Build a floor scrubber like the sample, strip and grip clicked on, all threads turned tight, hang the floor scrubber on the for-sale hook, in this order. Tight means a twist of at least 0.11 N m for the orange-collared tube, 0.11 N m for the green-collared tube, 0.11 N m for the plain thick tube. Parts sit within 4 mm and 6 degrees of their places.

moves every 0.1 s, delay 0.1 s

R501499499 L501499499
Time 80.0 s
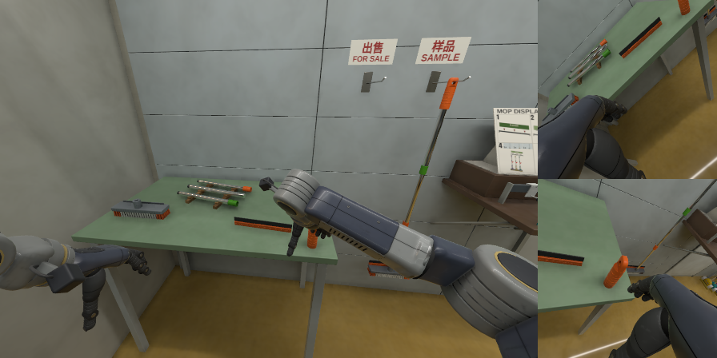C524 R521595352489599509569501572096t515488623i521606624m504606625r487607622l472604602e574564290 L422595313500600500473500404096t515512623i521394624m504394625r487393622l472396602e383606255 E516523

R501497499 L501497499
R500492499e499493500 L500492499e500493500
R500485498e500486500 L500485498e501487500
R501479498e500480500 L501479498e500481500
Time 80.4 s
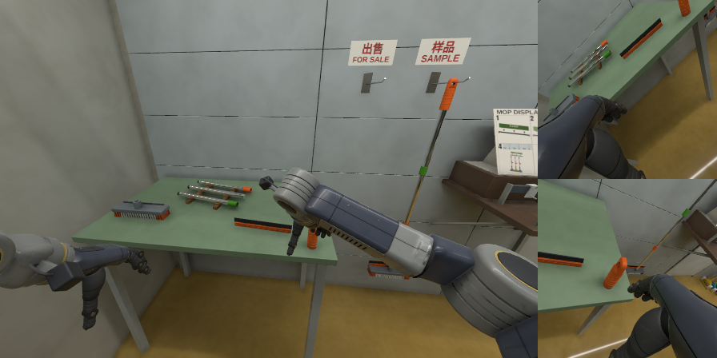C524 R521595352489599508569501572096t515488623i521606624m504606625r487607622l472604602e574564290 L422595313500600500473500404096t515512623i521394624m504394625r487393622l472396602e383606255 E516523

R501475498e499478500 L501475498e498475502
R501475499e499478500 L501475499e499476503
R500477499e499479500 L501477499e500479504
R501479499e499480500 L501478499e501480503
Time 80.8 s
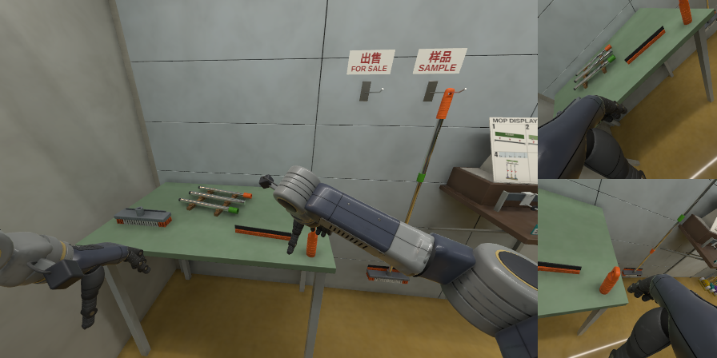C524 R521594352489599509569501572096t515488623i521606624m504606625r487607622l472604602e574563290 L422594313500600500473500404096t515512623i521394624m504394625r487393622l472396602e383604256 E516523

R501479499e500480500 L501479499e500480500
R501478499e500479500 L501478499e500480501
R501478498e499479500 L501478498e500480502
R501480498e500480500 L501480498e500480499
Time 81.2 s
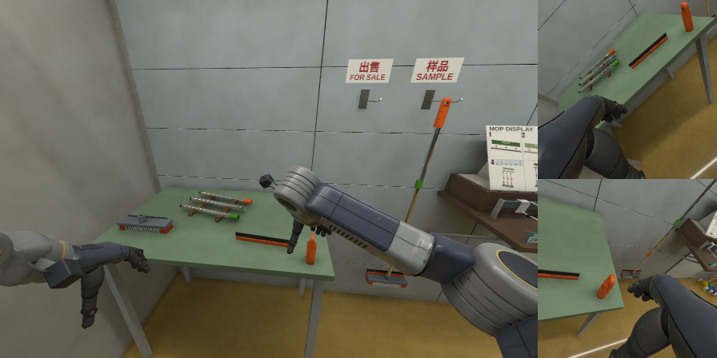C524 R521594352489599508569501572096t515488623i521606624m504606625r487607622l472604602e574563290 L422593313500600500473500404096t515512623i521394624m504394625r487393622l472396602e383604257 E516523

R501481499e500481500 L501480499e500480498
R500480499e499480500 L500479499e500479498
R500481498e500481500 L500482499e501482498
R501487498e501485500 L501488498e502488498
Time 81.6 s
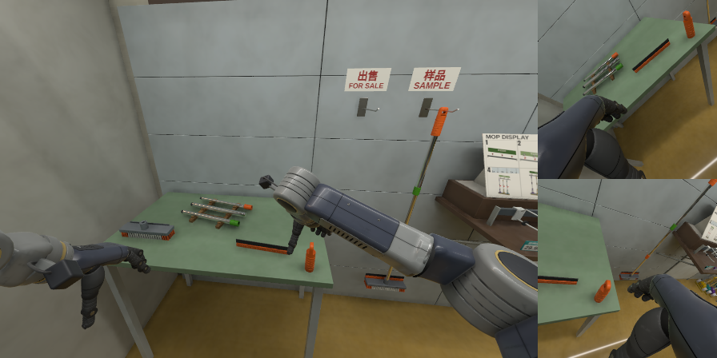C524 R521594352489599508569501572096t515488623i521606624m504606625r487607622l472604602e574564290 L422594313500600500473500404096t515512623i521394624m504394625r487393622l472396602e383606256 E516523

L501494498e502495499
hold
hold
hold
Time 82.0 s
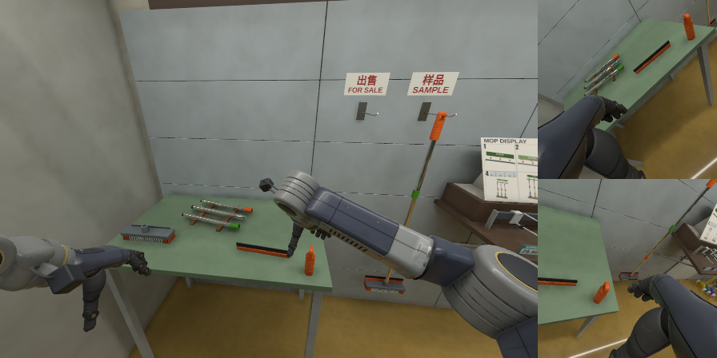C524 R521596352489599508569501572096t515488623i521606624m504606625r487607622l472604602e574564290 L422596313500600500473500404096t515512623i521394624m504394625r487393622l472396602e383606255 E516523

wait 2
B504504501
B511510504
B519517507
B527524509
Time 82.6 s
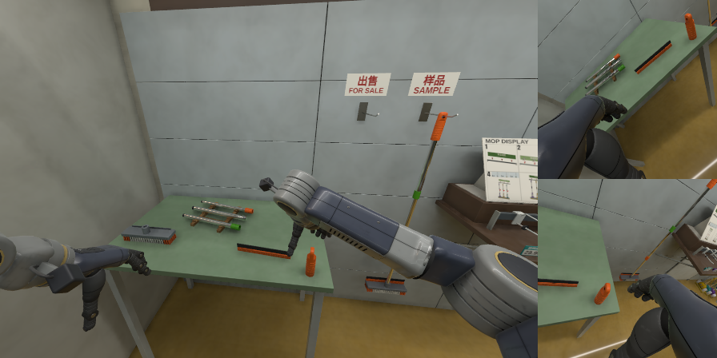C523 R521595353489599509569501572096t515488623i521606624m504606625r487607622l472604602e573564292 L422595314500600500473500404096t515512623i521394624m504394625r487393622l472396602e382606257 E516523

B533530510
B538535512
B543540514
B546543516
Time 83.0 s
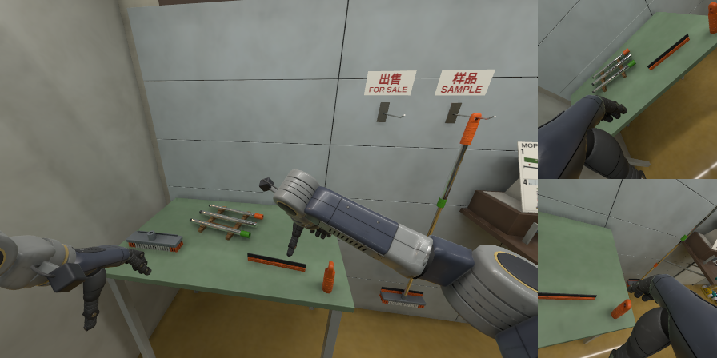C524 R521596352489599509569501572096t515488623i521606624m504606625r487607622l472604602e574564290 L422595314500600500473500404096t515512623i521394624m504394625r487393622l472396602e383606256 E516523

B547544517
B548545517
B548545516
B547543515
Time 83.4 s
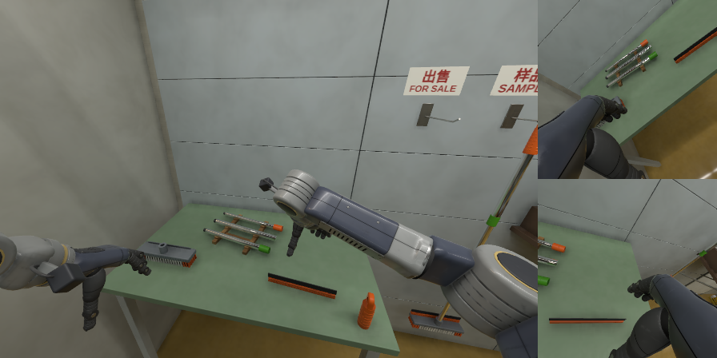C524 R521596352489599508569501572096t515488623i521606624m504606625r487607622l472604602e574564290 L422595313500600500473500404096t515512623i521394624m504394625r487393622l472396602e383606255 E516523

B543539514
B539535513
B533531511
B527525509
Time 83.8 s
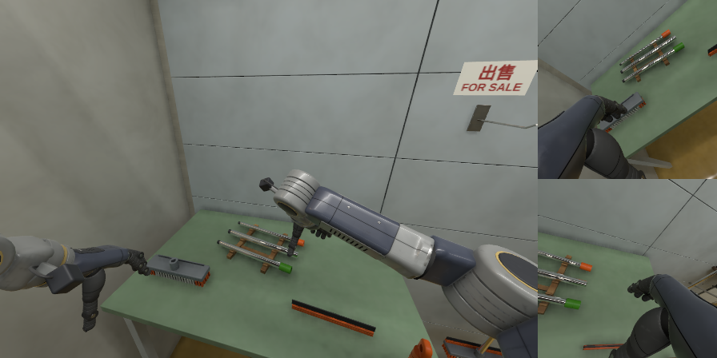C524 R522596351489599508569502572096t515488623i521606624m504606625r487607622l472604602e575563289 L422596313500600500473500404096t515512623i521394624m504394625r487393622l472396602e384606254 E516523

B520518507
B513511505
B505505502
hold
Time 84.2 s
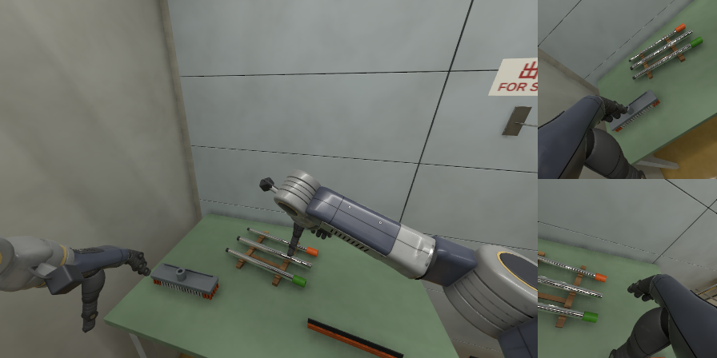C524 R522596351489599508569501572096t515488623i521606624m504606625r487607622l472604602e576563288 L423596313500600500473500404096t515512623i521394624m504394625r487393622l472396602e384606254 E516523

hold
hold
hold
hold
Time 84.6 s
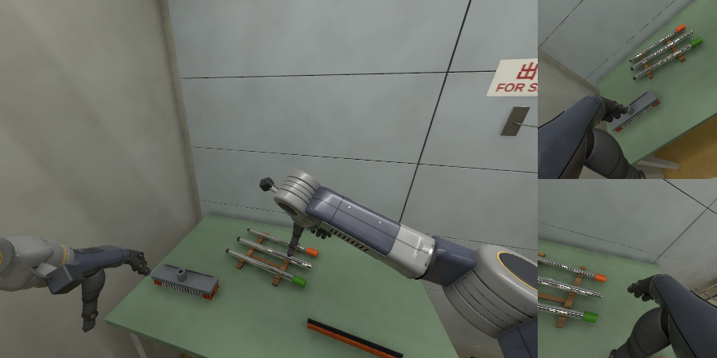C524 R521595352489599509569501572096t515488623i521606624m504606625r487607622l472604602e574564290 L422595313500600500473500404096t515512623i521394624m504394625r487393622l472396602e383606256 E516523

hold
hold
hold
E492506
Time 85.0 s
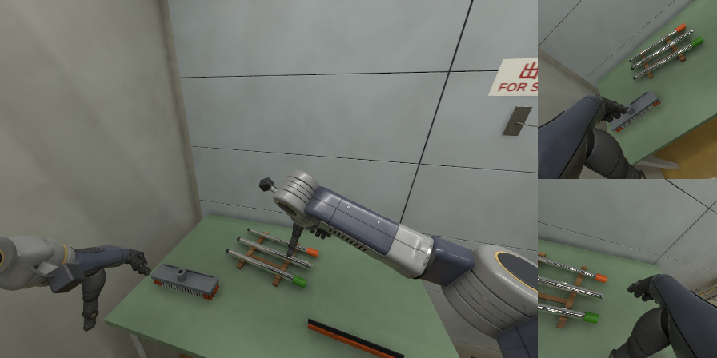C524 R521596352489599508569501572096t515488623i521606624m504606625r487607622l472604602e575564290 L422595313500600500473500404096t515512623i521394624m504394625r487393622l472396602e383606255 E516523

E471522
E448539
E438546
E450537
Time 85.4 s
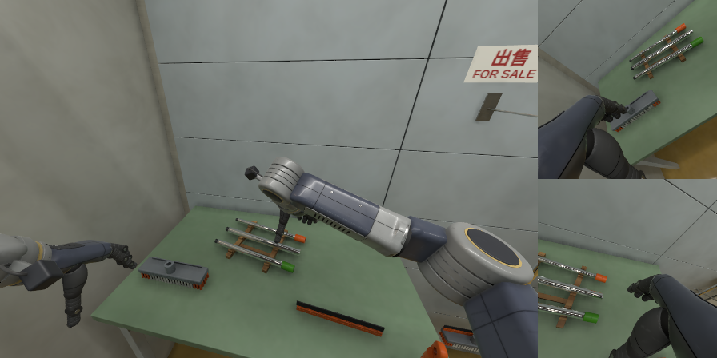C530 R503593354488599507559501581096t515488623i521606624m504606625r487607622l472604602e565561300 L410593303500600500486500401096t515512623i521394624m504394625r487393622l472396602e380603240 E508529

hold
hold
hold
hold
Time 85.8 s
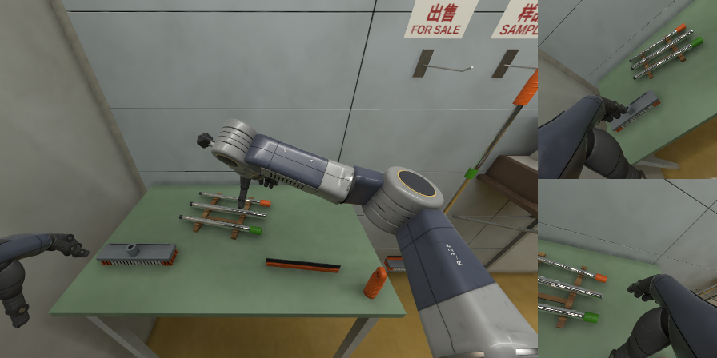C535 R486590354487599505548501588096t515488623i521606624m504606625r487607622l472604602e554558309 L401590291500600500499500400096t515512623i521394624m504394625r487393622l472396602e379600224 E500535

hold
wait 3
Ri501500500r500487501l500497502
Ri502500500m501500500r500460494l502476507
Ri502500500m502500500r502440468l506444494
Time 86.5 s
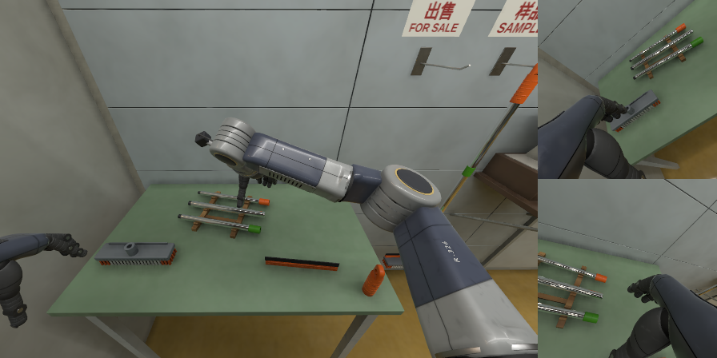C535 R485590354487599505547501588096t515488623i522605624m504606625r487588622l472597606e553558309 L400590290500600500500500400096t515512623i521394624m504394625r487393622l472396602e379600224 E500535

Rm502500500r503451451l507440465
Rr503477455l504464454
Rl501493468
Rr500500492l500501487
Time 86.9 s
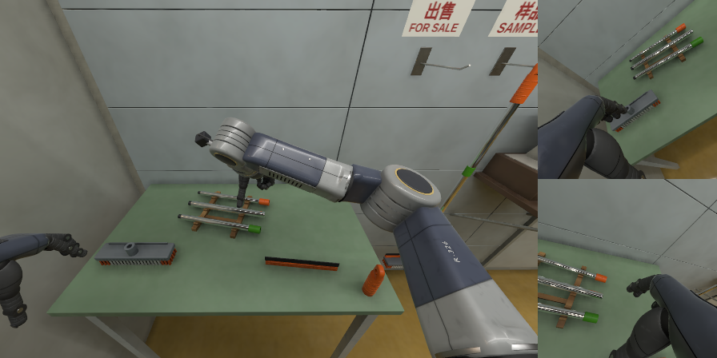C535 R485590354487599505547501588096t515488623i523606624m506606625r490540571l478537568e553558309 L400590290500600500500500400096t515512623i521394624m504394625r487393622l472396602e379600224 E500535

Rr500500497l501501495
hold
Li501500500r500513502l500503502
Rl500500499 Li502500500m501500500r501546492l502524507
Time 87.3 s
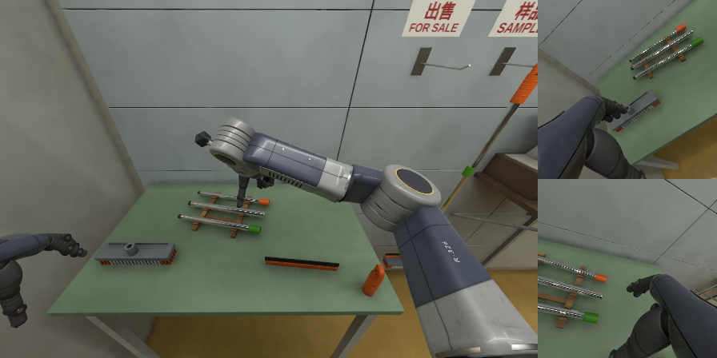C535 R485590354487599505547501588096t515488623i523606624m506606625r490540566l479539560e553558309 L400590290500600500500500400096t515512623i521394624m504394625r487396622l472396603e379600224 E500535

Li502500500m502500500r502561468l506556494
Lr502548450l507560465
Lr502520459l504536454
Ll501507468
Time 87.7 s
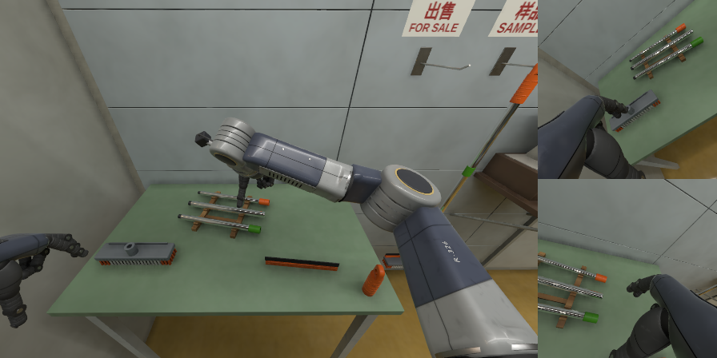C535 R485590354487599505547501588096t515488623i523606624m506606625r490540566l479539560e553558309 L400590290500600500500500400096t515512623i523394624m506394625r490460581l479460583e379600224 E500535

Ll500499487
Rt500502501i500497501m500498500 Lt500499501i500503501m500502500r500499495l501499495
R504502498500499500500t500510501i500487501m500490500 L502502500502497498500t500490501i500513501m500510500e503503496
R508505496500498499500t500511501i500486501m500488500 L502507502504493495500t500488501i500514501m500512500e507507487
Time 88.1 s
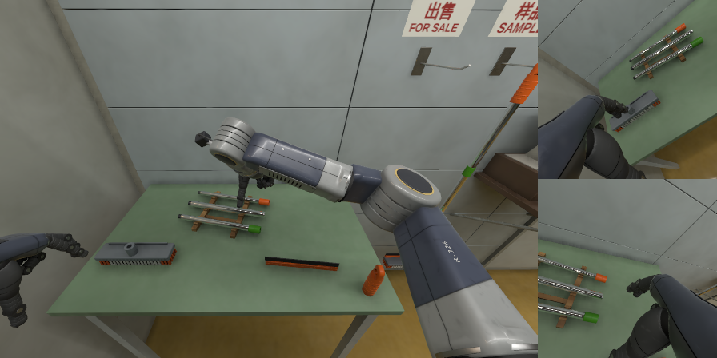C535 R485590354487599505547501588096t515489623i523603625m506605625r490540566l479539560e553558309 L400590291500600500500500400096t515511623i523397625m506395625r490460568l479461561e379600224 E500535

R511507494501498499500t500513501i501489500m500488500 L503513505507487491500t500485501i501511500m500512500e513512475
R511508494501498499500t500512500i501490500m500488500 L505518507510482487500t500487500i501510500m500512500r500500499e522524474
R514510493501497499500t500512500i500489500m500488500 L505521507511479485500t500487500i500511500m500512500e531535480
R519514492501496498500t500511500i500489500m500488500 L505522508512478485500t500497500i500501500m500501500e537536481
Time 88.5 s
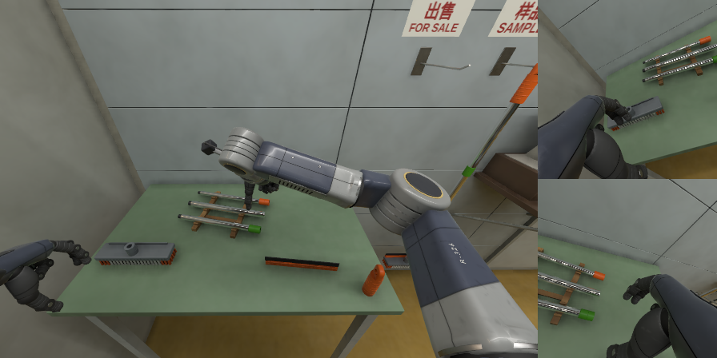C535 R490594352489599506543499590062t515508625i524584626m506586625r490540566l479539560e560561309 L402598295517597516527511404061t515491624i524416626m506414625r490460566l479461560e388611213 E500535

R522517491500495498500t500511500i500489500m500488500 L506522508512478485500t501483499i499507500m500507499r500500498l500500498
R522517490500495498500t500510500i500495500m500493500 L506522508511478485500t500497500i500503500m501504500r500500499l500500499
R522516490501495498500t500503500i500495500m500495500 L506522508511478485500t501485498i499509499m500510499r500500499l500500499
R521516490501495498500t500502500m500497500 L506522507511479485500t499505500i500499499m500501500r500500501l500500501e576541511
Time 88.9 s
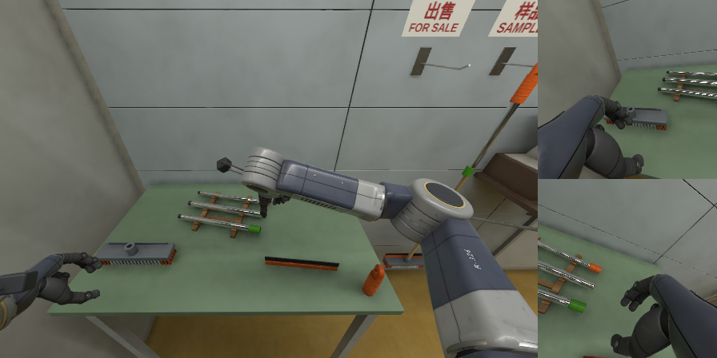C535 R498601349491599506537497593041t515519625i524575626m506575625r490540566l479539560e568564307 L404606299529588537557515419047t516482624i523421626m506419625r490460565l479461559e404625210 E500535

R518514491501496498500t500502499i500497499 L506518505509483488500i500498500e569529512
R512509494t501513497i499493498m500494498r500501498l500500498 L505511503506488493500e550516512
R508506495500498499500t500503500i500498500m500498500r500501500l500500499 L503508502504492495500e538509511
R507505496t500508499i500496500m500495499r500501498l500500498 L501508502503493495500e530504504
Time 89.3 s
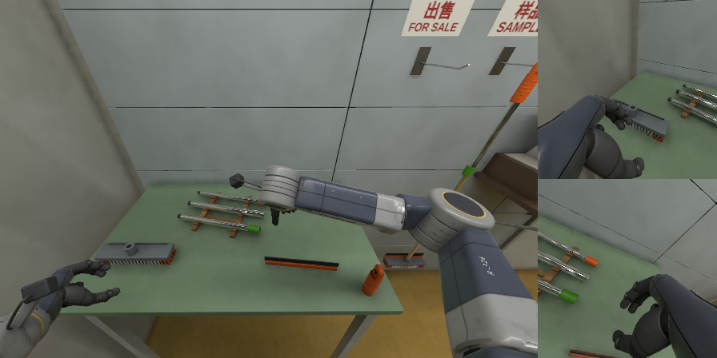C535 R505606346493600507533495594029t516526623i523569624m506570624r490540565l479539559e576568305 L406613302531578555576514437051t515486624i523420625m506420625r490460566l479461560e432638215 E500535

R508505496500498499500t499495501i500504501m500502501r500500501l500500501 L501508502503492495500e519498489
R508506495 L503508502504492495500
R512509493501497499500 L503512504506489492500
R518513491501496498500e520505489 L501517508508486488500
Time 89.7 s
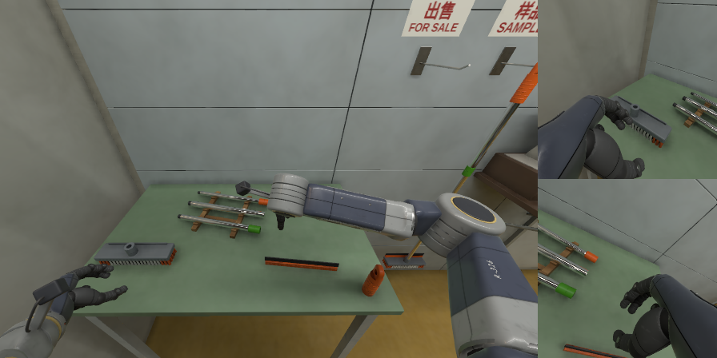C535 R508609344494600507529495595034t515523624i523572625m506571625r490540566l478539559e580569303 L407616304530572563584511447052t515486624i523420625m506420625r490460566l479461560e442637210 E500535

R521517490501495498500m500501500e524505487 L494516512508489488500e510496490
R521517491501495498500 L484512515506495491500
R518514493500496498500 L478506516503500495500
R512510494500497499500 L477502514501504498500
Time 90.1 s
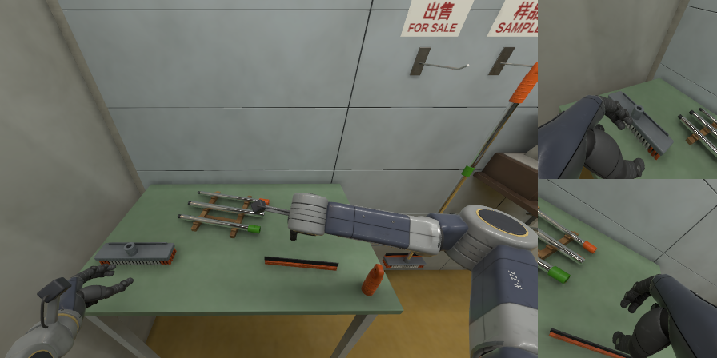C535 R517616341497600508522493597036t515522624i523572625m506572625r490540566l478539559e589572298 L402622311532560573591501460052t515486624i523420625m506420625r490460566l479461560e445635205 E500535

R510508494501498499500 L478500511500506500500
R510508494501498499500 L479500509499506500500
R511508494500497499500 L478500511499507499500e512498597
R512509494500497499500 L475499514499509500500
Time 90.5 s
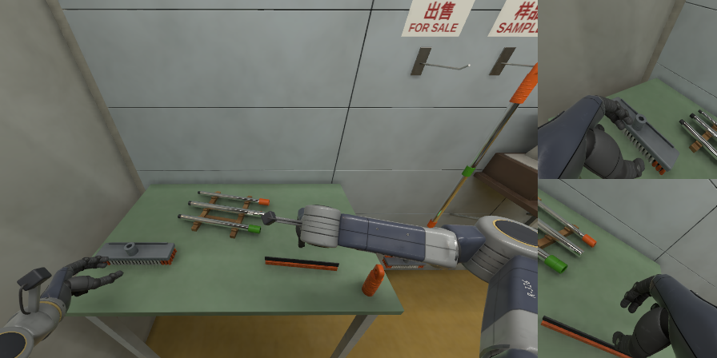C535 R523621338498600509518492598036t515522624i523572625m506572625r490540566l478539559e596575293 L391623317540559570587499450052t515486624i523420625m506420625r490460566l479461560e450641244 E500535

R512510494501497499500 L472496515499510501500
R512509494501497499500 L470497516499511501500
R512509493501497498500e512500489 L467501520499512502500
R512509493 L470505522499512502500
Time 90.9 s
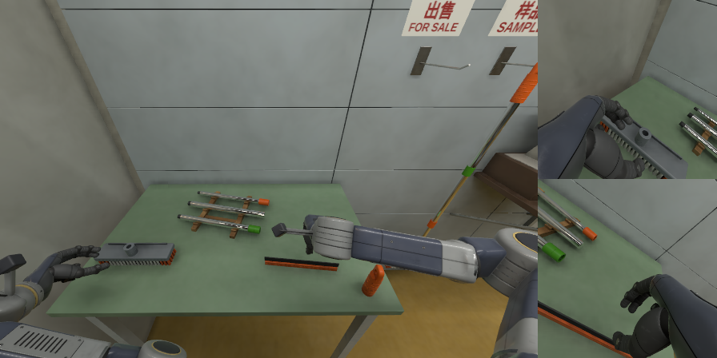C535 R527625336499600510513490599036t515522624i523572625m506572625r490540566l478539559e601576288 L380622323550560562578500438052t515486624i523420625m506420625r490460566l479461560e442634267 E500535

R512509494500498499500 L486511519499507501500
R510508495500497499500 L501515514500502500500
R507504496 L506510507
hold
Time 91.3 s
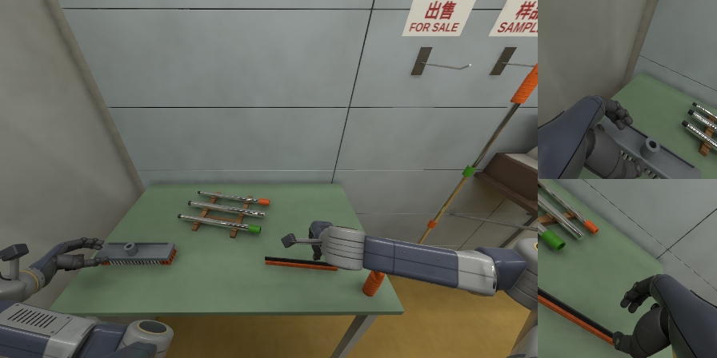C535 R532629334501599510510490599036t515522624i523572625m506572625r490540566l478539559e606577283 L376628331555561557572500430052t515486624i523420625m506420625r490460566l479461560e434630274 E500535

hold
hold
hold
hold
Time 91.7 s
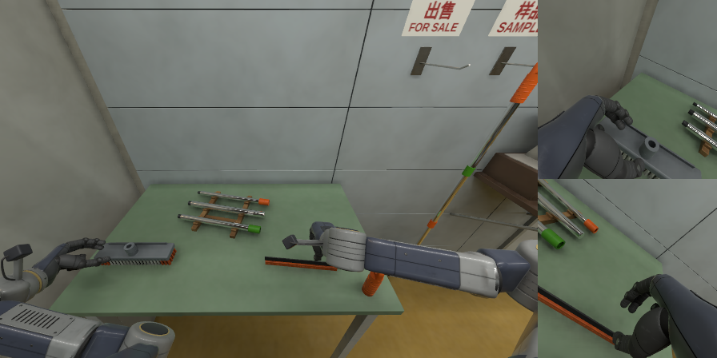C535 R532629334501599510510490599036t515522624i523572625m506572625r490540566l478539559e606577283 L376628331555561557572500431052t515486624i523420625m506420625r490460566l479461560e435630274 E500535

L501499498
R501499499
L500499498
R500499499
hold
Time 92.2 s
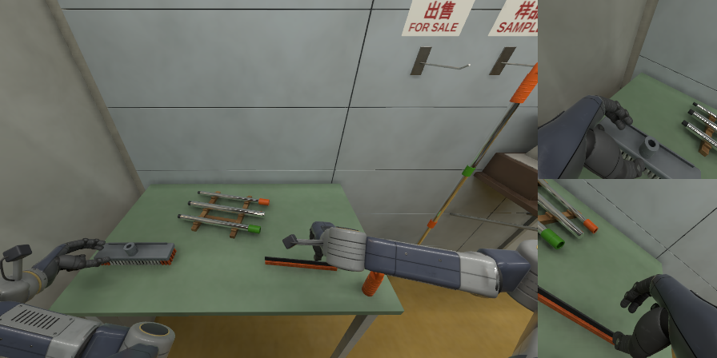C535 R532629334501599510510490599036t515522624i523572625m506572625r490540566l478539559e606577283 L376627330555561557572500431052t515486624i523420625m506420625r490460566l479461560e435630274 E500535

L501499500
R500510499 L505505505500501501500
R500524501e497512500 L511512513
R500531502e497515499 L515516517
R500530502e497515499 L515516516
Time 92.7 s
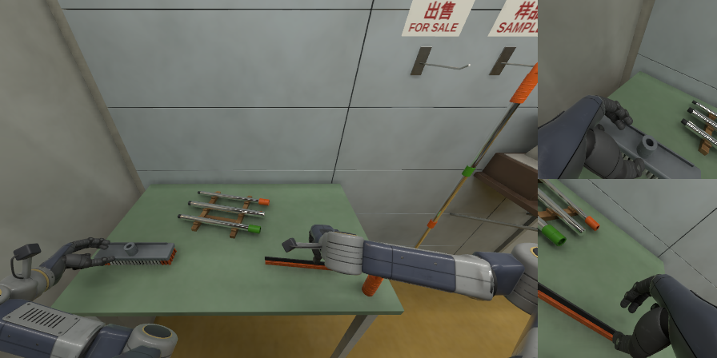C535 R532636335501599510510490599036t515522624i523572625m506572625r490540566l478539559e605581283 L379631335555562556572500430052t515486624i523420625m506420625r490460566l479461560e439631272 E500535

R500528501e497514499 L513515513
R500525501e497513499 L512513512
R500517500 L509509508
hold
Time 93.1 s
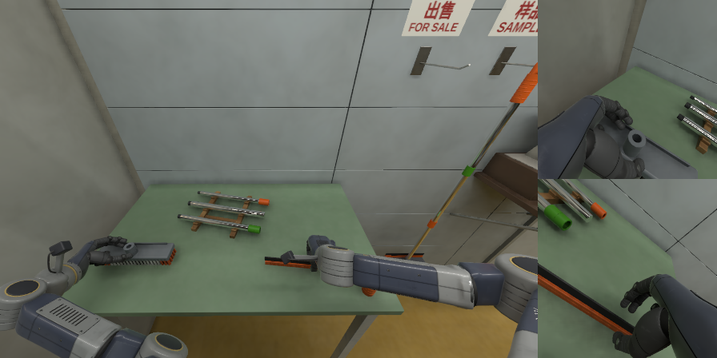C535 R532646335501599510510490599036t515522624i523572625m506572625r490540566l478539559e604585282 L384637340555562556572500430052t515486624i523420625m506420625r490460566l479461560e442633269 E500535

hold
L500499499
hold
Rt500504500i500495500m500495500 Lt500494500i500506500m500505500
Lt500487500i500512500m500511500
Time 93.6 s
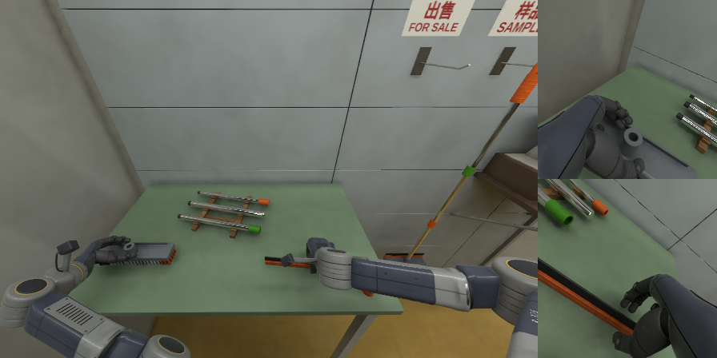C535 R532648336501599510510490599034t515522624i523571626m506571625r490540566l478539559e604586282 L385638341555562556572500430050t515485624i523421626m506421625r490460566l479461560e443633268 E500535

Rt500504500i500495500m500495500 Li500512500m500511500
Rt500503500i500495500m500495500 Lt500489500i500512500m500511500
Rt500503500i500495500m500495500 Lt500497500i500506500m500504500
Rt500503500i500495500m500495500 Lt500500499i500502500m500501500
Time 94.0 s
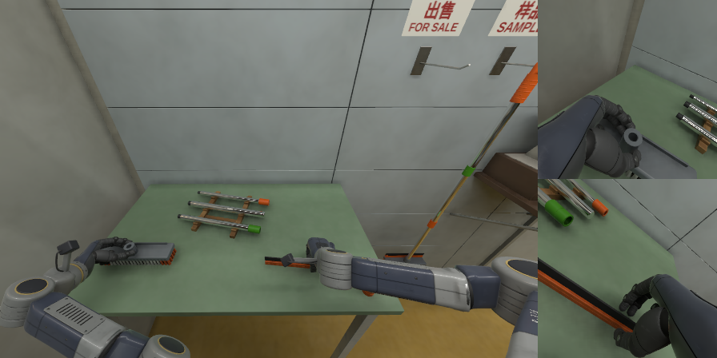C535 R532648336501599510510490599024t515526624i523565626m506565625r490540566l478539559e604586282 L385638341555562556572500430026t515474625i524434626m506432625r490460566l479461560e443633268 E500535

Rt500503500i500494500m500495500 Lt502480494i499510497m500508497r500500498l500500499
Rt500504500i500494500m500495500 Lt504464485i498518493m499517493r500500497l500500497
Rt500504500i500494500m500495500 Lt506456477i497523490m499521490r500500497l501500497
Rt500504500i500494500m500495500 Lt506458478r500500497
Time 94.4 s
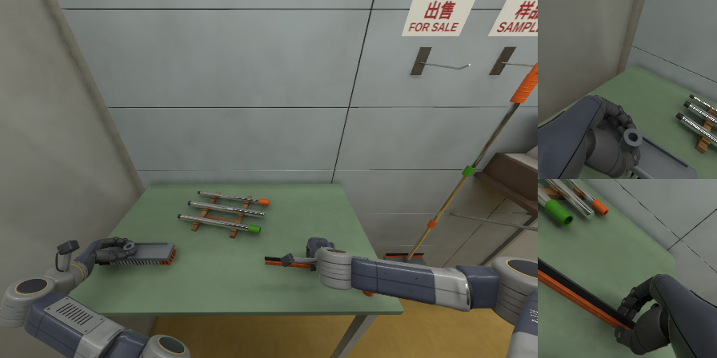C535 R532648336501599510510490599013t515530624i523558626m506559625r490540566l478539559e604586282 L385638341555562556572500430022t515472624i524435625m506434625r490460564l478461558e443634268 E500535

Rt500504500i500494500m500495500 Lt506458479i496523490m500521490r500500497l501499498
Rt500504501i500495500m500495500 Lt505461481i496523491m500520491r500500497l501500498
Rt500504500m500495499 Lt505464483i497521492m499518492r500500497l500500498
Rt500505500m500497500 Lt504467486i498519493m498516494r500500497l500500498
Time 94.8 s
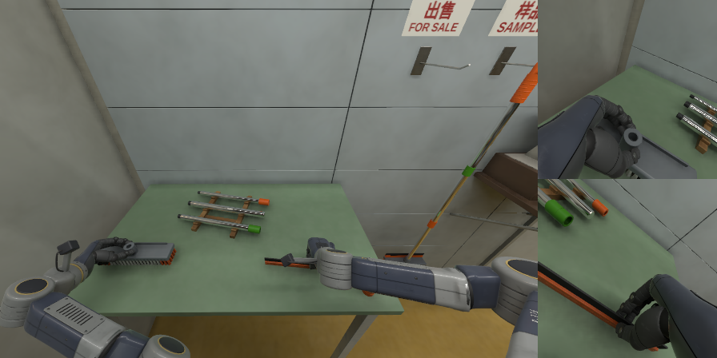C535 R532648336501599510510490599002t515535625i524552626m506553626r490540566l478539559e604586282 L385638341554562556572500430022t515471624i524435625m507434624r490460561l479460555e443634268 E500535

Rt500504499i500496499m500498499 Lt504471489i497517494m499514495l500500498
Rt502523491i497487494m499490494r500500498l500500499 Lt504473490i497516495m499513495r500499498l500499498
Rt505538479i493479489m498482488r500500497l501500497 Lt503475491i497515495m499512495l500499498
Rt507546471i491476487m498478485 Lt503476492i498514496m499512496r500499499
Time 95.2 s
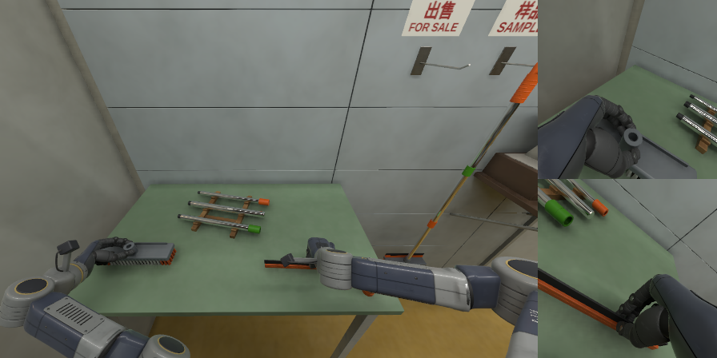C535 R532648336501599510510490599000t515538624i525549625m506551625r490540564l479539558e604586282 L385638341554562556572500430023t515472624i524435626m506434625r490459558l479459552e443633269 E500535

R500498499t507544471r500500497l501501497 L501498499i498514495r499499499l500499499
R500494499t507544471r500500497 L502493499t504474491i498515495
R502486500i491476487l500500498 L508485499r500499499
R505472501t508543472r500500497l500500498 L522474500t504474491r500498499
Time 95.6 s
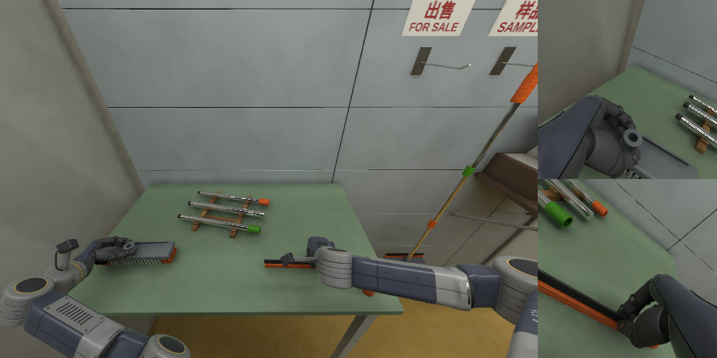C535 R532646335501599510510490599000t515539624i525549625m506551625r491540561l479540555e604586282 L385636341555562556572500430023t515472624i524435626m506434625r490459557l478458551e443633268 E500535

R509462503e508477498 L536469499
R515459505500499500500i491475486r499500497l500501498e511472494 L546473499
R521462507500498500500e514474487 L552480500
R528467511499497500500e519475479 L556488501
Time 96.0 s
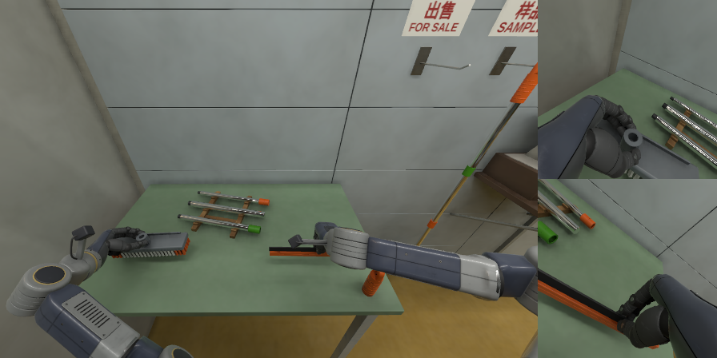C535 R538629338501599510508490599000t515539624i524549625m506551625r490540558l479541552e610574278 L405625341554562556572500431023t515472624i524435626m506434625r490457556l478458551e451637261 E500535

R535473515499496501500r500501499l500501499e518478474 L558494501
R541480518499495501500 L560497500
R545484520499495500500 L561498500
R548487521499495500500r500501499l500500499 L561499500
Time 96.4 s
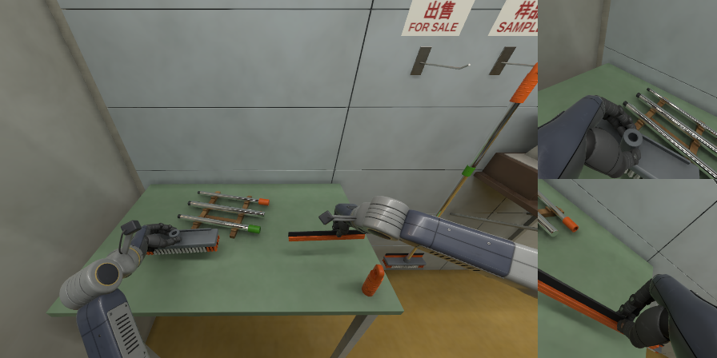C535 R553620345500600508502492600000t515539624i524549625m506551625r490541557l478542552e616568269 L428623342554562556572501431023t515472624i524435626m506435625r490457556l478458551e453640246 E500535

R546490520499496500500e509493480 L561499501
R537494516e505496488 L560499501
R526497511500499500500r500502499e503500493 L560499500
R513499505 L560499500
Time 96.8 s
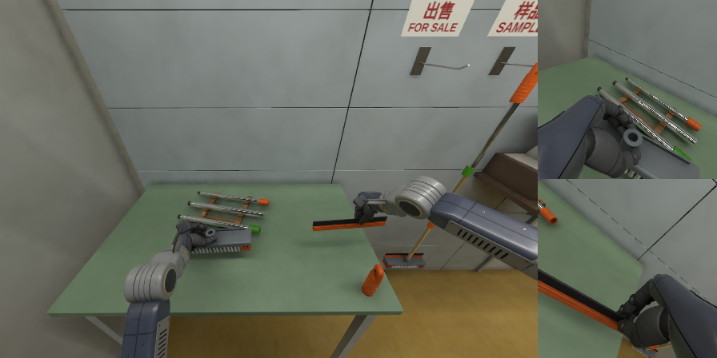C535 R572617354499600507497493600000t515539624i524549625m506551625r490542556l478542551e620565260 L458623343554562556572501430023t515472624i524435626m506435625r490457556l478458551e448642233 E500535

L560499500
L559499500
L559499500
L559499501
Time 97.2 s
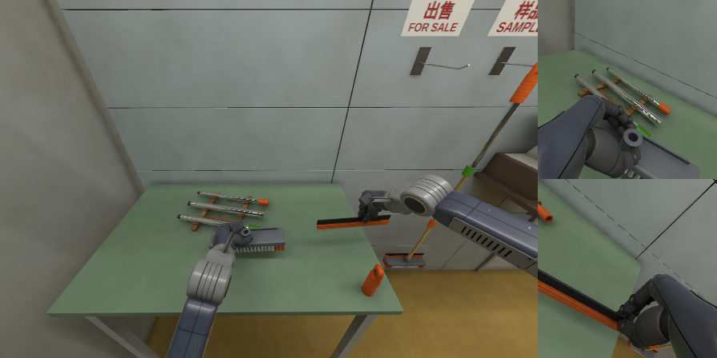C535 R573617354499600507497493600000t515539624i524549625m506551625r490543556l478542551e620566259 L485623343554562557572500431023t515472624i524435626m506435625r490457556l478458551e454641238 E500535

L557501500e530494510
L552505500
L543511499500499499500
L529517499t503475491m500510496
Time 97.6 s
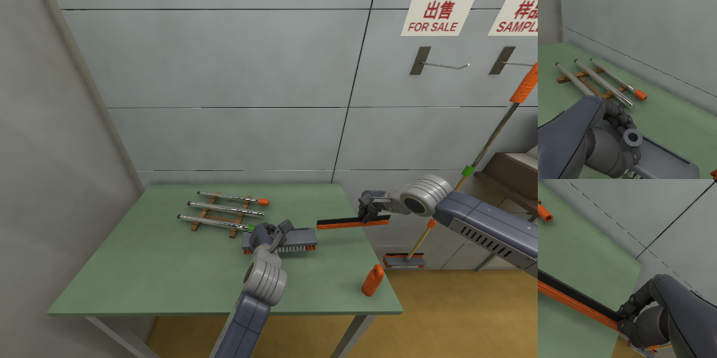C535 R573617354499600507497493600000t515539624i524549625m506551625r490543556l478542551e620566259 L506625344554562557572500431023t515472624i524435626m506435625r490457556l478458551e462639241 E500535

L517522499
L508524499
L502522499
L499514499
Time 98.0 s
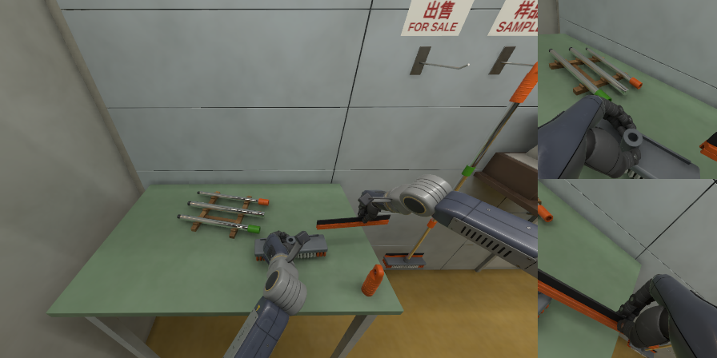C535 R573617354499600507497493600000t515539624i524549625m506551625r490543556l478542551e620566260 L514636344554562557573500431023t515472624i524435626m506435625r490457556l478458551e462639240 E500535

L499507499
L499502499
hold
hold
L498500499500500500500t503474491i497515495m499511496
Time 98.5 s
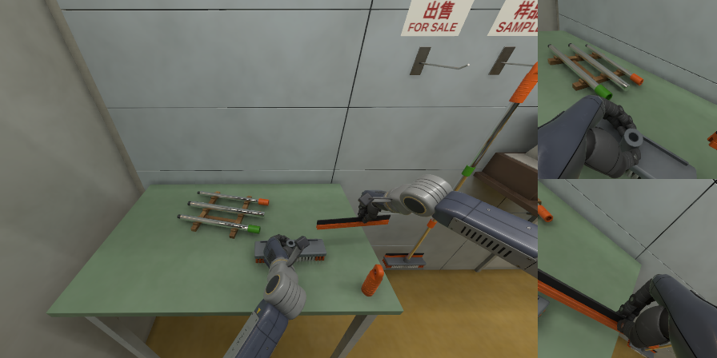C535 R573617354499600507497493600000t515539624i524549625m506551625r490543556l478542551e620566260 L514638344554562557573500431023t515472624i524436626m506434625r490457556l478458551e461639239 E500535

hold
R498498498
R497498498
L499500499
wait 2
Lt502482495i498510497m500507498
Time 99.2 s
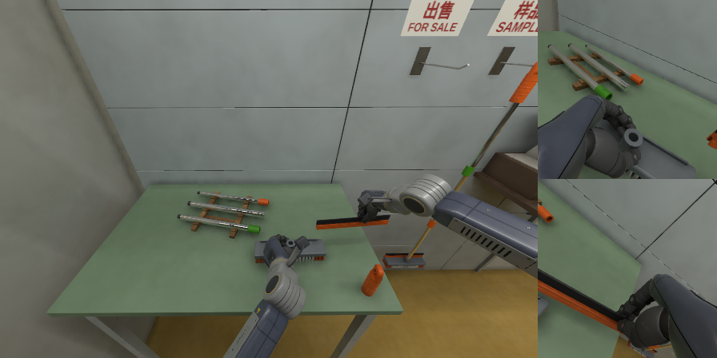C535 R572617354499600507497493600000t515539624i524549625m506551625r490543556l478542551e620565260 L514638344554562557573500431024t515473624i524435626m506434625r490457556l478458551e461639239 E500535

Lt500496499i500502499m500502499
Lt500501500i500499500m500499500
Lt500502500i500498500m500498500
Rt509543472i491474485m498478485 Lt500503500i500497500m500497500
Lt500505500i500494500m500495500r500501501l500500501
Lt500513500i500487500m500487501r500503503l500502504
Lt500510500m500490501r500502506l500501503
R498499499 Lr500501506l501502505
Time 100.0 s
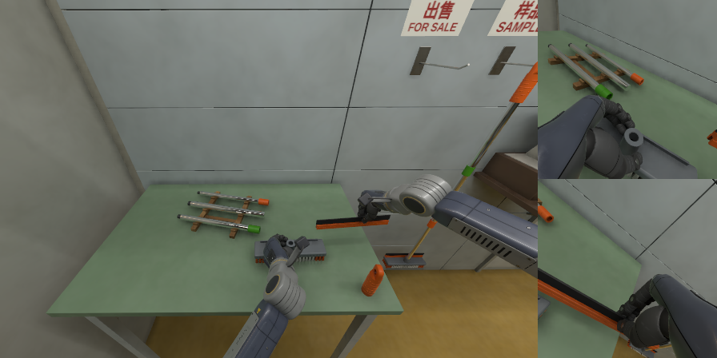C535 R572617354499600507497493600000t515539624i524549625m506551625r490543556l478542551e620565260 L514639344554562557573500431045t515484624i524424626m506423625r490459558l478460553e461639239 E500535

Lm500498500r500500503l500500503
Lr500500502l500500503
Lr500500502l500500502
hold
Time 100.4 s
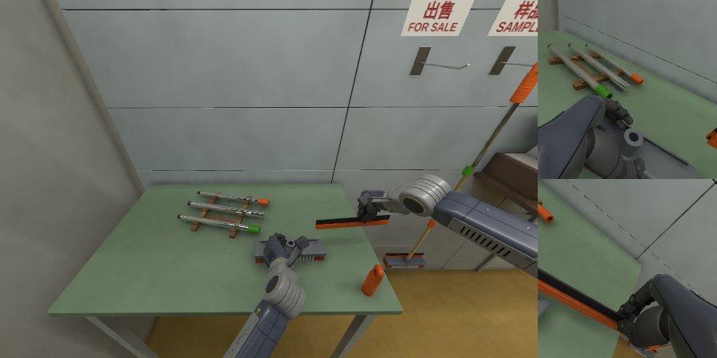C535 R572617354499600507497493600000t515539624i524549625m506551625r490543556l478542551e620566260 L514638344554562557573500431053t515487624i524420626m506420625r490460564l478460558e461639239 E500535

Lr500500502l501500501
R497499499 L498498497r500500502l501500501
R491500499 L494493493
R482501499 L488489490500501500500
R471501498 L478486489500505500500
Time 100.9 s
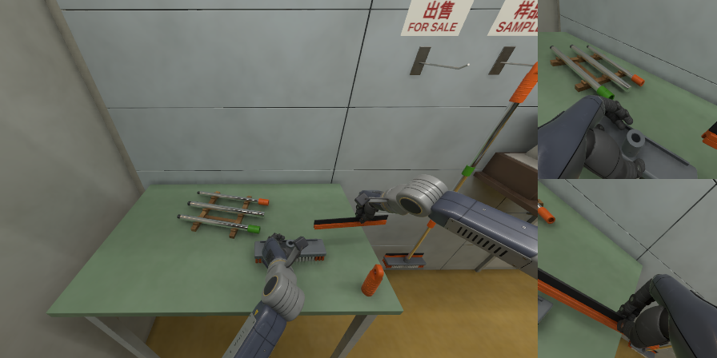C535 R570617354499600507498493600000t515539624i524549625m506551625r490543556l478542551e619566261 L512636342554562557572500431053t515487624i524420626m506420625r490460566l479460559e460640239 E500535

R462502498500499499500e489498523 L469485491500510500500e488501496
R454503499e485498529 L463487497500516499500e475504491
R451504499e482502533 L461491503501521498500
R453506499e480503531 L460495508501522498500e487499495
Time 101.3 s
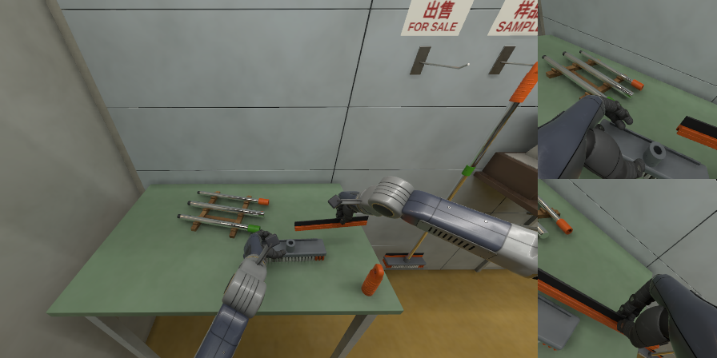C535 R550619354500600507497493600000t515539624i524549625m506551625r490543556l478542551e613566274 L497631340566561543555499416053t515487624i524420626m506420625r490460566l479460559e449641235 E500535

R458506498e480503528 L463496509501522498500e506501507
R460507498e478505527 L463496511501524498500e519500522
R458509499e476506528 L462496512501526498500
R462511499e474508526 L464495511502525498500
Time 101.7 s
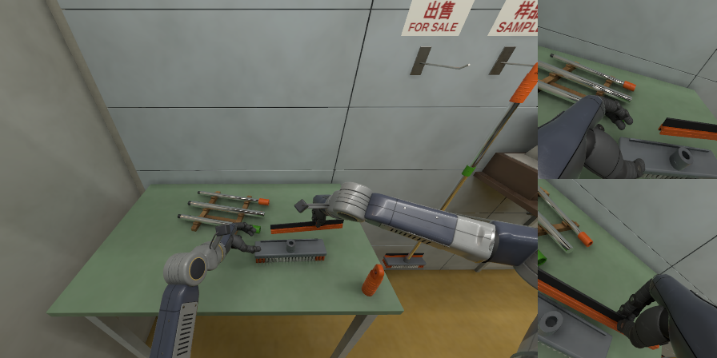C535 R534622354500600507497493600000t515539624i524549625m506551625r490543556l478542551e606567284 L483630344578559521527498404053t515487624i524420626m506420625r490460566l479460559e452641239 E500535

R469513499500499500500e479508519 L470496509502521499500
R481509499 L481496505501513500500
R493503498 L493497501501505500500
hold
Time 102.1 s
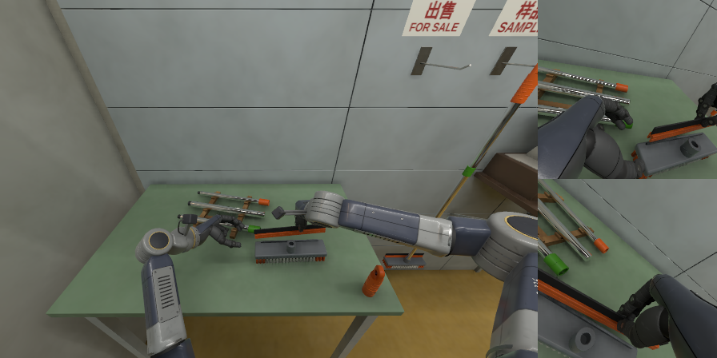C535 R523627353500600506496494600000t515539624i524549625m506551625r490543556l478542551e598570291 L473628346582558502502500400053t515487624i524420626m506420625r490460566l479460559e459637256 E500535

hold
R500499499
hold
hold
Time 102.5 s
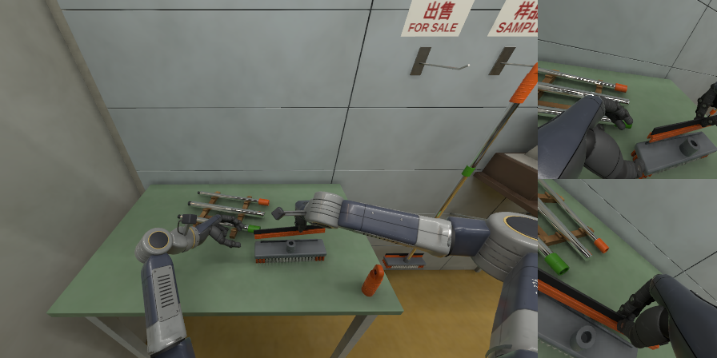C535 R523627354500600507496493600000t515539624i524549625m506551625r490543556l478542551e597570292 L472628347582558502502500400053t515487624i524420626m506420625r490460566l479460559e458637257 E500535

R500499500 L499500499
hold
hold
R499501499500501500500
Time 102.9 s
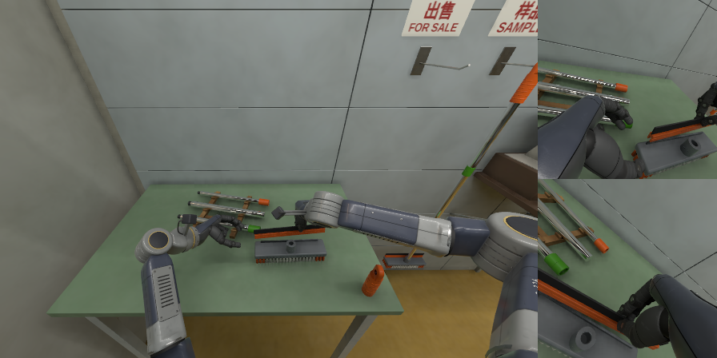C535 R523627354500600507496493600000t515539624i524549625m506551625r490543556l478542551e597570292 L472629347582558502502500400053t515487624i524420626m506420625r490460566l479460559e458637257 E500535

R499505500500502499500
R499510501499503498500
R499512501499504498500
R499511501499504498500
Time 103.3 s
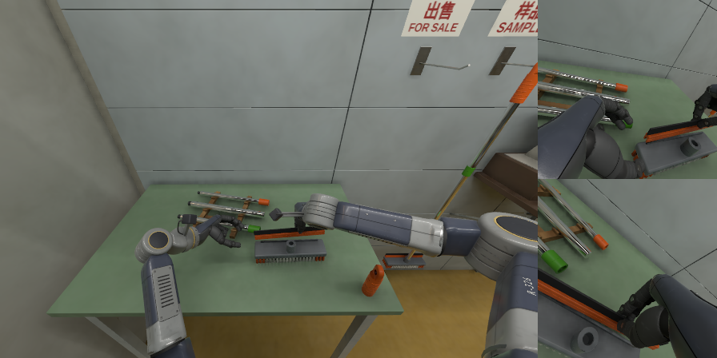C535 R523631354502600505500495600000t515539624i524549625m506551625r490543556l478542551e595572294 L472629347582558502502500400053t515487624i524420626m506420625r490460566l479460559e458637257 E500535

R500506500499502498500
hold
hold
hold
hold
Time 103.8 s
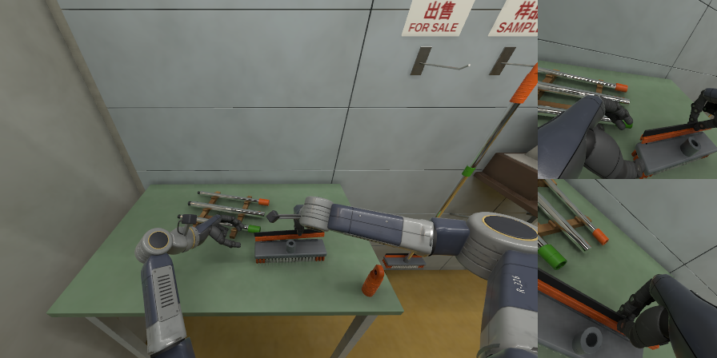C535 R523632355504600504502495600000t515539624i524549625m506551625r490543556l478542551e593573295 L472629347582558502502500400053t515487624i524420626m506420625r490460566l479460559e458637257 E500535

Rt510543472i491473484
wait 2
R500501499
R500502499
R500503499
R500502498
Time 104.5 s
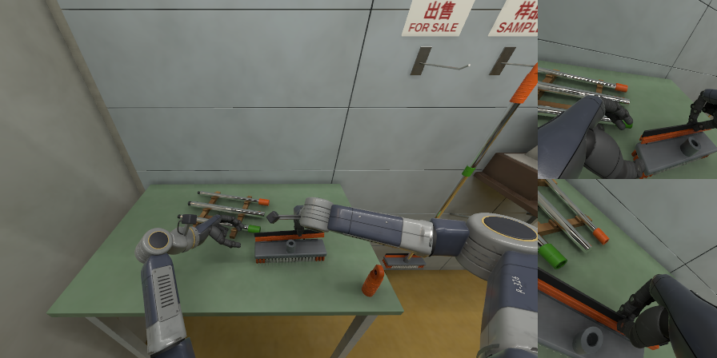C535 R523633355504600504501496600000t515539624i524549625m506551625r490543556l478542551e593573295 L472629347582558502502500400053t515487624i524420626m506420625r490460566l479460559e458637257 E500535

R500501497
R500501497
R500502497
R500502496
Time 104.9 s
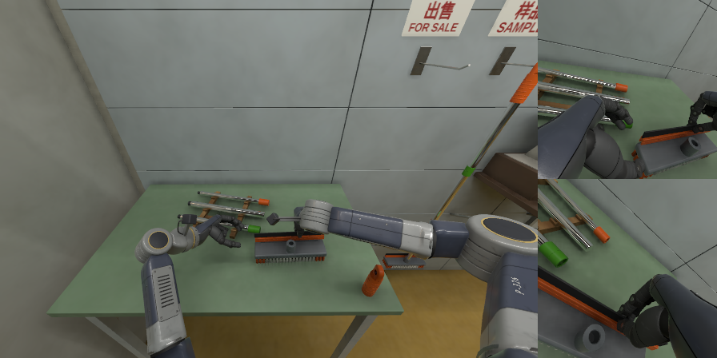C535 R523634354504600504502495600000t515539624i524549625m506551625r490543556l478542551e594574294 L472629347582558502502500400053t515487624i524420626m506420625r490460566l479460559e458637257 E500535

R499501496e499498501
R499501496
R500501496
R500502496
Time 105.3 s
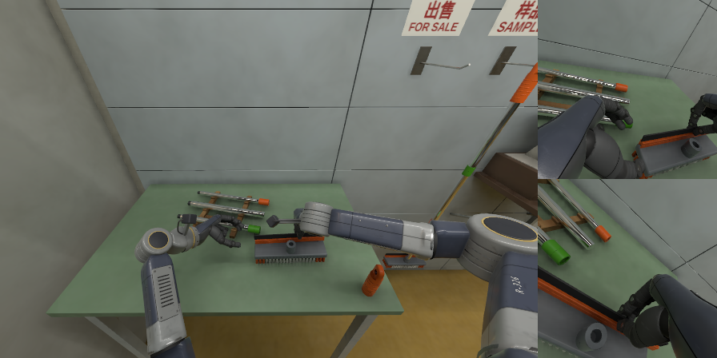C535 R523635353504600505502495600000t515539624i524549625m506551625r490543556l478542551e594574294 L472628347582558502502500400053t515487624i524420626m506420625r490460566l479460559e458637257 E500535

R500501497
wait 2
R500500499
R500501499
R500503498
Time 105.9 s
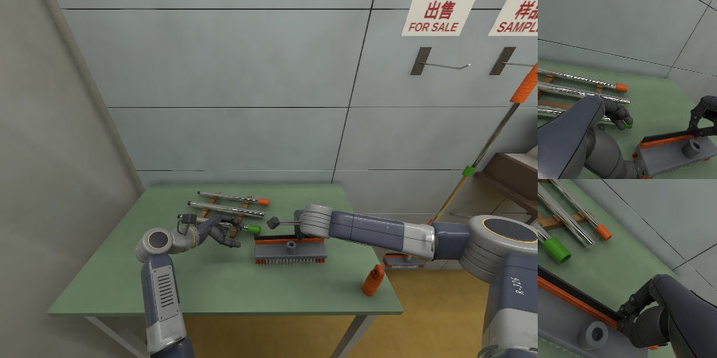C535 R523636352504600505502495600000t515539624i524549625m506550625r490543556l478542551e594574294 L472628347582558502502500400053t515487624i524420626m506420625r490460566l479460559e458637257 E500535

R500504498
R499504498
R499505497
R499507497
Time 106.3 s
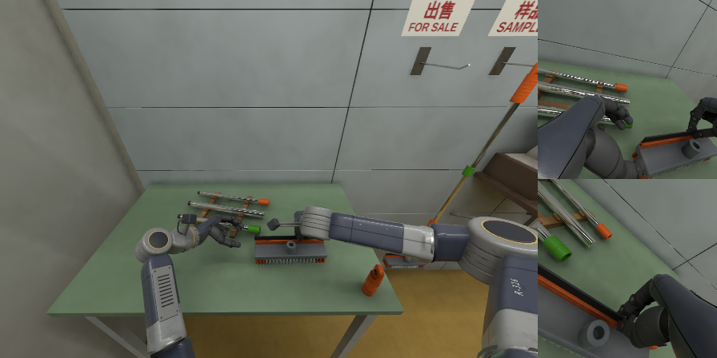C535 R523637352504600505502495600000t515539624i524549625m506550624r490543556l478542551e594575294 L472628347582558502502500400053t515487624i524420626m506420625r490460566l479460559e458637258 E500535

R499509496
R500510496
R500511496t507544471i492476487m498479486
hold
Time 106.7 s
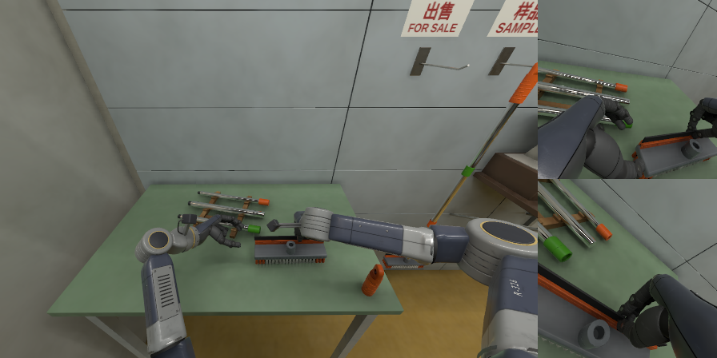C535 R523637352503600506502494600000t515539624i524549625m506550624r490543556l478542551e594576294 L472628347582558502502500400053t515487624i524420626m506420625r490460566l479460559e458637258 E500535

hold
R499506499
R499502500
R499499501
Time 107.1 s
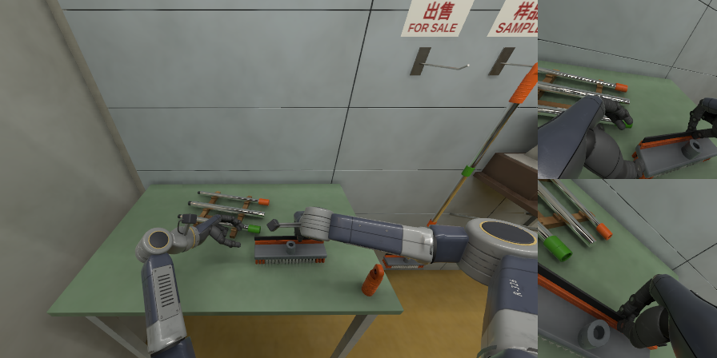C535 R523637352504600505502495600000t515539624i524549625m506550624r490543556l478542551e594576294 L472628347582558502502500400053t515487624i524420626m506420625r490460566l479460559e458637258 E500535

R500496502e500495501
R500493501e498493502
R499492500
R499494499
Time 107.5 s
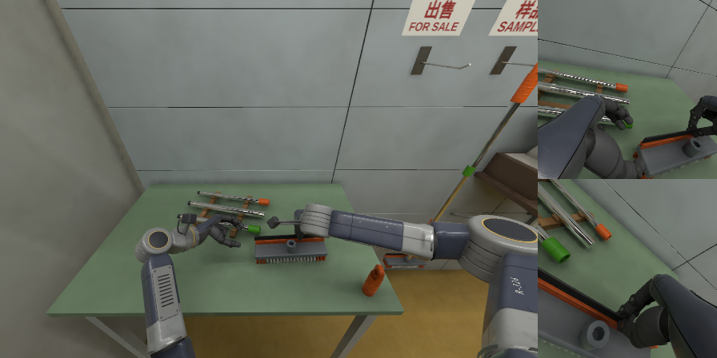C535 R523636353504600504502496600000t515539624i524549625m506550625r490543556l478542551e594574294 L472628347582558502502500400053t515487624i524420626m506420625r490460566l479460559e458637257 E500535

hold
hold
hold
R500501499
R500503499
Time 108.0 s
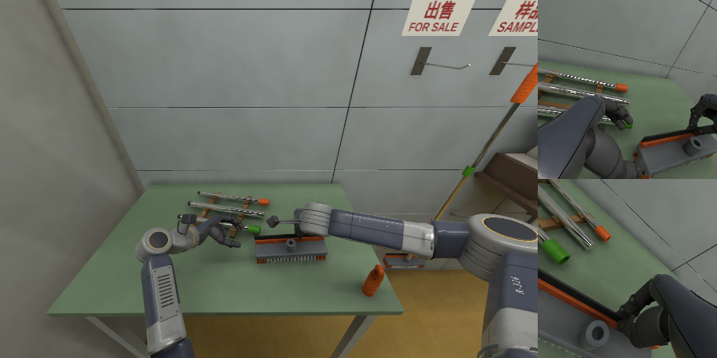C535 R523635353504600505501495600000t515539624i524549625m506550625r490543556l478542551e594574294 L472628347582558502502500400053t515487624i524420626m506420625r490460566l479460559e458637257 E500535

R500503499
hold
hold
hold
Rt503525489i496487494m499488493 L497499506503500504500t500495500i500505500m500505500
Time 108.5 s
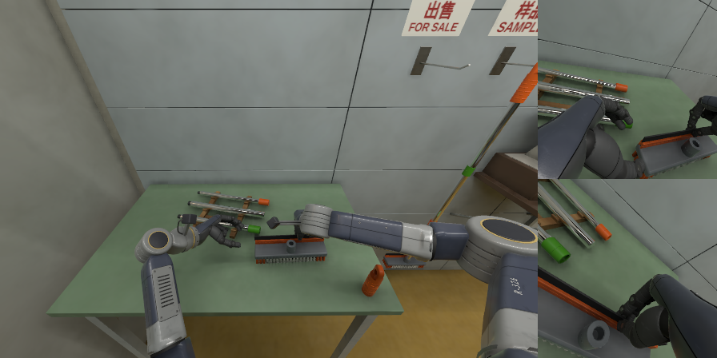C535 R523636353504600505502495600000t515539624i524549625m506550625r490543556l478542551e594574294 L472628347582558502502500400053t515487624i524420626m506420625r490460566l479460559e458637257 E500535

R499498499t501500500i500501500m500499500 L493499514506500510500
Rt500499500i500502500m501501500 L489500524509500516500t500495500
R499496499t500499500i498503501m502503500 L486500532512499521500t500492499i500504499m500504499r500500499
R499487498t500498499i499504500m500504499 L484500535514499523500t500499500i500501500m500501500r500501500
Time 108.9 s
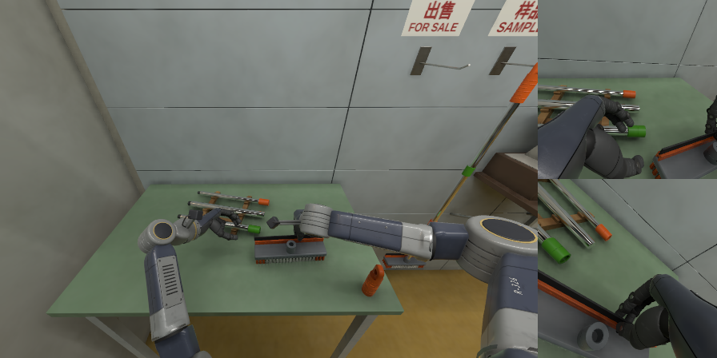C535 R523636353504600505502495600001t515535624i525551626m506552625r490543556l478542551e594574294 L468629355570571508501511401043t515482624i524425626m506424625r490460566l479460559e459635262 E500535

R500475497t500493500i500509500m500508500r500499502l500499501 L484500534515499524500r500501500
R505460493501502502500t500486500i500517500m500516500r500496504l501498505e509479495 L485500534515499524500r500500501
R510449487502504505500t500480501i500520500m500522501r500499505l501499504e517477488 L485501535515499523500
R520448480504506509500t500483500i499521499m500520500r500499503l501498504e529484475 L485501535515499523500
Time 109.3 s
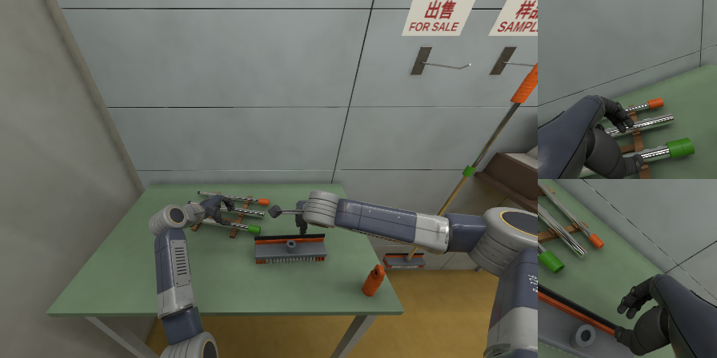C535 R525619350500600506505494600031t515522625i524568626m506569625r490541560l478540554e598566291 L460630374538588528493534406041t515481624i524425626m506425625r490460566l479460559e458631271 E500535

R530453473505508513500t500490500r500501504l500499504e537491462 L486501533515498523500
R539461466507511516500i500507500l500500504e544502447 L489502527512499519500
R544468462508513519500r500501503e545515432 L492501520509499514500r500500499
R546476459508514521500r500500502e539526419 L495500510506499508500
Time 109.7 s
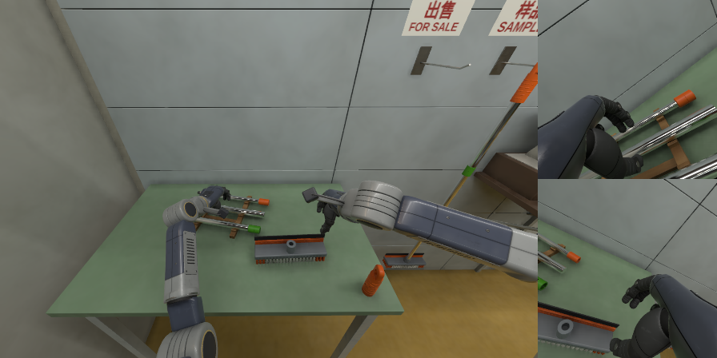C535 R540601337479596519522486596054t515512625i524581626m506581625r490542564l478539559e616567268 L453631387512589544482546413041t515481624i524425626m506425625r490460566l479460559e457629274 E500535

R546483458508514521500e528536408
R544492460509513520500e511544401
R541499463508513518500r500499501 L499500499500500500500
R529501473506509513500
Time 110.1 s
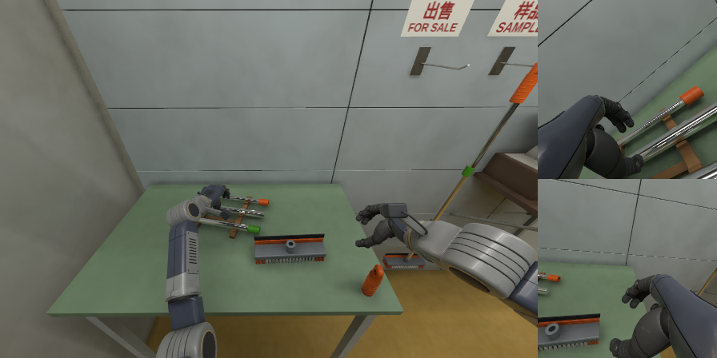C535 R559597321458583537546484587054t515512625i524581626m506581625r490541565l478539559e621585226 L453631388509588546481547414041t515481624i524425626m506425625r490460566l479460559e457629274 E500535

R515501485503505508500
R508503493501503504500
R506504494501502503500e488520486
R507503493501502503500e483531488
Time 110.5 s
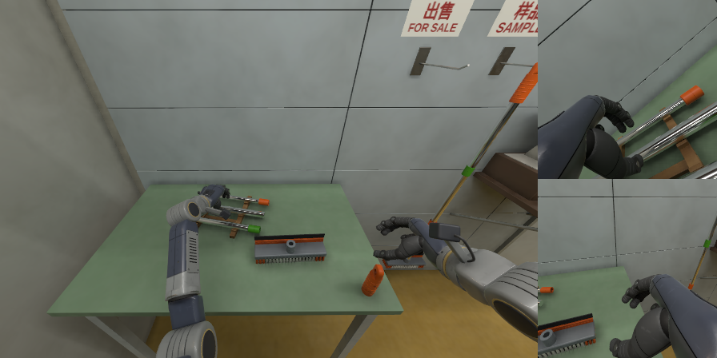C535 R564598317453578542552485584054t515512625i524581626m506581625r490540566l478539559e617591214 L453631389509588546481547414041t515481624i524425626m506425625r490460566l479460559e457629274 E500535

R507499493502502502500e474549500
R507499493503502502500e458568513
R506503492501502503500e448570520
R506505492500502504500e452551517
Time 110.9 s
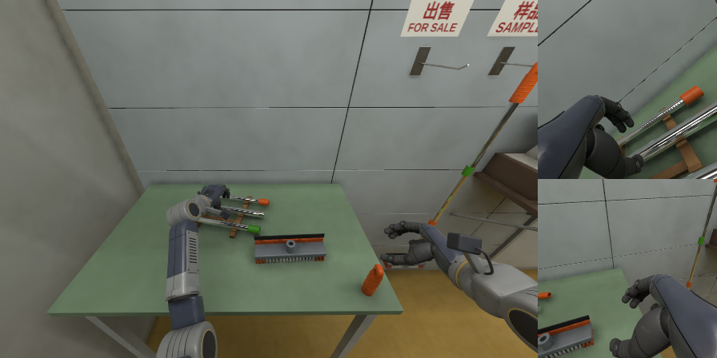C535 R567598314451573547556485582054t515512625i524581626m506581625r490540566l478539559e598620216 L453631389509588546481547414041t515481624i524425626m506425625r490460566l479460559e457629274 E500535

R506504492501502504500e459535512
R507503492501503503500e464526511
R507502492501503503500e467520512
R508504491502503504500e460520514
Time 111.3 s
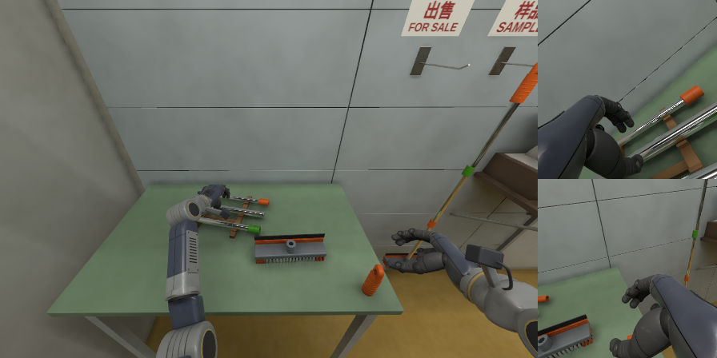C535 R570600311449570549559487580054t515512625i524581626m506581625r490540566l478539559e584631219 L453631389509588546481547414041t515481624i524425626m506425625r490460566l479460559e457629274 E500535

R514509487503504506500e442524519
R518513483503505508500e433520523
R519515481503506509500e440511521
R520517480504507509500e452504517
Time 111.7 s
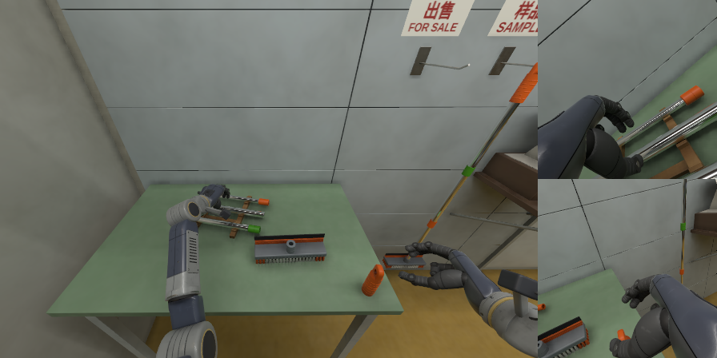C535 R578605305445561557567491574054t515512625i524581626m506581625r490540566l478539559e554641229 L453631389509588546481547414041t515481624i524425626m506425625r490460566l479460559e457629274 E500535

R523526479505508511500e450500518
R525537479506509514500e449495517
R515546489505508512500e451491510
R503550501503506508500e456489501
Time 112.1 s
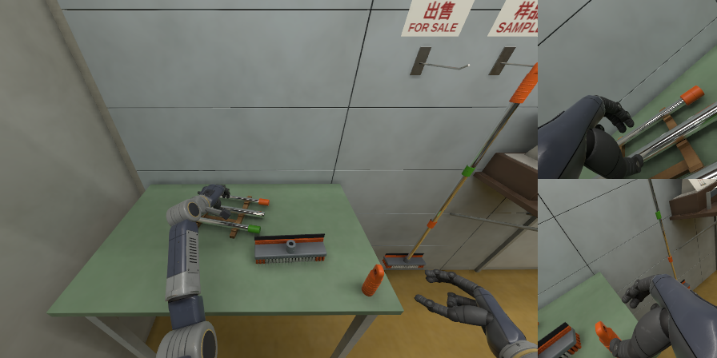C535 R587617298443546568576497565054t515512625i524581626m506581625r490540566l478539559e537641235 L453631389509588546481547414041t515481624i524425626m506425625r490460566l479460559e457629274 E500535

R493545510501503504500e465489492
R488535513e475491487
R491520509e486495490
hold
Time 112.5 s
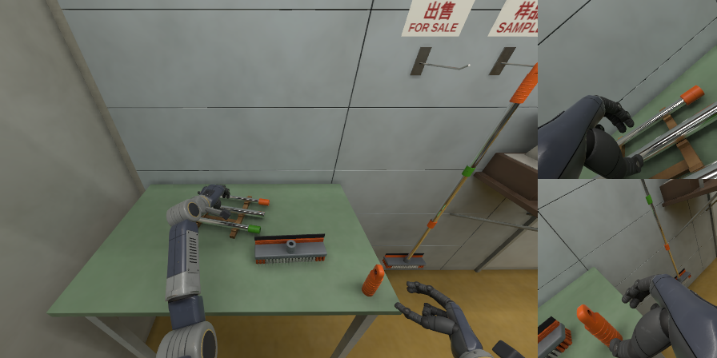C535 R583635303443542571578500562054t515512625i524581626m506581625r490540566l478539559e520636232 L453631389509588546481547414041t515481624i524425626m506425625r490460566l479460559e457629274 E500535

hold
hold
hold
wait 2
R500500499
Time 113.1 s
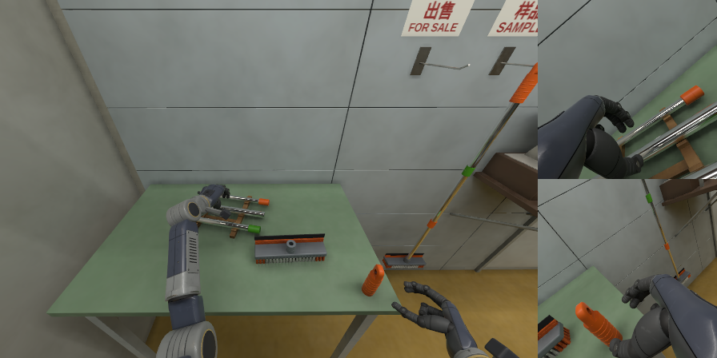C535 R583635303444542571578500562054t515512625i524581626m506581625r490540566l478539559e520636232 L453631389509588546481547414041t515481624i524425626m506425625r490460566l479460559e457629274 E500535

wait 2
R499499500 L497502517500512500500
R498499500 L494503533500523500500
R497499501 L492501526500517500500
R498499500 L496499509
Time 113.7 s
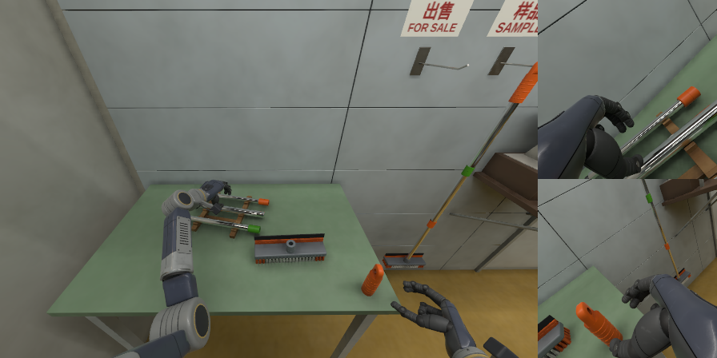C535 R583635303444542571578500562054t515512625i524581626m506581625r490540566l478539559e520636232 L451632397518588543464547419041t515481624i524425626m506425625r490460566l479460559e452623283 E500535

L500498499501501500500
hold
hold
R493505509 L501502497500497499500
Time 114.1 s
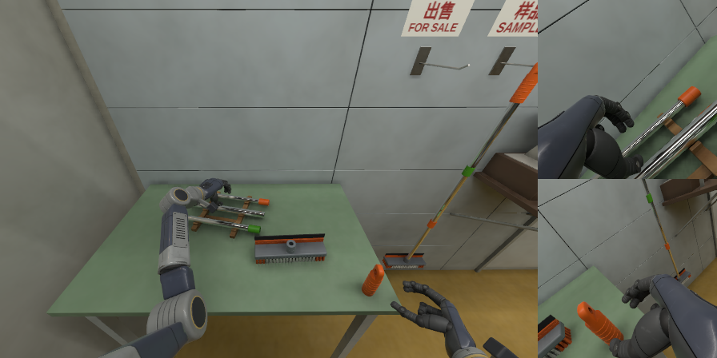C535 R583635303444542571578500562054t515512625i524581626m506581625r490540566l478539559e519635232 L451632398519588543462547420041t515481624i524425626m506425625r490460566l479460559e450621286 E500535

R485511518 L502505493500494499500
R483512519 L504508489500490500500
R485511517 L505511487500488501500
R486510516 L506514491500490500500
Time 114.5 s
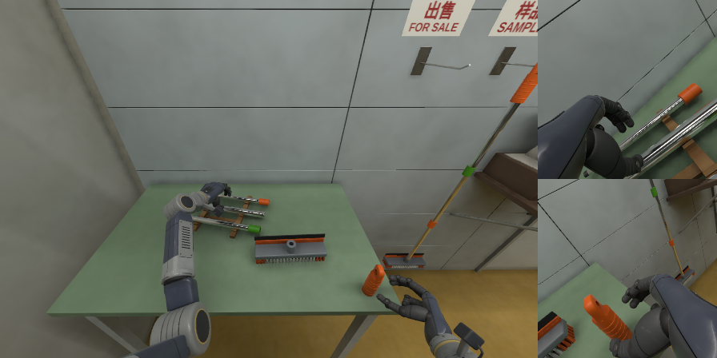C535 R577639310443542571578500562054t515512625i524581626m506581625r490540566l478539559e516634230 L452635395515588545472547416041t515481624i524425626m506425625r490460566l479460559e453625281 E500535

R487509514 L505517497500492500500
R492505508 L504520503500495500500
L503521507
L502517507
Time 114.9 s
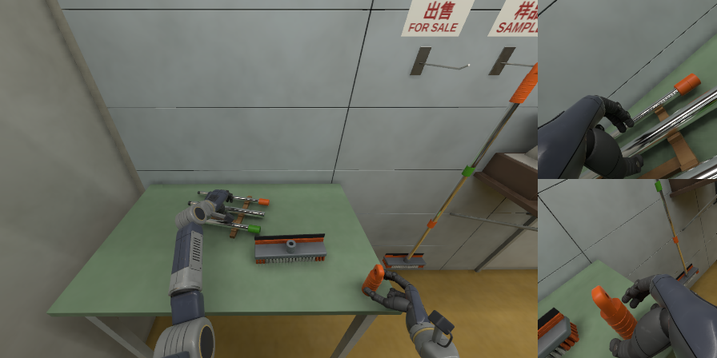C535 R573643316443542571578500562054t515512625i524581626m506581625r490540566l478539559e513632228 L454643395510588546481547414041t515481624i524425626m506425625r490460566l479460559e456628276 E500535

L501512506
L501506503
R500499499
L500498499501499500500
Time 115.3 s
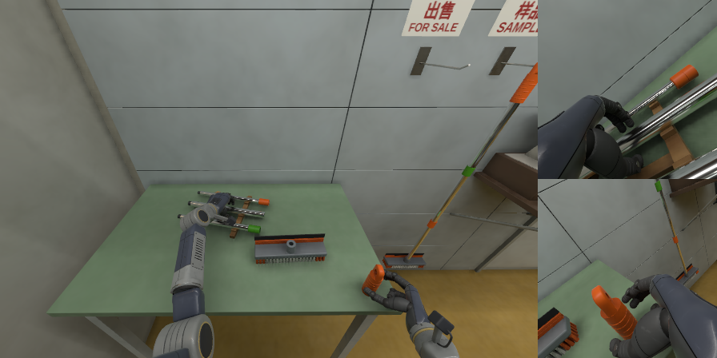C535 R573642315444542571578500562054t515512625i524581626m506581625r490540566l478539559e513632228 L455648397510588546481547414041t515481624i524425626m506425625r490460566l479460559e455628277 E500535

hold
hold
Lt501492500i497507500m498507500
Lt501487500i497511500m498511500
hold
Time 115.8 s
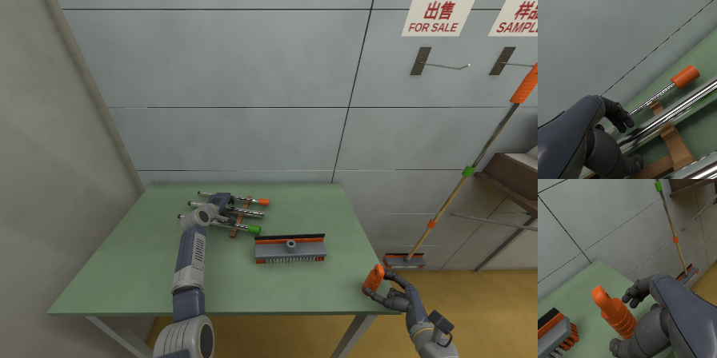C535 R573642315444542571578500562054t515512625i524581626m506581625r490540566l478539559e513632228 L455648397510588547481548414038t515480624i523427626m506427625r490460566l479460559e455628276 E500535

hold
Lt500495500i500503500m500503500
Lt501492499i500505499m499505499
Lt501490498i500507498m499506498
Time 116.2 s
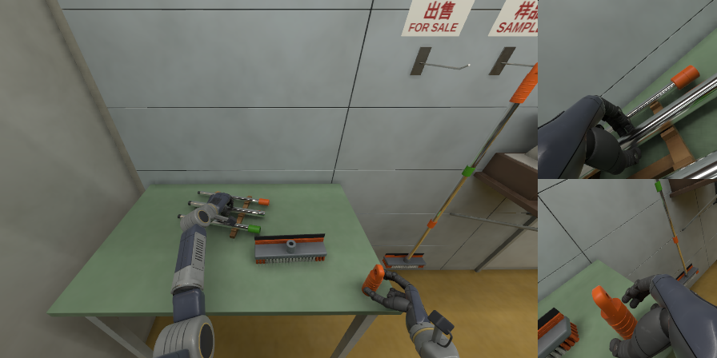C535 R573642315444542571578500562054t515512625i524581626m506581625r490540566l478539559e513632228 L455648397510588547481548414021t516471625i521435626m504435626r490460566l479460559e455628276 E500535

L500500499t501488497i500508497m500507497
Lt501486496i500508496m501508496
Lt501484495i500508496
hold
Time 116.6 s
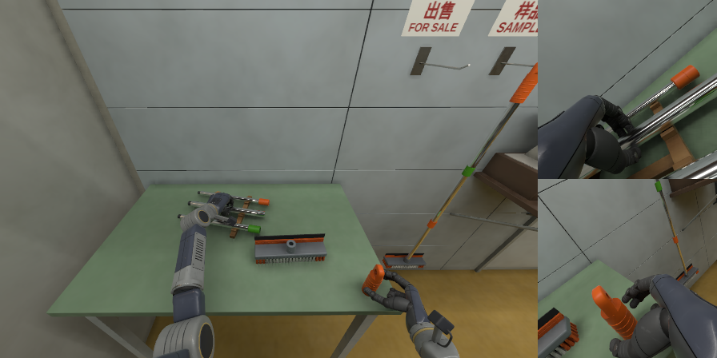C535 R573642315444542571578500562054t515512625i524581626m506581625r490540566l478539559e513632228 L455648397510588547481548414019t516471625i521437624m504437625r490460566l479460559e455628276 E500535

hold
Rt501507500i497493500m498493500
Rt502519500i497488501m497488502
Ri498488500m498488501
Ri499487500m500487500
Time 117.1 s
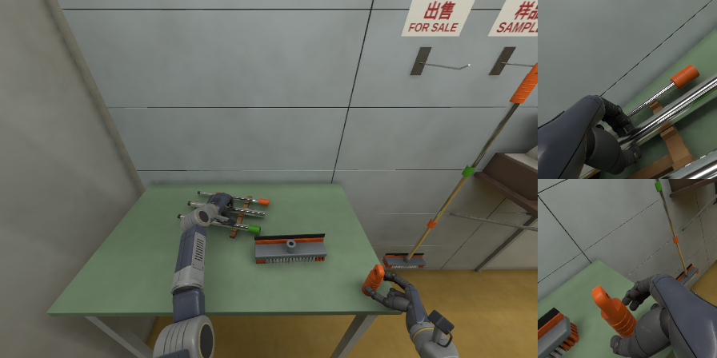C535 R573642315444542571578500562040t516520625i522575626m504575626r490540566l478539559e513632228 L455648397510588546481547414019t516471625i522436624m504437625r490460566l479460559e455628276 E500535

Rt501508499i500487498m501488498
Rt501513498i500484497m501484496
Rt502521495i500485496m500484494
Rt502528493m500486495
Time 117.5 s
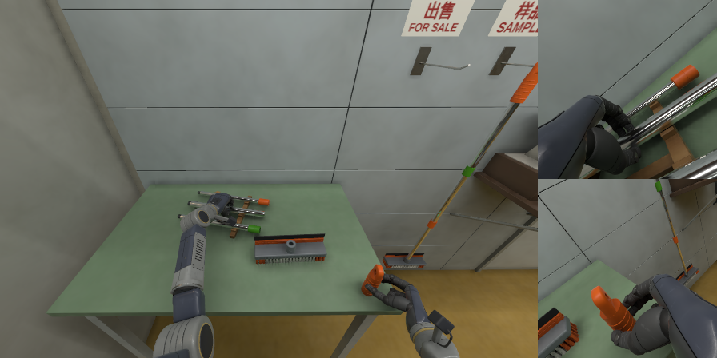C535 R573642315444542571578500562028t517522626i522565626m504564627r490540566l478539559e513632228 L455648397510588546481547414019t516471625i522436624m504437625r490460566l479460559e455628276 E500535

Rt501532491
Rt500535490
hold
hold
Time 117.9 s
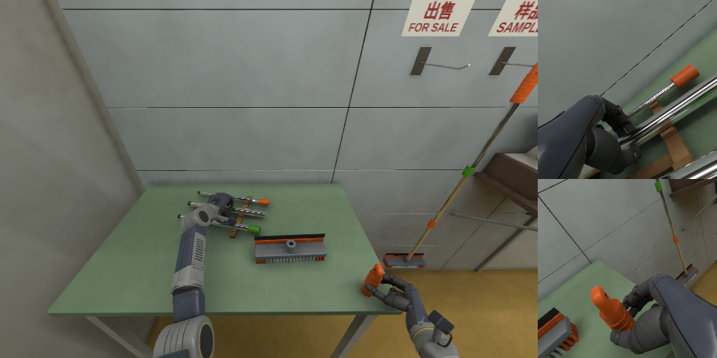C535 R573642315444542571578500562027t518524626i522566627m503565627r490540566l478539559e513632228 L455648397510588546481548414019t516471625i522436624m504437625r490460566l479460559e455628276 E500535

hold
hold
R501500499
hold
hold
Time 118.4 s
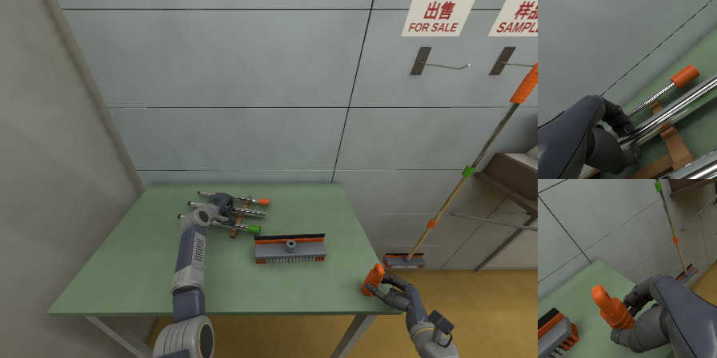C535 R573642315444542571578500562026t518524626i522567627m503565627r490540566l478539559e513632228 L455648397510588546481548414019t516471625i522436624m504437625r490460566l479460559e455628276 E500535

hold
R500495500 L500492499
R500488500 L500483499
R498476501501497500500 L501469497499501499500e505493508
R496467502501493500500 L501456493497502497500e506490512
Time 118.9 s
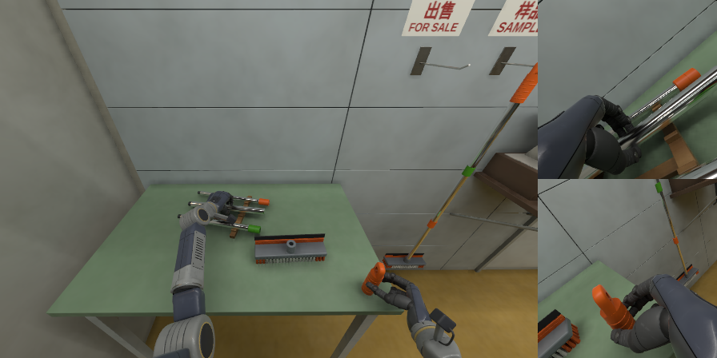C535 R573640316444542571578500562027t518524626i522567627m503566627r490540566l478539559e514632228 L455645397510588546481547414019t517471625i522436624m504437625r490460566l479460559e456628277 E500535

R495461504500490500500 L502451488494504493500
R493457505500488500500 L503452482491506489500
R492453507500486500500 L504454476488509485500
R490452508500485500500 L505456472486511483500
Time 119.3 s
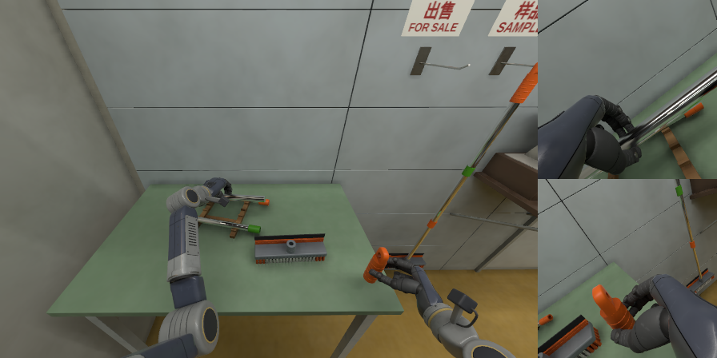C535 R570621318433542561567500574026t518525626i522567627m503566627r490540566l478539559e535640229 L456623391524590536480541411019t517471625i522436624m504437625r490460566l479460559e456621285 E500535

R489452508500484500500 L506458469484512481500
R487452508501484501500 L507460467483512479500
R485453508501484501500e576487519 L507462466483512479500
R482455509500484500500 L507467466482513479500
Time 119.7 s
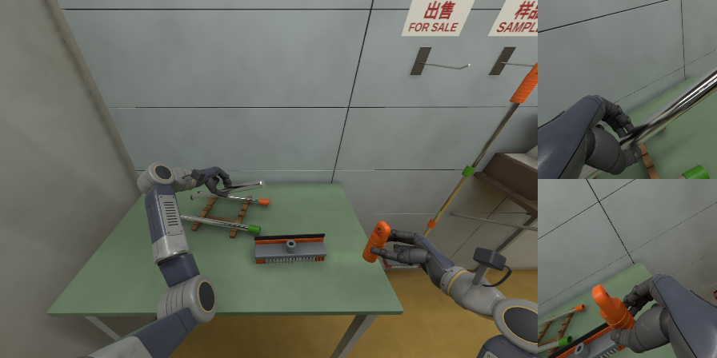C535 R564600321420542543547500588026t518525626i522567627m503566627r490540566l478539559e568639236 L460605376554584508474526407019t517471625i522436624m504437625r490460566l479460559e454612294 E500535

R477460509500486500500 L507477467482513479500
R471463510501487501500 L507486467483513479500
R465467511501488501500 L507496467483513479500
R461470512501488500500 L508504466483512479500e492514491
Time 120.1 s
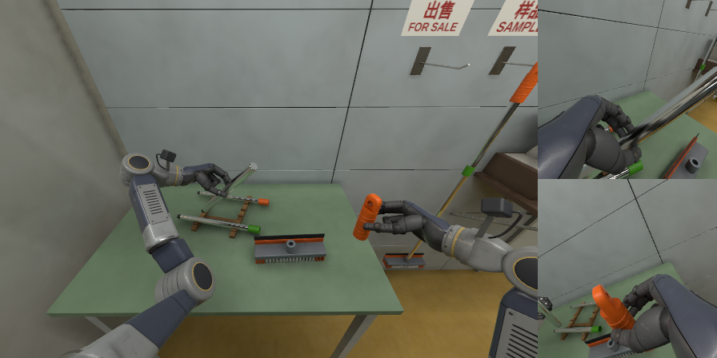C535 R554585325413542526529500596026t518525626i522567627m503566627r490540566l478539559e585631246 L464596363573565481464513408019t517471625i522436624m504437625r490460566l479460559e453608297 E500535

R459472511501488500500 L509510466483512479500e480528481
R458473511500489501500 L508513466483513479500e478531476
R457474512500490500500 L508514468483512479500e484528475
R457473512501489500500 L508514471485510481500e491524476
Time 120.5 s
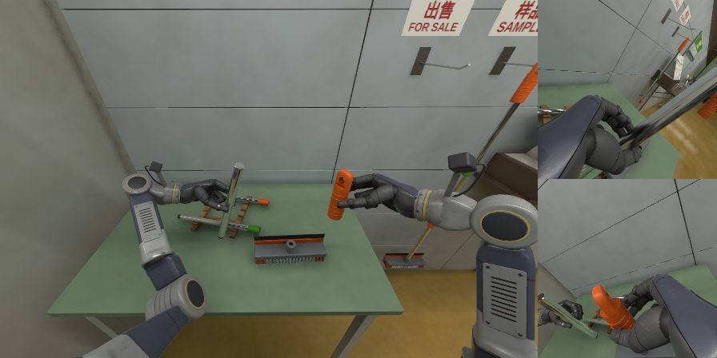C535 R534571330410542508509501600026t518525626i522567627m503566627r490540566l478539559e595617266 L469599345582528451448503415019t517471625i522436624m504437625r490460566l479460559e447620287 E500535

R457473511501489501500 L507515476488508485500e495519479
R458474511500489501500 L505515482491506489500e497513484
R459474511500490500500 L503515489495504493500e495509488
R461476510500490500500 L501515494498502497500e492507491
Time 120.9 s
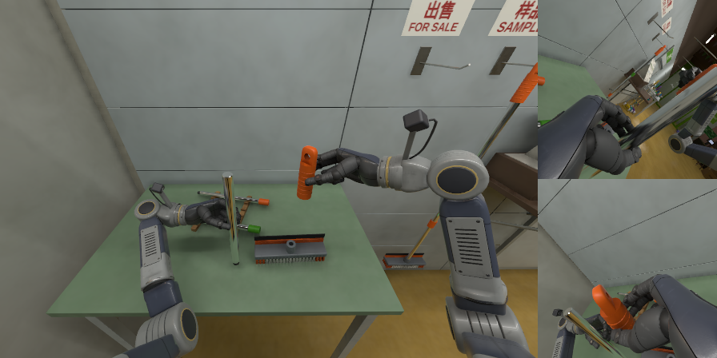C535 R516560335410542492492500600026t518525626i522567627m503566627r490540566l478539559e592603284 L472604336579503439439500421019t517471625i522436624m504437625r490460566l479460559e445627278 E500535

R467480508501492501500 L500513497499501499500e492504494
R475484506501494501500 L500510499e494502497
R487491503 L500505499
L500502498
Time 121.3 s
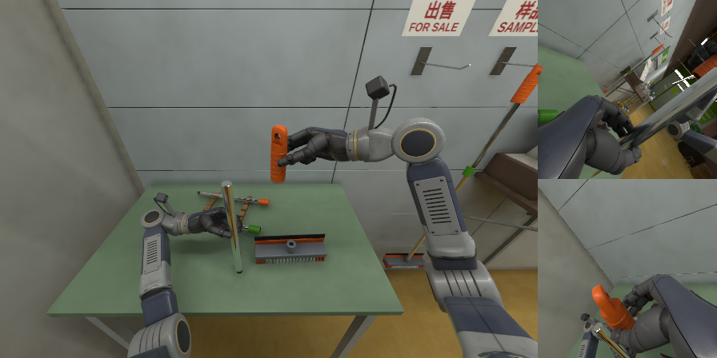C535 R503553339411542482481500598026t518525626i522567627m503566627r490540566l478539559e588596291 L472609335579500438438501421019t517471625i522436624m504437625r490460566l479460559e443629276 E500535

R501499499500500500500
hold
hold
L501501496502500501500
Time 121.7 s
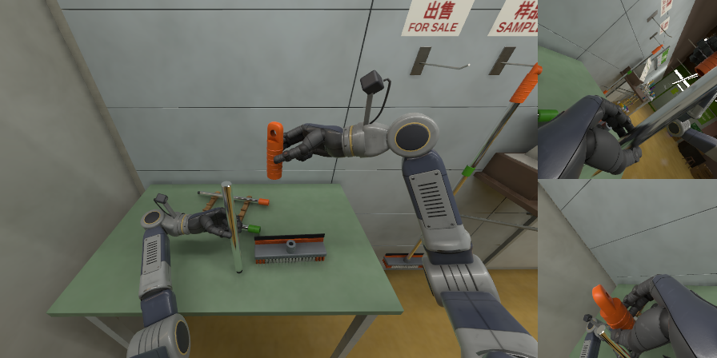C535 R502552339411542482480500598026t518525626i522567627m503566627r490540566l478539559e587595293 L472609335579500438438501421019t517471625i522436624m504437625r490460566l479460559e442629276 E500535

L502500492504500502500e497503495
L503500491504500502500e495504493
L502500491504500502500e496504494
hold
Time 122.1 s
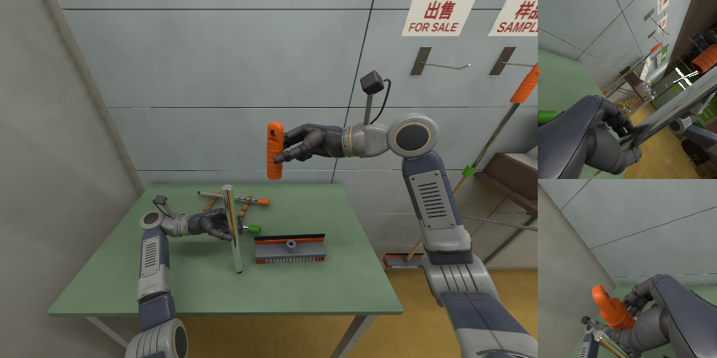C535 R502552339411542482480500598026t518525626i522567627m503566627r490540566l478539559e587596292 L473609332579505438438504422019t517471625i522436624m504437625r490460566l479460559e441631274 E500535

L500501497501500501500
hold
L500501499
R499500498
R494499497
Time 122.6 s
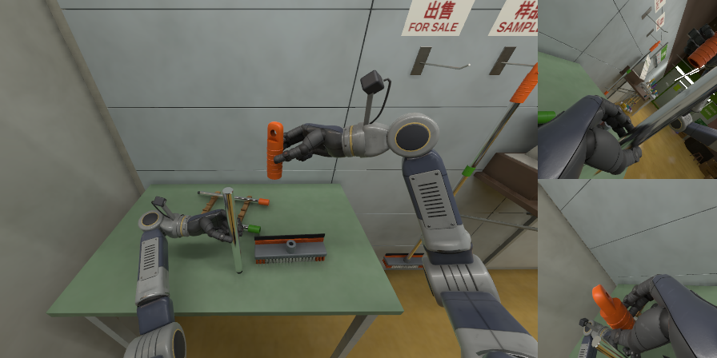C535 R502552339411542482480500598026t518525626i522567627m503566627r490540566l478539559e587596292 L473609332579507438438505422019t518471625i522436624m504437625r490460566l479460559e441631273 E500535

R488499495501499500500
R480499492
R473499490501498500500
R470498489502498500500e490494508
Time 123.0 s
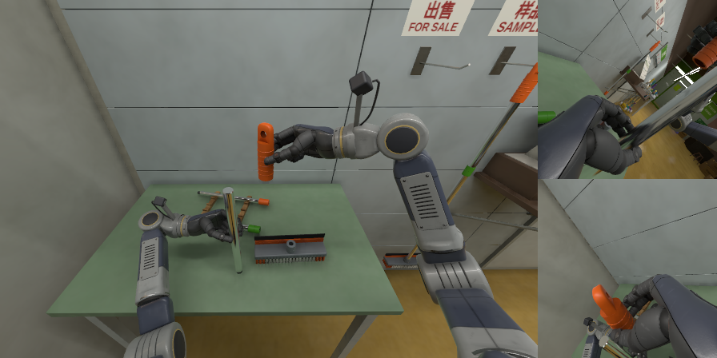C535 R494552336412542481478499598026t518525626i522567627m503566627r490540566l478539559e583595295 L473609332578507438438505422019t517471625i522436624m504437625r490460566l479460559e441631273 E500535

R471498489502498500500
R474500490
R476501491501498500500
R478503492
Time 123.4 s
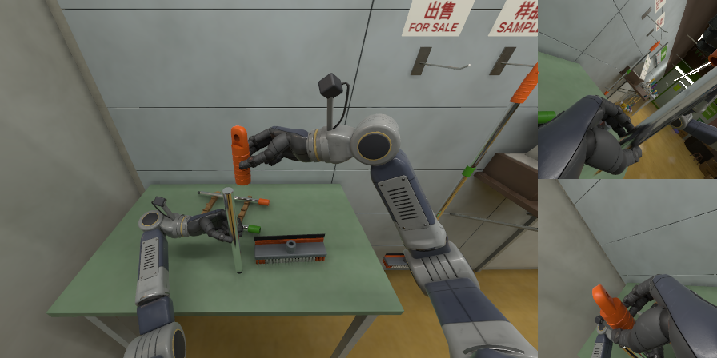C535 R484552333412543479476497597026t518525626i522567627m503566627r490540566l478539559e580593297 L473609332578507438438505422019t517471625i522436624m504437625r490460566l479460559e441631273 E500535

R482504494
R487505495
R492504496
R497502498
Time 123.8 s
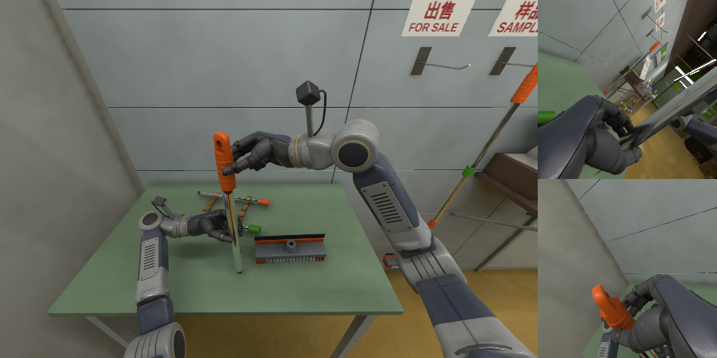C535 R477554331412543479475497597026t518525626i522567627m503566627r490540566l478539559e576594299 L473609332578507438438505422019t517471625i522436624m504437625r490460566l479460559e441631273 E500535

hold
hold
hold
R500501499
R500504499
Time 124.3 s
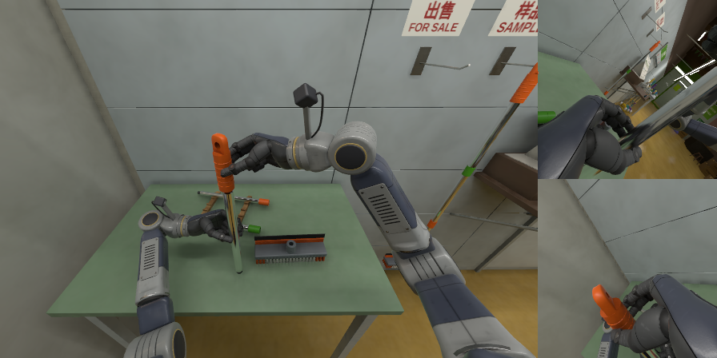C535 R476554331412543479475497597026t518525626i522567627m503566627r490540566l478539559e575594299 L473609332578507438438505422019t517471625i522436624m504437625r490460566l479460559e441631273 E500535

R500507499
R500509499
R500509499
R501506499
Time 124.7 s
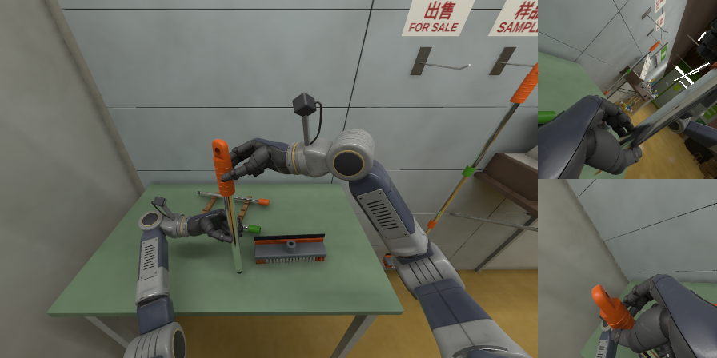C535 R476558331412543479475497597026t518525626i522567627m503566627r490540566l478539559e576597298 L473609332578507438438505422019t517471625i522436624m504437625r490460566l479460559e441631273 E500535

R501503499
hold
hold
hold
R499504498t499527492i500486496m502488494r500500499l501500499
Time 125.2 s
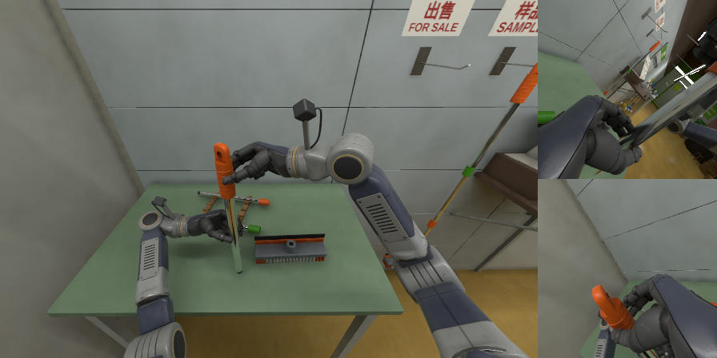C535 R476559331412543479475497597026t518525626i522567627m503566627r490540566l478539559e576598297 L473609332578507438438505422019t517471625i522436624m504437625r490460566l479460559e441631273 E500535

R500510498t502544481i499477491m502479489r500500497l501500498e503506495
R500517499t505556469i497470487m501472484l501500497e504512492
R500522499m499472485r500500497
R501523499i495472488r500500497l500500498
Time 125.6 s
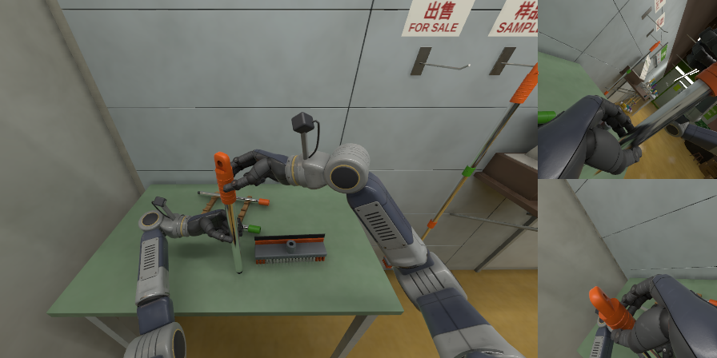C535 R476565331412543479475497597026t518525626i526565626m506566627r490540563l479540557e577601295 L473609332579507438438505422019t518470625i522436624m504437625r490460566l479460559e441631273 E500535

R500522499l500500498
R500518499r500500497l500500498
R500515499
R500513499t506555469i502470488r500501497l500501498
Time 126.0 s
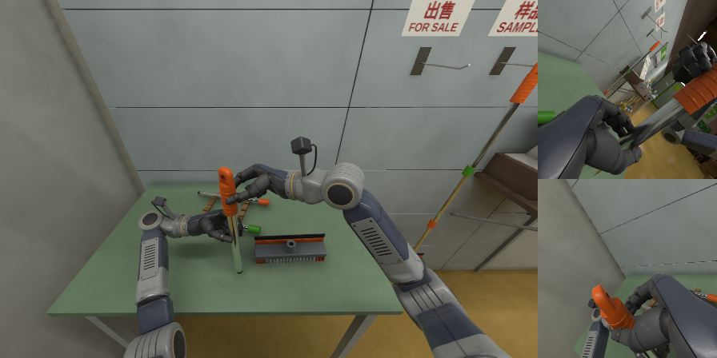C535 R476573331412543479475496597025t518525626i517566626m506566627r491540560l479540554e577609290 L473609332578507438438505422019t517471625i522436624m504437625r490460566l479460559e441631273 E500535

R500513499
R499513500
R498511500t499555469i493472488r499501499l500501498
hold
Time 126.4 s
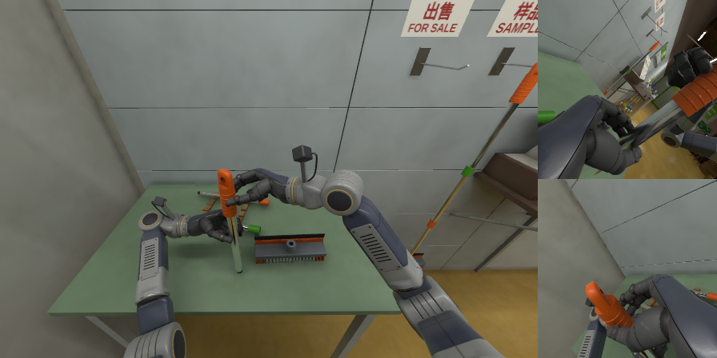C535 R477576331411542480475495597025t526525626i530566627m508564626r490541557l479541552e577612288 L473609332578507438438505422019t517471625i522437624m504437625r490460566l479460559e441631274 E500535

R498508499
Rm497474487r500501499
R498507499500499498500
hold
hold
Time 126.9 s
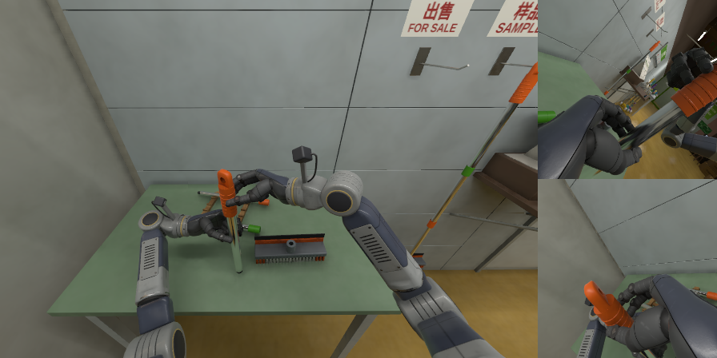C535 R477576331412542479475495597025t526525626i532566626m507564626r490542556l478541551e577612288 L473609332579507438438505422019t517471625i522437624m504437624r490460566l479460559e441631274 E500535

R497502499t495555469i488471487
R497496499
R498492499
R498490499e502490507
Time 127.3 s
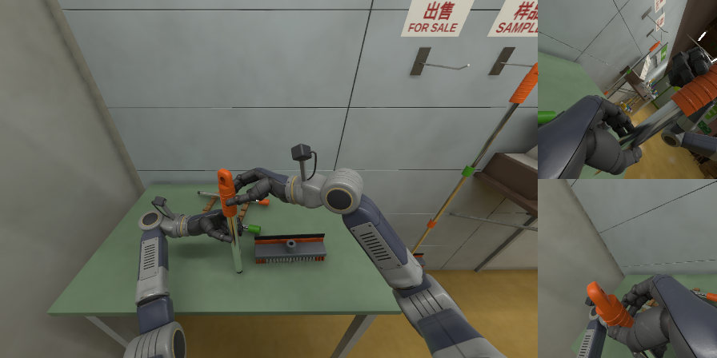C535 R477575331412543479475495597025t523526626i521567626m505565626r490543556l478541551e577611289 L473609332579507438438505422019t517471625i522437624m504437624r490460566l479460559e441631274 E500535

R499491498
hold
Rt501554470i502469487
hold
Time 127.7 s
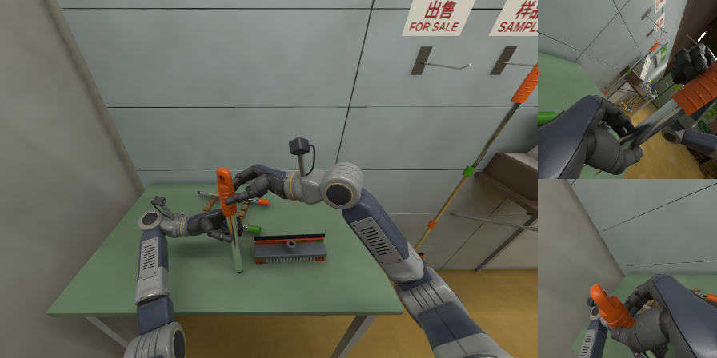C535 R476573331413544479475496597025t519526626i518567626m504565626r490543556l478541551e577608290 L473609331579507438438505422019t519471625i522437624m504437624r490460566l479460559e441631273 E500535

Rt500543481i502474490m501479491
Rt499516496i501492498m501493498
R501497499t500499500i498501500m500501500 Le496500499
Rt500499500i497503500m499502500
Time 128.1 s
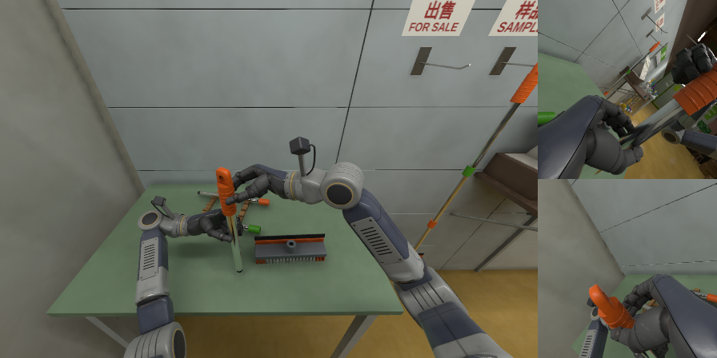C535 R476573331413544479475496597027t519525626i521567626m505566627r490543556l478541551e577608290 L473609332579507439438505422019t519471625i522437624m504437624r490460566l479460559e441631273 E500535

Rt501498500i498504500m499503500
Rt501497499i499504499m499504499
Rt499490498i501510499m501510499r500500503l500500503
Rt498485498i503516499m502517499r500499504l500499503
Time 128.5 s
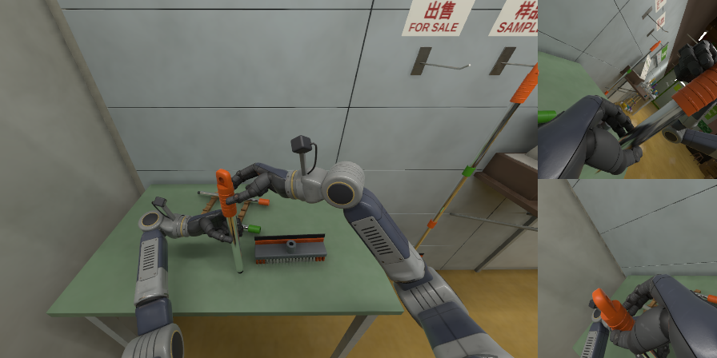C535 R476572331412543479475496597033t519522626i518571626m504569626r490543556l478541551e577608290 L473609332579507438438505422019t518471625i522437624m504437625r490460566l479460559e440631273 E500535

Rt497481499i504522500m502522500r500498507l501498506
Rt498484500i504517500m501517500l500499503
Rt499491500i503507500r500501503
Rt499497500r500500502l500500502
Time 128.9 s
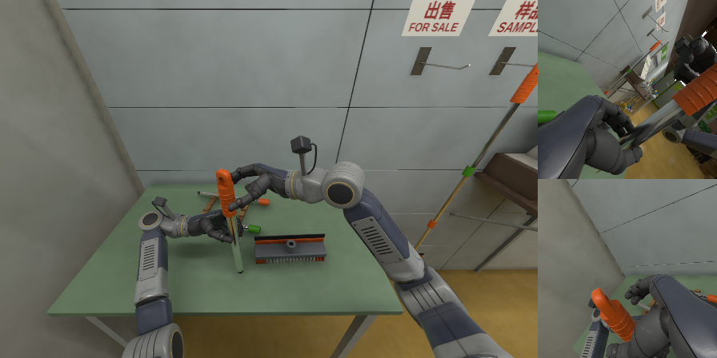C535 R476572331412543479475496597079t516500625i523595626m506593626r490541563l478540556e577608290 L473609332578507438438505422019t518471625i522437624m504437625r490460566l479460559e440631273 E500535

Rr500500502
Rm501500500 L500499499
R501499499r500499501l500500501 Le496500500
R507496500
R516492502l501500501 Le494500499
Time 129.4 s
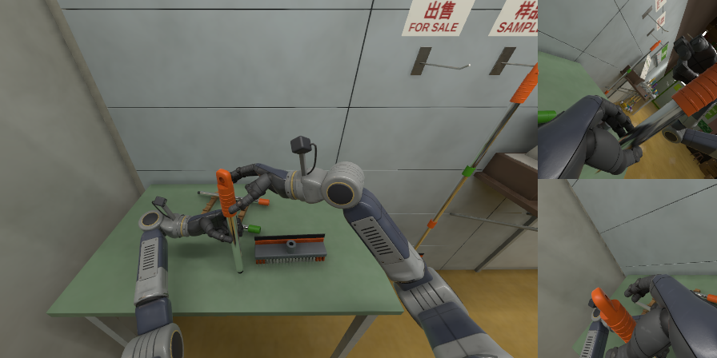C535 R477572331412543479475496597080t515499625i524595626m506595626r490540566l478540558e578608290 L473609332578507438438504422019t518471625i522437624m504437625r490460566l479460559e439631273 E500535

R528491504500501500500
R539493505500501499500 L501498499e495500499
R545500503500502498500 L501493499
R548508502500503498500l500499501 L500486500501500501500
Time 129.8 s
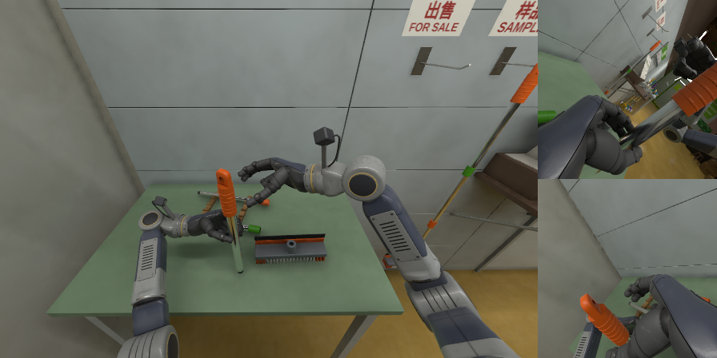C535 R488569333412544480476496597080t515499625i524595626m507595626r490540566l479540559e583607288 L473609332578507438438504422019t518471625i522437624m504437625r490460566l479460559e438631272 E500535

R550517500499504497500e519514472 L497480506504497504500
R551522498499505496500e518516468 L495476514507495509500
R552524497500505496500e514517466 L493477522510493514500
R552525498500505496500 L491480529514491517500
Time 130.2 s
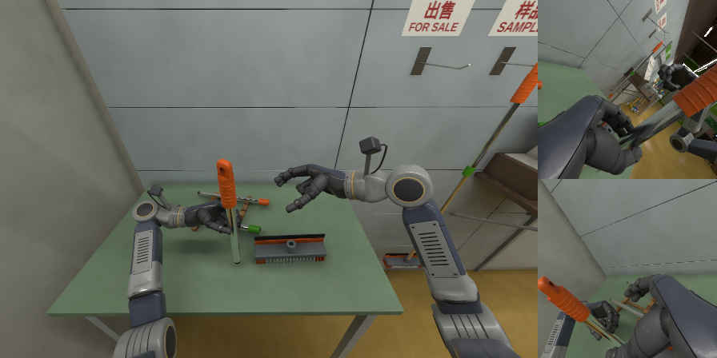C535 R513577333413548486483498599080t515499625i524595626m507595626r490540566l479539560e592616271 L472601337580519443442504419019t518471625i522437624m504437625r490460566l479460559e434626279 E500535

R552525498500505496500 L489482533516489520500
R552526498500505496500 L489484536517487522500
R551526497499505496500 L490488536518487523500
R548527497499505496500e502509476 L490493536518488523500
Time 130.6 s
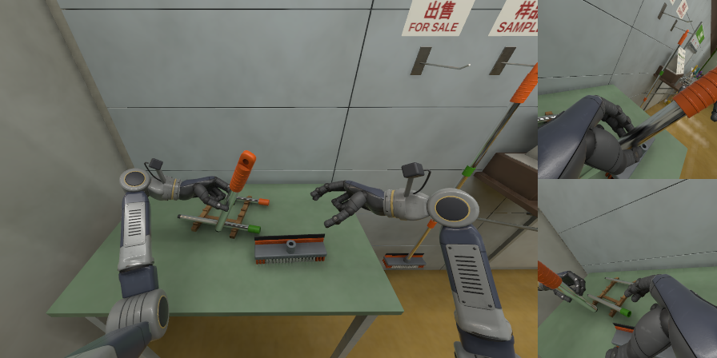C535 R534588333415552492490499600080t515499625i524595626m507595626r490540566l479539560e593621261 L468595351578551462452508412019t518471625i522437624m504437625r490460566l479460559e430618287 E500535

R539530498500504496500e499509478 L490503536518488522500
R527534498500503497500 L491514536518487522500
R511539499500502498500 L491526536518487523500
R496542499500501498500 L492536536518487523500
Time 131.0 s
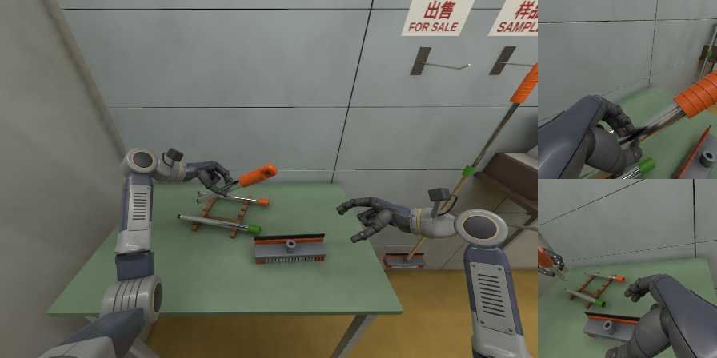C535 R551601333417556497497500600080t515499625i524595626m507595626r490540566l479539560e591627250 L463598369559581493465518408019t518471625i522437624m504437625r490460566l479460559e427613291 E500535

R488538499 L492541536518487522500
R487530499 L492543534517488522500
R491516499 L494544531516489521500
R497504499 L496544527514491518500
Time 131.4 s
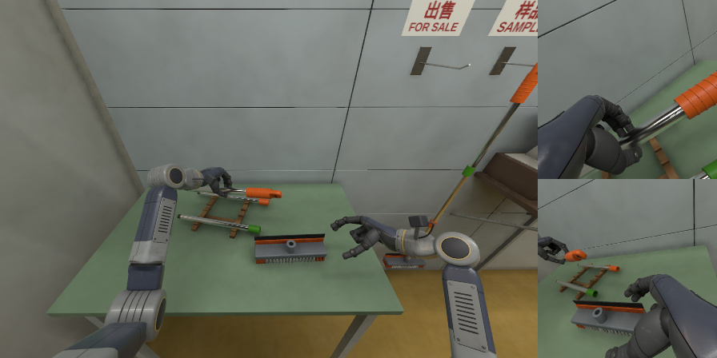C535 R547619333418557498497500600080t515499625i524595626m507595626r490540566l479539560e580634243 L457617388522594528474533409019t518471625i522437624m504437625r490460566l479460559e431620285 E500535

L497542519511493513500
L499539512508495508500
L499531505504497504500
L500522500
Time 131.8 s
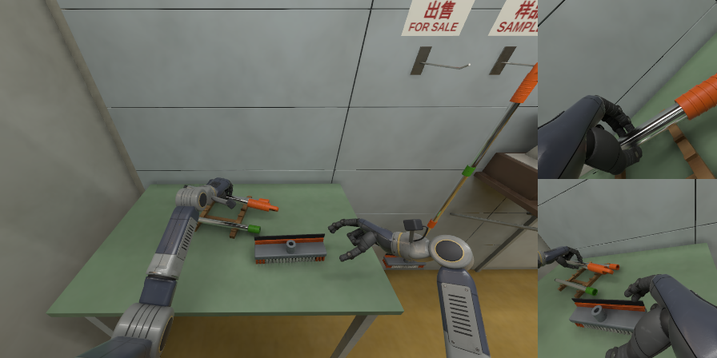C535 R547619333418557498498500600080t515499625i524595626m507595626r490540566l479539560e580634243 L455633397503591542476541412019t518471625i522437624m504437625r490460566l479460559e433624281 E500535

L500511498
L500504498
hold
hold
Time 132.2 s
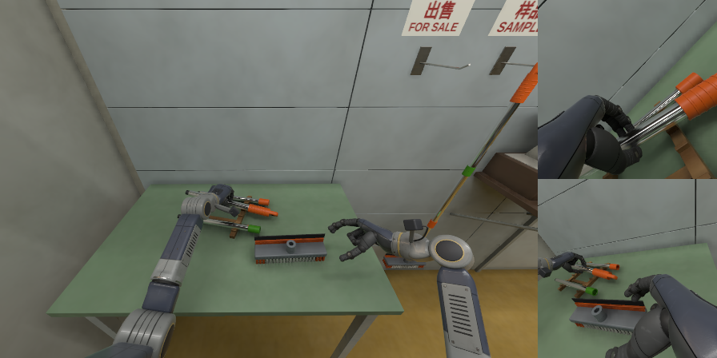C535 R547619333418557498498500600080t515499625i524595626m507595626r490540566l479539560e580634244 L455639397502590543476542412019t518471625i522437624m504437625r490460566l479460559e434626279 E500535

L497506499499501495500
L495513499498501491500
R499500498 L495515499499501492500
L497513499499501494500
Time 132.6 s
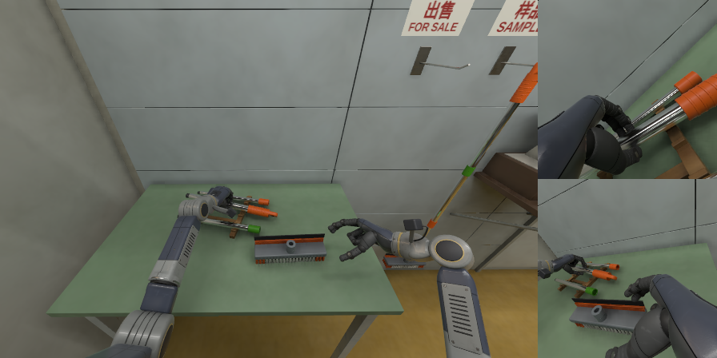C535 R547619333418557498498500600080t515499625i524595626m507595626r490540566l479539560e580634244 L454642397508591541478542412019t518471625i522437624m504437625r490460566l479460559e433626279 E500535

L498511499499500496500
L499509499
hold
hold
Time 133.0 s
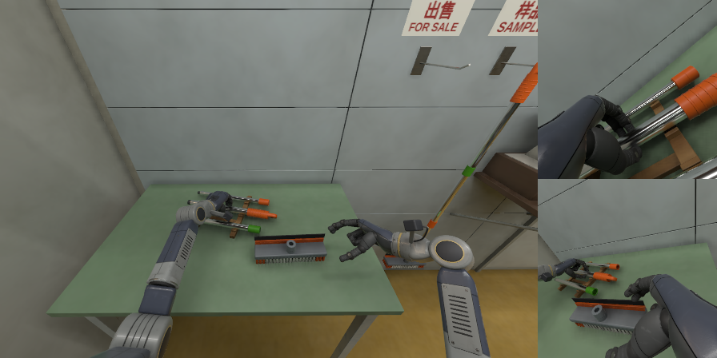C535 R547619333418557498498500600080t515499625i524595626m507595626r490540566l479539560e580635243 L454648397513591540480542411019t518471625i522437624m504437625r490460566l479460559e433627278 E500535

L500499499
hold
Lt498498500i499500502m500500501
Lt499499500i500500501m500500501
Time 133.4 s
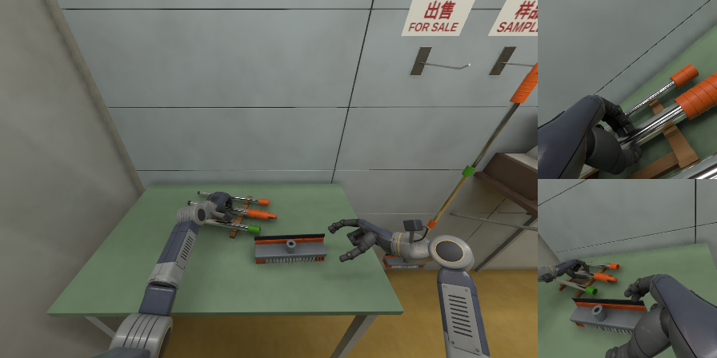C535 R547619333418557498498500600080t515499625i524595626m507595626r490540566l479539560e580635243 L454648397513591540480542411019t518471625i522436624m504437625r490460566l479460559e433627278 E500535

Lt500501500i500500499m500500499
L500499498t501501500i500499499m500499499
Lt501503499i500497499m500497499
Lt500503499i500496500m500496500
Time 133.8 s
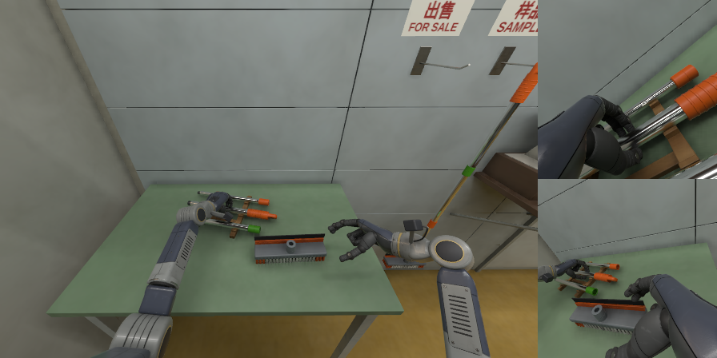C535 R547619333418557498498500600080t515499625i524595626m507595626r490540566l479539560e580635243 L454648397513591540480542411023t518473625i521435624m504435625r490460566l479460559e433627278 E500535

Lt499508499i501492500m501493500
Lt498506500i502494501m502494501
Lt498504500m502495501
hold
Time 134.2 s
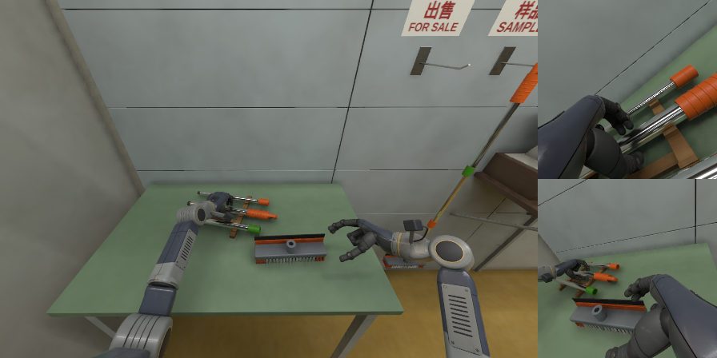C535 R547619333418557498498500600080t515499625i524595626m507595626r490540566l479539560e580635243 L454648397513591540480542411038t517480624i523427625m505428625r490460566l479460559e433627278 E500535

Lt499500500
L499499499i500499500
L499495498
L497480492
L495463487
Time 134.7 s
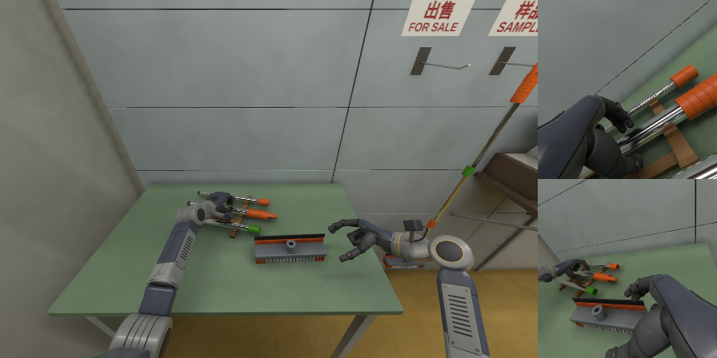C535 R547619333418557498498500600080t515499625i524595626m507595626r490540566l479539560e580635243 L454646396513591540480542411040t515481624i523426625m506426626r490460566l479460559e433627277 E500535

R500499499 L496450487e492495504
L496444490
L498441493
L498443496
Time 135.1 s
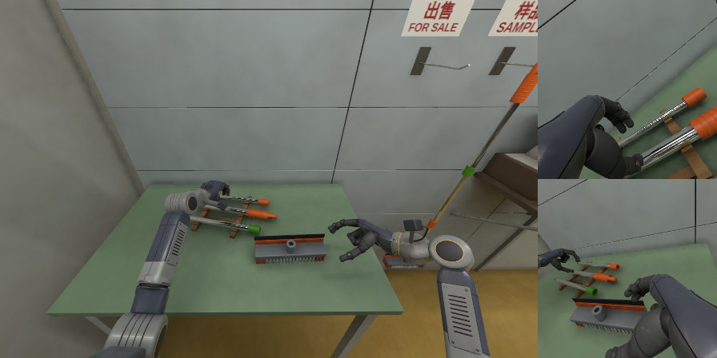C535 R547619333418557498497500600080t515499625i524595626m507595626r490540566l479539560e580635244 L452627392513591540480542412040t515481624i523426625m506426626r490460566l479460559e430625279 E500535

L499463498
L500487498
hold
hold
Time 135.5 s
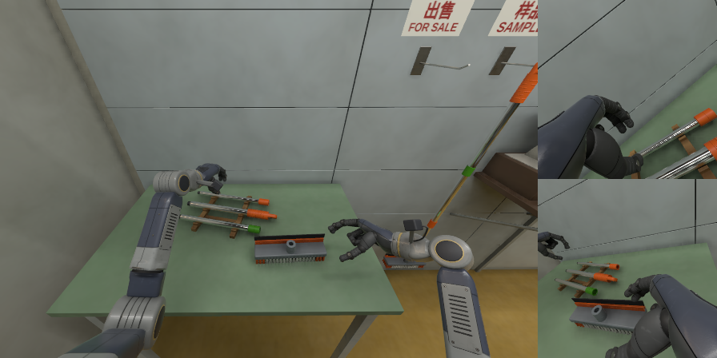C535 R547619333418557498498500600080t515499625i524595626m507595626r490540566l479539560e580635244 L452612391513591540480542411040t515480624i523426625m506426626r490460566l479460559e429620285 E500535

B501499500
B507493501
B518483502
B527474503
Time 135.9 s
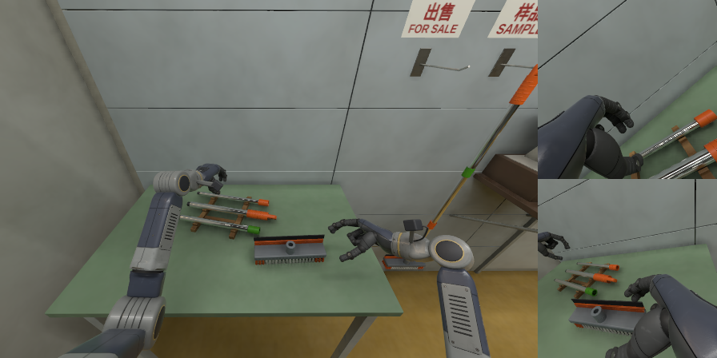C535 R548619333418557498498499600080t515499625i524595626m507595626r490540566l479539560e580635244 L452611392514591540480542412040t515481624i523426625m506426626r490460566l479460559e429620285 E500535

B530471503
B526475502
B516485501
hold
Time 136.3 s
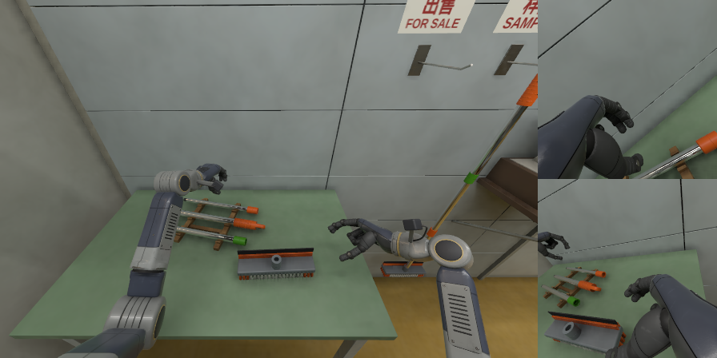C536 R546620332418557498497500600080t515499625i524595626m507595626r490540566l479539560e577634241 L451612390513591539480541411040t515480624i523426625m506426626r490460566l479460559e426620282 E500535

hold
hold
hold
hold
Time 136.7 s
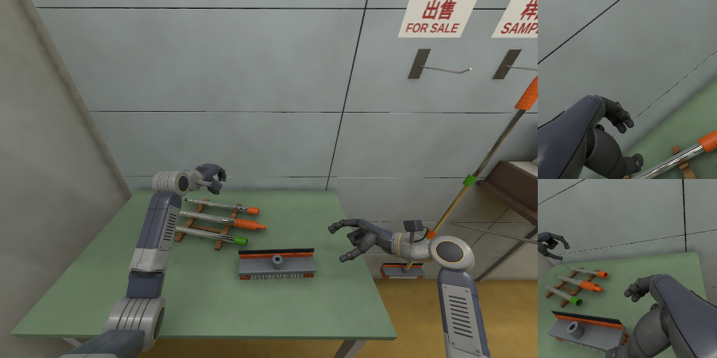C535 R547619333418557498498499600080t515499625i524595626m507595626r490540566l479539560e581635244 L452612391514591540480542412040t515480624i523426625m506426626r490460566l479460559e430620286 E500535

hold
hold
hold
hold
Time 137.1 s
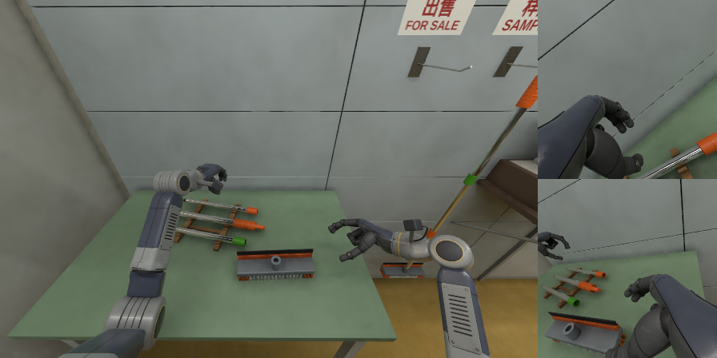C535 R547619333418557498497500600080t515499625i524595626m507595626r490540566l479539560e580635243 L452612391513591540480542411040t515480624i523426625m506426626r490460566l479460559e429620285 E500535

hold
L492520502502500501500
L483539505505499501500
L478547505506498501500
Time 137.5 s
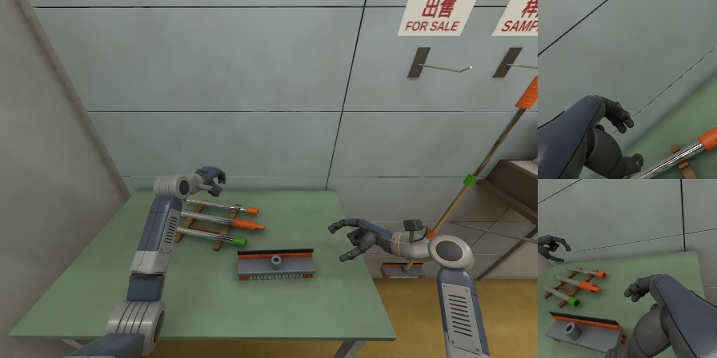C535 R547619333418557498498500600080t515499625i524595626m507595626r490540566l479539560e580635243 L448620392512590543480545413040t515480624i523426625m506426626r490460566l479460559e429624281 E500535

L479543504505499501500
L487526501503499501500
L496508499
hold
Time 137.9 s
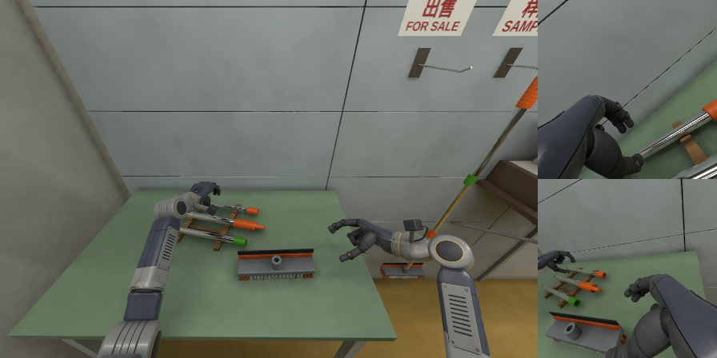C535 R547619333418557498498500600080t515499625i524595626m507595626r490540566l479539560e580635244 L442632394511587547481549415040t515480624i523426625m506426626r490460566l479460559e429628275 E500535

hold
hold
hold
L502511506
L504523513
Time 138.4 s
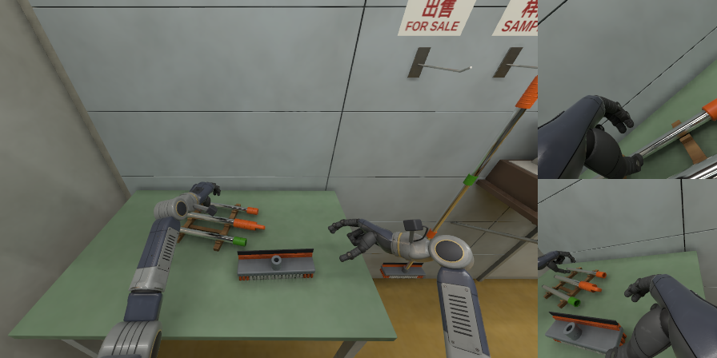C535 R547619333418557498498500600080t515499625i524595626m507595626r490540566l479539560e580635244 L442632394511587547481548415040t515480624i523426625m506426626r490460566l479460559e429628275 E500535

L504527514
L503524512
L502522511
L502519509
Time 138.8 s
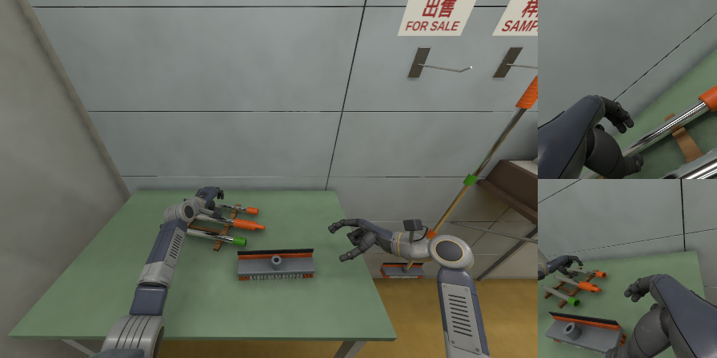C535 R547619333418557498498500600080t515499625i524595626m507595626r490540566l479539560e580634243 L444643400511588547481548415040t515480624i523426625m506426626r490460566l479460559e430626278 E500535

L501511505
hold
L500499499
hold
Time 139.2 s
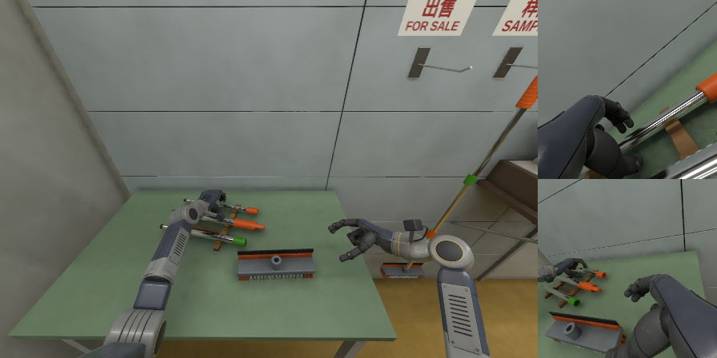C535 R547619333418557498498500600080t515499625i524595626m507595626r490540566l479539560e580635244 L445648403511587547481548415040t515480624i523426625m506426626r490460566l479460559e430625280 E500535

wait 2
Lt501486500i498510501m498513500
hold
Li498511500
Li499506499
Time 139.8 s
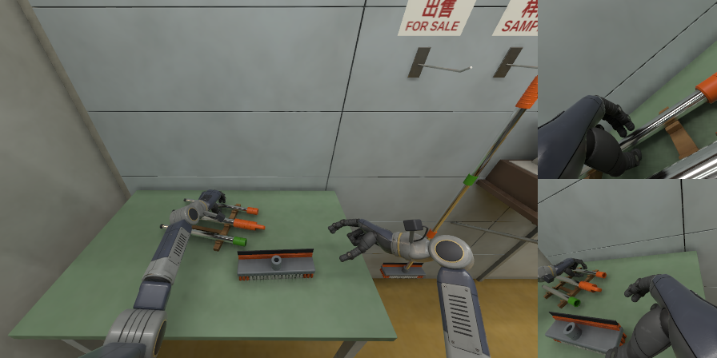C535 R547619333418557498498500600080t515499625i524595626m507595626r490540566l479539560e580635243 L445648403511587547481548415021t516471625i522433626m504436626r490460566l479460559e430625280 E500535

Lt500495500m500503499
Lt500493499i500503499m500505498
Lt500490498i500504499m500506497
Lt500489497i500506499m500507497
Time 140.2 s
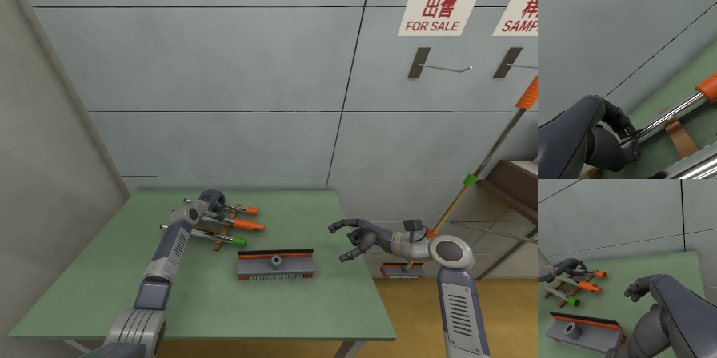C535 R547619333418557498498500600080t515499625i524595626m507595626r490540566l479539560e580635244 L445648403511587547481548415016t516468625i521438626m504438626r490460566l479460559e430625280 E500535

Lt500487496i500507499
Lt500486495m501507497
hold
hold
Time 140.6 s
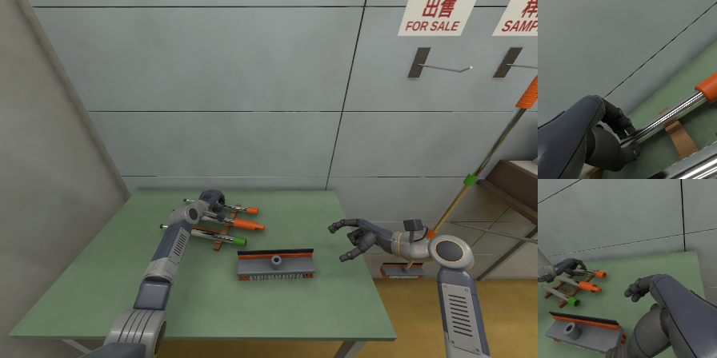C535 R547619333418557498498500600080t515499625i524595626m507595626r490540566l479539560e580635244 L445648403511587547481548415014t516468625i521439626m504438625r490460566l479460559e430625280 E500535

L500492499
L500483498
L501469496500500498500
L502457493499500496500
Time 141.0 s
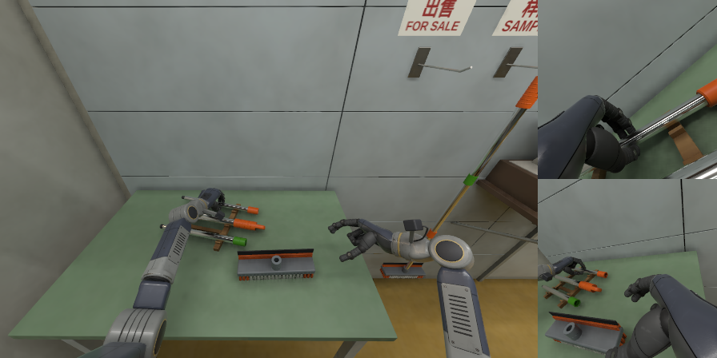C535 R547619333418557498498500600080t515499625i524595626m507595626r490540566l479539560e580634243 L445645403511587547481548415014t516468625i521439626m504439625r490460566l479460559e430625280 E500535

L505452487498501492500
L508453480497501488500
L511456474495501483500
L513458468494501479500
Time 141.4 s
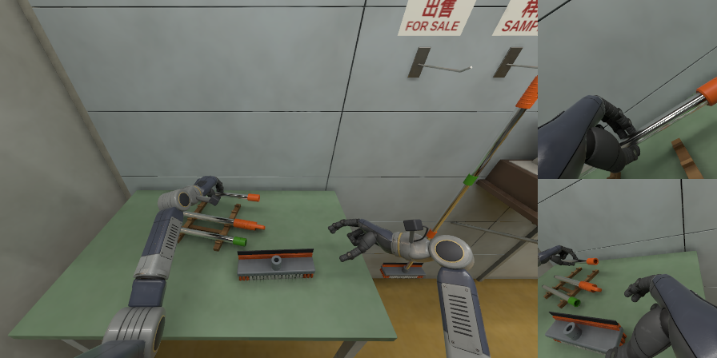C535 R547619333418557498497500600080t515499625i524595626m507595626r490540566l479539560e580635243 L447626397521587545486548414014t516468625i521439626m504439625r490460566l479460559e429624280 E500535

L515460465494501477500
L516461463493501476500
L516462463493502476500
L517464462493502475500e501505494
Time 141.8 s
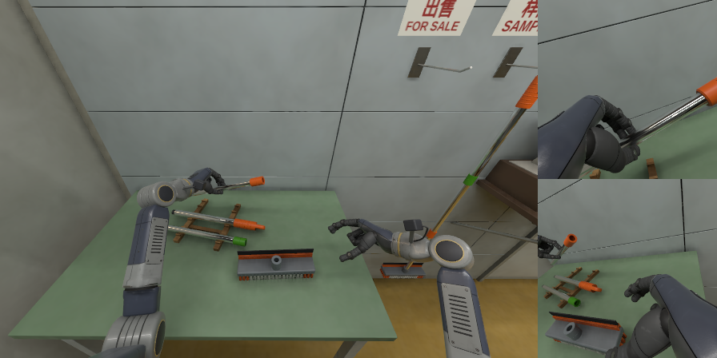C535 R547619333418557498497500600080t515499625i524595626m507595626r490540566l479539560e580635244 L455606381553577536502541409014t516468625i521439626m504439625r490460566l479460559e431627277 E500535

L518466461493502474500
L518468460493502474500
L520470458492502473500
L521473457492502472500
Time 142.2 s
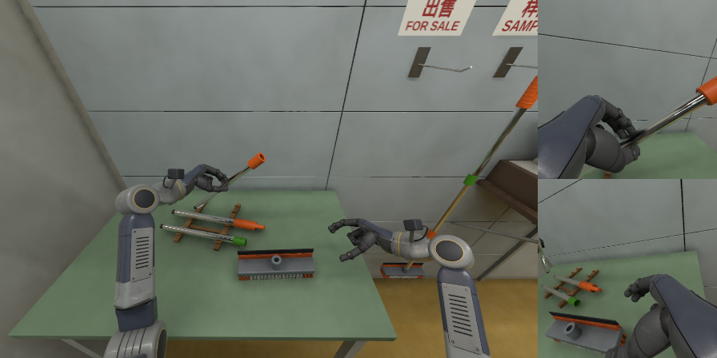C535 R547619333418557498497500600080t515499625i524595626m507595626r490540566l479539560e580634244 L464590363579555528514529405014t516468625i521439626m504439625r490460566l479460559e433630272 E500535

L521476456493502472500
L522477457493502472500
L525481459493502474500
L530486462494502478500
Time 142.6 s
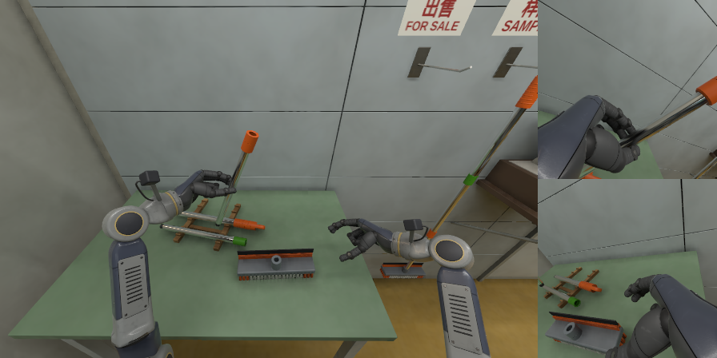C535 R547619333418557498497500600080t515499625i524595626m507595626r490540566l479539560e580634244 L474579345595521522521511403014t516468625i521439626m504439625r490460566l479460559e439637261 E500535

L536493468496502484500
L539499473497502489500
L536504481498501494500
L529506488
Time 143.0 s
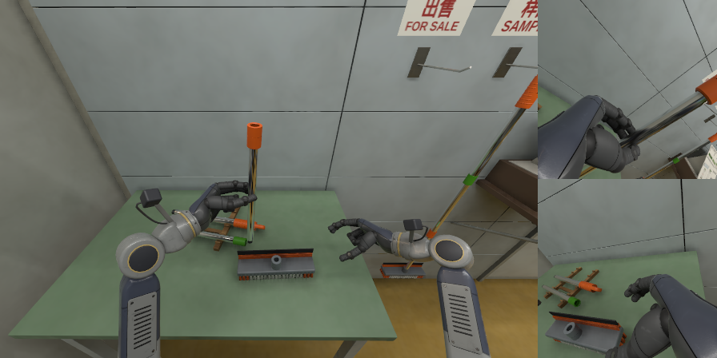C535 R547619333418557498497500600080t515499625i524595626m507595626r490540566l479539560e580634244 L488576333598502520520501402014t516468625i521439626m504439625r490460566l479460559e443640251 E500535

L516504494
hold
hold
hold
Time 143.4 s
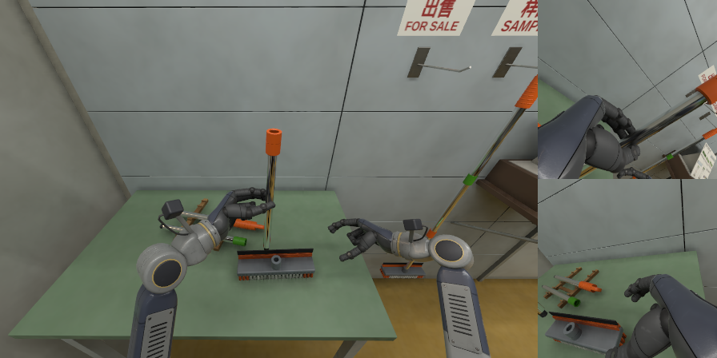C535 R547619333418557498498500600080t515499625i524595626m507595626r490540566l479539560e580634244 L496577330598501520520500402014t516468625i521439626m504439625r490460566l479460559e444641247 E500535

hold
R495508500 L507507499501500497500
R490519501 L514514499502500495500
R484527501500499500500 L512517498
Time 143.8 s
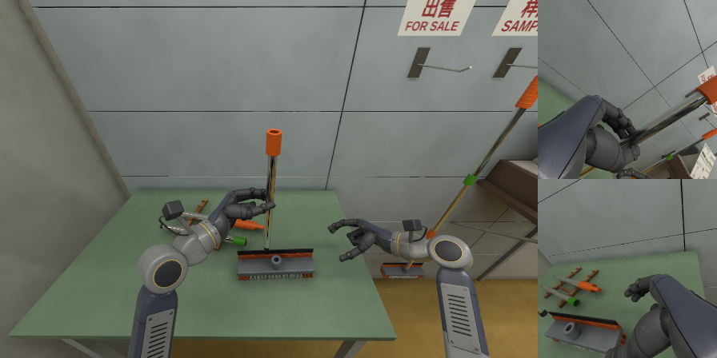C535 R546622333418557498497500600080t515499625i524595626m507595626r490540566l479539560e577636243 L498580330598498519519500402014t516468625i521439626m504439625r490460566l479460559e444641242 E500535

R480531500 L507514498501500498500
R478530500 L503509499
R479525500
R481520499
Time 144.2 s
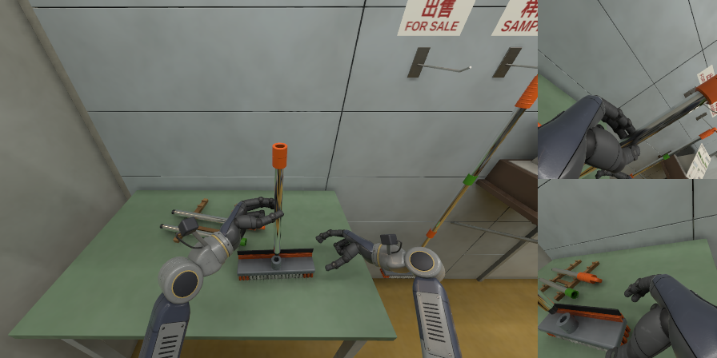C535 R537635334418557497496500600080t515499625i524595626m507595626r490540566l479539560e568639239 L501585330598495519520501402014t516468625i521439626m504439625r490460566l479460559e444642237 E500535

R483517498
R484514498
R485513499
R488510499
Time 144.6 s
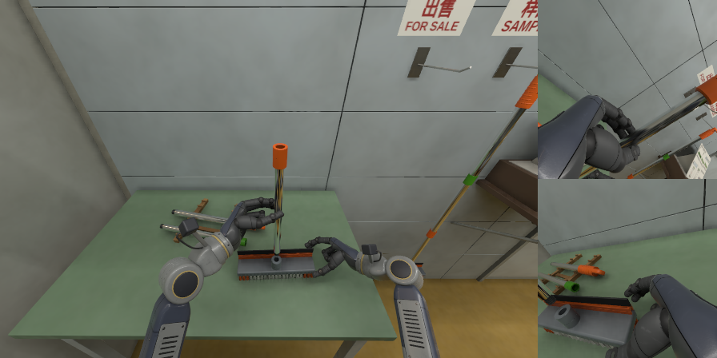C535 R531642334418557497497500600080t515499625i524595626m507595626r490540566l479539560e563640237 L501585330598495519519501402014t516468625i521439626m504439625r490460566l479460559e444642237 E500535

R491507499
R495504498
hold
hold
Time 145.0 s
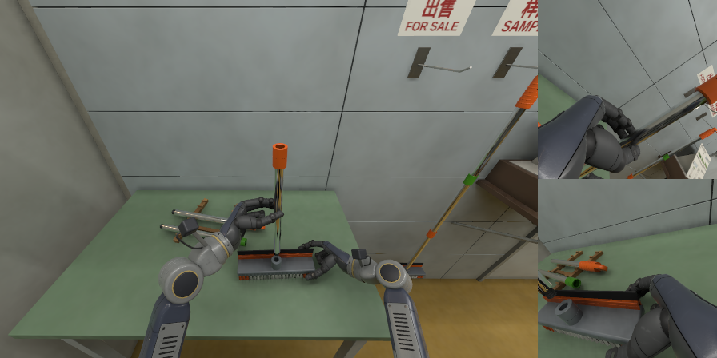C535 R527646334418557497497500600080t515499625i524595626m507595626r490540566l479539560e560641236 L501585330598495519519501402014t516468625i521439626m504439625r490460566l479460559e444642238 E500535

hold
Rt500507500i500493500m500492500
Rt500511500i500490500m500489500
Rt500510500i500490500m500489500
Rt500510500i500490500m500490500
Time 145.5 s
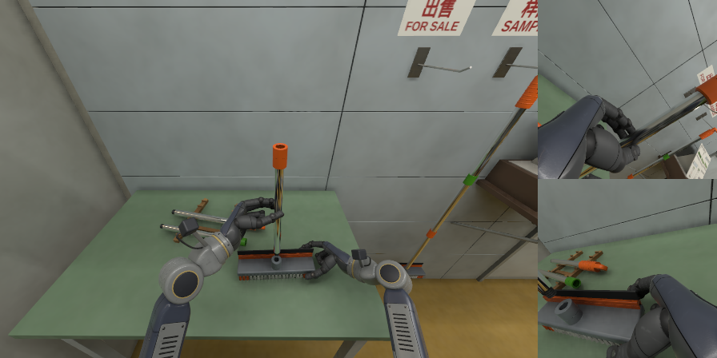C535 R527646334418557497497500600068t515505625i524588626m507588626r490540566l479539560e560641236 L501585330598495519519501402014t516468625i521439626m504439625r490460566l479460559e444642238 E500535

Rt500508500i500497500m500494500
Rt500498500i500500499m500499500
Rt501517498i499492499m499491497r500501499l500501498
Rt503536491i499482497m499481494r500500497l501500497
Rt504550483i498475495m499475491l501500497
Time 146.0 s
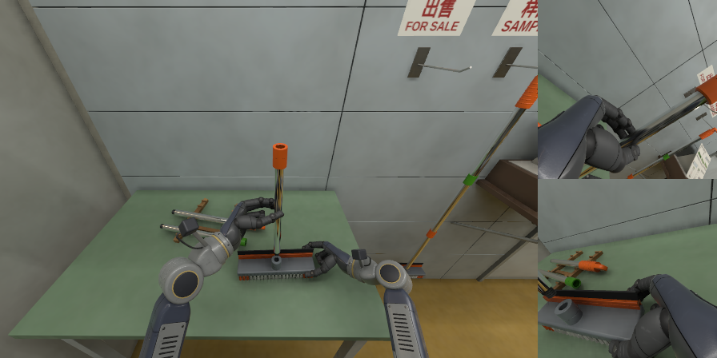C535 R527646334418557497497500600055t515511625i523581625m506581625r490540565l479539559e560641236 L501585330598495519519501402014t516468625i521439626m504439625r490460566l479460559e444642238 E500535

Rt504548484m500476492r500500497l501500497
R500500499t504546485i498475495m499474492r500500497
R500502500t503540488i498478496m499477494r500500497l500500498
R500503500t502533492i499482497m499481495r500500497l500500498
Rt501525496i499487499m500485497l500500498
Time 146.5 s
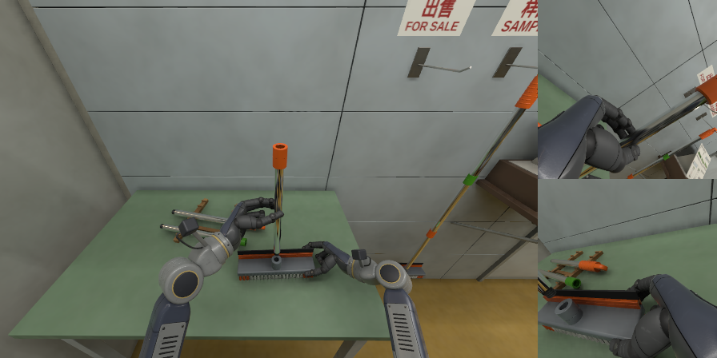C535 R527646334418557497496500600053t515512624i524580625m506580625r490540560l479539555e560641236 L501585330598495519519501402014t516468625i521439626m504439625r490460566l479460559e444642238 E500535

Rt500519498i499490499m500488498r500501497l500501498
Rt500515498i499492499m500490498l500501498
Rt499513499i499493500m500492499
Rt499519498i499491499m499490498r499501499l500501499 L500502499
Rt500528495i499487498m499485496 L500507499
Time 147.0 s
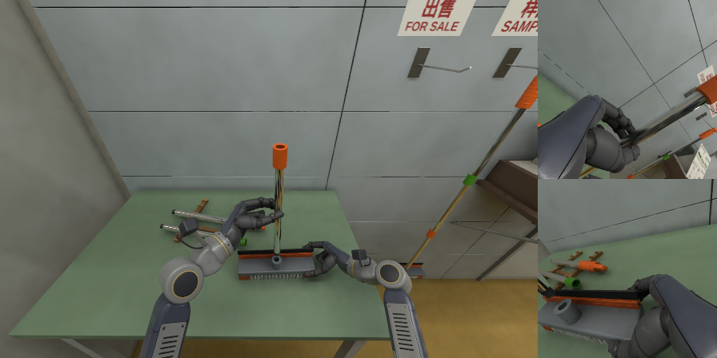C535 R527646334418557498497499600055t516510624i524580625m507580625r491541557l479540552e560641236 L501585330598495519519501402014t516468625i521439626m504439625r490460566l479460559e444642238 E500535

Rt501537492i498482497m499481495r499502499l500501499 L500510500
Rt501537491 L500511500
L500509499
Rt501535492i498483497 L500504499
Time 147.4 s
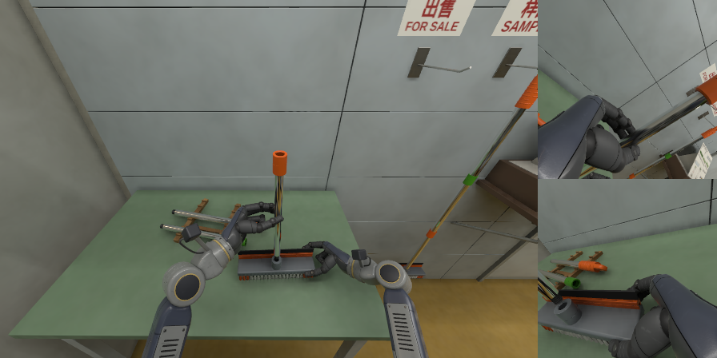C535 R527646334418557498497499600054t516511624i524580625m507580625r490542556l478542551e560641236 L502590330598495519519501402014t516468625i521439626m504439625r490460566l479460559e444642234 E500535

Rt500533493i498484498m499483496
Rt500530494i499485498m499484496
Rt499527495i499487498m499486497
Rt499524496i499489498m499487497 L500500499
Rt499522497i499489499m499488498 L500501499
L500504499
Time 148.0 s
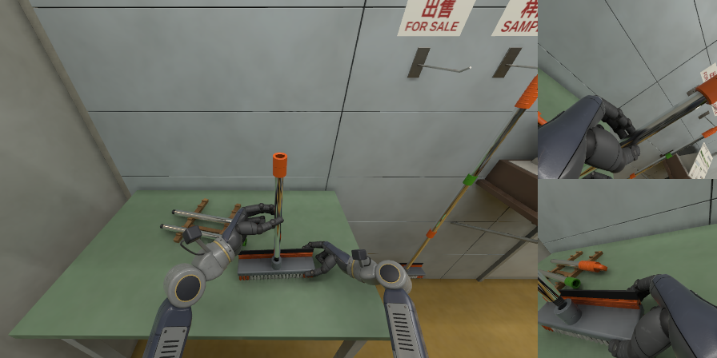C535 R527646334418557498497499600054t516511624i524580625m507580625r490543556l478542551e560641236 L502590330598495519519501402014t516468625i521439626m504439625r490460566l479460559e444642234 E500535

Rt499523496 L500507499
Rt499527496i498487499m499486497 L499507499
Rt499530494i498486498m499485496 L499505499
Rt500531494i498485498m499484496 L500503499
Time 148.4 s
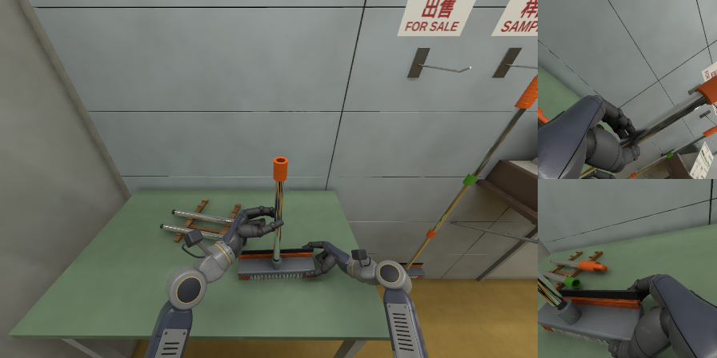C535 R527646334418557498497499600054t516511624i524580625m507580625r490543556l478542551e560641236 L502593330598495519519501402014t516468625i521439626m504439625r490460566l479460559e443642232 E500535

hold
L500501499500500500500
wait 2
Rt499529494i499486498
L499502500500502500500
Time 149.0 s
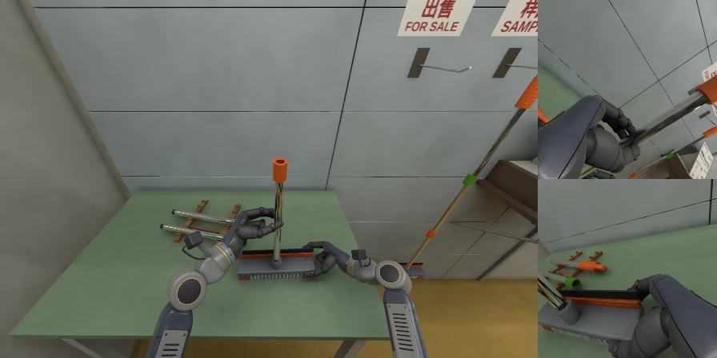C535 R527646334418557498497499600054t516511624i524580625m507580625r490543556l478542551e560641236 L502593330598494520520501402014t516468625i522439626m504439625r490460566l479460559e443642231 E500535

L499502501500508500500
Rt499528495m500485496 L500502503499515501500
L500503505499525501500
Rt499527496i499487499m499486497 L500503506500533500500
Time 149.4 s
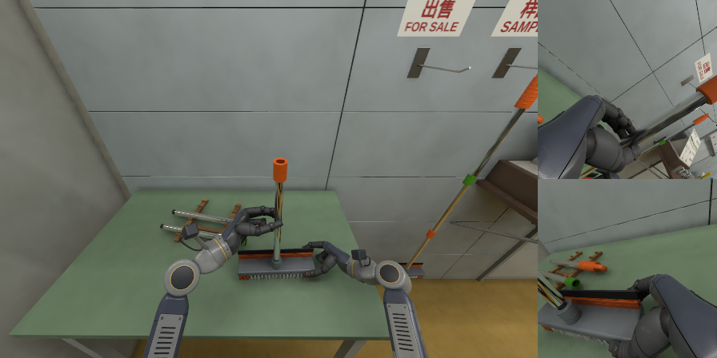C535 R527646334418557498497499600054t516511624i524580625m507580625r490543556l478542551e560641236 L502593331600495497497501400014t517468625i522439626m505439625r490460566l479460559e444641242 E500535

Rt499526496m499486497 L501502507500536500500
Ri498488498 L502502506500537501500
Rt499526496 L502502505500537501500
L503502505500537501500
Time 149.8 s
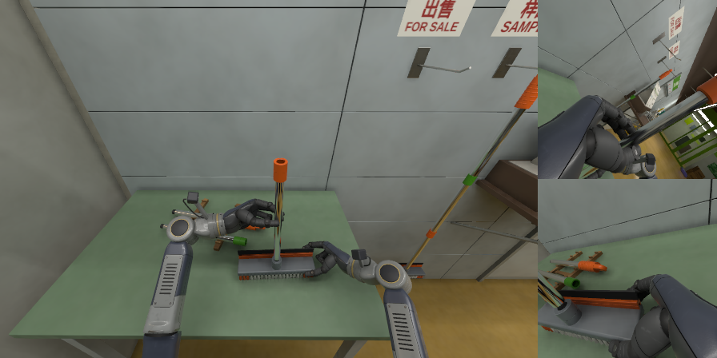C535 R527646334418557498497499600054t516511624i524580625m507580625r490543556l478542551e560641236 L502594331587494451451501413014t517468625i522439626m505439625r490460566l479460559e443637262 E500535

Rt499528495i499487499 L504502505500535501500
Rt499530494i499486498m499485496 L504502504500534501500
Rt499531494m499484496 L504502503500529501500
L503501502500523500500
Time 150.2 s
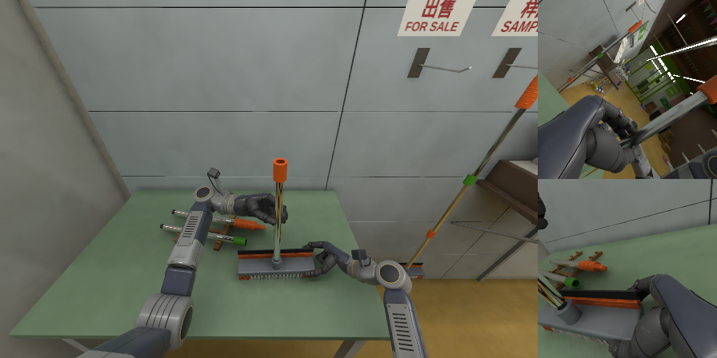C535 R527646334418557498497499600054t516511624i524580625m507580625r490543556l478542551e560641236 L502594332552494414414501448014t517468625i522439626m505439625r490460566l479460559e443622286 E500535

Rt499530494 L501501500500514500500
hold
hold
Rt499529495m500485497
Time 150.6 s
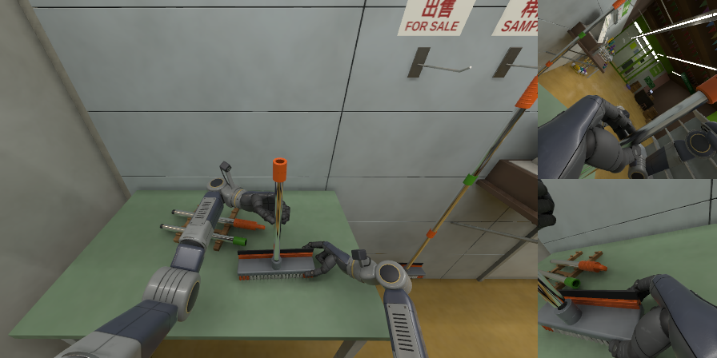C535 R527646334418557498497500600054t516511624i524580625m507580625r490543556l478542551e560641236 L502594332537494407407502463014t517468625i522439626m505439625r490460566l479460559e446611295 E500535

Lt497498499i499500499m499500500
Rt499527495i499487498 L499501500500500501500t499499500i500500499m499500500
Lt500501500i501500500m501500500
Rt498526496m499486497 L499499500500499500500t501501500i500499501m501499500
Ri498488499 L499498499500498500500t501502500i499497501m500497500
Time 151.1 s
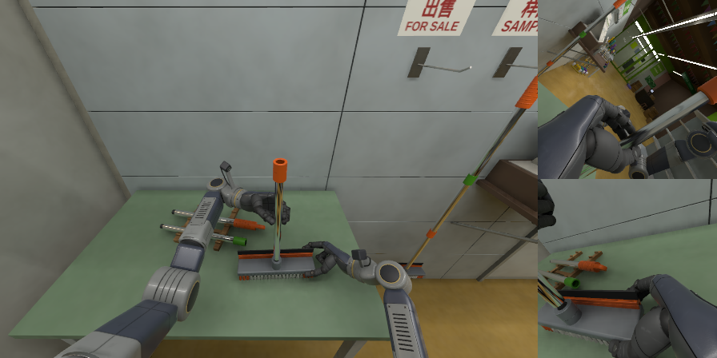C535 R527646334418557498497500600054t516511624i524580625m507580625r490543556l478542551e560641235 L502594332537494407407501463017t517470625i522438626m504438625r490460566l479460559e446611295 E500535

L498496498500493501500t500503500i499496500m499496500
L497492498500487501500t499509500i500490499m500490500
Rt499528495 L496488497500479501500t499511500i502489499m501490500
L496484496500473502500t499508499m502492500e487532466
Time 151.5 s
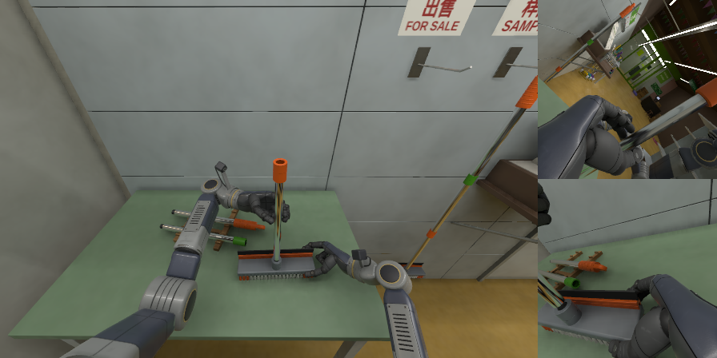C535 R527646334418557498497500600054t516511624i524580625m507580625r490543556l478542551e560641235 L502591332550495414414500450031t517476625i521430626m504430625r490460566l479460559e443620287 E500535

Rt499529495i499487498m499485497 L495481494500469502500
Ri499486498 L495479493500466501500t499501500i501499500
Rm499485496 L496479493500464501500
L497478492500464501500t499500500
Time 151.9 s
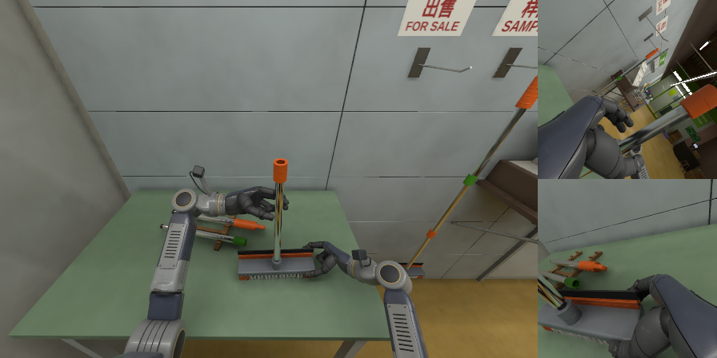C535 R527646334418557498497500600054t516511624i524580625m507580626r490543556l478542551e560641235 L502585331582497442442498418042t516482624i523424626m506425625r490460566l479460559e440630274 E500535

L499478492501465501500
L500479492501466501500
L500480492500467501500
L501482493500471501500
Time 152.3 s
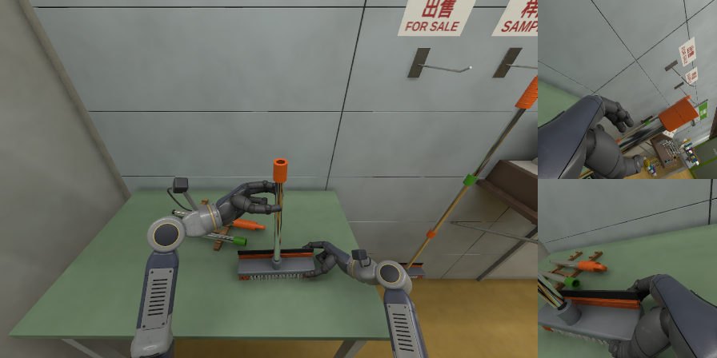C535 R527646334418557498497500600054t516511624i524580625m507580625r490543556l478542551e560641236 L501575331600499499499497400042t515482624i523424626m506425625r490460566l479460559e443638257 E500535

L501484494501474501500
L501486495501475501500
L502486495500476501500
L502486496500476500500
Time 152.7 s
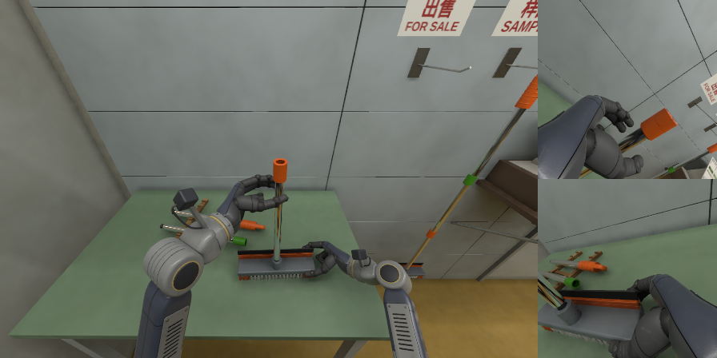C535 R527646334418557498497500600054t516511624i524580625m507580625r490543556l478542551e560641236 L502568330593501538538499407042t515482624i523424626m506425625r490460566l479460559e448638257 E500535

L502486497501475500500
L503485497501473501500
L503484496500472501500e532483527
L503485496500474501500e530481525
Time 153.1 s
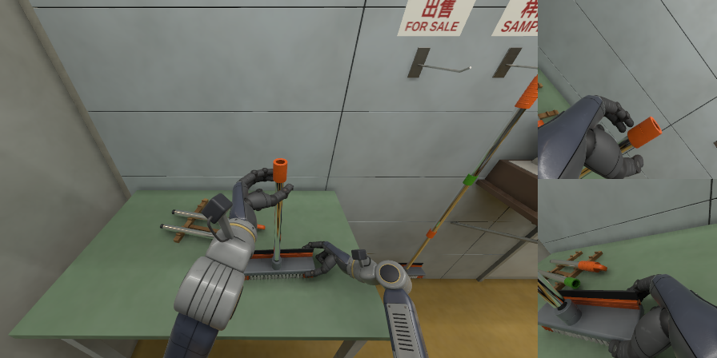C535 R527646334418557498497500600054t516511624i524580625m507580625r490543556l478542551e560641236 L502562329572500570570499428042t515482624i523424626m506425625r490460566l479460559e460634265 E500535

L502487498501478500500e527482519
L501493499500487500500
L500498499
L499499500500499501500
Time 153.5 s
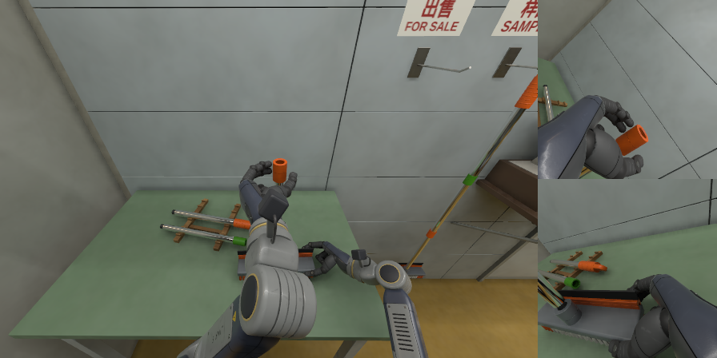C535 R527646334418557498497500600054t516511624i524580625m507580625r490543556l478542551e560641236 L502557329551500586586500449042t515482624i523424626m506425625r490460566l479460559e468629270 E500535

hold
L499500500500500500500t500497500i500504500m500503500
Lt500488500i500512500m500512500
L499500501500501500500i500513500m500512500
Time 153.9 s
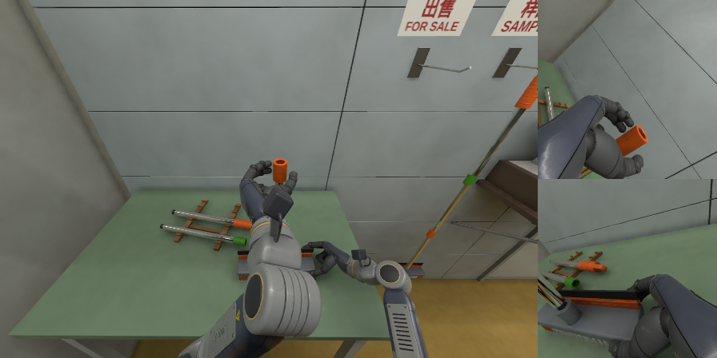C535 R527646334418557498497500600054t516511624i524580625m507580625r490543556l478542551e560641236 L502557329551500586586500449039t515480624i523427626m506427625r490460566l479460559e468629270 E500535

L499500501500502500500t500490500i500507500m500506500
L499500500500503500500t500495499i500504499m500503499
L498500500500508500500t502476492i498512496m500511495r500499498l500500498
L497500501500514500500t504462482i497520492m499519491r500500497
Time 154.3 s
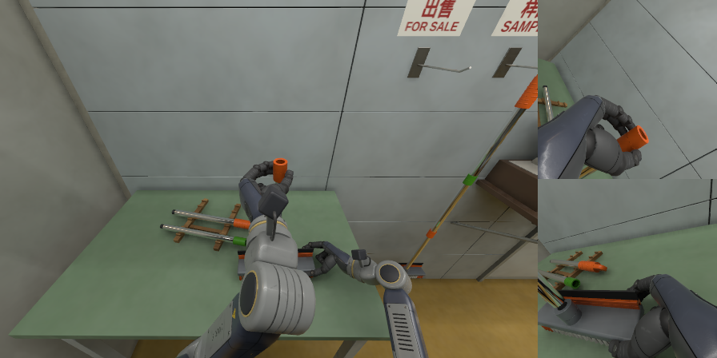C535 R527646334418557498497500600054t516511624i524580625m507580625r490543556l478542551e560641236 L502557330555500584584500445025t515474625i524435626m506434626r490460566l479460559e466630270 E500535

L496500502500520500500t504463483r500500497l501500497e483509492
L496500503500525500500i497520493m499519492r500500497e480509492
L495501503500527500500t504464485i498520493r500500497l501500498
L496501503500527500500t504466486i498519494m500517493r500500497l500500498
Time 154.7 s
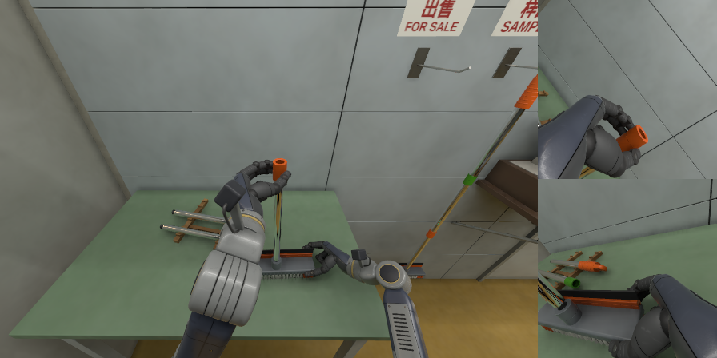C535 R527646334418557498497500600054t516511624i524580625m507580625r490543556l478542551e560641236 L502557330575500566566500425022t515472624i523435625m506435625r490460562l479460556e460632267 E500535

L497501504500527500500t503468487i498517494m499516493r500500497l500500498
L497500504500527500500t502471489i497515495m499514494l500500498
L497500504500527500500t502474491i498514496m499513495r500499497l500499498
L498500505500529500500t502476492i498513496m499512495l500499498
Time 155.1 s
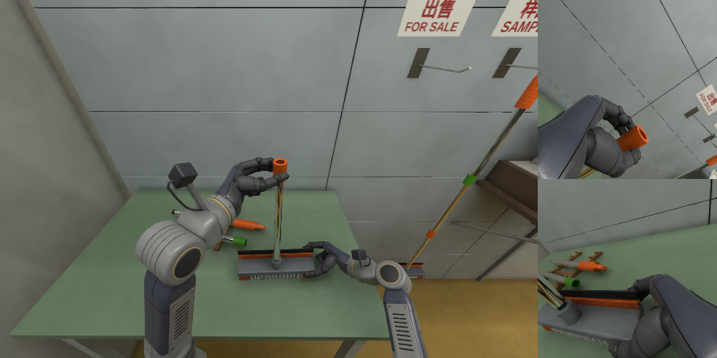C535 R527646334418557498497500600054t516511624i524580625m507580625r490543556l478542551e560641236 L502557331595500530530500405022t515472624i524436626m506435625r490460559l479460554e451633269 E500535

L498501506500531501500t502478493i499512496m499511496
L499501507500535501500t501479494m499510496r499499499l500499499
L500501507499538500500t501478493
L501500507499540500500t501476492m500511496r500499499l500499499
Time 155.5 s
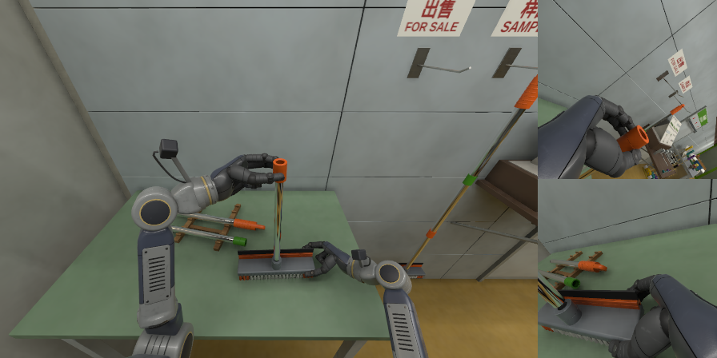C535 R527646334418557498497500600054t516511624i524580625m507580625r490543556l478542551e560641236 L502558331599501483483500401023t516473625i524436626m506435625r490459557l479459552e444628278 E500535

L502500507500540500500t502475492r500498499
L503500506501539500500t502474491i498512496m500511495
L503500504501536500500m499512495
L503499502500530500500
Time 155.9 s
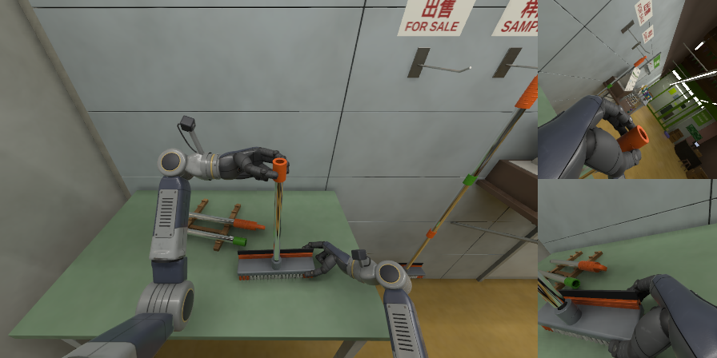C535 R527646334418557498497500600054t516511624i524580625m507580625r490543556l478542551e560641235 L502558332572500431431500428023t516473624i524436626m507435626r490457556l478458551e444614293 E500535

L502499501500522500500i498514496
L500499500500511500500t502474491
hold
Rt497529495 Lt502475492
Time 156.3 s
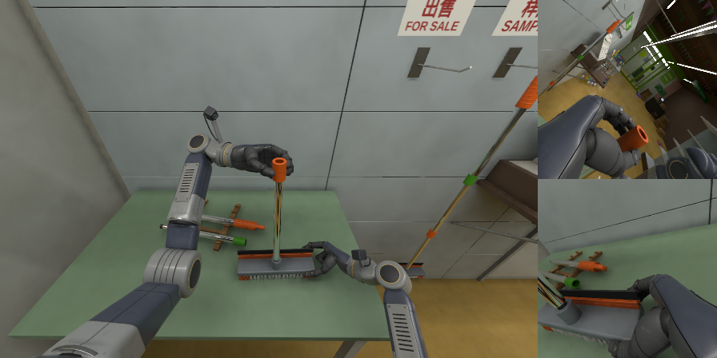C535 R527646334418557498497500600054t516511624i524580625m507580625r490543556l478542551e559641235 L502557332546499411411500454023t515473624i525435626m506435626r490457556l478458551e447601301 E500535

Li497513496
Lt501484496i498509498m500508497
Lt500496499i500502499m500502499
L499500499501499501500t500501500i501499500m500499500
L499500499501498501500t500502500i501498500m500498500
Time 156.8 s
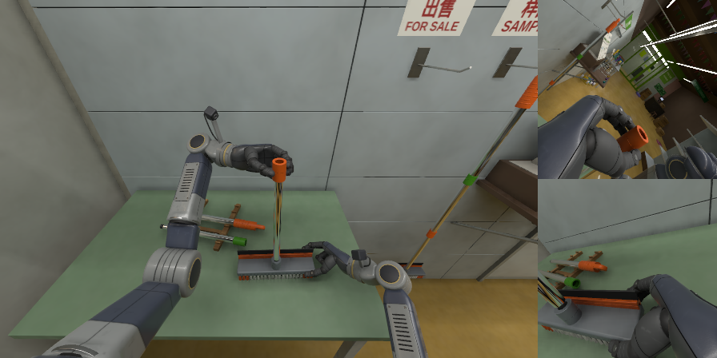C535 R527646334418557498497500600054t516511624i524580625m507580625r490543556l478542551e560641235 L502557332546500411411500454025t515474625i524434626m506434626r490457556l478458551e447601301 E500535

L499500499500496500500t500503500i500497500m500497500
L498500499500490500500t500505500i500494500m500495500r500501501l500500501
L497500497500482500500t500509499i499491499m500492499r500502504l500502504
L496500495500473500500t500506499l500501503
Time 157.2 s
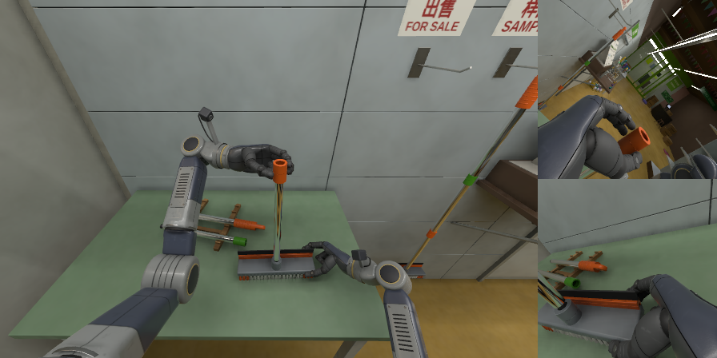C535 R527646334418557498497500600054t516510624i524580625m507579625r490543556l478542551e560641235 L502558332560500420420500440037t515480624i524428626m506428626r490458557l478459552e445608297 E500535

L495500494500466500500t500502500i499497500r500501506l501502505
L495500493500462500500m500499500l500500503
L497499492500461500500r500500504l500500503
L498499491500461500500r500500502l500500502
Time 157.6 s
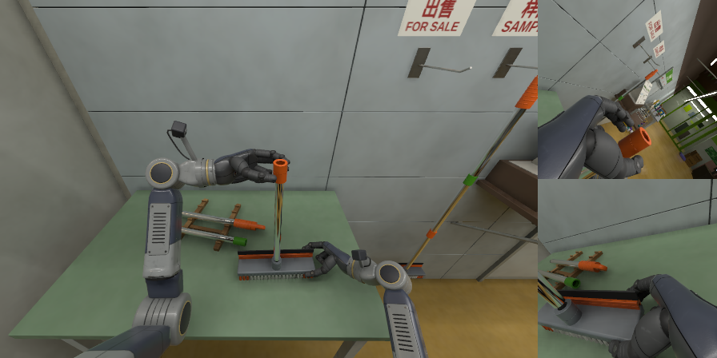C535 R527646334418557498497500600054t515510624i524580625m507580625r490543556l478542551e560641235 L502558332593501464464499407043t515482624i523424626m506424625r490459563l478460557e442624283 E500535

Rt498530494 L499499491500462500500r500500502
L500499491501466500500
L501499492501470500500r500501501l501500501
R500502499 L502499494500471500500r500501501
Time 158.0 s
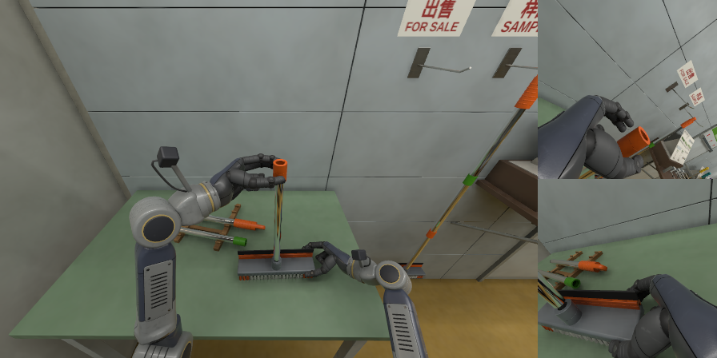C535 R527646334418557498497500600054t515511624i524580625m507580625r490543556l478542551e560641236 L501558331599501516516500401043t515482624i523425626m506424625r490459565l478460558e446632271 E500535

L502499495500472500500
L502500495500474500500l500501501
Rt497528495i498487498m500486497 L503500495500474500500e520498499
L503500496500472501500
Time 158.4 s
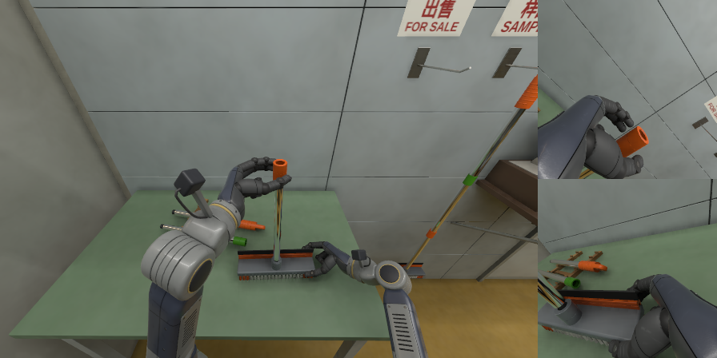C535 R527646334418557498497500600054t515511624i524580625m507580625r490543556l478542551e560641236 L501558330587500549549500413043t515482624i523425626m506424625r490460566l479461559e452633268 E500535

L504500497500471501500
L505500497500473500500
L504500497500476500500
Rt497527495i499488498m499487497 L503500497500483500500
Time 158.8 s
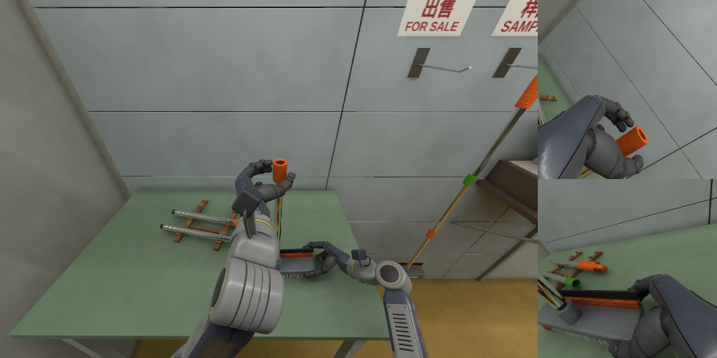C535 R527646334418557498497500600054t515511624i524580625m507580625r490543556l478542551e560641236 L502557330557500582582500443043t515482624i523425626m506424625r490460566l478461560e465630270 E500535

hold
hold
hold
L499499500
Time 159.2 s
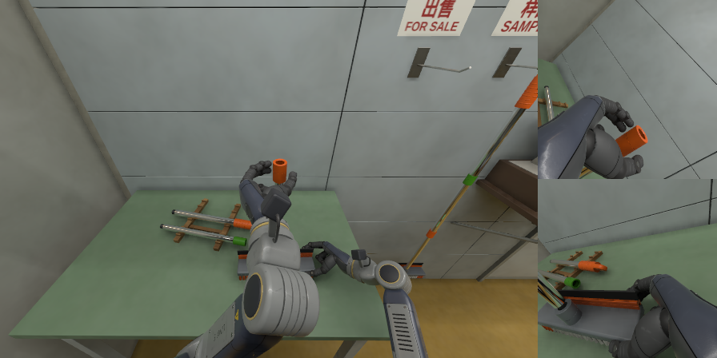C535 R527646334418557498497500600054t515511624i524580625m507580625r490543556l478542551e560641236 L502557329551499586586500449043t515482624i523425626m506424625r490460566l478461560e467629270 E500535

hold
Lt500495500i500506500m500505500
Lt500488500i500513500m500512500
L500500499500501500500t500488500i500512500m500512500
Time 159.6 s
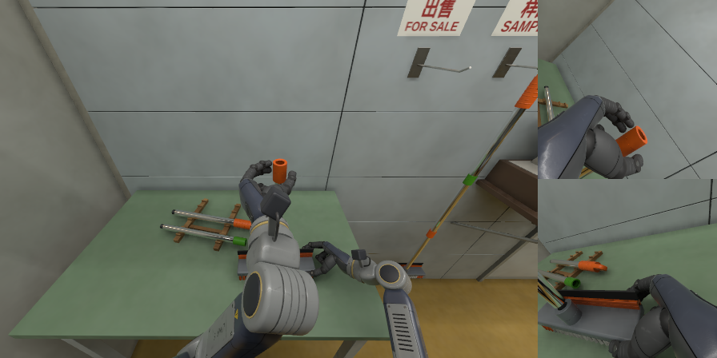C535 R527646334418557498497500600054t515511624i524580625m507580625r490543556l478542551e560641236 L502557330551500586586500449032t515477625i523431626m506430625r490460566l478461560e467629271 E500535

Lt500496500m500505500
L499500500500503500500i500503499
L498500501500510501500t502480493i499511496m499509496r500499498l500500498
L497500502499516500500t504465485i497518493m499516492r500500497l501500497
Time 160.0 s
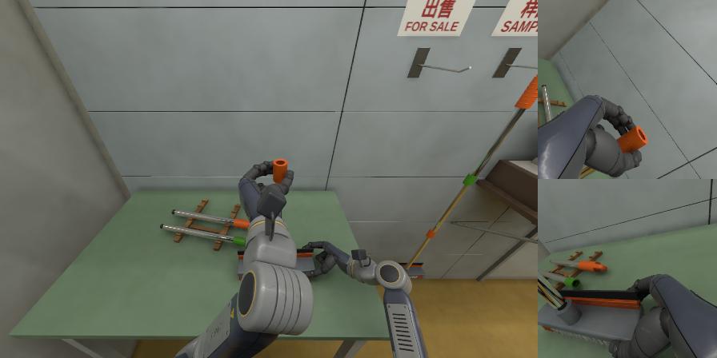C535 R527646334418557498497500600054t515511624i524580625m507580625r490543556l478542551e560641236 L502557330558500582582500442024t515474625i524436626m506435625r490460565l478461559e465630270 E500535

L496501502499522500500t504461482i497520492m499518491r500500497
L495501503500526500500r500500497l501499497
L495501503500528500500t504461482i497520492m499518492r500500497
Rt498528495i499487499m499486497 L495501503500527500500t504464484i497519493m499517493r500500497l501499498
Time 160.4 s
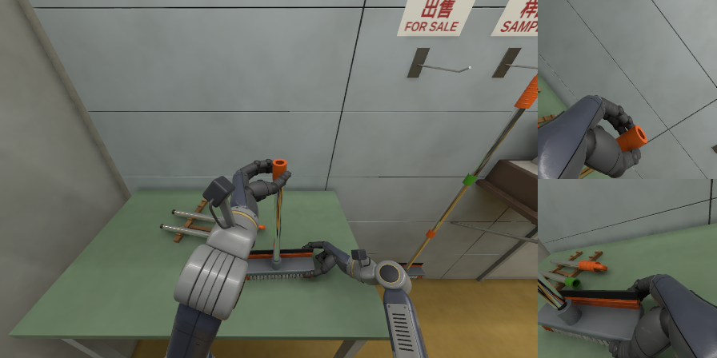C535 R527646334418557498497500600054t515511624i524580625m507580625r490543556l478542551e560641236 L502557331581501559559500419021t515472624i524437625m506435624r490460562l479461556e458632269 E500535

L496501504500526500500t503466486i497517494m499515494r500500497l500500498
L496501505500527500500t503469488i498516495m499514495l500500498
L496501505500528500500t502472489i498515495m499513495r500499497l500500498
L497501506499529500500t502474490i498514495m499512495l500499498
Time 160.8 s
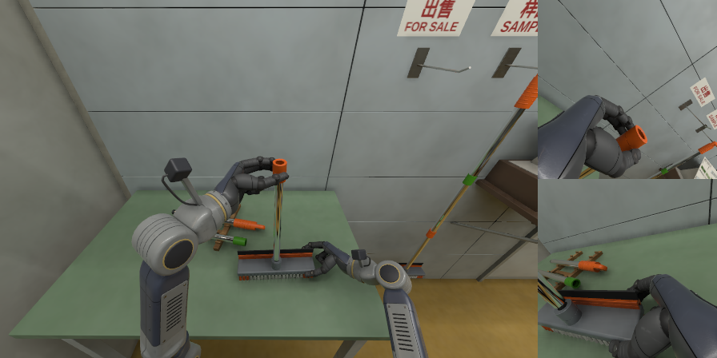C535 R527646334418557498497500600054t515511624i524580626m507580625r490543556l478542551e560641236 L502557331598500522522500402021t515472624i524437625m506435625r490460559l479460553e448633270 E500535

L498501507499532500500t502475492i498513496m499511496
L498501508500536500500t502476492i498512496m500510496r499499499
Rt498527495m500486497 L499501508500539500500m500510496l500499499
L500501507500540500500r500499499
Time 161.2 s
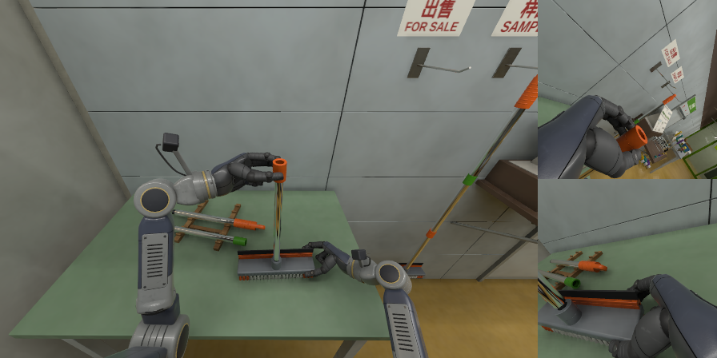C535 R527646334418557498497500600054t515511624i524580626m507580625r490543556l478542551e560641236 L502557332594500465465500406022t516473624i524437625m507435625r490458557l478459551e441624283 E500535

L501500506500539500500t501475491r500498499
L502500506500538500500
L502500505500534500500
L502500503500528500500t502473490i498514495m499512495
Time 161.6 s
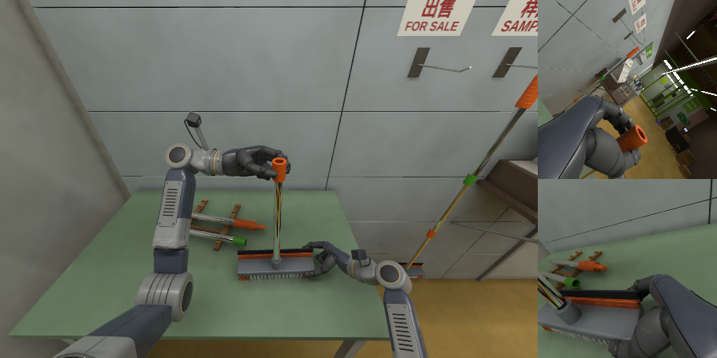C535 R527646334418557498497500600054t516511624i524580626m507580626r490543556l478542551e560641235 L502557332565500424424500435022t515472624i524436625m507435625r490457556l478458551e442612294 E500535

L501500500500519500500
Rt497526496i498487498 Lt502472490i498515495m499513495
Rm499487497 L498500499501502501500
hold
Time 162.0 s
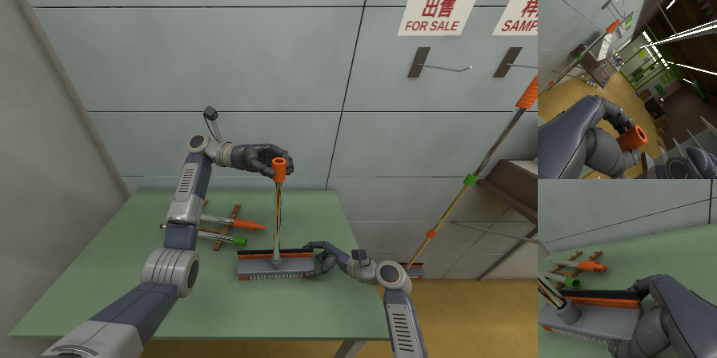C535 R527646334418557497497500600054t516511624i524580626m507580626r490543556l478542551e559641235 L502557332546500411411500454022t515472624i524436625m506435625r490457556l478458551e446601301 E500535

hold
Rt497528495m499486497 Lt501486496i499508498m500507498
L499500499500499500500t500501500i500501500m500501500
Rt497529494i499486498 Lt500502500i500499500m500499500
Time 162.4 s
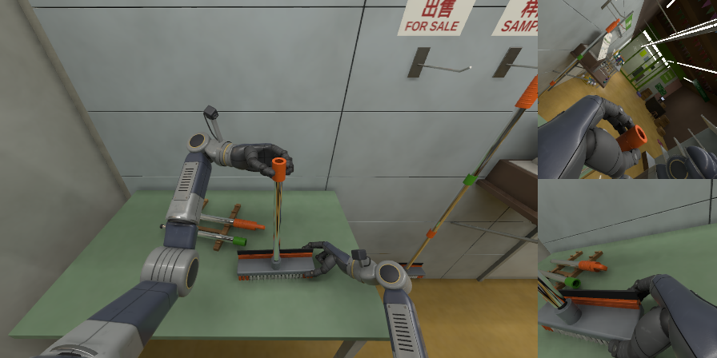C535 R527646334418557497497500600054t516511624i524580625m507580626r490543556l478542551e560641235 L502557332547500412412501453023t515473624i524435626m506434626r490457556l478458551e446602301 E500535

Rm500485496 L498500500500497500500t500502500i500497500m500497500
L497500499500491501500t500503500i500497500m500497500
Rt497529495 L497500498500484501500t500507500i500492500m500493500r500501502l500501501
L496501496499475500500t500508500i500491500m500493500r500504504l501503503
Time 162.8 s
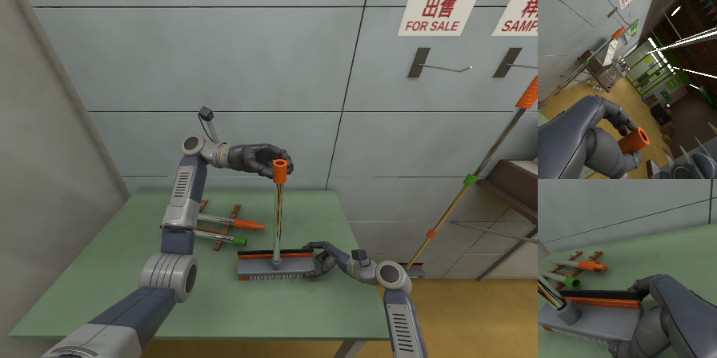C535 R527646334418557498497500600054t516510624i524580625m508580625r490543556l478542551e560641235 L502557332555501417417500445030t515477624i524432626m506431626r490457556l478458551e445604300 E500535

Rt497528495i498488498m499487497 L496501494500467500500t500505500i500494499r500501505l501502505
L496500493500462500500t500501500r500501503
Rt497526496 L496499492500461500500r500499504l500500502
L497499491500461500500r500499503l500500502
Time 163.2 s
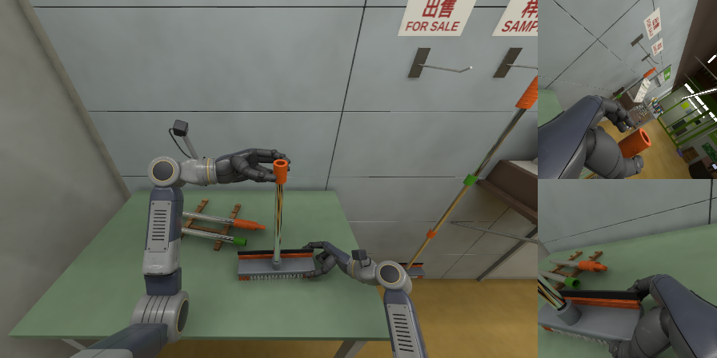C535 R527646334418557498497500600054t515510624i524580625m507580625r490543556l478542551e560641235 L502558332589500455455499411043t515482624i524425625m506425626r490459561l479461556e441620287 E500535

Rt498527496i499488499 L499499490500462500500r500499503
Rt498528495 L501499491501465500500r500500502l500500502
L501499492501469500500
Rt498529495i499487498m499486497 L501499494500471500500r500501501l500500502
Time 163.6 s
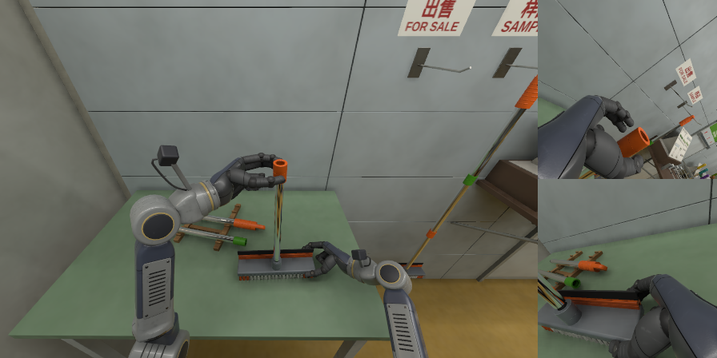C535 R527646334418557498497500600054t515511624i524580625m507580625r490543556l478542551e560641236 L501558331599500514514500401042t515482624i524425625m506425626r490459565l478461558e444632272 E500535

Rt498530494 L502499495500473500500r500501501
L503500495500474500500l501500501
Rt498529495 L503500495500473501500
L503500496500472501500
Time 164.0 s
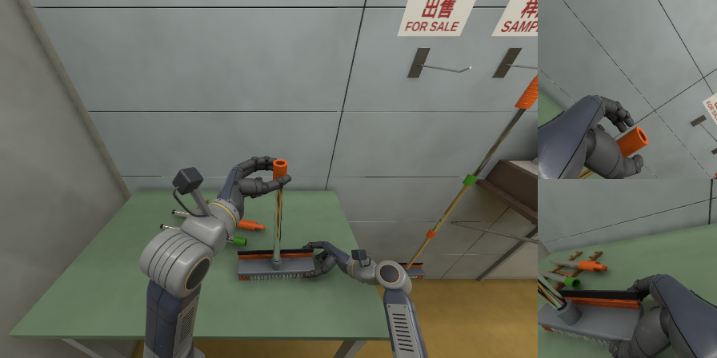C535 R527646334418557498497500600054t515511624i524580625m507580625r490543556l478542551e560641236 L501557330585500552552500415042t515482624i524425625m506425626r490460566l479461559e453633269 E500535

L504500496500472500500e525492505
L504500496500473500500
L504499497500475500500
Rt498528495 L504500498499481500500
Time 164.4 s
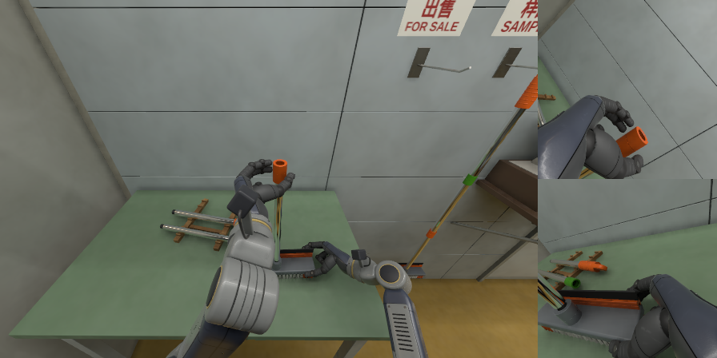C535 R527646334418557498497500600054t515510624i524580625m507580625r490543556l478542551e560641236 L502557330558499581581500442042t515482624i524425625m506425626r490460566l479461559e464630271 E500535

L502500499499490501500
hold
hold
hold
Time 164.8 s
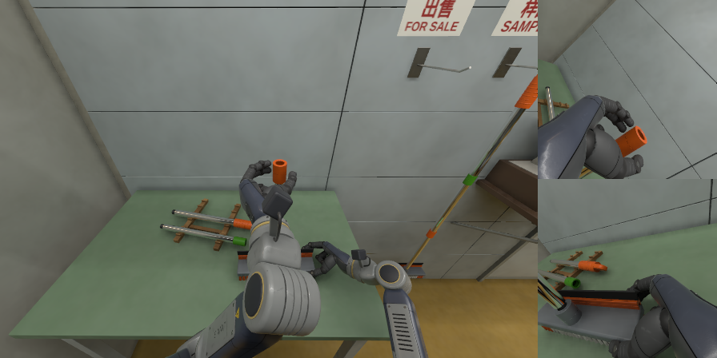C535 R527646334418557498497500600054t515510624i524580625m507580625r490543556l478542551e560641236 L502557330551500586586500449042t515482624i524425625m506425626r490460566l479461559e467628272 E500535

hold
L499500499500501500500t500493500i500507500m500508499
Lt500488500i500511500m500513499
L499500499500502500500t500489500i499511500m500512500
L500500500500503500500t500496499i499501500m500501500
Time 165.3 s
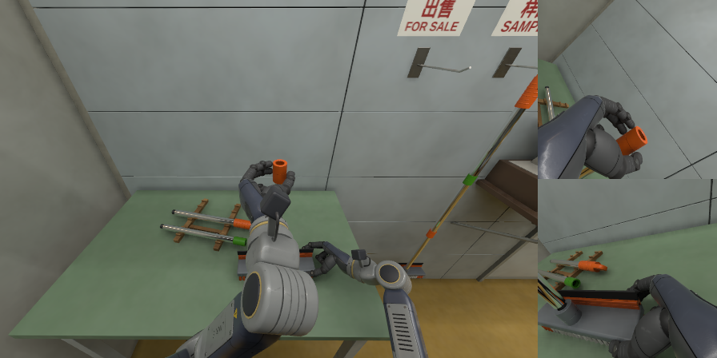C535 R527646334418557498497500600054t515510624i524580625m507580625r490543556l478542551e560641236 L502557330552500585585500448026t515474625i524433625m507434625r490460566l479461559e466628272 E500535

L499500501500508500500t502479493i498506498m499508496r500500498l500500498
L497500502500515500500t504463483i498515494m499516491r500500497
L495500503500522500500t505458478i498521492m499521489l501500497
L495501503500526500500m499521489r500500497
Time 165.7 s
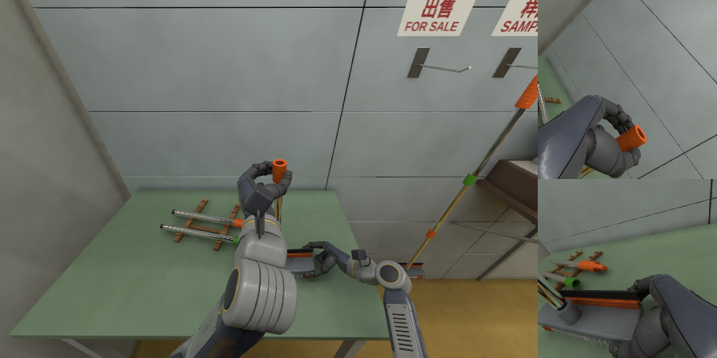C535 R527646334418557498497500600054t515511624i524580625m507580625r490543556l478542551e560641236 L502557330562501578578500438022t515471624i523434625m506434625r490460564l479461558e463630271 E500535

L495500503500528500500t505457477i497522491m498524488r500500497l501499498
L495500503500527500500t505458478i497522492m498523489r500500497l500500498
L495500503500526500500t504460480i497521493m499523490r500500497l500500498
L496500504500527500500t504461481i497519493m499521491l500500498
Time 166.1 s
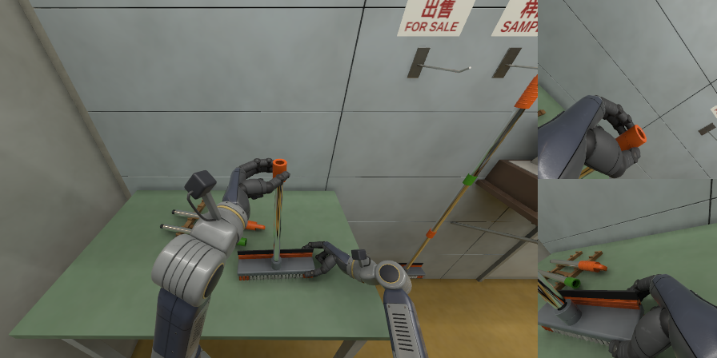C535 R527646334418557498497500600054t515510624i524580625m507580625r490543556l478542551e560641236 L502557330588501547547500412022t516471624i524435624m506434624r490460561l479460555e452633269 E500535

L497500505500528499500t503463483i497517494m497519492r500499497l500499498
L497500505500529499500t502466486i497515495m497517493l500499498
L498500506500532500500t502470488i498514495m499516493
L499501507500536501500t502471489i498513496m499515494r499499499l500499499
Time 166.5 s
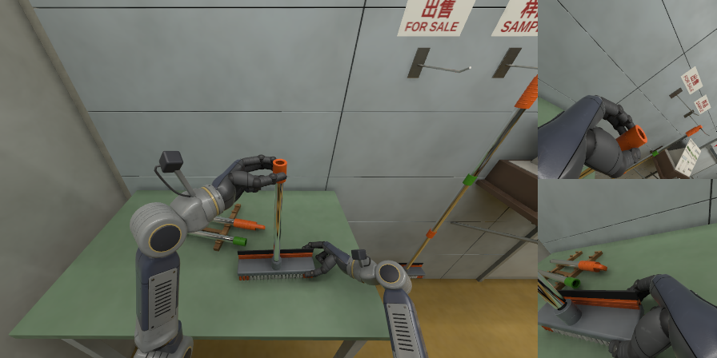C535 R527646334418557498497500600054t515511624i524580625m507580625r490543556l478542551e560641236 L502557331600500507507500400022t516472624i524435625m506434625r491459557l479460552e444631273 E500535

L500501508500539500500t502472489i499512496
L501500507499540500500r499499499l500499499e500470535
L502500506500539500500
L503500505500538500500t502469488i498514496m500516493r500499499
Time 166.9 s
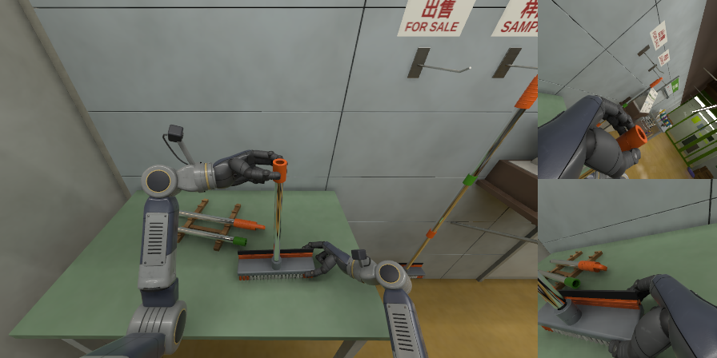C535 R527646334418557498497500600054t515510624i524580625m507580625r490543556l478542551e560641236 L502558332584500446446500416022t515472624i524435625m506434625r490458556l478458551e441618290 E500535

L503500504500535500500t503468487i498514495m500517493
L503500503500529500500
L502499501500519500500
L500499500501509500500
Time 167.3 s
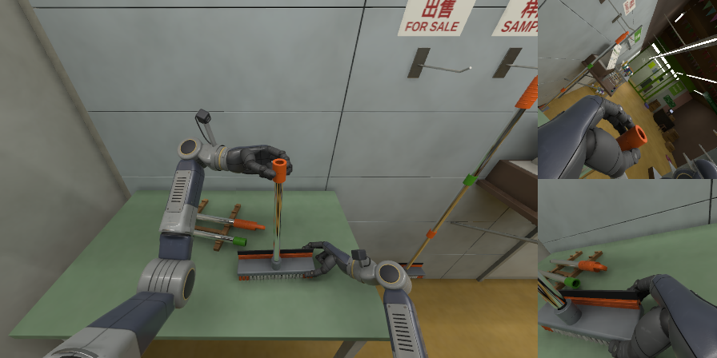C535 R527646334418557497497500600054t516510624i524580625m507580625r490543556l478542551e560641235 L502558332550499413413500450022t515472624i524435625m507434625r490457556l478458551e445602301 E500535

hold
hold
L499500499500499500500t501475491i498511497m499514495
L499500499500498500500t500490497i499504499m500505498
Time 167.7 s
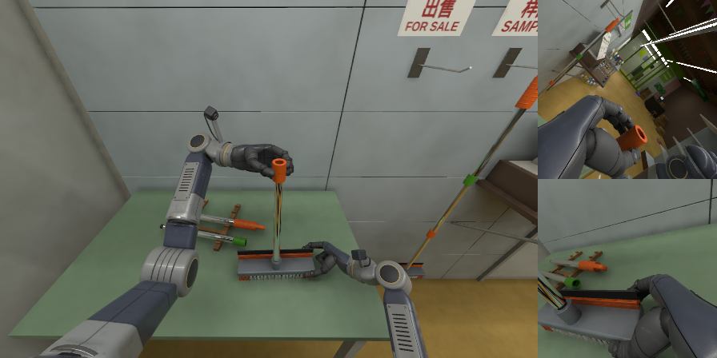C535 R527646334418557497497500600054t516511624i524580625m507580625r490543556l478542551e560641235 L502558332546500411411501454022t515472624i524435625m507434625r490457556l478458551e446601301 E500535

Lt500501500i500499500m500499500
L499500499500497501500t500502500i501498500m500498500
L498500499500491501500t500503500i500497500m500497500
L497500498500484500500t500503500i500496500m500497500
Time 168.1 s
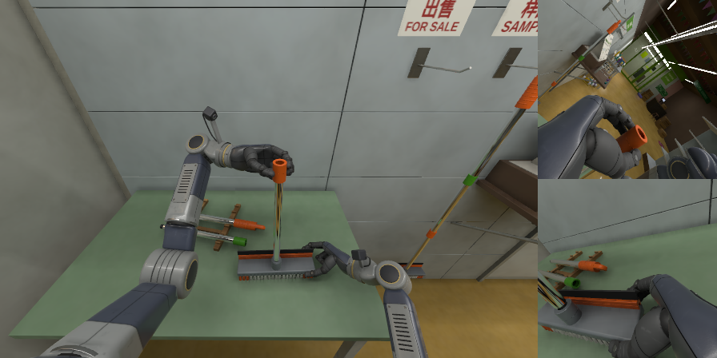C535 R527646334418557497497500600054t516510624i524580625m507580625r490543556l478542551e560641235 L502558332548500412412500452027t515474624i524433625m507432626r490457556l478458551e445603301 E500535

L496500496500474500500t500508500i500493500m500493500r500502503l500501501
L495499494500467500500t500508500r500502506l501502505
L495499493500463500500t500505500r500501504l500501504
L497499492500461500500t500501500r500499505l500501503
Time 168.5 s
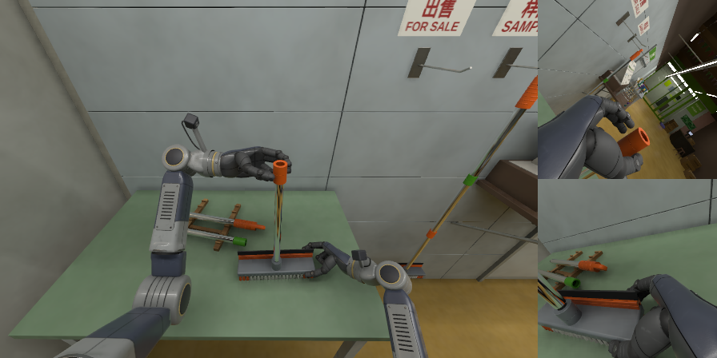C535 R527646334418557498497500600054t515510624i524580625m507580625r490543556l478542551e560641235 L502558332577501436436500423040t515481624i524426625m507426625r490459559l478460553e441616291 E500535

L498499491500461500500t500499500i500499500r500500505l501502503
L499499491501462500500
L500499491501465500500r500501503l501501502e505518475
L501499492500469500500l500500501
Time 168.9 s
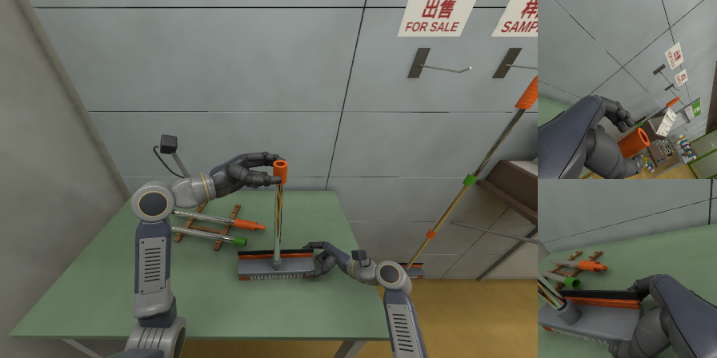C535 R527646334418557498497500600054t515510624i524580625m507580625r490543556l478542551e560641235 L501558331599501490490499401043t515482624i524425625m507425625r490459565l479462557e441629276 E500535

L501499494500471500500
L502500495500472500500l500499501
L502500495500473500500
L503500495500473500500l500499501
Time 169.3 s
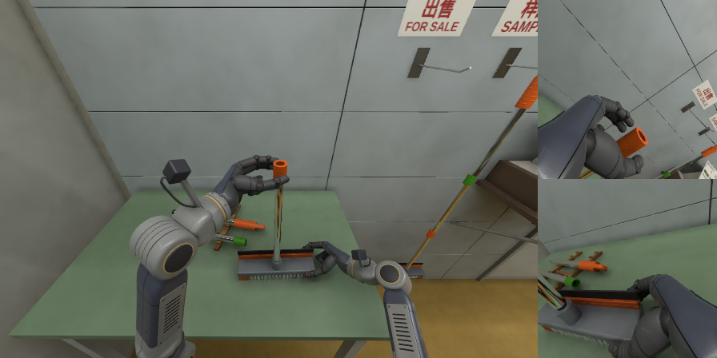C535 R527646334418557498497500600054t515510624i524580625m507580625r490543556l478542551e560641236 L501558330592500539539500408042t515482624i524425625m507425625r490460566l479461559e449633270 E500535

L503500496500473500500
L504500496500472501500
L504500497500473501500
L505499497500475500500
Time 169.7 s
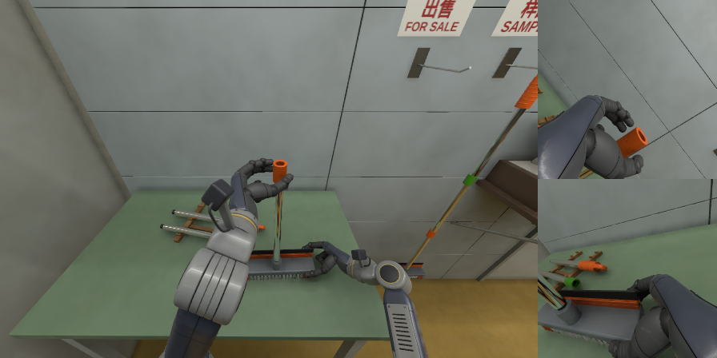C535 R527646334418557498497500600054t515510624i524580625m507580625r490543556l478542551e560641236 L501557330572500569569500428042t515482624i524425625m507425625r490460566l478461559e458632270 E500535

L504500497500481500500
hold
L499500500499497501500
hold
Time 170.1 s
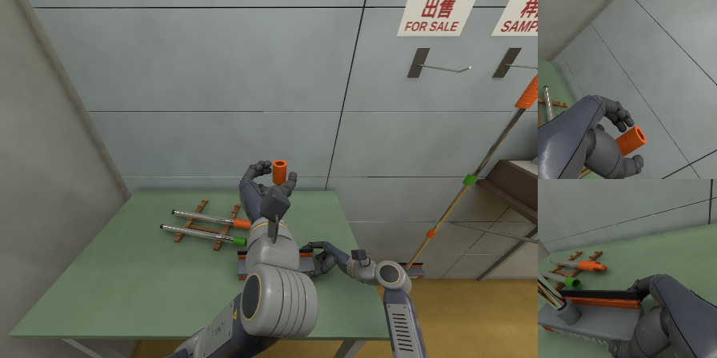C535 R527646334418557498497500600054t515510624i524580625m507580625r490543556l478542551e559641236 L502557329552500586586500448042t515482624i524425625m507425625r490460566l478461559e465628272 E500535

L500500500500500500500
hold
hold
L499500499500501500500t500493500i500507500m500508500
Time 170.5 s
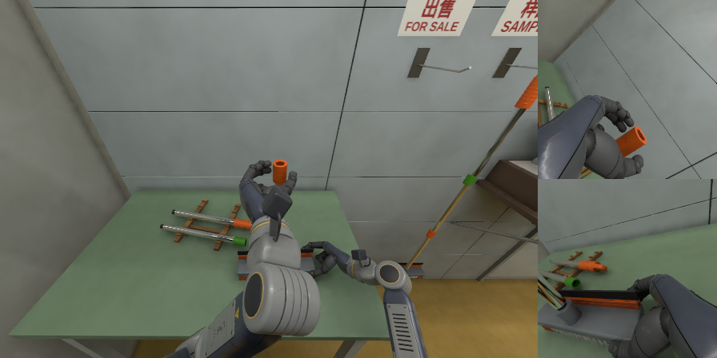C535 R527646334418557498497500600054t515510624i524580625m507580625r490543556l478542551e560641236 L502557330551500586586500449042t515482624i524425625m507425625r490460566l478461559e466628272 E500535

Lt500488500i500511500m500512500
L500500500500501500500t500489500i500511500m500512500
L500500500500503500500t500495500i500504500m500506499
L498500500500509500500t500493498i499503499m499505498
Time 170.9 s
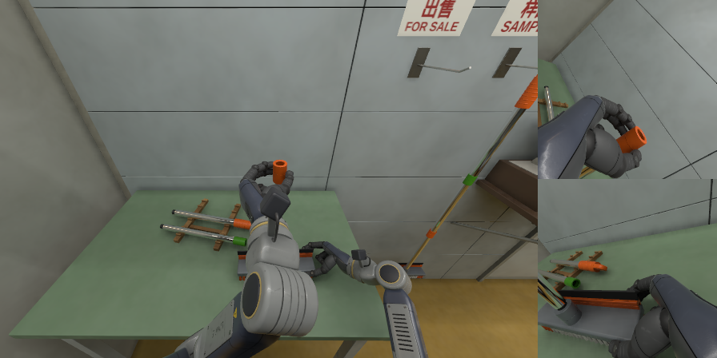C535 R527646334418557498497500600054t515510624i524580625m507580625r490543556l478542551e560641236 L502557330552500585585500448026t515474625i524434625m507434626r490460566l478461559e466628272 E500535

Rt499527496i498488499 L497500501500515500500t502474491i498511496m499513494r500500497l500500498
L497500503500522500500t505459481i497519493m499520490l501500497
L496501503500526500500t505457478i497521492m499522489r500500497
Rt499528495i498487498 L496500503500528500500t505457478i497522492m498523489r500500497l501499497
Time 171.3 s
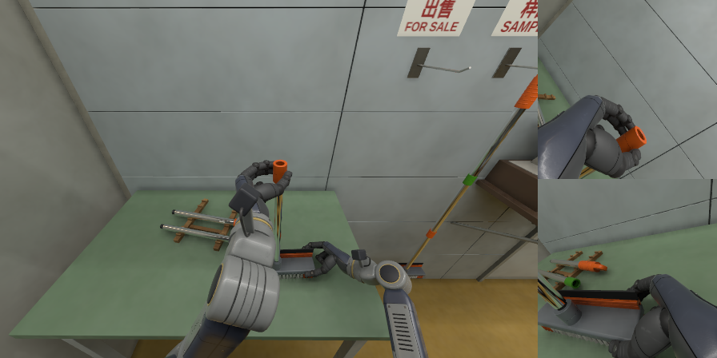C535 R527646334418557498497500600054t516511624i524580626m507580625r490543556l478542551e560641236 L502557330569500572572500431022t515472624i524435625m507435625r490460564l479461558e459631270 E500535

L496500503500527500500t504458479r500500497
Rt499530494i499486498 L496500503500526500500t504461481i497520492m497521490r500500497l500500498
L497500504500527500500t504464484i497519493m499520491r500500497l500500498
L497500505500528500500t503468487i497516495m499517493l500500498
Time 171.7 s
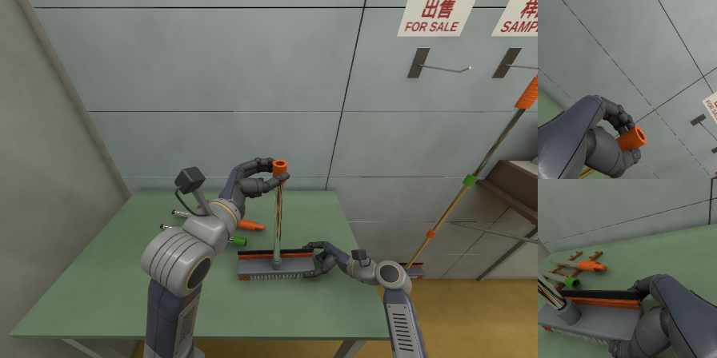C535 R527646334418557498497500600054t516511624i524580625m507580625r490543556l478542551e560641236 L502558330594500534534500406022t516472624i525435625m506435625r490460560l479460554e447633270 E500535

L497500506500529500500t503470488i497515495m499516493r500499497l500499498
Rt499529495 L499500506500532500500t502473490i497513496m498515494l500499498
L499501507500536500500t502475491m499514494
Rt499528495i498487498 L500500507500538500500i498513496r500499499l500499499
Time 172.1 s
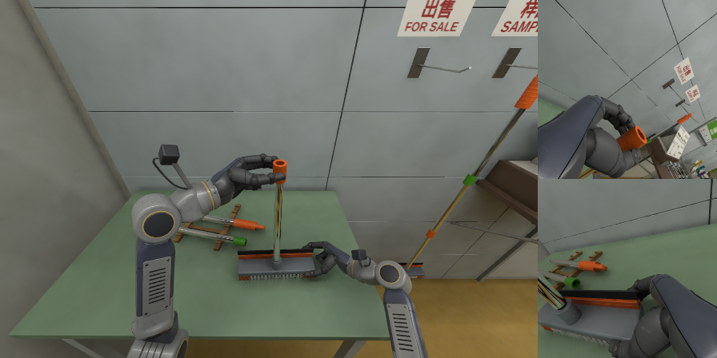C535 R527646334418557498497500600054t516511624i524580625m507580625r490543556l478542551e560641236 L502558331599500488488500401022t516472624i524435625m507435625r490459557l478459552e440628279 E500535

L501500507500539501500
Rt498526496 L502500507500540501500t502473490m498515494r499498499
L504500506500539500500t502472490i498514496
L503500504500535500500
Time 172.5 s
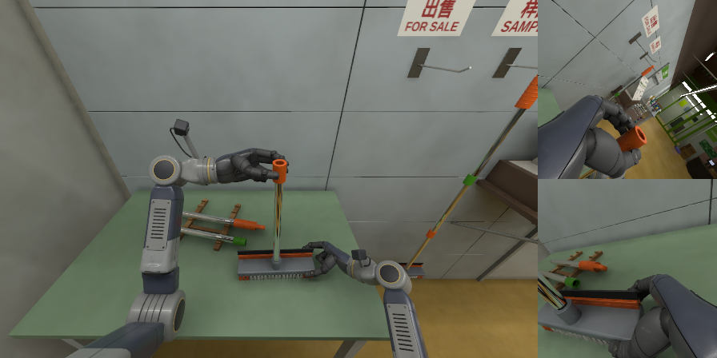C535 R527646334418557498497500600054t516511624i524580625m507580625r490543556l478542551e560641236 L502557332580500440440500420023t516472624i524435625m507435625r490458556l478458551e439617290 E500535

L503500502500529500500
Rt498528495 L502500501500519500500
Rt498530494 L500500500500509501500
hold
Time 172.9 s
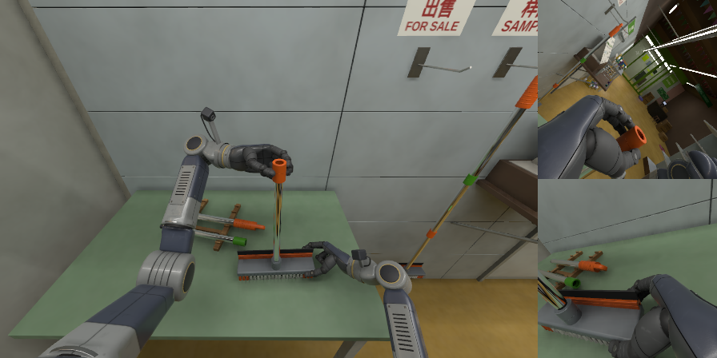C535 R527646334418557497497500600054t516511624i523580625m507580625r490543556l478542551e560641235 L502557332548499412412501452023t515472624i524434625m506435626r490457556l478458551e444602301 E500535

Lt502474490
Ri499486498m499485496 L499500499
Lt501485496i499508498m500509497
L499500500500499500500t500499500i500501500m500501500
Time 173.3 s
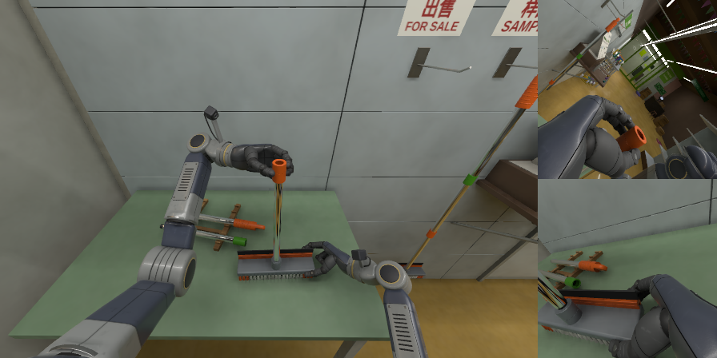C535 R527646334418557497497500600054t516511624i524580625m507580626r490543556l478542551e560641235 L502557332546500411411500454023t515472624i524434625m506435626r490457556l478458551e444601301 E500535

L499500500500498500500t500501500i500499500m500499500
Rt498528495 Lt500502500i500497500m500497500
L499500499500495500500t500503500i500496500m500497500
L498500498500488501500t500506500i500494500m500493499r500501502l500501501
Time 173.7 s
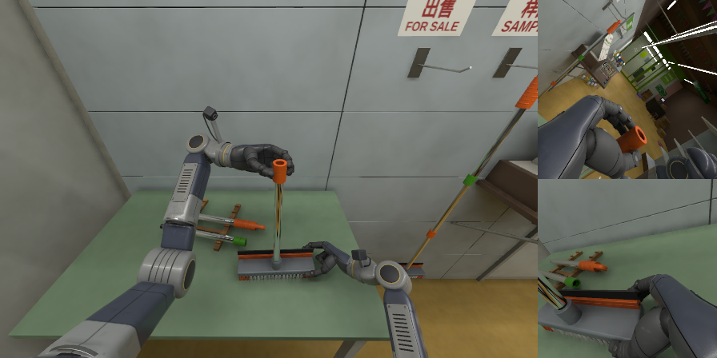C535 R527646334418557497497500600054t516511624i524580625m507580625r490543556l478542551e560641235 L502557332548500412412500452028t515475624i524432626m506432626r490457556l478458551e444602301 E500535

Rt498527495i499488498m500486497 L497500496500480501500t500508500i500494500m500493499r500501504l500502504
L496500495500471500500t500506500l501503504
L495500494500465500500t500502500r500501506l501501505
L495499492501462500500
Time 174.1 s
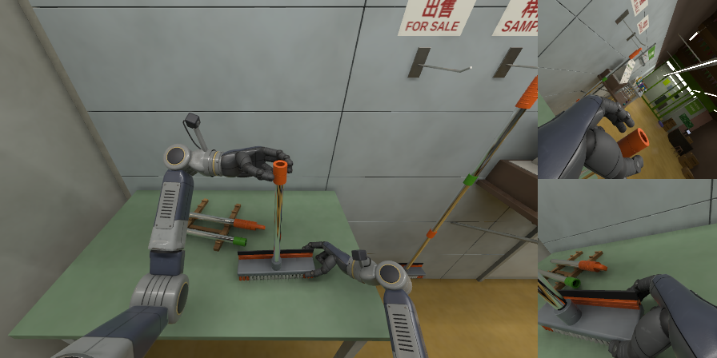C535 R527646334418557497497500600054t515510624i524580625m507580625r490543556l478542551e560641235 L502558332576500435435499424043t515483624i524425626m506425625r490459560l478461555e440613293 E500535

L497499491501461500500r500501505l500500503
L499499491500461500500r500500502
L499499491500463500500r500500502l500500502
L500499492501467500500l501500501
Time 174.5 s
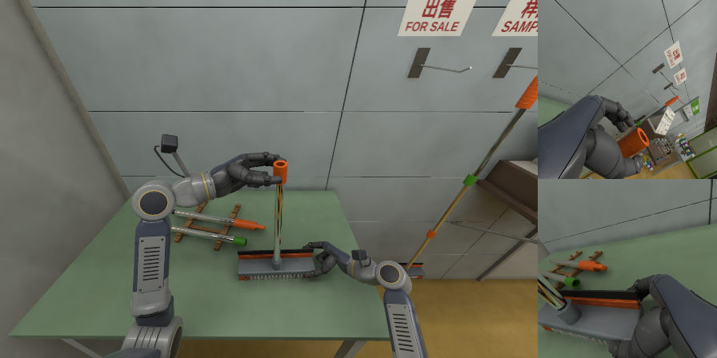C535 R527646334418557498497500600054t515511624i524580625m507580625r490543556l478542551e560641235 L501558331599501489489499401042t515482624i524425626m506424625r490460565l478461558e439627278 E500535

L501499493501470500500
L502499494500471500500
L502499495500472500500
L503500495500473500500e521500499
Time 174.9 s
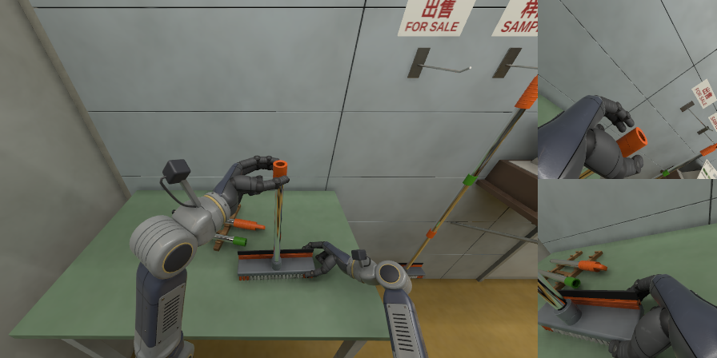C535 R527646334418557498497500600054t515511624i524580625m507580625r490543556l478542551e560641236 L501557330592500539539500408042t515482624i524425626m506424625r490460566l479461559e447633270 E500535

L503500495500472500500e523497503
L504500496500472501500
L505500496500472501500
L505500497500474500500
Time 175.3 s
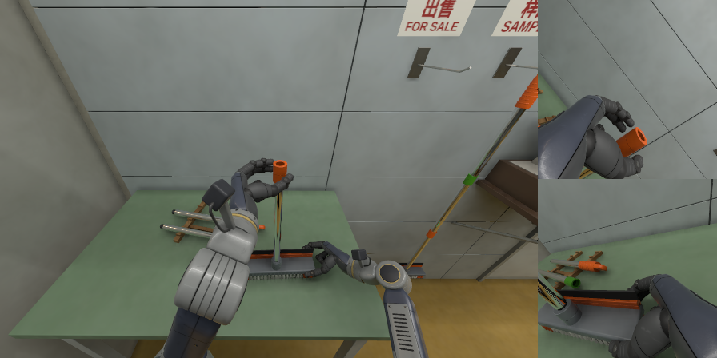C535 R527646334418557498497500600054t515510624i524580625m507580625r490543556l478542551e560641236 L502557330569500573573500431042t515482624i524425626m506424625r490460566l479461559e458631272 E500535

L504500497500477500500
L502500498499486501500
L501499499499495500500
L499500500500499500500
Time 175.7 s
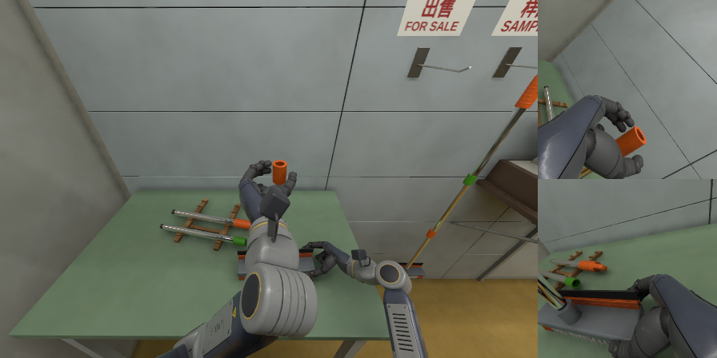C535 R527646334418557498497500600054t516510624i524580625m507580625r490543556l478542551e560641236 L502557329551500586586500449042t515482624i524425626m506424625r490460566l479461559e465627274 E500535

hold
L500500499
Lt500497500i499505500m500504500
Lt500488500i499513500m500512500
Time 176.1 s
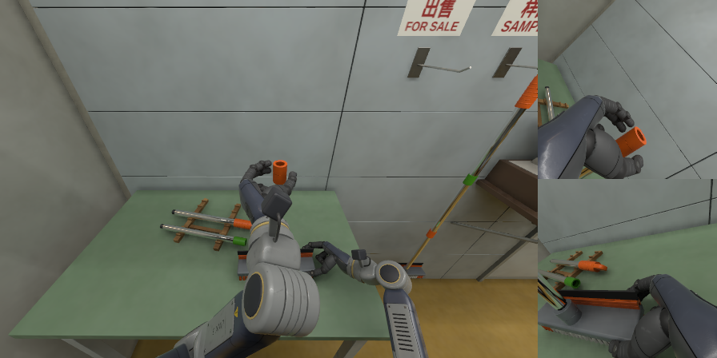C535 R527646334418557498497500600054t516510624i524580625m507580625r490543556l478542551e560641236 L502557329551500586586500449041t515481624i524426626m506425625r490460566l479461559e465627274 E500535

L499500499500501500500t500488500m500512500
L499500500500502500500t500490500m500506500
L499500500500503500500t501495498i500505498m500503498
L498500500500508500500t502478492i498513495m500511495r500500498l500500498
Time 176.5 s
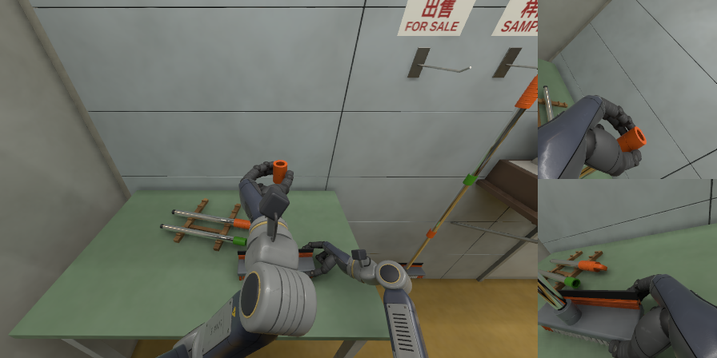C535 R527646334418557498497500600054t515510624i524580625m507580625r490543556l478542551e560641236 L502557330553500584584500447025t515474625i524435626m506434626r490460566l479461559e464628273 E500535

L498500501500514500500t504464484i497520492m499517491r500500497
L496500502499521500500t505461482i497520492m499518492r500500497l501500497
L495500502499526500500t505460480i497522491m499519491r500500497
L495500503500527500500t505460481r500500497l501499498
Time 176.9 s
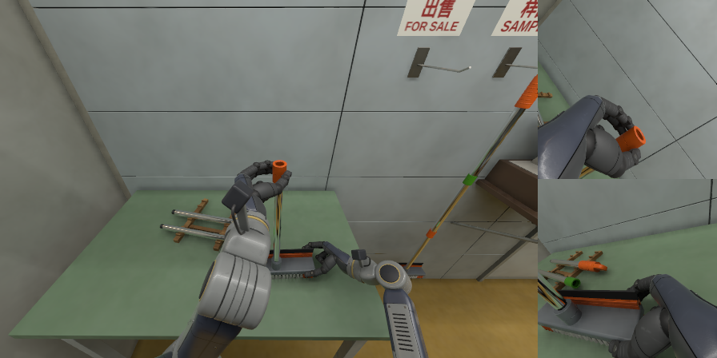C535 R527646334418557498497500600054t516511624i524580625m507580625r490543556l478542551e560641236 L502557330576501565565500424021t515472624i523437625m507435624r490460563l479461556e456631271 E500535

L495500503501527500500t504462482i498521492m498518492r500500497l500500498
L495500503500527500500t503465484i498519493m498517493r500500497l500500498
L496500504500527500500t503467486i497517494m499515494l500500498
L496500505500528500500t503470488i497516495m500514495r500499497l500499498
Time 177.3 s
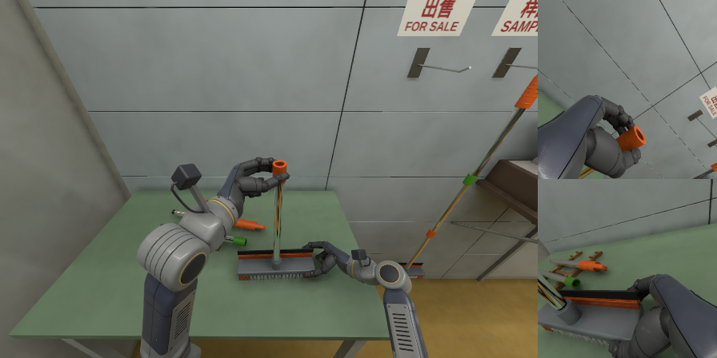C535 R527646334418557498497500600054t516511624i524580625m507580625r490543556l478542551e560641236 L502557330596501529529500404021t515472624i524437625m506435625r490460559l479460554e446632271 E500535

L496501505500529500500t502472489i498515495m499513495l500499498
L497501506500531500500t502474490i498514495m499512495
L498500507500534500500t501476491m499511495r500499499l500499499
L499501507500537500500t501477492i498513496m499511496
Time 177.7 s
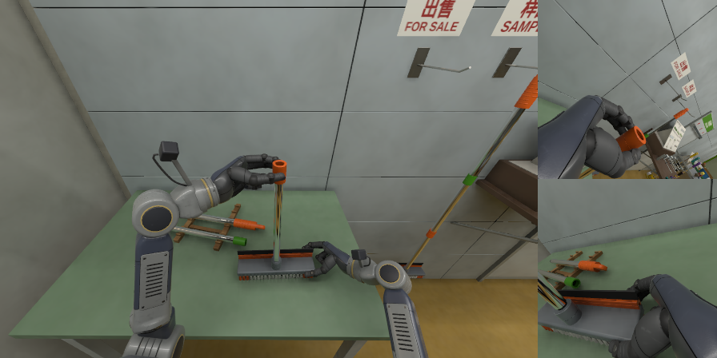C535 R527646334418557498497500600054t516511624i524580625m507580625r490543556l478542551e560641236 L502557331599501489489500401022t516472624i523436625m506435625r490459557l478459552e440630276 E500535

L500501507500538500500t502475491r500499499l500499499
L501500507500539500500t502473491i498513496m500512496r499499499
L502500507500539500500t502474491m500512495
L502500505500536500500
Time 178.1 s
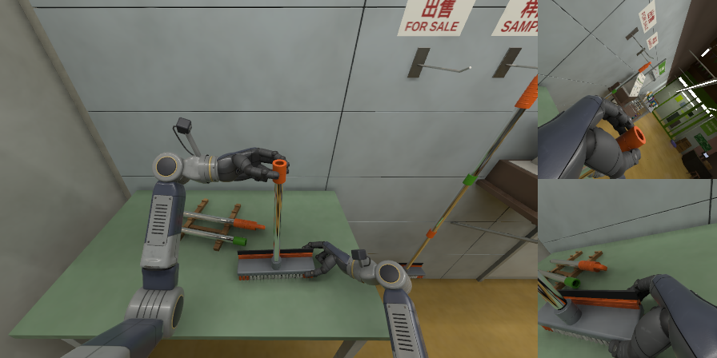C535 R527646334418557498497500600054t516511624i524580625m507580625r490543556l478542551e560641236 L502557332577500437437500423022t515472624i523436626m506435625r490458556l478458551e438618289 E500535

L502500503500530500500t501475491i499514495
L502500501500522500500
L500500500500511500500
L499500499
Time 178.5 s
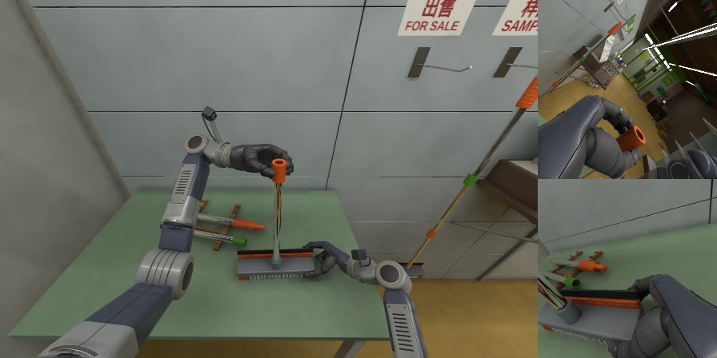C535 R527646334418557497497500600054t516511624i524580625m507580625r490543556l478542551e560641235 L502557332547500412412500453022t515472624i524436625m506435625r489458556l478458551e443602301 E500535

Rt498528495i499487499
hold
Lt501483495i498509497m499508497
Lt500496499i500502499m500502499
L498500499500499500500t500501500i500499500m500499500
Rt497527495 Lt500502500i500498500m500498500
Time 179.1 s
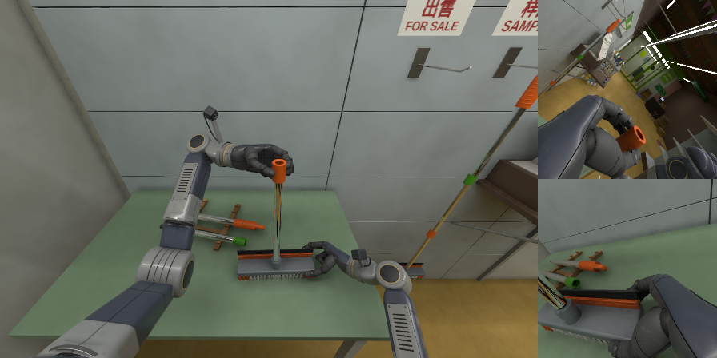C535 R527646334418557497497500600054t516511624i524580626m507580626r490543556l478542551e560641235 L502557332547500411411500453024t515473624i524435625m506434625r489458556l478458551e443602301 E500535

L499500499500496501500t500503500i500497500m500497500
L498500499500490501500t500505500i500495500m500496500r500500501l500500501
L497500498500482500500t500509500i500491500m500493500r500500503l501502504
L496500496500473500500t500507500i500493500r500501503l500501503
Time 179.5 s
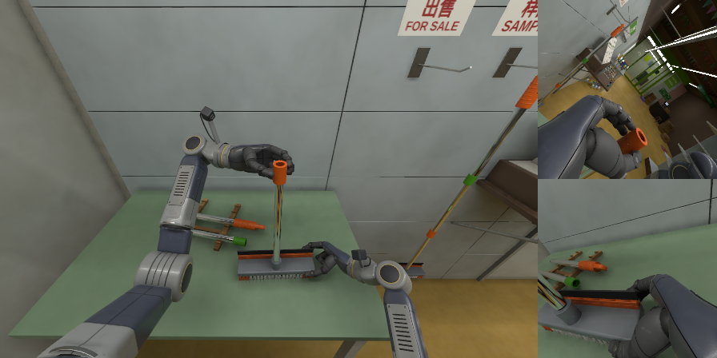C535 R527646334418557498497500600054t516511624i524580626m507580625r490543556l478542551e560641235 L502557332553500415415500447031t515477624i524431625m506430625r489458556l478458551e442605299 E500535

Rt498526496i499489499m499487497 L495500493500466500500t500503500i500497500r500502506l501502505
L495499492500462500500l500500503
L496499492501461500500r500500504l500500503
L498499491501461500500r500500502l501500502
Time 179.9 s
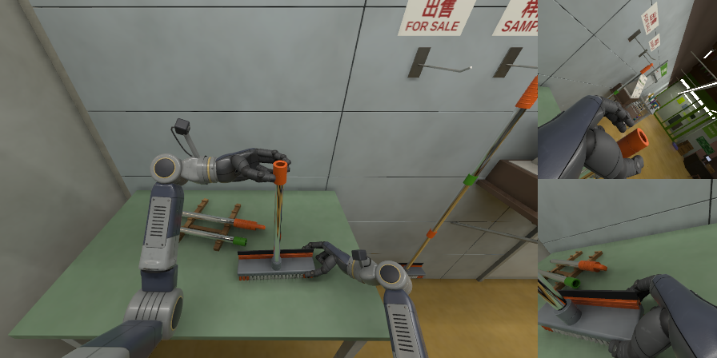C535 R527646334418557498497500600054t516511624i525580626m507580625r490543556l478542551e560641235 L502558332587500451451499413043t515482624i524425626m506425625r490460562l478460556e437620286 E500535

Rt498527495i498488498 L500499491500462500500r500500502l501500502
Rt498528495m499486496 L500499492500466500500
L501499493501471500500r500500502l500500501e510510485
Rt498529494i499487498m499485496 L502499494500472500500l500501501e514506490
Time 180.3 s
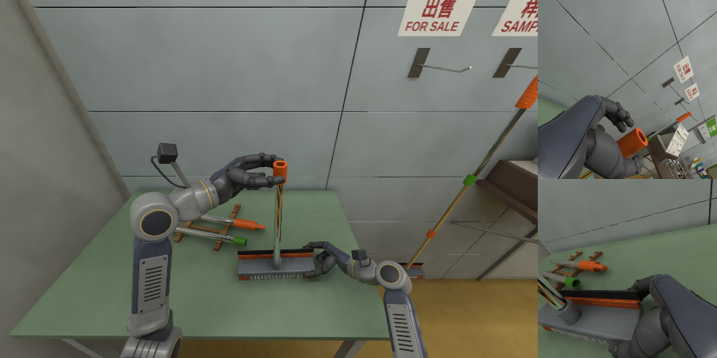C535 R527646334418557498497500600054t515511624i524580625m507580625r490543556l478542551e560641236 L501558331599500510510500401042t515482624i524425626m506425625r490459565l479460559e440632272 E500535

Rt499530494 L502500494500472500500e520503495
L502500495500473501500e523501498
L503500496500473501500e526497502
L503499496500472500500e529494505
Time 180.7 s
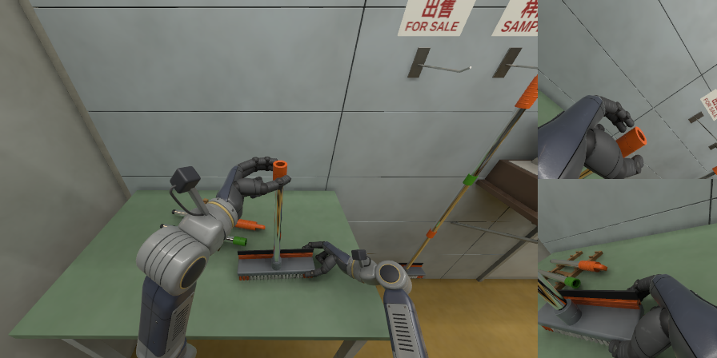C535 R527646334418557498497500600054t515511624i524580625m507580625r490543556l478542551e560641236 L501558330587500549549500413042t515482624i524425626m506425625r490460566l478461560e450632271 E500535

Rt498529495 L504500496500471500500e530491508
L504500496500473500500
Rt498527495i499488499m499486497 L504500497500476500500
L503500498500483501500
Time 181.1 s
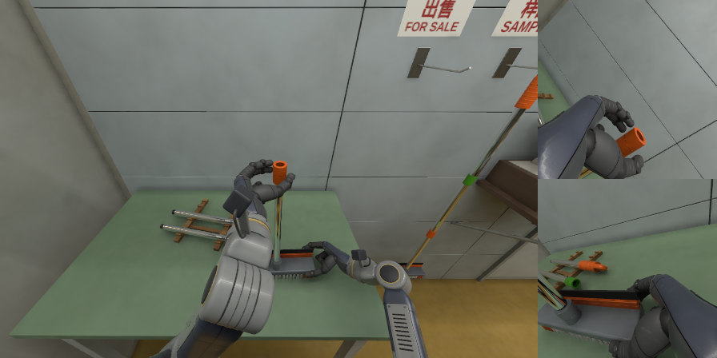C535 R527646334418557498497500600054t515511624i524580625m507580625r490543556l478542551e560641236 L502557329564500577577500436042t515482624i524425626m506425625r490460566l478461560e459629273 E500535

L501500499500492501500
Rt498526496
Rm499487497
hold
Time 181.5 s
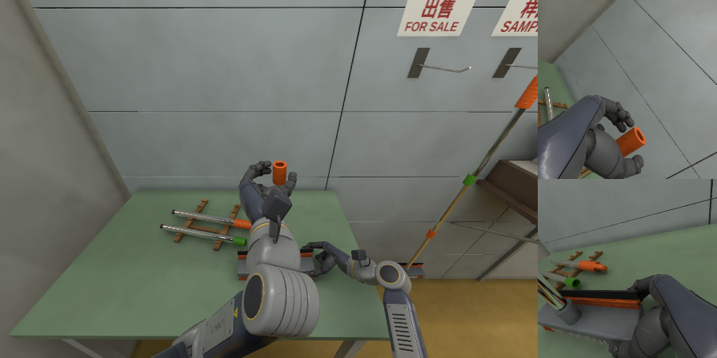C535 R527646334418557498497500600054t515511624i524580626m507580625r490543556l478542551e560641236 L502557329551500586586500449042t515482624i524425626m506425625r490460566l478461560e464627275 E500535

Ri499489499
L500499499t500496500i500506500m500505500
Rt499528495i499488499m500486497 L500499499500501500500t500489500i500513500m500512500
Lt500489500m500512500
Rt499529494i498487498 L499500500500501500500t500490501m500506500
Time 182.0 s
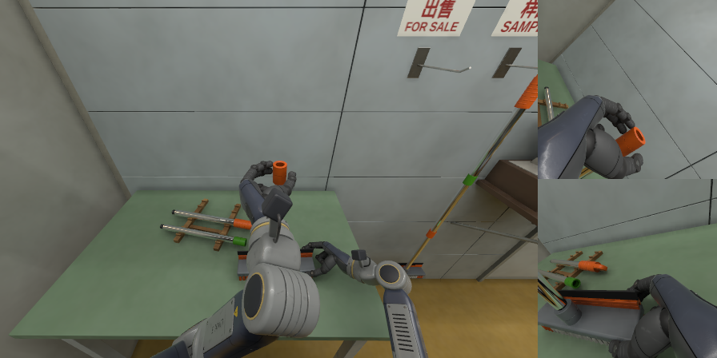C535 R527646334418557498497500600054t515511624i524580626m507580625r490543556l478542551e560641236 L502557329552500586586500448032t515478624i524431626m506430626r490460566l478461560e464627275 E500535

Rt499529495 L499500500500503500500t500501500i499502499m500501499
Rt499528495 L499500501499510500500t501482494i498511496m499510495r500500498l501500498
L498500502499516500500t503466485i497519493m499517492r500500497
L497501502500522500500t504464484i497519493m499517492l501499497
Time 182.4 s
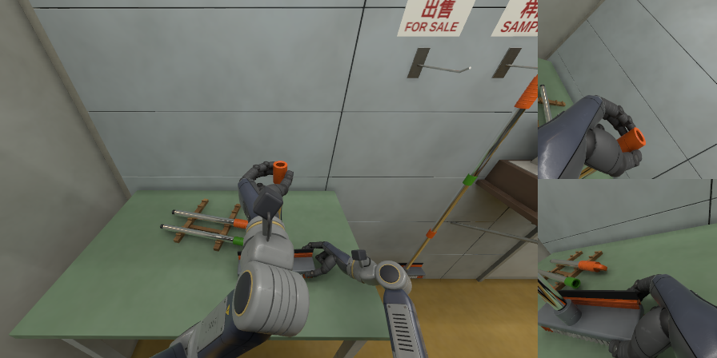C535 R527646334418557498497500600054t515511624i524580626m507580625r490543556l478542551e560641236 L502557330558500582582500442023t516474625i524436625m506435625r490460566l478461559e462628274 E500535

L496501503500527500500t504462483i497521493m499519492r500500497
Rt499527496i499488499m499486497 L496501503500528500500t503463483i497521492r500500497l501499497
L496501503500527500500t503465485i497520493m499518493r500500497
L497501504500527500500t502468487i497517493m500516493r500500497l500500498
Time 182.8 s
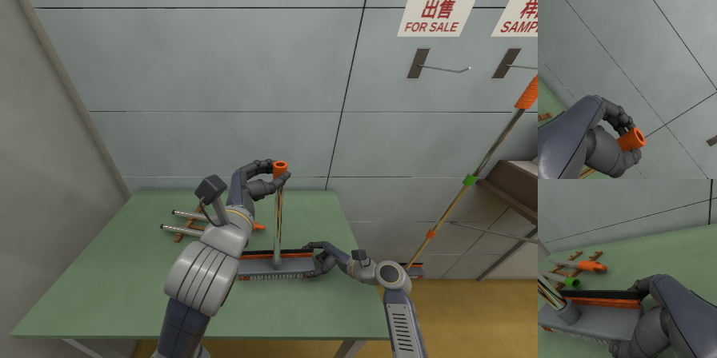C535 R527646334418557498497500600054t515511624i524580626m507580625r490543556l478542551e560641236 L502557330586500551551500414021t516472624i525437626m505436625r490460562l479460555e449632271 E500535

L497501505500528500500t501473490i497515495m500513495r500499497l500500498
L498501505500528500500t500477492i497513496m500511496l500500498
Rt499529494i499487498m499485496 L498501505500528500500t500479493i498511496m500510496r500499497l500499498
L499501506500531501500t500481494i498510497m500509497
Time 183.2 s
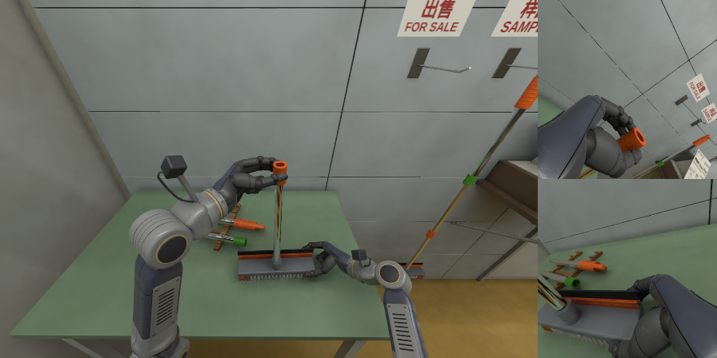C535 R527646334418557498497500600054t515511624i524580626m507580625r490543556l478542551e560641236 L502557331599500511511500401022t516473624i524437626m506436625r490459558l479460553e440631274 E500535

L500501507499535501500t499482495r500499498l500499499
L500501507499538500500t499481494l500499499
L501501507500539500500t500479494r500499499
L502501507501539500500t500478493i498511497m499509496r500499499
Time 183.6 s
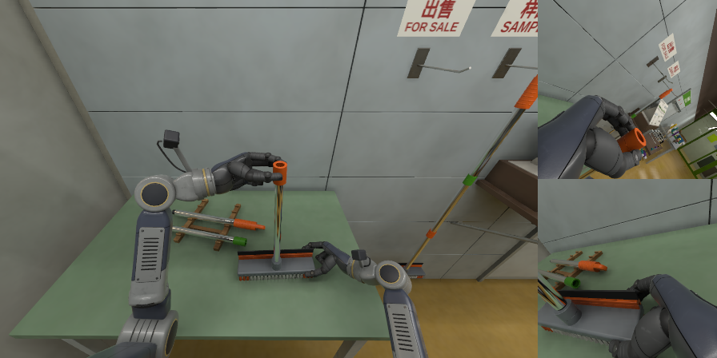C535 R527646334418557498497500600054t515511624i524580626m507580625r490543556l478542551e560641236 L502557331594500466466499406022t516474624i524437626m507436625r490458556l478459551e436624282 E500535

Rt499528495 L503501506500538500500t500477492i498512496m499511495
Rt499526496m499486497 L503500504500535500500
L502500503500529500500t500477492
Ri498488499 L501501502501520500500t500476492i498513495
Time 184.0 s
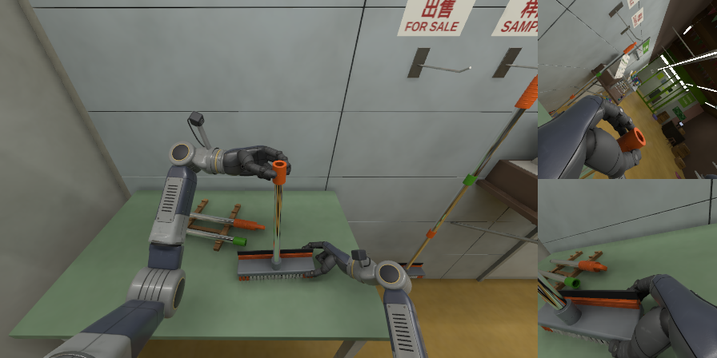C535 R527646334418557498497500600054t516511624i525580626m507580625r490543556l478542551e560641235 L502557332561500421421500439022t516473624i524437626m506436625r490457556l478458551e439608297 E500535

Rt498525496m499487497 L500501500
L499501499500502501500
Rt498526496 L498501499500501501500t500475491i498514495m500513495
Rt498527495m499486496 L499501499t500474491
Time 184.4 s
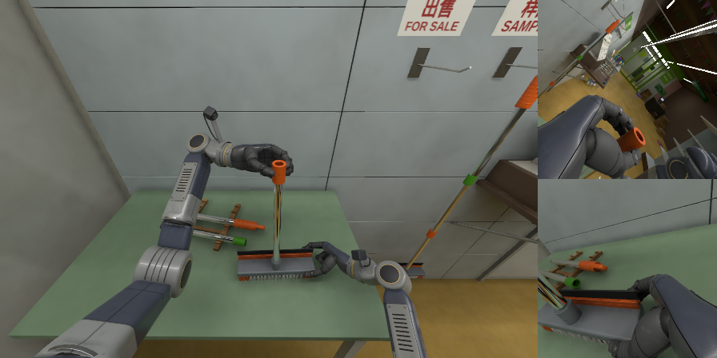C535 R527646334418557497497500600054t516511624i524580626m507580625r490543556l478542551e559641235 L502557332546500411411501454022t516473624i523436625m506436625r490457556l478458551e442601301 E500535

Li498515495
Lt500485496i499508498m499508497
Rt498529495i499487498m499486497 L499501499500499500500t500499500i500501500m500501500
L499501499500498500500t500501500i500499500m500499500
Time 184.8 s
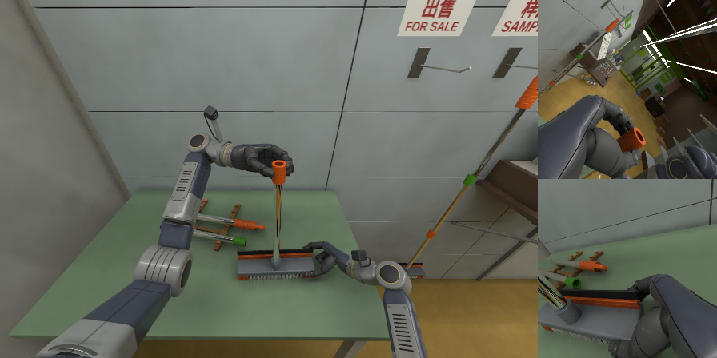C535 R527646334418557497497500600054t516511624i524580626m507580625r490543556l478542551e559641235 L502557332546500411411500454022t516473624i523436626m506435626r490457556l478458551e442601301 E500535

Rt498528495 Lt500502500i500498500m500497500
L498500499500496501500t500503499i500497499m500497499
L498500499500489501500t499506499i500492499m500493499r500501502l500501501
L497500497500480501500t499507500i500491500m500492500r500501504l500502504
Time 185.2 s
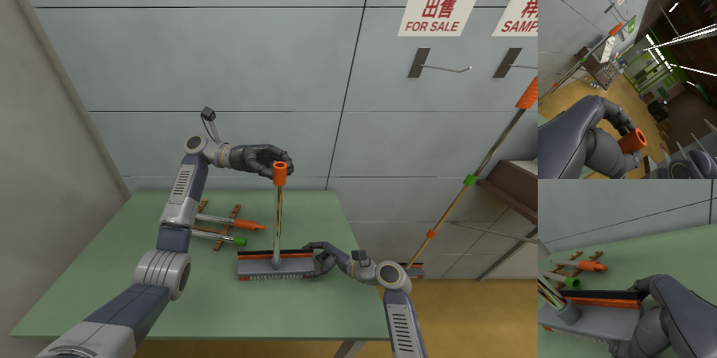C535 R527646334418557497497500600054t516511624i524580626m507580625r490543556l478542551e560641235 L502557332552500414414500448029t516476624i523433625m506432625r490457556l478458551e442603300 E500535

L496500495500471500500l501503504
Rt498527496i499488499 L495500494500464500500t500502501r500501506l501501505
L496500493500462500500r500500504
L497499491500462500500r500500503l500500503
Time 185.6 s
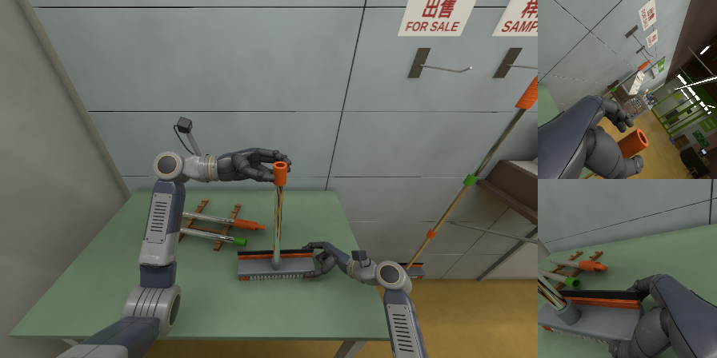C535 R527646334418557498497499600054t515510624i524580626m507580625r490543556l478542551e560641235 L502558332588501453453499412043t515482624i523425626m506425626r490459563l479461557e436621286 E500535

L499499491500462500500r500500502
Rt498528495i499488498 L500499491501464500500l500500502
Rt498529495i499487498 L500499492501468500500r500500502
L501499493500471500500r500501501
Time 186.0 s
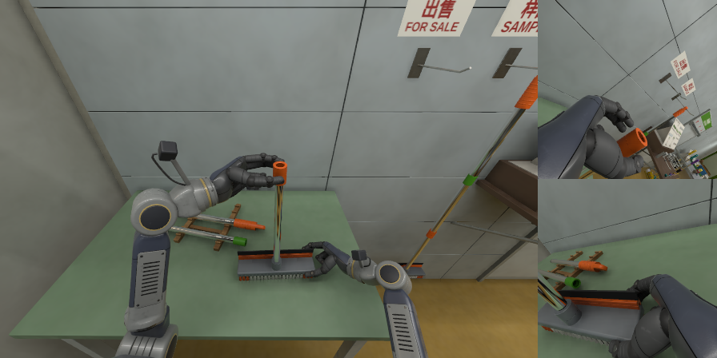C535 R527646334418557498497500600054t515511624i524580626m507580625r490543556l478542551e560641236 L501558331600501505505500400042t515482625i523425626m506424626r490459565l478461559e438631274 E500535

Rt499530494m500485496 L502499494500472500500r500501501
L502500495500472500500e519503497
L502500496500472501500
L502500496500472501500
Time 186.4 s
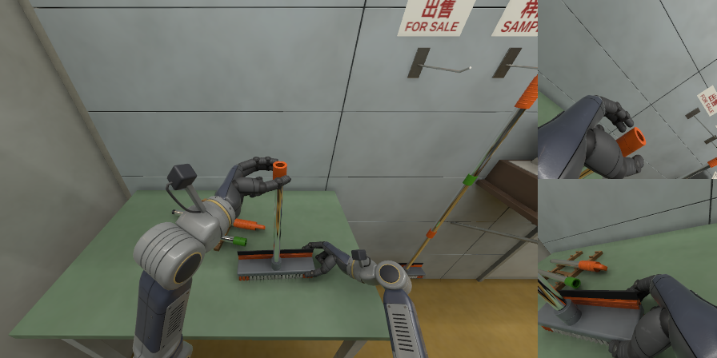C535 R527646334418557498497500600054t515511624i524580626m507580625r490543556l478542551e560641236 L501557330591500541541500409042t515482625i523425626m506424626r490460566l478461559e444632271 E500535

Rt498529495 L503500496500472500500
Rt498528495m499486497 L504500496500472500500
L505499496500473500500
Rt498527495i498488498 L505499497500476500500
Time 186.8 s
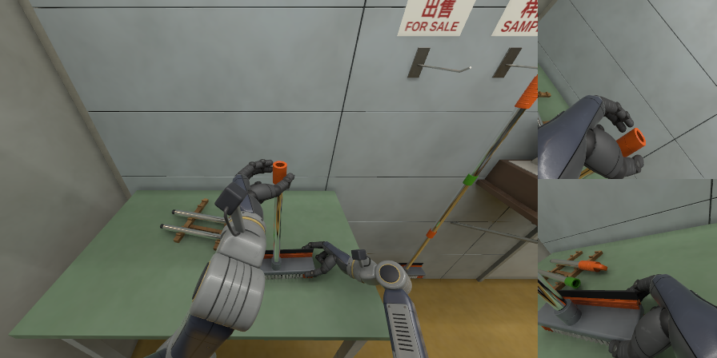C535 R527646334418557498497500600054t515511624i524580626m507580625r490543556l478542551e560641236 L502557329563500578578500437042t515482625i523425626m506424626r490460566l478461559e459629274 E500535

L503500498500484501500
Rt498526496m499487497 L501500499500493501500
hold
hold
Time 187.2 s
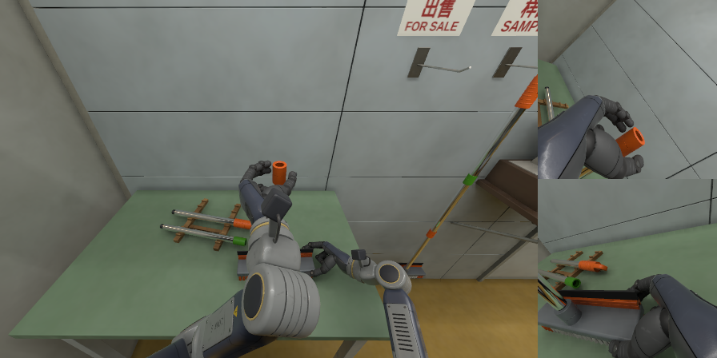C535 R527646334418557497497500600054t515510624i524580625m507580625r490543556l478542551e560641236 L502557329551500586586500449042t515482625i523425626m506424626r490460566l478461559e464626276 E500535

Rt499528495m499486497
hold
Rt499530494i499487498m499485496 L500500500
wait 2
L500500499500501500500t500498500i500502500m500502500
Lt500489500i500510500m500511500
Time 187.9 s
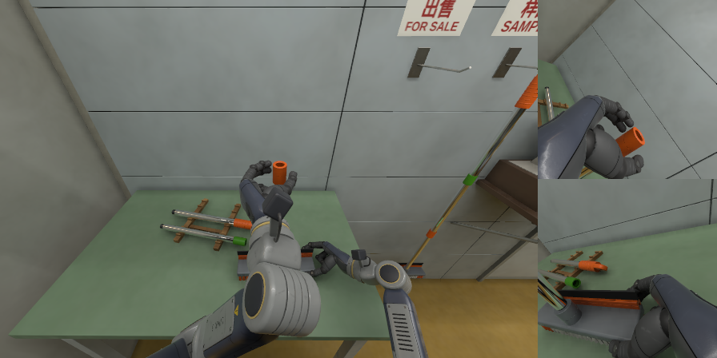C535 R527646334418557497497500600054t515511624i524580625m507580625r490543556l478542551e560641236 L502557329551500586586500449042t515482625i523425626m506424626r490460566l478461559e464626276 E500535

Rt499528495 L499500499500501500500t500487500i500512500m500512500
L499500500500503500500t500495499i500503499m500503499
L498500501499509500500t501482494i499509497m500508496r500500498l501500499
Rt499527495i499488499m499486497 L497500501499515500500t503468487i498516495m499515493r500500497l501500497e481508497
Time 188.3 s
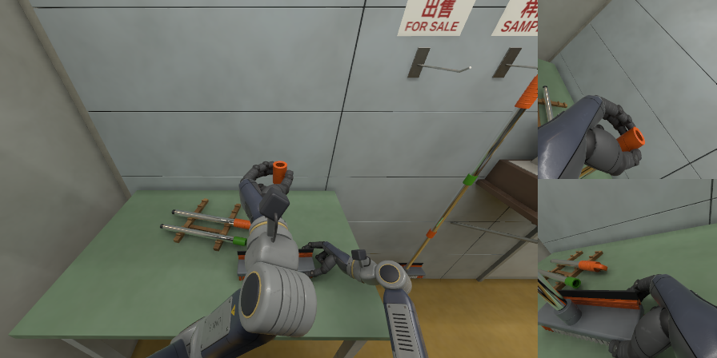C535 R527646334418557497497500600054t515511624i524580625m507580625r490543556l478542551e560641236 L502557330553500585585500447025t515473625i524433626m506433626r490460566l478461559e463627276 E500535

L496501502500522500500t505458478i497523492m499521490
L495501503500526500500t505457477i497522491m499521490r500500497l501500497e474513486
L495501503500528500500t505457477i497523491m499522490r500500497
L495500503500528500500t504458478i497522492m498521491l500500498
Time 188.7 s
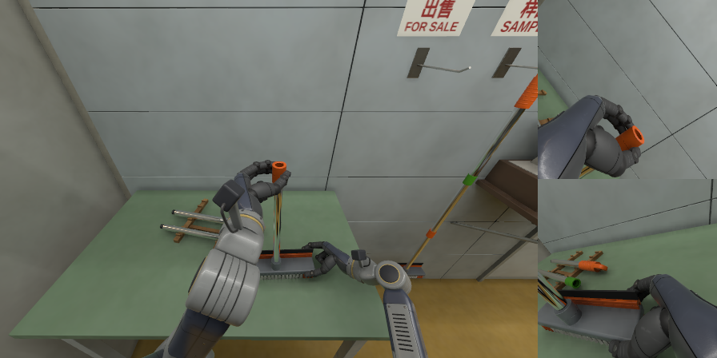C535 R527646334418557498497500600054t515511624i524580626m507580625r490543556l478542551e560641236 L502558330577501564564500423020t516470623i523436625m507435624r490460562l479461556e454631273 E500535

L495500504500527500500t503460480i497520493m496520492r500500497l500500498
Rt498526496m500486497 L496500504500527499500t502463483i497517494m496517494l500500498
L496501504500528499500t502468486i498515495m498515494r500499497l500499498
L496501505500528500500t502471488i499514495m500514494l500499498
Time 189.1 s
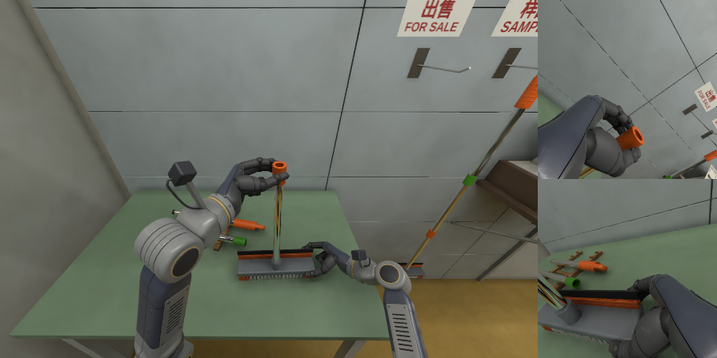C535 R527646334418557498497500600054t515511624i524580626m507580626r490543556l478542551e560641236 L502558330596500528528500404020t516470624i523436625m505435624r491460559l479460554e443632272 E500535

L497501507500530500500t501473490i499513496m500513495
L498501508499534500500t501475491i499512496m500512496r499499499l500499499
Rt498527495m499486497 L499501508499537500500t500476491i499511496m499511496
L500501507500539500500m499510496r499499499l500499499
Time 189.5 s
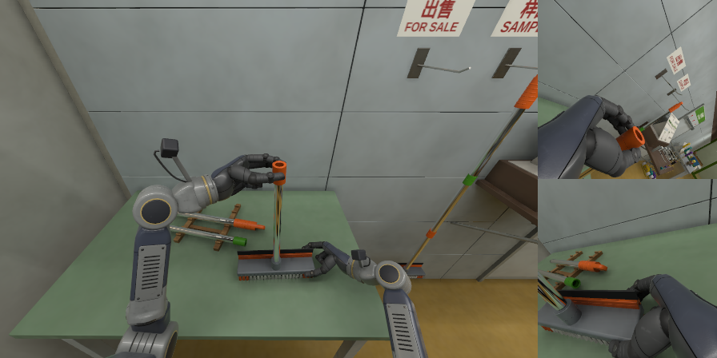C535 R527646334418557498497500600054t516511624i524580626m508580626r490543556l478542551e560641236 L502558331597500475475499403021t516471624i524436625m507435625r490459557l478459551e435625282 E500535

Rt499528495i498487498 L501501507501540500500t500475491m499511496r500498499
L502501506500539500500t501472489i498513496m499513495
Rt498529494i498486498m499485496 L503500505500535500500t501469487i497515495m499515494
L503500503500529500500
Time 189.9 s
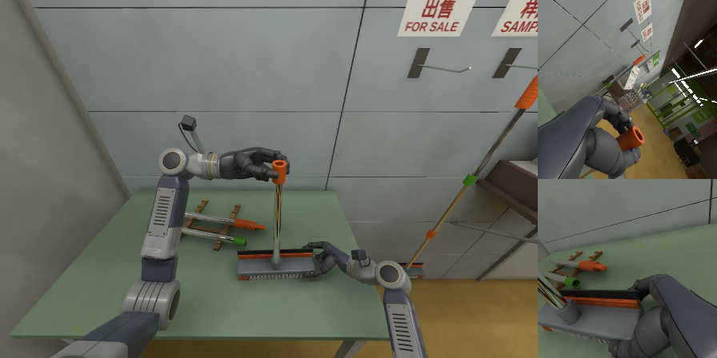C535 R527646334418557497497500600054t516511624i524580626m507580626r490543556l478542551e560641236 L502558332567500425425500433021t516470624i524435625m506435625r490457556l478458551e438608297 E500535

L502500501500521500500
L500500500500510500500i498516495
hold
Rt498528495
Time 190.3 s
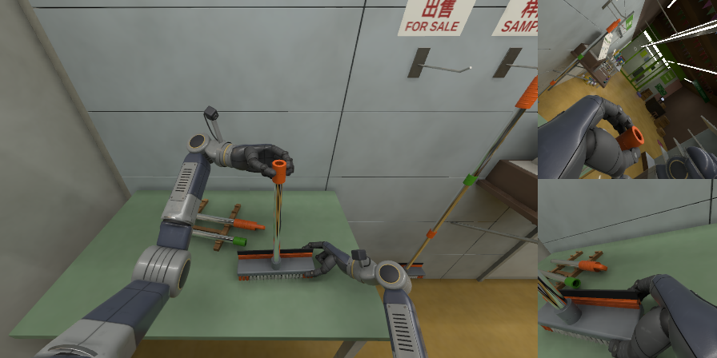C535 R527646334418557497497500600054t516511624i524580626m507580625r490543556l478542551e560641235 L502557332546500411411500454020t516470624i523435625m506435625r490457556l478458551e442601301 E500535

Rt498527495i499487498
Rt497526496m499486497 Lt501481494i499510497m500510497
Lt500497499i500502499m500502499
L499501499500499500500t500501500i500499500m500499500
L499500499500498500500t500502500i500498500m500498500
L499500499500495500500t500503500i500497500m500497500
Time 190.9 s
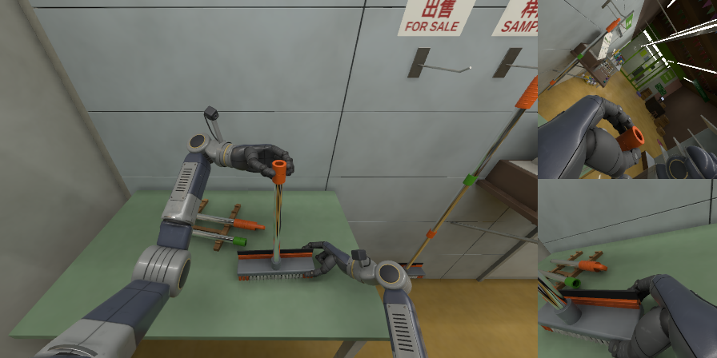C535 R527646334418557497497500600054t516511624i524580625m507580626r490543556l478542551e560641235 L502558332547500412412500453024t516472624i523433625m506433625r490457556l478458551e441602301 E500535

Rt498528495 L498500499500489500500t499506500i500494500m500494500r500501501l500501501
Rt498530494i499487498m499485496 L497500498500481500500t499509500i500492500m500492500r500501502
L496500495500472500500t499509500i500494500m500495500r500502506l501502505
L495500493500465500500t499504500r500501504l501501504
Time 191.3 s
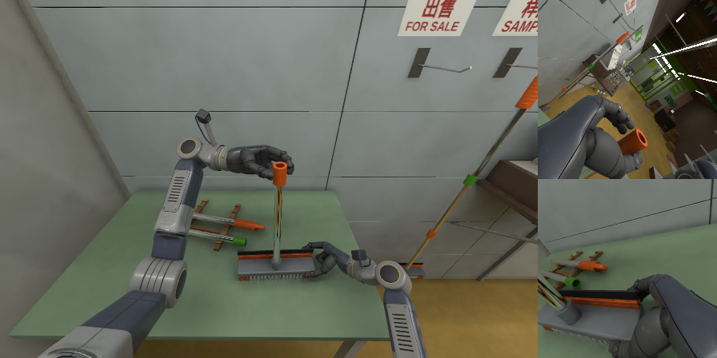C535 R527646334418557497497500600054t515511624i524580625m507580625r490543556l478542551e560641235 L502558332561500421421500439037t516479624i523427625m506427625r490458557l478459551e439608297 E500535

L495499492500462500500i501500500
Rt498529495 L497499492500461500500t500499500r500502503l501501503
L499499491501461500500t500499500r500502503
L500499491501463500500r500501503e501520473
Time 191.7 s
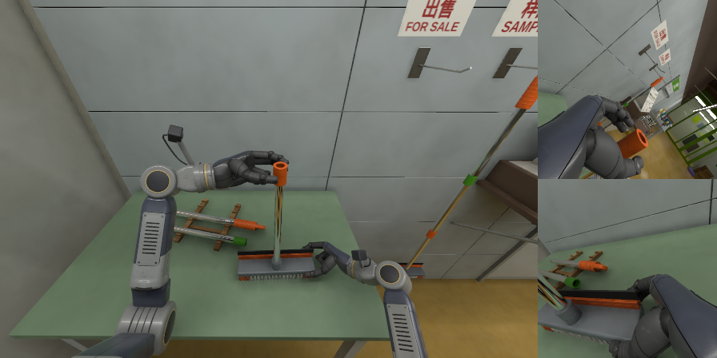C535 R527646334418557498497500600054t515511624i524580625m507580625r490543556l478542551e560641235 L502558332594500466466499406043t515483624i524425625m506425625r490459562l479461556e435624282 E500535

Rt498528495m500486497 L500498492500467500500r500500502l500500502e504513481
L500499493500471500500e513509488
L502500494500472500500r500499501e519506493
L503500495500472501500r500499501
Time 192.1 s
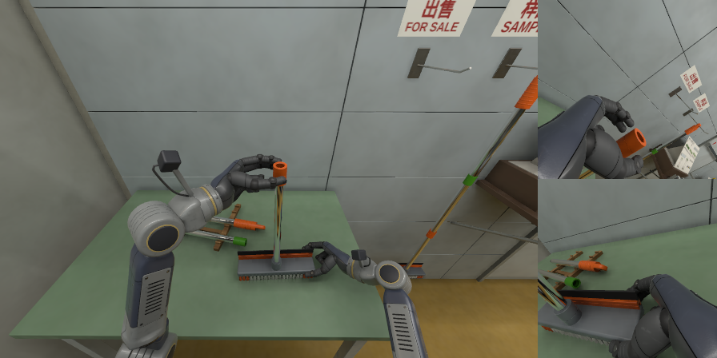C535 R527646334418557497497500600054t515511624i524580625m507580625r490543556l478542551e560641236 L501558330599500516516500401042t515482624i524425625m506425625r490461565l479461559e437631273 E500535

Rt498527496i499488499 L502499495500472501500
L502500495500472500500
L504500496500471500500
L505500496500471500500
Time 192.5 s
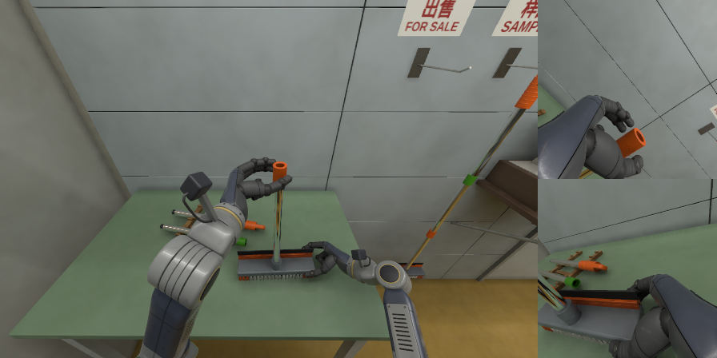C535 R527646334418557498497500600054t515510624i524580626m507580625r490543556l478542551e560641236 L501558330580500560560500420042t515482624i524425625m506425625r490460566l479461559e451631273 E500535

Rt499529495 L505500496500473500500
Rt499530494i498487498m499485496 L504500497500476501500
L503499498500485501500
hold
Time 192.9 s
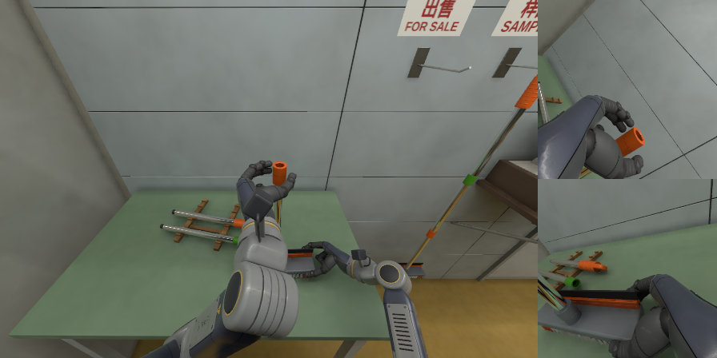C535 R527646334418557497497500600054t515511624i524580626m507580625r490543556l478542551e560641236 L502557329553500585585500447042t515482624i524425625m506425625r490460566l479461559e462626277 E500535

L499500500499499500500
hold
hold
Lt500498500i500503500m500502500
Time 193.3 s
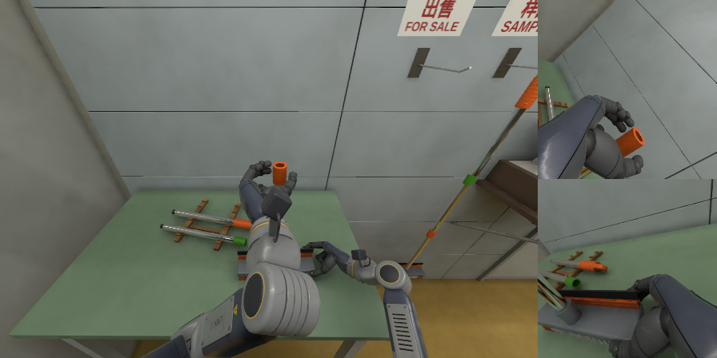C535 R527646334418557498497500600054t515511624i524580625m507580625r490543556l478542551e560641236 L502557329551500586586500449042t515482624i524425625m506425625r490460566l479461559e463626277 E500535

Rt499528495 L500500500500501500500t500489500i500511500m500510500
L500500500500502500500t500488500i500512500m500512500
L499500500500503500500t500489500i500506500m500510500
L498500500500508500500t500501500m500500499
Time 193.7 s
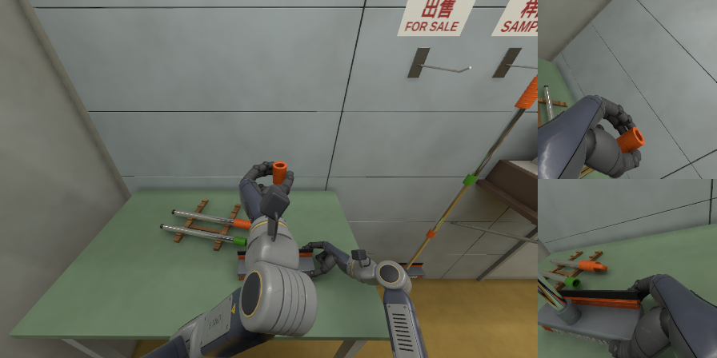C535 R527646334418557498497500600054t515511624i524580625m507580625r490543556l478542551e560641236 L502557330553500585585500447025t515474625i524434626m506434626r490460566l479461559e462626277 E500535

L497500501500515500500t502483495i498509497m499507496r500500499l500500499e480508495
L496500502500522500500t504467486i497518494m499515493r500500497l500500498
Rt499527495i499488498m499486497 L496500503500527500500t505458479i497521491m499520491l501500497e473513486
L495500503500529500500i497521491r500500497e473511487
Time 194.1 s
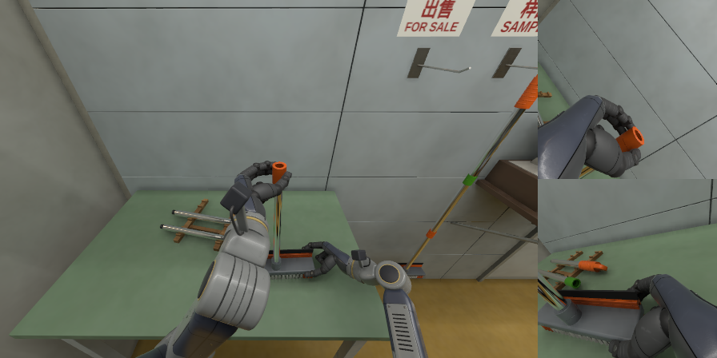C535 R527646334418557497497500600054t515511624i524580625m507580625r490543556l478542551e560641236 L502558330573501568568500427021t515472624i524436625m506435624r490460564l479461558e455629275 E500535

L495500503500528500500t505459480i496523491m499521491r500500497l501499497e472507493
L495500503500527500500t504462482i496521492m499520492
L495501504500528500500t504464483i498520492m499519492r500500497l500500498
L495501505500528500500t503467486i499519494m499517493l500500498
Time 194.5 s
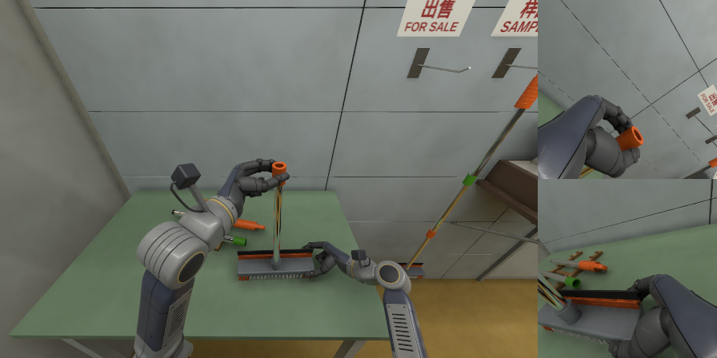C535 R527646334418557497497500600054t516511624i524580625m507580625r490543556l478542551e560641236 L502558330595501532532500405020t515470624i522437625m506435625r491460561l479460555e444632272 E500535

L496501506500528500500t503471488i499517494m499515494r499499497l500500498
L497501506500530500500t502473490i498515495m499514495l500499498
L497501507499533500500t501476491i498514495m500513495
L498500508499536500500t500479493i498512496m500511496r500499499l500499499
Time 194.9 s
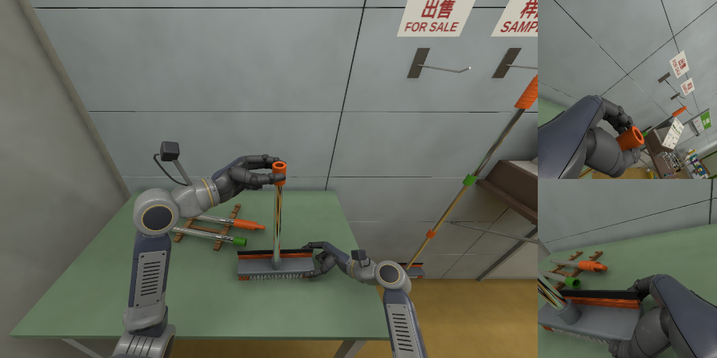C535 R527646334418557497497500600054t516511624i524580625m507580626r490543556l478542551e560641236 L502558331598501481481500402020t516471624i524436626m506435625r490459557l479460552e434627279 E500535

L500500508500538500500t500480493r500499499l500499499
L501500507500539500500m499510496r500499499
L502500506500539500500r500499499l500499499
L502500504500536499500t500479493m499511495r500499499
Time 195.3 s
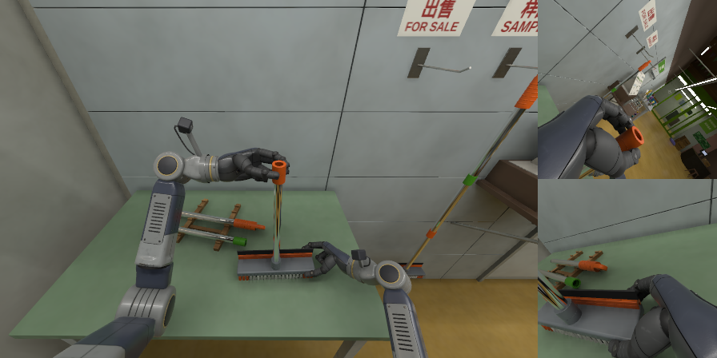C535 R527646334418557497497500600054t516511624i524580625m507580626r490543556l478542551e560641236 L502558332571500430430499429021t515471624i524436626m506435625r490458556l478459551e435612293 E500535

L502500503500529499500t501477492i498514496m500513495
L502500501501521500500t501476491i498514495m500513494
Rt497528495i499487499 Lt501475491i498515495
L499500499500503500500
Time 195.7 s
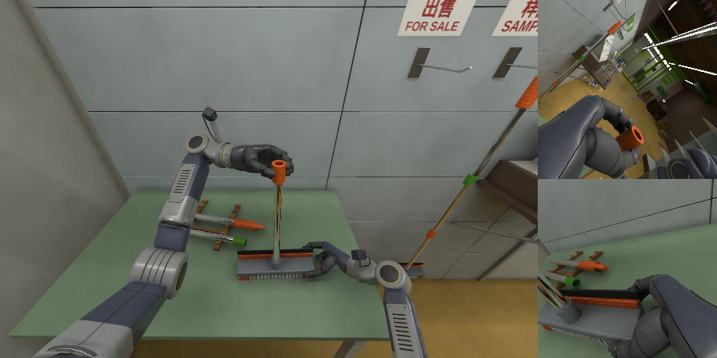C535 R527646334418557497496500600054t516511624i524580625m507580626r490543556l478542551e560641235 L502558332546500411411500454020t515471624i524436626m507435625r490457556l478458551e440601301 E500535

hold
hold
L499500500500499500500t500485495i499509497m499508497
Rt496527495 Lt500497500i500502500m500502500
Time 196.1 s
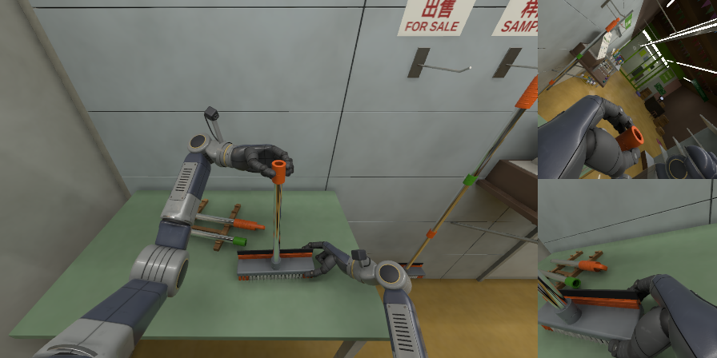C535 R527646334418557497497500600054t516511624i524580626m507580626r490543556l478542551e560641235 L502558332546500411411500454020t515471624i524436626m507435625r490457556l478458551e440601301 E500535

L499500499500498500500t500501500i500499500m500499500
L499500499500497500500t500502500i500498500m500498500
L498500499500491500500t500503499i500497499m500497499
L497500498500484500500t500506500i500493500m500494500r500501502l500501501
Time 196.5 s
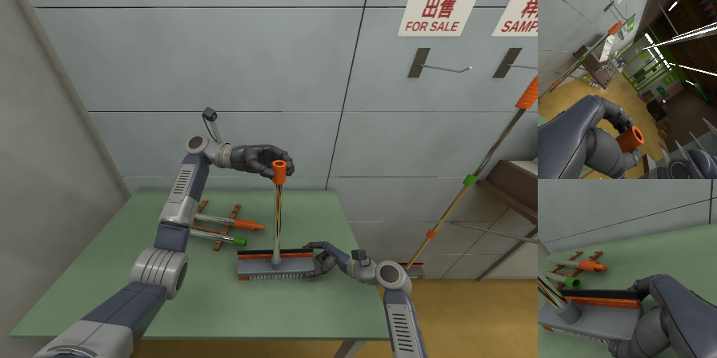C535 R527646334418557497497500600054t516511624i524580626m507580626r490543556l478542551e560641235 L502558332552500415415500448027t515474624i524433626m506432625r490457556l478458551e439604300 E500535

L495500496500475501500t500509500i500490500m500492500r500503503
L495500494500466501500t500509500i500493500m500494500r500502506l500501504
Rt497526496 L495500493500462500500t500504501r500501504l501503505
L497499492501462500500t500500501r500500503l501501506
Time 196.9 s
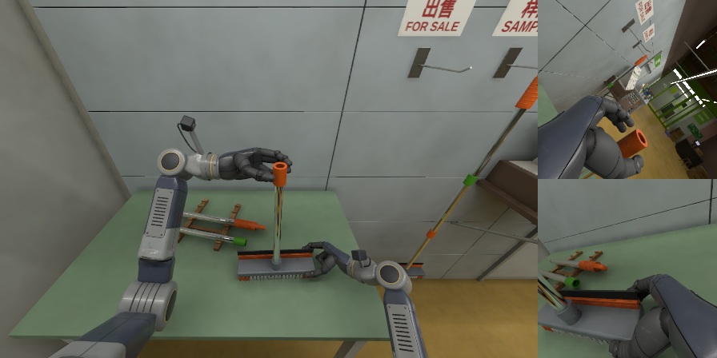C535 R527646334418557498497500600054t515511624i524580626m507580626r490543556l478542551e560641235 L502558332586500448448499414044t515484624i524424626m506425625r490460561l478460554e433619287 E500535

L498499491501461500500r500500502
Rt498527495i499488498 L499499491500461500500r500500502l500499503e500523470
Rt498529494 L500498491500466500500r500500502l500500502e504516479
L501498492501470500500r500500502e512511487
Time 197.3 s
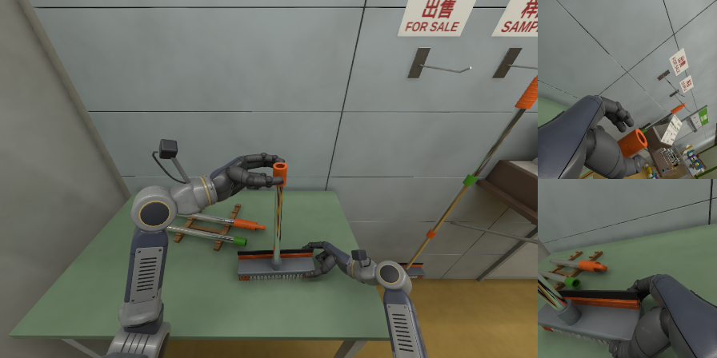C535 R527646334418557498497500600054t515511624i524580626m507580626r490543556l478542551e560641235 L501558331600501497497499400043t515482625i524424626m506424625r490460563l478460559e433628276 E500535

Rt498530494i498486498m499485496 L502499494501472500500r500500502e518508492
L502500495500472500500
L502500495500472500500
Rt498528495i499487498 L503500495500472500500
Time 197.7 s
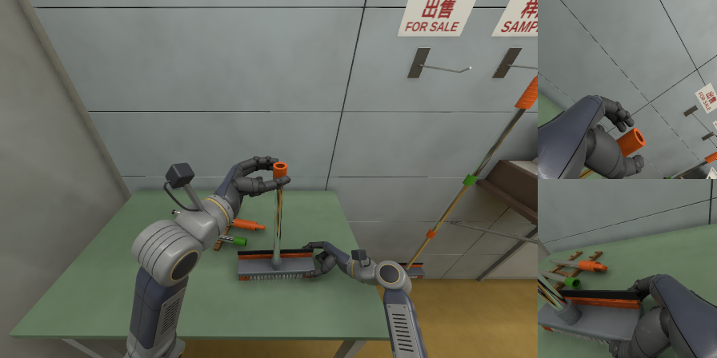C535 R527646334418557498497500600054t515511624i524580625m507580625r490543556l478542551e560641236 L501558330592500539539500408043t515482625i524424626m506424625r490460565l478461560e440632272 E500535

L504500496499472501500
L505500496499471501500
L505500497500472500500e530487514
L504500497500475500500e526486513
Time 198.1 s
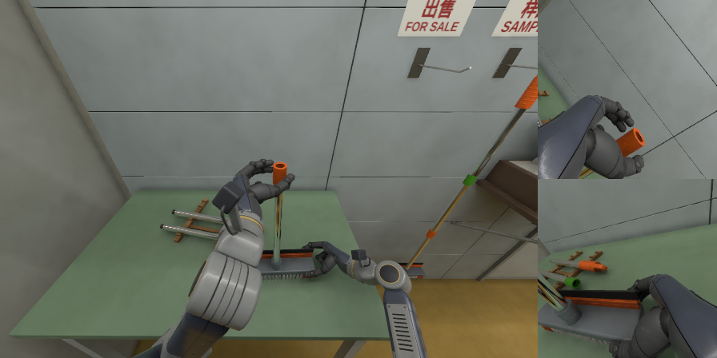C535 R527646334418557498497500600054t515511624i524580625m507580625r490543556l478542551e560641236 L502557329568500573573500432043t515482625i524424626m506424625r490460566l478461560e453629275 E500535

Rt498527496i499488499m500486497 L503500498500482501500
L502500498500491501500
hold
hold
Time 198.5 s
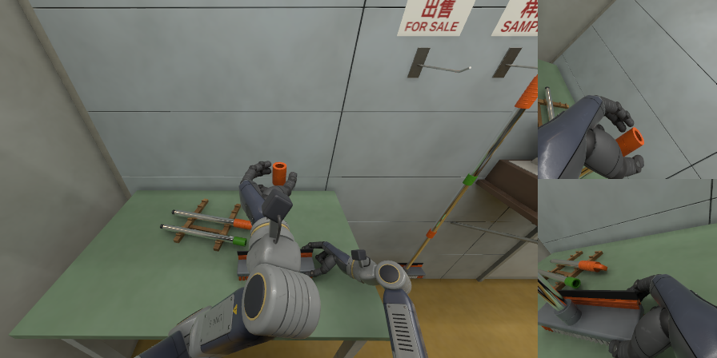C535 R527646334418557498497500600054t515511624i524580626m507580626r490543556l478542551e560641236 L502558329551500586586500449043t515482625i524424626m506424625r490460566l478461560e461625279 E500535

Rt498529494i499487498
Rt499530494m499485496 L500500500500501500500t500491500i500509500m500508500
Lt500487500i500513500m500512500
L499499500500501500500t500488500i500512500m500512500
L499499499500502500500t501488497i499506498m500506498l501500499
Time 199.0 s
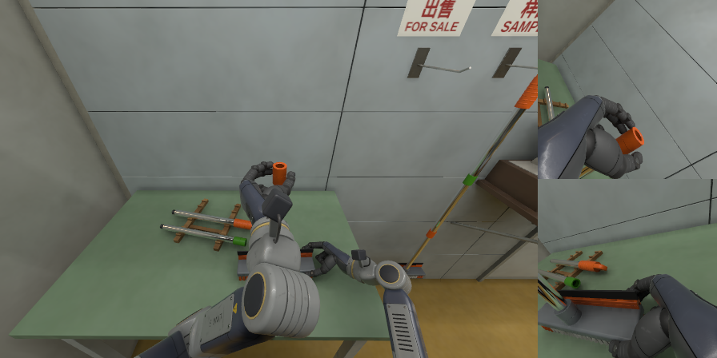C535 R527646334418557498497500600054t515511624i525580625m507580625r490543556l478542551e560641236 L502558329551500586586500449025t515473625i524434626m507433626r490460566l478461560e461625279 E500535

L499500500500506500500t503472489i498512495m499511494r500499498l501500498
Rt499528494i498487498 L498500501500512500500t505460480i497519492m499517491r500500497l501500497
L497500502500519500500t504463483i497518494r500500497
Rt499527495m499486496 L495501503499525500500t504462481i497519493m499518492r500500497l500500498e479515483
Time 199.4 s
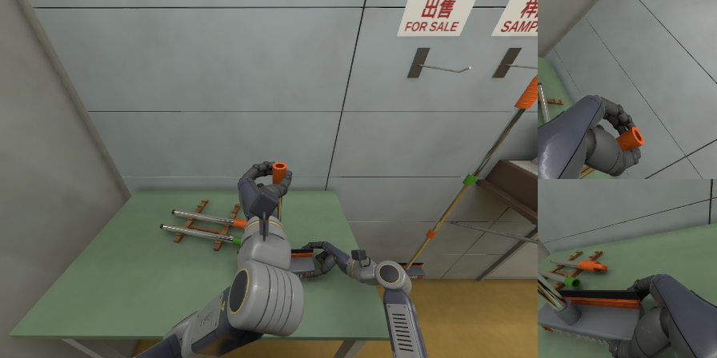C535 R527646334418557497497500600054t515511624i524580625m507580625r490543556l478542551e559641236 L502558330563500578578500437021t516470624i524435625m507434624r490460563l479461557e455628277 E500535

L495501503499528500500t504463482m499517492r500500497l500500498e484516478
Rt498526496i499488499m499487497 L496501503500528500500t504465484i497518494m499516493r500500497l500500498e482511484
Rt498525496 L496501503500527500500t503467485i497517494r500500497l500499498
L496501504500527500500t503469487i498516495m498514494l500499498
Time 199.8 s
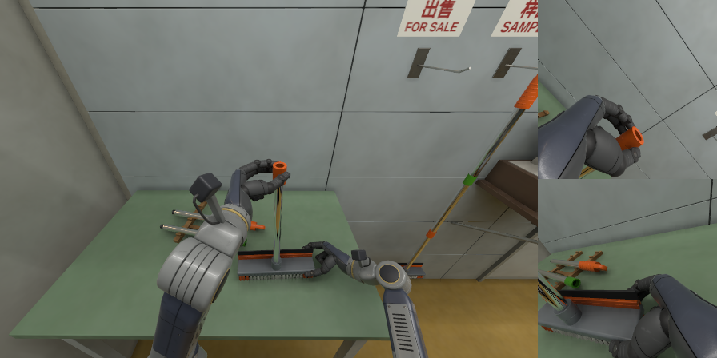C535 R527646334418557498497500600054t515511624i524580625m507580625r490543556l478542551e560641236 L502558330586501551551500414021t516470624i524435625m507434624r490460560l479460555e450632271 E500535

L497501505500528500500t503471488i499514495m498513495r500499498l500499498
L497501505500529500500l500499498e483495509
L498501505500528500500t502472489i498513496m500512496r499499498e493493512
Rt499527496 L498500505500525500500i498512496m500511496r499499499l500499499e496490515
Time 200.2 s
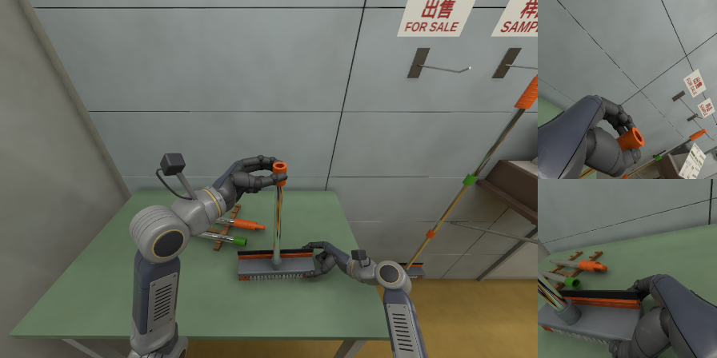C535 R527646334418557498497500600054t515511624i524580626m507580625r490543556l478542551e560641236 L502557331600500506506500400021t516472624i524436624m506435624r490459558l478459552e441630274 E500535

L498500503500520500500
L498500501500511500500i498511497m500509497r500498499
hold
Rt498529495i498487498m499486497 Lt502471488i498511496m499510496
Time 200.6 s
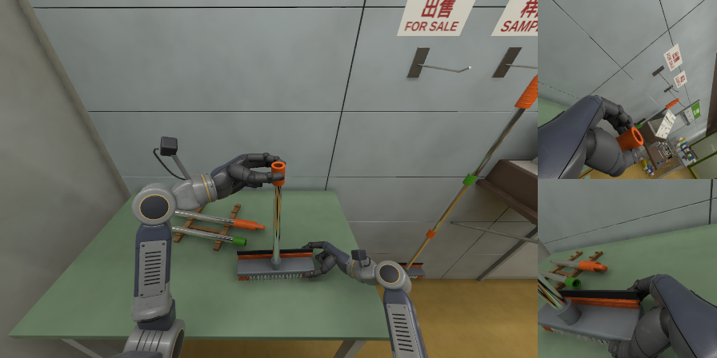C535 R527646334418557498497500600054t516511624i524580626m507580625r490543556l478542551e559641235 L502557331599500484484500401020t516471624i524437624m506436624r490458556l478458551e439628277 E500535

L496500501t502473489i498512496m499512495
L497501503499505500500
Rt498528495 L498501505499517500500
L498501506500522500500
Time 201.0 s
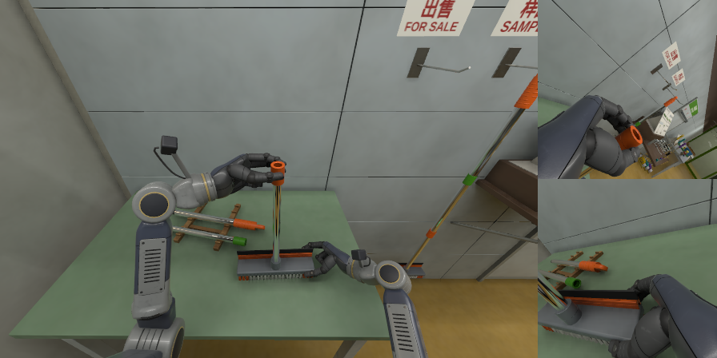C535 R527646334418557498497499600054t516511624i524580626m507580625r490543556l478542551e559641236 L502557331597500476476500403018t516469624i523436625m506435624r490457556l478458551e439626281 E500535

L496500504500514500500
Lt501476490i499513496
Lt501475489i498517494m499515494
hold
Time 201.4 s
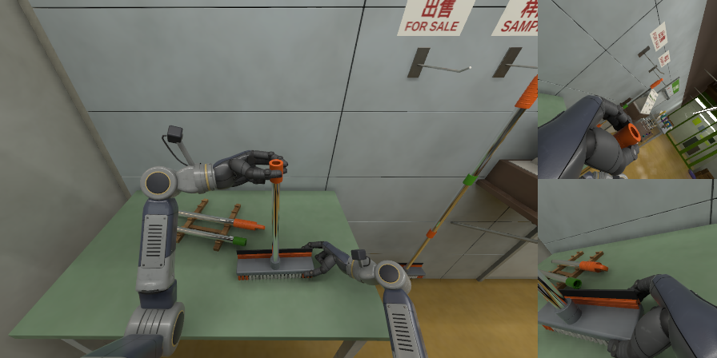C535 R526646334418557497496500600054t517511624i524580626m507580625r490543556l478542551e559641236 L502557331592500460460500408015t516465622i523436625m506436624r490457556l478458551e439624283 E500535

L497501502500505500500
Rt496529495i499487498 L499502505500518501500t500476490i498516495
L499502506500523501500
L497501505500514500500t499483493i499515495m500512495
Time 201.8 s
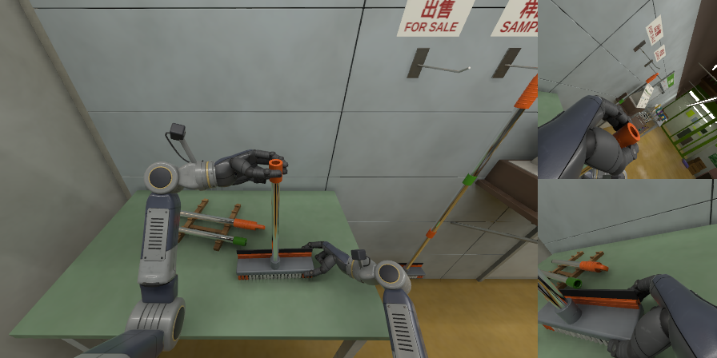C535 R526646334418556497497499600054t518511624i524580626m507580625r490543556l478542551e560641236 L503557331584500445445500416004t517458620i523439624m506441623r490457556l478458551e439618290 E500535

Rt493528494 L496501502t498489497i499511497m500508497
Lt497493498i499509498m500506498
L495501501500500500500t497495499i499507499m500503499
Rt493529494i498485498m499485496 L496501502t496498499i500505499m500501499l500500499
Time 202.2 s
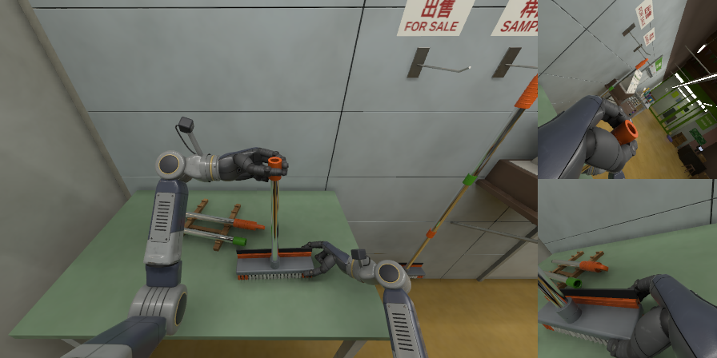C535 R526646334418556497496500600054t518511624i525581626m507580625r490543556l478542551e560641236 L502557331579500439439500421005t516460622i523439624m506442623r490457556l478458551e439617290 E500535

Lt496501500i500504499m500499500
Lt498500500i500502499
Rt492528494i499486498 L496500501500499500500t501499500i499501500m500501500l500500501
L496500500500498500500t503500500i499500500m500501500
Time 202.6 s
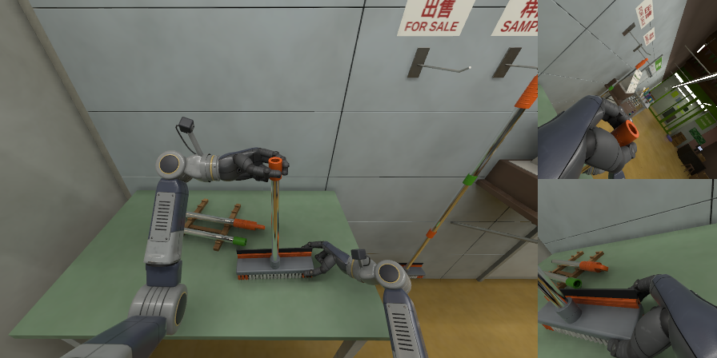C535 R526646334418557497496500600054t518511624i524581626m507580625r490543556l478542551e560641236 L502558331579500439439500421010t514462623i524437625m506439625r490457556l478458550e439617290 E500535

Lt502501500i499499500m500499499
Rt492527495m499486497 L496500500500496500500t501503500i500499499m500498499
L496500500500491500500t500508500i500496499m500495499r500501501l501500501
L496500499500483500500t500516501i500490499m500488499r500500503l501502503
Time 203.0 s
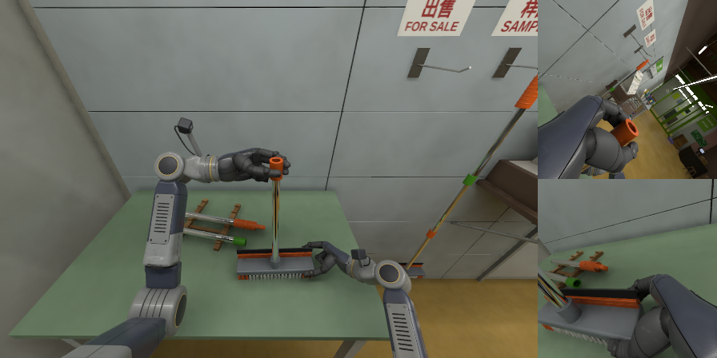C535 R526646334418557497497500600054t518511624i525581626m507580626r490543556l478542551e560641236 L502558331582500442442500418016t516464623i524432626m506435625r490457556l478458551e439619288 E500535

L495500496500474501500t499515501i500489499m500488499r500501504l501502505
L496500494500471501500t499511501i500494500r500501503l500501503
L499499494500476500500t499506501i500500501m500498501r500503504
L500499496500483500500t500502501m500502501r500502504l500500502
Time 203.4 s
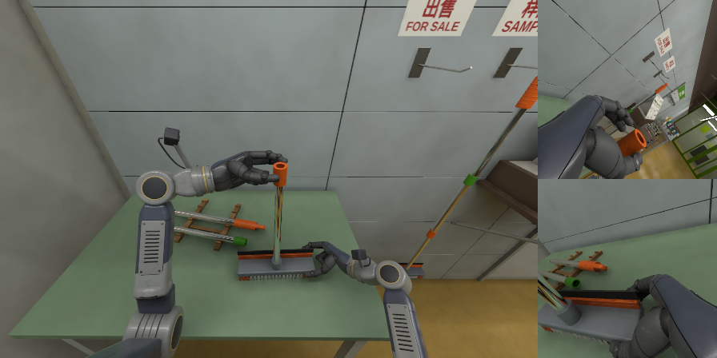C535 R527646334418557498497500600054t514511624i524580625m507580626r490543556l478542551e560641236 L501558331597500476476500403044t515481624i524422625m507422624r490458560l478460556e439627279 E500535

L500499498500492500500i500502500r500502503
Lr500500502
L501500499500500500500r500500502l501500502
hold
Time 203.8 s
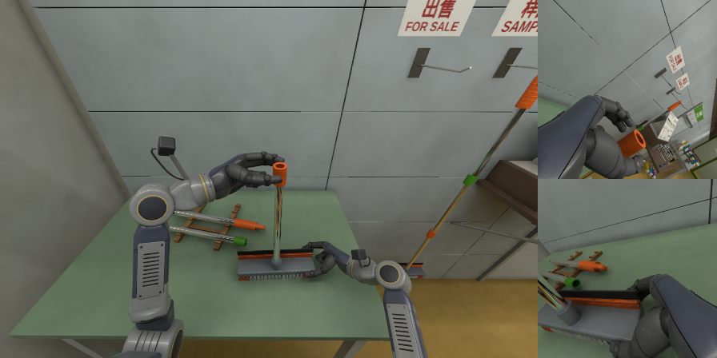C535 R527646334418557498497500600054t514511624i524580625m507580626r490543556l478542551e560641236 L501557331599500487487500401043t515482625i524425625m506425625r490461564l478460557e439628277 E500535

hold
Lr500499501l500501501
Lt500497500i500502500m500503500
Rt497527495i499488498 L500500498t500488500i500511500m500511500
L501500497500501500500t500487500i500512500m500512500
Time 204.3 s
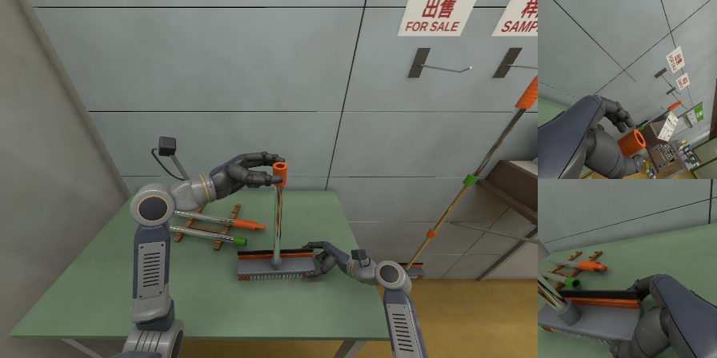C535 R527646334418557498497500600054t514511624i524580625m507580626r490543556l478542551e560641235 L501557331599500487487500401039t515480625i524426625m506427625r490460566l478461560e439628277 E500535

Lt500496499i500503500m500502499
L501499499500502500500t501485495i499505498m499506497r500500498l501500498
L501499500500506500500t503468487i498513495m499514493r500500497
L500500502500512500500t506457478i497521492m499521490r500500497l501500497
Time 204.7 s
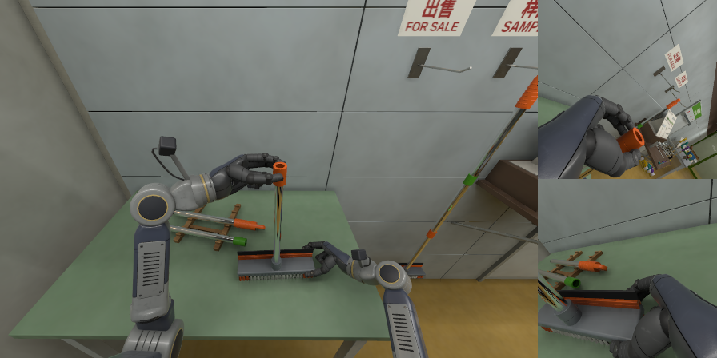C535 R527646334418557498497500600054t514511624i524580625m507580626r490543556l478542551e560641236 L502557330599500484484500401024t515472624i523433625m506433625r490460565l479461559e439628277 E500535

L501500504500521500500t506457477i497521492m499521490r500500497
L501500505500528500500t506455476i498522492m499522491r500500497l501500497
L500500505500527500500m499520492r500500497
L500500503500522500500t506455477i499517494m500518495r500500497l500500498
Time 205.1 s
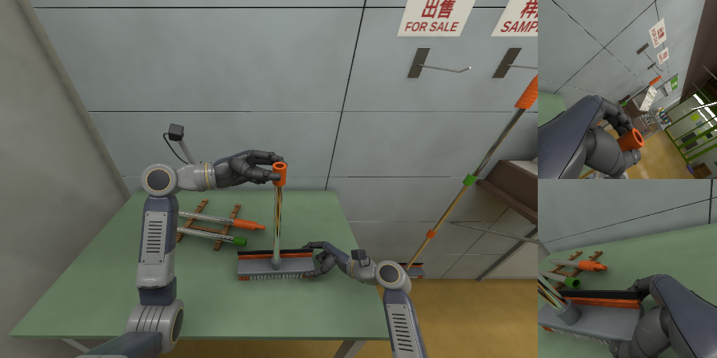C535 R527646334418557497497500600054t514511624i524580625m507580626r490543556l478542551e560641236 L502557331588500453453500412022t515473625i523437624m506436622r490460561l479461555e438623285 E500535

Rt498528495i498487499m500485496 L501500500500514499500t505458479i498516494m500515495r500500497l500500498
Lt504463483i498513495m500513496l500500498
Lt503467486i498512496m499511497r500499498l500499498
Lt502469487i498510497m498510498
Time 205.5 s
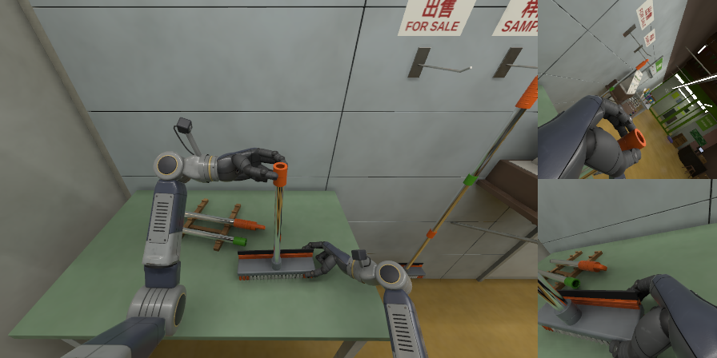C535 R527646334418557498497500600054t515511624i524580625m507580625r490543556l478542551e560641235 L502558331580500439439500420021t516472624i524437624m507436623r491460558l479461552e439617290 E500535

Lt502470488m499509498r499499499l500499499
Lt502471489i498509497m499509498r499499499l500499499
Lt502472489
L501499498r500499499l500499499
Lt502471489i499511497m499511497r500499499
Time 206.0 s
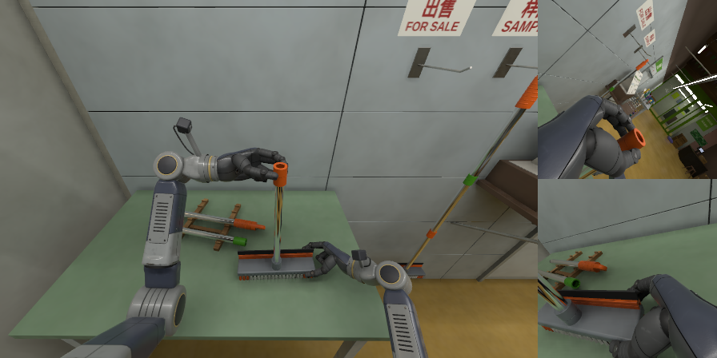C535 R527646334418557498497500600054t515511624i524580625m507580625r490543556l478542551e560641235 L502557331580500440440500420022t515472624i523436624m506435624r490458557l478459551e439618290 E500535

Rt498527496m499486497 Lt503469487i499512496m500513496r500498499
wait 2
Rt499528495 L502500501500510500500
Rt499530494m499485496 L503499502500519500500
L502499501500514500500
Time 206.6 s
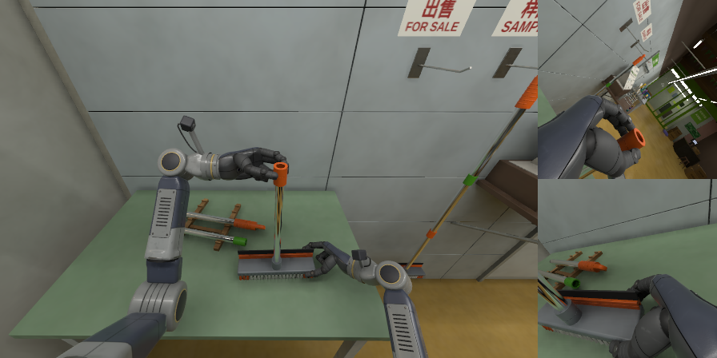C535 R527646334418557498497500600054t515510624i524580626m507580625r490543556l478542551e560641235 L502558331573500432432500427021t515472624i523436624m507435624r490457556l478458551e440616291 E500535

Rt499532494i499486498
Rt499531494 L500499497
hold
Rt498530494i499487498
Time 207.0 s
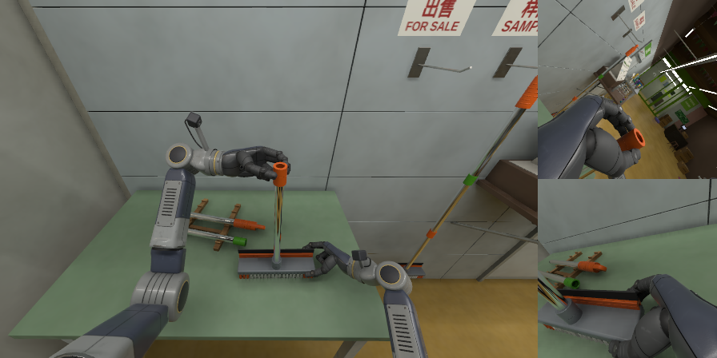C535 R527646334418557498498499600054t515510624i524579625m507579625r490543556l478542551e559641235 L502557331568500427427500432021t515472624i523436624m507435624r490457556l478458551e441612294 E500535

hold
Rt499515499i499494500m500493499 L495503501502501501500t501483495i499506499m499506498
Rt500501500i500500501m500500501 L487508503504499504500t499500500i500501500m500501500
Rt500499500i500501500m500501500 L475517508506497507500t499502500i500499500m500499500
R500501499t499498500i500502500m500502500 L461526513508495510500t499504500i500499499m500499499
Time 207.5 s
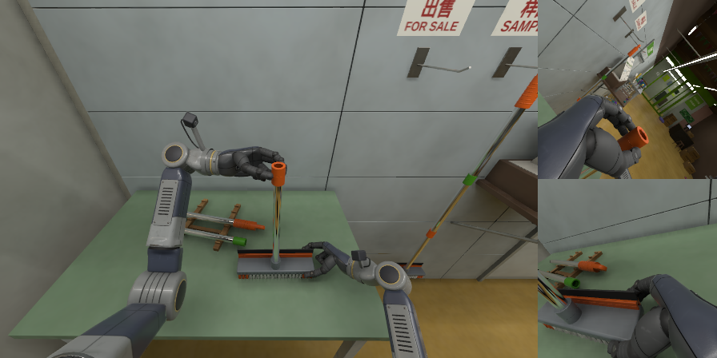C535 R527646334418557498497499600057t516508625i524581626m507581626r490543556l478542551e559641235 L497561333570507429429500430021t515471624i523436624m507435625r490457556l478458551e437612294 E500535

Rt499497500i500503500m500503500 L455529515510493512500t500507500i500495500m500495500
Rt499494500i500508500m500508500r500499502l500499501 L455529514511492513500t500511500i500489501m500490500r500502504l500501504
R503497499t499491500i500511500m500511500r501497503l501497503 L456529513512492513500i500492501r500501503l500501503
R507495499t499494500m499509500r500498506l501498505 L456529514512492513500t500505501m499495501r500502506l501502505
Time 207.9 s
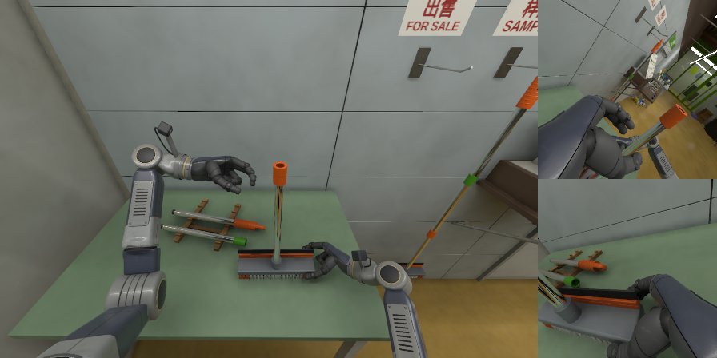C535 R528646334418557497497500600072t515502625i524589626m507589626r490541558l478540552e560641235 L477575341574531441438499422041t515482624i523426625m507425625r490458559l478459553e427611292 E500535

R510489499500500501500t500498500r500499504 L457530514511492513500t500501500i500498500r500501504l500500503e475497493
R513482499500500502500r500500503l500500502 L458530514511492513500r500500504l500500503e476498491
R513474498500501505500r500500502l500501503 L461530512512492514500r500500502l500500503
R510466496500502508500r500500502e512498503 L466530510513491515500r500500502l500500502
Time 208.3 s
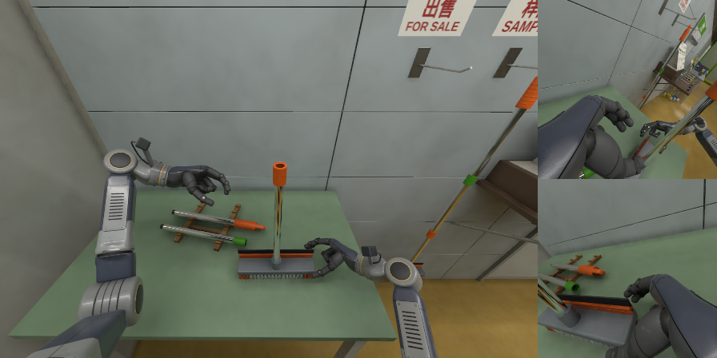C535 R533639333416554498498500600078t515500625i524593626m506593626r490540563l478539557e564640237 L459590348572555457448502415044t515483624i523424625m506424625r490459563l478460557e417612288 E500535

R506460495501502511500r500500502l500500502 L471529508515490516500r500500502l501500501
R500456494501503514500r500500502l500500501 L477530506516489517500r500500502l501500501
R495454493500503516500r500500502 L481531504516488519500r500501501
R491452492500503517500l501500501 L484531502517488520500r500501501l500501501
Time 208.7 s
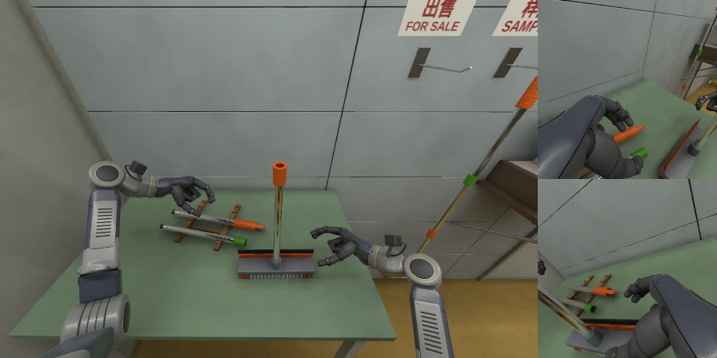C535 R533619331407537502502499600078t515500625i524593626m506593626r490540565l478540559e565640237 L447605352559579484461511408044t515483624i523424625m506424625r490459566l479460559e414618279 E500535

R489451492501504517500 L486532502517488519500
R488451492501504517500 L487533502517487519500
R488452493501503516500 L487533502518487520500
R486453494501503515500e505499503 L488533502518488520500
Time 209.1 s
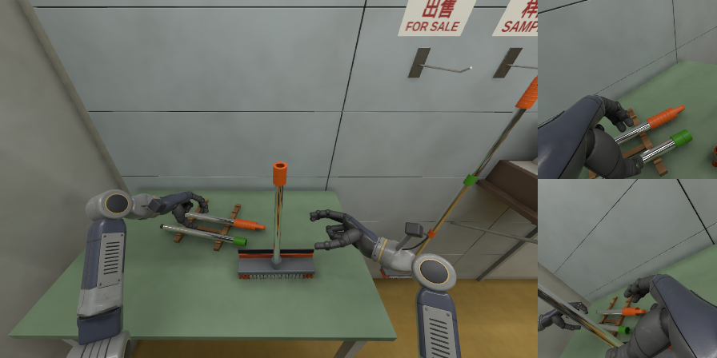C535 R527597329401513508508499600078t515500625i524593626m506593626r490540566l479539559e564640238 L440620355533593517474526407044t515483624i523424625m506424625r490460566l478461560e419630265 E500535

R485460495500503512500 L489529502516489518500
R485470497500502508500 L491523501512491514500
R487481499 L494515500508494509500
R494491500 L498507500
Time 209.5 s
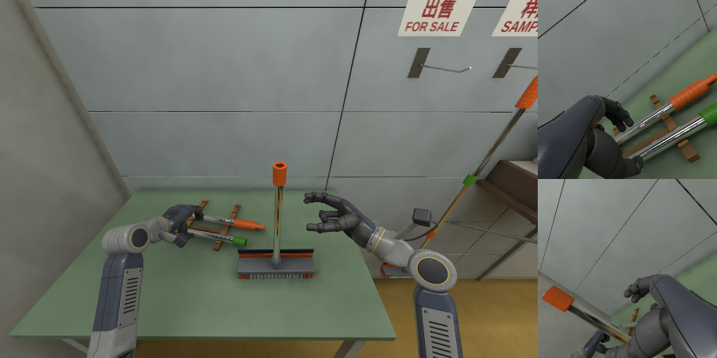C535 R521583328401500511511500599078t515500625i524593626m506593626r490540566l479539559e566640240 L435630357511593536479538410044t515483624i523424625m506424625r490460566l478461560e427637254 E500535

hold
L501500499500500500500
hold
R500500498
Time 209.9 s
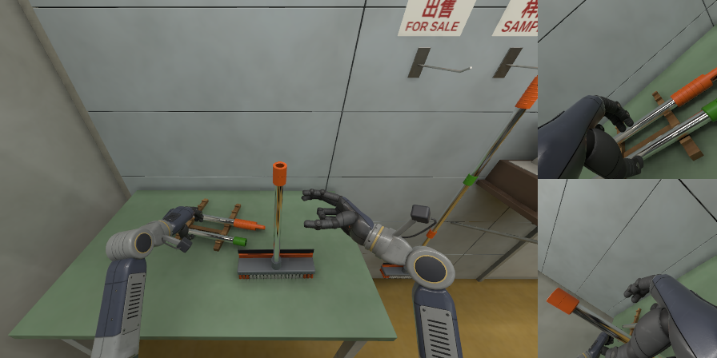C535 R521582328401500511511500599078t515500625i524593626m506593626r490540566l479539559e568639241 L435631357509592538480539410044t515483624i523424625m506424625r490460566l478461560e428638252 E500535

L501506502
L502519507
L503527510
L502527510
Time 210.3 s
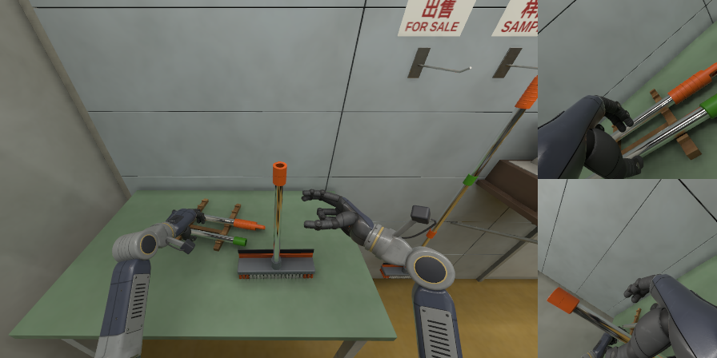C535 R521582328401500511511500599078t515500625i524593626m506593626r490540566l479539559e567639241 L435638360509592538480539410044t515483624i523424625m506424625r490460566l478461560e430638251 E500535

L502524509
L502522508
L502517506
hold
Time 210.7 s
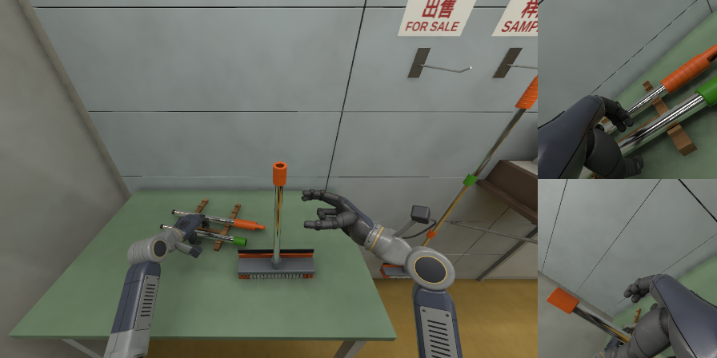C535 R521582328401500511511500599078t515500625i524593626m506593626r490540566l479539559e567639241 L436648364509592538480539410044t515483624i523424625m506424625r490460566l478461560e431639250 E500535

hold
hold
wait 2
L499499500
hold
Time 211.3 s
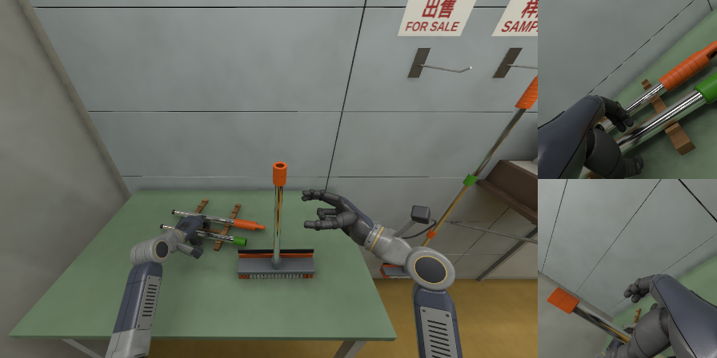C535 R521582328401500511511500599078t515500625i524593626m506593626r490540566l479539559e567639241 L436648364509592538480539410044t515483624i523424625m506424625r490460566l478461560e431639250 E500535

hold
hold
Lt502486500i498510501m498513500
Lt502485500
Li498511500m499511499
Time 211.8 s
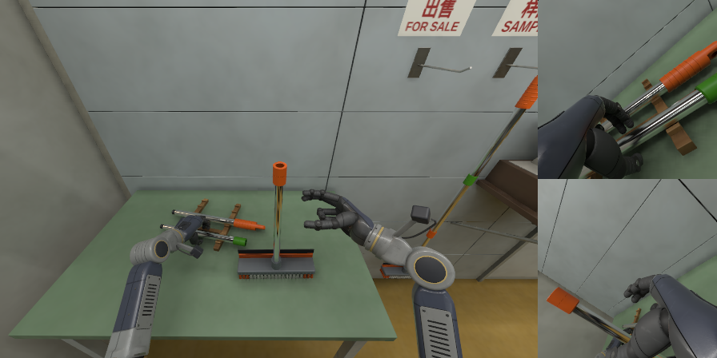C535 R521582328401500511511500599078t515500625i524593626m506593626r490540566l479539559e567639241 L436648364509592538480539410025t516473624i522431626m504434626r490460566l478461560e431639250 E500535

Li499507499
Lt500495500m500503499
Lt500493499i500503499m499505499
Lt500490499i500505499m499506499
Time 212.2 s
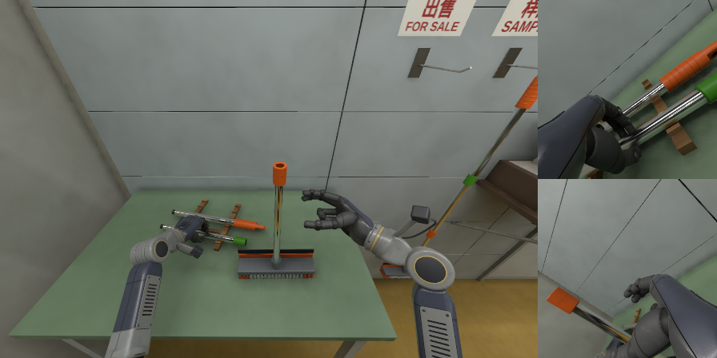C535 R521582328401500511511500599078t515500625i524593626m506593626r490540566l479539559e567639241 L436648364509592538480539410018t516470625i521436626m504436625r490460566l478461560e431639250 E500535

Lt500489498i500506499m499507499
Lt500487497i499507499m500508498
Lt500486496i499508499m501508497
hold
hold
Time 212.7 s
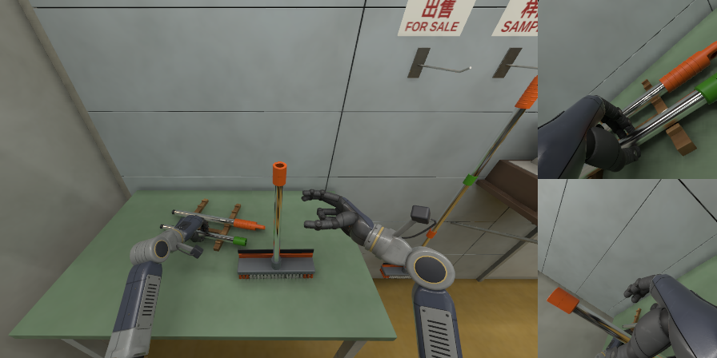C535 R521582328401500511511500599078t515500625i524593626m506593626r490540566l479539559e567639241 L436648364509592538480539410017t516469625i521437626m503437626r490460566l478461560e431639250 E500535

Rt500503500i500498500m500496500 L500493499
Rt500511500i500490500m500488500 L500483499
L501465498500499498500
Rt500510500i500491500m500489500 L504452496500499495500
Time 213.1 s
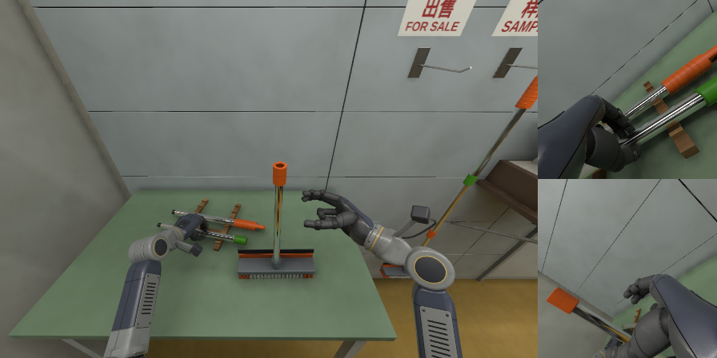C535 R521582328401500511511500599070t515504625i524590626m506588626r490540566l479539559e567639241 L436645364508592538480539410017t516469625i521437627m503438626r490460566l478461560e430638251 E500535

Rt500508500m500495500 L507445493500499490500e485491519
Rt500503500i500496500m500496500 L510444489499498485500
Rt500502500i500496500 L513444486498497480500
Rt500502499i500498499m500497499 L516445484498496476500
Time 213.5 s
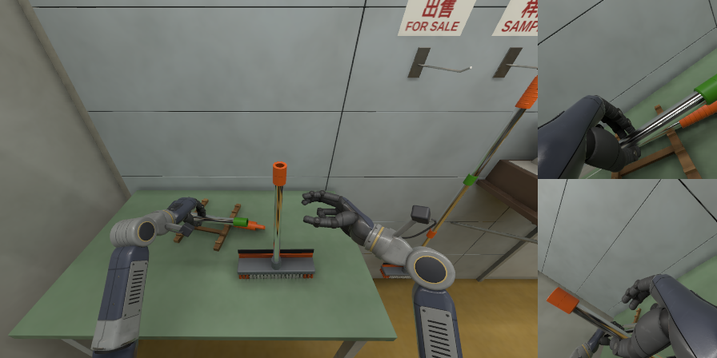C535 R521582328401500511511500599049t515514625i524580626m506578626r490540566l479539559e568639241 L440619361524590537490541409017t516469625i521437627m503438626r490460566l478461560e424634260 E500535

Rt500511498i499494499m500494498r500501498l500500498 L517446483499496475500
Rt500501500i500499500m500501500r500501500l500499500 L518446482499496474500
Rr500500501 L518447482498496473500
Rl500500501 L518448482498496473500
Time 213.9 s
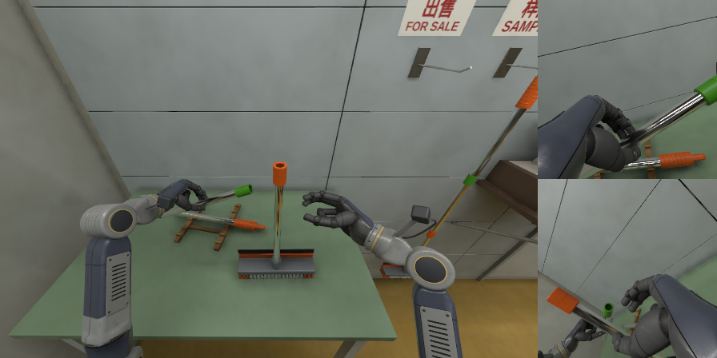C535 R521582328401500511511500599039t515521624i523575625m506574625r490541565l479539558e567639241 L448598354550577538509539409017t516469625i521437627m503438626r490460566l478461560e424632265 E500535

L519447482498496474500
L519447482498496474500
L519448482499496473500e501488519
L520448482499496473500
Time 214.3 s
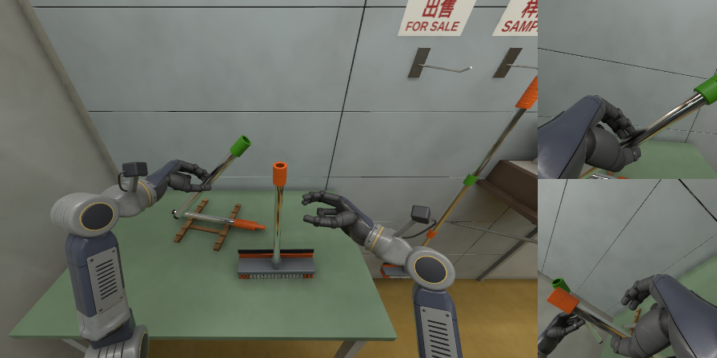C535 R521582328401500511511500599046t515517625i524577626m506578625r490540566l479539559e568639241 L458571346577549541531527409017t516469625i521437627m503438626r490460566l478461560e424626275 E500535

L520448482498496474500
L521449482498496474500
L524451482499497476500
L529454482499497480500
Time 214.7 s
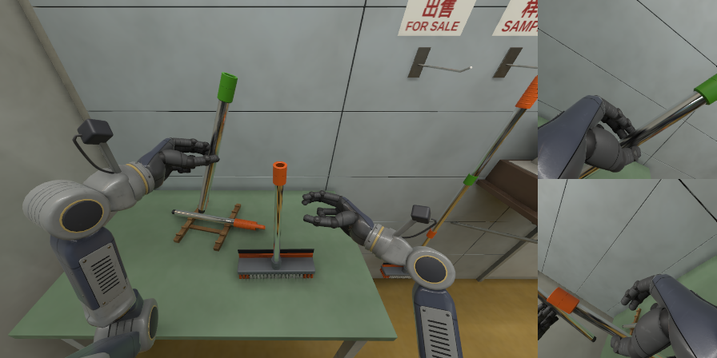C535 R521582328401500511511500599046t515517625i524577626m506578625r490540566l479539559e568639241 L466550339587521545543512410017t516469625i521437627m503438626r490460566l478461560e427620284 E500535

L535458483499498485500
L539463483500499490500
L536472486500499495500
L529481490e516474516
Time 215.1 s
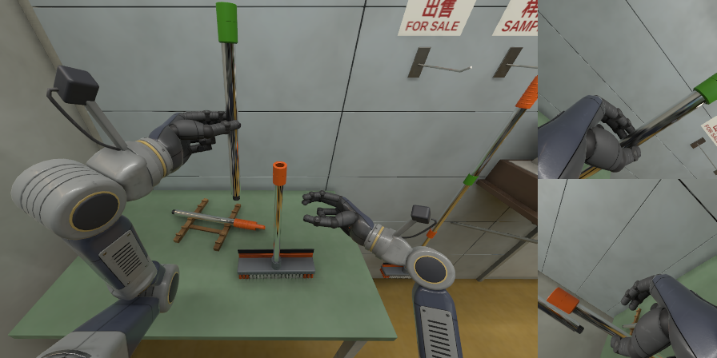C535 R521582328401500511511500599046t515517625i524577626m506578625r490540566l479539559e567639241 L483529332588500547547500412017t516469625i521437627m503438626r490460566l478461560e440603300 E500535

L516490494
hold
hold
hold
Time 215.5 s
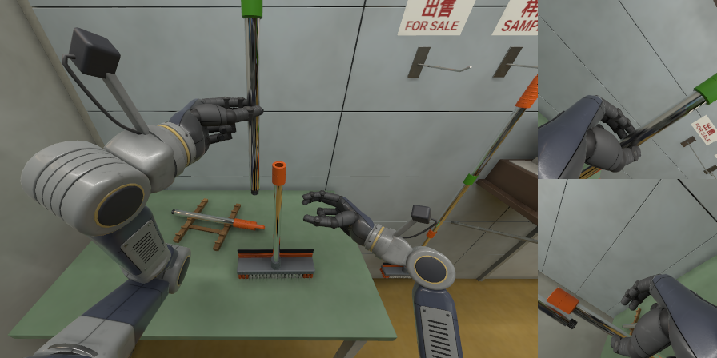C535 R521582328401500511511500599046t515517625i524577626m506578625r490540566l479539559e567639241 L489526330588500548548500412017t516469625i521437627m503438626r490460566l478461560e441599302 E500535

hold
hold
hold
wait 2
R499497499 L500498498
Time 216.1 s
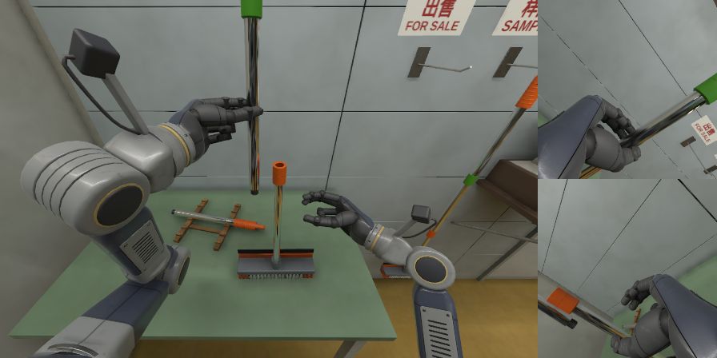C535 R521582328401500511511500599046t515517625i524577626m506578625r490540566l479539559e568639241 L489526330588500548548500412017t516469625i521437627m503438626r490460566l478461560e441599302 E500535

R500492499e500491500 L500492498e500493499
R500484499e499483498 L500483499e500485499
R499477498e501478500 L499477498e500479500
R499473498e505477504 L499473498e501474502
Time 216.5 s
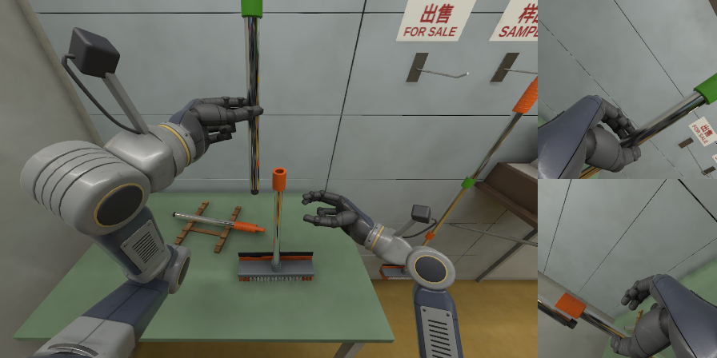C535 R520581328401500511511500599046t515517625i524577626m506578625r490540566l479539559e568639241 L489525330588500548548500412017t516469625i521437627m503438626r490460566l478461560e441599302 E500535

R500474499e505478504 L500474498e500475502
R500478499e502479502 L500478499e500479500
R500480499e500480500 L500480499e500482499
R499480499e499480499 L499480498e500482499
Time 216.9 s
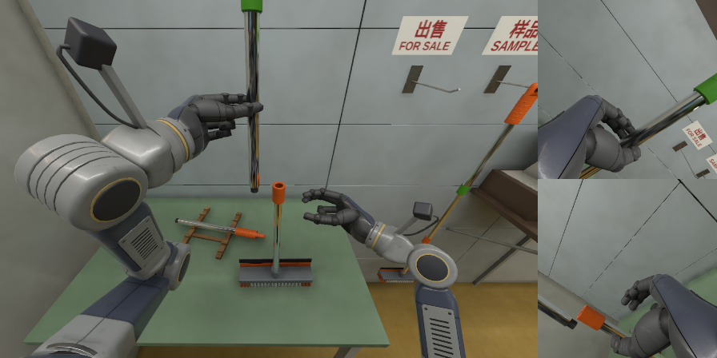C535 R521580328401500511511500599046t515517625i524577626m506578625r490540566l479539559e569640242 L489524330588500548548500412017t516469625i521437627m503438626r490460566l478461560e442598303 E500535

R499481499e498480499 L499481498e499483498
R499485498e495481496 L499485498e498487496
R500492498e496489496 L500492498e498494497
R500498499
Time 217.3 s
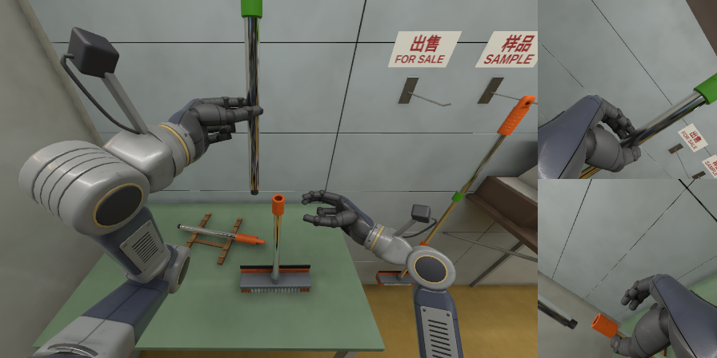C535 R520582328401500511511500599046t515517625i524577626m506578625r490540566l479539559e568640241 L489526330588500548548500412017t516469625i521437627m503438626r490460566l478461560e441600302 E500535

hold
hold
hold
R487499500 L511498498501500499500
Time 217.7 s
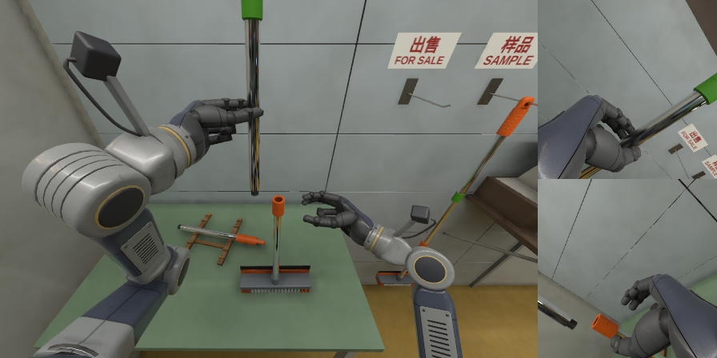C535 R521582328401500511511500599046t515517625i524577626m506578625r490540566l479539559e567639241 L489526330588500548548500412017t516469625i521437627m503438626r490460566l478461560e441599302 E500535

R475500502 L521497498502500499500
R473501503 L524499498503500499500
R476500502 L522501498503500498500
R478500501 L515505498
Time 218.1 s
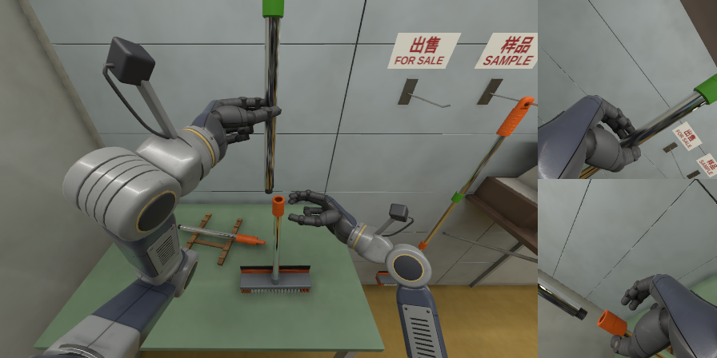C535 R510582330401500511511500599046t515517625i524577626m506578625r490540566l479539559e567639243 L499526330588497548548502412017t516469625i521437627m503438626r490460566l478461560e447601301 E500535

R480500500 L509507498
R487499500 L504504498
hold
hold
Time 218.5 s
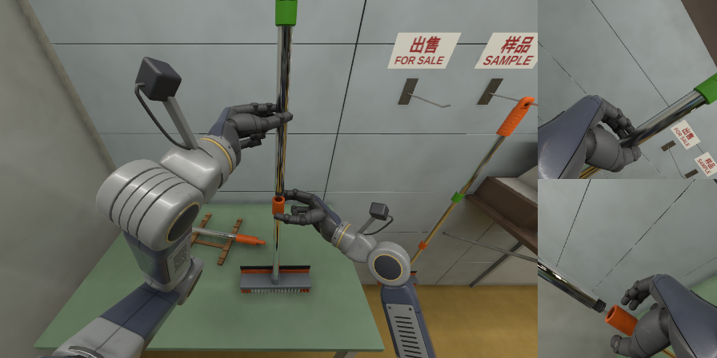C535 R504582330401500511511500599046t515517625i524577626m506578625r490540566l479539559e566639245 L501528330588496548548502412017t516469625i521437627m503438626r490460566l478461560e448603300 E500535

hold
Rt502516500i497488500m498488500
hold
Ri498488500m499487500
Rt500507499i499493499m500492499
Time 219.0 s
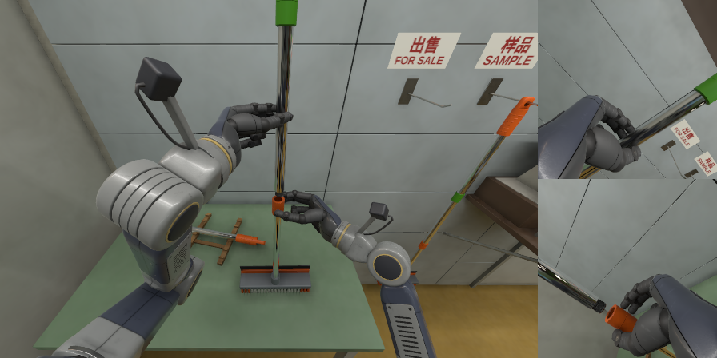C535 R505582331401500511511500599025t517527625i521568626m504568626r490540566l479539559e566639245 L501528330588496548548502412017t516469625i521437627m503438626r490460566l478461560e448603300 E500535

Rt501512498i500489498m500488498
Rt501518496i500488497m500486496
Rt502523494
Rt502528492
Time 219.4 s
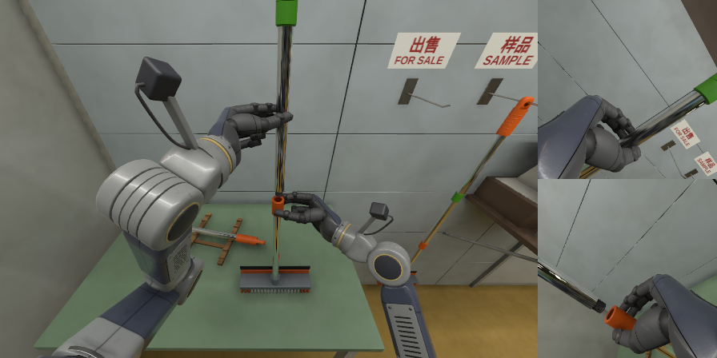C535 R505582330401500511511500599023t516525626i522563626m504564627r490540566l479539559e566639245 L501528330588496548548502412017t516469625i521437627m503438626r490460566l478461560e448603300 E500535

Rt502531490i499491498
Rt502533489
R499500498
hold
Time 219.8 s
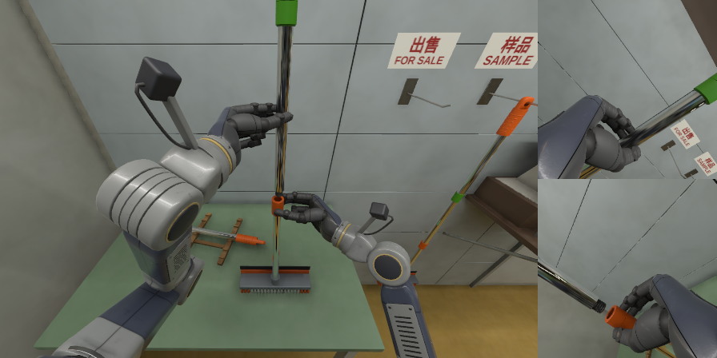C535 R505582331401500511511500599023t516528626i521565627m503565627r490540566l479539559e566639245 L501528330588496548548502412017t516469625i521437627m503438626r490460566l478461560e448603300 E500535

L499500499
L499502499
L498504500
L498505500
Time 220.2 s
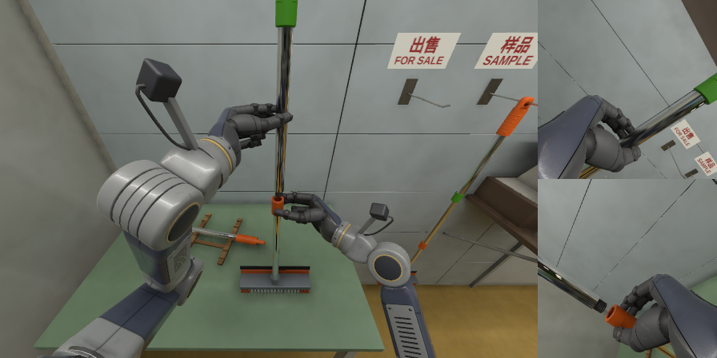C535 R505582330401500511511500599022t516528626i521566627m503566628r490540566l479539559e566639244 L501529330588496547548502412017t516469625i521437627m503438626r490460566l478461560e447604299 E500535

L498504500
L498502499
hold
hold
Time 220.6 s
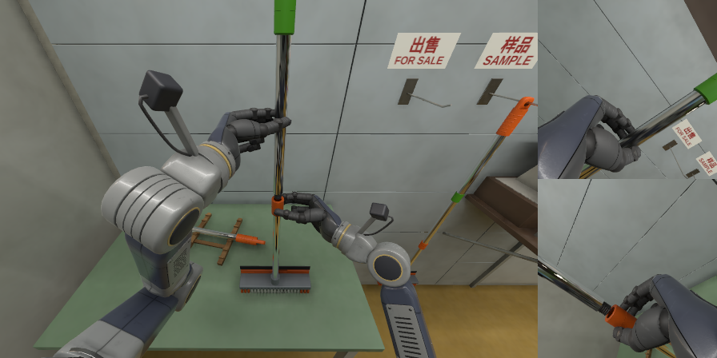C535 R505582330401500511511500599022t516528626i521566627m503566628r490540566l479539559e566639244 L501530330588496547548502412017t516469625i521437627m503438626r490460566l478461560e447606299 E500535

hold
L500501499
L500502499
L500504499
L499506498
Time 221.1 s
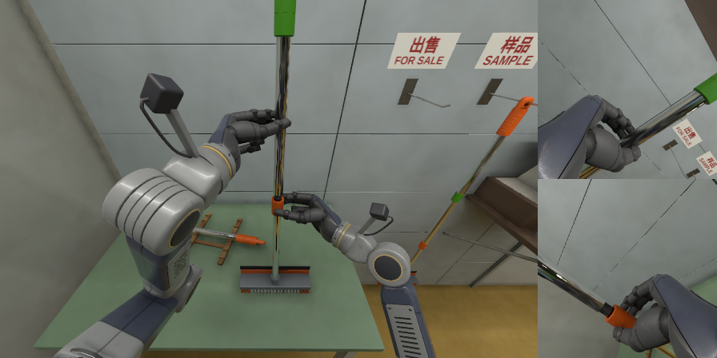C535 R505582330401500511511500599022t516528626i521566627m503566628r490540566l479539559e566639244 L501531330588496547548502412017t516469625i521437627m503438626r490460566l478461560e447607298 E500535

L499505498
L499503499
hold
L500501499
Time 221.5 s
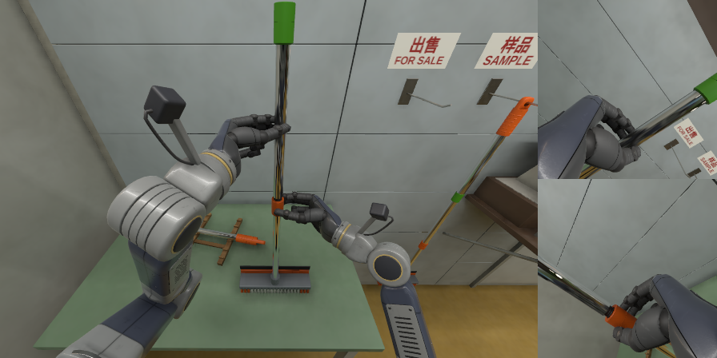C535 R505582330401500511511500599022t516528626i521566627m503566628r490540566l479539559e566639245 L501533330588496548548502412017t516469625i521437627m503438626r490460566l478461560e446609296 E500535

hold
hold
L500501499500501500500
L500502500500503500500
L499502501500508500500e488505496
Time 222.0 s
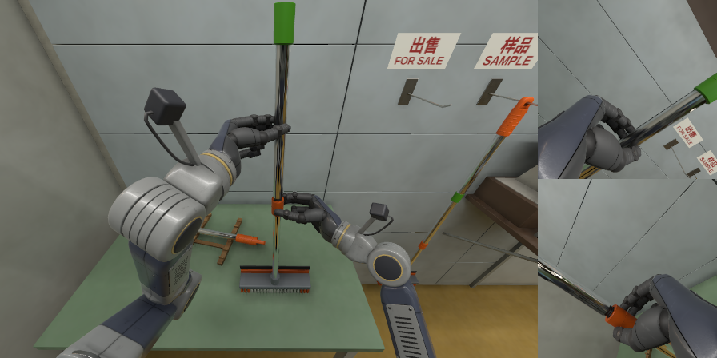C535 R505582330401500511511500599022t516528626i521566627m503566628r490540566l479539559e566639245 L501533330588496547547503412017t516469625i521437627m503438626r490460566l478461560e446610296 E500535

L499502503499516500500
L499502505499525501500e486511491
L499503506499531501500
L500503506499535500500
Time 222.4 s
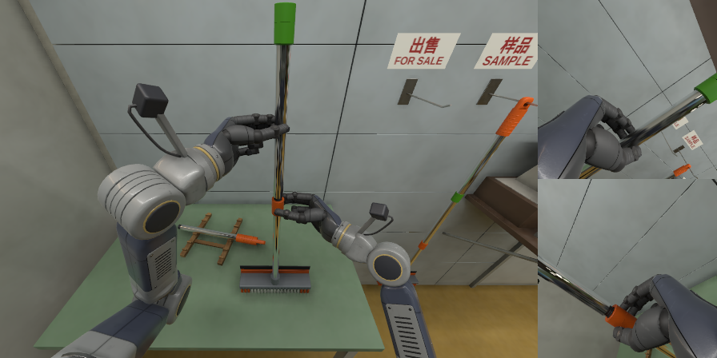C535 R505583331401500511511500599022t516528626i521566627m503566628r490540566l479539559e566639245 L501533331597496526526502403017t517469625i521437627m504438626r490460566l478461560e441613294 E500535

L500502507500537500500
L501502507500539500500
L502502507499540500500
L503501507500539500500
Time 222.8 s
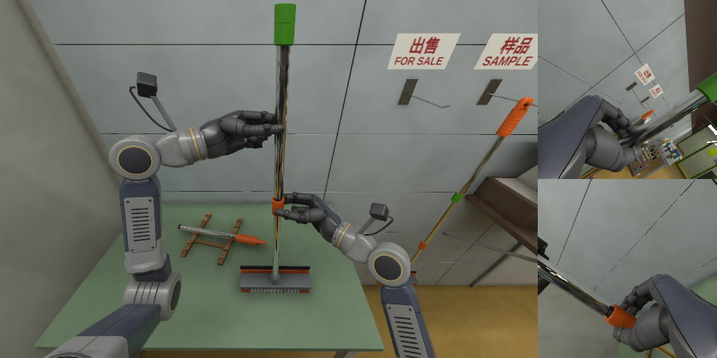C535 R505583331401500511511500599022t516529626i521566627m503566628r490540566l479539559e566639245 L501534332593496465465502406017t518470626i521438627m504438626r490460566l478461560e437608297 E500535

L504501506500538500500
L505501504500537500500
L505501503500534500500
L505501502500531500500
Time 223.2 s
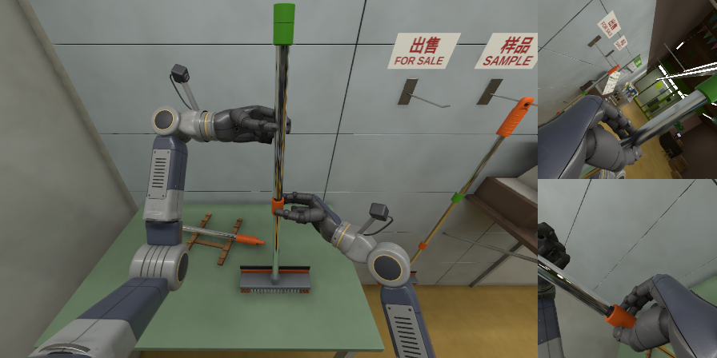C535 R505583330401500511511500599022t516529626i522566627m503566628r490540566l479539559e566639244 L501534333565496424424502435017t518470626i521438627m504438626r490460566l478461560e442597303 E500535

L504501501500527500500
L504501500500523500500e512454509
L502501499500514500500e503467506
L499500499
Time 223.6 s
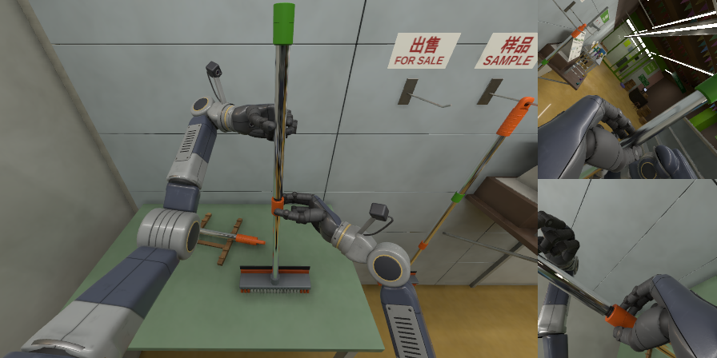C535 R505582330401500511511500599022t516529626i522566627m503567628r490540566l479539559e566639244 L502534333529495404404502471017t518470626i521438627m504438626r490460566l478461560e449577309 E500535

hold
hold
L499501499t497498499i500500499m500500499
L499501499500499500500t499499500m500500499
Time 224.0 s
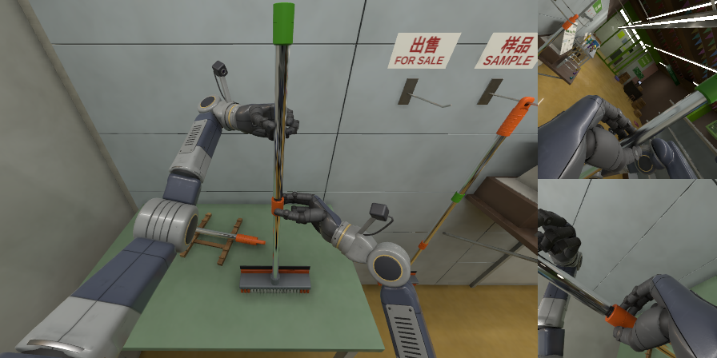C535 R504582330401500511511500599022t516529626i522566627m503567628r490540566l479539559e566639244 L502534333525496403403502475018t517470626i521437627m504438626r490460566l478461560e449575309 E500535

L499501499500498500500t500501500i500499500m500499500
L499501499500497500500t501501500i500499500m500499500
L498503498500492501500t500502499i499497500m500497500
L496506497500485501500t500503499i499496500m499496500
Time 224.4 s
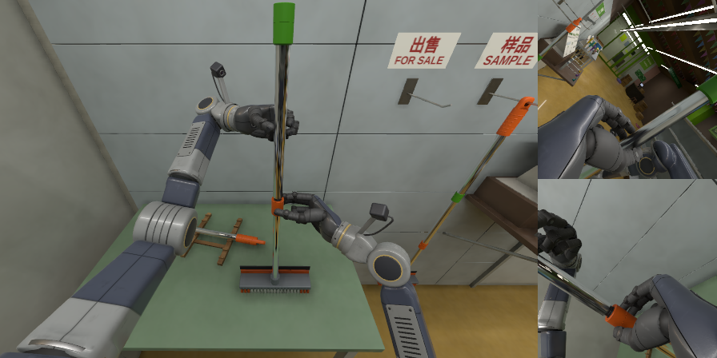C535 R504582330401500511511500599022t516529626i522566627m503567628r490540566l479539559e566639244 L502535333532496405405501468022t518473626i520435626m503436626r490460566l478461560e446579308 E500535

R499500499 L495508496500477501500t499508499i501492500m501492500
L494509496500472501500t498505500i502494500m502495500
L494510495500470501500i503497500
L495511493500467501500t499499500i502500500m502500500
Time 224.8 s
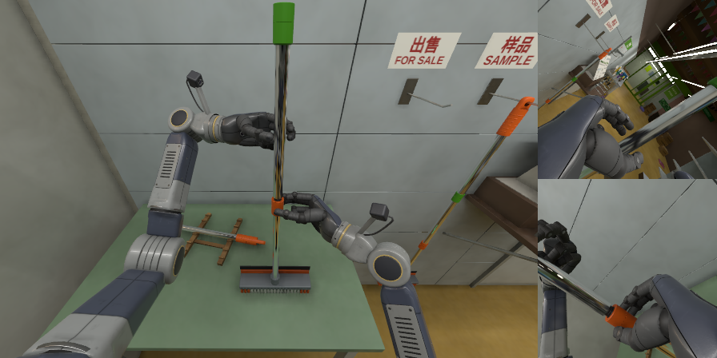C535 R505582330401500511511500599022t516529626i522566627m503567628r490540566l479539559e566639244 L501539333566496425425500434035t516479625i522428626m505429626r490460566l478461560e437599302 E500535

L496512492500465502500i501501499
L496513491500463502500i501501499
L497513490500462501500
L498512490501464501500e491526473
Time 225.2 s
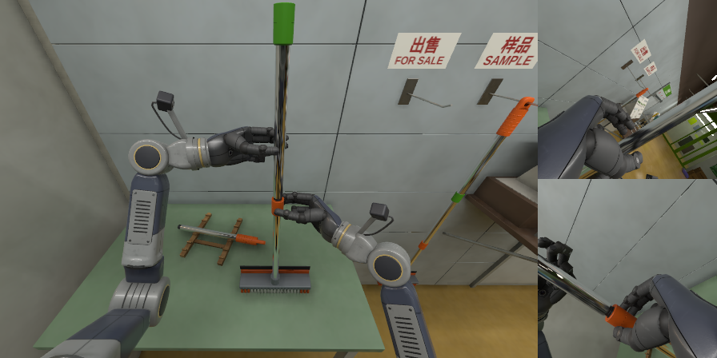C535 R505582330401500511511500599022t516529626i522566627m503567628r490540566l479539559e566639244 L501545332596498472472498404033t516477625i524429625m506429626r490460566l478461560e430617289 E500535

L500511491501466501500e495518480
L501510492500468501500
L501510493500470501500
L501510495500471501500
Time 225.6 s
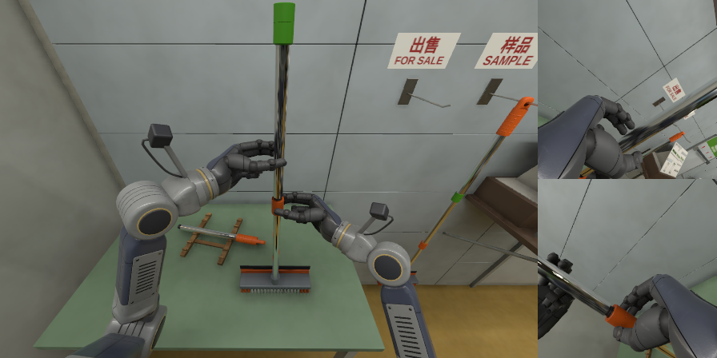C535 R505582331401500511511500599022t516529626i522566627m503567628r490540566l479539559e567639245 L501550331598500521521498402033t516477625i524429625m506429626r490460566l478461560e432624282 E500535

L502510495500471501500
L503510495500471501500
L503509495501472501500
L503509496500474501500
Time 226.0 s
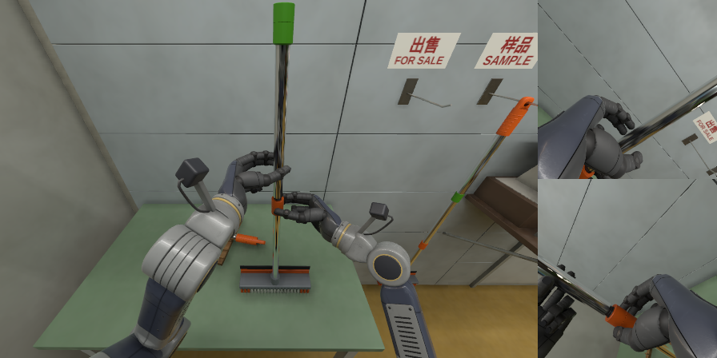C535 R505582331401500511511500599022t516529626i522566627m503567628r490540566l479539559e566639245 L501554330580500560560500420033t516477625i524429625m506429626r490460566l478461560e444625281 E500535

L503508497500478501500
L502504498500488501500e511495505
L500501499500496500500
hold
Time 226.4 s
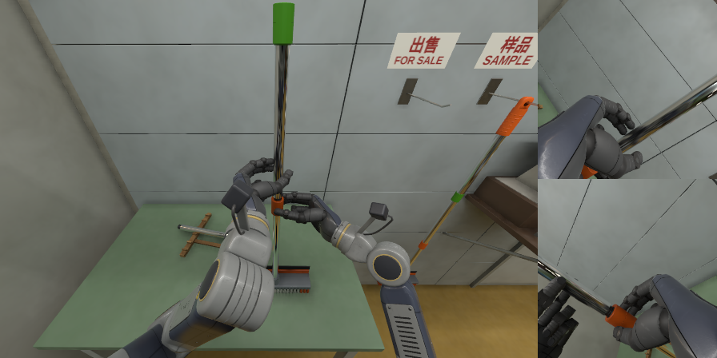C535 R504582331401500511511500599022t516529626i522566627m503567628r490540566l479539559e566639245 L501556330567500574574500433033t516477625i524429625m506429626r490460566l478461560e450624283 E500535

hold
L500500499
Lt499498500m500502500
L500500500t499494500i500509500m500506500
L500500501500501500500t499494500i500510500
L500500501500502500500t500494500i500505500m500506500
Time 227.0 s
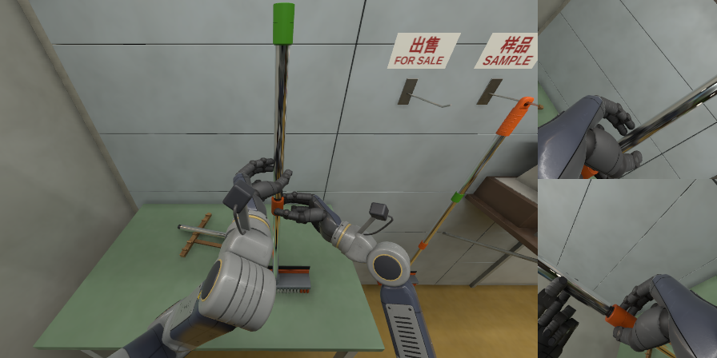C535 R504582331401500511511500599022t516529626i522566627m503567628r490540566l479539559e566639245 L501556330567500574574500433025t515474625i524434625m506433626r490460566l478461560e450624283 E500535

Lt500499500m500501500
L499499499500506501500t501489497i499505498m500505498r500500499l501500499
L498500500500514501500t502479492i498511496m500509495r500500497l501500497
L497500502500520500500t503474489i498514495m499512494
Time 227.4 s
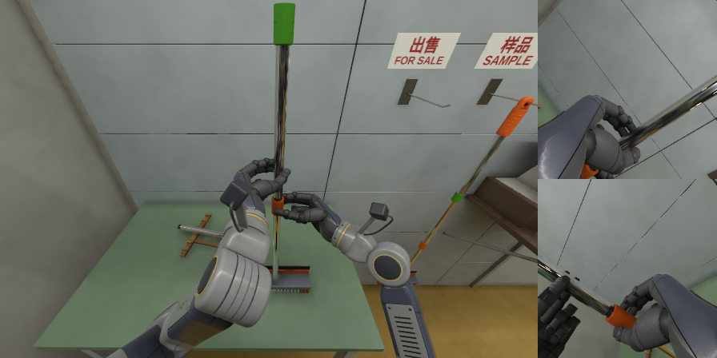C535 R505582331401500511511500599022t516529626i522566627m503567628r490540566l479539559e566639245 L502556331570501571571500430019t515470625i524436625m506436625r490460566l479461559e448625282 E500535

L496500503500525500500r500500497l501500497
L496500503500527500500t503474489i498514495m499512495r500500497l501500497
L496500504500528500500t503472488i497515495m500513494r500500497
L497501504500528500500r500500497l500500498
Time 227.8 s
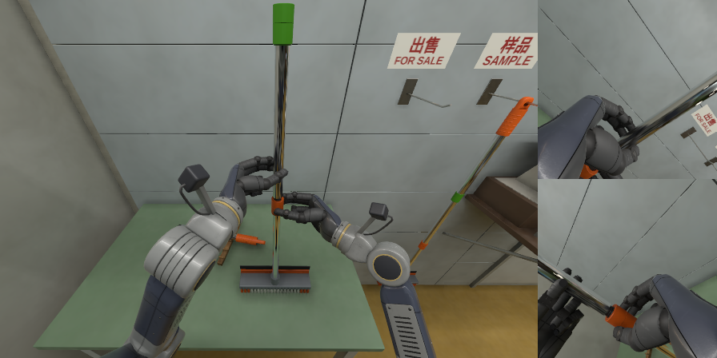C535 R505582331401500511511500599022t516529626i522566627m503567628r490540566l479539559e566639245 L502556331591501542542500409015t515467623i524437625m506437624r490460562l479461556e437628277 E500535

L497501504499528500500t503474489r500500497l500500498
L498501505499529500500t502475490i498514495m499512495l500499498
L498501506500530500500t502477491i499513496m499511496r500499498
L499501506500531500500t502478492i499512496m499510496l500499499
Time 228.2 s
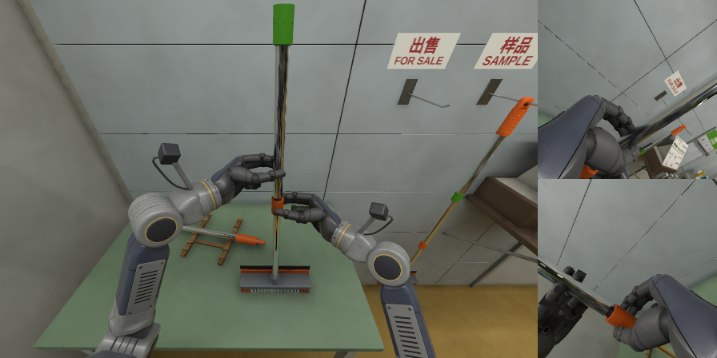C535 R505582331401500511511500599022t516529626i522566627m503567628r490540566l479539559e566639245 L502557331600501500500500400015t515468623i523438625m507437624r491460558l479461553e426626277 E500535

L500501507500535500500t502479492l500499499
L502501507500539500500t501480493i498511496m499509496r499499499
L503500507500540500500t501481493l500499499
L503500506500539500500i498510497m499508497r500499499
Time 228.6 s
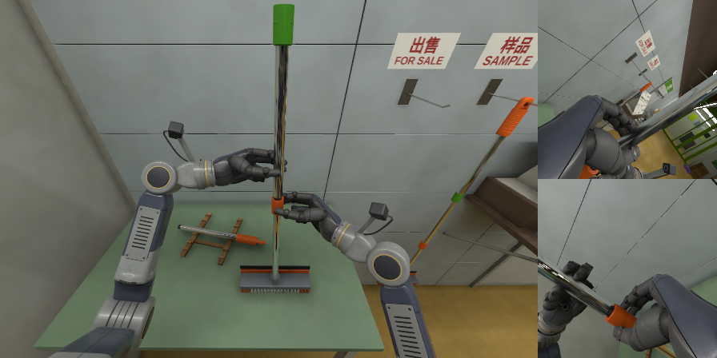C535 R505582331401500511511500599022t516530626i522567627m503567628r490540566l479539559e567639245 L502557332583500444444500417016t515468624i524438625m507437625r490459557l479459551e426613291 E500535

L503500504500534500500t501481493r500499499
L503500502500527500500t501480493r500498499
L502500500500517500500
hold
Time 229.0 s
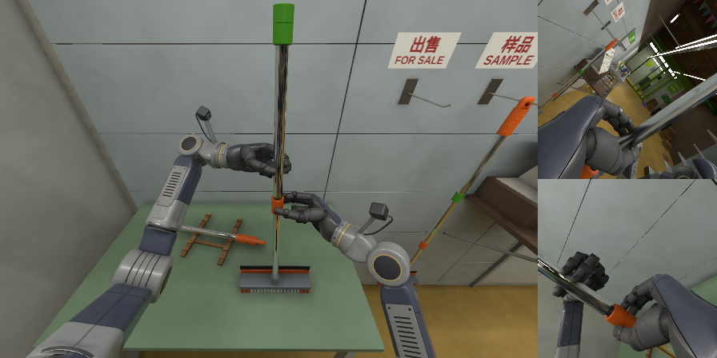C535 R505582331401500511511500599022t517530626i522567627m503568628r490540566l479539559e566639244 L502556332549500413413500451016t515468624i523438625m506437625r490457556l478458551e434599301 E500535

L500500499501502501500
L499500500
hold
Lt502483494i499510497m500508497
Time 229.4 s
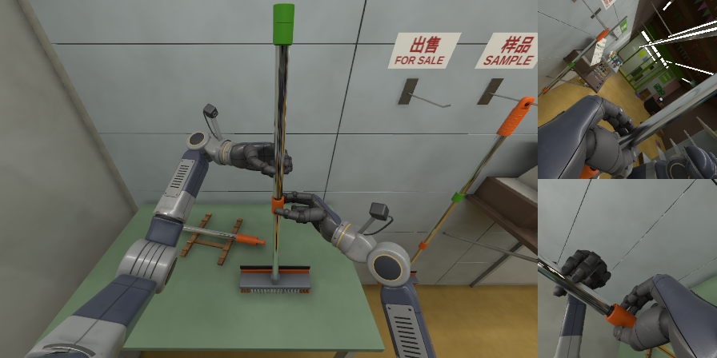C535 R505582331401500511511500599022t517530626i522567627m503568628r490540566l479539559e566639244 L502556332546500411411500454016t515468624i523437625m506437625r490457556l478458551e435598302 E500535

L500500500500499500500t501492498i500504499m500504499
Lt500501500i500499500m500499500
L499500499500499500500t500501500i500498500m500498500
L499500499500498501500t500502500i500497500m500497500
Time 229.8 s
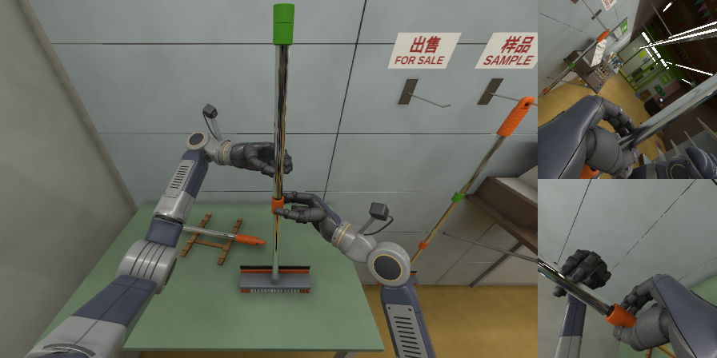C535 R505582331401500511511500599022t517530626i522567627m503568628r490540566l479539559e566639244 L502556332547500412412501453019t515470624i523436625m506436625r490457556l478458551e435598302 E500535

L499501499500493501500t500503500i500496500m500496500
L498501498500487500500t500506500i500495500m500495500r500501502l500501502
L496500496500477500500t500506500i500496500m500496500r500502506l500502505
L495500494500468501500t500504500r500501504l500501504
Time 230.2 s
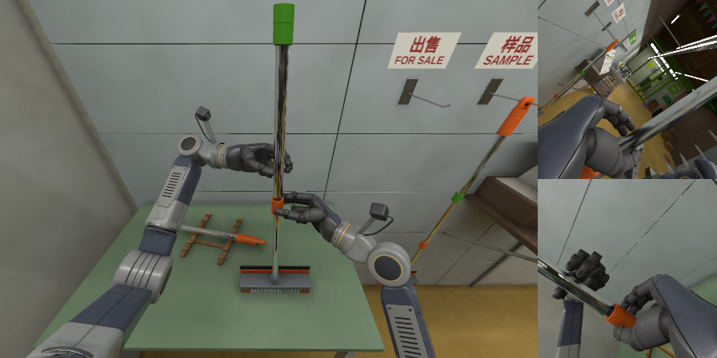C535 R504582330401500511511500599022t516530626i522567627m503567628r490540566l479539559e566639244 L502557332560500420420500440029t514475624i523431625m506431625r490458557l478459552e432603299 E500535

L495500492500463500500i500499500m500499500r500503504
L496499492500462500500r500502504l500500502
L497498492500463500500t501500500
L498499492501465500500e493520473
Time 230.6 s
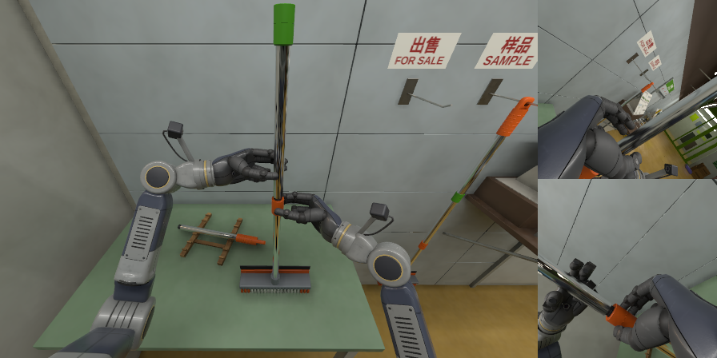C535 R505582330401500511511500599022t516530626i522567627m503567628r490540566l479539559e566639245 L501557332595501470470499405033t515478624i524430625m506430625r490461564l478460556e423621282 E500535

L499499492501468500500r500499502l501500502e497514480
L500499492500470500500e507511488
L501499493500471500500e517509496
L502500494500472500500l500500501
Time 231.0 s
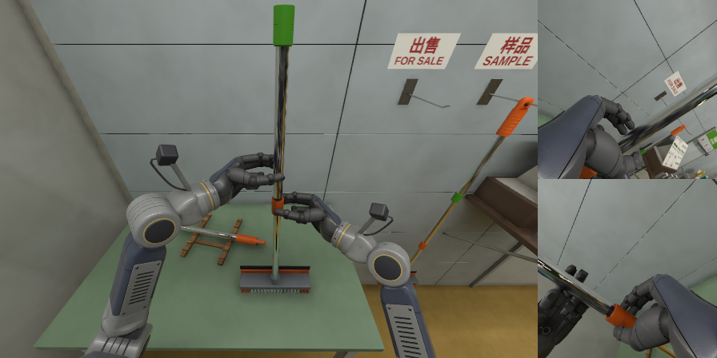C535 R505583331401500511511500599022t516530626i522567627m503567628r490540566l479539559e566639245 L501557331599501511511500401033t515477624i524430625m506430625r490460566l479460558e423626276 E500535

L502500495500473500500
L502500496500473500500l500501501
L503500496500471500500
L504500496500469501500e538487522
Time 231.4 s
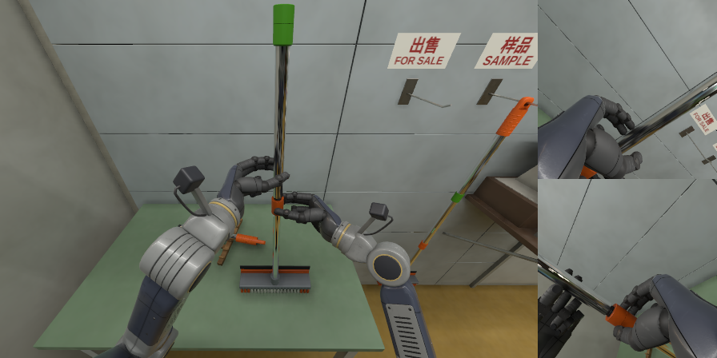C535 R505582331401500511511500599022t516530626i522567627m503567628r490540566l479539559e566639245 L501557330586500550550500414033t515477624i524430625m506430625r490460566l479461559e435628277 E500535

L504500496499469501500e539481524
L504499496499472500500
L504499497500477500500e534487509
L503500498500486500500e521494503
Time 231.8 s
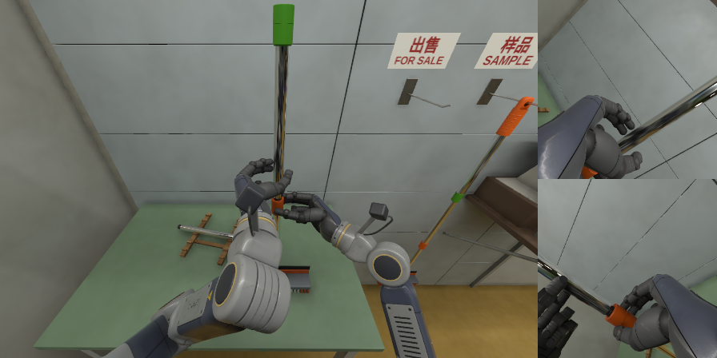C535 R504582331401500511511500599022t516530626i522567627m503567628r490540566l479539559e566639245 L501556330558500582582500442033t515477624i524430625m506430625r490460566l479461560e451621286 E500535

hold
hold
hold
hold
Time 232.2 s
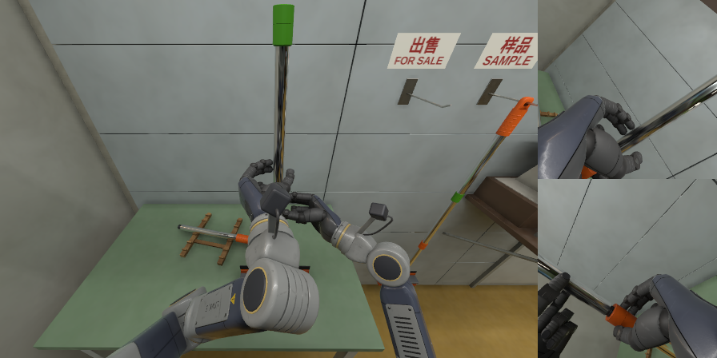C535 R505582331401500511511500599022t516530626i522567627m503567628r490540566l479539559e566639245 L502556330551500586586500449033t515477624i524430625m506430625r490460566l479461560e457620286 E500535

hold
L500500500t500492500i500505500m500505500
L499500501500501500500t500490500
L499500500500502500500t500496500i500505500m500505500
L499499499500503500500t500497500i500505500m500505500
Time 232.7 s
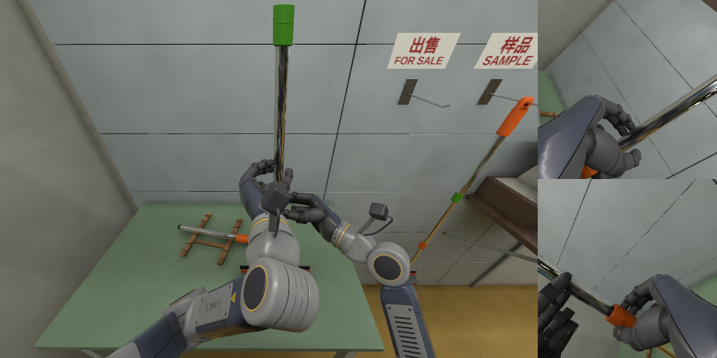C535 R504582331401500511511500599022t516530626i522567627m503567628r490540566l479539559e566639245 L502557331552500585585500448021t515470624i524434625m506434625r490460566l479461560e456620286 E500535

L498500500500508500500t500495499i500504499m500503499
L497500501500516500500t502476491i498512496m499511495r500500498l500499498
L496500502500524501500t504463481i497519492m499518490r500500497l501500497
L495501503500529500500t504464482m499517492r500500497l501499497
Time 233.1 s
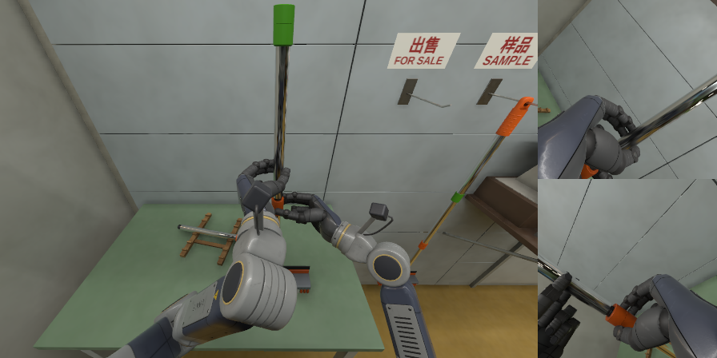C535 R504582331401500511511500599022t516530626i522567627m503567628r490540566l479539559e566639245 L502557331566501575575500434016t515467623i523437625m506437624r490460565l478461558e448624283 E500535

L495501503500530500500t504466483m499517492r500500497l501499498
L496501503500529500500t504467485r500500497l500500498
L496501504500528500500t503470487i498516495m500515494r500500497l500500498
L497501504499528500500t503473488i498515495m500513494r500500497l500500498
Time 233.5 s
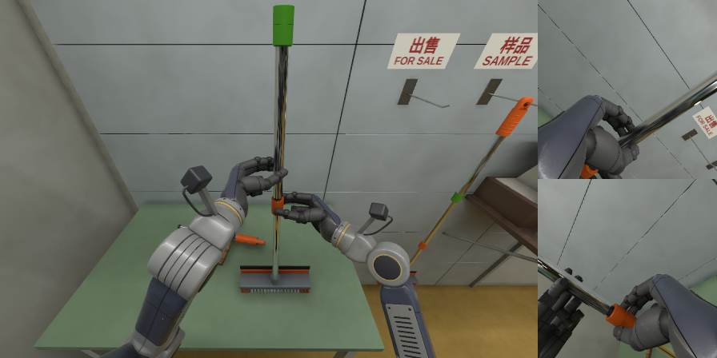C535 R505583331401500511511500599022t516530626i522567627m503567628r490540566l479539559e566639245 L502557331590500544544500410015t515467623i523437625m505437624r490460561l479460556e437628277 E500535

L497501505499529500500t502475490i498513496m500512496r500499497l500499498
L498501505500529500500t501479492i499511496m499510496l500499498
L499501506500530500500t501481493i499510497r500499498l500499498
L499501506500532500500t501482494i499509497m500509497l500499498
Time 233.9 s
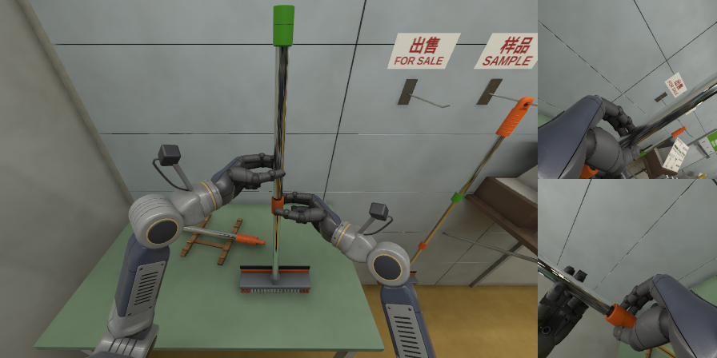C535 R505582331401500511511500599022t516530626i522567627m503567628r490540566l479539559e566639245 L502557331600500502502500400015t516467624i523437625m506437625r490459558l479459553e425626276 E500535

L500501507500534501500t501482494m500508497r499499499
L502500507500537501500
L503500506500539500500r499499499
L504500506500538500500t501480493r500498499
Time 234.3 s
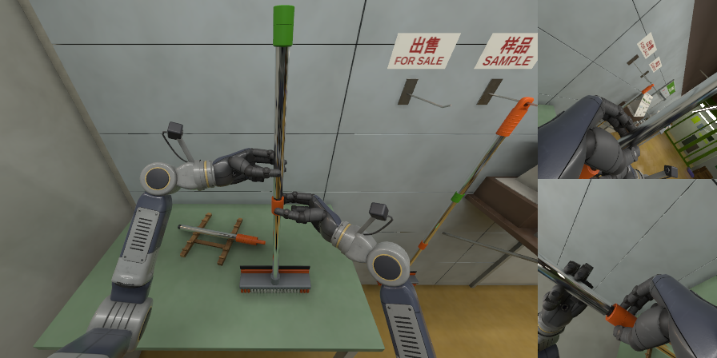C535 R505582331401500511511500599022t516530626i522567627m503568628r490540566l479539559e566639245 L502557332588501452452500412016t516468624i524438625m506438625r490458557l478458551e423617286 E500535

L504500504500535500500t501479492
L503500502500529500500
L502500501500520500500
Lt501478492i498510497m500509496
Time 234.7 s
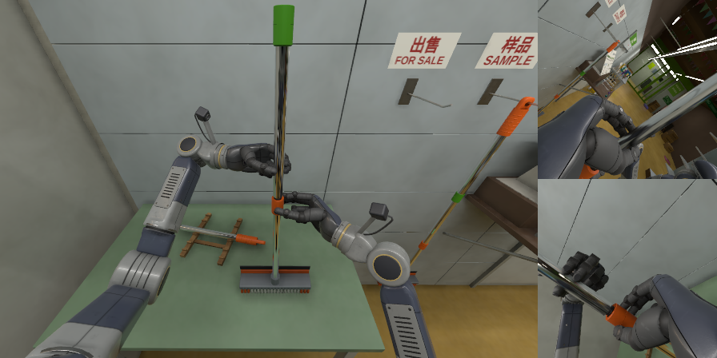C535 R505582331401500511511500599022t517530626i522567627m503568628r490540566l479539559e566639244 L502557332550500413413500450016t515468624i524437625m506437625r490457556l478458551e434599301 E500535

hold
hold
Lt501487496i500506498m499505498
L500500500500499500500t500499500i500501500m500501500
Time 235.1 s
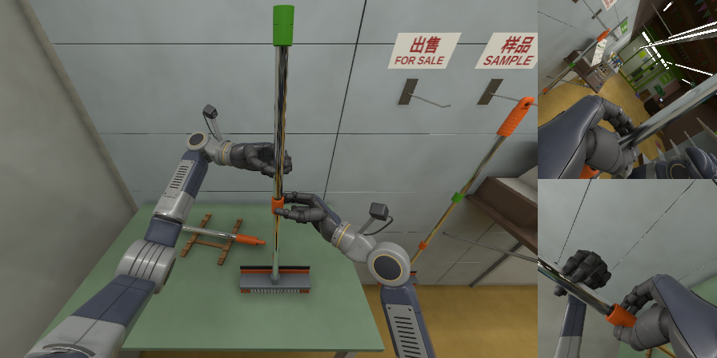C535 R505582331401500511511500599022t517530626i522568627m503568628r490540566l479539559e566639244 L502557332546500411411500454016t515468624i523437625m507437625r490457556l478458551e434598302 E500535

Lt500501500i500499500m500499500
L499500499500497501500t500502500i500497500m500497500
L498500499500491501500t500503500i500496500m500496500
L497500498500484501500t500506500i500494500m500494500r500501502l500501501
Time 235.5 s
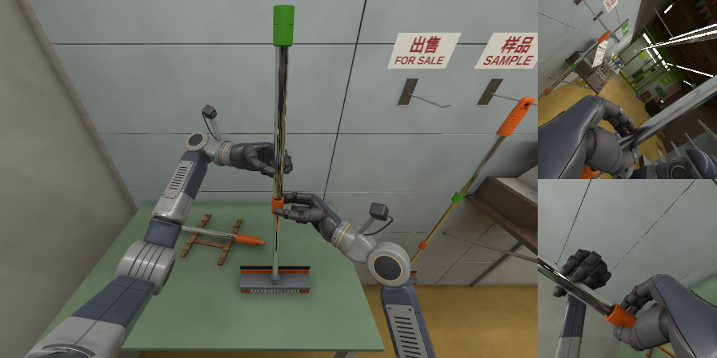C535 R505582330401500511511500599022t516530626i522567627m503568628r490540566l479539559e566639244 L502557332549500413413500451020t515471624i523436625m506436625r490457556l478458551e433599301 E500535

L496500495500475500500t500506500r500502503l500502504
L495500493500467500500t500504500r500502507l500501503
L495500493500462500500t500501500r500500504l501501505
L496499492501462500500r500501503
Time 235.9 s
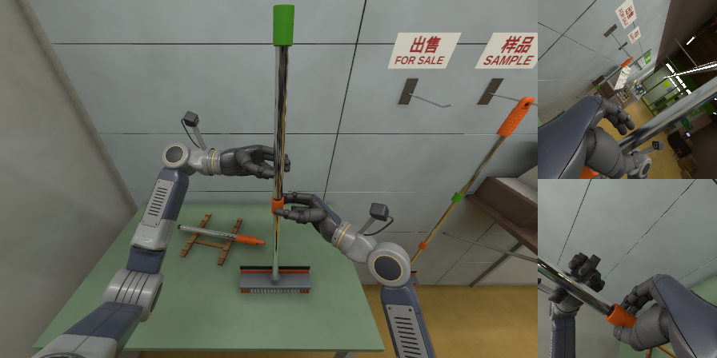C535 R505582330401500511511500599022t516530626i522567627m503568628r490540566l479539559e566639244 L501557332581500442442499419033t515477624i523430625m506430625r490459561l478460554e424616287 E500535

L498499491501464500500r500500502l500500503
L499499492500467500500r500500502l500500502e492517477
L500499493500469500500r500500502l500500502e497511484
L500499493500471500500r500500502
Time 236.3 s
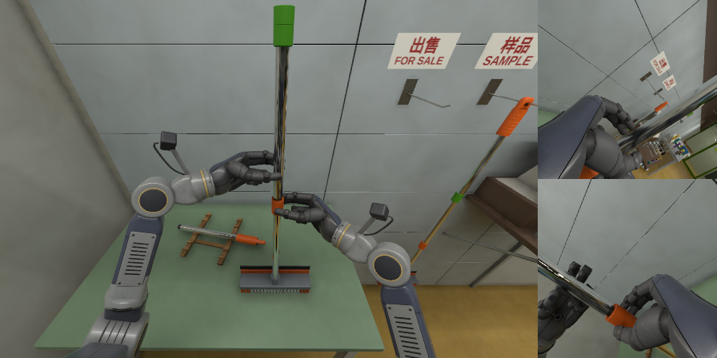C535 R505582330401500511511500599022t516530626i522567627m503568628r490540566l479539559e566639245 L501557332599501486486499401032t515477624i523430625m506430625r490459563l478460558e421623278 E500535

L501499493500472500500
L502500494500472501500r500501501
L502500495500472501500r500501501
L502500496500471500500
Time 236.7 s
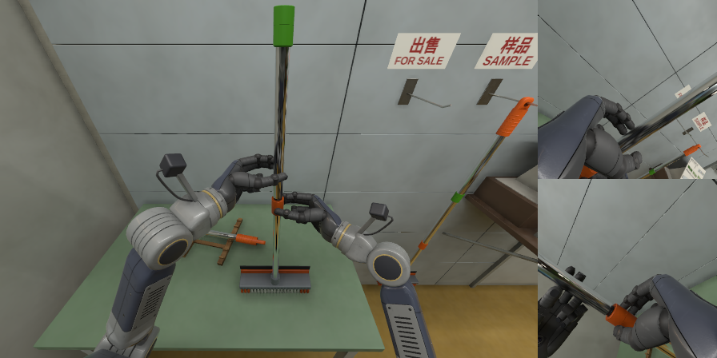C535 R505582331401500511511500599022t516530626i522567627m503568628r490540566l479539559e566639245 L501557331594501534534500406032t515477624i523430625m506430625r490460566l478460559e431627277 E500535

L503500496500470500500
L504500496500469500500e540486522
L504500496500469500500e540481522
L504499496500473500500e538482517
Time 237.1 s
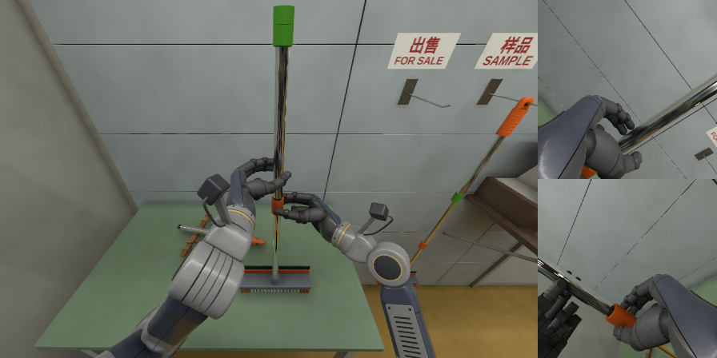C535 R505582331401500511511500599022t516530626i522567627m503568628r490540566l479539559e566639245 L501556330570500571571500430032t515477624i523430625m506430625r490460566l478460559e448622285 E500535

L504499497500480500500e531488508
L502500498500489501500e518495502
hold
L498500500
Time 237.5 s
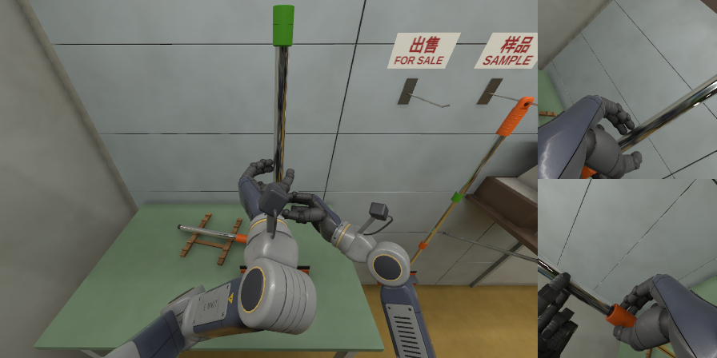C535 R504582331401500511511500599022t516530626i522567627m503568628r490540566l479539559e566639245 L502556330551500586586500449032t515477624i523430625m506430625r490460566l478460559e456619287 E500535

hold
hold
L500500500500501500500t500497500i500502500m500502500
L500500501t500495500i500509500m500505500
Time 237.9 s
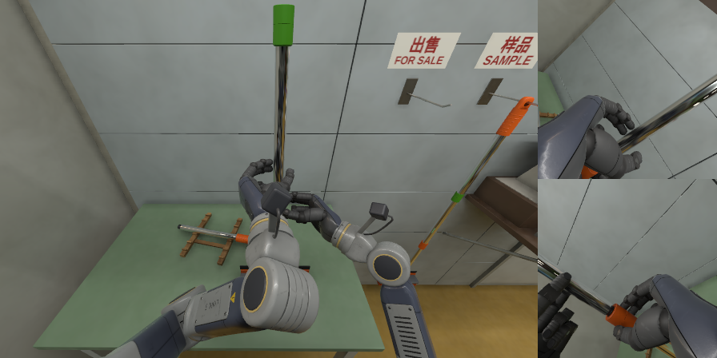C535 R504582331401500511511500599022t516530626i522567627m503568628r490540566l479539559e566639245 L502556330551500586586501449032t515477624i523430625m506430625r490460566l478460559e456619287 E500535

L499500500500501500500t500495500i500507500
L499500500500503500500t500495500m500505500
L498499500500509500500t500496500i500499500m500505500
L497500501499516500500t500496500
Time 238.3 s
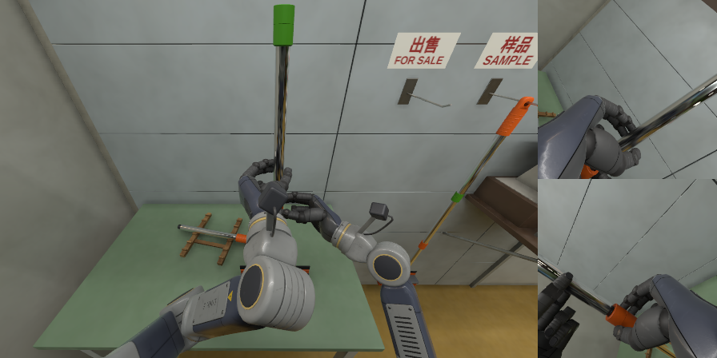C535 R504582331401500511511500599022t516530626i522567627m503568628r490540566l479539559e566639245 L502556331555500584584500445020t515471624i524436625m506435625r490460566l478460559e453621286 E500535

L496501502499523500500t501491497i499506498m500504498r500500499
L496500502500529500500t502478492i498513496m499509495r500500497l501500498
L495500502500530500500t503470487i498516495m499513493
L495500502500529499500t502473488i499513495r500500497l501500497
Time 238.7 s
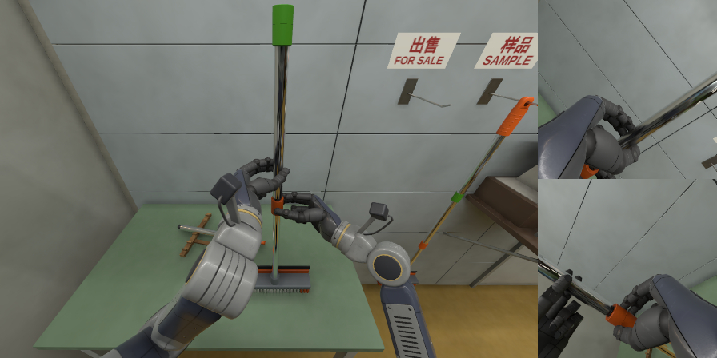C535 R504582330401500511511500599022t516530626i522567627m503568628r490540566l479539559e566639245 L502557331578501563563500422015t516468624i523438625m506438624r490460565l478460559e444626281 E500535

L495500503500529499500t502472488i499514496m499513495r500500497
L495500504500529500500t502474489i498513496m499512495r500500497l500500498
L496499505500528500500t502476490r500500497l500500498
L496500505500528500500t501479492i498511496m500510496r500500497l500499498
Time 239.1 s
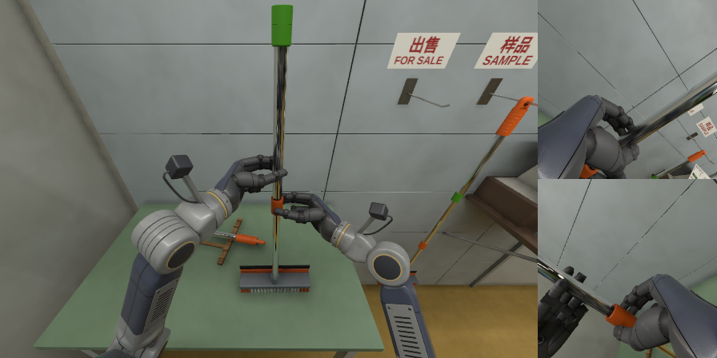C535 R504582331401500511511500599022t516530626i522567627m503568628r490540566l479539559e566639245 L502557331597501523523500403013t516467624i524439625m506438624r490460561l479460555e430628276 E500535

L497500505500529500500t501482494i499509497m500508497l500499498
L498500506500530500500t501484494i499508497m500507497r500499498l500499498
L498500507500533500500t500486495i499507498m500506498l500499498
L500500508500536500500t500487496i499506498m500505498r500499498
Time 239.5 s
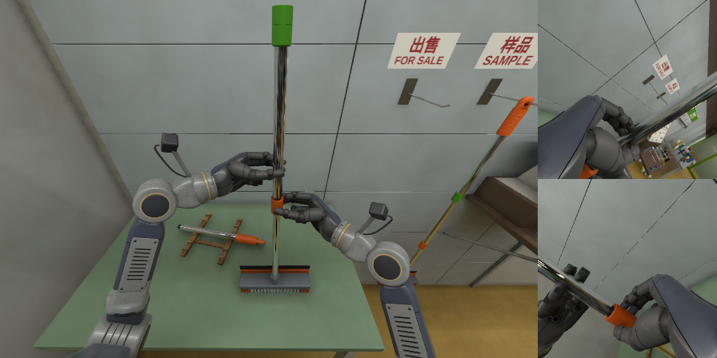C535 R504582331401500511511500599022t516530626i522567627m503568628r490540566l479539559e567639245 L502557332596500473473499404014t516467624i524439625m506438624r490460558l478459552e422620283 E500535

L501500508500538500500t500486495r499499499l500499499
L502500507500538500500r499499499
L503499505500536500500t500485495r500498499
L502499503501529500500t500483494i499508497m500506497
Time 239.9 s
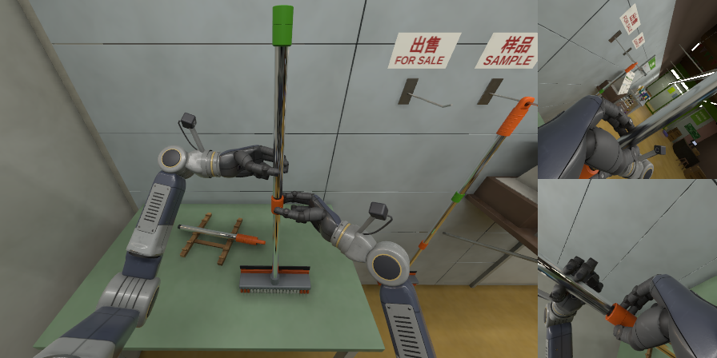C535 R504582331401500511511500599022t517531626i522568627m503568628r490540566l479539559e567639245 L502557332567500426426499433014t515468624i523439625m506438624r490458556l478458551e429605297 E500535

Rt496503498 L502499502501520500500t501482494m500507497
Rt496504496 L500499501500510500500
Rt496507495 Lt501481493i499508497
R499500496500499500500t497512495
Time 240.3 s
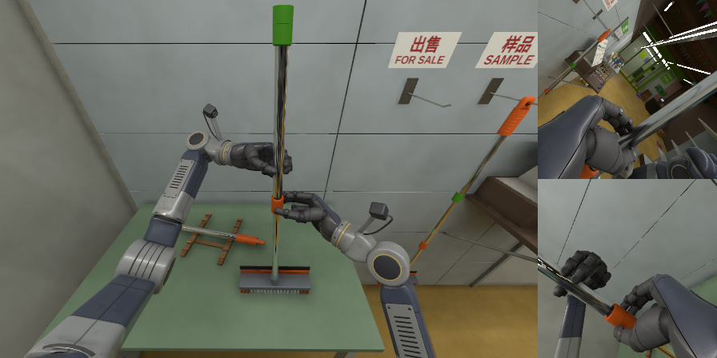C535 R505582331401500512512500599023t515528625i522567627m503567628r490540566l479539559e566639244 L502557332546500411411500454014t515468624i523439625m507439624r490457556l478458551e434598302 E500535

Rt499517495 L499500501500500500500i499509497m499507497
Rt499518495
Lt500487496i499507498m500505498
Lt500496499i500502499m500502499
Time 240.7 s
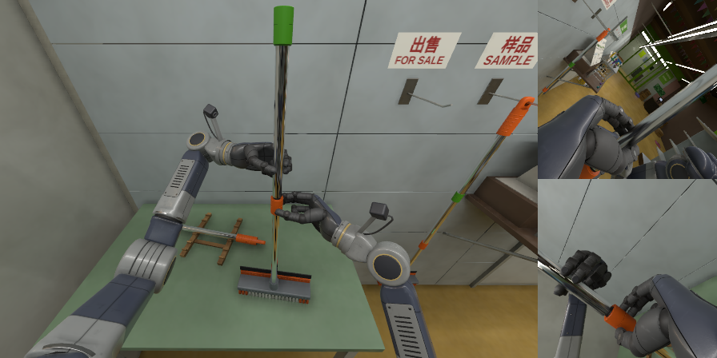C535 R505582331401500511511500599022t514528624i522566627m503565628r490540566l479539559e567639245 L502556332546500411411500454014t516467623i524439625m506438624r490457556l478458551e434598302 E500535

L500500500500499500500t500501500i500499500m500499500
L499500500500498500500t500502500i500498500m500498500
L499500500500496501500t500503500i500497500m500496500
L499500499500491501500t500503500i500496500m500495500
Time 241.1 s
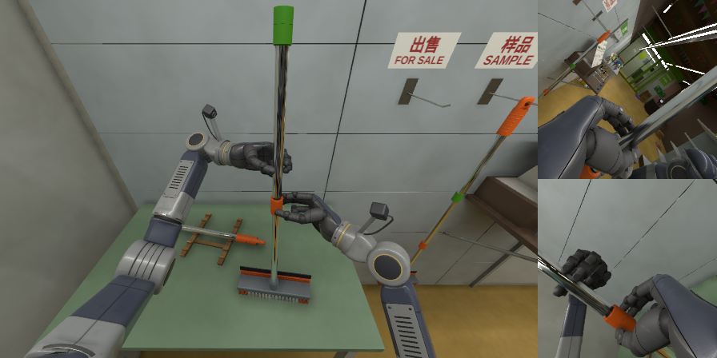C535 R505582330401500511511500599022t513528624i522565627m503565627r490540566l479539559e566639245 L502556333549500413413500451021t515471624i524436625m506436625r490457556l478458551e433599301 E500535

L498501497500484501500t500506500i500494500m500494500r500501502l500500503
L496501495500473501500t500506500r500502506l501502505e476531475
L495500494500466500500t500504500r500501504l501503506
L494500492500462500500t500501500r500503504
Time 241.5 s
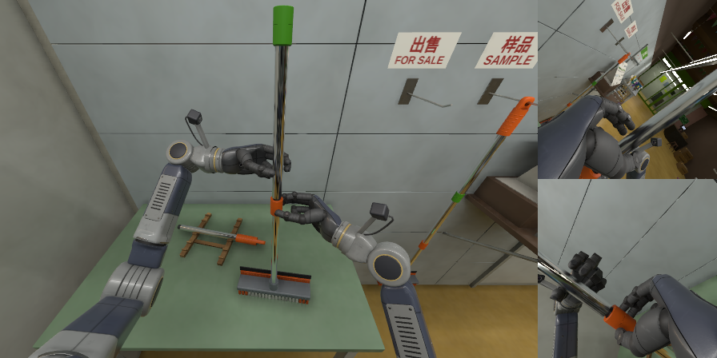C535 R505582330401500510510500599022t513528624i522565627m503564627r490540566l479539559e566639244 L502557333578500437437499422033t515478624i524430625m506430625r490459561l479460556e425612291 E500535

L496499491500462500500i500499500r500502503l500500502
L498498492501464500500r500501503l500500502
L499499492501467500500e492516478
L500500492500470500500r500500502e499512485
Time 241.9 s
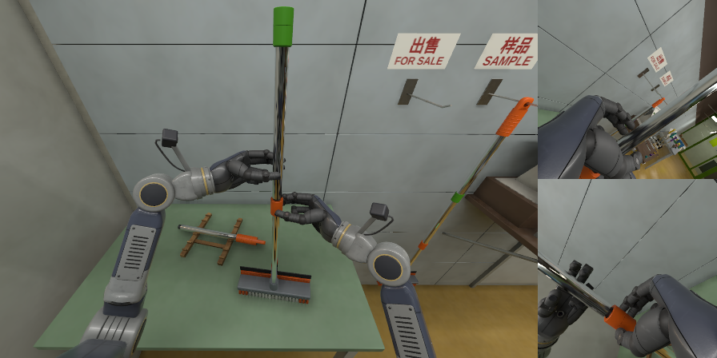C535 R505582330401500510510500599022t513528624i522565627m503564627r490540566l479539559e567639245 L501557332599501487487500401033t515477624i524429625m506430625r490461564l479461559e419623278 E500535

L501499493500471500500r500500502
L502499494500472500500
L502499495500472500500r500499501
L502500495500472501500
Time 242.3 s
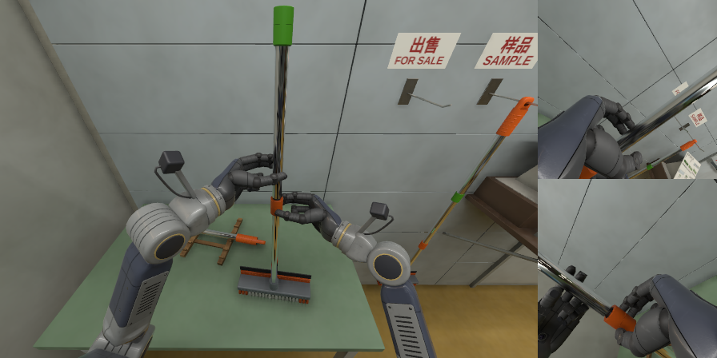C535 R505582331401500510510500599022t513528624i522565627m503564627r490540566l479539559e567639245 L501557331597500524524500403033t515477624i524429625m506430625r490461566l479461559e424626276 E500535

L502500496500471501500
L503500496500469500500
L504500496500468500500e542484523
L505500495500469500500e540480523
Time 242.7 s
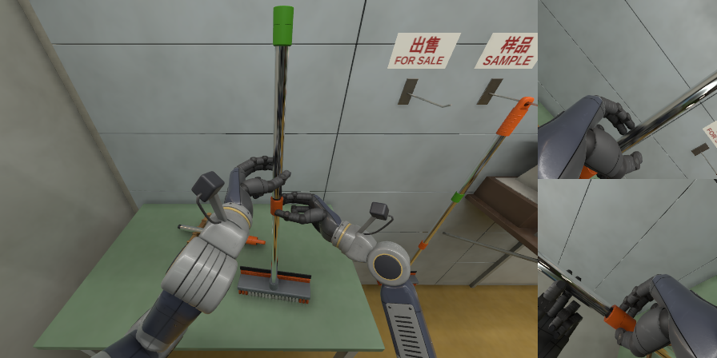C535 R505582331401500510510500599022t513528624i522565627m503564627r490540566l479539559e567639245 L501556331577500564564500423033t515477624i524429625m506430625r491460566l479461559e439625281 E500535

L504499496500473500500e539482516
L503500497499481500500e530489506
hold
hold
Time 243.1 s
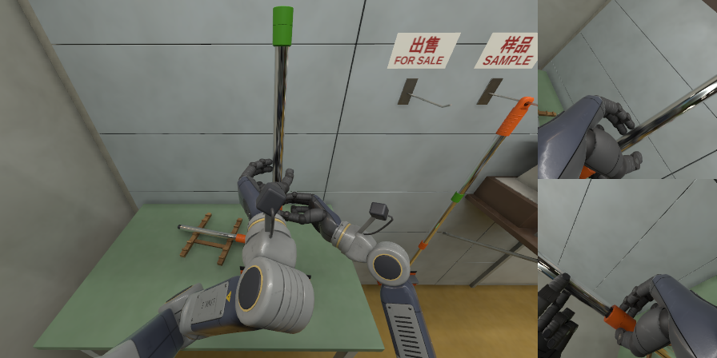C535 R504582330401500510510500599022t513528624i522565627m503564627r490540566l479539559e566639245 L502556330552500586586500448033t515477624i524429625m506430625r491460566l479461559e454619288 E500535

hold
hold
hold
Lt500497500i500503500m500503500e502503497
L500499499500501500500t500492500i500507500m500507500
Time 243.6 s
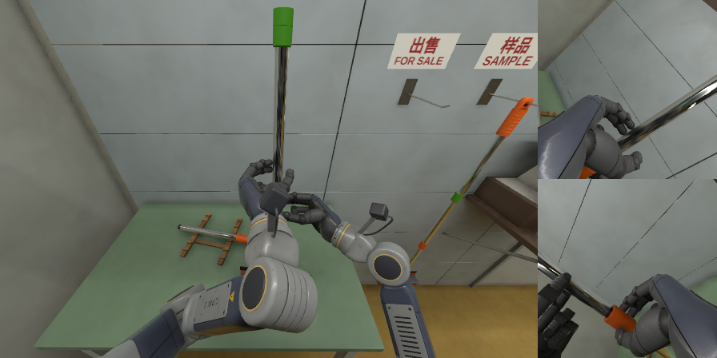C535 R504583331401500510510500599022t513527624i522565627m503564627r490540566l479539559e566639245 L502557330551500586586500449033t515477624i524429625m506430625r491460566l479461559e456619287 E500535

L499500499t500488498i499505499m500505499r500500499
L499500500500503500500t502474491i498511496m499511495r500500497l500500498
L499500500500509500500t505463481i497518493m499517491l501500497
L497500501500516500500t505463480i498520493m499519491r500500497
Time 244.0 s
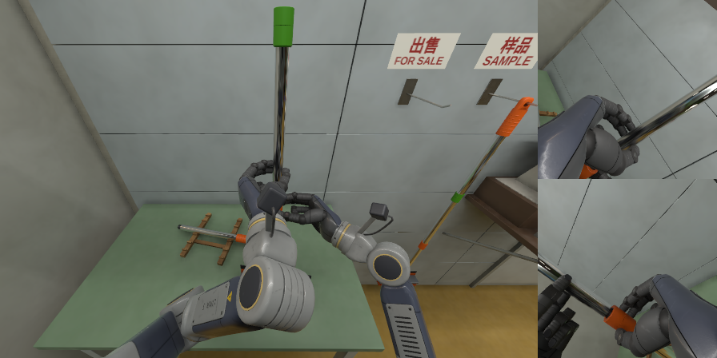C535 R505583331401500510510500599022t513527624i521564627m503564627r490540566l479539559e566639245 L502557331555501584584500445017t515466622i523434624m506435624r491460564l479461558e454621286 E500535

L496500502500523500500t505463479i498522492m499521490r500500497l501499498
L495500503500528500500i497523492m499522491l500500498
L495500503500530500500t505463479r499500497l500500498
L496500503500530500500m499521491l500500498
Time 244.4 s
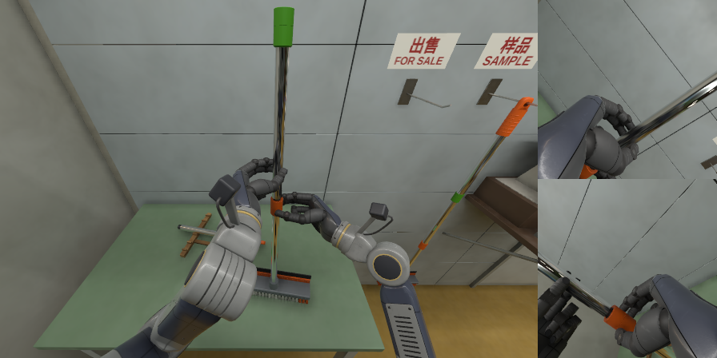C535 R505583331401500511511500599022t513527624i521564627m503564627r490540566l479539559e566639245 L502557331581501558558500419015t516465622i522435624m507436624r491460561l479460555e440627279 E500535

L498501504500529500500t504466482i499520492m498519491r500499497l500499498
L499500504500528500500t503468484i500519493m498517492l500499498
L499500504500528500500t502470486i499517494m498516493r500499498l500499498e470493500
L500500504500529500500t502472487i498516494m498515493
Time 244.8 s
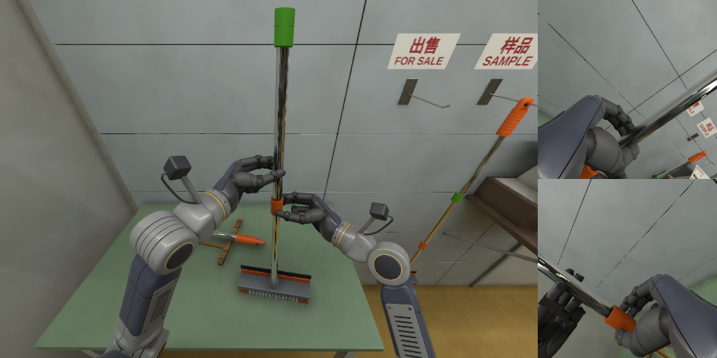C535 R505583331401500511511500599022t513527624i521564627m503564627r490540566l479539559e567639245 L501557331597501524524500403015t516466623i523436625m507436624r490459558l479460553e430628276 E500535

L501500505500530500500t501473488i498515495m498514494r499499499l500499499
L501500505500531500500t501474488i498514495m499513494
L502501505499533500500t501474489r500499499
L504501505499537500500r500499499
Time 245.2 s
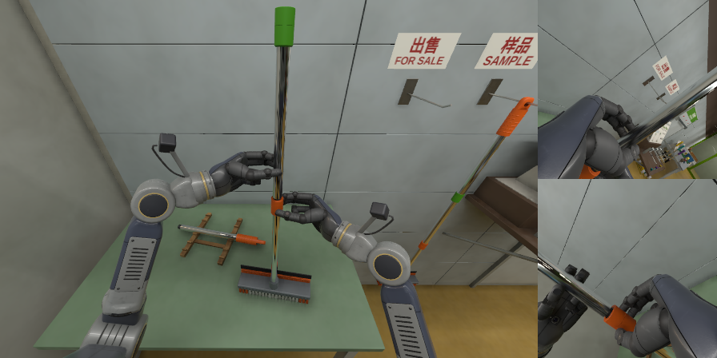C535 R505582331401500511511500599022t513527624i522564627m503564627r490540566l479539559e567639245 L501557332596500473473500404016t516467623i523436624m506437624r490458557l478458551e421620282 E500535

L505500505500539501500t502472488r500498499
L506500505501539501500t502471487
L507500503501536500500
L506500501500529500500
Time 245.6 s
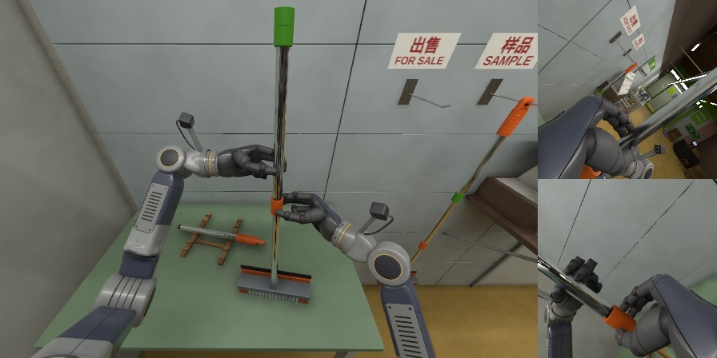C535 R505582331401500511511500599022t513527624i522564627m503564627r490540566l479539559e567639245 L501557333572500430430500428016t516468623i523437624m506437624r490457556l478458551e425609294 E500535

L505500499500521501500t502470486
L503500498500511501500
hold
hold
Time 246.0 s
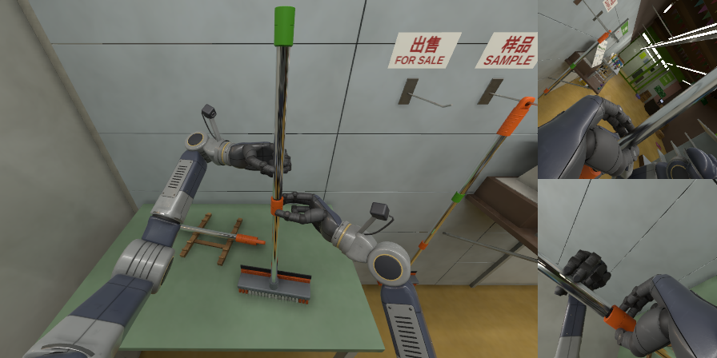C535 R505582330401500511511500599022t513527624i522564627m503564627r490540566l479539559e566639244 L501557333547499412412500453016t515468623i522437624m506437624r490457556l478458551e433598302 E500535

hold
Lt501481493i500508498m500508497
L502500498500499501500t500497499i500501500m500501500
Lt500501500i500499500m500499500
L501500498501498501500t500502500i500497500m500497500
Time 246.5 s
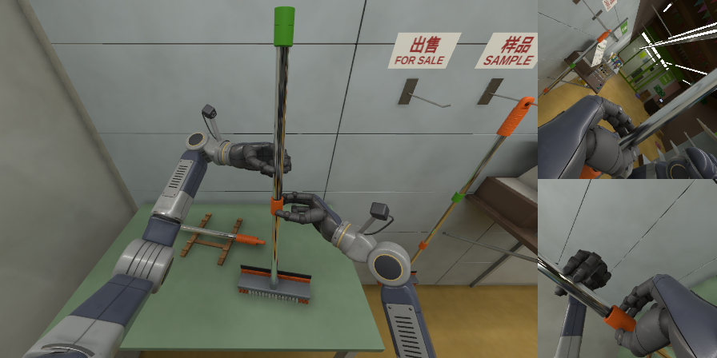C535 R505582330401500511511500599022t513527624i522564627m503564627r490540566l479539559e566639244 L501556333547499412412500453018t515470624i523436624m506437624r490457556l478458551e433598302 E500535

L500500497501492501500t500502500i500496500m500496500
L498500497500484500500t500505500i500495500m500495500r500501501l500501501
L496500495500474500500t500506500i500497501m500497501r500500503l500500503
L495500494500466501500m500498501r500501504l500501504
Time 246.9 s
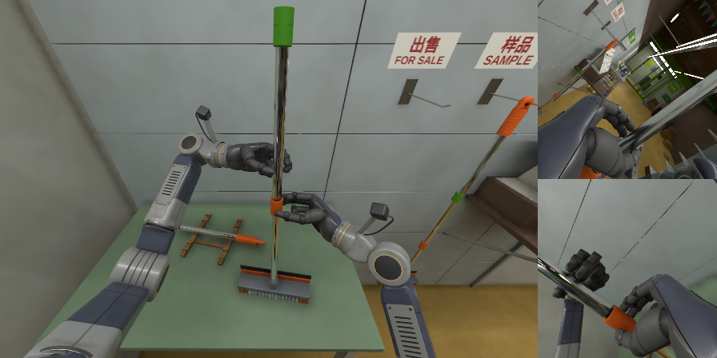C535 R505582330401500511511500599022t513527624i522564627m503564627r490540566l479539559e566639244 L502557333558500419419500442026t515473624i523432624m506432624r490457556l478458551e430603298 E500535

L495500493500463500500t500502501i501499501m500498501r500502507l501503504e476535463
L496500492500462500500l501502504e482530464
L498499491500464500500r500500503l501501504e489524469
L499498492500468500500r500500502e492516477
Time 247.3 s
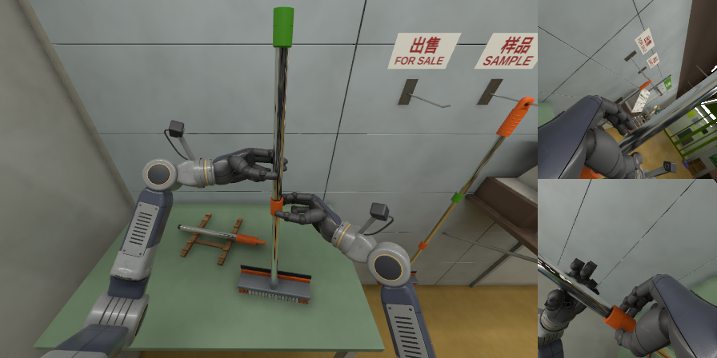C535 R505582330401500510510500599022t513527624i521564627m503564627r490540566l479539559e566639245 L501557332592501461461499408033t515478624i524430625m506430625r490459563l478461556e420618284 E500535

L500499493500471500500e499512485
L501499493501472500500l500500501e510511491
L501499494501472500500r500501501e519510498
L501500494500471500500e526507504
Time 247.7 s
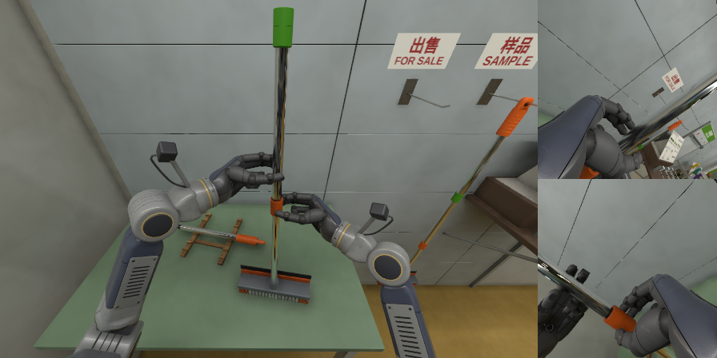C535 R505582331401500510510500599022t513527624i521564627m503564627r490540566l479539559e567639245 L501557331599501512512500401033t515477625i524430625m506429625r490459565l479461559e422626276 E500535

L502500495500471500500
L502499496500471500500
L503500496499470500500
L504500496499468500500e542484524
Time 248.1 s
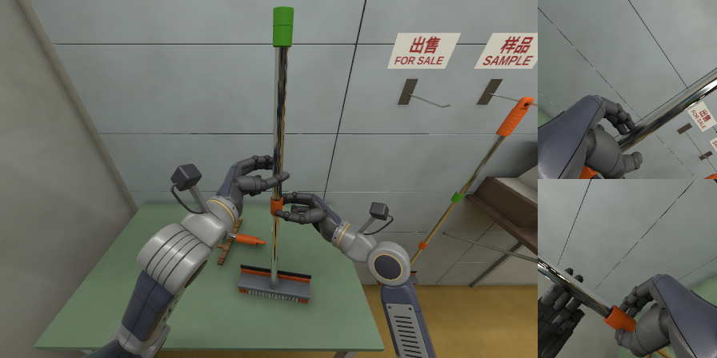C535 R505582331401500510510500599022t513527624i521564627m503564627r490540566l479539559e567639245 L501556331588500548548500412033t515477625i524430625m506429625r490460566l479461560e433626279 E500535

L505500496500469500500e542480524
L504499496500472500500e539482518
L503500497500479501500e533488509
L502500498500489501500
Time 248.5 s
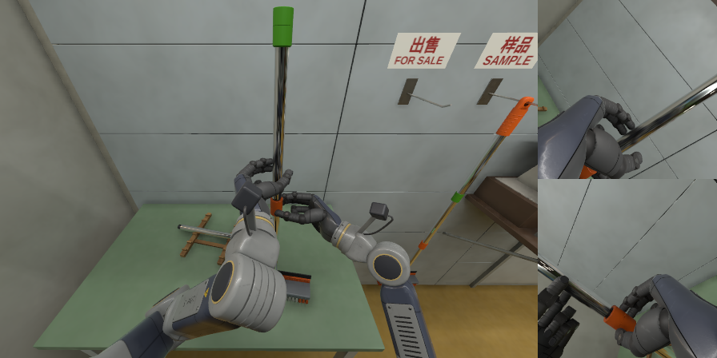C535 R504582331401500510510500599022t513527624i521564627m503564627r490540566l479539559e566639245 L501556330559499581581500441033t515477625i524430625m506429625r490460566l479461560e450619288 E500535

hold
hold
hold
hold
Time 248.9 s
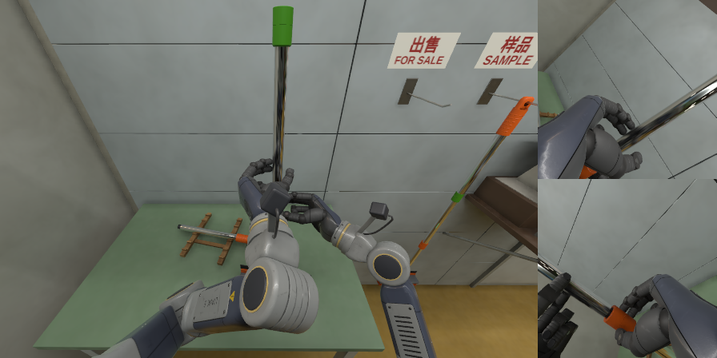C535 R504582331401500510510500599022t513527624i521564627m503564627r490540566l479539559e567639245 L501556330551500586586500449033t515477625i524430625m506429625r490460566l479461560e455618289 E500535

L500500500500501500500t500496500i500503500m500503500e501503496
Lt500494500i500505500m500505500e502505494
L499500499500502500500t500494500i500505500m500505500
L499500499500503500500t500494500i500506500m500505500
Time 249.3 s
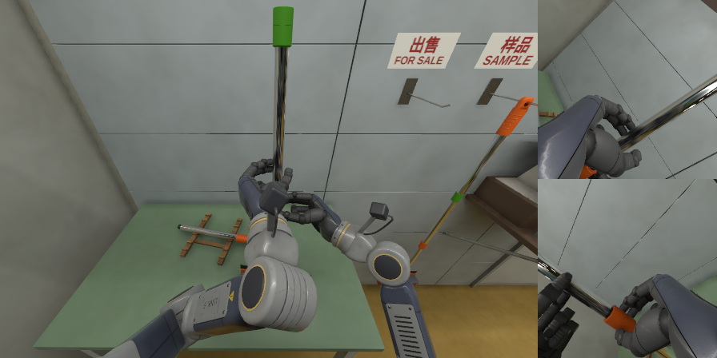C535 R504582331401500510510500599022t513527624i521564627m503564627r490540566l479539559e566639245 L502556330552500586586500448025t515473625i524433626m506433625r490460566l479461560e455619288 E500535

L498500500500508500500t500495500i500501500m500505500
L498500501500516500500t500496499i499503499m500502499
L497500502499524500500t501488496i499507498m500505497r500499498l500499498
L496500502499529501500t502482493i498511497m500509496r500500497l501500497
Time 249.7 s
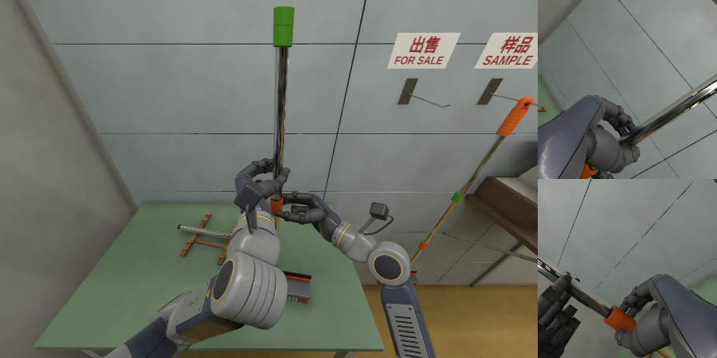C535 R504582331401500510510500599022t513527624i521564627m503564627r490540566l479539559e566639245 L502557331570501571571500430017t515468624i524436625m506436625r490460565l478461559e447624283 E500535

L495500502500530500500t502481492i499511496m500510496r500500497l501499497e460513481
L495500503501529499500t502479492i498512496m499510496r500500497l501499497e460509482
L496500503500529500500t502477491m499510496r500500497e464504486
L496500504500528500500t502474489i498514495m499512495r500500497l500500498e468498492
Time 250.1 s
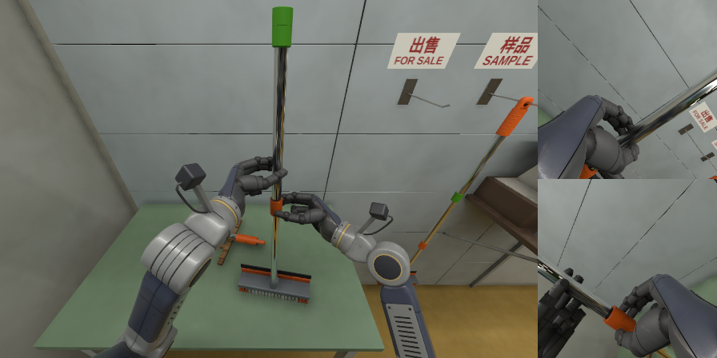C535 R504582331401500510510500599022t513526624i521564627m503564627r490540566l479539559e566639245 L502557331592501539539500408014t516466623i523438625m506438624r490460562l479460556e435627278 E500535

L497500505500528500500t502475490i499513496r500500497l500500498e471494497
L497500505500528500500l500500498
L497500506500529500500t501477491m500511496r500499497l500499498
L498500506500531500500t501478491i498511496m500510496l500499498
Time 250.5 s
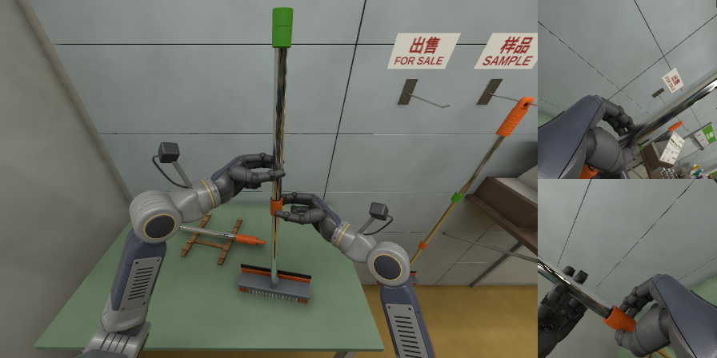C535 R504582331401500511511500599022t513527624i521564627m503564627r490540566l479539559e566639245 L502557331600501491491500400013t516466624i524438625m506438624r490459558l479459553e421624278 E500535

L499500507500533500500t501480493i498510497m500509497
L500500507500536500500t501482493i498509497m500508497r499499499l500499499
L502500507500538500500t500483494m500507497
L503500507500538500500t500484495i499508498r500498499
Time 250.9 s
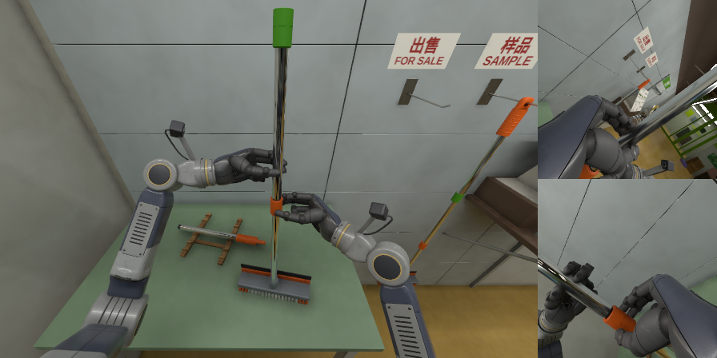C535 R505582331401500511511500599022t513527624i521564627m503564627r490540566l479539559e567639245 L502557332585500447447499415014t516467624i523438625m506438625r490458556l478458551e420616286 E500535

L503500505500536500500t500485495m500506497
L503499503501529500500i499507498m500506498
L502499502501521500500t500486495i499506498m500505498
L501499500
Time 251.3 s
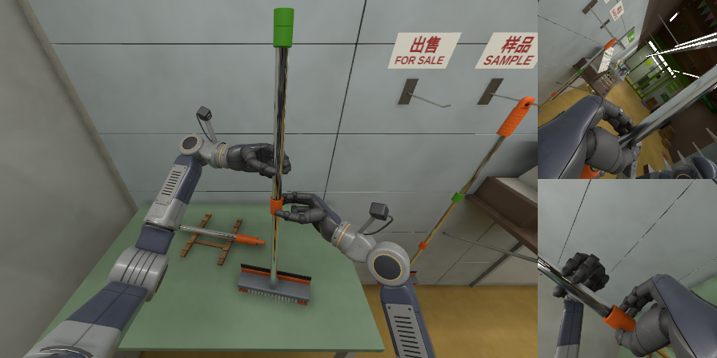C535 R505582331401500511511500599022t513527624i522564627m503564627r490540566l479539559e566639244 L502557332551500414414500449015t515467624i523438625m506438625r490457556l478458551e430601299 E500535

L500499499500503500500t500486496
Lt500485495
Lt501484495i500507498m499506498
Lt500490497i500504498m500504498
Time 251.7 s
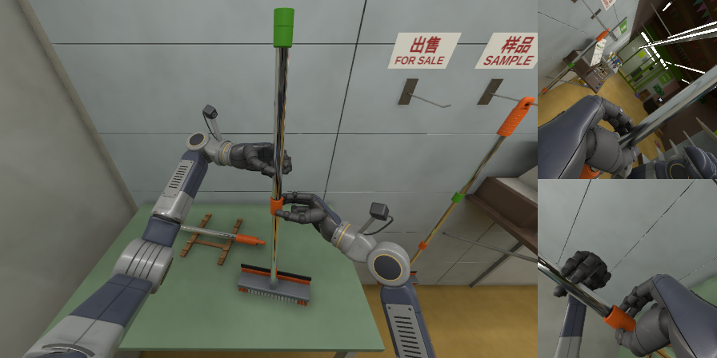C535 R505582331401500511511500599022t513528624i522565627m503564627r490540566l479539559e566639244 L502557332546500411411501454015t515468624i523438625m506438625r490457556l478458551e433598302 E500535

L500500500500499501500t500498500i500501500m500501500
Lt500501500i499499500m500499500
L499500500500499501500t500503500i499498500m500497500
L499500499500496501500t500503500i500496500m500496500
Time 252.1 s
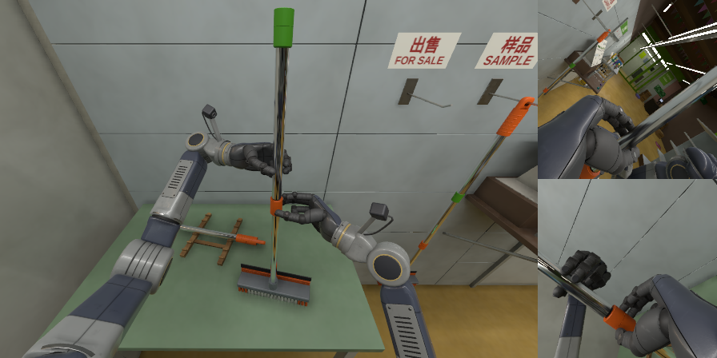C535 R505582331401500511511500599022t513528624i522564627m503564627r490540566l479539559e566639244 L502556332547500412412500453018t514470624i523437625m506437625r490457556l478458551e432598302 E500535

L499501498500489501500t500505500i500494500m500494500r500501501l500501501
L497501497500481500500t501506500m500495500r500501502l500500503
L495500495501472500500i500496500r500502506l500501504
L495500494500465501500m500498500r500501504l501503504e474536466
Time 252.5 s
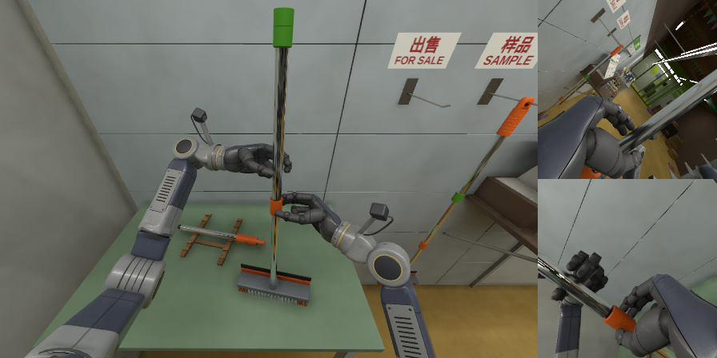C535 R504582330401500511511500599022t513527624i522564627m503564627r490540566l479539559e566639244 L501557332570500429429500430032t515477624i523430625m506430625r490458558l478459554e425608294 E500535

L496500492500462500500i501499500r500503504l501502505e477534463
L497499491500462500500r500502503
L498498492500465500500r500501503l500500502
L499499493501469500500l500500502e493514479
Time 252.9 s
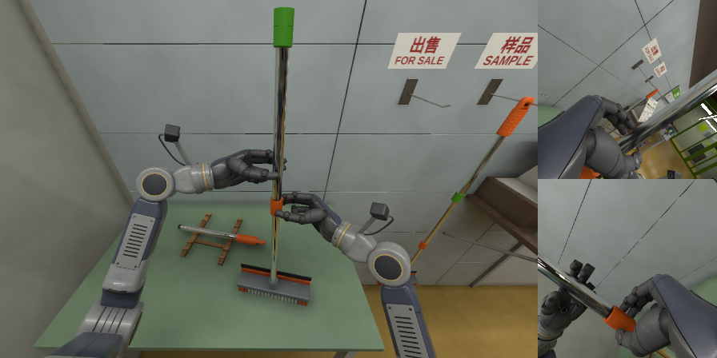C535 R505582330401500511511500599022t513527624i522564627m503564627r490540566l479539559e567639245 L501557332596501471471499404034t515478624i524429625m506429625r491461563l479461558e419618283 E500535

L500499493501471500500r500500502
L501499493500472500500t500499500r500499502
L502499494500473500500
L502500495500473500500
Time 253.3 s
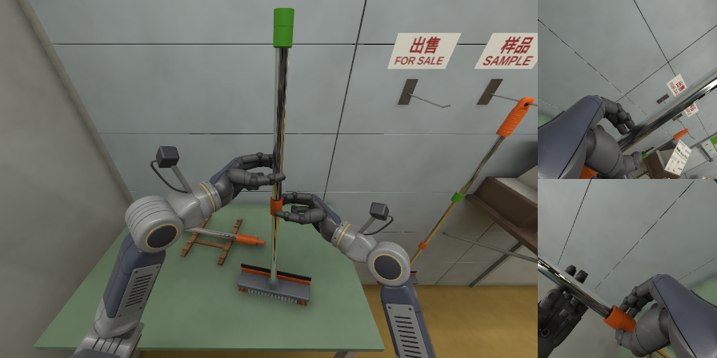C535 R505582331401500511511500599022t513527624i522564627m503564627r490540566l479539559e567639245 L501557331599501515515500401033t515477624i524429625m506429625r491460566l478461560e419624276 E500535

L502500495500472500500
L503500496500471500500
L503500496500469501500e539489523
L504500496499467501500e543482528
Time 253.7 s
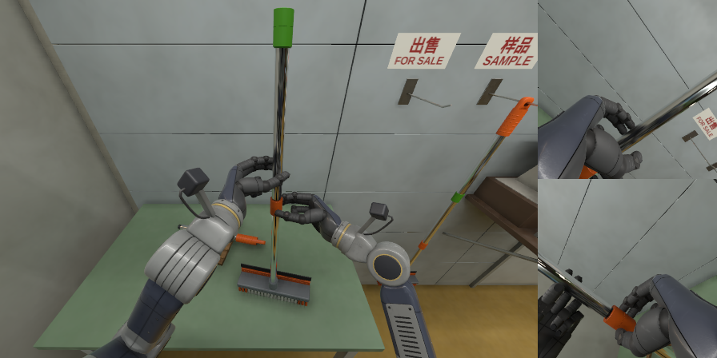C535 R505582331401500511511500599022t513527624i522564627m503564627r490540566l479539559e566639245 L501557330581500559559501419033t515477624i524429625m506429625r491460566l479461560e437624282 E500535

L505499496500469500500e544479524
L505499496500474500500e540482516
L503500497500481500500e530490507
hold
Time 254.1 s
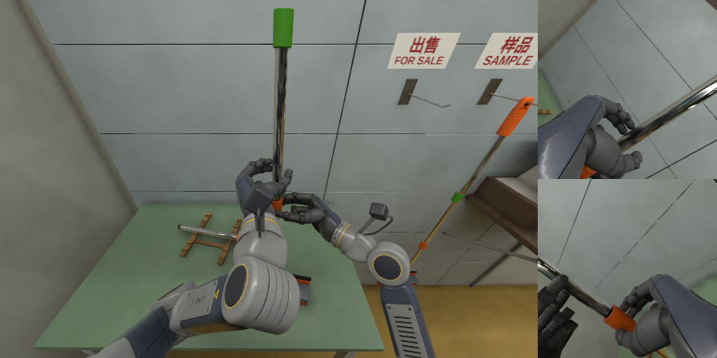C535 R504582331401500511511500599022t513527624i522564627m503564627r490540566l479539559e566639245 L501556330553499585585500447033t515477624i524429625m506429625r491460566l479461560e453617289 E500535

hold
hold
hold
hold
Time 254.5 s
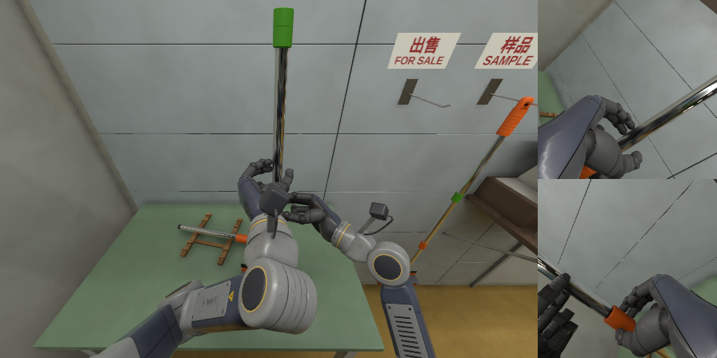C535 R504582331401500511511500599022t513527624i522564627m503564627r490540566l479539559e566639245 L501556330551500586586500449033t515477624i524429625m506429625r491460566l479461560e454617289 E500535

Lt500496500i500504500m500504500e502502497
L500500500499501500500t500495500i500510500m500505500
L500500500500502500500i500505500m500505500
L499499499500503500500t500496500i499500500m500505500
L499500500500508500500t500496500m500505500
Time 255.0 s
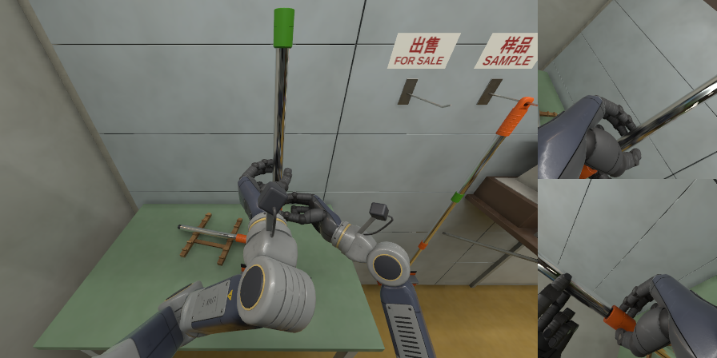C535 R505582331401500511511500599022t513527624i522564627m503564627r490540566l479539559e566639245 L501556330553500585585500447023t515472624i524434626m506434625r491460566l479461560e454618288 E500535

L498500501500516500500t500496500i500499500m500500499
L497501502500524500500t500497499i500504499m500503498l500500499
L496500502500529500500t501486495i499510497m499509496r499500498l500500498
L496500502500530500500t502475489i498516495m499514494r500500497l501500497
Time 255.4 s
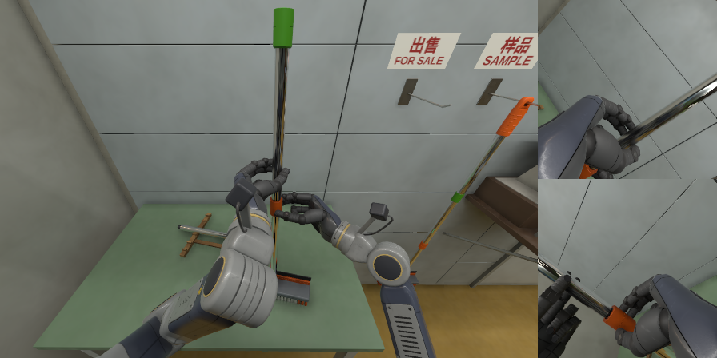C535 R504582330401500511511500599022t513527624i521564627m504564627r490540566l479539559e566639245 L502557331574501567567500426018t516468624i524434625m506435625r490460566l478461559e441625282 E500535

L496500502500529500500t504467484i498518494m499517493r500500497
L497500503500529500500t504467483m499517492r500500497l501499497
L497500504500529500500t504467484i497518494r500500497
L497499504500528500500t503469485i497517494m500516493r500500497l500500498e468492497
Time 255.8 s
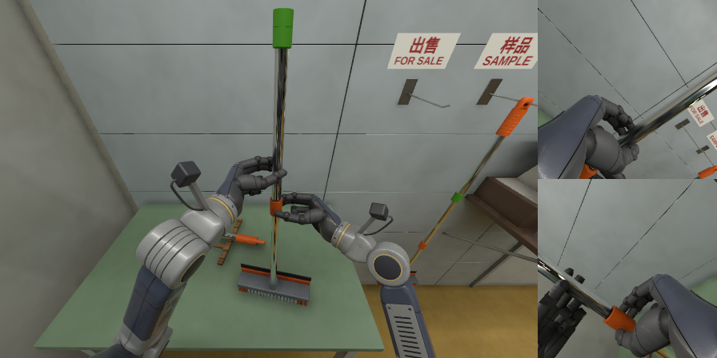C535 R504582331401500510510500599022t513527624i521564627m504563627r490540566l479539559e566639245 L502557331596501528528500404014t516465623i524437625m505437624r490460562l479460556e427627276 E500535

L497500505500528500500t503473488i498516495m500515494r500500497l500500498e472488503
L498500505500529500500t502475489i499514495m500513494l500500498
L499500506500530500500t502478491i498512496m500512495r500499497l500499498
L500500506500532500500t501482493i498510497m500510496l500499498
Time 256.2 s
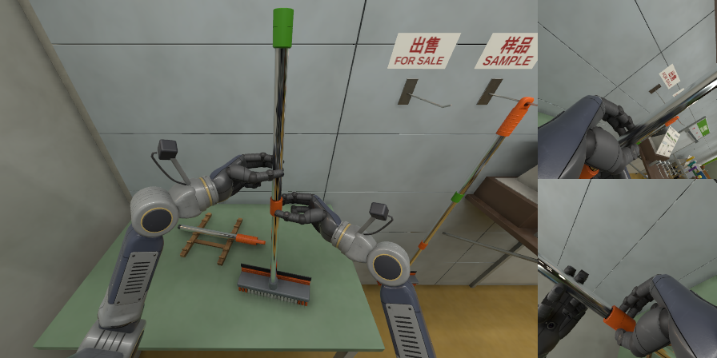C535 R505582331401500511511500599022t513527624i521564627m504563627r490540566l479539559e567639245 L502557331599500485485500401014t516466623i524437625m506437624r490460559l479460553e418621279 E500535

L501500507500535500500t501483494i498509497m500509497
L503500507500538500500m500508497r499499499l500499499
L504500506500538500500i499508498
L504499505501536500500t501481493r499499499
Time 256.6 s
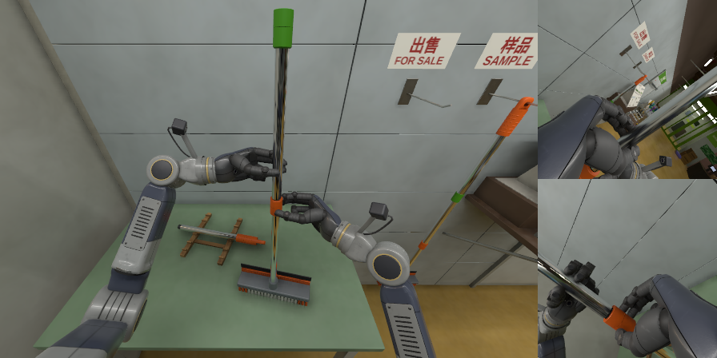C535 R505582331401500511511500599022t513527624i521564627m504564627r490540566l479539559e567639245 L502557332582500442442499418015t516468624i523438625m506438625r490459557l478459551e421613289 E500535

L504499503501530500500t501480493r500498499
L503499501500522500500
L501499499500512500500
hold
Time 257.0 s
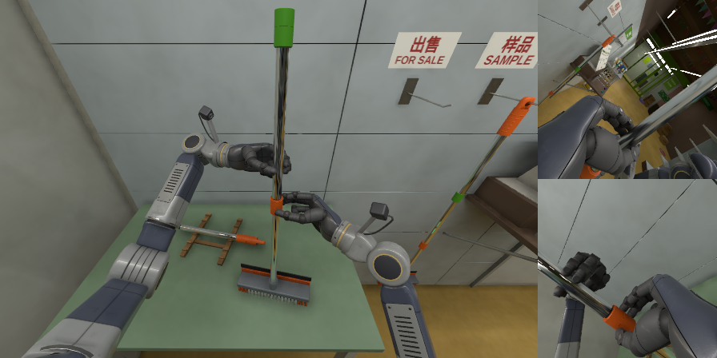C535 R505582331401500511511500599022t513527624i522564627m503564627r490540566l479539559e566639244 L502557332547499412412500453015t515468624i523438625m507438625r490457556l478458551e432597302 E500535

hold
Lt501482493m499507497
L500499500t501488496i500505498m500505498
L500499500500499501500t500497500i500501500m500501500
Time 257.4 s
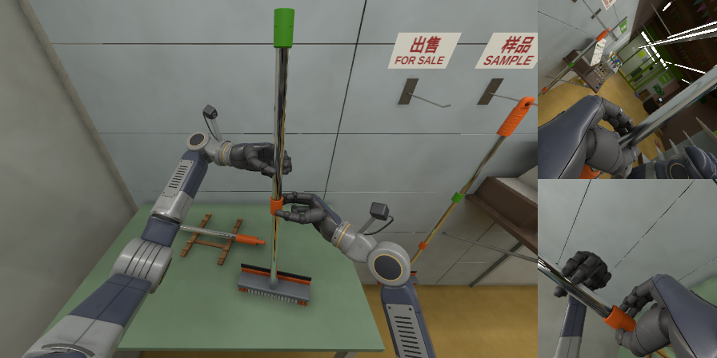C535 R505582331401500511511500599022t513527624i522564627m503564627r490540566l479539559e566639244 L502557332546499411411501454015t515468624i523438625m506438625r490457556l478458551e432597302 E500535

Lt500501500i500499500m500499500
L499499499501498501500t500502500i500497500m500497500
L499500499501496501500t501502500i500496500m500496500
L499501498500490500500t501504500i500494500m500495500r500501501l500500501
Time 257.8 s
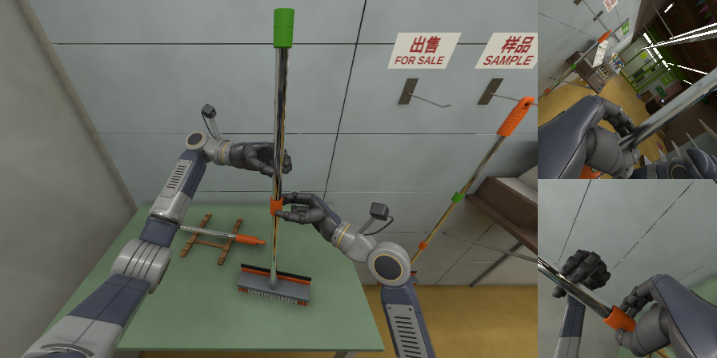C535 R505582330401500511511500599022t513527624i522564627m503564627r490540566l479539559e566639244 L502556332549501413413500451022t515472624i523435625m506435625r490457556l478458551e431598301 E500535

L498501497500483500500t500506500m500495500r500502504l501502503
L495500496500473500500i500497500m500496500r500501503l500501503e475531474
L495500494500465500500r500501506l501502505
L495500492500462500500t500501500i500499500l500501503
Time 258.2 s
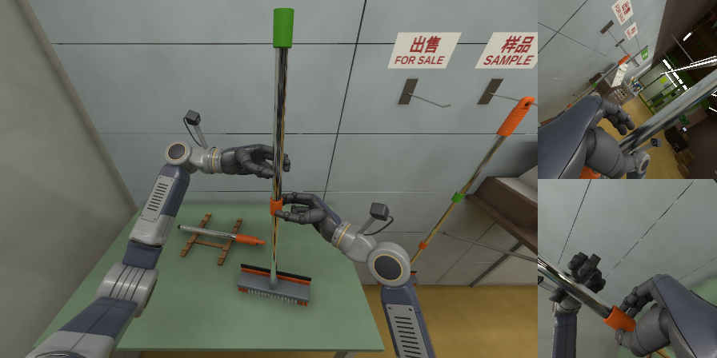C535 R505582330401500511511500599022t513527624i521564627m503564627r490540566l479539559e566639244 L501557332579501438438500421033t515477624i523430625m506430625r490459560l478460555e421611290 E500535

L496499491500462500500l500500503
L498498492500465500500r500500502l500500502
L499498492500469500500r500500502e490512479
L500499493500471500500r500500502e497509487
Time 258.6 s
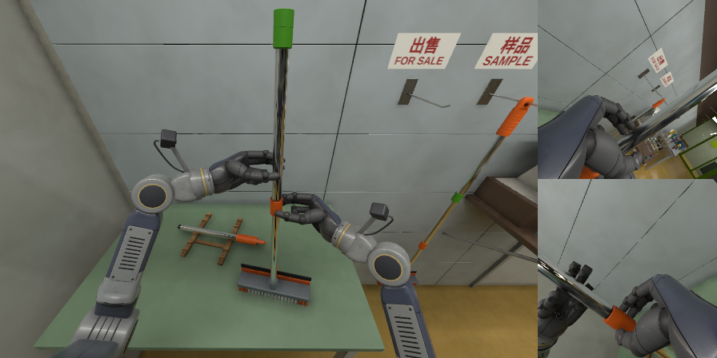C535 R505582330401500511511500599022t513527624i521564627m503564627r490540566l479539559e566639245 L501557332598501482482499402033t515478624i523429625m506429625r490459564l478460558e417620280 E500535

L501500493500472500500l501500501
L502499494500473500500r500501501
L502500495500472501500
L502500496500472501500
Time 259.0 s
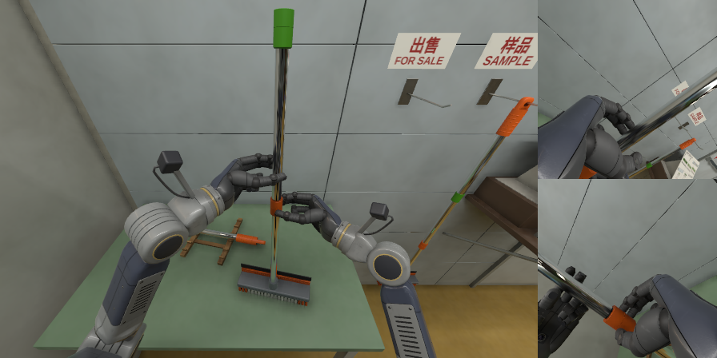C535 R505582331401500511511500599022t513527624i521564627m503564627r490540566l479539559e567639245 L501557331597501523523500403033t515478624i523429625m506429625r490460566l479461559e420624276 E500535

L502500496500471500500
L503500496500470500500
L505500495500468500500e544483526
L505499496500468500500
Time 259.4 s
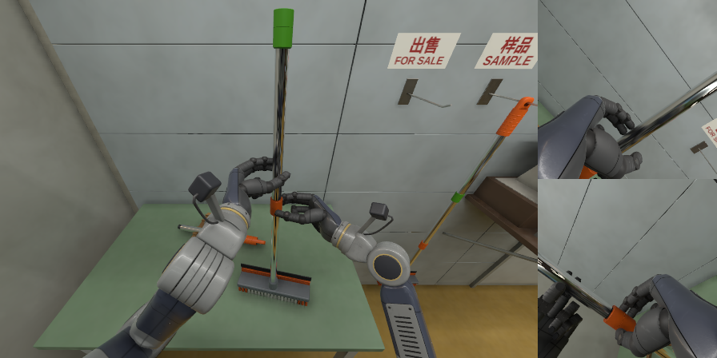C535 R505582331401500511511500599022t513527624i521564627m503564627r490540566l479539559e567639245 L501557330578500563563500422033t515478624i523429625m506429625r490460566l479461559e436624283 E500535

L504499496500472500500e545484515
L504500497499481500500e536493504
L502501498499491501500e519498499
L500500499500497501500
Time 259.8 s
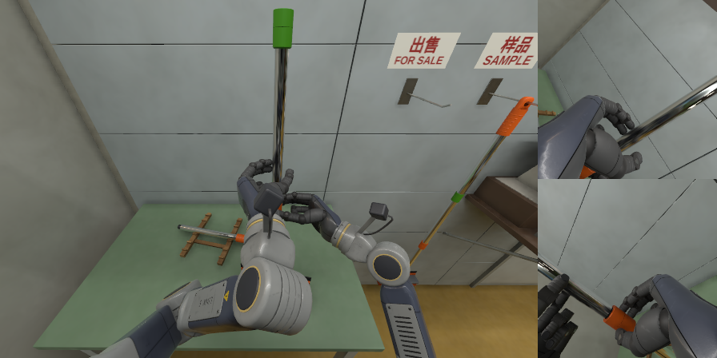C535 R504582331401500511511500599022t513527624i521564627m503564627r490540566l479539559e566639245 L501556330552500585585500448033t515478624i523429625m506429625r490460566l479461559e453618289 E500535

L499500500500499500500
hold
Lt500493500i500507500m500507500
L500500500500501500500t500496500i500501500m500501500e500503496
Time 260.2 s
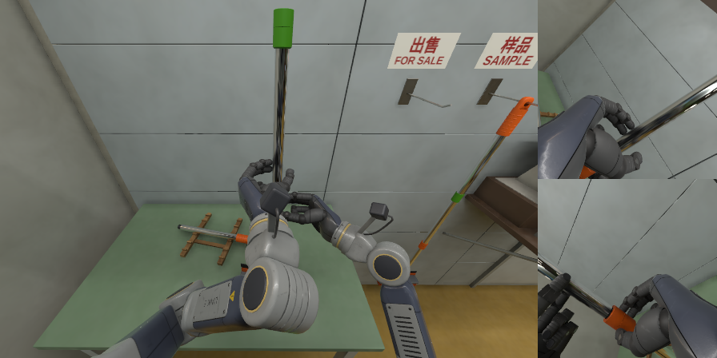C535 R504582331401500511511500599022t513527624i521564627m503564627r490540566l479539559e566639245 L502556330551500586586500449033t515477624i523430625m506430625r490460566l479461559e455617289 E500535

L500500500500502500500t502481495i499508498m500508497r500499498l500500499e500505495
Lt504467487i498515495m499515494r500500497l500500497e500504497
L499500499500505500500t505459478i498522492m499521490r500500497
L498500500500511500500i498521492r500500497l501500498
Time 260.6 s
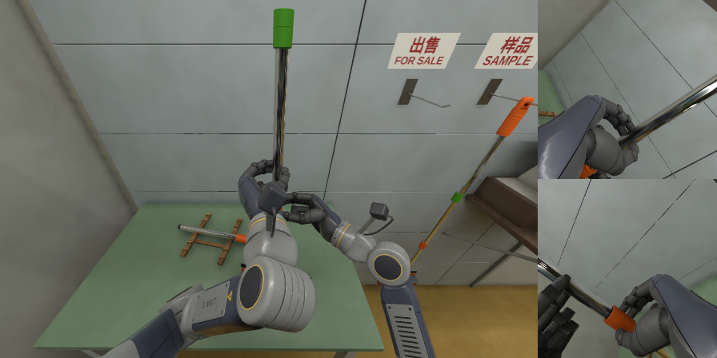C535 R504582331401500511511500599022t513527624i521564627m503564627r490540566l479539559e566639245 L502556330555500584584500445016t516465622i523434625m507435624r490460563l479460557e454619287 E500535

L496500502500519500500t505463479i497524491m498522490r500500497l501499498
L495500503500526500500r500500497l501499498
L496501503500530501500r500500497l500500498
L497501503500530501500t504464480i497521492m503520491r500499497l500500498e460511482
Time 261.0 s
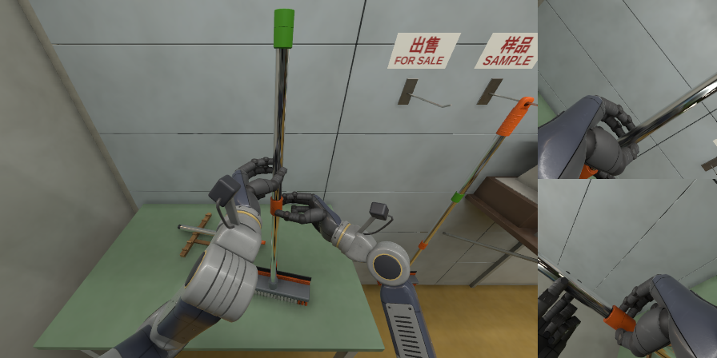C535 R505582331401500511511500599022t513527624i521564627m503564627r490540566l479539559e567639245 L501556331581501559559501419015t516466623i524435625m501436624r490460560l479460554e441626281 E500535

L498501503499529500500t504466482i497520493m504518492l500500498
L499501504499529500500t503468484i497519493m503517492r500499498l500499498
L500500504500529500500t501470486i498518494m501516493
L500500504500528499500t501472487i498517494m500515493r499499499l500499499
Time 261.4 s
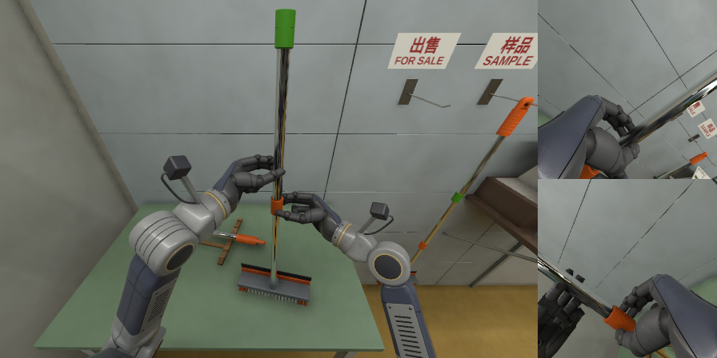C535 R505582331401500511511500599022t513527624i521564627m503564627r490540566l479539559e567639245 L501557331597501525524500403015t517465623i523435625m506436624r490459557l479459552e429627276 E500535

L501500504499529500500t500474488i498516494m500514494r499499499
L502500504499530500500t500475489i498515495
L502500505500531500500m500513495r500499499
L504500505500535500500t500473488
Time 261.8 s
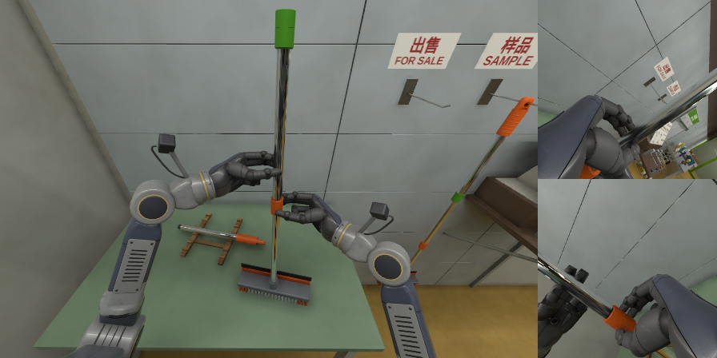C535 R505582331401500511511500599022t513527624i521564627m503564627r490540566l479539559e567639245 L501557332598500481481499402016t517467623i524436625m506436624r490458556l478458551e420623278 E500535

L505500505500538501500
L506500504501539500500
L507500503501539500500t500474489m499512495
L507499501500534500500
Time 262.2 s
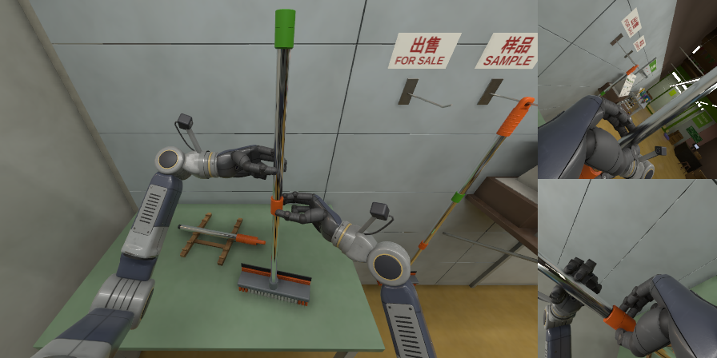C535 R505582331401500511511500599022t513527624i522564627m503564627r490540566l479539559e567639244 L501557333568500427427500432016t517467623i524436625m507436624r490458556l478458551e426607295 E500535

L507499500500527500500
L505499498501517501500t500474489i498513496m499511495
L503499497501507501500
hold
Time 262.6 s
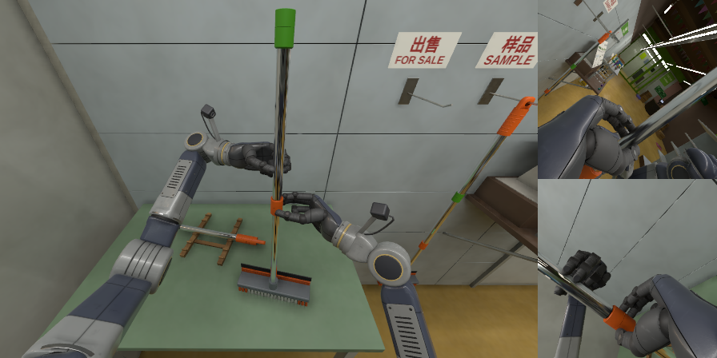C535 R505582330401500511511500599022t513527624i521564627m503564627r490540566l479539559e566639244 L501556333547500412412501453016t516467623i524436625m506437624r490458556l478458551e432597302 E500535

hold
L502500497500500501500t500477491i498511497m500510496
Lt500489497i499505499m500505499
L502500497500499501500t500501500i500499500m500499500
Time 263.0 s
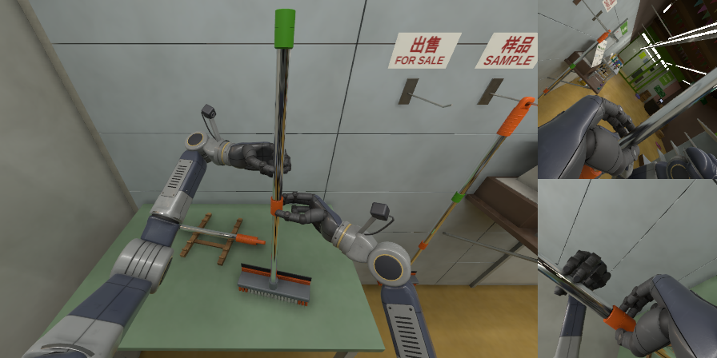C535 R505582330401500511511500599022t513527624i521564627m503564627r490540566l479539559e567639244 L501557333547500412412501453016t516467623i523436625m506437625r490458556l478458551e432597302 E500535

L502500497500498501500t500501500i501498500m500498500
L501500497500492501500t500502500i501497500m500497500
L499500496500484501500t500502500i500496500m500496500e482519486
L497501495500475501500t500506500i500496500m500496500r500502502l500501502e475529476
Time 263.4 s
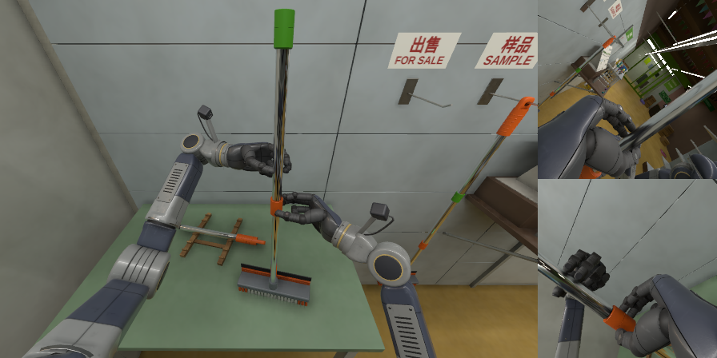C535 R505582330401500511511500599022t513527624i521564627m503564627r490540566l479539559e566639244 L501556332558500419419500442024t516472624i524433625m506433625r490458556l478458551e428602298 E500535

L496501494500467501500t500506500m500497500r500502506l500501503
L495500493500462500500m500498500l501503504
L496499492500461500500t499501500l501501505
L497498491501465500500i500499500r500500502
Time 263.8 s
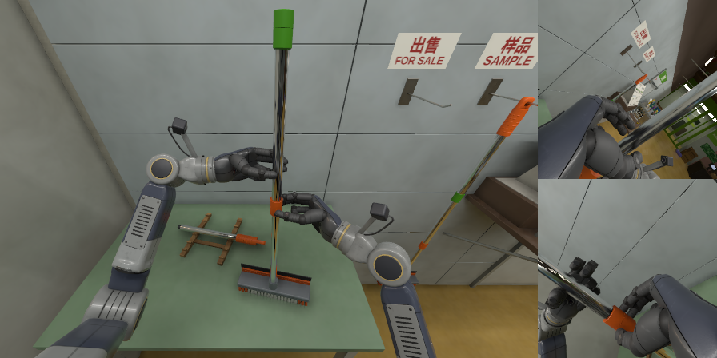C535 R505582330401500511511500599022t513527624i521564627m503564627r490540566l479539559e567639245 L501557332592501461461499408032t515477624i524430625m506430625r490460562l479461556e419617283 E500535

L499498492501468500500r500500502l500500503e490514477
L501499493500470500500r500500502e496511484
L501499493500472500500r500500502l500500502e509511492
L501500494500473500500r500500502e519511499
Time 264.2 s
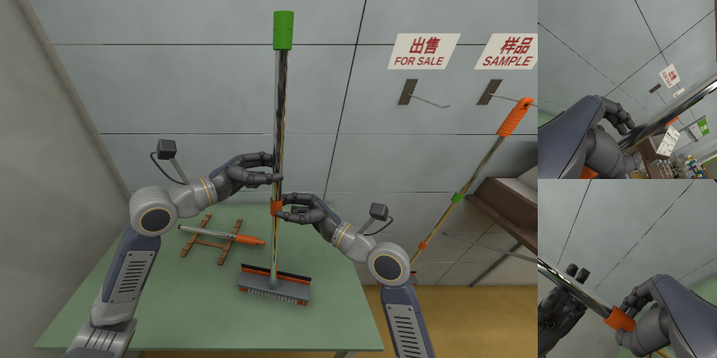C535 R505583331401500511511500599022t513527624i521564627m503564627r490540566l479539559e566639245 L501557331600501506506500400032t515477624i524429625m506430625r490460564l479461559e418623276 E500535

L501500495500473500500r500500502e526508505
L502500495500472500500e531503511
L502499496500471500500e535498516
L503499496500470500500e539492521
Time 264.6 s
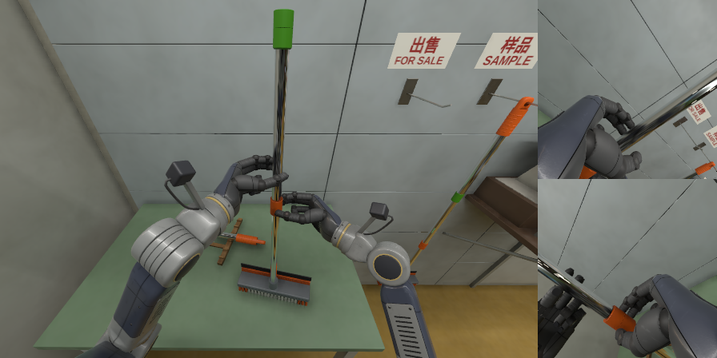C535 R505582331401500511511500599022t513527624i521564627m503564627r490540566l479539559e567639245 L501557330591500541541500409032t515477624i524429625m506430625r490460566l479461560e427625278 E500535

L504500496500468501500e544485525
L504500496500468501500e546481525
L504499496500472500500e545484516
L504499497500478500500e539491505
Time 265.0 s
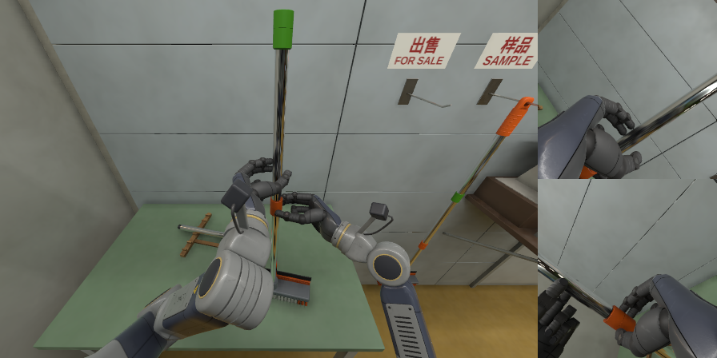C535 R504582331401500511511500599022t513527624i521564627m503564627r490540566l479539559e566639245 L501556330563500577577500437032t515477624i524429625m506430625r490460566l479461560e444620287 E500535

L502500498499488500500e523497500
hold
hold
hold
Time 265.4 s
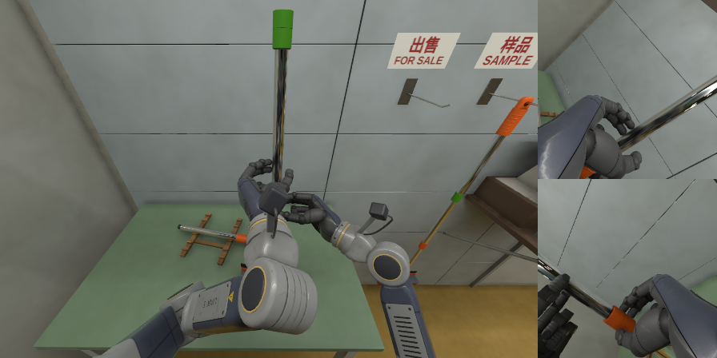C535 R504582331401500511511500599022t513527624i521564627m503564627r490540566l479539559e566639245 L501556330551500586586500449032t515477624i524429625m506430625r490460566l479461560e455618289 E500535

hold
L500500500
L500500500500501500500t500491500i500509500m501509500e501505495
L500500500500502500500t501495500i500501500m500501500l500500499
L500500499500503500500t502480495i499509498m500509497r500500498l500500498
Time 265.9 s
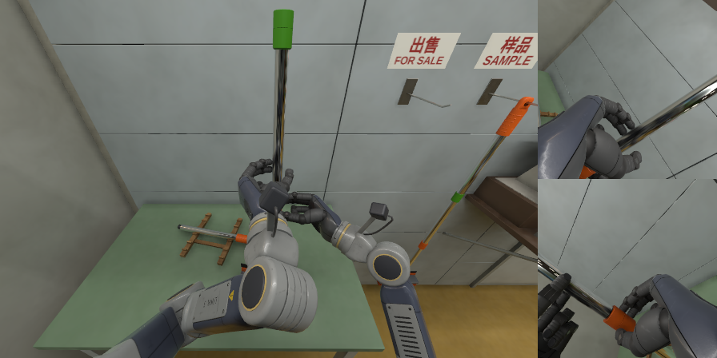C535 R504582331401500511511500599022t513527624i521564627m503564627r490540566l479539559e566639245 L501556330552500585585500448024t515473624i524433625m506434625r490460566l479461560e455619287 E500535

L499500500500508500500t504467486i497515495m499515493r500500497l501500497
L497500501500516500500t505461478i497522492m499521490r500500497
L496500502500523500500t505463479r500500497l501499497
L495500503500529500500t505462478i497523491m499523489r500500497
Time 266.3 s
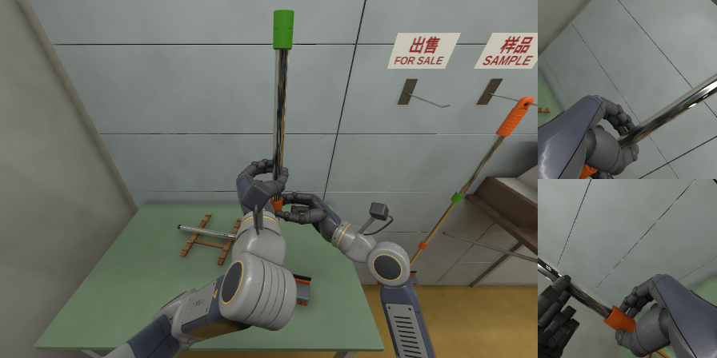C535 R504582331401500511511500599022t513527624i521564627m503564627r490540566l479539559e566639245 L502557331566501575575500434015t516465622i523435625m506435624r490460563l479461557e447624283 E500535

L496501503500531500500r500500497l500500498e458513481
L496500503500529500500t504463479m497521490r500500497l500500498
L498500503500528500500t503465482i498519493m495519492l500500498
L499500504500529500500t503468484i499517494m497517493r500499497l500499498
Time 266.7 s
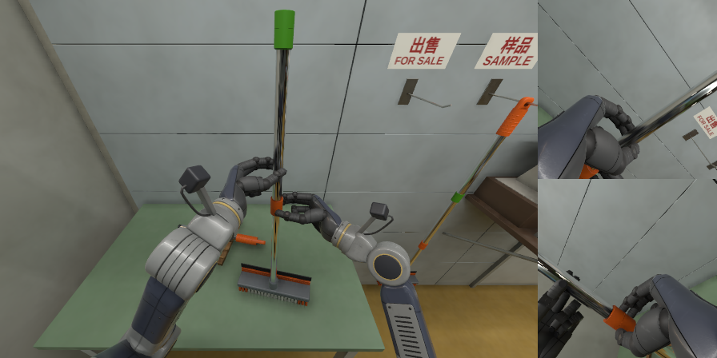C535 R505582331401500511511500599022t513527624i521564627m503564627r490540566l479539559e567639245 L501557331592501539539500408015t516466623i522435624m506436624r490460559l479460554e431627277 E500535

L499501504500529500500t503470486i499516495m500516494l500499498
L500501505500528500500t503472487i499515495m500515494
L501501505499529500500t502474488i498514495m499514494r500499499l500499499
L502501505499531500500t502475489i499513496m499513495l500499499
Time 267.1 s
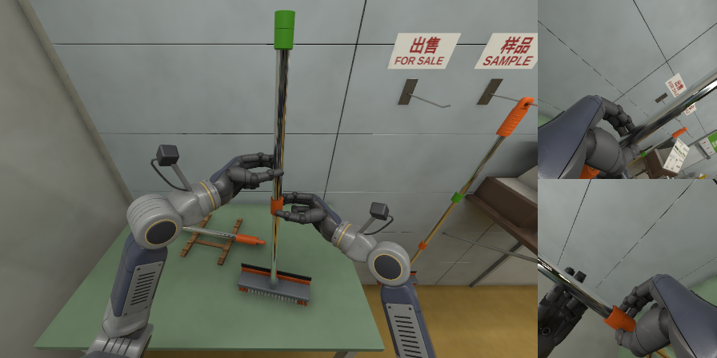C535 R505582331401500511511500599022t513527624i521564627m503564627r490540566l479539559e567639245 L501557332600500503503500400016t516466623i523435625m506436624r490459557l478459552e423625276 E500535

L503501505500534500500t501476490i498512496m499512495r499499499
L504501506500537501500t501475489r499499499
L505500505500539501500
L506501504500539500500t502473489
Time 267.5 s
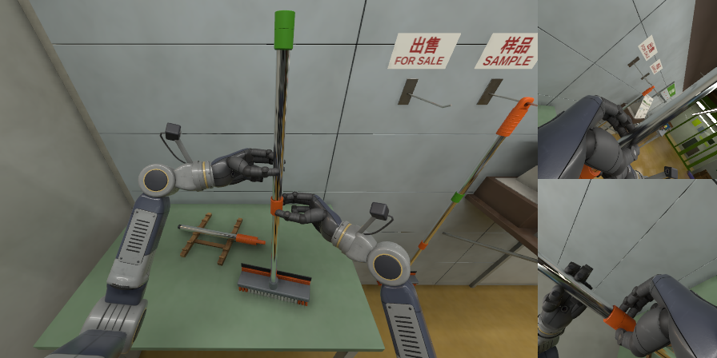C535 R505582331401500511511500599022t513527624i522564627m503564627r490540566l479539559e567639245 L501557333585500448448500415016t516467623i523436624m506437624r490458556l478458551e422613290 E500535

L507500503500536500500t502472488i499513496m500513494r500499500
L506500501501530501500
L505500499501521501500
L503500498500511501500
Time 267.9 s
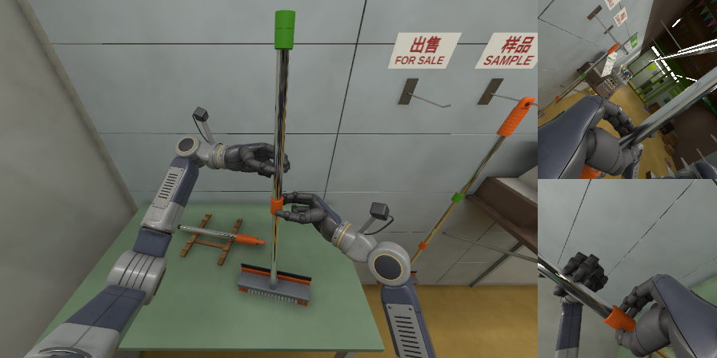C535 R505582331401500511511500599022t513527624i522564627m503564627r490540566l479539559e566639244 L501557333554500416416500446016t516467623i523436624m507437624r490457556l478458551e430601300 E500535

hold
hold
Lt502473489i499511497m498512495
Lt501483494i499507498m499507497
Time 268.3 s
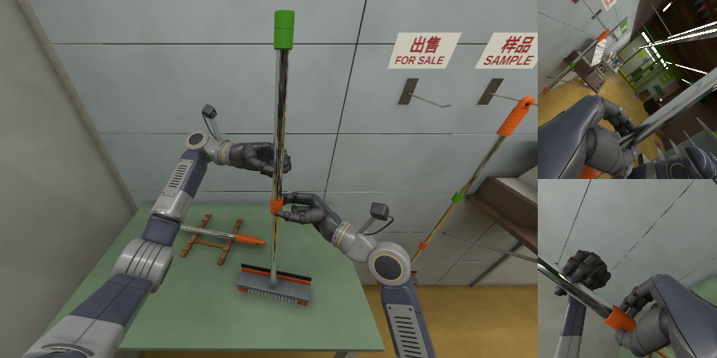C535 R505582331401500511511500599022t513527624i521564627m503564627r490540566l479539559e566639244 L501557333546500411411500454016t516467623i523436625m507437624r490457556l478458551e433597302 E500535

L502500498500499501500t500497499i500501499m500501499
L502500498t500501500i500499500m501499500
L501500498500499500500t500502500i500497500m501497500
L501500498500496500500t500502499i500496500m501496500
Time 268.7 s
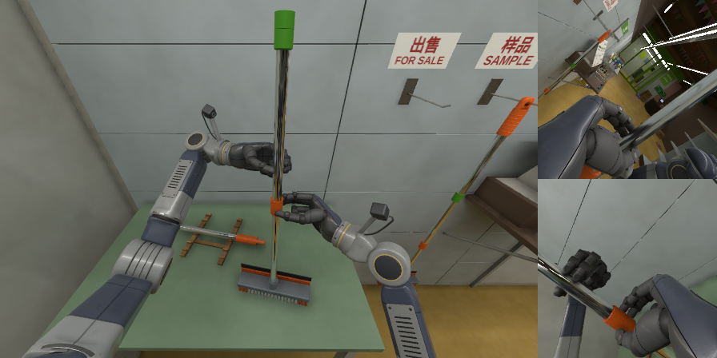C535 R505582330401500511511500599022t513527624i521564627m503564627r490540566l479539559e566639244 L502556333548500412412500452021t515471624i523435624m507435624r490457556l478458551e433598302 E500535

L499500498500490501500t500505500i500495500m500495500r500501501l500501501
L497500497500482501500t500506500r500500503l500500503e480521484
L496500495500472500500t500505501i500498501m499497501r500501504l500501504
L495500493500465500500t500502501l501502506
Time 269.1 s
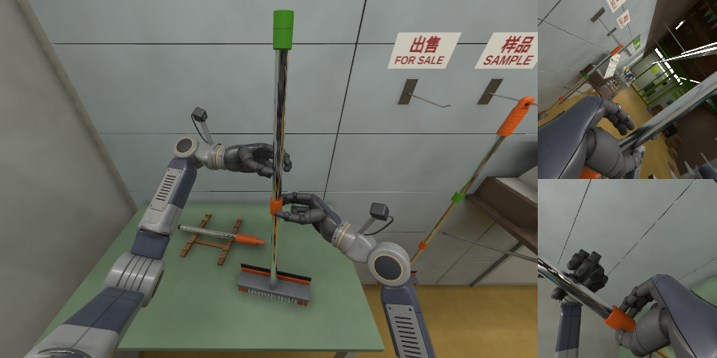C535 R504582330401500511511500599022t513527624i521564627m503564627r490540566l479539559e566639244 L502557333565500424424499435031t515476624i523430624m507431624r490458558l478458553e428603298 E500535

L495500492500463500500r500503504
L496499492501463500500r500502504l500500502
L498498492501465500500l500500502
L499499492500468500500r500500502e491513479
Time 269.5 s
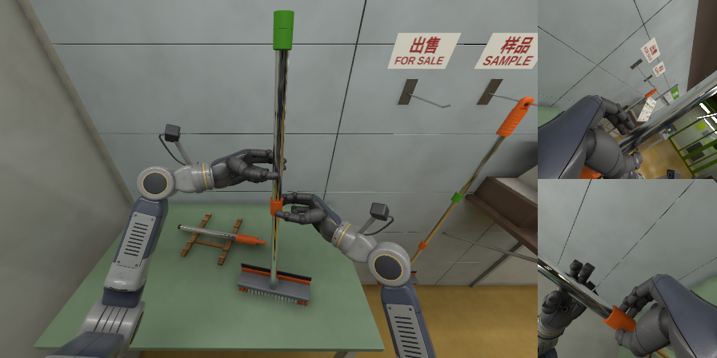C535 R505582330401500511511500599022t513527624i521564627m503564627r490540566l479539559e567639245 L501557332597501476476500403033t515477625i523430625m506429625r490460564l478460558e418621280 E500535

L500499493500471500500r500500502
L500499493500472500500
L501499494500473500500l501501501
L501499495500475500500
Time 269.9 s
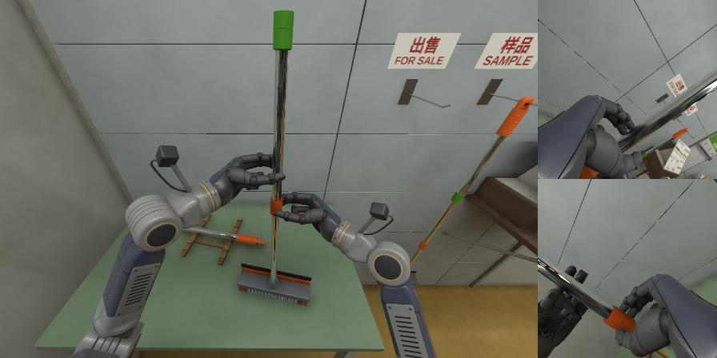C535 R505582331401500511511500599022t513527624i521564627m503564627r490540566l479539559e567639245 L501557331598500519519500402033t515477625i523430625m506429625r490460565l478461559e422625276 E500535

L501499496500478500500i501499500
L501500498500486500500
L500500500500494500500
hold
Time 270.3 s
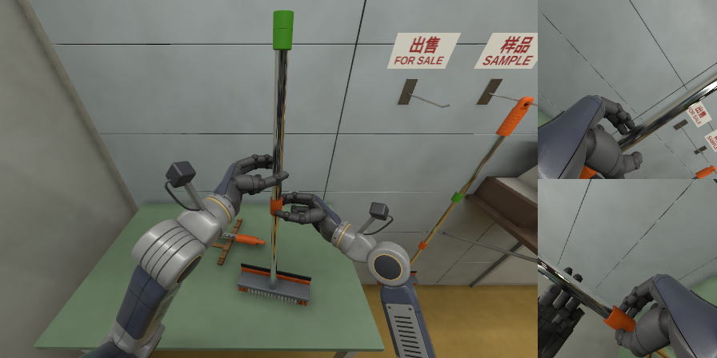C535 R504582331401500511511500599022t513527624i521564627m503564627r490540566l479539559e566639245 L501556331592500539539500408033t515477625i524429625m506429625r490460566l479461560e428626278 E500535

hold
L500500499
hold
Rt503505500i502498498m502499498 Lt500494500i500508500m500508500
Rt503506500 L500500500500501500500i500511500m500510500
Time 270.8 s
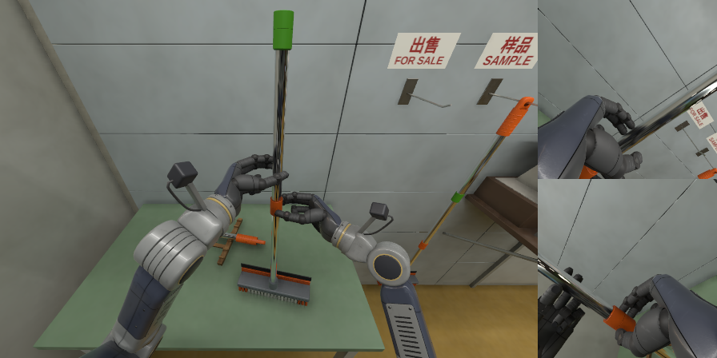C535 R505582331401500511511500599022t513527624i522564627m504564627r490540566l479539559e566639245 L501556331592500540540500408033t515477625i524429625m506430625r490460566l479461560e429626278 E500535

Rt503507500i502498498m503498497 L500500501500502500500t500494500i500505500m500505500
Rt501507499i500496499m501495498r500500499 L500499499500502500500t500495500i499499500m500500499
Rt501513497i499493499m500493498r500500497l500500498 L500499499500506501500t500496500m500498500
Rt501519494i498490497m499491497 L499500501500514501500t500495499i499505499m500504499l500500499
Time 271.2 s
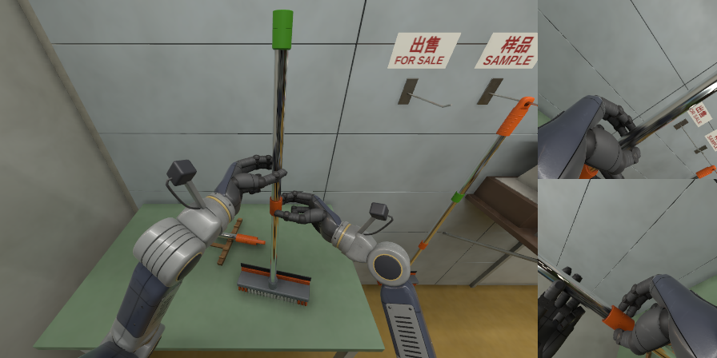C535 R505583330401500510510500599023t515526625i524564625m506563625r490540566l479539559e566639245 L501556331593500537537500407020t515470625i524434626m506435625r490460566l479461560e428626278 E500535

Rr500500497l501500497 L498501503500521500500t501483493i499513496m499512496r500499498l500500498e473495494
Rt502516496i499491498m500493498r500500497 L498501504500525500500t503471487i498518494m499517493r500500497l501500497e474493496
Rt502516496i499492498r500500497l501501498 L497500505500527500500r500500497e489494501
Rr500500497l501501498 L497500505500527500500r500500497l501499497e503496506
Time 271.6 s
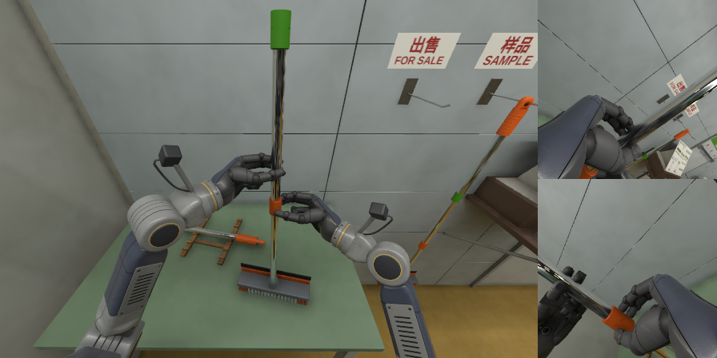C535 R504582331401500511511500599021t515527625i524564626m506563626r490540562l479540556e567639245 L502557332600501500500500400012t516466623i524440624m506440624r490460563l479461557e419623277 E500535

Rt501514496r500500497l500500498 L499500505500527499500t502475489i498512496m499511495r500500497e504492512
Rt501512497i499493498m500494498l500500498 L499499504500525499500t501477491i498511497m499510496r500500497l500500498e501488516
Rt501510497i499494498m500495498r500501497l500500498 L498499502500515500500t501480492i498510497m499509496r500500497l500500498
Rt500503499i500497499l500501498 L498499500500505500500t500487496i499508498m500507498l500500498
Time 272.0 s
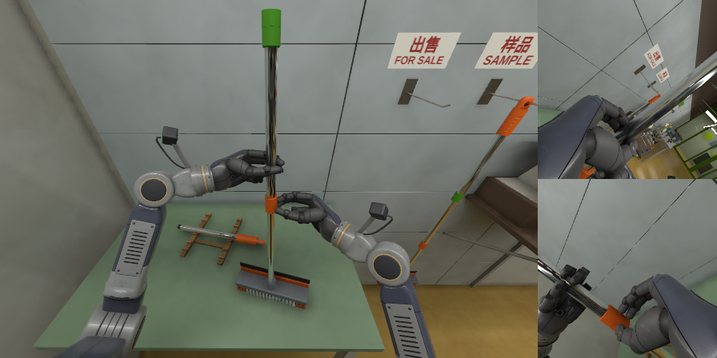C535 R504582331401500511511500599008t515536623i523558624m506559624r490540559l479540553e566639245 L501556332595500468468500405000t517454619i523445623m506447622r490460560l479461555e420620281 E500535

Rt499494502i501505501m500504501r500500505l500499504 Lt500499500i500504499m500501500r500499498l500499498
Rl500499505 Lt500502501i500502500m500499501r500499498l500499498
Lt500503502m500498502
Rr500500502 Lt500504502i500500501r500499499l500499499
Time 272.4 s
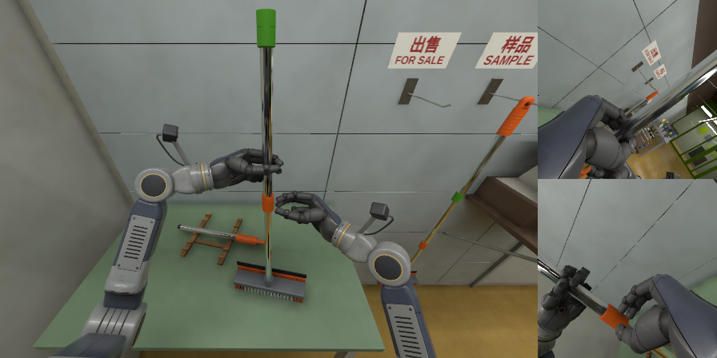C535 R505582330401500511511500599015t515532624i524562625m506562625r491540563l479539557e567639245 L501556332594500466466500406000t516457621i523445624m506447623r490459557l478459552e420619282 E500535

Rr500500502l500500502 Li501499501m501498502r499498500l500499500
Lt500502501r499499501l500500501
Rt500495500i500505500m500506500r500500502 Lt499502501i500501500r500500503l501501502
Rt500486500i500513500m500514500 L500500499t499504501i500497500m500496500r500501503l501501503
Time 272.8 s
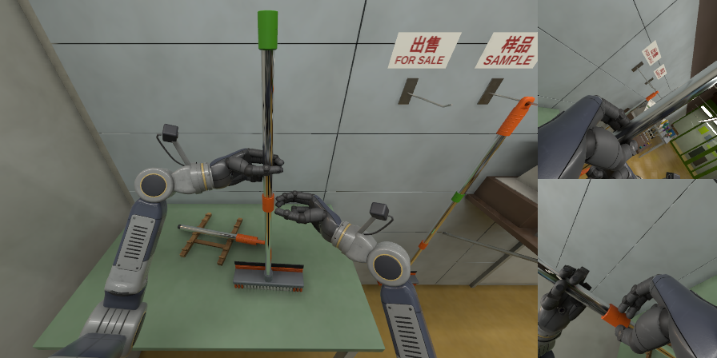C535 R505582330401500511511500599016t515531624i524563625m506562625r491540565l478539559e567639245 L501556332594500466466500406001t516461623i524444625m506445625r490458558l478459552e420619282 E500535

R500499500t500486500i500514500m500514500 Li500496500r500501503l501501503
R500500501 Lm500496500r500501503l500501503
R501500502 Lt500503501i500497501m500497501
R501499503 Lr500500502l500500502
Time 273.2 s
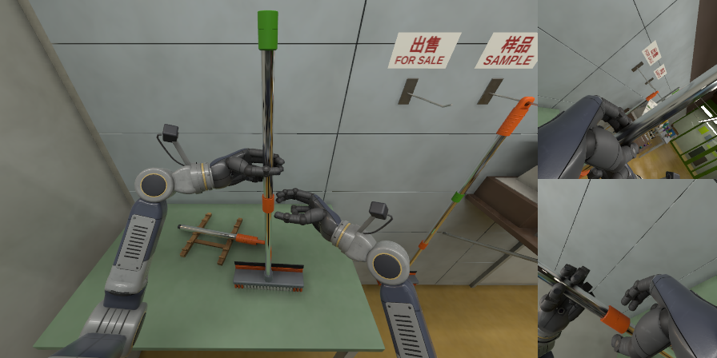C535 R505582331401500511511500599045t515517624i524577625m506577625r491540566l478539559e567639245 L501556332594500466466500406009t515465624i524440625m506440625r490460562l479461556e420619282 E500535

R499499503 Li500499500r500500502l500500502
R493500502 Lr500500502
R487500502 Lr500500502l500500502
R484499502 Lr500500502
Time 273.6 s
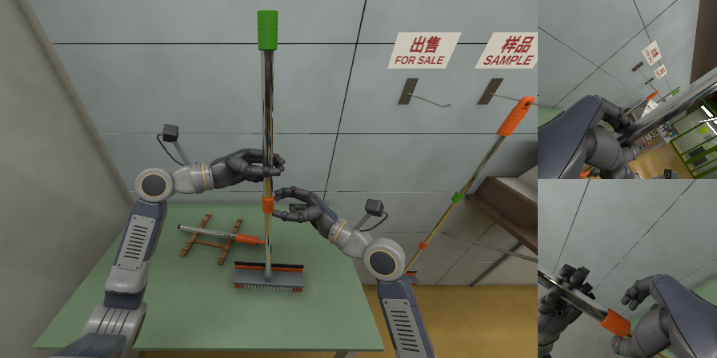C535 R503582333401500511511500599046t515516624i524578625m506577625r491540566l478539559e568638247 L501556332594500466466500406012t515467625i524440625m506440625r490460564l478461558e420619282 E500535

R486499501
R492499500
Ll501500500
R500500498
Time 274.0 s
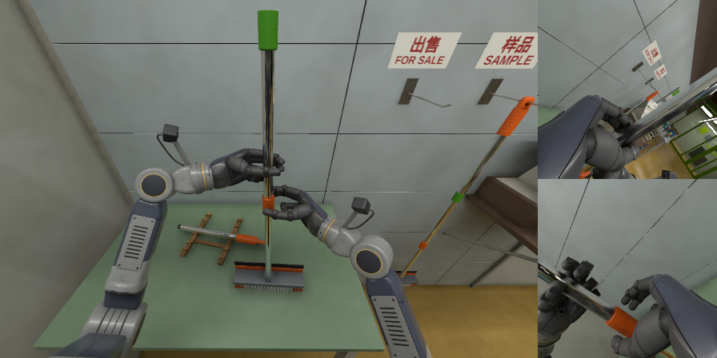C535 R498582334401500511511500599046t515516624i524578625m506577625r491540566l478539559e568638249 L501556332594500466466500406013t515467625i524440625m506440625r490460566l478461559e420619282 E500535

hold
Rt502511500i497491500m498492500
Rt502516500i498490501m497488501
Ri498489500m498488500
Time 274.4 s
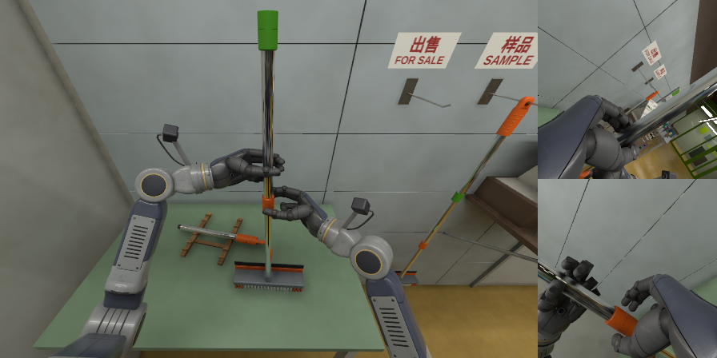C535 R498582334401500511511500599031t516525624i522571626m504570626r491540566l478539559e568638249 L501556332594500466466500406012t515467625i524440625m506440625r490460566l479461559e420619282 E500535

Rt501513500i499491500m500492500
Rt502516499m500493499
Rt502521496i500491499m500489497
Rt502524493i500488497
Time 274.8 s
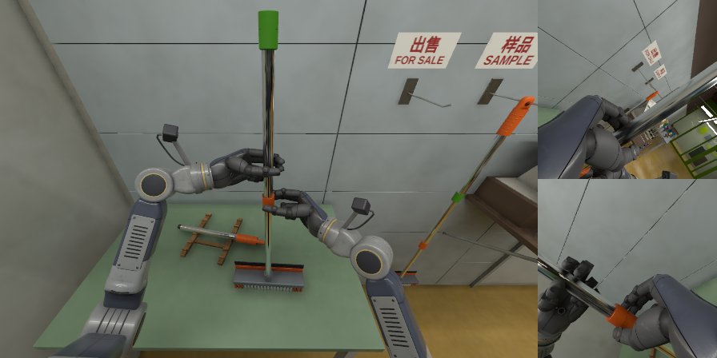C535 R498582334401500511511500599023t516528626i521566626m504566627r491540566l478539559e568638249 L501556332594500466466500406012t515467625i524440625m506440625r490459566l479461559e420619282 E500535

Rt502521494
Rt501518494i499489497 Lr500501501
Rt500516494m501490497
hold
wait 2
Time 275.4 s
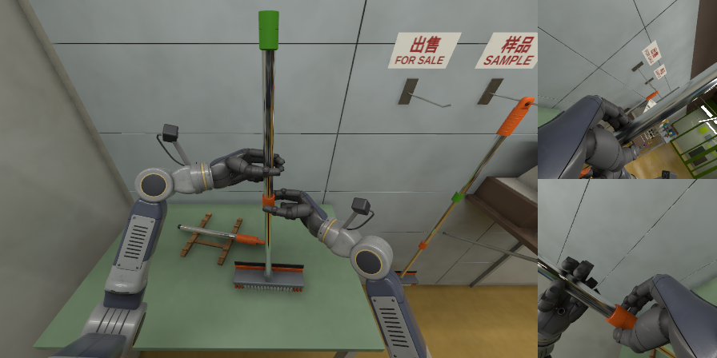C535 R498582334401500511511500599022t516527626i521564626m504565627r491540566l478539559e568638249 L501556332594500466466500406012t515467625i524440625m506440625r490460566l479461559e420619282 E500535

Lt500505500i500495500m500495500
Lt500510500i500490500m500490500
L500499499500499500500m500491500r500499500
L499499498500498500500
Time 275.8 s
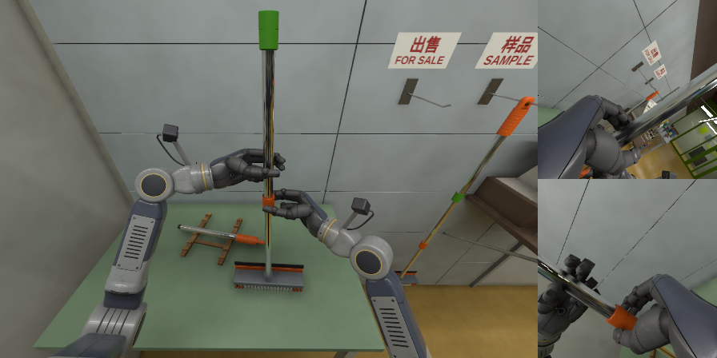C535 R498582334401500511511500599022t516527625i521564626m504564627r491540566l478539559e568638249 L501556332594500467467500406029t515475625i524431625m506431625r490460566l479461559e420619282 E500535

L497500498500496500500
L495500499500492500500
L492499499501486500500
L490499499501483500500
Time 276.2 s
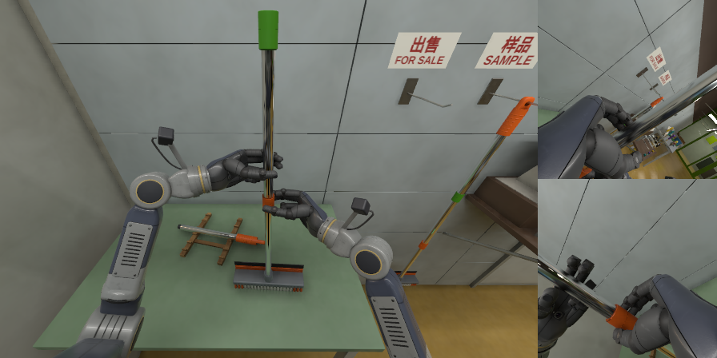C535 R498582334401500511511500599022t516527625i521564626m504564627r491540566l478539559e568638249 L499556333598500479479500402032t515477625i524430625m506429625r490460566l479461559e419622279 E500535

L491499498500485500500
L493499498500488500500
L496499499500493500500
hold
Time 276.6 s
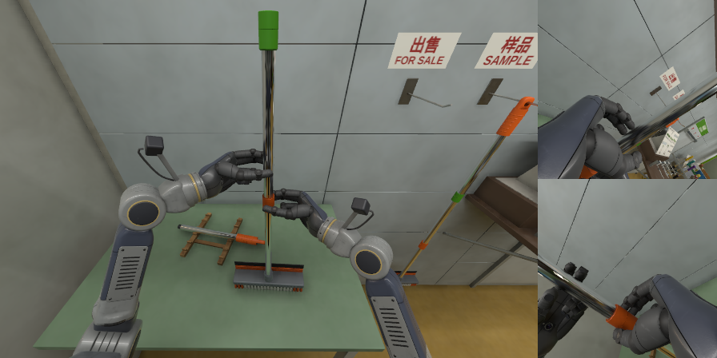C535 R498582334401500511511500599022t516527625i521564626m504564627r491540566l478539559e568638249 L496556333600500497497500400032t515477625i524430625m506429625r490460566l479461559e419624276 E500535

hold
hold
hold
L501499500500501500500t500493500i500508500m500509500
L501499501i500510500m500510500
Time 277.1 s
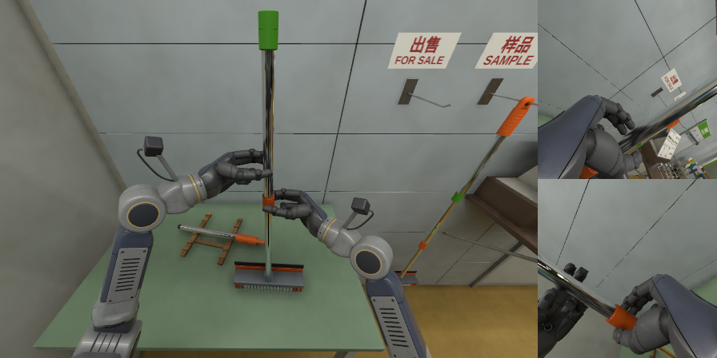C535 R498582334401500511511500599022t516527625i521564626m504564627r491540566l478539559e568638249 L496556333600500497497500400032t515476625i524430625m506430625r490460566l479461559e419624276 E500535

L501500500500501500500t500494500i500505500m500506500
L501500500500502500500t500495500i500504500
L501500500500507500500t501487496i499505498m500506497r500500498l500500499
L501500501500513500500t503475490i498512496m499512494r500500497l500500497
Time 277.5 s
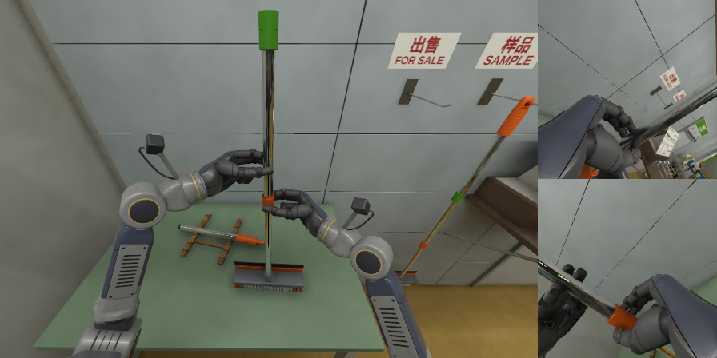C535 R498582334401500511511500599022t516526625i521564626m504564627r491540566l478539559e568638249 L496556334600500491491500400018t515470625i524438626m507437625r490460566l479461559e419623277 E500535

L501500504500520500500t503472488i498513495m499514494r500500497
L501500505500526500500t502475490i498512496m499512495r500500497l501500497
L501500504500525500500t502473490i498513496m499513495r500500497
L501500503501519500500r500500497l501499498
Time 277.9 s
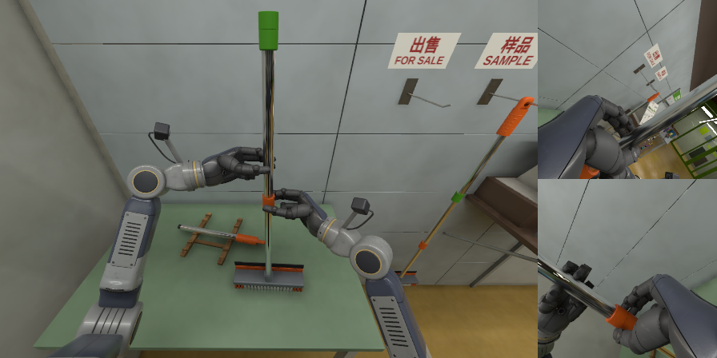C535 R498582334401500511511500599022t516527625i521564626m504564627r491540566l478539559e568638250 L496556334593500462462499407016t515469624i524438625m506438625r490460562l479460556e419619282 E500535

L501499501501510500500t502474490r500500497l500500498
Lt502476491i498511496m500511495l500500498
Lt502478493i498510497m500510496r500499497l500500498
Lt502480493i499509497m500509496l500499498
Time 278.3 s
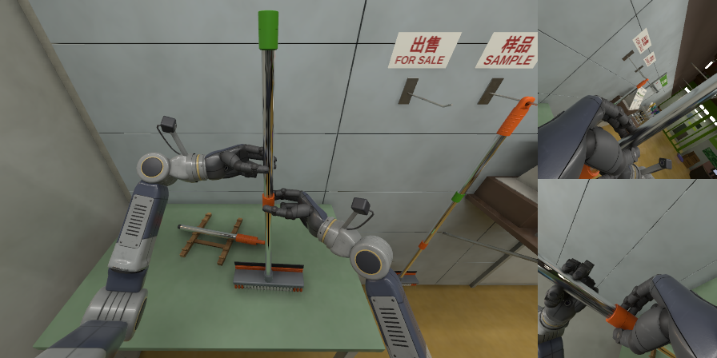C535 R498582334401500511511500599022t516527625i521564626m504564627r491540566l478539559e568638249 L496556334587500450450500413016t515470624i523439625m506439625r490460559l479460553e420615287 E500535

L500500500500502500500t501482494i499508497m499508497
L502500502499513500500r499499499l500499499
L503500503500523500500t501483495i499507498r499499499
L502500503500518500500t501481494i499508498l500499499
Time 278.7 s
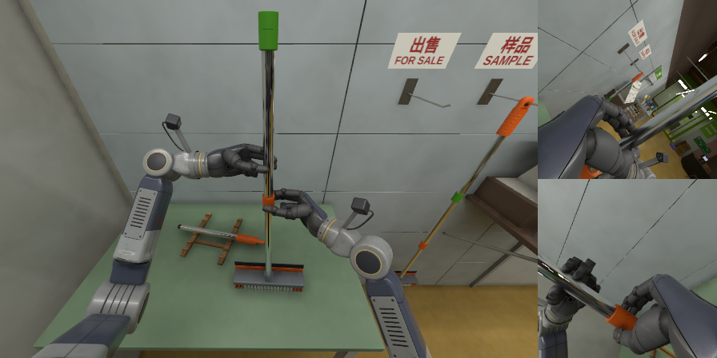C535 R498582334401500511511500599022t516527625i521564626m504564627r491540566l478539559e568638250 L496556335577500436436500423017t515470624i523439625m506439625r490458557l478459551e423610292 E500535

L501500501500507500500t502479493r500499499
Li499508497
Lt501480494r500499499
L500500499500502500500t501481494
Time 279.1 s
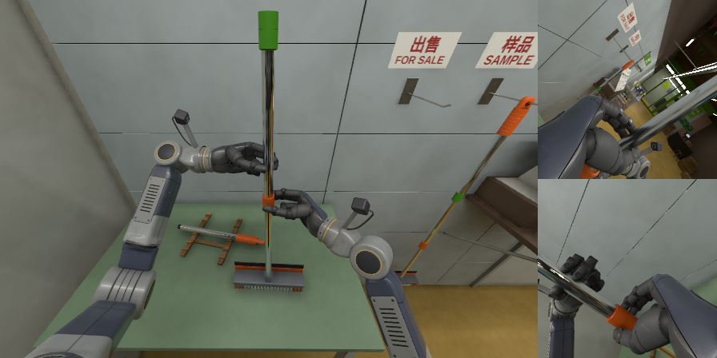C535 R498582334401500511511500599022t516527625i521564626m504564627r491540566l478539559e568638249 L496556335572500431431500428017t515470624i524439625m506439625r490458556l478458551e424608294 E500535

L502500502500514501500e507480514
L504500503500524501500
L503499503500517500500t501480493
L501499501500506499500
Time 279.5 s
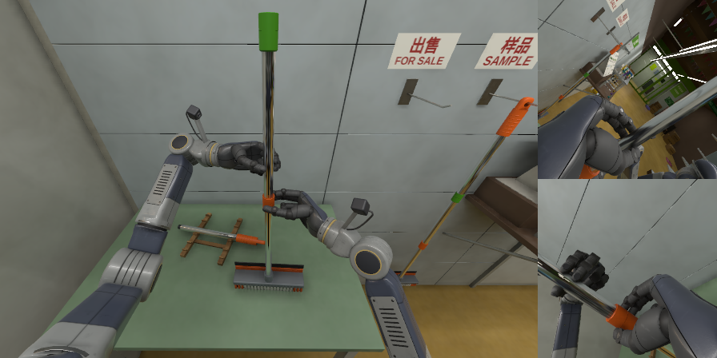C535 R498583334401500511511500599022t516527625i521564626m504565627r491540566l478539559e568638249 L497557335555500417417499445017t515470624i524439625m506439625r490457556l478458551e427601299 E500535

hold
hold
Lt501484495i499507498m500507497
L500500499500499500500t500495499i500502499m500502499
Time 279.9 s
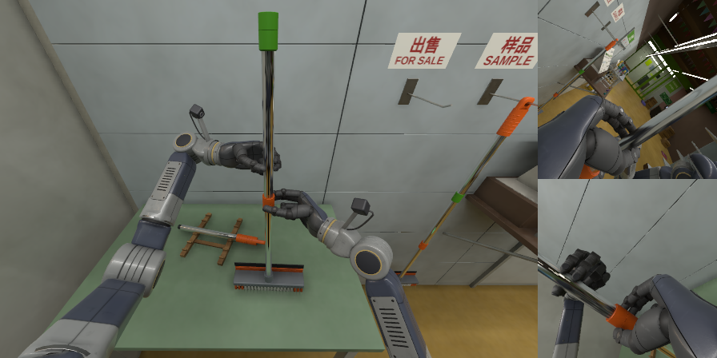C535 R498582334401500511511500599022t516527625i521564626m504565627r491540566l478539559e568638249 L497556335554500416416500446017t515470624i524439625m506439625r490457556l478458551e429599300 E500535

L500500499500498500500t500501500i500499500m500499500
L499499499500496500500t500502500i500498500m500498500
L498499498501490500500t500503500i500497500m500497500
L497500497500482500500t500503500i500496500m500496500
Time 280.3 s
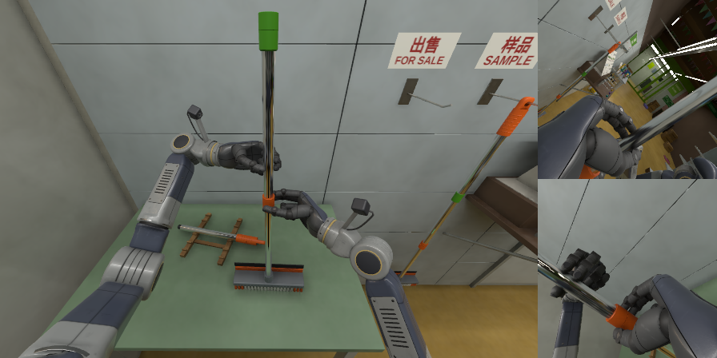C535 R498582333401500511511500599022t516527625i521564626m504565627r491540566l478539559e567638249 L497556335561500420420500439022t515474625i524437625m506437625r490457556l478458551e426602298 E500535

L496500495500473501500t500505499i500494500m500493500r500502504l500502504
L496500493500466501500t500504500i500495500r500501504l500501503e477534466
L496500491500462500500t500502500i500496500r500502507l501502506
L497499491500460500500l500500503e481526463
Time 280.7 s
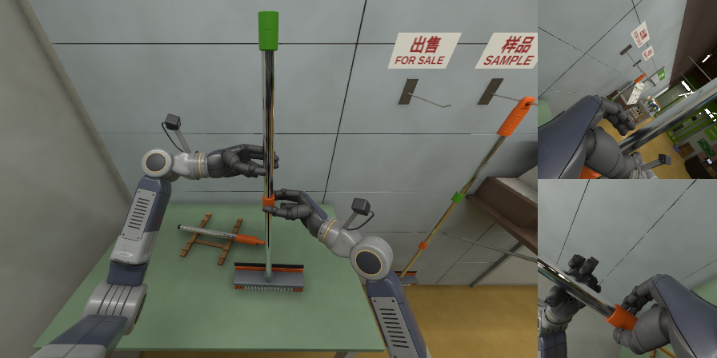C535 R498582333401500511511500599022t516527625i521564626m504564627r491540566l478539559e568638249 L496557335591501458458499409033t515478624i524430625m506430625r490459560l478460555e418616284 E500535

L499498491501462500500t500499500r500501504l500500503e478514469
L500498491501468500500r500500502l500500502e487508480
L500498493501476499500r500500502e500508490
L500498496500487499500r500500502
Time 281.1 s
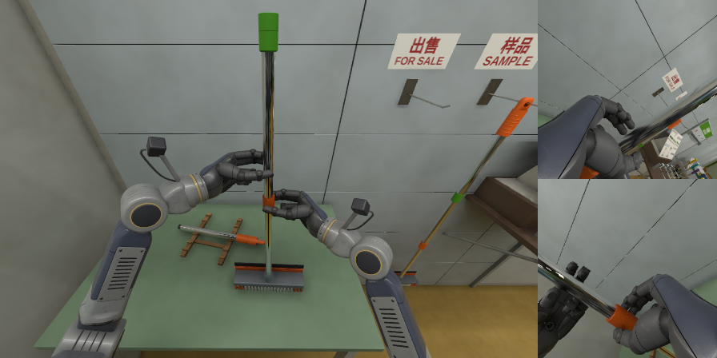C535 R498583334401500511511500599022t516527625i521564626m504564627r491540566l478539559e568638249 L496557334600501502502500400033t515477624i524429625m506430625r490460564l478460558e412621276 E500535

Ll501500501
hold
hold
L500500499t500494500i500505500m500506500l500501501
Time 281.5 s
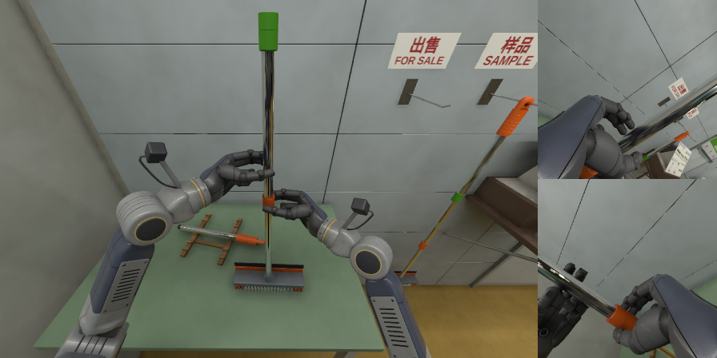C535 R498582334401500511511500599022t516527625i521564626m504564627r491540566l478539559e568638249 L496556334600500509509500400033t515477624i524429625m506430625r490460566l479460559e413622275 E500535

L500500500500501500500i500506501m500505500
Lt501487497i499505499m500506498r500500499l500500499
L500500500500502500500t500498500i500502500m500503500r500499500l501500500
L500500500500507500500t500502500i500505500m500504500r500499500l501500500
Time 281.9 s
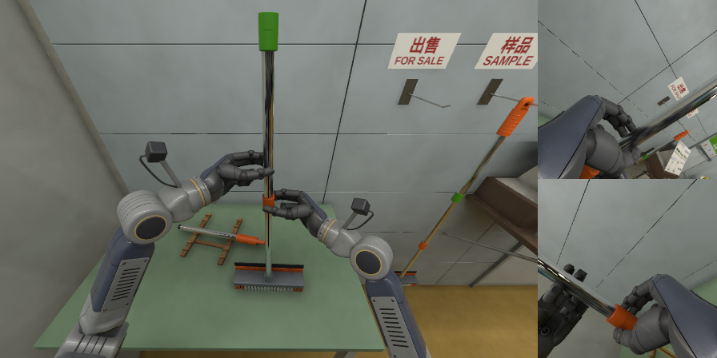C535 R498583334401500511511500599022t516527625i521564626m504565627r491540566l478539559e568638249 L496556334600500508508500400020t515470624i524435625m506435624r490460566l479461559e413622275 E500535

L500500501500513500500i500503501m500498501l500500501
L500500503500520500500t500497500i499501500m500501500
L500499505500525500500t502478493i498509496m500510496r500500498l500500498
L500498504501524500500t504462483i497517492m499519491r500500497
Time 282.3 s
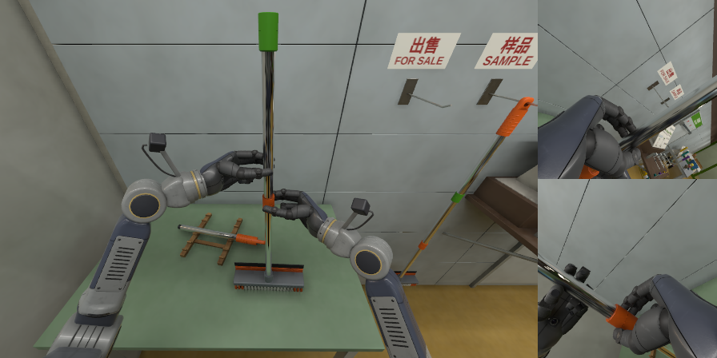C535 R498583334401500511511500599022t516527625i521564626m504564627r491540566l478539559e568638249 L496557334599500484484499401020t515472624i523437625m506436625r490459566l479461560e411619277 E500535

L500498503501519500500t505459479i497519491m499519490r500500497l501500497
L500498501500511500500t505461481i498518493m499517492r500500497l501500497
L499499499t505463482i499517494r500500497
Lt504464483i499515494m498515493r500500497l500500498
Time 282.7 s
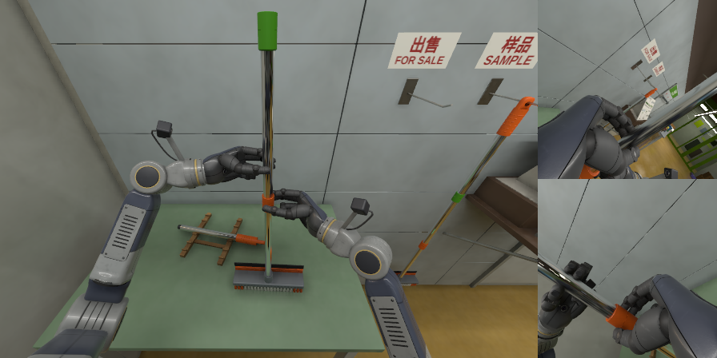C535 R498582334401500511511500599022t516527625i521564626m504564627r491540566l478539559e568638249 L496557334592501461461500408015t515469624i523439624m507439624r490459562l479461556e412614282 E500535

Lt504468486i498513495m498513494r500500497l500500498
L499499499500501499500t503473490i498510497m499510496l500499498
L501499502500511500500t502476492i499509498m499509497r500499497l500499498
L502499504500522500500t502478492i499508498m500508497l500499498
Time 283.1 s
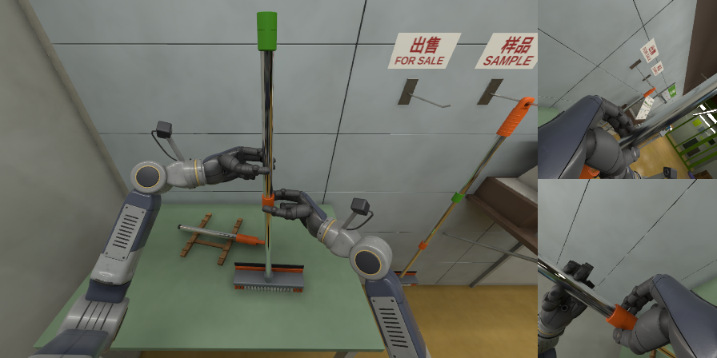C535 R498582334401500511511500599022t516527625i521564626m504564627r491540566l478539559e568638249 L496557335589500455455500411016t515470624i523439625m506439624r490459559l479460553e413613285 E500535

L501499503500517500500t502480493i499507498m499507497
L500499501500507500500t502482494i499506498m500506498r499499498l500499499
Lt502483495
Lt502482494i500506498r500499499l500499499
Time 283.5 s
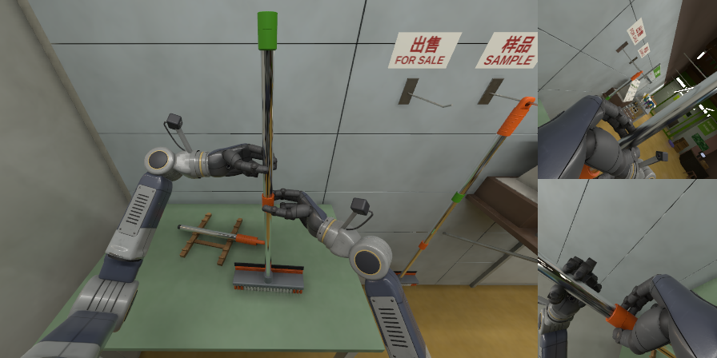C535 R498582334401500511511500599022t516527625i521564626m504564627r491540566l478539559e567638249 L496557335581500441441500419016t515470624i523439625m506439624r490458556l478459551e415609289 E500535

L499499499500501500500r500499499
L501500502500511500500
L502499504500521500500t502480493i499507497m499507497
L502499503500517500500t502479493
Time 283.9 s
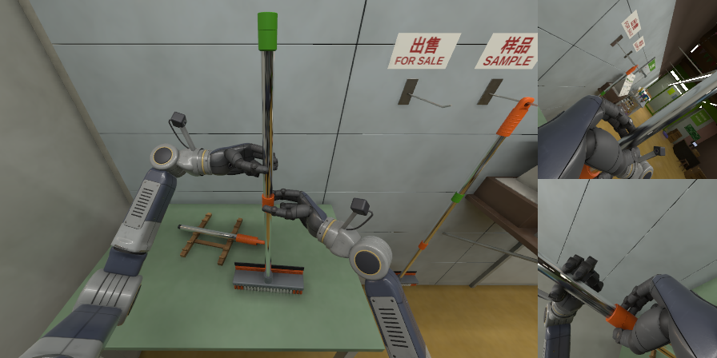C535 R498582334401500511511500599023t516527625i521564626m504564627r491540566l478539559e568638249 L497557335574500432432500426016t515470624i524439625m507439624r490457556l478458551e417607291 E500535

hold
Lt503478492i499509498m500508497
L498499499500500501500t503477491i499509497m500509496
hold
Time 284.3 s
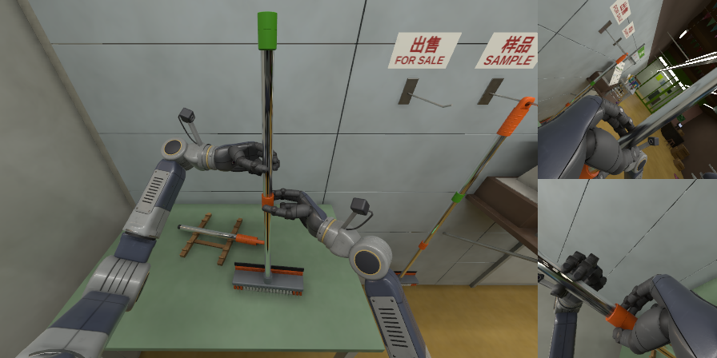C535 R498582334401500511511500599023t516527625i521565626m504565627r491540566l478539559e568638249 L497556335566500425425501434014t515468624i524439625m506439624r490457556l478458551e421603296 E500535

Lt503479492
L501500502499509500500
L503500503499521501500
L503500502500519501500
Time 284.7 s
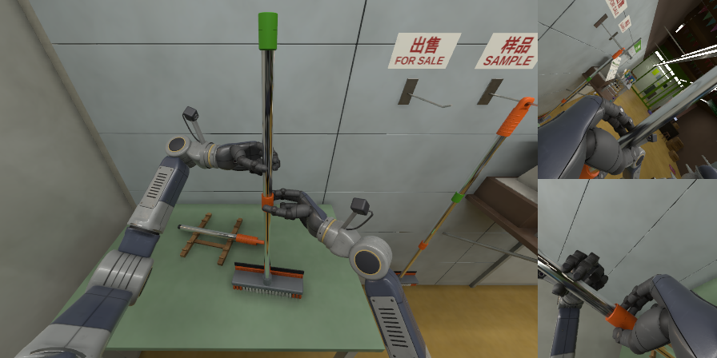C535 R498582334401500511511500599023t516527625i521565626m504565627r491540566l478539559e568638249 L497556335558500419419500442014t515468624i524439624m506440624r490457556l478458551e423601298 E500535

hold
L499500499500502500500t502479492i498510497m499510496
hold
L499500500t502482494m499509497
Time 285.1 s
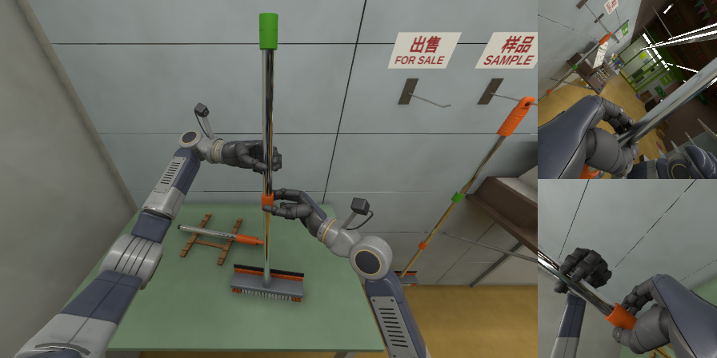C535 R498582334401500511511500599023t517528625i521566627m504565627r491540566l478539559e567638249 L497556335547500412412501453010t515465623i524440624m506440624r490457556l478458551e428594302 E500535

L500500501500499501500t501492498i499504499m500504499e497496501
Lt500501500i500500499m501500500
L499500500500498501500t500502500i500498500m501498500
L499500499499497501500t500503499i501497499m500497499
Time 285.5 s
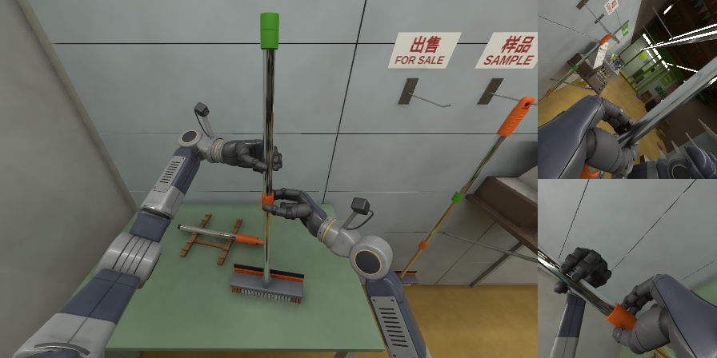C535 R498582334401500511511500599023t517528625i521566627m504565627r491540566l478539559e568638249 L497556335548500412412501452014t515467623i524438625m507438625r490457556l478458551e427594302 E500535

L498500498499493501500t501503500i500497500m500496499
L497500498500486501500t500507500i500493500m500493499r500501502l500501501
L496501496500477501500t500508501i500492501m500494501r500502506l501502505
L496501494500468500500t500506501i500495501r500501504l500501504
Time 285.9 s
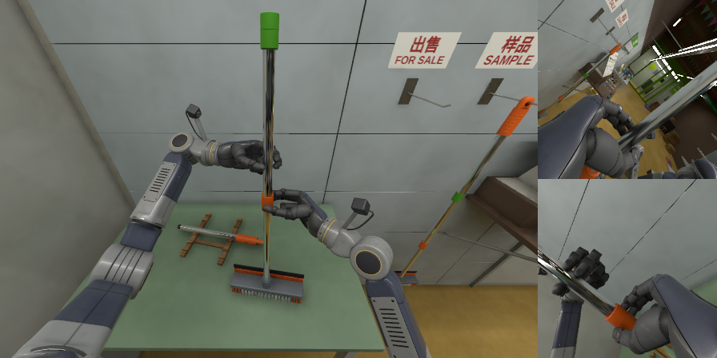C535 R498582333401500511511500599023t517527625i521565626m504565627r491540566l478539559e568638249 L496556335561500421421500439025t515473623i524432625m506432624r490458557l478459551e423598299 E500535

L496501493500463500500t500503501m500498501r500502504l500500504
L497500492500461500500r500501505l500501504e474530460
L498498491500464500500l501501504e479521466
L499498492501471500500r500499503l501501503
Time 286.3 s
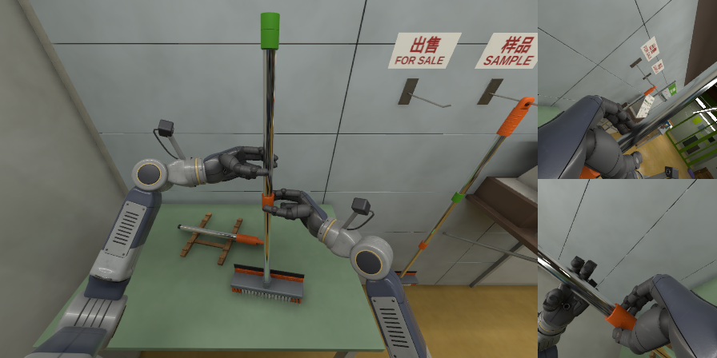C535 R498582334401500511511500599023t517527625i521565626m504565627r491540566l478539559e568638249 L496557335594501466466499406033t515477624i524429625m506429625r490460564l478461557e411613283 E500535

L500498495501481499500
Lr500500501
L501500499
hold
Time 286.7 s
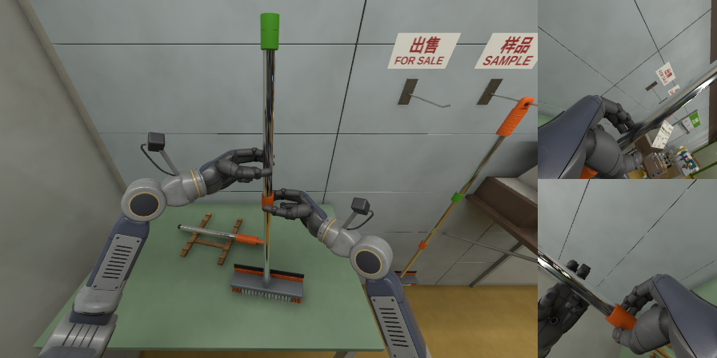C535 R498582334401500511511500599023t517527625i521565626m504565627r491540566l478539559e568638250 L496556334599500488488500401033t515477625i524429625m506429625r490460566l479461559e408618276 E500535

hold
L499499498t500494500i500509500m500508500
L498499498i500511500m500510500
L498499499500501500500t500495500i500500499m500502500
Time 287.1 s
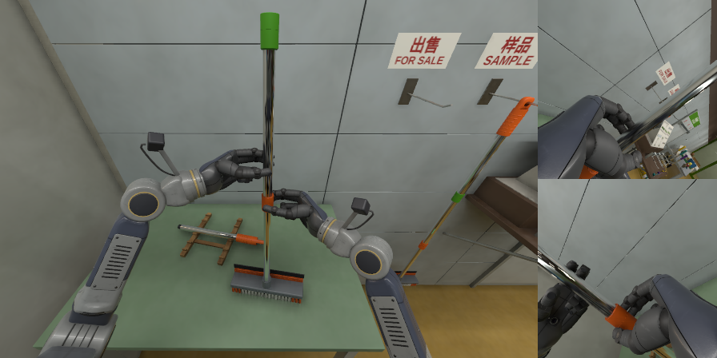C535 R498582334401500511511500599023t517526625i521564626m504564627r491540566l478539559e568638249 L496556334599500488488500401027t515474625i524432626m506433626r490460566l479461559e408618276 E500535

L500500499500503500500t500495500i499497499m500497499
L501500500500507501500t500496500
L501500502500512501500t500500499i500501500m500502500
L501500503500521500500t501490497i499507499m499509498r500500499l500500499
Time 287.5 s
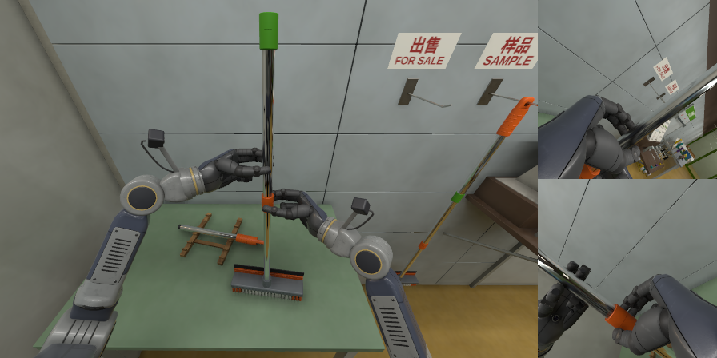C535 R498582334401500511511500599023t516526625i521564626m504564627r491540566l478539559e568638250 L496556335597501478478500403022t515469624i523431625m507432625r490460566l479461559e409616279 E500535

L502500504500527500500t503474489i498515496m499516494r500500497l500500498
L502499503500524500500t499503501i500501500m500499500r500500501l500500501
L502499502500518499500t501485495i500506499m500507498r500499500l501500500
L501499499500510499500t504467485i499514496m499515494r500499498l501499498
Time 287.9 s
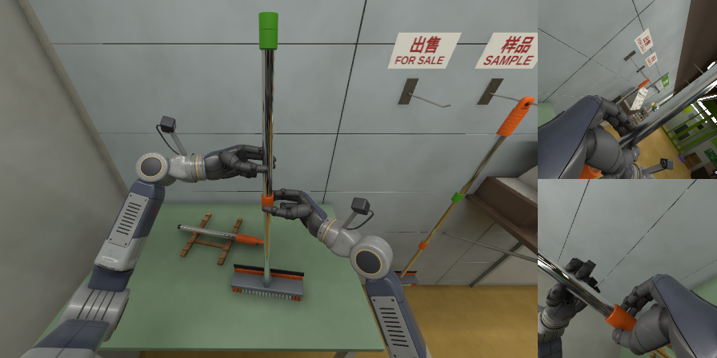C535 R498582334401500510510500599023t516526625i521564626m504564627r491540566l478539559e568638249 L496557335586500448448500414019t515468624i523435625m506435625r490460565l479461559e412611286 E500535

L500499498t506457476i497521492m499522490r500500497
Lt505461478i497519492m499520490r500500497l501500497
Lt505462480i498520493m499521491r500500497l500500498
L500499500500502500500t504466483i499518494m499519492l500500498
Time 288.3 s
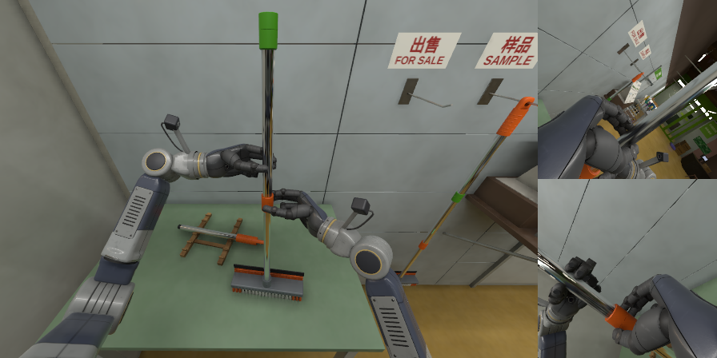C535 R498582334401500511511500599023t516526625i521564626m504564627r491540566l478539559e568638249 L496556335582500443443500418014t515465623i522436625m506436625r490460562l479460556e414609288 E500535

L502500502500514501500t504468484i499517494m500518492r500500497l500500498
L503499503500524500500t503470486i498514495m499516493l500499498e516472527
L503498502500518499500t502474489i498512496m498513495r500499497l500499498
Lt502476490i498510497m498511496l500499498
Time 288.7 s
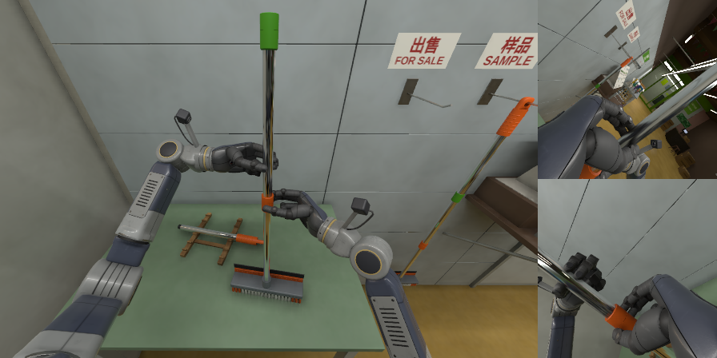C535 R498582334401500511511500599023t517526625i521564626m504564627r491540566l478539559e568638249 L496557335568500426426500432015t516467624i524437625m507437624r490460559l479460553e418603294 E500535

Lt502477491i499509497
L499499497t502478491m500510496r499499499l500499499
Ll500499499
Lt502477491r499499499
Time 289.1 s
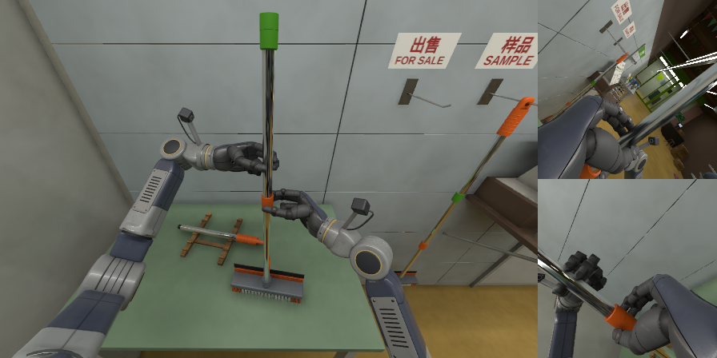C535 R498582333401500511511500599023t517526625i521564626m504564627r491540566l478539559e568638249 L496556335566500425425500434015t515467624i524436625m506437625r490458557l478459551e419602296 E500535

L501499501500508501500t503476490m500511496r500499499
L503500502500521501500t503474489i498510497
L504499501500522500500
L502499501501511499500
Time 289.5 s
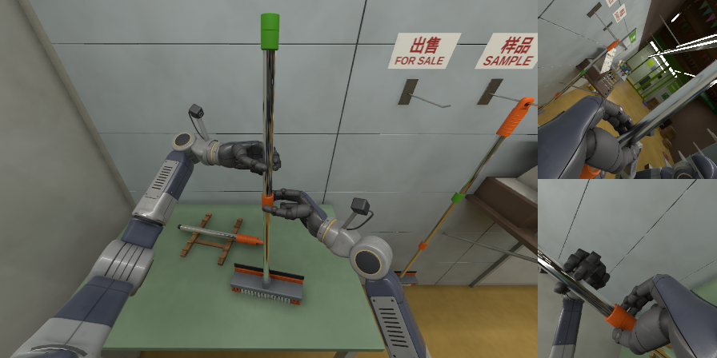C535 R498582334401500511511500599023t517527625i521565626m504564627r491540566l478539559e568638249 L496556335548500412412499452013t515465623i523437624m507437625r490457556l478458551e426594302 E500535

Li499511497m499512495
L498499499500500500500t502480492i499512497m499513495
hold
Lt501490496i499506498m500507497
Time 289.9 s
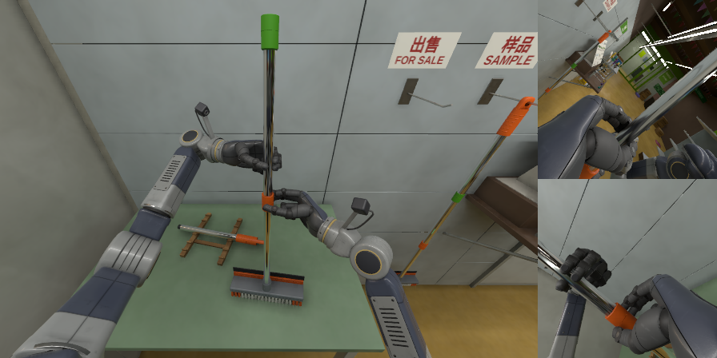C535 R498582334401500511511500599023t517528625i521566627m504565627r491540566l478539559e568638249 L496556335546500411411500454008t515461622i523438625m506438625r490457556l478458551e427593303 E500535

L499500500t500500499i500499500m500499500
L499500500500499500500t500501500i500498500m500498500
L498500499500498500500t500502500i500497500m500497500
R499499496 L497500498500496500500t500503500i500496500m500496500
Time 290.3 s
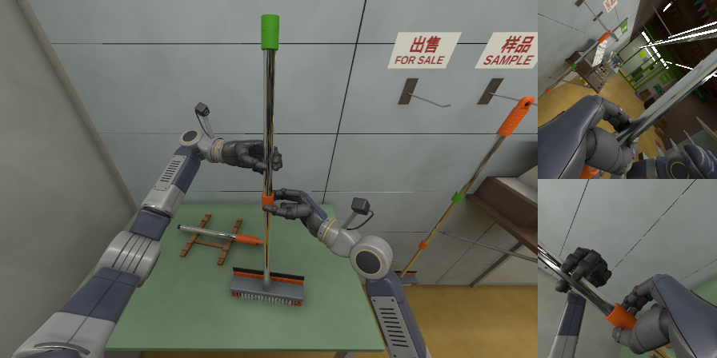C535 R498582334401500511511500599023t517528625i521566627m504565627r491540566l478539559e567638249 L496556335547500412412500453013t515464622i523435625m507436626r490457556l478458551e426593302 E500535

R499500495 L497500496500492500500t500510501i500492500m500492500r500501502l500501501
R499500494 L496500493500487501500t500516501i500488500m500490499r500503503l500500503
R499500492 L495500490500481501500t500514501i500492500r500502506l500501503
R499500490 L494500488500477500500t500508501i500499500m500497500r500501504l501502506e473529472
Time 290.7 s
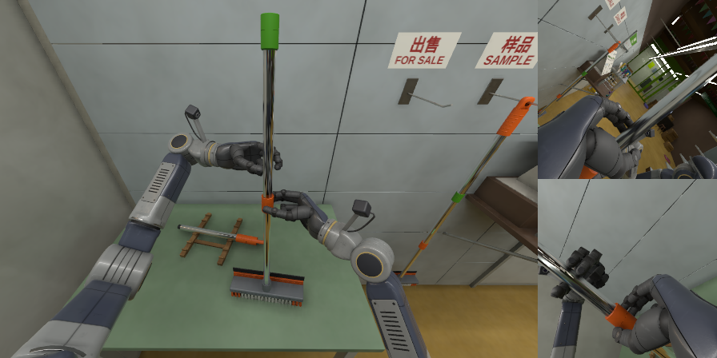C535 R498582332401500511511500599023t517527625i521565627m504565627r491540566l478539559e567638248 L496556334559500420420500441035t515476623i523425625m507426625r490460558l478459553e422598299 E500535

R499500490 L494499487500476500500e474527469
R499500491 L495499487500476500500r500500502l500500503e479525469
R499500491 L496500487500476500500r500500502l500500502
R499500491 L496500487500476500500r500500502
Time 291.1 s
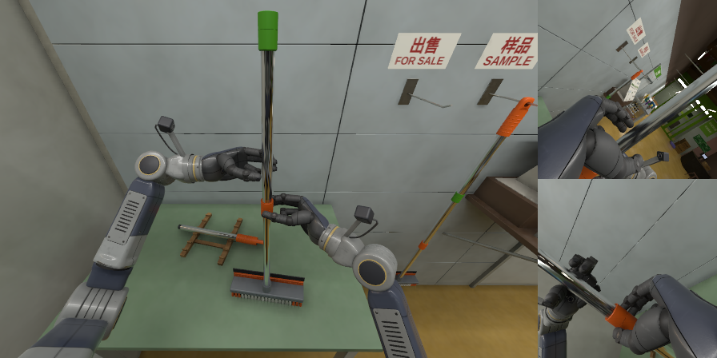C535 R497582328401500511511500599023t516527625i521565626m504565627r491540566l478539559e564640244 L494557330587500451451500413040t515481624i523426625m507425625r490460563l478460558e410613283 E500535

R500500491 L496499486500476500500r500500502
R500501492 L497499487500479500500r500500502
R500501493 L498499489500483500500r500500502
R500500496 L500499493500489500500
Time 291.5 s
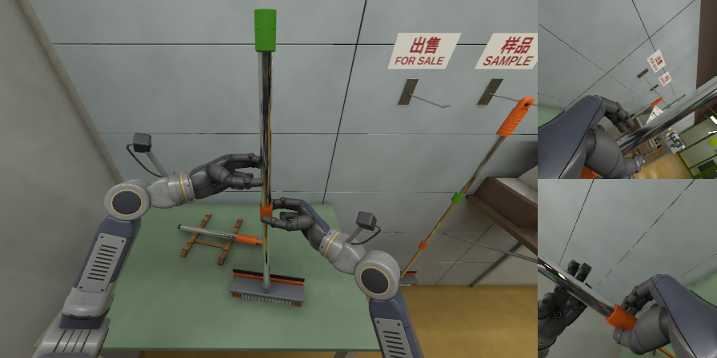C535 R497583325401500511511500599023t515527625i521565626m504565627r491540566l478539559e561640241 L493556326598500481481500402040t515481624i523426625m507425625r490460565l478461559e406619273 E500535

L501499497
hold
L501500500500500500500
hold
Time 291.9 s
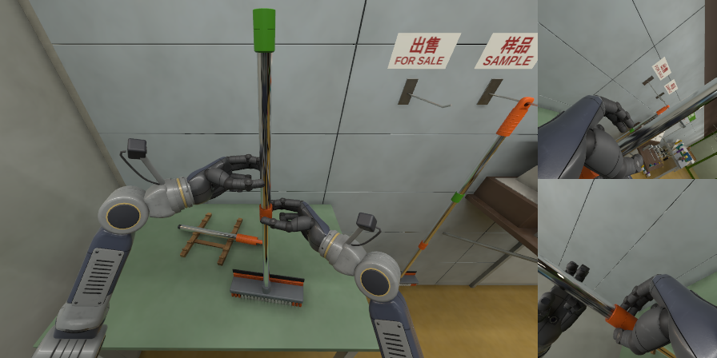C535 R497583325401500511511500599023t515527625i521565626m504565627r491540566l478539559e561640241 L493556326599500485485499401040t515481624i523426625m507425625r490460566l478461559e406619272 E500535

hold
hold
hold
L501500498
hold
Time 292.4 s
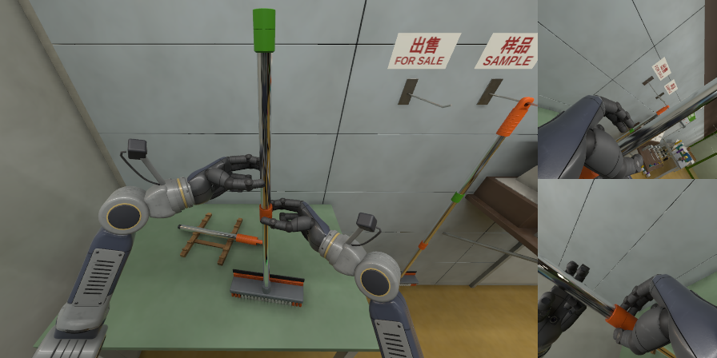C535 R497583325401500511511500599023t515527625i521565626m504565627r491540566l478539559e561640241 L493556326599500485485500401040t515481624i523426625m507425625r490460566l478461559e406619272 E500535

hold
L501499499
hold
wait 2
Lt502486501i498510501m497512501
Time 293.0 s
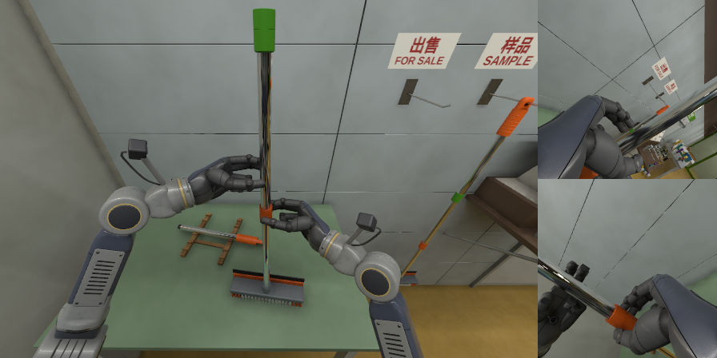C535 R497583325401500511511500599023t515527625i521565626m504565627r491540566l478539559e561640241 L493556325599500485485500401040t515481624i523426625m507425625r490460566l478461559e406619272 E500535

hold
Lt501488500i498511500m498511500
Lm500505499
Lt500493498i499505499m500506498
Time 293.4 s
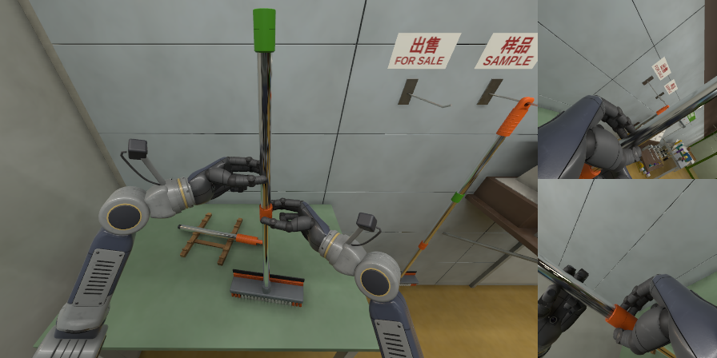C535 R497583325401500511511500599023t515527625i521565626m504565627r491540566l478539559e561640241 L493556325599500485485500401019t516470626i521436626m504436626r490460566l478461559e406619272 E500535

Lt500490497i500507498m500508497
Lt501487495i500509497m501510495
Lt501484494i500511496m501511494
Lt501481493i499512496m501512494
Lt501478493i499512496
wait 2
L501501502500512501500
L502500504500521500500
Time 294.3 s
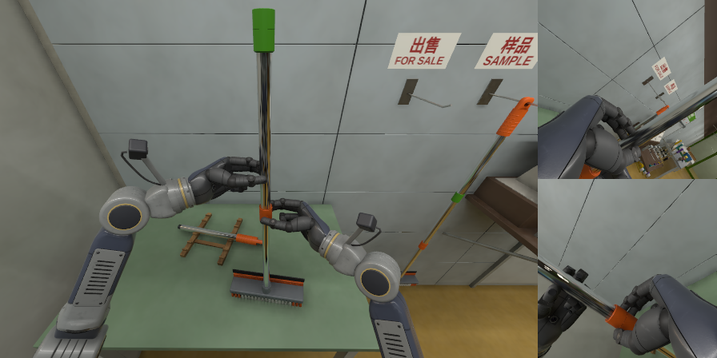C535 R497583325401500511511500599023t515526625i521564626m504565627r491540566l478539559e561640241 L493556325598500483483500402016t516470625i521439625m504439625r490460566l478461559e406618273 E500535

L501500503500516500500
L500500500500506500500
hold
hold
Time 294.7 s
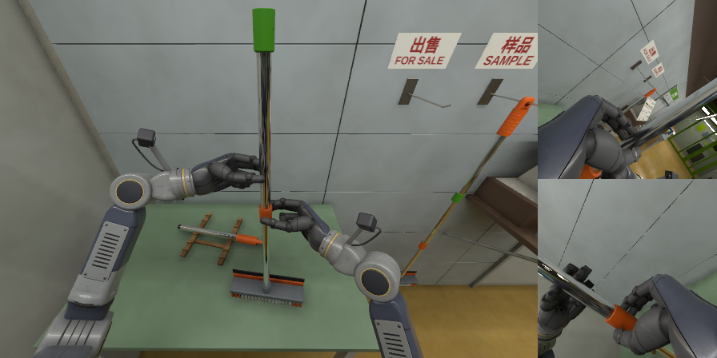C535 R497583325401500511511500599023t515526625i521564626m504565627r491540566l478539559e561640241 L493556326594500465465500406016t516470625i521440625m505440624r490460566l478461559e407616276 E500535

L501500500500508500500e500493508
L502500502500514500500
L502499502500510500500
L501499500500504500500
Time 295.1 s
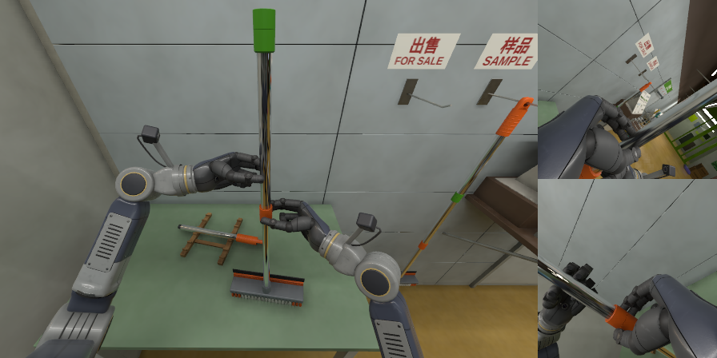C535 R497582325401500511511500599023t515526625i521564626m504564627r491540566l478539559e561640241 L493556326589500454454500411015t516470625i521440625m505440624r490460566l478461559e408614280 E500535

hold
hold
L502500499500508501500
L503500501500514500500
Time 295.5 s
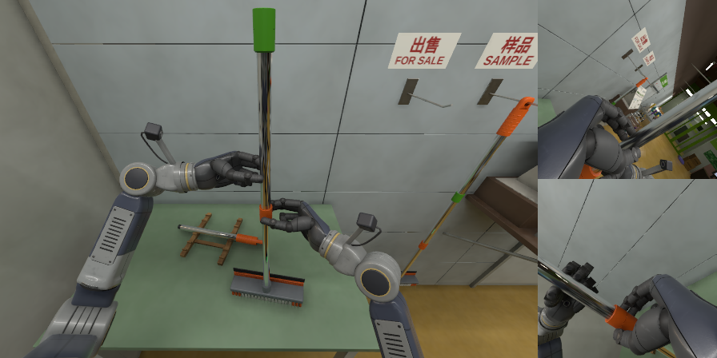C535 R497582325401500511511500599023t515526625i521564626m504564627r491540566l478539559e561640241 L493556326588500452452500412015t516470625i521440625m505440624r490460566l478461559e408614280 E500535

R501500499 L503500501500511500500
hold
L501499498
hold
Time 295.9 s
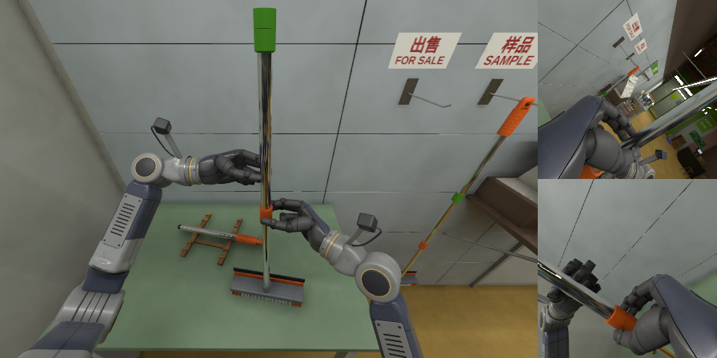C535 R497582324401500511511500599023t515526625i521564626m504564627r491540566l478539559e561640240 L494556326580500440440500420014t516470625i521441625m505441624r490460566l478461559e410611285 E500535

L502500499500501500500
L503500500500507500500
L504500501500513500500
L503499501500510500500
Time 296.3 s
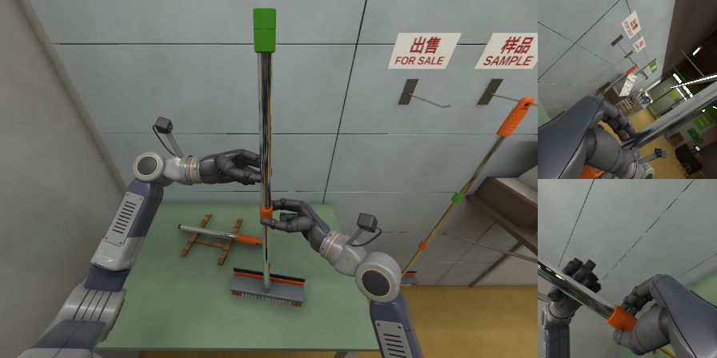C535 R497582325401500511511500599023t515526625i521564626m504564627r491540566l478539559e561640241 L494556327576500434434500424014t515470625i521441625m505441624r490460566l478461559e413608288 E500535

L502499499
L501500497500501500500
hold
L502500498500502501500
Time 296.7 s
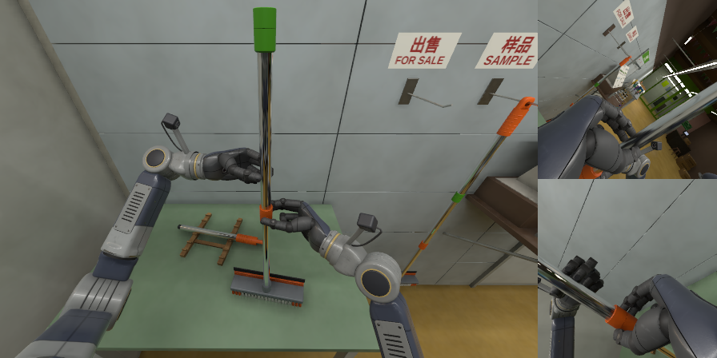C535 R497582324401500511511500599023t515526625i521564626m504564627r491540566l478539559e561640240 L494556327571500430430500429013t515470625i521442624m505441624r490460566l478461559e413608289 E500535

L503500500500508501500
L504500501500514500500
L504499500500510500500
hold
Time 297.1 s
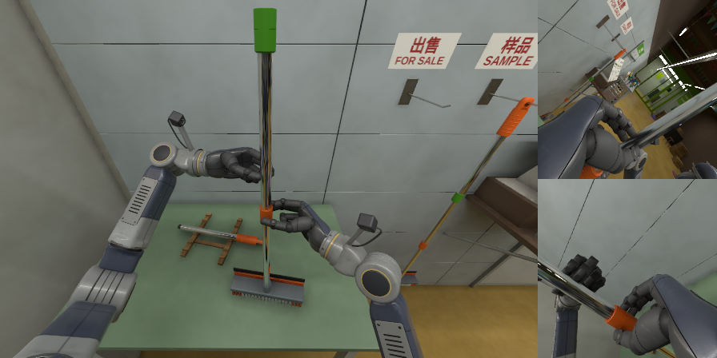C535 R497582324401500511511500599023t515526625i521564626m504564627r491540566l478539559e561641241 L494556327563500423423500437012t515468625i521442624m505441624r490460566l478461559e416604293 E500535

L501500497500501500500
hold
hold
Lt499498500i500498501m500498501
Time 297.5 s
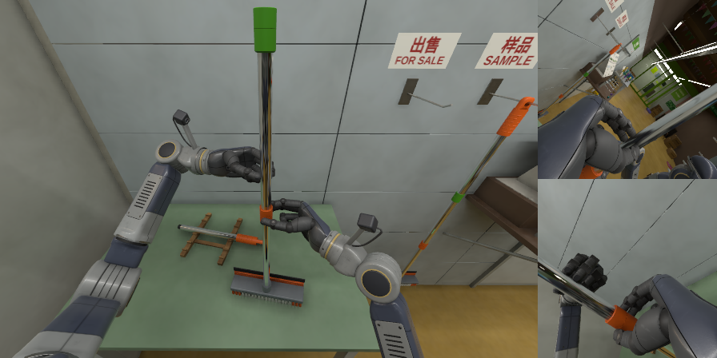C535 R497582324401500511511500599023t515526625i521563626m504564627r491540566l478539559e561641240 L494556327561499420420500439011t515468624i521442624m505441624r490460566l478461559e417604294 E500535

L502499498500499501500t500499500i500499500m500499500
L502499497500498501500t500501500
L501500497500497500500t500501500i500499500m500499500
L500500496500491500500t500503500i500497500m500497500e490508489
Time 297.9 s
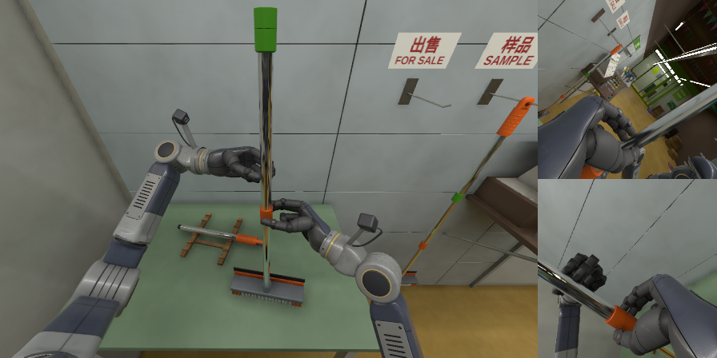C535 R497582324401500511511500599023t515526625i521563626m504564627r491540566l478539559e561640240 L494556327562500421421499438014t515469625i521441625m505440624r490460566l478461559e416604293 E500535

L499500494500483500500t500504500i500496500m500496500e483515480
L498500492500472501500t500508499i501489500m500490501
L497500491500463501500t500507499i502490500m501491501
L496499490501461500500t500504500i502494501m501495501
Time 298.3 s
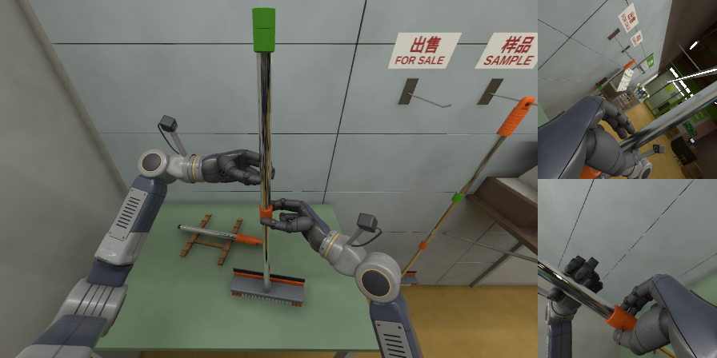C535 R497582324401500511511500599023t515526625i521564626m504564627r491540566l478539559e561640240 L494556326584500446446498416029t515476624i522432625m505432625r490460566l478461559e407613280 E500535

L497499489501462500500m501498500e476510465
L500499490500468500500t500499500e482503476
L501499491500475499500e497505489
L501499495500484499500e505506497
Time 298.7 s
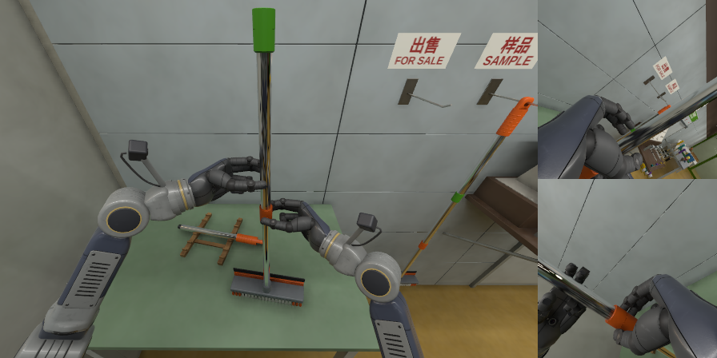C535 R497583325401500511511500599023t515526625i521564626m504564627r491540566l478539559e561640241 L494556324600501491491499400035t515479625i523429626m506429625r490460566l478461559e401616270 E500535

L501499498500493500500e503502500
hold
hold
L500500501
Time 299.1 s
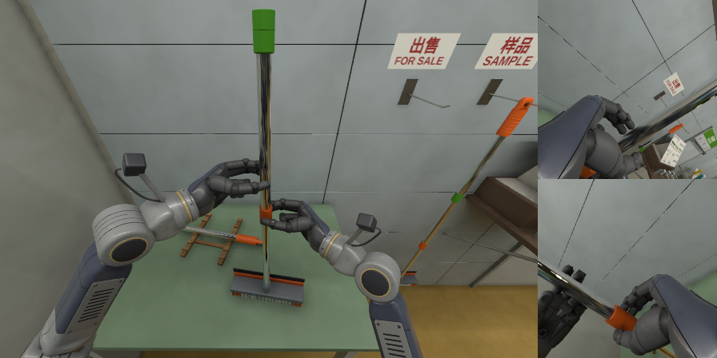C535 R497583325401500511511500599023t515526625i521564626m504564627r491540566l478539559e561641241 L494556324600500506506499400034t515478624i523429626m506429625r490460566l478461559e402618269 E500535

L499499502
L500499501
hold
hold
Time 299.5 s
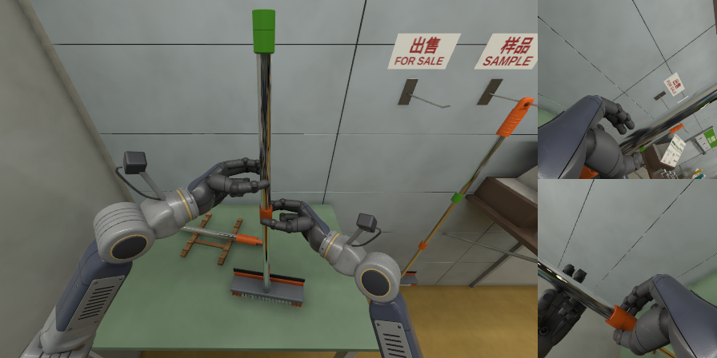C535 R497583325401500511511500599023t515526625i521564626m504564627r491540566l478539559e561641241 L494556325600500505505499400034t515478624i523429626m506429625r490460566l478461559e402618270 E500535

hold
Lt501488500i498510499m498511500
hold
Li498508500m499508500
Lt501493499m500503500
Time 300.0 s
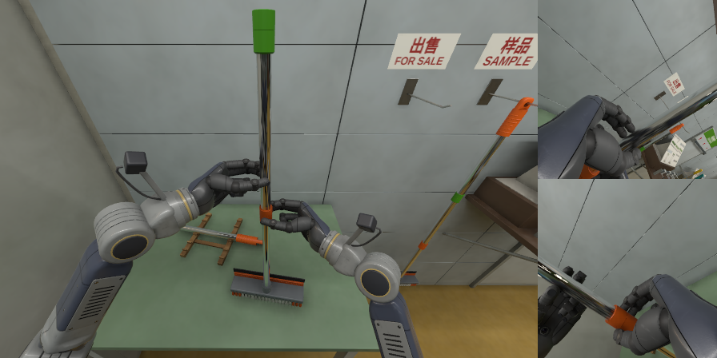C535 R497583325401500511511500599023t515526625i521564626m504564627r491540566l478539559e561641241 L494556324600500505505499400019t516471625i521437625m504437625r490460566l478461559e402618270 E500535

Lt501489498i499505500m500505499
Lt501485497i499507499m500507499
Lt502482496i500509498m500509498
Lt502479494i500510497m501510497
Lt502476492i500510496m501511495
Lt502474490i500508496m501512493
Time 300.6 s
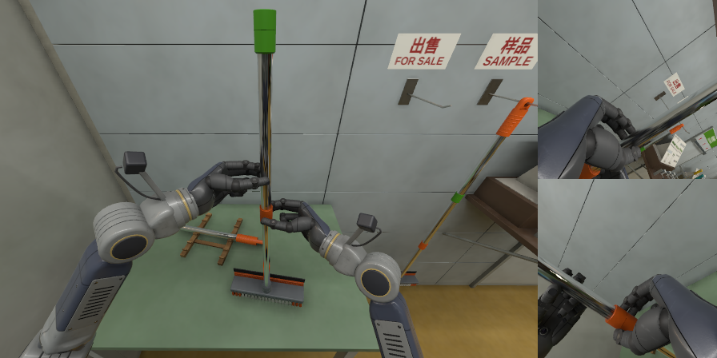C535 R497583325401500511511500599023t515526625i521564626m504564627r491540566l478539559e561641241 L493556324600500506506499400016t516469626i521438626m504438627r490460566l478461559e402618269 E500535

hold
hold
L501500502500511500500t498497499i499503500m500503499e503501503
L501501505500522500500t498495498i499505500m500504499e509502508
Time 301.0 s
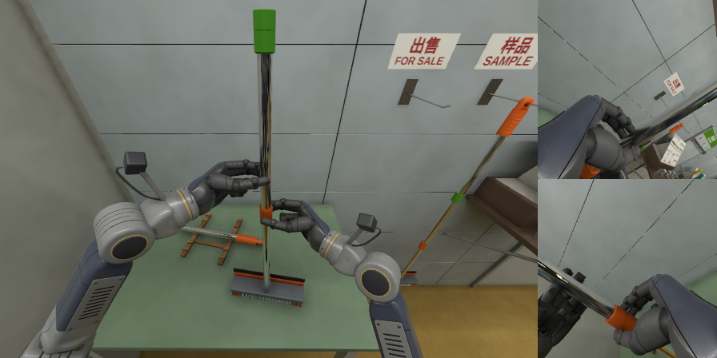C535 R497583325401500511511500599023t515526625i521564626m504564627r491540566l478539559e561640241 L494556324600500503503499400016t516468625i522437625m504437626r490460566l478461559e402618270 E500535

L501500504500523500500t498492497i498507499m500506498e513502512
L501499501500513500500t498486496i499507499m500506499
Lt500481495i500507498m499506499
Lt501477493i501507497
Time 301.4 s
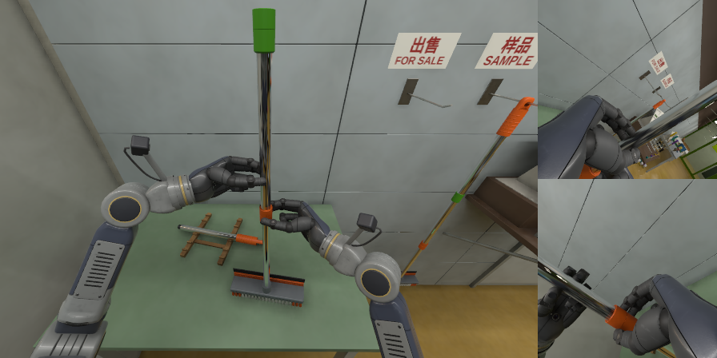C535 R497583324401500511511500599023t515526625i521564626m504564627r491540566l478539559e561640240 L493556325598500478478499402017t514471625i520439626m504439626r490460566l478461559e405618273 E500535

hold
L501500500500505500500
L502500503500515500500
L503500504500520500500t498495499i500502500m502502499
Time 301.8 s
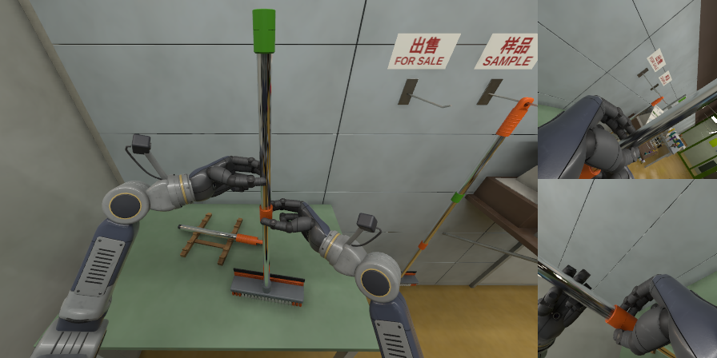C535 R497583325401500511511500599023t515526625i521564626m504564627r491540566l478539559e561641241 L494556325596500472472499404017t514469625i521438625m503438626r490460566l478461559e406618274 E500535

L502499502500512499500t499491498i499502500m503503497
Lt500488497i499503500
L501499497t501483495i499504499m502505496
Lt502480494i500506498m500506497
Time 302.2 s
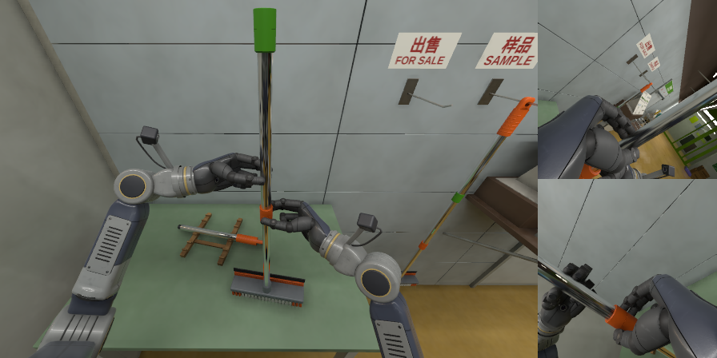C535 R497583324401500511511500599023t515526625i521564626m504564627r491540566l478539559e561640240 L494556325591500458458499409017t513470625i521438626m505437625r490460566l478461559e408615278 E500535

L501500499500504500500t503478492i500507497m499508497
L503500502500514500500
L504500503500520500500
L502499502501514500500t500496499i500502500m499502501
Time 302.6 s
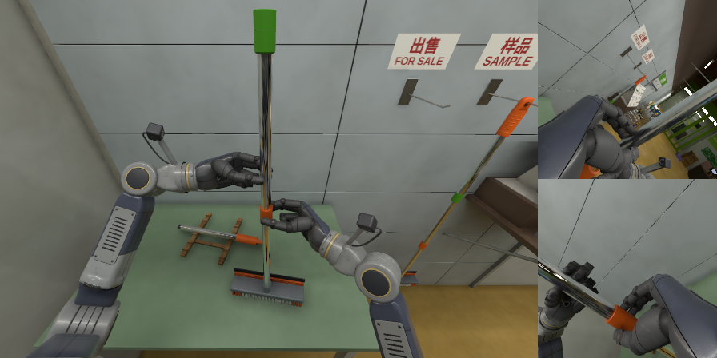C535 R497583325401500511511500599023t515526625i521564626m504564627r491540566l478539559e561641241 L494556326585499447447499415016t514469625i521438625m505438624r490460566l478461559e409614281 E500535

Lt500493498i501503500m498503502
Lt501490498i501505500m498504502
R500500498 Lt502486497i501506500m498505502
L503500498500503500500t503482496i500507499m500506500
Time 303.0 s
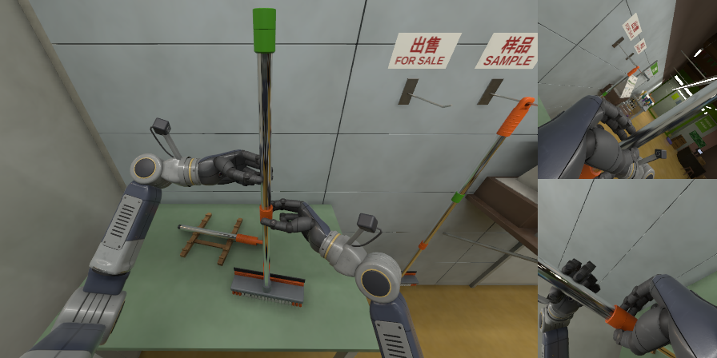C535 R497583324401500511511500599023t515526625i521563626m504564627r491540566l478539559e561641240 L494556326580500440440500420017t513470625i522438626m503438627r490460566l478461559e411611285 E500535

L505500501499514501500t503479494i499507497m502507496
L505500501500520501500
L504500500500514500500
L503499498
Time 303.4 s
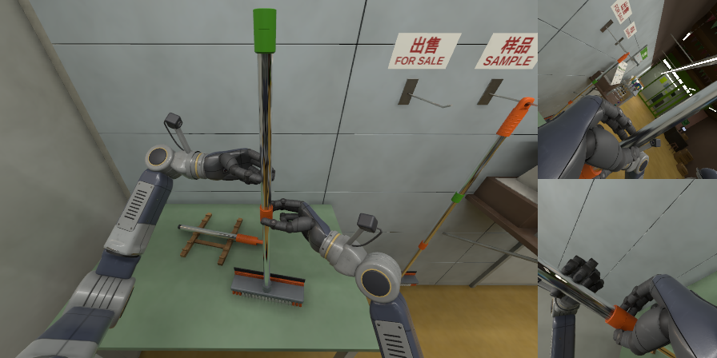C535 R497583324401500511511500599023t515526625i521563626m504564627r491540566l478539559e561641240 L494556326567500426426499433016t514469625i522439626m504438627r490460566l478461559e414607290 E500535

hold
hold
L503500499500512500500e508486513
L505500501500521500500
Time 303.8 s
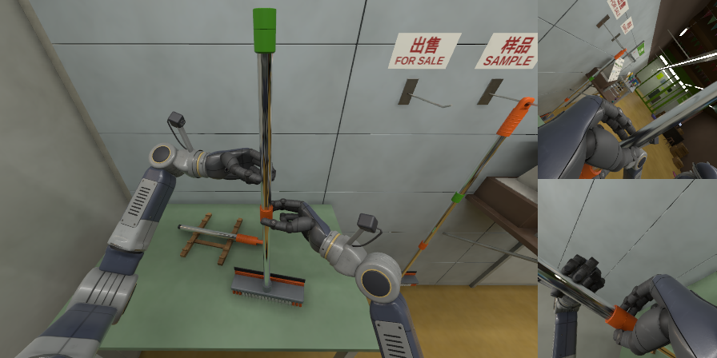C535 R497583324401500511511500599023t515526625i521563626m504564627r491540566l478539559e561641240 L494556326564500423423499436016t514469625i522439625m504438626r490460566l478461559e415606291 E500535

L505499501500516500500
hold
hold
L501499495
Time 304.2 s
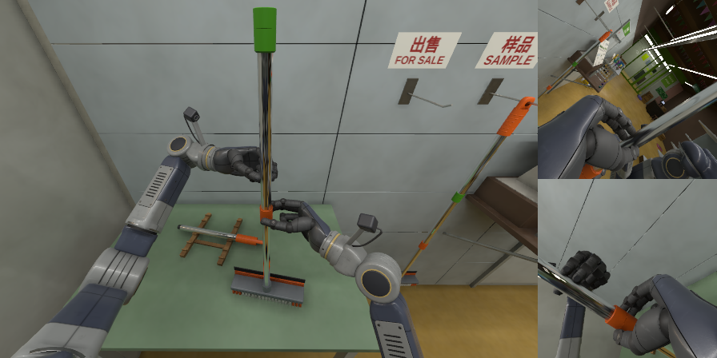C535 R497583324401500511511500599023t515526625i521563626m504564627r491540566l478539559e561640240 L494556326549499413413499451014t514467625i522439625m504438626r490460566l478461559e420599297 E500535

hold
Le507503501
Le514507501
Re504499502 Le518509501
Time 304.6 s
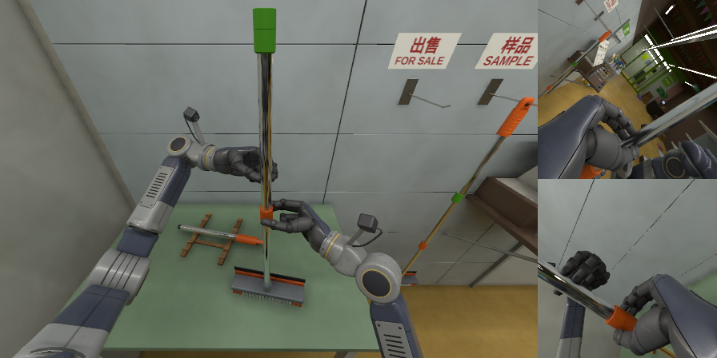C535 R497583324401500511511500599023t515525625i521563626m504564627r491540566l478539559e561641240 L494556326549500413413500451014t514467625i522439625m504438626r490460566l478461559e421600298 E500535

Le519508502
Lt500499499i499500500m500501499e517507501
L502499497t500499500i499500500m500501500
L502498497501499500500t500501500i500499500m500499500
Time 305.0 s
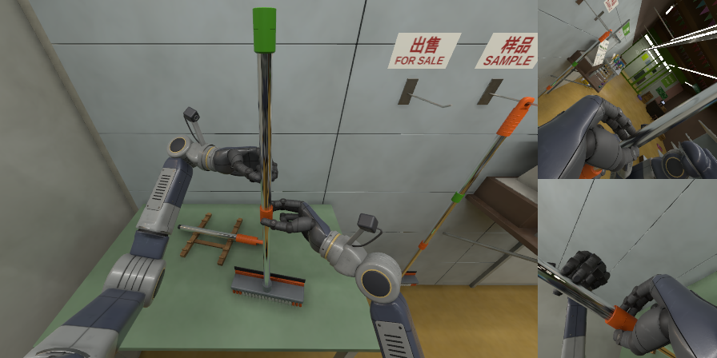C535 R497583324401500511511500599023t515525625i521563626m504564627r491540566l478539559e561640240 L494556326549499413413499451016t514469625i521438625m504438626r490460566l478461559e429604298 E500535

L501497497t500501500i501498500m500497500
L500496497500497500500t501502500i500496500m500496500
L500490497500492500500t501505499i500495500m500495500
L498482496500486500500t501513499i501486500m501488500
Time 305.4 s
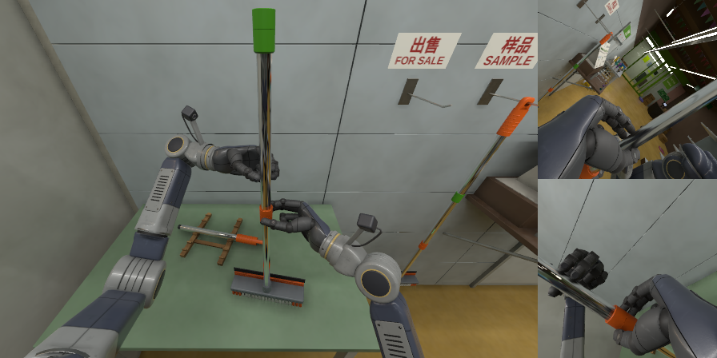C535 R497583324401500511511500599023t515526625i521563626m504564627r491540566l478539559e561640240 L494554326554500416416500446024t514472625i521434625m504434626r490460566l478461559e428605297 E500535

L497472495500478500500t501511499i502489500m502491499e489508492
L496465494500472500500t501506500i502494500e487507491
L496463494500470500500
L497463494500469500500m501500500
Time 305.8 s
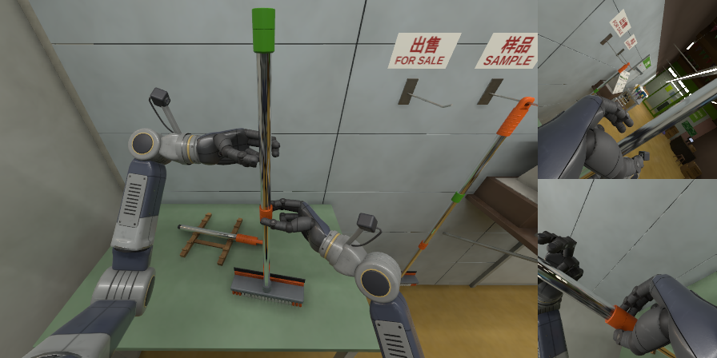C535 R497583324401500511511500599023t515526625i521563626m504564627r491540566l478539559e562640240 L494540325582500443443500418043t515482625i523424626m505425625r490460566l478461559e422607293 E500535

L498463493500470500500
L499463492500470500500
L499463492500470500500
L500463492500470500500
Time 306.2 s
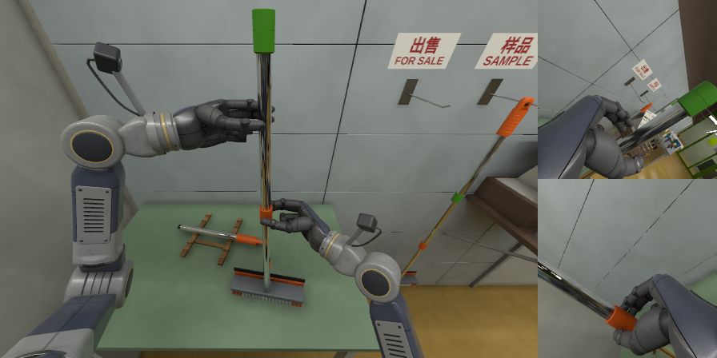C535 R497583325401500511511500599023t515526625i521563626m504564627r491540566l478539559e562640240 L494526324598501480480500402043t515482625i523424626m506425625r490460566l478461559e415601294 E500535

L501462493500470499500
L502462493500470499500
L503463493499470499500
L502465493499471499500e509421505
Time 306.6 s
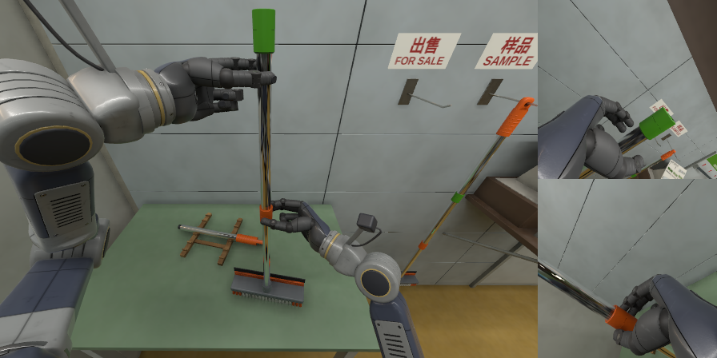C535 R497583325401500511511500599023t515526625i521563626m504564627r491540566l478539559e562640241 L494510323597501525525501403043t515482625i523424626m506425625r490460566l478461559e410577300 E500535

L502470494500476499500
L502478496500483500500
L501489498500491500500
hold
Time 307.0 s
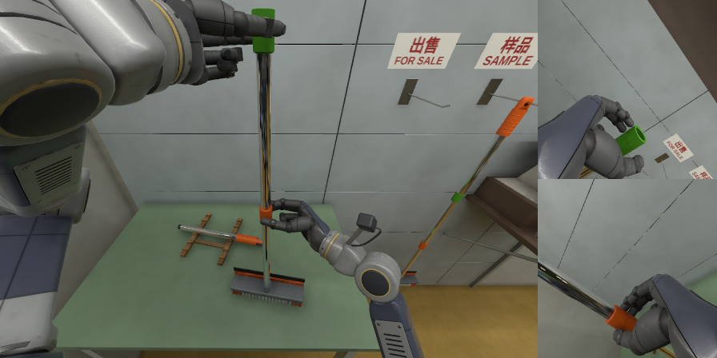C535 R497583325401500511511500599023t515526625i521563626m504564627r491540566l478539559e561640241 L494498323584500555555500416043t515482625i523424626m506425625r490460566l478461559e415547301 E500535

hold
hold
L499500498500501500500t500493500i500506500m500506500
Lt500487500i500512500m500512500
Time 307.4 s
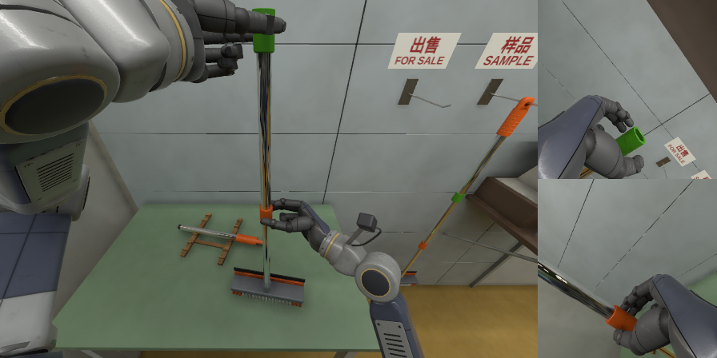C535 R497583325401500511511500599023t515526625i521563626m504564627r491540566l478539559e562640241 L494498323584500555555500416042t515482625i523425626m506425625r490460566l478461559e415547301 E500535

L499500499500501500500t500487500i500512500m500512500
L499500500500502500500t501487497i500507499m500506498r500500499
L500500500500506500500t502474490i498511496m499511494r500500497l501500498
L499500501500512500500t503466485i498515494m499514492
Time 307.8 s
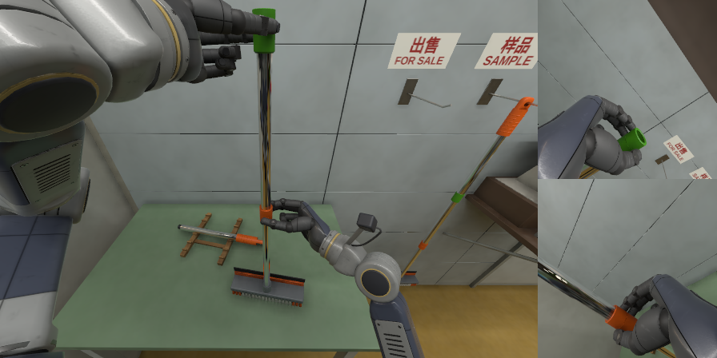C535 R497583325401500511511500599023t515526625i521563626m504564627r491540566l478539559e562640241 L494498323585500552552500415024t515473625i524434626m506434626r490460565l478461559e414548301 E500535

L498500502500520500500m499515493r500500497l501500497
L498500503500525500500t504462482i498518494m499517493r500500497
L498500503500523500500t505461480i497517493r500500497l500500498e497534501
L499500502501518500500t504461481i497517494r500500497l500500498
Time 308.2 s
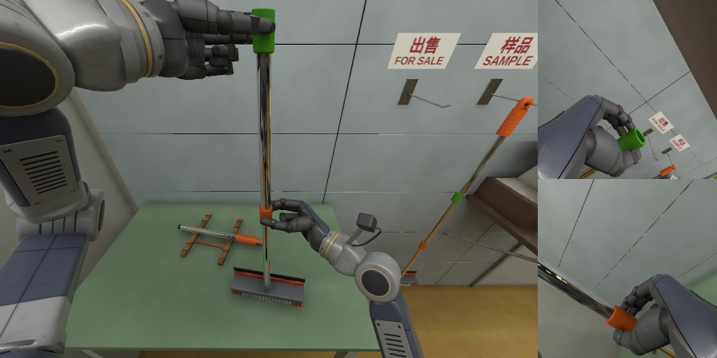C535 R497583325401500511511500599023t515526625i521563626m504564627r491540566l478539559e562640241 L494498324597500525525500403022t515472624i524435625m505435624r490460562l479460556e413561303 E500535

L500500500501510500500t504463482i498516494m500515494r500500497l500499498
Lt504464483l500499498
Lt503465484i499515495m500514495r500499498l500499498
Lt503466484m500513495l500499498
Lt503466485i498514495
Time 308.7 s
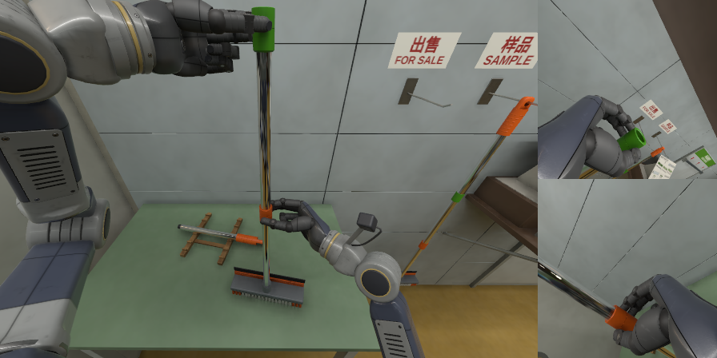C535 R497582325401500511511500599023t515525625i521563626m504564627r491540566l478539559e562640241 L494498324599500514514500401022t516472624i523435624m506435624r490459557l478459552e413567303 E500535

Lt503467486i498514496m500513496r500499499l500499499
L501500500499509500500t502467486m500512496
L501500503499524500500
L500500505500526500500i499513496r499499499
L499499502501514499500
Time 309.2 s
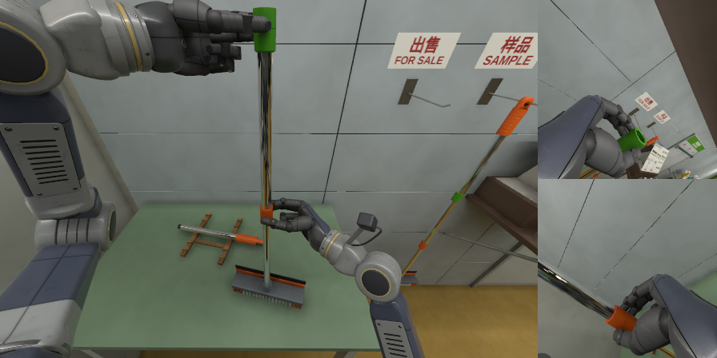C535 R497582325401500511511500599023t515526625i521563626m504564627r491540566l478539559e562640241 L494498324600501498498499400022t516472624i523435625m507435624r490459557l478458551e415571304 E500535

Lt502468486r499498499
L501499497500501500500t502471487
Lt502470487i498514495
Li498515495m499514495
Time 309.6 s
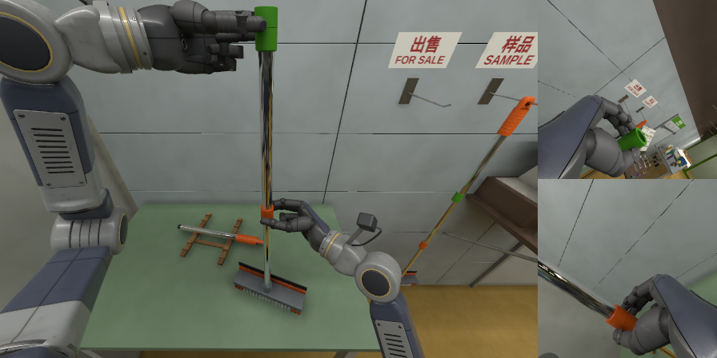C535 R497582324401500511511500599022t515526625i521563626m504563626r491540566l478539559e562640241 L494498324599500485485500401021t515470624i524434625m507434624r489457556l478458551e417573304 E500535

Lt502469486
hold
hold
L501499498
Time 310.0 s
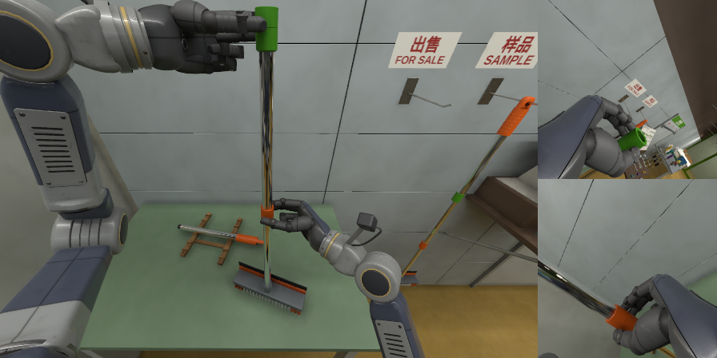C535 R497582324401500511511500599022t515526625i521563626m504563626r491540566l478539559e562640241 L494498324599500485485500401021t515470623i524434625m507434625r489457556l478458551e417573304 E500535

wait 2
L502499502500516500500
L503499504500529500500
L502500504501521499500
Lt503472488i498517494m499517493
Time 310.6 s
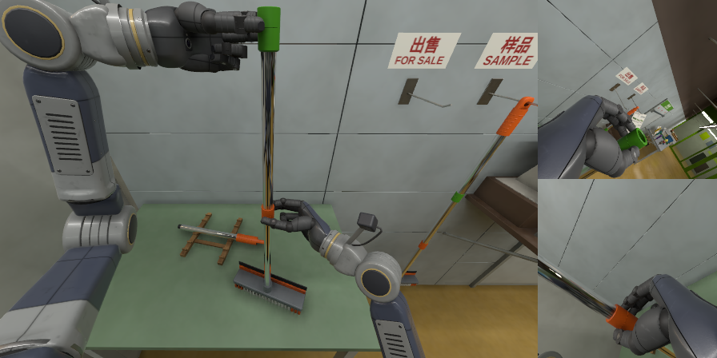C535 R497582325401500511511500599022t515526625i521563626m504563626r491540566l478539559e562640241 L494498325593500464464499407017t515467622i524435625m507435624r489457556l478458551e422574306 E500535

Rt498500501m500497499 L500499497500501500500t502491497i499508498m499507498
Rt498494502m500498499 Lt502494499i499506499m499505499
Rt498489504 Lt499515507i500494503m500494504r501503510l501503508
Rt498489503 Lt499518507i501494502m501492503r500502506l501502505
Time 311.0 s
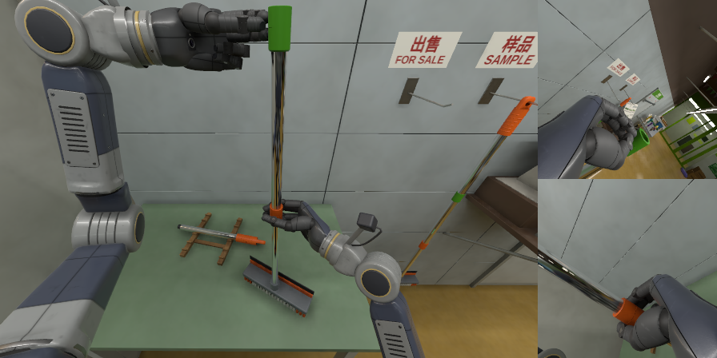C535 R497582324401500511511500599008t514533624i521556624m504556624r491540566l478539559e562640241 L494498324591500458458500409000t516450618i523444623m505446622r490457556l478458551e424574306 E500535

Rt500498500 Lm501493503r500501504
Rt501504498 Lt500508502r500500502l500500502
Rt501506498
Rt501504499
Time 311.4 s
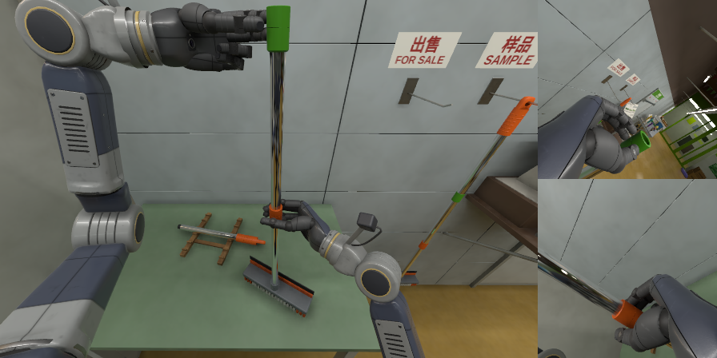C535 R497582324401500511511500599011t513529625i521556624m504556624r491540566l478539559e562640241 L494498325591500458458500409014t515467624i524438625m506438625r490459563l479460557e424574306 E500535

Lr500500502l500500501
Rt501493500i503515502m502513502 Lt500509500i500492500m500492499l500500501
Rt501484500i504525501m502521502 Lt500515500i500486500m500486499
Ri504523500m502519501 L501500499m500488500
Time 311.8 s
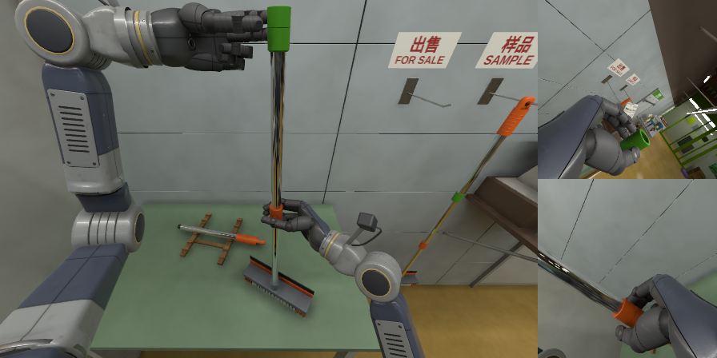C535 R497582324401500511511500599020t514529625i522564625m505563625r491540566l478539559e562640241 L494498325591500458458500409024t515473624i524434625m506433625r490459566l478461559e424574306 E500535

Ri501509500
R501500499500501500500i499500500 L501500499500501500500
Lm500499500
hold
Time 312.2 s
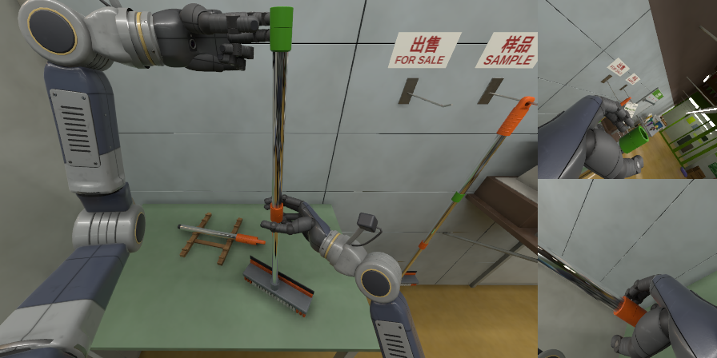C535 R497582325401500511511500599046t515517625i524578625m507577625r491540566l478539559e562640241 L494498325591500458458500409044t515483624i524424625m506424625r490459566l478461559e424574306 E500535

hold
L501499498
R501499498
R502499498500501500500 L502499499501501500500
R503499499500502500500 L503499500501503500500
R506500499500504500500r499500500 L506500500500505500500
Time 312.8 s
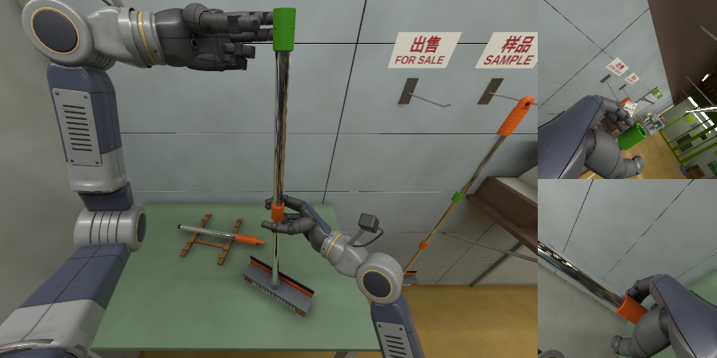C535 R498582325401500513513500599046t515516625i523578625m507578625r491540566l478539559e561641240 L495498325590500456456500410044t515483624i524424625m506424625r490459566l478461559e425574307 E500535

R509500499500506500500 L509500501500507500500
R510499500500507500500 L510500502500508500500
R511499500500507500500 L511500502500509500500
R510499499500506500500l501500501 L510500502500508500500
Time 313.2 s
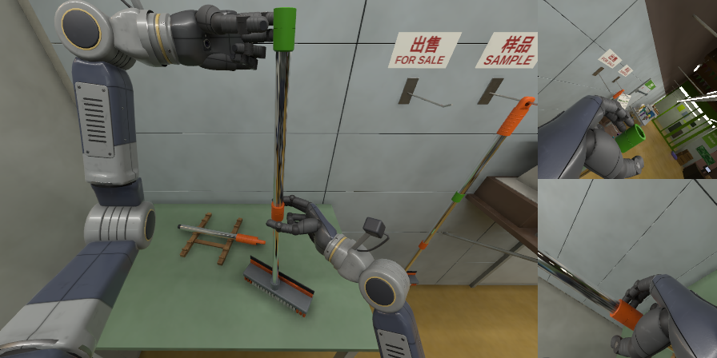C535 R502582325402500521521500598046t515516625i523578625m507578625r490540566l478539559e558641237 L498498326585500447447500415044t515483624i524424625m506424625r490459566l478461559e429573308 E500535

R507499499500505500500 L508499501500506500500
R504500499501503500500 L505499500500504500500
hold
hold
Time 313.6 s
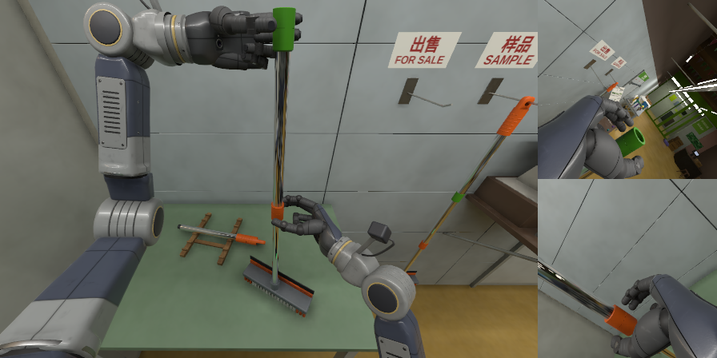C535 R504582325404500527527500596046t515516625i523578625m507578625r490540566l479539560e555641234 L501498327580500440440500420044t515483624i524424625m506424625r490459566l478461559e433571309 E500535

R499499499500500500500
hold
hold
hold
R499500498
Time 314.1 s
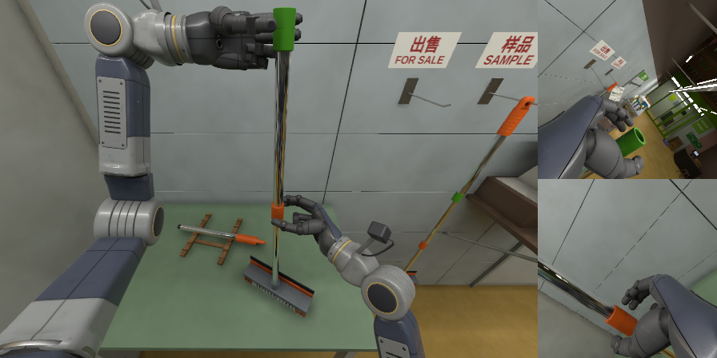C535 R504582326404500527527500596046t515516625i523578625m507578625r490540566l479539560e555641234 L501498327580500440440500420044t515483624i524424625m506424625r490459566l478461559e433571309 E500535

hold
hold
hold
Rt502516500i498489501m497488501
hold
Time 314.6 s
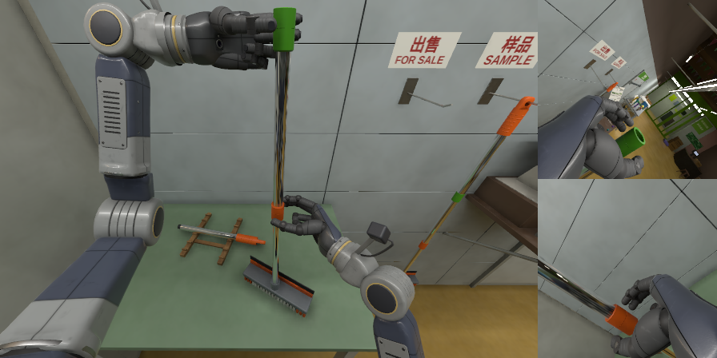C535 R504582325404500527527500596045t515517625i523577625m506577625r490540566l479539560e554641233 L501498327580500440440500420044t515483624i524424625m506424625r490459566l478461559e433571309 E500535

Ri498488500m498487500
Rt501508499i499492499m500493499
Rt501512498i499489498m501489497
Rt502517497i499486497
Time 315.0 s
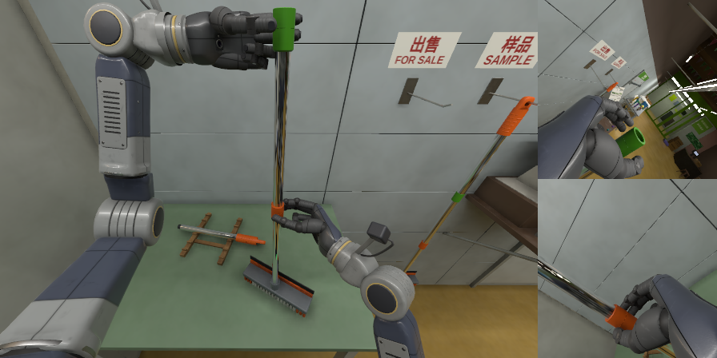C535 R504582325404500527527500596025t516527625i521566626m504567627r490540566l479539560e554641233 L501498327580500440440500420044t515483624i524424625m506424625r490459566l478461559e433571309 E500535

Rt502522494
Rt503526492
Rt502527492
Rt502529491
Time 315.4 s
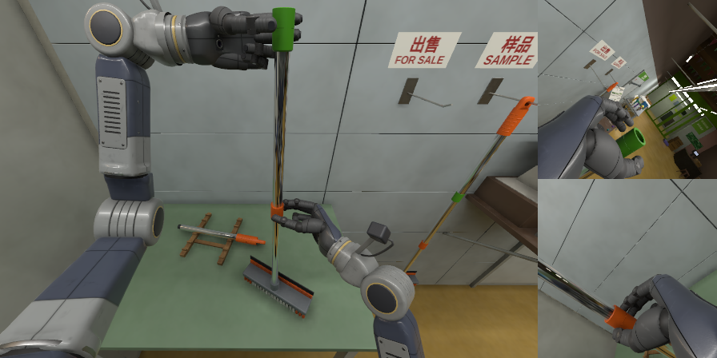C535 R504582325404500527527500596023t516527626i521565627m504566627r490540566l479539560e554641234 L501498327580500440440500420044t515483624i524424625m506424625r490459566l478461559e433571309 E500535

hold
hold
Lt502486501i497510501m498512501
Lt502484501
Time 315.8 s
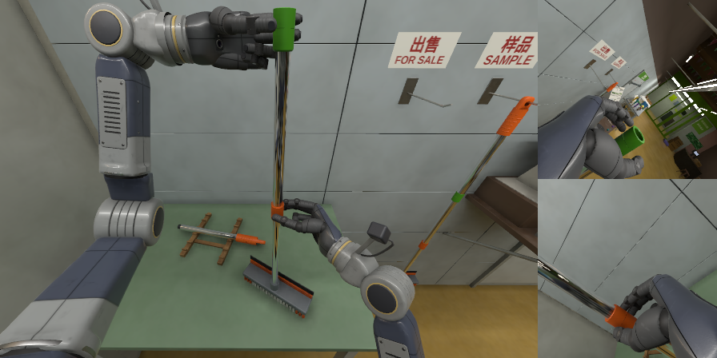C535 R504582326404500527527500596023t516528626i521566627m504567627r490540566l479539560e554641234 L501498327580500440440500420044t515483624i524424625m506424625r490459566l478461559e433571309 E500535

Lt501487500i498511500m498512500
Lt500493499i499507499m499509498
Lt501490497i499511498m500513496
R500500500 Lt501485496m500515494
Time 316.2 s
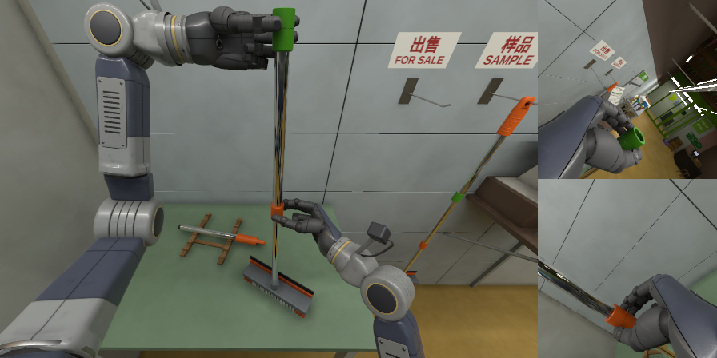C535 R504582325404500527527500596023t516528626i521566627m504566627r490540566l479539560e554641234 L501498327580500440440500420024t516473626i521434626m504434627r490459566l478461559e433571309 E500535

Lt502479493i500509498m501516493
Lt502474492
Lt502471491
Lt503467489
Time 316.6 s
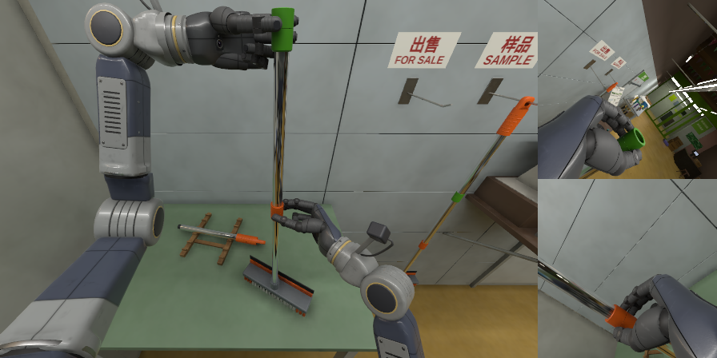C535 R504582326404500527527500596023t516528626i521566627m504567627r490540566l479539560e555641234 L501498327580500440440500420022t516473625i521435626m504436626r490459566l478461559e433572309 E500535

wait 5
L499500498
hold
hold
hold
R500499499 L500499499
R500498499 L500498499
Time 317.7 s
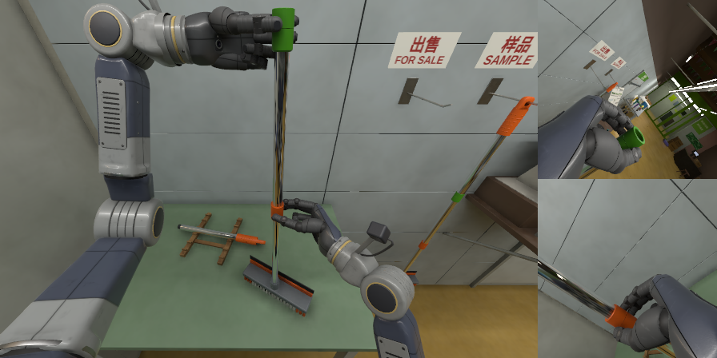C535 R504582326404500527527500596023t516528626i521566627m504567627r490540566l479539560e555641234 L501498327580500440440501420022t516471625i521434627m504434627r490459566l478461559e433572309 E500535

R500496499 L500497498500499500500
R500496499500498500500 L500496498500498500500
R500497500500495500500 L499496498500496500500
R501498502500493500500 L499498498500493500500
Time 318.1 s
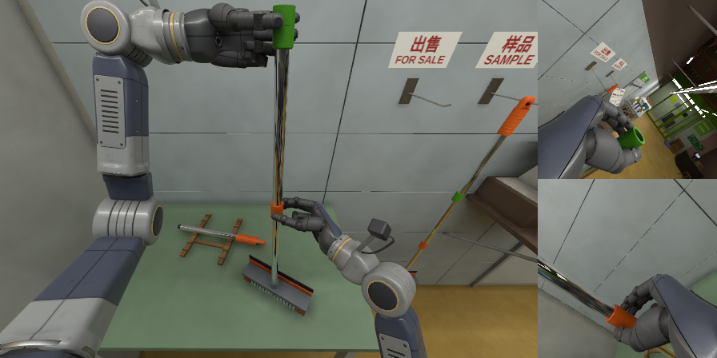C535 R504581326403500525525500597023t515529626i521566627m504567627r490540566l479539560e557641235 L501497327581500442442500419022t516471625i521434627m504434627r490459566l478461559e433571308 E500535

R501499505500487500500 L499499499500487500500e485502497
R500500507500482500500 L499499499500481500500
R501499508500480500500 L498499499500479500500
R501499507500479500500 L498499499499479500500
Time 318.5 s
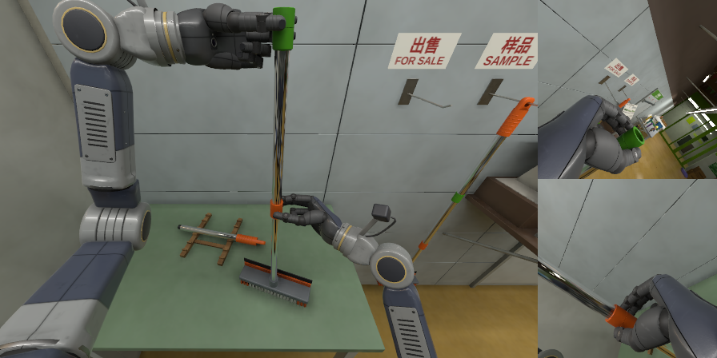C535 R504582328400500499499500600023t515529626i521566627m504567627r490540566l479539560e570637247 L501498328594500465465501406022t516471625i521434627m504434627r490459566l478461559e425573307 E500535

R500499507500479501500 L499498499499479500500
R499499507500480501500 L500498499500480500500
R499498506500483500500 L500498499500483500500
R499499504500487500500e511486522 L499499499500488500500
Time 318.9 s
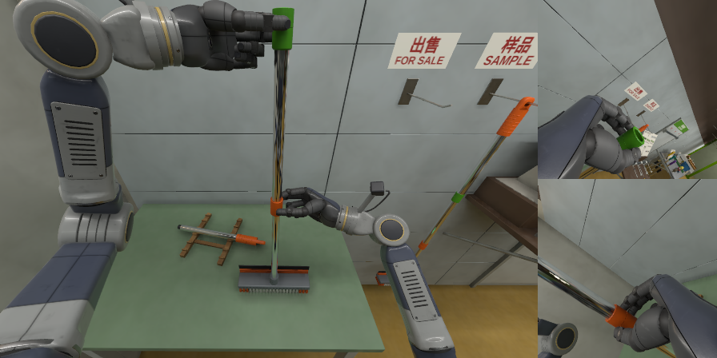C535 R504582331405500470470500595023t515529626i521566627m504567627r490540566l479539560e579630261 L501497330600500494494500400022t516471625i521434627m504434627r490459566l478461559e419570305 E500535

R499501501500493500500 L499501498500494500500
R499502499 L500502498
R499502498 L500502498
R500502498 L500502497
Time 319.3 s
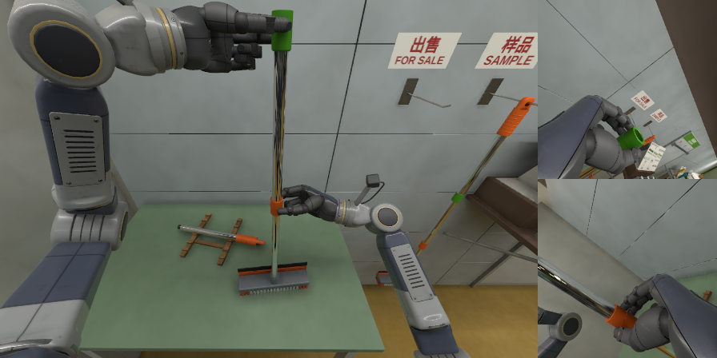C535 R504582331407500464464500593023t515529626i521566627m504567627r490540566l479539560e580628263 L501498330600500500500500400022t516471625i521434627m504434627r490459566l478461559e418570304 E500535

hold
hold
hold
hold
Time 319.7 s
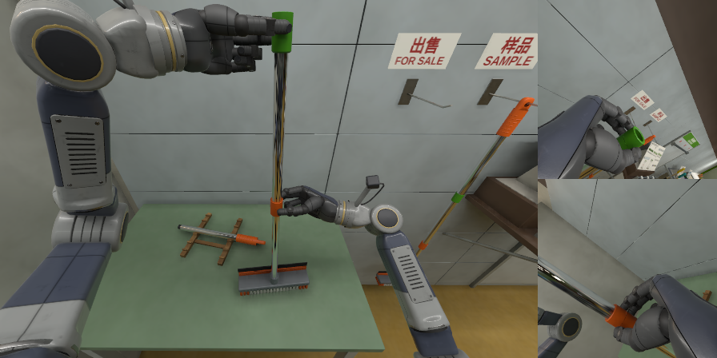C535 R504583331407500464464500593023t516529626i521566627m504567627r490540566l479539560e580629263 L501498330600500500500501400022t516471625i521434627m504434627r490459566l478461559e418571305 E500535

hold
Rt499502499i499493498m500495498 L501500500499503501500t499498500i500505499m500509497
Rt499500500i500499500m500499500 L501500500499508501500t499500500i500501500m500501500
Rt500499500i500502500m500502500 L501500501500515500500t500499500i500499500m500499500
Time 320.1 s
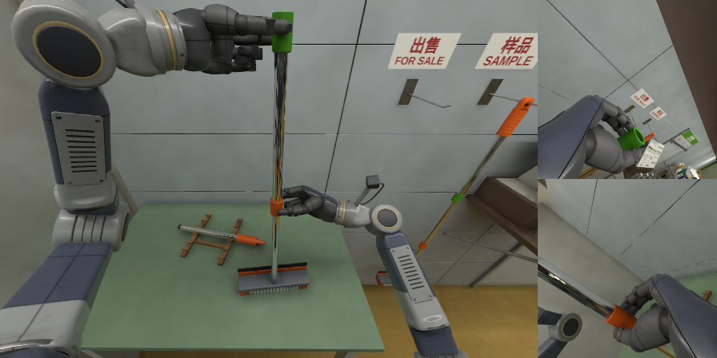C535 R504583331407500464464500593025t515526626i521566627m504567627r490540566l479539560e580629263 L501498330600500494494500400025t516474626i521435626m504435627r490459566l478461559e419571305 E500535

L501500502500519499500i500499500m500499500
L500500502500513499500
hold
L499499497t500497499
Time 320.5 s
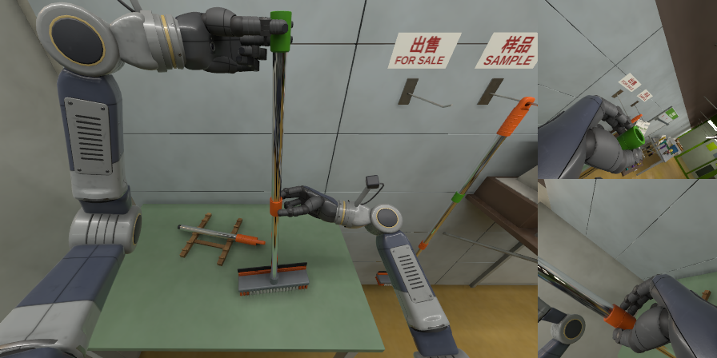C535 R504583331407500464464500593027t516526626i521569627m504569628r490540566l479539560e580629263 L501499331597499476476500403025t517473626i521433627m504433627r490459566l478461559e423574306 E500535

Rm500499500
Lm500502500
Lt499497499
Rm500499500 Lt498494498i502505499m502504498
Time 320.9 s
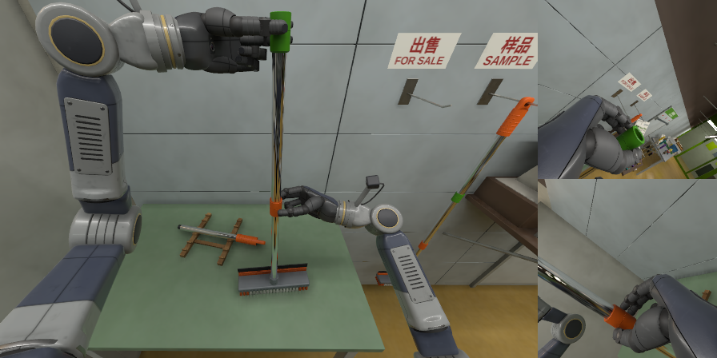C535 R504583331407500464464500593027t516526626i521569627m504569628r490540566l479539560e580629263 L501499330597499476476500403024t516472625i522433627m504433627r490459566l478461559e423574306 E500535

L499499500t499491497i502507498m502506497r500500499
L499499499t500487497i501509498m502507497r500500497l501500497
Lt501481495i499510497m501509497
Lt502476492i498512496m500511495r500500497
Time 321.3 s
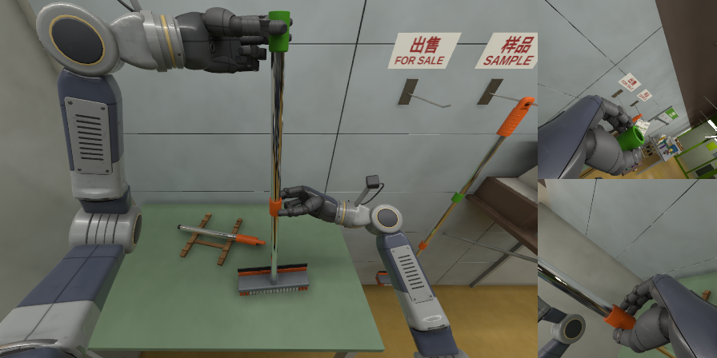C535 R504583331407500464464500593027t516527626i521569627m504569628r490540566l479539560e580629263 L501499331597499476476500403021t516471625i524436626m506435626r490459564l479461558e423574306 E500535

Rm500498500 Lt502477493m499510496r500500497l501500498
L499499499501504500500t502481494i499510497m499509496l501500498
Rm500498499 L500499500501510501500i499509497m500508497r500500497l500500498e506498502
L500500501500511500500l500500498
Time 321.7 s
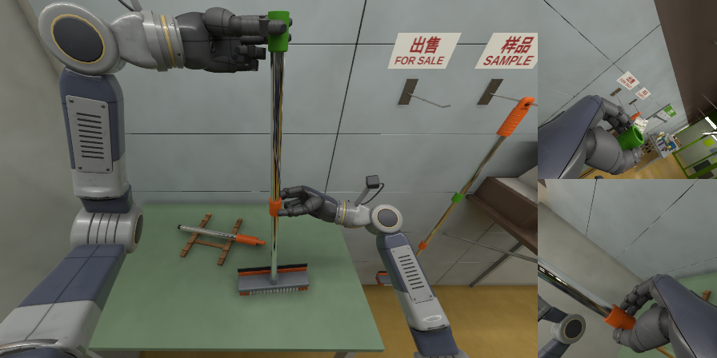C535 R504583331407500464464500593027t516527626i521569627m504568628r490540566l479539560e580629263 L501499331596500472472500404020t516471625i524436626m506435625r490460561l479460555e423574306 E500535

Lt502482494r500499497l500500498
L500499498l500499498
Lt502481494r500499498
Rm500500501 Lt502479493i499510497m499509497l500499499
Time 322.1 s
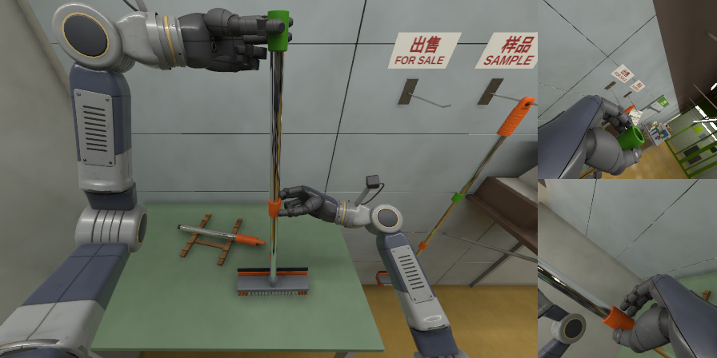C535 R504583331407500464464500593026t516526626i521568627m504567627r490540566l479539560e580629263 L501499331593500465465500407020t517471625i524436625m506436625r490459558l479460552e425574306 E500535

Lt502478493r499499499l500499499
Li498511497
Lt503478493r500499499l500499499
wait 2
L500499499500507500500
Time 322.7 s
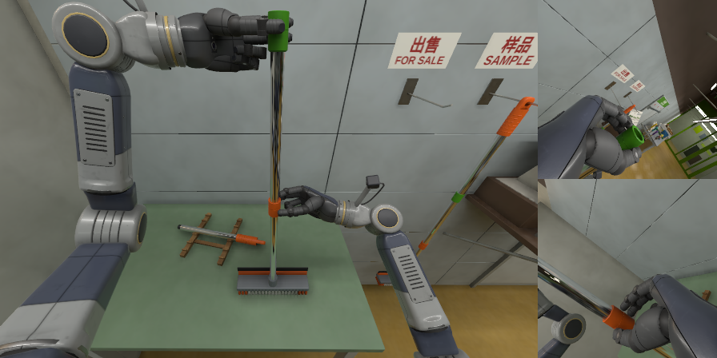C535 R504583331407500464464500593026t516526626i521568627m504567628r490540566l479539560e580629263 L501499331594500465465500406020t517471625i523436626m506435626r490458556l478458551e425574306 E500535

L500499500500513500500t503479494i499510497r499499500
L501499500500510500500
hold
L500499497t504481494m500508497
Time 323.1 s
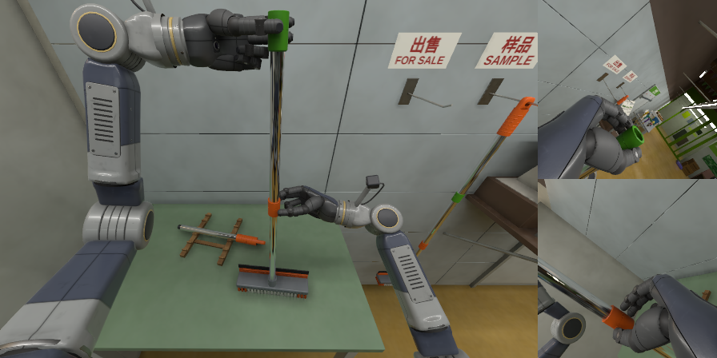C535 R504583331407500464464500593026t516527626i521568627m504567628r490540566l479539560e580629263 L501499331588500453453500412020t517471625i523436626m506436626r490457556l478458551e428573307 E500535

Lt504482494i499509497m500507497
Lt504483495i499508498m500506498
Rm500500499
L500499499500503500500t504482495i499509498m500507498
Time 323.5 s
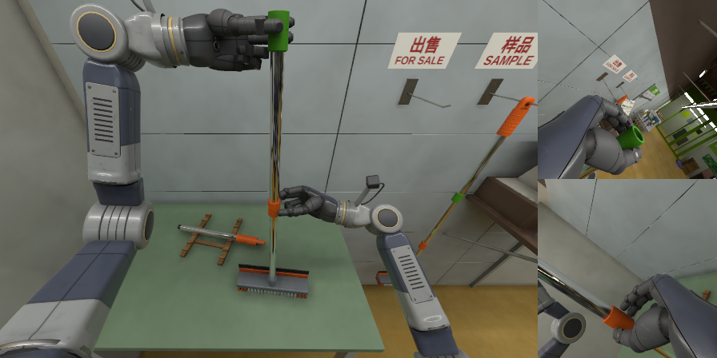C535 R504583331407500464464500593026t516527626i521568627m504567628r490540566l479539560e580629263 L501499330588500453453500412021t517471625i523436626m506435626r490457556l478458551e428573307 E500535

L501499500500509500500
L501498500500511500500
L501498499500507500500
Lt503484496i499508498m500506498
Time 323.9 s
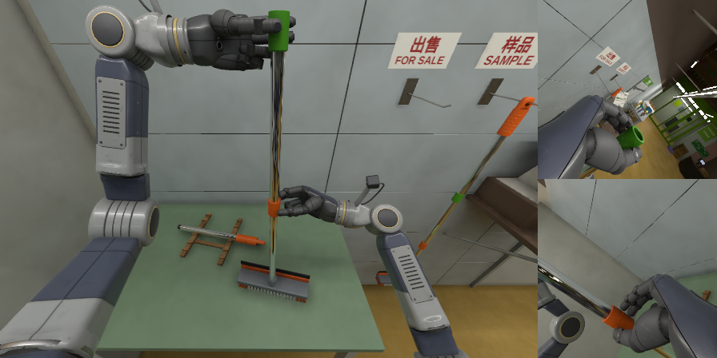C535 R504583331407500464464500593026t516527626i521568627m504567627r490540566l479539560e580629263 L501499331582500443443500418021t518471625i523436626m506435626r490457556l478458551e431571308 E500535

L499499497t503486496i499507498
Lm499505498
Lt503487496
Rt500497500i499503500m500503501 Lm500505498
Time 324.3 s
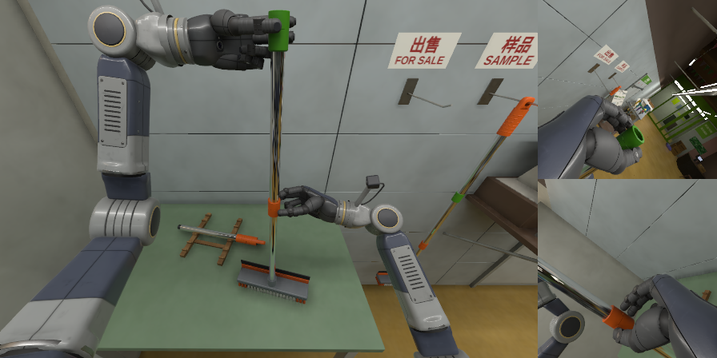C535 R504583331407500464464500593026t516527626i521568627m504567627r490540566l479539560e580629263 L501499331582500443443500418021t517471625i523435626m506435626r490457556l478458551e432571308 E500535

Rt500490499i500509499m501509499 Lt503486496
Rt500483499i501515499m501516499 Lt503483495i499508498m500506498
Rt500479498i502520498m501521498 Lt503481494i499509497m500507497
Rt500481499i502518499m501519499
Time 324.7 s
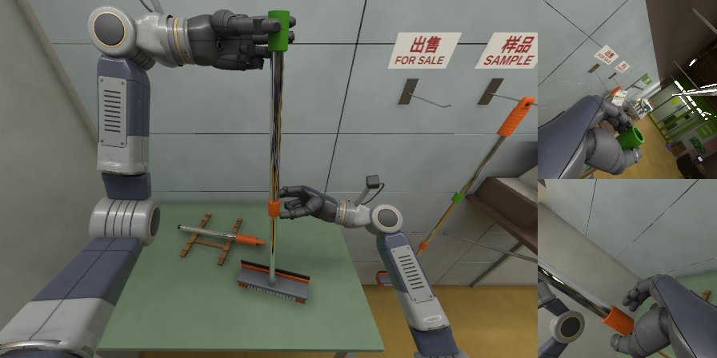C535 R504583331407500464464500593058t516511625i522584626m505584626r490540566l479539560e580629263 L501499331582500443443500418021t517471625i523436626m506435626r490457556l478458551e431571308 E500535

Ri502511499m501511499
Ri501504500 Lt504480494i499510497m499508497
Lt504478493i499511497m499509497
Rt499500500
hold
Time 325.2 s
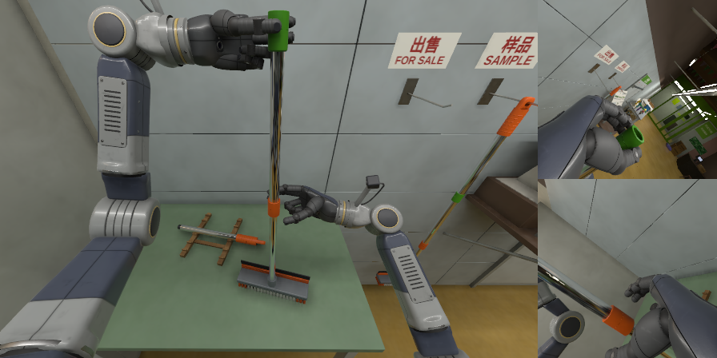C535 R504583331407500464464500593081t515499624i523595625m506594625r490540566l479539560e580629263 L501499331582500443443500418020t517470625i524436626m505435626r490457556l478458551e431571308 E500535

R501499499
R507499501 Lt504479493
R514501504
R523509504500503498500
R529519502500505495500
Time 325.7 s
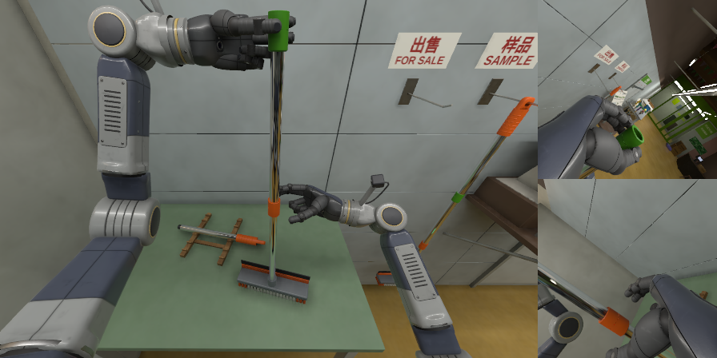C535 R508584333406500465465500594080t515499624i523595625m506594625r490540566l479539560e581628263 L501499331582500443443500418020t517470625i524436626m505435626r490457556l478458551e432571308 E500535

R529529497501508492500
R525538492501510489500
R522545488501512487500e488516464 Lt505480494m500508498
R520549487501513486500
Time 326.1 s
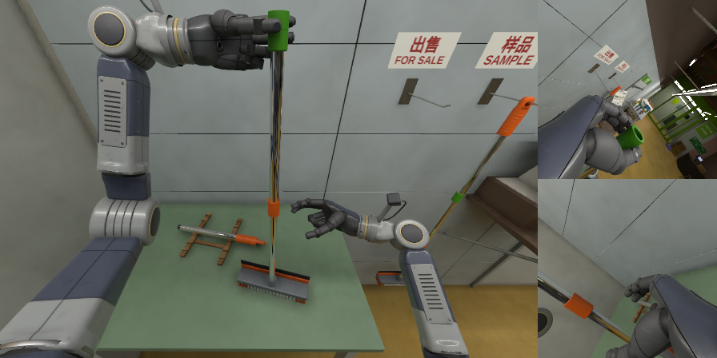C535 R521602331403516480481504598080t515499624i523595625m506594625r490540566l479539560e577635248 L501498331582500443443500418020t518470625i524436626m505435626r490457556l478458551e431571308 E500535

R519551486501513486500 Lm500508497
R519551486500513486500 Lt504481494i498510497m500507497
R519551486500513486500 Lt504482494
R518551486501513485500 Lt504483495
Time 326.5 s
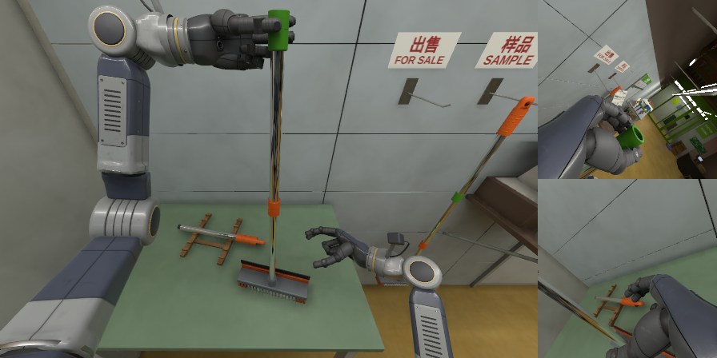C535 R530625326406535501503505600080t515499624i523595625m506594625r490540566l479539560e557641233 L501498331582500443443500418020t518471625i523436626m506435626r490457556l478458551e431571308 E500535

R517550487501512485500 Lt504482495
R515549488501511487500
R509545491500510489500
R501541494500508491500e460489494
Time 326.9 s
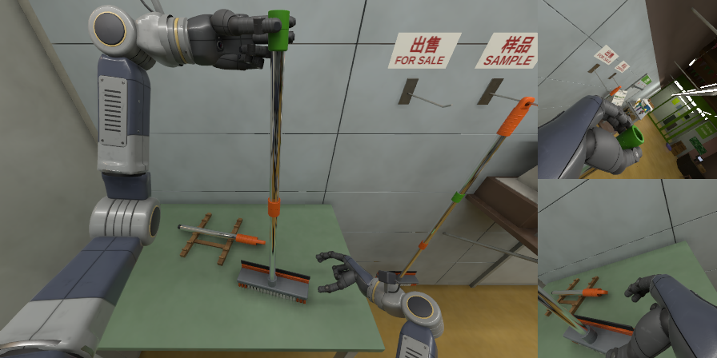C535 R537647323416552517521502598080t515499624i523595625m506594625r490540566l479539560e531639227 L501498331582500443443500418020t518471625i523436626m506435626r490457556l478458551e432571308 E500535

R492534497500505494500e471490495
R486528501500502496500e481493495
R483523503500501498500
R482519503 Lt504483495i499509498m500506498
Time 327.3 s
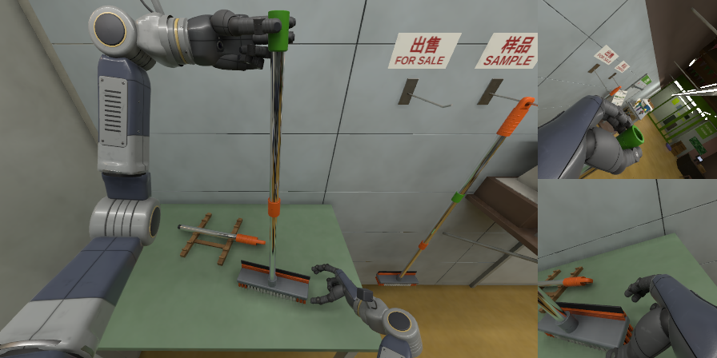C535 R533660323421557521526500597080t515499624i523595625m506594625r490540566l479539560e522636225 L501498331582500443443500418020t518471625i523436626m506435626r490457556l478458551e432571308 E500535

R482516503
R484514503
R487512502 Lt504484495
R491509501 Li499508497
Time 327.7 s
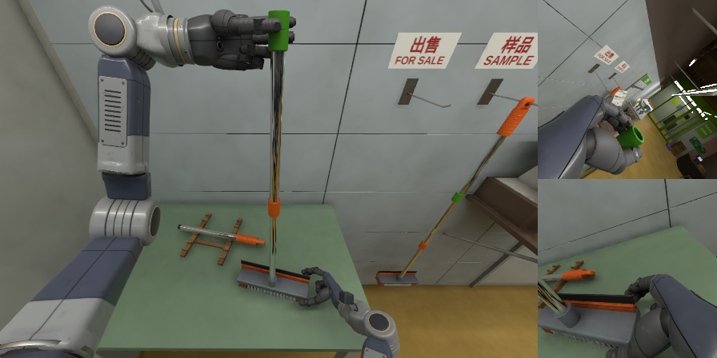C535 R526667325421557521526500597080t515499624i523595625m506594625r490540566l479539560e519635223 L501498331582500443443500418021t518471625i523435626m506435626r490457556l478458551e432571308 E500535

R495504500 Lt504485496
Lm500505498
Lt504483495i499509498m500507498
Lt504481494i499510497m500507497
Rt500504500i500497500m500497500 Lt504480494m500508497
Rt500512500i500488500m500488500 Lt504481494
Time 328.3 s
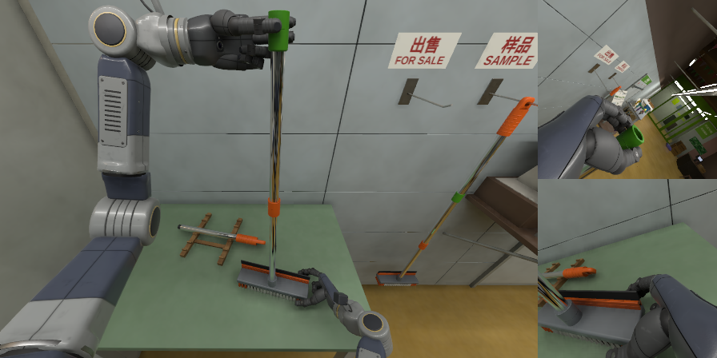C535 R524669325421557521526500597079t515500624i523594625m506594625r490540566l479539560e519634223 L501498331582500443443500418020t518471625i523436626m506435626r490457556l478458551e432571308 E500535

Rt500512500m500488500
Rt500511500i500489500m500488500
Rt500504500i500498500m500498500
R500500499t501521497i500491499m500491498r500500498l500500498
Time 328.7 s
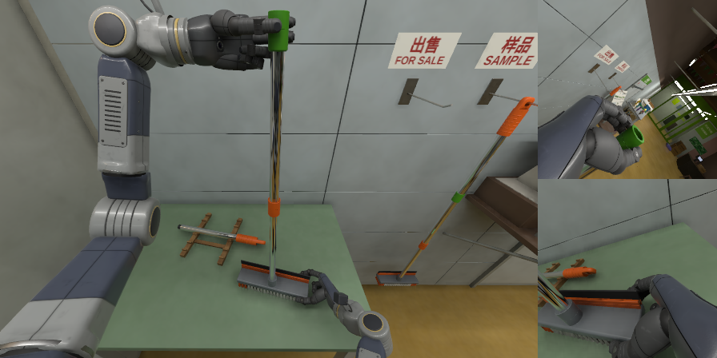C535 R524669325421557521526500596057t515510624i523582626m506582626r490540566l479539560e519634223 L501498331582500443443500418020t518471625i523436625m506435626r490457556l478458551e432571308 E500535

Rt503540490i499482497m500483495r500500497
Rt505549484i498476496m499476493l501500497
Rt504546485m499477493r500500497
Ri498474495m499475493r500500497l501501497
Rt504541488i498477496m500477494
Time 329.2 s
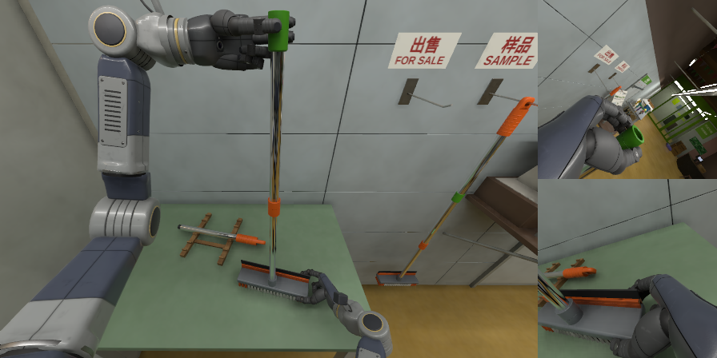C535 R524669325421557521526500597053t515513624i523582625m506582625r490540562l479539556e519634223 L501499331582500443443500418020t518471625i523436625m506435626r490457556l478458551e432571308 E500535

Rt503535491i499481497m500481495r500500497l500500498
Rt502528494i499485498m500485497l500500498
Rt501520497i499489499m500489498r500501497l500500498
R500499501500498500500t501515498i499492499m500491498l500501498 L501499498500502500500
R501499504500496500500t501514499m500492499r500501498l500501498 L501498498500504500500
R502499507500493500500t501517498i500491499m500491498r500501498 L501498499500508500500
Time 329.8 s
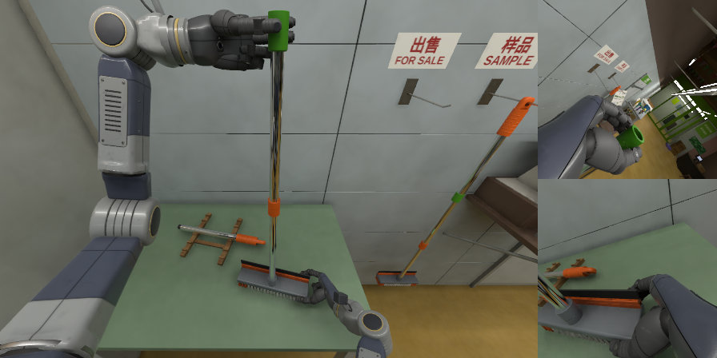C535 R524669326421557520525500597055t515512624i523582625m506582625r490540558l478540552e520635223 L501499331581500442442500419020t518471625i523436625m506435626r490457556l478458551e432571308 E500535

R502499509500490500500t501526496i499488499m499488498r500501499l500501499 L502499500500511500500t505480494
R501500509500489500500t502538491i499482498m499483496r500502499 L502500500500512501500t502489496i499507498
R500501509500489500500t501540489i498481497m499482495 L501500500500512500500t500495498i499507498
R499500507500490500500t501539490 L500500499500510500500t499498500i500505499
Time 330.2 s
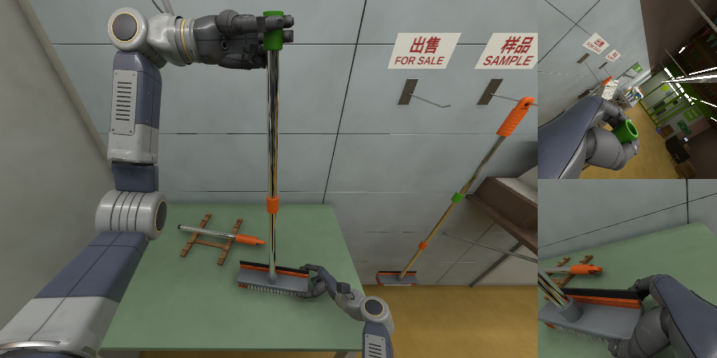C535 R524668330418557508510500599054t517512625i524581625m506581625r490542556l478542551e540641228 L501498331570500429429500430002t521459622i522440624m506442623r490457556l478458551e437566309 E500535

R499500504500492500500t500537490 L500499499500507500500t498500500i500503500m500499500
R498500501500495500500t500535491i499482497m500483496 L499499498501504500500t497501501i500501501m500498501
R499500499t499531493i500484498m500485497 Lt497501500i500501500l500500501
Rt498527495i500486499m500487498 Lt497502501m500498501r500501502l501501502
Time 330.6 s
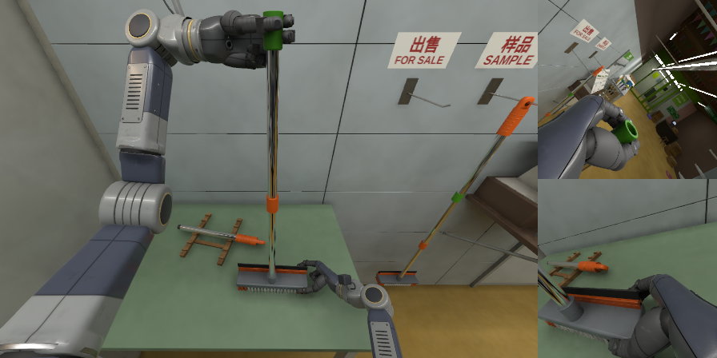C535 R524669332418557501501500600054t517512625i523581625m506581625r490543556l478542551e549641229 L501498331563500422422500437006t519462623i523440625m506441624r489457556l478458551e439563309 E500535

Rt498524496i500488499m500489498 Lr500501503l501501503
Rt497522496i499489499m500489498 Lt499501501i500500501m500499501r500501503l501501503
Rt497521496m500490498 Lr500501503l501501503
Rt497523496i499488499m500489498 L500500500t499501500i501500500r500501503
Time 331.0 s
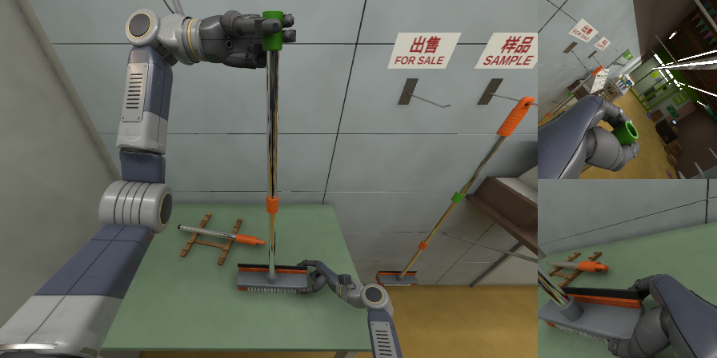C535 R524669332418557501502500600054t517512625i524582625m506581625r490543556l478542551e549641230 L501498331563500422422500437009t517464624i523440625m506440624r490458559l478459554e439563309 E500535

Rt497528494i499485498m500486497 Ll500501502
Rt498532493i499483498m500484497 L499500499m500499500r500501502
Rt498533492 Ll500500502
Lr500500502
Rt497532493
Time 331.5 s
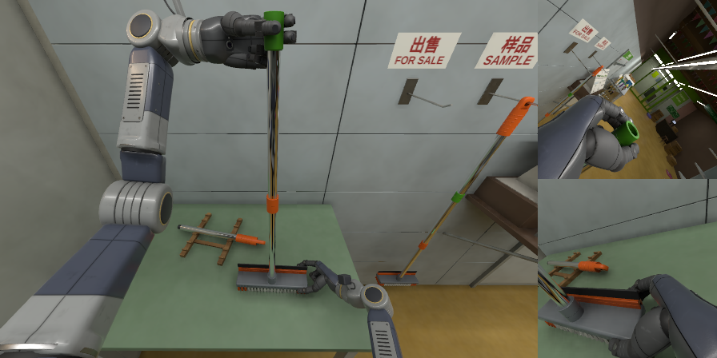C535 R524669332418557501502500600054t516512625i523582625m506581625r490543556l478542551e549641229 L501498331563500422422500437011t516465624i524439625m506439625r490459563l478460557e439563309 E500535

Lt499502500i499500500m500499500r500500501
Rt497529494i499484498m500485497 Lt499507500i500494500m500494500r500500501l501501501
R500501498t497527494i500485498m500486497 L499499498500499500500t499514500i500488500m500489500r500500502l500500501
R500501498500499500500t497526495i500486499m500487498 Lt500515500i500487500m500488500l500500501
R500501498500500500500t497525495i499487499 L499500499500499500500t500510500l500500501
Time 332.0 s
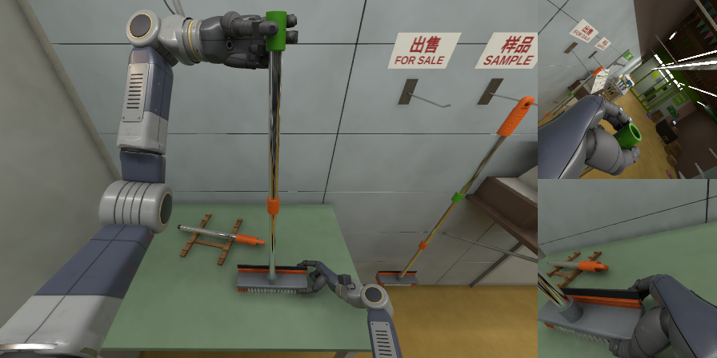C535 R524669332418557501501500600054t515512625i524581625m506581625r490543556l478542551e549641229 L501498331564500423423500436029t515475624i524431625m506431625r490459565l478461559e439563309 E500535

Rm500488498
R499501499 L500500499500497500500
Rm500487497 L499500499500493500500
Rt499527495i499486498m500486497 L497500500500488500500e484511499
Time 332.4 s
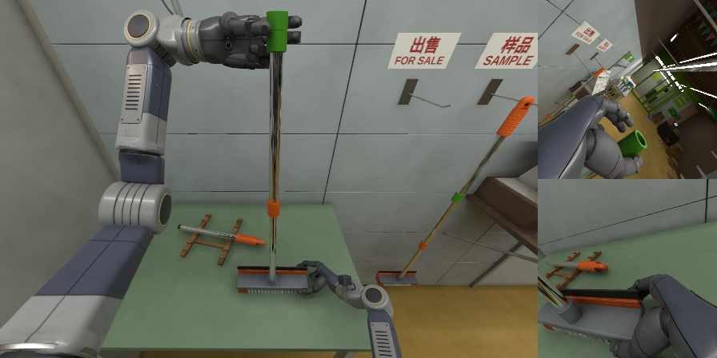C535 R524669332418557501502500600054t515512624i524581625m507581625r490543556l478542551e548641229 L501498331565500424424500435042t515482624i524425625m506425625r490459566l478461559e438564309 E500535

Rt499528494 L495499500500482500500
L494499500500478500500
R500501499m499486497 L494499499500477500500
L494500498500477500500
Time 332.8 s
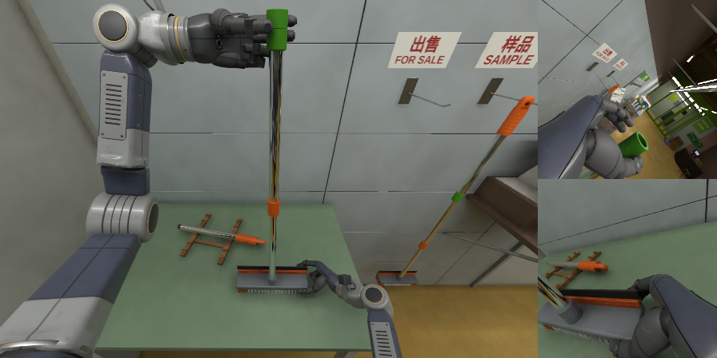C535 R524669332418557501502500600054t515512624i524581625m507581625r490543556l478542551e549642230 L499498333585500447447500415043t515482624i524424625m506425625r490459566l478461559e428571308 E500535

L494500497500477499500
L495500497500479500500
L496499497500483500500
Rt499527495m500487497 L497499497500488500500
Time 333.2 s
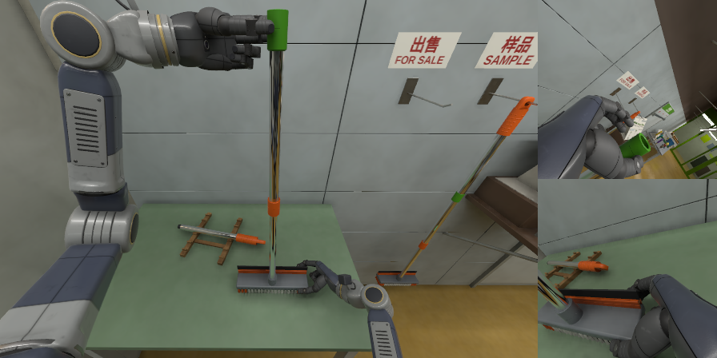C535 R524669332418557501502500600054t515512624i524581625m507581625r490543556l478542551e549642230 L497498333597500478478500403043t515482624i524424625m506425625r490459566l478461559e419573305 E500535

hold
L501500499500499500500
Lt500499500
hold
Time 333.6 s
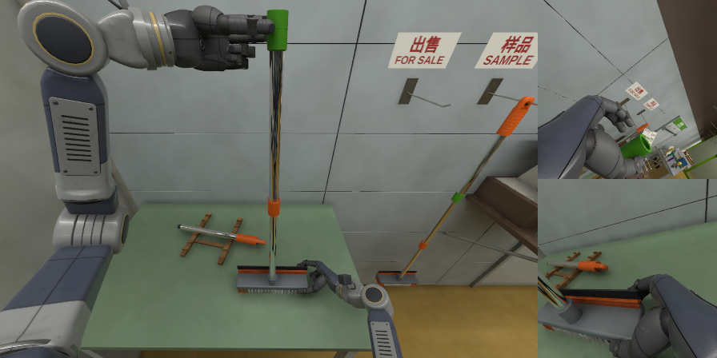C535 R524669332418557501502500600054t515512624i524581625m507581625r490543556l478542551e549642230 L497498334599500485485500401043t515482624i524424625m506425625r490459566l478461559e418573305 E500535

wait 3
Lt500499501
hold
L501499498t500498500
hold
hold
L502500497
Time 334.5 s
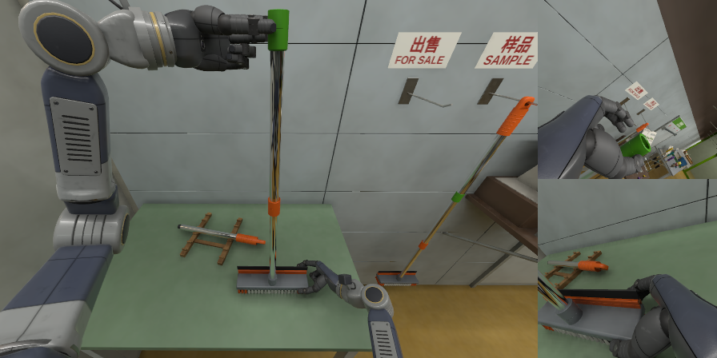C535 R524669332418557501502500600054t515512624i524581625m507581625r490543556l478542551e549642230 L497498333599500485485500401041t515481625i524424625m506425625r490459566l478461559e418573305 E500535

L504500494
Rt500527495 L504500492
L504499492t500501500
hold
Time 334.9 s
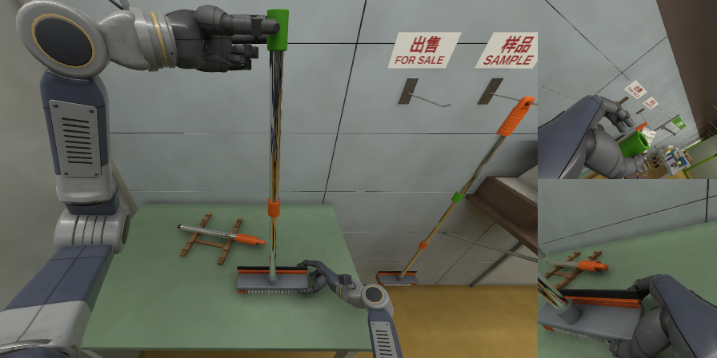C535 R524669332418557501501500600054t515512624i524581625m507581625r490543556l478542551e549642230 L498498331599500485485500401041t515481625i524424625m506425625r490459566l478461559e418573305 E500535

L501500498
hold
hold
L499499497t500496500i500504500m500503500
L499499496t500488500i500512500m500511500
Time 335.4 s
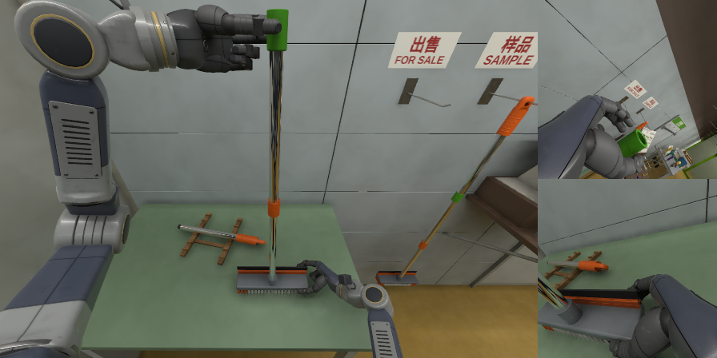C535 R524669332418557501501500600054t515512624i524581625m507581625r490543556l478542551e549642230 L499498331599500485485500401042t515481625i524425625m506425625r490459566l478461559e418573305 E500535

L499499496t500488500i500512500m500511500
L499500497t500496499i500503499m500502499
Lt502480494i499508497m500507497r500500498l501500498
Rt501527495 L500500499500501500500t504464484i498517494m499516493r500500497
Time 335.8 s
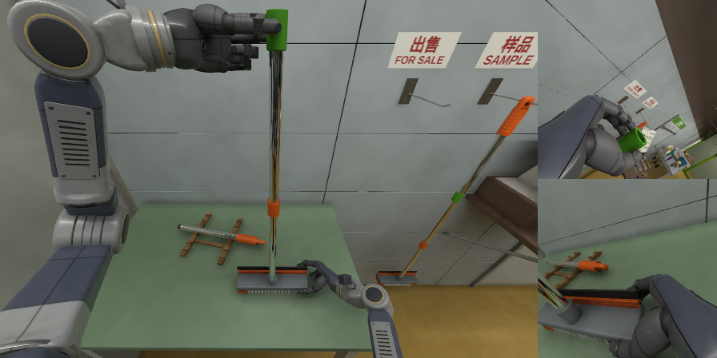C535 R524669332418557501501500600054t515512624i524581625m507581625r490543556l478542551e549642230 L498498330599500485485500401026t515474625i524433625m506432625r490459566l478461559e418573305 E500535

L500499499500505500500t506456477i497524491m499522490l501500497
L500499500500509500500t505457477r500500497
L500500502500515500500t505456476i496525490m499523489r500500497l501500498
L501499503500520500500t505457477i496523491m499521490l500500498
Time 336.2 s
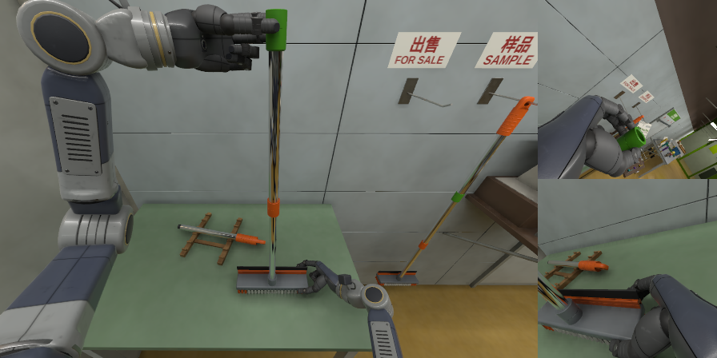C535 R524669332418557501501500600054t515512624i524581625m507581625r490543556l478542551e549642230 L498498330596500472472500404022t515472624i525435625m506435624r490459562l479461556e421573306 E500535

L501499502500519500500t505459479i496520493m500518493r500500497l500500498
L500500501500514500500t504461482i496516495m501514495l500500498
L500500499501508500500t504464485i497513496m500511497r500499497l500499498
Lt503470488l500499498
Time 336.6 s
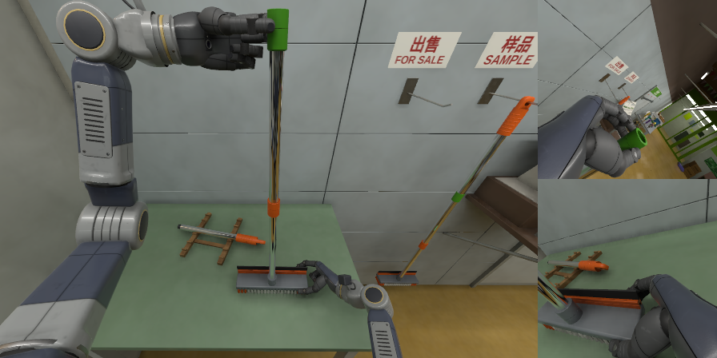C535 R524669332418557501501500600054t516511624i524581625m507581625r490543556l478542551e549641230 L498498330589500454454500411021t516471624i524435625m507435624r490460559l479461554e426573307 E500535

L501499498500501500500t502473489i498513496m499510496r500499498
Lt502474491i498512497m499510497r500499498l500499499
L501500499500502500500t502475491l500499499
L502500499500506500500t502473490i498513496m500511496r500499499l500499499e503497501
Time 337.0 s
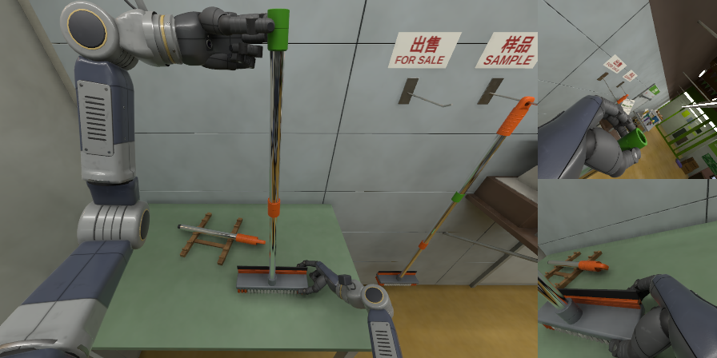C535 R524669332418557501501500600054t516511624i524581625m507581625r490543556l478542551e549642230 L498498330588500452452500412022t516472624i524435625m506435624r490458556l478459551e427572307 E500535

L502500500500511500500
L503500501500514500500
L503500500500513500500t502471489
L502500499500508500500t502469488i498515496m499513496
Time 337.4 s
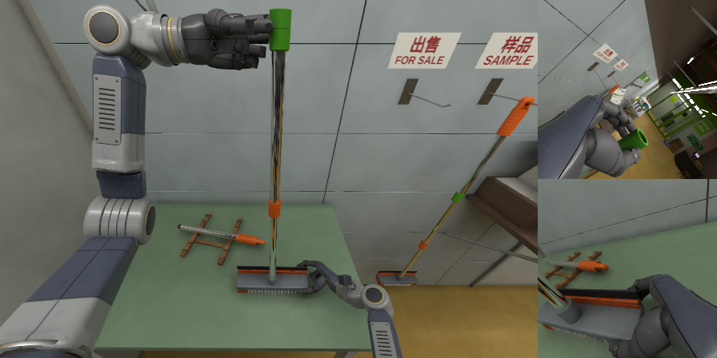C535 R524669332418557501501500600054t515511624i525580625m507581625r490543556l478542551e549642230 L498498330579500439439500421006t516461621i523441623m507439623r490458556l478458551e430570308 E500535

Lt501492497i499506499m499505499
Lt501496499
Rt502528495i498488499m498488498 Lt499517506i501494502m501493504r500502507l501502506
Lt499520506i501491502m501489504
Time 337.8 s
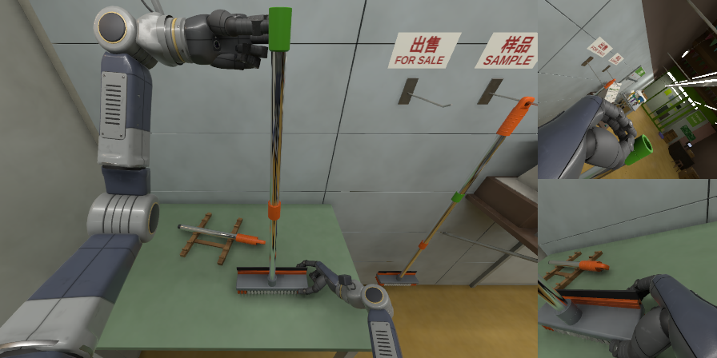C535 R524669332418557501501500600054t515511624i525580625m507581625r490543556l478542551e549642230 L498498330576500435435500424000t516454620i523443624m506445622r490458558l478459552e432569309 E500535

Lt499526505i501483502m501482503
L501500499t499524502i501485501m500485501r500500502
L500500499500499500500t500521500r500500502l500500502
Lt500515499
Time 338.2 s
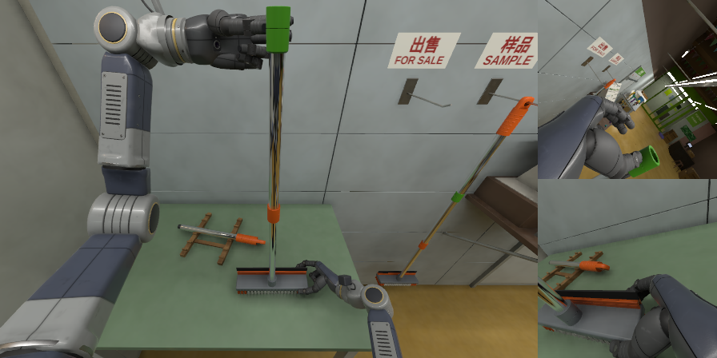C535 R524669332418557501501499600054t515511624i524580625m507581625r490543556l478542551e549642230 L499498330577500436436500423043t515483624i524425626m506426625r490460564l479461557e432569309 E500535

L501499499500499500500i500499499r500500502l500500502
Rt502528494i499486498m499486497 L501499499500499500500t500497500r500500502
Rt502530494 Lt500492501
L499500498500498500500
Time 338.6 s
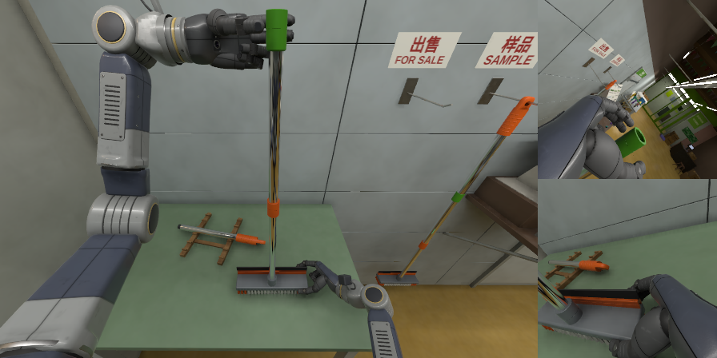C535 R524669332418557501501500600054t516512624i524581625m506581625r490543556l478542551e549642230 L499498330577500436436500423049t515488624i524425625m506425625r490460566l479461559e431569309 E500535

L499500498500495500500
L499500497500490500500t500498500
Rt502529494i498486498m500486497 L499499496500484500500
L498499495500480500500
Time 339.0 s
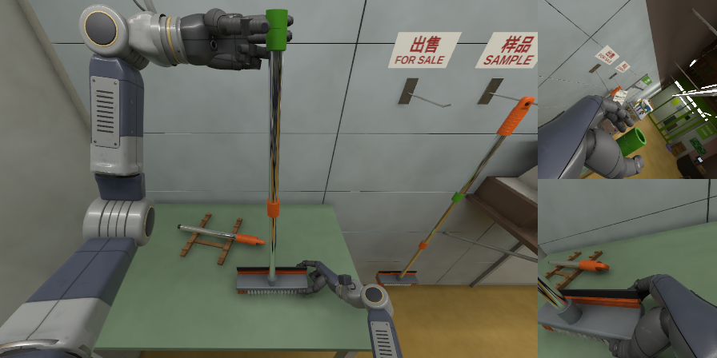C535 R524669332418557501501500600054t516512624i524581625m506581625r490543556l478542551e549641230 L499498330584500446446500416043t515482625i524424625m506425625r490460566l479461559e429571308 E500535

L498499495500482500500
Rt502528495 L499500496501486500500
hold
L501500499500498500500
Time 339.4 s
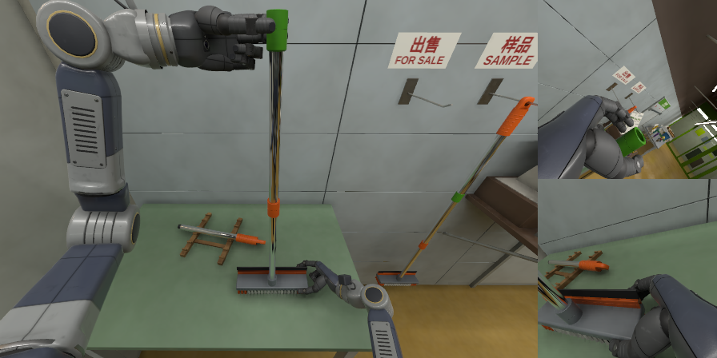C535 R524669332418557501501500600054t516512624i524581625m507581625r490543556l478542551e549642230 L498498330595500468468501405043t515482624i524424625m506425625r490460566l479461559e422574306 E500535

hold
hold
Rt501527495i499487498m499487497 Lt500496500i500504500m500504500
Lt500488500i500511500m500512500
Li500511500m500512500
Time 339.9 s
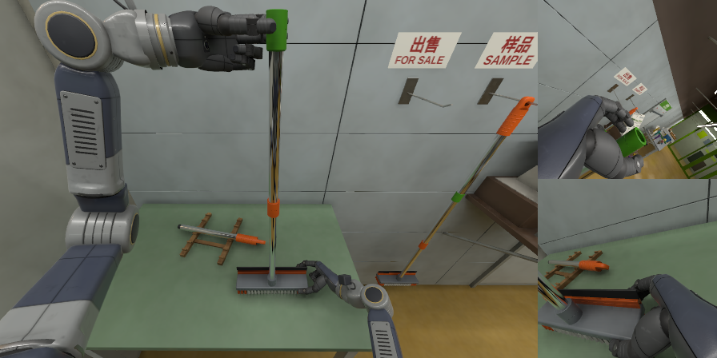C535 R524669332418557501501500600054t516512624i524581625m507581625r490543556l478542551e549642230 L498498330595500468468500405038t515480624i524427625m506427625r490460566l479461559e422574306 E500535

Lt500498500i500502501m500501500
Lt501486496i499504499m500506497r500500499l500500499
Lt503468487i498513495m499514493r500500497l500500498
Lt506456477i497522491m499523489l501500497
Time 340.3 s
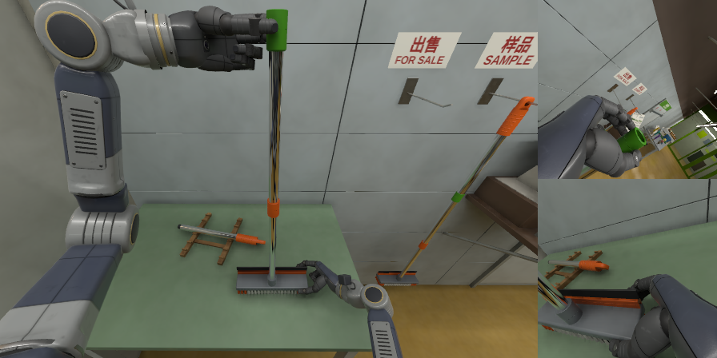C535 R524669332418557501501500600054t516512624i524581625m507581625r490543556l478542551e549642230 L498498330595500468468500405024t515472624i524433625m506433625r490460566l478461559e422574306 E500535

Li497523491m499523489r500500497
Lt505457477i496524491m498524489r500500497l501499498
L499499498500500500500l500500498
Lt505459479i497522492m499523490r500500497l500500498
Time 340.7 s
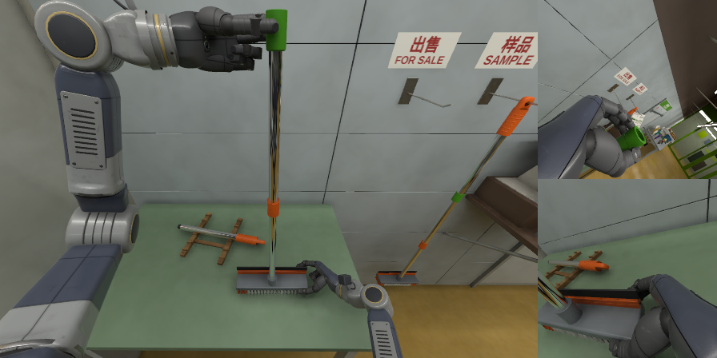C535 R524669332418557501501500600054t516512624i524581625m507581625r490543556l478542551e549642230 L498498330595500468468500405022t516470624i524434625m507434625r490460562l479460556e422574306 E500535

Lt507461481i499521493m503521491l500500498
Lt506463483i499520493m502520491r500500497l500499498
L500500499500501500500t503466485i498518494m498519492l500499498
L500500499500502500500t503468486i499517494m499517492r499499498l500499498
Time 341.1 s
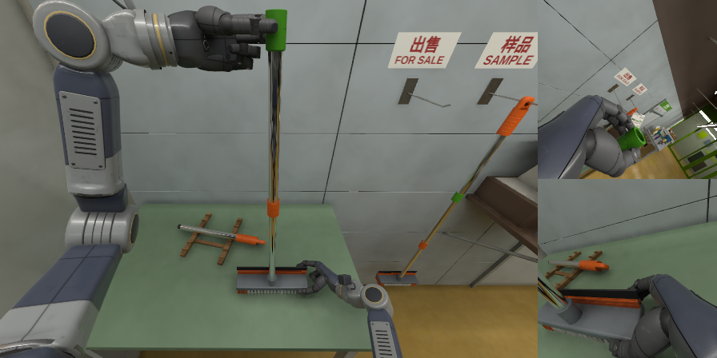C535 R524669332418557501501500600054t516512624i524581625m507581625r490543556l478542551e549642230 L498498330595500469469500405022t515471624i523434625m506434625r491460559l479460553e422574306 E500535

L501500499500506500500t503470488i499516495m499516493e503498501
L501500500500510501500t503471488i498515495l500499499
L501500501500515500500m500515494r500499499
L502500502500519500500i498513496
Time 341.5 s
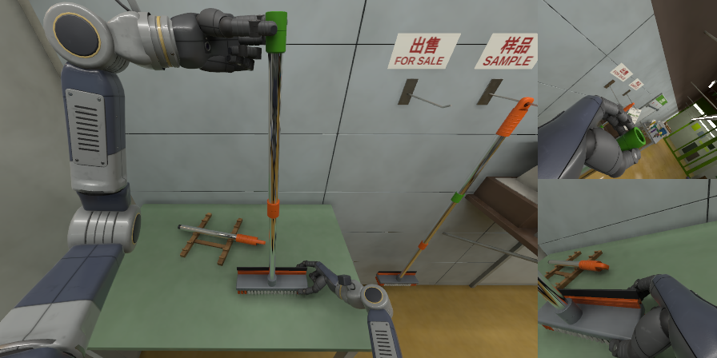C535 R524669332418557501501500600054t516512624i524581625m507581625r490543556l478542551e549642230 L498499330592500461461500408023t515472624i524434625m505434625r490459557l478459551e423573306 E500535

L502500502500518500500t503468487i499514495r500498499
L502500501500514500500t503467486i498515495m500515494
L501500499500508500500
Lt502465485
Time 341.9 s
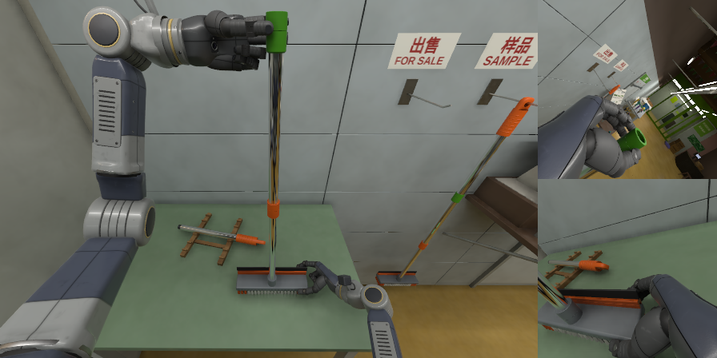C535 R524669332418557501501500600054t516512624i524581625m507581625r490543556l478542551e549642230 L499499330579500438438500421022t516472624i523436624m506435624r490457556l478458551e431570308 E500535

hold
hold
L502500501500508501500
L503500502500516501500
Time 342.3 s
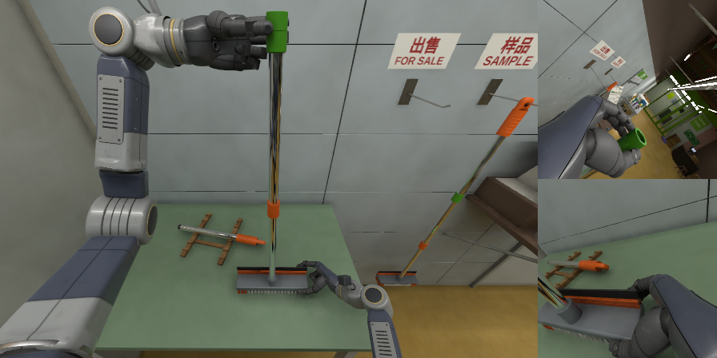C535 R524669332418557501501500600054t516512624i524581625m507581625r490543556l478542551e549642230 L499499330578500438438500422022t515472624i523435624m506435624r490457556l478458551e431570308 E500535

L504500501499519500500
L503500500500518500500
L502500499500511500500
L501500499500504500500
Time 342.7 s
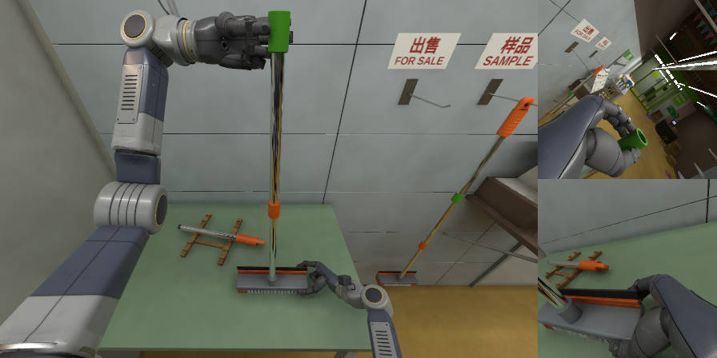C535 R524669332418557501501500600054t516512624i524581625m507581625r490543556l478542551e549642230 L499498330559500419419500441020t515470624i523436624m506435624r490457556l478458551e439561309 E500535

Lt502468487
hold
Rt500520497i499491499m500491498 Lt501476491i499510497m500511496
Rt500507500i500497500m500497500 Lt500492498i500504499m500504499
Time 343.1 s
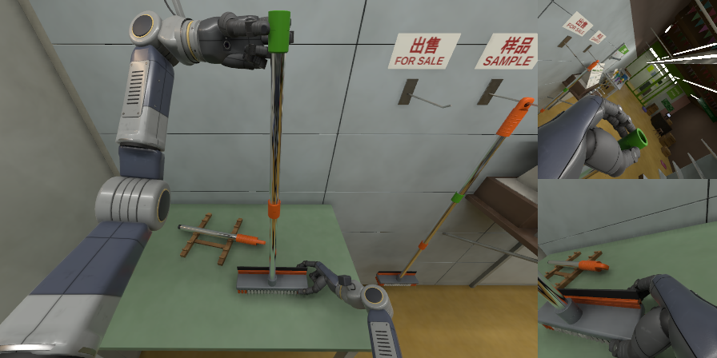C535 R524669332418557501501500600056t516510624i525581625m507581625r490543556l478542551e549641230 L499499330558500419419500442021t515472624i523436624m506435624r490457556l478458551e439561309 E500535

Rt500499500i500501500m500501500 Lt500501500i500499500m500499500
Rt500498500i500502500m500502500 Lt500502500i500498500m500498500
Rt500498500i500503500m500503500 Lt500502499i500496500m500496500
Rt500497500i500504500m500504500 Lt500503499i500496500m500496500
Rt499489500i500511500m500511500r500500503l501498504 Lt499511500i500490501m500490501r500502503l501502502
Rt499491500i499509500m499509500r500499504l500499503 Li500492501r500502506l500501503
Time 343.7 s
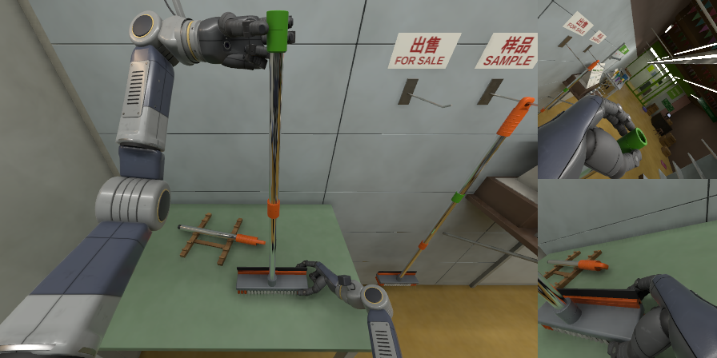C535 R524670332418557501501500600064t516507624i525586625m507586625r490543556l478542551e549641229 L499499330558500419419500442030t516475624i523431624m506431624r490457556l478458551e439561309 E500535

Rt499495500r500498507l501498505 Lt500506501m500495501r500501504l500502506
Rl500500503 Lm500499500r500500502l500501504
Rt500501500r500501503l500500503 Lt500499500r500500502
Rr500500502l500500502 Ll500500502
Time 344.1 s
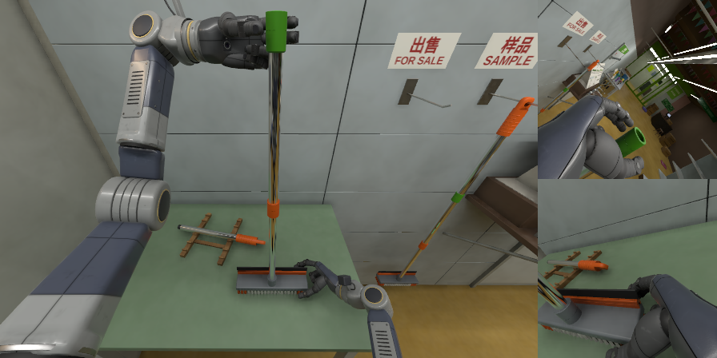C535 R524670332418557501501500600079t515500624i524593625m506593625r490541563l478540556e549641229 L499499330558500419419500442045t515484625i523424625m506424625r490459561l478461557e439561309 E500535

Rr500500502 L499500500r500500502
Rl500500501 L495500505r500500502
R501499499r500499501l500500501 L489501512r500500502l501500501
R504497499r500499501 L482505520501499501500r500500502l501500501
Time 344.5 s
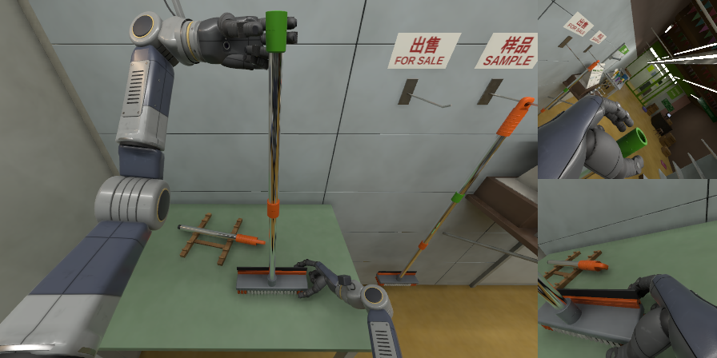C535 R524670332418557501501500600078t515500624i524593625m506593625r490541565l478540558e549641230 L497499333558500419419500442044t515483624i523424625m506424625r490459564l478461558e438559309 E500535

R507493498 L477512525503498502500
R511486498 L474523522505497504500r500501501
R514480498500500501500l501499501 L474534517506495506500r500501501
R515471498500501503500 L475543513508494508500
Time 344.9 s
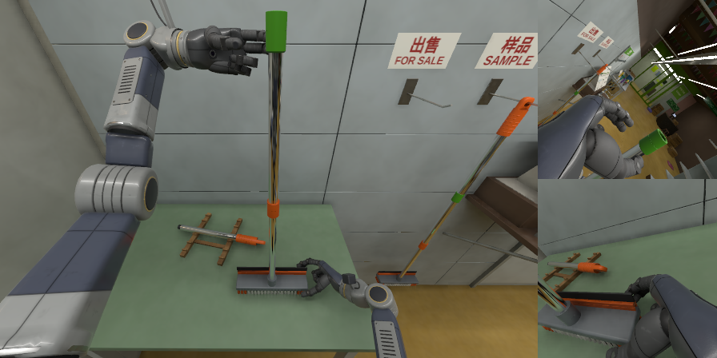C535 R528665331418557501501500600078t515500624i524593625m506593625r490540566l478540559e551642230 L487507343561507421421499439044t515483624i523424625m506424625r490460566l479461559e433555308 E500535

R514464498500501504500 L476548511509493509500e476524497
R509458497500500506500 L476551509510493509500e473528495
R504453497501500507500 L476552508510493509500e477529495
R500450497501500507500e520497503 L476552508510493509500
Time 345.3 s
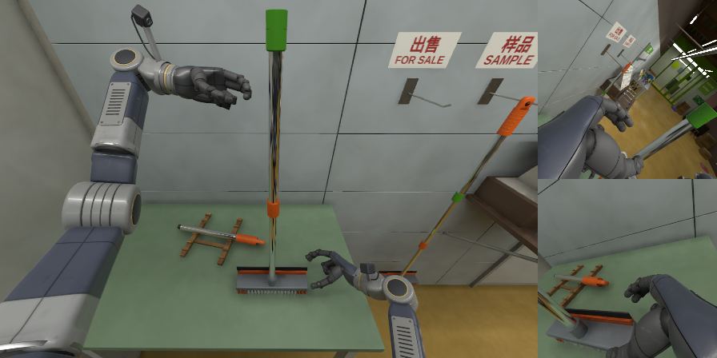C535 R533648331414551502502500600078t515500624i524593625m506593625r490540566l479539560e556641231 L477529349567525430428498431044t515483624i523424625m506424625r490460566l479461559e422567306 E500535

R498449496500501508500e522498505 L476552508510493509500
R498448496500501509500 L477552508510493510500
R497447496501501509500 L477551508510492510500
R497447497501501508500 L478552508510492510500
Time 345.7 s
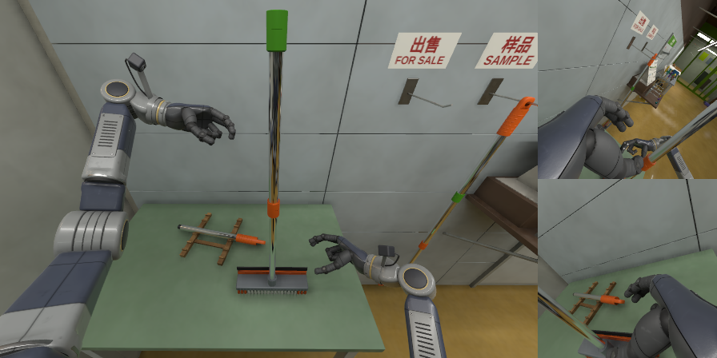C535 R532628330409542503504500600078t515500624i524593625m506593625r490540566l479539560e563640233 L468550353569542441435499424044t515483624i523424625m506424625r490460566l479461559e416577303 E500535

R497448497501500508500 L479552508510492510500
R497448497500500509500e530490514 L481553508511492511500e485528482
R498448497500501509500e529488515 L483553508513491511500
R498448496501501509500e527487517 L486554508514490513500
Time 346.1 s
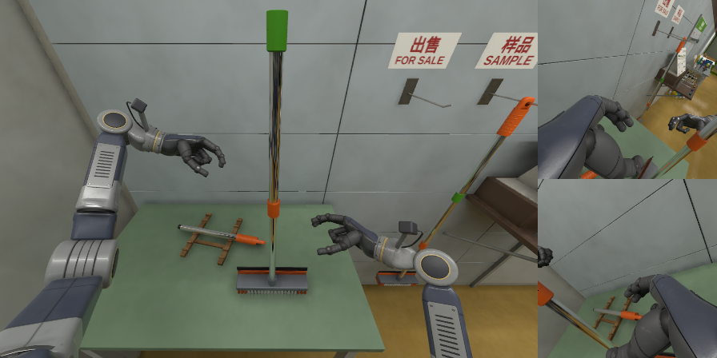C535 R531605329405531504505500600078t515500624i524593625m506593625r490540566l479539560e574637238 L458574358567561458445503416044t515483624i523424625m506424625r490460566l479461559e409591296 E500535

R497447496501501509500 L489555508514489514500
R497447496501501509500 L491555508515488514500
R497448497501501509500 L492555508516488515500
R497448497500501508500 L492556507516488515500
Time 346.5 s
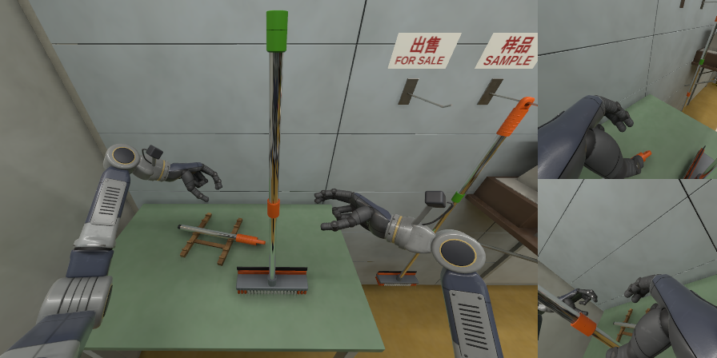C535 R529578328402517506506500600078t515500624i524593625m506593625r490540566l479539560e588629249 L452603364556582488460514409044t515483624i523424625m506424625r490460566l479461559e407611282 E500535

R496448497500501508500e524475526 L492556507516488515500
R494449497501501508500e522473526 L493556508515488515500
R492450497501501508500e518471528 L493557508515488514500
R489452498500501506500e514469530 L492558508516488514500
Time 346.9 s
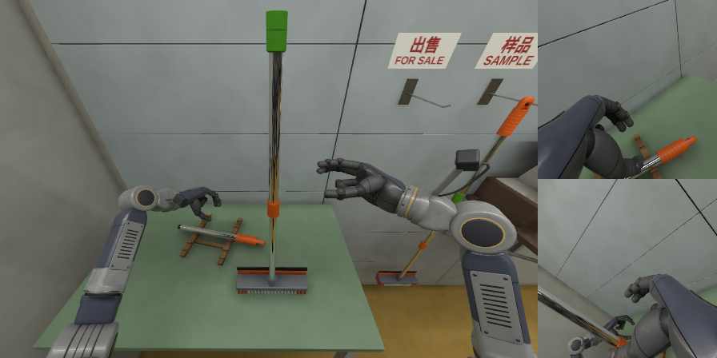C535 R527558328401508507507500600078t515500624i524593625m506593625r490540566l479539560e596620258 L448625369538591513471526408044t515483624i523424625m506424625r490460566l479461559e411623271 E500535

R486456499500501505500e511467530 L492556508516489515500
R483465499e507470526 L495547506513490513500
R483475499e503476522 L496536504509492509500
R489486500500500501500e500487513 L498519502505496505500
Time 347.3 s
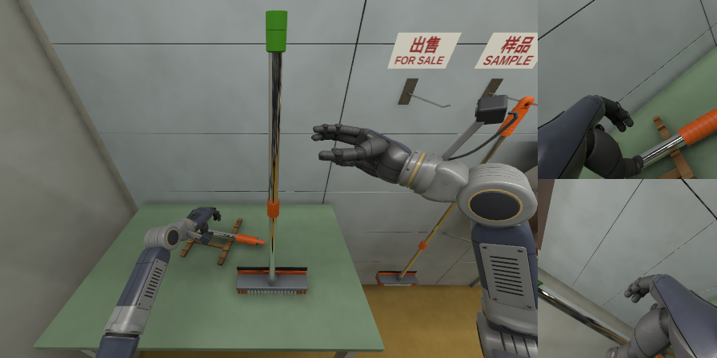C535 R520537327400501508508500600078t515500624i524593625m506593625r490540566l479539560e602603273 L444651374513591540480542412044t515483624i523424625m506424625r490460566l479461559e423636255 E500535

Re499497504 L499506500
hold
hold
R500500498
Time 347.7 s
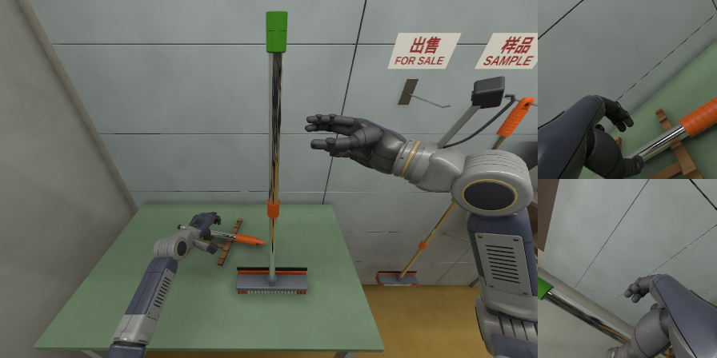C535 R518535328400500508508501600078t515500624i524593625m506593625r490540566l479539560e602602274 L443654374509590543480544412044t515483624i523424625m506424625r490460566l479461559e424636254 E500535

hold
L499499500
R499500498
hold
hold
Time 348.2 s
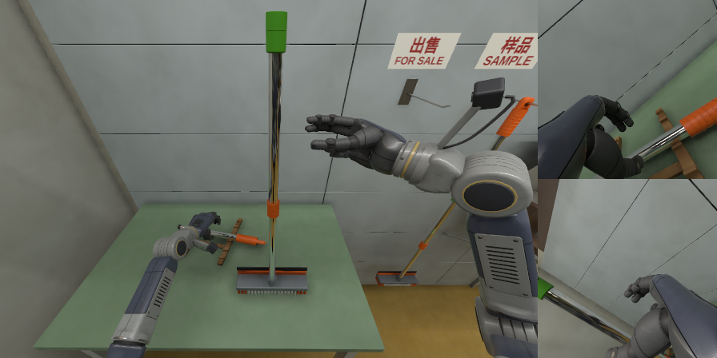C535 R518536328400500508508501600078t515500624i524593625m506593625r490540566l479539560e602602274 L443654375509590543480544412044t515483624i523424625m506424625r490460566l479461559e424636255 E500535

L499499499
hold
L500506502
L501519507
L502526511
L502526512
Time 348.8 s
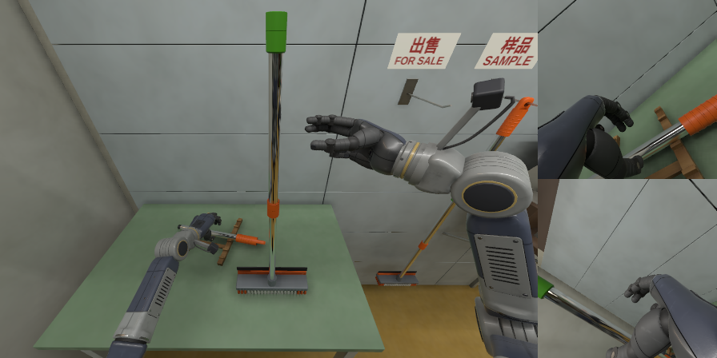C535 R518536327400500508508501600078t515500624i524593625m506593625r490540566l479539560e602603274 L443658376509590543480544412044t515483624i523424625m506424625r490460566l479461559e423636256 E500535

L502523510
L503522509
R500499498 L502516507
hold
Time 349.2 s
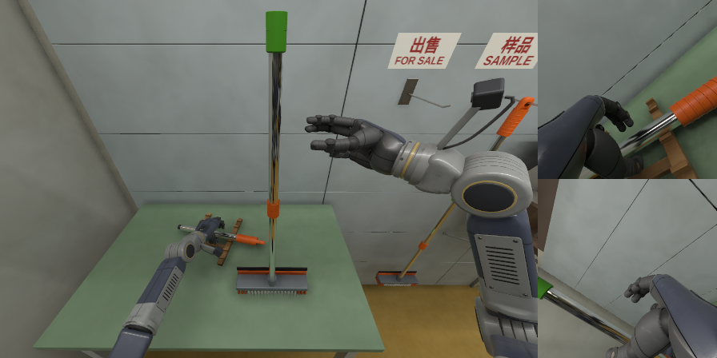C535 R518536327400500508508501600078t515500624i524593625m506593625r490540566l479539560e602602274 L445670382510590542480544412044t515483624i523424625m506424625r490460566l479461559e423633261 E500535

hold
hold
hold
Lt502486500i498512500m498512500
hold
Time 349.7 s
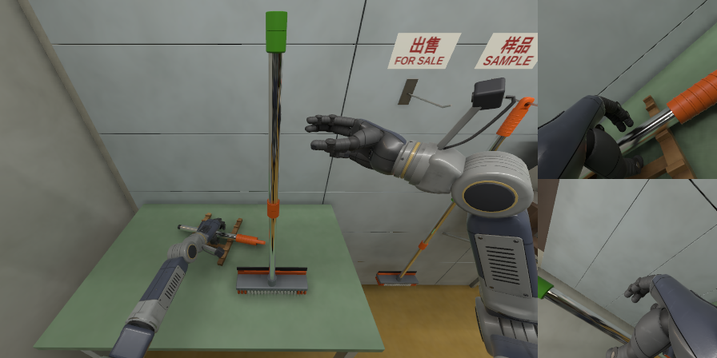C535 R518536327400500508508501600078t515500624i524593625m506593625r490540566l479539560e602602274 L445671382509590543480544412044t515482624i523424625m506424625r490460566l479461559e423633261 E500535

Li498510500m498510500
hold
Lt500494500i500504500m499504500
Lt500491499i500505499m500506499
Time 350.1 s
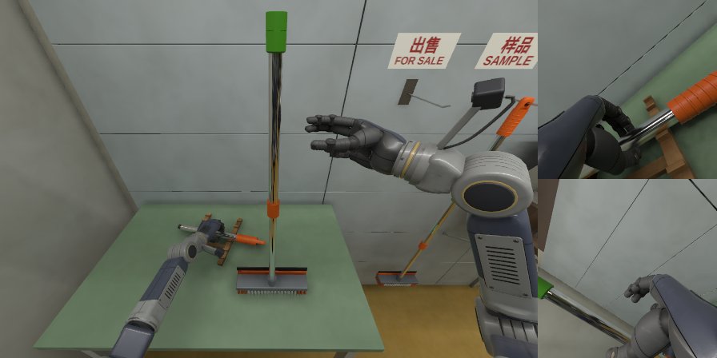C535 R518536327400500508508501600078t515500624i524593625m506593625r490540566l479539560e602602274 L445671382510590543480544412022t516472625i521435626m504435626r490460566l479461559e423633261 E500535

Lt500489498i500507498m500507498
Lt501487497i500507497m501508497
Lt501485495i499508496m501508496
Lt501483494
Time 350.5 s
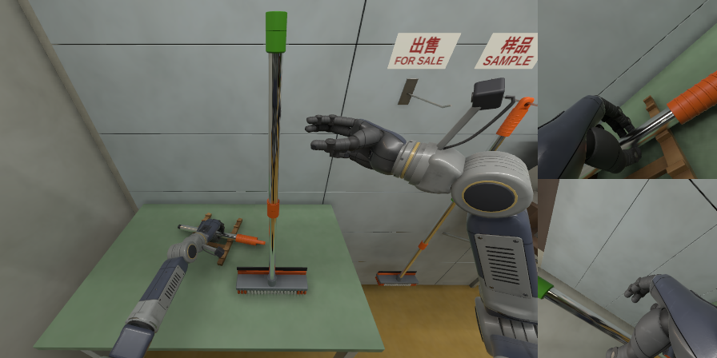C535 R518536328400500508508501600078t515500624i524593625m506593625r490540566l479539560e602602274 L445671382509590543480544412020t516471625i521436626m504436626r490460566l479461559e423633261 E500535

hold
hold
Rt500504500i500495500m500496500 L500493499
Rt500512500i500487500m500488500 L500483499
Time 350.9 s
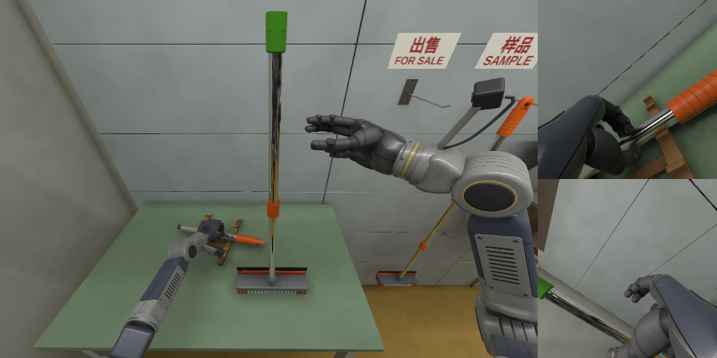C535 R518536327400500508508501600078t515500624i524593625m506593625r490540566l479539560e602602274 L445671382509590543480544412020t516471625i520436624m504436625r490460566l479461559e423633261 E500535

Ri500487500m500488500 L500467498500500499500
Rt500511500i500494500m500489500 L501453496499500497500e493497504
Rt500503500i500495500m500495500 L501445494498501494500
Rt500503500m500497500 L502443491497502492500
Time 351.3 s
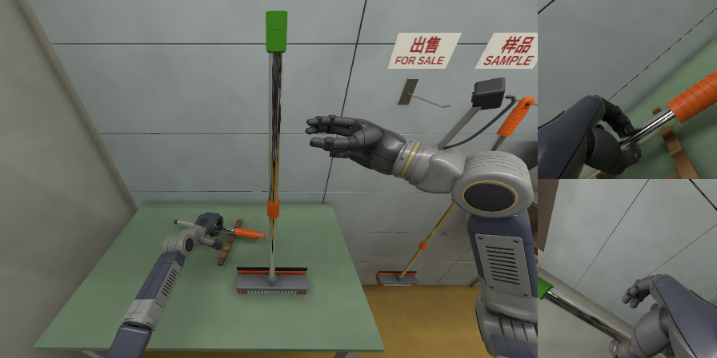C535 R518535327400500508508501600053t515512625i524580625m506581625r490540566l479539560e602602274 L445658382511590542481544412020t516471625i520436624m504437625r490460566l479461559e422633261 E500535

Rt500499500i500499500m501500500 L503443488496502490500
Rt500508499i500497500m500495499r500500499l500500499 L504443486495502488500
Rt500502500i500499500m500499500r499500500l500501500 L505443485495502486500
Rt500507500i500496500m500497500r500500499l500500499 L505444485494503486500
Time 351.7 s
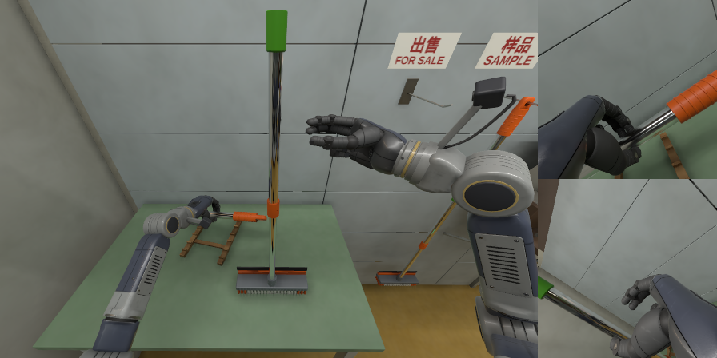C535 R518535327400500508508501600044t515517624i524577625m506576625r490540566l479539559e602602274 L447630376528589536486541410020t516471625i520436624m504437625r490460566l479461559e417629266 E500535

Rt500498500i500501500m500502500r500500501l500500501 L505444484494503486500
L505443484494503485500e486481518
Rt500497500m500502500 L505443484494502485500e486480518
L505444484494502485500e488479519
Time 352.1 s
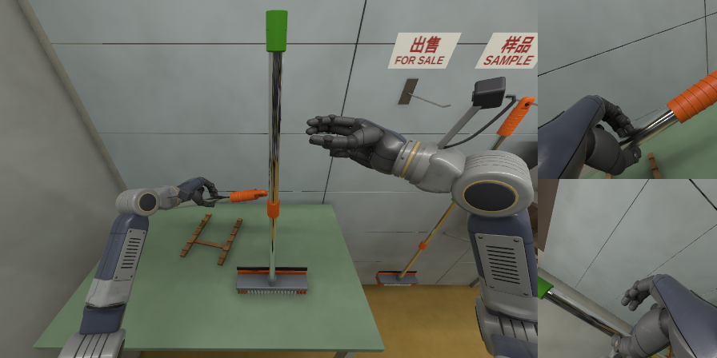C535 R518535327400500508508501600044t515517624i524577625m506577625r490540566l479539560e602602274 L450609370545585528490536407020t516471625i520436624m504437625r490460566l479461559e412624271 E500535

L506444484495503486500e490478520
L505444485495503486500e491476520
L505445484494503486500e492475519
L506445484494503485500e494475518
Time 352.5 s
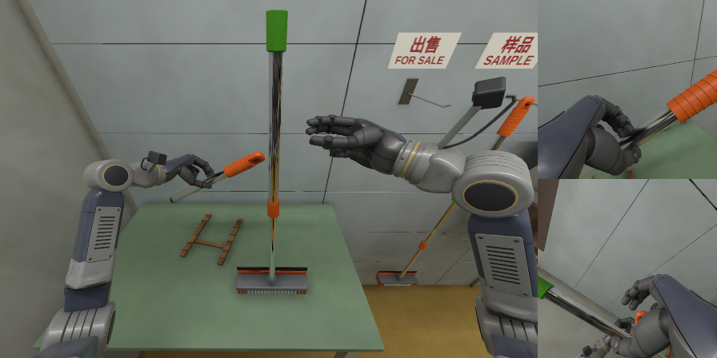C535 R518535327400500508508501600046t515516624i524577625m506577625r490540567l479539560e602602274 L453581362565573518494529404020t516471625i520436624m504437625r490460566l479461559e407611282 E500535

L506445484495502485500e496475518
L505445484495502486500e496474517
L505445484494502486500
L506445484494503486500
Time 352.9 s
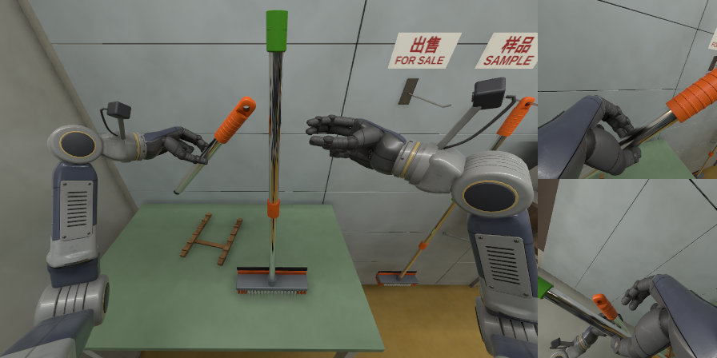C535 R518535327400500508508501600046t515516624i524577625m506577625r490540567l479539560e602602274 L456556355580559510496522402020t516471625i520436624m504437625r490460566l479461559e405600289 E500535

L506446484495503486500
L506445484495502486500
L506445484495502486500
L506446483495502485500e501471510
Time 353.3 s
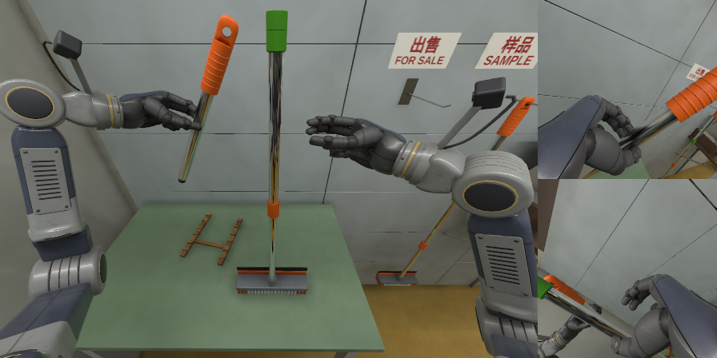C535 R518535327400500508508501600046t515516624i524577625m506577625r490540567l479539560e602602274 L459535349590543503496515401020t516471625i520436624m504437625r490460566l479461559e406590294 E500535

L506446483495502485500
L506446483495503486500
L507446483495503486500
L509447484495502486500
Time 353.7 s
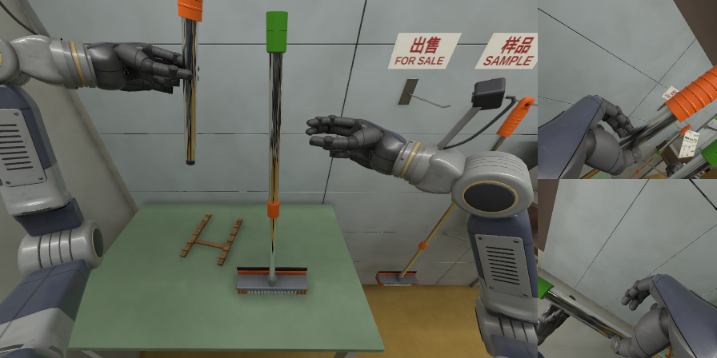C535 R518536327400500508508501600046t515516624i524577625m506577625r490540567l479539560e602603274 L462507341598521496494507400020t516471625i520436624m504437625r490460566l479461559e408574299 E500535

L514450484495502488500
L519453483496501490500e510470505
L527458484497501492500e511471504
L534464485498501495500
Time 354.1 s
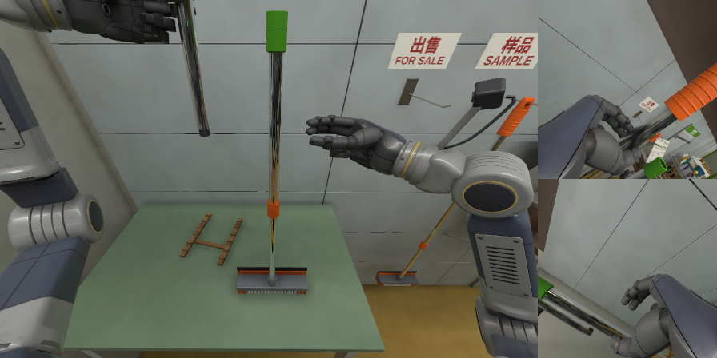C535 R518535327400500508508501600046t515516624i524577625m506577625r490540567l479539560e602602274 L468487335600505493493501400020t516471625i520436624m504437625r490460566l479461559e411563301 E500535

L533473487
L527482490
L515490494
L504497497
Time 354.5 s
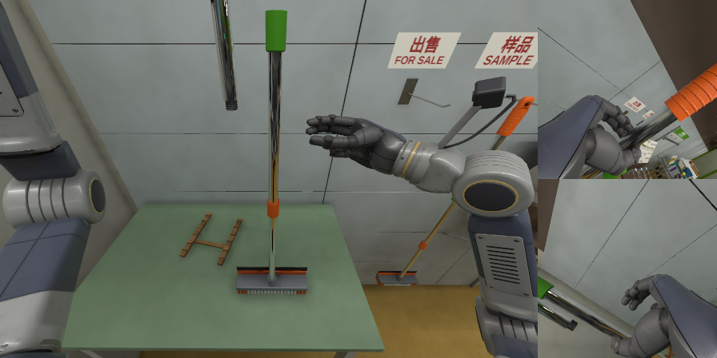C535 R518535327400500508508501600046t515516624i524577625m506577625r490540567l479539560e602602274 L481475330600501492492499400020t516471625i520436624m504437625r490460566l479461559e416552303 E500535

hold
hold
hold
hold
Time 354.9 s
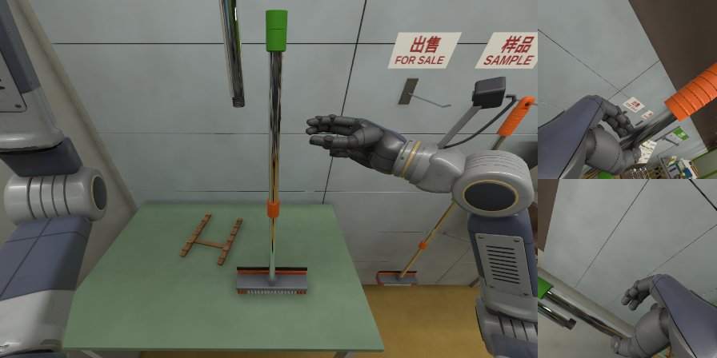C535 R518535327400500508508501600046t515516624i524577625m506577625r490540567l479539560e602602274 L483474330600500492492499400020t516471625i520436624m504437625r490460566l479461559e417552303 E500535

L500499497
R500499498 L500499497
hold
hold
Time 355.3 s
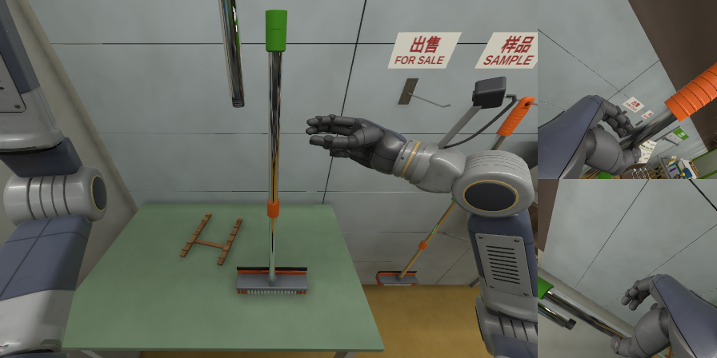C535 R518535327400500508508501600046t515516624i524577625m506577625r490540567l479539560e602602274 L483474330600500492492500400020t516471625i520436624m504437625r490460566l479461559e417552303 E500535

hold
R500496498e500497500 L500496498e499498500
R500489498e500490500 L500490498e499492500
R500483498e499484500 L500483498e500485500
R500478498e500479501 L500478497e501480500
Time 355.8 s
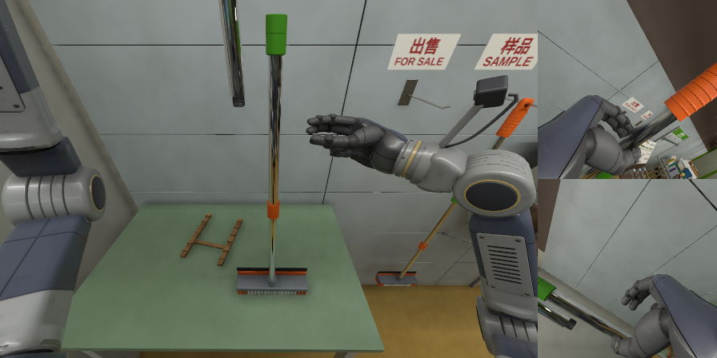C535 R518535327400500508508501600046t515516624i524577625m506577625r490540567l479539560e602601274 L483474330600500492492500400020t516471625i520436624m504437625r490460566l479461559e417550302 E500535

R499474498e501475503 L499473498e502476500
R500474499e500475503 L499474498e501476500
R500477499e499479501 L500478498e500480500
R500478499e499480501 L500478499e500480500
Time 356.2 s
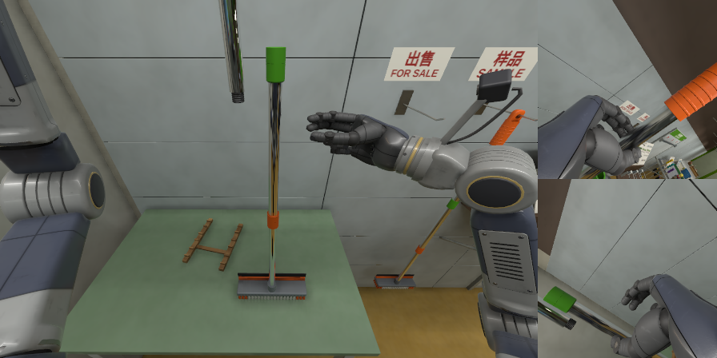C535 R518533327400500508508501600046t515516624i524577625m506577625r490540567l479539560e602599275 L483472329600500492492500400020t516471625i520436624m504436625r490460566l479461559e417549302 E500535

R499480498e499481500 L499480499e500482501
R499479498e500480500 L499479498e500481501
R500478498e500479500 L499477498e501480500
R500479498e500480500 L500479498e501481501
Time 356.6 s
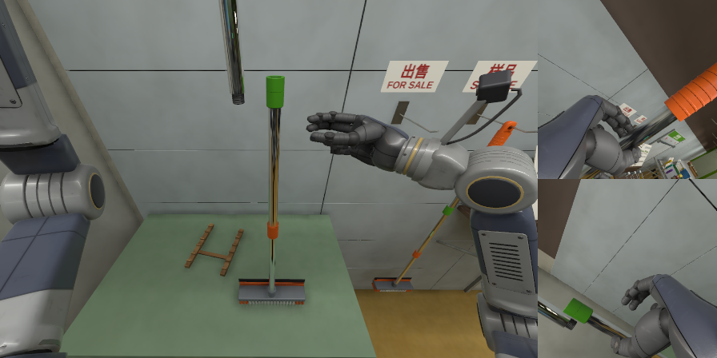C535 R518534327400500508508501600046t515516624i524577625m506577625r490540567l479539560e602599275 L483473330600500492492500400020t516471625i520436624m504437625r490460566l479461559e417549302 E500535

R500479499e499481500 L500479498e500482501
R500479499e499480500 L500478498e500480500
R499480498e499481500 L500480498e500481500
R499484498e499485498 L499484498e499486501
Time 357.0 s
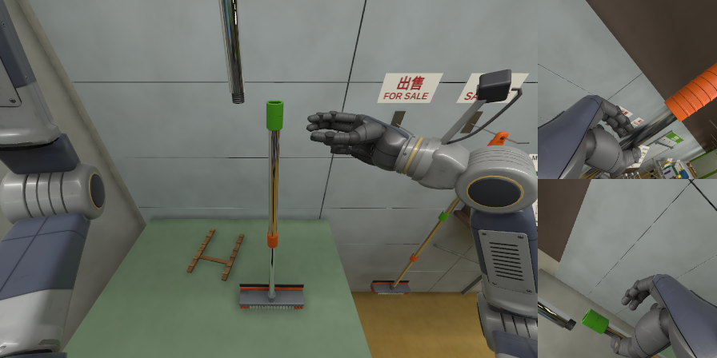C535 R518534327400500508508501600046t515516624i524577625m506577625r490540567l479539560e602601275 L483473329600500492492500400020t516471625i520436624m504436625r490460566l479461559e417550302 E500535

R499490498e498491497 L499490498e499492501
Re499497499
R500499499
hold
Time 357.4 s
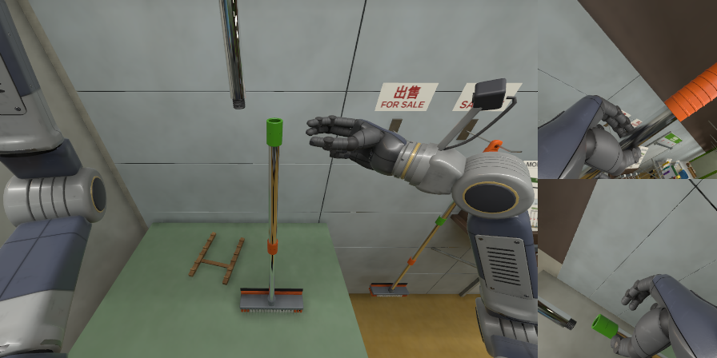C535 R518536327400500508508501600046t515516624i524577625m506577625r490540567l479539560e602602274 L483475330600500492492500400020t516471625i520436624m504437625r490460566l479461559e417552303 E500535

hold
hold
E500494
E500473
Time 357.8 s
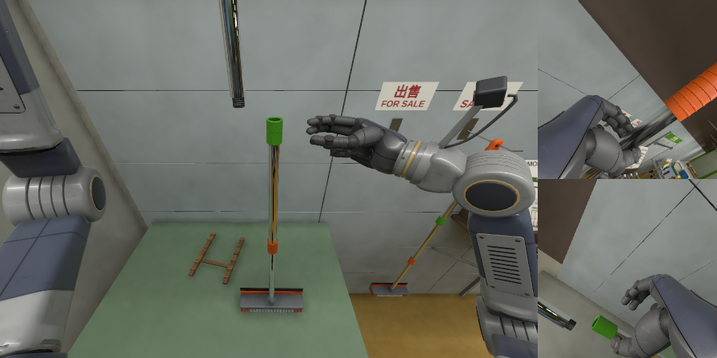C535 R518535327400500508508501600046t515516624i524577625m506577625r490540567l479539560e602602274 L483474329600500492492499400020t516471625i520436624m504437625r490460566l479461559e417552302 E500535

E500443
E500417
E500407
E500418
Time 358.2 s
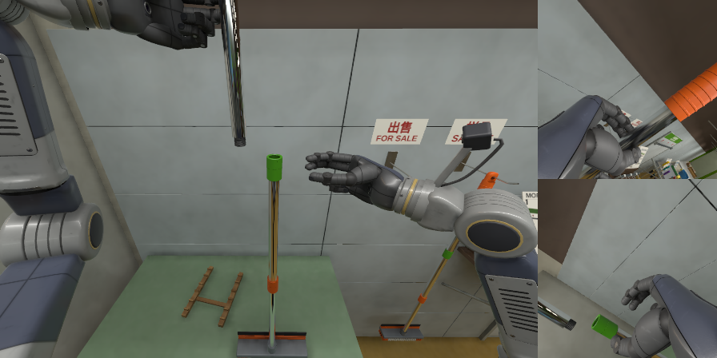C524 R518541327400500508508501600046t515516624i524577625m506577625r490540567l479539560e602607273 L483480329600500492492500400020t516471625i520436624m504437625r490460566l479461559e417557302 E500524

E500447
hold
hold
hold
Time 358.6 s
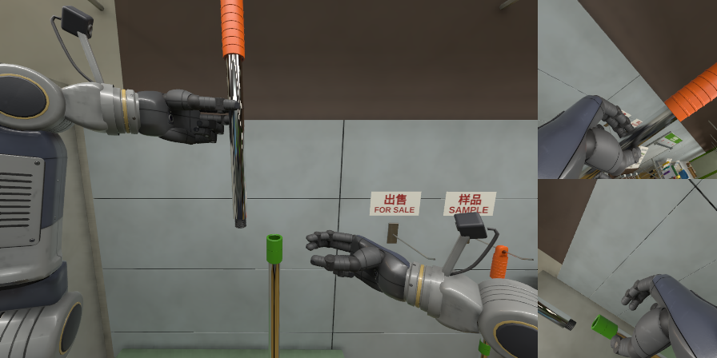C508 R518548328400500508508501600046t515516624i524577625m506577625r490540567l479539560e602615274 L483487330600500492492500400020t516471625i520436624m504437625r490460566l479461559e417565303 E500508

hold
hold
hold
R486500499 L513499498501502500500
R474500501 L526499499502505500500
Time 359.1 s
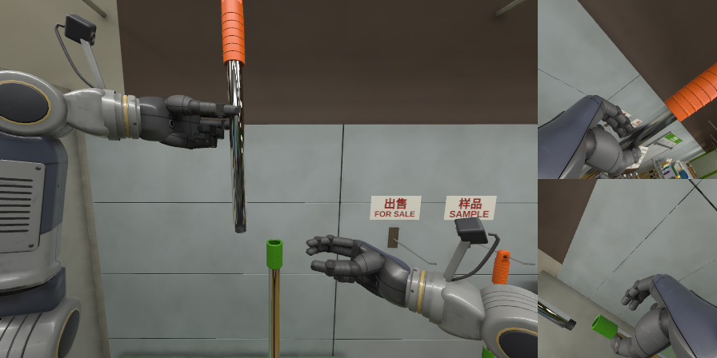C507 R518549328400500508508501600046t515516624i524577625m506577625r490540567l479539560e602615274 L483488330600500492492500400020t516471625i520436624m504437625r490460566l479461559e417565303 E500507

R472500501501499500500 L530501499503505501500
R475500501 L527502499502505501500
R477499500500500500500e492492514 L521505499502504501500
R479499499e493492512 L515507498501503501500
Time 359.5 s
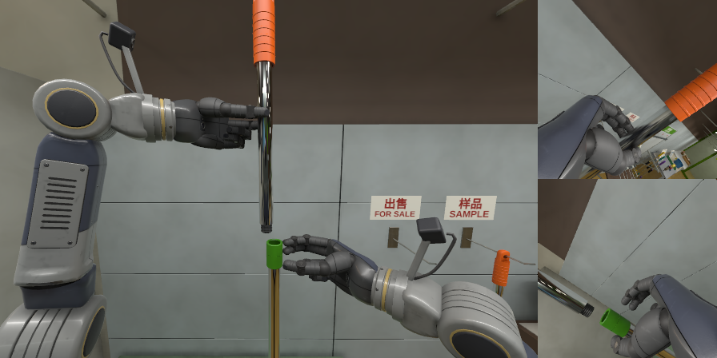C507 R506549329400500507507500600046t515516624i524577625m506577625r490540567l479539560e598613281 L496488330599502484484503401020t517471625i520436624m504437625r490460566l479461559e424565305 E500507

R487499498 L507504497
L501501497
hold
hold
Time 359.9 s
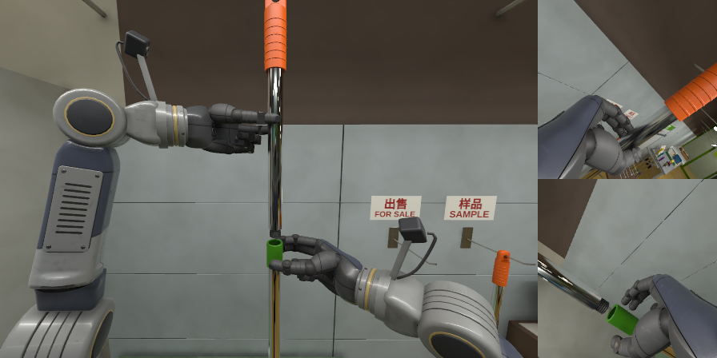C507 R501549329400500507507500600046t515516624i524577625m506577625r490540567l479539560e596611284 L499491330598503482482503402020t516471625i520436624m504436625r490460566l479461559e426567306 E500507

R500500499
hold
Rt502516500i498489501m498488501
R499499498
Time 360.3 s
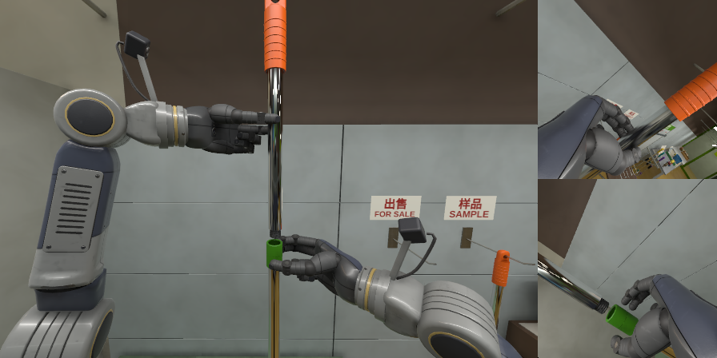C507 R501549329400500508508500600040t515520625i523575626m506575625r490540567l479539560e596611284 L499491330598503482482503402020t516471625i520436624m504436625r490460566l479461559e426567306 E500507

Ri498488500m498487500
Rt501507500i499493499m499492499
Rt501511499i499489498m500488497
Rt501517497i499486496m501485495
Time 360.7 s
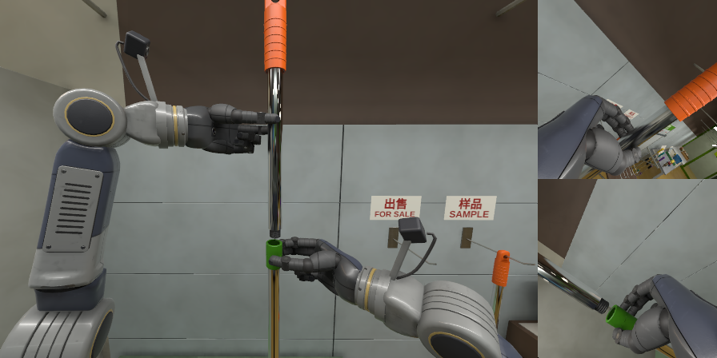C507 R501549329400500507507500600025t516526626i521566626m504566627r490540567l479539560e596611284 L499491330598503482482503402020t516471625i520436624m504436625r490460566l479461559e426567306 E500507

Rt502523494i499484495m501485495
Rt502526492i499484494 L499499498
Rt502528492i499484494
Rt502530491i499483494
hold
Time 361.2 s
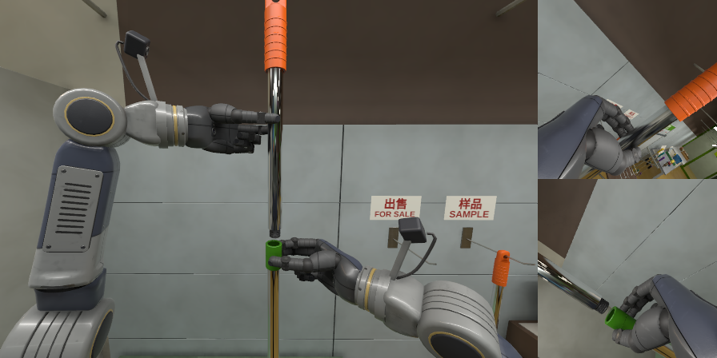C507 R501549329400500507507500600023t516525626i521562626m504563627r490540567l479539560e596611284 L499491330598503482482503402020t516471625i520436624m504436625r490460566l479461559e426567306 E500507

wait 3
R499500499
hold
R499500499
hold
hold
L499501498
L498503497
L497504497
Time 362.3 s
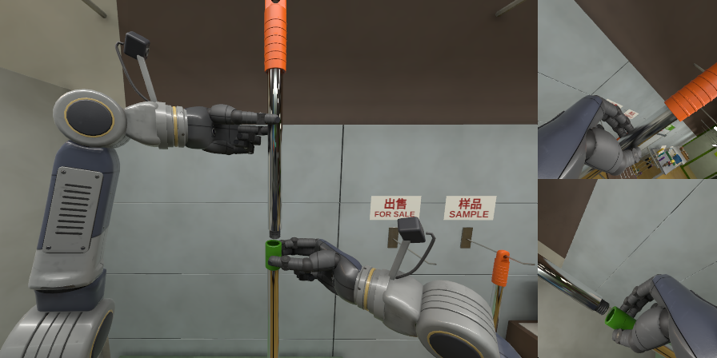C507 R501549329400500507507500600023t516525626i521562626m504563627r490540567l479539560e596611284 L499491330598503482482503402020t516471625i520436624m504436625r490460566l479461559e426567306 E500507

L497503497
hold
hold
hold
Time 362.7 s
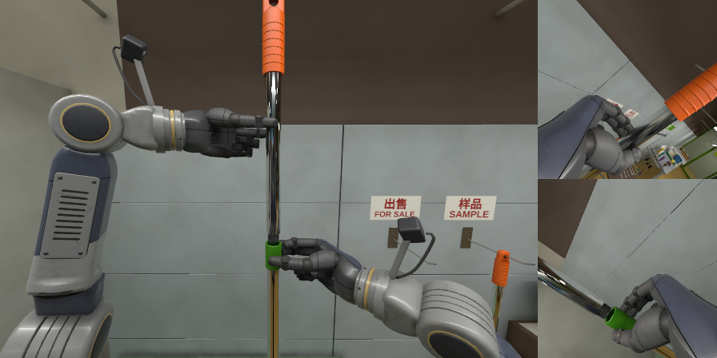C507 R501549329400500507507500600023t516525626i521562626m504563627r490540567l479539560e596611284 L498492329598503482482503402020t516471625i520436624m504436625r490460566l479461559e425569306 E500507

L500501499
L500503499
L499505498
L499506498
L499505498
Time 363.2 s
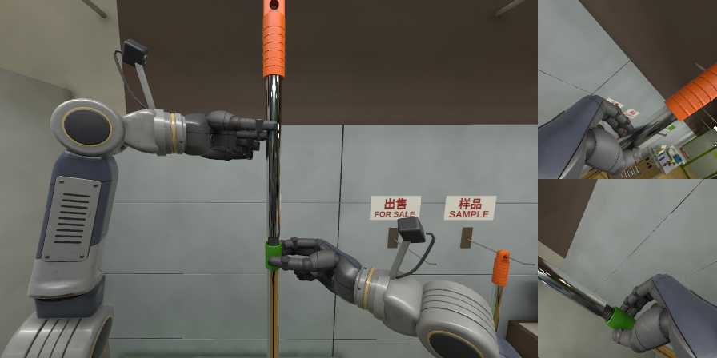C507 R501549329400500507507500600023t516525626i521562626m504563627r490540567l479539560e596611284 L498494329598503482482503402020t516471625i520436624m504436625r490460566l479461559e425571307 E500507

L499504498
hold
L500501499
hold
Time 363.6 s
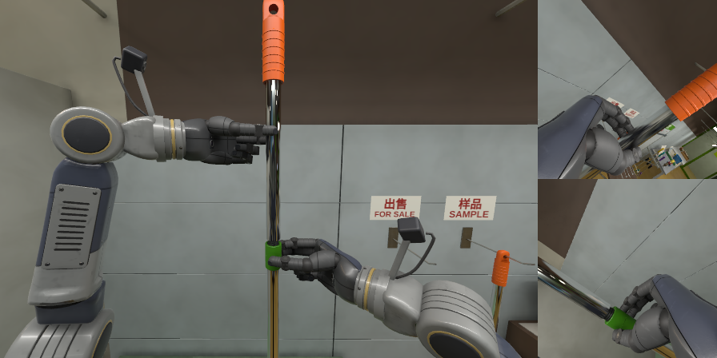C507 R501549329400500507507500600023t516525626i521562626m504563627r490540567l479539560e596611285 L498495329598503482482504402020t517471625i520436624m504436625r490460566l479461559e425572307 E500507

hold
L499502499500501500500
L499502499500503500500
L500502500500510500500
L501502502500519501500
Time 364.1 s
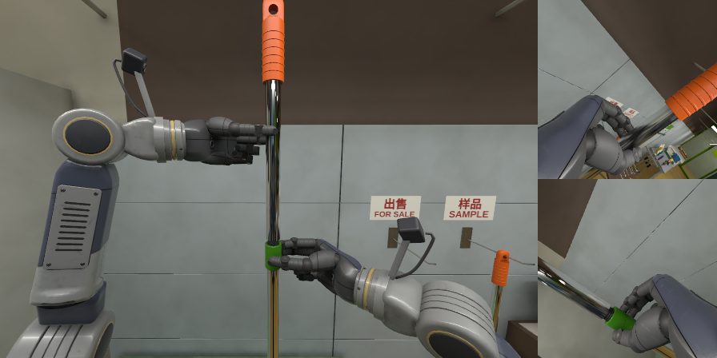C507 R501549329400500507507500600023t516525626i521562626m504563627r490540567l479539560e596611285 L498495329598502480480504402020t517471625i521436624m504436625r490460566l479461559e425572307 E500507

L502502504500528501500
L502502505500533501500
L503502504500534500500
L503502502500530500500
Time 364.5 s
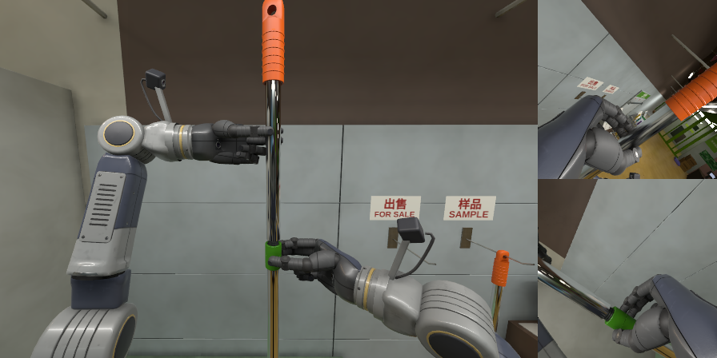C507 R501549330400500507507500600023t516525626i521562626m504563627r490540567l479539560e596611285 L498496330584503445445504416020t518471625i521436624m504436625r490460566l479461559e435569309 E500507

L503502501500525500500
L501502499500515500500
L499502498500506500500
hold
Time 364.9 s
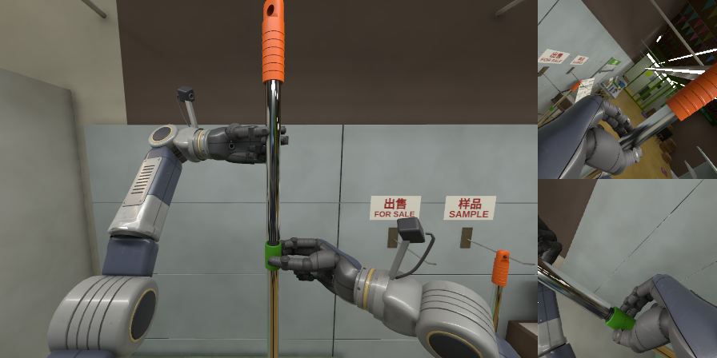C507 R501549329400500507507500600023t516525626i521562626m504563627r490540567l479539560e595611285 L498496330559502419419504441019t518470625i521436624m504436625r490460566l479461559e443557306 E500507

hold
L499502499500499501500t497498500i500501501m499500500
Lt499499500m499500500
L499503498500499500500t500501500i500500499m501500500
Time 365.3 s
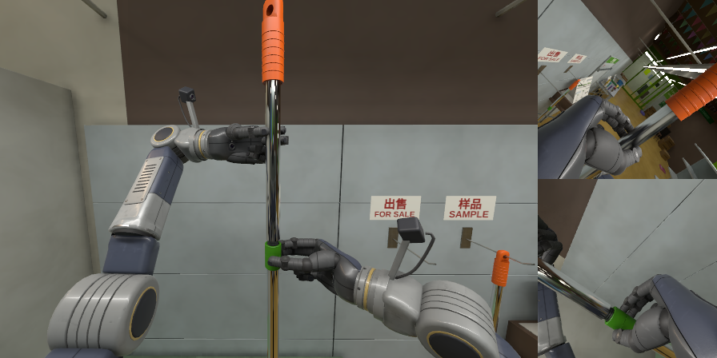C507 R501549329400500507507500600023t516525626i521562626m504563627r490540567l479539560e596611285 L498496330559502419419504441021t517471625i521435625m504435625r490460566l479461559e443558306 E500507

L498503498500497500500t501501500i500499499m501499500
L497506497500491500500t500503499i500497499m500498499
L497510496499484500500t500504500i499496500m499496500e482534507
L495513495499477499500t499506500i501494501m500494500e475542505
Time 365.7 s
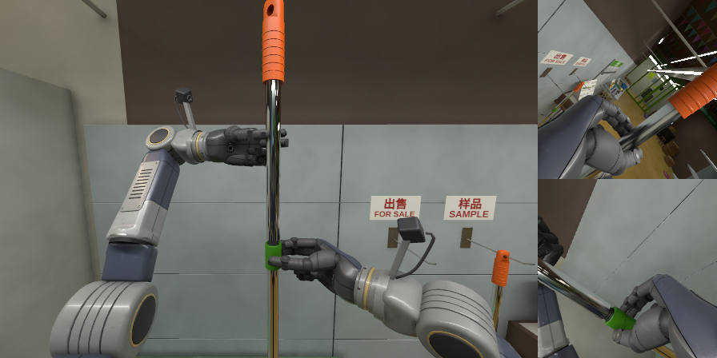C507 R501549329400500507507500600022t516525626i521562626m504563627r490540567l479539560e596611284 L498497330564502424424504436025t518473625i521433625m505434625r490460566l479461559e442563308 E500507

L495515494499474499500t498504500i502496501m501495500
L495517493499472499500m502497500
L497519492499468500500i502500500
L498521491499464500500
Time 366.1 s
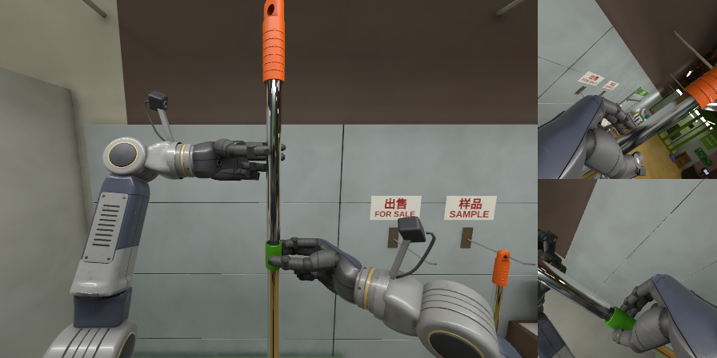C507 R501549329400500507507500600022t516525626i521562626m504563627r490540567l479539560e596611284 L498505329591500459459502409035t516478624i522428625m506428625r490460566l479461559e427584308 E500507

L499523490499461500500
L500524489499460500500
L501524490499459500500
L502523491499459500500
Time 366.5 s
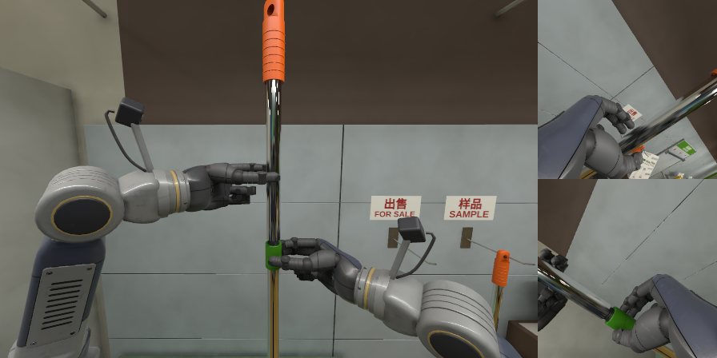C507 R501549329400500507507500600022t516525626i521562626m504563627r490540567l479539560e596611285 L498515329599500510510501401035t516478624i523428625m506428625r490460566l479461559e418586305 E500507

L503519493499464500500
L503514494500472500500
L501508496500483500500
hold
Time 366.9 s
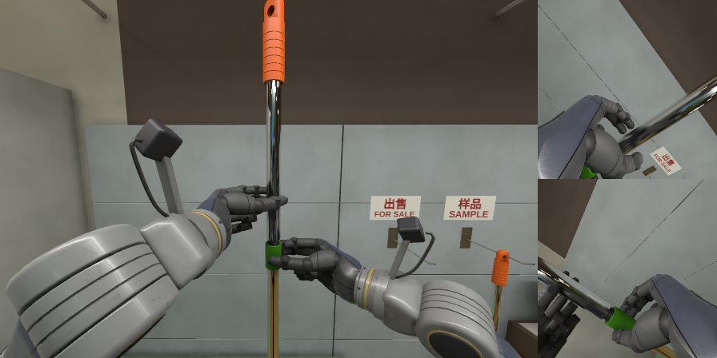C507 R501549330400500507507500600022t516525626i521562626m504563627r490540567l479539560e596611285 L498523328581500559559500419035t516478624i523428625m506428625r490460566l479461559e421571306 E500507

hold
hold
hold
L500499499t499495500i500507500m500506500
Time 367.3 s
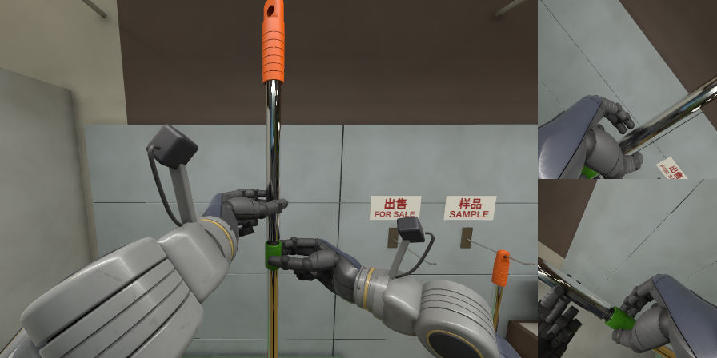C507 R501549330400500507507500600022t516525626i521562626m504563627r490540567l479539560e596611285 L497524328577500564564500423035t516478624i523428625m506428625r490460566l479461559e423569306 E500507

L501499500500501500500i500510500m500510500
L500500500500502500500t500495500i500505500m500505500
L499500500500503500500t500495500i500504500m500505500
L498500500500508500500t500498500i500500499e488514498
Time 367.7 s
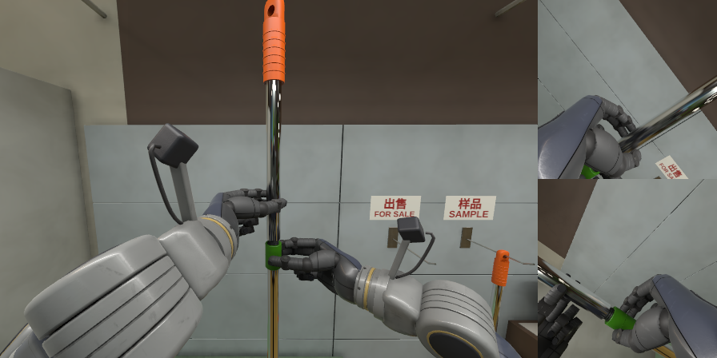C507 R501549329400500507507500600022t516525626i521562626m504563627r490540567l479539560e596611285 L498524328578500563563500422024t515474624i524435626m506435625r490460566l479461559e422570306 E500507

L498500501500516500500t501486496i499508498m500507498r500500499l500500499
L497501503499526500500t503472489i498515495m500513494r500500497l500500497
L497501505499534500500t504467485i498518494m499516492
L497500506500538500500t503470488i498516494m499515493r500500497l501499497e489549490
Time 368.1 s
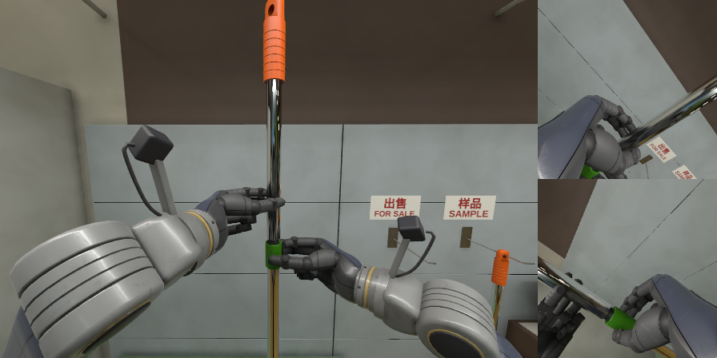C507 R501549330400500507507500600022t516525626i521562626m504563627r490540567l479539560e596611285 L498524329593501536536499407019t516471624i524437625m507437625r490460564l479460557e416587304 E500507

L498500506501539500500t502471489r500500497l501499498
L499500506500538499500t502473490i497515495m499514494r500500497l501499498
L501500506500538499500t502476491i497513496m499512495r500500497l500500498
L502500506501539500500t502478493i498512497m499511496r500500497l500500498
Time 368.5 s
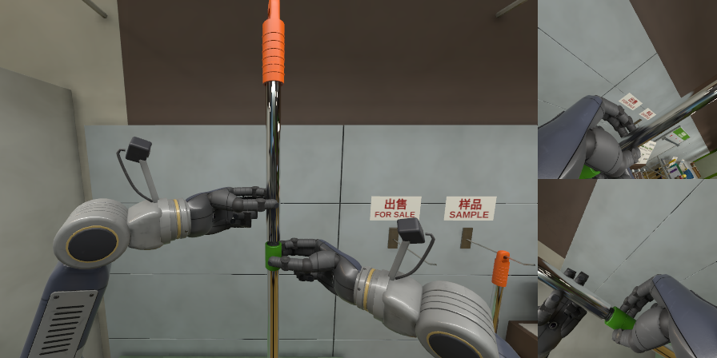C507 R501549330400500507507500600022t516525626i521562626m504563627r490540567l479539560e596612284 L498524329599500486486499401019t515471624i524437625m506437625r490460561l479459555e417598302 E500507

L503500505500539500500t502480494i499511497m500510496l500500498
L503500504500537499500t502482494i499510497m500509496r500499498l500499498
L504500503500536499500t501485496i499508498m500507497
L504499502501531500500t501487496l500499499
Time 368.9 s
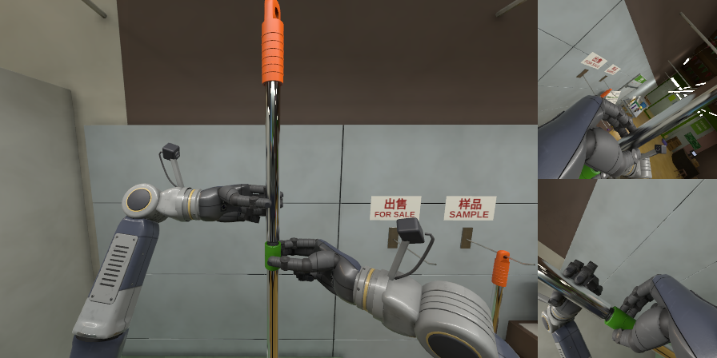C507 R501549329400500508508500600022t516525626i521562626m504563627r490540567l479539560e596611284 L498524330575499434434499425019t515472624i524437626m506437625r490460558l479459552e429594307 E500507

L503499500501524500500r499499499
L501499499500514500500i499507497m500506497
L499499498500506500500r500499499
Lt501484496i498508497m499507497r500498499
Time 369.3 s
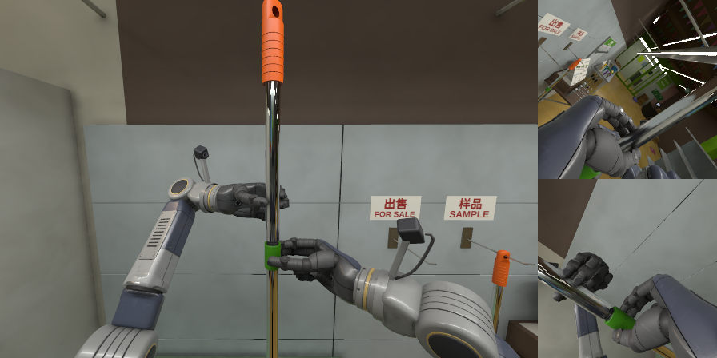C507 R501549329400500508508500600022t516525626i521562626m504563627r490540567l479539560e595611284 L498524330547499412412500453020t515472624i524437626m506437625r490459557l478458551e440582309 E500507

Lt501481494i498510497m499509496
hold
L499499499500499501500t501492498i500504499m500504499r500501500
L499500499500498501500t500501500i501500500m501500500
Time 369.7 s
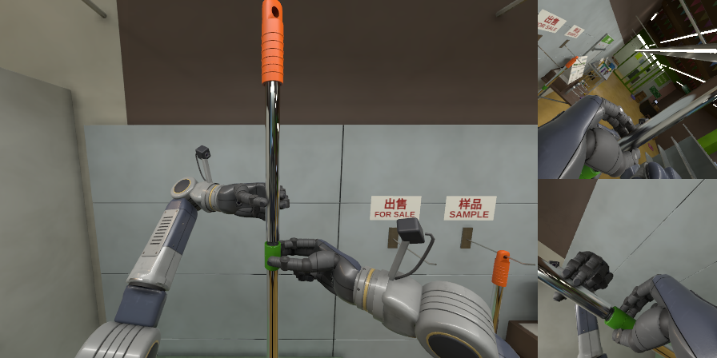C507 R501549329400500508508500600022t516525626i521562626m504563627r490540567l479539560e596611284 L498524330546499411411500454020t515471624i523437625m506437625r490457556l478458551e441581310 E500507

L498500499500498500500t500503500i500498500m501498500
L498499498500498500500t500503500i500497500m500497500
L498499498500493500500t500504500i500496500m500496500
L498500497500486501500t500505500i500493500m500493500r500501504l500502502
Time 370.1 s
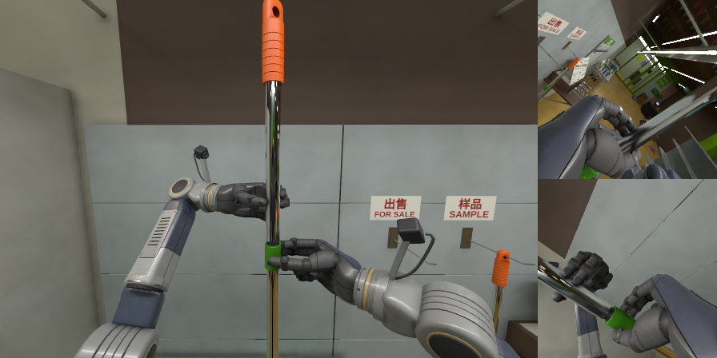C507 R501549329400500508508500600022t516525626i521562626m504563627r490540567l479539560e596611284 L498524330548499412412500452025t515474624i524434626m507434626r490458556l478458551e440582309 E500507

L496500495500477500500i500495500m500495500l501503503
L494500494500469500500t500502500r500501507l501502505
L493500493500465500500l500500504e465528488
L495499492500463500500r500500504l500500503e463520486
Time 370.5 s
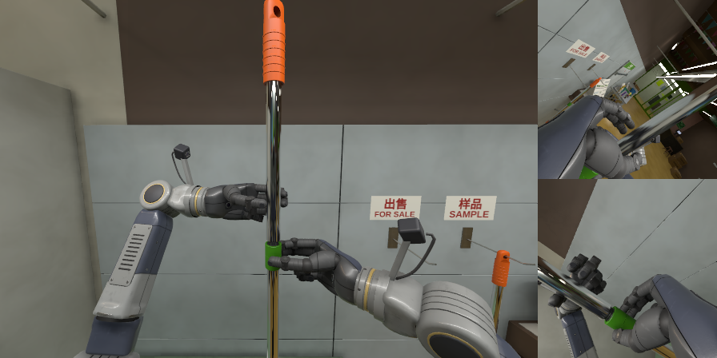C507 R501549329400500508508500600022t516525626i521562626m504563627r490540567l479539560e596611284 L498524330574500433433499426035t515479624i524428626m507428626r490460561l479461554e430593307 E500507

L497500491500462500500r500500502
L499500490500462501500r500500502l500500502
L500500490500462501500
L501499491500462500500l500500502
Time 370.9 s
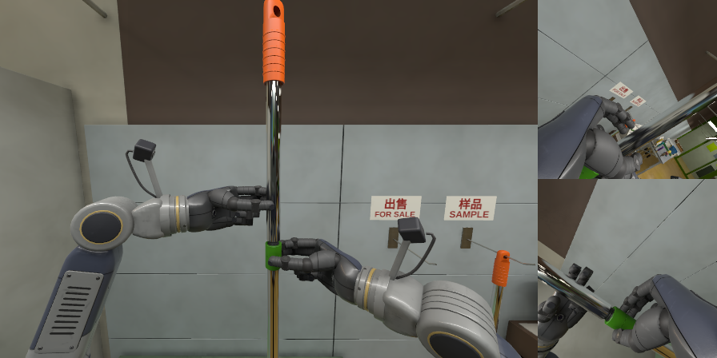C507 R501549329400500508508500600022t516525626i521562626m504563627r490540567l479539560e596611284 L497524329599501484484499401036t515479624i524428626m507428626r490460565l478461558e415597302 E500507

L502499492500462500500
L502499492500462500500
L503498493501466499500
L503498495500473499500
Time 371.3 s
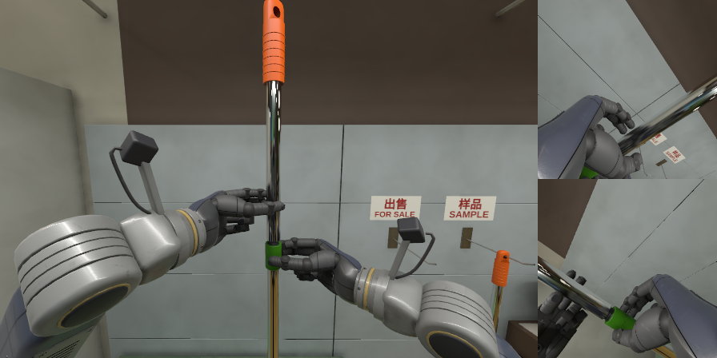C507 R501549330400500508508500600022t516525626i521562626m504563627r490540567l479539560e596611285 L498525328592501540540500408036t515479624i524428626m507428626r490460566l478461560e413580303 E500507

L501499497500483500500
L499499498500492500500
hold
hold
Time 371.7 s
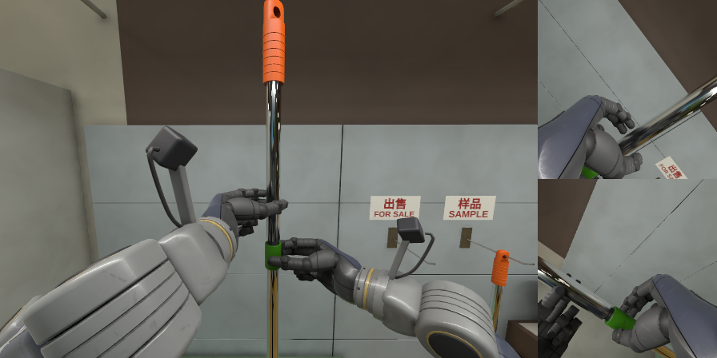C507 R501549330400500507507500600022t516525626i521562626m504563627r490540567l479539560e595611285 L497524328577499564564500423036t515479624i524428626m507428626r490460566l478461560e419567305 E500507

hold
hold
L501499499500501500500t500495500i500506500m500506500
L500499500500502500500t500490500
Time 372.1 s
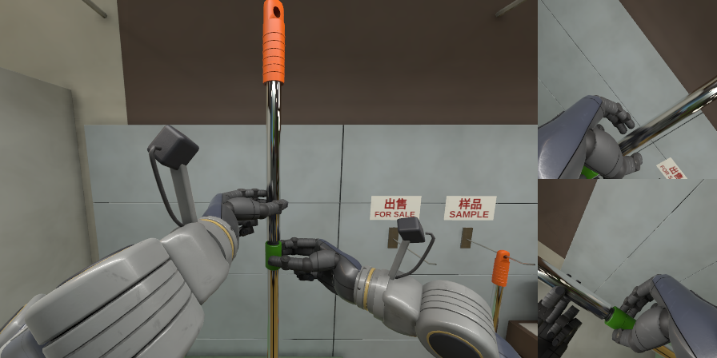C507 R501549330400500508508500600022t516525626i521562626m504563627r490540567l479539560e596611285 L497524328577500564564500423035t515479624i524428626m507428626r490460566l478461560e420567305 E500507

Li500506500m500506500
L498500499500502500500t500496500i500505500m500506500
L498501500500508500500t501497499i499503499m500503499e488515498
L498501502499516500500t502483494i498508497m499508496r500500498l501500498
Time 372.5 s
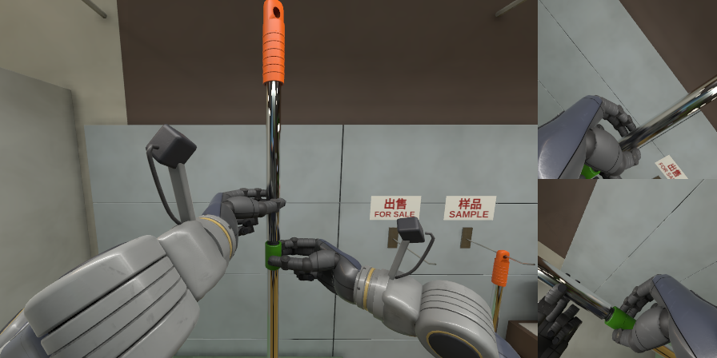C507 R501549330400500508508500600022t516525626i521562626m504563627r490540567l479539560e596611285 L498524328579500562562500421023t515472625i524435626m507435626r490460566l478461560e419568305 E500507

L497501503499526501500t503470488i498513495m499513493r500500497
L496501505500534501500t503469487i498513495m499513494r500500497l501499497e481556491
L496501506500538500500t503468486i498515495m499514494r500500497e488552490
L497500507500539499500t502468486m499515493r500500497l501500498
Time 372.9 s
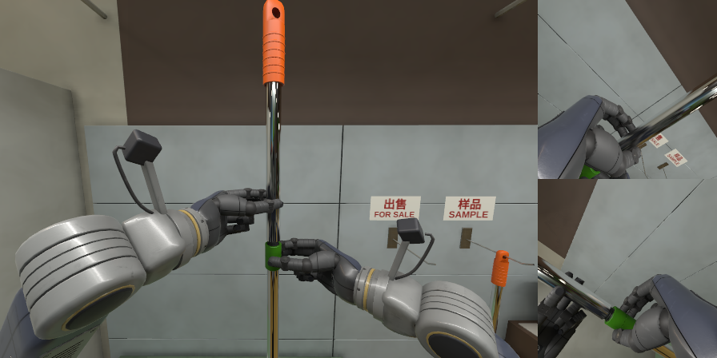C507 R501549330400500508508500600022t516525626i521562626m504563627r490540567l479539560e596611285 L498524329597501522522500403019t516470624i523437625m506436625r490460563l479460557e411590302 E500507

L499500507500539499500t502470487m499514494r500500497l500500498
L501500507500538499500t502472488i498514495m499513494r500500497l500500498
L502500506500538499500t502474490i498513496m499512495l500500498
L502500505500539500500t501476491i499511496m500511495r500499497l500499498
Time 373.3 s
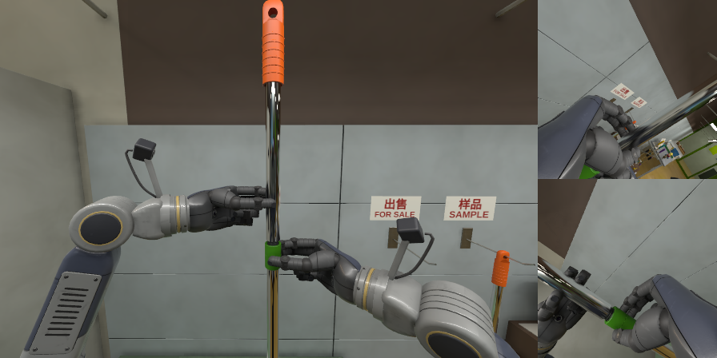C507 R501549330400500508508500600022t516525626i521562626m504563627r490540567l479539560e596611285 L498524330594500465465499406019t515470624i523437625m506436625r490460559l479460554e420597304 E500507

L503500505501538500500t501477491l500499498
L504500504500536500500t501478492i499510497m500510496l500499498
L504500502500531500500t501479492r499499499
L503499501500524499500t501478492l500499499
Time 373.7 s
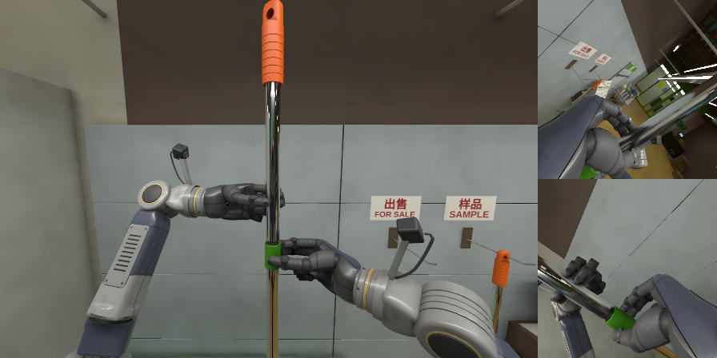C507 R501549330400500508508500600022t516525626i521563626m504563627r490540567l479539560e596611284 L498524330566500425425499434019t515470624i524436625m507436625r490459557l479459552e431589308 E500507

L501499499500515500500r500499499
hold
L498499498501501500500t501477491i499512496m499511495r500499499
hold
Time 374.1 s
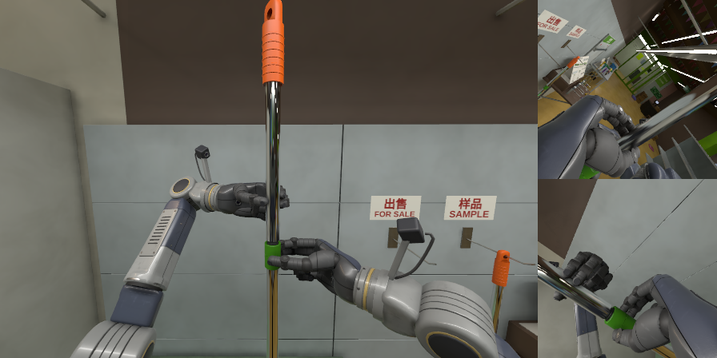C507 R501549329400500508508500600022t516525626i521563626m504563627r490540567l479539560e595611284 L498524330546499411411499454019t515470624i523436625m506436625r490458556l478458551e439581309 E500507

hold
Lt500480493i498510497m500510496
L499500499500499500500t500491498i499504499m500504499
L499500498500498500500t500501500i500499500m500499500
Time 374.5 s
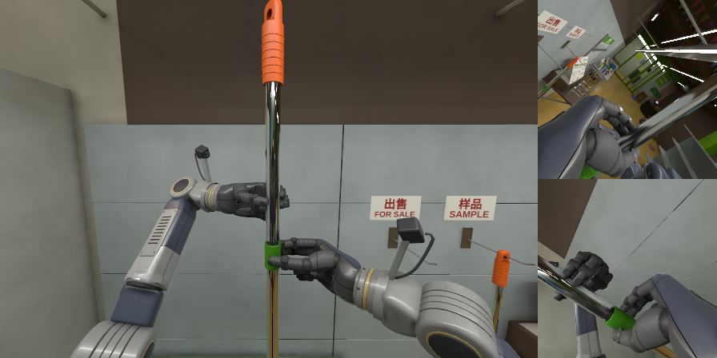C507 R501549329400500508508500600022t516525626i521563626m504563627r490540567l479539560e596611284 L498524330547500412412500453020t515470624i523436625m506436625r490457556l478458551e439581309 E500507

L498499498500497501500t500502500i501498500m500498500
L497499498500492501500t500503500i500497500m500497500
L497500497500485500500t500503500i500497500m500497500
L496500495500476500500t500506500i500495500m500495500r500501504l501502502
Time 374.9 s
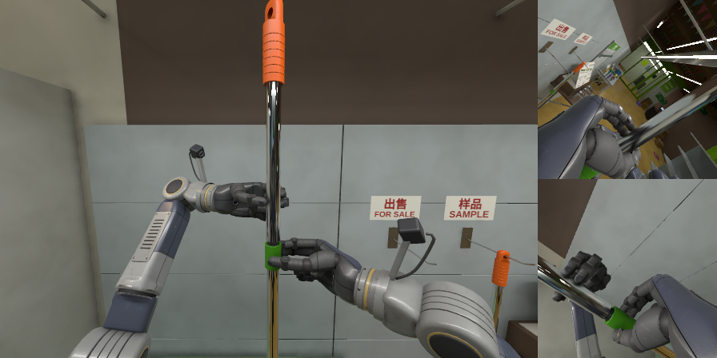C507 R501549329400500508508500600022t516525626i521562626m504563627r490540567l479539560e596611284 L498524330555500416416500445025t515473624i524433625m506433625r490457556l478458551e437583309 E500507

L495500494500468500500r500501503l500501503e464530489
L494500492500464500500m500497500r500502507l500502506
L495500491500463500500r500501504l500501504
L497499491500462500500
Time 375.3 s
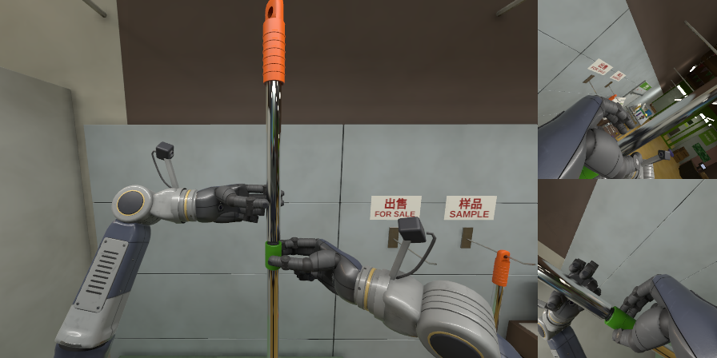C507 R501549329400500508508500600022t516525626i521562626m504563627r490540567l479539560e596611284 L497524330588500452452499412035t515478624i524429625m506428625r490459561l478460556e423595305 E500507

L499499491500462501500t500500501r500500502l500500502
L501499490500463501500
L501500491500462500500r500500502
L502500492500462500500r500500502l501500501
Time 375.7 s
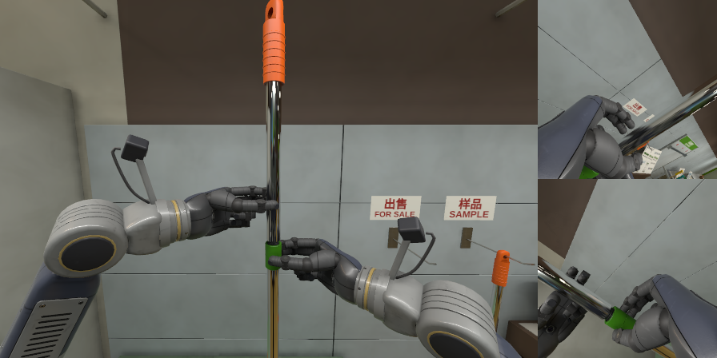C507 R501549329400500508508500600022t516525626i521562626m504563627r490540567l479539560e596611285 L497524329600501508508499400036t515479625i524428625m506428625r490460564l478461558e408592300 E500507

R500500499 L503499492500462500500
L503498493500467499500l501500501
L502497495500474499500
L501498497500485500500
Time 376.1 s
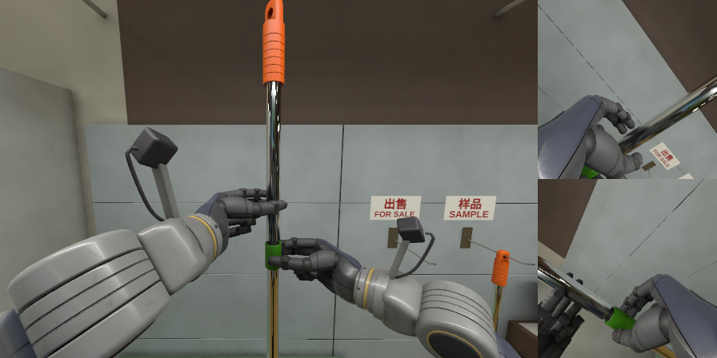C507 R501549330400500508508500600022t516525626i521562626m504563627r490540567l479539560e596611285 L497524328583500556556500417035t515478625i524428625m506428625r490460566l479461559e412570302 E500507

L499499499500494500500
hold
L498500499
hold
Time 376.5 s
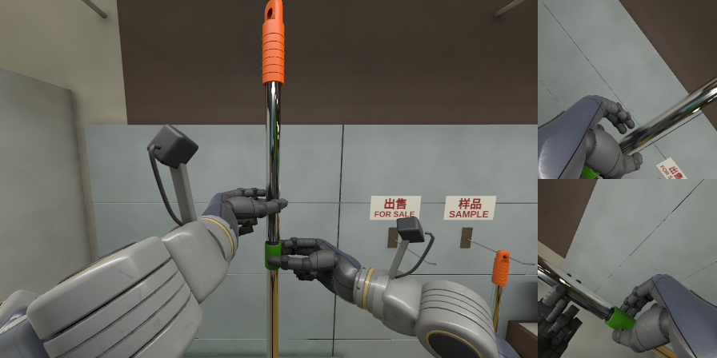C507 R501549330400500508508500600022t516525626i521562626m504563627r490540567l479539560e596611285 L497524328577500564564500423035t515478625i524428625m506428625r490460566l479461559e417563303 E500507

hold
L500499499500501500500t500494500i500506500m500507500
Li500510500m500510500
L499500499500501500500t500494500i500505500m500505500
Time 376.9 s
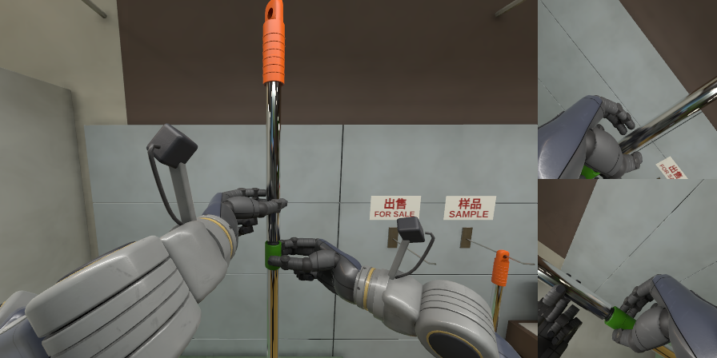C507 R501549330400500508508500600022t516525626i521562626m504563627r490540567l479539560e596611285 L497524328578500563563500422026t515474625i524434625m506434626r490460566l479461559e416564303 E500507

L499500499500503500500t500494500i499504500m500504500
L499500500500509500500t501490497i499503499m500504498r500500499l500500499
L498501502500516500500t502478492i498510496m499511495r500500497l500500497e483529496
L497501504499526501500t503471488i498514495m499514493
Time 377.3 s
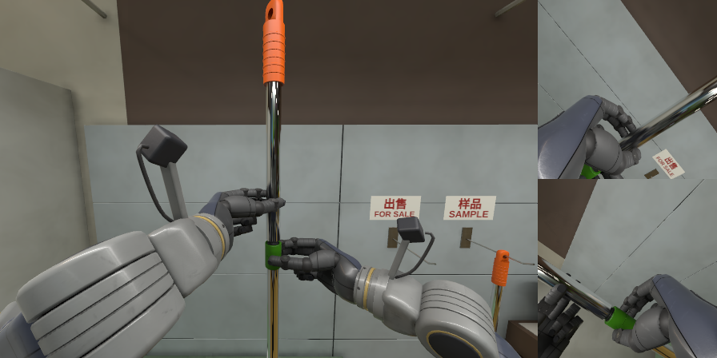C507 R501549330400500508508500600022t516525626i521562626m504563627r490540567l479539560e595611285 L497524329585500552552500415020t515472624i524436625m506436625r490460565l479461558e412571302 E500507

L496501505499534501500t502473490i498513496m499512495r500500497l501500497
L496501506500538500500t503470488i498514495m499514494r500500497e490555492
L498501507500539499500l501499498e501542495
L500501507500539499500t502472489i498514495m500514494r500500497l500500498
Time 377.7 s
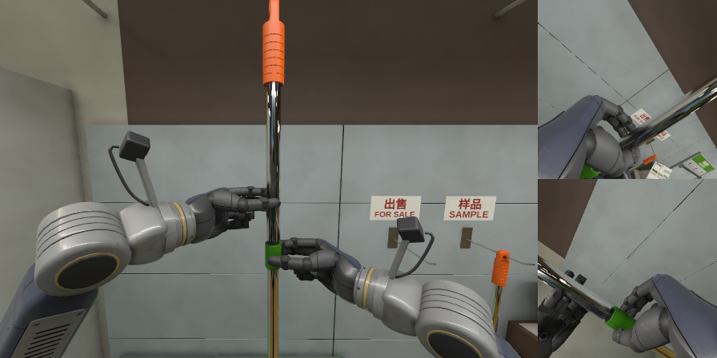C507 R501549330400500508508500600022t516525626i521562626m504563627r490540567l479539560e596611285 L498524329600501508508499400019t515470624i523436625m506436625r490460561l479460555e408588300 E500507

L501501507500538499500t502473489m500513494l500500498
L502501507500538500500t502474490i498512496r500499497l500500498
L502500506500539500500t502476491m499512495l500499498
L503500504500538499500i499511496
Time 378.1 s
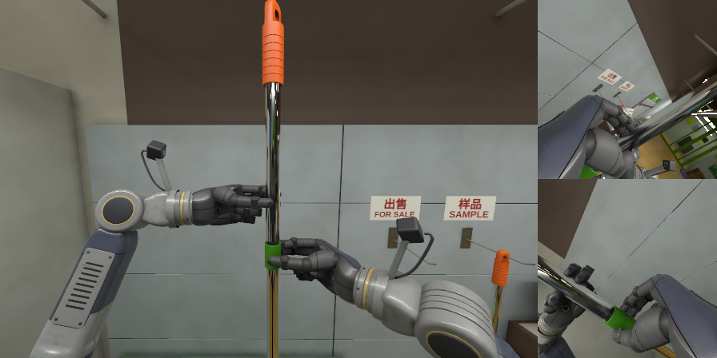C507 R501549330400500508508500600022t516525626i521563626m504563627r490540567l479539560e596611285 L497524330588500452452499412019t515471624i523437625m506436625r490459558l479460553e417596303 E500507

L504500504500536499500t502477492r499499498l500499499
L504500502501531500500t502478492m500511495l500499499
L503500501501524500500i498511497r499499499
L501500499500515500500r500498499
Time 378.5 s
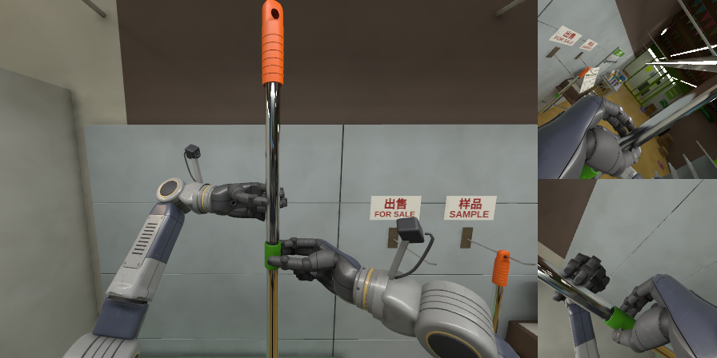C507 R501549329400500508508500600022t516525626i521563626m504563627r490540567l479539560e595611284 L498524331551500414414500449019t515470624i524436625m506436625r490458556l478458551e436582309 E500507

hold
hold
hold
Lt501481494i499510497m499510496
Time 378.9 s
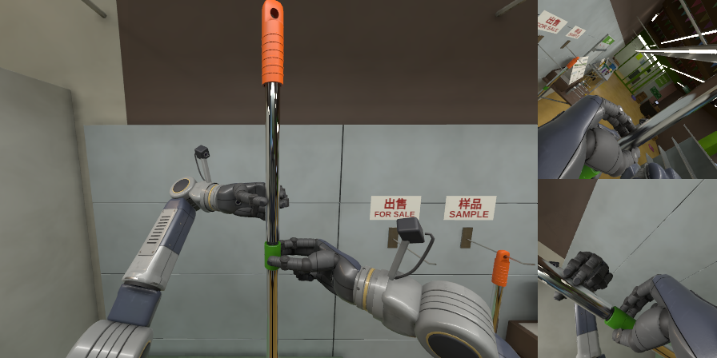C507 R501549329400500508508500600022t516525626i521563626m504563627r490540567l479539560e596611285 L498524330546499411411500454019t515470624i523436625m506436625r490457556l478458551e438581309 E500507

L499500499500499501500t500492498i500504499m500504499
L499500499500498501500t500501500i500499500m500499500
L498500499500497500500t500502500i500498500m500498500
L497500498500492500500t500503500i500497500m500497500
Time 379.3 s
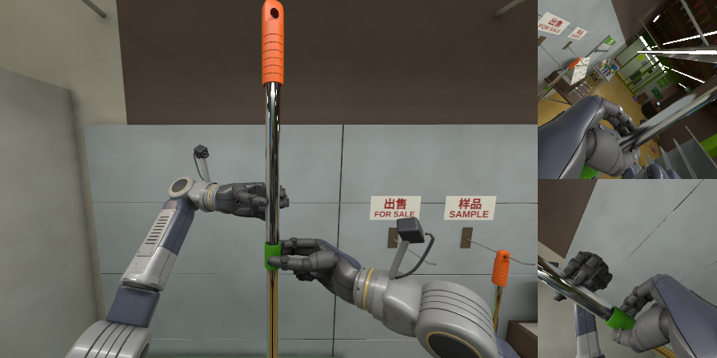C507 R501549329400500508508500600022t516525626i521562626m504563627r490540567l479539560e595611284 L498524330548500412412500452023t515472624i524435625m506434626r490457556l478458551e437581309 E500507

L496500497500485500500t500503500i500496500m500496500
L495499495500476500500t500506500i500494500m500495500r500502504l500501503
L495499493500468500500i500496500e462528488
L494499492500464500500t500503500r500502507l501502506
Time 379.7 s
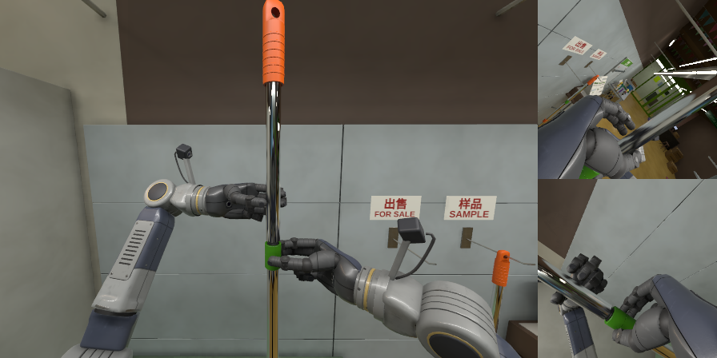C507 R501549329400500507507500600022t516525626i521562626m504563627r490540567l479539560e596611284 L497524330571500430430500429032t515477624i524429625m506430625r490458558l478459553e429589307 E500507

L495500491500463501500m500499500r500500504
L497500491500462501500r500500504l500500503
L499500491500462500500l500500502
L501500490500462500500r500500502l500500502
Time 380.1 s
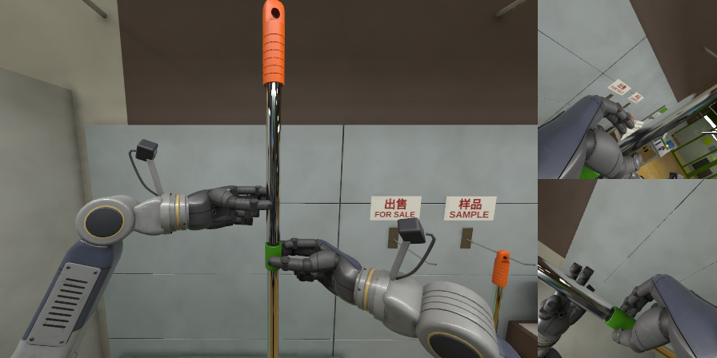C507 R501549329400500507507500600022t516525626i521562626m504563627r490540567l479539560e596611284 L497525330598501480480499402036t515478624i524428625m506428625r490459564l478460558e412595301 E500507

L502500490500462500500
L502499492500462500500r500501501
L502498493500462500500r500501501
L503498494501467499500
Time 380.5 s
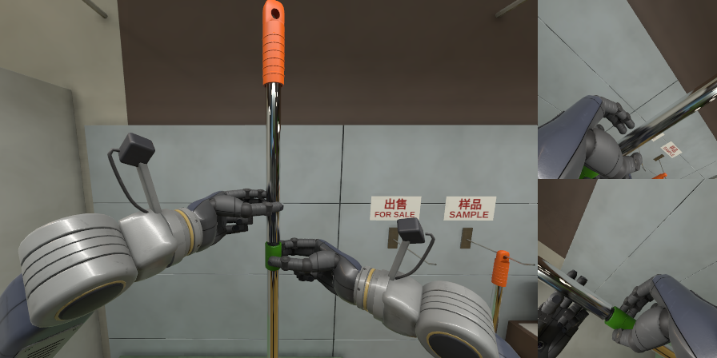C507 R501549330400500508508500600022t516525626i521562626m504563627r490540567l479539560e596612285 L497525329590501543543500410036t515479624i524428625m506428625r490460565l478461559e406573299 E500507

L503498495501475499500
L501498497499485500500e518471502
L499499499499494500500
L498500499
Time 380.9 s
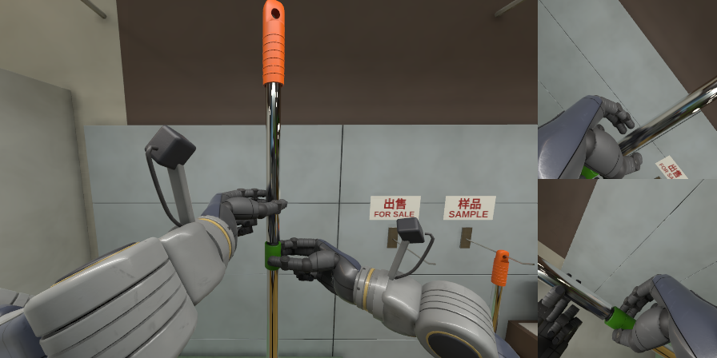C507 R501549330400500507507500600022t516525626i521562626m504563627r490540567l479539560e595611285 L497524328577500563563500423036t515479624i524428625m506428625r490460566l478461559e412561300 E500507

hold
hold
hold
Lt500494500i500507500m500505500
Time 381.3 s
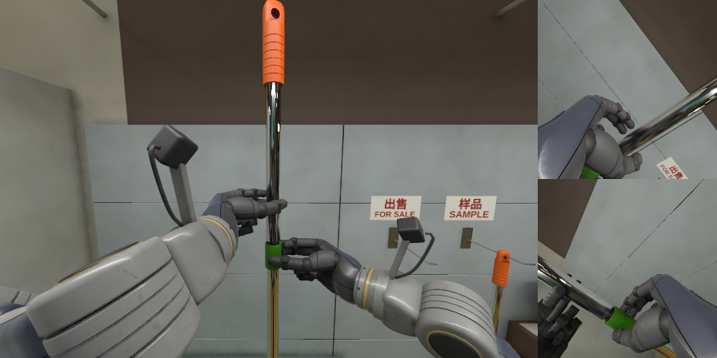C507 R501549330400500508508500600022t516525626i521562626m504563627r490540567l479539560e596611285 L497524328577500564564500423036t515479624i524428625m506428625r490460566l478461559e413560300 E500507

L500500499500501500500t500490500i500510500
L499500499500502500500t500494500i500505500m500505500
L498500500500503500500t500501500i500504500m500506500
L498500501500508500500t500499500i500502500m500501500
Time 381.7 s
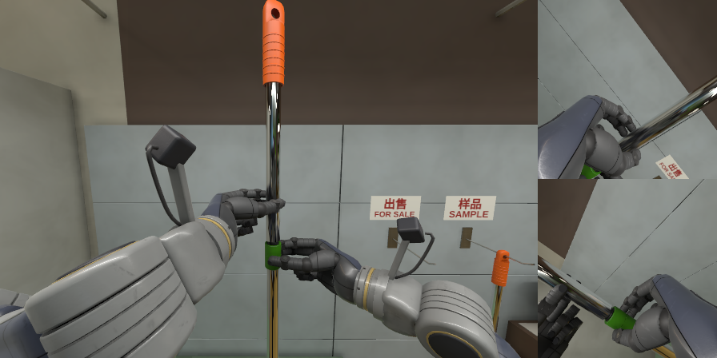C507 R501549330400500508508500600022t516525626i521562626m504563627r490540567l479539560e596611285 L497524328579500561561500421024t515473625i524435626m506435626r490460566l478461559e412562300 E500507

L498500501500515500500t502481495i499510497m500507497r500500499l501500499e482529497
L498500503500526500500t504465486i497517494m499514493r500500497l501500497
L497500505500535500500t504461482i497520492m499516492
L496500506500538500500t503466485i497518493m499514493r500500497l500500497
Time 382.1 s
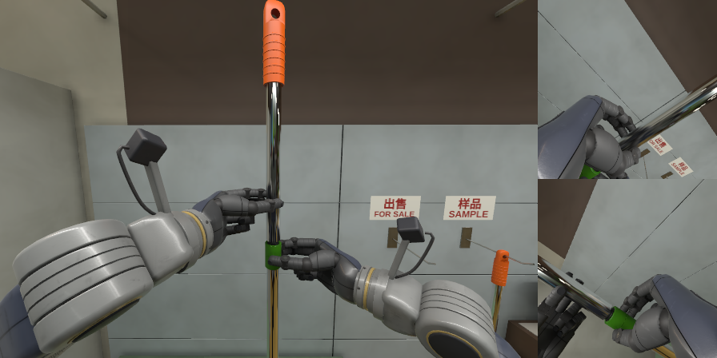C507 R501549330400500508508500600022t516525626i521563626m504563627r490540567l479539560e596611285 L498524329596501529529499404019t515470624i524437625m506437624r490460563l479460557e404580299 E500507

L497500507500538500500t503469487m499514494r500500497l500500498
L499499507500538499500t502472489i497516495m500513495l500500498
L501499507500539499500t502476492i498514496m500511496r500500497l501499498
L502500506500539499500t502479493i498512496m500508497l501499498
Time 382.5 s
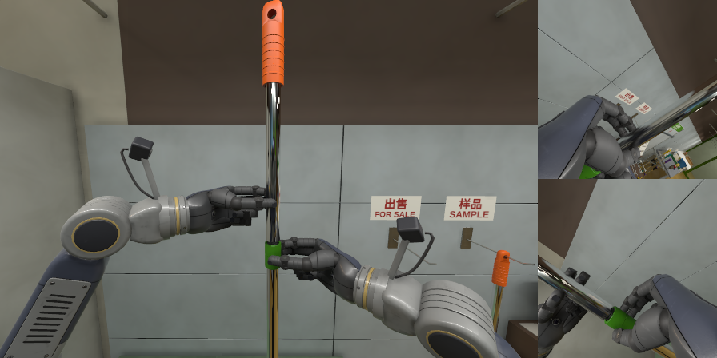C507 R501549330400500508508500600022t516525626i521563626m504563627r490540567l479539560e596611285 L497524330596501472472499404019t515471624i524437626m507437625r490460560l479460554e410594300 E500507

L502499505501539499500t501483495i498510497m499506498r500499497l500499498
L503499504501538499500t501486496i498508497m500505498l500500498
L504499503500537499500t501489497i499507498m500504498l500499498
L504499501500532500500r499499499l500499499
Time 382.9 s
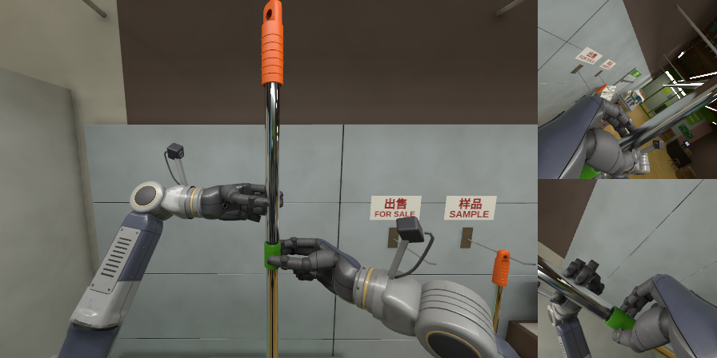C507 R501549329400500508508500600022t516525626i521563626m504563627r490540567l479539560e596611285 L498524330571499429429499429020t515471624i524437626m506436625r490459557l479459552e423591306 E500507

L503499500501524500500t501486496i499509497m500505498
L500499499501514500500t501484496i498510497m500506498r500499499
Lt501483495i498511496m500507497r500498499
hold
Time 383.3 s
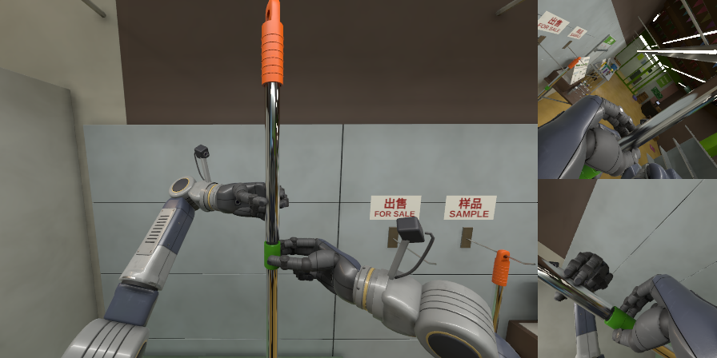C507 R501549329400500508508500600022t516525626i521563626m504563627r490540567l479539560e595611284 L498524330546500411411499454020t515471624i524437626m507436625r490458556l478458551e436580309 E500507

Lm499507497
Lt501487496i499509498m499506498
L499499499t500495499i500503499m500502499
L499499499500499500500t500501500i500499500m501499500
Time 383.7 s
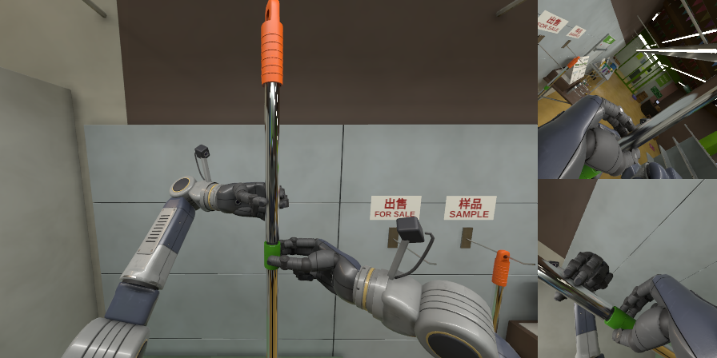C507 R501549329400500508508500600022t516525626i521563626m504563627r490540567l479539560e596611285 L498524330546500411411500454020t515471624i524436626m506436625r490457556l478458551e436580309 E500507

L498499499500498500500t500502500i500498500m501498500
L498499498500497500500t500503500i500497500m500497500
L498500497500493500500t500504500i500497500m500496500
L497500497500486500500t500506500i500494500m500494500r500502504l500500502e478516496
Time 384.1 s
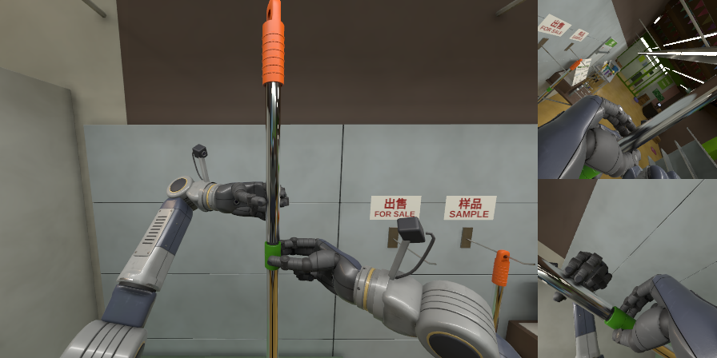C507 R501549329400500508508500600022t516525626i521562626m504563627r490540567l479539560e596611284 L498524331552500414414500448027t515475625i524433626m507432625r490457556l478458551e434582309 E500507

L496500496500476500500m500496500r500501504l500501503
L494500493500469500500r500503504l500501503
L494499492500465500500t501501500r500501505l501502505
L495499492500463500500r500501505
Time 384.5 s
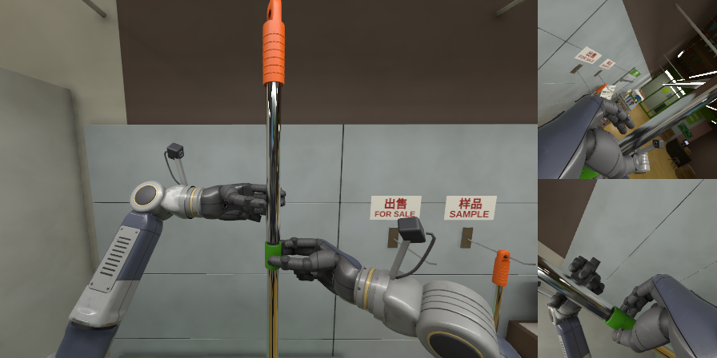C507 R501549329400500507507500600022t516525626i521562626m504563627r490540567l479539560e596611284 L497524330583500445445499417036t515479624i524428626m507428625r490460561l478460555e418593304 E500507

L497499491500462500500r500500504l500500503
L499500490500462500500l500500502
L501500490500462501500r500500501
L501500491500462501500r500500501
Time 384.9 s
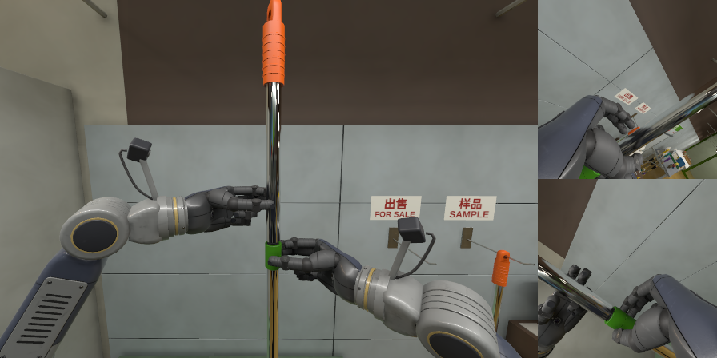C507 R501549329400500508508500600022t516525626i521562626m504563627r490540567l479539560e596611285 L497524329600501500500500400036t515479624i524428626m507428625r490460565l478460559e401588296 E500507

L502499492500462500500
L503499492500462499500
L503498493500467499500e531449513
L503497495500473499500e541467518
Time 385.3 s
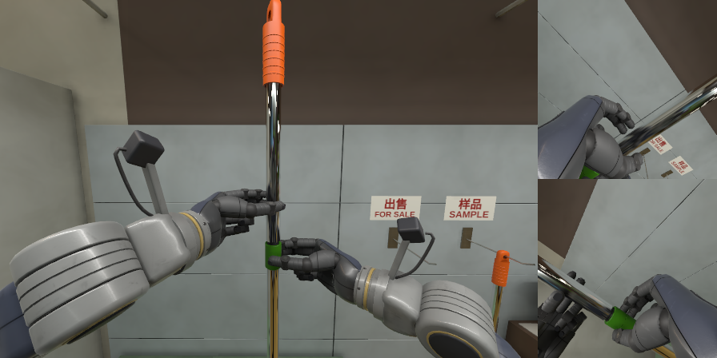C507 R501549330400500508508500600022t516525626i521562626m504563627r490540567l479539560e596611285 L497525328588501547547500412036t515479624i524428626m507428625r490460566l479461559e402570296 E500507

L502498497500483499500e532483513
hold
L498500500
hold
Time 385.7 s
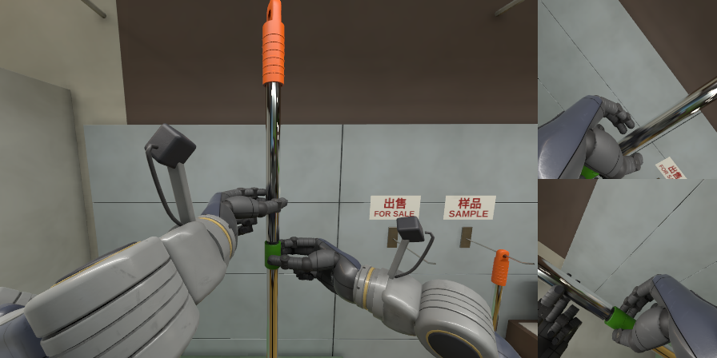C507 R501549330400500507507500600022t516525626i521562626m504563627r490540567l479539560e595611285 L497524328577499564564500423036t515479624i524428626m507428625r490460566l479461559e413560300 E500507

hold
hold
hold
hold
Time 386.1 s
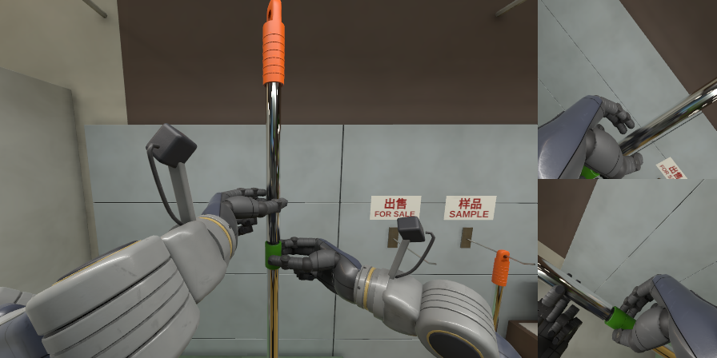C507 R501549330400500507507500600022t516525626i521562626m504563627r490540567l479539560e596611285 L497524328577500563563500423036t515479624i524428626m507428625r490460566l479461559e414561301 E500507

L500500499
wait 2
L500500499t500498500i500503500m499502500
L500500499500501500500t500489500i500507500m499505500
L500499499500502500500m500505500
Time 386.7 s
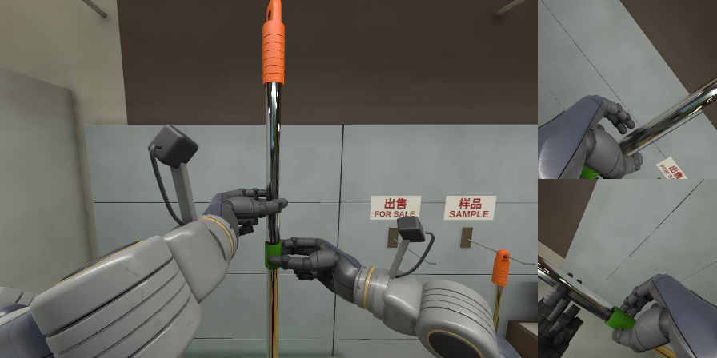C507 R501549330400500507507500600022t516525626i521562626m504563627r490540567l479539560e596611285 L497524329577500563563500423034t515478625i524429626m506429625r490460566l479461559e414561301 E500507

L499499499500503500500t500495500i500507500m500505500
L498500501500508500500t500501499m500505500
L497500502500515500500t500494498i499504499m500502499
L497501503500526501500t501481494i499508497m500506497r500500498l500500498
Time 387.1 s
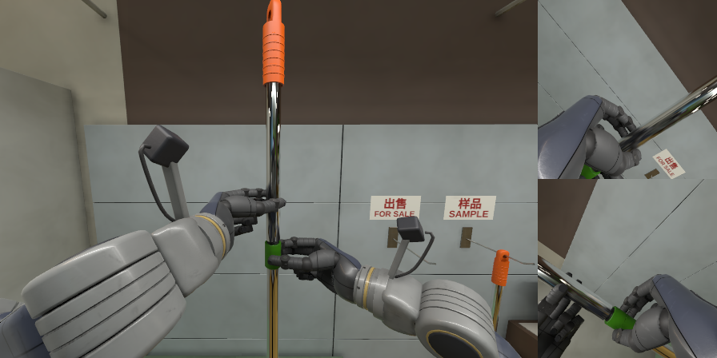C507 R501549330400500508508500600022t516525626i521562626m504563627r490540567l479539560e596611285 L498524329583500555555500417023t515474625i524436626m506436625r490460566l479461559e412564301 E500507

L497501505500534500500t503470489i498512495m500510495r500500497e477558491
L496500506500538500500t503468488i498515495m499512495r500500497l501500497e487553491
L496500506500539500500t503468487i498516495m499512495r500500497
L498500507500538499500r500500497l501499498
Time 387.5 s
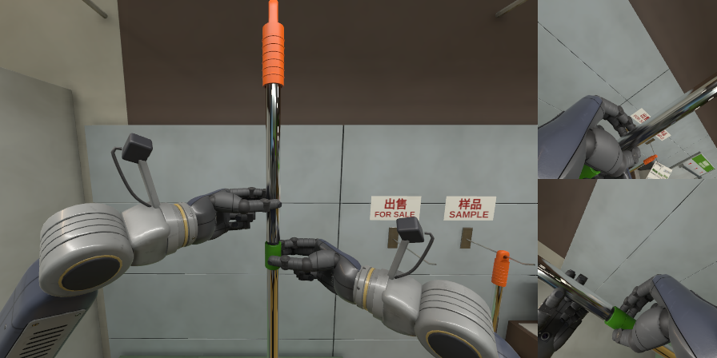C507 R501549330400500508508500600022t516525626i521562626m504563627r490540567l479539560e596611285 L498525330600501500500499400019t516470624i524437626m506436624r490460563l479461556e406590298 E500507

L500499508500538499500t502470488i497515494r500500497l500499498
L501499507500539499500t502473490i497513495m500510496r500500497l500500498
L502499506500539499500t502476492i498511496m500508497l500500498
L502499505501537499500t502479493i499509497m500507498r500499497l500499498
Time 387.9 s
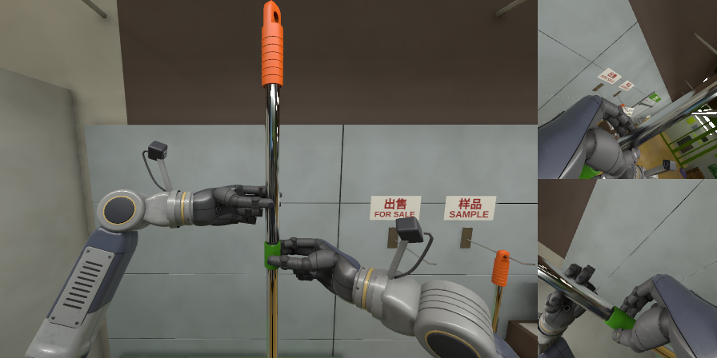C507 R501549330400500508508500600022t516525626i521563626m504563627r490540567l479539560e596611285 L498524330584500445445499416019t515471624i523437625m507437624r490460559l479460554e419594304 E500507

L503499504501534499500t501481494i499508497m499506498l500499498
L503499502500530500500t501482495m499505498l500499498
Rt498510497i500499499 L502499501500525500500t501483495r500499499
Rt499516495i501498499 L501499500500516500500t501481494m500507497
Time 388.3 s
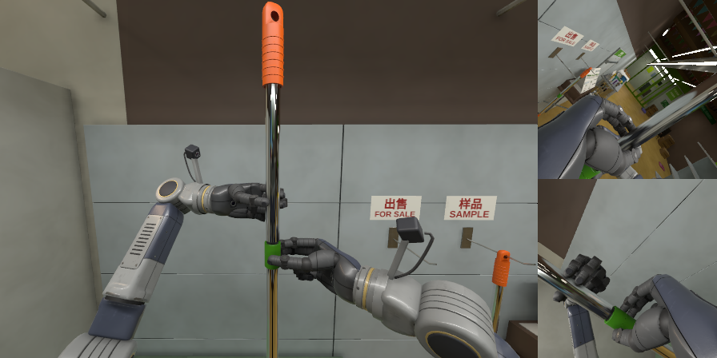C507 R501549330400500508508500600022t516526626i521563626m504563627r490540567l479539560e596611284 L498524331555500416416499445020t515471624i524436625m506436625r490459557l478459551e431585308 E500507

Rt499521491 Li499510497r499499499
Rt500526489i501494498 Lr499499499
Rt501531487i500492498 Lt501480493r500498499
Rt502535485i499489497 Lt501482494
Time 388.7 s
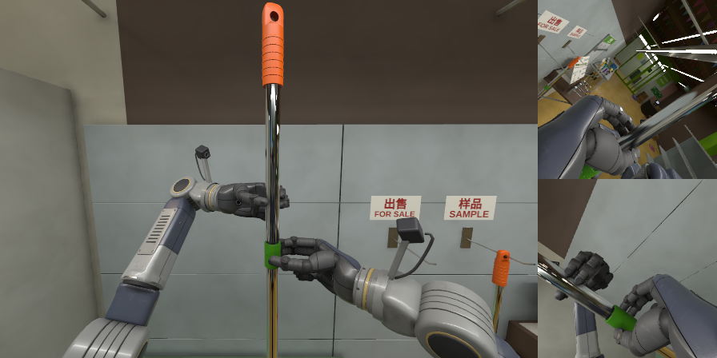C507 R501549329400500508508500600022t515528624i522566626m504565627r490540567l479539560e596611284 L498524331547500412412499453019t515470624i524436625m506436625r490457556l478458551e437580309 E500507

Lt500492498i499504499m500503499r499500500
L499499498t500501500i500499500m500499500r500501500
L499499498501499500500t500502500i500498500m500499500
L498499498501498499500t500503500i500497500m500498500
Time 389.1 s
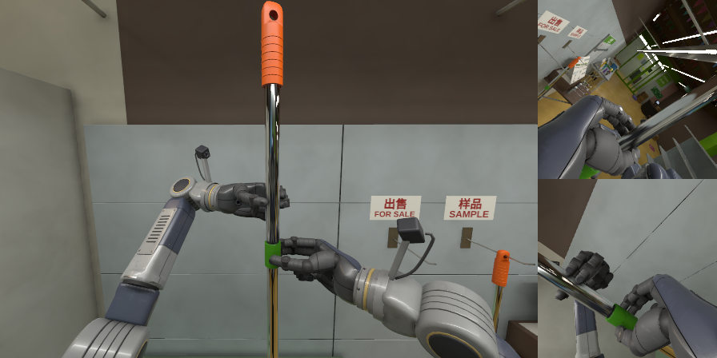C507 R501549329400500508508500600022t515530623i522567626m504567628r490540567l479539560e595611284 L498524331547500412412500453023t515472624i524434626m506434625r490458556l478458551e436580309 E500507

L497499497500494500500t500504500i500497500m500497500
L496500496500487500500t500507500i500494500m500493500r500501502l500501501
L495500495500478500500t500505500r500502506l501502505
L494500494500470500500i500498500m500498500r500501505l500501504e463528489
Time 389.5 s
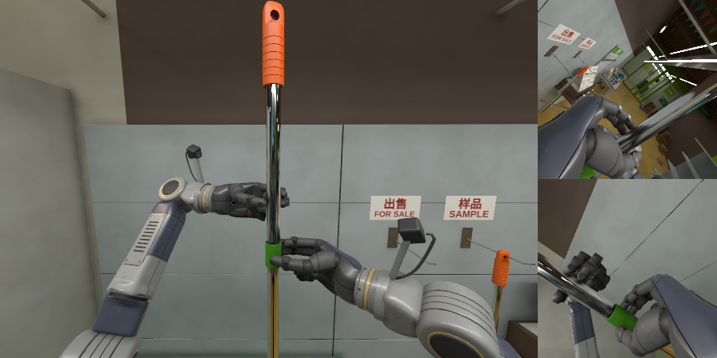C507 R501549329400500508508500600022t515530623i522567626m504567628r490540567l479539560e596611284 L498524331564500423423500436035t515478624i524428626m506427625r490459558l478460553e429588308 E500507

L494499493500466500500l500501503e457524484
L495500492500463500500r500500502l500500502e458516482
L496500491500462500500r500500502
L498499490500462500500r500500502l501500502
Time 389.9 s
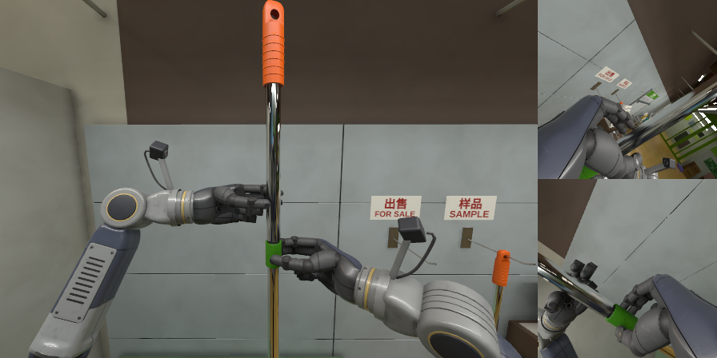C507 R501549329400500508508500600022t515530623i522567626m504567628r490540567l479539560e596611284 L497524330592500462462500408036t515479624i524428626m506428625r490459562l478460556e415594302 E500507

L500499490500462500500r500500502
L501500490500462500500r500500502l500500502
L501500491500462500500r500500502l500500502
L502499493500462500500
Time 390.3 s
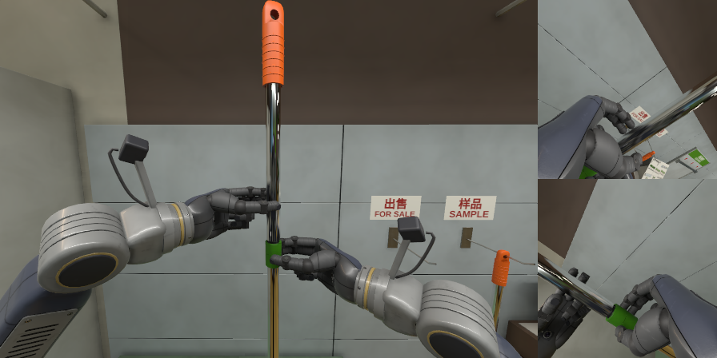C507 R501549329400500508508500600022t515530623i522567626m504567628r490540567l479539560e596611285 L497525329597501525525500403036t515479624i524428626m506428625r490459565l478461559e401579296 E500507

L503498494500466499500
L503497495500472499500e535456512
L501498496500481499500e532477512
hold
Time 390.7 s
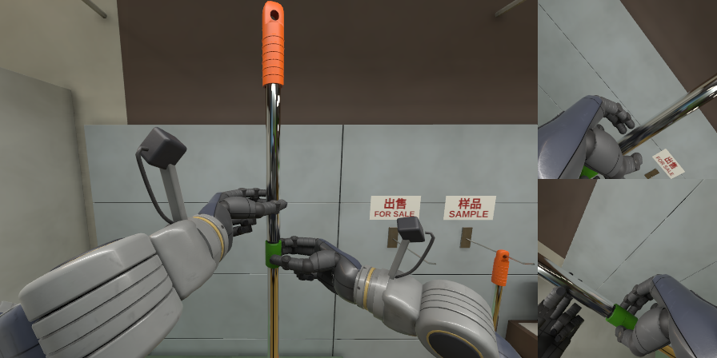C507 R501549330400500508508500600022t515530623i522567626m504567628r490540567l479539560e595611285 L497524328580500560560501420036t515479624i524428626m506428625r490459566l479461559e409563299 E500507

L498500499499498500500
hold
hold
hold
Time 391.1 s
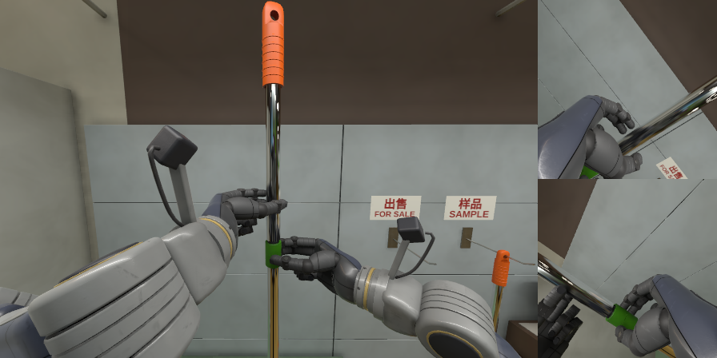C507 R501549330400500508508500600022t515530623i522567626m504567628r490540567l479539560e596611285 L497524328577500563563500423036t515479624i524428626m506428625r490459566l479461559e413560300 E500507

Lt500495500i500505500m500504500
L500499500500501500500m500510500
Lt500495500i500506500m500504500
L498500499500503500500t500495500i500506500m500505500
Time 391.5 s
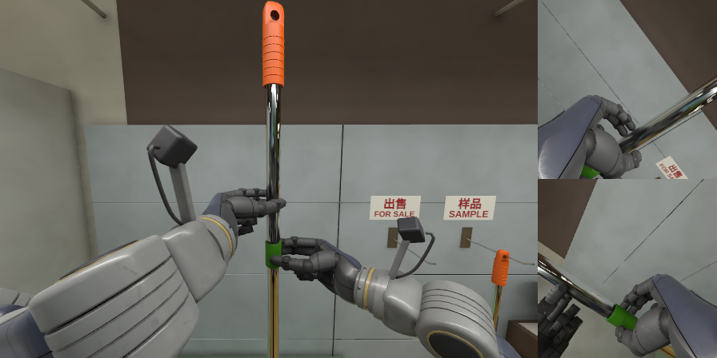C507 R501549330400500508508500600022t515530623i522567626m504567628r490540567l479539560e595611285 L497524329578500563563500422025t515474624i524433626m506435625r490459566l479461559e413561300 E500507

L498500499500509500500t500496500m499500500
L498500501500516500500t500498500i499502500m499500500
L498501503500526500500t501488497i498507498m500505498r500500499l500500499
L497501505500534500500t502476491i498513495m500512495r500500497l500500497e479556491
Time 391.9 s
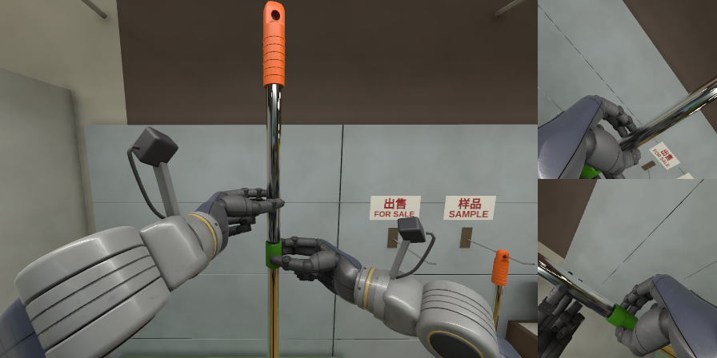C507 R501549330400500508508500600022t515530623i522567626m504567628r490540567l479539560e596611285 L498524329588501548548500412022t515472625i524435626m506434625r490459566l479461559e409568300 E500507

L496500506500538500500t503472489i498516494m500514494l501500497e487553491
L497500506500539500500t502475490i498515495m499513495r500500497e502544497
L499499506500538499500i498516495m499514495r500500497l501499498e516532505
L501499505500538499500m499513495l500500498e528520512
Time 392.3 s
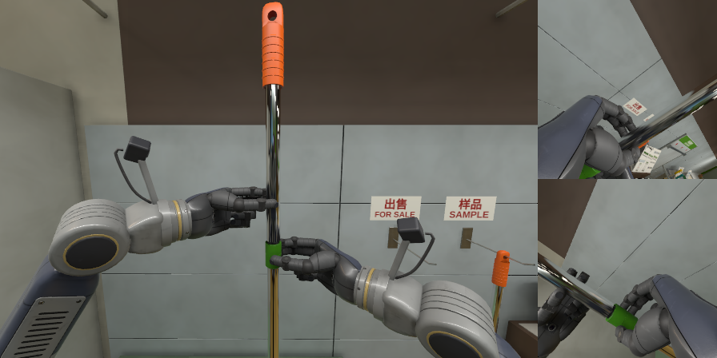C507 R501549330400500508508500600022t515530623i522567626m504567628r490540567l479539560e596611285 L497525330600501493493499400019t515470624i524436625m506436625r490459562l479461556e405590298 E500507

L503499505501539500500t502476491i498514495r500500497l500500498
L504499504501539500500t502477492i497513496m500511496l500500498
L504499503501536499500t502478493i497512496r500499497l500499498
L503499501501534499500t502480493m500510496l500499498
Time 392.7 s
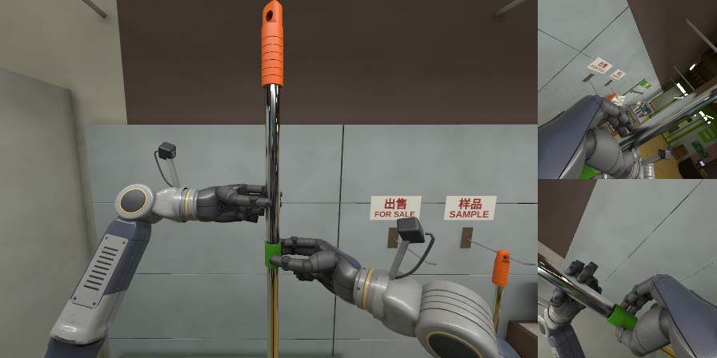C507 R501549329400500508508500600022t515530623i522567626m504567628r490540567l479539560e596611284 L498524331575500434434499425019t515470624i524436626m506436625r491459558l479460553e423591306 E500507

L503499500500530499500t502481494i499511496l500499498
L503499500500524500500t502482494m499509496r499499498
L501499499501515500500l500499499
Lt502480493i498512496m499510496r499499499
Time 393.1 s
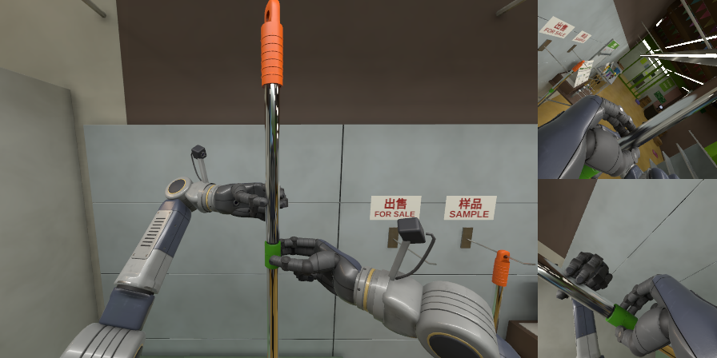C507 R501549329400500507507500600022t515530623i522567626m504567628r490540567l479539560e595611284 L498525331547500412412500453019t515470624i524436625m506436625r490458556l478459551e436580309 E500507

L498499497500501500500t502478493i498513496m500511496
Lt502476492i498514496m500512496r500499500
Lt502479493i498513496m500511496
L499499498500499500500t501490497i499506498m500505498
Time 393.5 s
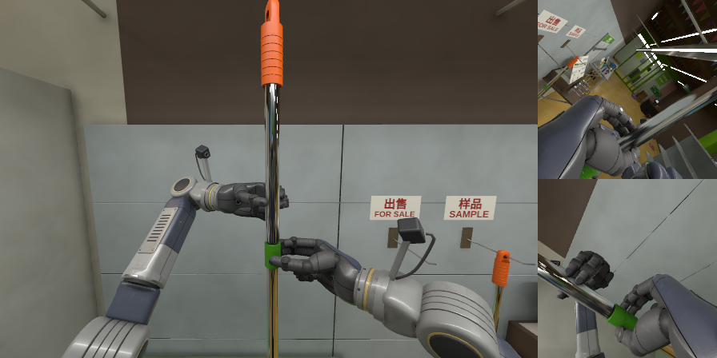C507 R501549329400500507507500600022t515530623i522567626m504567628r490540567l479539560e596611284 L498525331546500411411500454019t515470624i524436626m506436625r490457556l478458551e437579309 E500507

L499499498500498500500t500501500i500499500m499500500r500501500
Lt500502500i500498500m499498500
L499499498500498500500t500503500i500497500m500497500
L498499498500493500500t500504500i500497500m500497500
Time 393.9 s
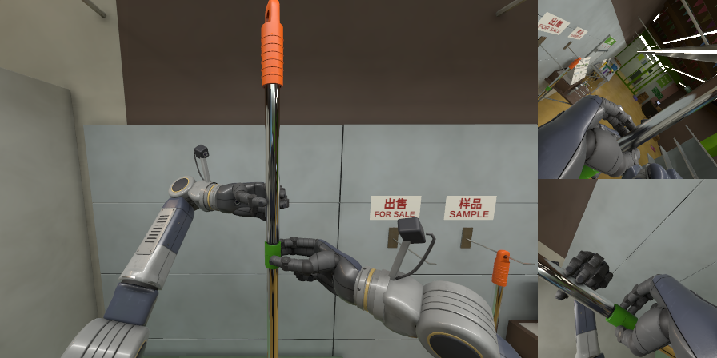C507 R501549329400500507507500600022t515530623i522567626m504567628r490540567l479539560e596611284 L498524331548500412412500452024t515472624i524433626m505433625r490458556l478458551e436580309 E500507

L496500497500487500500t500506500i500494499m500494499r500501502l500501501
L494501496500478500500m500495500r500501506l501502505e471526493
L494500495500470500500i500497500m501497500r500501506l500501504e462529488
L494500493500466500500r500500503l501502504e459526484
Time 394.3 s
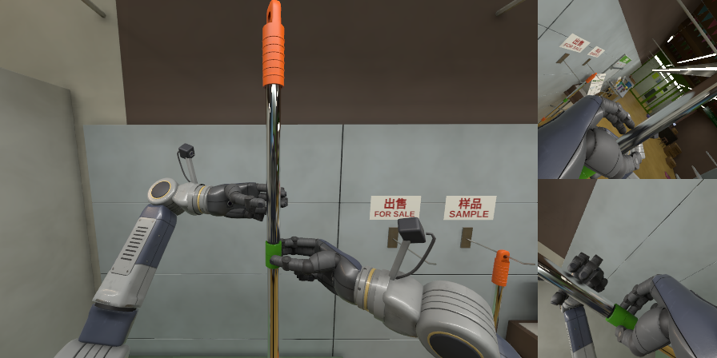C507 R501549329400500508508500600022t515530623i522567626m504567628r490540567l479539560e596611284 L497524331569500427427499431035t514477624i524428625m506427625r490459560l478460554e428587307 E500507

L494499492500463500500r500500502l501502503
L496499491500462500500r500500502l501501503
L498499490500462500500
L500500490500462500500r500500502
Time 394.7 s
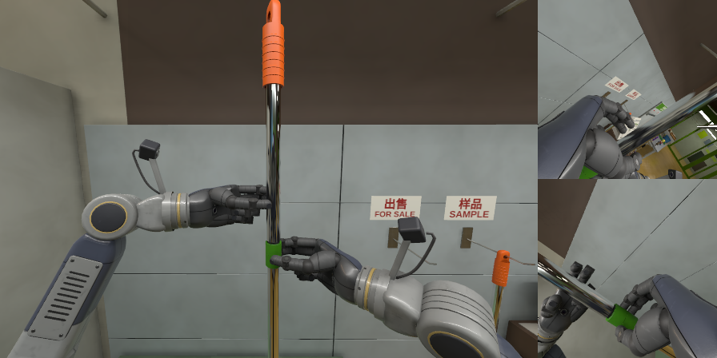C507 R501549329400500507507500600022t515530623i522567626m504567628r490540567l479539560e596611284 L497524330598501483483499402036t514478624i524428625m507427625r490459564l479461558e406592298 E500507

L501500490500462500500r500500502l500500501
L501500491500462500500l500500501
L502499493500462500500
L503498494500466499500
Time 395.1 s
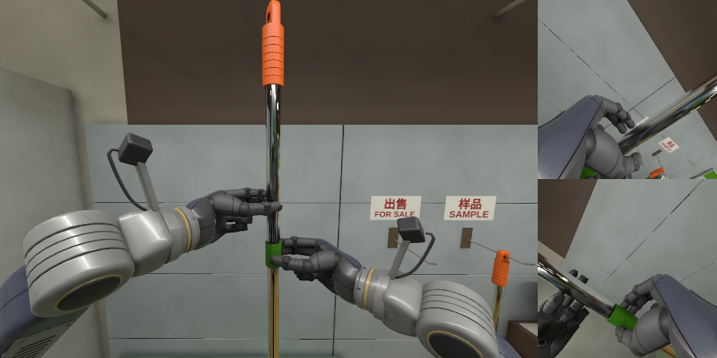C507 R501549330400500508508500600022t515530623i522567626m504567628r490540567l479539560e596611285 L497525329595501532532500405036t514478624i524428625m507427625r490459565l479461559e400579296 E500507

L503497495500472499500e534456512
L501498496500481499500e532477512
hold
hold
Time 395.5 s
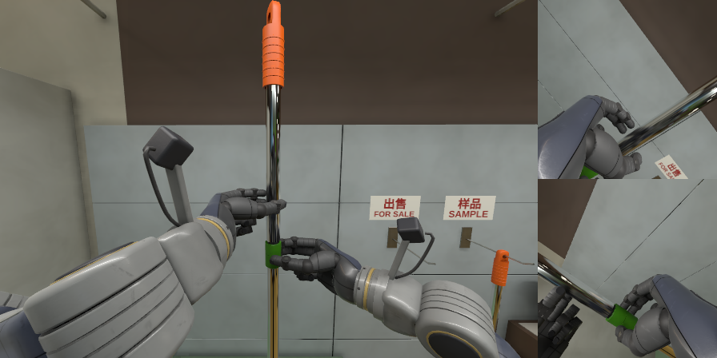C507 R501549330400500507507500600022t515530623i522567626m504567628r490540567l479539560e595611285 L497524329578500563563500422036t514478624i524428625m507427625r490459566l479461559e412560300 E500507

L497500499500499500500
hold
L500499498
L501499499t501495500i500506500m500506500
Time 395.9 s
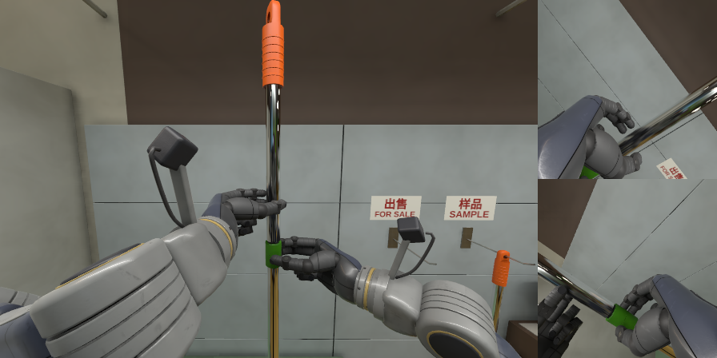C507 R501549330400500508508500600022t515530623i522567626m504567628r490540567l479539560e596611285 L497524329577499564564500423036t514478624i524428625m507427625r490459566l479461559e413560300 E500507

L501500500500501500500t501497500i500503500m500503500
L500500501500502500500t502485497i499507498m499507498r500500499l500499499
Lt500497500i500505500m500504500r500500501l500500501
L498500500499503500500t500502501m500504501l500500501
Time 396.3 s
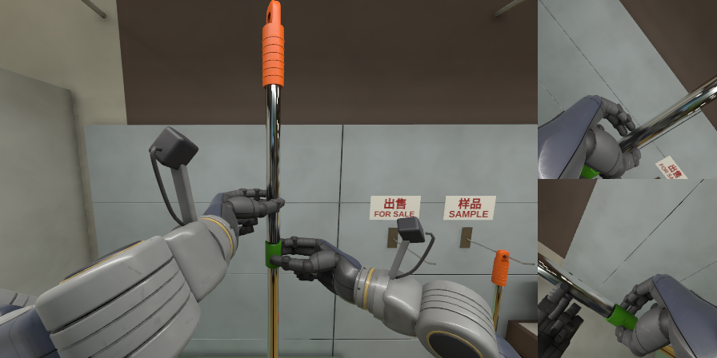C507 R501549330400500508508500600022t515531623i522567626m504568628r490540567l479539560e596611285 L498524329578500562562500422023t516471623i524434624m506433624r490459565l478461559e412561300 E500507

L498500501499510500500t500497500i500501500m500501500
L498500502500518500500t502476492i498508497m499509496r500500498l501499498
L496500503500528500500t505460481i497517493m499517491r500500497e475551493
L495501505500535500500t505460479i497519493m499518491r500500497l501500497
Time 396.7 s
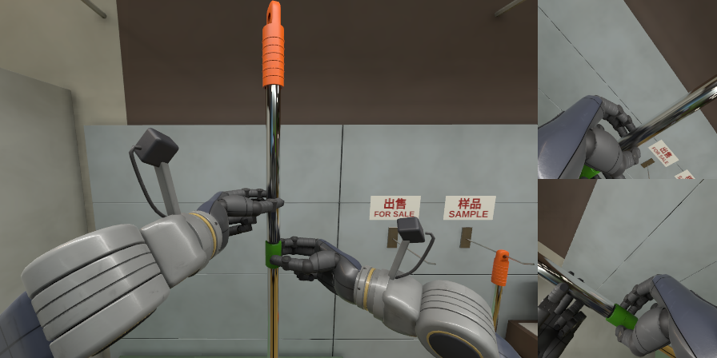C507 R501549330400500508508500600022t515531623i522568626m504568628r490540567l479539560e595611285 L498524330589501545545500411019t516470624i523436625m506435624r490459565l479461559e408569300 E500507

L495500506500538500500t505460479i497521492m499520490r500500497l500500497
L497500507500538500500t505462481m499520491r500500497
L499500507500538499500t504464483i498520493m500519492r500500497l500500498
L501501507500539499500t504466484i499517494m501517493r500500497l501499498
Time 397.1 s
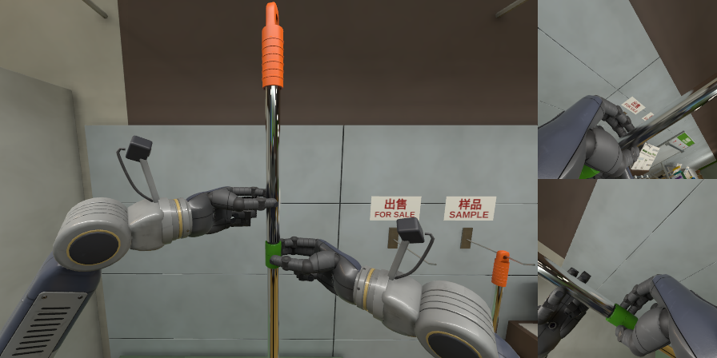C507 R501549330400500508508500600022t515531623i522568626m504568628r490540567l479539560e596611285 L497524331599500483484499401018t515469624i522436625m504436624r490460561l479460555e407593299 E500507

L503501507500539500500t504469487i500515495m501515494l501499498
L503500506500538500500t503473489i500513496m501513495r500499497l500499498
L503500504500537500500t502476491i499511497m500511496l500500498
L504499502500535499500t502479492i499509497m500510496l500500498
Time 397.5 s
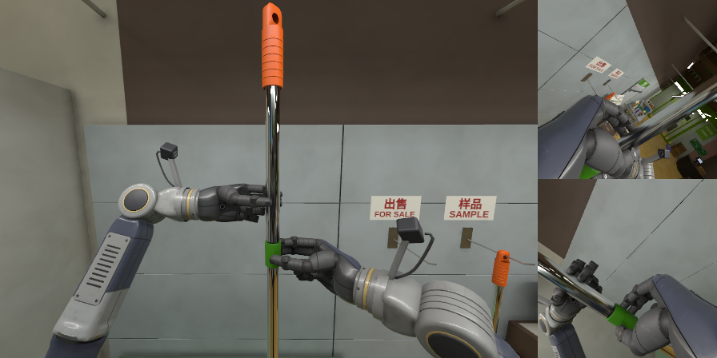C507 R501549330400500508508500600022t515531623i522568627m504568628r490540567l479539560e596611284 L498525331578500438438499422019t515470624i524436625m506436625r490459558l479459553e419593304 E500507

L503499500500529499500t501481493m499509496r499499498l500499499
L503499499501523500500t501481494i499509497l500499499
L501499498501514500500t501480493m500510496r500499499
L499499498t502476491i498511496m500512495r500499499
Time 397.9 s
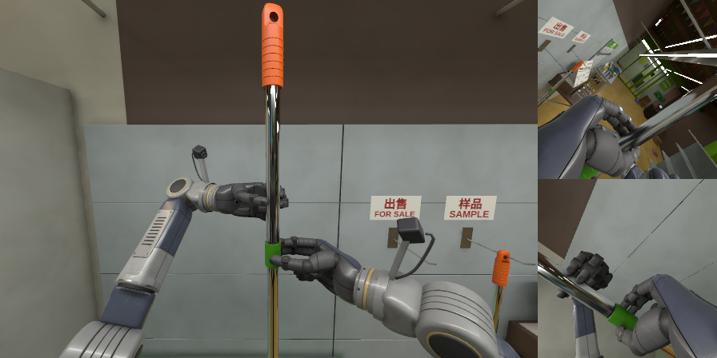C507 R501549329400500508508500600022t515531623i522568627m504568628r490540567l479539560e595611284 L498524331548500412412500452019t515470624i524436625m506436625r490458556l478458551e434581309 E500507

L498499498500501500500t502474490i498512496
Lt502472489i498513496m499513495
Lt502477492i499511497m499511496
L499499499500499500500t501491498i500504499m500504499
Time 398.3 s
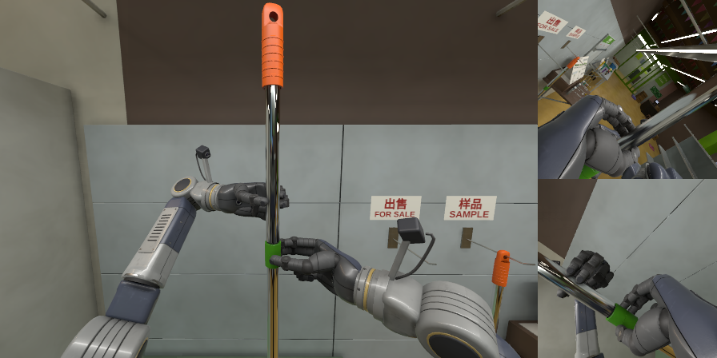C507 R501549329400500508508500600022t515531623i522568627m504568628r490540567l479539560e596611284 L498524331546500411411500454019t515470624i523436625m506436625r490457556l478458551e437579309 E500507

Lt500501500i500499500m501500500
L499499498500498500500t500502500i500498500m501498500
L498499497500497500500t500503500i500497500m500497500
L497500497500493500500t500503500i500496500m500496500
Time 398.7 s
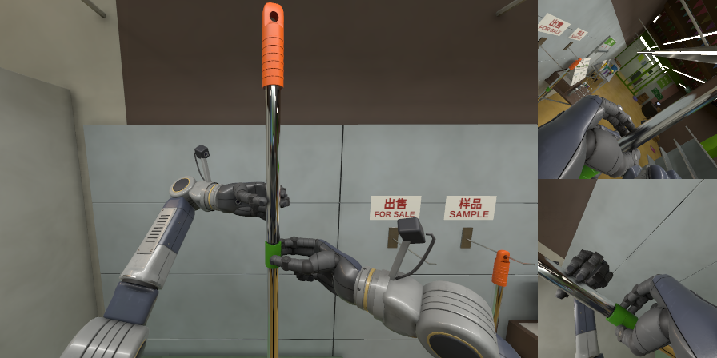C507 R501549329400500508508500600022t515531623i522568627m504568628r490540567l479539560e595611284 L498524331549500413413500451024t515472624i523433625m506433625r490457556l478458551e435580309 E500507

L496500497500486500500t500506500i500495500m500495500r500501502l500501501
L495500496500476500500r500502506l500502505e467526492
L494500494500469500500r500501504l500501504
L493500492500465500500r500501507l500501503
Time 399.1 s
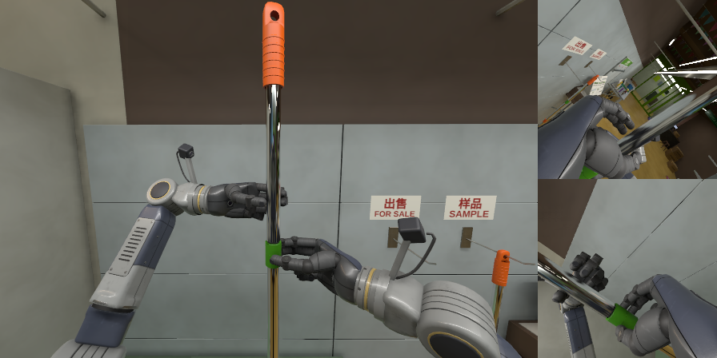C507 R501549329400500508508500600022t515531623i522568627m504568628r490540567l479539560e596611284 L498524331575500434434499425035t515478624i523428625m506428625r490459560l478460555e422590305 E500507

L494499491500463500500l501502503
L497499491500462500500r500501504l501501503
L499500490500462500500r500500502
L500500490500462500500l500500502
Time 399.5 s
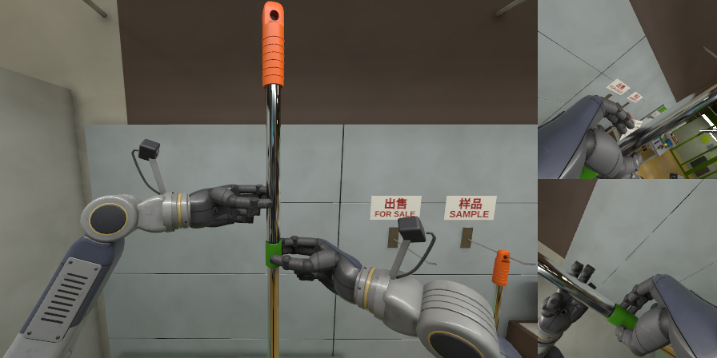C507 R501549329400500508508500600022t515531623i522568627m504568628r490540567l479539560e596611285 L497524331599500485485499401035t515478624i523428625m506428625r490460565l479461558e405592297 E500507

L501500491500462500500
L502499491500462500500l500500501
L502499492500462500500
L502498494500467499500e532450513
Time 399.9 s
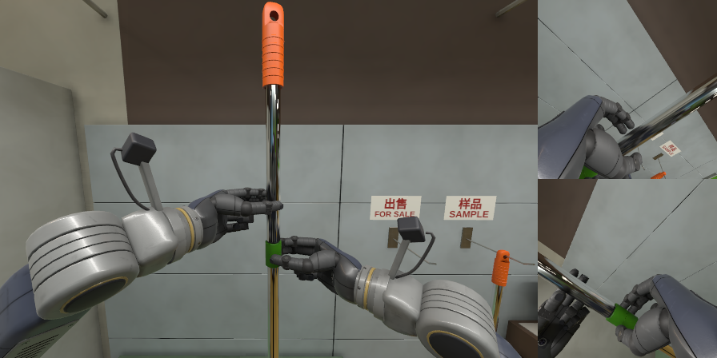C507 R501549330400500508508500600022t515531623i522568627m504568628r490540567l479539560e596611285 L498525330594501535535500406035t515478624i523428625m506428625r490460566l478462559e400577295 E500507

L502497495500474499500e541467517
L502498497500483499500e533482513
hold
hold
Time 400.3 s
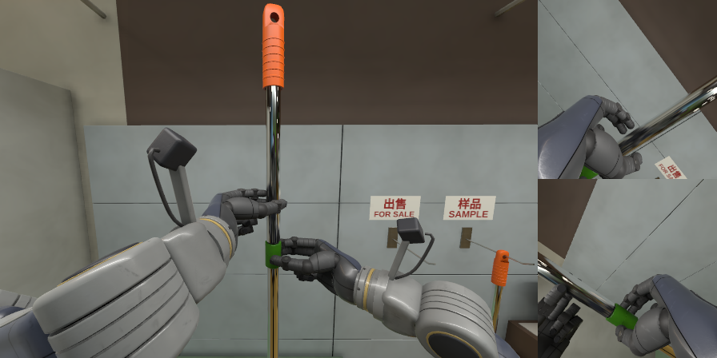C507 R501549330400500508508500600022t515531623i522568627m504568628r490540567l479539560e595611285 L497524329577499563563500423035t515478624i523428625m506428625r490460566l478461559e412561300 E500507

hold
hold
hold
Lt500495500i500505500m500505500
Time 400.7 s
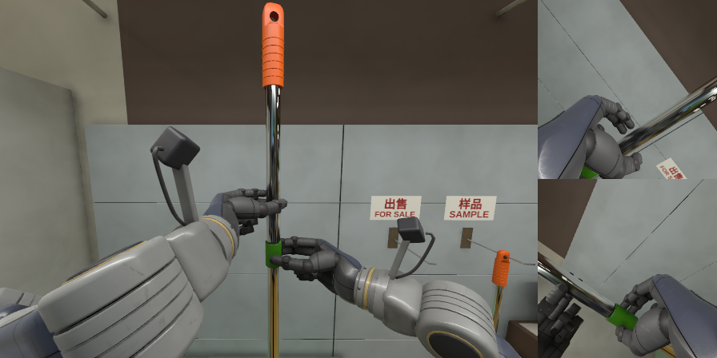C507 R501549330400500508508500600022t515531623i522568627m504568628r490540567l479539560e596611285 L497524329577499564564500423035t515478624i523428625m506428625r490460566l478461559e414561301 E500507

L500500500500501500500t500490500i500510500
L499500500500502500500i500504500m500505500
L498499500500503500500t500501500i500505500m500505500
L497500501500508500500t500503500i501500500m500505500
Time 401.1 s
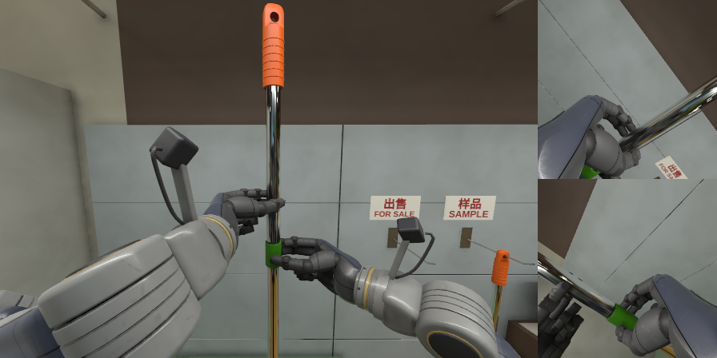C507 R501549330400500508508500600022t515531623i522568627m504568628r490540567l479539560e595611285 L498524329579500562562500421023t515472624i524434625m506434625r490460566l478461559e413562301 E500507

L497501502499516500500t502483495i499509498m499507497r500500499l501499499
L497501503499526501500t504465487i498516494m499513493r500500497l501499498
L497500505500534501500t505457480i497520492m499517491l501500497e478555491
L496500506500538500500t504462482i497519492r500500497l501500497
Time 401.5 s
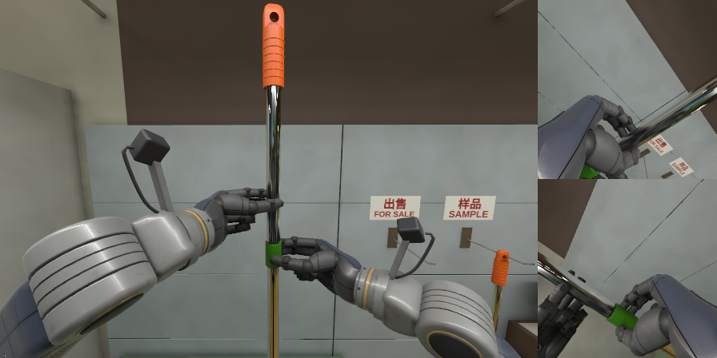C507 R501549330400500508508500600022t515531623i522568627m504568628r490540567l479539560e596611285 L498524330596502529529499404019t515471624i524438625m506437624r490460564l479461557e405581299 E500507

L496500506500539499500t504463484i497518493m499516493r500500497
L498500506500538499500t503467486i497517494m499514494r500500497l500500498
L501500507500538499500t503471488i497514495m499512495r500500497l500500498
L503500506500539499500t502475491i498512496m500509496l500500498
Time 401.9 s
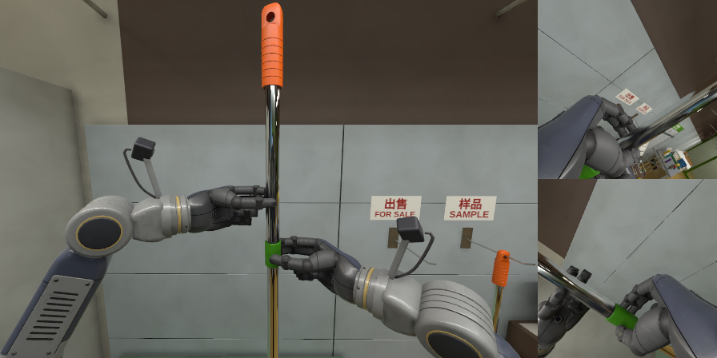C507 R501549330400500508508500600022t515531623i522568627m504568628r490540567l479539560e596611285 L497524331598501479479499402019t515471624i524438625m506437624r490460561l479461555e407593299 E500507

L503500505501539499500t502479493i498510497m500507497r500499497l500499498
L503499504501537500500t502481494i499508497l500499498
L503499503500535500500t501484495i499508498m500506498
L503499501500530499500r500499499l500499499
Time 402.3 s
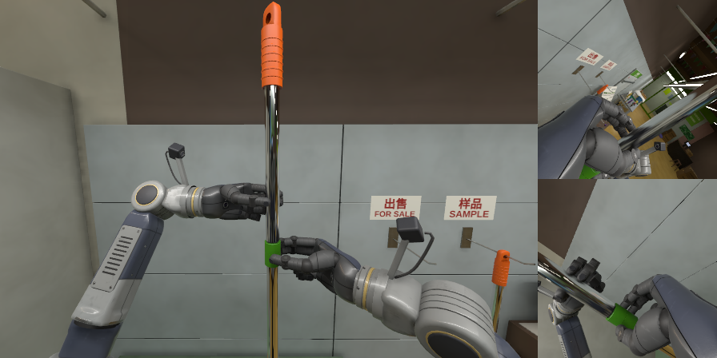C507 R501549330400500508508500600022t515532623i522568627m504569628r490540567l479539560e596611284 L498524332567500425425499433020t515471624i524437625m506437625r490459557l479460552e428588307 E500507

L503499500501525499500t501482494i499509497m499507497
L501499499501516500500t501480494i498511497m499508497r499499499l500499499
Lt501479493i498511496m499509496r499499499
Lt502478493i498512496
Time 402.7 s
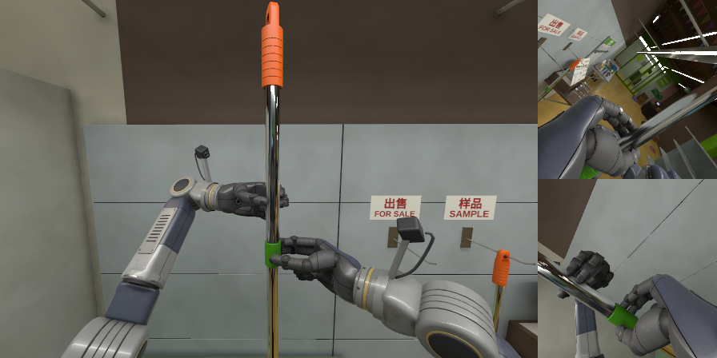C507 R501549329400500508508500600022t515532623i522568627m504569628r490540567l479539560e595611284 L498524332547500412412500453019t515471624i524437625m506436625r490458557l478459551e436579309 E500507

L497499498500501500500t502479493r500499499
hold
Lt502478493
Lt501480494i499511497m500508497
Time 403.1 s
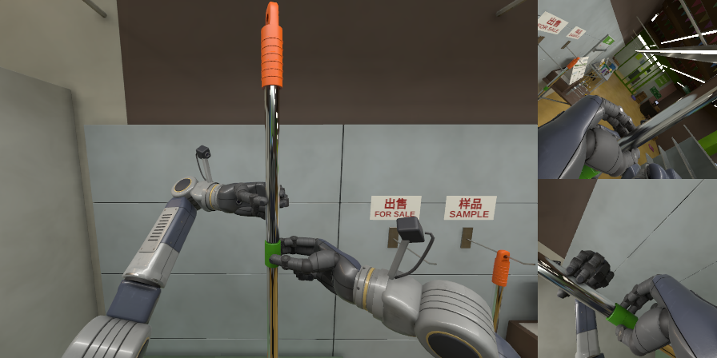C507 R501549329400500508508500600022t515532623i522569627m504569628r490540567l479539560e596611285 L498524332546499411411500454019t515471624i524437625m506436625r490457556l478458551e437579309 E500507

Lt501491498i499505499m500504499
L498499498500499501500t500501500i500499500m500499500
L498499497500498501500t500502500i500498500m500498500
L498499497500498500500t500503500i500497500m500497500
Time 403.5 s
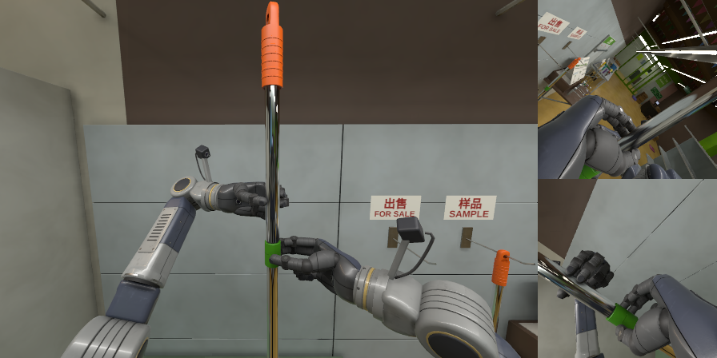C507 R501549329400500508508500600022t515532623i522568627m504569628r490540567l479539560e595611284 L498524332547500412412500453022t514472624i524435626m506435625r490457556l478458551e436579309 E500507

L498499497500494500500t500503500i500497500m500497500
L497500497500487500500t500505500i500494500m500494500r500501502l500501501
L495500496500479501500r500502506l501502505e472523494
L494500495500472501500t501503500r500500505l500501504e464527489
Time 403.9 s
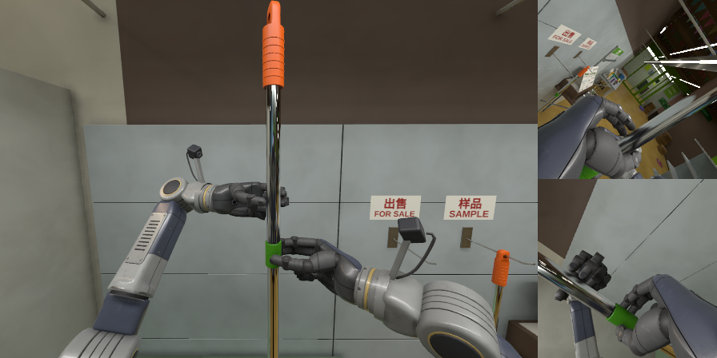C507 R501549329400500508508500600022t515532623i522568627m504569628r490540567l479539560e595611284 L498524332560499420420499440032t514477624i524430626m506430625r490458557l478459551e432584309 E500507

L494500493500467500500r500501503l501502504e460526485
L494499491501464500500r500500502l500501504
L496499490501462500500r500500503l501501504
L498499490500462500500r500500503l500499503
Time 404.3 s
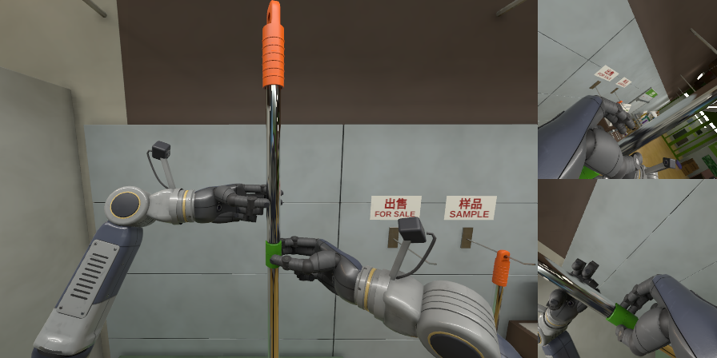C507 R501549329400500508508500600022t515532623i522568627m504569628r490540567l479539560e596611284 L497524331594501467467500406036t515478624i524428626m506428625r490459563l479461558e411594300 E500507

L499500490500462500500l500500501
L501500491500462500500r500500502l500500501
L502500491500462500500r500501501
L502499492500462500500r500501501
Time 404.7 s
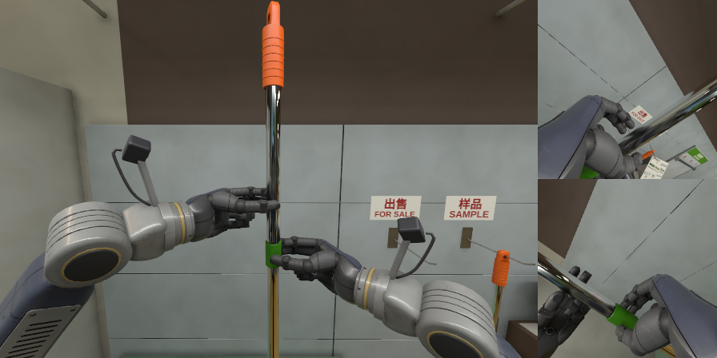C507 R501549329400500508508500600022t515532623i522568627m504569628r490540567l479539560e596611285 L497525330599501517517500401036t515478624i524428626m506428625r490459565l478461560e401585296 E500507

L502497493500465499500
L503497495500471499500e534456513
L502498496500480499500e533476513
Le518492507
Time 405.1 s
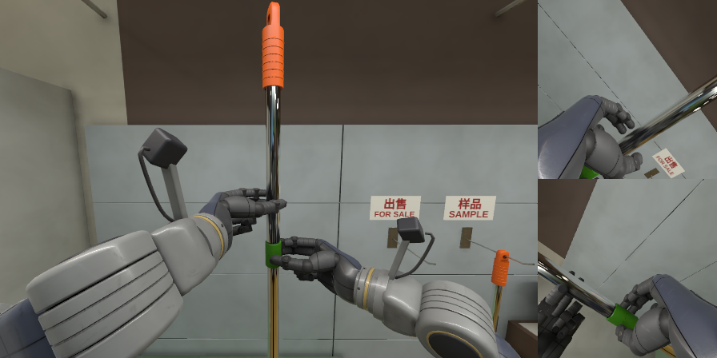C507 R501549330400500508508500600022t514532623i522568627m504569628r490540567l479539560e596611285 L497524329580500560560500420036t515478624i524428626m506428625r490460566l478461560e408563299 E500507

L498500499499497500500
L497500499
L498499499500500500500
hold
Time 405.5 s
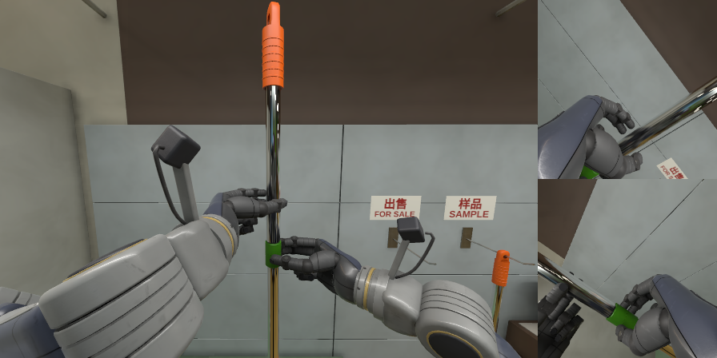C507 R501549330400500508508500600022t515532623i522568627m504569628r490540567l479539560e596611285 L497524329577500564564500423036t515478624i524428626m506428625r490460566l478461560e413560300 E500507

hold
L500500499t500492500i500506500m500507500
L499500499500501500500t500490500m500510500
L499500499500502500500t500495500i500506500m501505500
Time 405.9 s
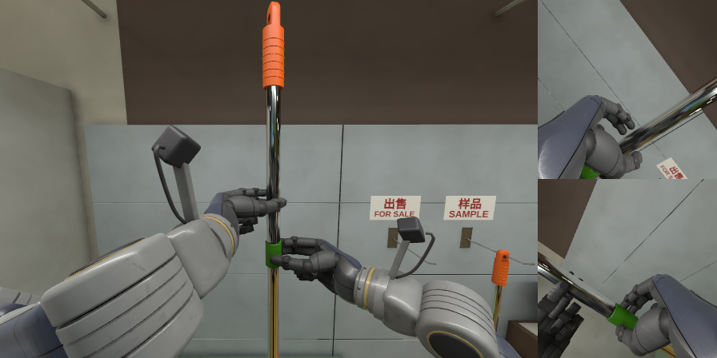C507 R501549330400500508508500600022t515532623i522568627m504569628r490540567l479539560e596611285 L497524330577500563563500423029t515475625i524431626m506432625r490460566l478461560e413561300 E500507

L498500500500503500500t500501500i500506500m500504500
L498500501500508500500t501490497i499505498m500503498r500500499l501500499
L498500501500516500500t502476492i498510496m499509496r500500497l501500497
L497501503499526500500t503465486i498514494m499513493
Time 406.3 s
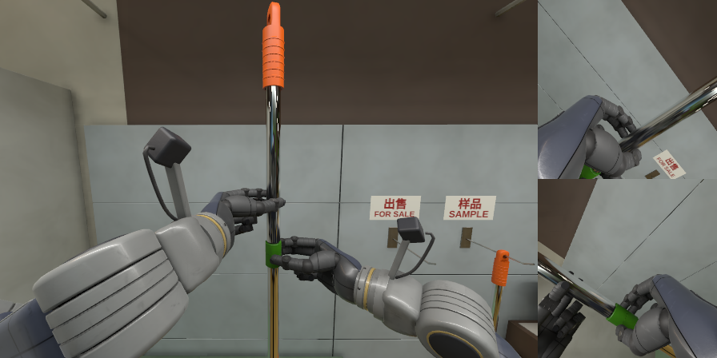C507 R501549330400500508508500600022t515532623i522568627m504569628r490540567l479539560e595611285 L498524330585500552552500415020t515472624i523437625m506437624r490460565l479461559e409568300 E500507

L496501505499534500500t503466486i498515495m499514494r500500497l501500497e477557491
L495501506500538500500t504465484i498516494m500515493r500500497l501500497
L496501507500539500500t503466485
L498500507500538499500t503468486i498515495m500514494r500500497l500500498
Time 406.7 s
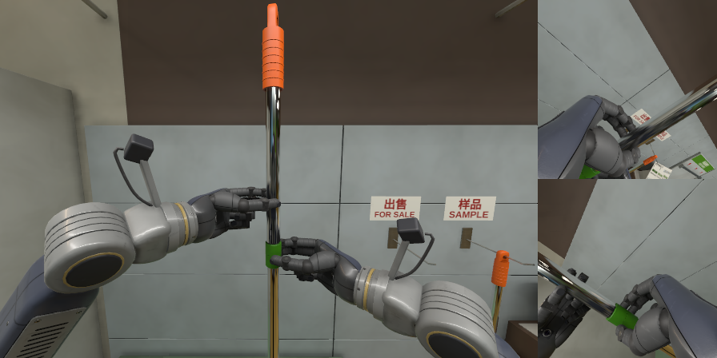C507 R501549330400500508508500600022t515532623i522568627m504569628r490540567l479539560e596612285 L498525331600501500500499400019t516471624i524437625m507437624r490460561l479461555e405590298 E500507

L501500507500538499500t502470488i498513496m499512495l500500498
L502500507500539499500t502473489i498512496m499511495r500499497l500499498
L503500506501539499500t502475491i498511496m499510496
L503499504501537499500t501478492i498509497m499509497l500499499
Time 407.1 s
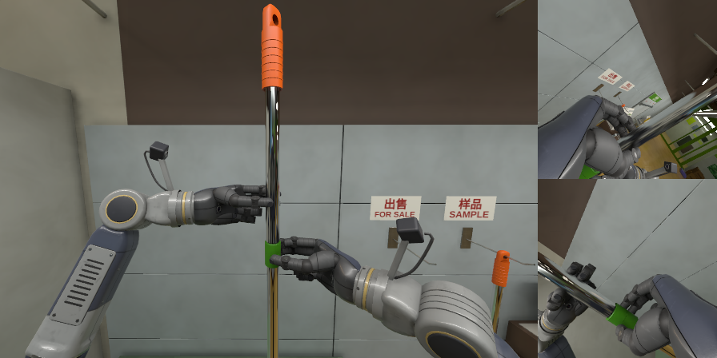C507 R501549330400500508508500600022t515532623i522569627m504569629r490540567l479539560e596611285 L498525332587500452452499413019t516471624i524437625m507437624r491460558l479460553e414594302 E500507

L503499503500535500500t501480493m499508497r499499499l500499499
L502499502500530500500i498508497
L502499501501525499500i499509497r500499499l500499499
L501500499501516499500t502478493i499510497m500510496r500499499l500499499
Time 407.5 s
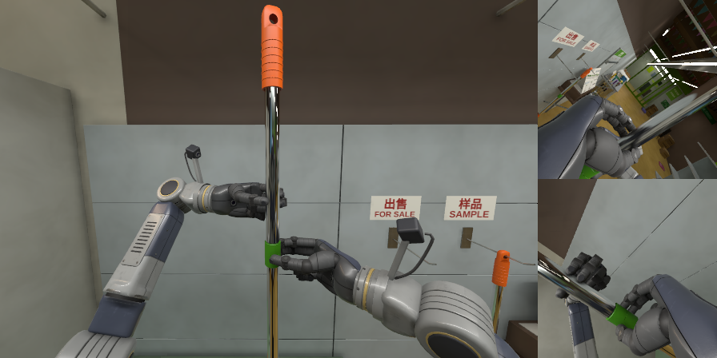C507 R501549330400500508508500600022t515532623i522569627m504569629r490540567l479539560e595611284 L498524332555500416416499445020t515471624i523436625m506436625r490459557l478459552e431584308 E500507

L499500498500506500500t502476491i499512496m500511495r500498499
Lt502475490
L497499499
Lt502475490m499512495
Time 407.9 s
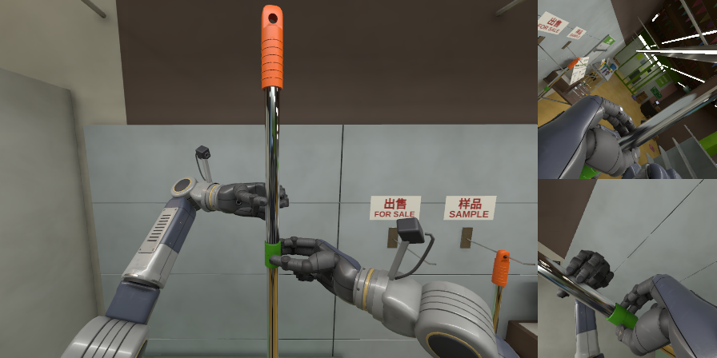C507 R501549329400500508508500600022t515532623i522569627m504569629r490540567l479539560e595611284 L498525332546500411411500454019t515470624i524436625m506436624r490457556l478458551e436579309 E500507

Lt502477492m499511496
Lt500489497i499505498m500505498
L499499499500499500500t500501500i500499500m501500500
L498499498t500502500i500498500m500498500
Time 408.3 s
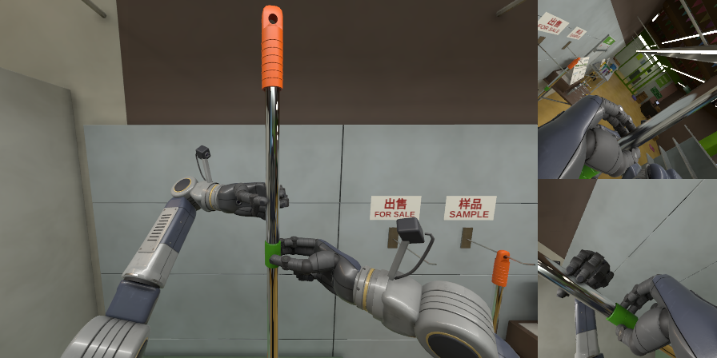C507 R501549329400500508508500600022t515532623i522569627m504569629r490540567l479539560e595611284 L498524332547500412412500453021t515472624i524436625m507436625r490457556l478458551e436579309 E500507

L497499498500498500500t500502500i500497500m500497500
L497500498500494500500t500503500i500496500m500496500
L497500497500487501500t500506500i500495500m500494500r500501502l500501501
L496500495500479501500m500496500r500502506l501502505
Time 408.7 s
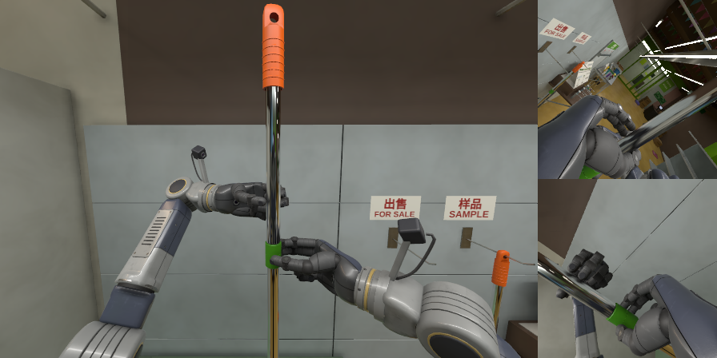C507 R501549329400500508508500600022t515532623i522569627m504569629r490540567l479539560e596611284 L498524332553500415415500447028t515474624i524432625m507432625r490457556l478458551e434581309 E500507

L494500494500471500500i500497500r500501504l500501504e462528489
L494499493500467500500r500503504l500501503
L494499492500464500500r500502504l500500502
L496499491500462500500m500499500
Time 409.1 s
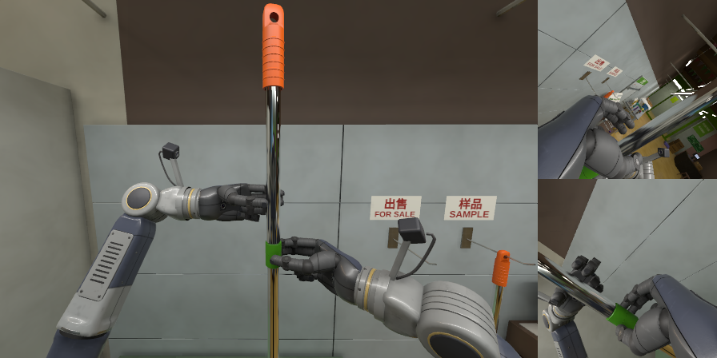C507 R501549329400500508508500600022t515532623i522569627m504569629r490540567l479539560e596611284 L497524332589500454454499411036t515479624i524428625m506428625r490461562l478460556e415594302 E500507

L498499490501462500500l501500502
L499500490501462500500r500499502
L501500490500462500500l500500502
L502500491500462500500
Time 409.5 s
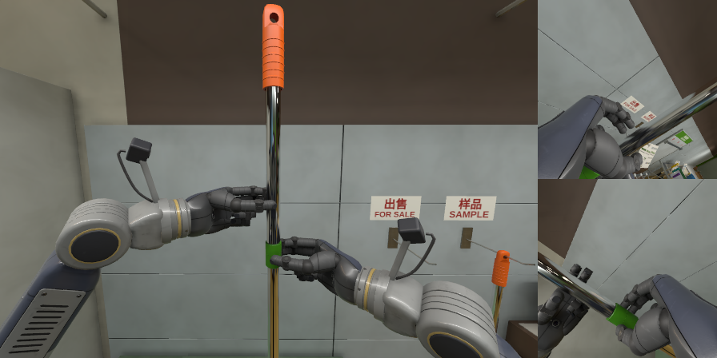C507 R501549329400500508508500600022t515532623i522569627m504569629r490540567l479539560e596611284 L497525331600501510510500400036t515479624i524428625m507428625r490460565l479460558e400585295 E500507

L502499492500462500500
L502498493500465499500
L503497495500471499500l501501501e532455512
L502498496500480499500e532473511
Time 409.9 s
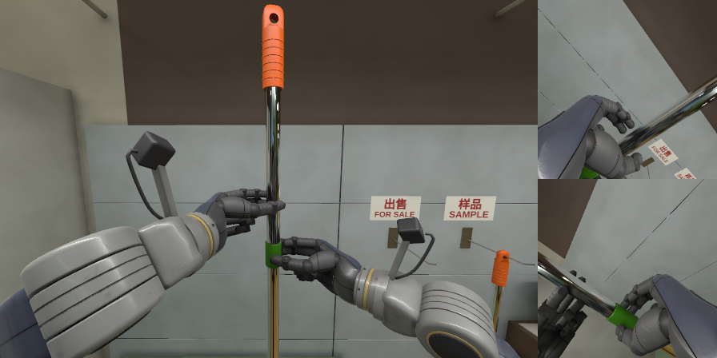C507 R501549330400500508508500600022t515532623i522569627m504569629r490540567l479539560e596611285 L497525330585500553553501415036t515479624i524428625m507428625r490460566l478460559e404567297 E500507

Le518490506
L498499499
hold
hold
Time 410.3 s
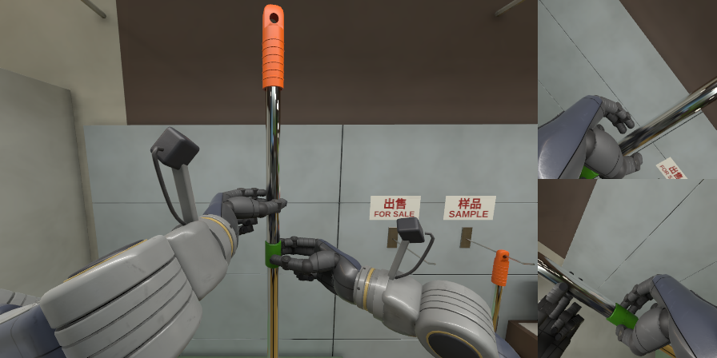C507 R501549330400500508508500600022t515532623i522569627m504569629r490540567l479539560e596611284 L497524330577500563563500423036t515479624i524428625m507428625r490460566l479461560e412560300 E500507

hold
L501500499t500497500i500502500m500502500
Lt500490500i500510500m500511500
L499499500500501500500t501489498i499504499m500504499r500500499l500500499
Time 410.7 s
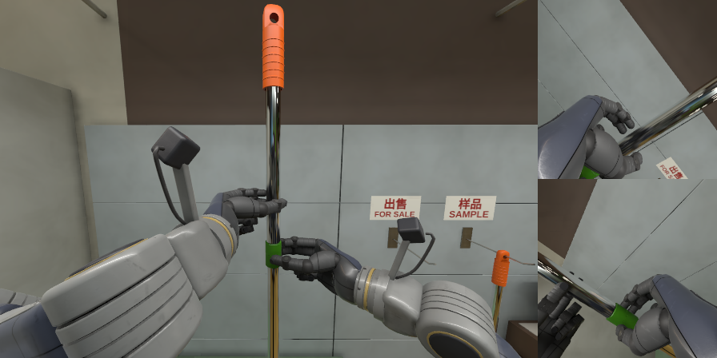C507 R501549330400500508508500600022t515532623i522569627m504569629r490540567l479539560e596611285 L497524330578500563563500422029t515475624i524431625m507431625r490460566l479461560e412560300 E500507

L498499500500503500500t500499500i500501500m500501500r500500501l500499500
L497500501500508500500t500503501i500503501m500503501
L497500501500516500500t500503501i500502501m500503501l500500501
L496501503499526500500t500501500i500504500m500505500
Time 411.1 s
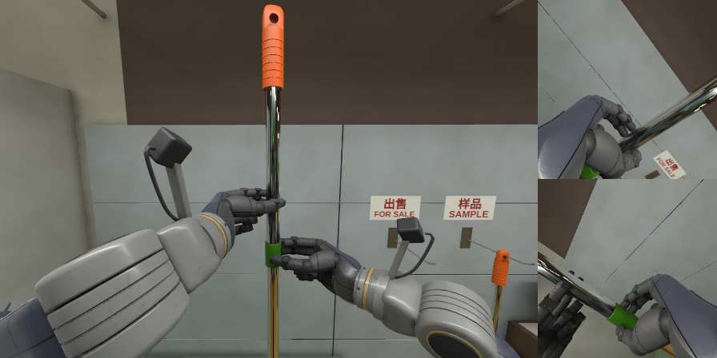C507 R501549330400500508508500600022t515532623i522569627m504569629r490540567l479539560e595611285 L498524330583500556556500417026t515475625i524435626m507435625r490460567l479460560e410564300 E500507

L496501505500534500500t501483496i499507498m499507497r500500498l500500499e479556491
L496499505501538500500t503467488i498514495m499513494r500500497l500500497
L496498505500539499500t504462484i497516494m499516492r500500497l501500497
L498498506500539499500t504465485r500500497l501499497
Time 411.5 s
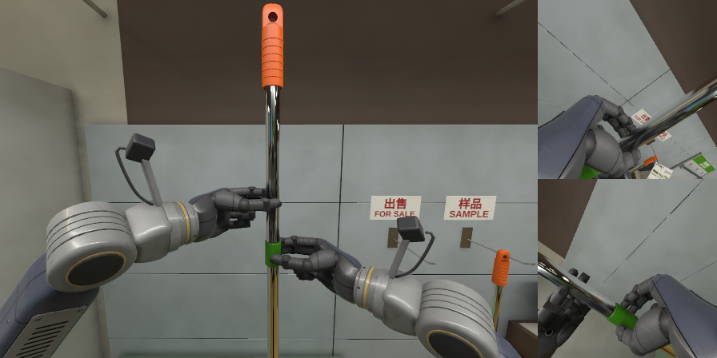C507 R501549330400500508508500600022t515532623i522569627m504569629r490540567l479539560e596611285 L498524331600501500500499400019t515472624i523438625m506438625r490460564l479461557e404589297 E500507

L500499507501538499500t504467487m499515493r500500497
L501499507500538499500t504470489i499514495m499514494r500500497l500500498
L502499506500539499500t503473490i499512496m500512495r500500497l500500498
L502499504501537499500t503477492i500509497m500509496r500500497l500500498
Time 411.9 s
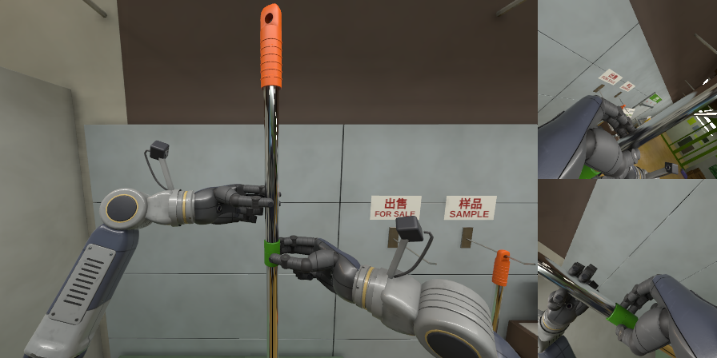C507 R501549330400500508508500600022t515532623i522569627m504569629r490540567l479539560e596611285 L498524332588500452452499412019t514472624i523439625m506438625r490460561l479460555e414594302 E500507

L502498503501535499500t502481494i499507498m500507497l500499498
L502498502500531500500t501484495i499506498m499506497r500499497l500499498
L502498501500525500500t501485496m500507497l500499498
L500498499500516499500
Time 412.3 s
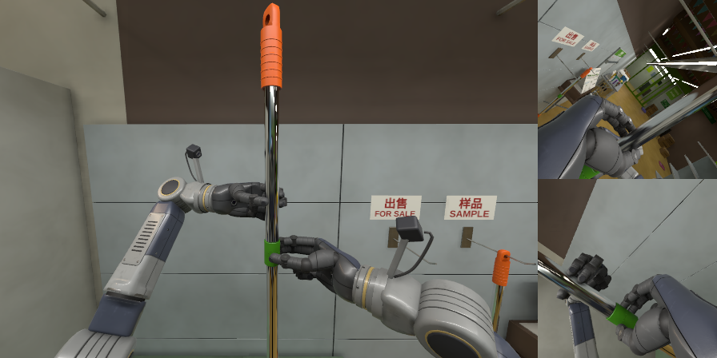C508 R501549330400500508508500600022t515533623i522569627m504570629r490540567l479539560e595611284 L498524332554500416416499446020t515472624i523437625m506437625r490459558l479459552e431584308 E500507

Lt502482494i499509497m500509496r499499499l500499499
Lt502480494i499510497m499510496
Lt502479494m499511496r499498499
L497498499t502481494m500510496
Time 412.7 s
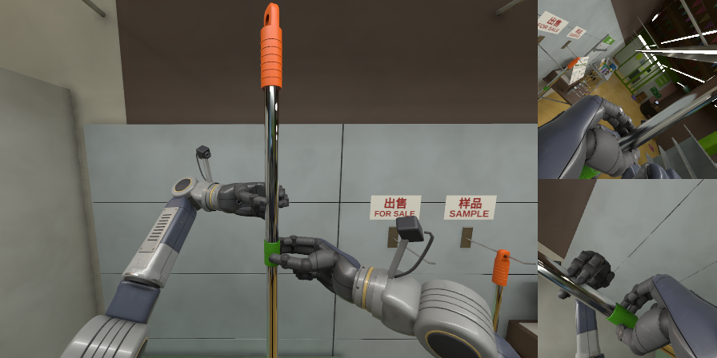C507 R501549329400500508508500600022t515533623i522569627m504570629r490540567l479539560e595611285 L498524332546499411411500454019t514471624i523437625m506437625r490458556l478458551e437579309 E500507

Lt501492498i500504499m500505499r500499500
L499498499500499501500t500501500i500499500m500499500r500501500
Lt500502500i500498500m500498500
L498498498500498500500t500503500i500497500m500497500r500501500
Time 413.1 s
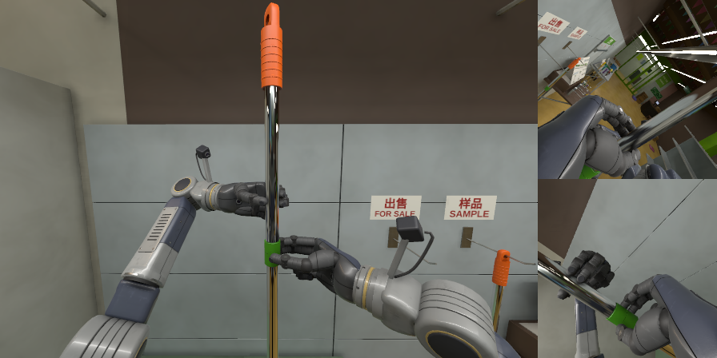C507 R501549329400500508508500600022t515532623i522569627m504569629r490540567l479539560e595611285 L498524332547499412412500453023t514473625i523436625m506435626r490458556l478458551e436579309 E500507

L497499497501493500500t500503500i500497500m500497500
L496500497501487500500t500505500i500494500m500494500r500501503l501502502
L495500496500479500500t501504500r500501504l500501503e470525493
L495500494499471500500r500499505l500501504
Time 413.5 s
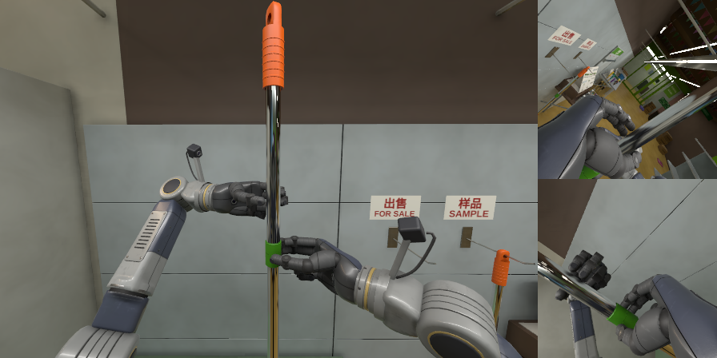C507 R501549329400500508508500600022t515532623i522569627m504569629r490540567l479539560e596611284 L498524332560500420420500440032t514477624i523430625m506430626r490459558l478459552e432583309 E500507

L494500493500467500500r500500506l500501502
L494499492500464500500l501502504
L496499491500462500500r500501503
L498499490500462500500r500500502
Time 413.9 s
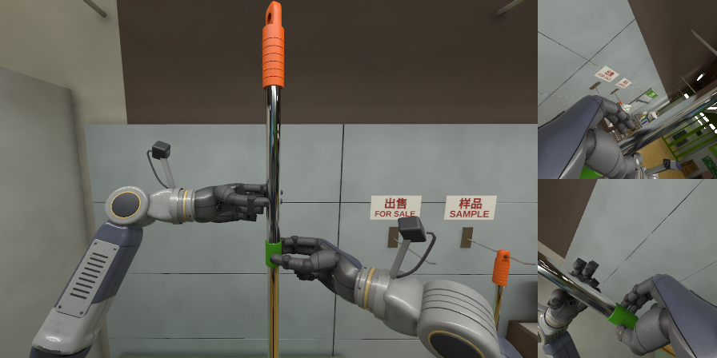C507 R501549329400500508508500600022t515532623i522569627m504569629r490540567l479539560e596611284 L497524332592500460460499408035t515479624i523428625m506428626r490460564l479461557e415593302 E500507

L499500489500463500500l500500502
L501500490500463501500r500500501
L502500491500462501500
L502499492500461500500
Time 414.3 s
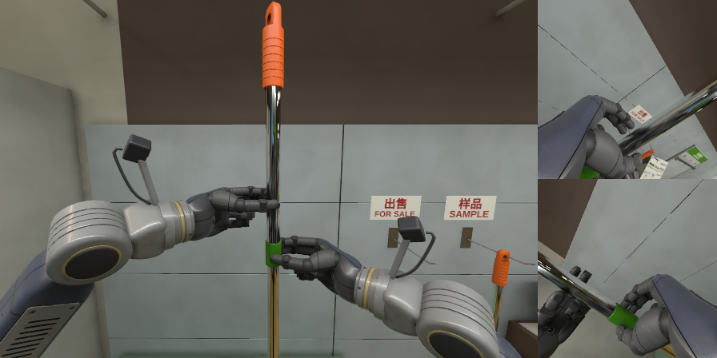C507 R501549329400500508508500600022t515532623i522569627m504569629r490540567l479539560e596611285 L497525330597502524524500403036t515479624i523428625m506428626r490460566l478461559e399579295 E500507

L503498493500464499500e528445512
L503497495501471498500e539462517
L502498497500481499500e535481515
L500499498499491500500
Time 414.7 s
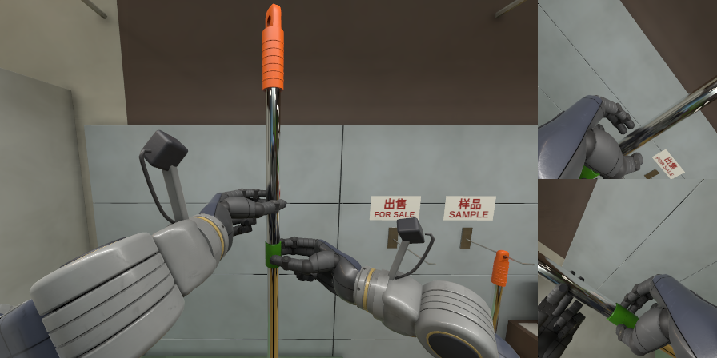C507 R501549330400500508508500600022t514532623i522569627m504569629r490540567l479539560e595612285 L497524330580499560560501420036t515479624i523428625m506428626r490460566l478461559e408563299 E500507

hold
hold
hold
hold
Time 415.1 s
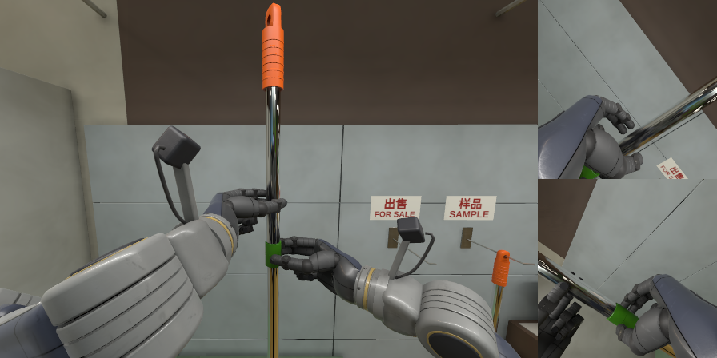C507 R501549330400500508508500600022t515532623i522569627m504569629r490540567l479539560e596611285 L497524330577500564564500423036t515479624i523428625m506428626r490460566l478461559e413561300 E500507

Lt500496500i500503500m500504500
L500500500500501500500t500495500i500505500m500505500
L500500500500502500500t500495500m500505500
L498500499500503500500t500495500i500505500m500506500
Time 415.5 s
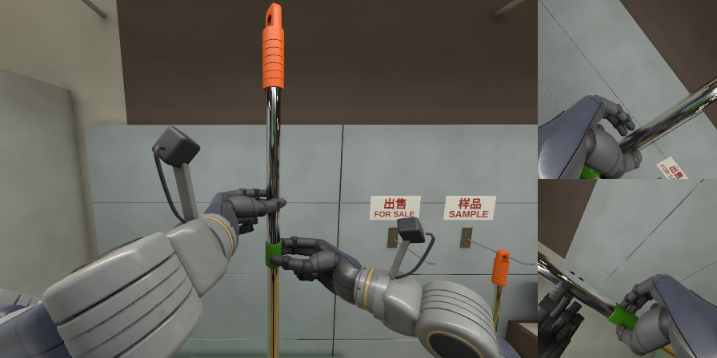C507 R501549330400500508508500600022t515532623i522569627m504569629r490540567l479539560e595611285 L497524330578500563563500422028t515475625i523432625m506432626r490460566l478461559e413561300 E500507

L497500500500508500500t500501500i500505500m500505500
L497500501500515500500t500495499i500502500m500502499
L497500503500526500500t501482495i499506498m500506497r500500498l501499498
L497501505499535500500t503470489i499511495m499511494r500500497e478557491
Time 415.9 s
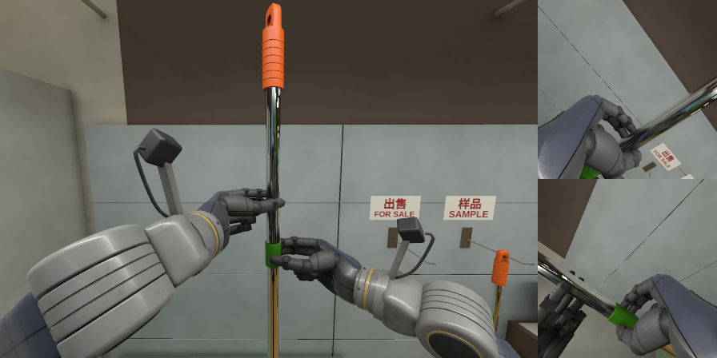C507 R501549330400500508508500600022t514532623i522569627m504569629r490540567l479539560e595611285 L498524330588501548548500412022t515473624i523436625m506436625r490460566l478461559e409569300 E500507

L495500506500538500500t503468487i498514494m499514493r500500497l501500497
L495500506500538499500t503468487i498515495m499516493r500500497l500500498
L497500507500538499500t503467486i498516495r500500497l500500498
L500500508500538499500i498515495r500500497l500500498
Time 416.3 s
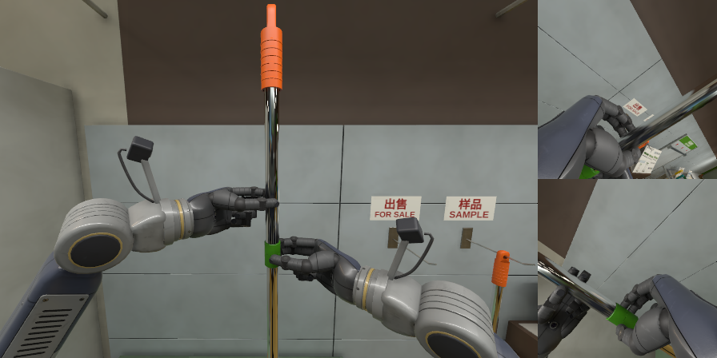C507 R501549330400500508508500600022t515533623i522569627m504569629r490540567l479539560e596611285 L498525331600501493493499400019t516471624i523438624m506437624r490460562l479460556e405590298 E500507

L502500507500539499500t503469487i498513495m500514494r500500497l501499498
L502499506500539499500t502473490i499511496m500512495l500499498
L502499505501537500500t502476492i499510497m499510496r500499497l500499498
L502499504500534500500t501479493i499509497m499509496l500499498
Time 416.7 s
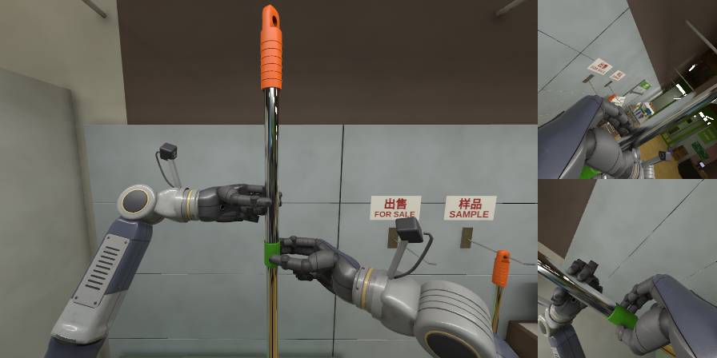C507 R501549330400500508508500600022t515533623i522569627m504570629r490540567l479539560e595611285 L498525332580500440440499420019t515471624i523438625m507437625r490460559l479459553e419593304 E500507

L502499502500530499500t501482494i499508498m499508497
L502499501500525499500t501483495i499507498r500499499l500499499
L500499500500516500500
Li499508497r499499499
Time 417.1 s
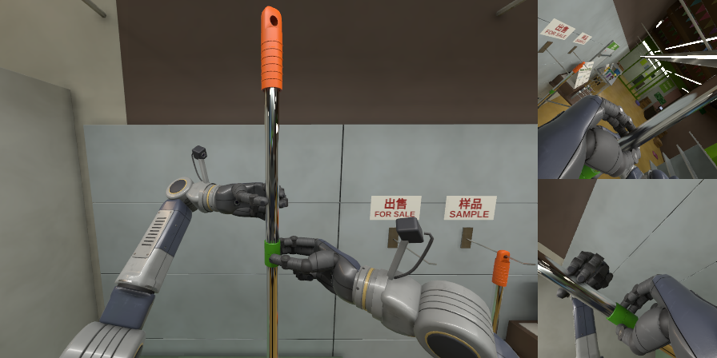C507 R501549330400500508508500600022t515533623i522570627m504570629r490540567l479539560e595611284 L498525332549499413413500451020t515471624i523437625m506437625r490459557l478458551e434581309 E500507

Lr499499499
Lt501482494
Lt501483495
Lt500492498i500504499m500504499
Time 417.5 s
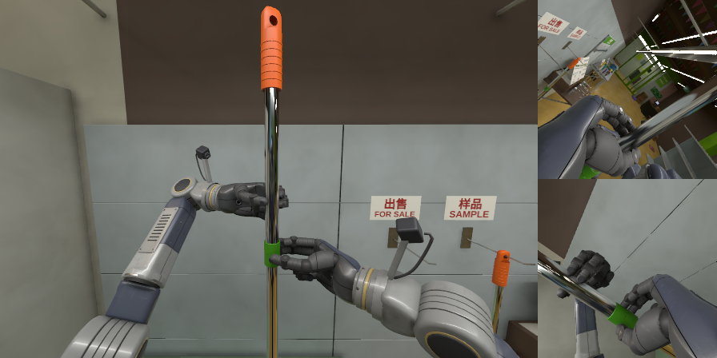C507 R501549330400500508508500600022t515533623i522570627m504570629r490540567l479539560e596611285 L498525332547500412412500453020t515471624i523437625m506437625r490458556l478458551e437579309 E500507

Lt500501500i500499500m500499500
L499499499500499500500t500502500i500498500m500498500
L498499498500498500500t500503500i500497500m500497500
L497499497500494501500t500504500i500497500m500497500
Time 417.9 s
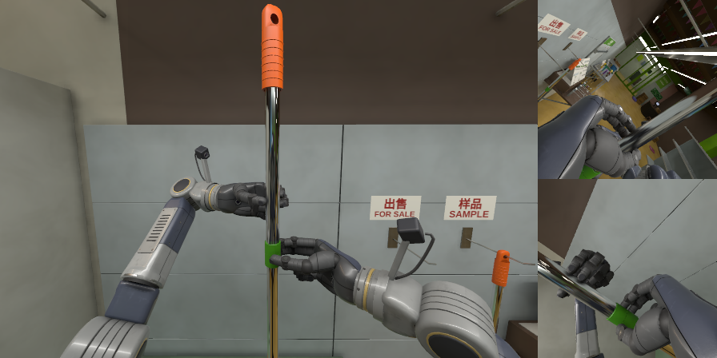C507 R501549329400500508508500600022t515533623i522569627m504570629r490540567l479539560e595611284 L498524332548499412412500452024t515473624i524435625m506435625r490458556l478458551e436579309 E500507

L496499497500488501500t500508500i500492500m500492500r500501502l500501501
L495498496501479500500t500506500r500502506l501502505
L494497494501471500500r500500505l500501503e463528489
L492497493500466500500i500498500r500500503l501501505e458525485
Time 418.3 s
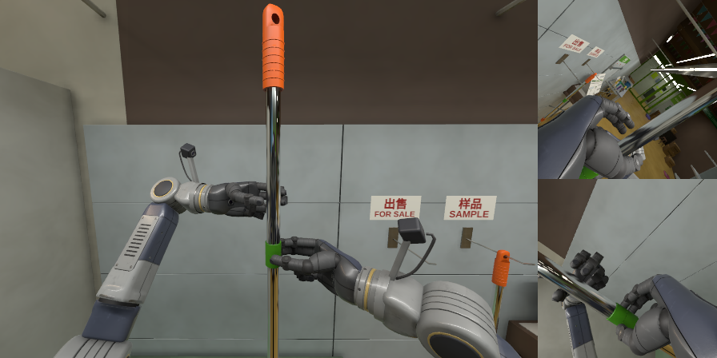C507 R501549329400500507507500600022t515533623i522569627m504570629r490540567l479539560e596611284 L497524332568500427427500432038t515480624i524427625m506427625r490459560l478460554e429586308 E500507

L491497493500464500500r500500502l500501504e457517482
L492497491500463500500r500500502
L493497490500463500500r500500502
L494496488500463500500r500500502l501500501
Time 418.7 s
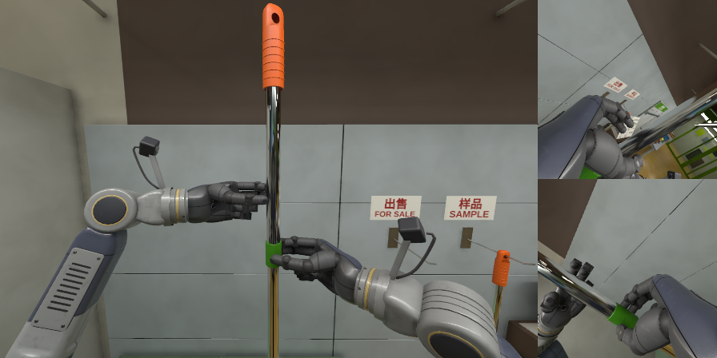C507 R501549329400500508508500600022t514533623i522569627m504570629r490540567l479539560e596611284 L495523332598501480480500402040t515481624i524426625m506426625r490459563l478461559e406592298 E500507

L495497487500463500500r500500502
L497497486500463500500
L498497486500462500500r500501501
L499496486500466499500e516445505
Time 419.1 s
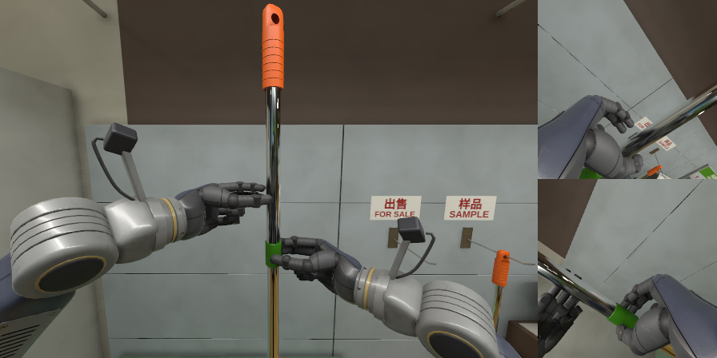C507 R501549329400500507507500600022t514533623i522569627m504570629r490540567l479539560e596611285 L493522329593501536536500407040t515481624i524426625m506426625r490459565l479461559e398572293 E500507

L499496487500473499500e530460513
L499497491500482499500e528477513
Le515491506
L498500499499498500500
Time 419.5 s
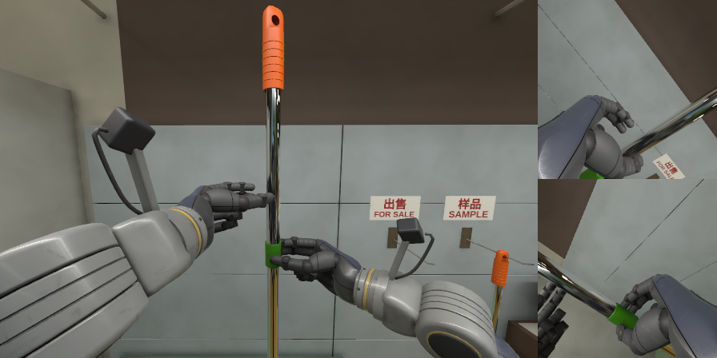C507 R501549330400500507507500600022t514533623i522569627m504570629r490540567l479539560e595611285 L492521326580499560560501420040t515481624i524426625m506426625r490460566l479461559e406560297 E500507

L497500499499499500500
hold
hold
Lt503498500i500497500m500499500
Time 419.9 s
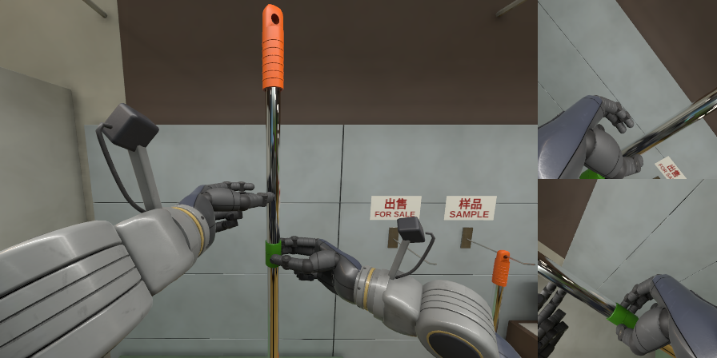C507 R501549330400500508508500600022t514533623i522569627m504570629r490540567l479539560e596611285 L492521326579500561561500421040t515481624i524426625m506426625r490460566l479461559e407560297 E500507

Lt527485499i501484500m501489502r500500502l500500501
Lt548465487i503455491m500462501r499493531l500502511
Lt548446470i502446481m499442491r495454554l493483538
Lt522438457i501455476m498444482r493410536l484443540
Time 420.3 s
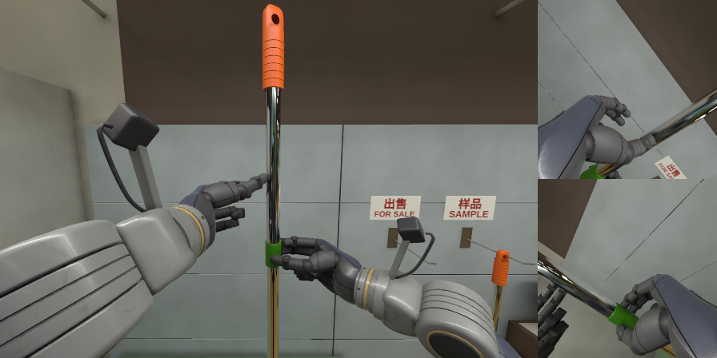C507 R501549330400500508508500600022t514533623i522569627m504570629r490540567l479539560e596611285 L492521326579500561561500421047t554459619i526393622m506400628r489459586l479463567e407560297 E500507

Lt490447462i500475481m498461477r494408501l481423516
Lt489471477m499481485r496443478l485439490
Lt495490491i500499499m500497497r500483489l496474486
Lt499499499i499515510m500510507r501501501l499491491
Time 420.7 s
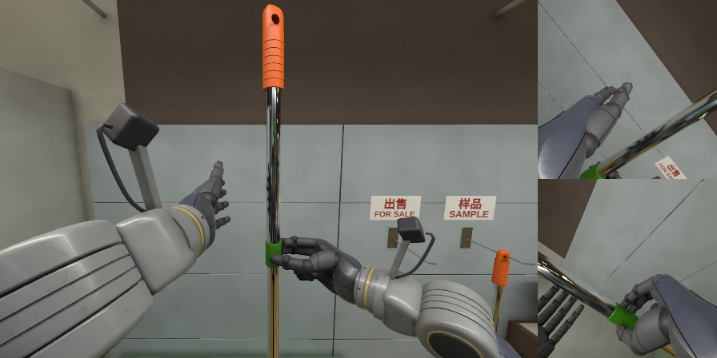C507 R501549330400500508508500600022t514533623i522569627m504570629r490540567l479539560e596611285 L492521326579500561561500421030t561399575i526359599m504349605r482360602l459385593e407560297 E500507

Lt501502502i498539514m500533515r502520511l502503502
Lt501503503i498548506m500551508r503542511l505523509
Lt504504502i498539496m500548499r503550501l507539506
Li499522492m500531491r502538493l506539498
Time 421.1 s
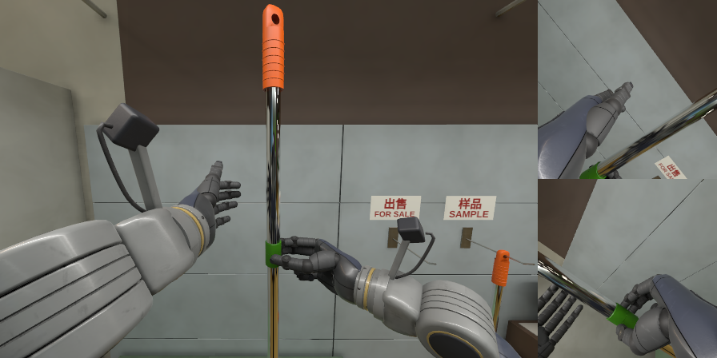C507 R501549330400500508508500600022t514533623i522569627m504570629r490540567l479539560e596611285 L492521326579500561561500421000t562402577i524410610m504403618r486403614l464406599e407560297 E500507

Lr501517494
Lt501502502r500506496
Ll501504497
Lt511507495l501503498
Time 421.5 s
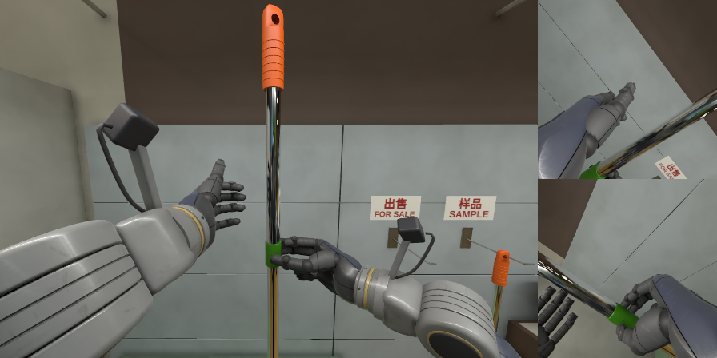C507 R501549330400500508508500600022t514533623i522569627m504570629r490540567l479539560e596611285 L492521326579500561561500421000t564404579i523419605m504416611r487421607l468429593e407560297 E500507

Lt510505491
Lt520511490
Lt537531487
Lt537535487
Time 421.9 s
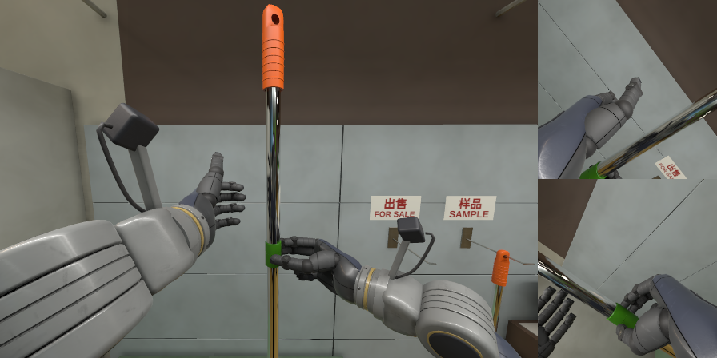C507 R501549330400500508508500600022t514533623i522569627m504570629r490540567l479539560e596611285 L492521326579500561561500421000t581413570i523419605m504416611r487421606l468431591e407560297 E500507

Lt529539484
Lt516533485
Lt511531485
Lt506532484
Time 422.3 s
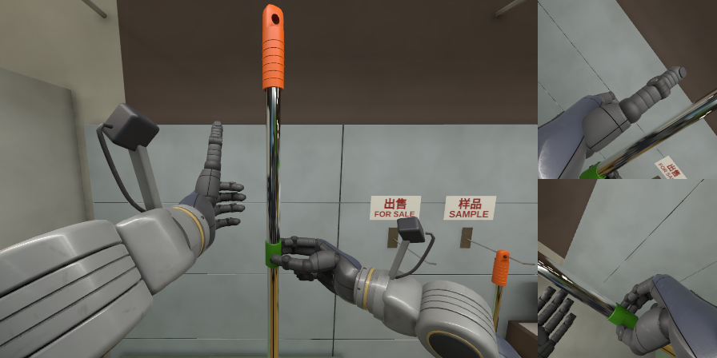C507 R501549330400500508508500600022t514533623i522569627m504570629r490540567l479539560e596611285 L492521326579500561561500421031t620464550i523419605m504416611r487421606l468431591e407560297 E500507

Lt503529486
hold
hold
hold
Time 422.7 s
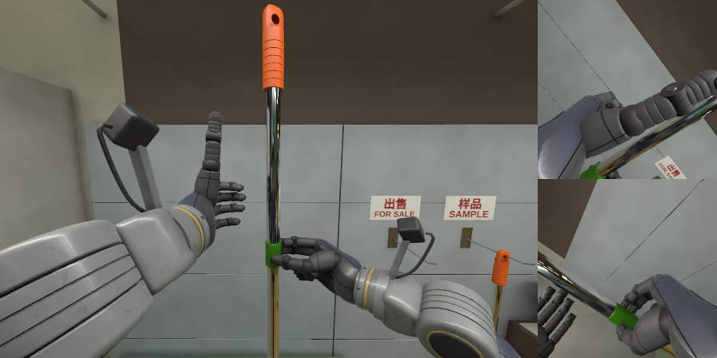C507 R501549330400500508508500600022t514533623i522569627m504570629r490540567l479539560e596611285 L492521326579500561561500421058t623491536i523419605m504416611r487421606l468431591e407560297 E500507

hold
L498499498t500501499
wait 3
L503500502
L508500506
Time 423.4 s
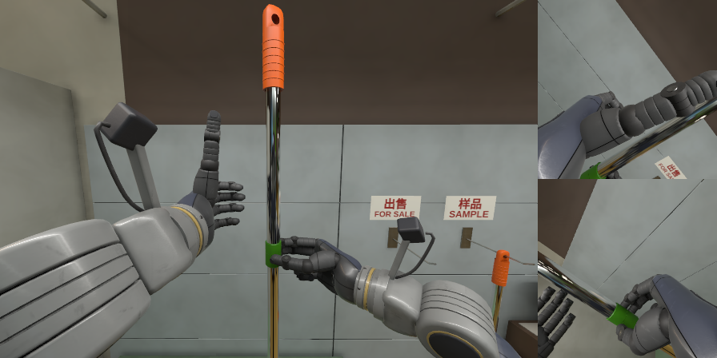C507 R501549330400500508508500600022t514533623i522569627m504570629r490540567l479539560e596611285 L492520326579500561561500421059t623492536i523419605m504416611r487421606l468431591e407560297 E500507

L514499510e515504510
L518499513e522508514
L520500514e520505511
L520500512e517502508
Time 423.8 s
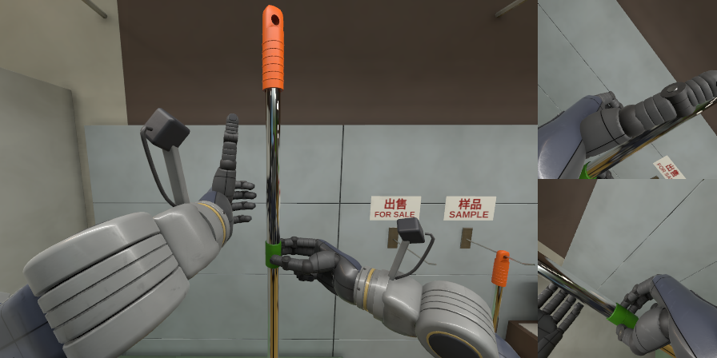C507 R501549330400500508508500600022t514533623i522569627m504570629r490540567l479539560e596611285 L499521332579500561561500421060t623492535i523419605m504416611r487421606l468431591e415562302 E500507

L517499509e519505509
L515499507e521509510
L513500504e517506507
L512500502
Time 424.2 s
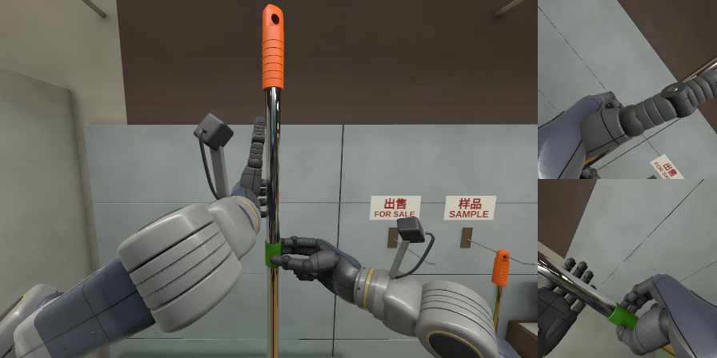C507 R501549329400500508508500600022t514533623i522569627m504570629r490540567l479539560e596611285 L506521336579500561561500421060t623492535i523419605m504416611r487421606l468431591e424563305 E500507

L509499501
L506499500
L502499499
hold
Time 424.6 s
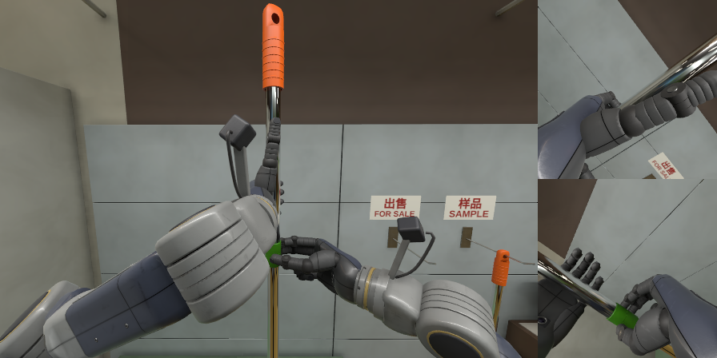C507 R501549329400500508508500600022t514533623i522569627m504570629r490540567l479539560e596611285 L510520337579500561561500421060t623492535i523419605m504416611r487421606l468431591e426562306 E500507

hold
Li499508504m500509505r500508504l498505503
Li500508504m499509505r499508504l497507504
Li501511500m499511502r500514495l500512495
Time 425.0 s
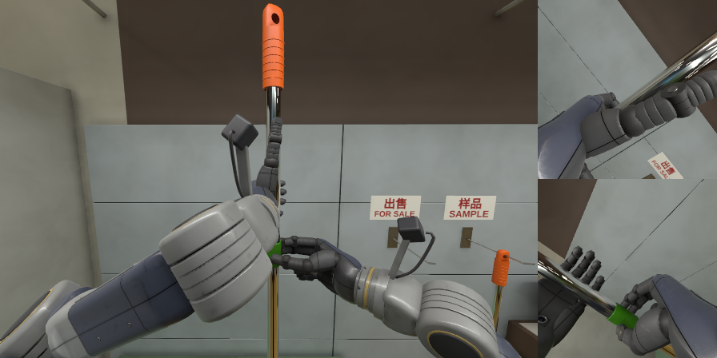C507 R501549329400500508508500600022t514533623i522569627m504570629r490540567l479539560e596611285 L510520337579500561561500421054t623492535i523425609m504422615r486427609l466435594e426562306 E500507

Li500514494m500516493r501515493l503511494
Li499514493m501516492r501514492l504510494
Li499513492m501514491r501512491l503509493
Li499511491m501513490r502511490l503508492
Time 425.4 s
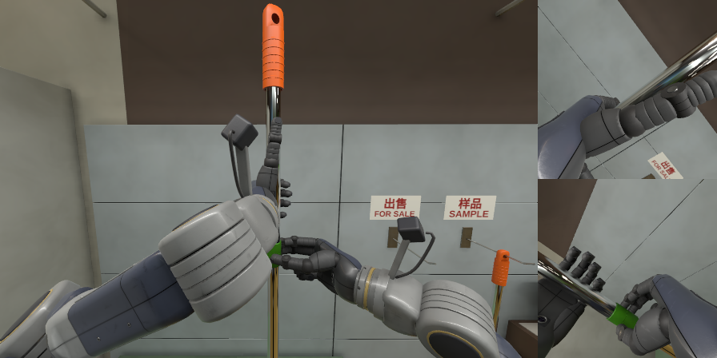C507 R501549329400500508508500600022t514533623i522569627m504570629r490540567l479539560e596611285 L510520337579500561561500421036t623492535i522442601m504441607r487445599l470450586e426562306 E500507

Li499510490m501512489r502510490l503507492
Li499509490m500510489r502508489l503506491
Li499508489m500509488r502507489l502506491
Li499507489m500508488r500506489l500505491
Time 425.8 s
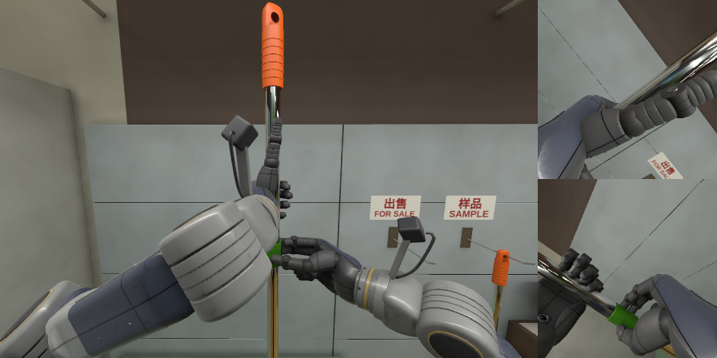C507 R501549329400500507507500600022t514532623i522569627m504569629r490540567l479539560e596611285 L510520337579500561561500421024t623492535i521453589m505454595r489456586l473457577e426563305 E500507

Li499505489m500506488r500505488l500504491
Rt502523491i499489497m500486495 Li499504489m500505487r500504488l501504491
Rt501508498i500497500m500495499 Li500503489m500504487r500502489l501502492
Rt500500499i500501500m500501500 Li500502490m500502488r501501489
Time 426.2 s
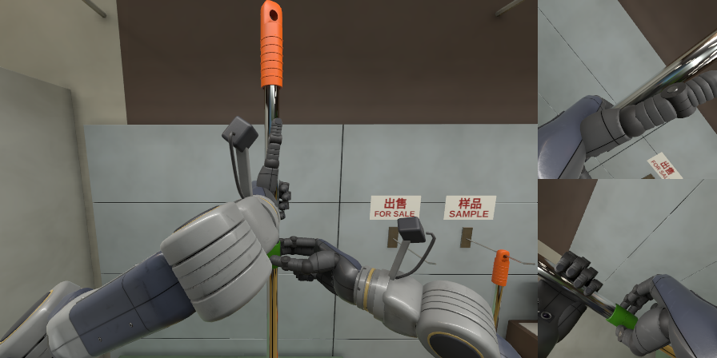C507 R501549329400500507507500600023t514530624i522568626m504568629r490540567l479539560e596611285 L511520338579499561561500421016t623492535i520461573m505463576r490463570l474462569e426563306 E500507

Rt500500499i500504500m500504500 Li500501489m500500491r501500489
Rt500500499i500505500m500505500 Li500500490m500498493r501500489
Rt500501500i500506500m500506500 Li500499490m500497495r500499490
Rt500493500i500509499m501510498 Li500498493m500496495r499499490l500500499
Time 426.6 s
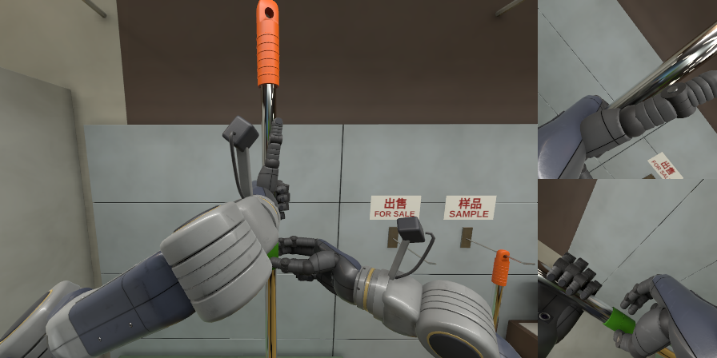C507 R501549329400500507507500600035t514523624i522573627m504573629r490540567l479539560e596611285 L511520338579500561561500421015t623492535i520463564m505463566r491465561l474463565e426563305 E500507

Rt500483500i501515499m501515497 Li500496496m501496496r499498490
Rt501472499i501520499m502519497 Li500494500m501496497r499497492
Rt501479499i501514499 L499499498i500492503m501495497r499496495l500501497
Rt500492500 Li501492503m500495497r499494501l500501496
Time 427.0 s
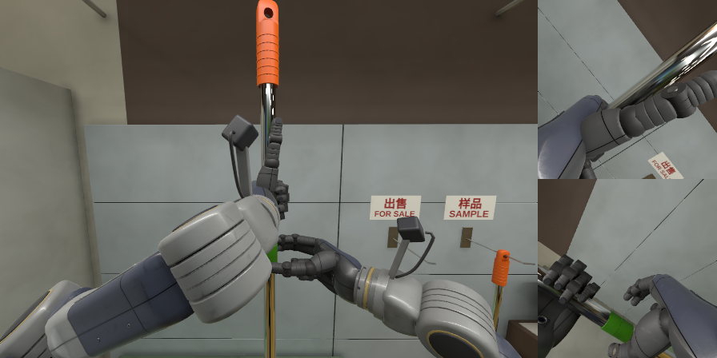C507 R501549329400500508508500600075t515501624i523591626m505591626r490540567l479539560e596611285 L510520337579500561561500421016t623492535i520462564m506461565r490467556l474462565e426562305 E500507

hold
Rt500503501
Li501500492m499498496r500494501
R501499498 Li501500491m499498494r501493502
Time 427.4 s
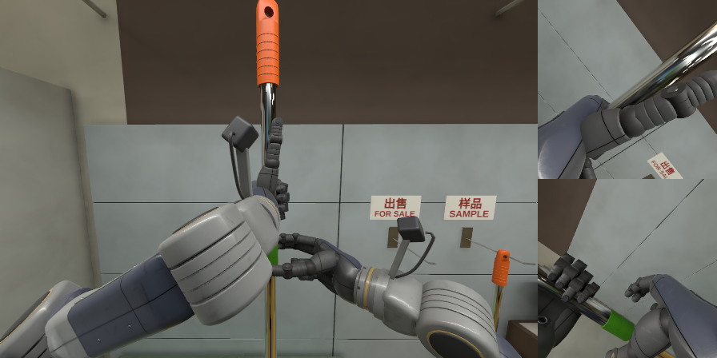C507 R501549329400500508508500600081t515499624i523594625m506595625r490540567l479539560e596611284 L511520337579500561561501421019t623492535i520457568m506460566r490466559l474463564e426563305 E500507

R508499497 Li501500491m499498493r501493502
R517501497 Li501500491m500498493r500492503
R526508497500500499500 Li500499491r499494500
R533517497500500498500e511520470 Lr498496497
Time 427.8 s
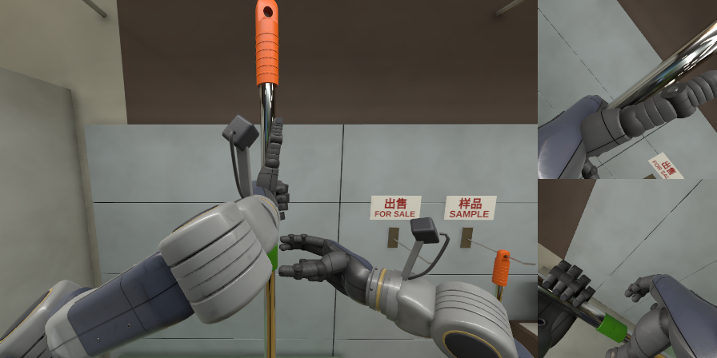C507 R507550329400500508508500600080t515499625i523594625m506595625r490540567l479539560e598613282 L510521337579500561561500421017t623492535i521460565m505462564r491463564l474464563e427562305 E500507

R532529497500500497500e506528465
R526540498500499496500e498535463
R521548500500499495500
R519554501500499494500
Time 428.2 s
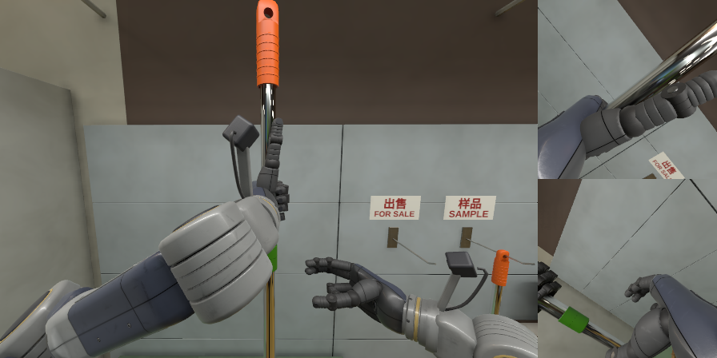C507 R520565329400505507507500600080t515499625i523594625m506595625r490540567l479539560e599625267 L510521337579501561561500421016t623492535i520461564m505463563r490462564l474464563e426562306 E500507

R518557501500499493500
R517557501500499493500e478529465
R518556500500499493500e477524467
R519557500500500493500e474521471
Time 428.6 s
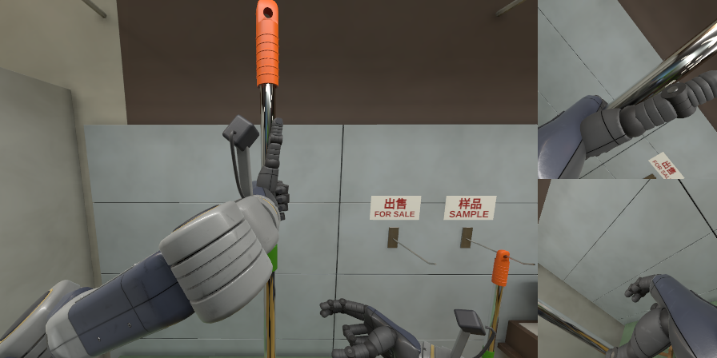C507 R528590330401514506506500600080t515499625i523594625m506595625r490540567l479539560e590641250 L510521337579501561561500421016t623492535i520461564m505463563r490462564l474464563e427562306 E500507

R518557500500500493500e473517476
R518557501500499493500
R518557501499499493500
R518557501499499493500
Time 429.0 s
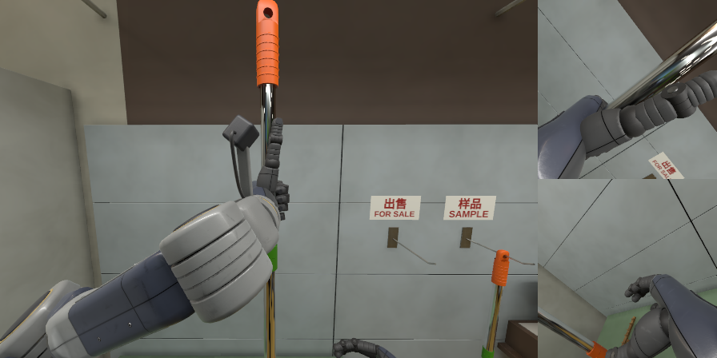C507 R537616331403522505505500600080t515499625i523594625m506595625r490540567l479539560e577650238 L511521337579501561561500421016t623492535i520461564m505463563r490462564l474464563e426562306 E500507

R518556500500499492500
R517557500500499492500e489503493
R514557500500499493500e492502494
R510557500500500493500e492502496
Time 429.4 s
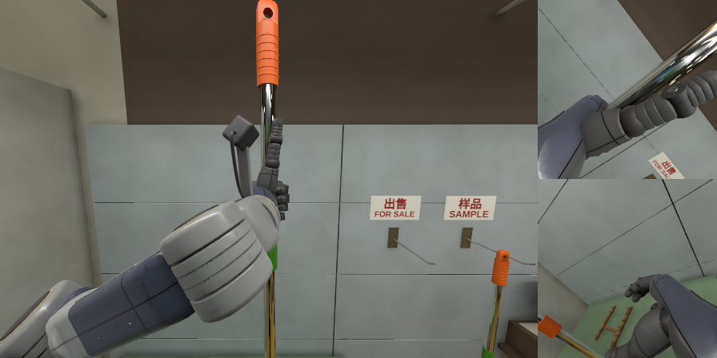C507 R545642331405532504504500600080t515499625i523594625m506595625r490540567l479539560e569653234 L510521337579501561561500421016t623492535i520461564m505463563r490462564l474464563e426562306 E500507

R503558500500500492500
R497558500500499491500
R492558499499499491500
R491558499499499490500
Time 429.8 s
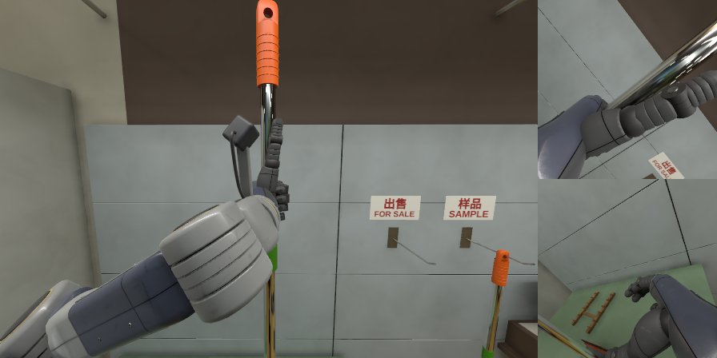C507 R546668332409542503503500600080t515499625i523594625m506595625r490540567l479539560e564654232 L510521337579501561561500421016t623492535i520461564m505463563r490462564l474464563e426562306 E500507

R490559499500499490500
R490557499500500491500
R492547499500500493500e504499502
R494534499500500494500e507499502
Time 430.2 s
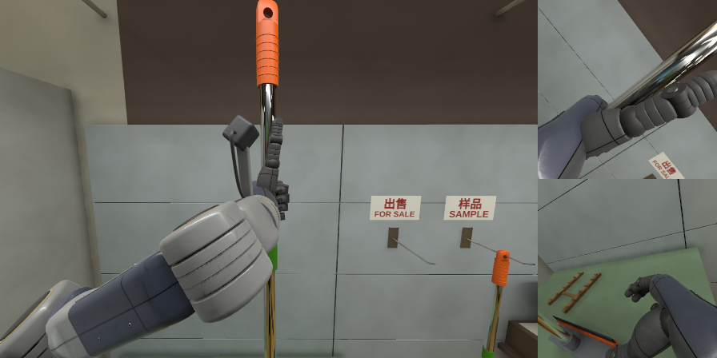C507 R542694332416554501502500600080t515499625i523594625m506595625r490540567l479539560e561654233 L510521337579501561561500421016t623492535i520461564m505463563r490462564l474464563e427562306 E500507

R497518499
R499505498
hold
hold
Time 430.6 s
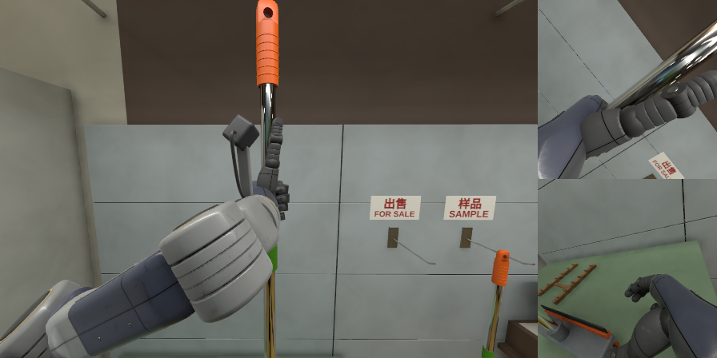C507 R541702331418557501502500600080t515499625i523594625m506595625r490540567l479539560e562654233 L510521337579501561561500421016t623492535i520461564m505463563r490462564l474464563e426562306 E500507

R499499499
hold
R497501497
R493504495500502500500
R488508491500504500500
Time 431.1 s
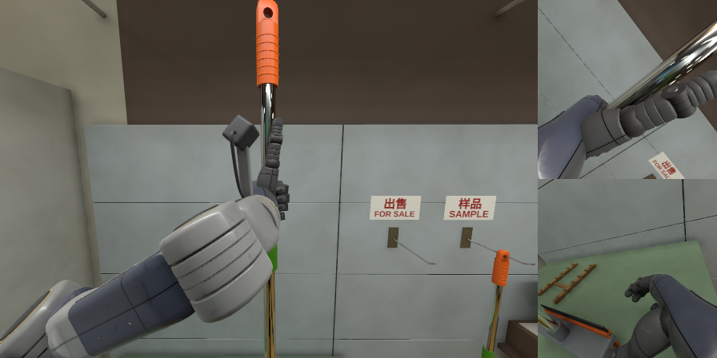C507 R540703331418557502503500600080t515499625i523594625m506595625r490540567l479539560e560654232 L510521337579501561561500421016t623492535i520461564m505463563r490462564l474464563e426562306 E500507

R483512487500505499500
R479514486500505499500
R479514488500505500500
R481514491500504500500
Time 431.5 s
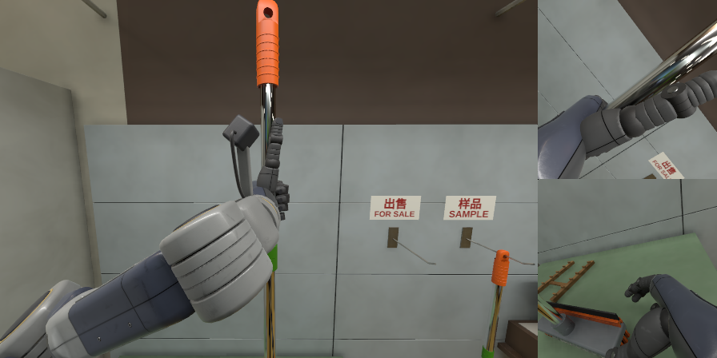C507 R533708327418557508510500600080t515499625i523594625m506595625r490540567l479539560e547655230 L511521337579501561561500421016t623492535i520461564m505463563r490462564l474464563e427562306 E500507

R483514494500503500500
R485513496
R486513499
R487511500
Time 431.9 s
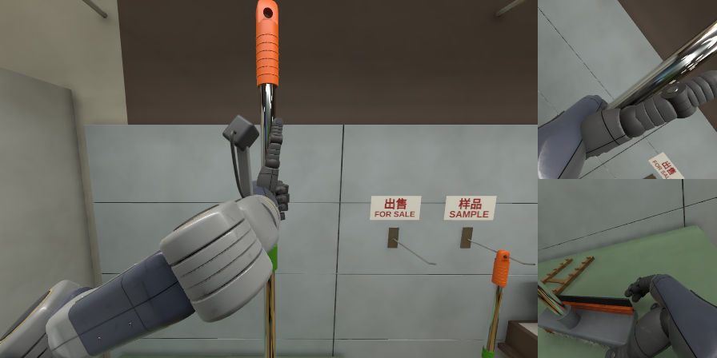C507 R525715325419557511514500599080t515499625i523594625m506595625r490540567l479539560e538654229 L511521337579501561561500421016t623492535i520461564m505463563r490462564l474464563e427562306 E500507

R490509500
R494505499
hold
R499499499
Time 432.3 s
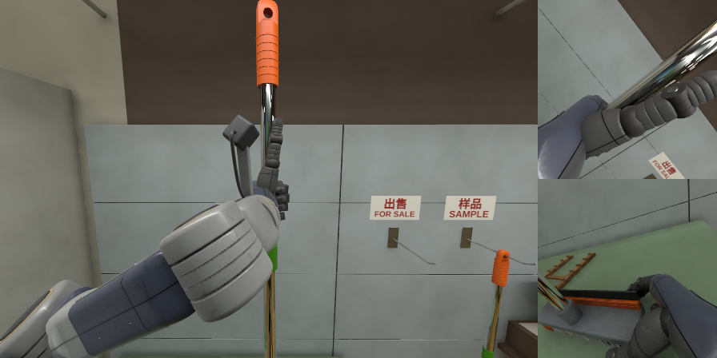C507 R522718325419557511513500599080t515499625i523594625m506595625r490540567l479539560e540654229 L511521337579501561561500421016t623492535i520461564m505463563r490462564l474464563e427562306 E500507

hold
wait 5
Rt500507499i501490500m500491500
Rt500511499i501486500m500488500
Rt500511500i500487500m500488500
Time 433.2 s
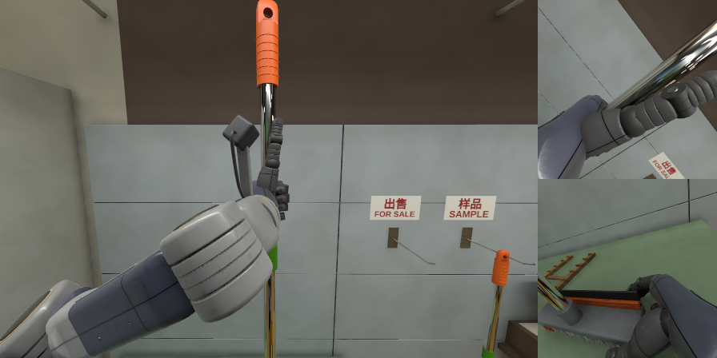C507 R522718325419557511514500599071t515503624i524588625m506590625r490540567l479539560e540654229 L511521337579501561561500421016t623492535i520461564m505463563r490462564l474464563e427562306 E500507

Rt500511500i500494500
Rt500500501i500500501m501495500
Rt500507500i499496500r500500499l500500499
R500499499t502527496i499485498m500487497r500500497l500500498
Rt504546487i498477495m499480494l501500497
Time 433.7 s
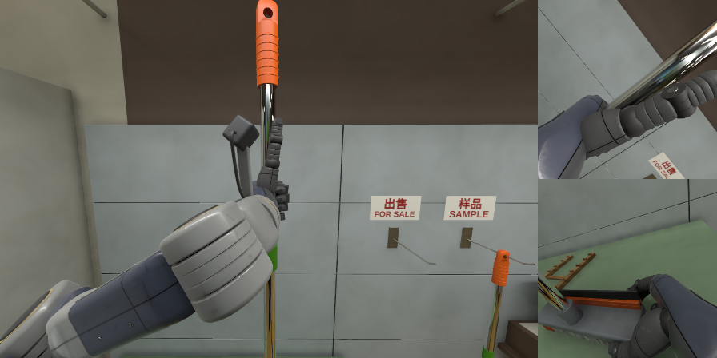C507 R522718325419557511514500599057t515509625i524581626m507581625r490540566l479539560e540654229 L511521337579501561561500421016t623492535i520461564m505463563r490462564l474464563e427562306 E500507

Rt505551483i498475494m499477492r500500497
Rt504549483i498474494m499476492r500500497l501501497
Rt504545486i498476495m499478493r500500497
Rt503539490i498479496m499481495r500500497l500500498
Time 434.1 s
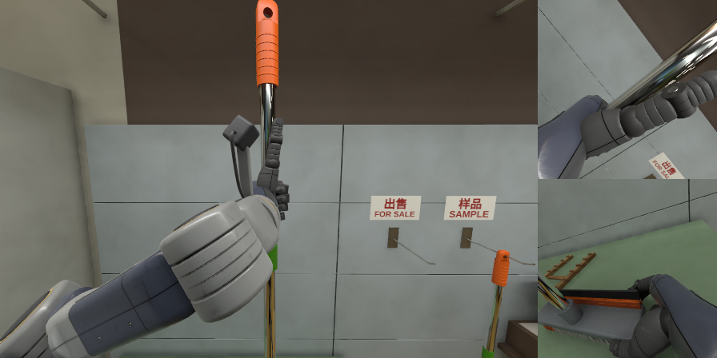C507 R522718325419557511513500599053t515512624i524580625m506580625r490540562l479540556e540654229 L510521337579501561561500421016t623492535i520461564m505463563r490462564l474464563e427562306 E500507

Rt502531493i499483497m500485496r500500497l500500498
Rt502523497i499488499m500489498l500500498 L500499498500502499500
R500499500500499499500t501515498i500492499m500493499r500501497l500501498 L500499497500505499500
R500499502501497500500t501512499i499493499m500494499l500501498 L501499495500510499500
R500499503501496500500l500501498 L501499493500515499500e485520500
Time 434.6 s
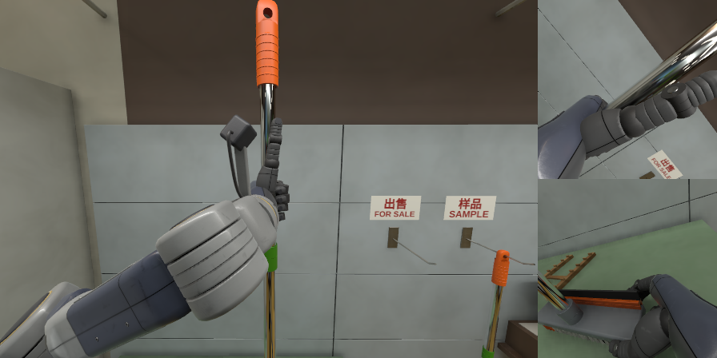C507 R522718326419558510513501599055t515511624i524580625m506580625r490540558l479540553e541654229 L511521337581501559559500419016t623492535i520461564m505463563r490462564l474464563e426564306 E500507

R500499503500495500500t501520497i499490499m500491498r499501499l500501499 L501499493500517499500e484522499
R499499503500494500500t501532494i499485498m499486497r499502500 L500499492500518499500e485523498
R499499502500495500500t502541490i499480497m499482496e535498509 L500499492500517499500
R499499502500496500500r500502499e527497509 L499499493500513499500
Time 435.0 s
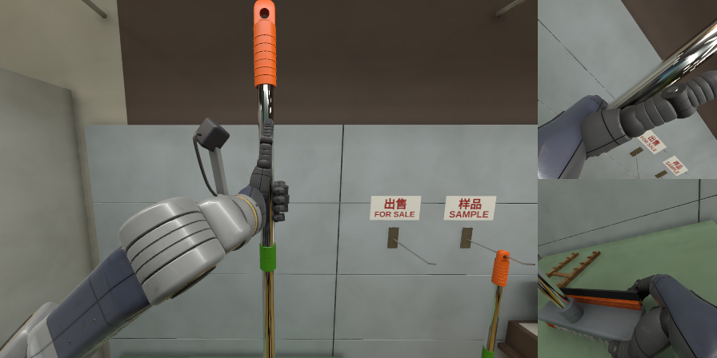C507 R522718328418557505506500600054t516510624i523580625m506580625r490541557l478541551e554655231 L512521334592500538538500408016t623492535i520461564m505463563r490462564l474464563e420572305 E500507

R500499500500497500500 L499499495500509499500
R500499499t501538491i499482497m500484496
Rt500535493i499484498m500486497
Rt499530494i499486498m500488497
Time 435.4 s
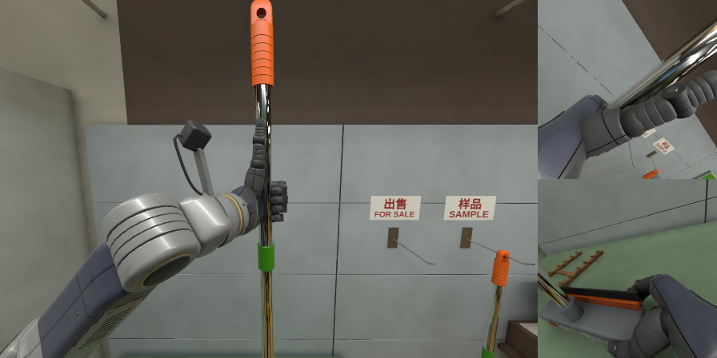C507 R522718328418557502503499600054t517510625i524579625m506579625r490543556l478542551e561654233 L512521332596500526526500404016t623492535i520461564m505462564r490462564l474464563e417576305 E500507

Rt498526495i499488498m500490498
Rt498523497i500489499m500492499
Rt498521497i500491499m500493499
Rt498523497i500490500m500492499e499500503
Rt498526496i499489499m500491498e494501503
Rt498530494i499486498m500489497e492501503
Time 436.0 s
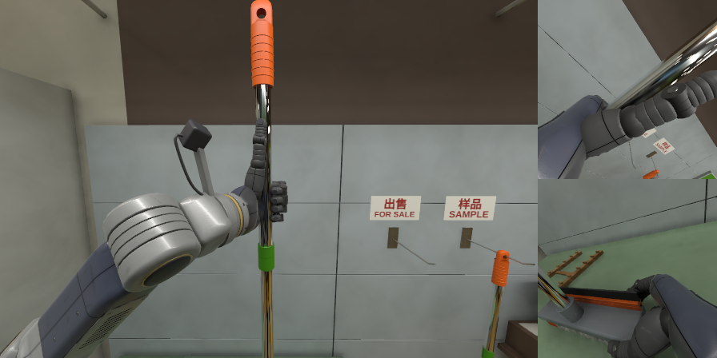C507 R522718329418557502503500600055t516510625i524580625m506579625r490543556l478542551e560654233 L512521332596500527527500404016t623492535i520461564m505462564r490462564l474464563e417576305 E500507

Rt498532494i499485498m500487497e494501503
Rt498533493e496501503
Re496501503
Rt498532494
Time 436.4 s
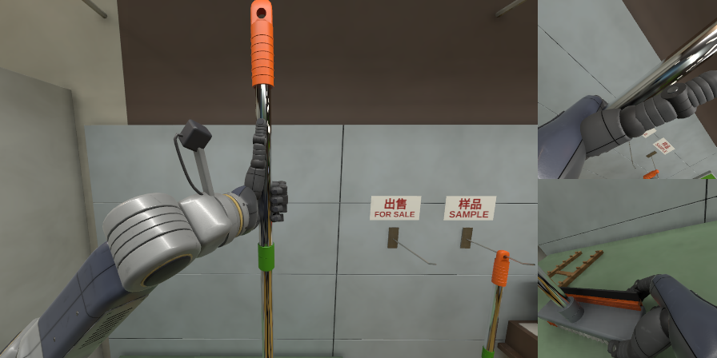C507 R522718328418557502503500600054t516510625i524579625m506579625r490543556l478542551e555655233 L512521332596500527527500404016t623492535i520461564m505462564r490462564l474464563e418576305 E500507

Rt498531494e498500504
hold
Rt497529495i499487498m500489498e498500504
Rt497528495
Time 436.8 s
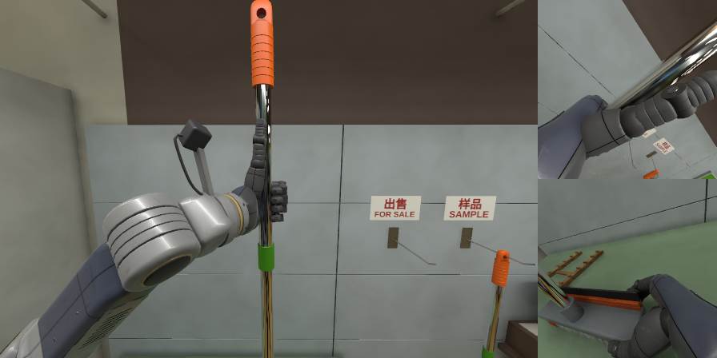C507 R522718328418557502503500600054t516510625i524579625m506579625r490543556l478542551e552655233 L512521332596500527527500404016t623492535i520461564m505462564r490462564l474464563e417576305 E500507

Rt498517498i500492499m500494499
Rt500503500i500499500m500499500
Rt500499500i500501500m500501500
Rt500498500i500503500m500502500
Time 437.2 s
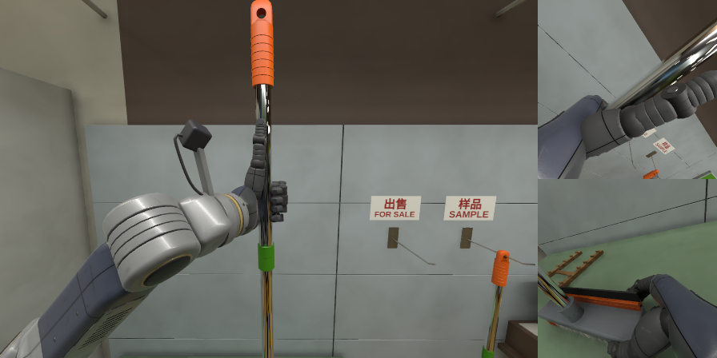C507 R522718328418557502503500600057t517508625i524580625m506579625r490543556l478542551e552655234 L512521332596500527527500404016t623492535i520461564m505462564r490462564l474464563e417576305 E500507

Rt500498500i500504500m500504500
Rt499496500i500506500m500506500r500499501l500499501
Rt499493499i500509500m500510500r500500503l500499504
Rt498495499r500499504l500499503
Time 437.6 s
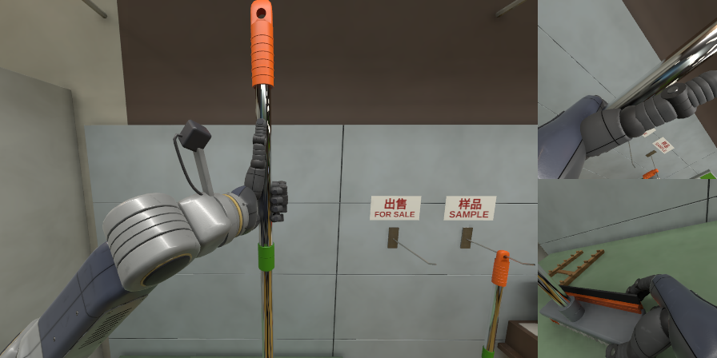C507 R522718328418557501502500600067t517503625i524586625m506585625r490543557l478541552e552655234 L512521332597500526526500403016t623492535i520461564m505462564r490462564l474464563e417576305 E500507

Rr500499503l501499506
Rt498500500r500497504l501499504
Rt498501500r500498504l501499504
Rt499502501r500498503
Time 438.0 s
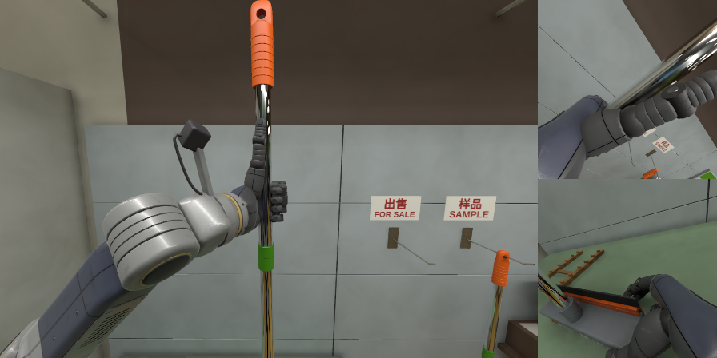C507 R522718328418557501502500600077t515499624i524591625m506591625r490540562l479539558e553655234 L512521332597500526526500403016t623492535i520461564m505462564r490462564l474464563e417577305 E500507

Rt499503501r500500502
R501499499r500500502
R503497499t500503500
R509493499
R516486499t500502500
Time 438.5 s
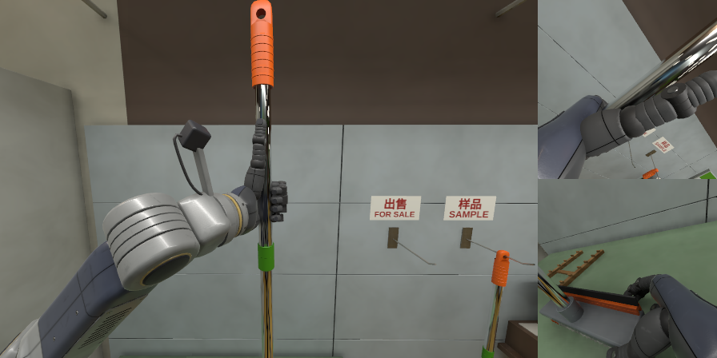C507 R523717328418557501502500600075t514501624i524591625m506591625r490540566l479539559e552655234 L512521332597500526526500403016t623492535i520461564m505462564r490462564l474464563e417576305 E500507

R522475499500500501500t500502500
R524463498500500503500
R519453497500500506500 L501500498
R513446498500500508500t500499500 L502500499
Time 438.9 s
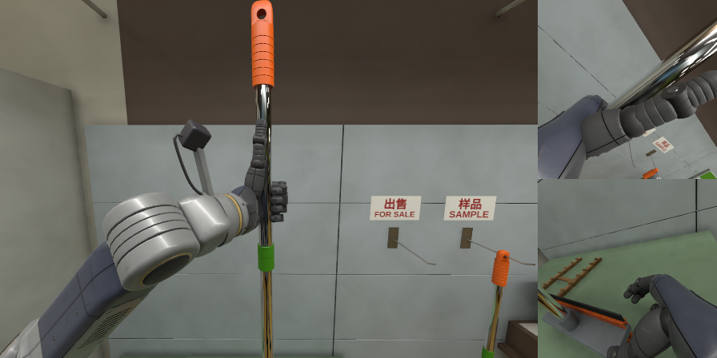C507 R533704328417555502502500600073t514503624i524591625m506591625r490540566l479539559e549655232 L512521332597500525525500403016t623492535i520461563m505463563r490462564l474464563e417577305 E500507

R507440499500499509500 L503500499500500500500
R504436499500499510500 L504500499
R503434498500500510500 L505500499
R502434498500500511500t501500500 L505500499500501500500
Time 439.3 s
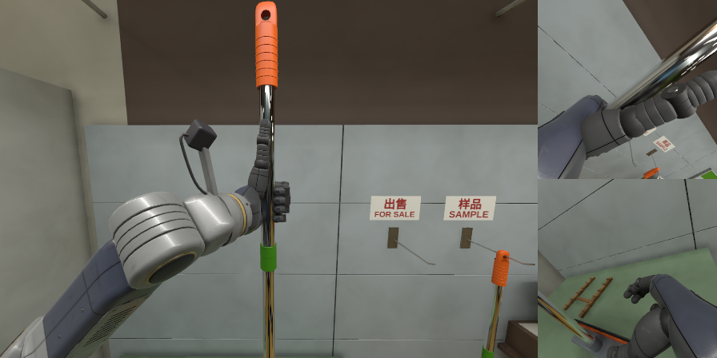C507 R536681328411545502502500600074t514502624i524591625m506591625r490540566l479539559e548655231 L513521332597501526526500403016t623492535i520461563m505463563r490462564l474464563e418576305 E500507

R502434498501500511500 L504500498
R502434498501500511500 L502499498
R502434498500500511500
R502434498500499511500
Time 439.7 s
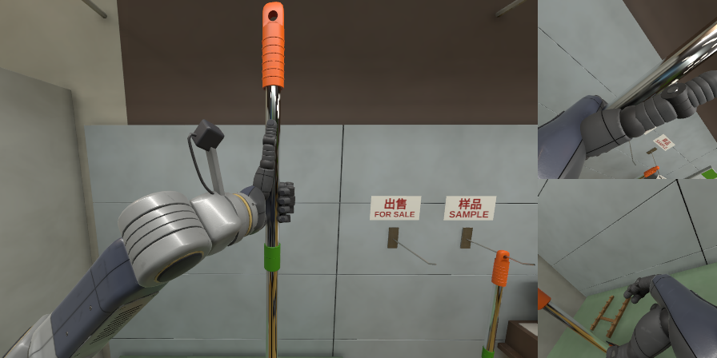C507 R537647327404529503503500600074t515503624i524591625m506591625r490540566l479539559e552655234 L515521332597502525525500403016t623492535i520461563m505463563r490462564l474464563e420576306 E500507

R502434498501500510500
R501434498501500509500
R499433498500500508500
R498433499500500506500
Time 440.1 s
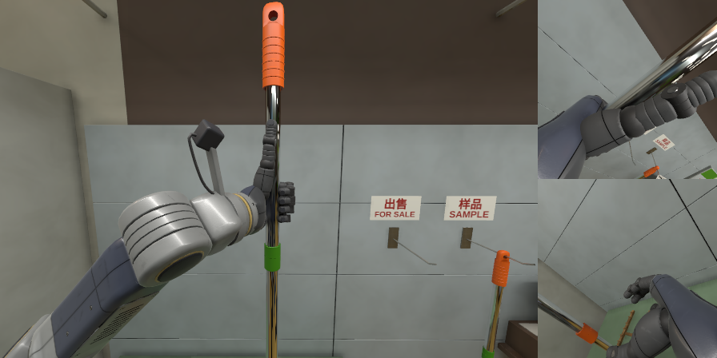C507 R537618327401516503503500600074t515503624i524591625m506591625r490540566l479539559e561654242 L515521332597502525525500403016t623492535i520461563m505463563r490462564l474464563e420576306 E500507

R496433499500500505500
R495433499500500504500
R495433498501500503500
R494433498501500503500
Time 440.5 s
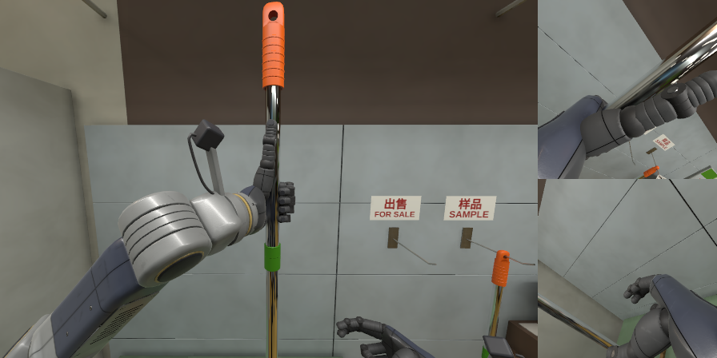C507 R536588327401510503503500600074t515503624i524591625m506591625r490540566l479539559e575646258 L515521332597502525525500403016t623492535i520461563m505463563r490462564l474464563e420576305 E500507

R494433499500500503500
R494433499500500503500
R494433498
R494433498500500502500
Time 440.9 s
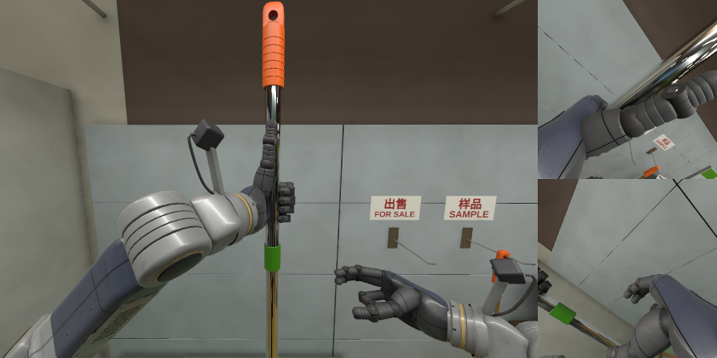C507 R533558327400507503503500600074t515503624i524591625m506591625r490540566l479539559e589627277 L515521332597502525525500403016t623492535i520461563m505463563r490462564l474464563e420575305 E500507

R494433498500500503500
R494433498500501503500
R494433498501501503500
R493433498
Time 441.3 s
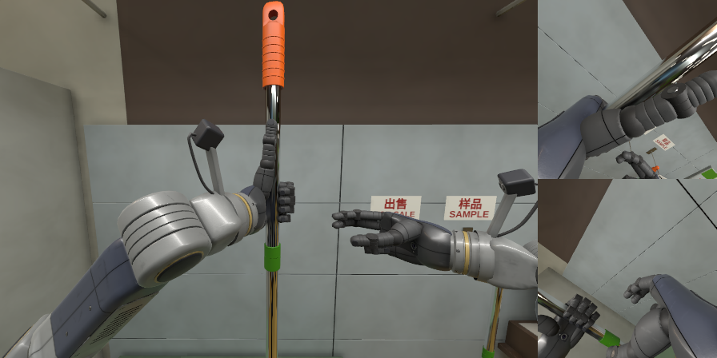C507 R531529327400504503503500600074t515503624i524591625m506591625r490540566l479539559e594601291 L515521332597502525525500403016t623492535i520461563m505463563r490462564l474464563e420575305 E500507

R491434498500500502500e501438513
R487436498500500503500
R480440498
R474448499
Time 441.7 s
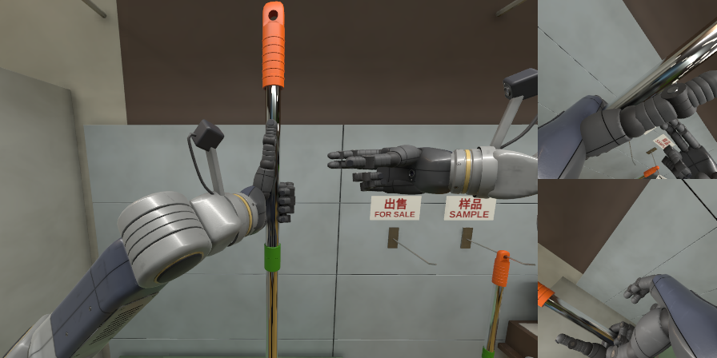C507 R527504327400502503503500600074t515503624i524591625m506591625r490540566l479539559e594580295 L515521332597502525525500403016t623492535i520461563m505463563r490462564l474464563e419575305 E500507

R472462499e478463507
R476477499
R487490499
hold
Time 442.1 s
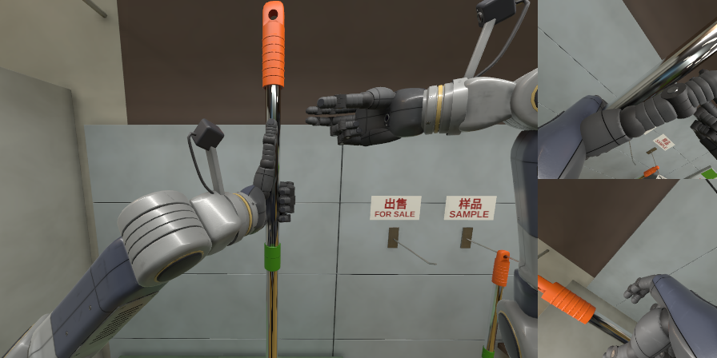C507 R516486327400501503503500600074t515503624i524591625m506591625r490540566l479539559e585561298 L515521332597502525525500403016t623492535i520461563m505463563r490462564l474464563e420575305 E500507

R502500498
hold
hold
hold
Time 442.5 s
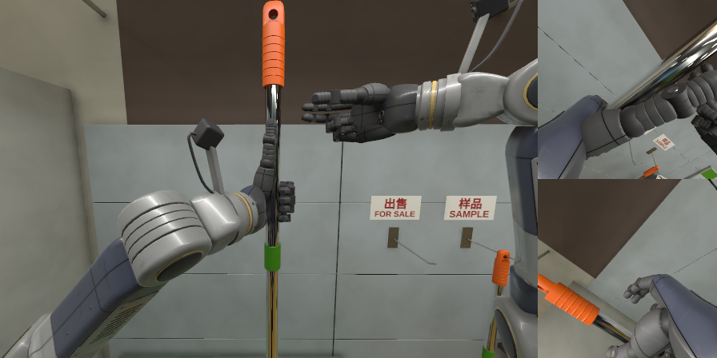C507 R515485327400501503503500600074t515503624i524591625m506591625r490540566l479539559e585561298 L515521332597502525525500403016t623492535i520461563m505463563r490462564l474464563e420575305 E500507

R498500498
hold
hold
hold
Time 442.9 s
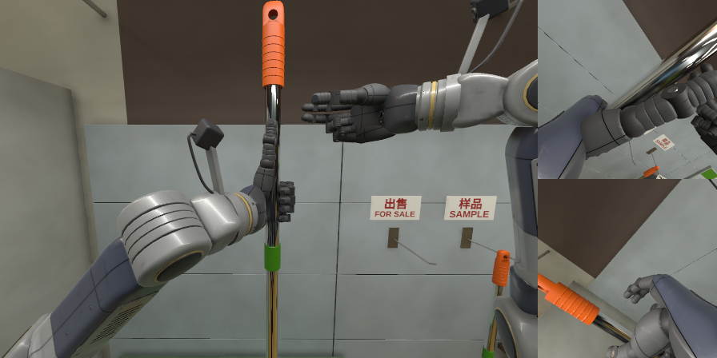C507 R515486327400501503503500600074t515503624i524591625m506591625r490540566l479539559e585561298 L515521332597502525525500403016t623492535i520461563m505463563r490462564l474464563e420575305 E500507

R491499498t500502500i500497500m500497501
R481499499t500511500i500489500m500489501
R476500500t500512500i500488500m500488500
R475499500t500506500i500495500m500494500
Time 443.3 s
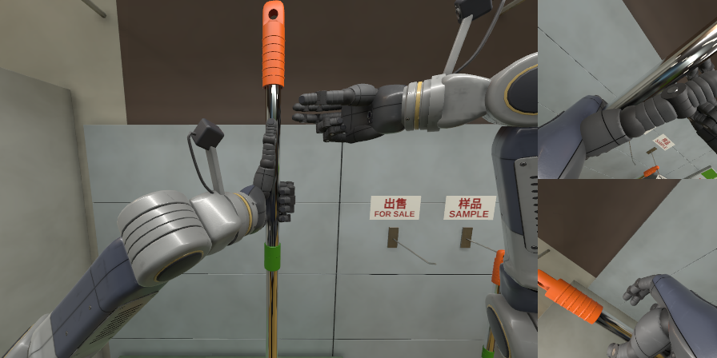C507 R510486328400501503503500600060t515509625i524584625m506584626r490540566l479539559e583561299 L515521332597502525525500403016t623492535i520461563m505463563r490462564l474464563e419575305 E500507

R476499500t500512499i499494500m500494499r500501499l500500499
R479499500t500501500i500497500m500497500r500501500l500500501
R488499499t500501500i500498500l500500501
Rt500498500r500500501
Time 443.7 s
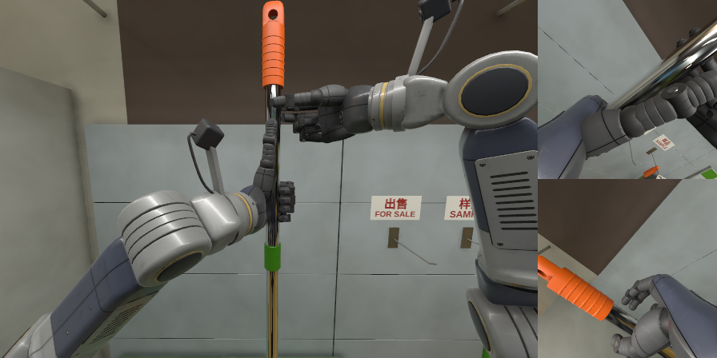C507 R501485328400501503503500600045t515517624i524577625m506577625r490540565l479539560e579559300 L515521332597502525525500403016t623492535i520461563m505463563r490462564l474464563e420575305 E500507

R501500498
hold
Ri500499500
hold
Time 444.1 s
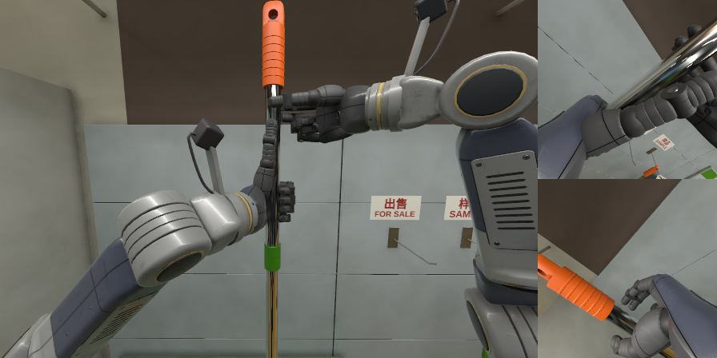C507 R500485328400501503503500600046t515516624i524577625m506577625r490540566l479539560e578559300 L515521332597502525525500403016t623492535i520461563m505463563r490462564l474464563e420575305 E500507

Rt501515500i497488500m498487500
hold
Rt501512500i498489500m498489500
hold
Rt501506500m500497500
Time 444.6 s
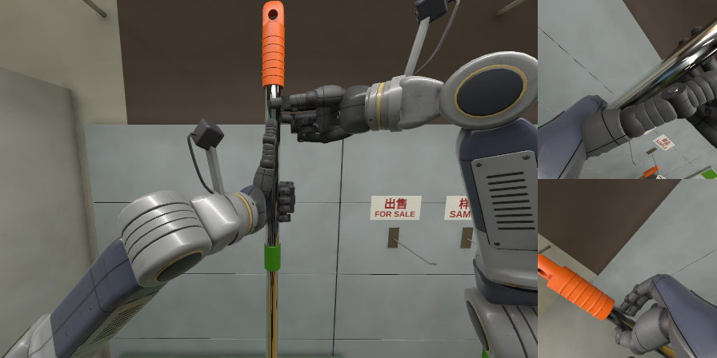C507 R500485328400501503503500600022t516528625i521565626m504565626r490540566l479539560e578559300 L515521332597502525525500403016t623492535i520461563m505463563r490462564l474464563e420575305 E500507

Rt501509499i500496499m500496499
Rt501512498i500495499m500495498
Rt501513497i500494499m500494497
Rt501515495i500492498m500493496
Rt501516494i500491497m501492495
hold
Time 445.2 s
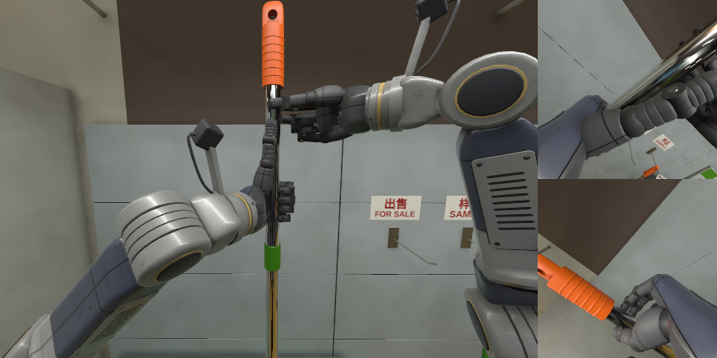C507 R500485328400501503503500600020t516530625i521564626m504564625r490540566l479539560e578559300 L515521332597502524524500403016t623492535i520461563m505463563r490462564l474464563e420575305 E500507

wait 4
R501499498
hold
hold
hold
Re491504505
Re480508510
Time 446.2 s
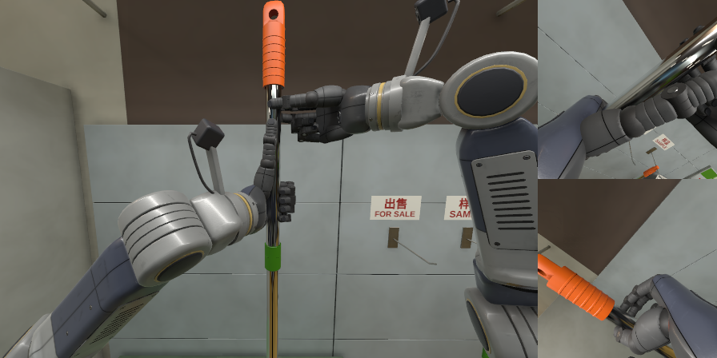C507 R501485328400501503503500600020t516529624i522564625m505564624r490540566l479539560e576559301 L515521332597502524524500403016t623492535i520461563m505463563r490462564l474464563e420575305 E500507

Re475509511
R499498498e472507510 L499499498500499499500
R500493498500499500500e473501507 L499493499500498499500
R500486498500496501500e483493502 L499486500500496499500
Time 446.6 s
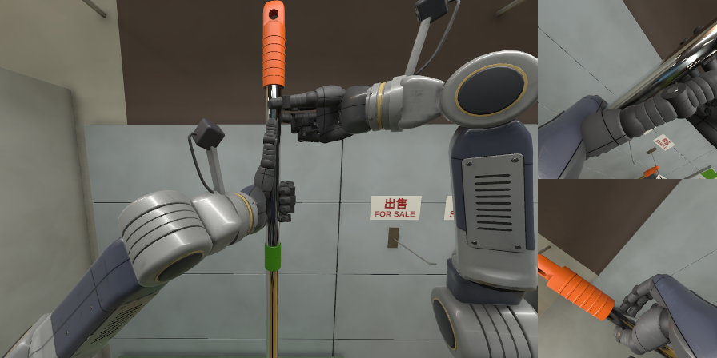C507 R501485328400501503503500600019t516529624i522564625m505564624r490540566l479539560e568561305 L515521332597502525525500403016t623492535i520461563m505463563r490462564l474464563e420575305 E500507

R501482498501493500500e490488499 L499482501500493499500
R502482498501491500500 L500482501500490500500
R502488498500493501500 L500488500500493500500
R501494498
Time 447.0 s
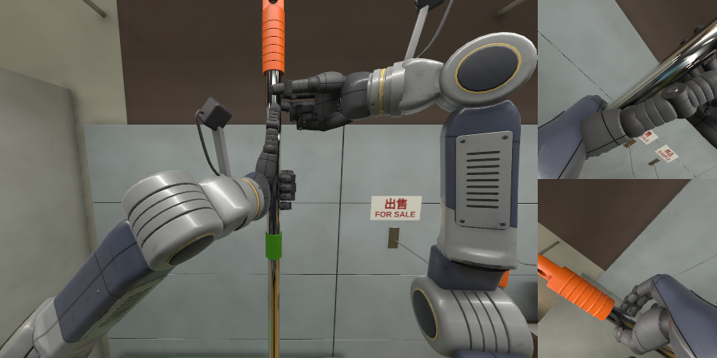C507 R501479328400500491491500600019t516529624i522564625m505564624r490540566l479539560e561557305 L515514334593502536536500407016t623492535i520461563m505463563r490462564l474464563e424566305 E500507

R499498498500500500500 L498498499500499499500
hold
hold
L499499497500500500500
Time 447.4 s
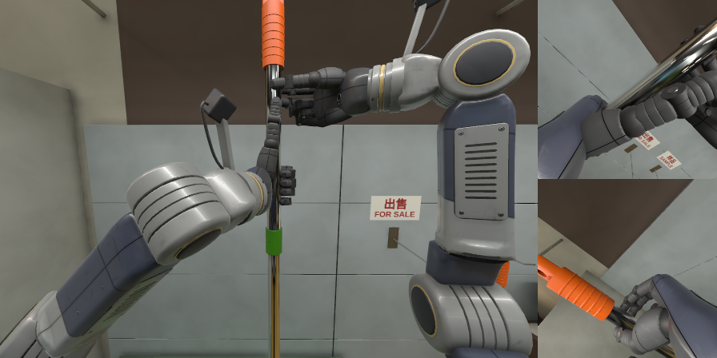C508 R500478328400500490490500600020t516529624i521564625m505564624r490540566l479539560e561556304 L515514334593501537537500407016t623492535i520461563m505463563r490462564l474464563e424566305 E500507

B500499500
B500495500
B501489500
B501483500
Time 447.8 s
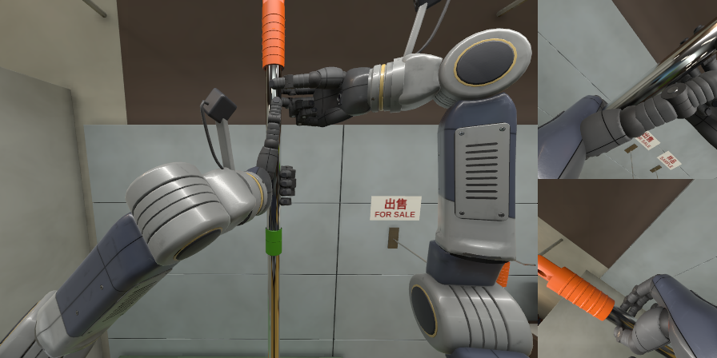C507 R500478328400500491491500600020t516529624i521564625m504564624r490540566l479539560e562556305 L515514334593502537537500407016t623492535i520461563m505463563r490462564l474464563e424566305 E500507

B501477500
R508499499 B502471500
B503465500
B502460499
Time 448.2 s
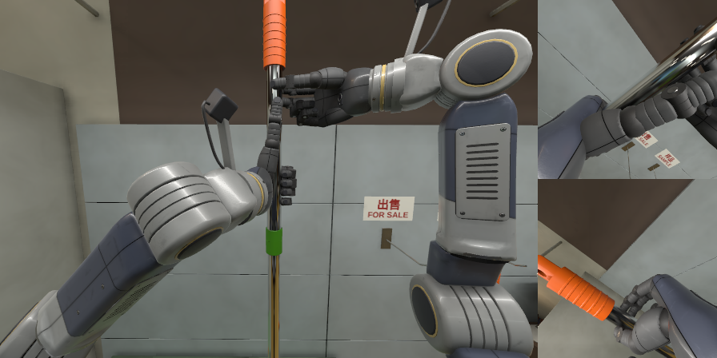C507 R501478329400500491491500600020t516529624i521564625m504564624r490540566l479539560e565557305 L515514334593502537537500407016t623492535i520461563m505463563r490462564l474464563e427566306 E500507

B502456499
B503452500
B503447500
B503444500
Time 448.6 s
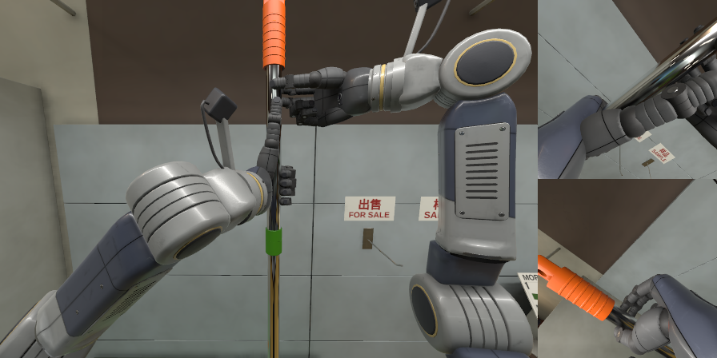C507 R501478328400500491491500600020t516529624i521564625m504564624r490540566l479539560e565556305 L515514334593502537537500407016t623492535i520461563m505463563r490462564l474464563e428566305 E500507

B504442500
B504439500
B504437500
B504437500
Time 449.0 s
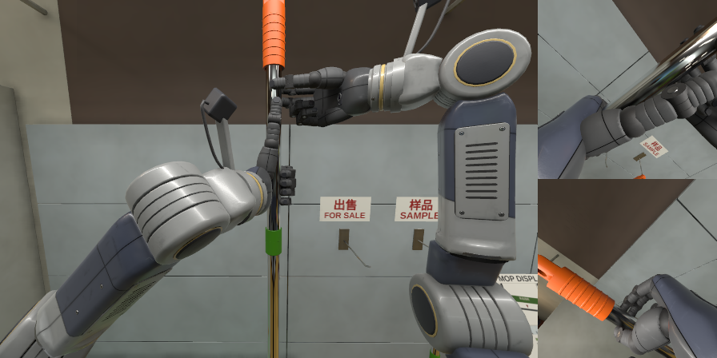C507 R501478329400500491491500600020t516529624i521564625m504564624r490540566l479539560e565556305 L515514334593502537537500407016t623492535i520461563m505463563r490462564l474464563e428566305 E500507

B504437499
B503436499
B504437500
B504439500
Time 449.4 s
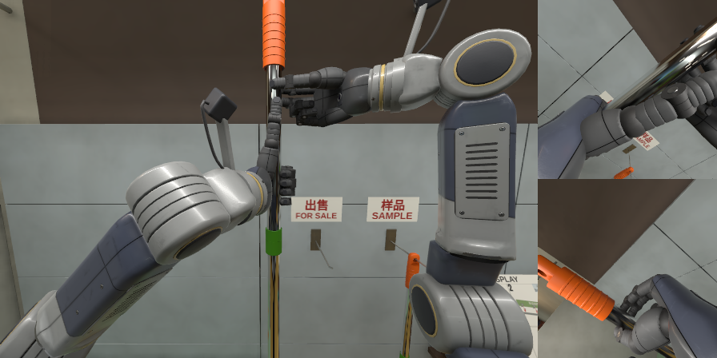C508 R501478328400500491491500600020t516529624i521564625m504564624r490540566l479539560e561556304 L515514334593502537537500407016t623492535i520461563m505463563r490462564l474464563e424566305 E500507

B503441500
B503444500
B503448500
B503451500
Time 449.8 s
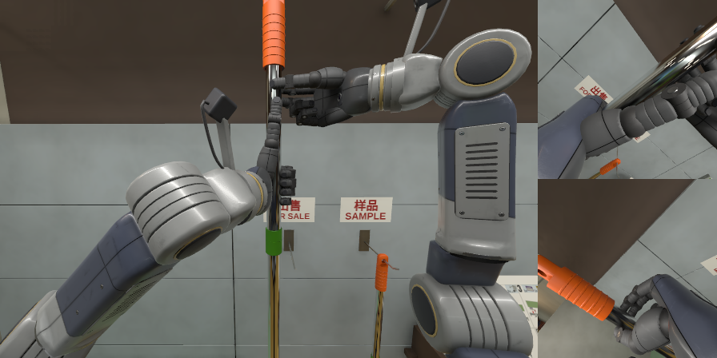C508 R501478328400500491491500600020t516529624i521564625m504564624r490540566l479539560e560556304 L515514334593502537537500407016t623492535i520461563m505463563r490462564l474464563e423566305 E500507

B503455500
B503460500
B502465499
B501471500
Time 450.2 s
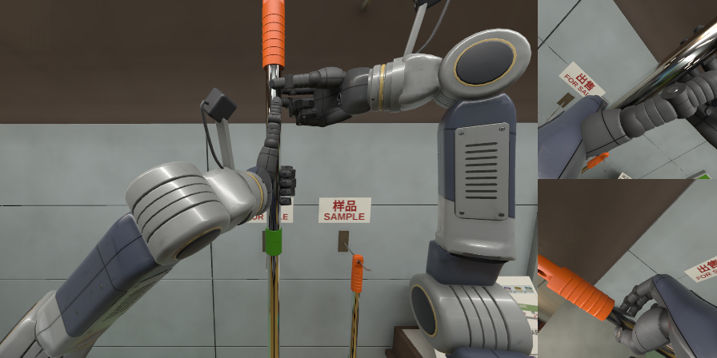C507 R501478328400500491491500600020t516529624i521564625m504564624r490540566l479539560e560556305 L515514334593502537537500407016t623492535i520461563m505463563r490462564l474464563e423566305 E500507

B501477500
B501483500
B501489500
B501495500
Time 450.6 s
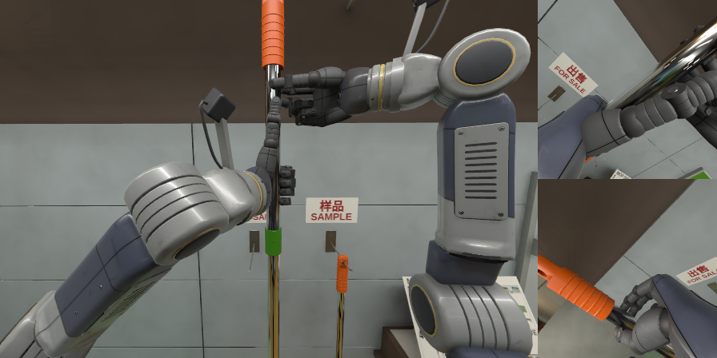C507 R500478328400500491491500600020t516529624i521564625m504564624r490540566l479539560e560556304 L515514334593502537537500407016t623492535i520461563m505463563r490462564l474464563e422566305 E500507

hold
hold
hold
hold
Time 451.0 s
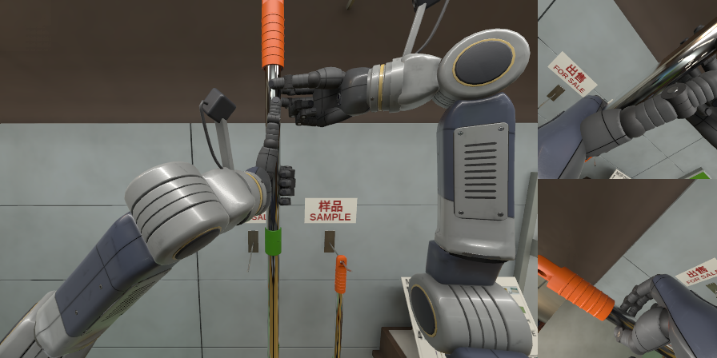C508 R500478328400500491491500600020t516529624i521564625m504564624r490540566l479539560e561556304 L515514334593502537537500407016t623492535i520461563m505463563r490462564l474464563e424566305 E500507

hold
hold
hold
hold
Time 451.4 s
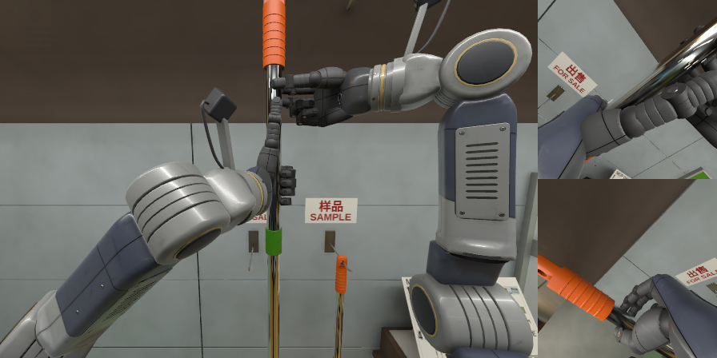C507 R501478328400500491491500600020t516529624i521564625m504564624r490540566l479539560e561556305 L515514334593502537537500407016t623492535i520461563m505463563r490462564l474464563e424566305 E500507

hold
L499499498 E500505
E500524
E500547
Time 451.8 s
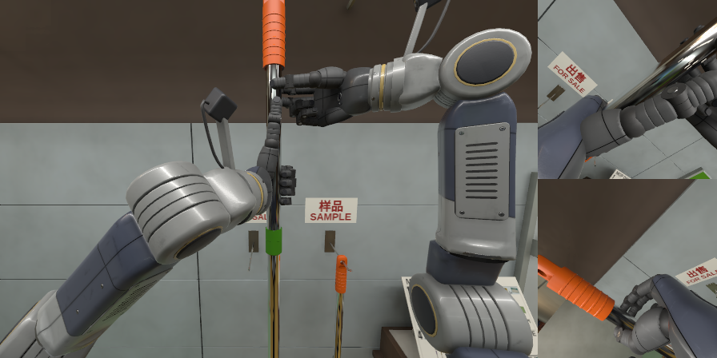C508 R501478328400500491491500600020t516529624i521564625m504564624r490540566l479539560e561556304 L515514334593502537537500407016t623492535i520461563m505463563r490462564l474464563e424565305 E500508

E500560
E500550
hold
hold
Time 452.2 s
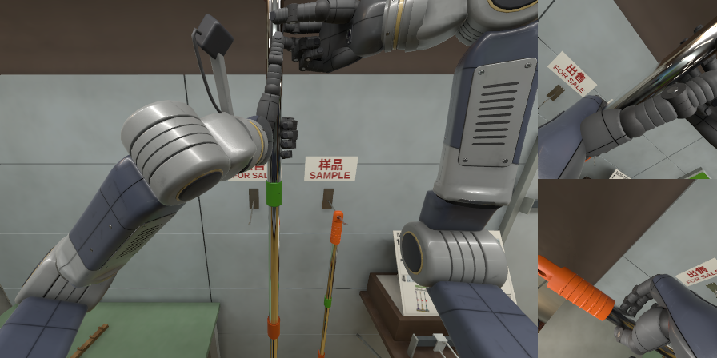C520 R501472327400500491491500600020t516529624i521564625m504564624r490540566l479539560e561551303 L515508333593502537537500407016t623492535i520461563m505463563r490462564l474464563e424560304 E500519

hold
hold
hold
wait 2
R500501497 L499501497
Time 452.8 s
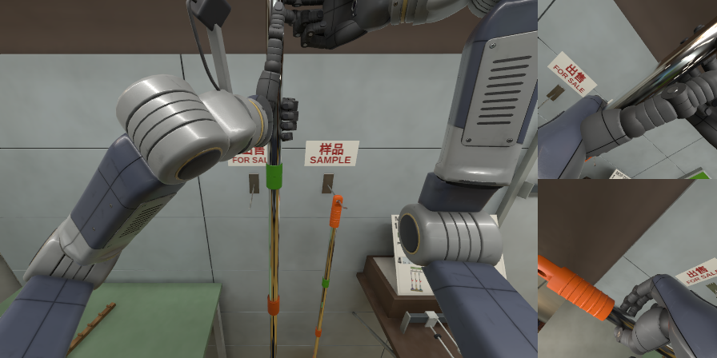C522 R501471327400500491491500600020t516529624i521564625m504564624r490540566l479539560e561549303 L515507333593502537537500407016t623492535i520461563m505463563r490462564l474464563e424559304 E500522

R500507497e500509500 L499507497e499509500
R500515498e500517500 L499515498e500518500
R500521499e500523501 L499521499e500524500
R500524499e500525502 L499524499e499525501
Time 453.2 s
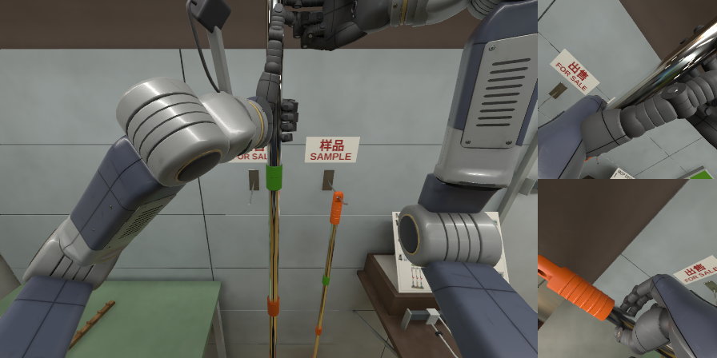C522 R501472327400500491491500600019t516529624i521564625m504564624r490540566l479539560e561549304 L515507333593502537537500407016t623492535i520461563m505463563r490462564l474464563e424558304 E500522

R500521498e500522501 L499521498e499522500
R500518497e500520500 L499518498e500521500
R500518497e500520500 L499518497e500521500
R500519497e500520500 L500519497e500521500
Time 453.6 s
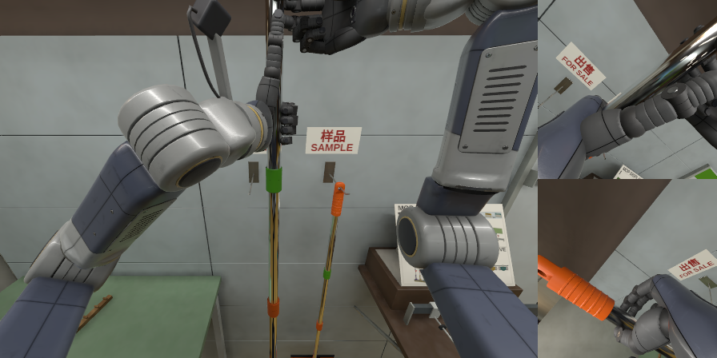C522 R501473327400500491491500600020t516529624i521564625m504564624r490540566l479539560e561550304 L515509333593502537537500407016t623492535i520461563m505463563r490462564l474464563e424559304 E500522

R500519498e500520500 L500519497e500521500
R500518498e499519500 L499518498e500521500
R500514498e499516499 L499514498e501518500
R500507498e499509498 L499508498e501511500
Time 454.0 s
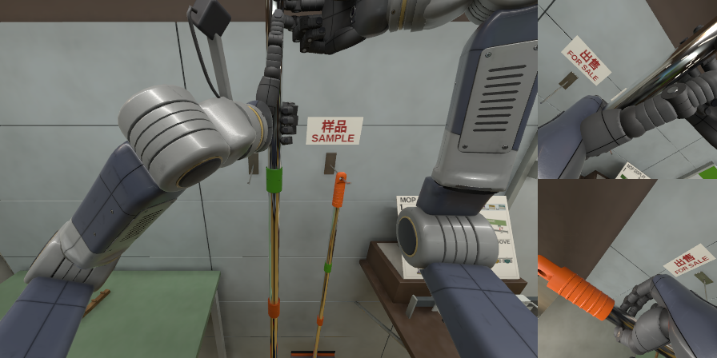C522 R501473328400500491491500600020t516529624i521564625m504564624r490540566l479539560e561550304 L515508333593502537537500407016t623492535i520461563m505463563r490462564l474464563e423559304 E500522

hold
hold
hold
hold
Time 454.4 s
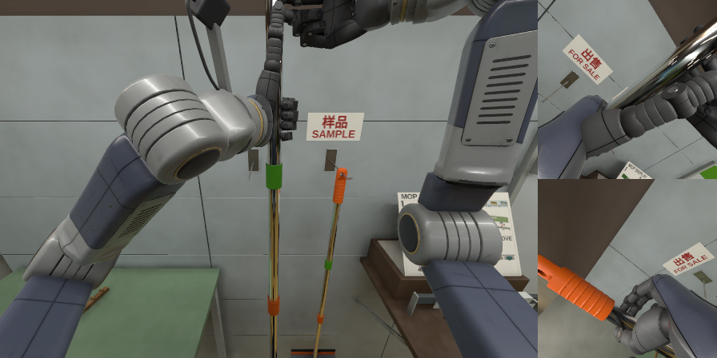C522 R501471327400500491491500600019t516529624i521564625m504564624r490540566l479539560e561549303 L515507333593502537537500407016t623492535i520461563m505463563r490462564l474464563e424559304 E500522

hold
R499509500 L499509501
R498520502 L498520503
R497533506 L496533506
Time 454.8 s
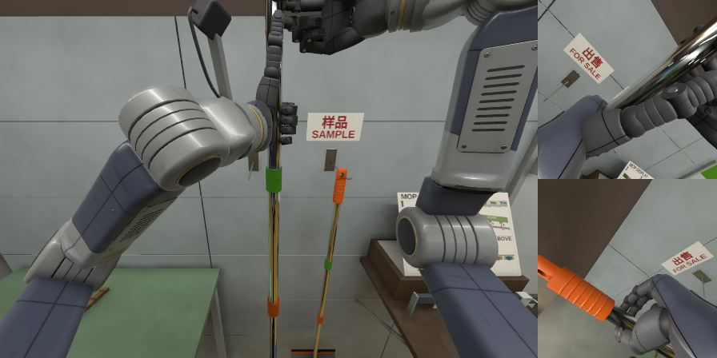C522 R500476328400500491491500600019t516529624i521564625m504564624r490540566l479539560e561554305 L515511334593502537537500407016t623492535i520461563m505463563r490462564l474464563e423563305 E500522

R496543508 L495543508e485536498
R495547509 L494547509
R495547508 L494548508e485540492
R495547507 L495548507e487542490
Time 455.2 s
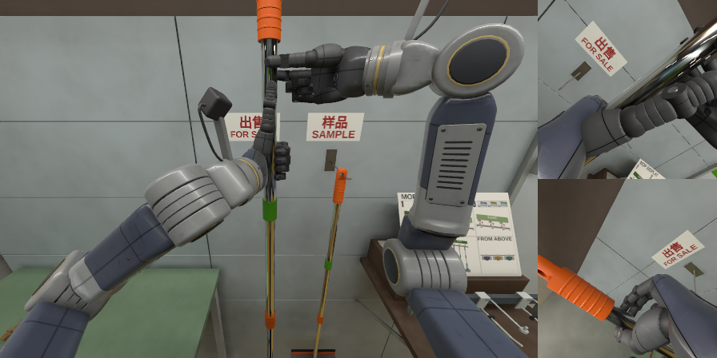C522 R498493332400500491491500600019t516529624i521564625m504564624r490540566l479539560e561569307 L513529338593502537537500407016t623492535i520461563m505463563r490462564l474464563e418575303 E500522

R496547507 L495547507500500500500e487542487
R496547507 L495547507e489542484
R496547508 L495547508e490542481
R496547509 L495548509e492543478
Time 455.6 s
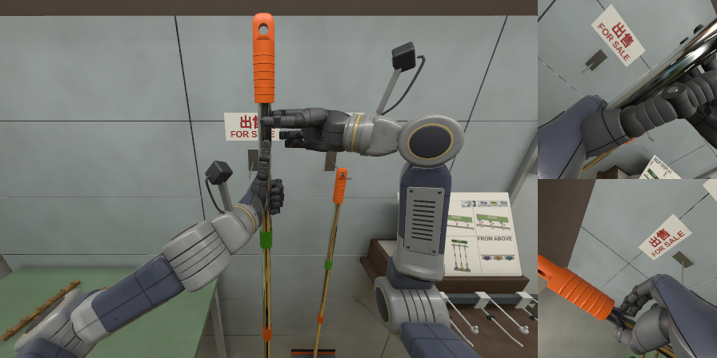C522 R497515336400500491491500600019t516529624i521564625m504564624r490540566l479539560e560590305 L511550342593502537537500407016t623492535i520461563m505463563r490462564l474464563e412593298 E500522

R496547509500499500500 L496547508e493540476
R496547508 L495547508e494537474
R496547508 L495548508e496536472
R495547508 L495548508500499500500e499534470
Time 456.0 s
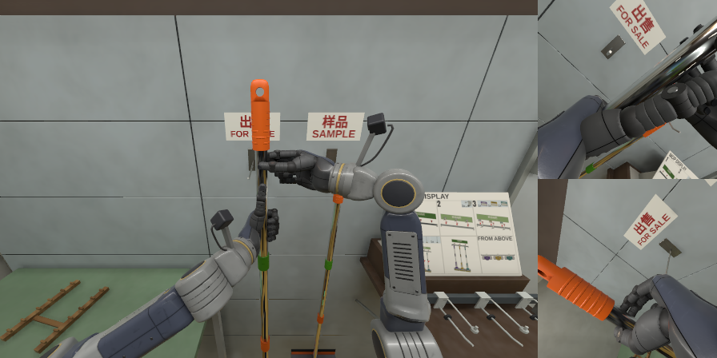C522 R495536341401500490490500599019t516529624i521564625m504564624r490540566l479539560e559609298 L509571347593502537537500407016t623492535i520461563m505463563r490462564l474464563e409611288 E500522

R496547508 L495547508e501531470
R496547508 L496547508e503529470
R496546509 L495546509e505526471
R495543510 L494543511e506521475
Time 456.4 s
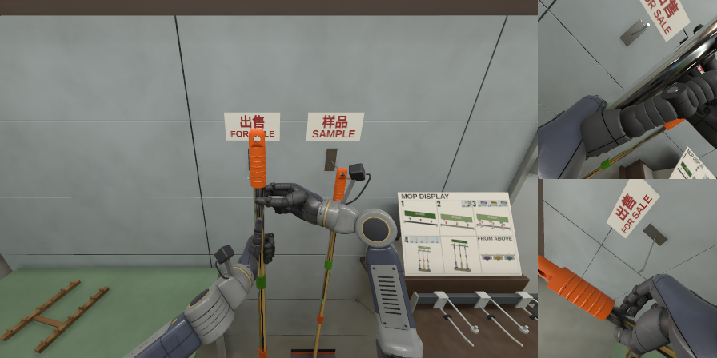C522 R492560346401500490490500599019t516529624i521564625m504564624r490540566l479539560e557627284 L507595352593502537537500407016t623492535i520461563m505463563r490462564l474464563e410628271 E500522

R494539512 L494539512e507516480
R493533514 L493534514e506510487
R493528517 L492528516
R492524518 L491524518
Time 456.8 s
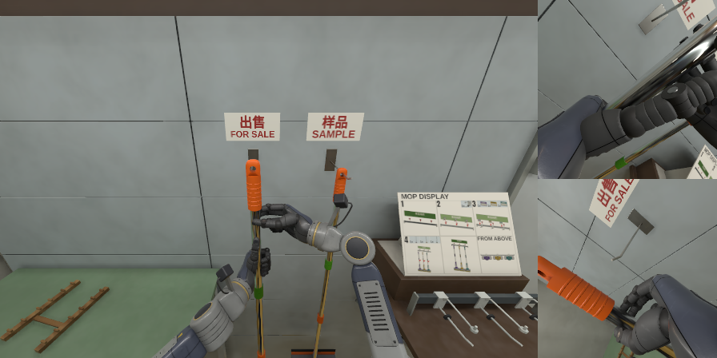C522 R489576353401500490490500599019t516529624i521564625m504564624r490540566l479539560e555633278 L504611359593501537537500407016t623492535i520461563m505463563r490462564l474464563e413634264 E500522

R491521519 L490522519
R491520519 L490520519
R492519519 L491519519
R494515515 L493516515
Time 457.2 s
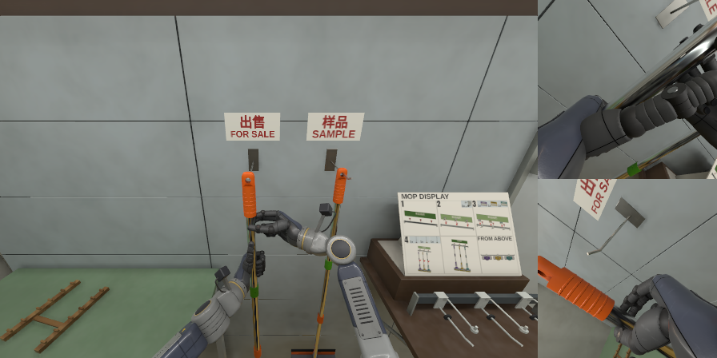C522 R486584361401500489489500599019t516529624i521564625m504564624r490540566l479539560e553633278 L500620367593502537537500407016t623492535i520461563m505463563r490462564l474464563e414634264 E500522

R495511510 L494511510
R498505504 L497505504
R500500500 L499500500
hold
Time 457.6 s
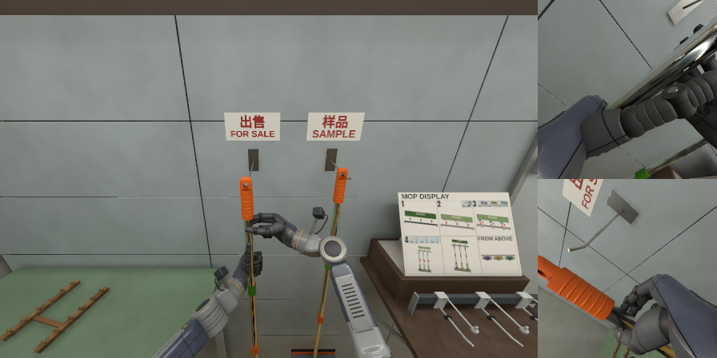C522 R484589365401500490490500599019t516529624i521564625m504564624r490540566l479539560e552632279 L498625371593502537537500407016t623492535i520461563m505463563r490462564l474464563e416635265 E500522

hold
hold
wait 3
R501498504 L501498504
R501498510 L501498510
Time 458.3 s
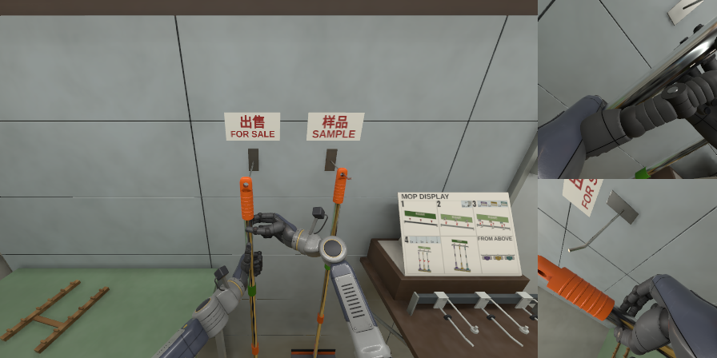C522 R484589366401500490490500599019t516529624i521564625m504564624r490540566l479539560e551632279 L498624371593502538538500407016t623492535i520461563m505463563r490462564l474464563e416635265 E500522

R501499512 L501499513
R502499511 L501499512i500494501m500495501r500500491
R501498506 L501498506i500492502m501492502r500499490
Li500492502m501492503
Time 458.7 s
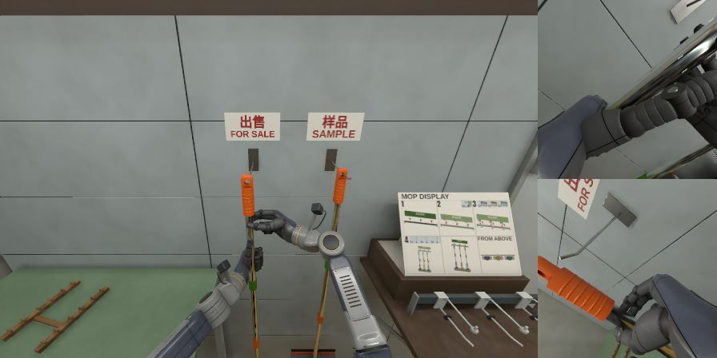C522 R484589371401500490490500599019t516529624i521564625m504564624r490540566l479539560e551629283 L499624377593502537537500407016t623492535i520461564m505462564r490463563l474464563e418633269 E500522

Li501493500m501493501r500498490
Li501497496m500496497
R500499498 Li502501493m499501493r500498491
hold
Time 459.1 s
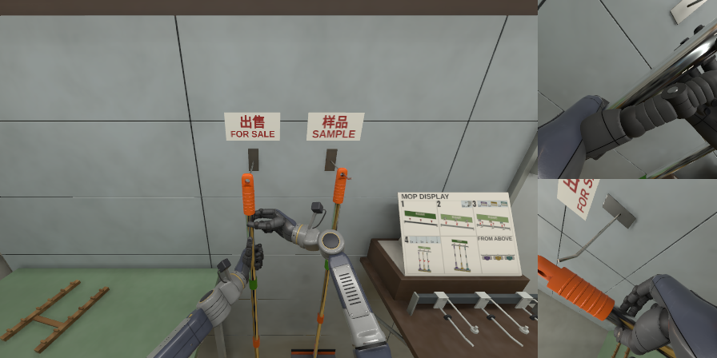C522 R484589371401500490490500599019t516529624i521564625m504564624r490540566l479539560e551629283 L499624377593501538538500407024t623492535i521454567m506455568r491466560l474464563e418633270 E500522

L501500499i499506495m499507495r499494500l500499497
R501500499 Li498506495m498508495r499493503l500500496
R501499499 Li497506495m498508495r499492503l500500495
Li498503493m499504494r499493502
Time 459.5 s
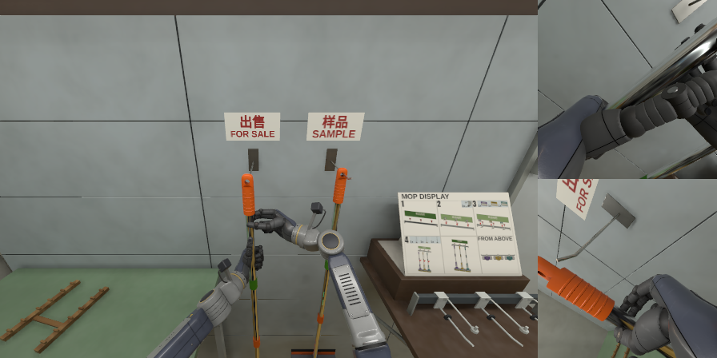C522 R484589372401500490490500599019t516529624i521563625m505563623r490540566l479539560e551629283 L499625377593501538538499407016t623492535i520460565m504464564r490464563l474465562e418633270 E500522

Li499498493m501498496r500495498
Li501496497m503494500r500498493
hold
Li503493502m501492503r500500491
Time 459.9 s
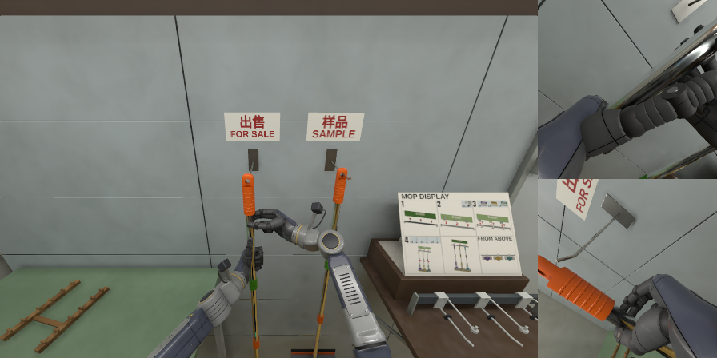C522 R484589372401500490490500599019t516529624i521563625m505563623r490540566l479539560e551629283 L499625377593501538538500407015t623492535i519462564m506464563r490462564l474465561e419633269 E500522

L500499499500500502500i503493503m499492503r499499490
L500498498i502492502m499492503
R499498497 Li501495499m499494499r500499490
L500498497i499498495m499499495r500499490
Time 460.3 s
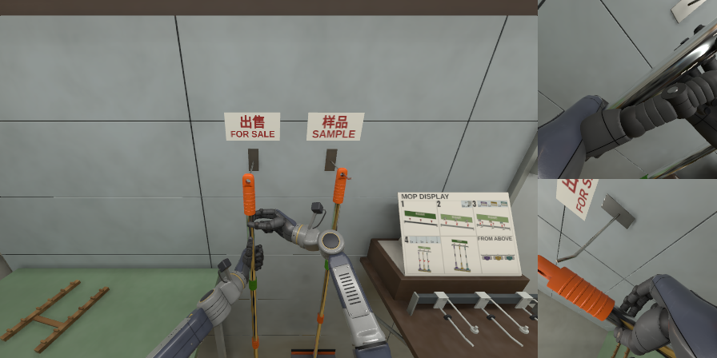C522 R484589372400500490490500600019t516529624i521563625m505563623r490540566l479539560e551629283 L499624377593502538538500407023t623492535i522454567m505455568r490464562l474466561e418633270 E500522

Li497502493m499504494r501498490
hold
Li499507496m501508496r500495497
Li500508496m503508496r500495499
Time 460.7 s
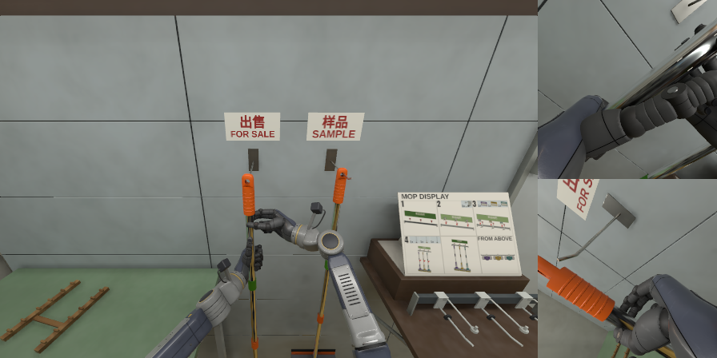C522 R484589371400500490490500600019t516528625i521562625m505562623r490540566l479539560e551629283 L499624377593502538538500407021t623492535i520456565m505457566r491466560l474466560e418633270 E500522

Li501507496m504508495r499494499
Li502503494m503503494
Li502497495m500497496r499497495
R500499500 L500498501i500495498m497494501r500498492
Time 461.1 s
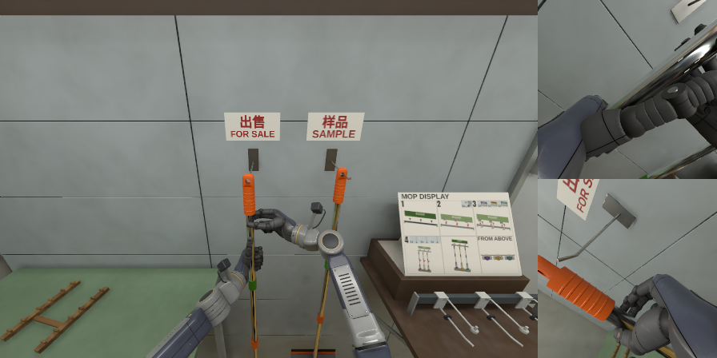C522 R484589372400500490490500600019t516528625i522563625m505562623r490540566l479539560e551629283 L499624377593502537537500407013t623492535i521464563m508466562r490463563l474466560e418633270 E500522

R500499505 L500498506
R499499509 L500498510i499493502m497492503
R499499510 L500499511i499492503m498492503r500498492
R500499508 L500499508i499492502m499492502r501498491
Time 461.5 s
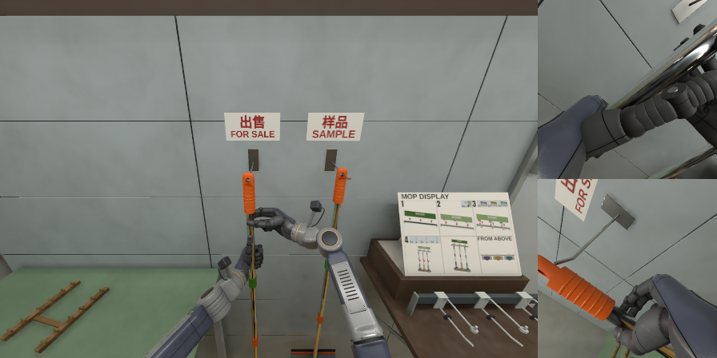C522 R484589374401500490490500599019t516528624i522563625m505563623r490540566l479539560e550627285 L499624380593502538538500407017t623492535i521461565m505461565r490464562l474466560e419632272 E500522

Li500494499m500495498r501498491
Li500498495m502500494r501498491
Li501502493m503504494r500498491
hold
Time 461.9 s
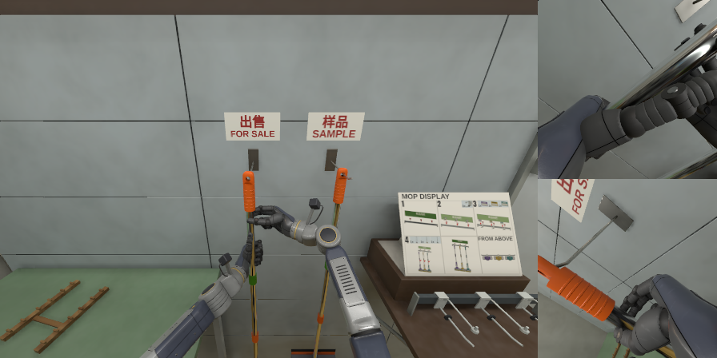C522 R484589376401500490490500599019t516528624i522563625m505563623r490540566l479539560e550626286 L499625382593502537537500407024t623492535i520453566m505455566r491465561l474466560e419631273 E500522

L500498499i502508496m500507496r499495498
Li502508496m499508495r498495500
Li503508496m498508495r498494500
R500499499 L501499499i501503495m498503494r499495498
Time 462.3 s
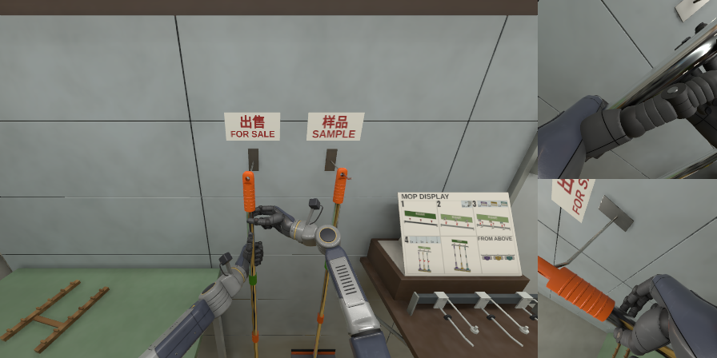C522 R484589377400500490490500600019t516528625i522562625m505562623r490540566l479539560e550626286 L499624382593502538538500407016t623492535i522461565m506462565r490464562l474466560e419631274 E500522

R500500501 L501500500i499498495m499496496r500496495
R500502504 L501501503i496494499m500493501r501498492
R500503507 L500503507
R500503509 L500503510i499493502m502492503
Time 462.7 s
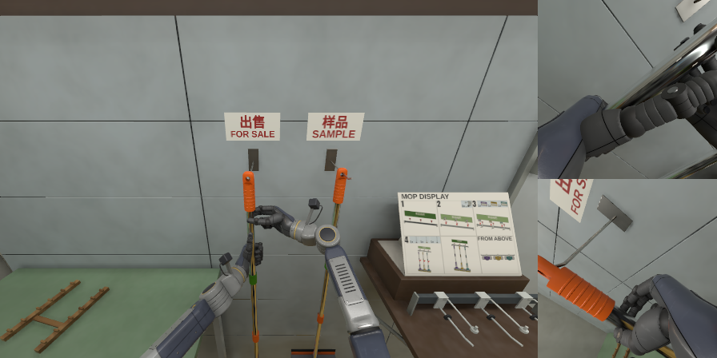C522 R484590378401500490490500599019t516528624i522563625m505563623r490540566l479539560e550625287 L499625384593502537537500407014t623492535i521463563m504464563r490463563l474466561e420631274 E500522

R500503510 L500503511i501493502m502492502r500498492
R500502510 L500502511i502493501m502493501r500498491
R500502511 L500501511i502496498m501496497
R500500511 L500500511i502499494m500500494r500498491
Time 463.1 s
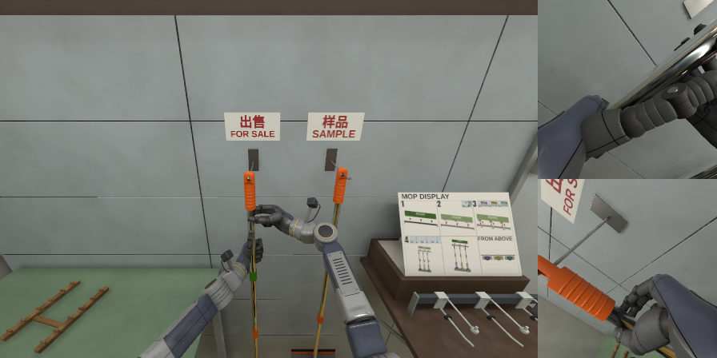C522 R484592383401500490490500599019t516528624i522563625m505563623r490540566l479539560e549622290 L498627389593502537537500407022t623492535i520455567m506456567r490465562l474466560e423629277 E500522

R500500511 L501500511i501502493m498504493
R501500511 L501499511
R501500510 L501499509i497506497m498506497r499495498
R501501507 L500500507i496507496m498506496r499494500
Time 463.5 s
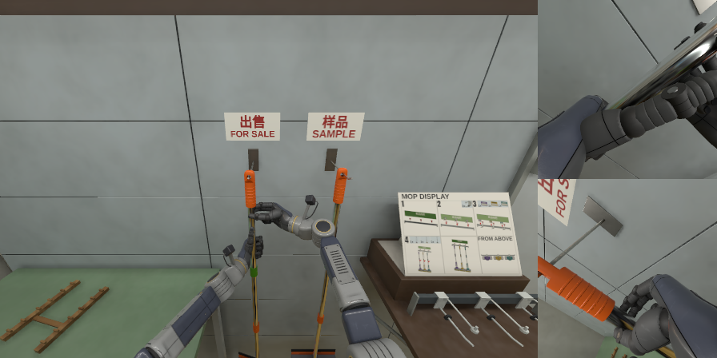C522 R484592389401500490490500599019t516528625i522562625m505562623r490540566l479539560e547616294 L499628395593502537537500407020t623492535i522456565m505458565r490466560l474466560e426626283 E500522

R501501503 L500501503i495506496m498505495r500494500
R500501500 L500501500i497502494m500501494r500495498
Li501497494m502497495r501496495
R500500498 Li504496497m503494499r500498493
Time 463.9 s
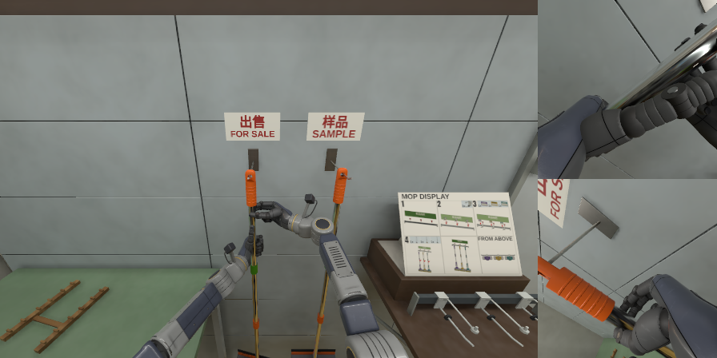C522 R484593392401500490490500599019t516528625i522563625m505562623r490540566l479539560e547615295 L499629397593502537537500407014t623492535i517463564m504464563r490463563l474466560e428626284 E500522

hold
Li503494501m500493501r499498493
Li502493502m499493501r499498492
Li501493501m499494500
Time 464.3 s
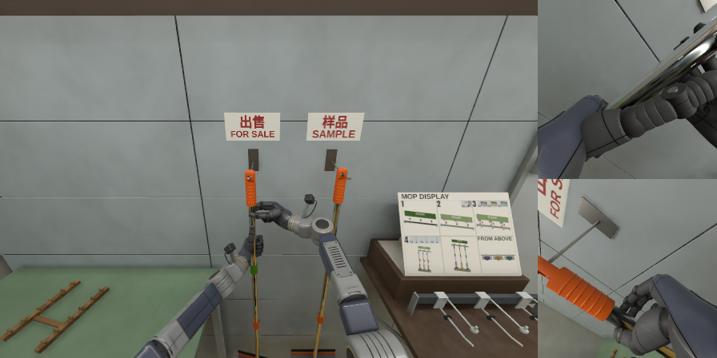C522 R484593392401500490490500599019t516528625i522563625m505562623r490540566l479539560e547615295 L499629397593502537537500407019t623492535i521459566m506459566r490464562l474466560e428626284 E500522

Li500495498m499496497r499498491
Li499498495m499499494
Li498502493m500502492
hold
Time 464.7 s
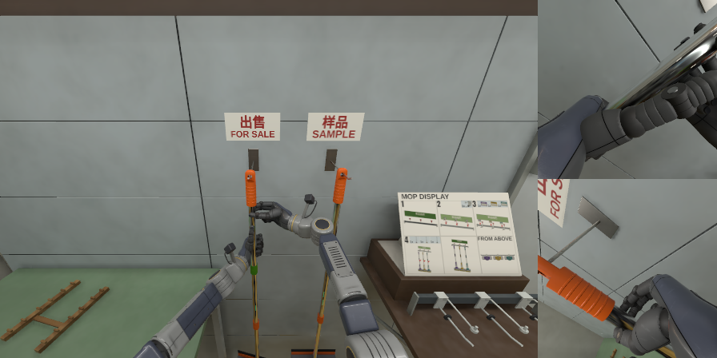C522 R484593392401500490490500599019t516528625i522563625m505562623r490540566l479539560e547615295 L499629398593502537537500407023t623492535i521454566m505456566r490465561l474466560e428626284 E500522

Li500506496m501505497r501495498
Li500507496m502505497r501494499
Li500507499m501505502r501500504l500501503
Li500502505m500499511r499500510l500498510
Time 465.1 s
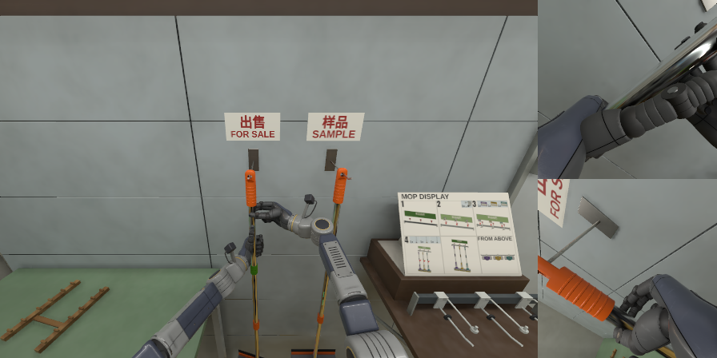C522 R484593392400500490490500600019t516528625i522563625m505562623r490540566l479539560e547615295 L499629398593503538538499407017t623492535i521460565m506462565r491464562l474466560e427625284 E500522

Li500500509m500498512r499498512l500497510
Li501498511m499497512r498497512l498497510
L500499499501500499500i501497511m499496512r498496512l498495510
Li501495511m499494512r499494512l498494510
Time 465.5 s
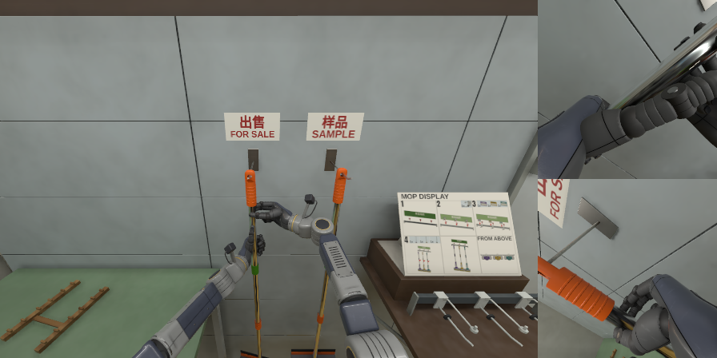C522 R484593392401500490490500600019t516528625i522563625m505562623r490540566l479539560e546615295 L499629398593503537537500407016t623492535i521462576m506461579r489463577l473464573e428626284 E500522

Li500494511m500493512r500493512l499493510
Li500493511m500492512r500492511l500492509
Li500492511m500491511r500490511l500491509
Li500491510m499489511r500489510l500492507
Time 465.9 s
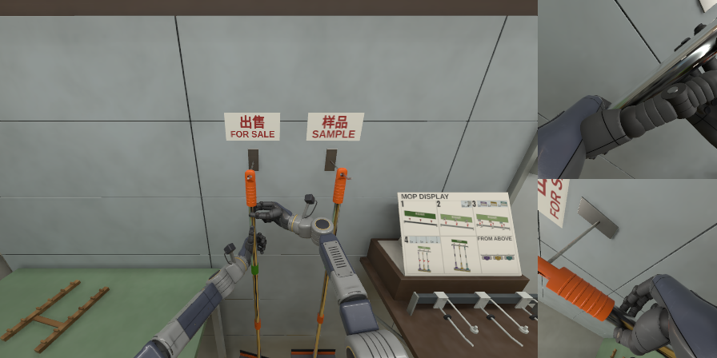C522 R484593392401500490490500599019t516528625i522563625m505562623r490540566l479539560e547615295 L499629398593502537537501407023t623492535i521455588m505454594r489456591l472456585e428626284 E500522

Li500489510m500488510r500488510l499494506
Li500489509m500487509r500487509l500496505
Li500492507m500486508r499486508l500497504
Li500495506m500485507r499485506l500497504
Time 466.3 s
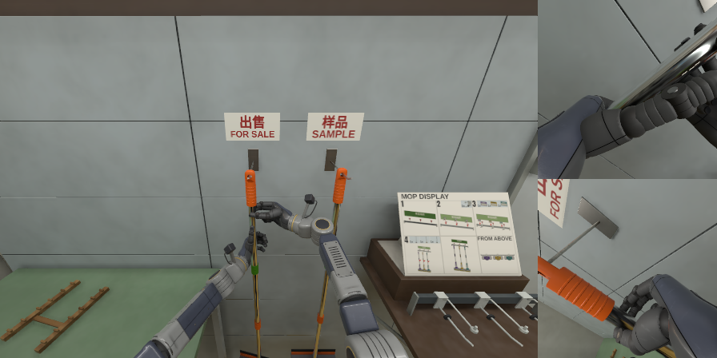C522 R484593392401500490490500599019t516528625i522563625m505562623r490540566l479539560e547615295 L499629398593502537537501407037t623492535i521442602m505439607r489440604l472447594e428626284 E500522

Li500496505m499486506r500489505l500497504
Rt499502500i500501500m500501502 Li500496505m500490505r500492504l500497504
R500500499t500501500i499500500m500500501 Li499496505m500493504r500495504l500496504
Rt500499500i500501500m500501500 L500499498i499496504m500494504r500495504l499496504
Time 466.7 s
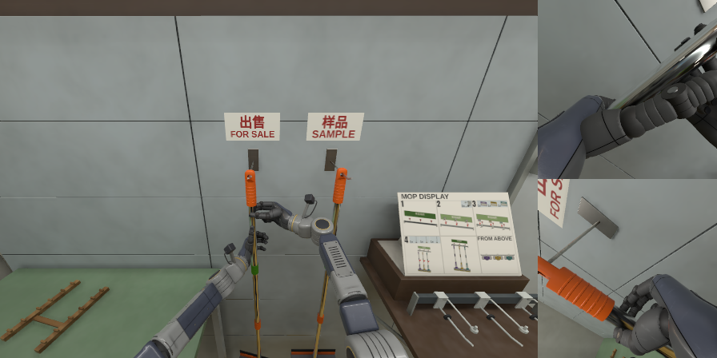C522 R484593392401500490490500599021t516527625i522564625m505564624r490540566l479539560e547615295 L498629398593502537537501407050t623492535i521435610m504420617r488424613l472443600e428626284 E500522

Rt500498500i500502500m500501499 Li500496504m500495504r500495504l499496503
R500499498t500497500i500503500m500503499 L500499499500499500500i500496504m500495504r500495503l499496503
Rt500494499i500507500m500507500 L500499499i500496504m500495503r500494503l500495503
Rt499487499i501515500m501516501 Li500496504m500494503r500494503l500495503
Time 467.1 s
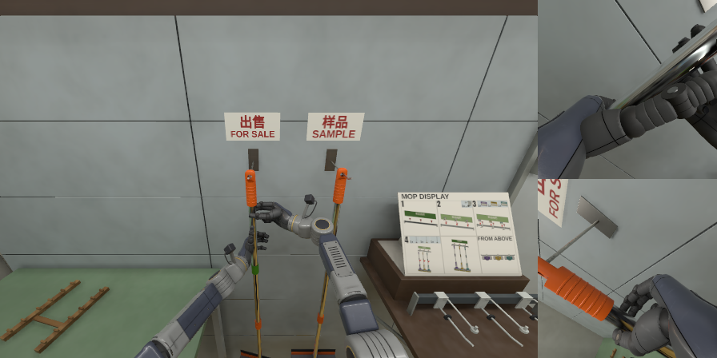C522 R484594392401500490490500599027t516524625i521566625m505566623r490540566l479539560e547615295 L499629398593502538538500407056t623492535i521430616m504413622r488417618l471437604e428626283 E500522

Rt499481500i502522500m501523502 Li500495503m500494503r500494502l500495502
Rt499482500i502519500m501519501 Li500495503r500494502l499495502
Rt500489500 Li500495503r500494502l499495502
Rm501504500 Li500495503l499495502
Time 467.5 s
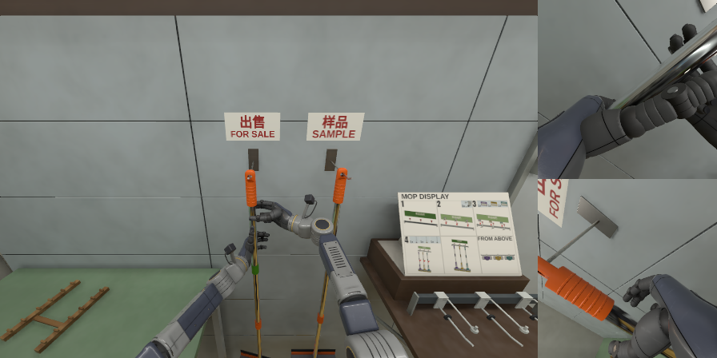C522 R484593392401500490490500599070t515504625i523589625m506589625r490540566l479539560e547615295 L499629397593502538538500407063t623492535i521423621m504406626r488409621l470430608e428626283 E500522

Li500495502l500495501
Ri500501500 Li500494502l500495501
L500499498i500494502l500495501
Li500494501l499495501
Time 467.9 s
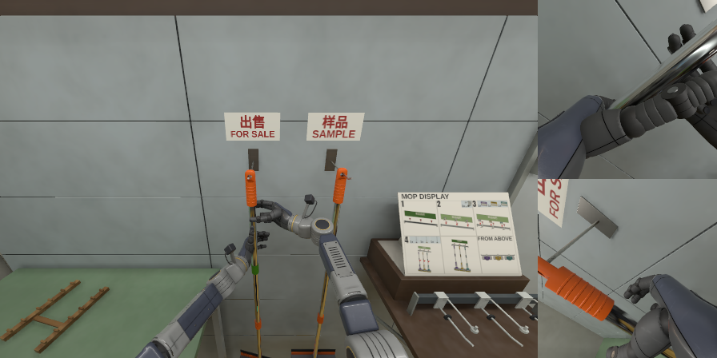C522 R484593392401500490490500599075t515502624i524591625m506591625r490540566l479539560e547615295 L499629397593502538538500407066t623492535i521417623m504406626r488406622l470424609e428626283 E500522

Li500494501l499494500
R503499498 Li500494501l499493499
R507499498 Ll499493499
R513499497 Ll499495499
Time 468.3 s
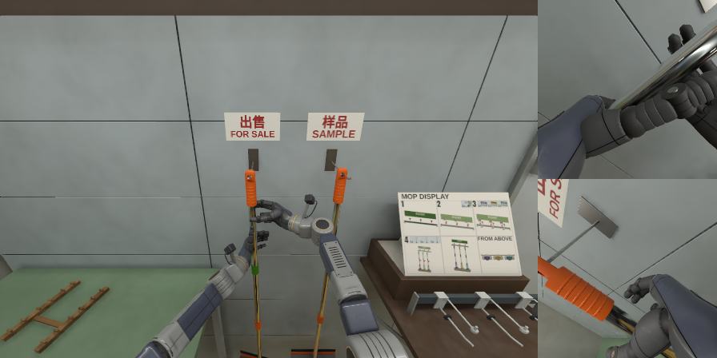C522 R485593392401500490490500599075t515502624i524592625m506591625r490540566l479539560e547615295 L499629397593502538538500407071t623492535i521408625m504406626r488406622l469415610e428626283 E500522

R520499494e513503499 Ll499496499
R524499488 L498499498l499496499
R522499479 L492498496l500497499
R517499470 L485498493l500497499
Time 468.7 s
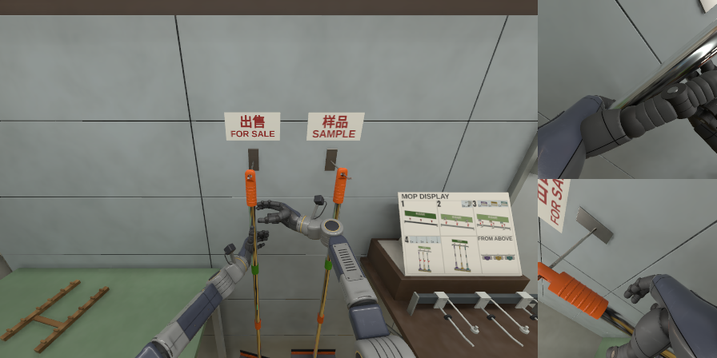C522 R493593388400500490490500600075t515502624i524592625m506591625r490540566l479539560e553620291 L498629397593502538538500407071t623492535i521407626m504406626r488406622l467408608e426626283 E500522

R513499460 L476499490e482500492
R510499453 L469499489e477499490
R509499450 L466498488e475497490
R508499453 L467498488e475496489
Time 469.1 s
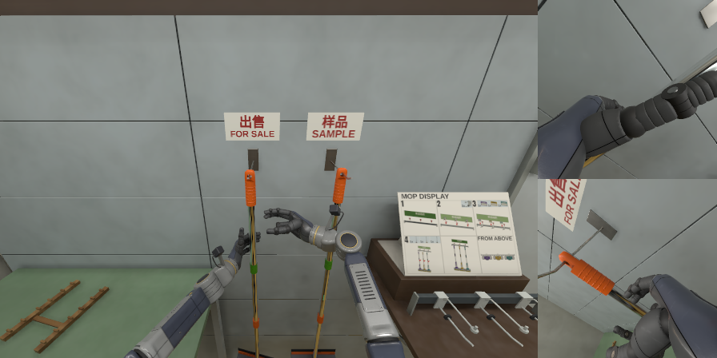C522 R499593371400500491491500600075t515502624i524592625m506591625r490540566l479539560e557633278 L487629394592502538538500408071t623492535i521407626m504406626r488406622l467406607e416626278 E500522

R507499461 L469498487e476496488
R505500473 L470499484e476497485
R502500487 L471499478e476498480
L473499472e476499474
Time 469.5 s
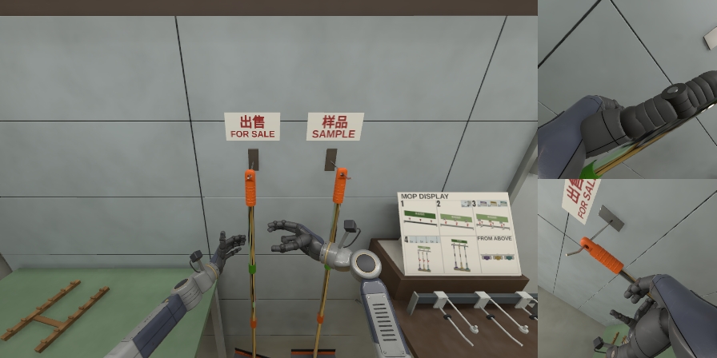C522 R501593357400500491491500600075t515502624i524592625m506591625r490540566l479539560e557638270 L474628389592502538538500408071t623492535i521407626m504406626r488406622l467406607e408625273 E500522

L475499465e476501467
L479499462e479501465
L484499466500501500500e484500470
L490499475e489498480
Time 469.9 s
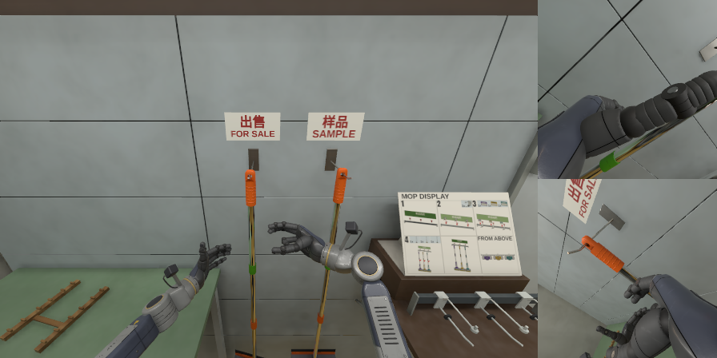C522 R501593357401500490490500599075t515502624i524592625m506591625r490540566l479539560e558638270 L462628373592502539539500408071t623492535i521407626m504406626r488406622l467406607e396626255 E500522

L496499488
L500499497
hold
hold
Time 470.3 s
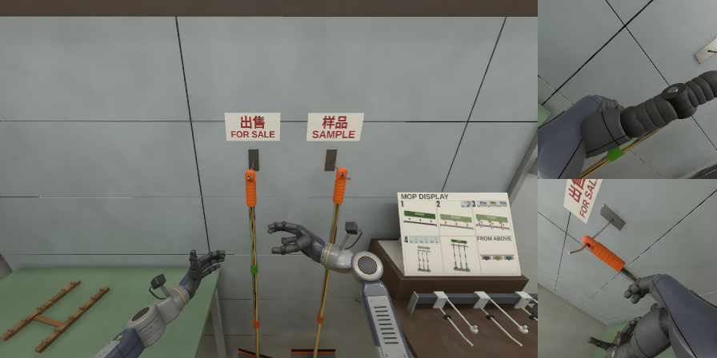C522 R501593357401500490490500599075t515502624i524592625m506591625r490540566l479539560e557638270 L460628369592502538538500407071t623492535i521407626m504406626r488406622l467406607e395626253 E500522

R501499498
hold
hold
hold
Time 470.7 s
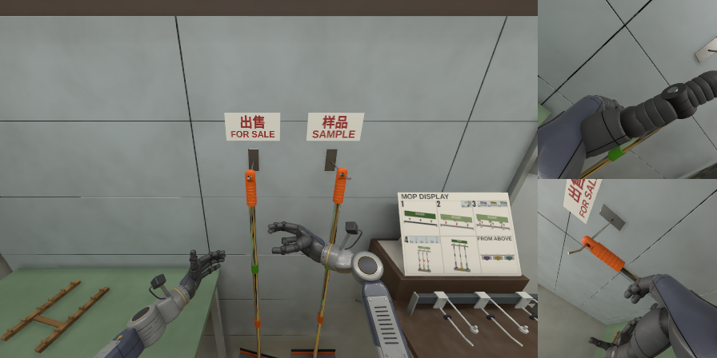C522 R501593357401500490490500599075t515502624i524592625m506591625r490540566l479539560e557638270 L460628369593502538538500407071t623492535i521407626m504406626r488406622l467406607e395626253 E500522

hold
hold
hold
hold
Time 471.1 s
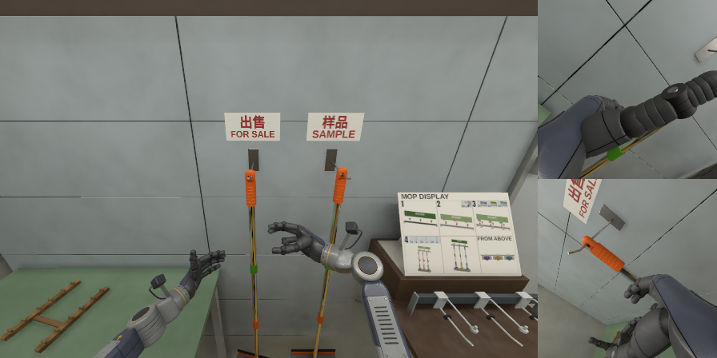C522 R501593357401500490490500599075t515502624i524592625m506591625r490540566l479539560e557638270 L460628369593502538538500407071t623492535i521407626m504406626r488406622l467406607e395626253 E500522

hold
hold
hold
hold
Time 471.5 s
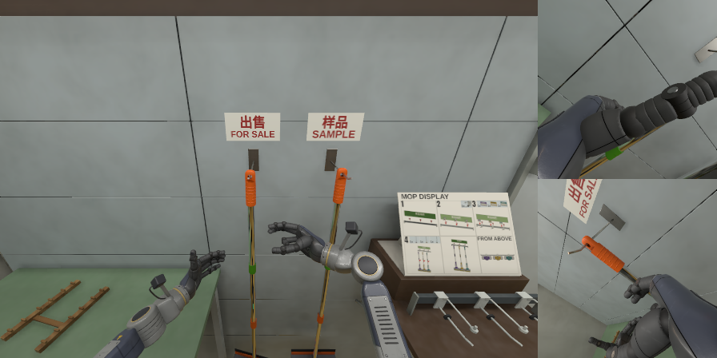C522 R501593357401500490490500599075t515502624i524592625m506591625r490540566l479539560e557638270 L460628369593502538538500407071t623492535i521407626m504406626r488406622l467406607e395626253 E500522

hold
hold
hold
hold
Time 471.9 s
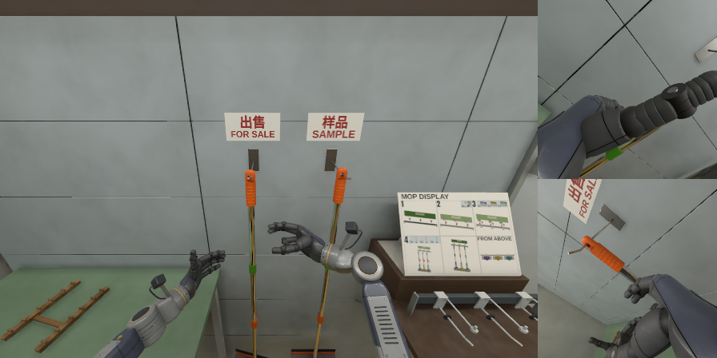C522 R501593357401500490490500599075t515502624i524592625m506591625r490540566l479539560e557638270 L460628369593502538538500407071t623492535i521407626m504406626r488406622l467406607e395626253 E500522

hold
hold
hold
hold
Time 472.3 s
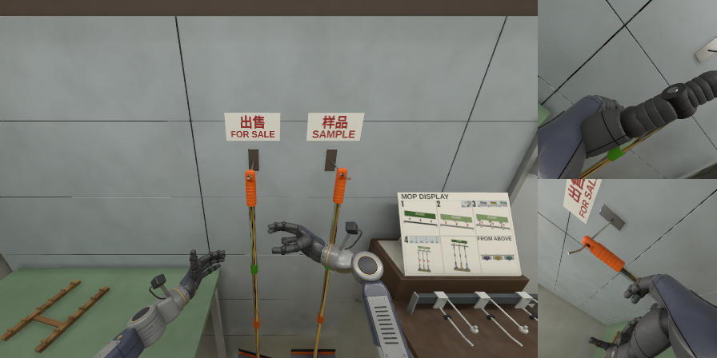C522 R501593357401500490490500599075t515502624i524592625m506591625r490540566l479539560e557638270 L460628369593502538538500407071t623492535i521407626m504406626r488406622l467406607e395626253 E500522

hold
hold
hold
hold
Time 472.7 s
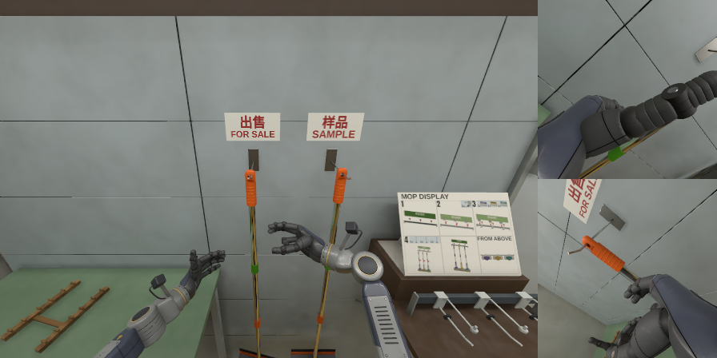C522 R501593357401500490490500599075t515502624i524592625m506591625r490540566l479539560e557638270 L460628369593502538538500407071t623492535i521407626m504406626r488406622l467406607e395626253 E500522

hold
hold
hold
hold
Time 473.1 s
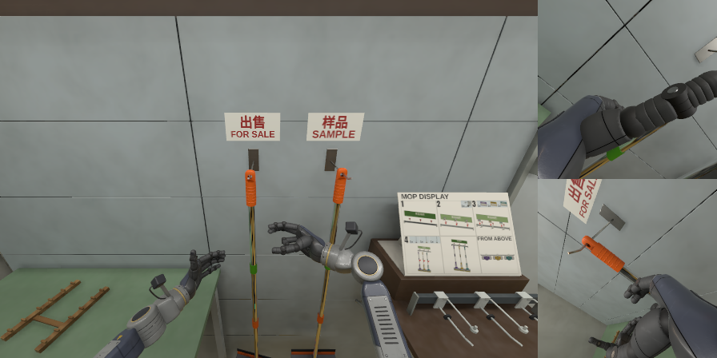C522 R501593357401500490490500599075t515502624i524592625m506591625r490540566l479539560e557638270 L460628369593502538538500407071t623492535i521407626m504406626r488406622l467406607e395626253 E500522

hold
hold
hold
hold
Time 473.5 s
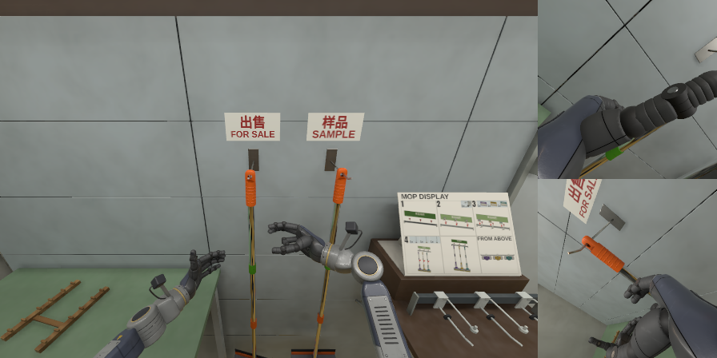C522 R501593357401500490490500599075t515502624i524592625m506591625r490540566l479539560e557638270 L460628369593502538538500407071t623492535i521407626m504406626r488406622l467406607e395626253 E500522

hold
hold
hold
hold
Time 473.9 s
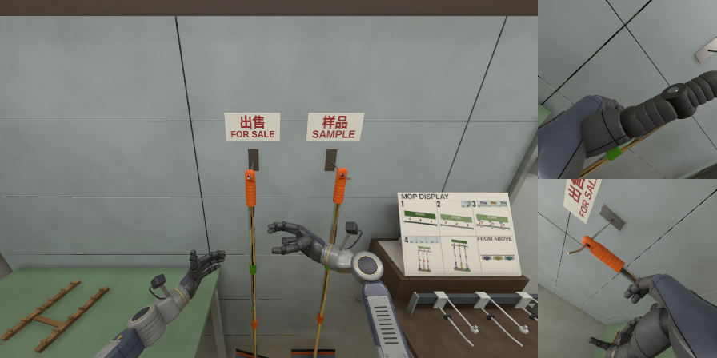C522 R501593357401500490490500599075t515502624i524592625m506591625r490540566l479539560e557638270 L460628369593502538538500407071t623492535i521407626m504406626r488406622l467406607e395626253 E500522

hold
hold
hold
hold
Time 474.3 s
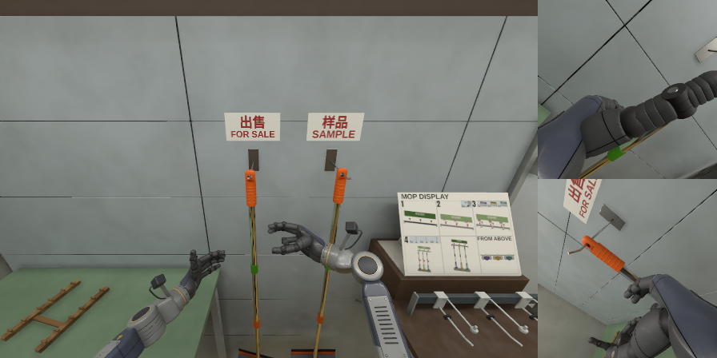C522 R501593357401500490490500599075t515502624i524592625m506591625r490540566l479539560e557638270 L460628369593502538538500407071t623492535i521407626m504406626r488406622l467406607e395626253 E500522

hold
hold
hold
hold
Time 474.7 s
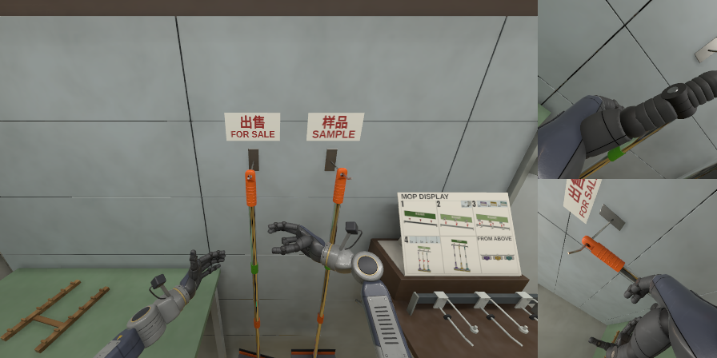C522 R501593357401500490490500599075t515502624i524592625m506591625r490540566l479539560e557638270 L460628369593502538538500407071t623492535i521407626m504406626r488406622l467406607e395626253 E500522

hold
hold
hold
hold
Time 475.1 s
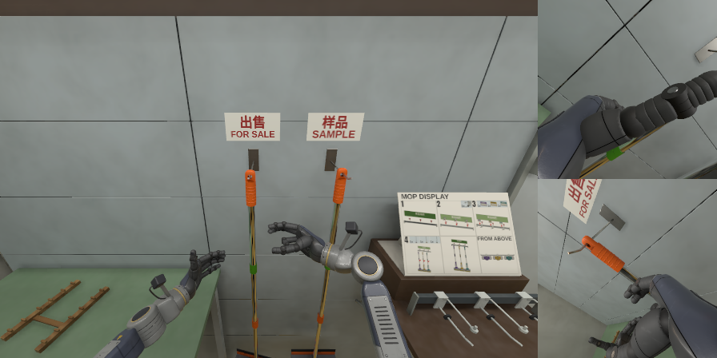C522 R501593357401500490490500599075t515502624i524592625m506591625r490540566l479539560e557638270 L460628369593502538538500407071t623492535i521407626m504406626r488406622l467406607e395626253 E500522

hold
hold
hold
hold
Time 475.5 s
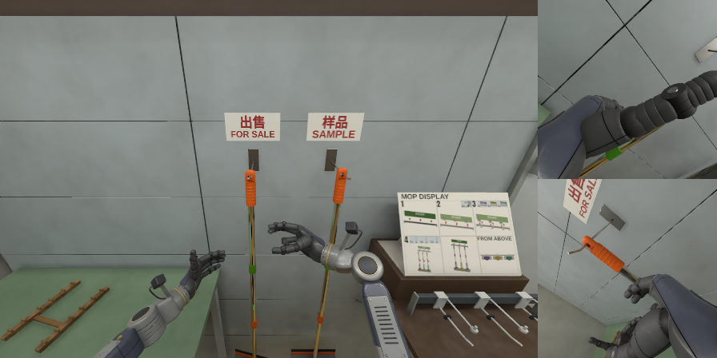C522 R501593357401500490490500599075t515502624i524592625m506591625r490540566l479539560e557638270 L460628369593502538538500407071t623492535i521407626m504406626r488406622l467406607e395626253 E500522

hold
hold
hold
hold
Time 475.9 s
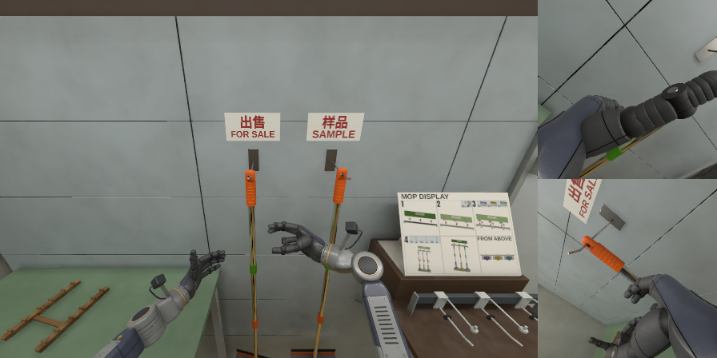C522 R501593357401500490490500599075t515502624i524592625m506591625r490540566l479539560e557638270 L460628369593502538538500407071t623492535i521407626m504406626r488406622l467406607e395626253 E500522

hold
hold
hold
hold
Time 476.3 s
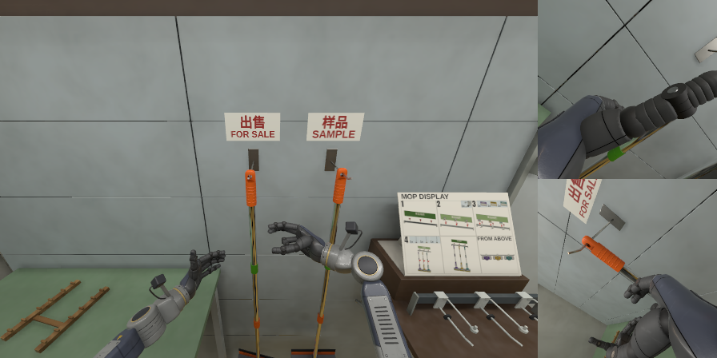C522 R501593357401500490490500599075t515502624i524592625m506591625r490540566l479539560e557638270 L460628369593502538538500407071t623492535i521407626m504406626r488406622l467406607e395626253 E500522

hold
hold
hold
hold
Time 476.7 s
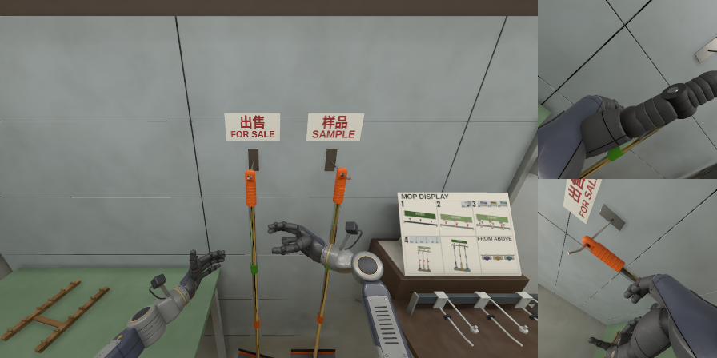C522 R501593357401500490490500599075t515502624i524592625m506591625r490540566l479539560e557638270 L460628369593502538538500407071t623492535i521407626m504406626r488406622l467406607e395626253 E500522

hold
hold
hold
hold
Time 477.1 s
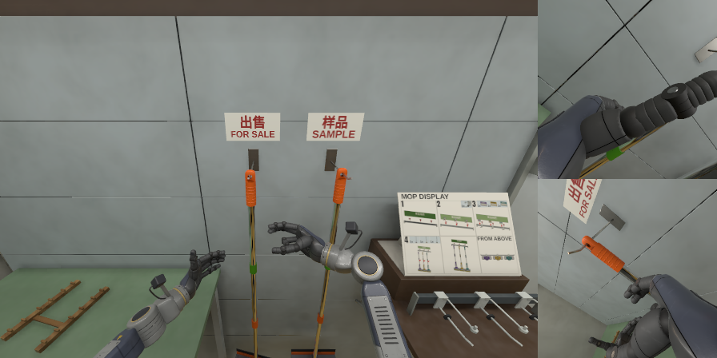C522 R501593357401500490490500599075t515502624i524592625m506591625r490540566l479539560e557638270 L460628369593502538538500407071t623492535i521407626m504406626r488406622l467406607e395626253 E500522

hold
hold
hold
hold
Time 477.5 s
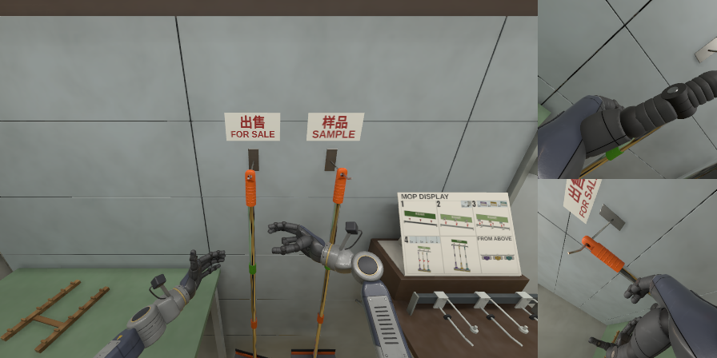C522 R501593357401500490490500599075t515502624i524592625m506591625r490540566l479539560e557638270 L460628369593502538538500407071t623492535i521407626m504406626r488406622l467406607e395626253 E500522

hold
hold
hold
hold
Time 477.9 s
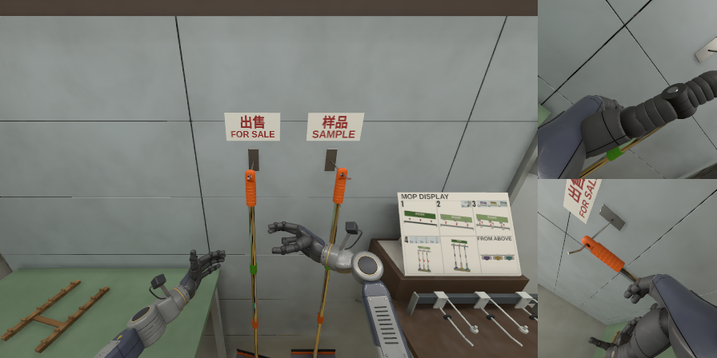C522 R501593357401500490490500599075t515502624i524592625m506591625r490540566l479539560e557638270 L460628369593502538538500407071t623492535i521407626m504406626r488406622l467406607e395626253 E500522

hold
hold
hold
hold
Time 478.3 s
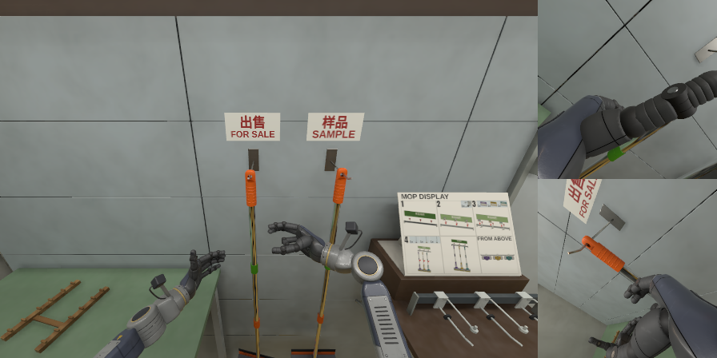C522 R501593357401500490490500599075t515502624i524592625m506591625r490540566l479539560e557638270 L460628369593502538538500407071t623492535i521407626m504406626r488406622l467406607e395626253 E500522

hold
hold
hold
hold
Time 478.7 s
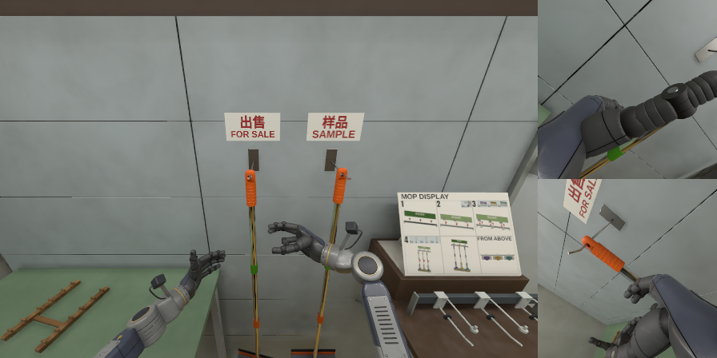C522 R501593357401500490490500599075t515502624i524592625m506591625r490540566l479539560e557638270 L460628369593502538538500407071t623492535i521407626m504406626r488406622l467406607e395626253 E500522

hold
hold
hold
hold
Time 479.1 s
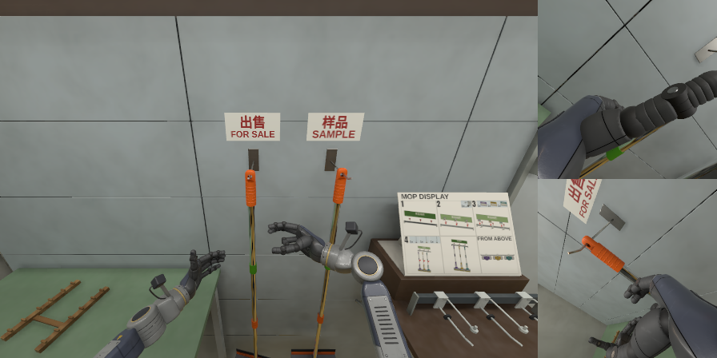C522 R501593357401500490490500599075t515502624i524592625m506591625r490540566l479539560e557638270 L460628369593502538538500407071t623492535i521407626m504406626r488406622l467406607e395626253 E500522

hold
hold
hold
hold
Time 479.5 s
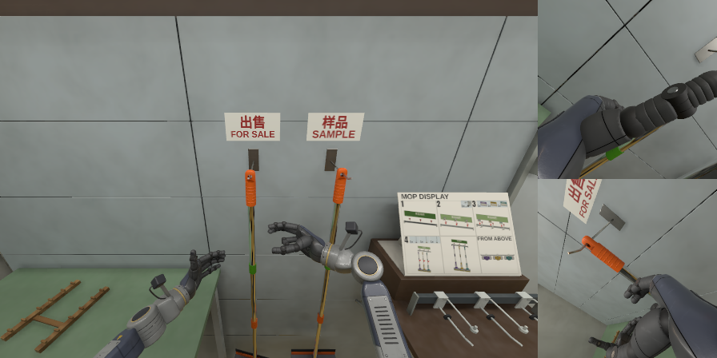C522 R501593357401500490490500599075t515502624i524592625m506591625r490540566l479539560e557638270 L460628369593502538538500407071t623492535i521407626m504406626r488406622l467406607e395626253 E500522

hold
hold
hold
hold
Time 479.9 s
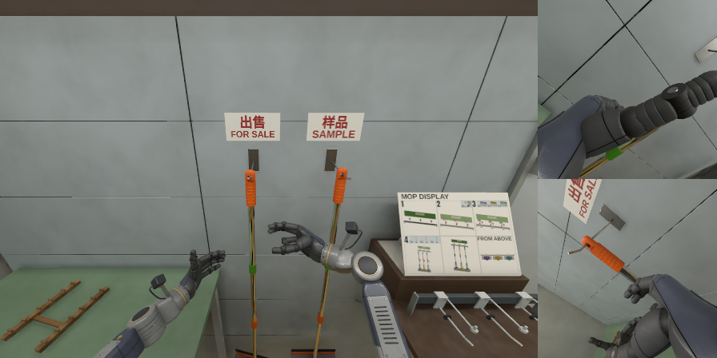C522 R501593357401500490490500599075t515502624i524592625m506591625r490540566l479539560e557638270 L460628369593502538538500407071t623492535i521407626m504406626r488406622l467406607e395626253 E500522

hold
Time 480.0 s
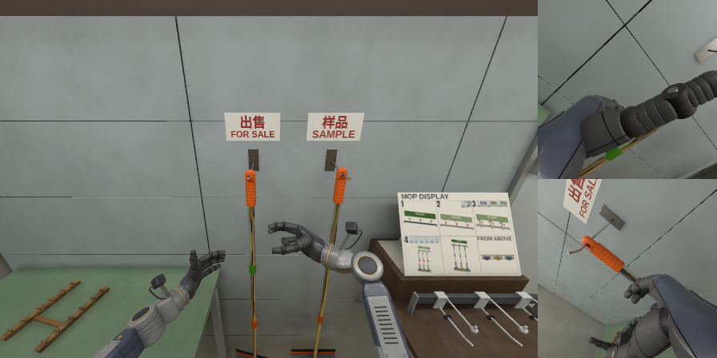C522 R501593357401500490490500599075t515502624i524592625m506591625r490540566l479539560e557638270 L460628369593502538538500407071t623492535i521407626m504406626r488406622l467406607e395626253 E500522

hold
hold
hold
hold
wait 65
done
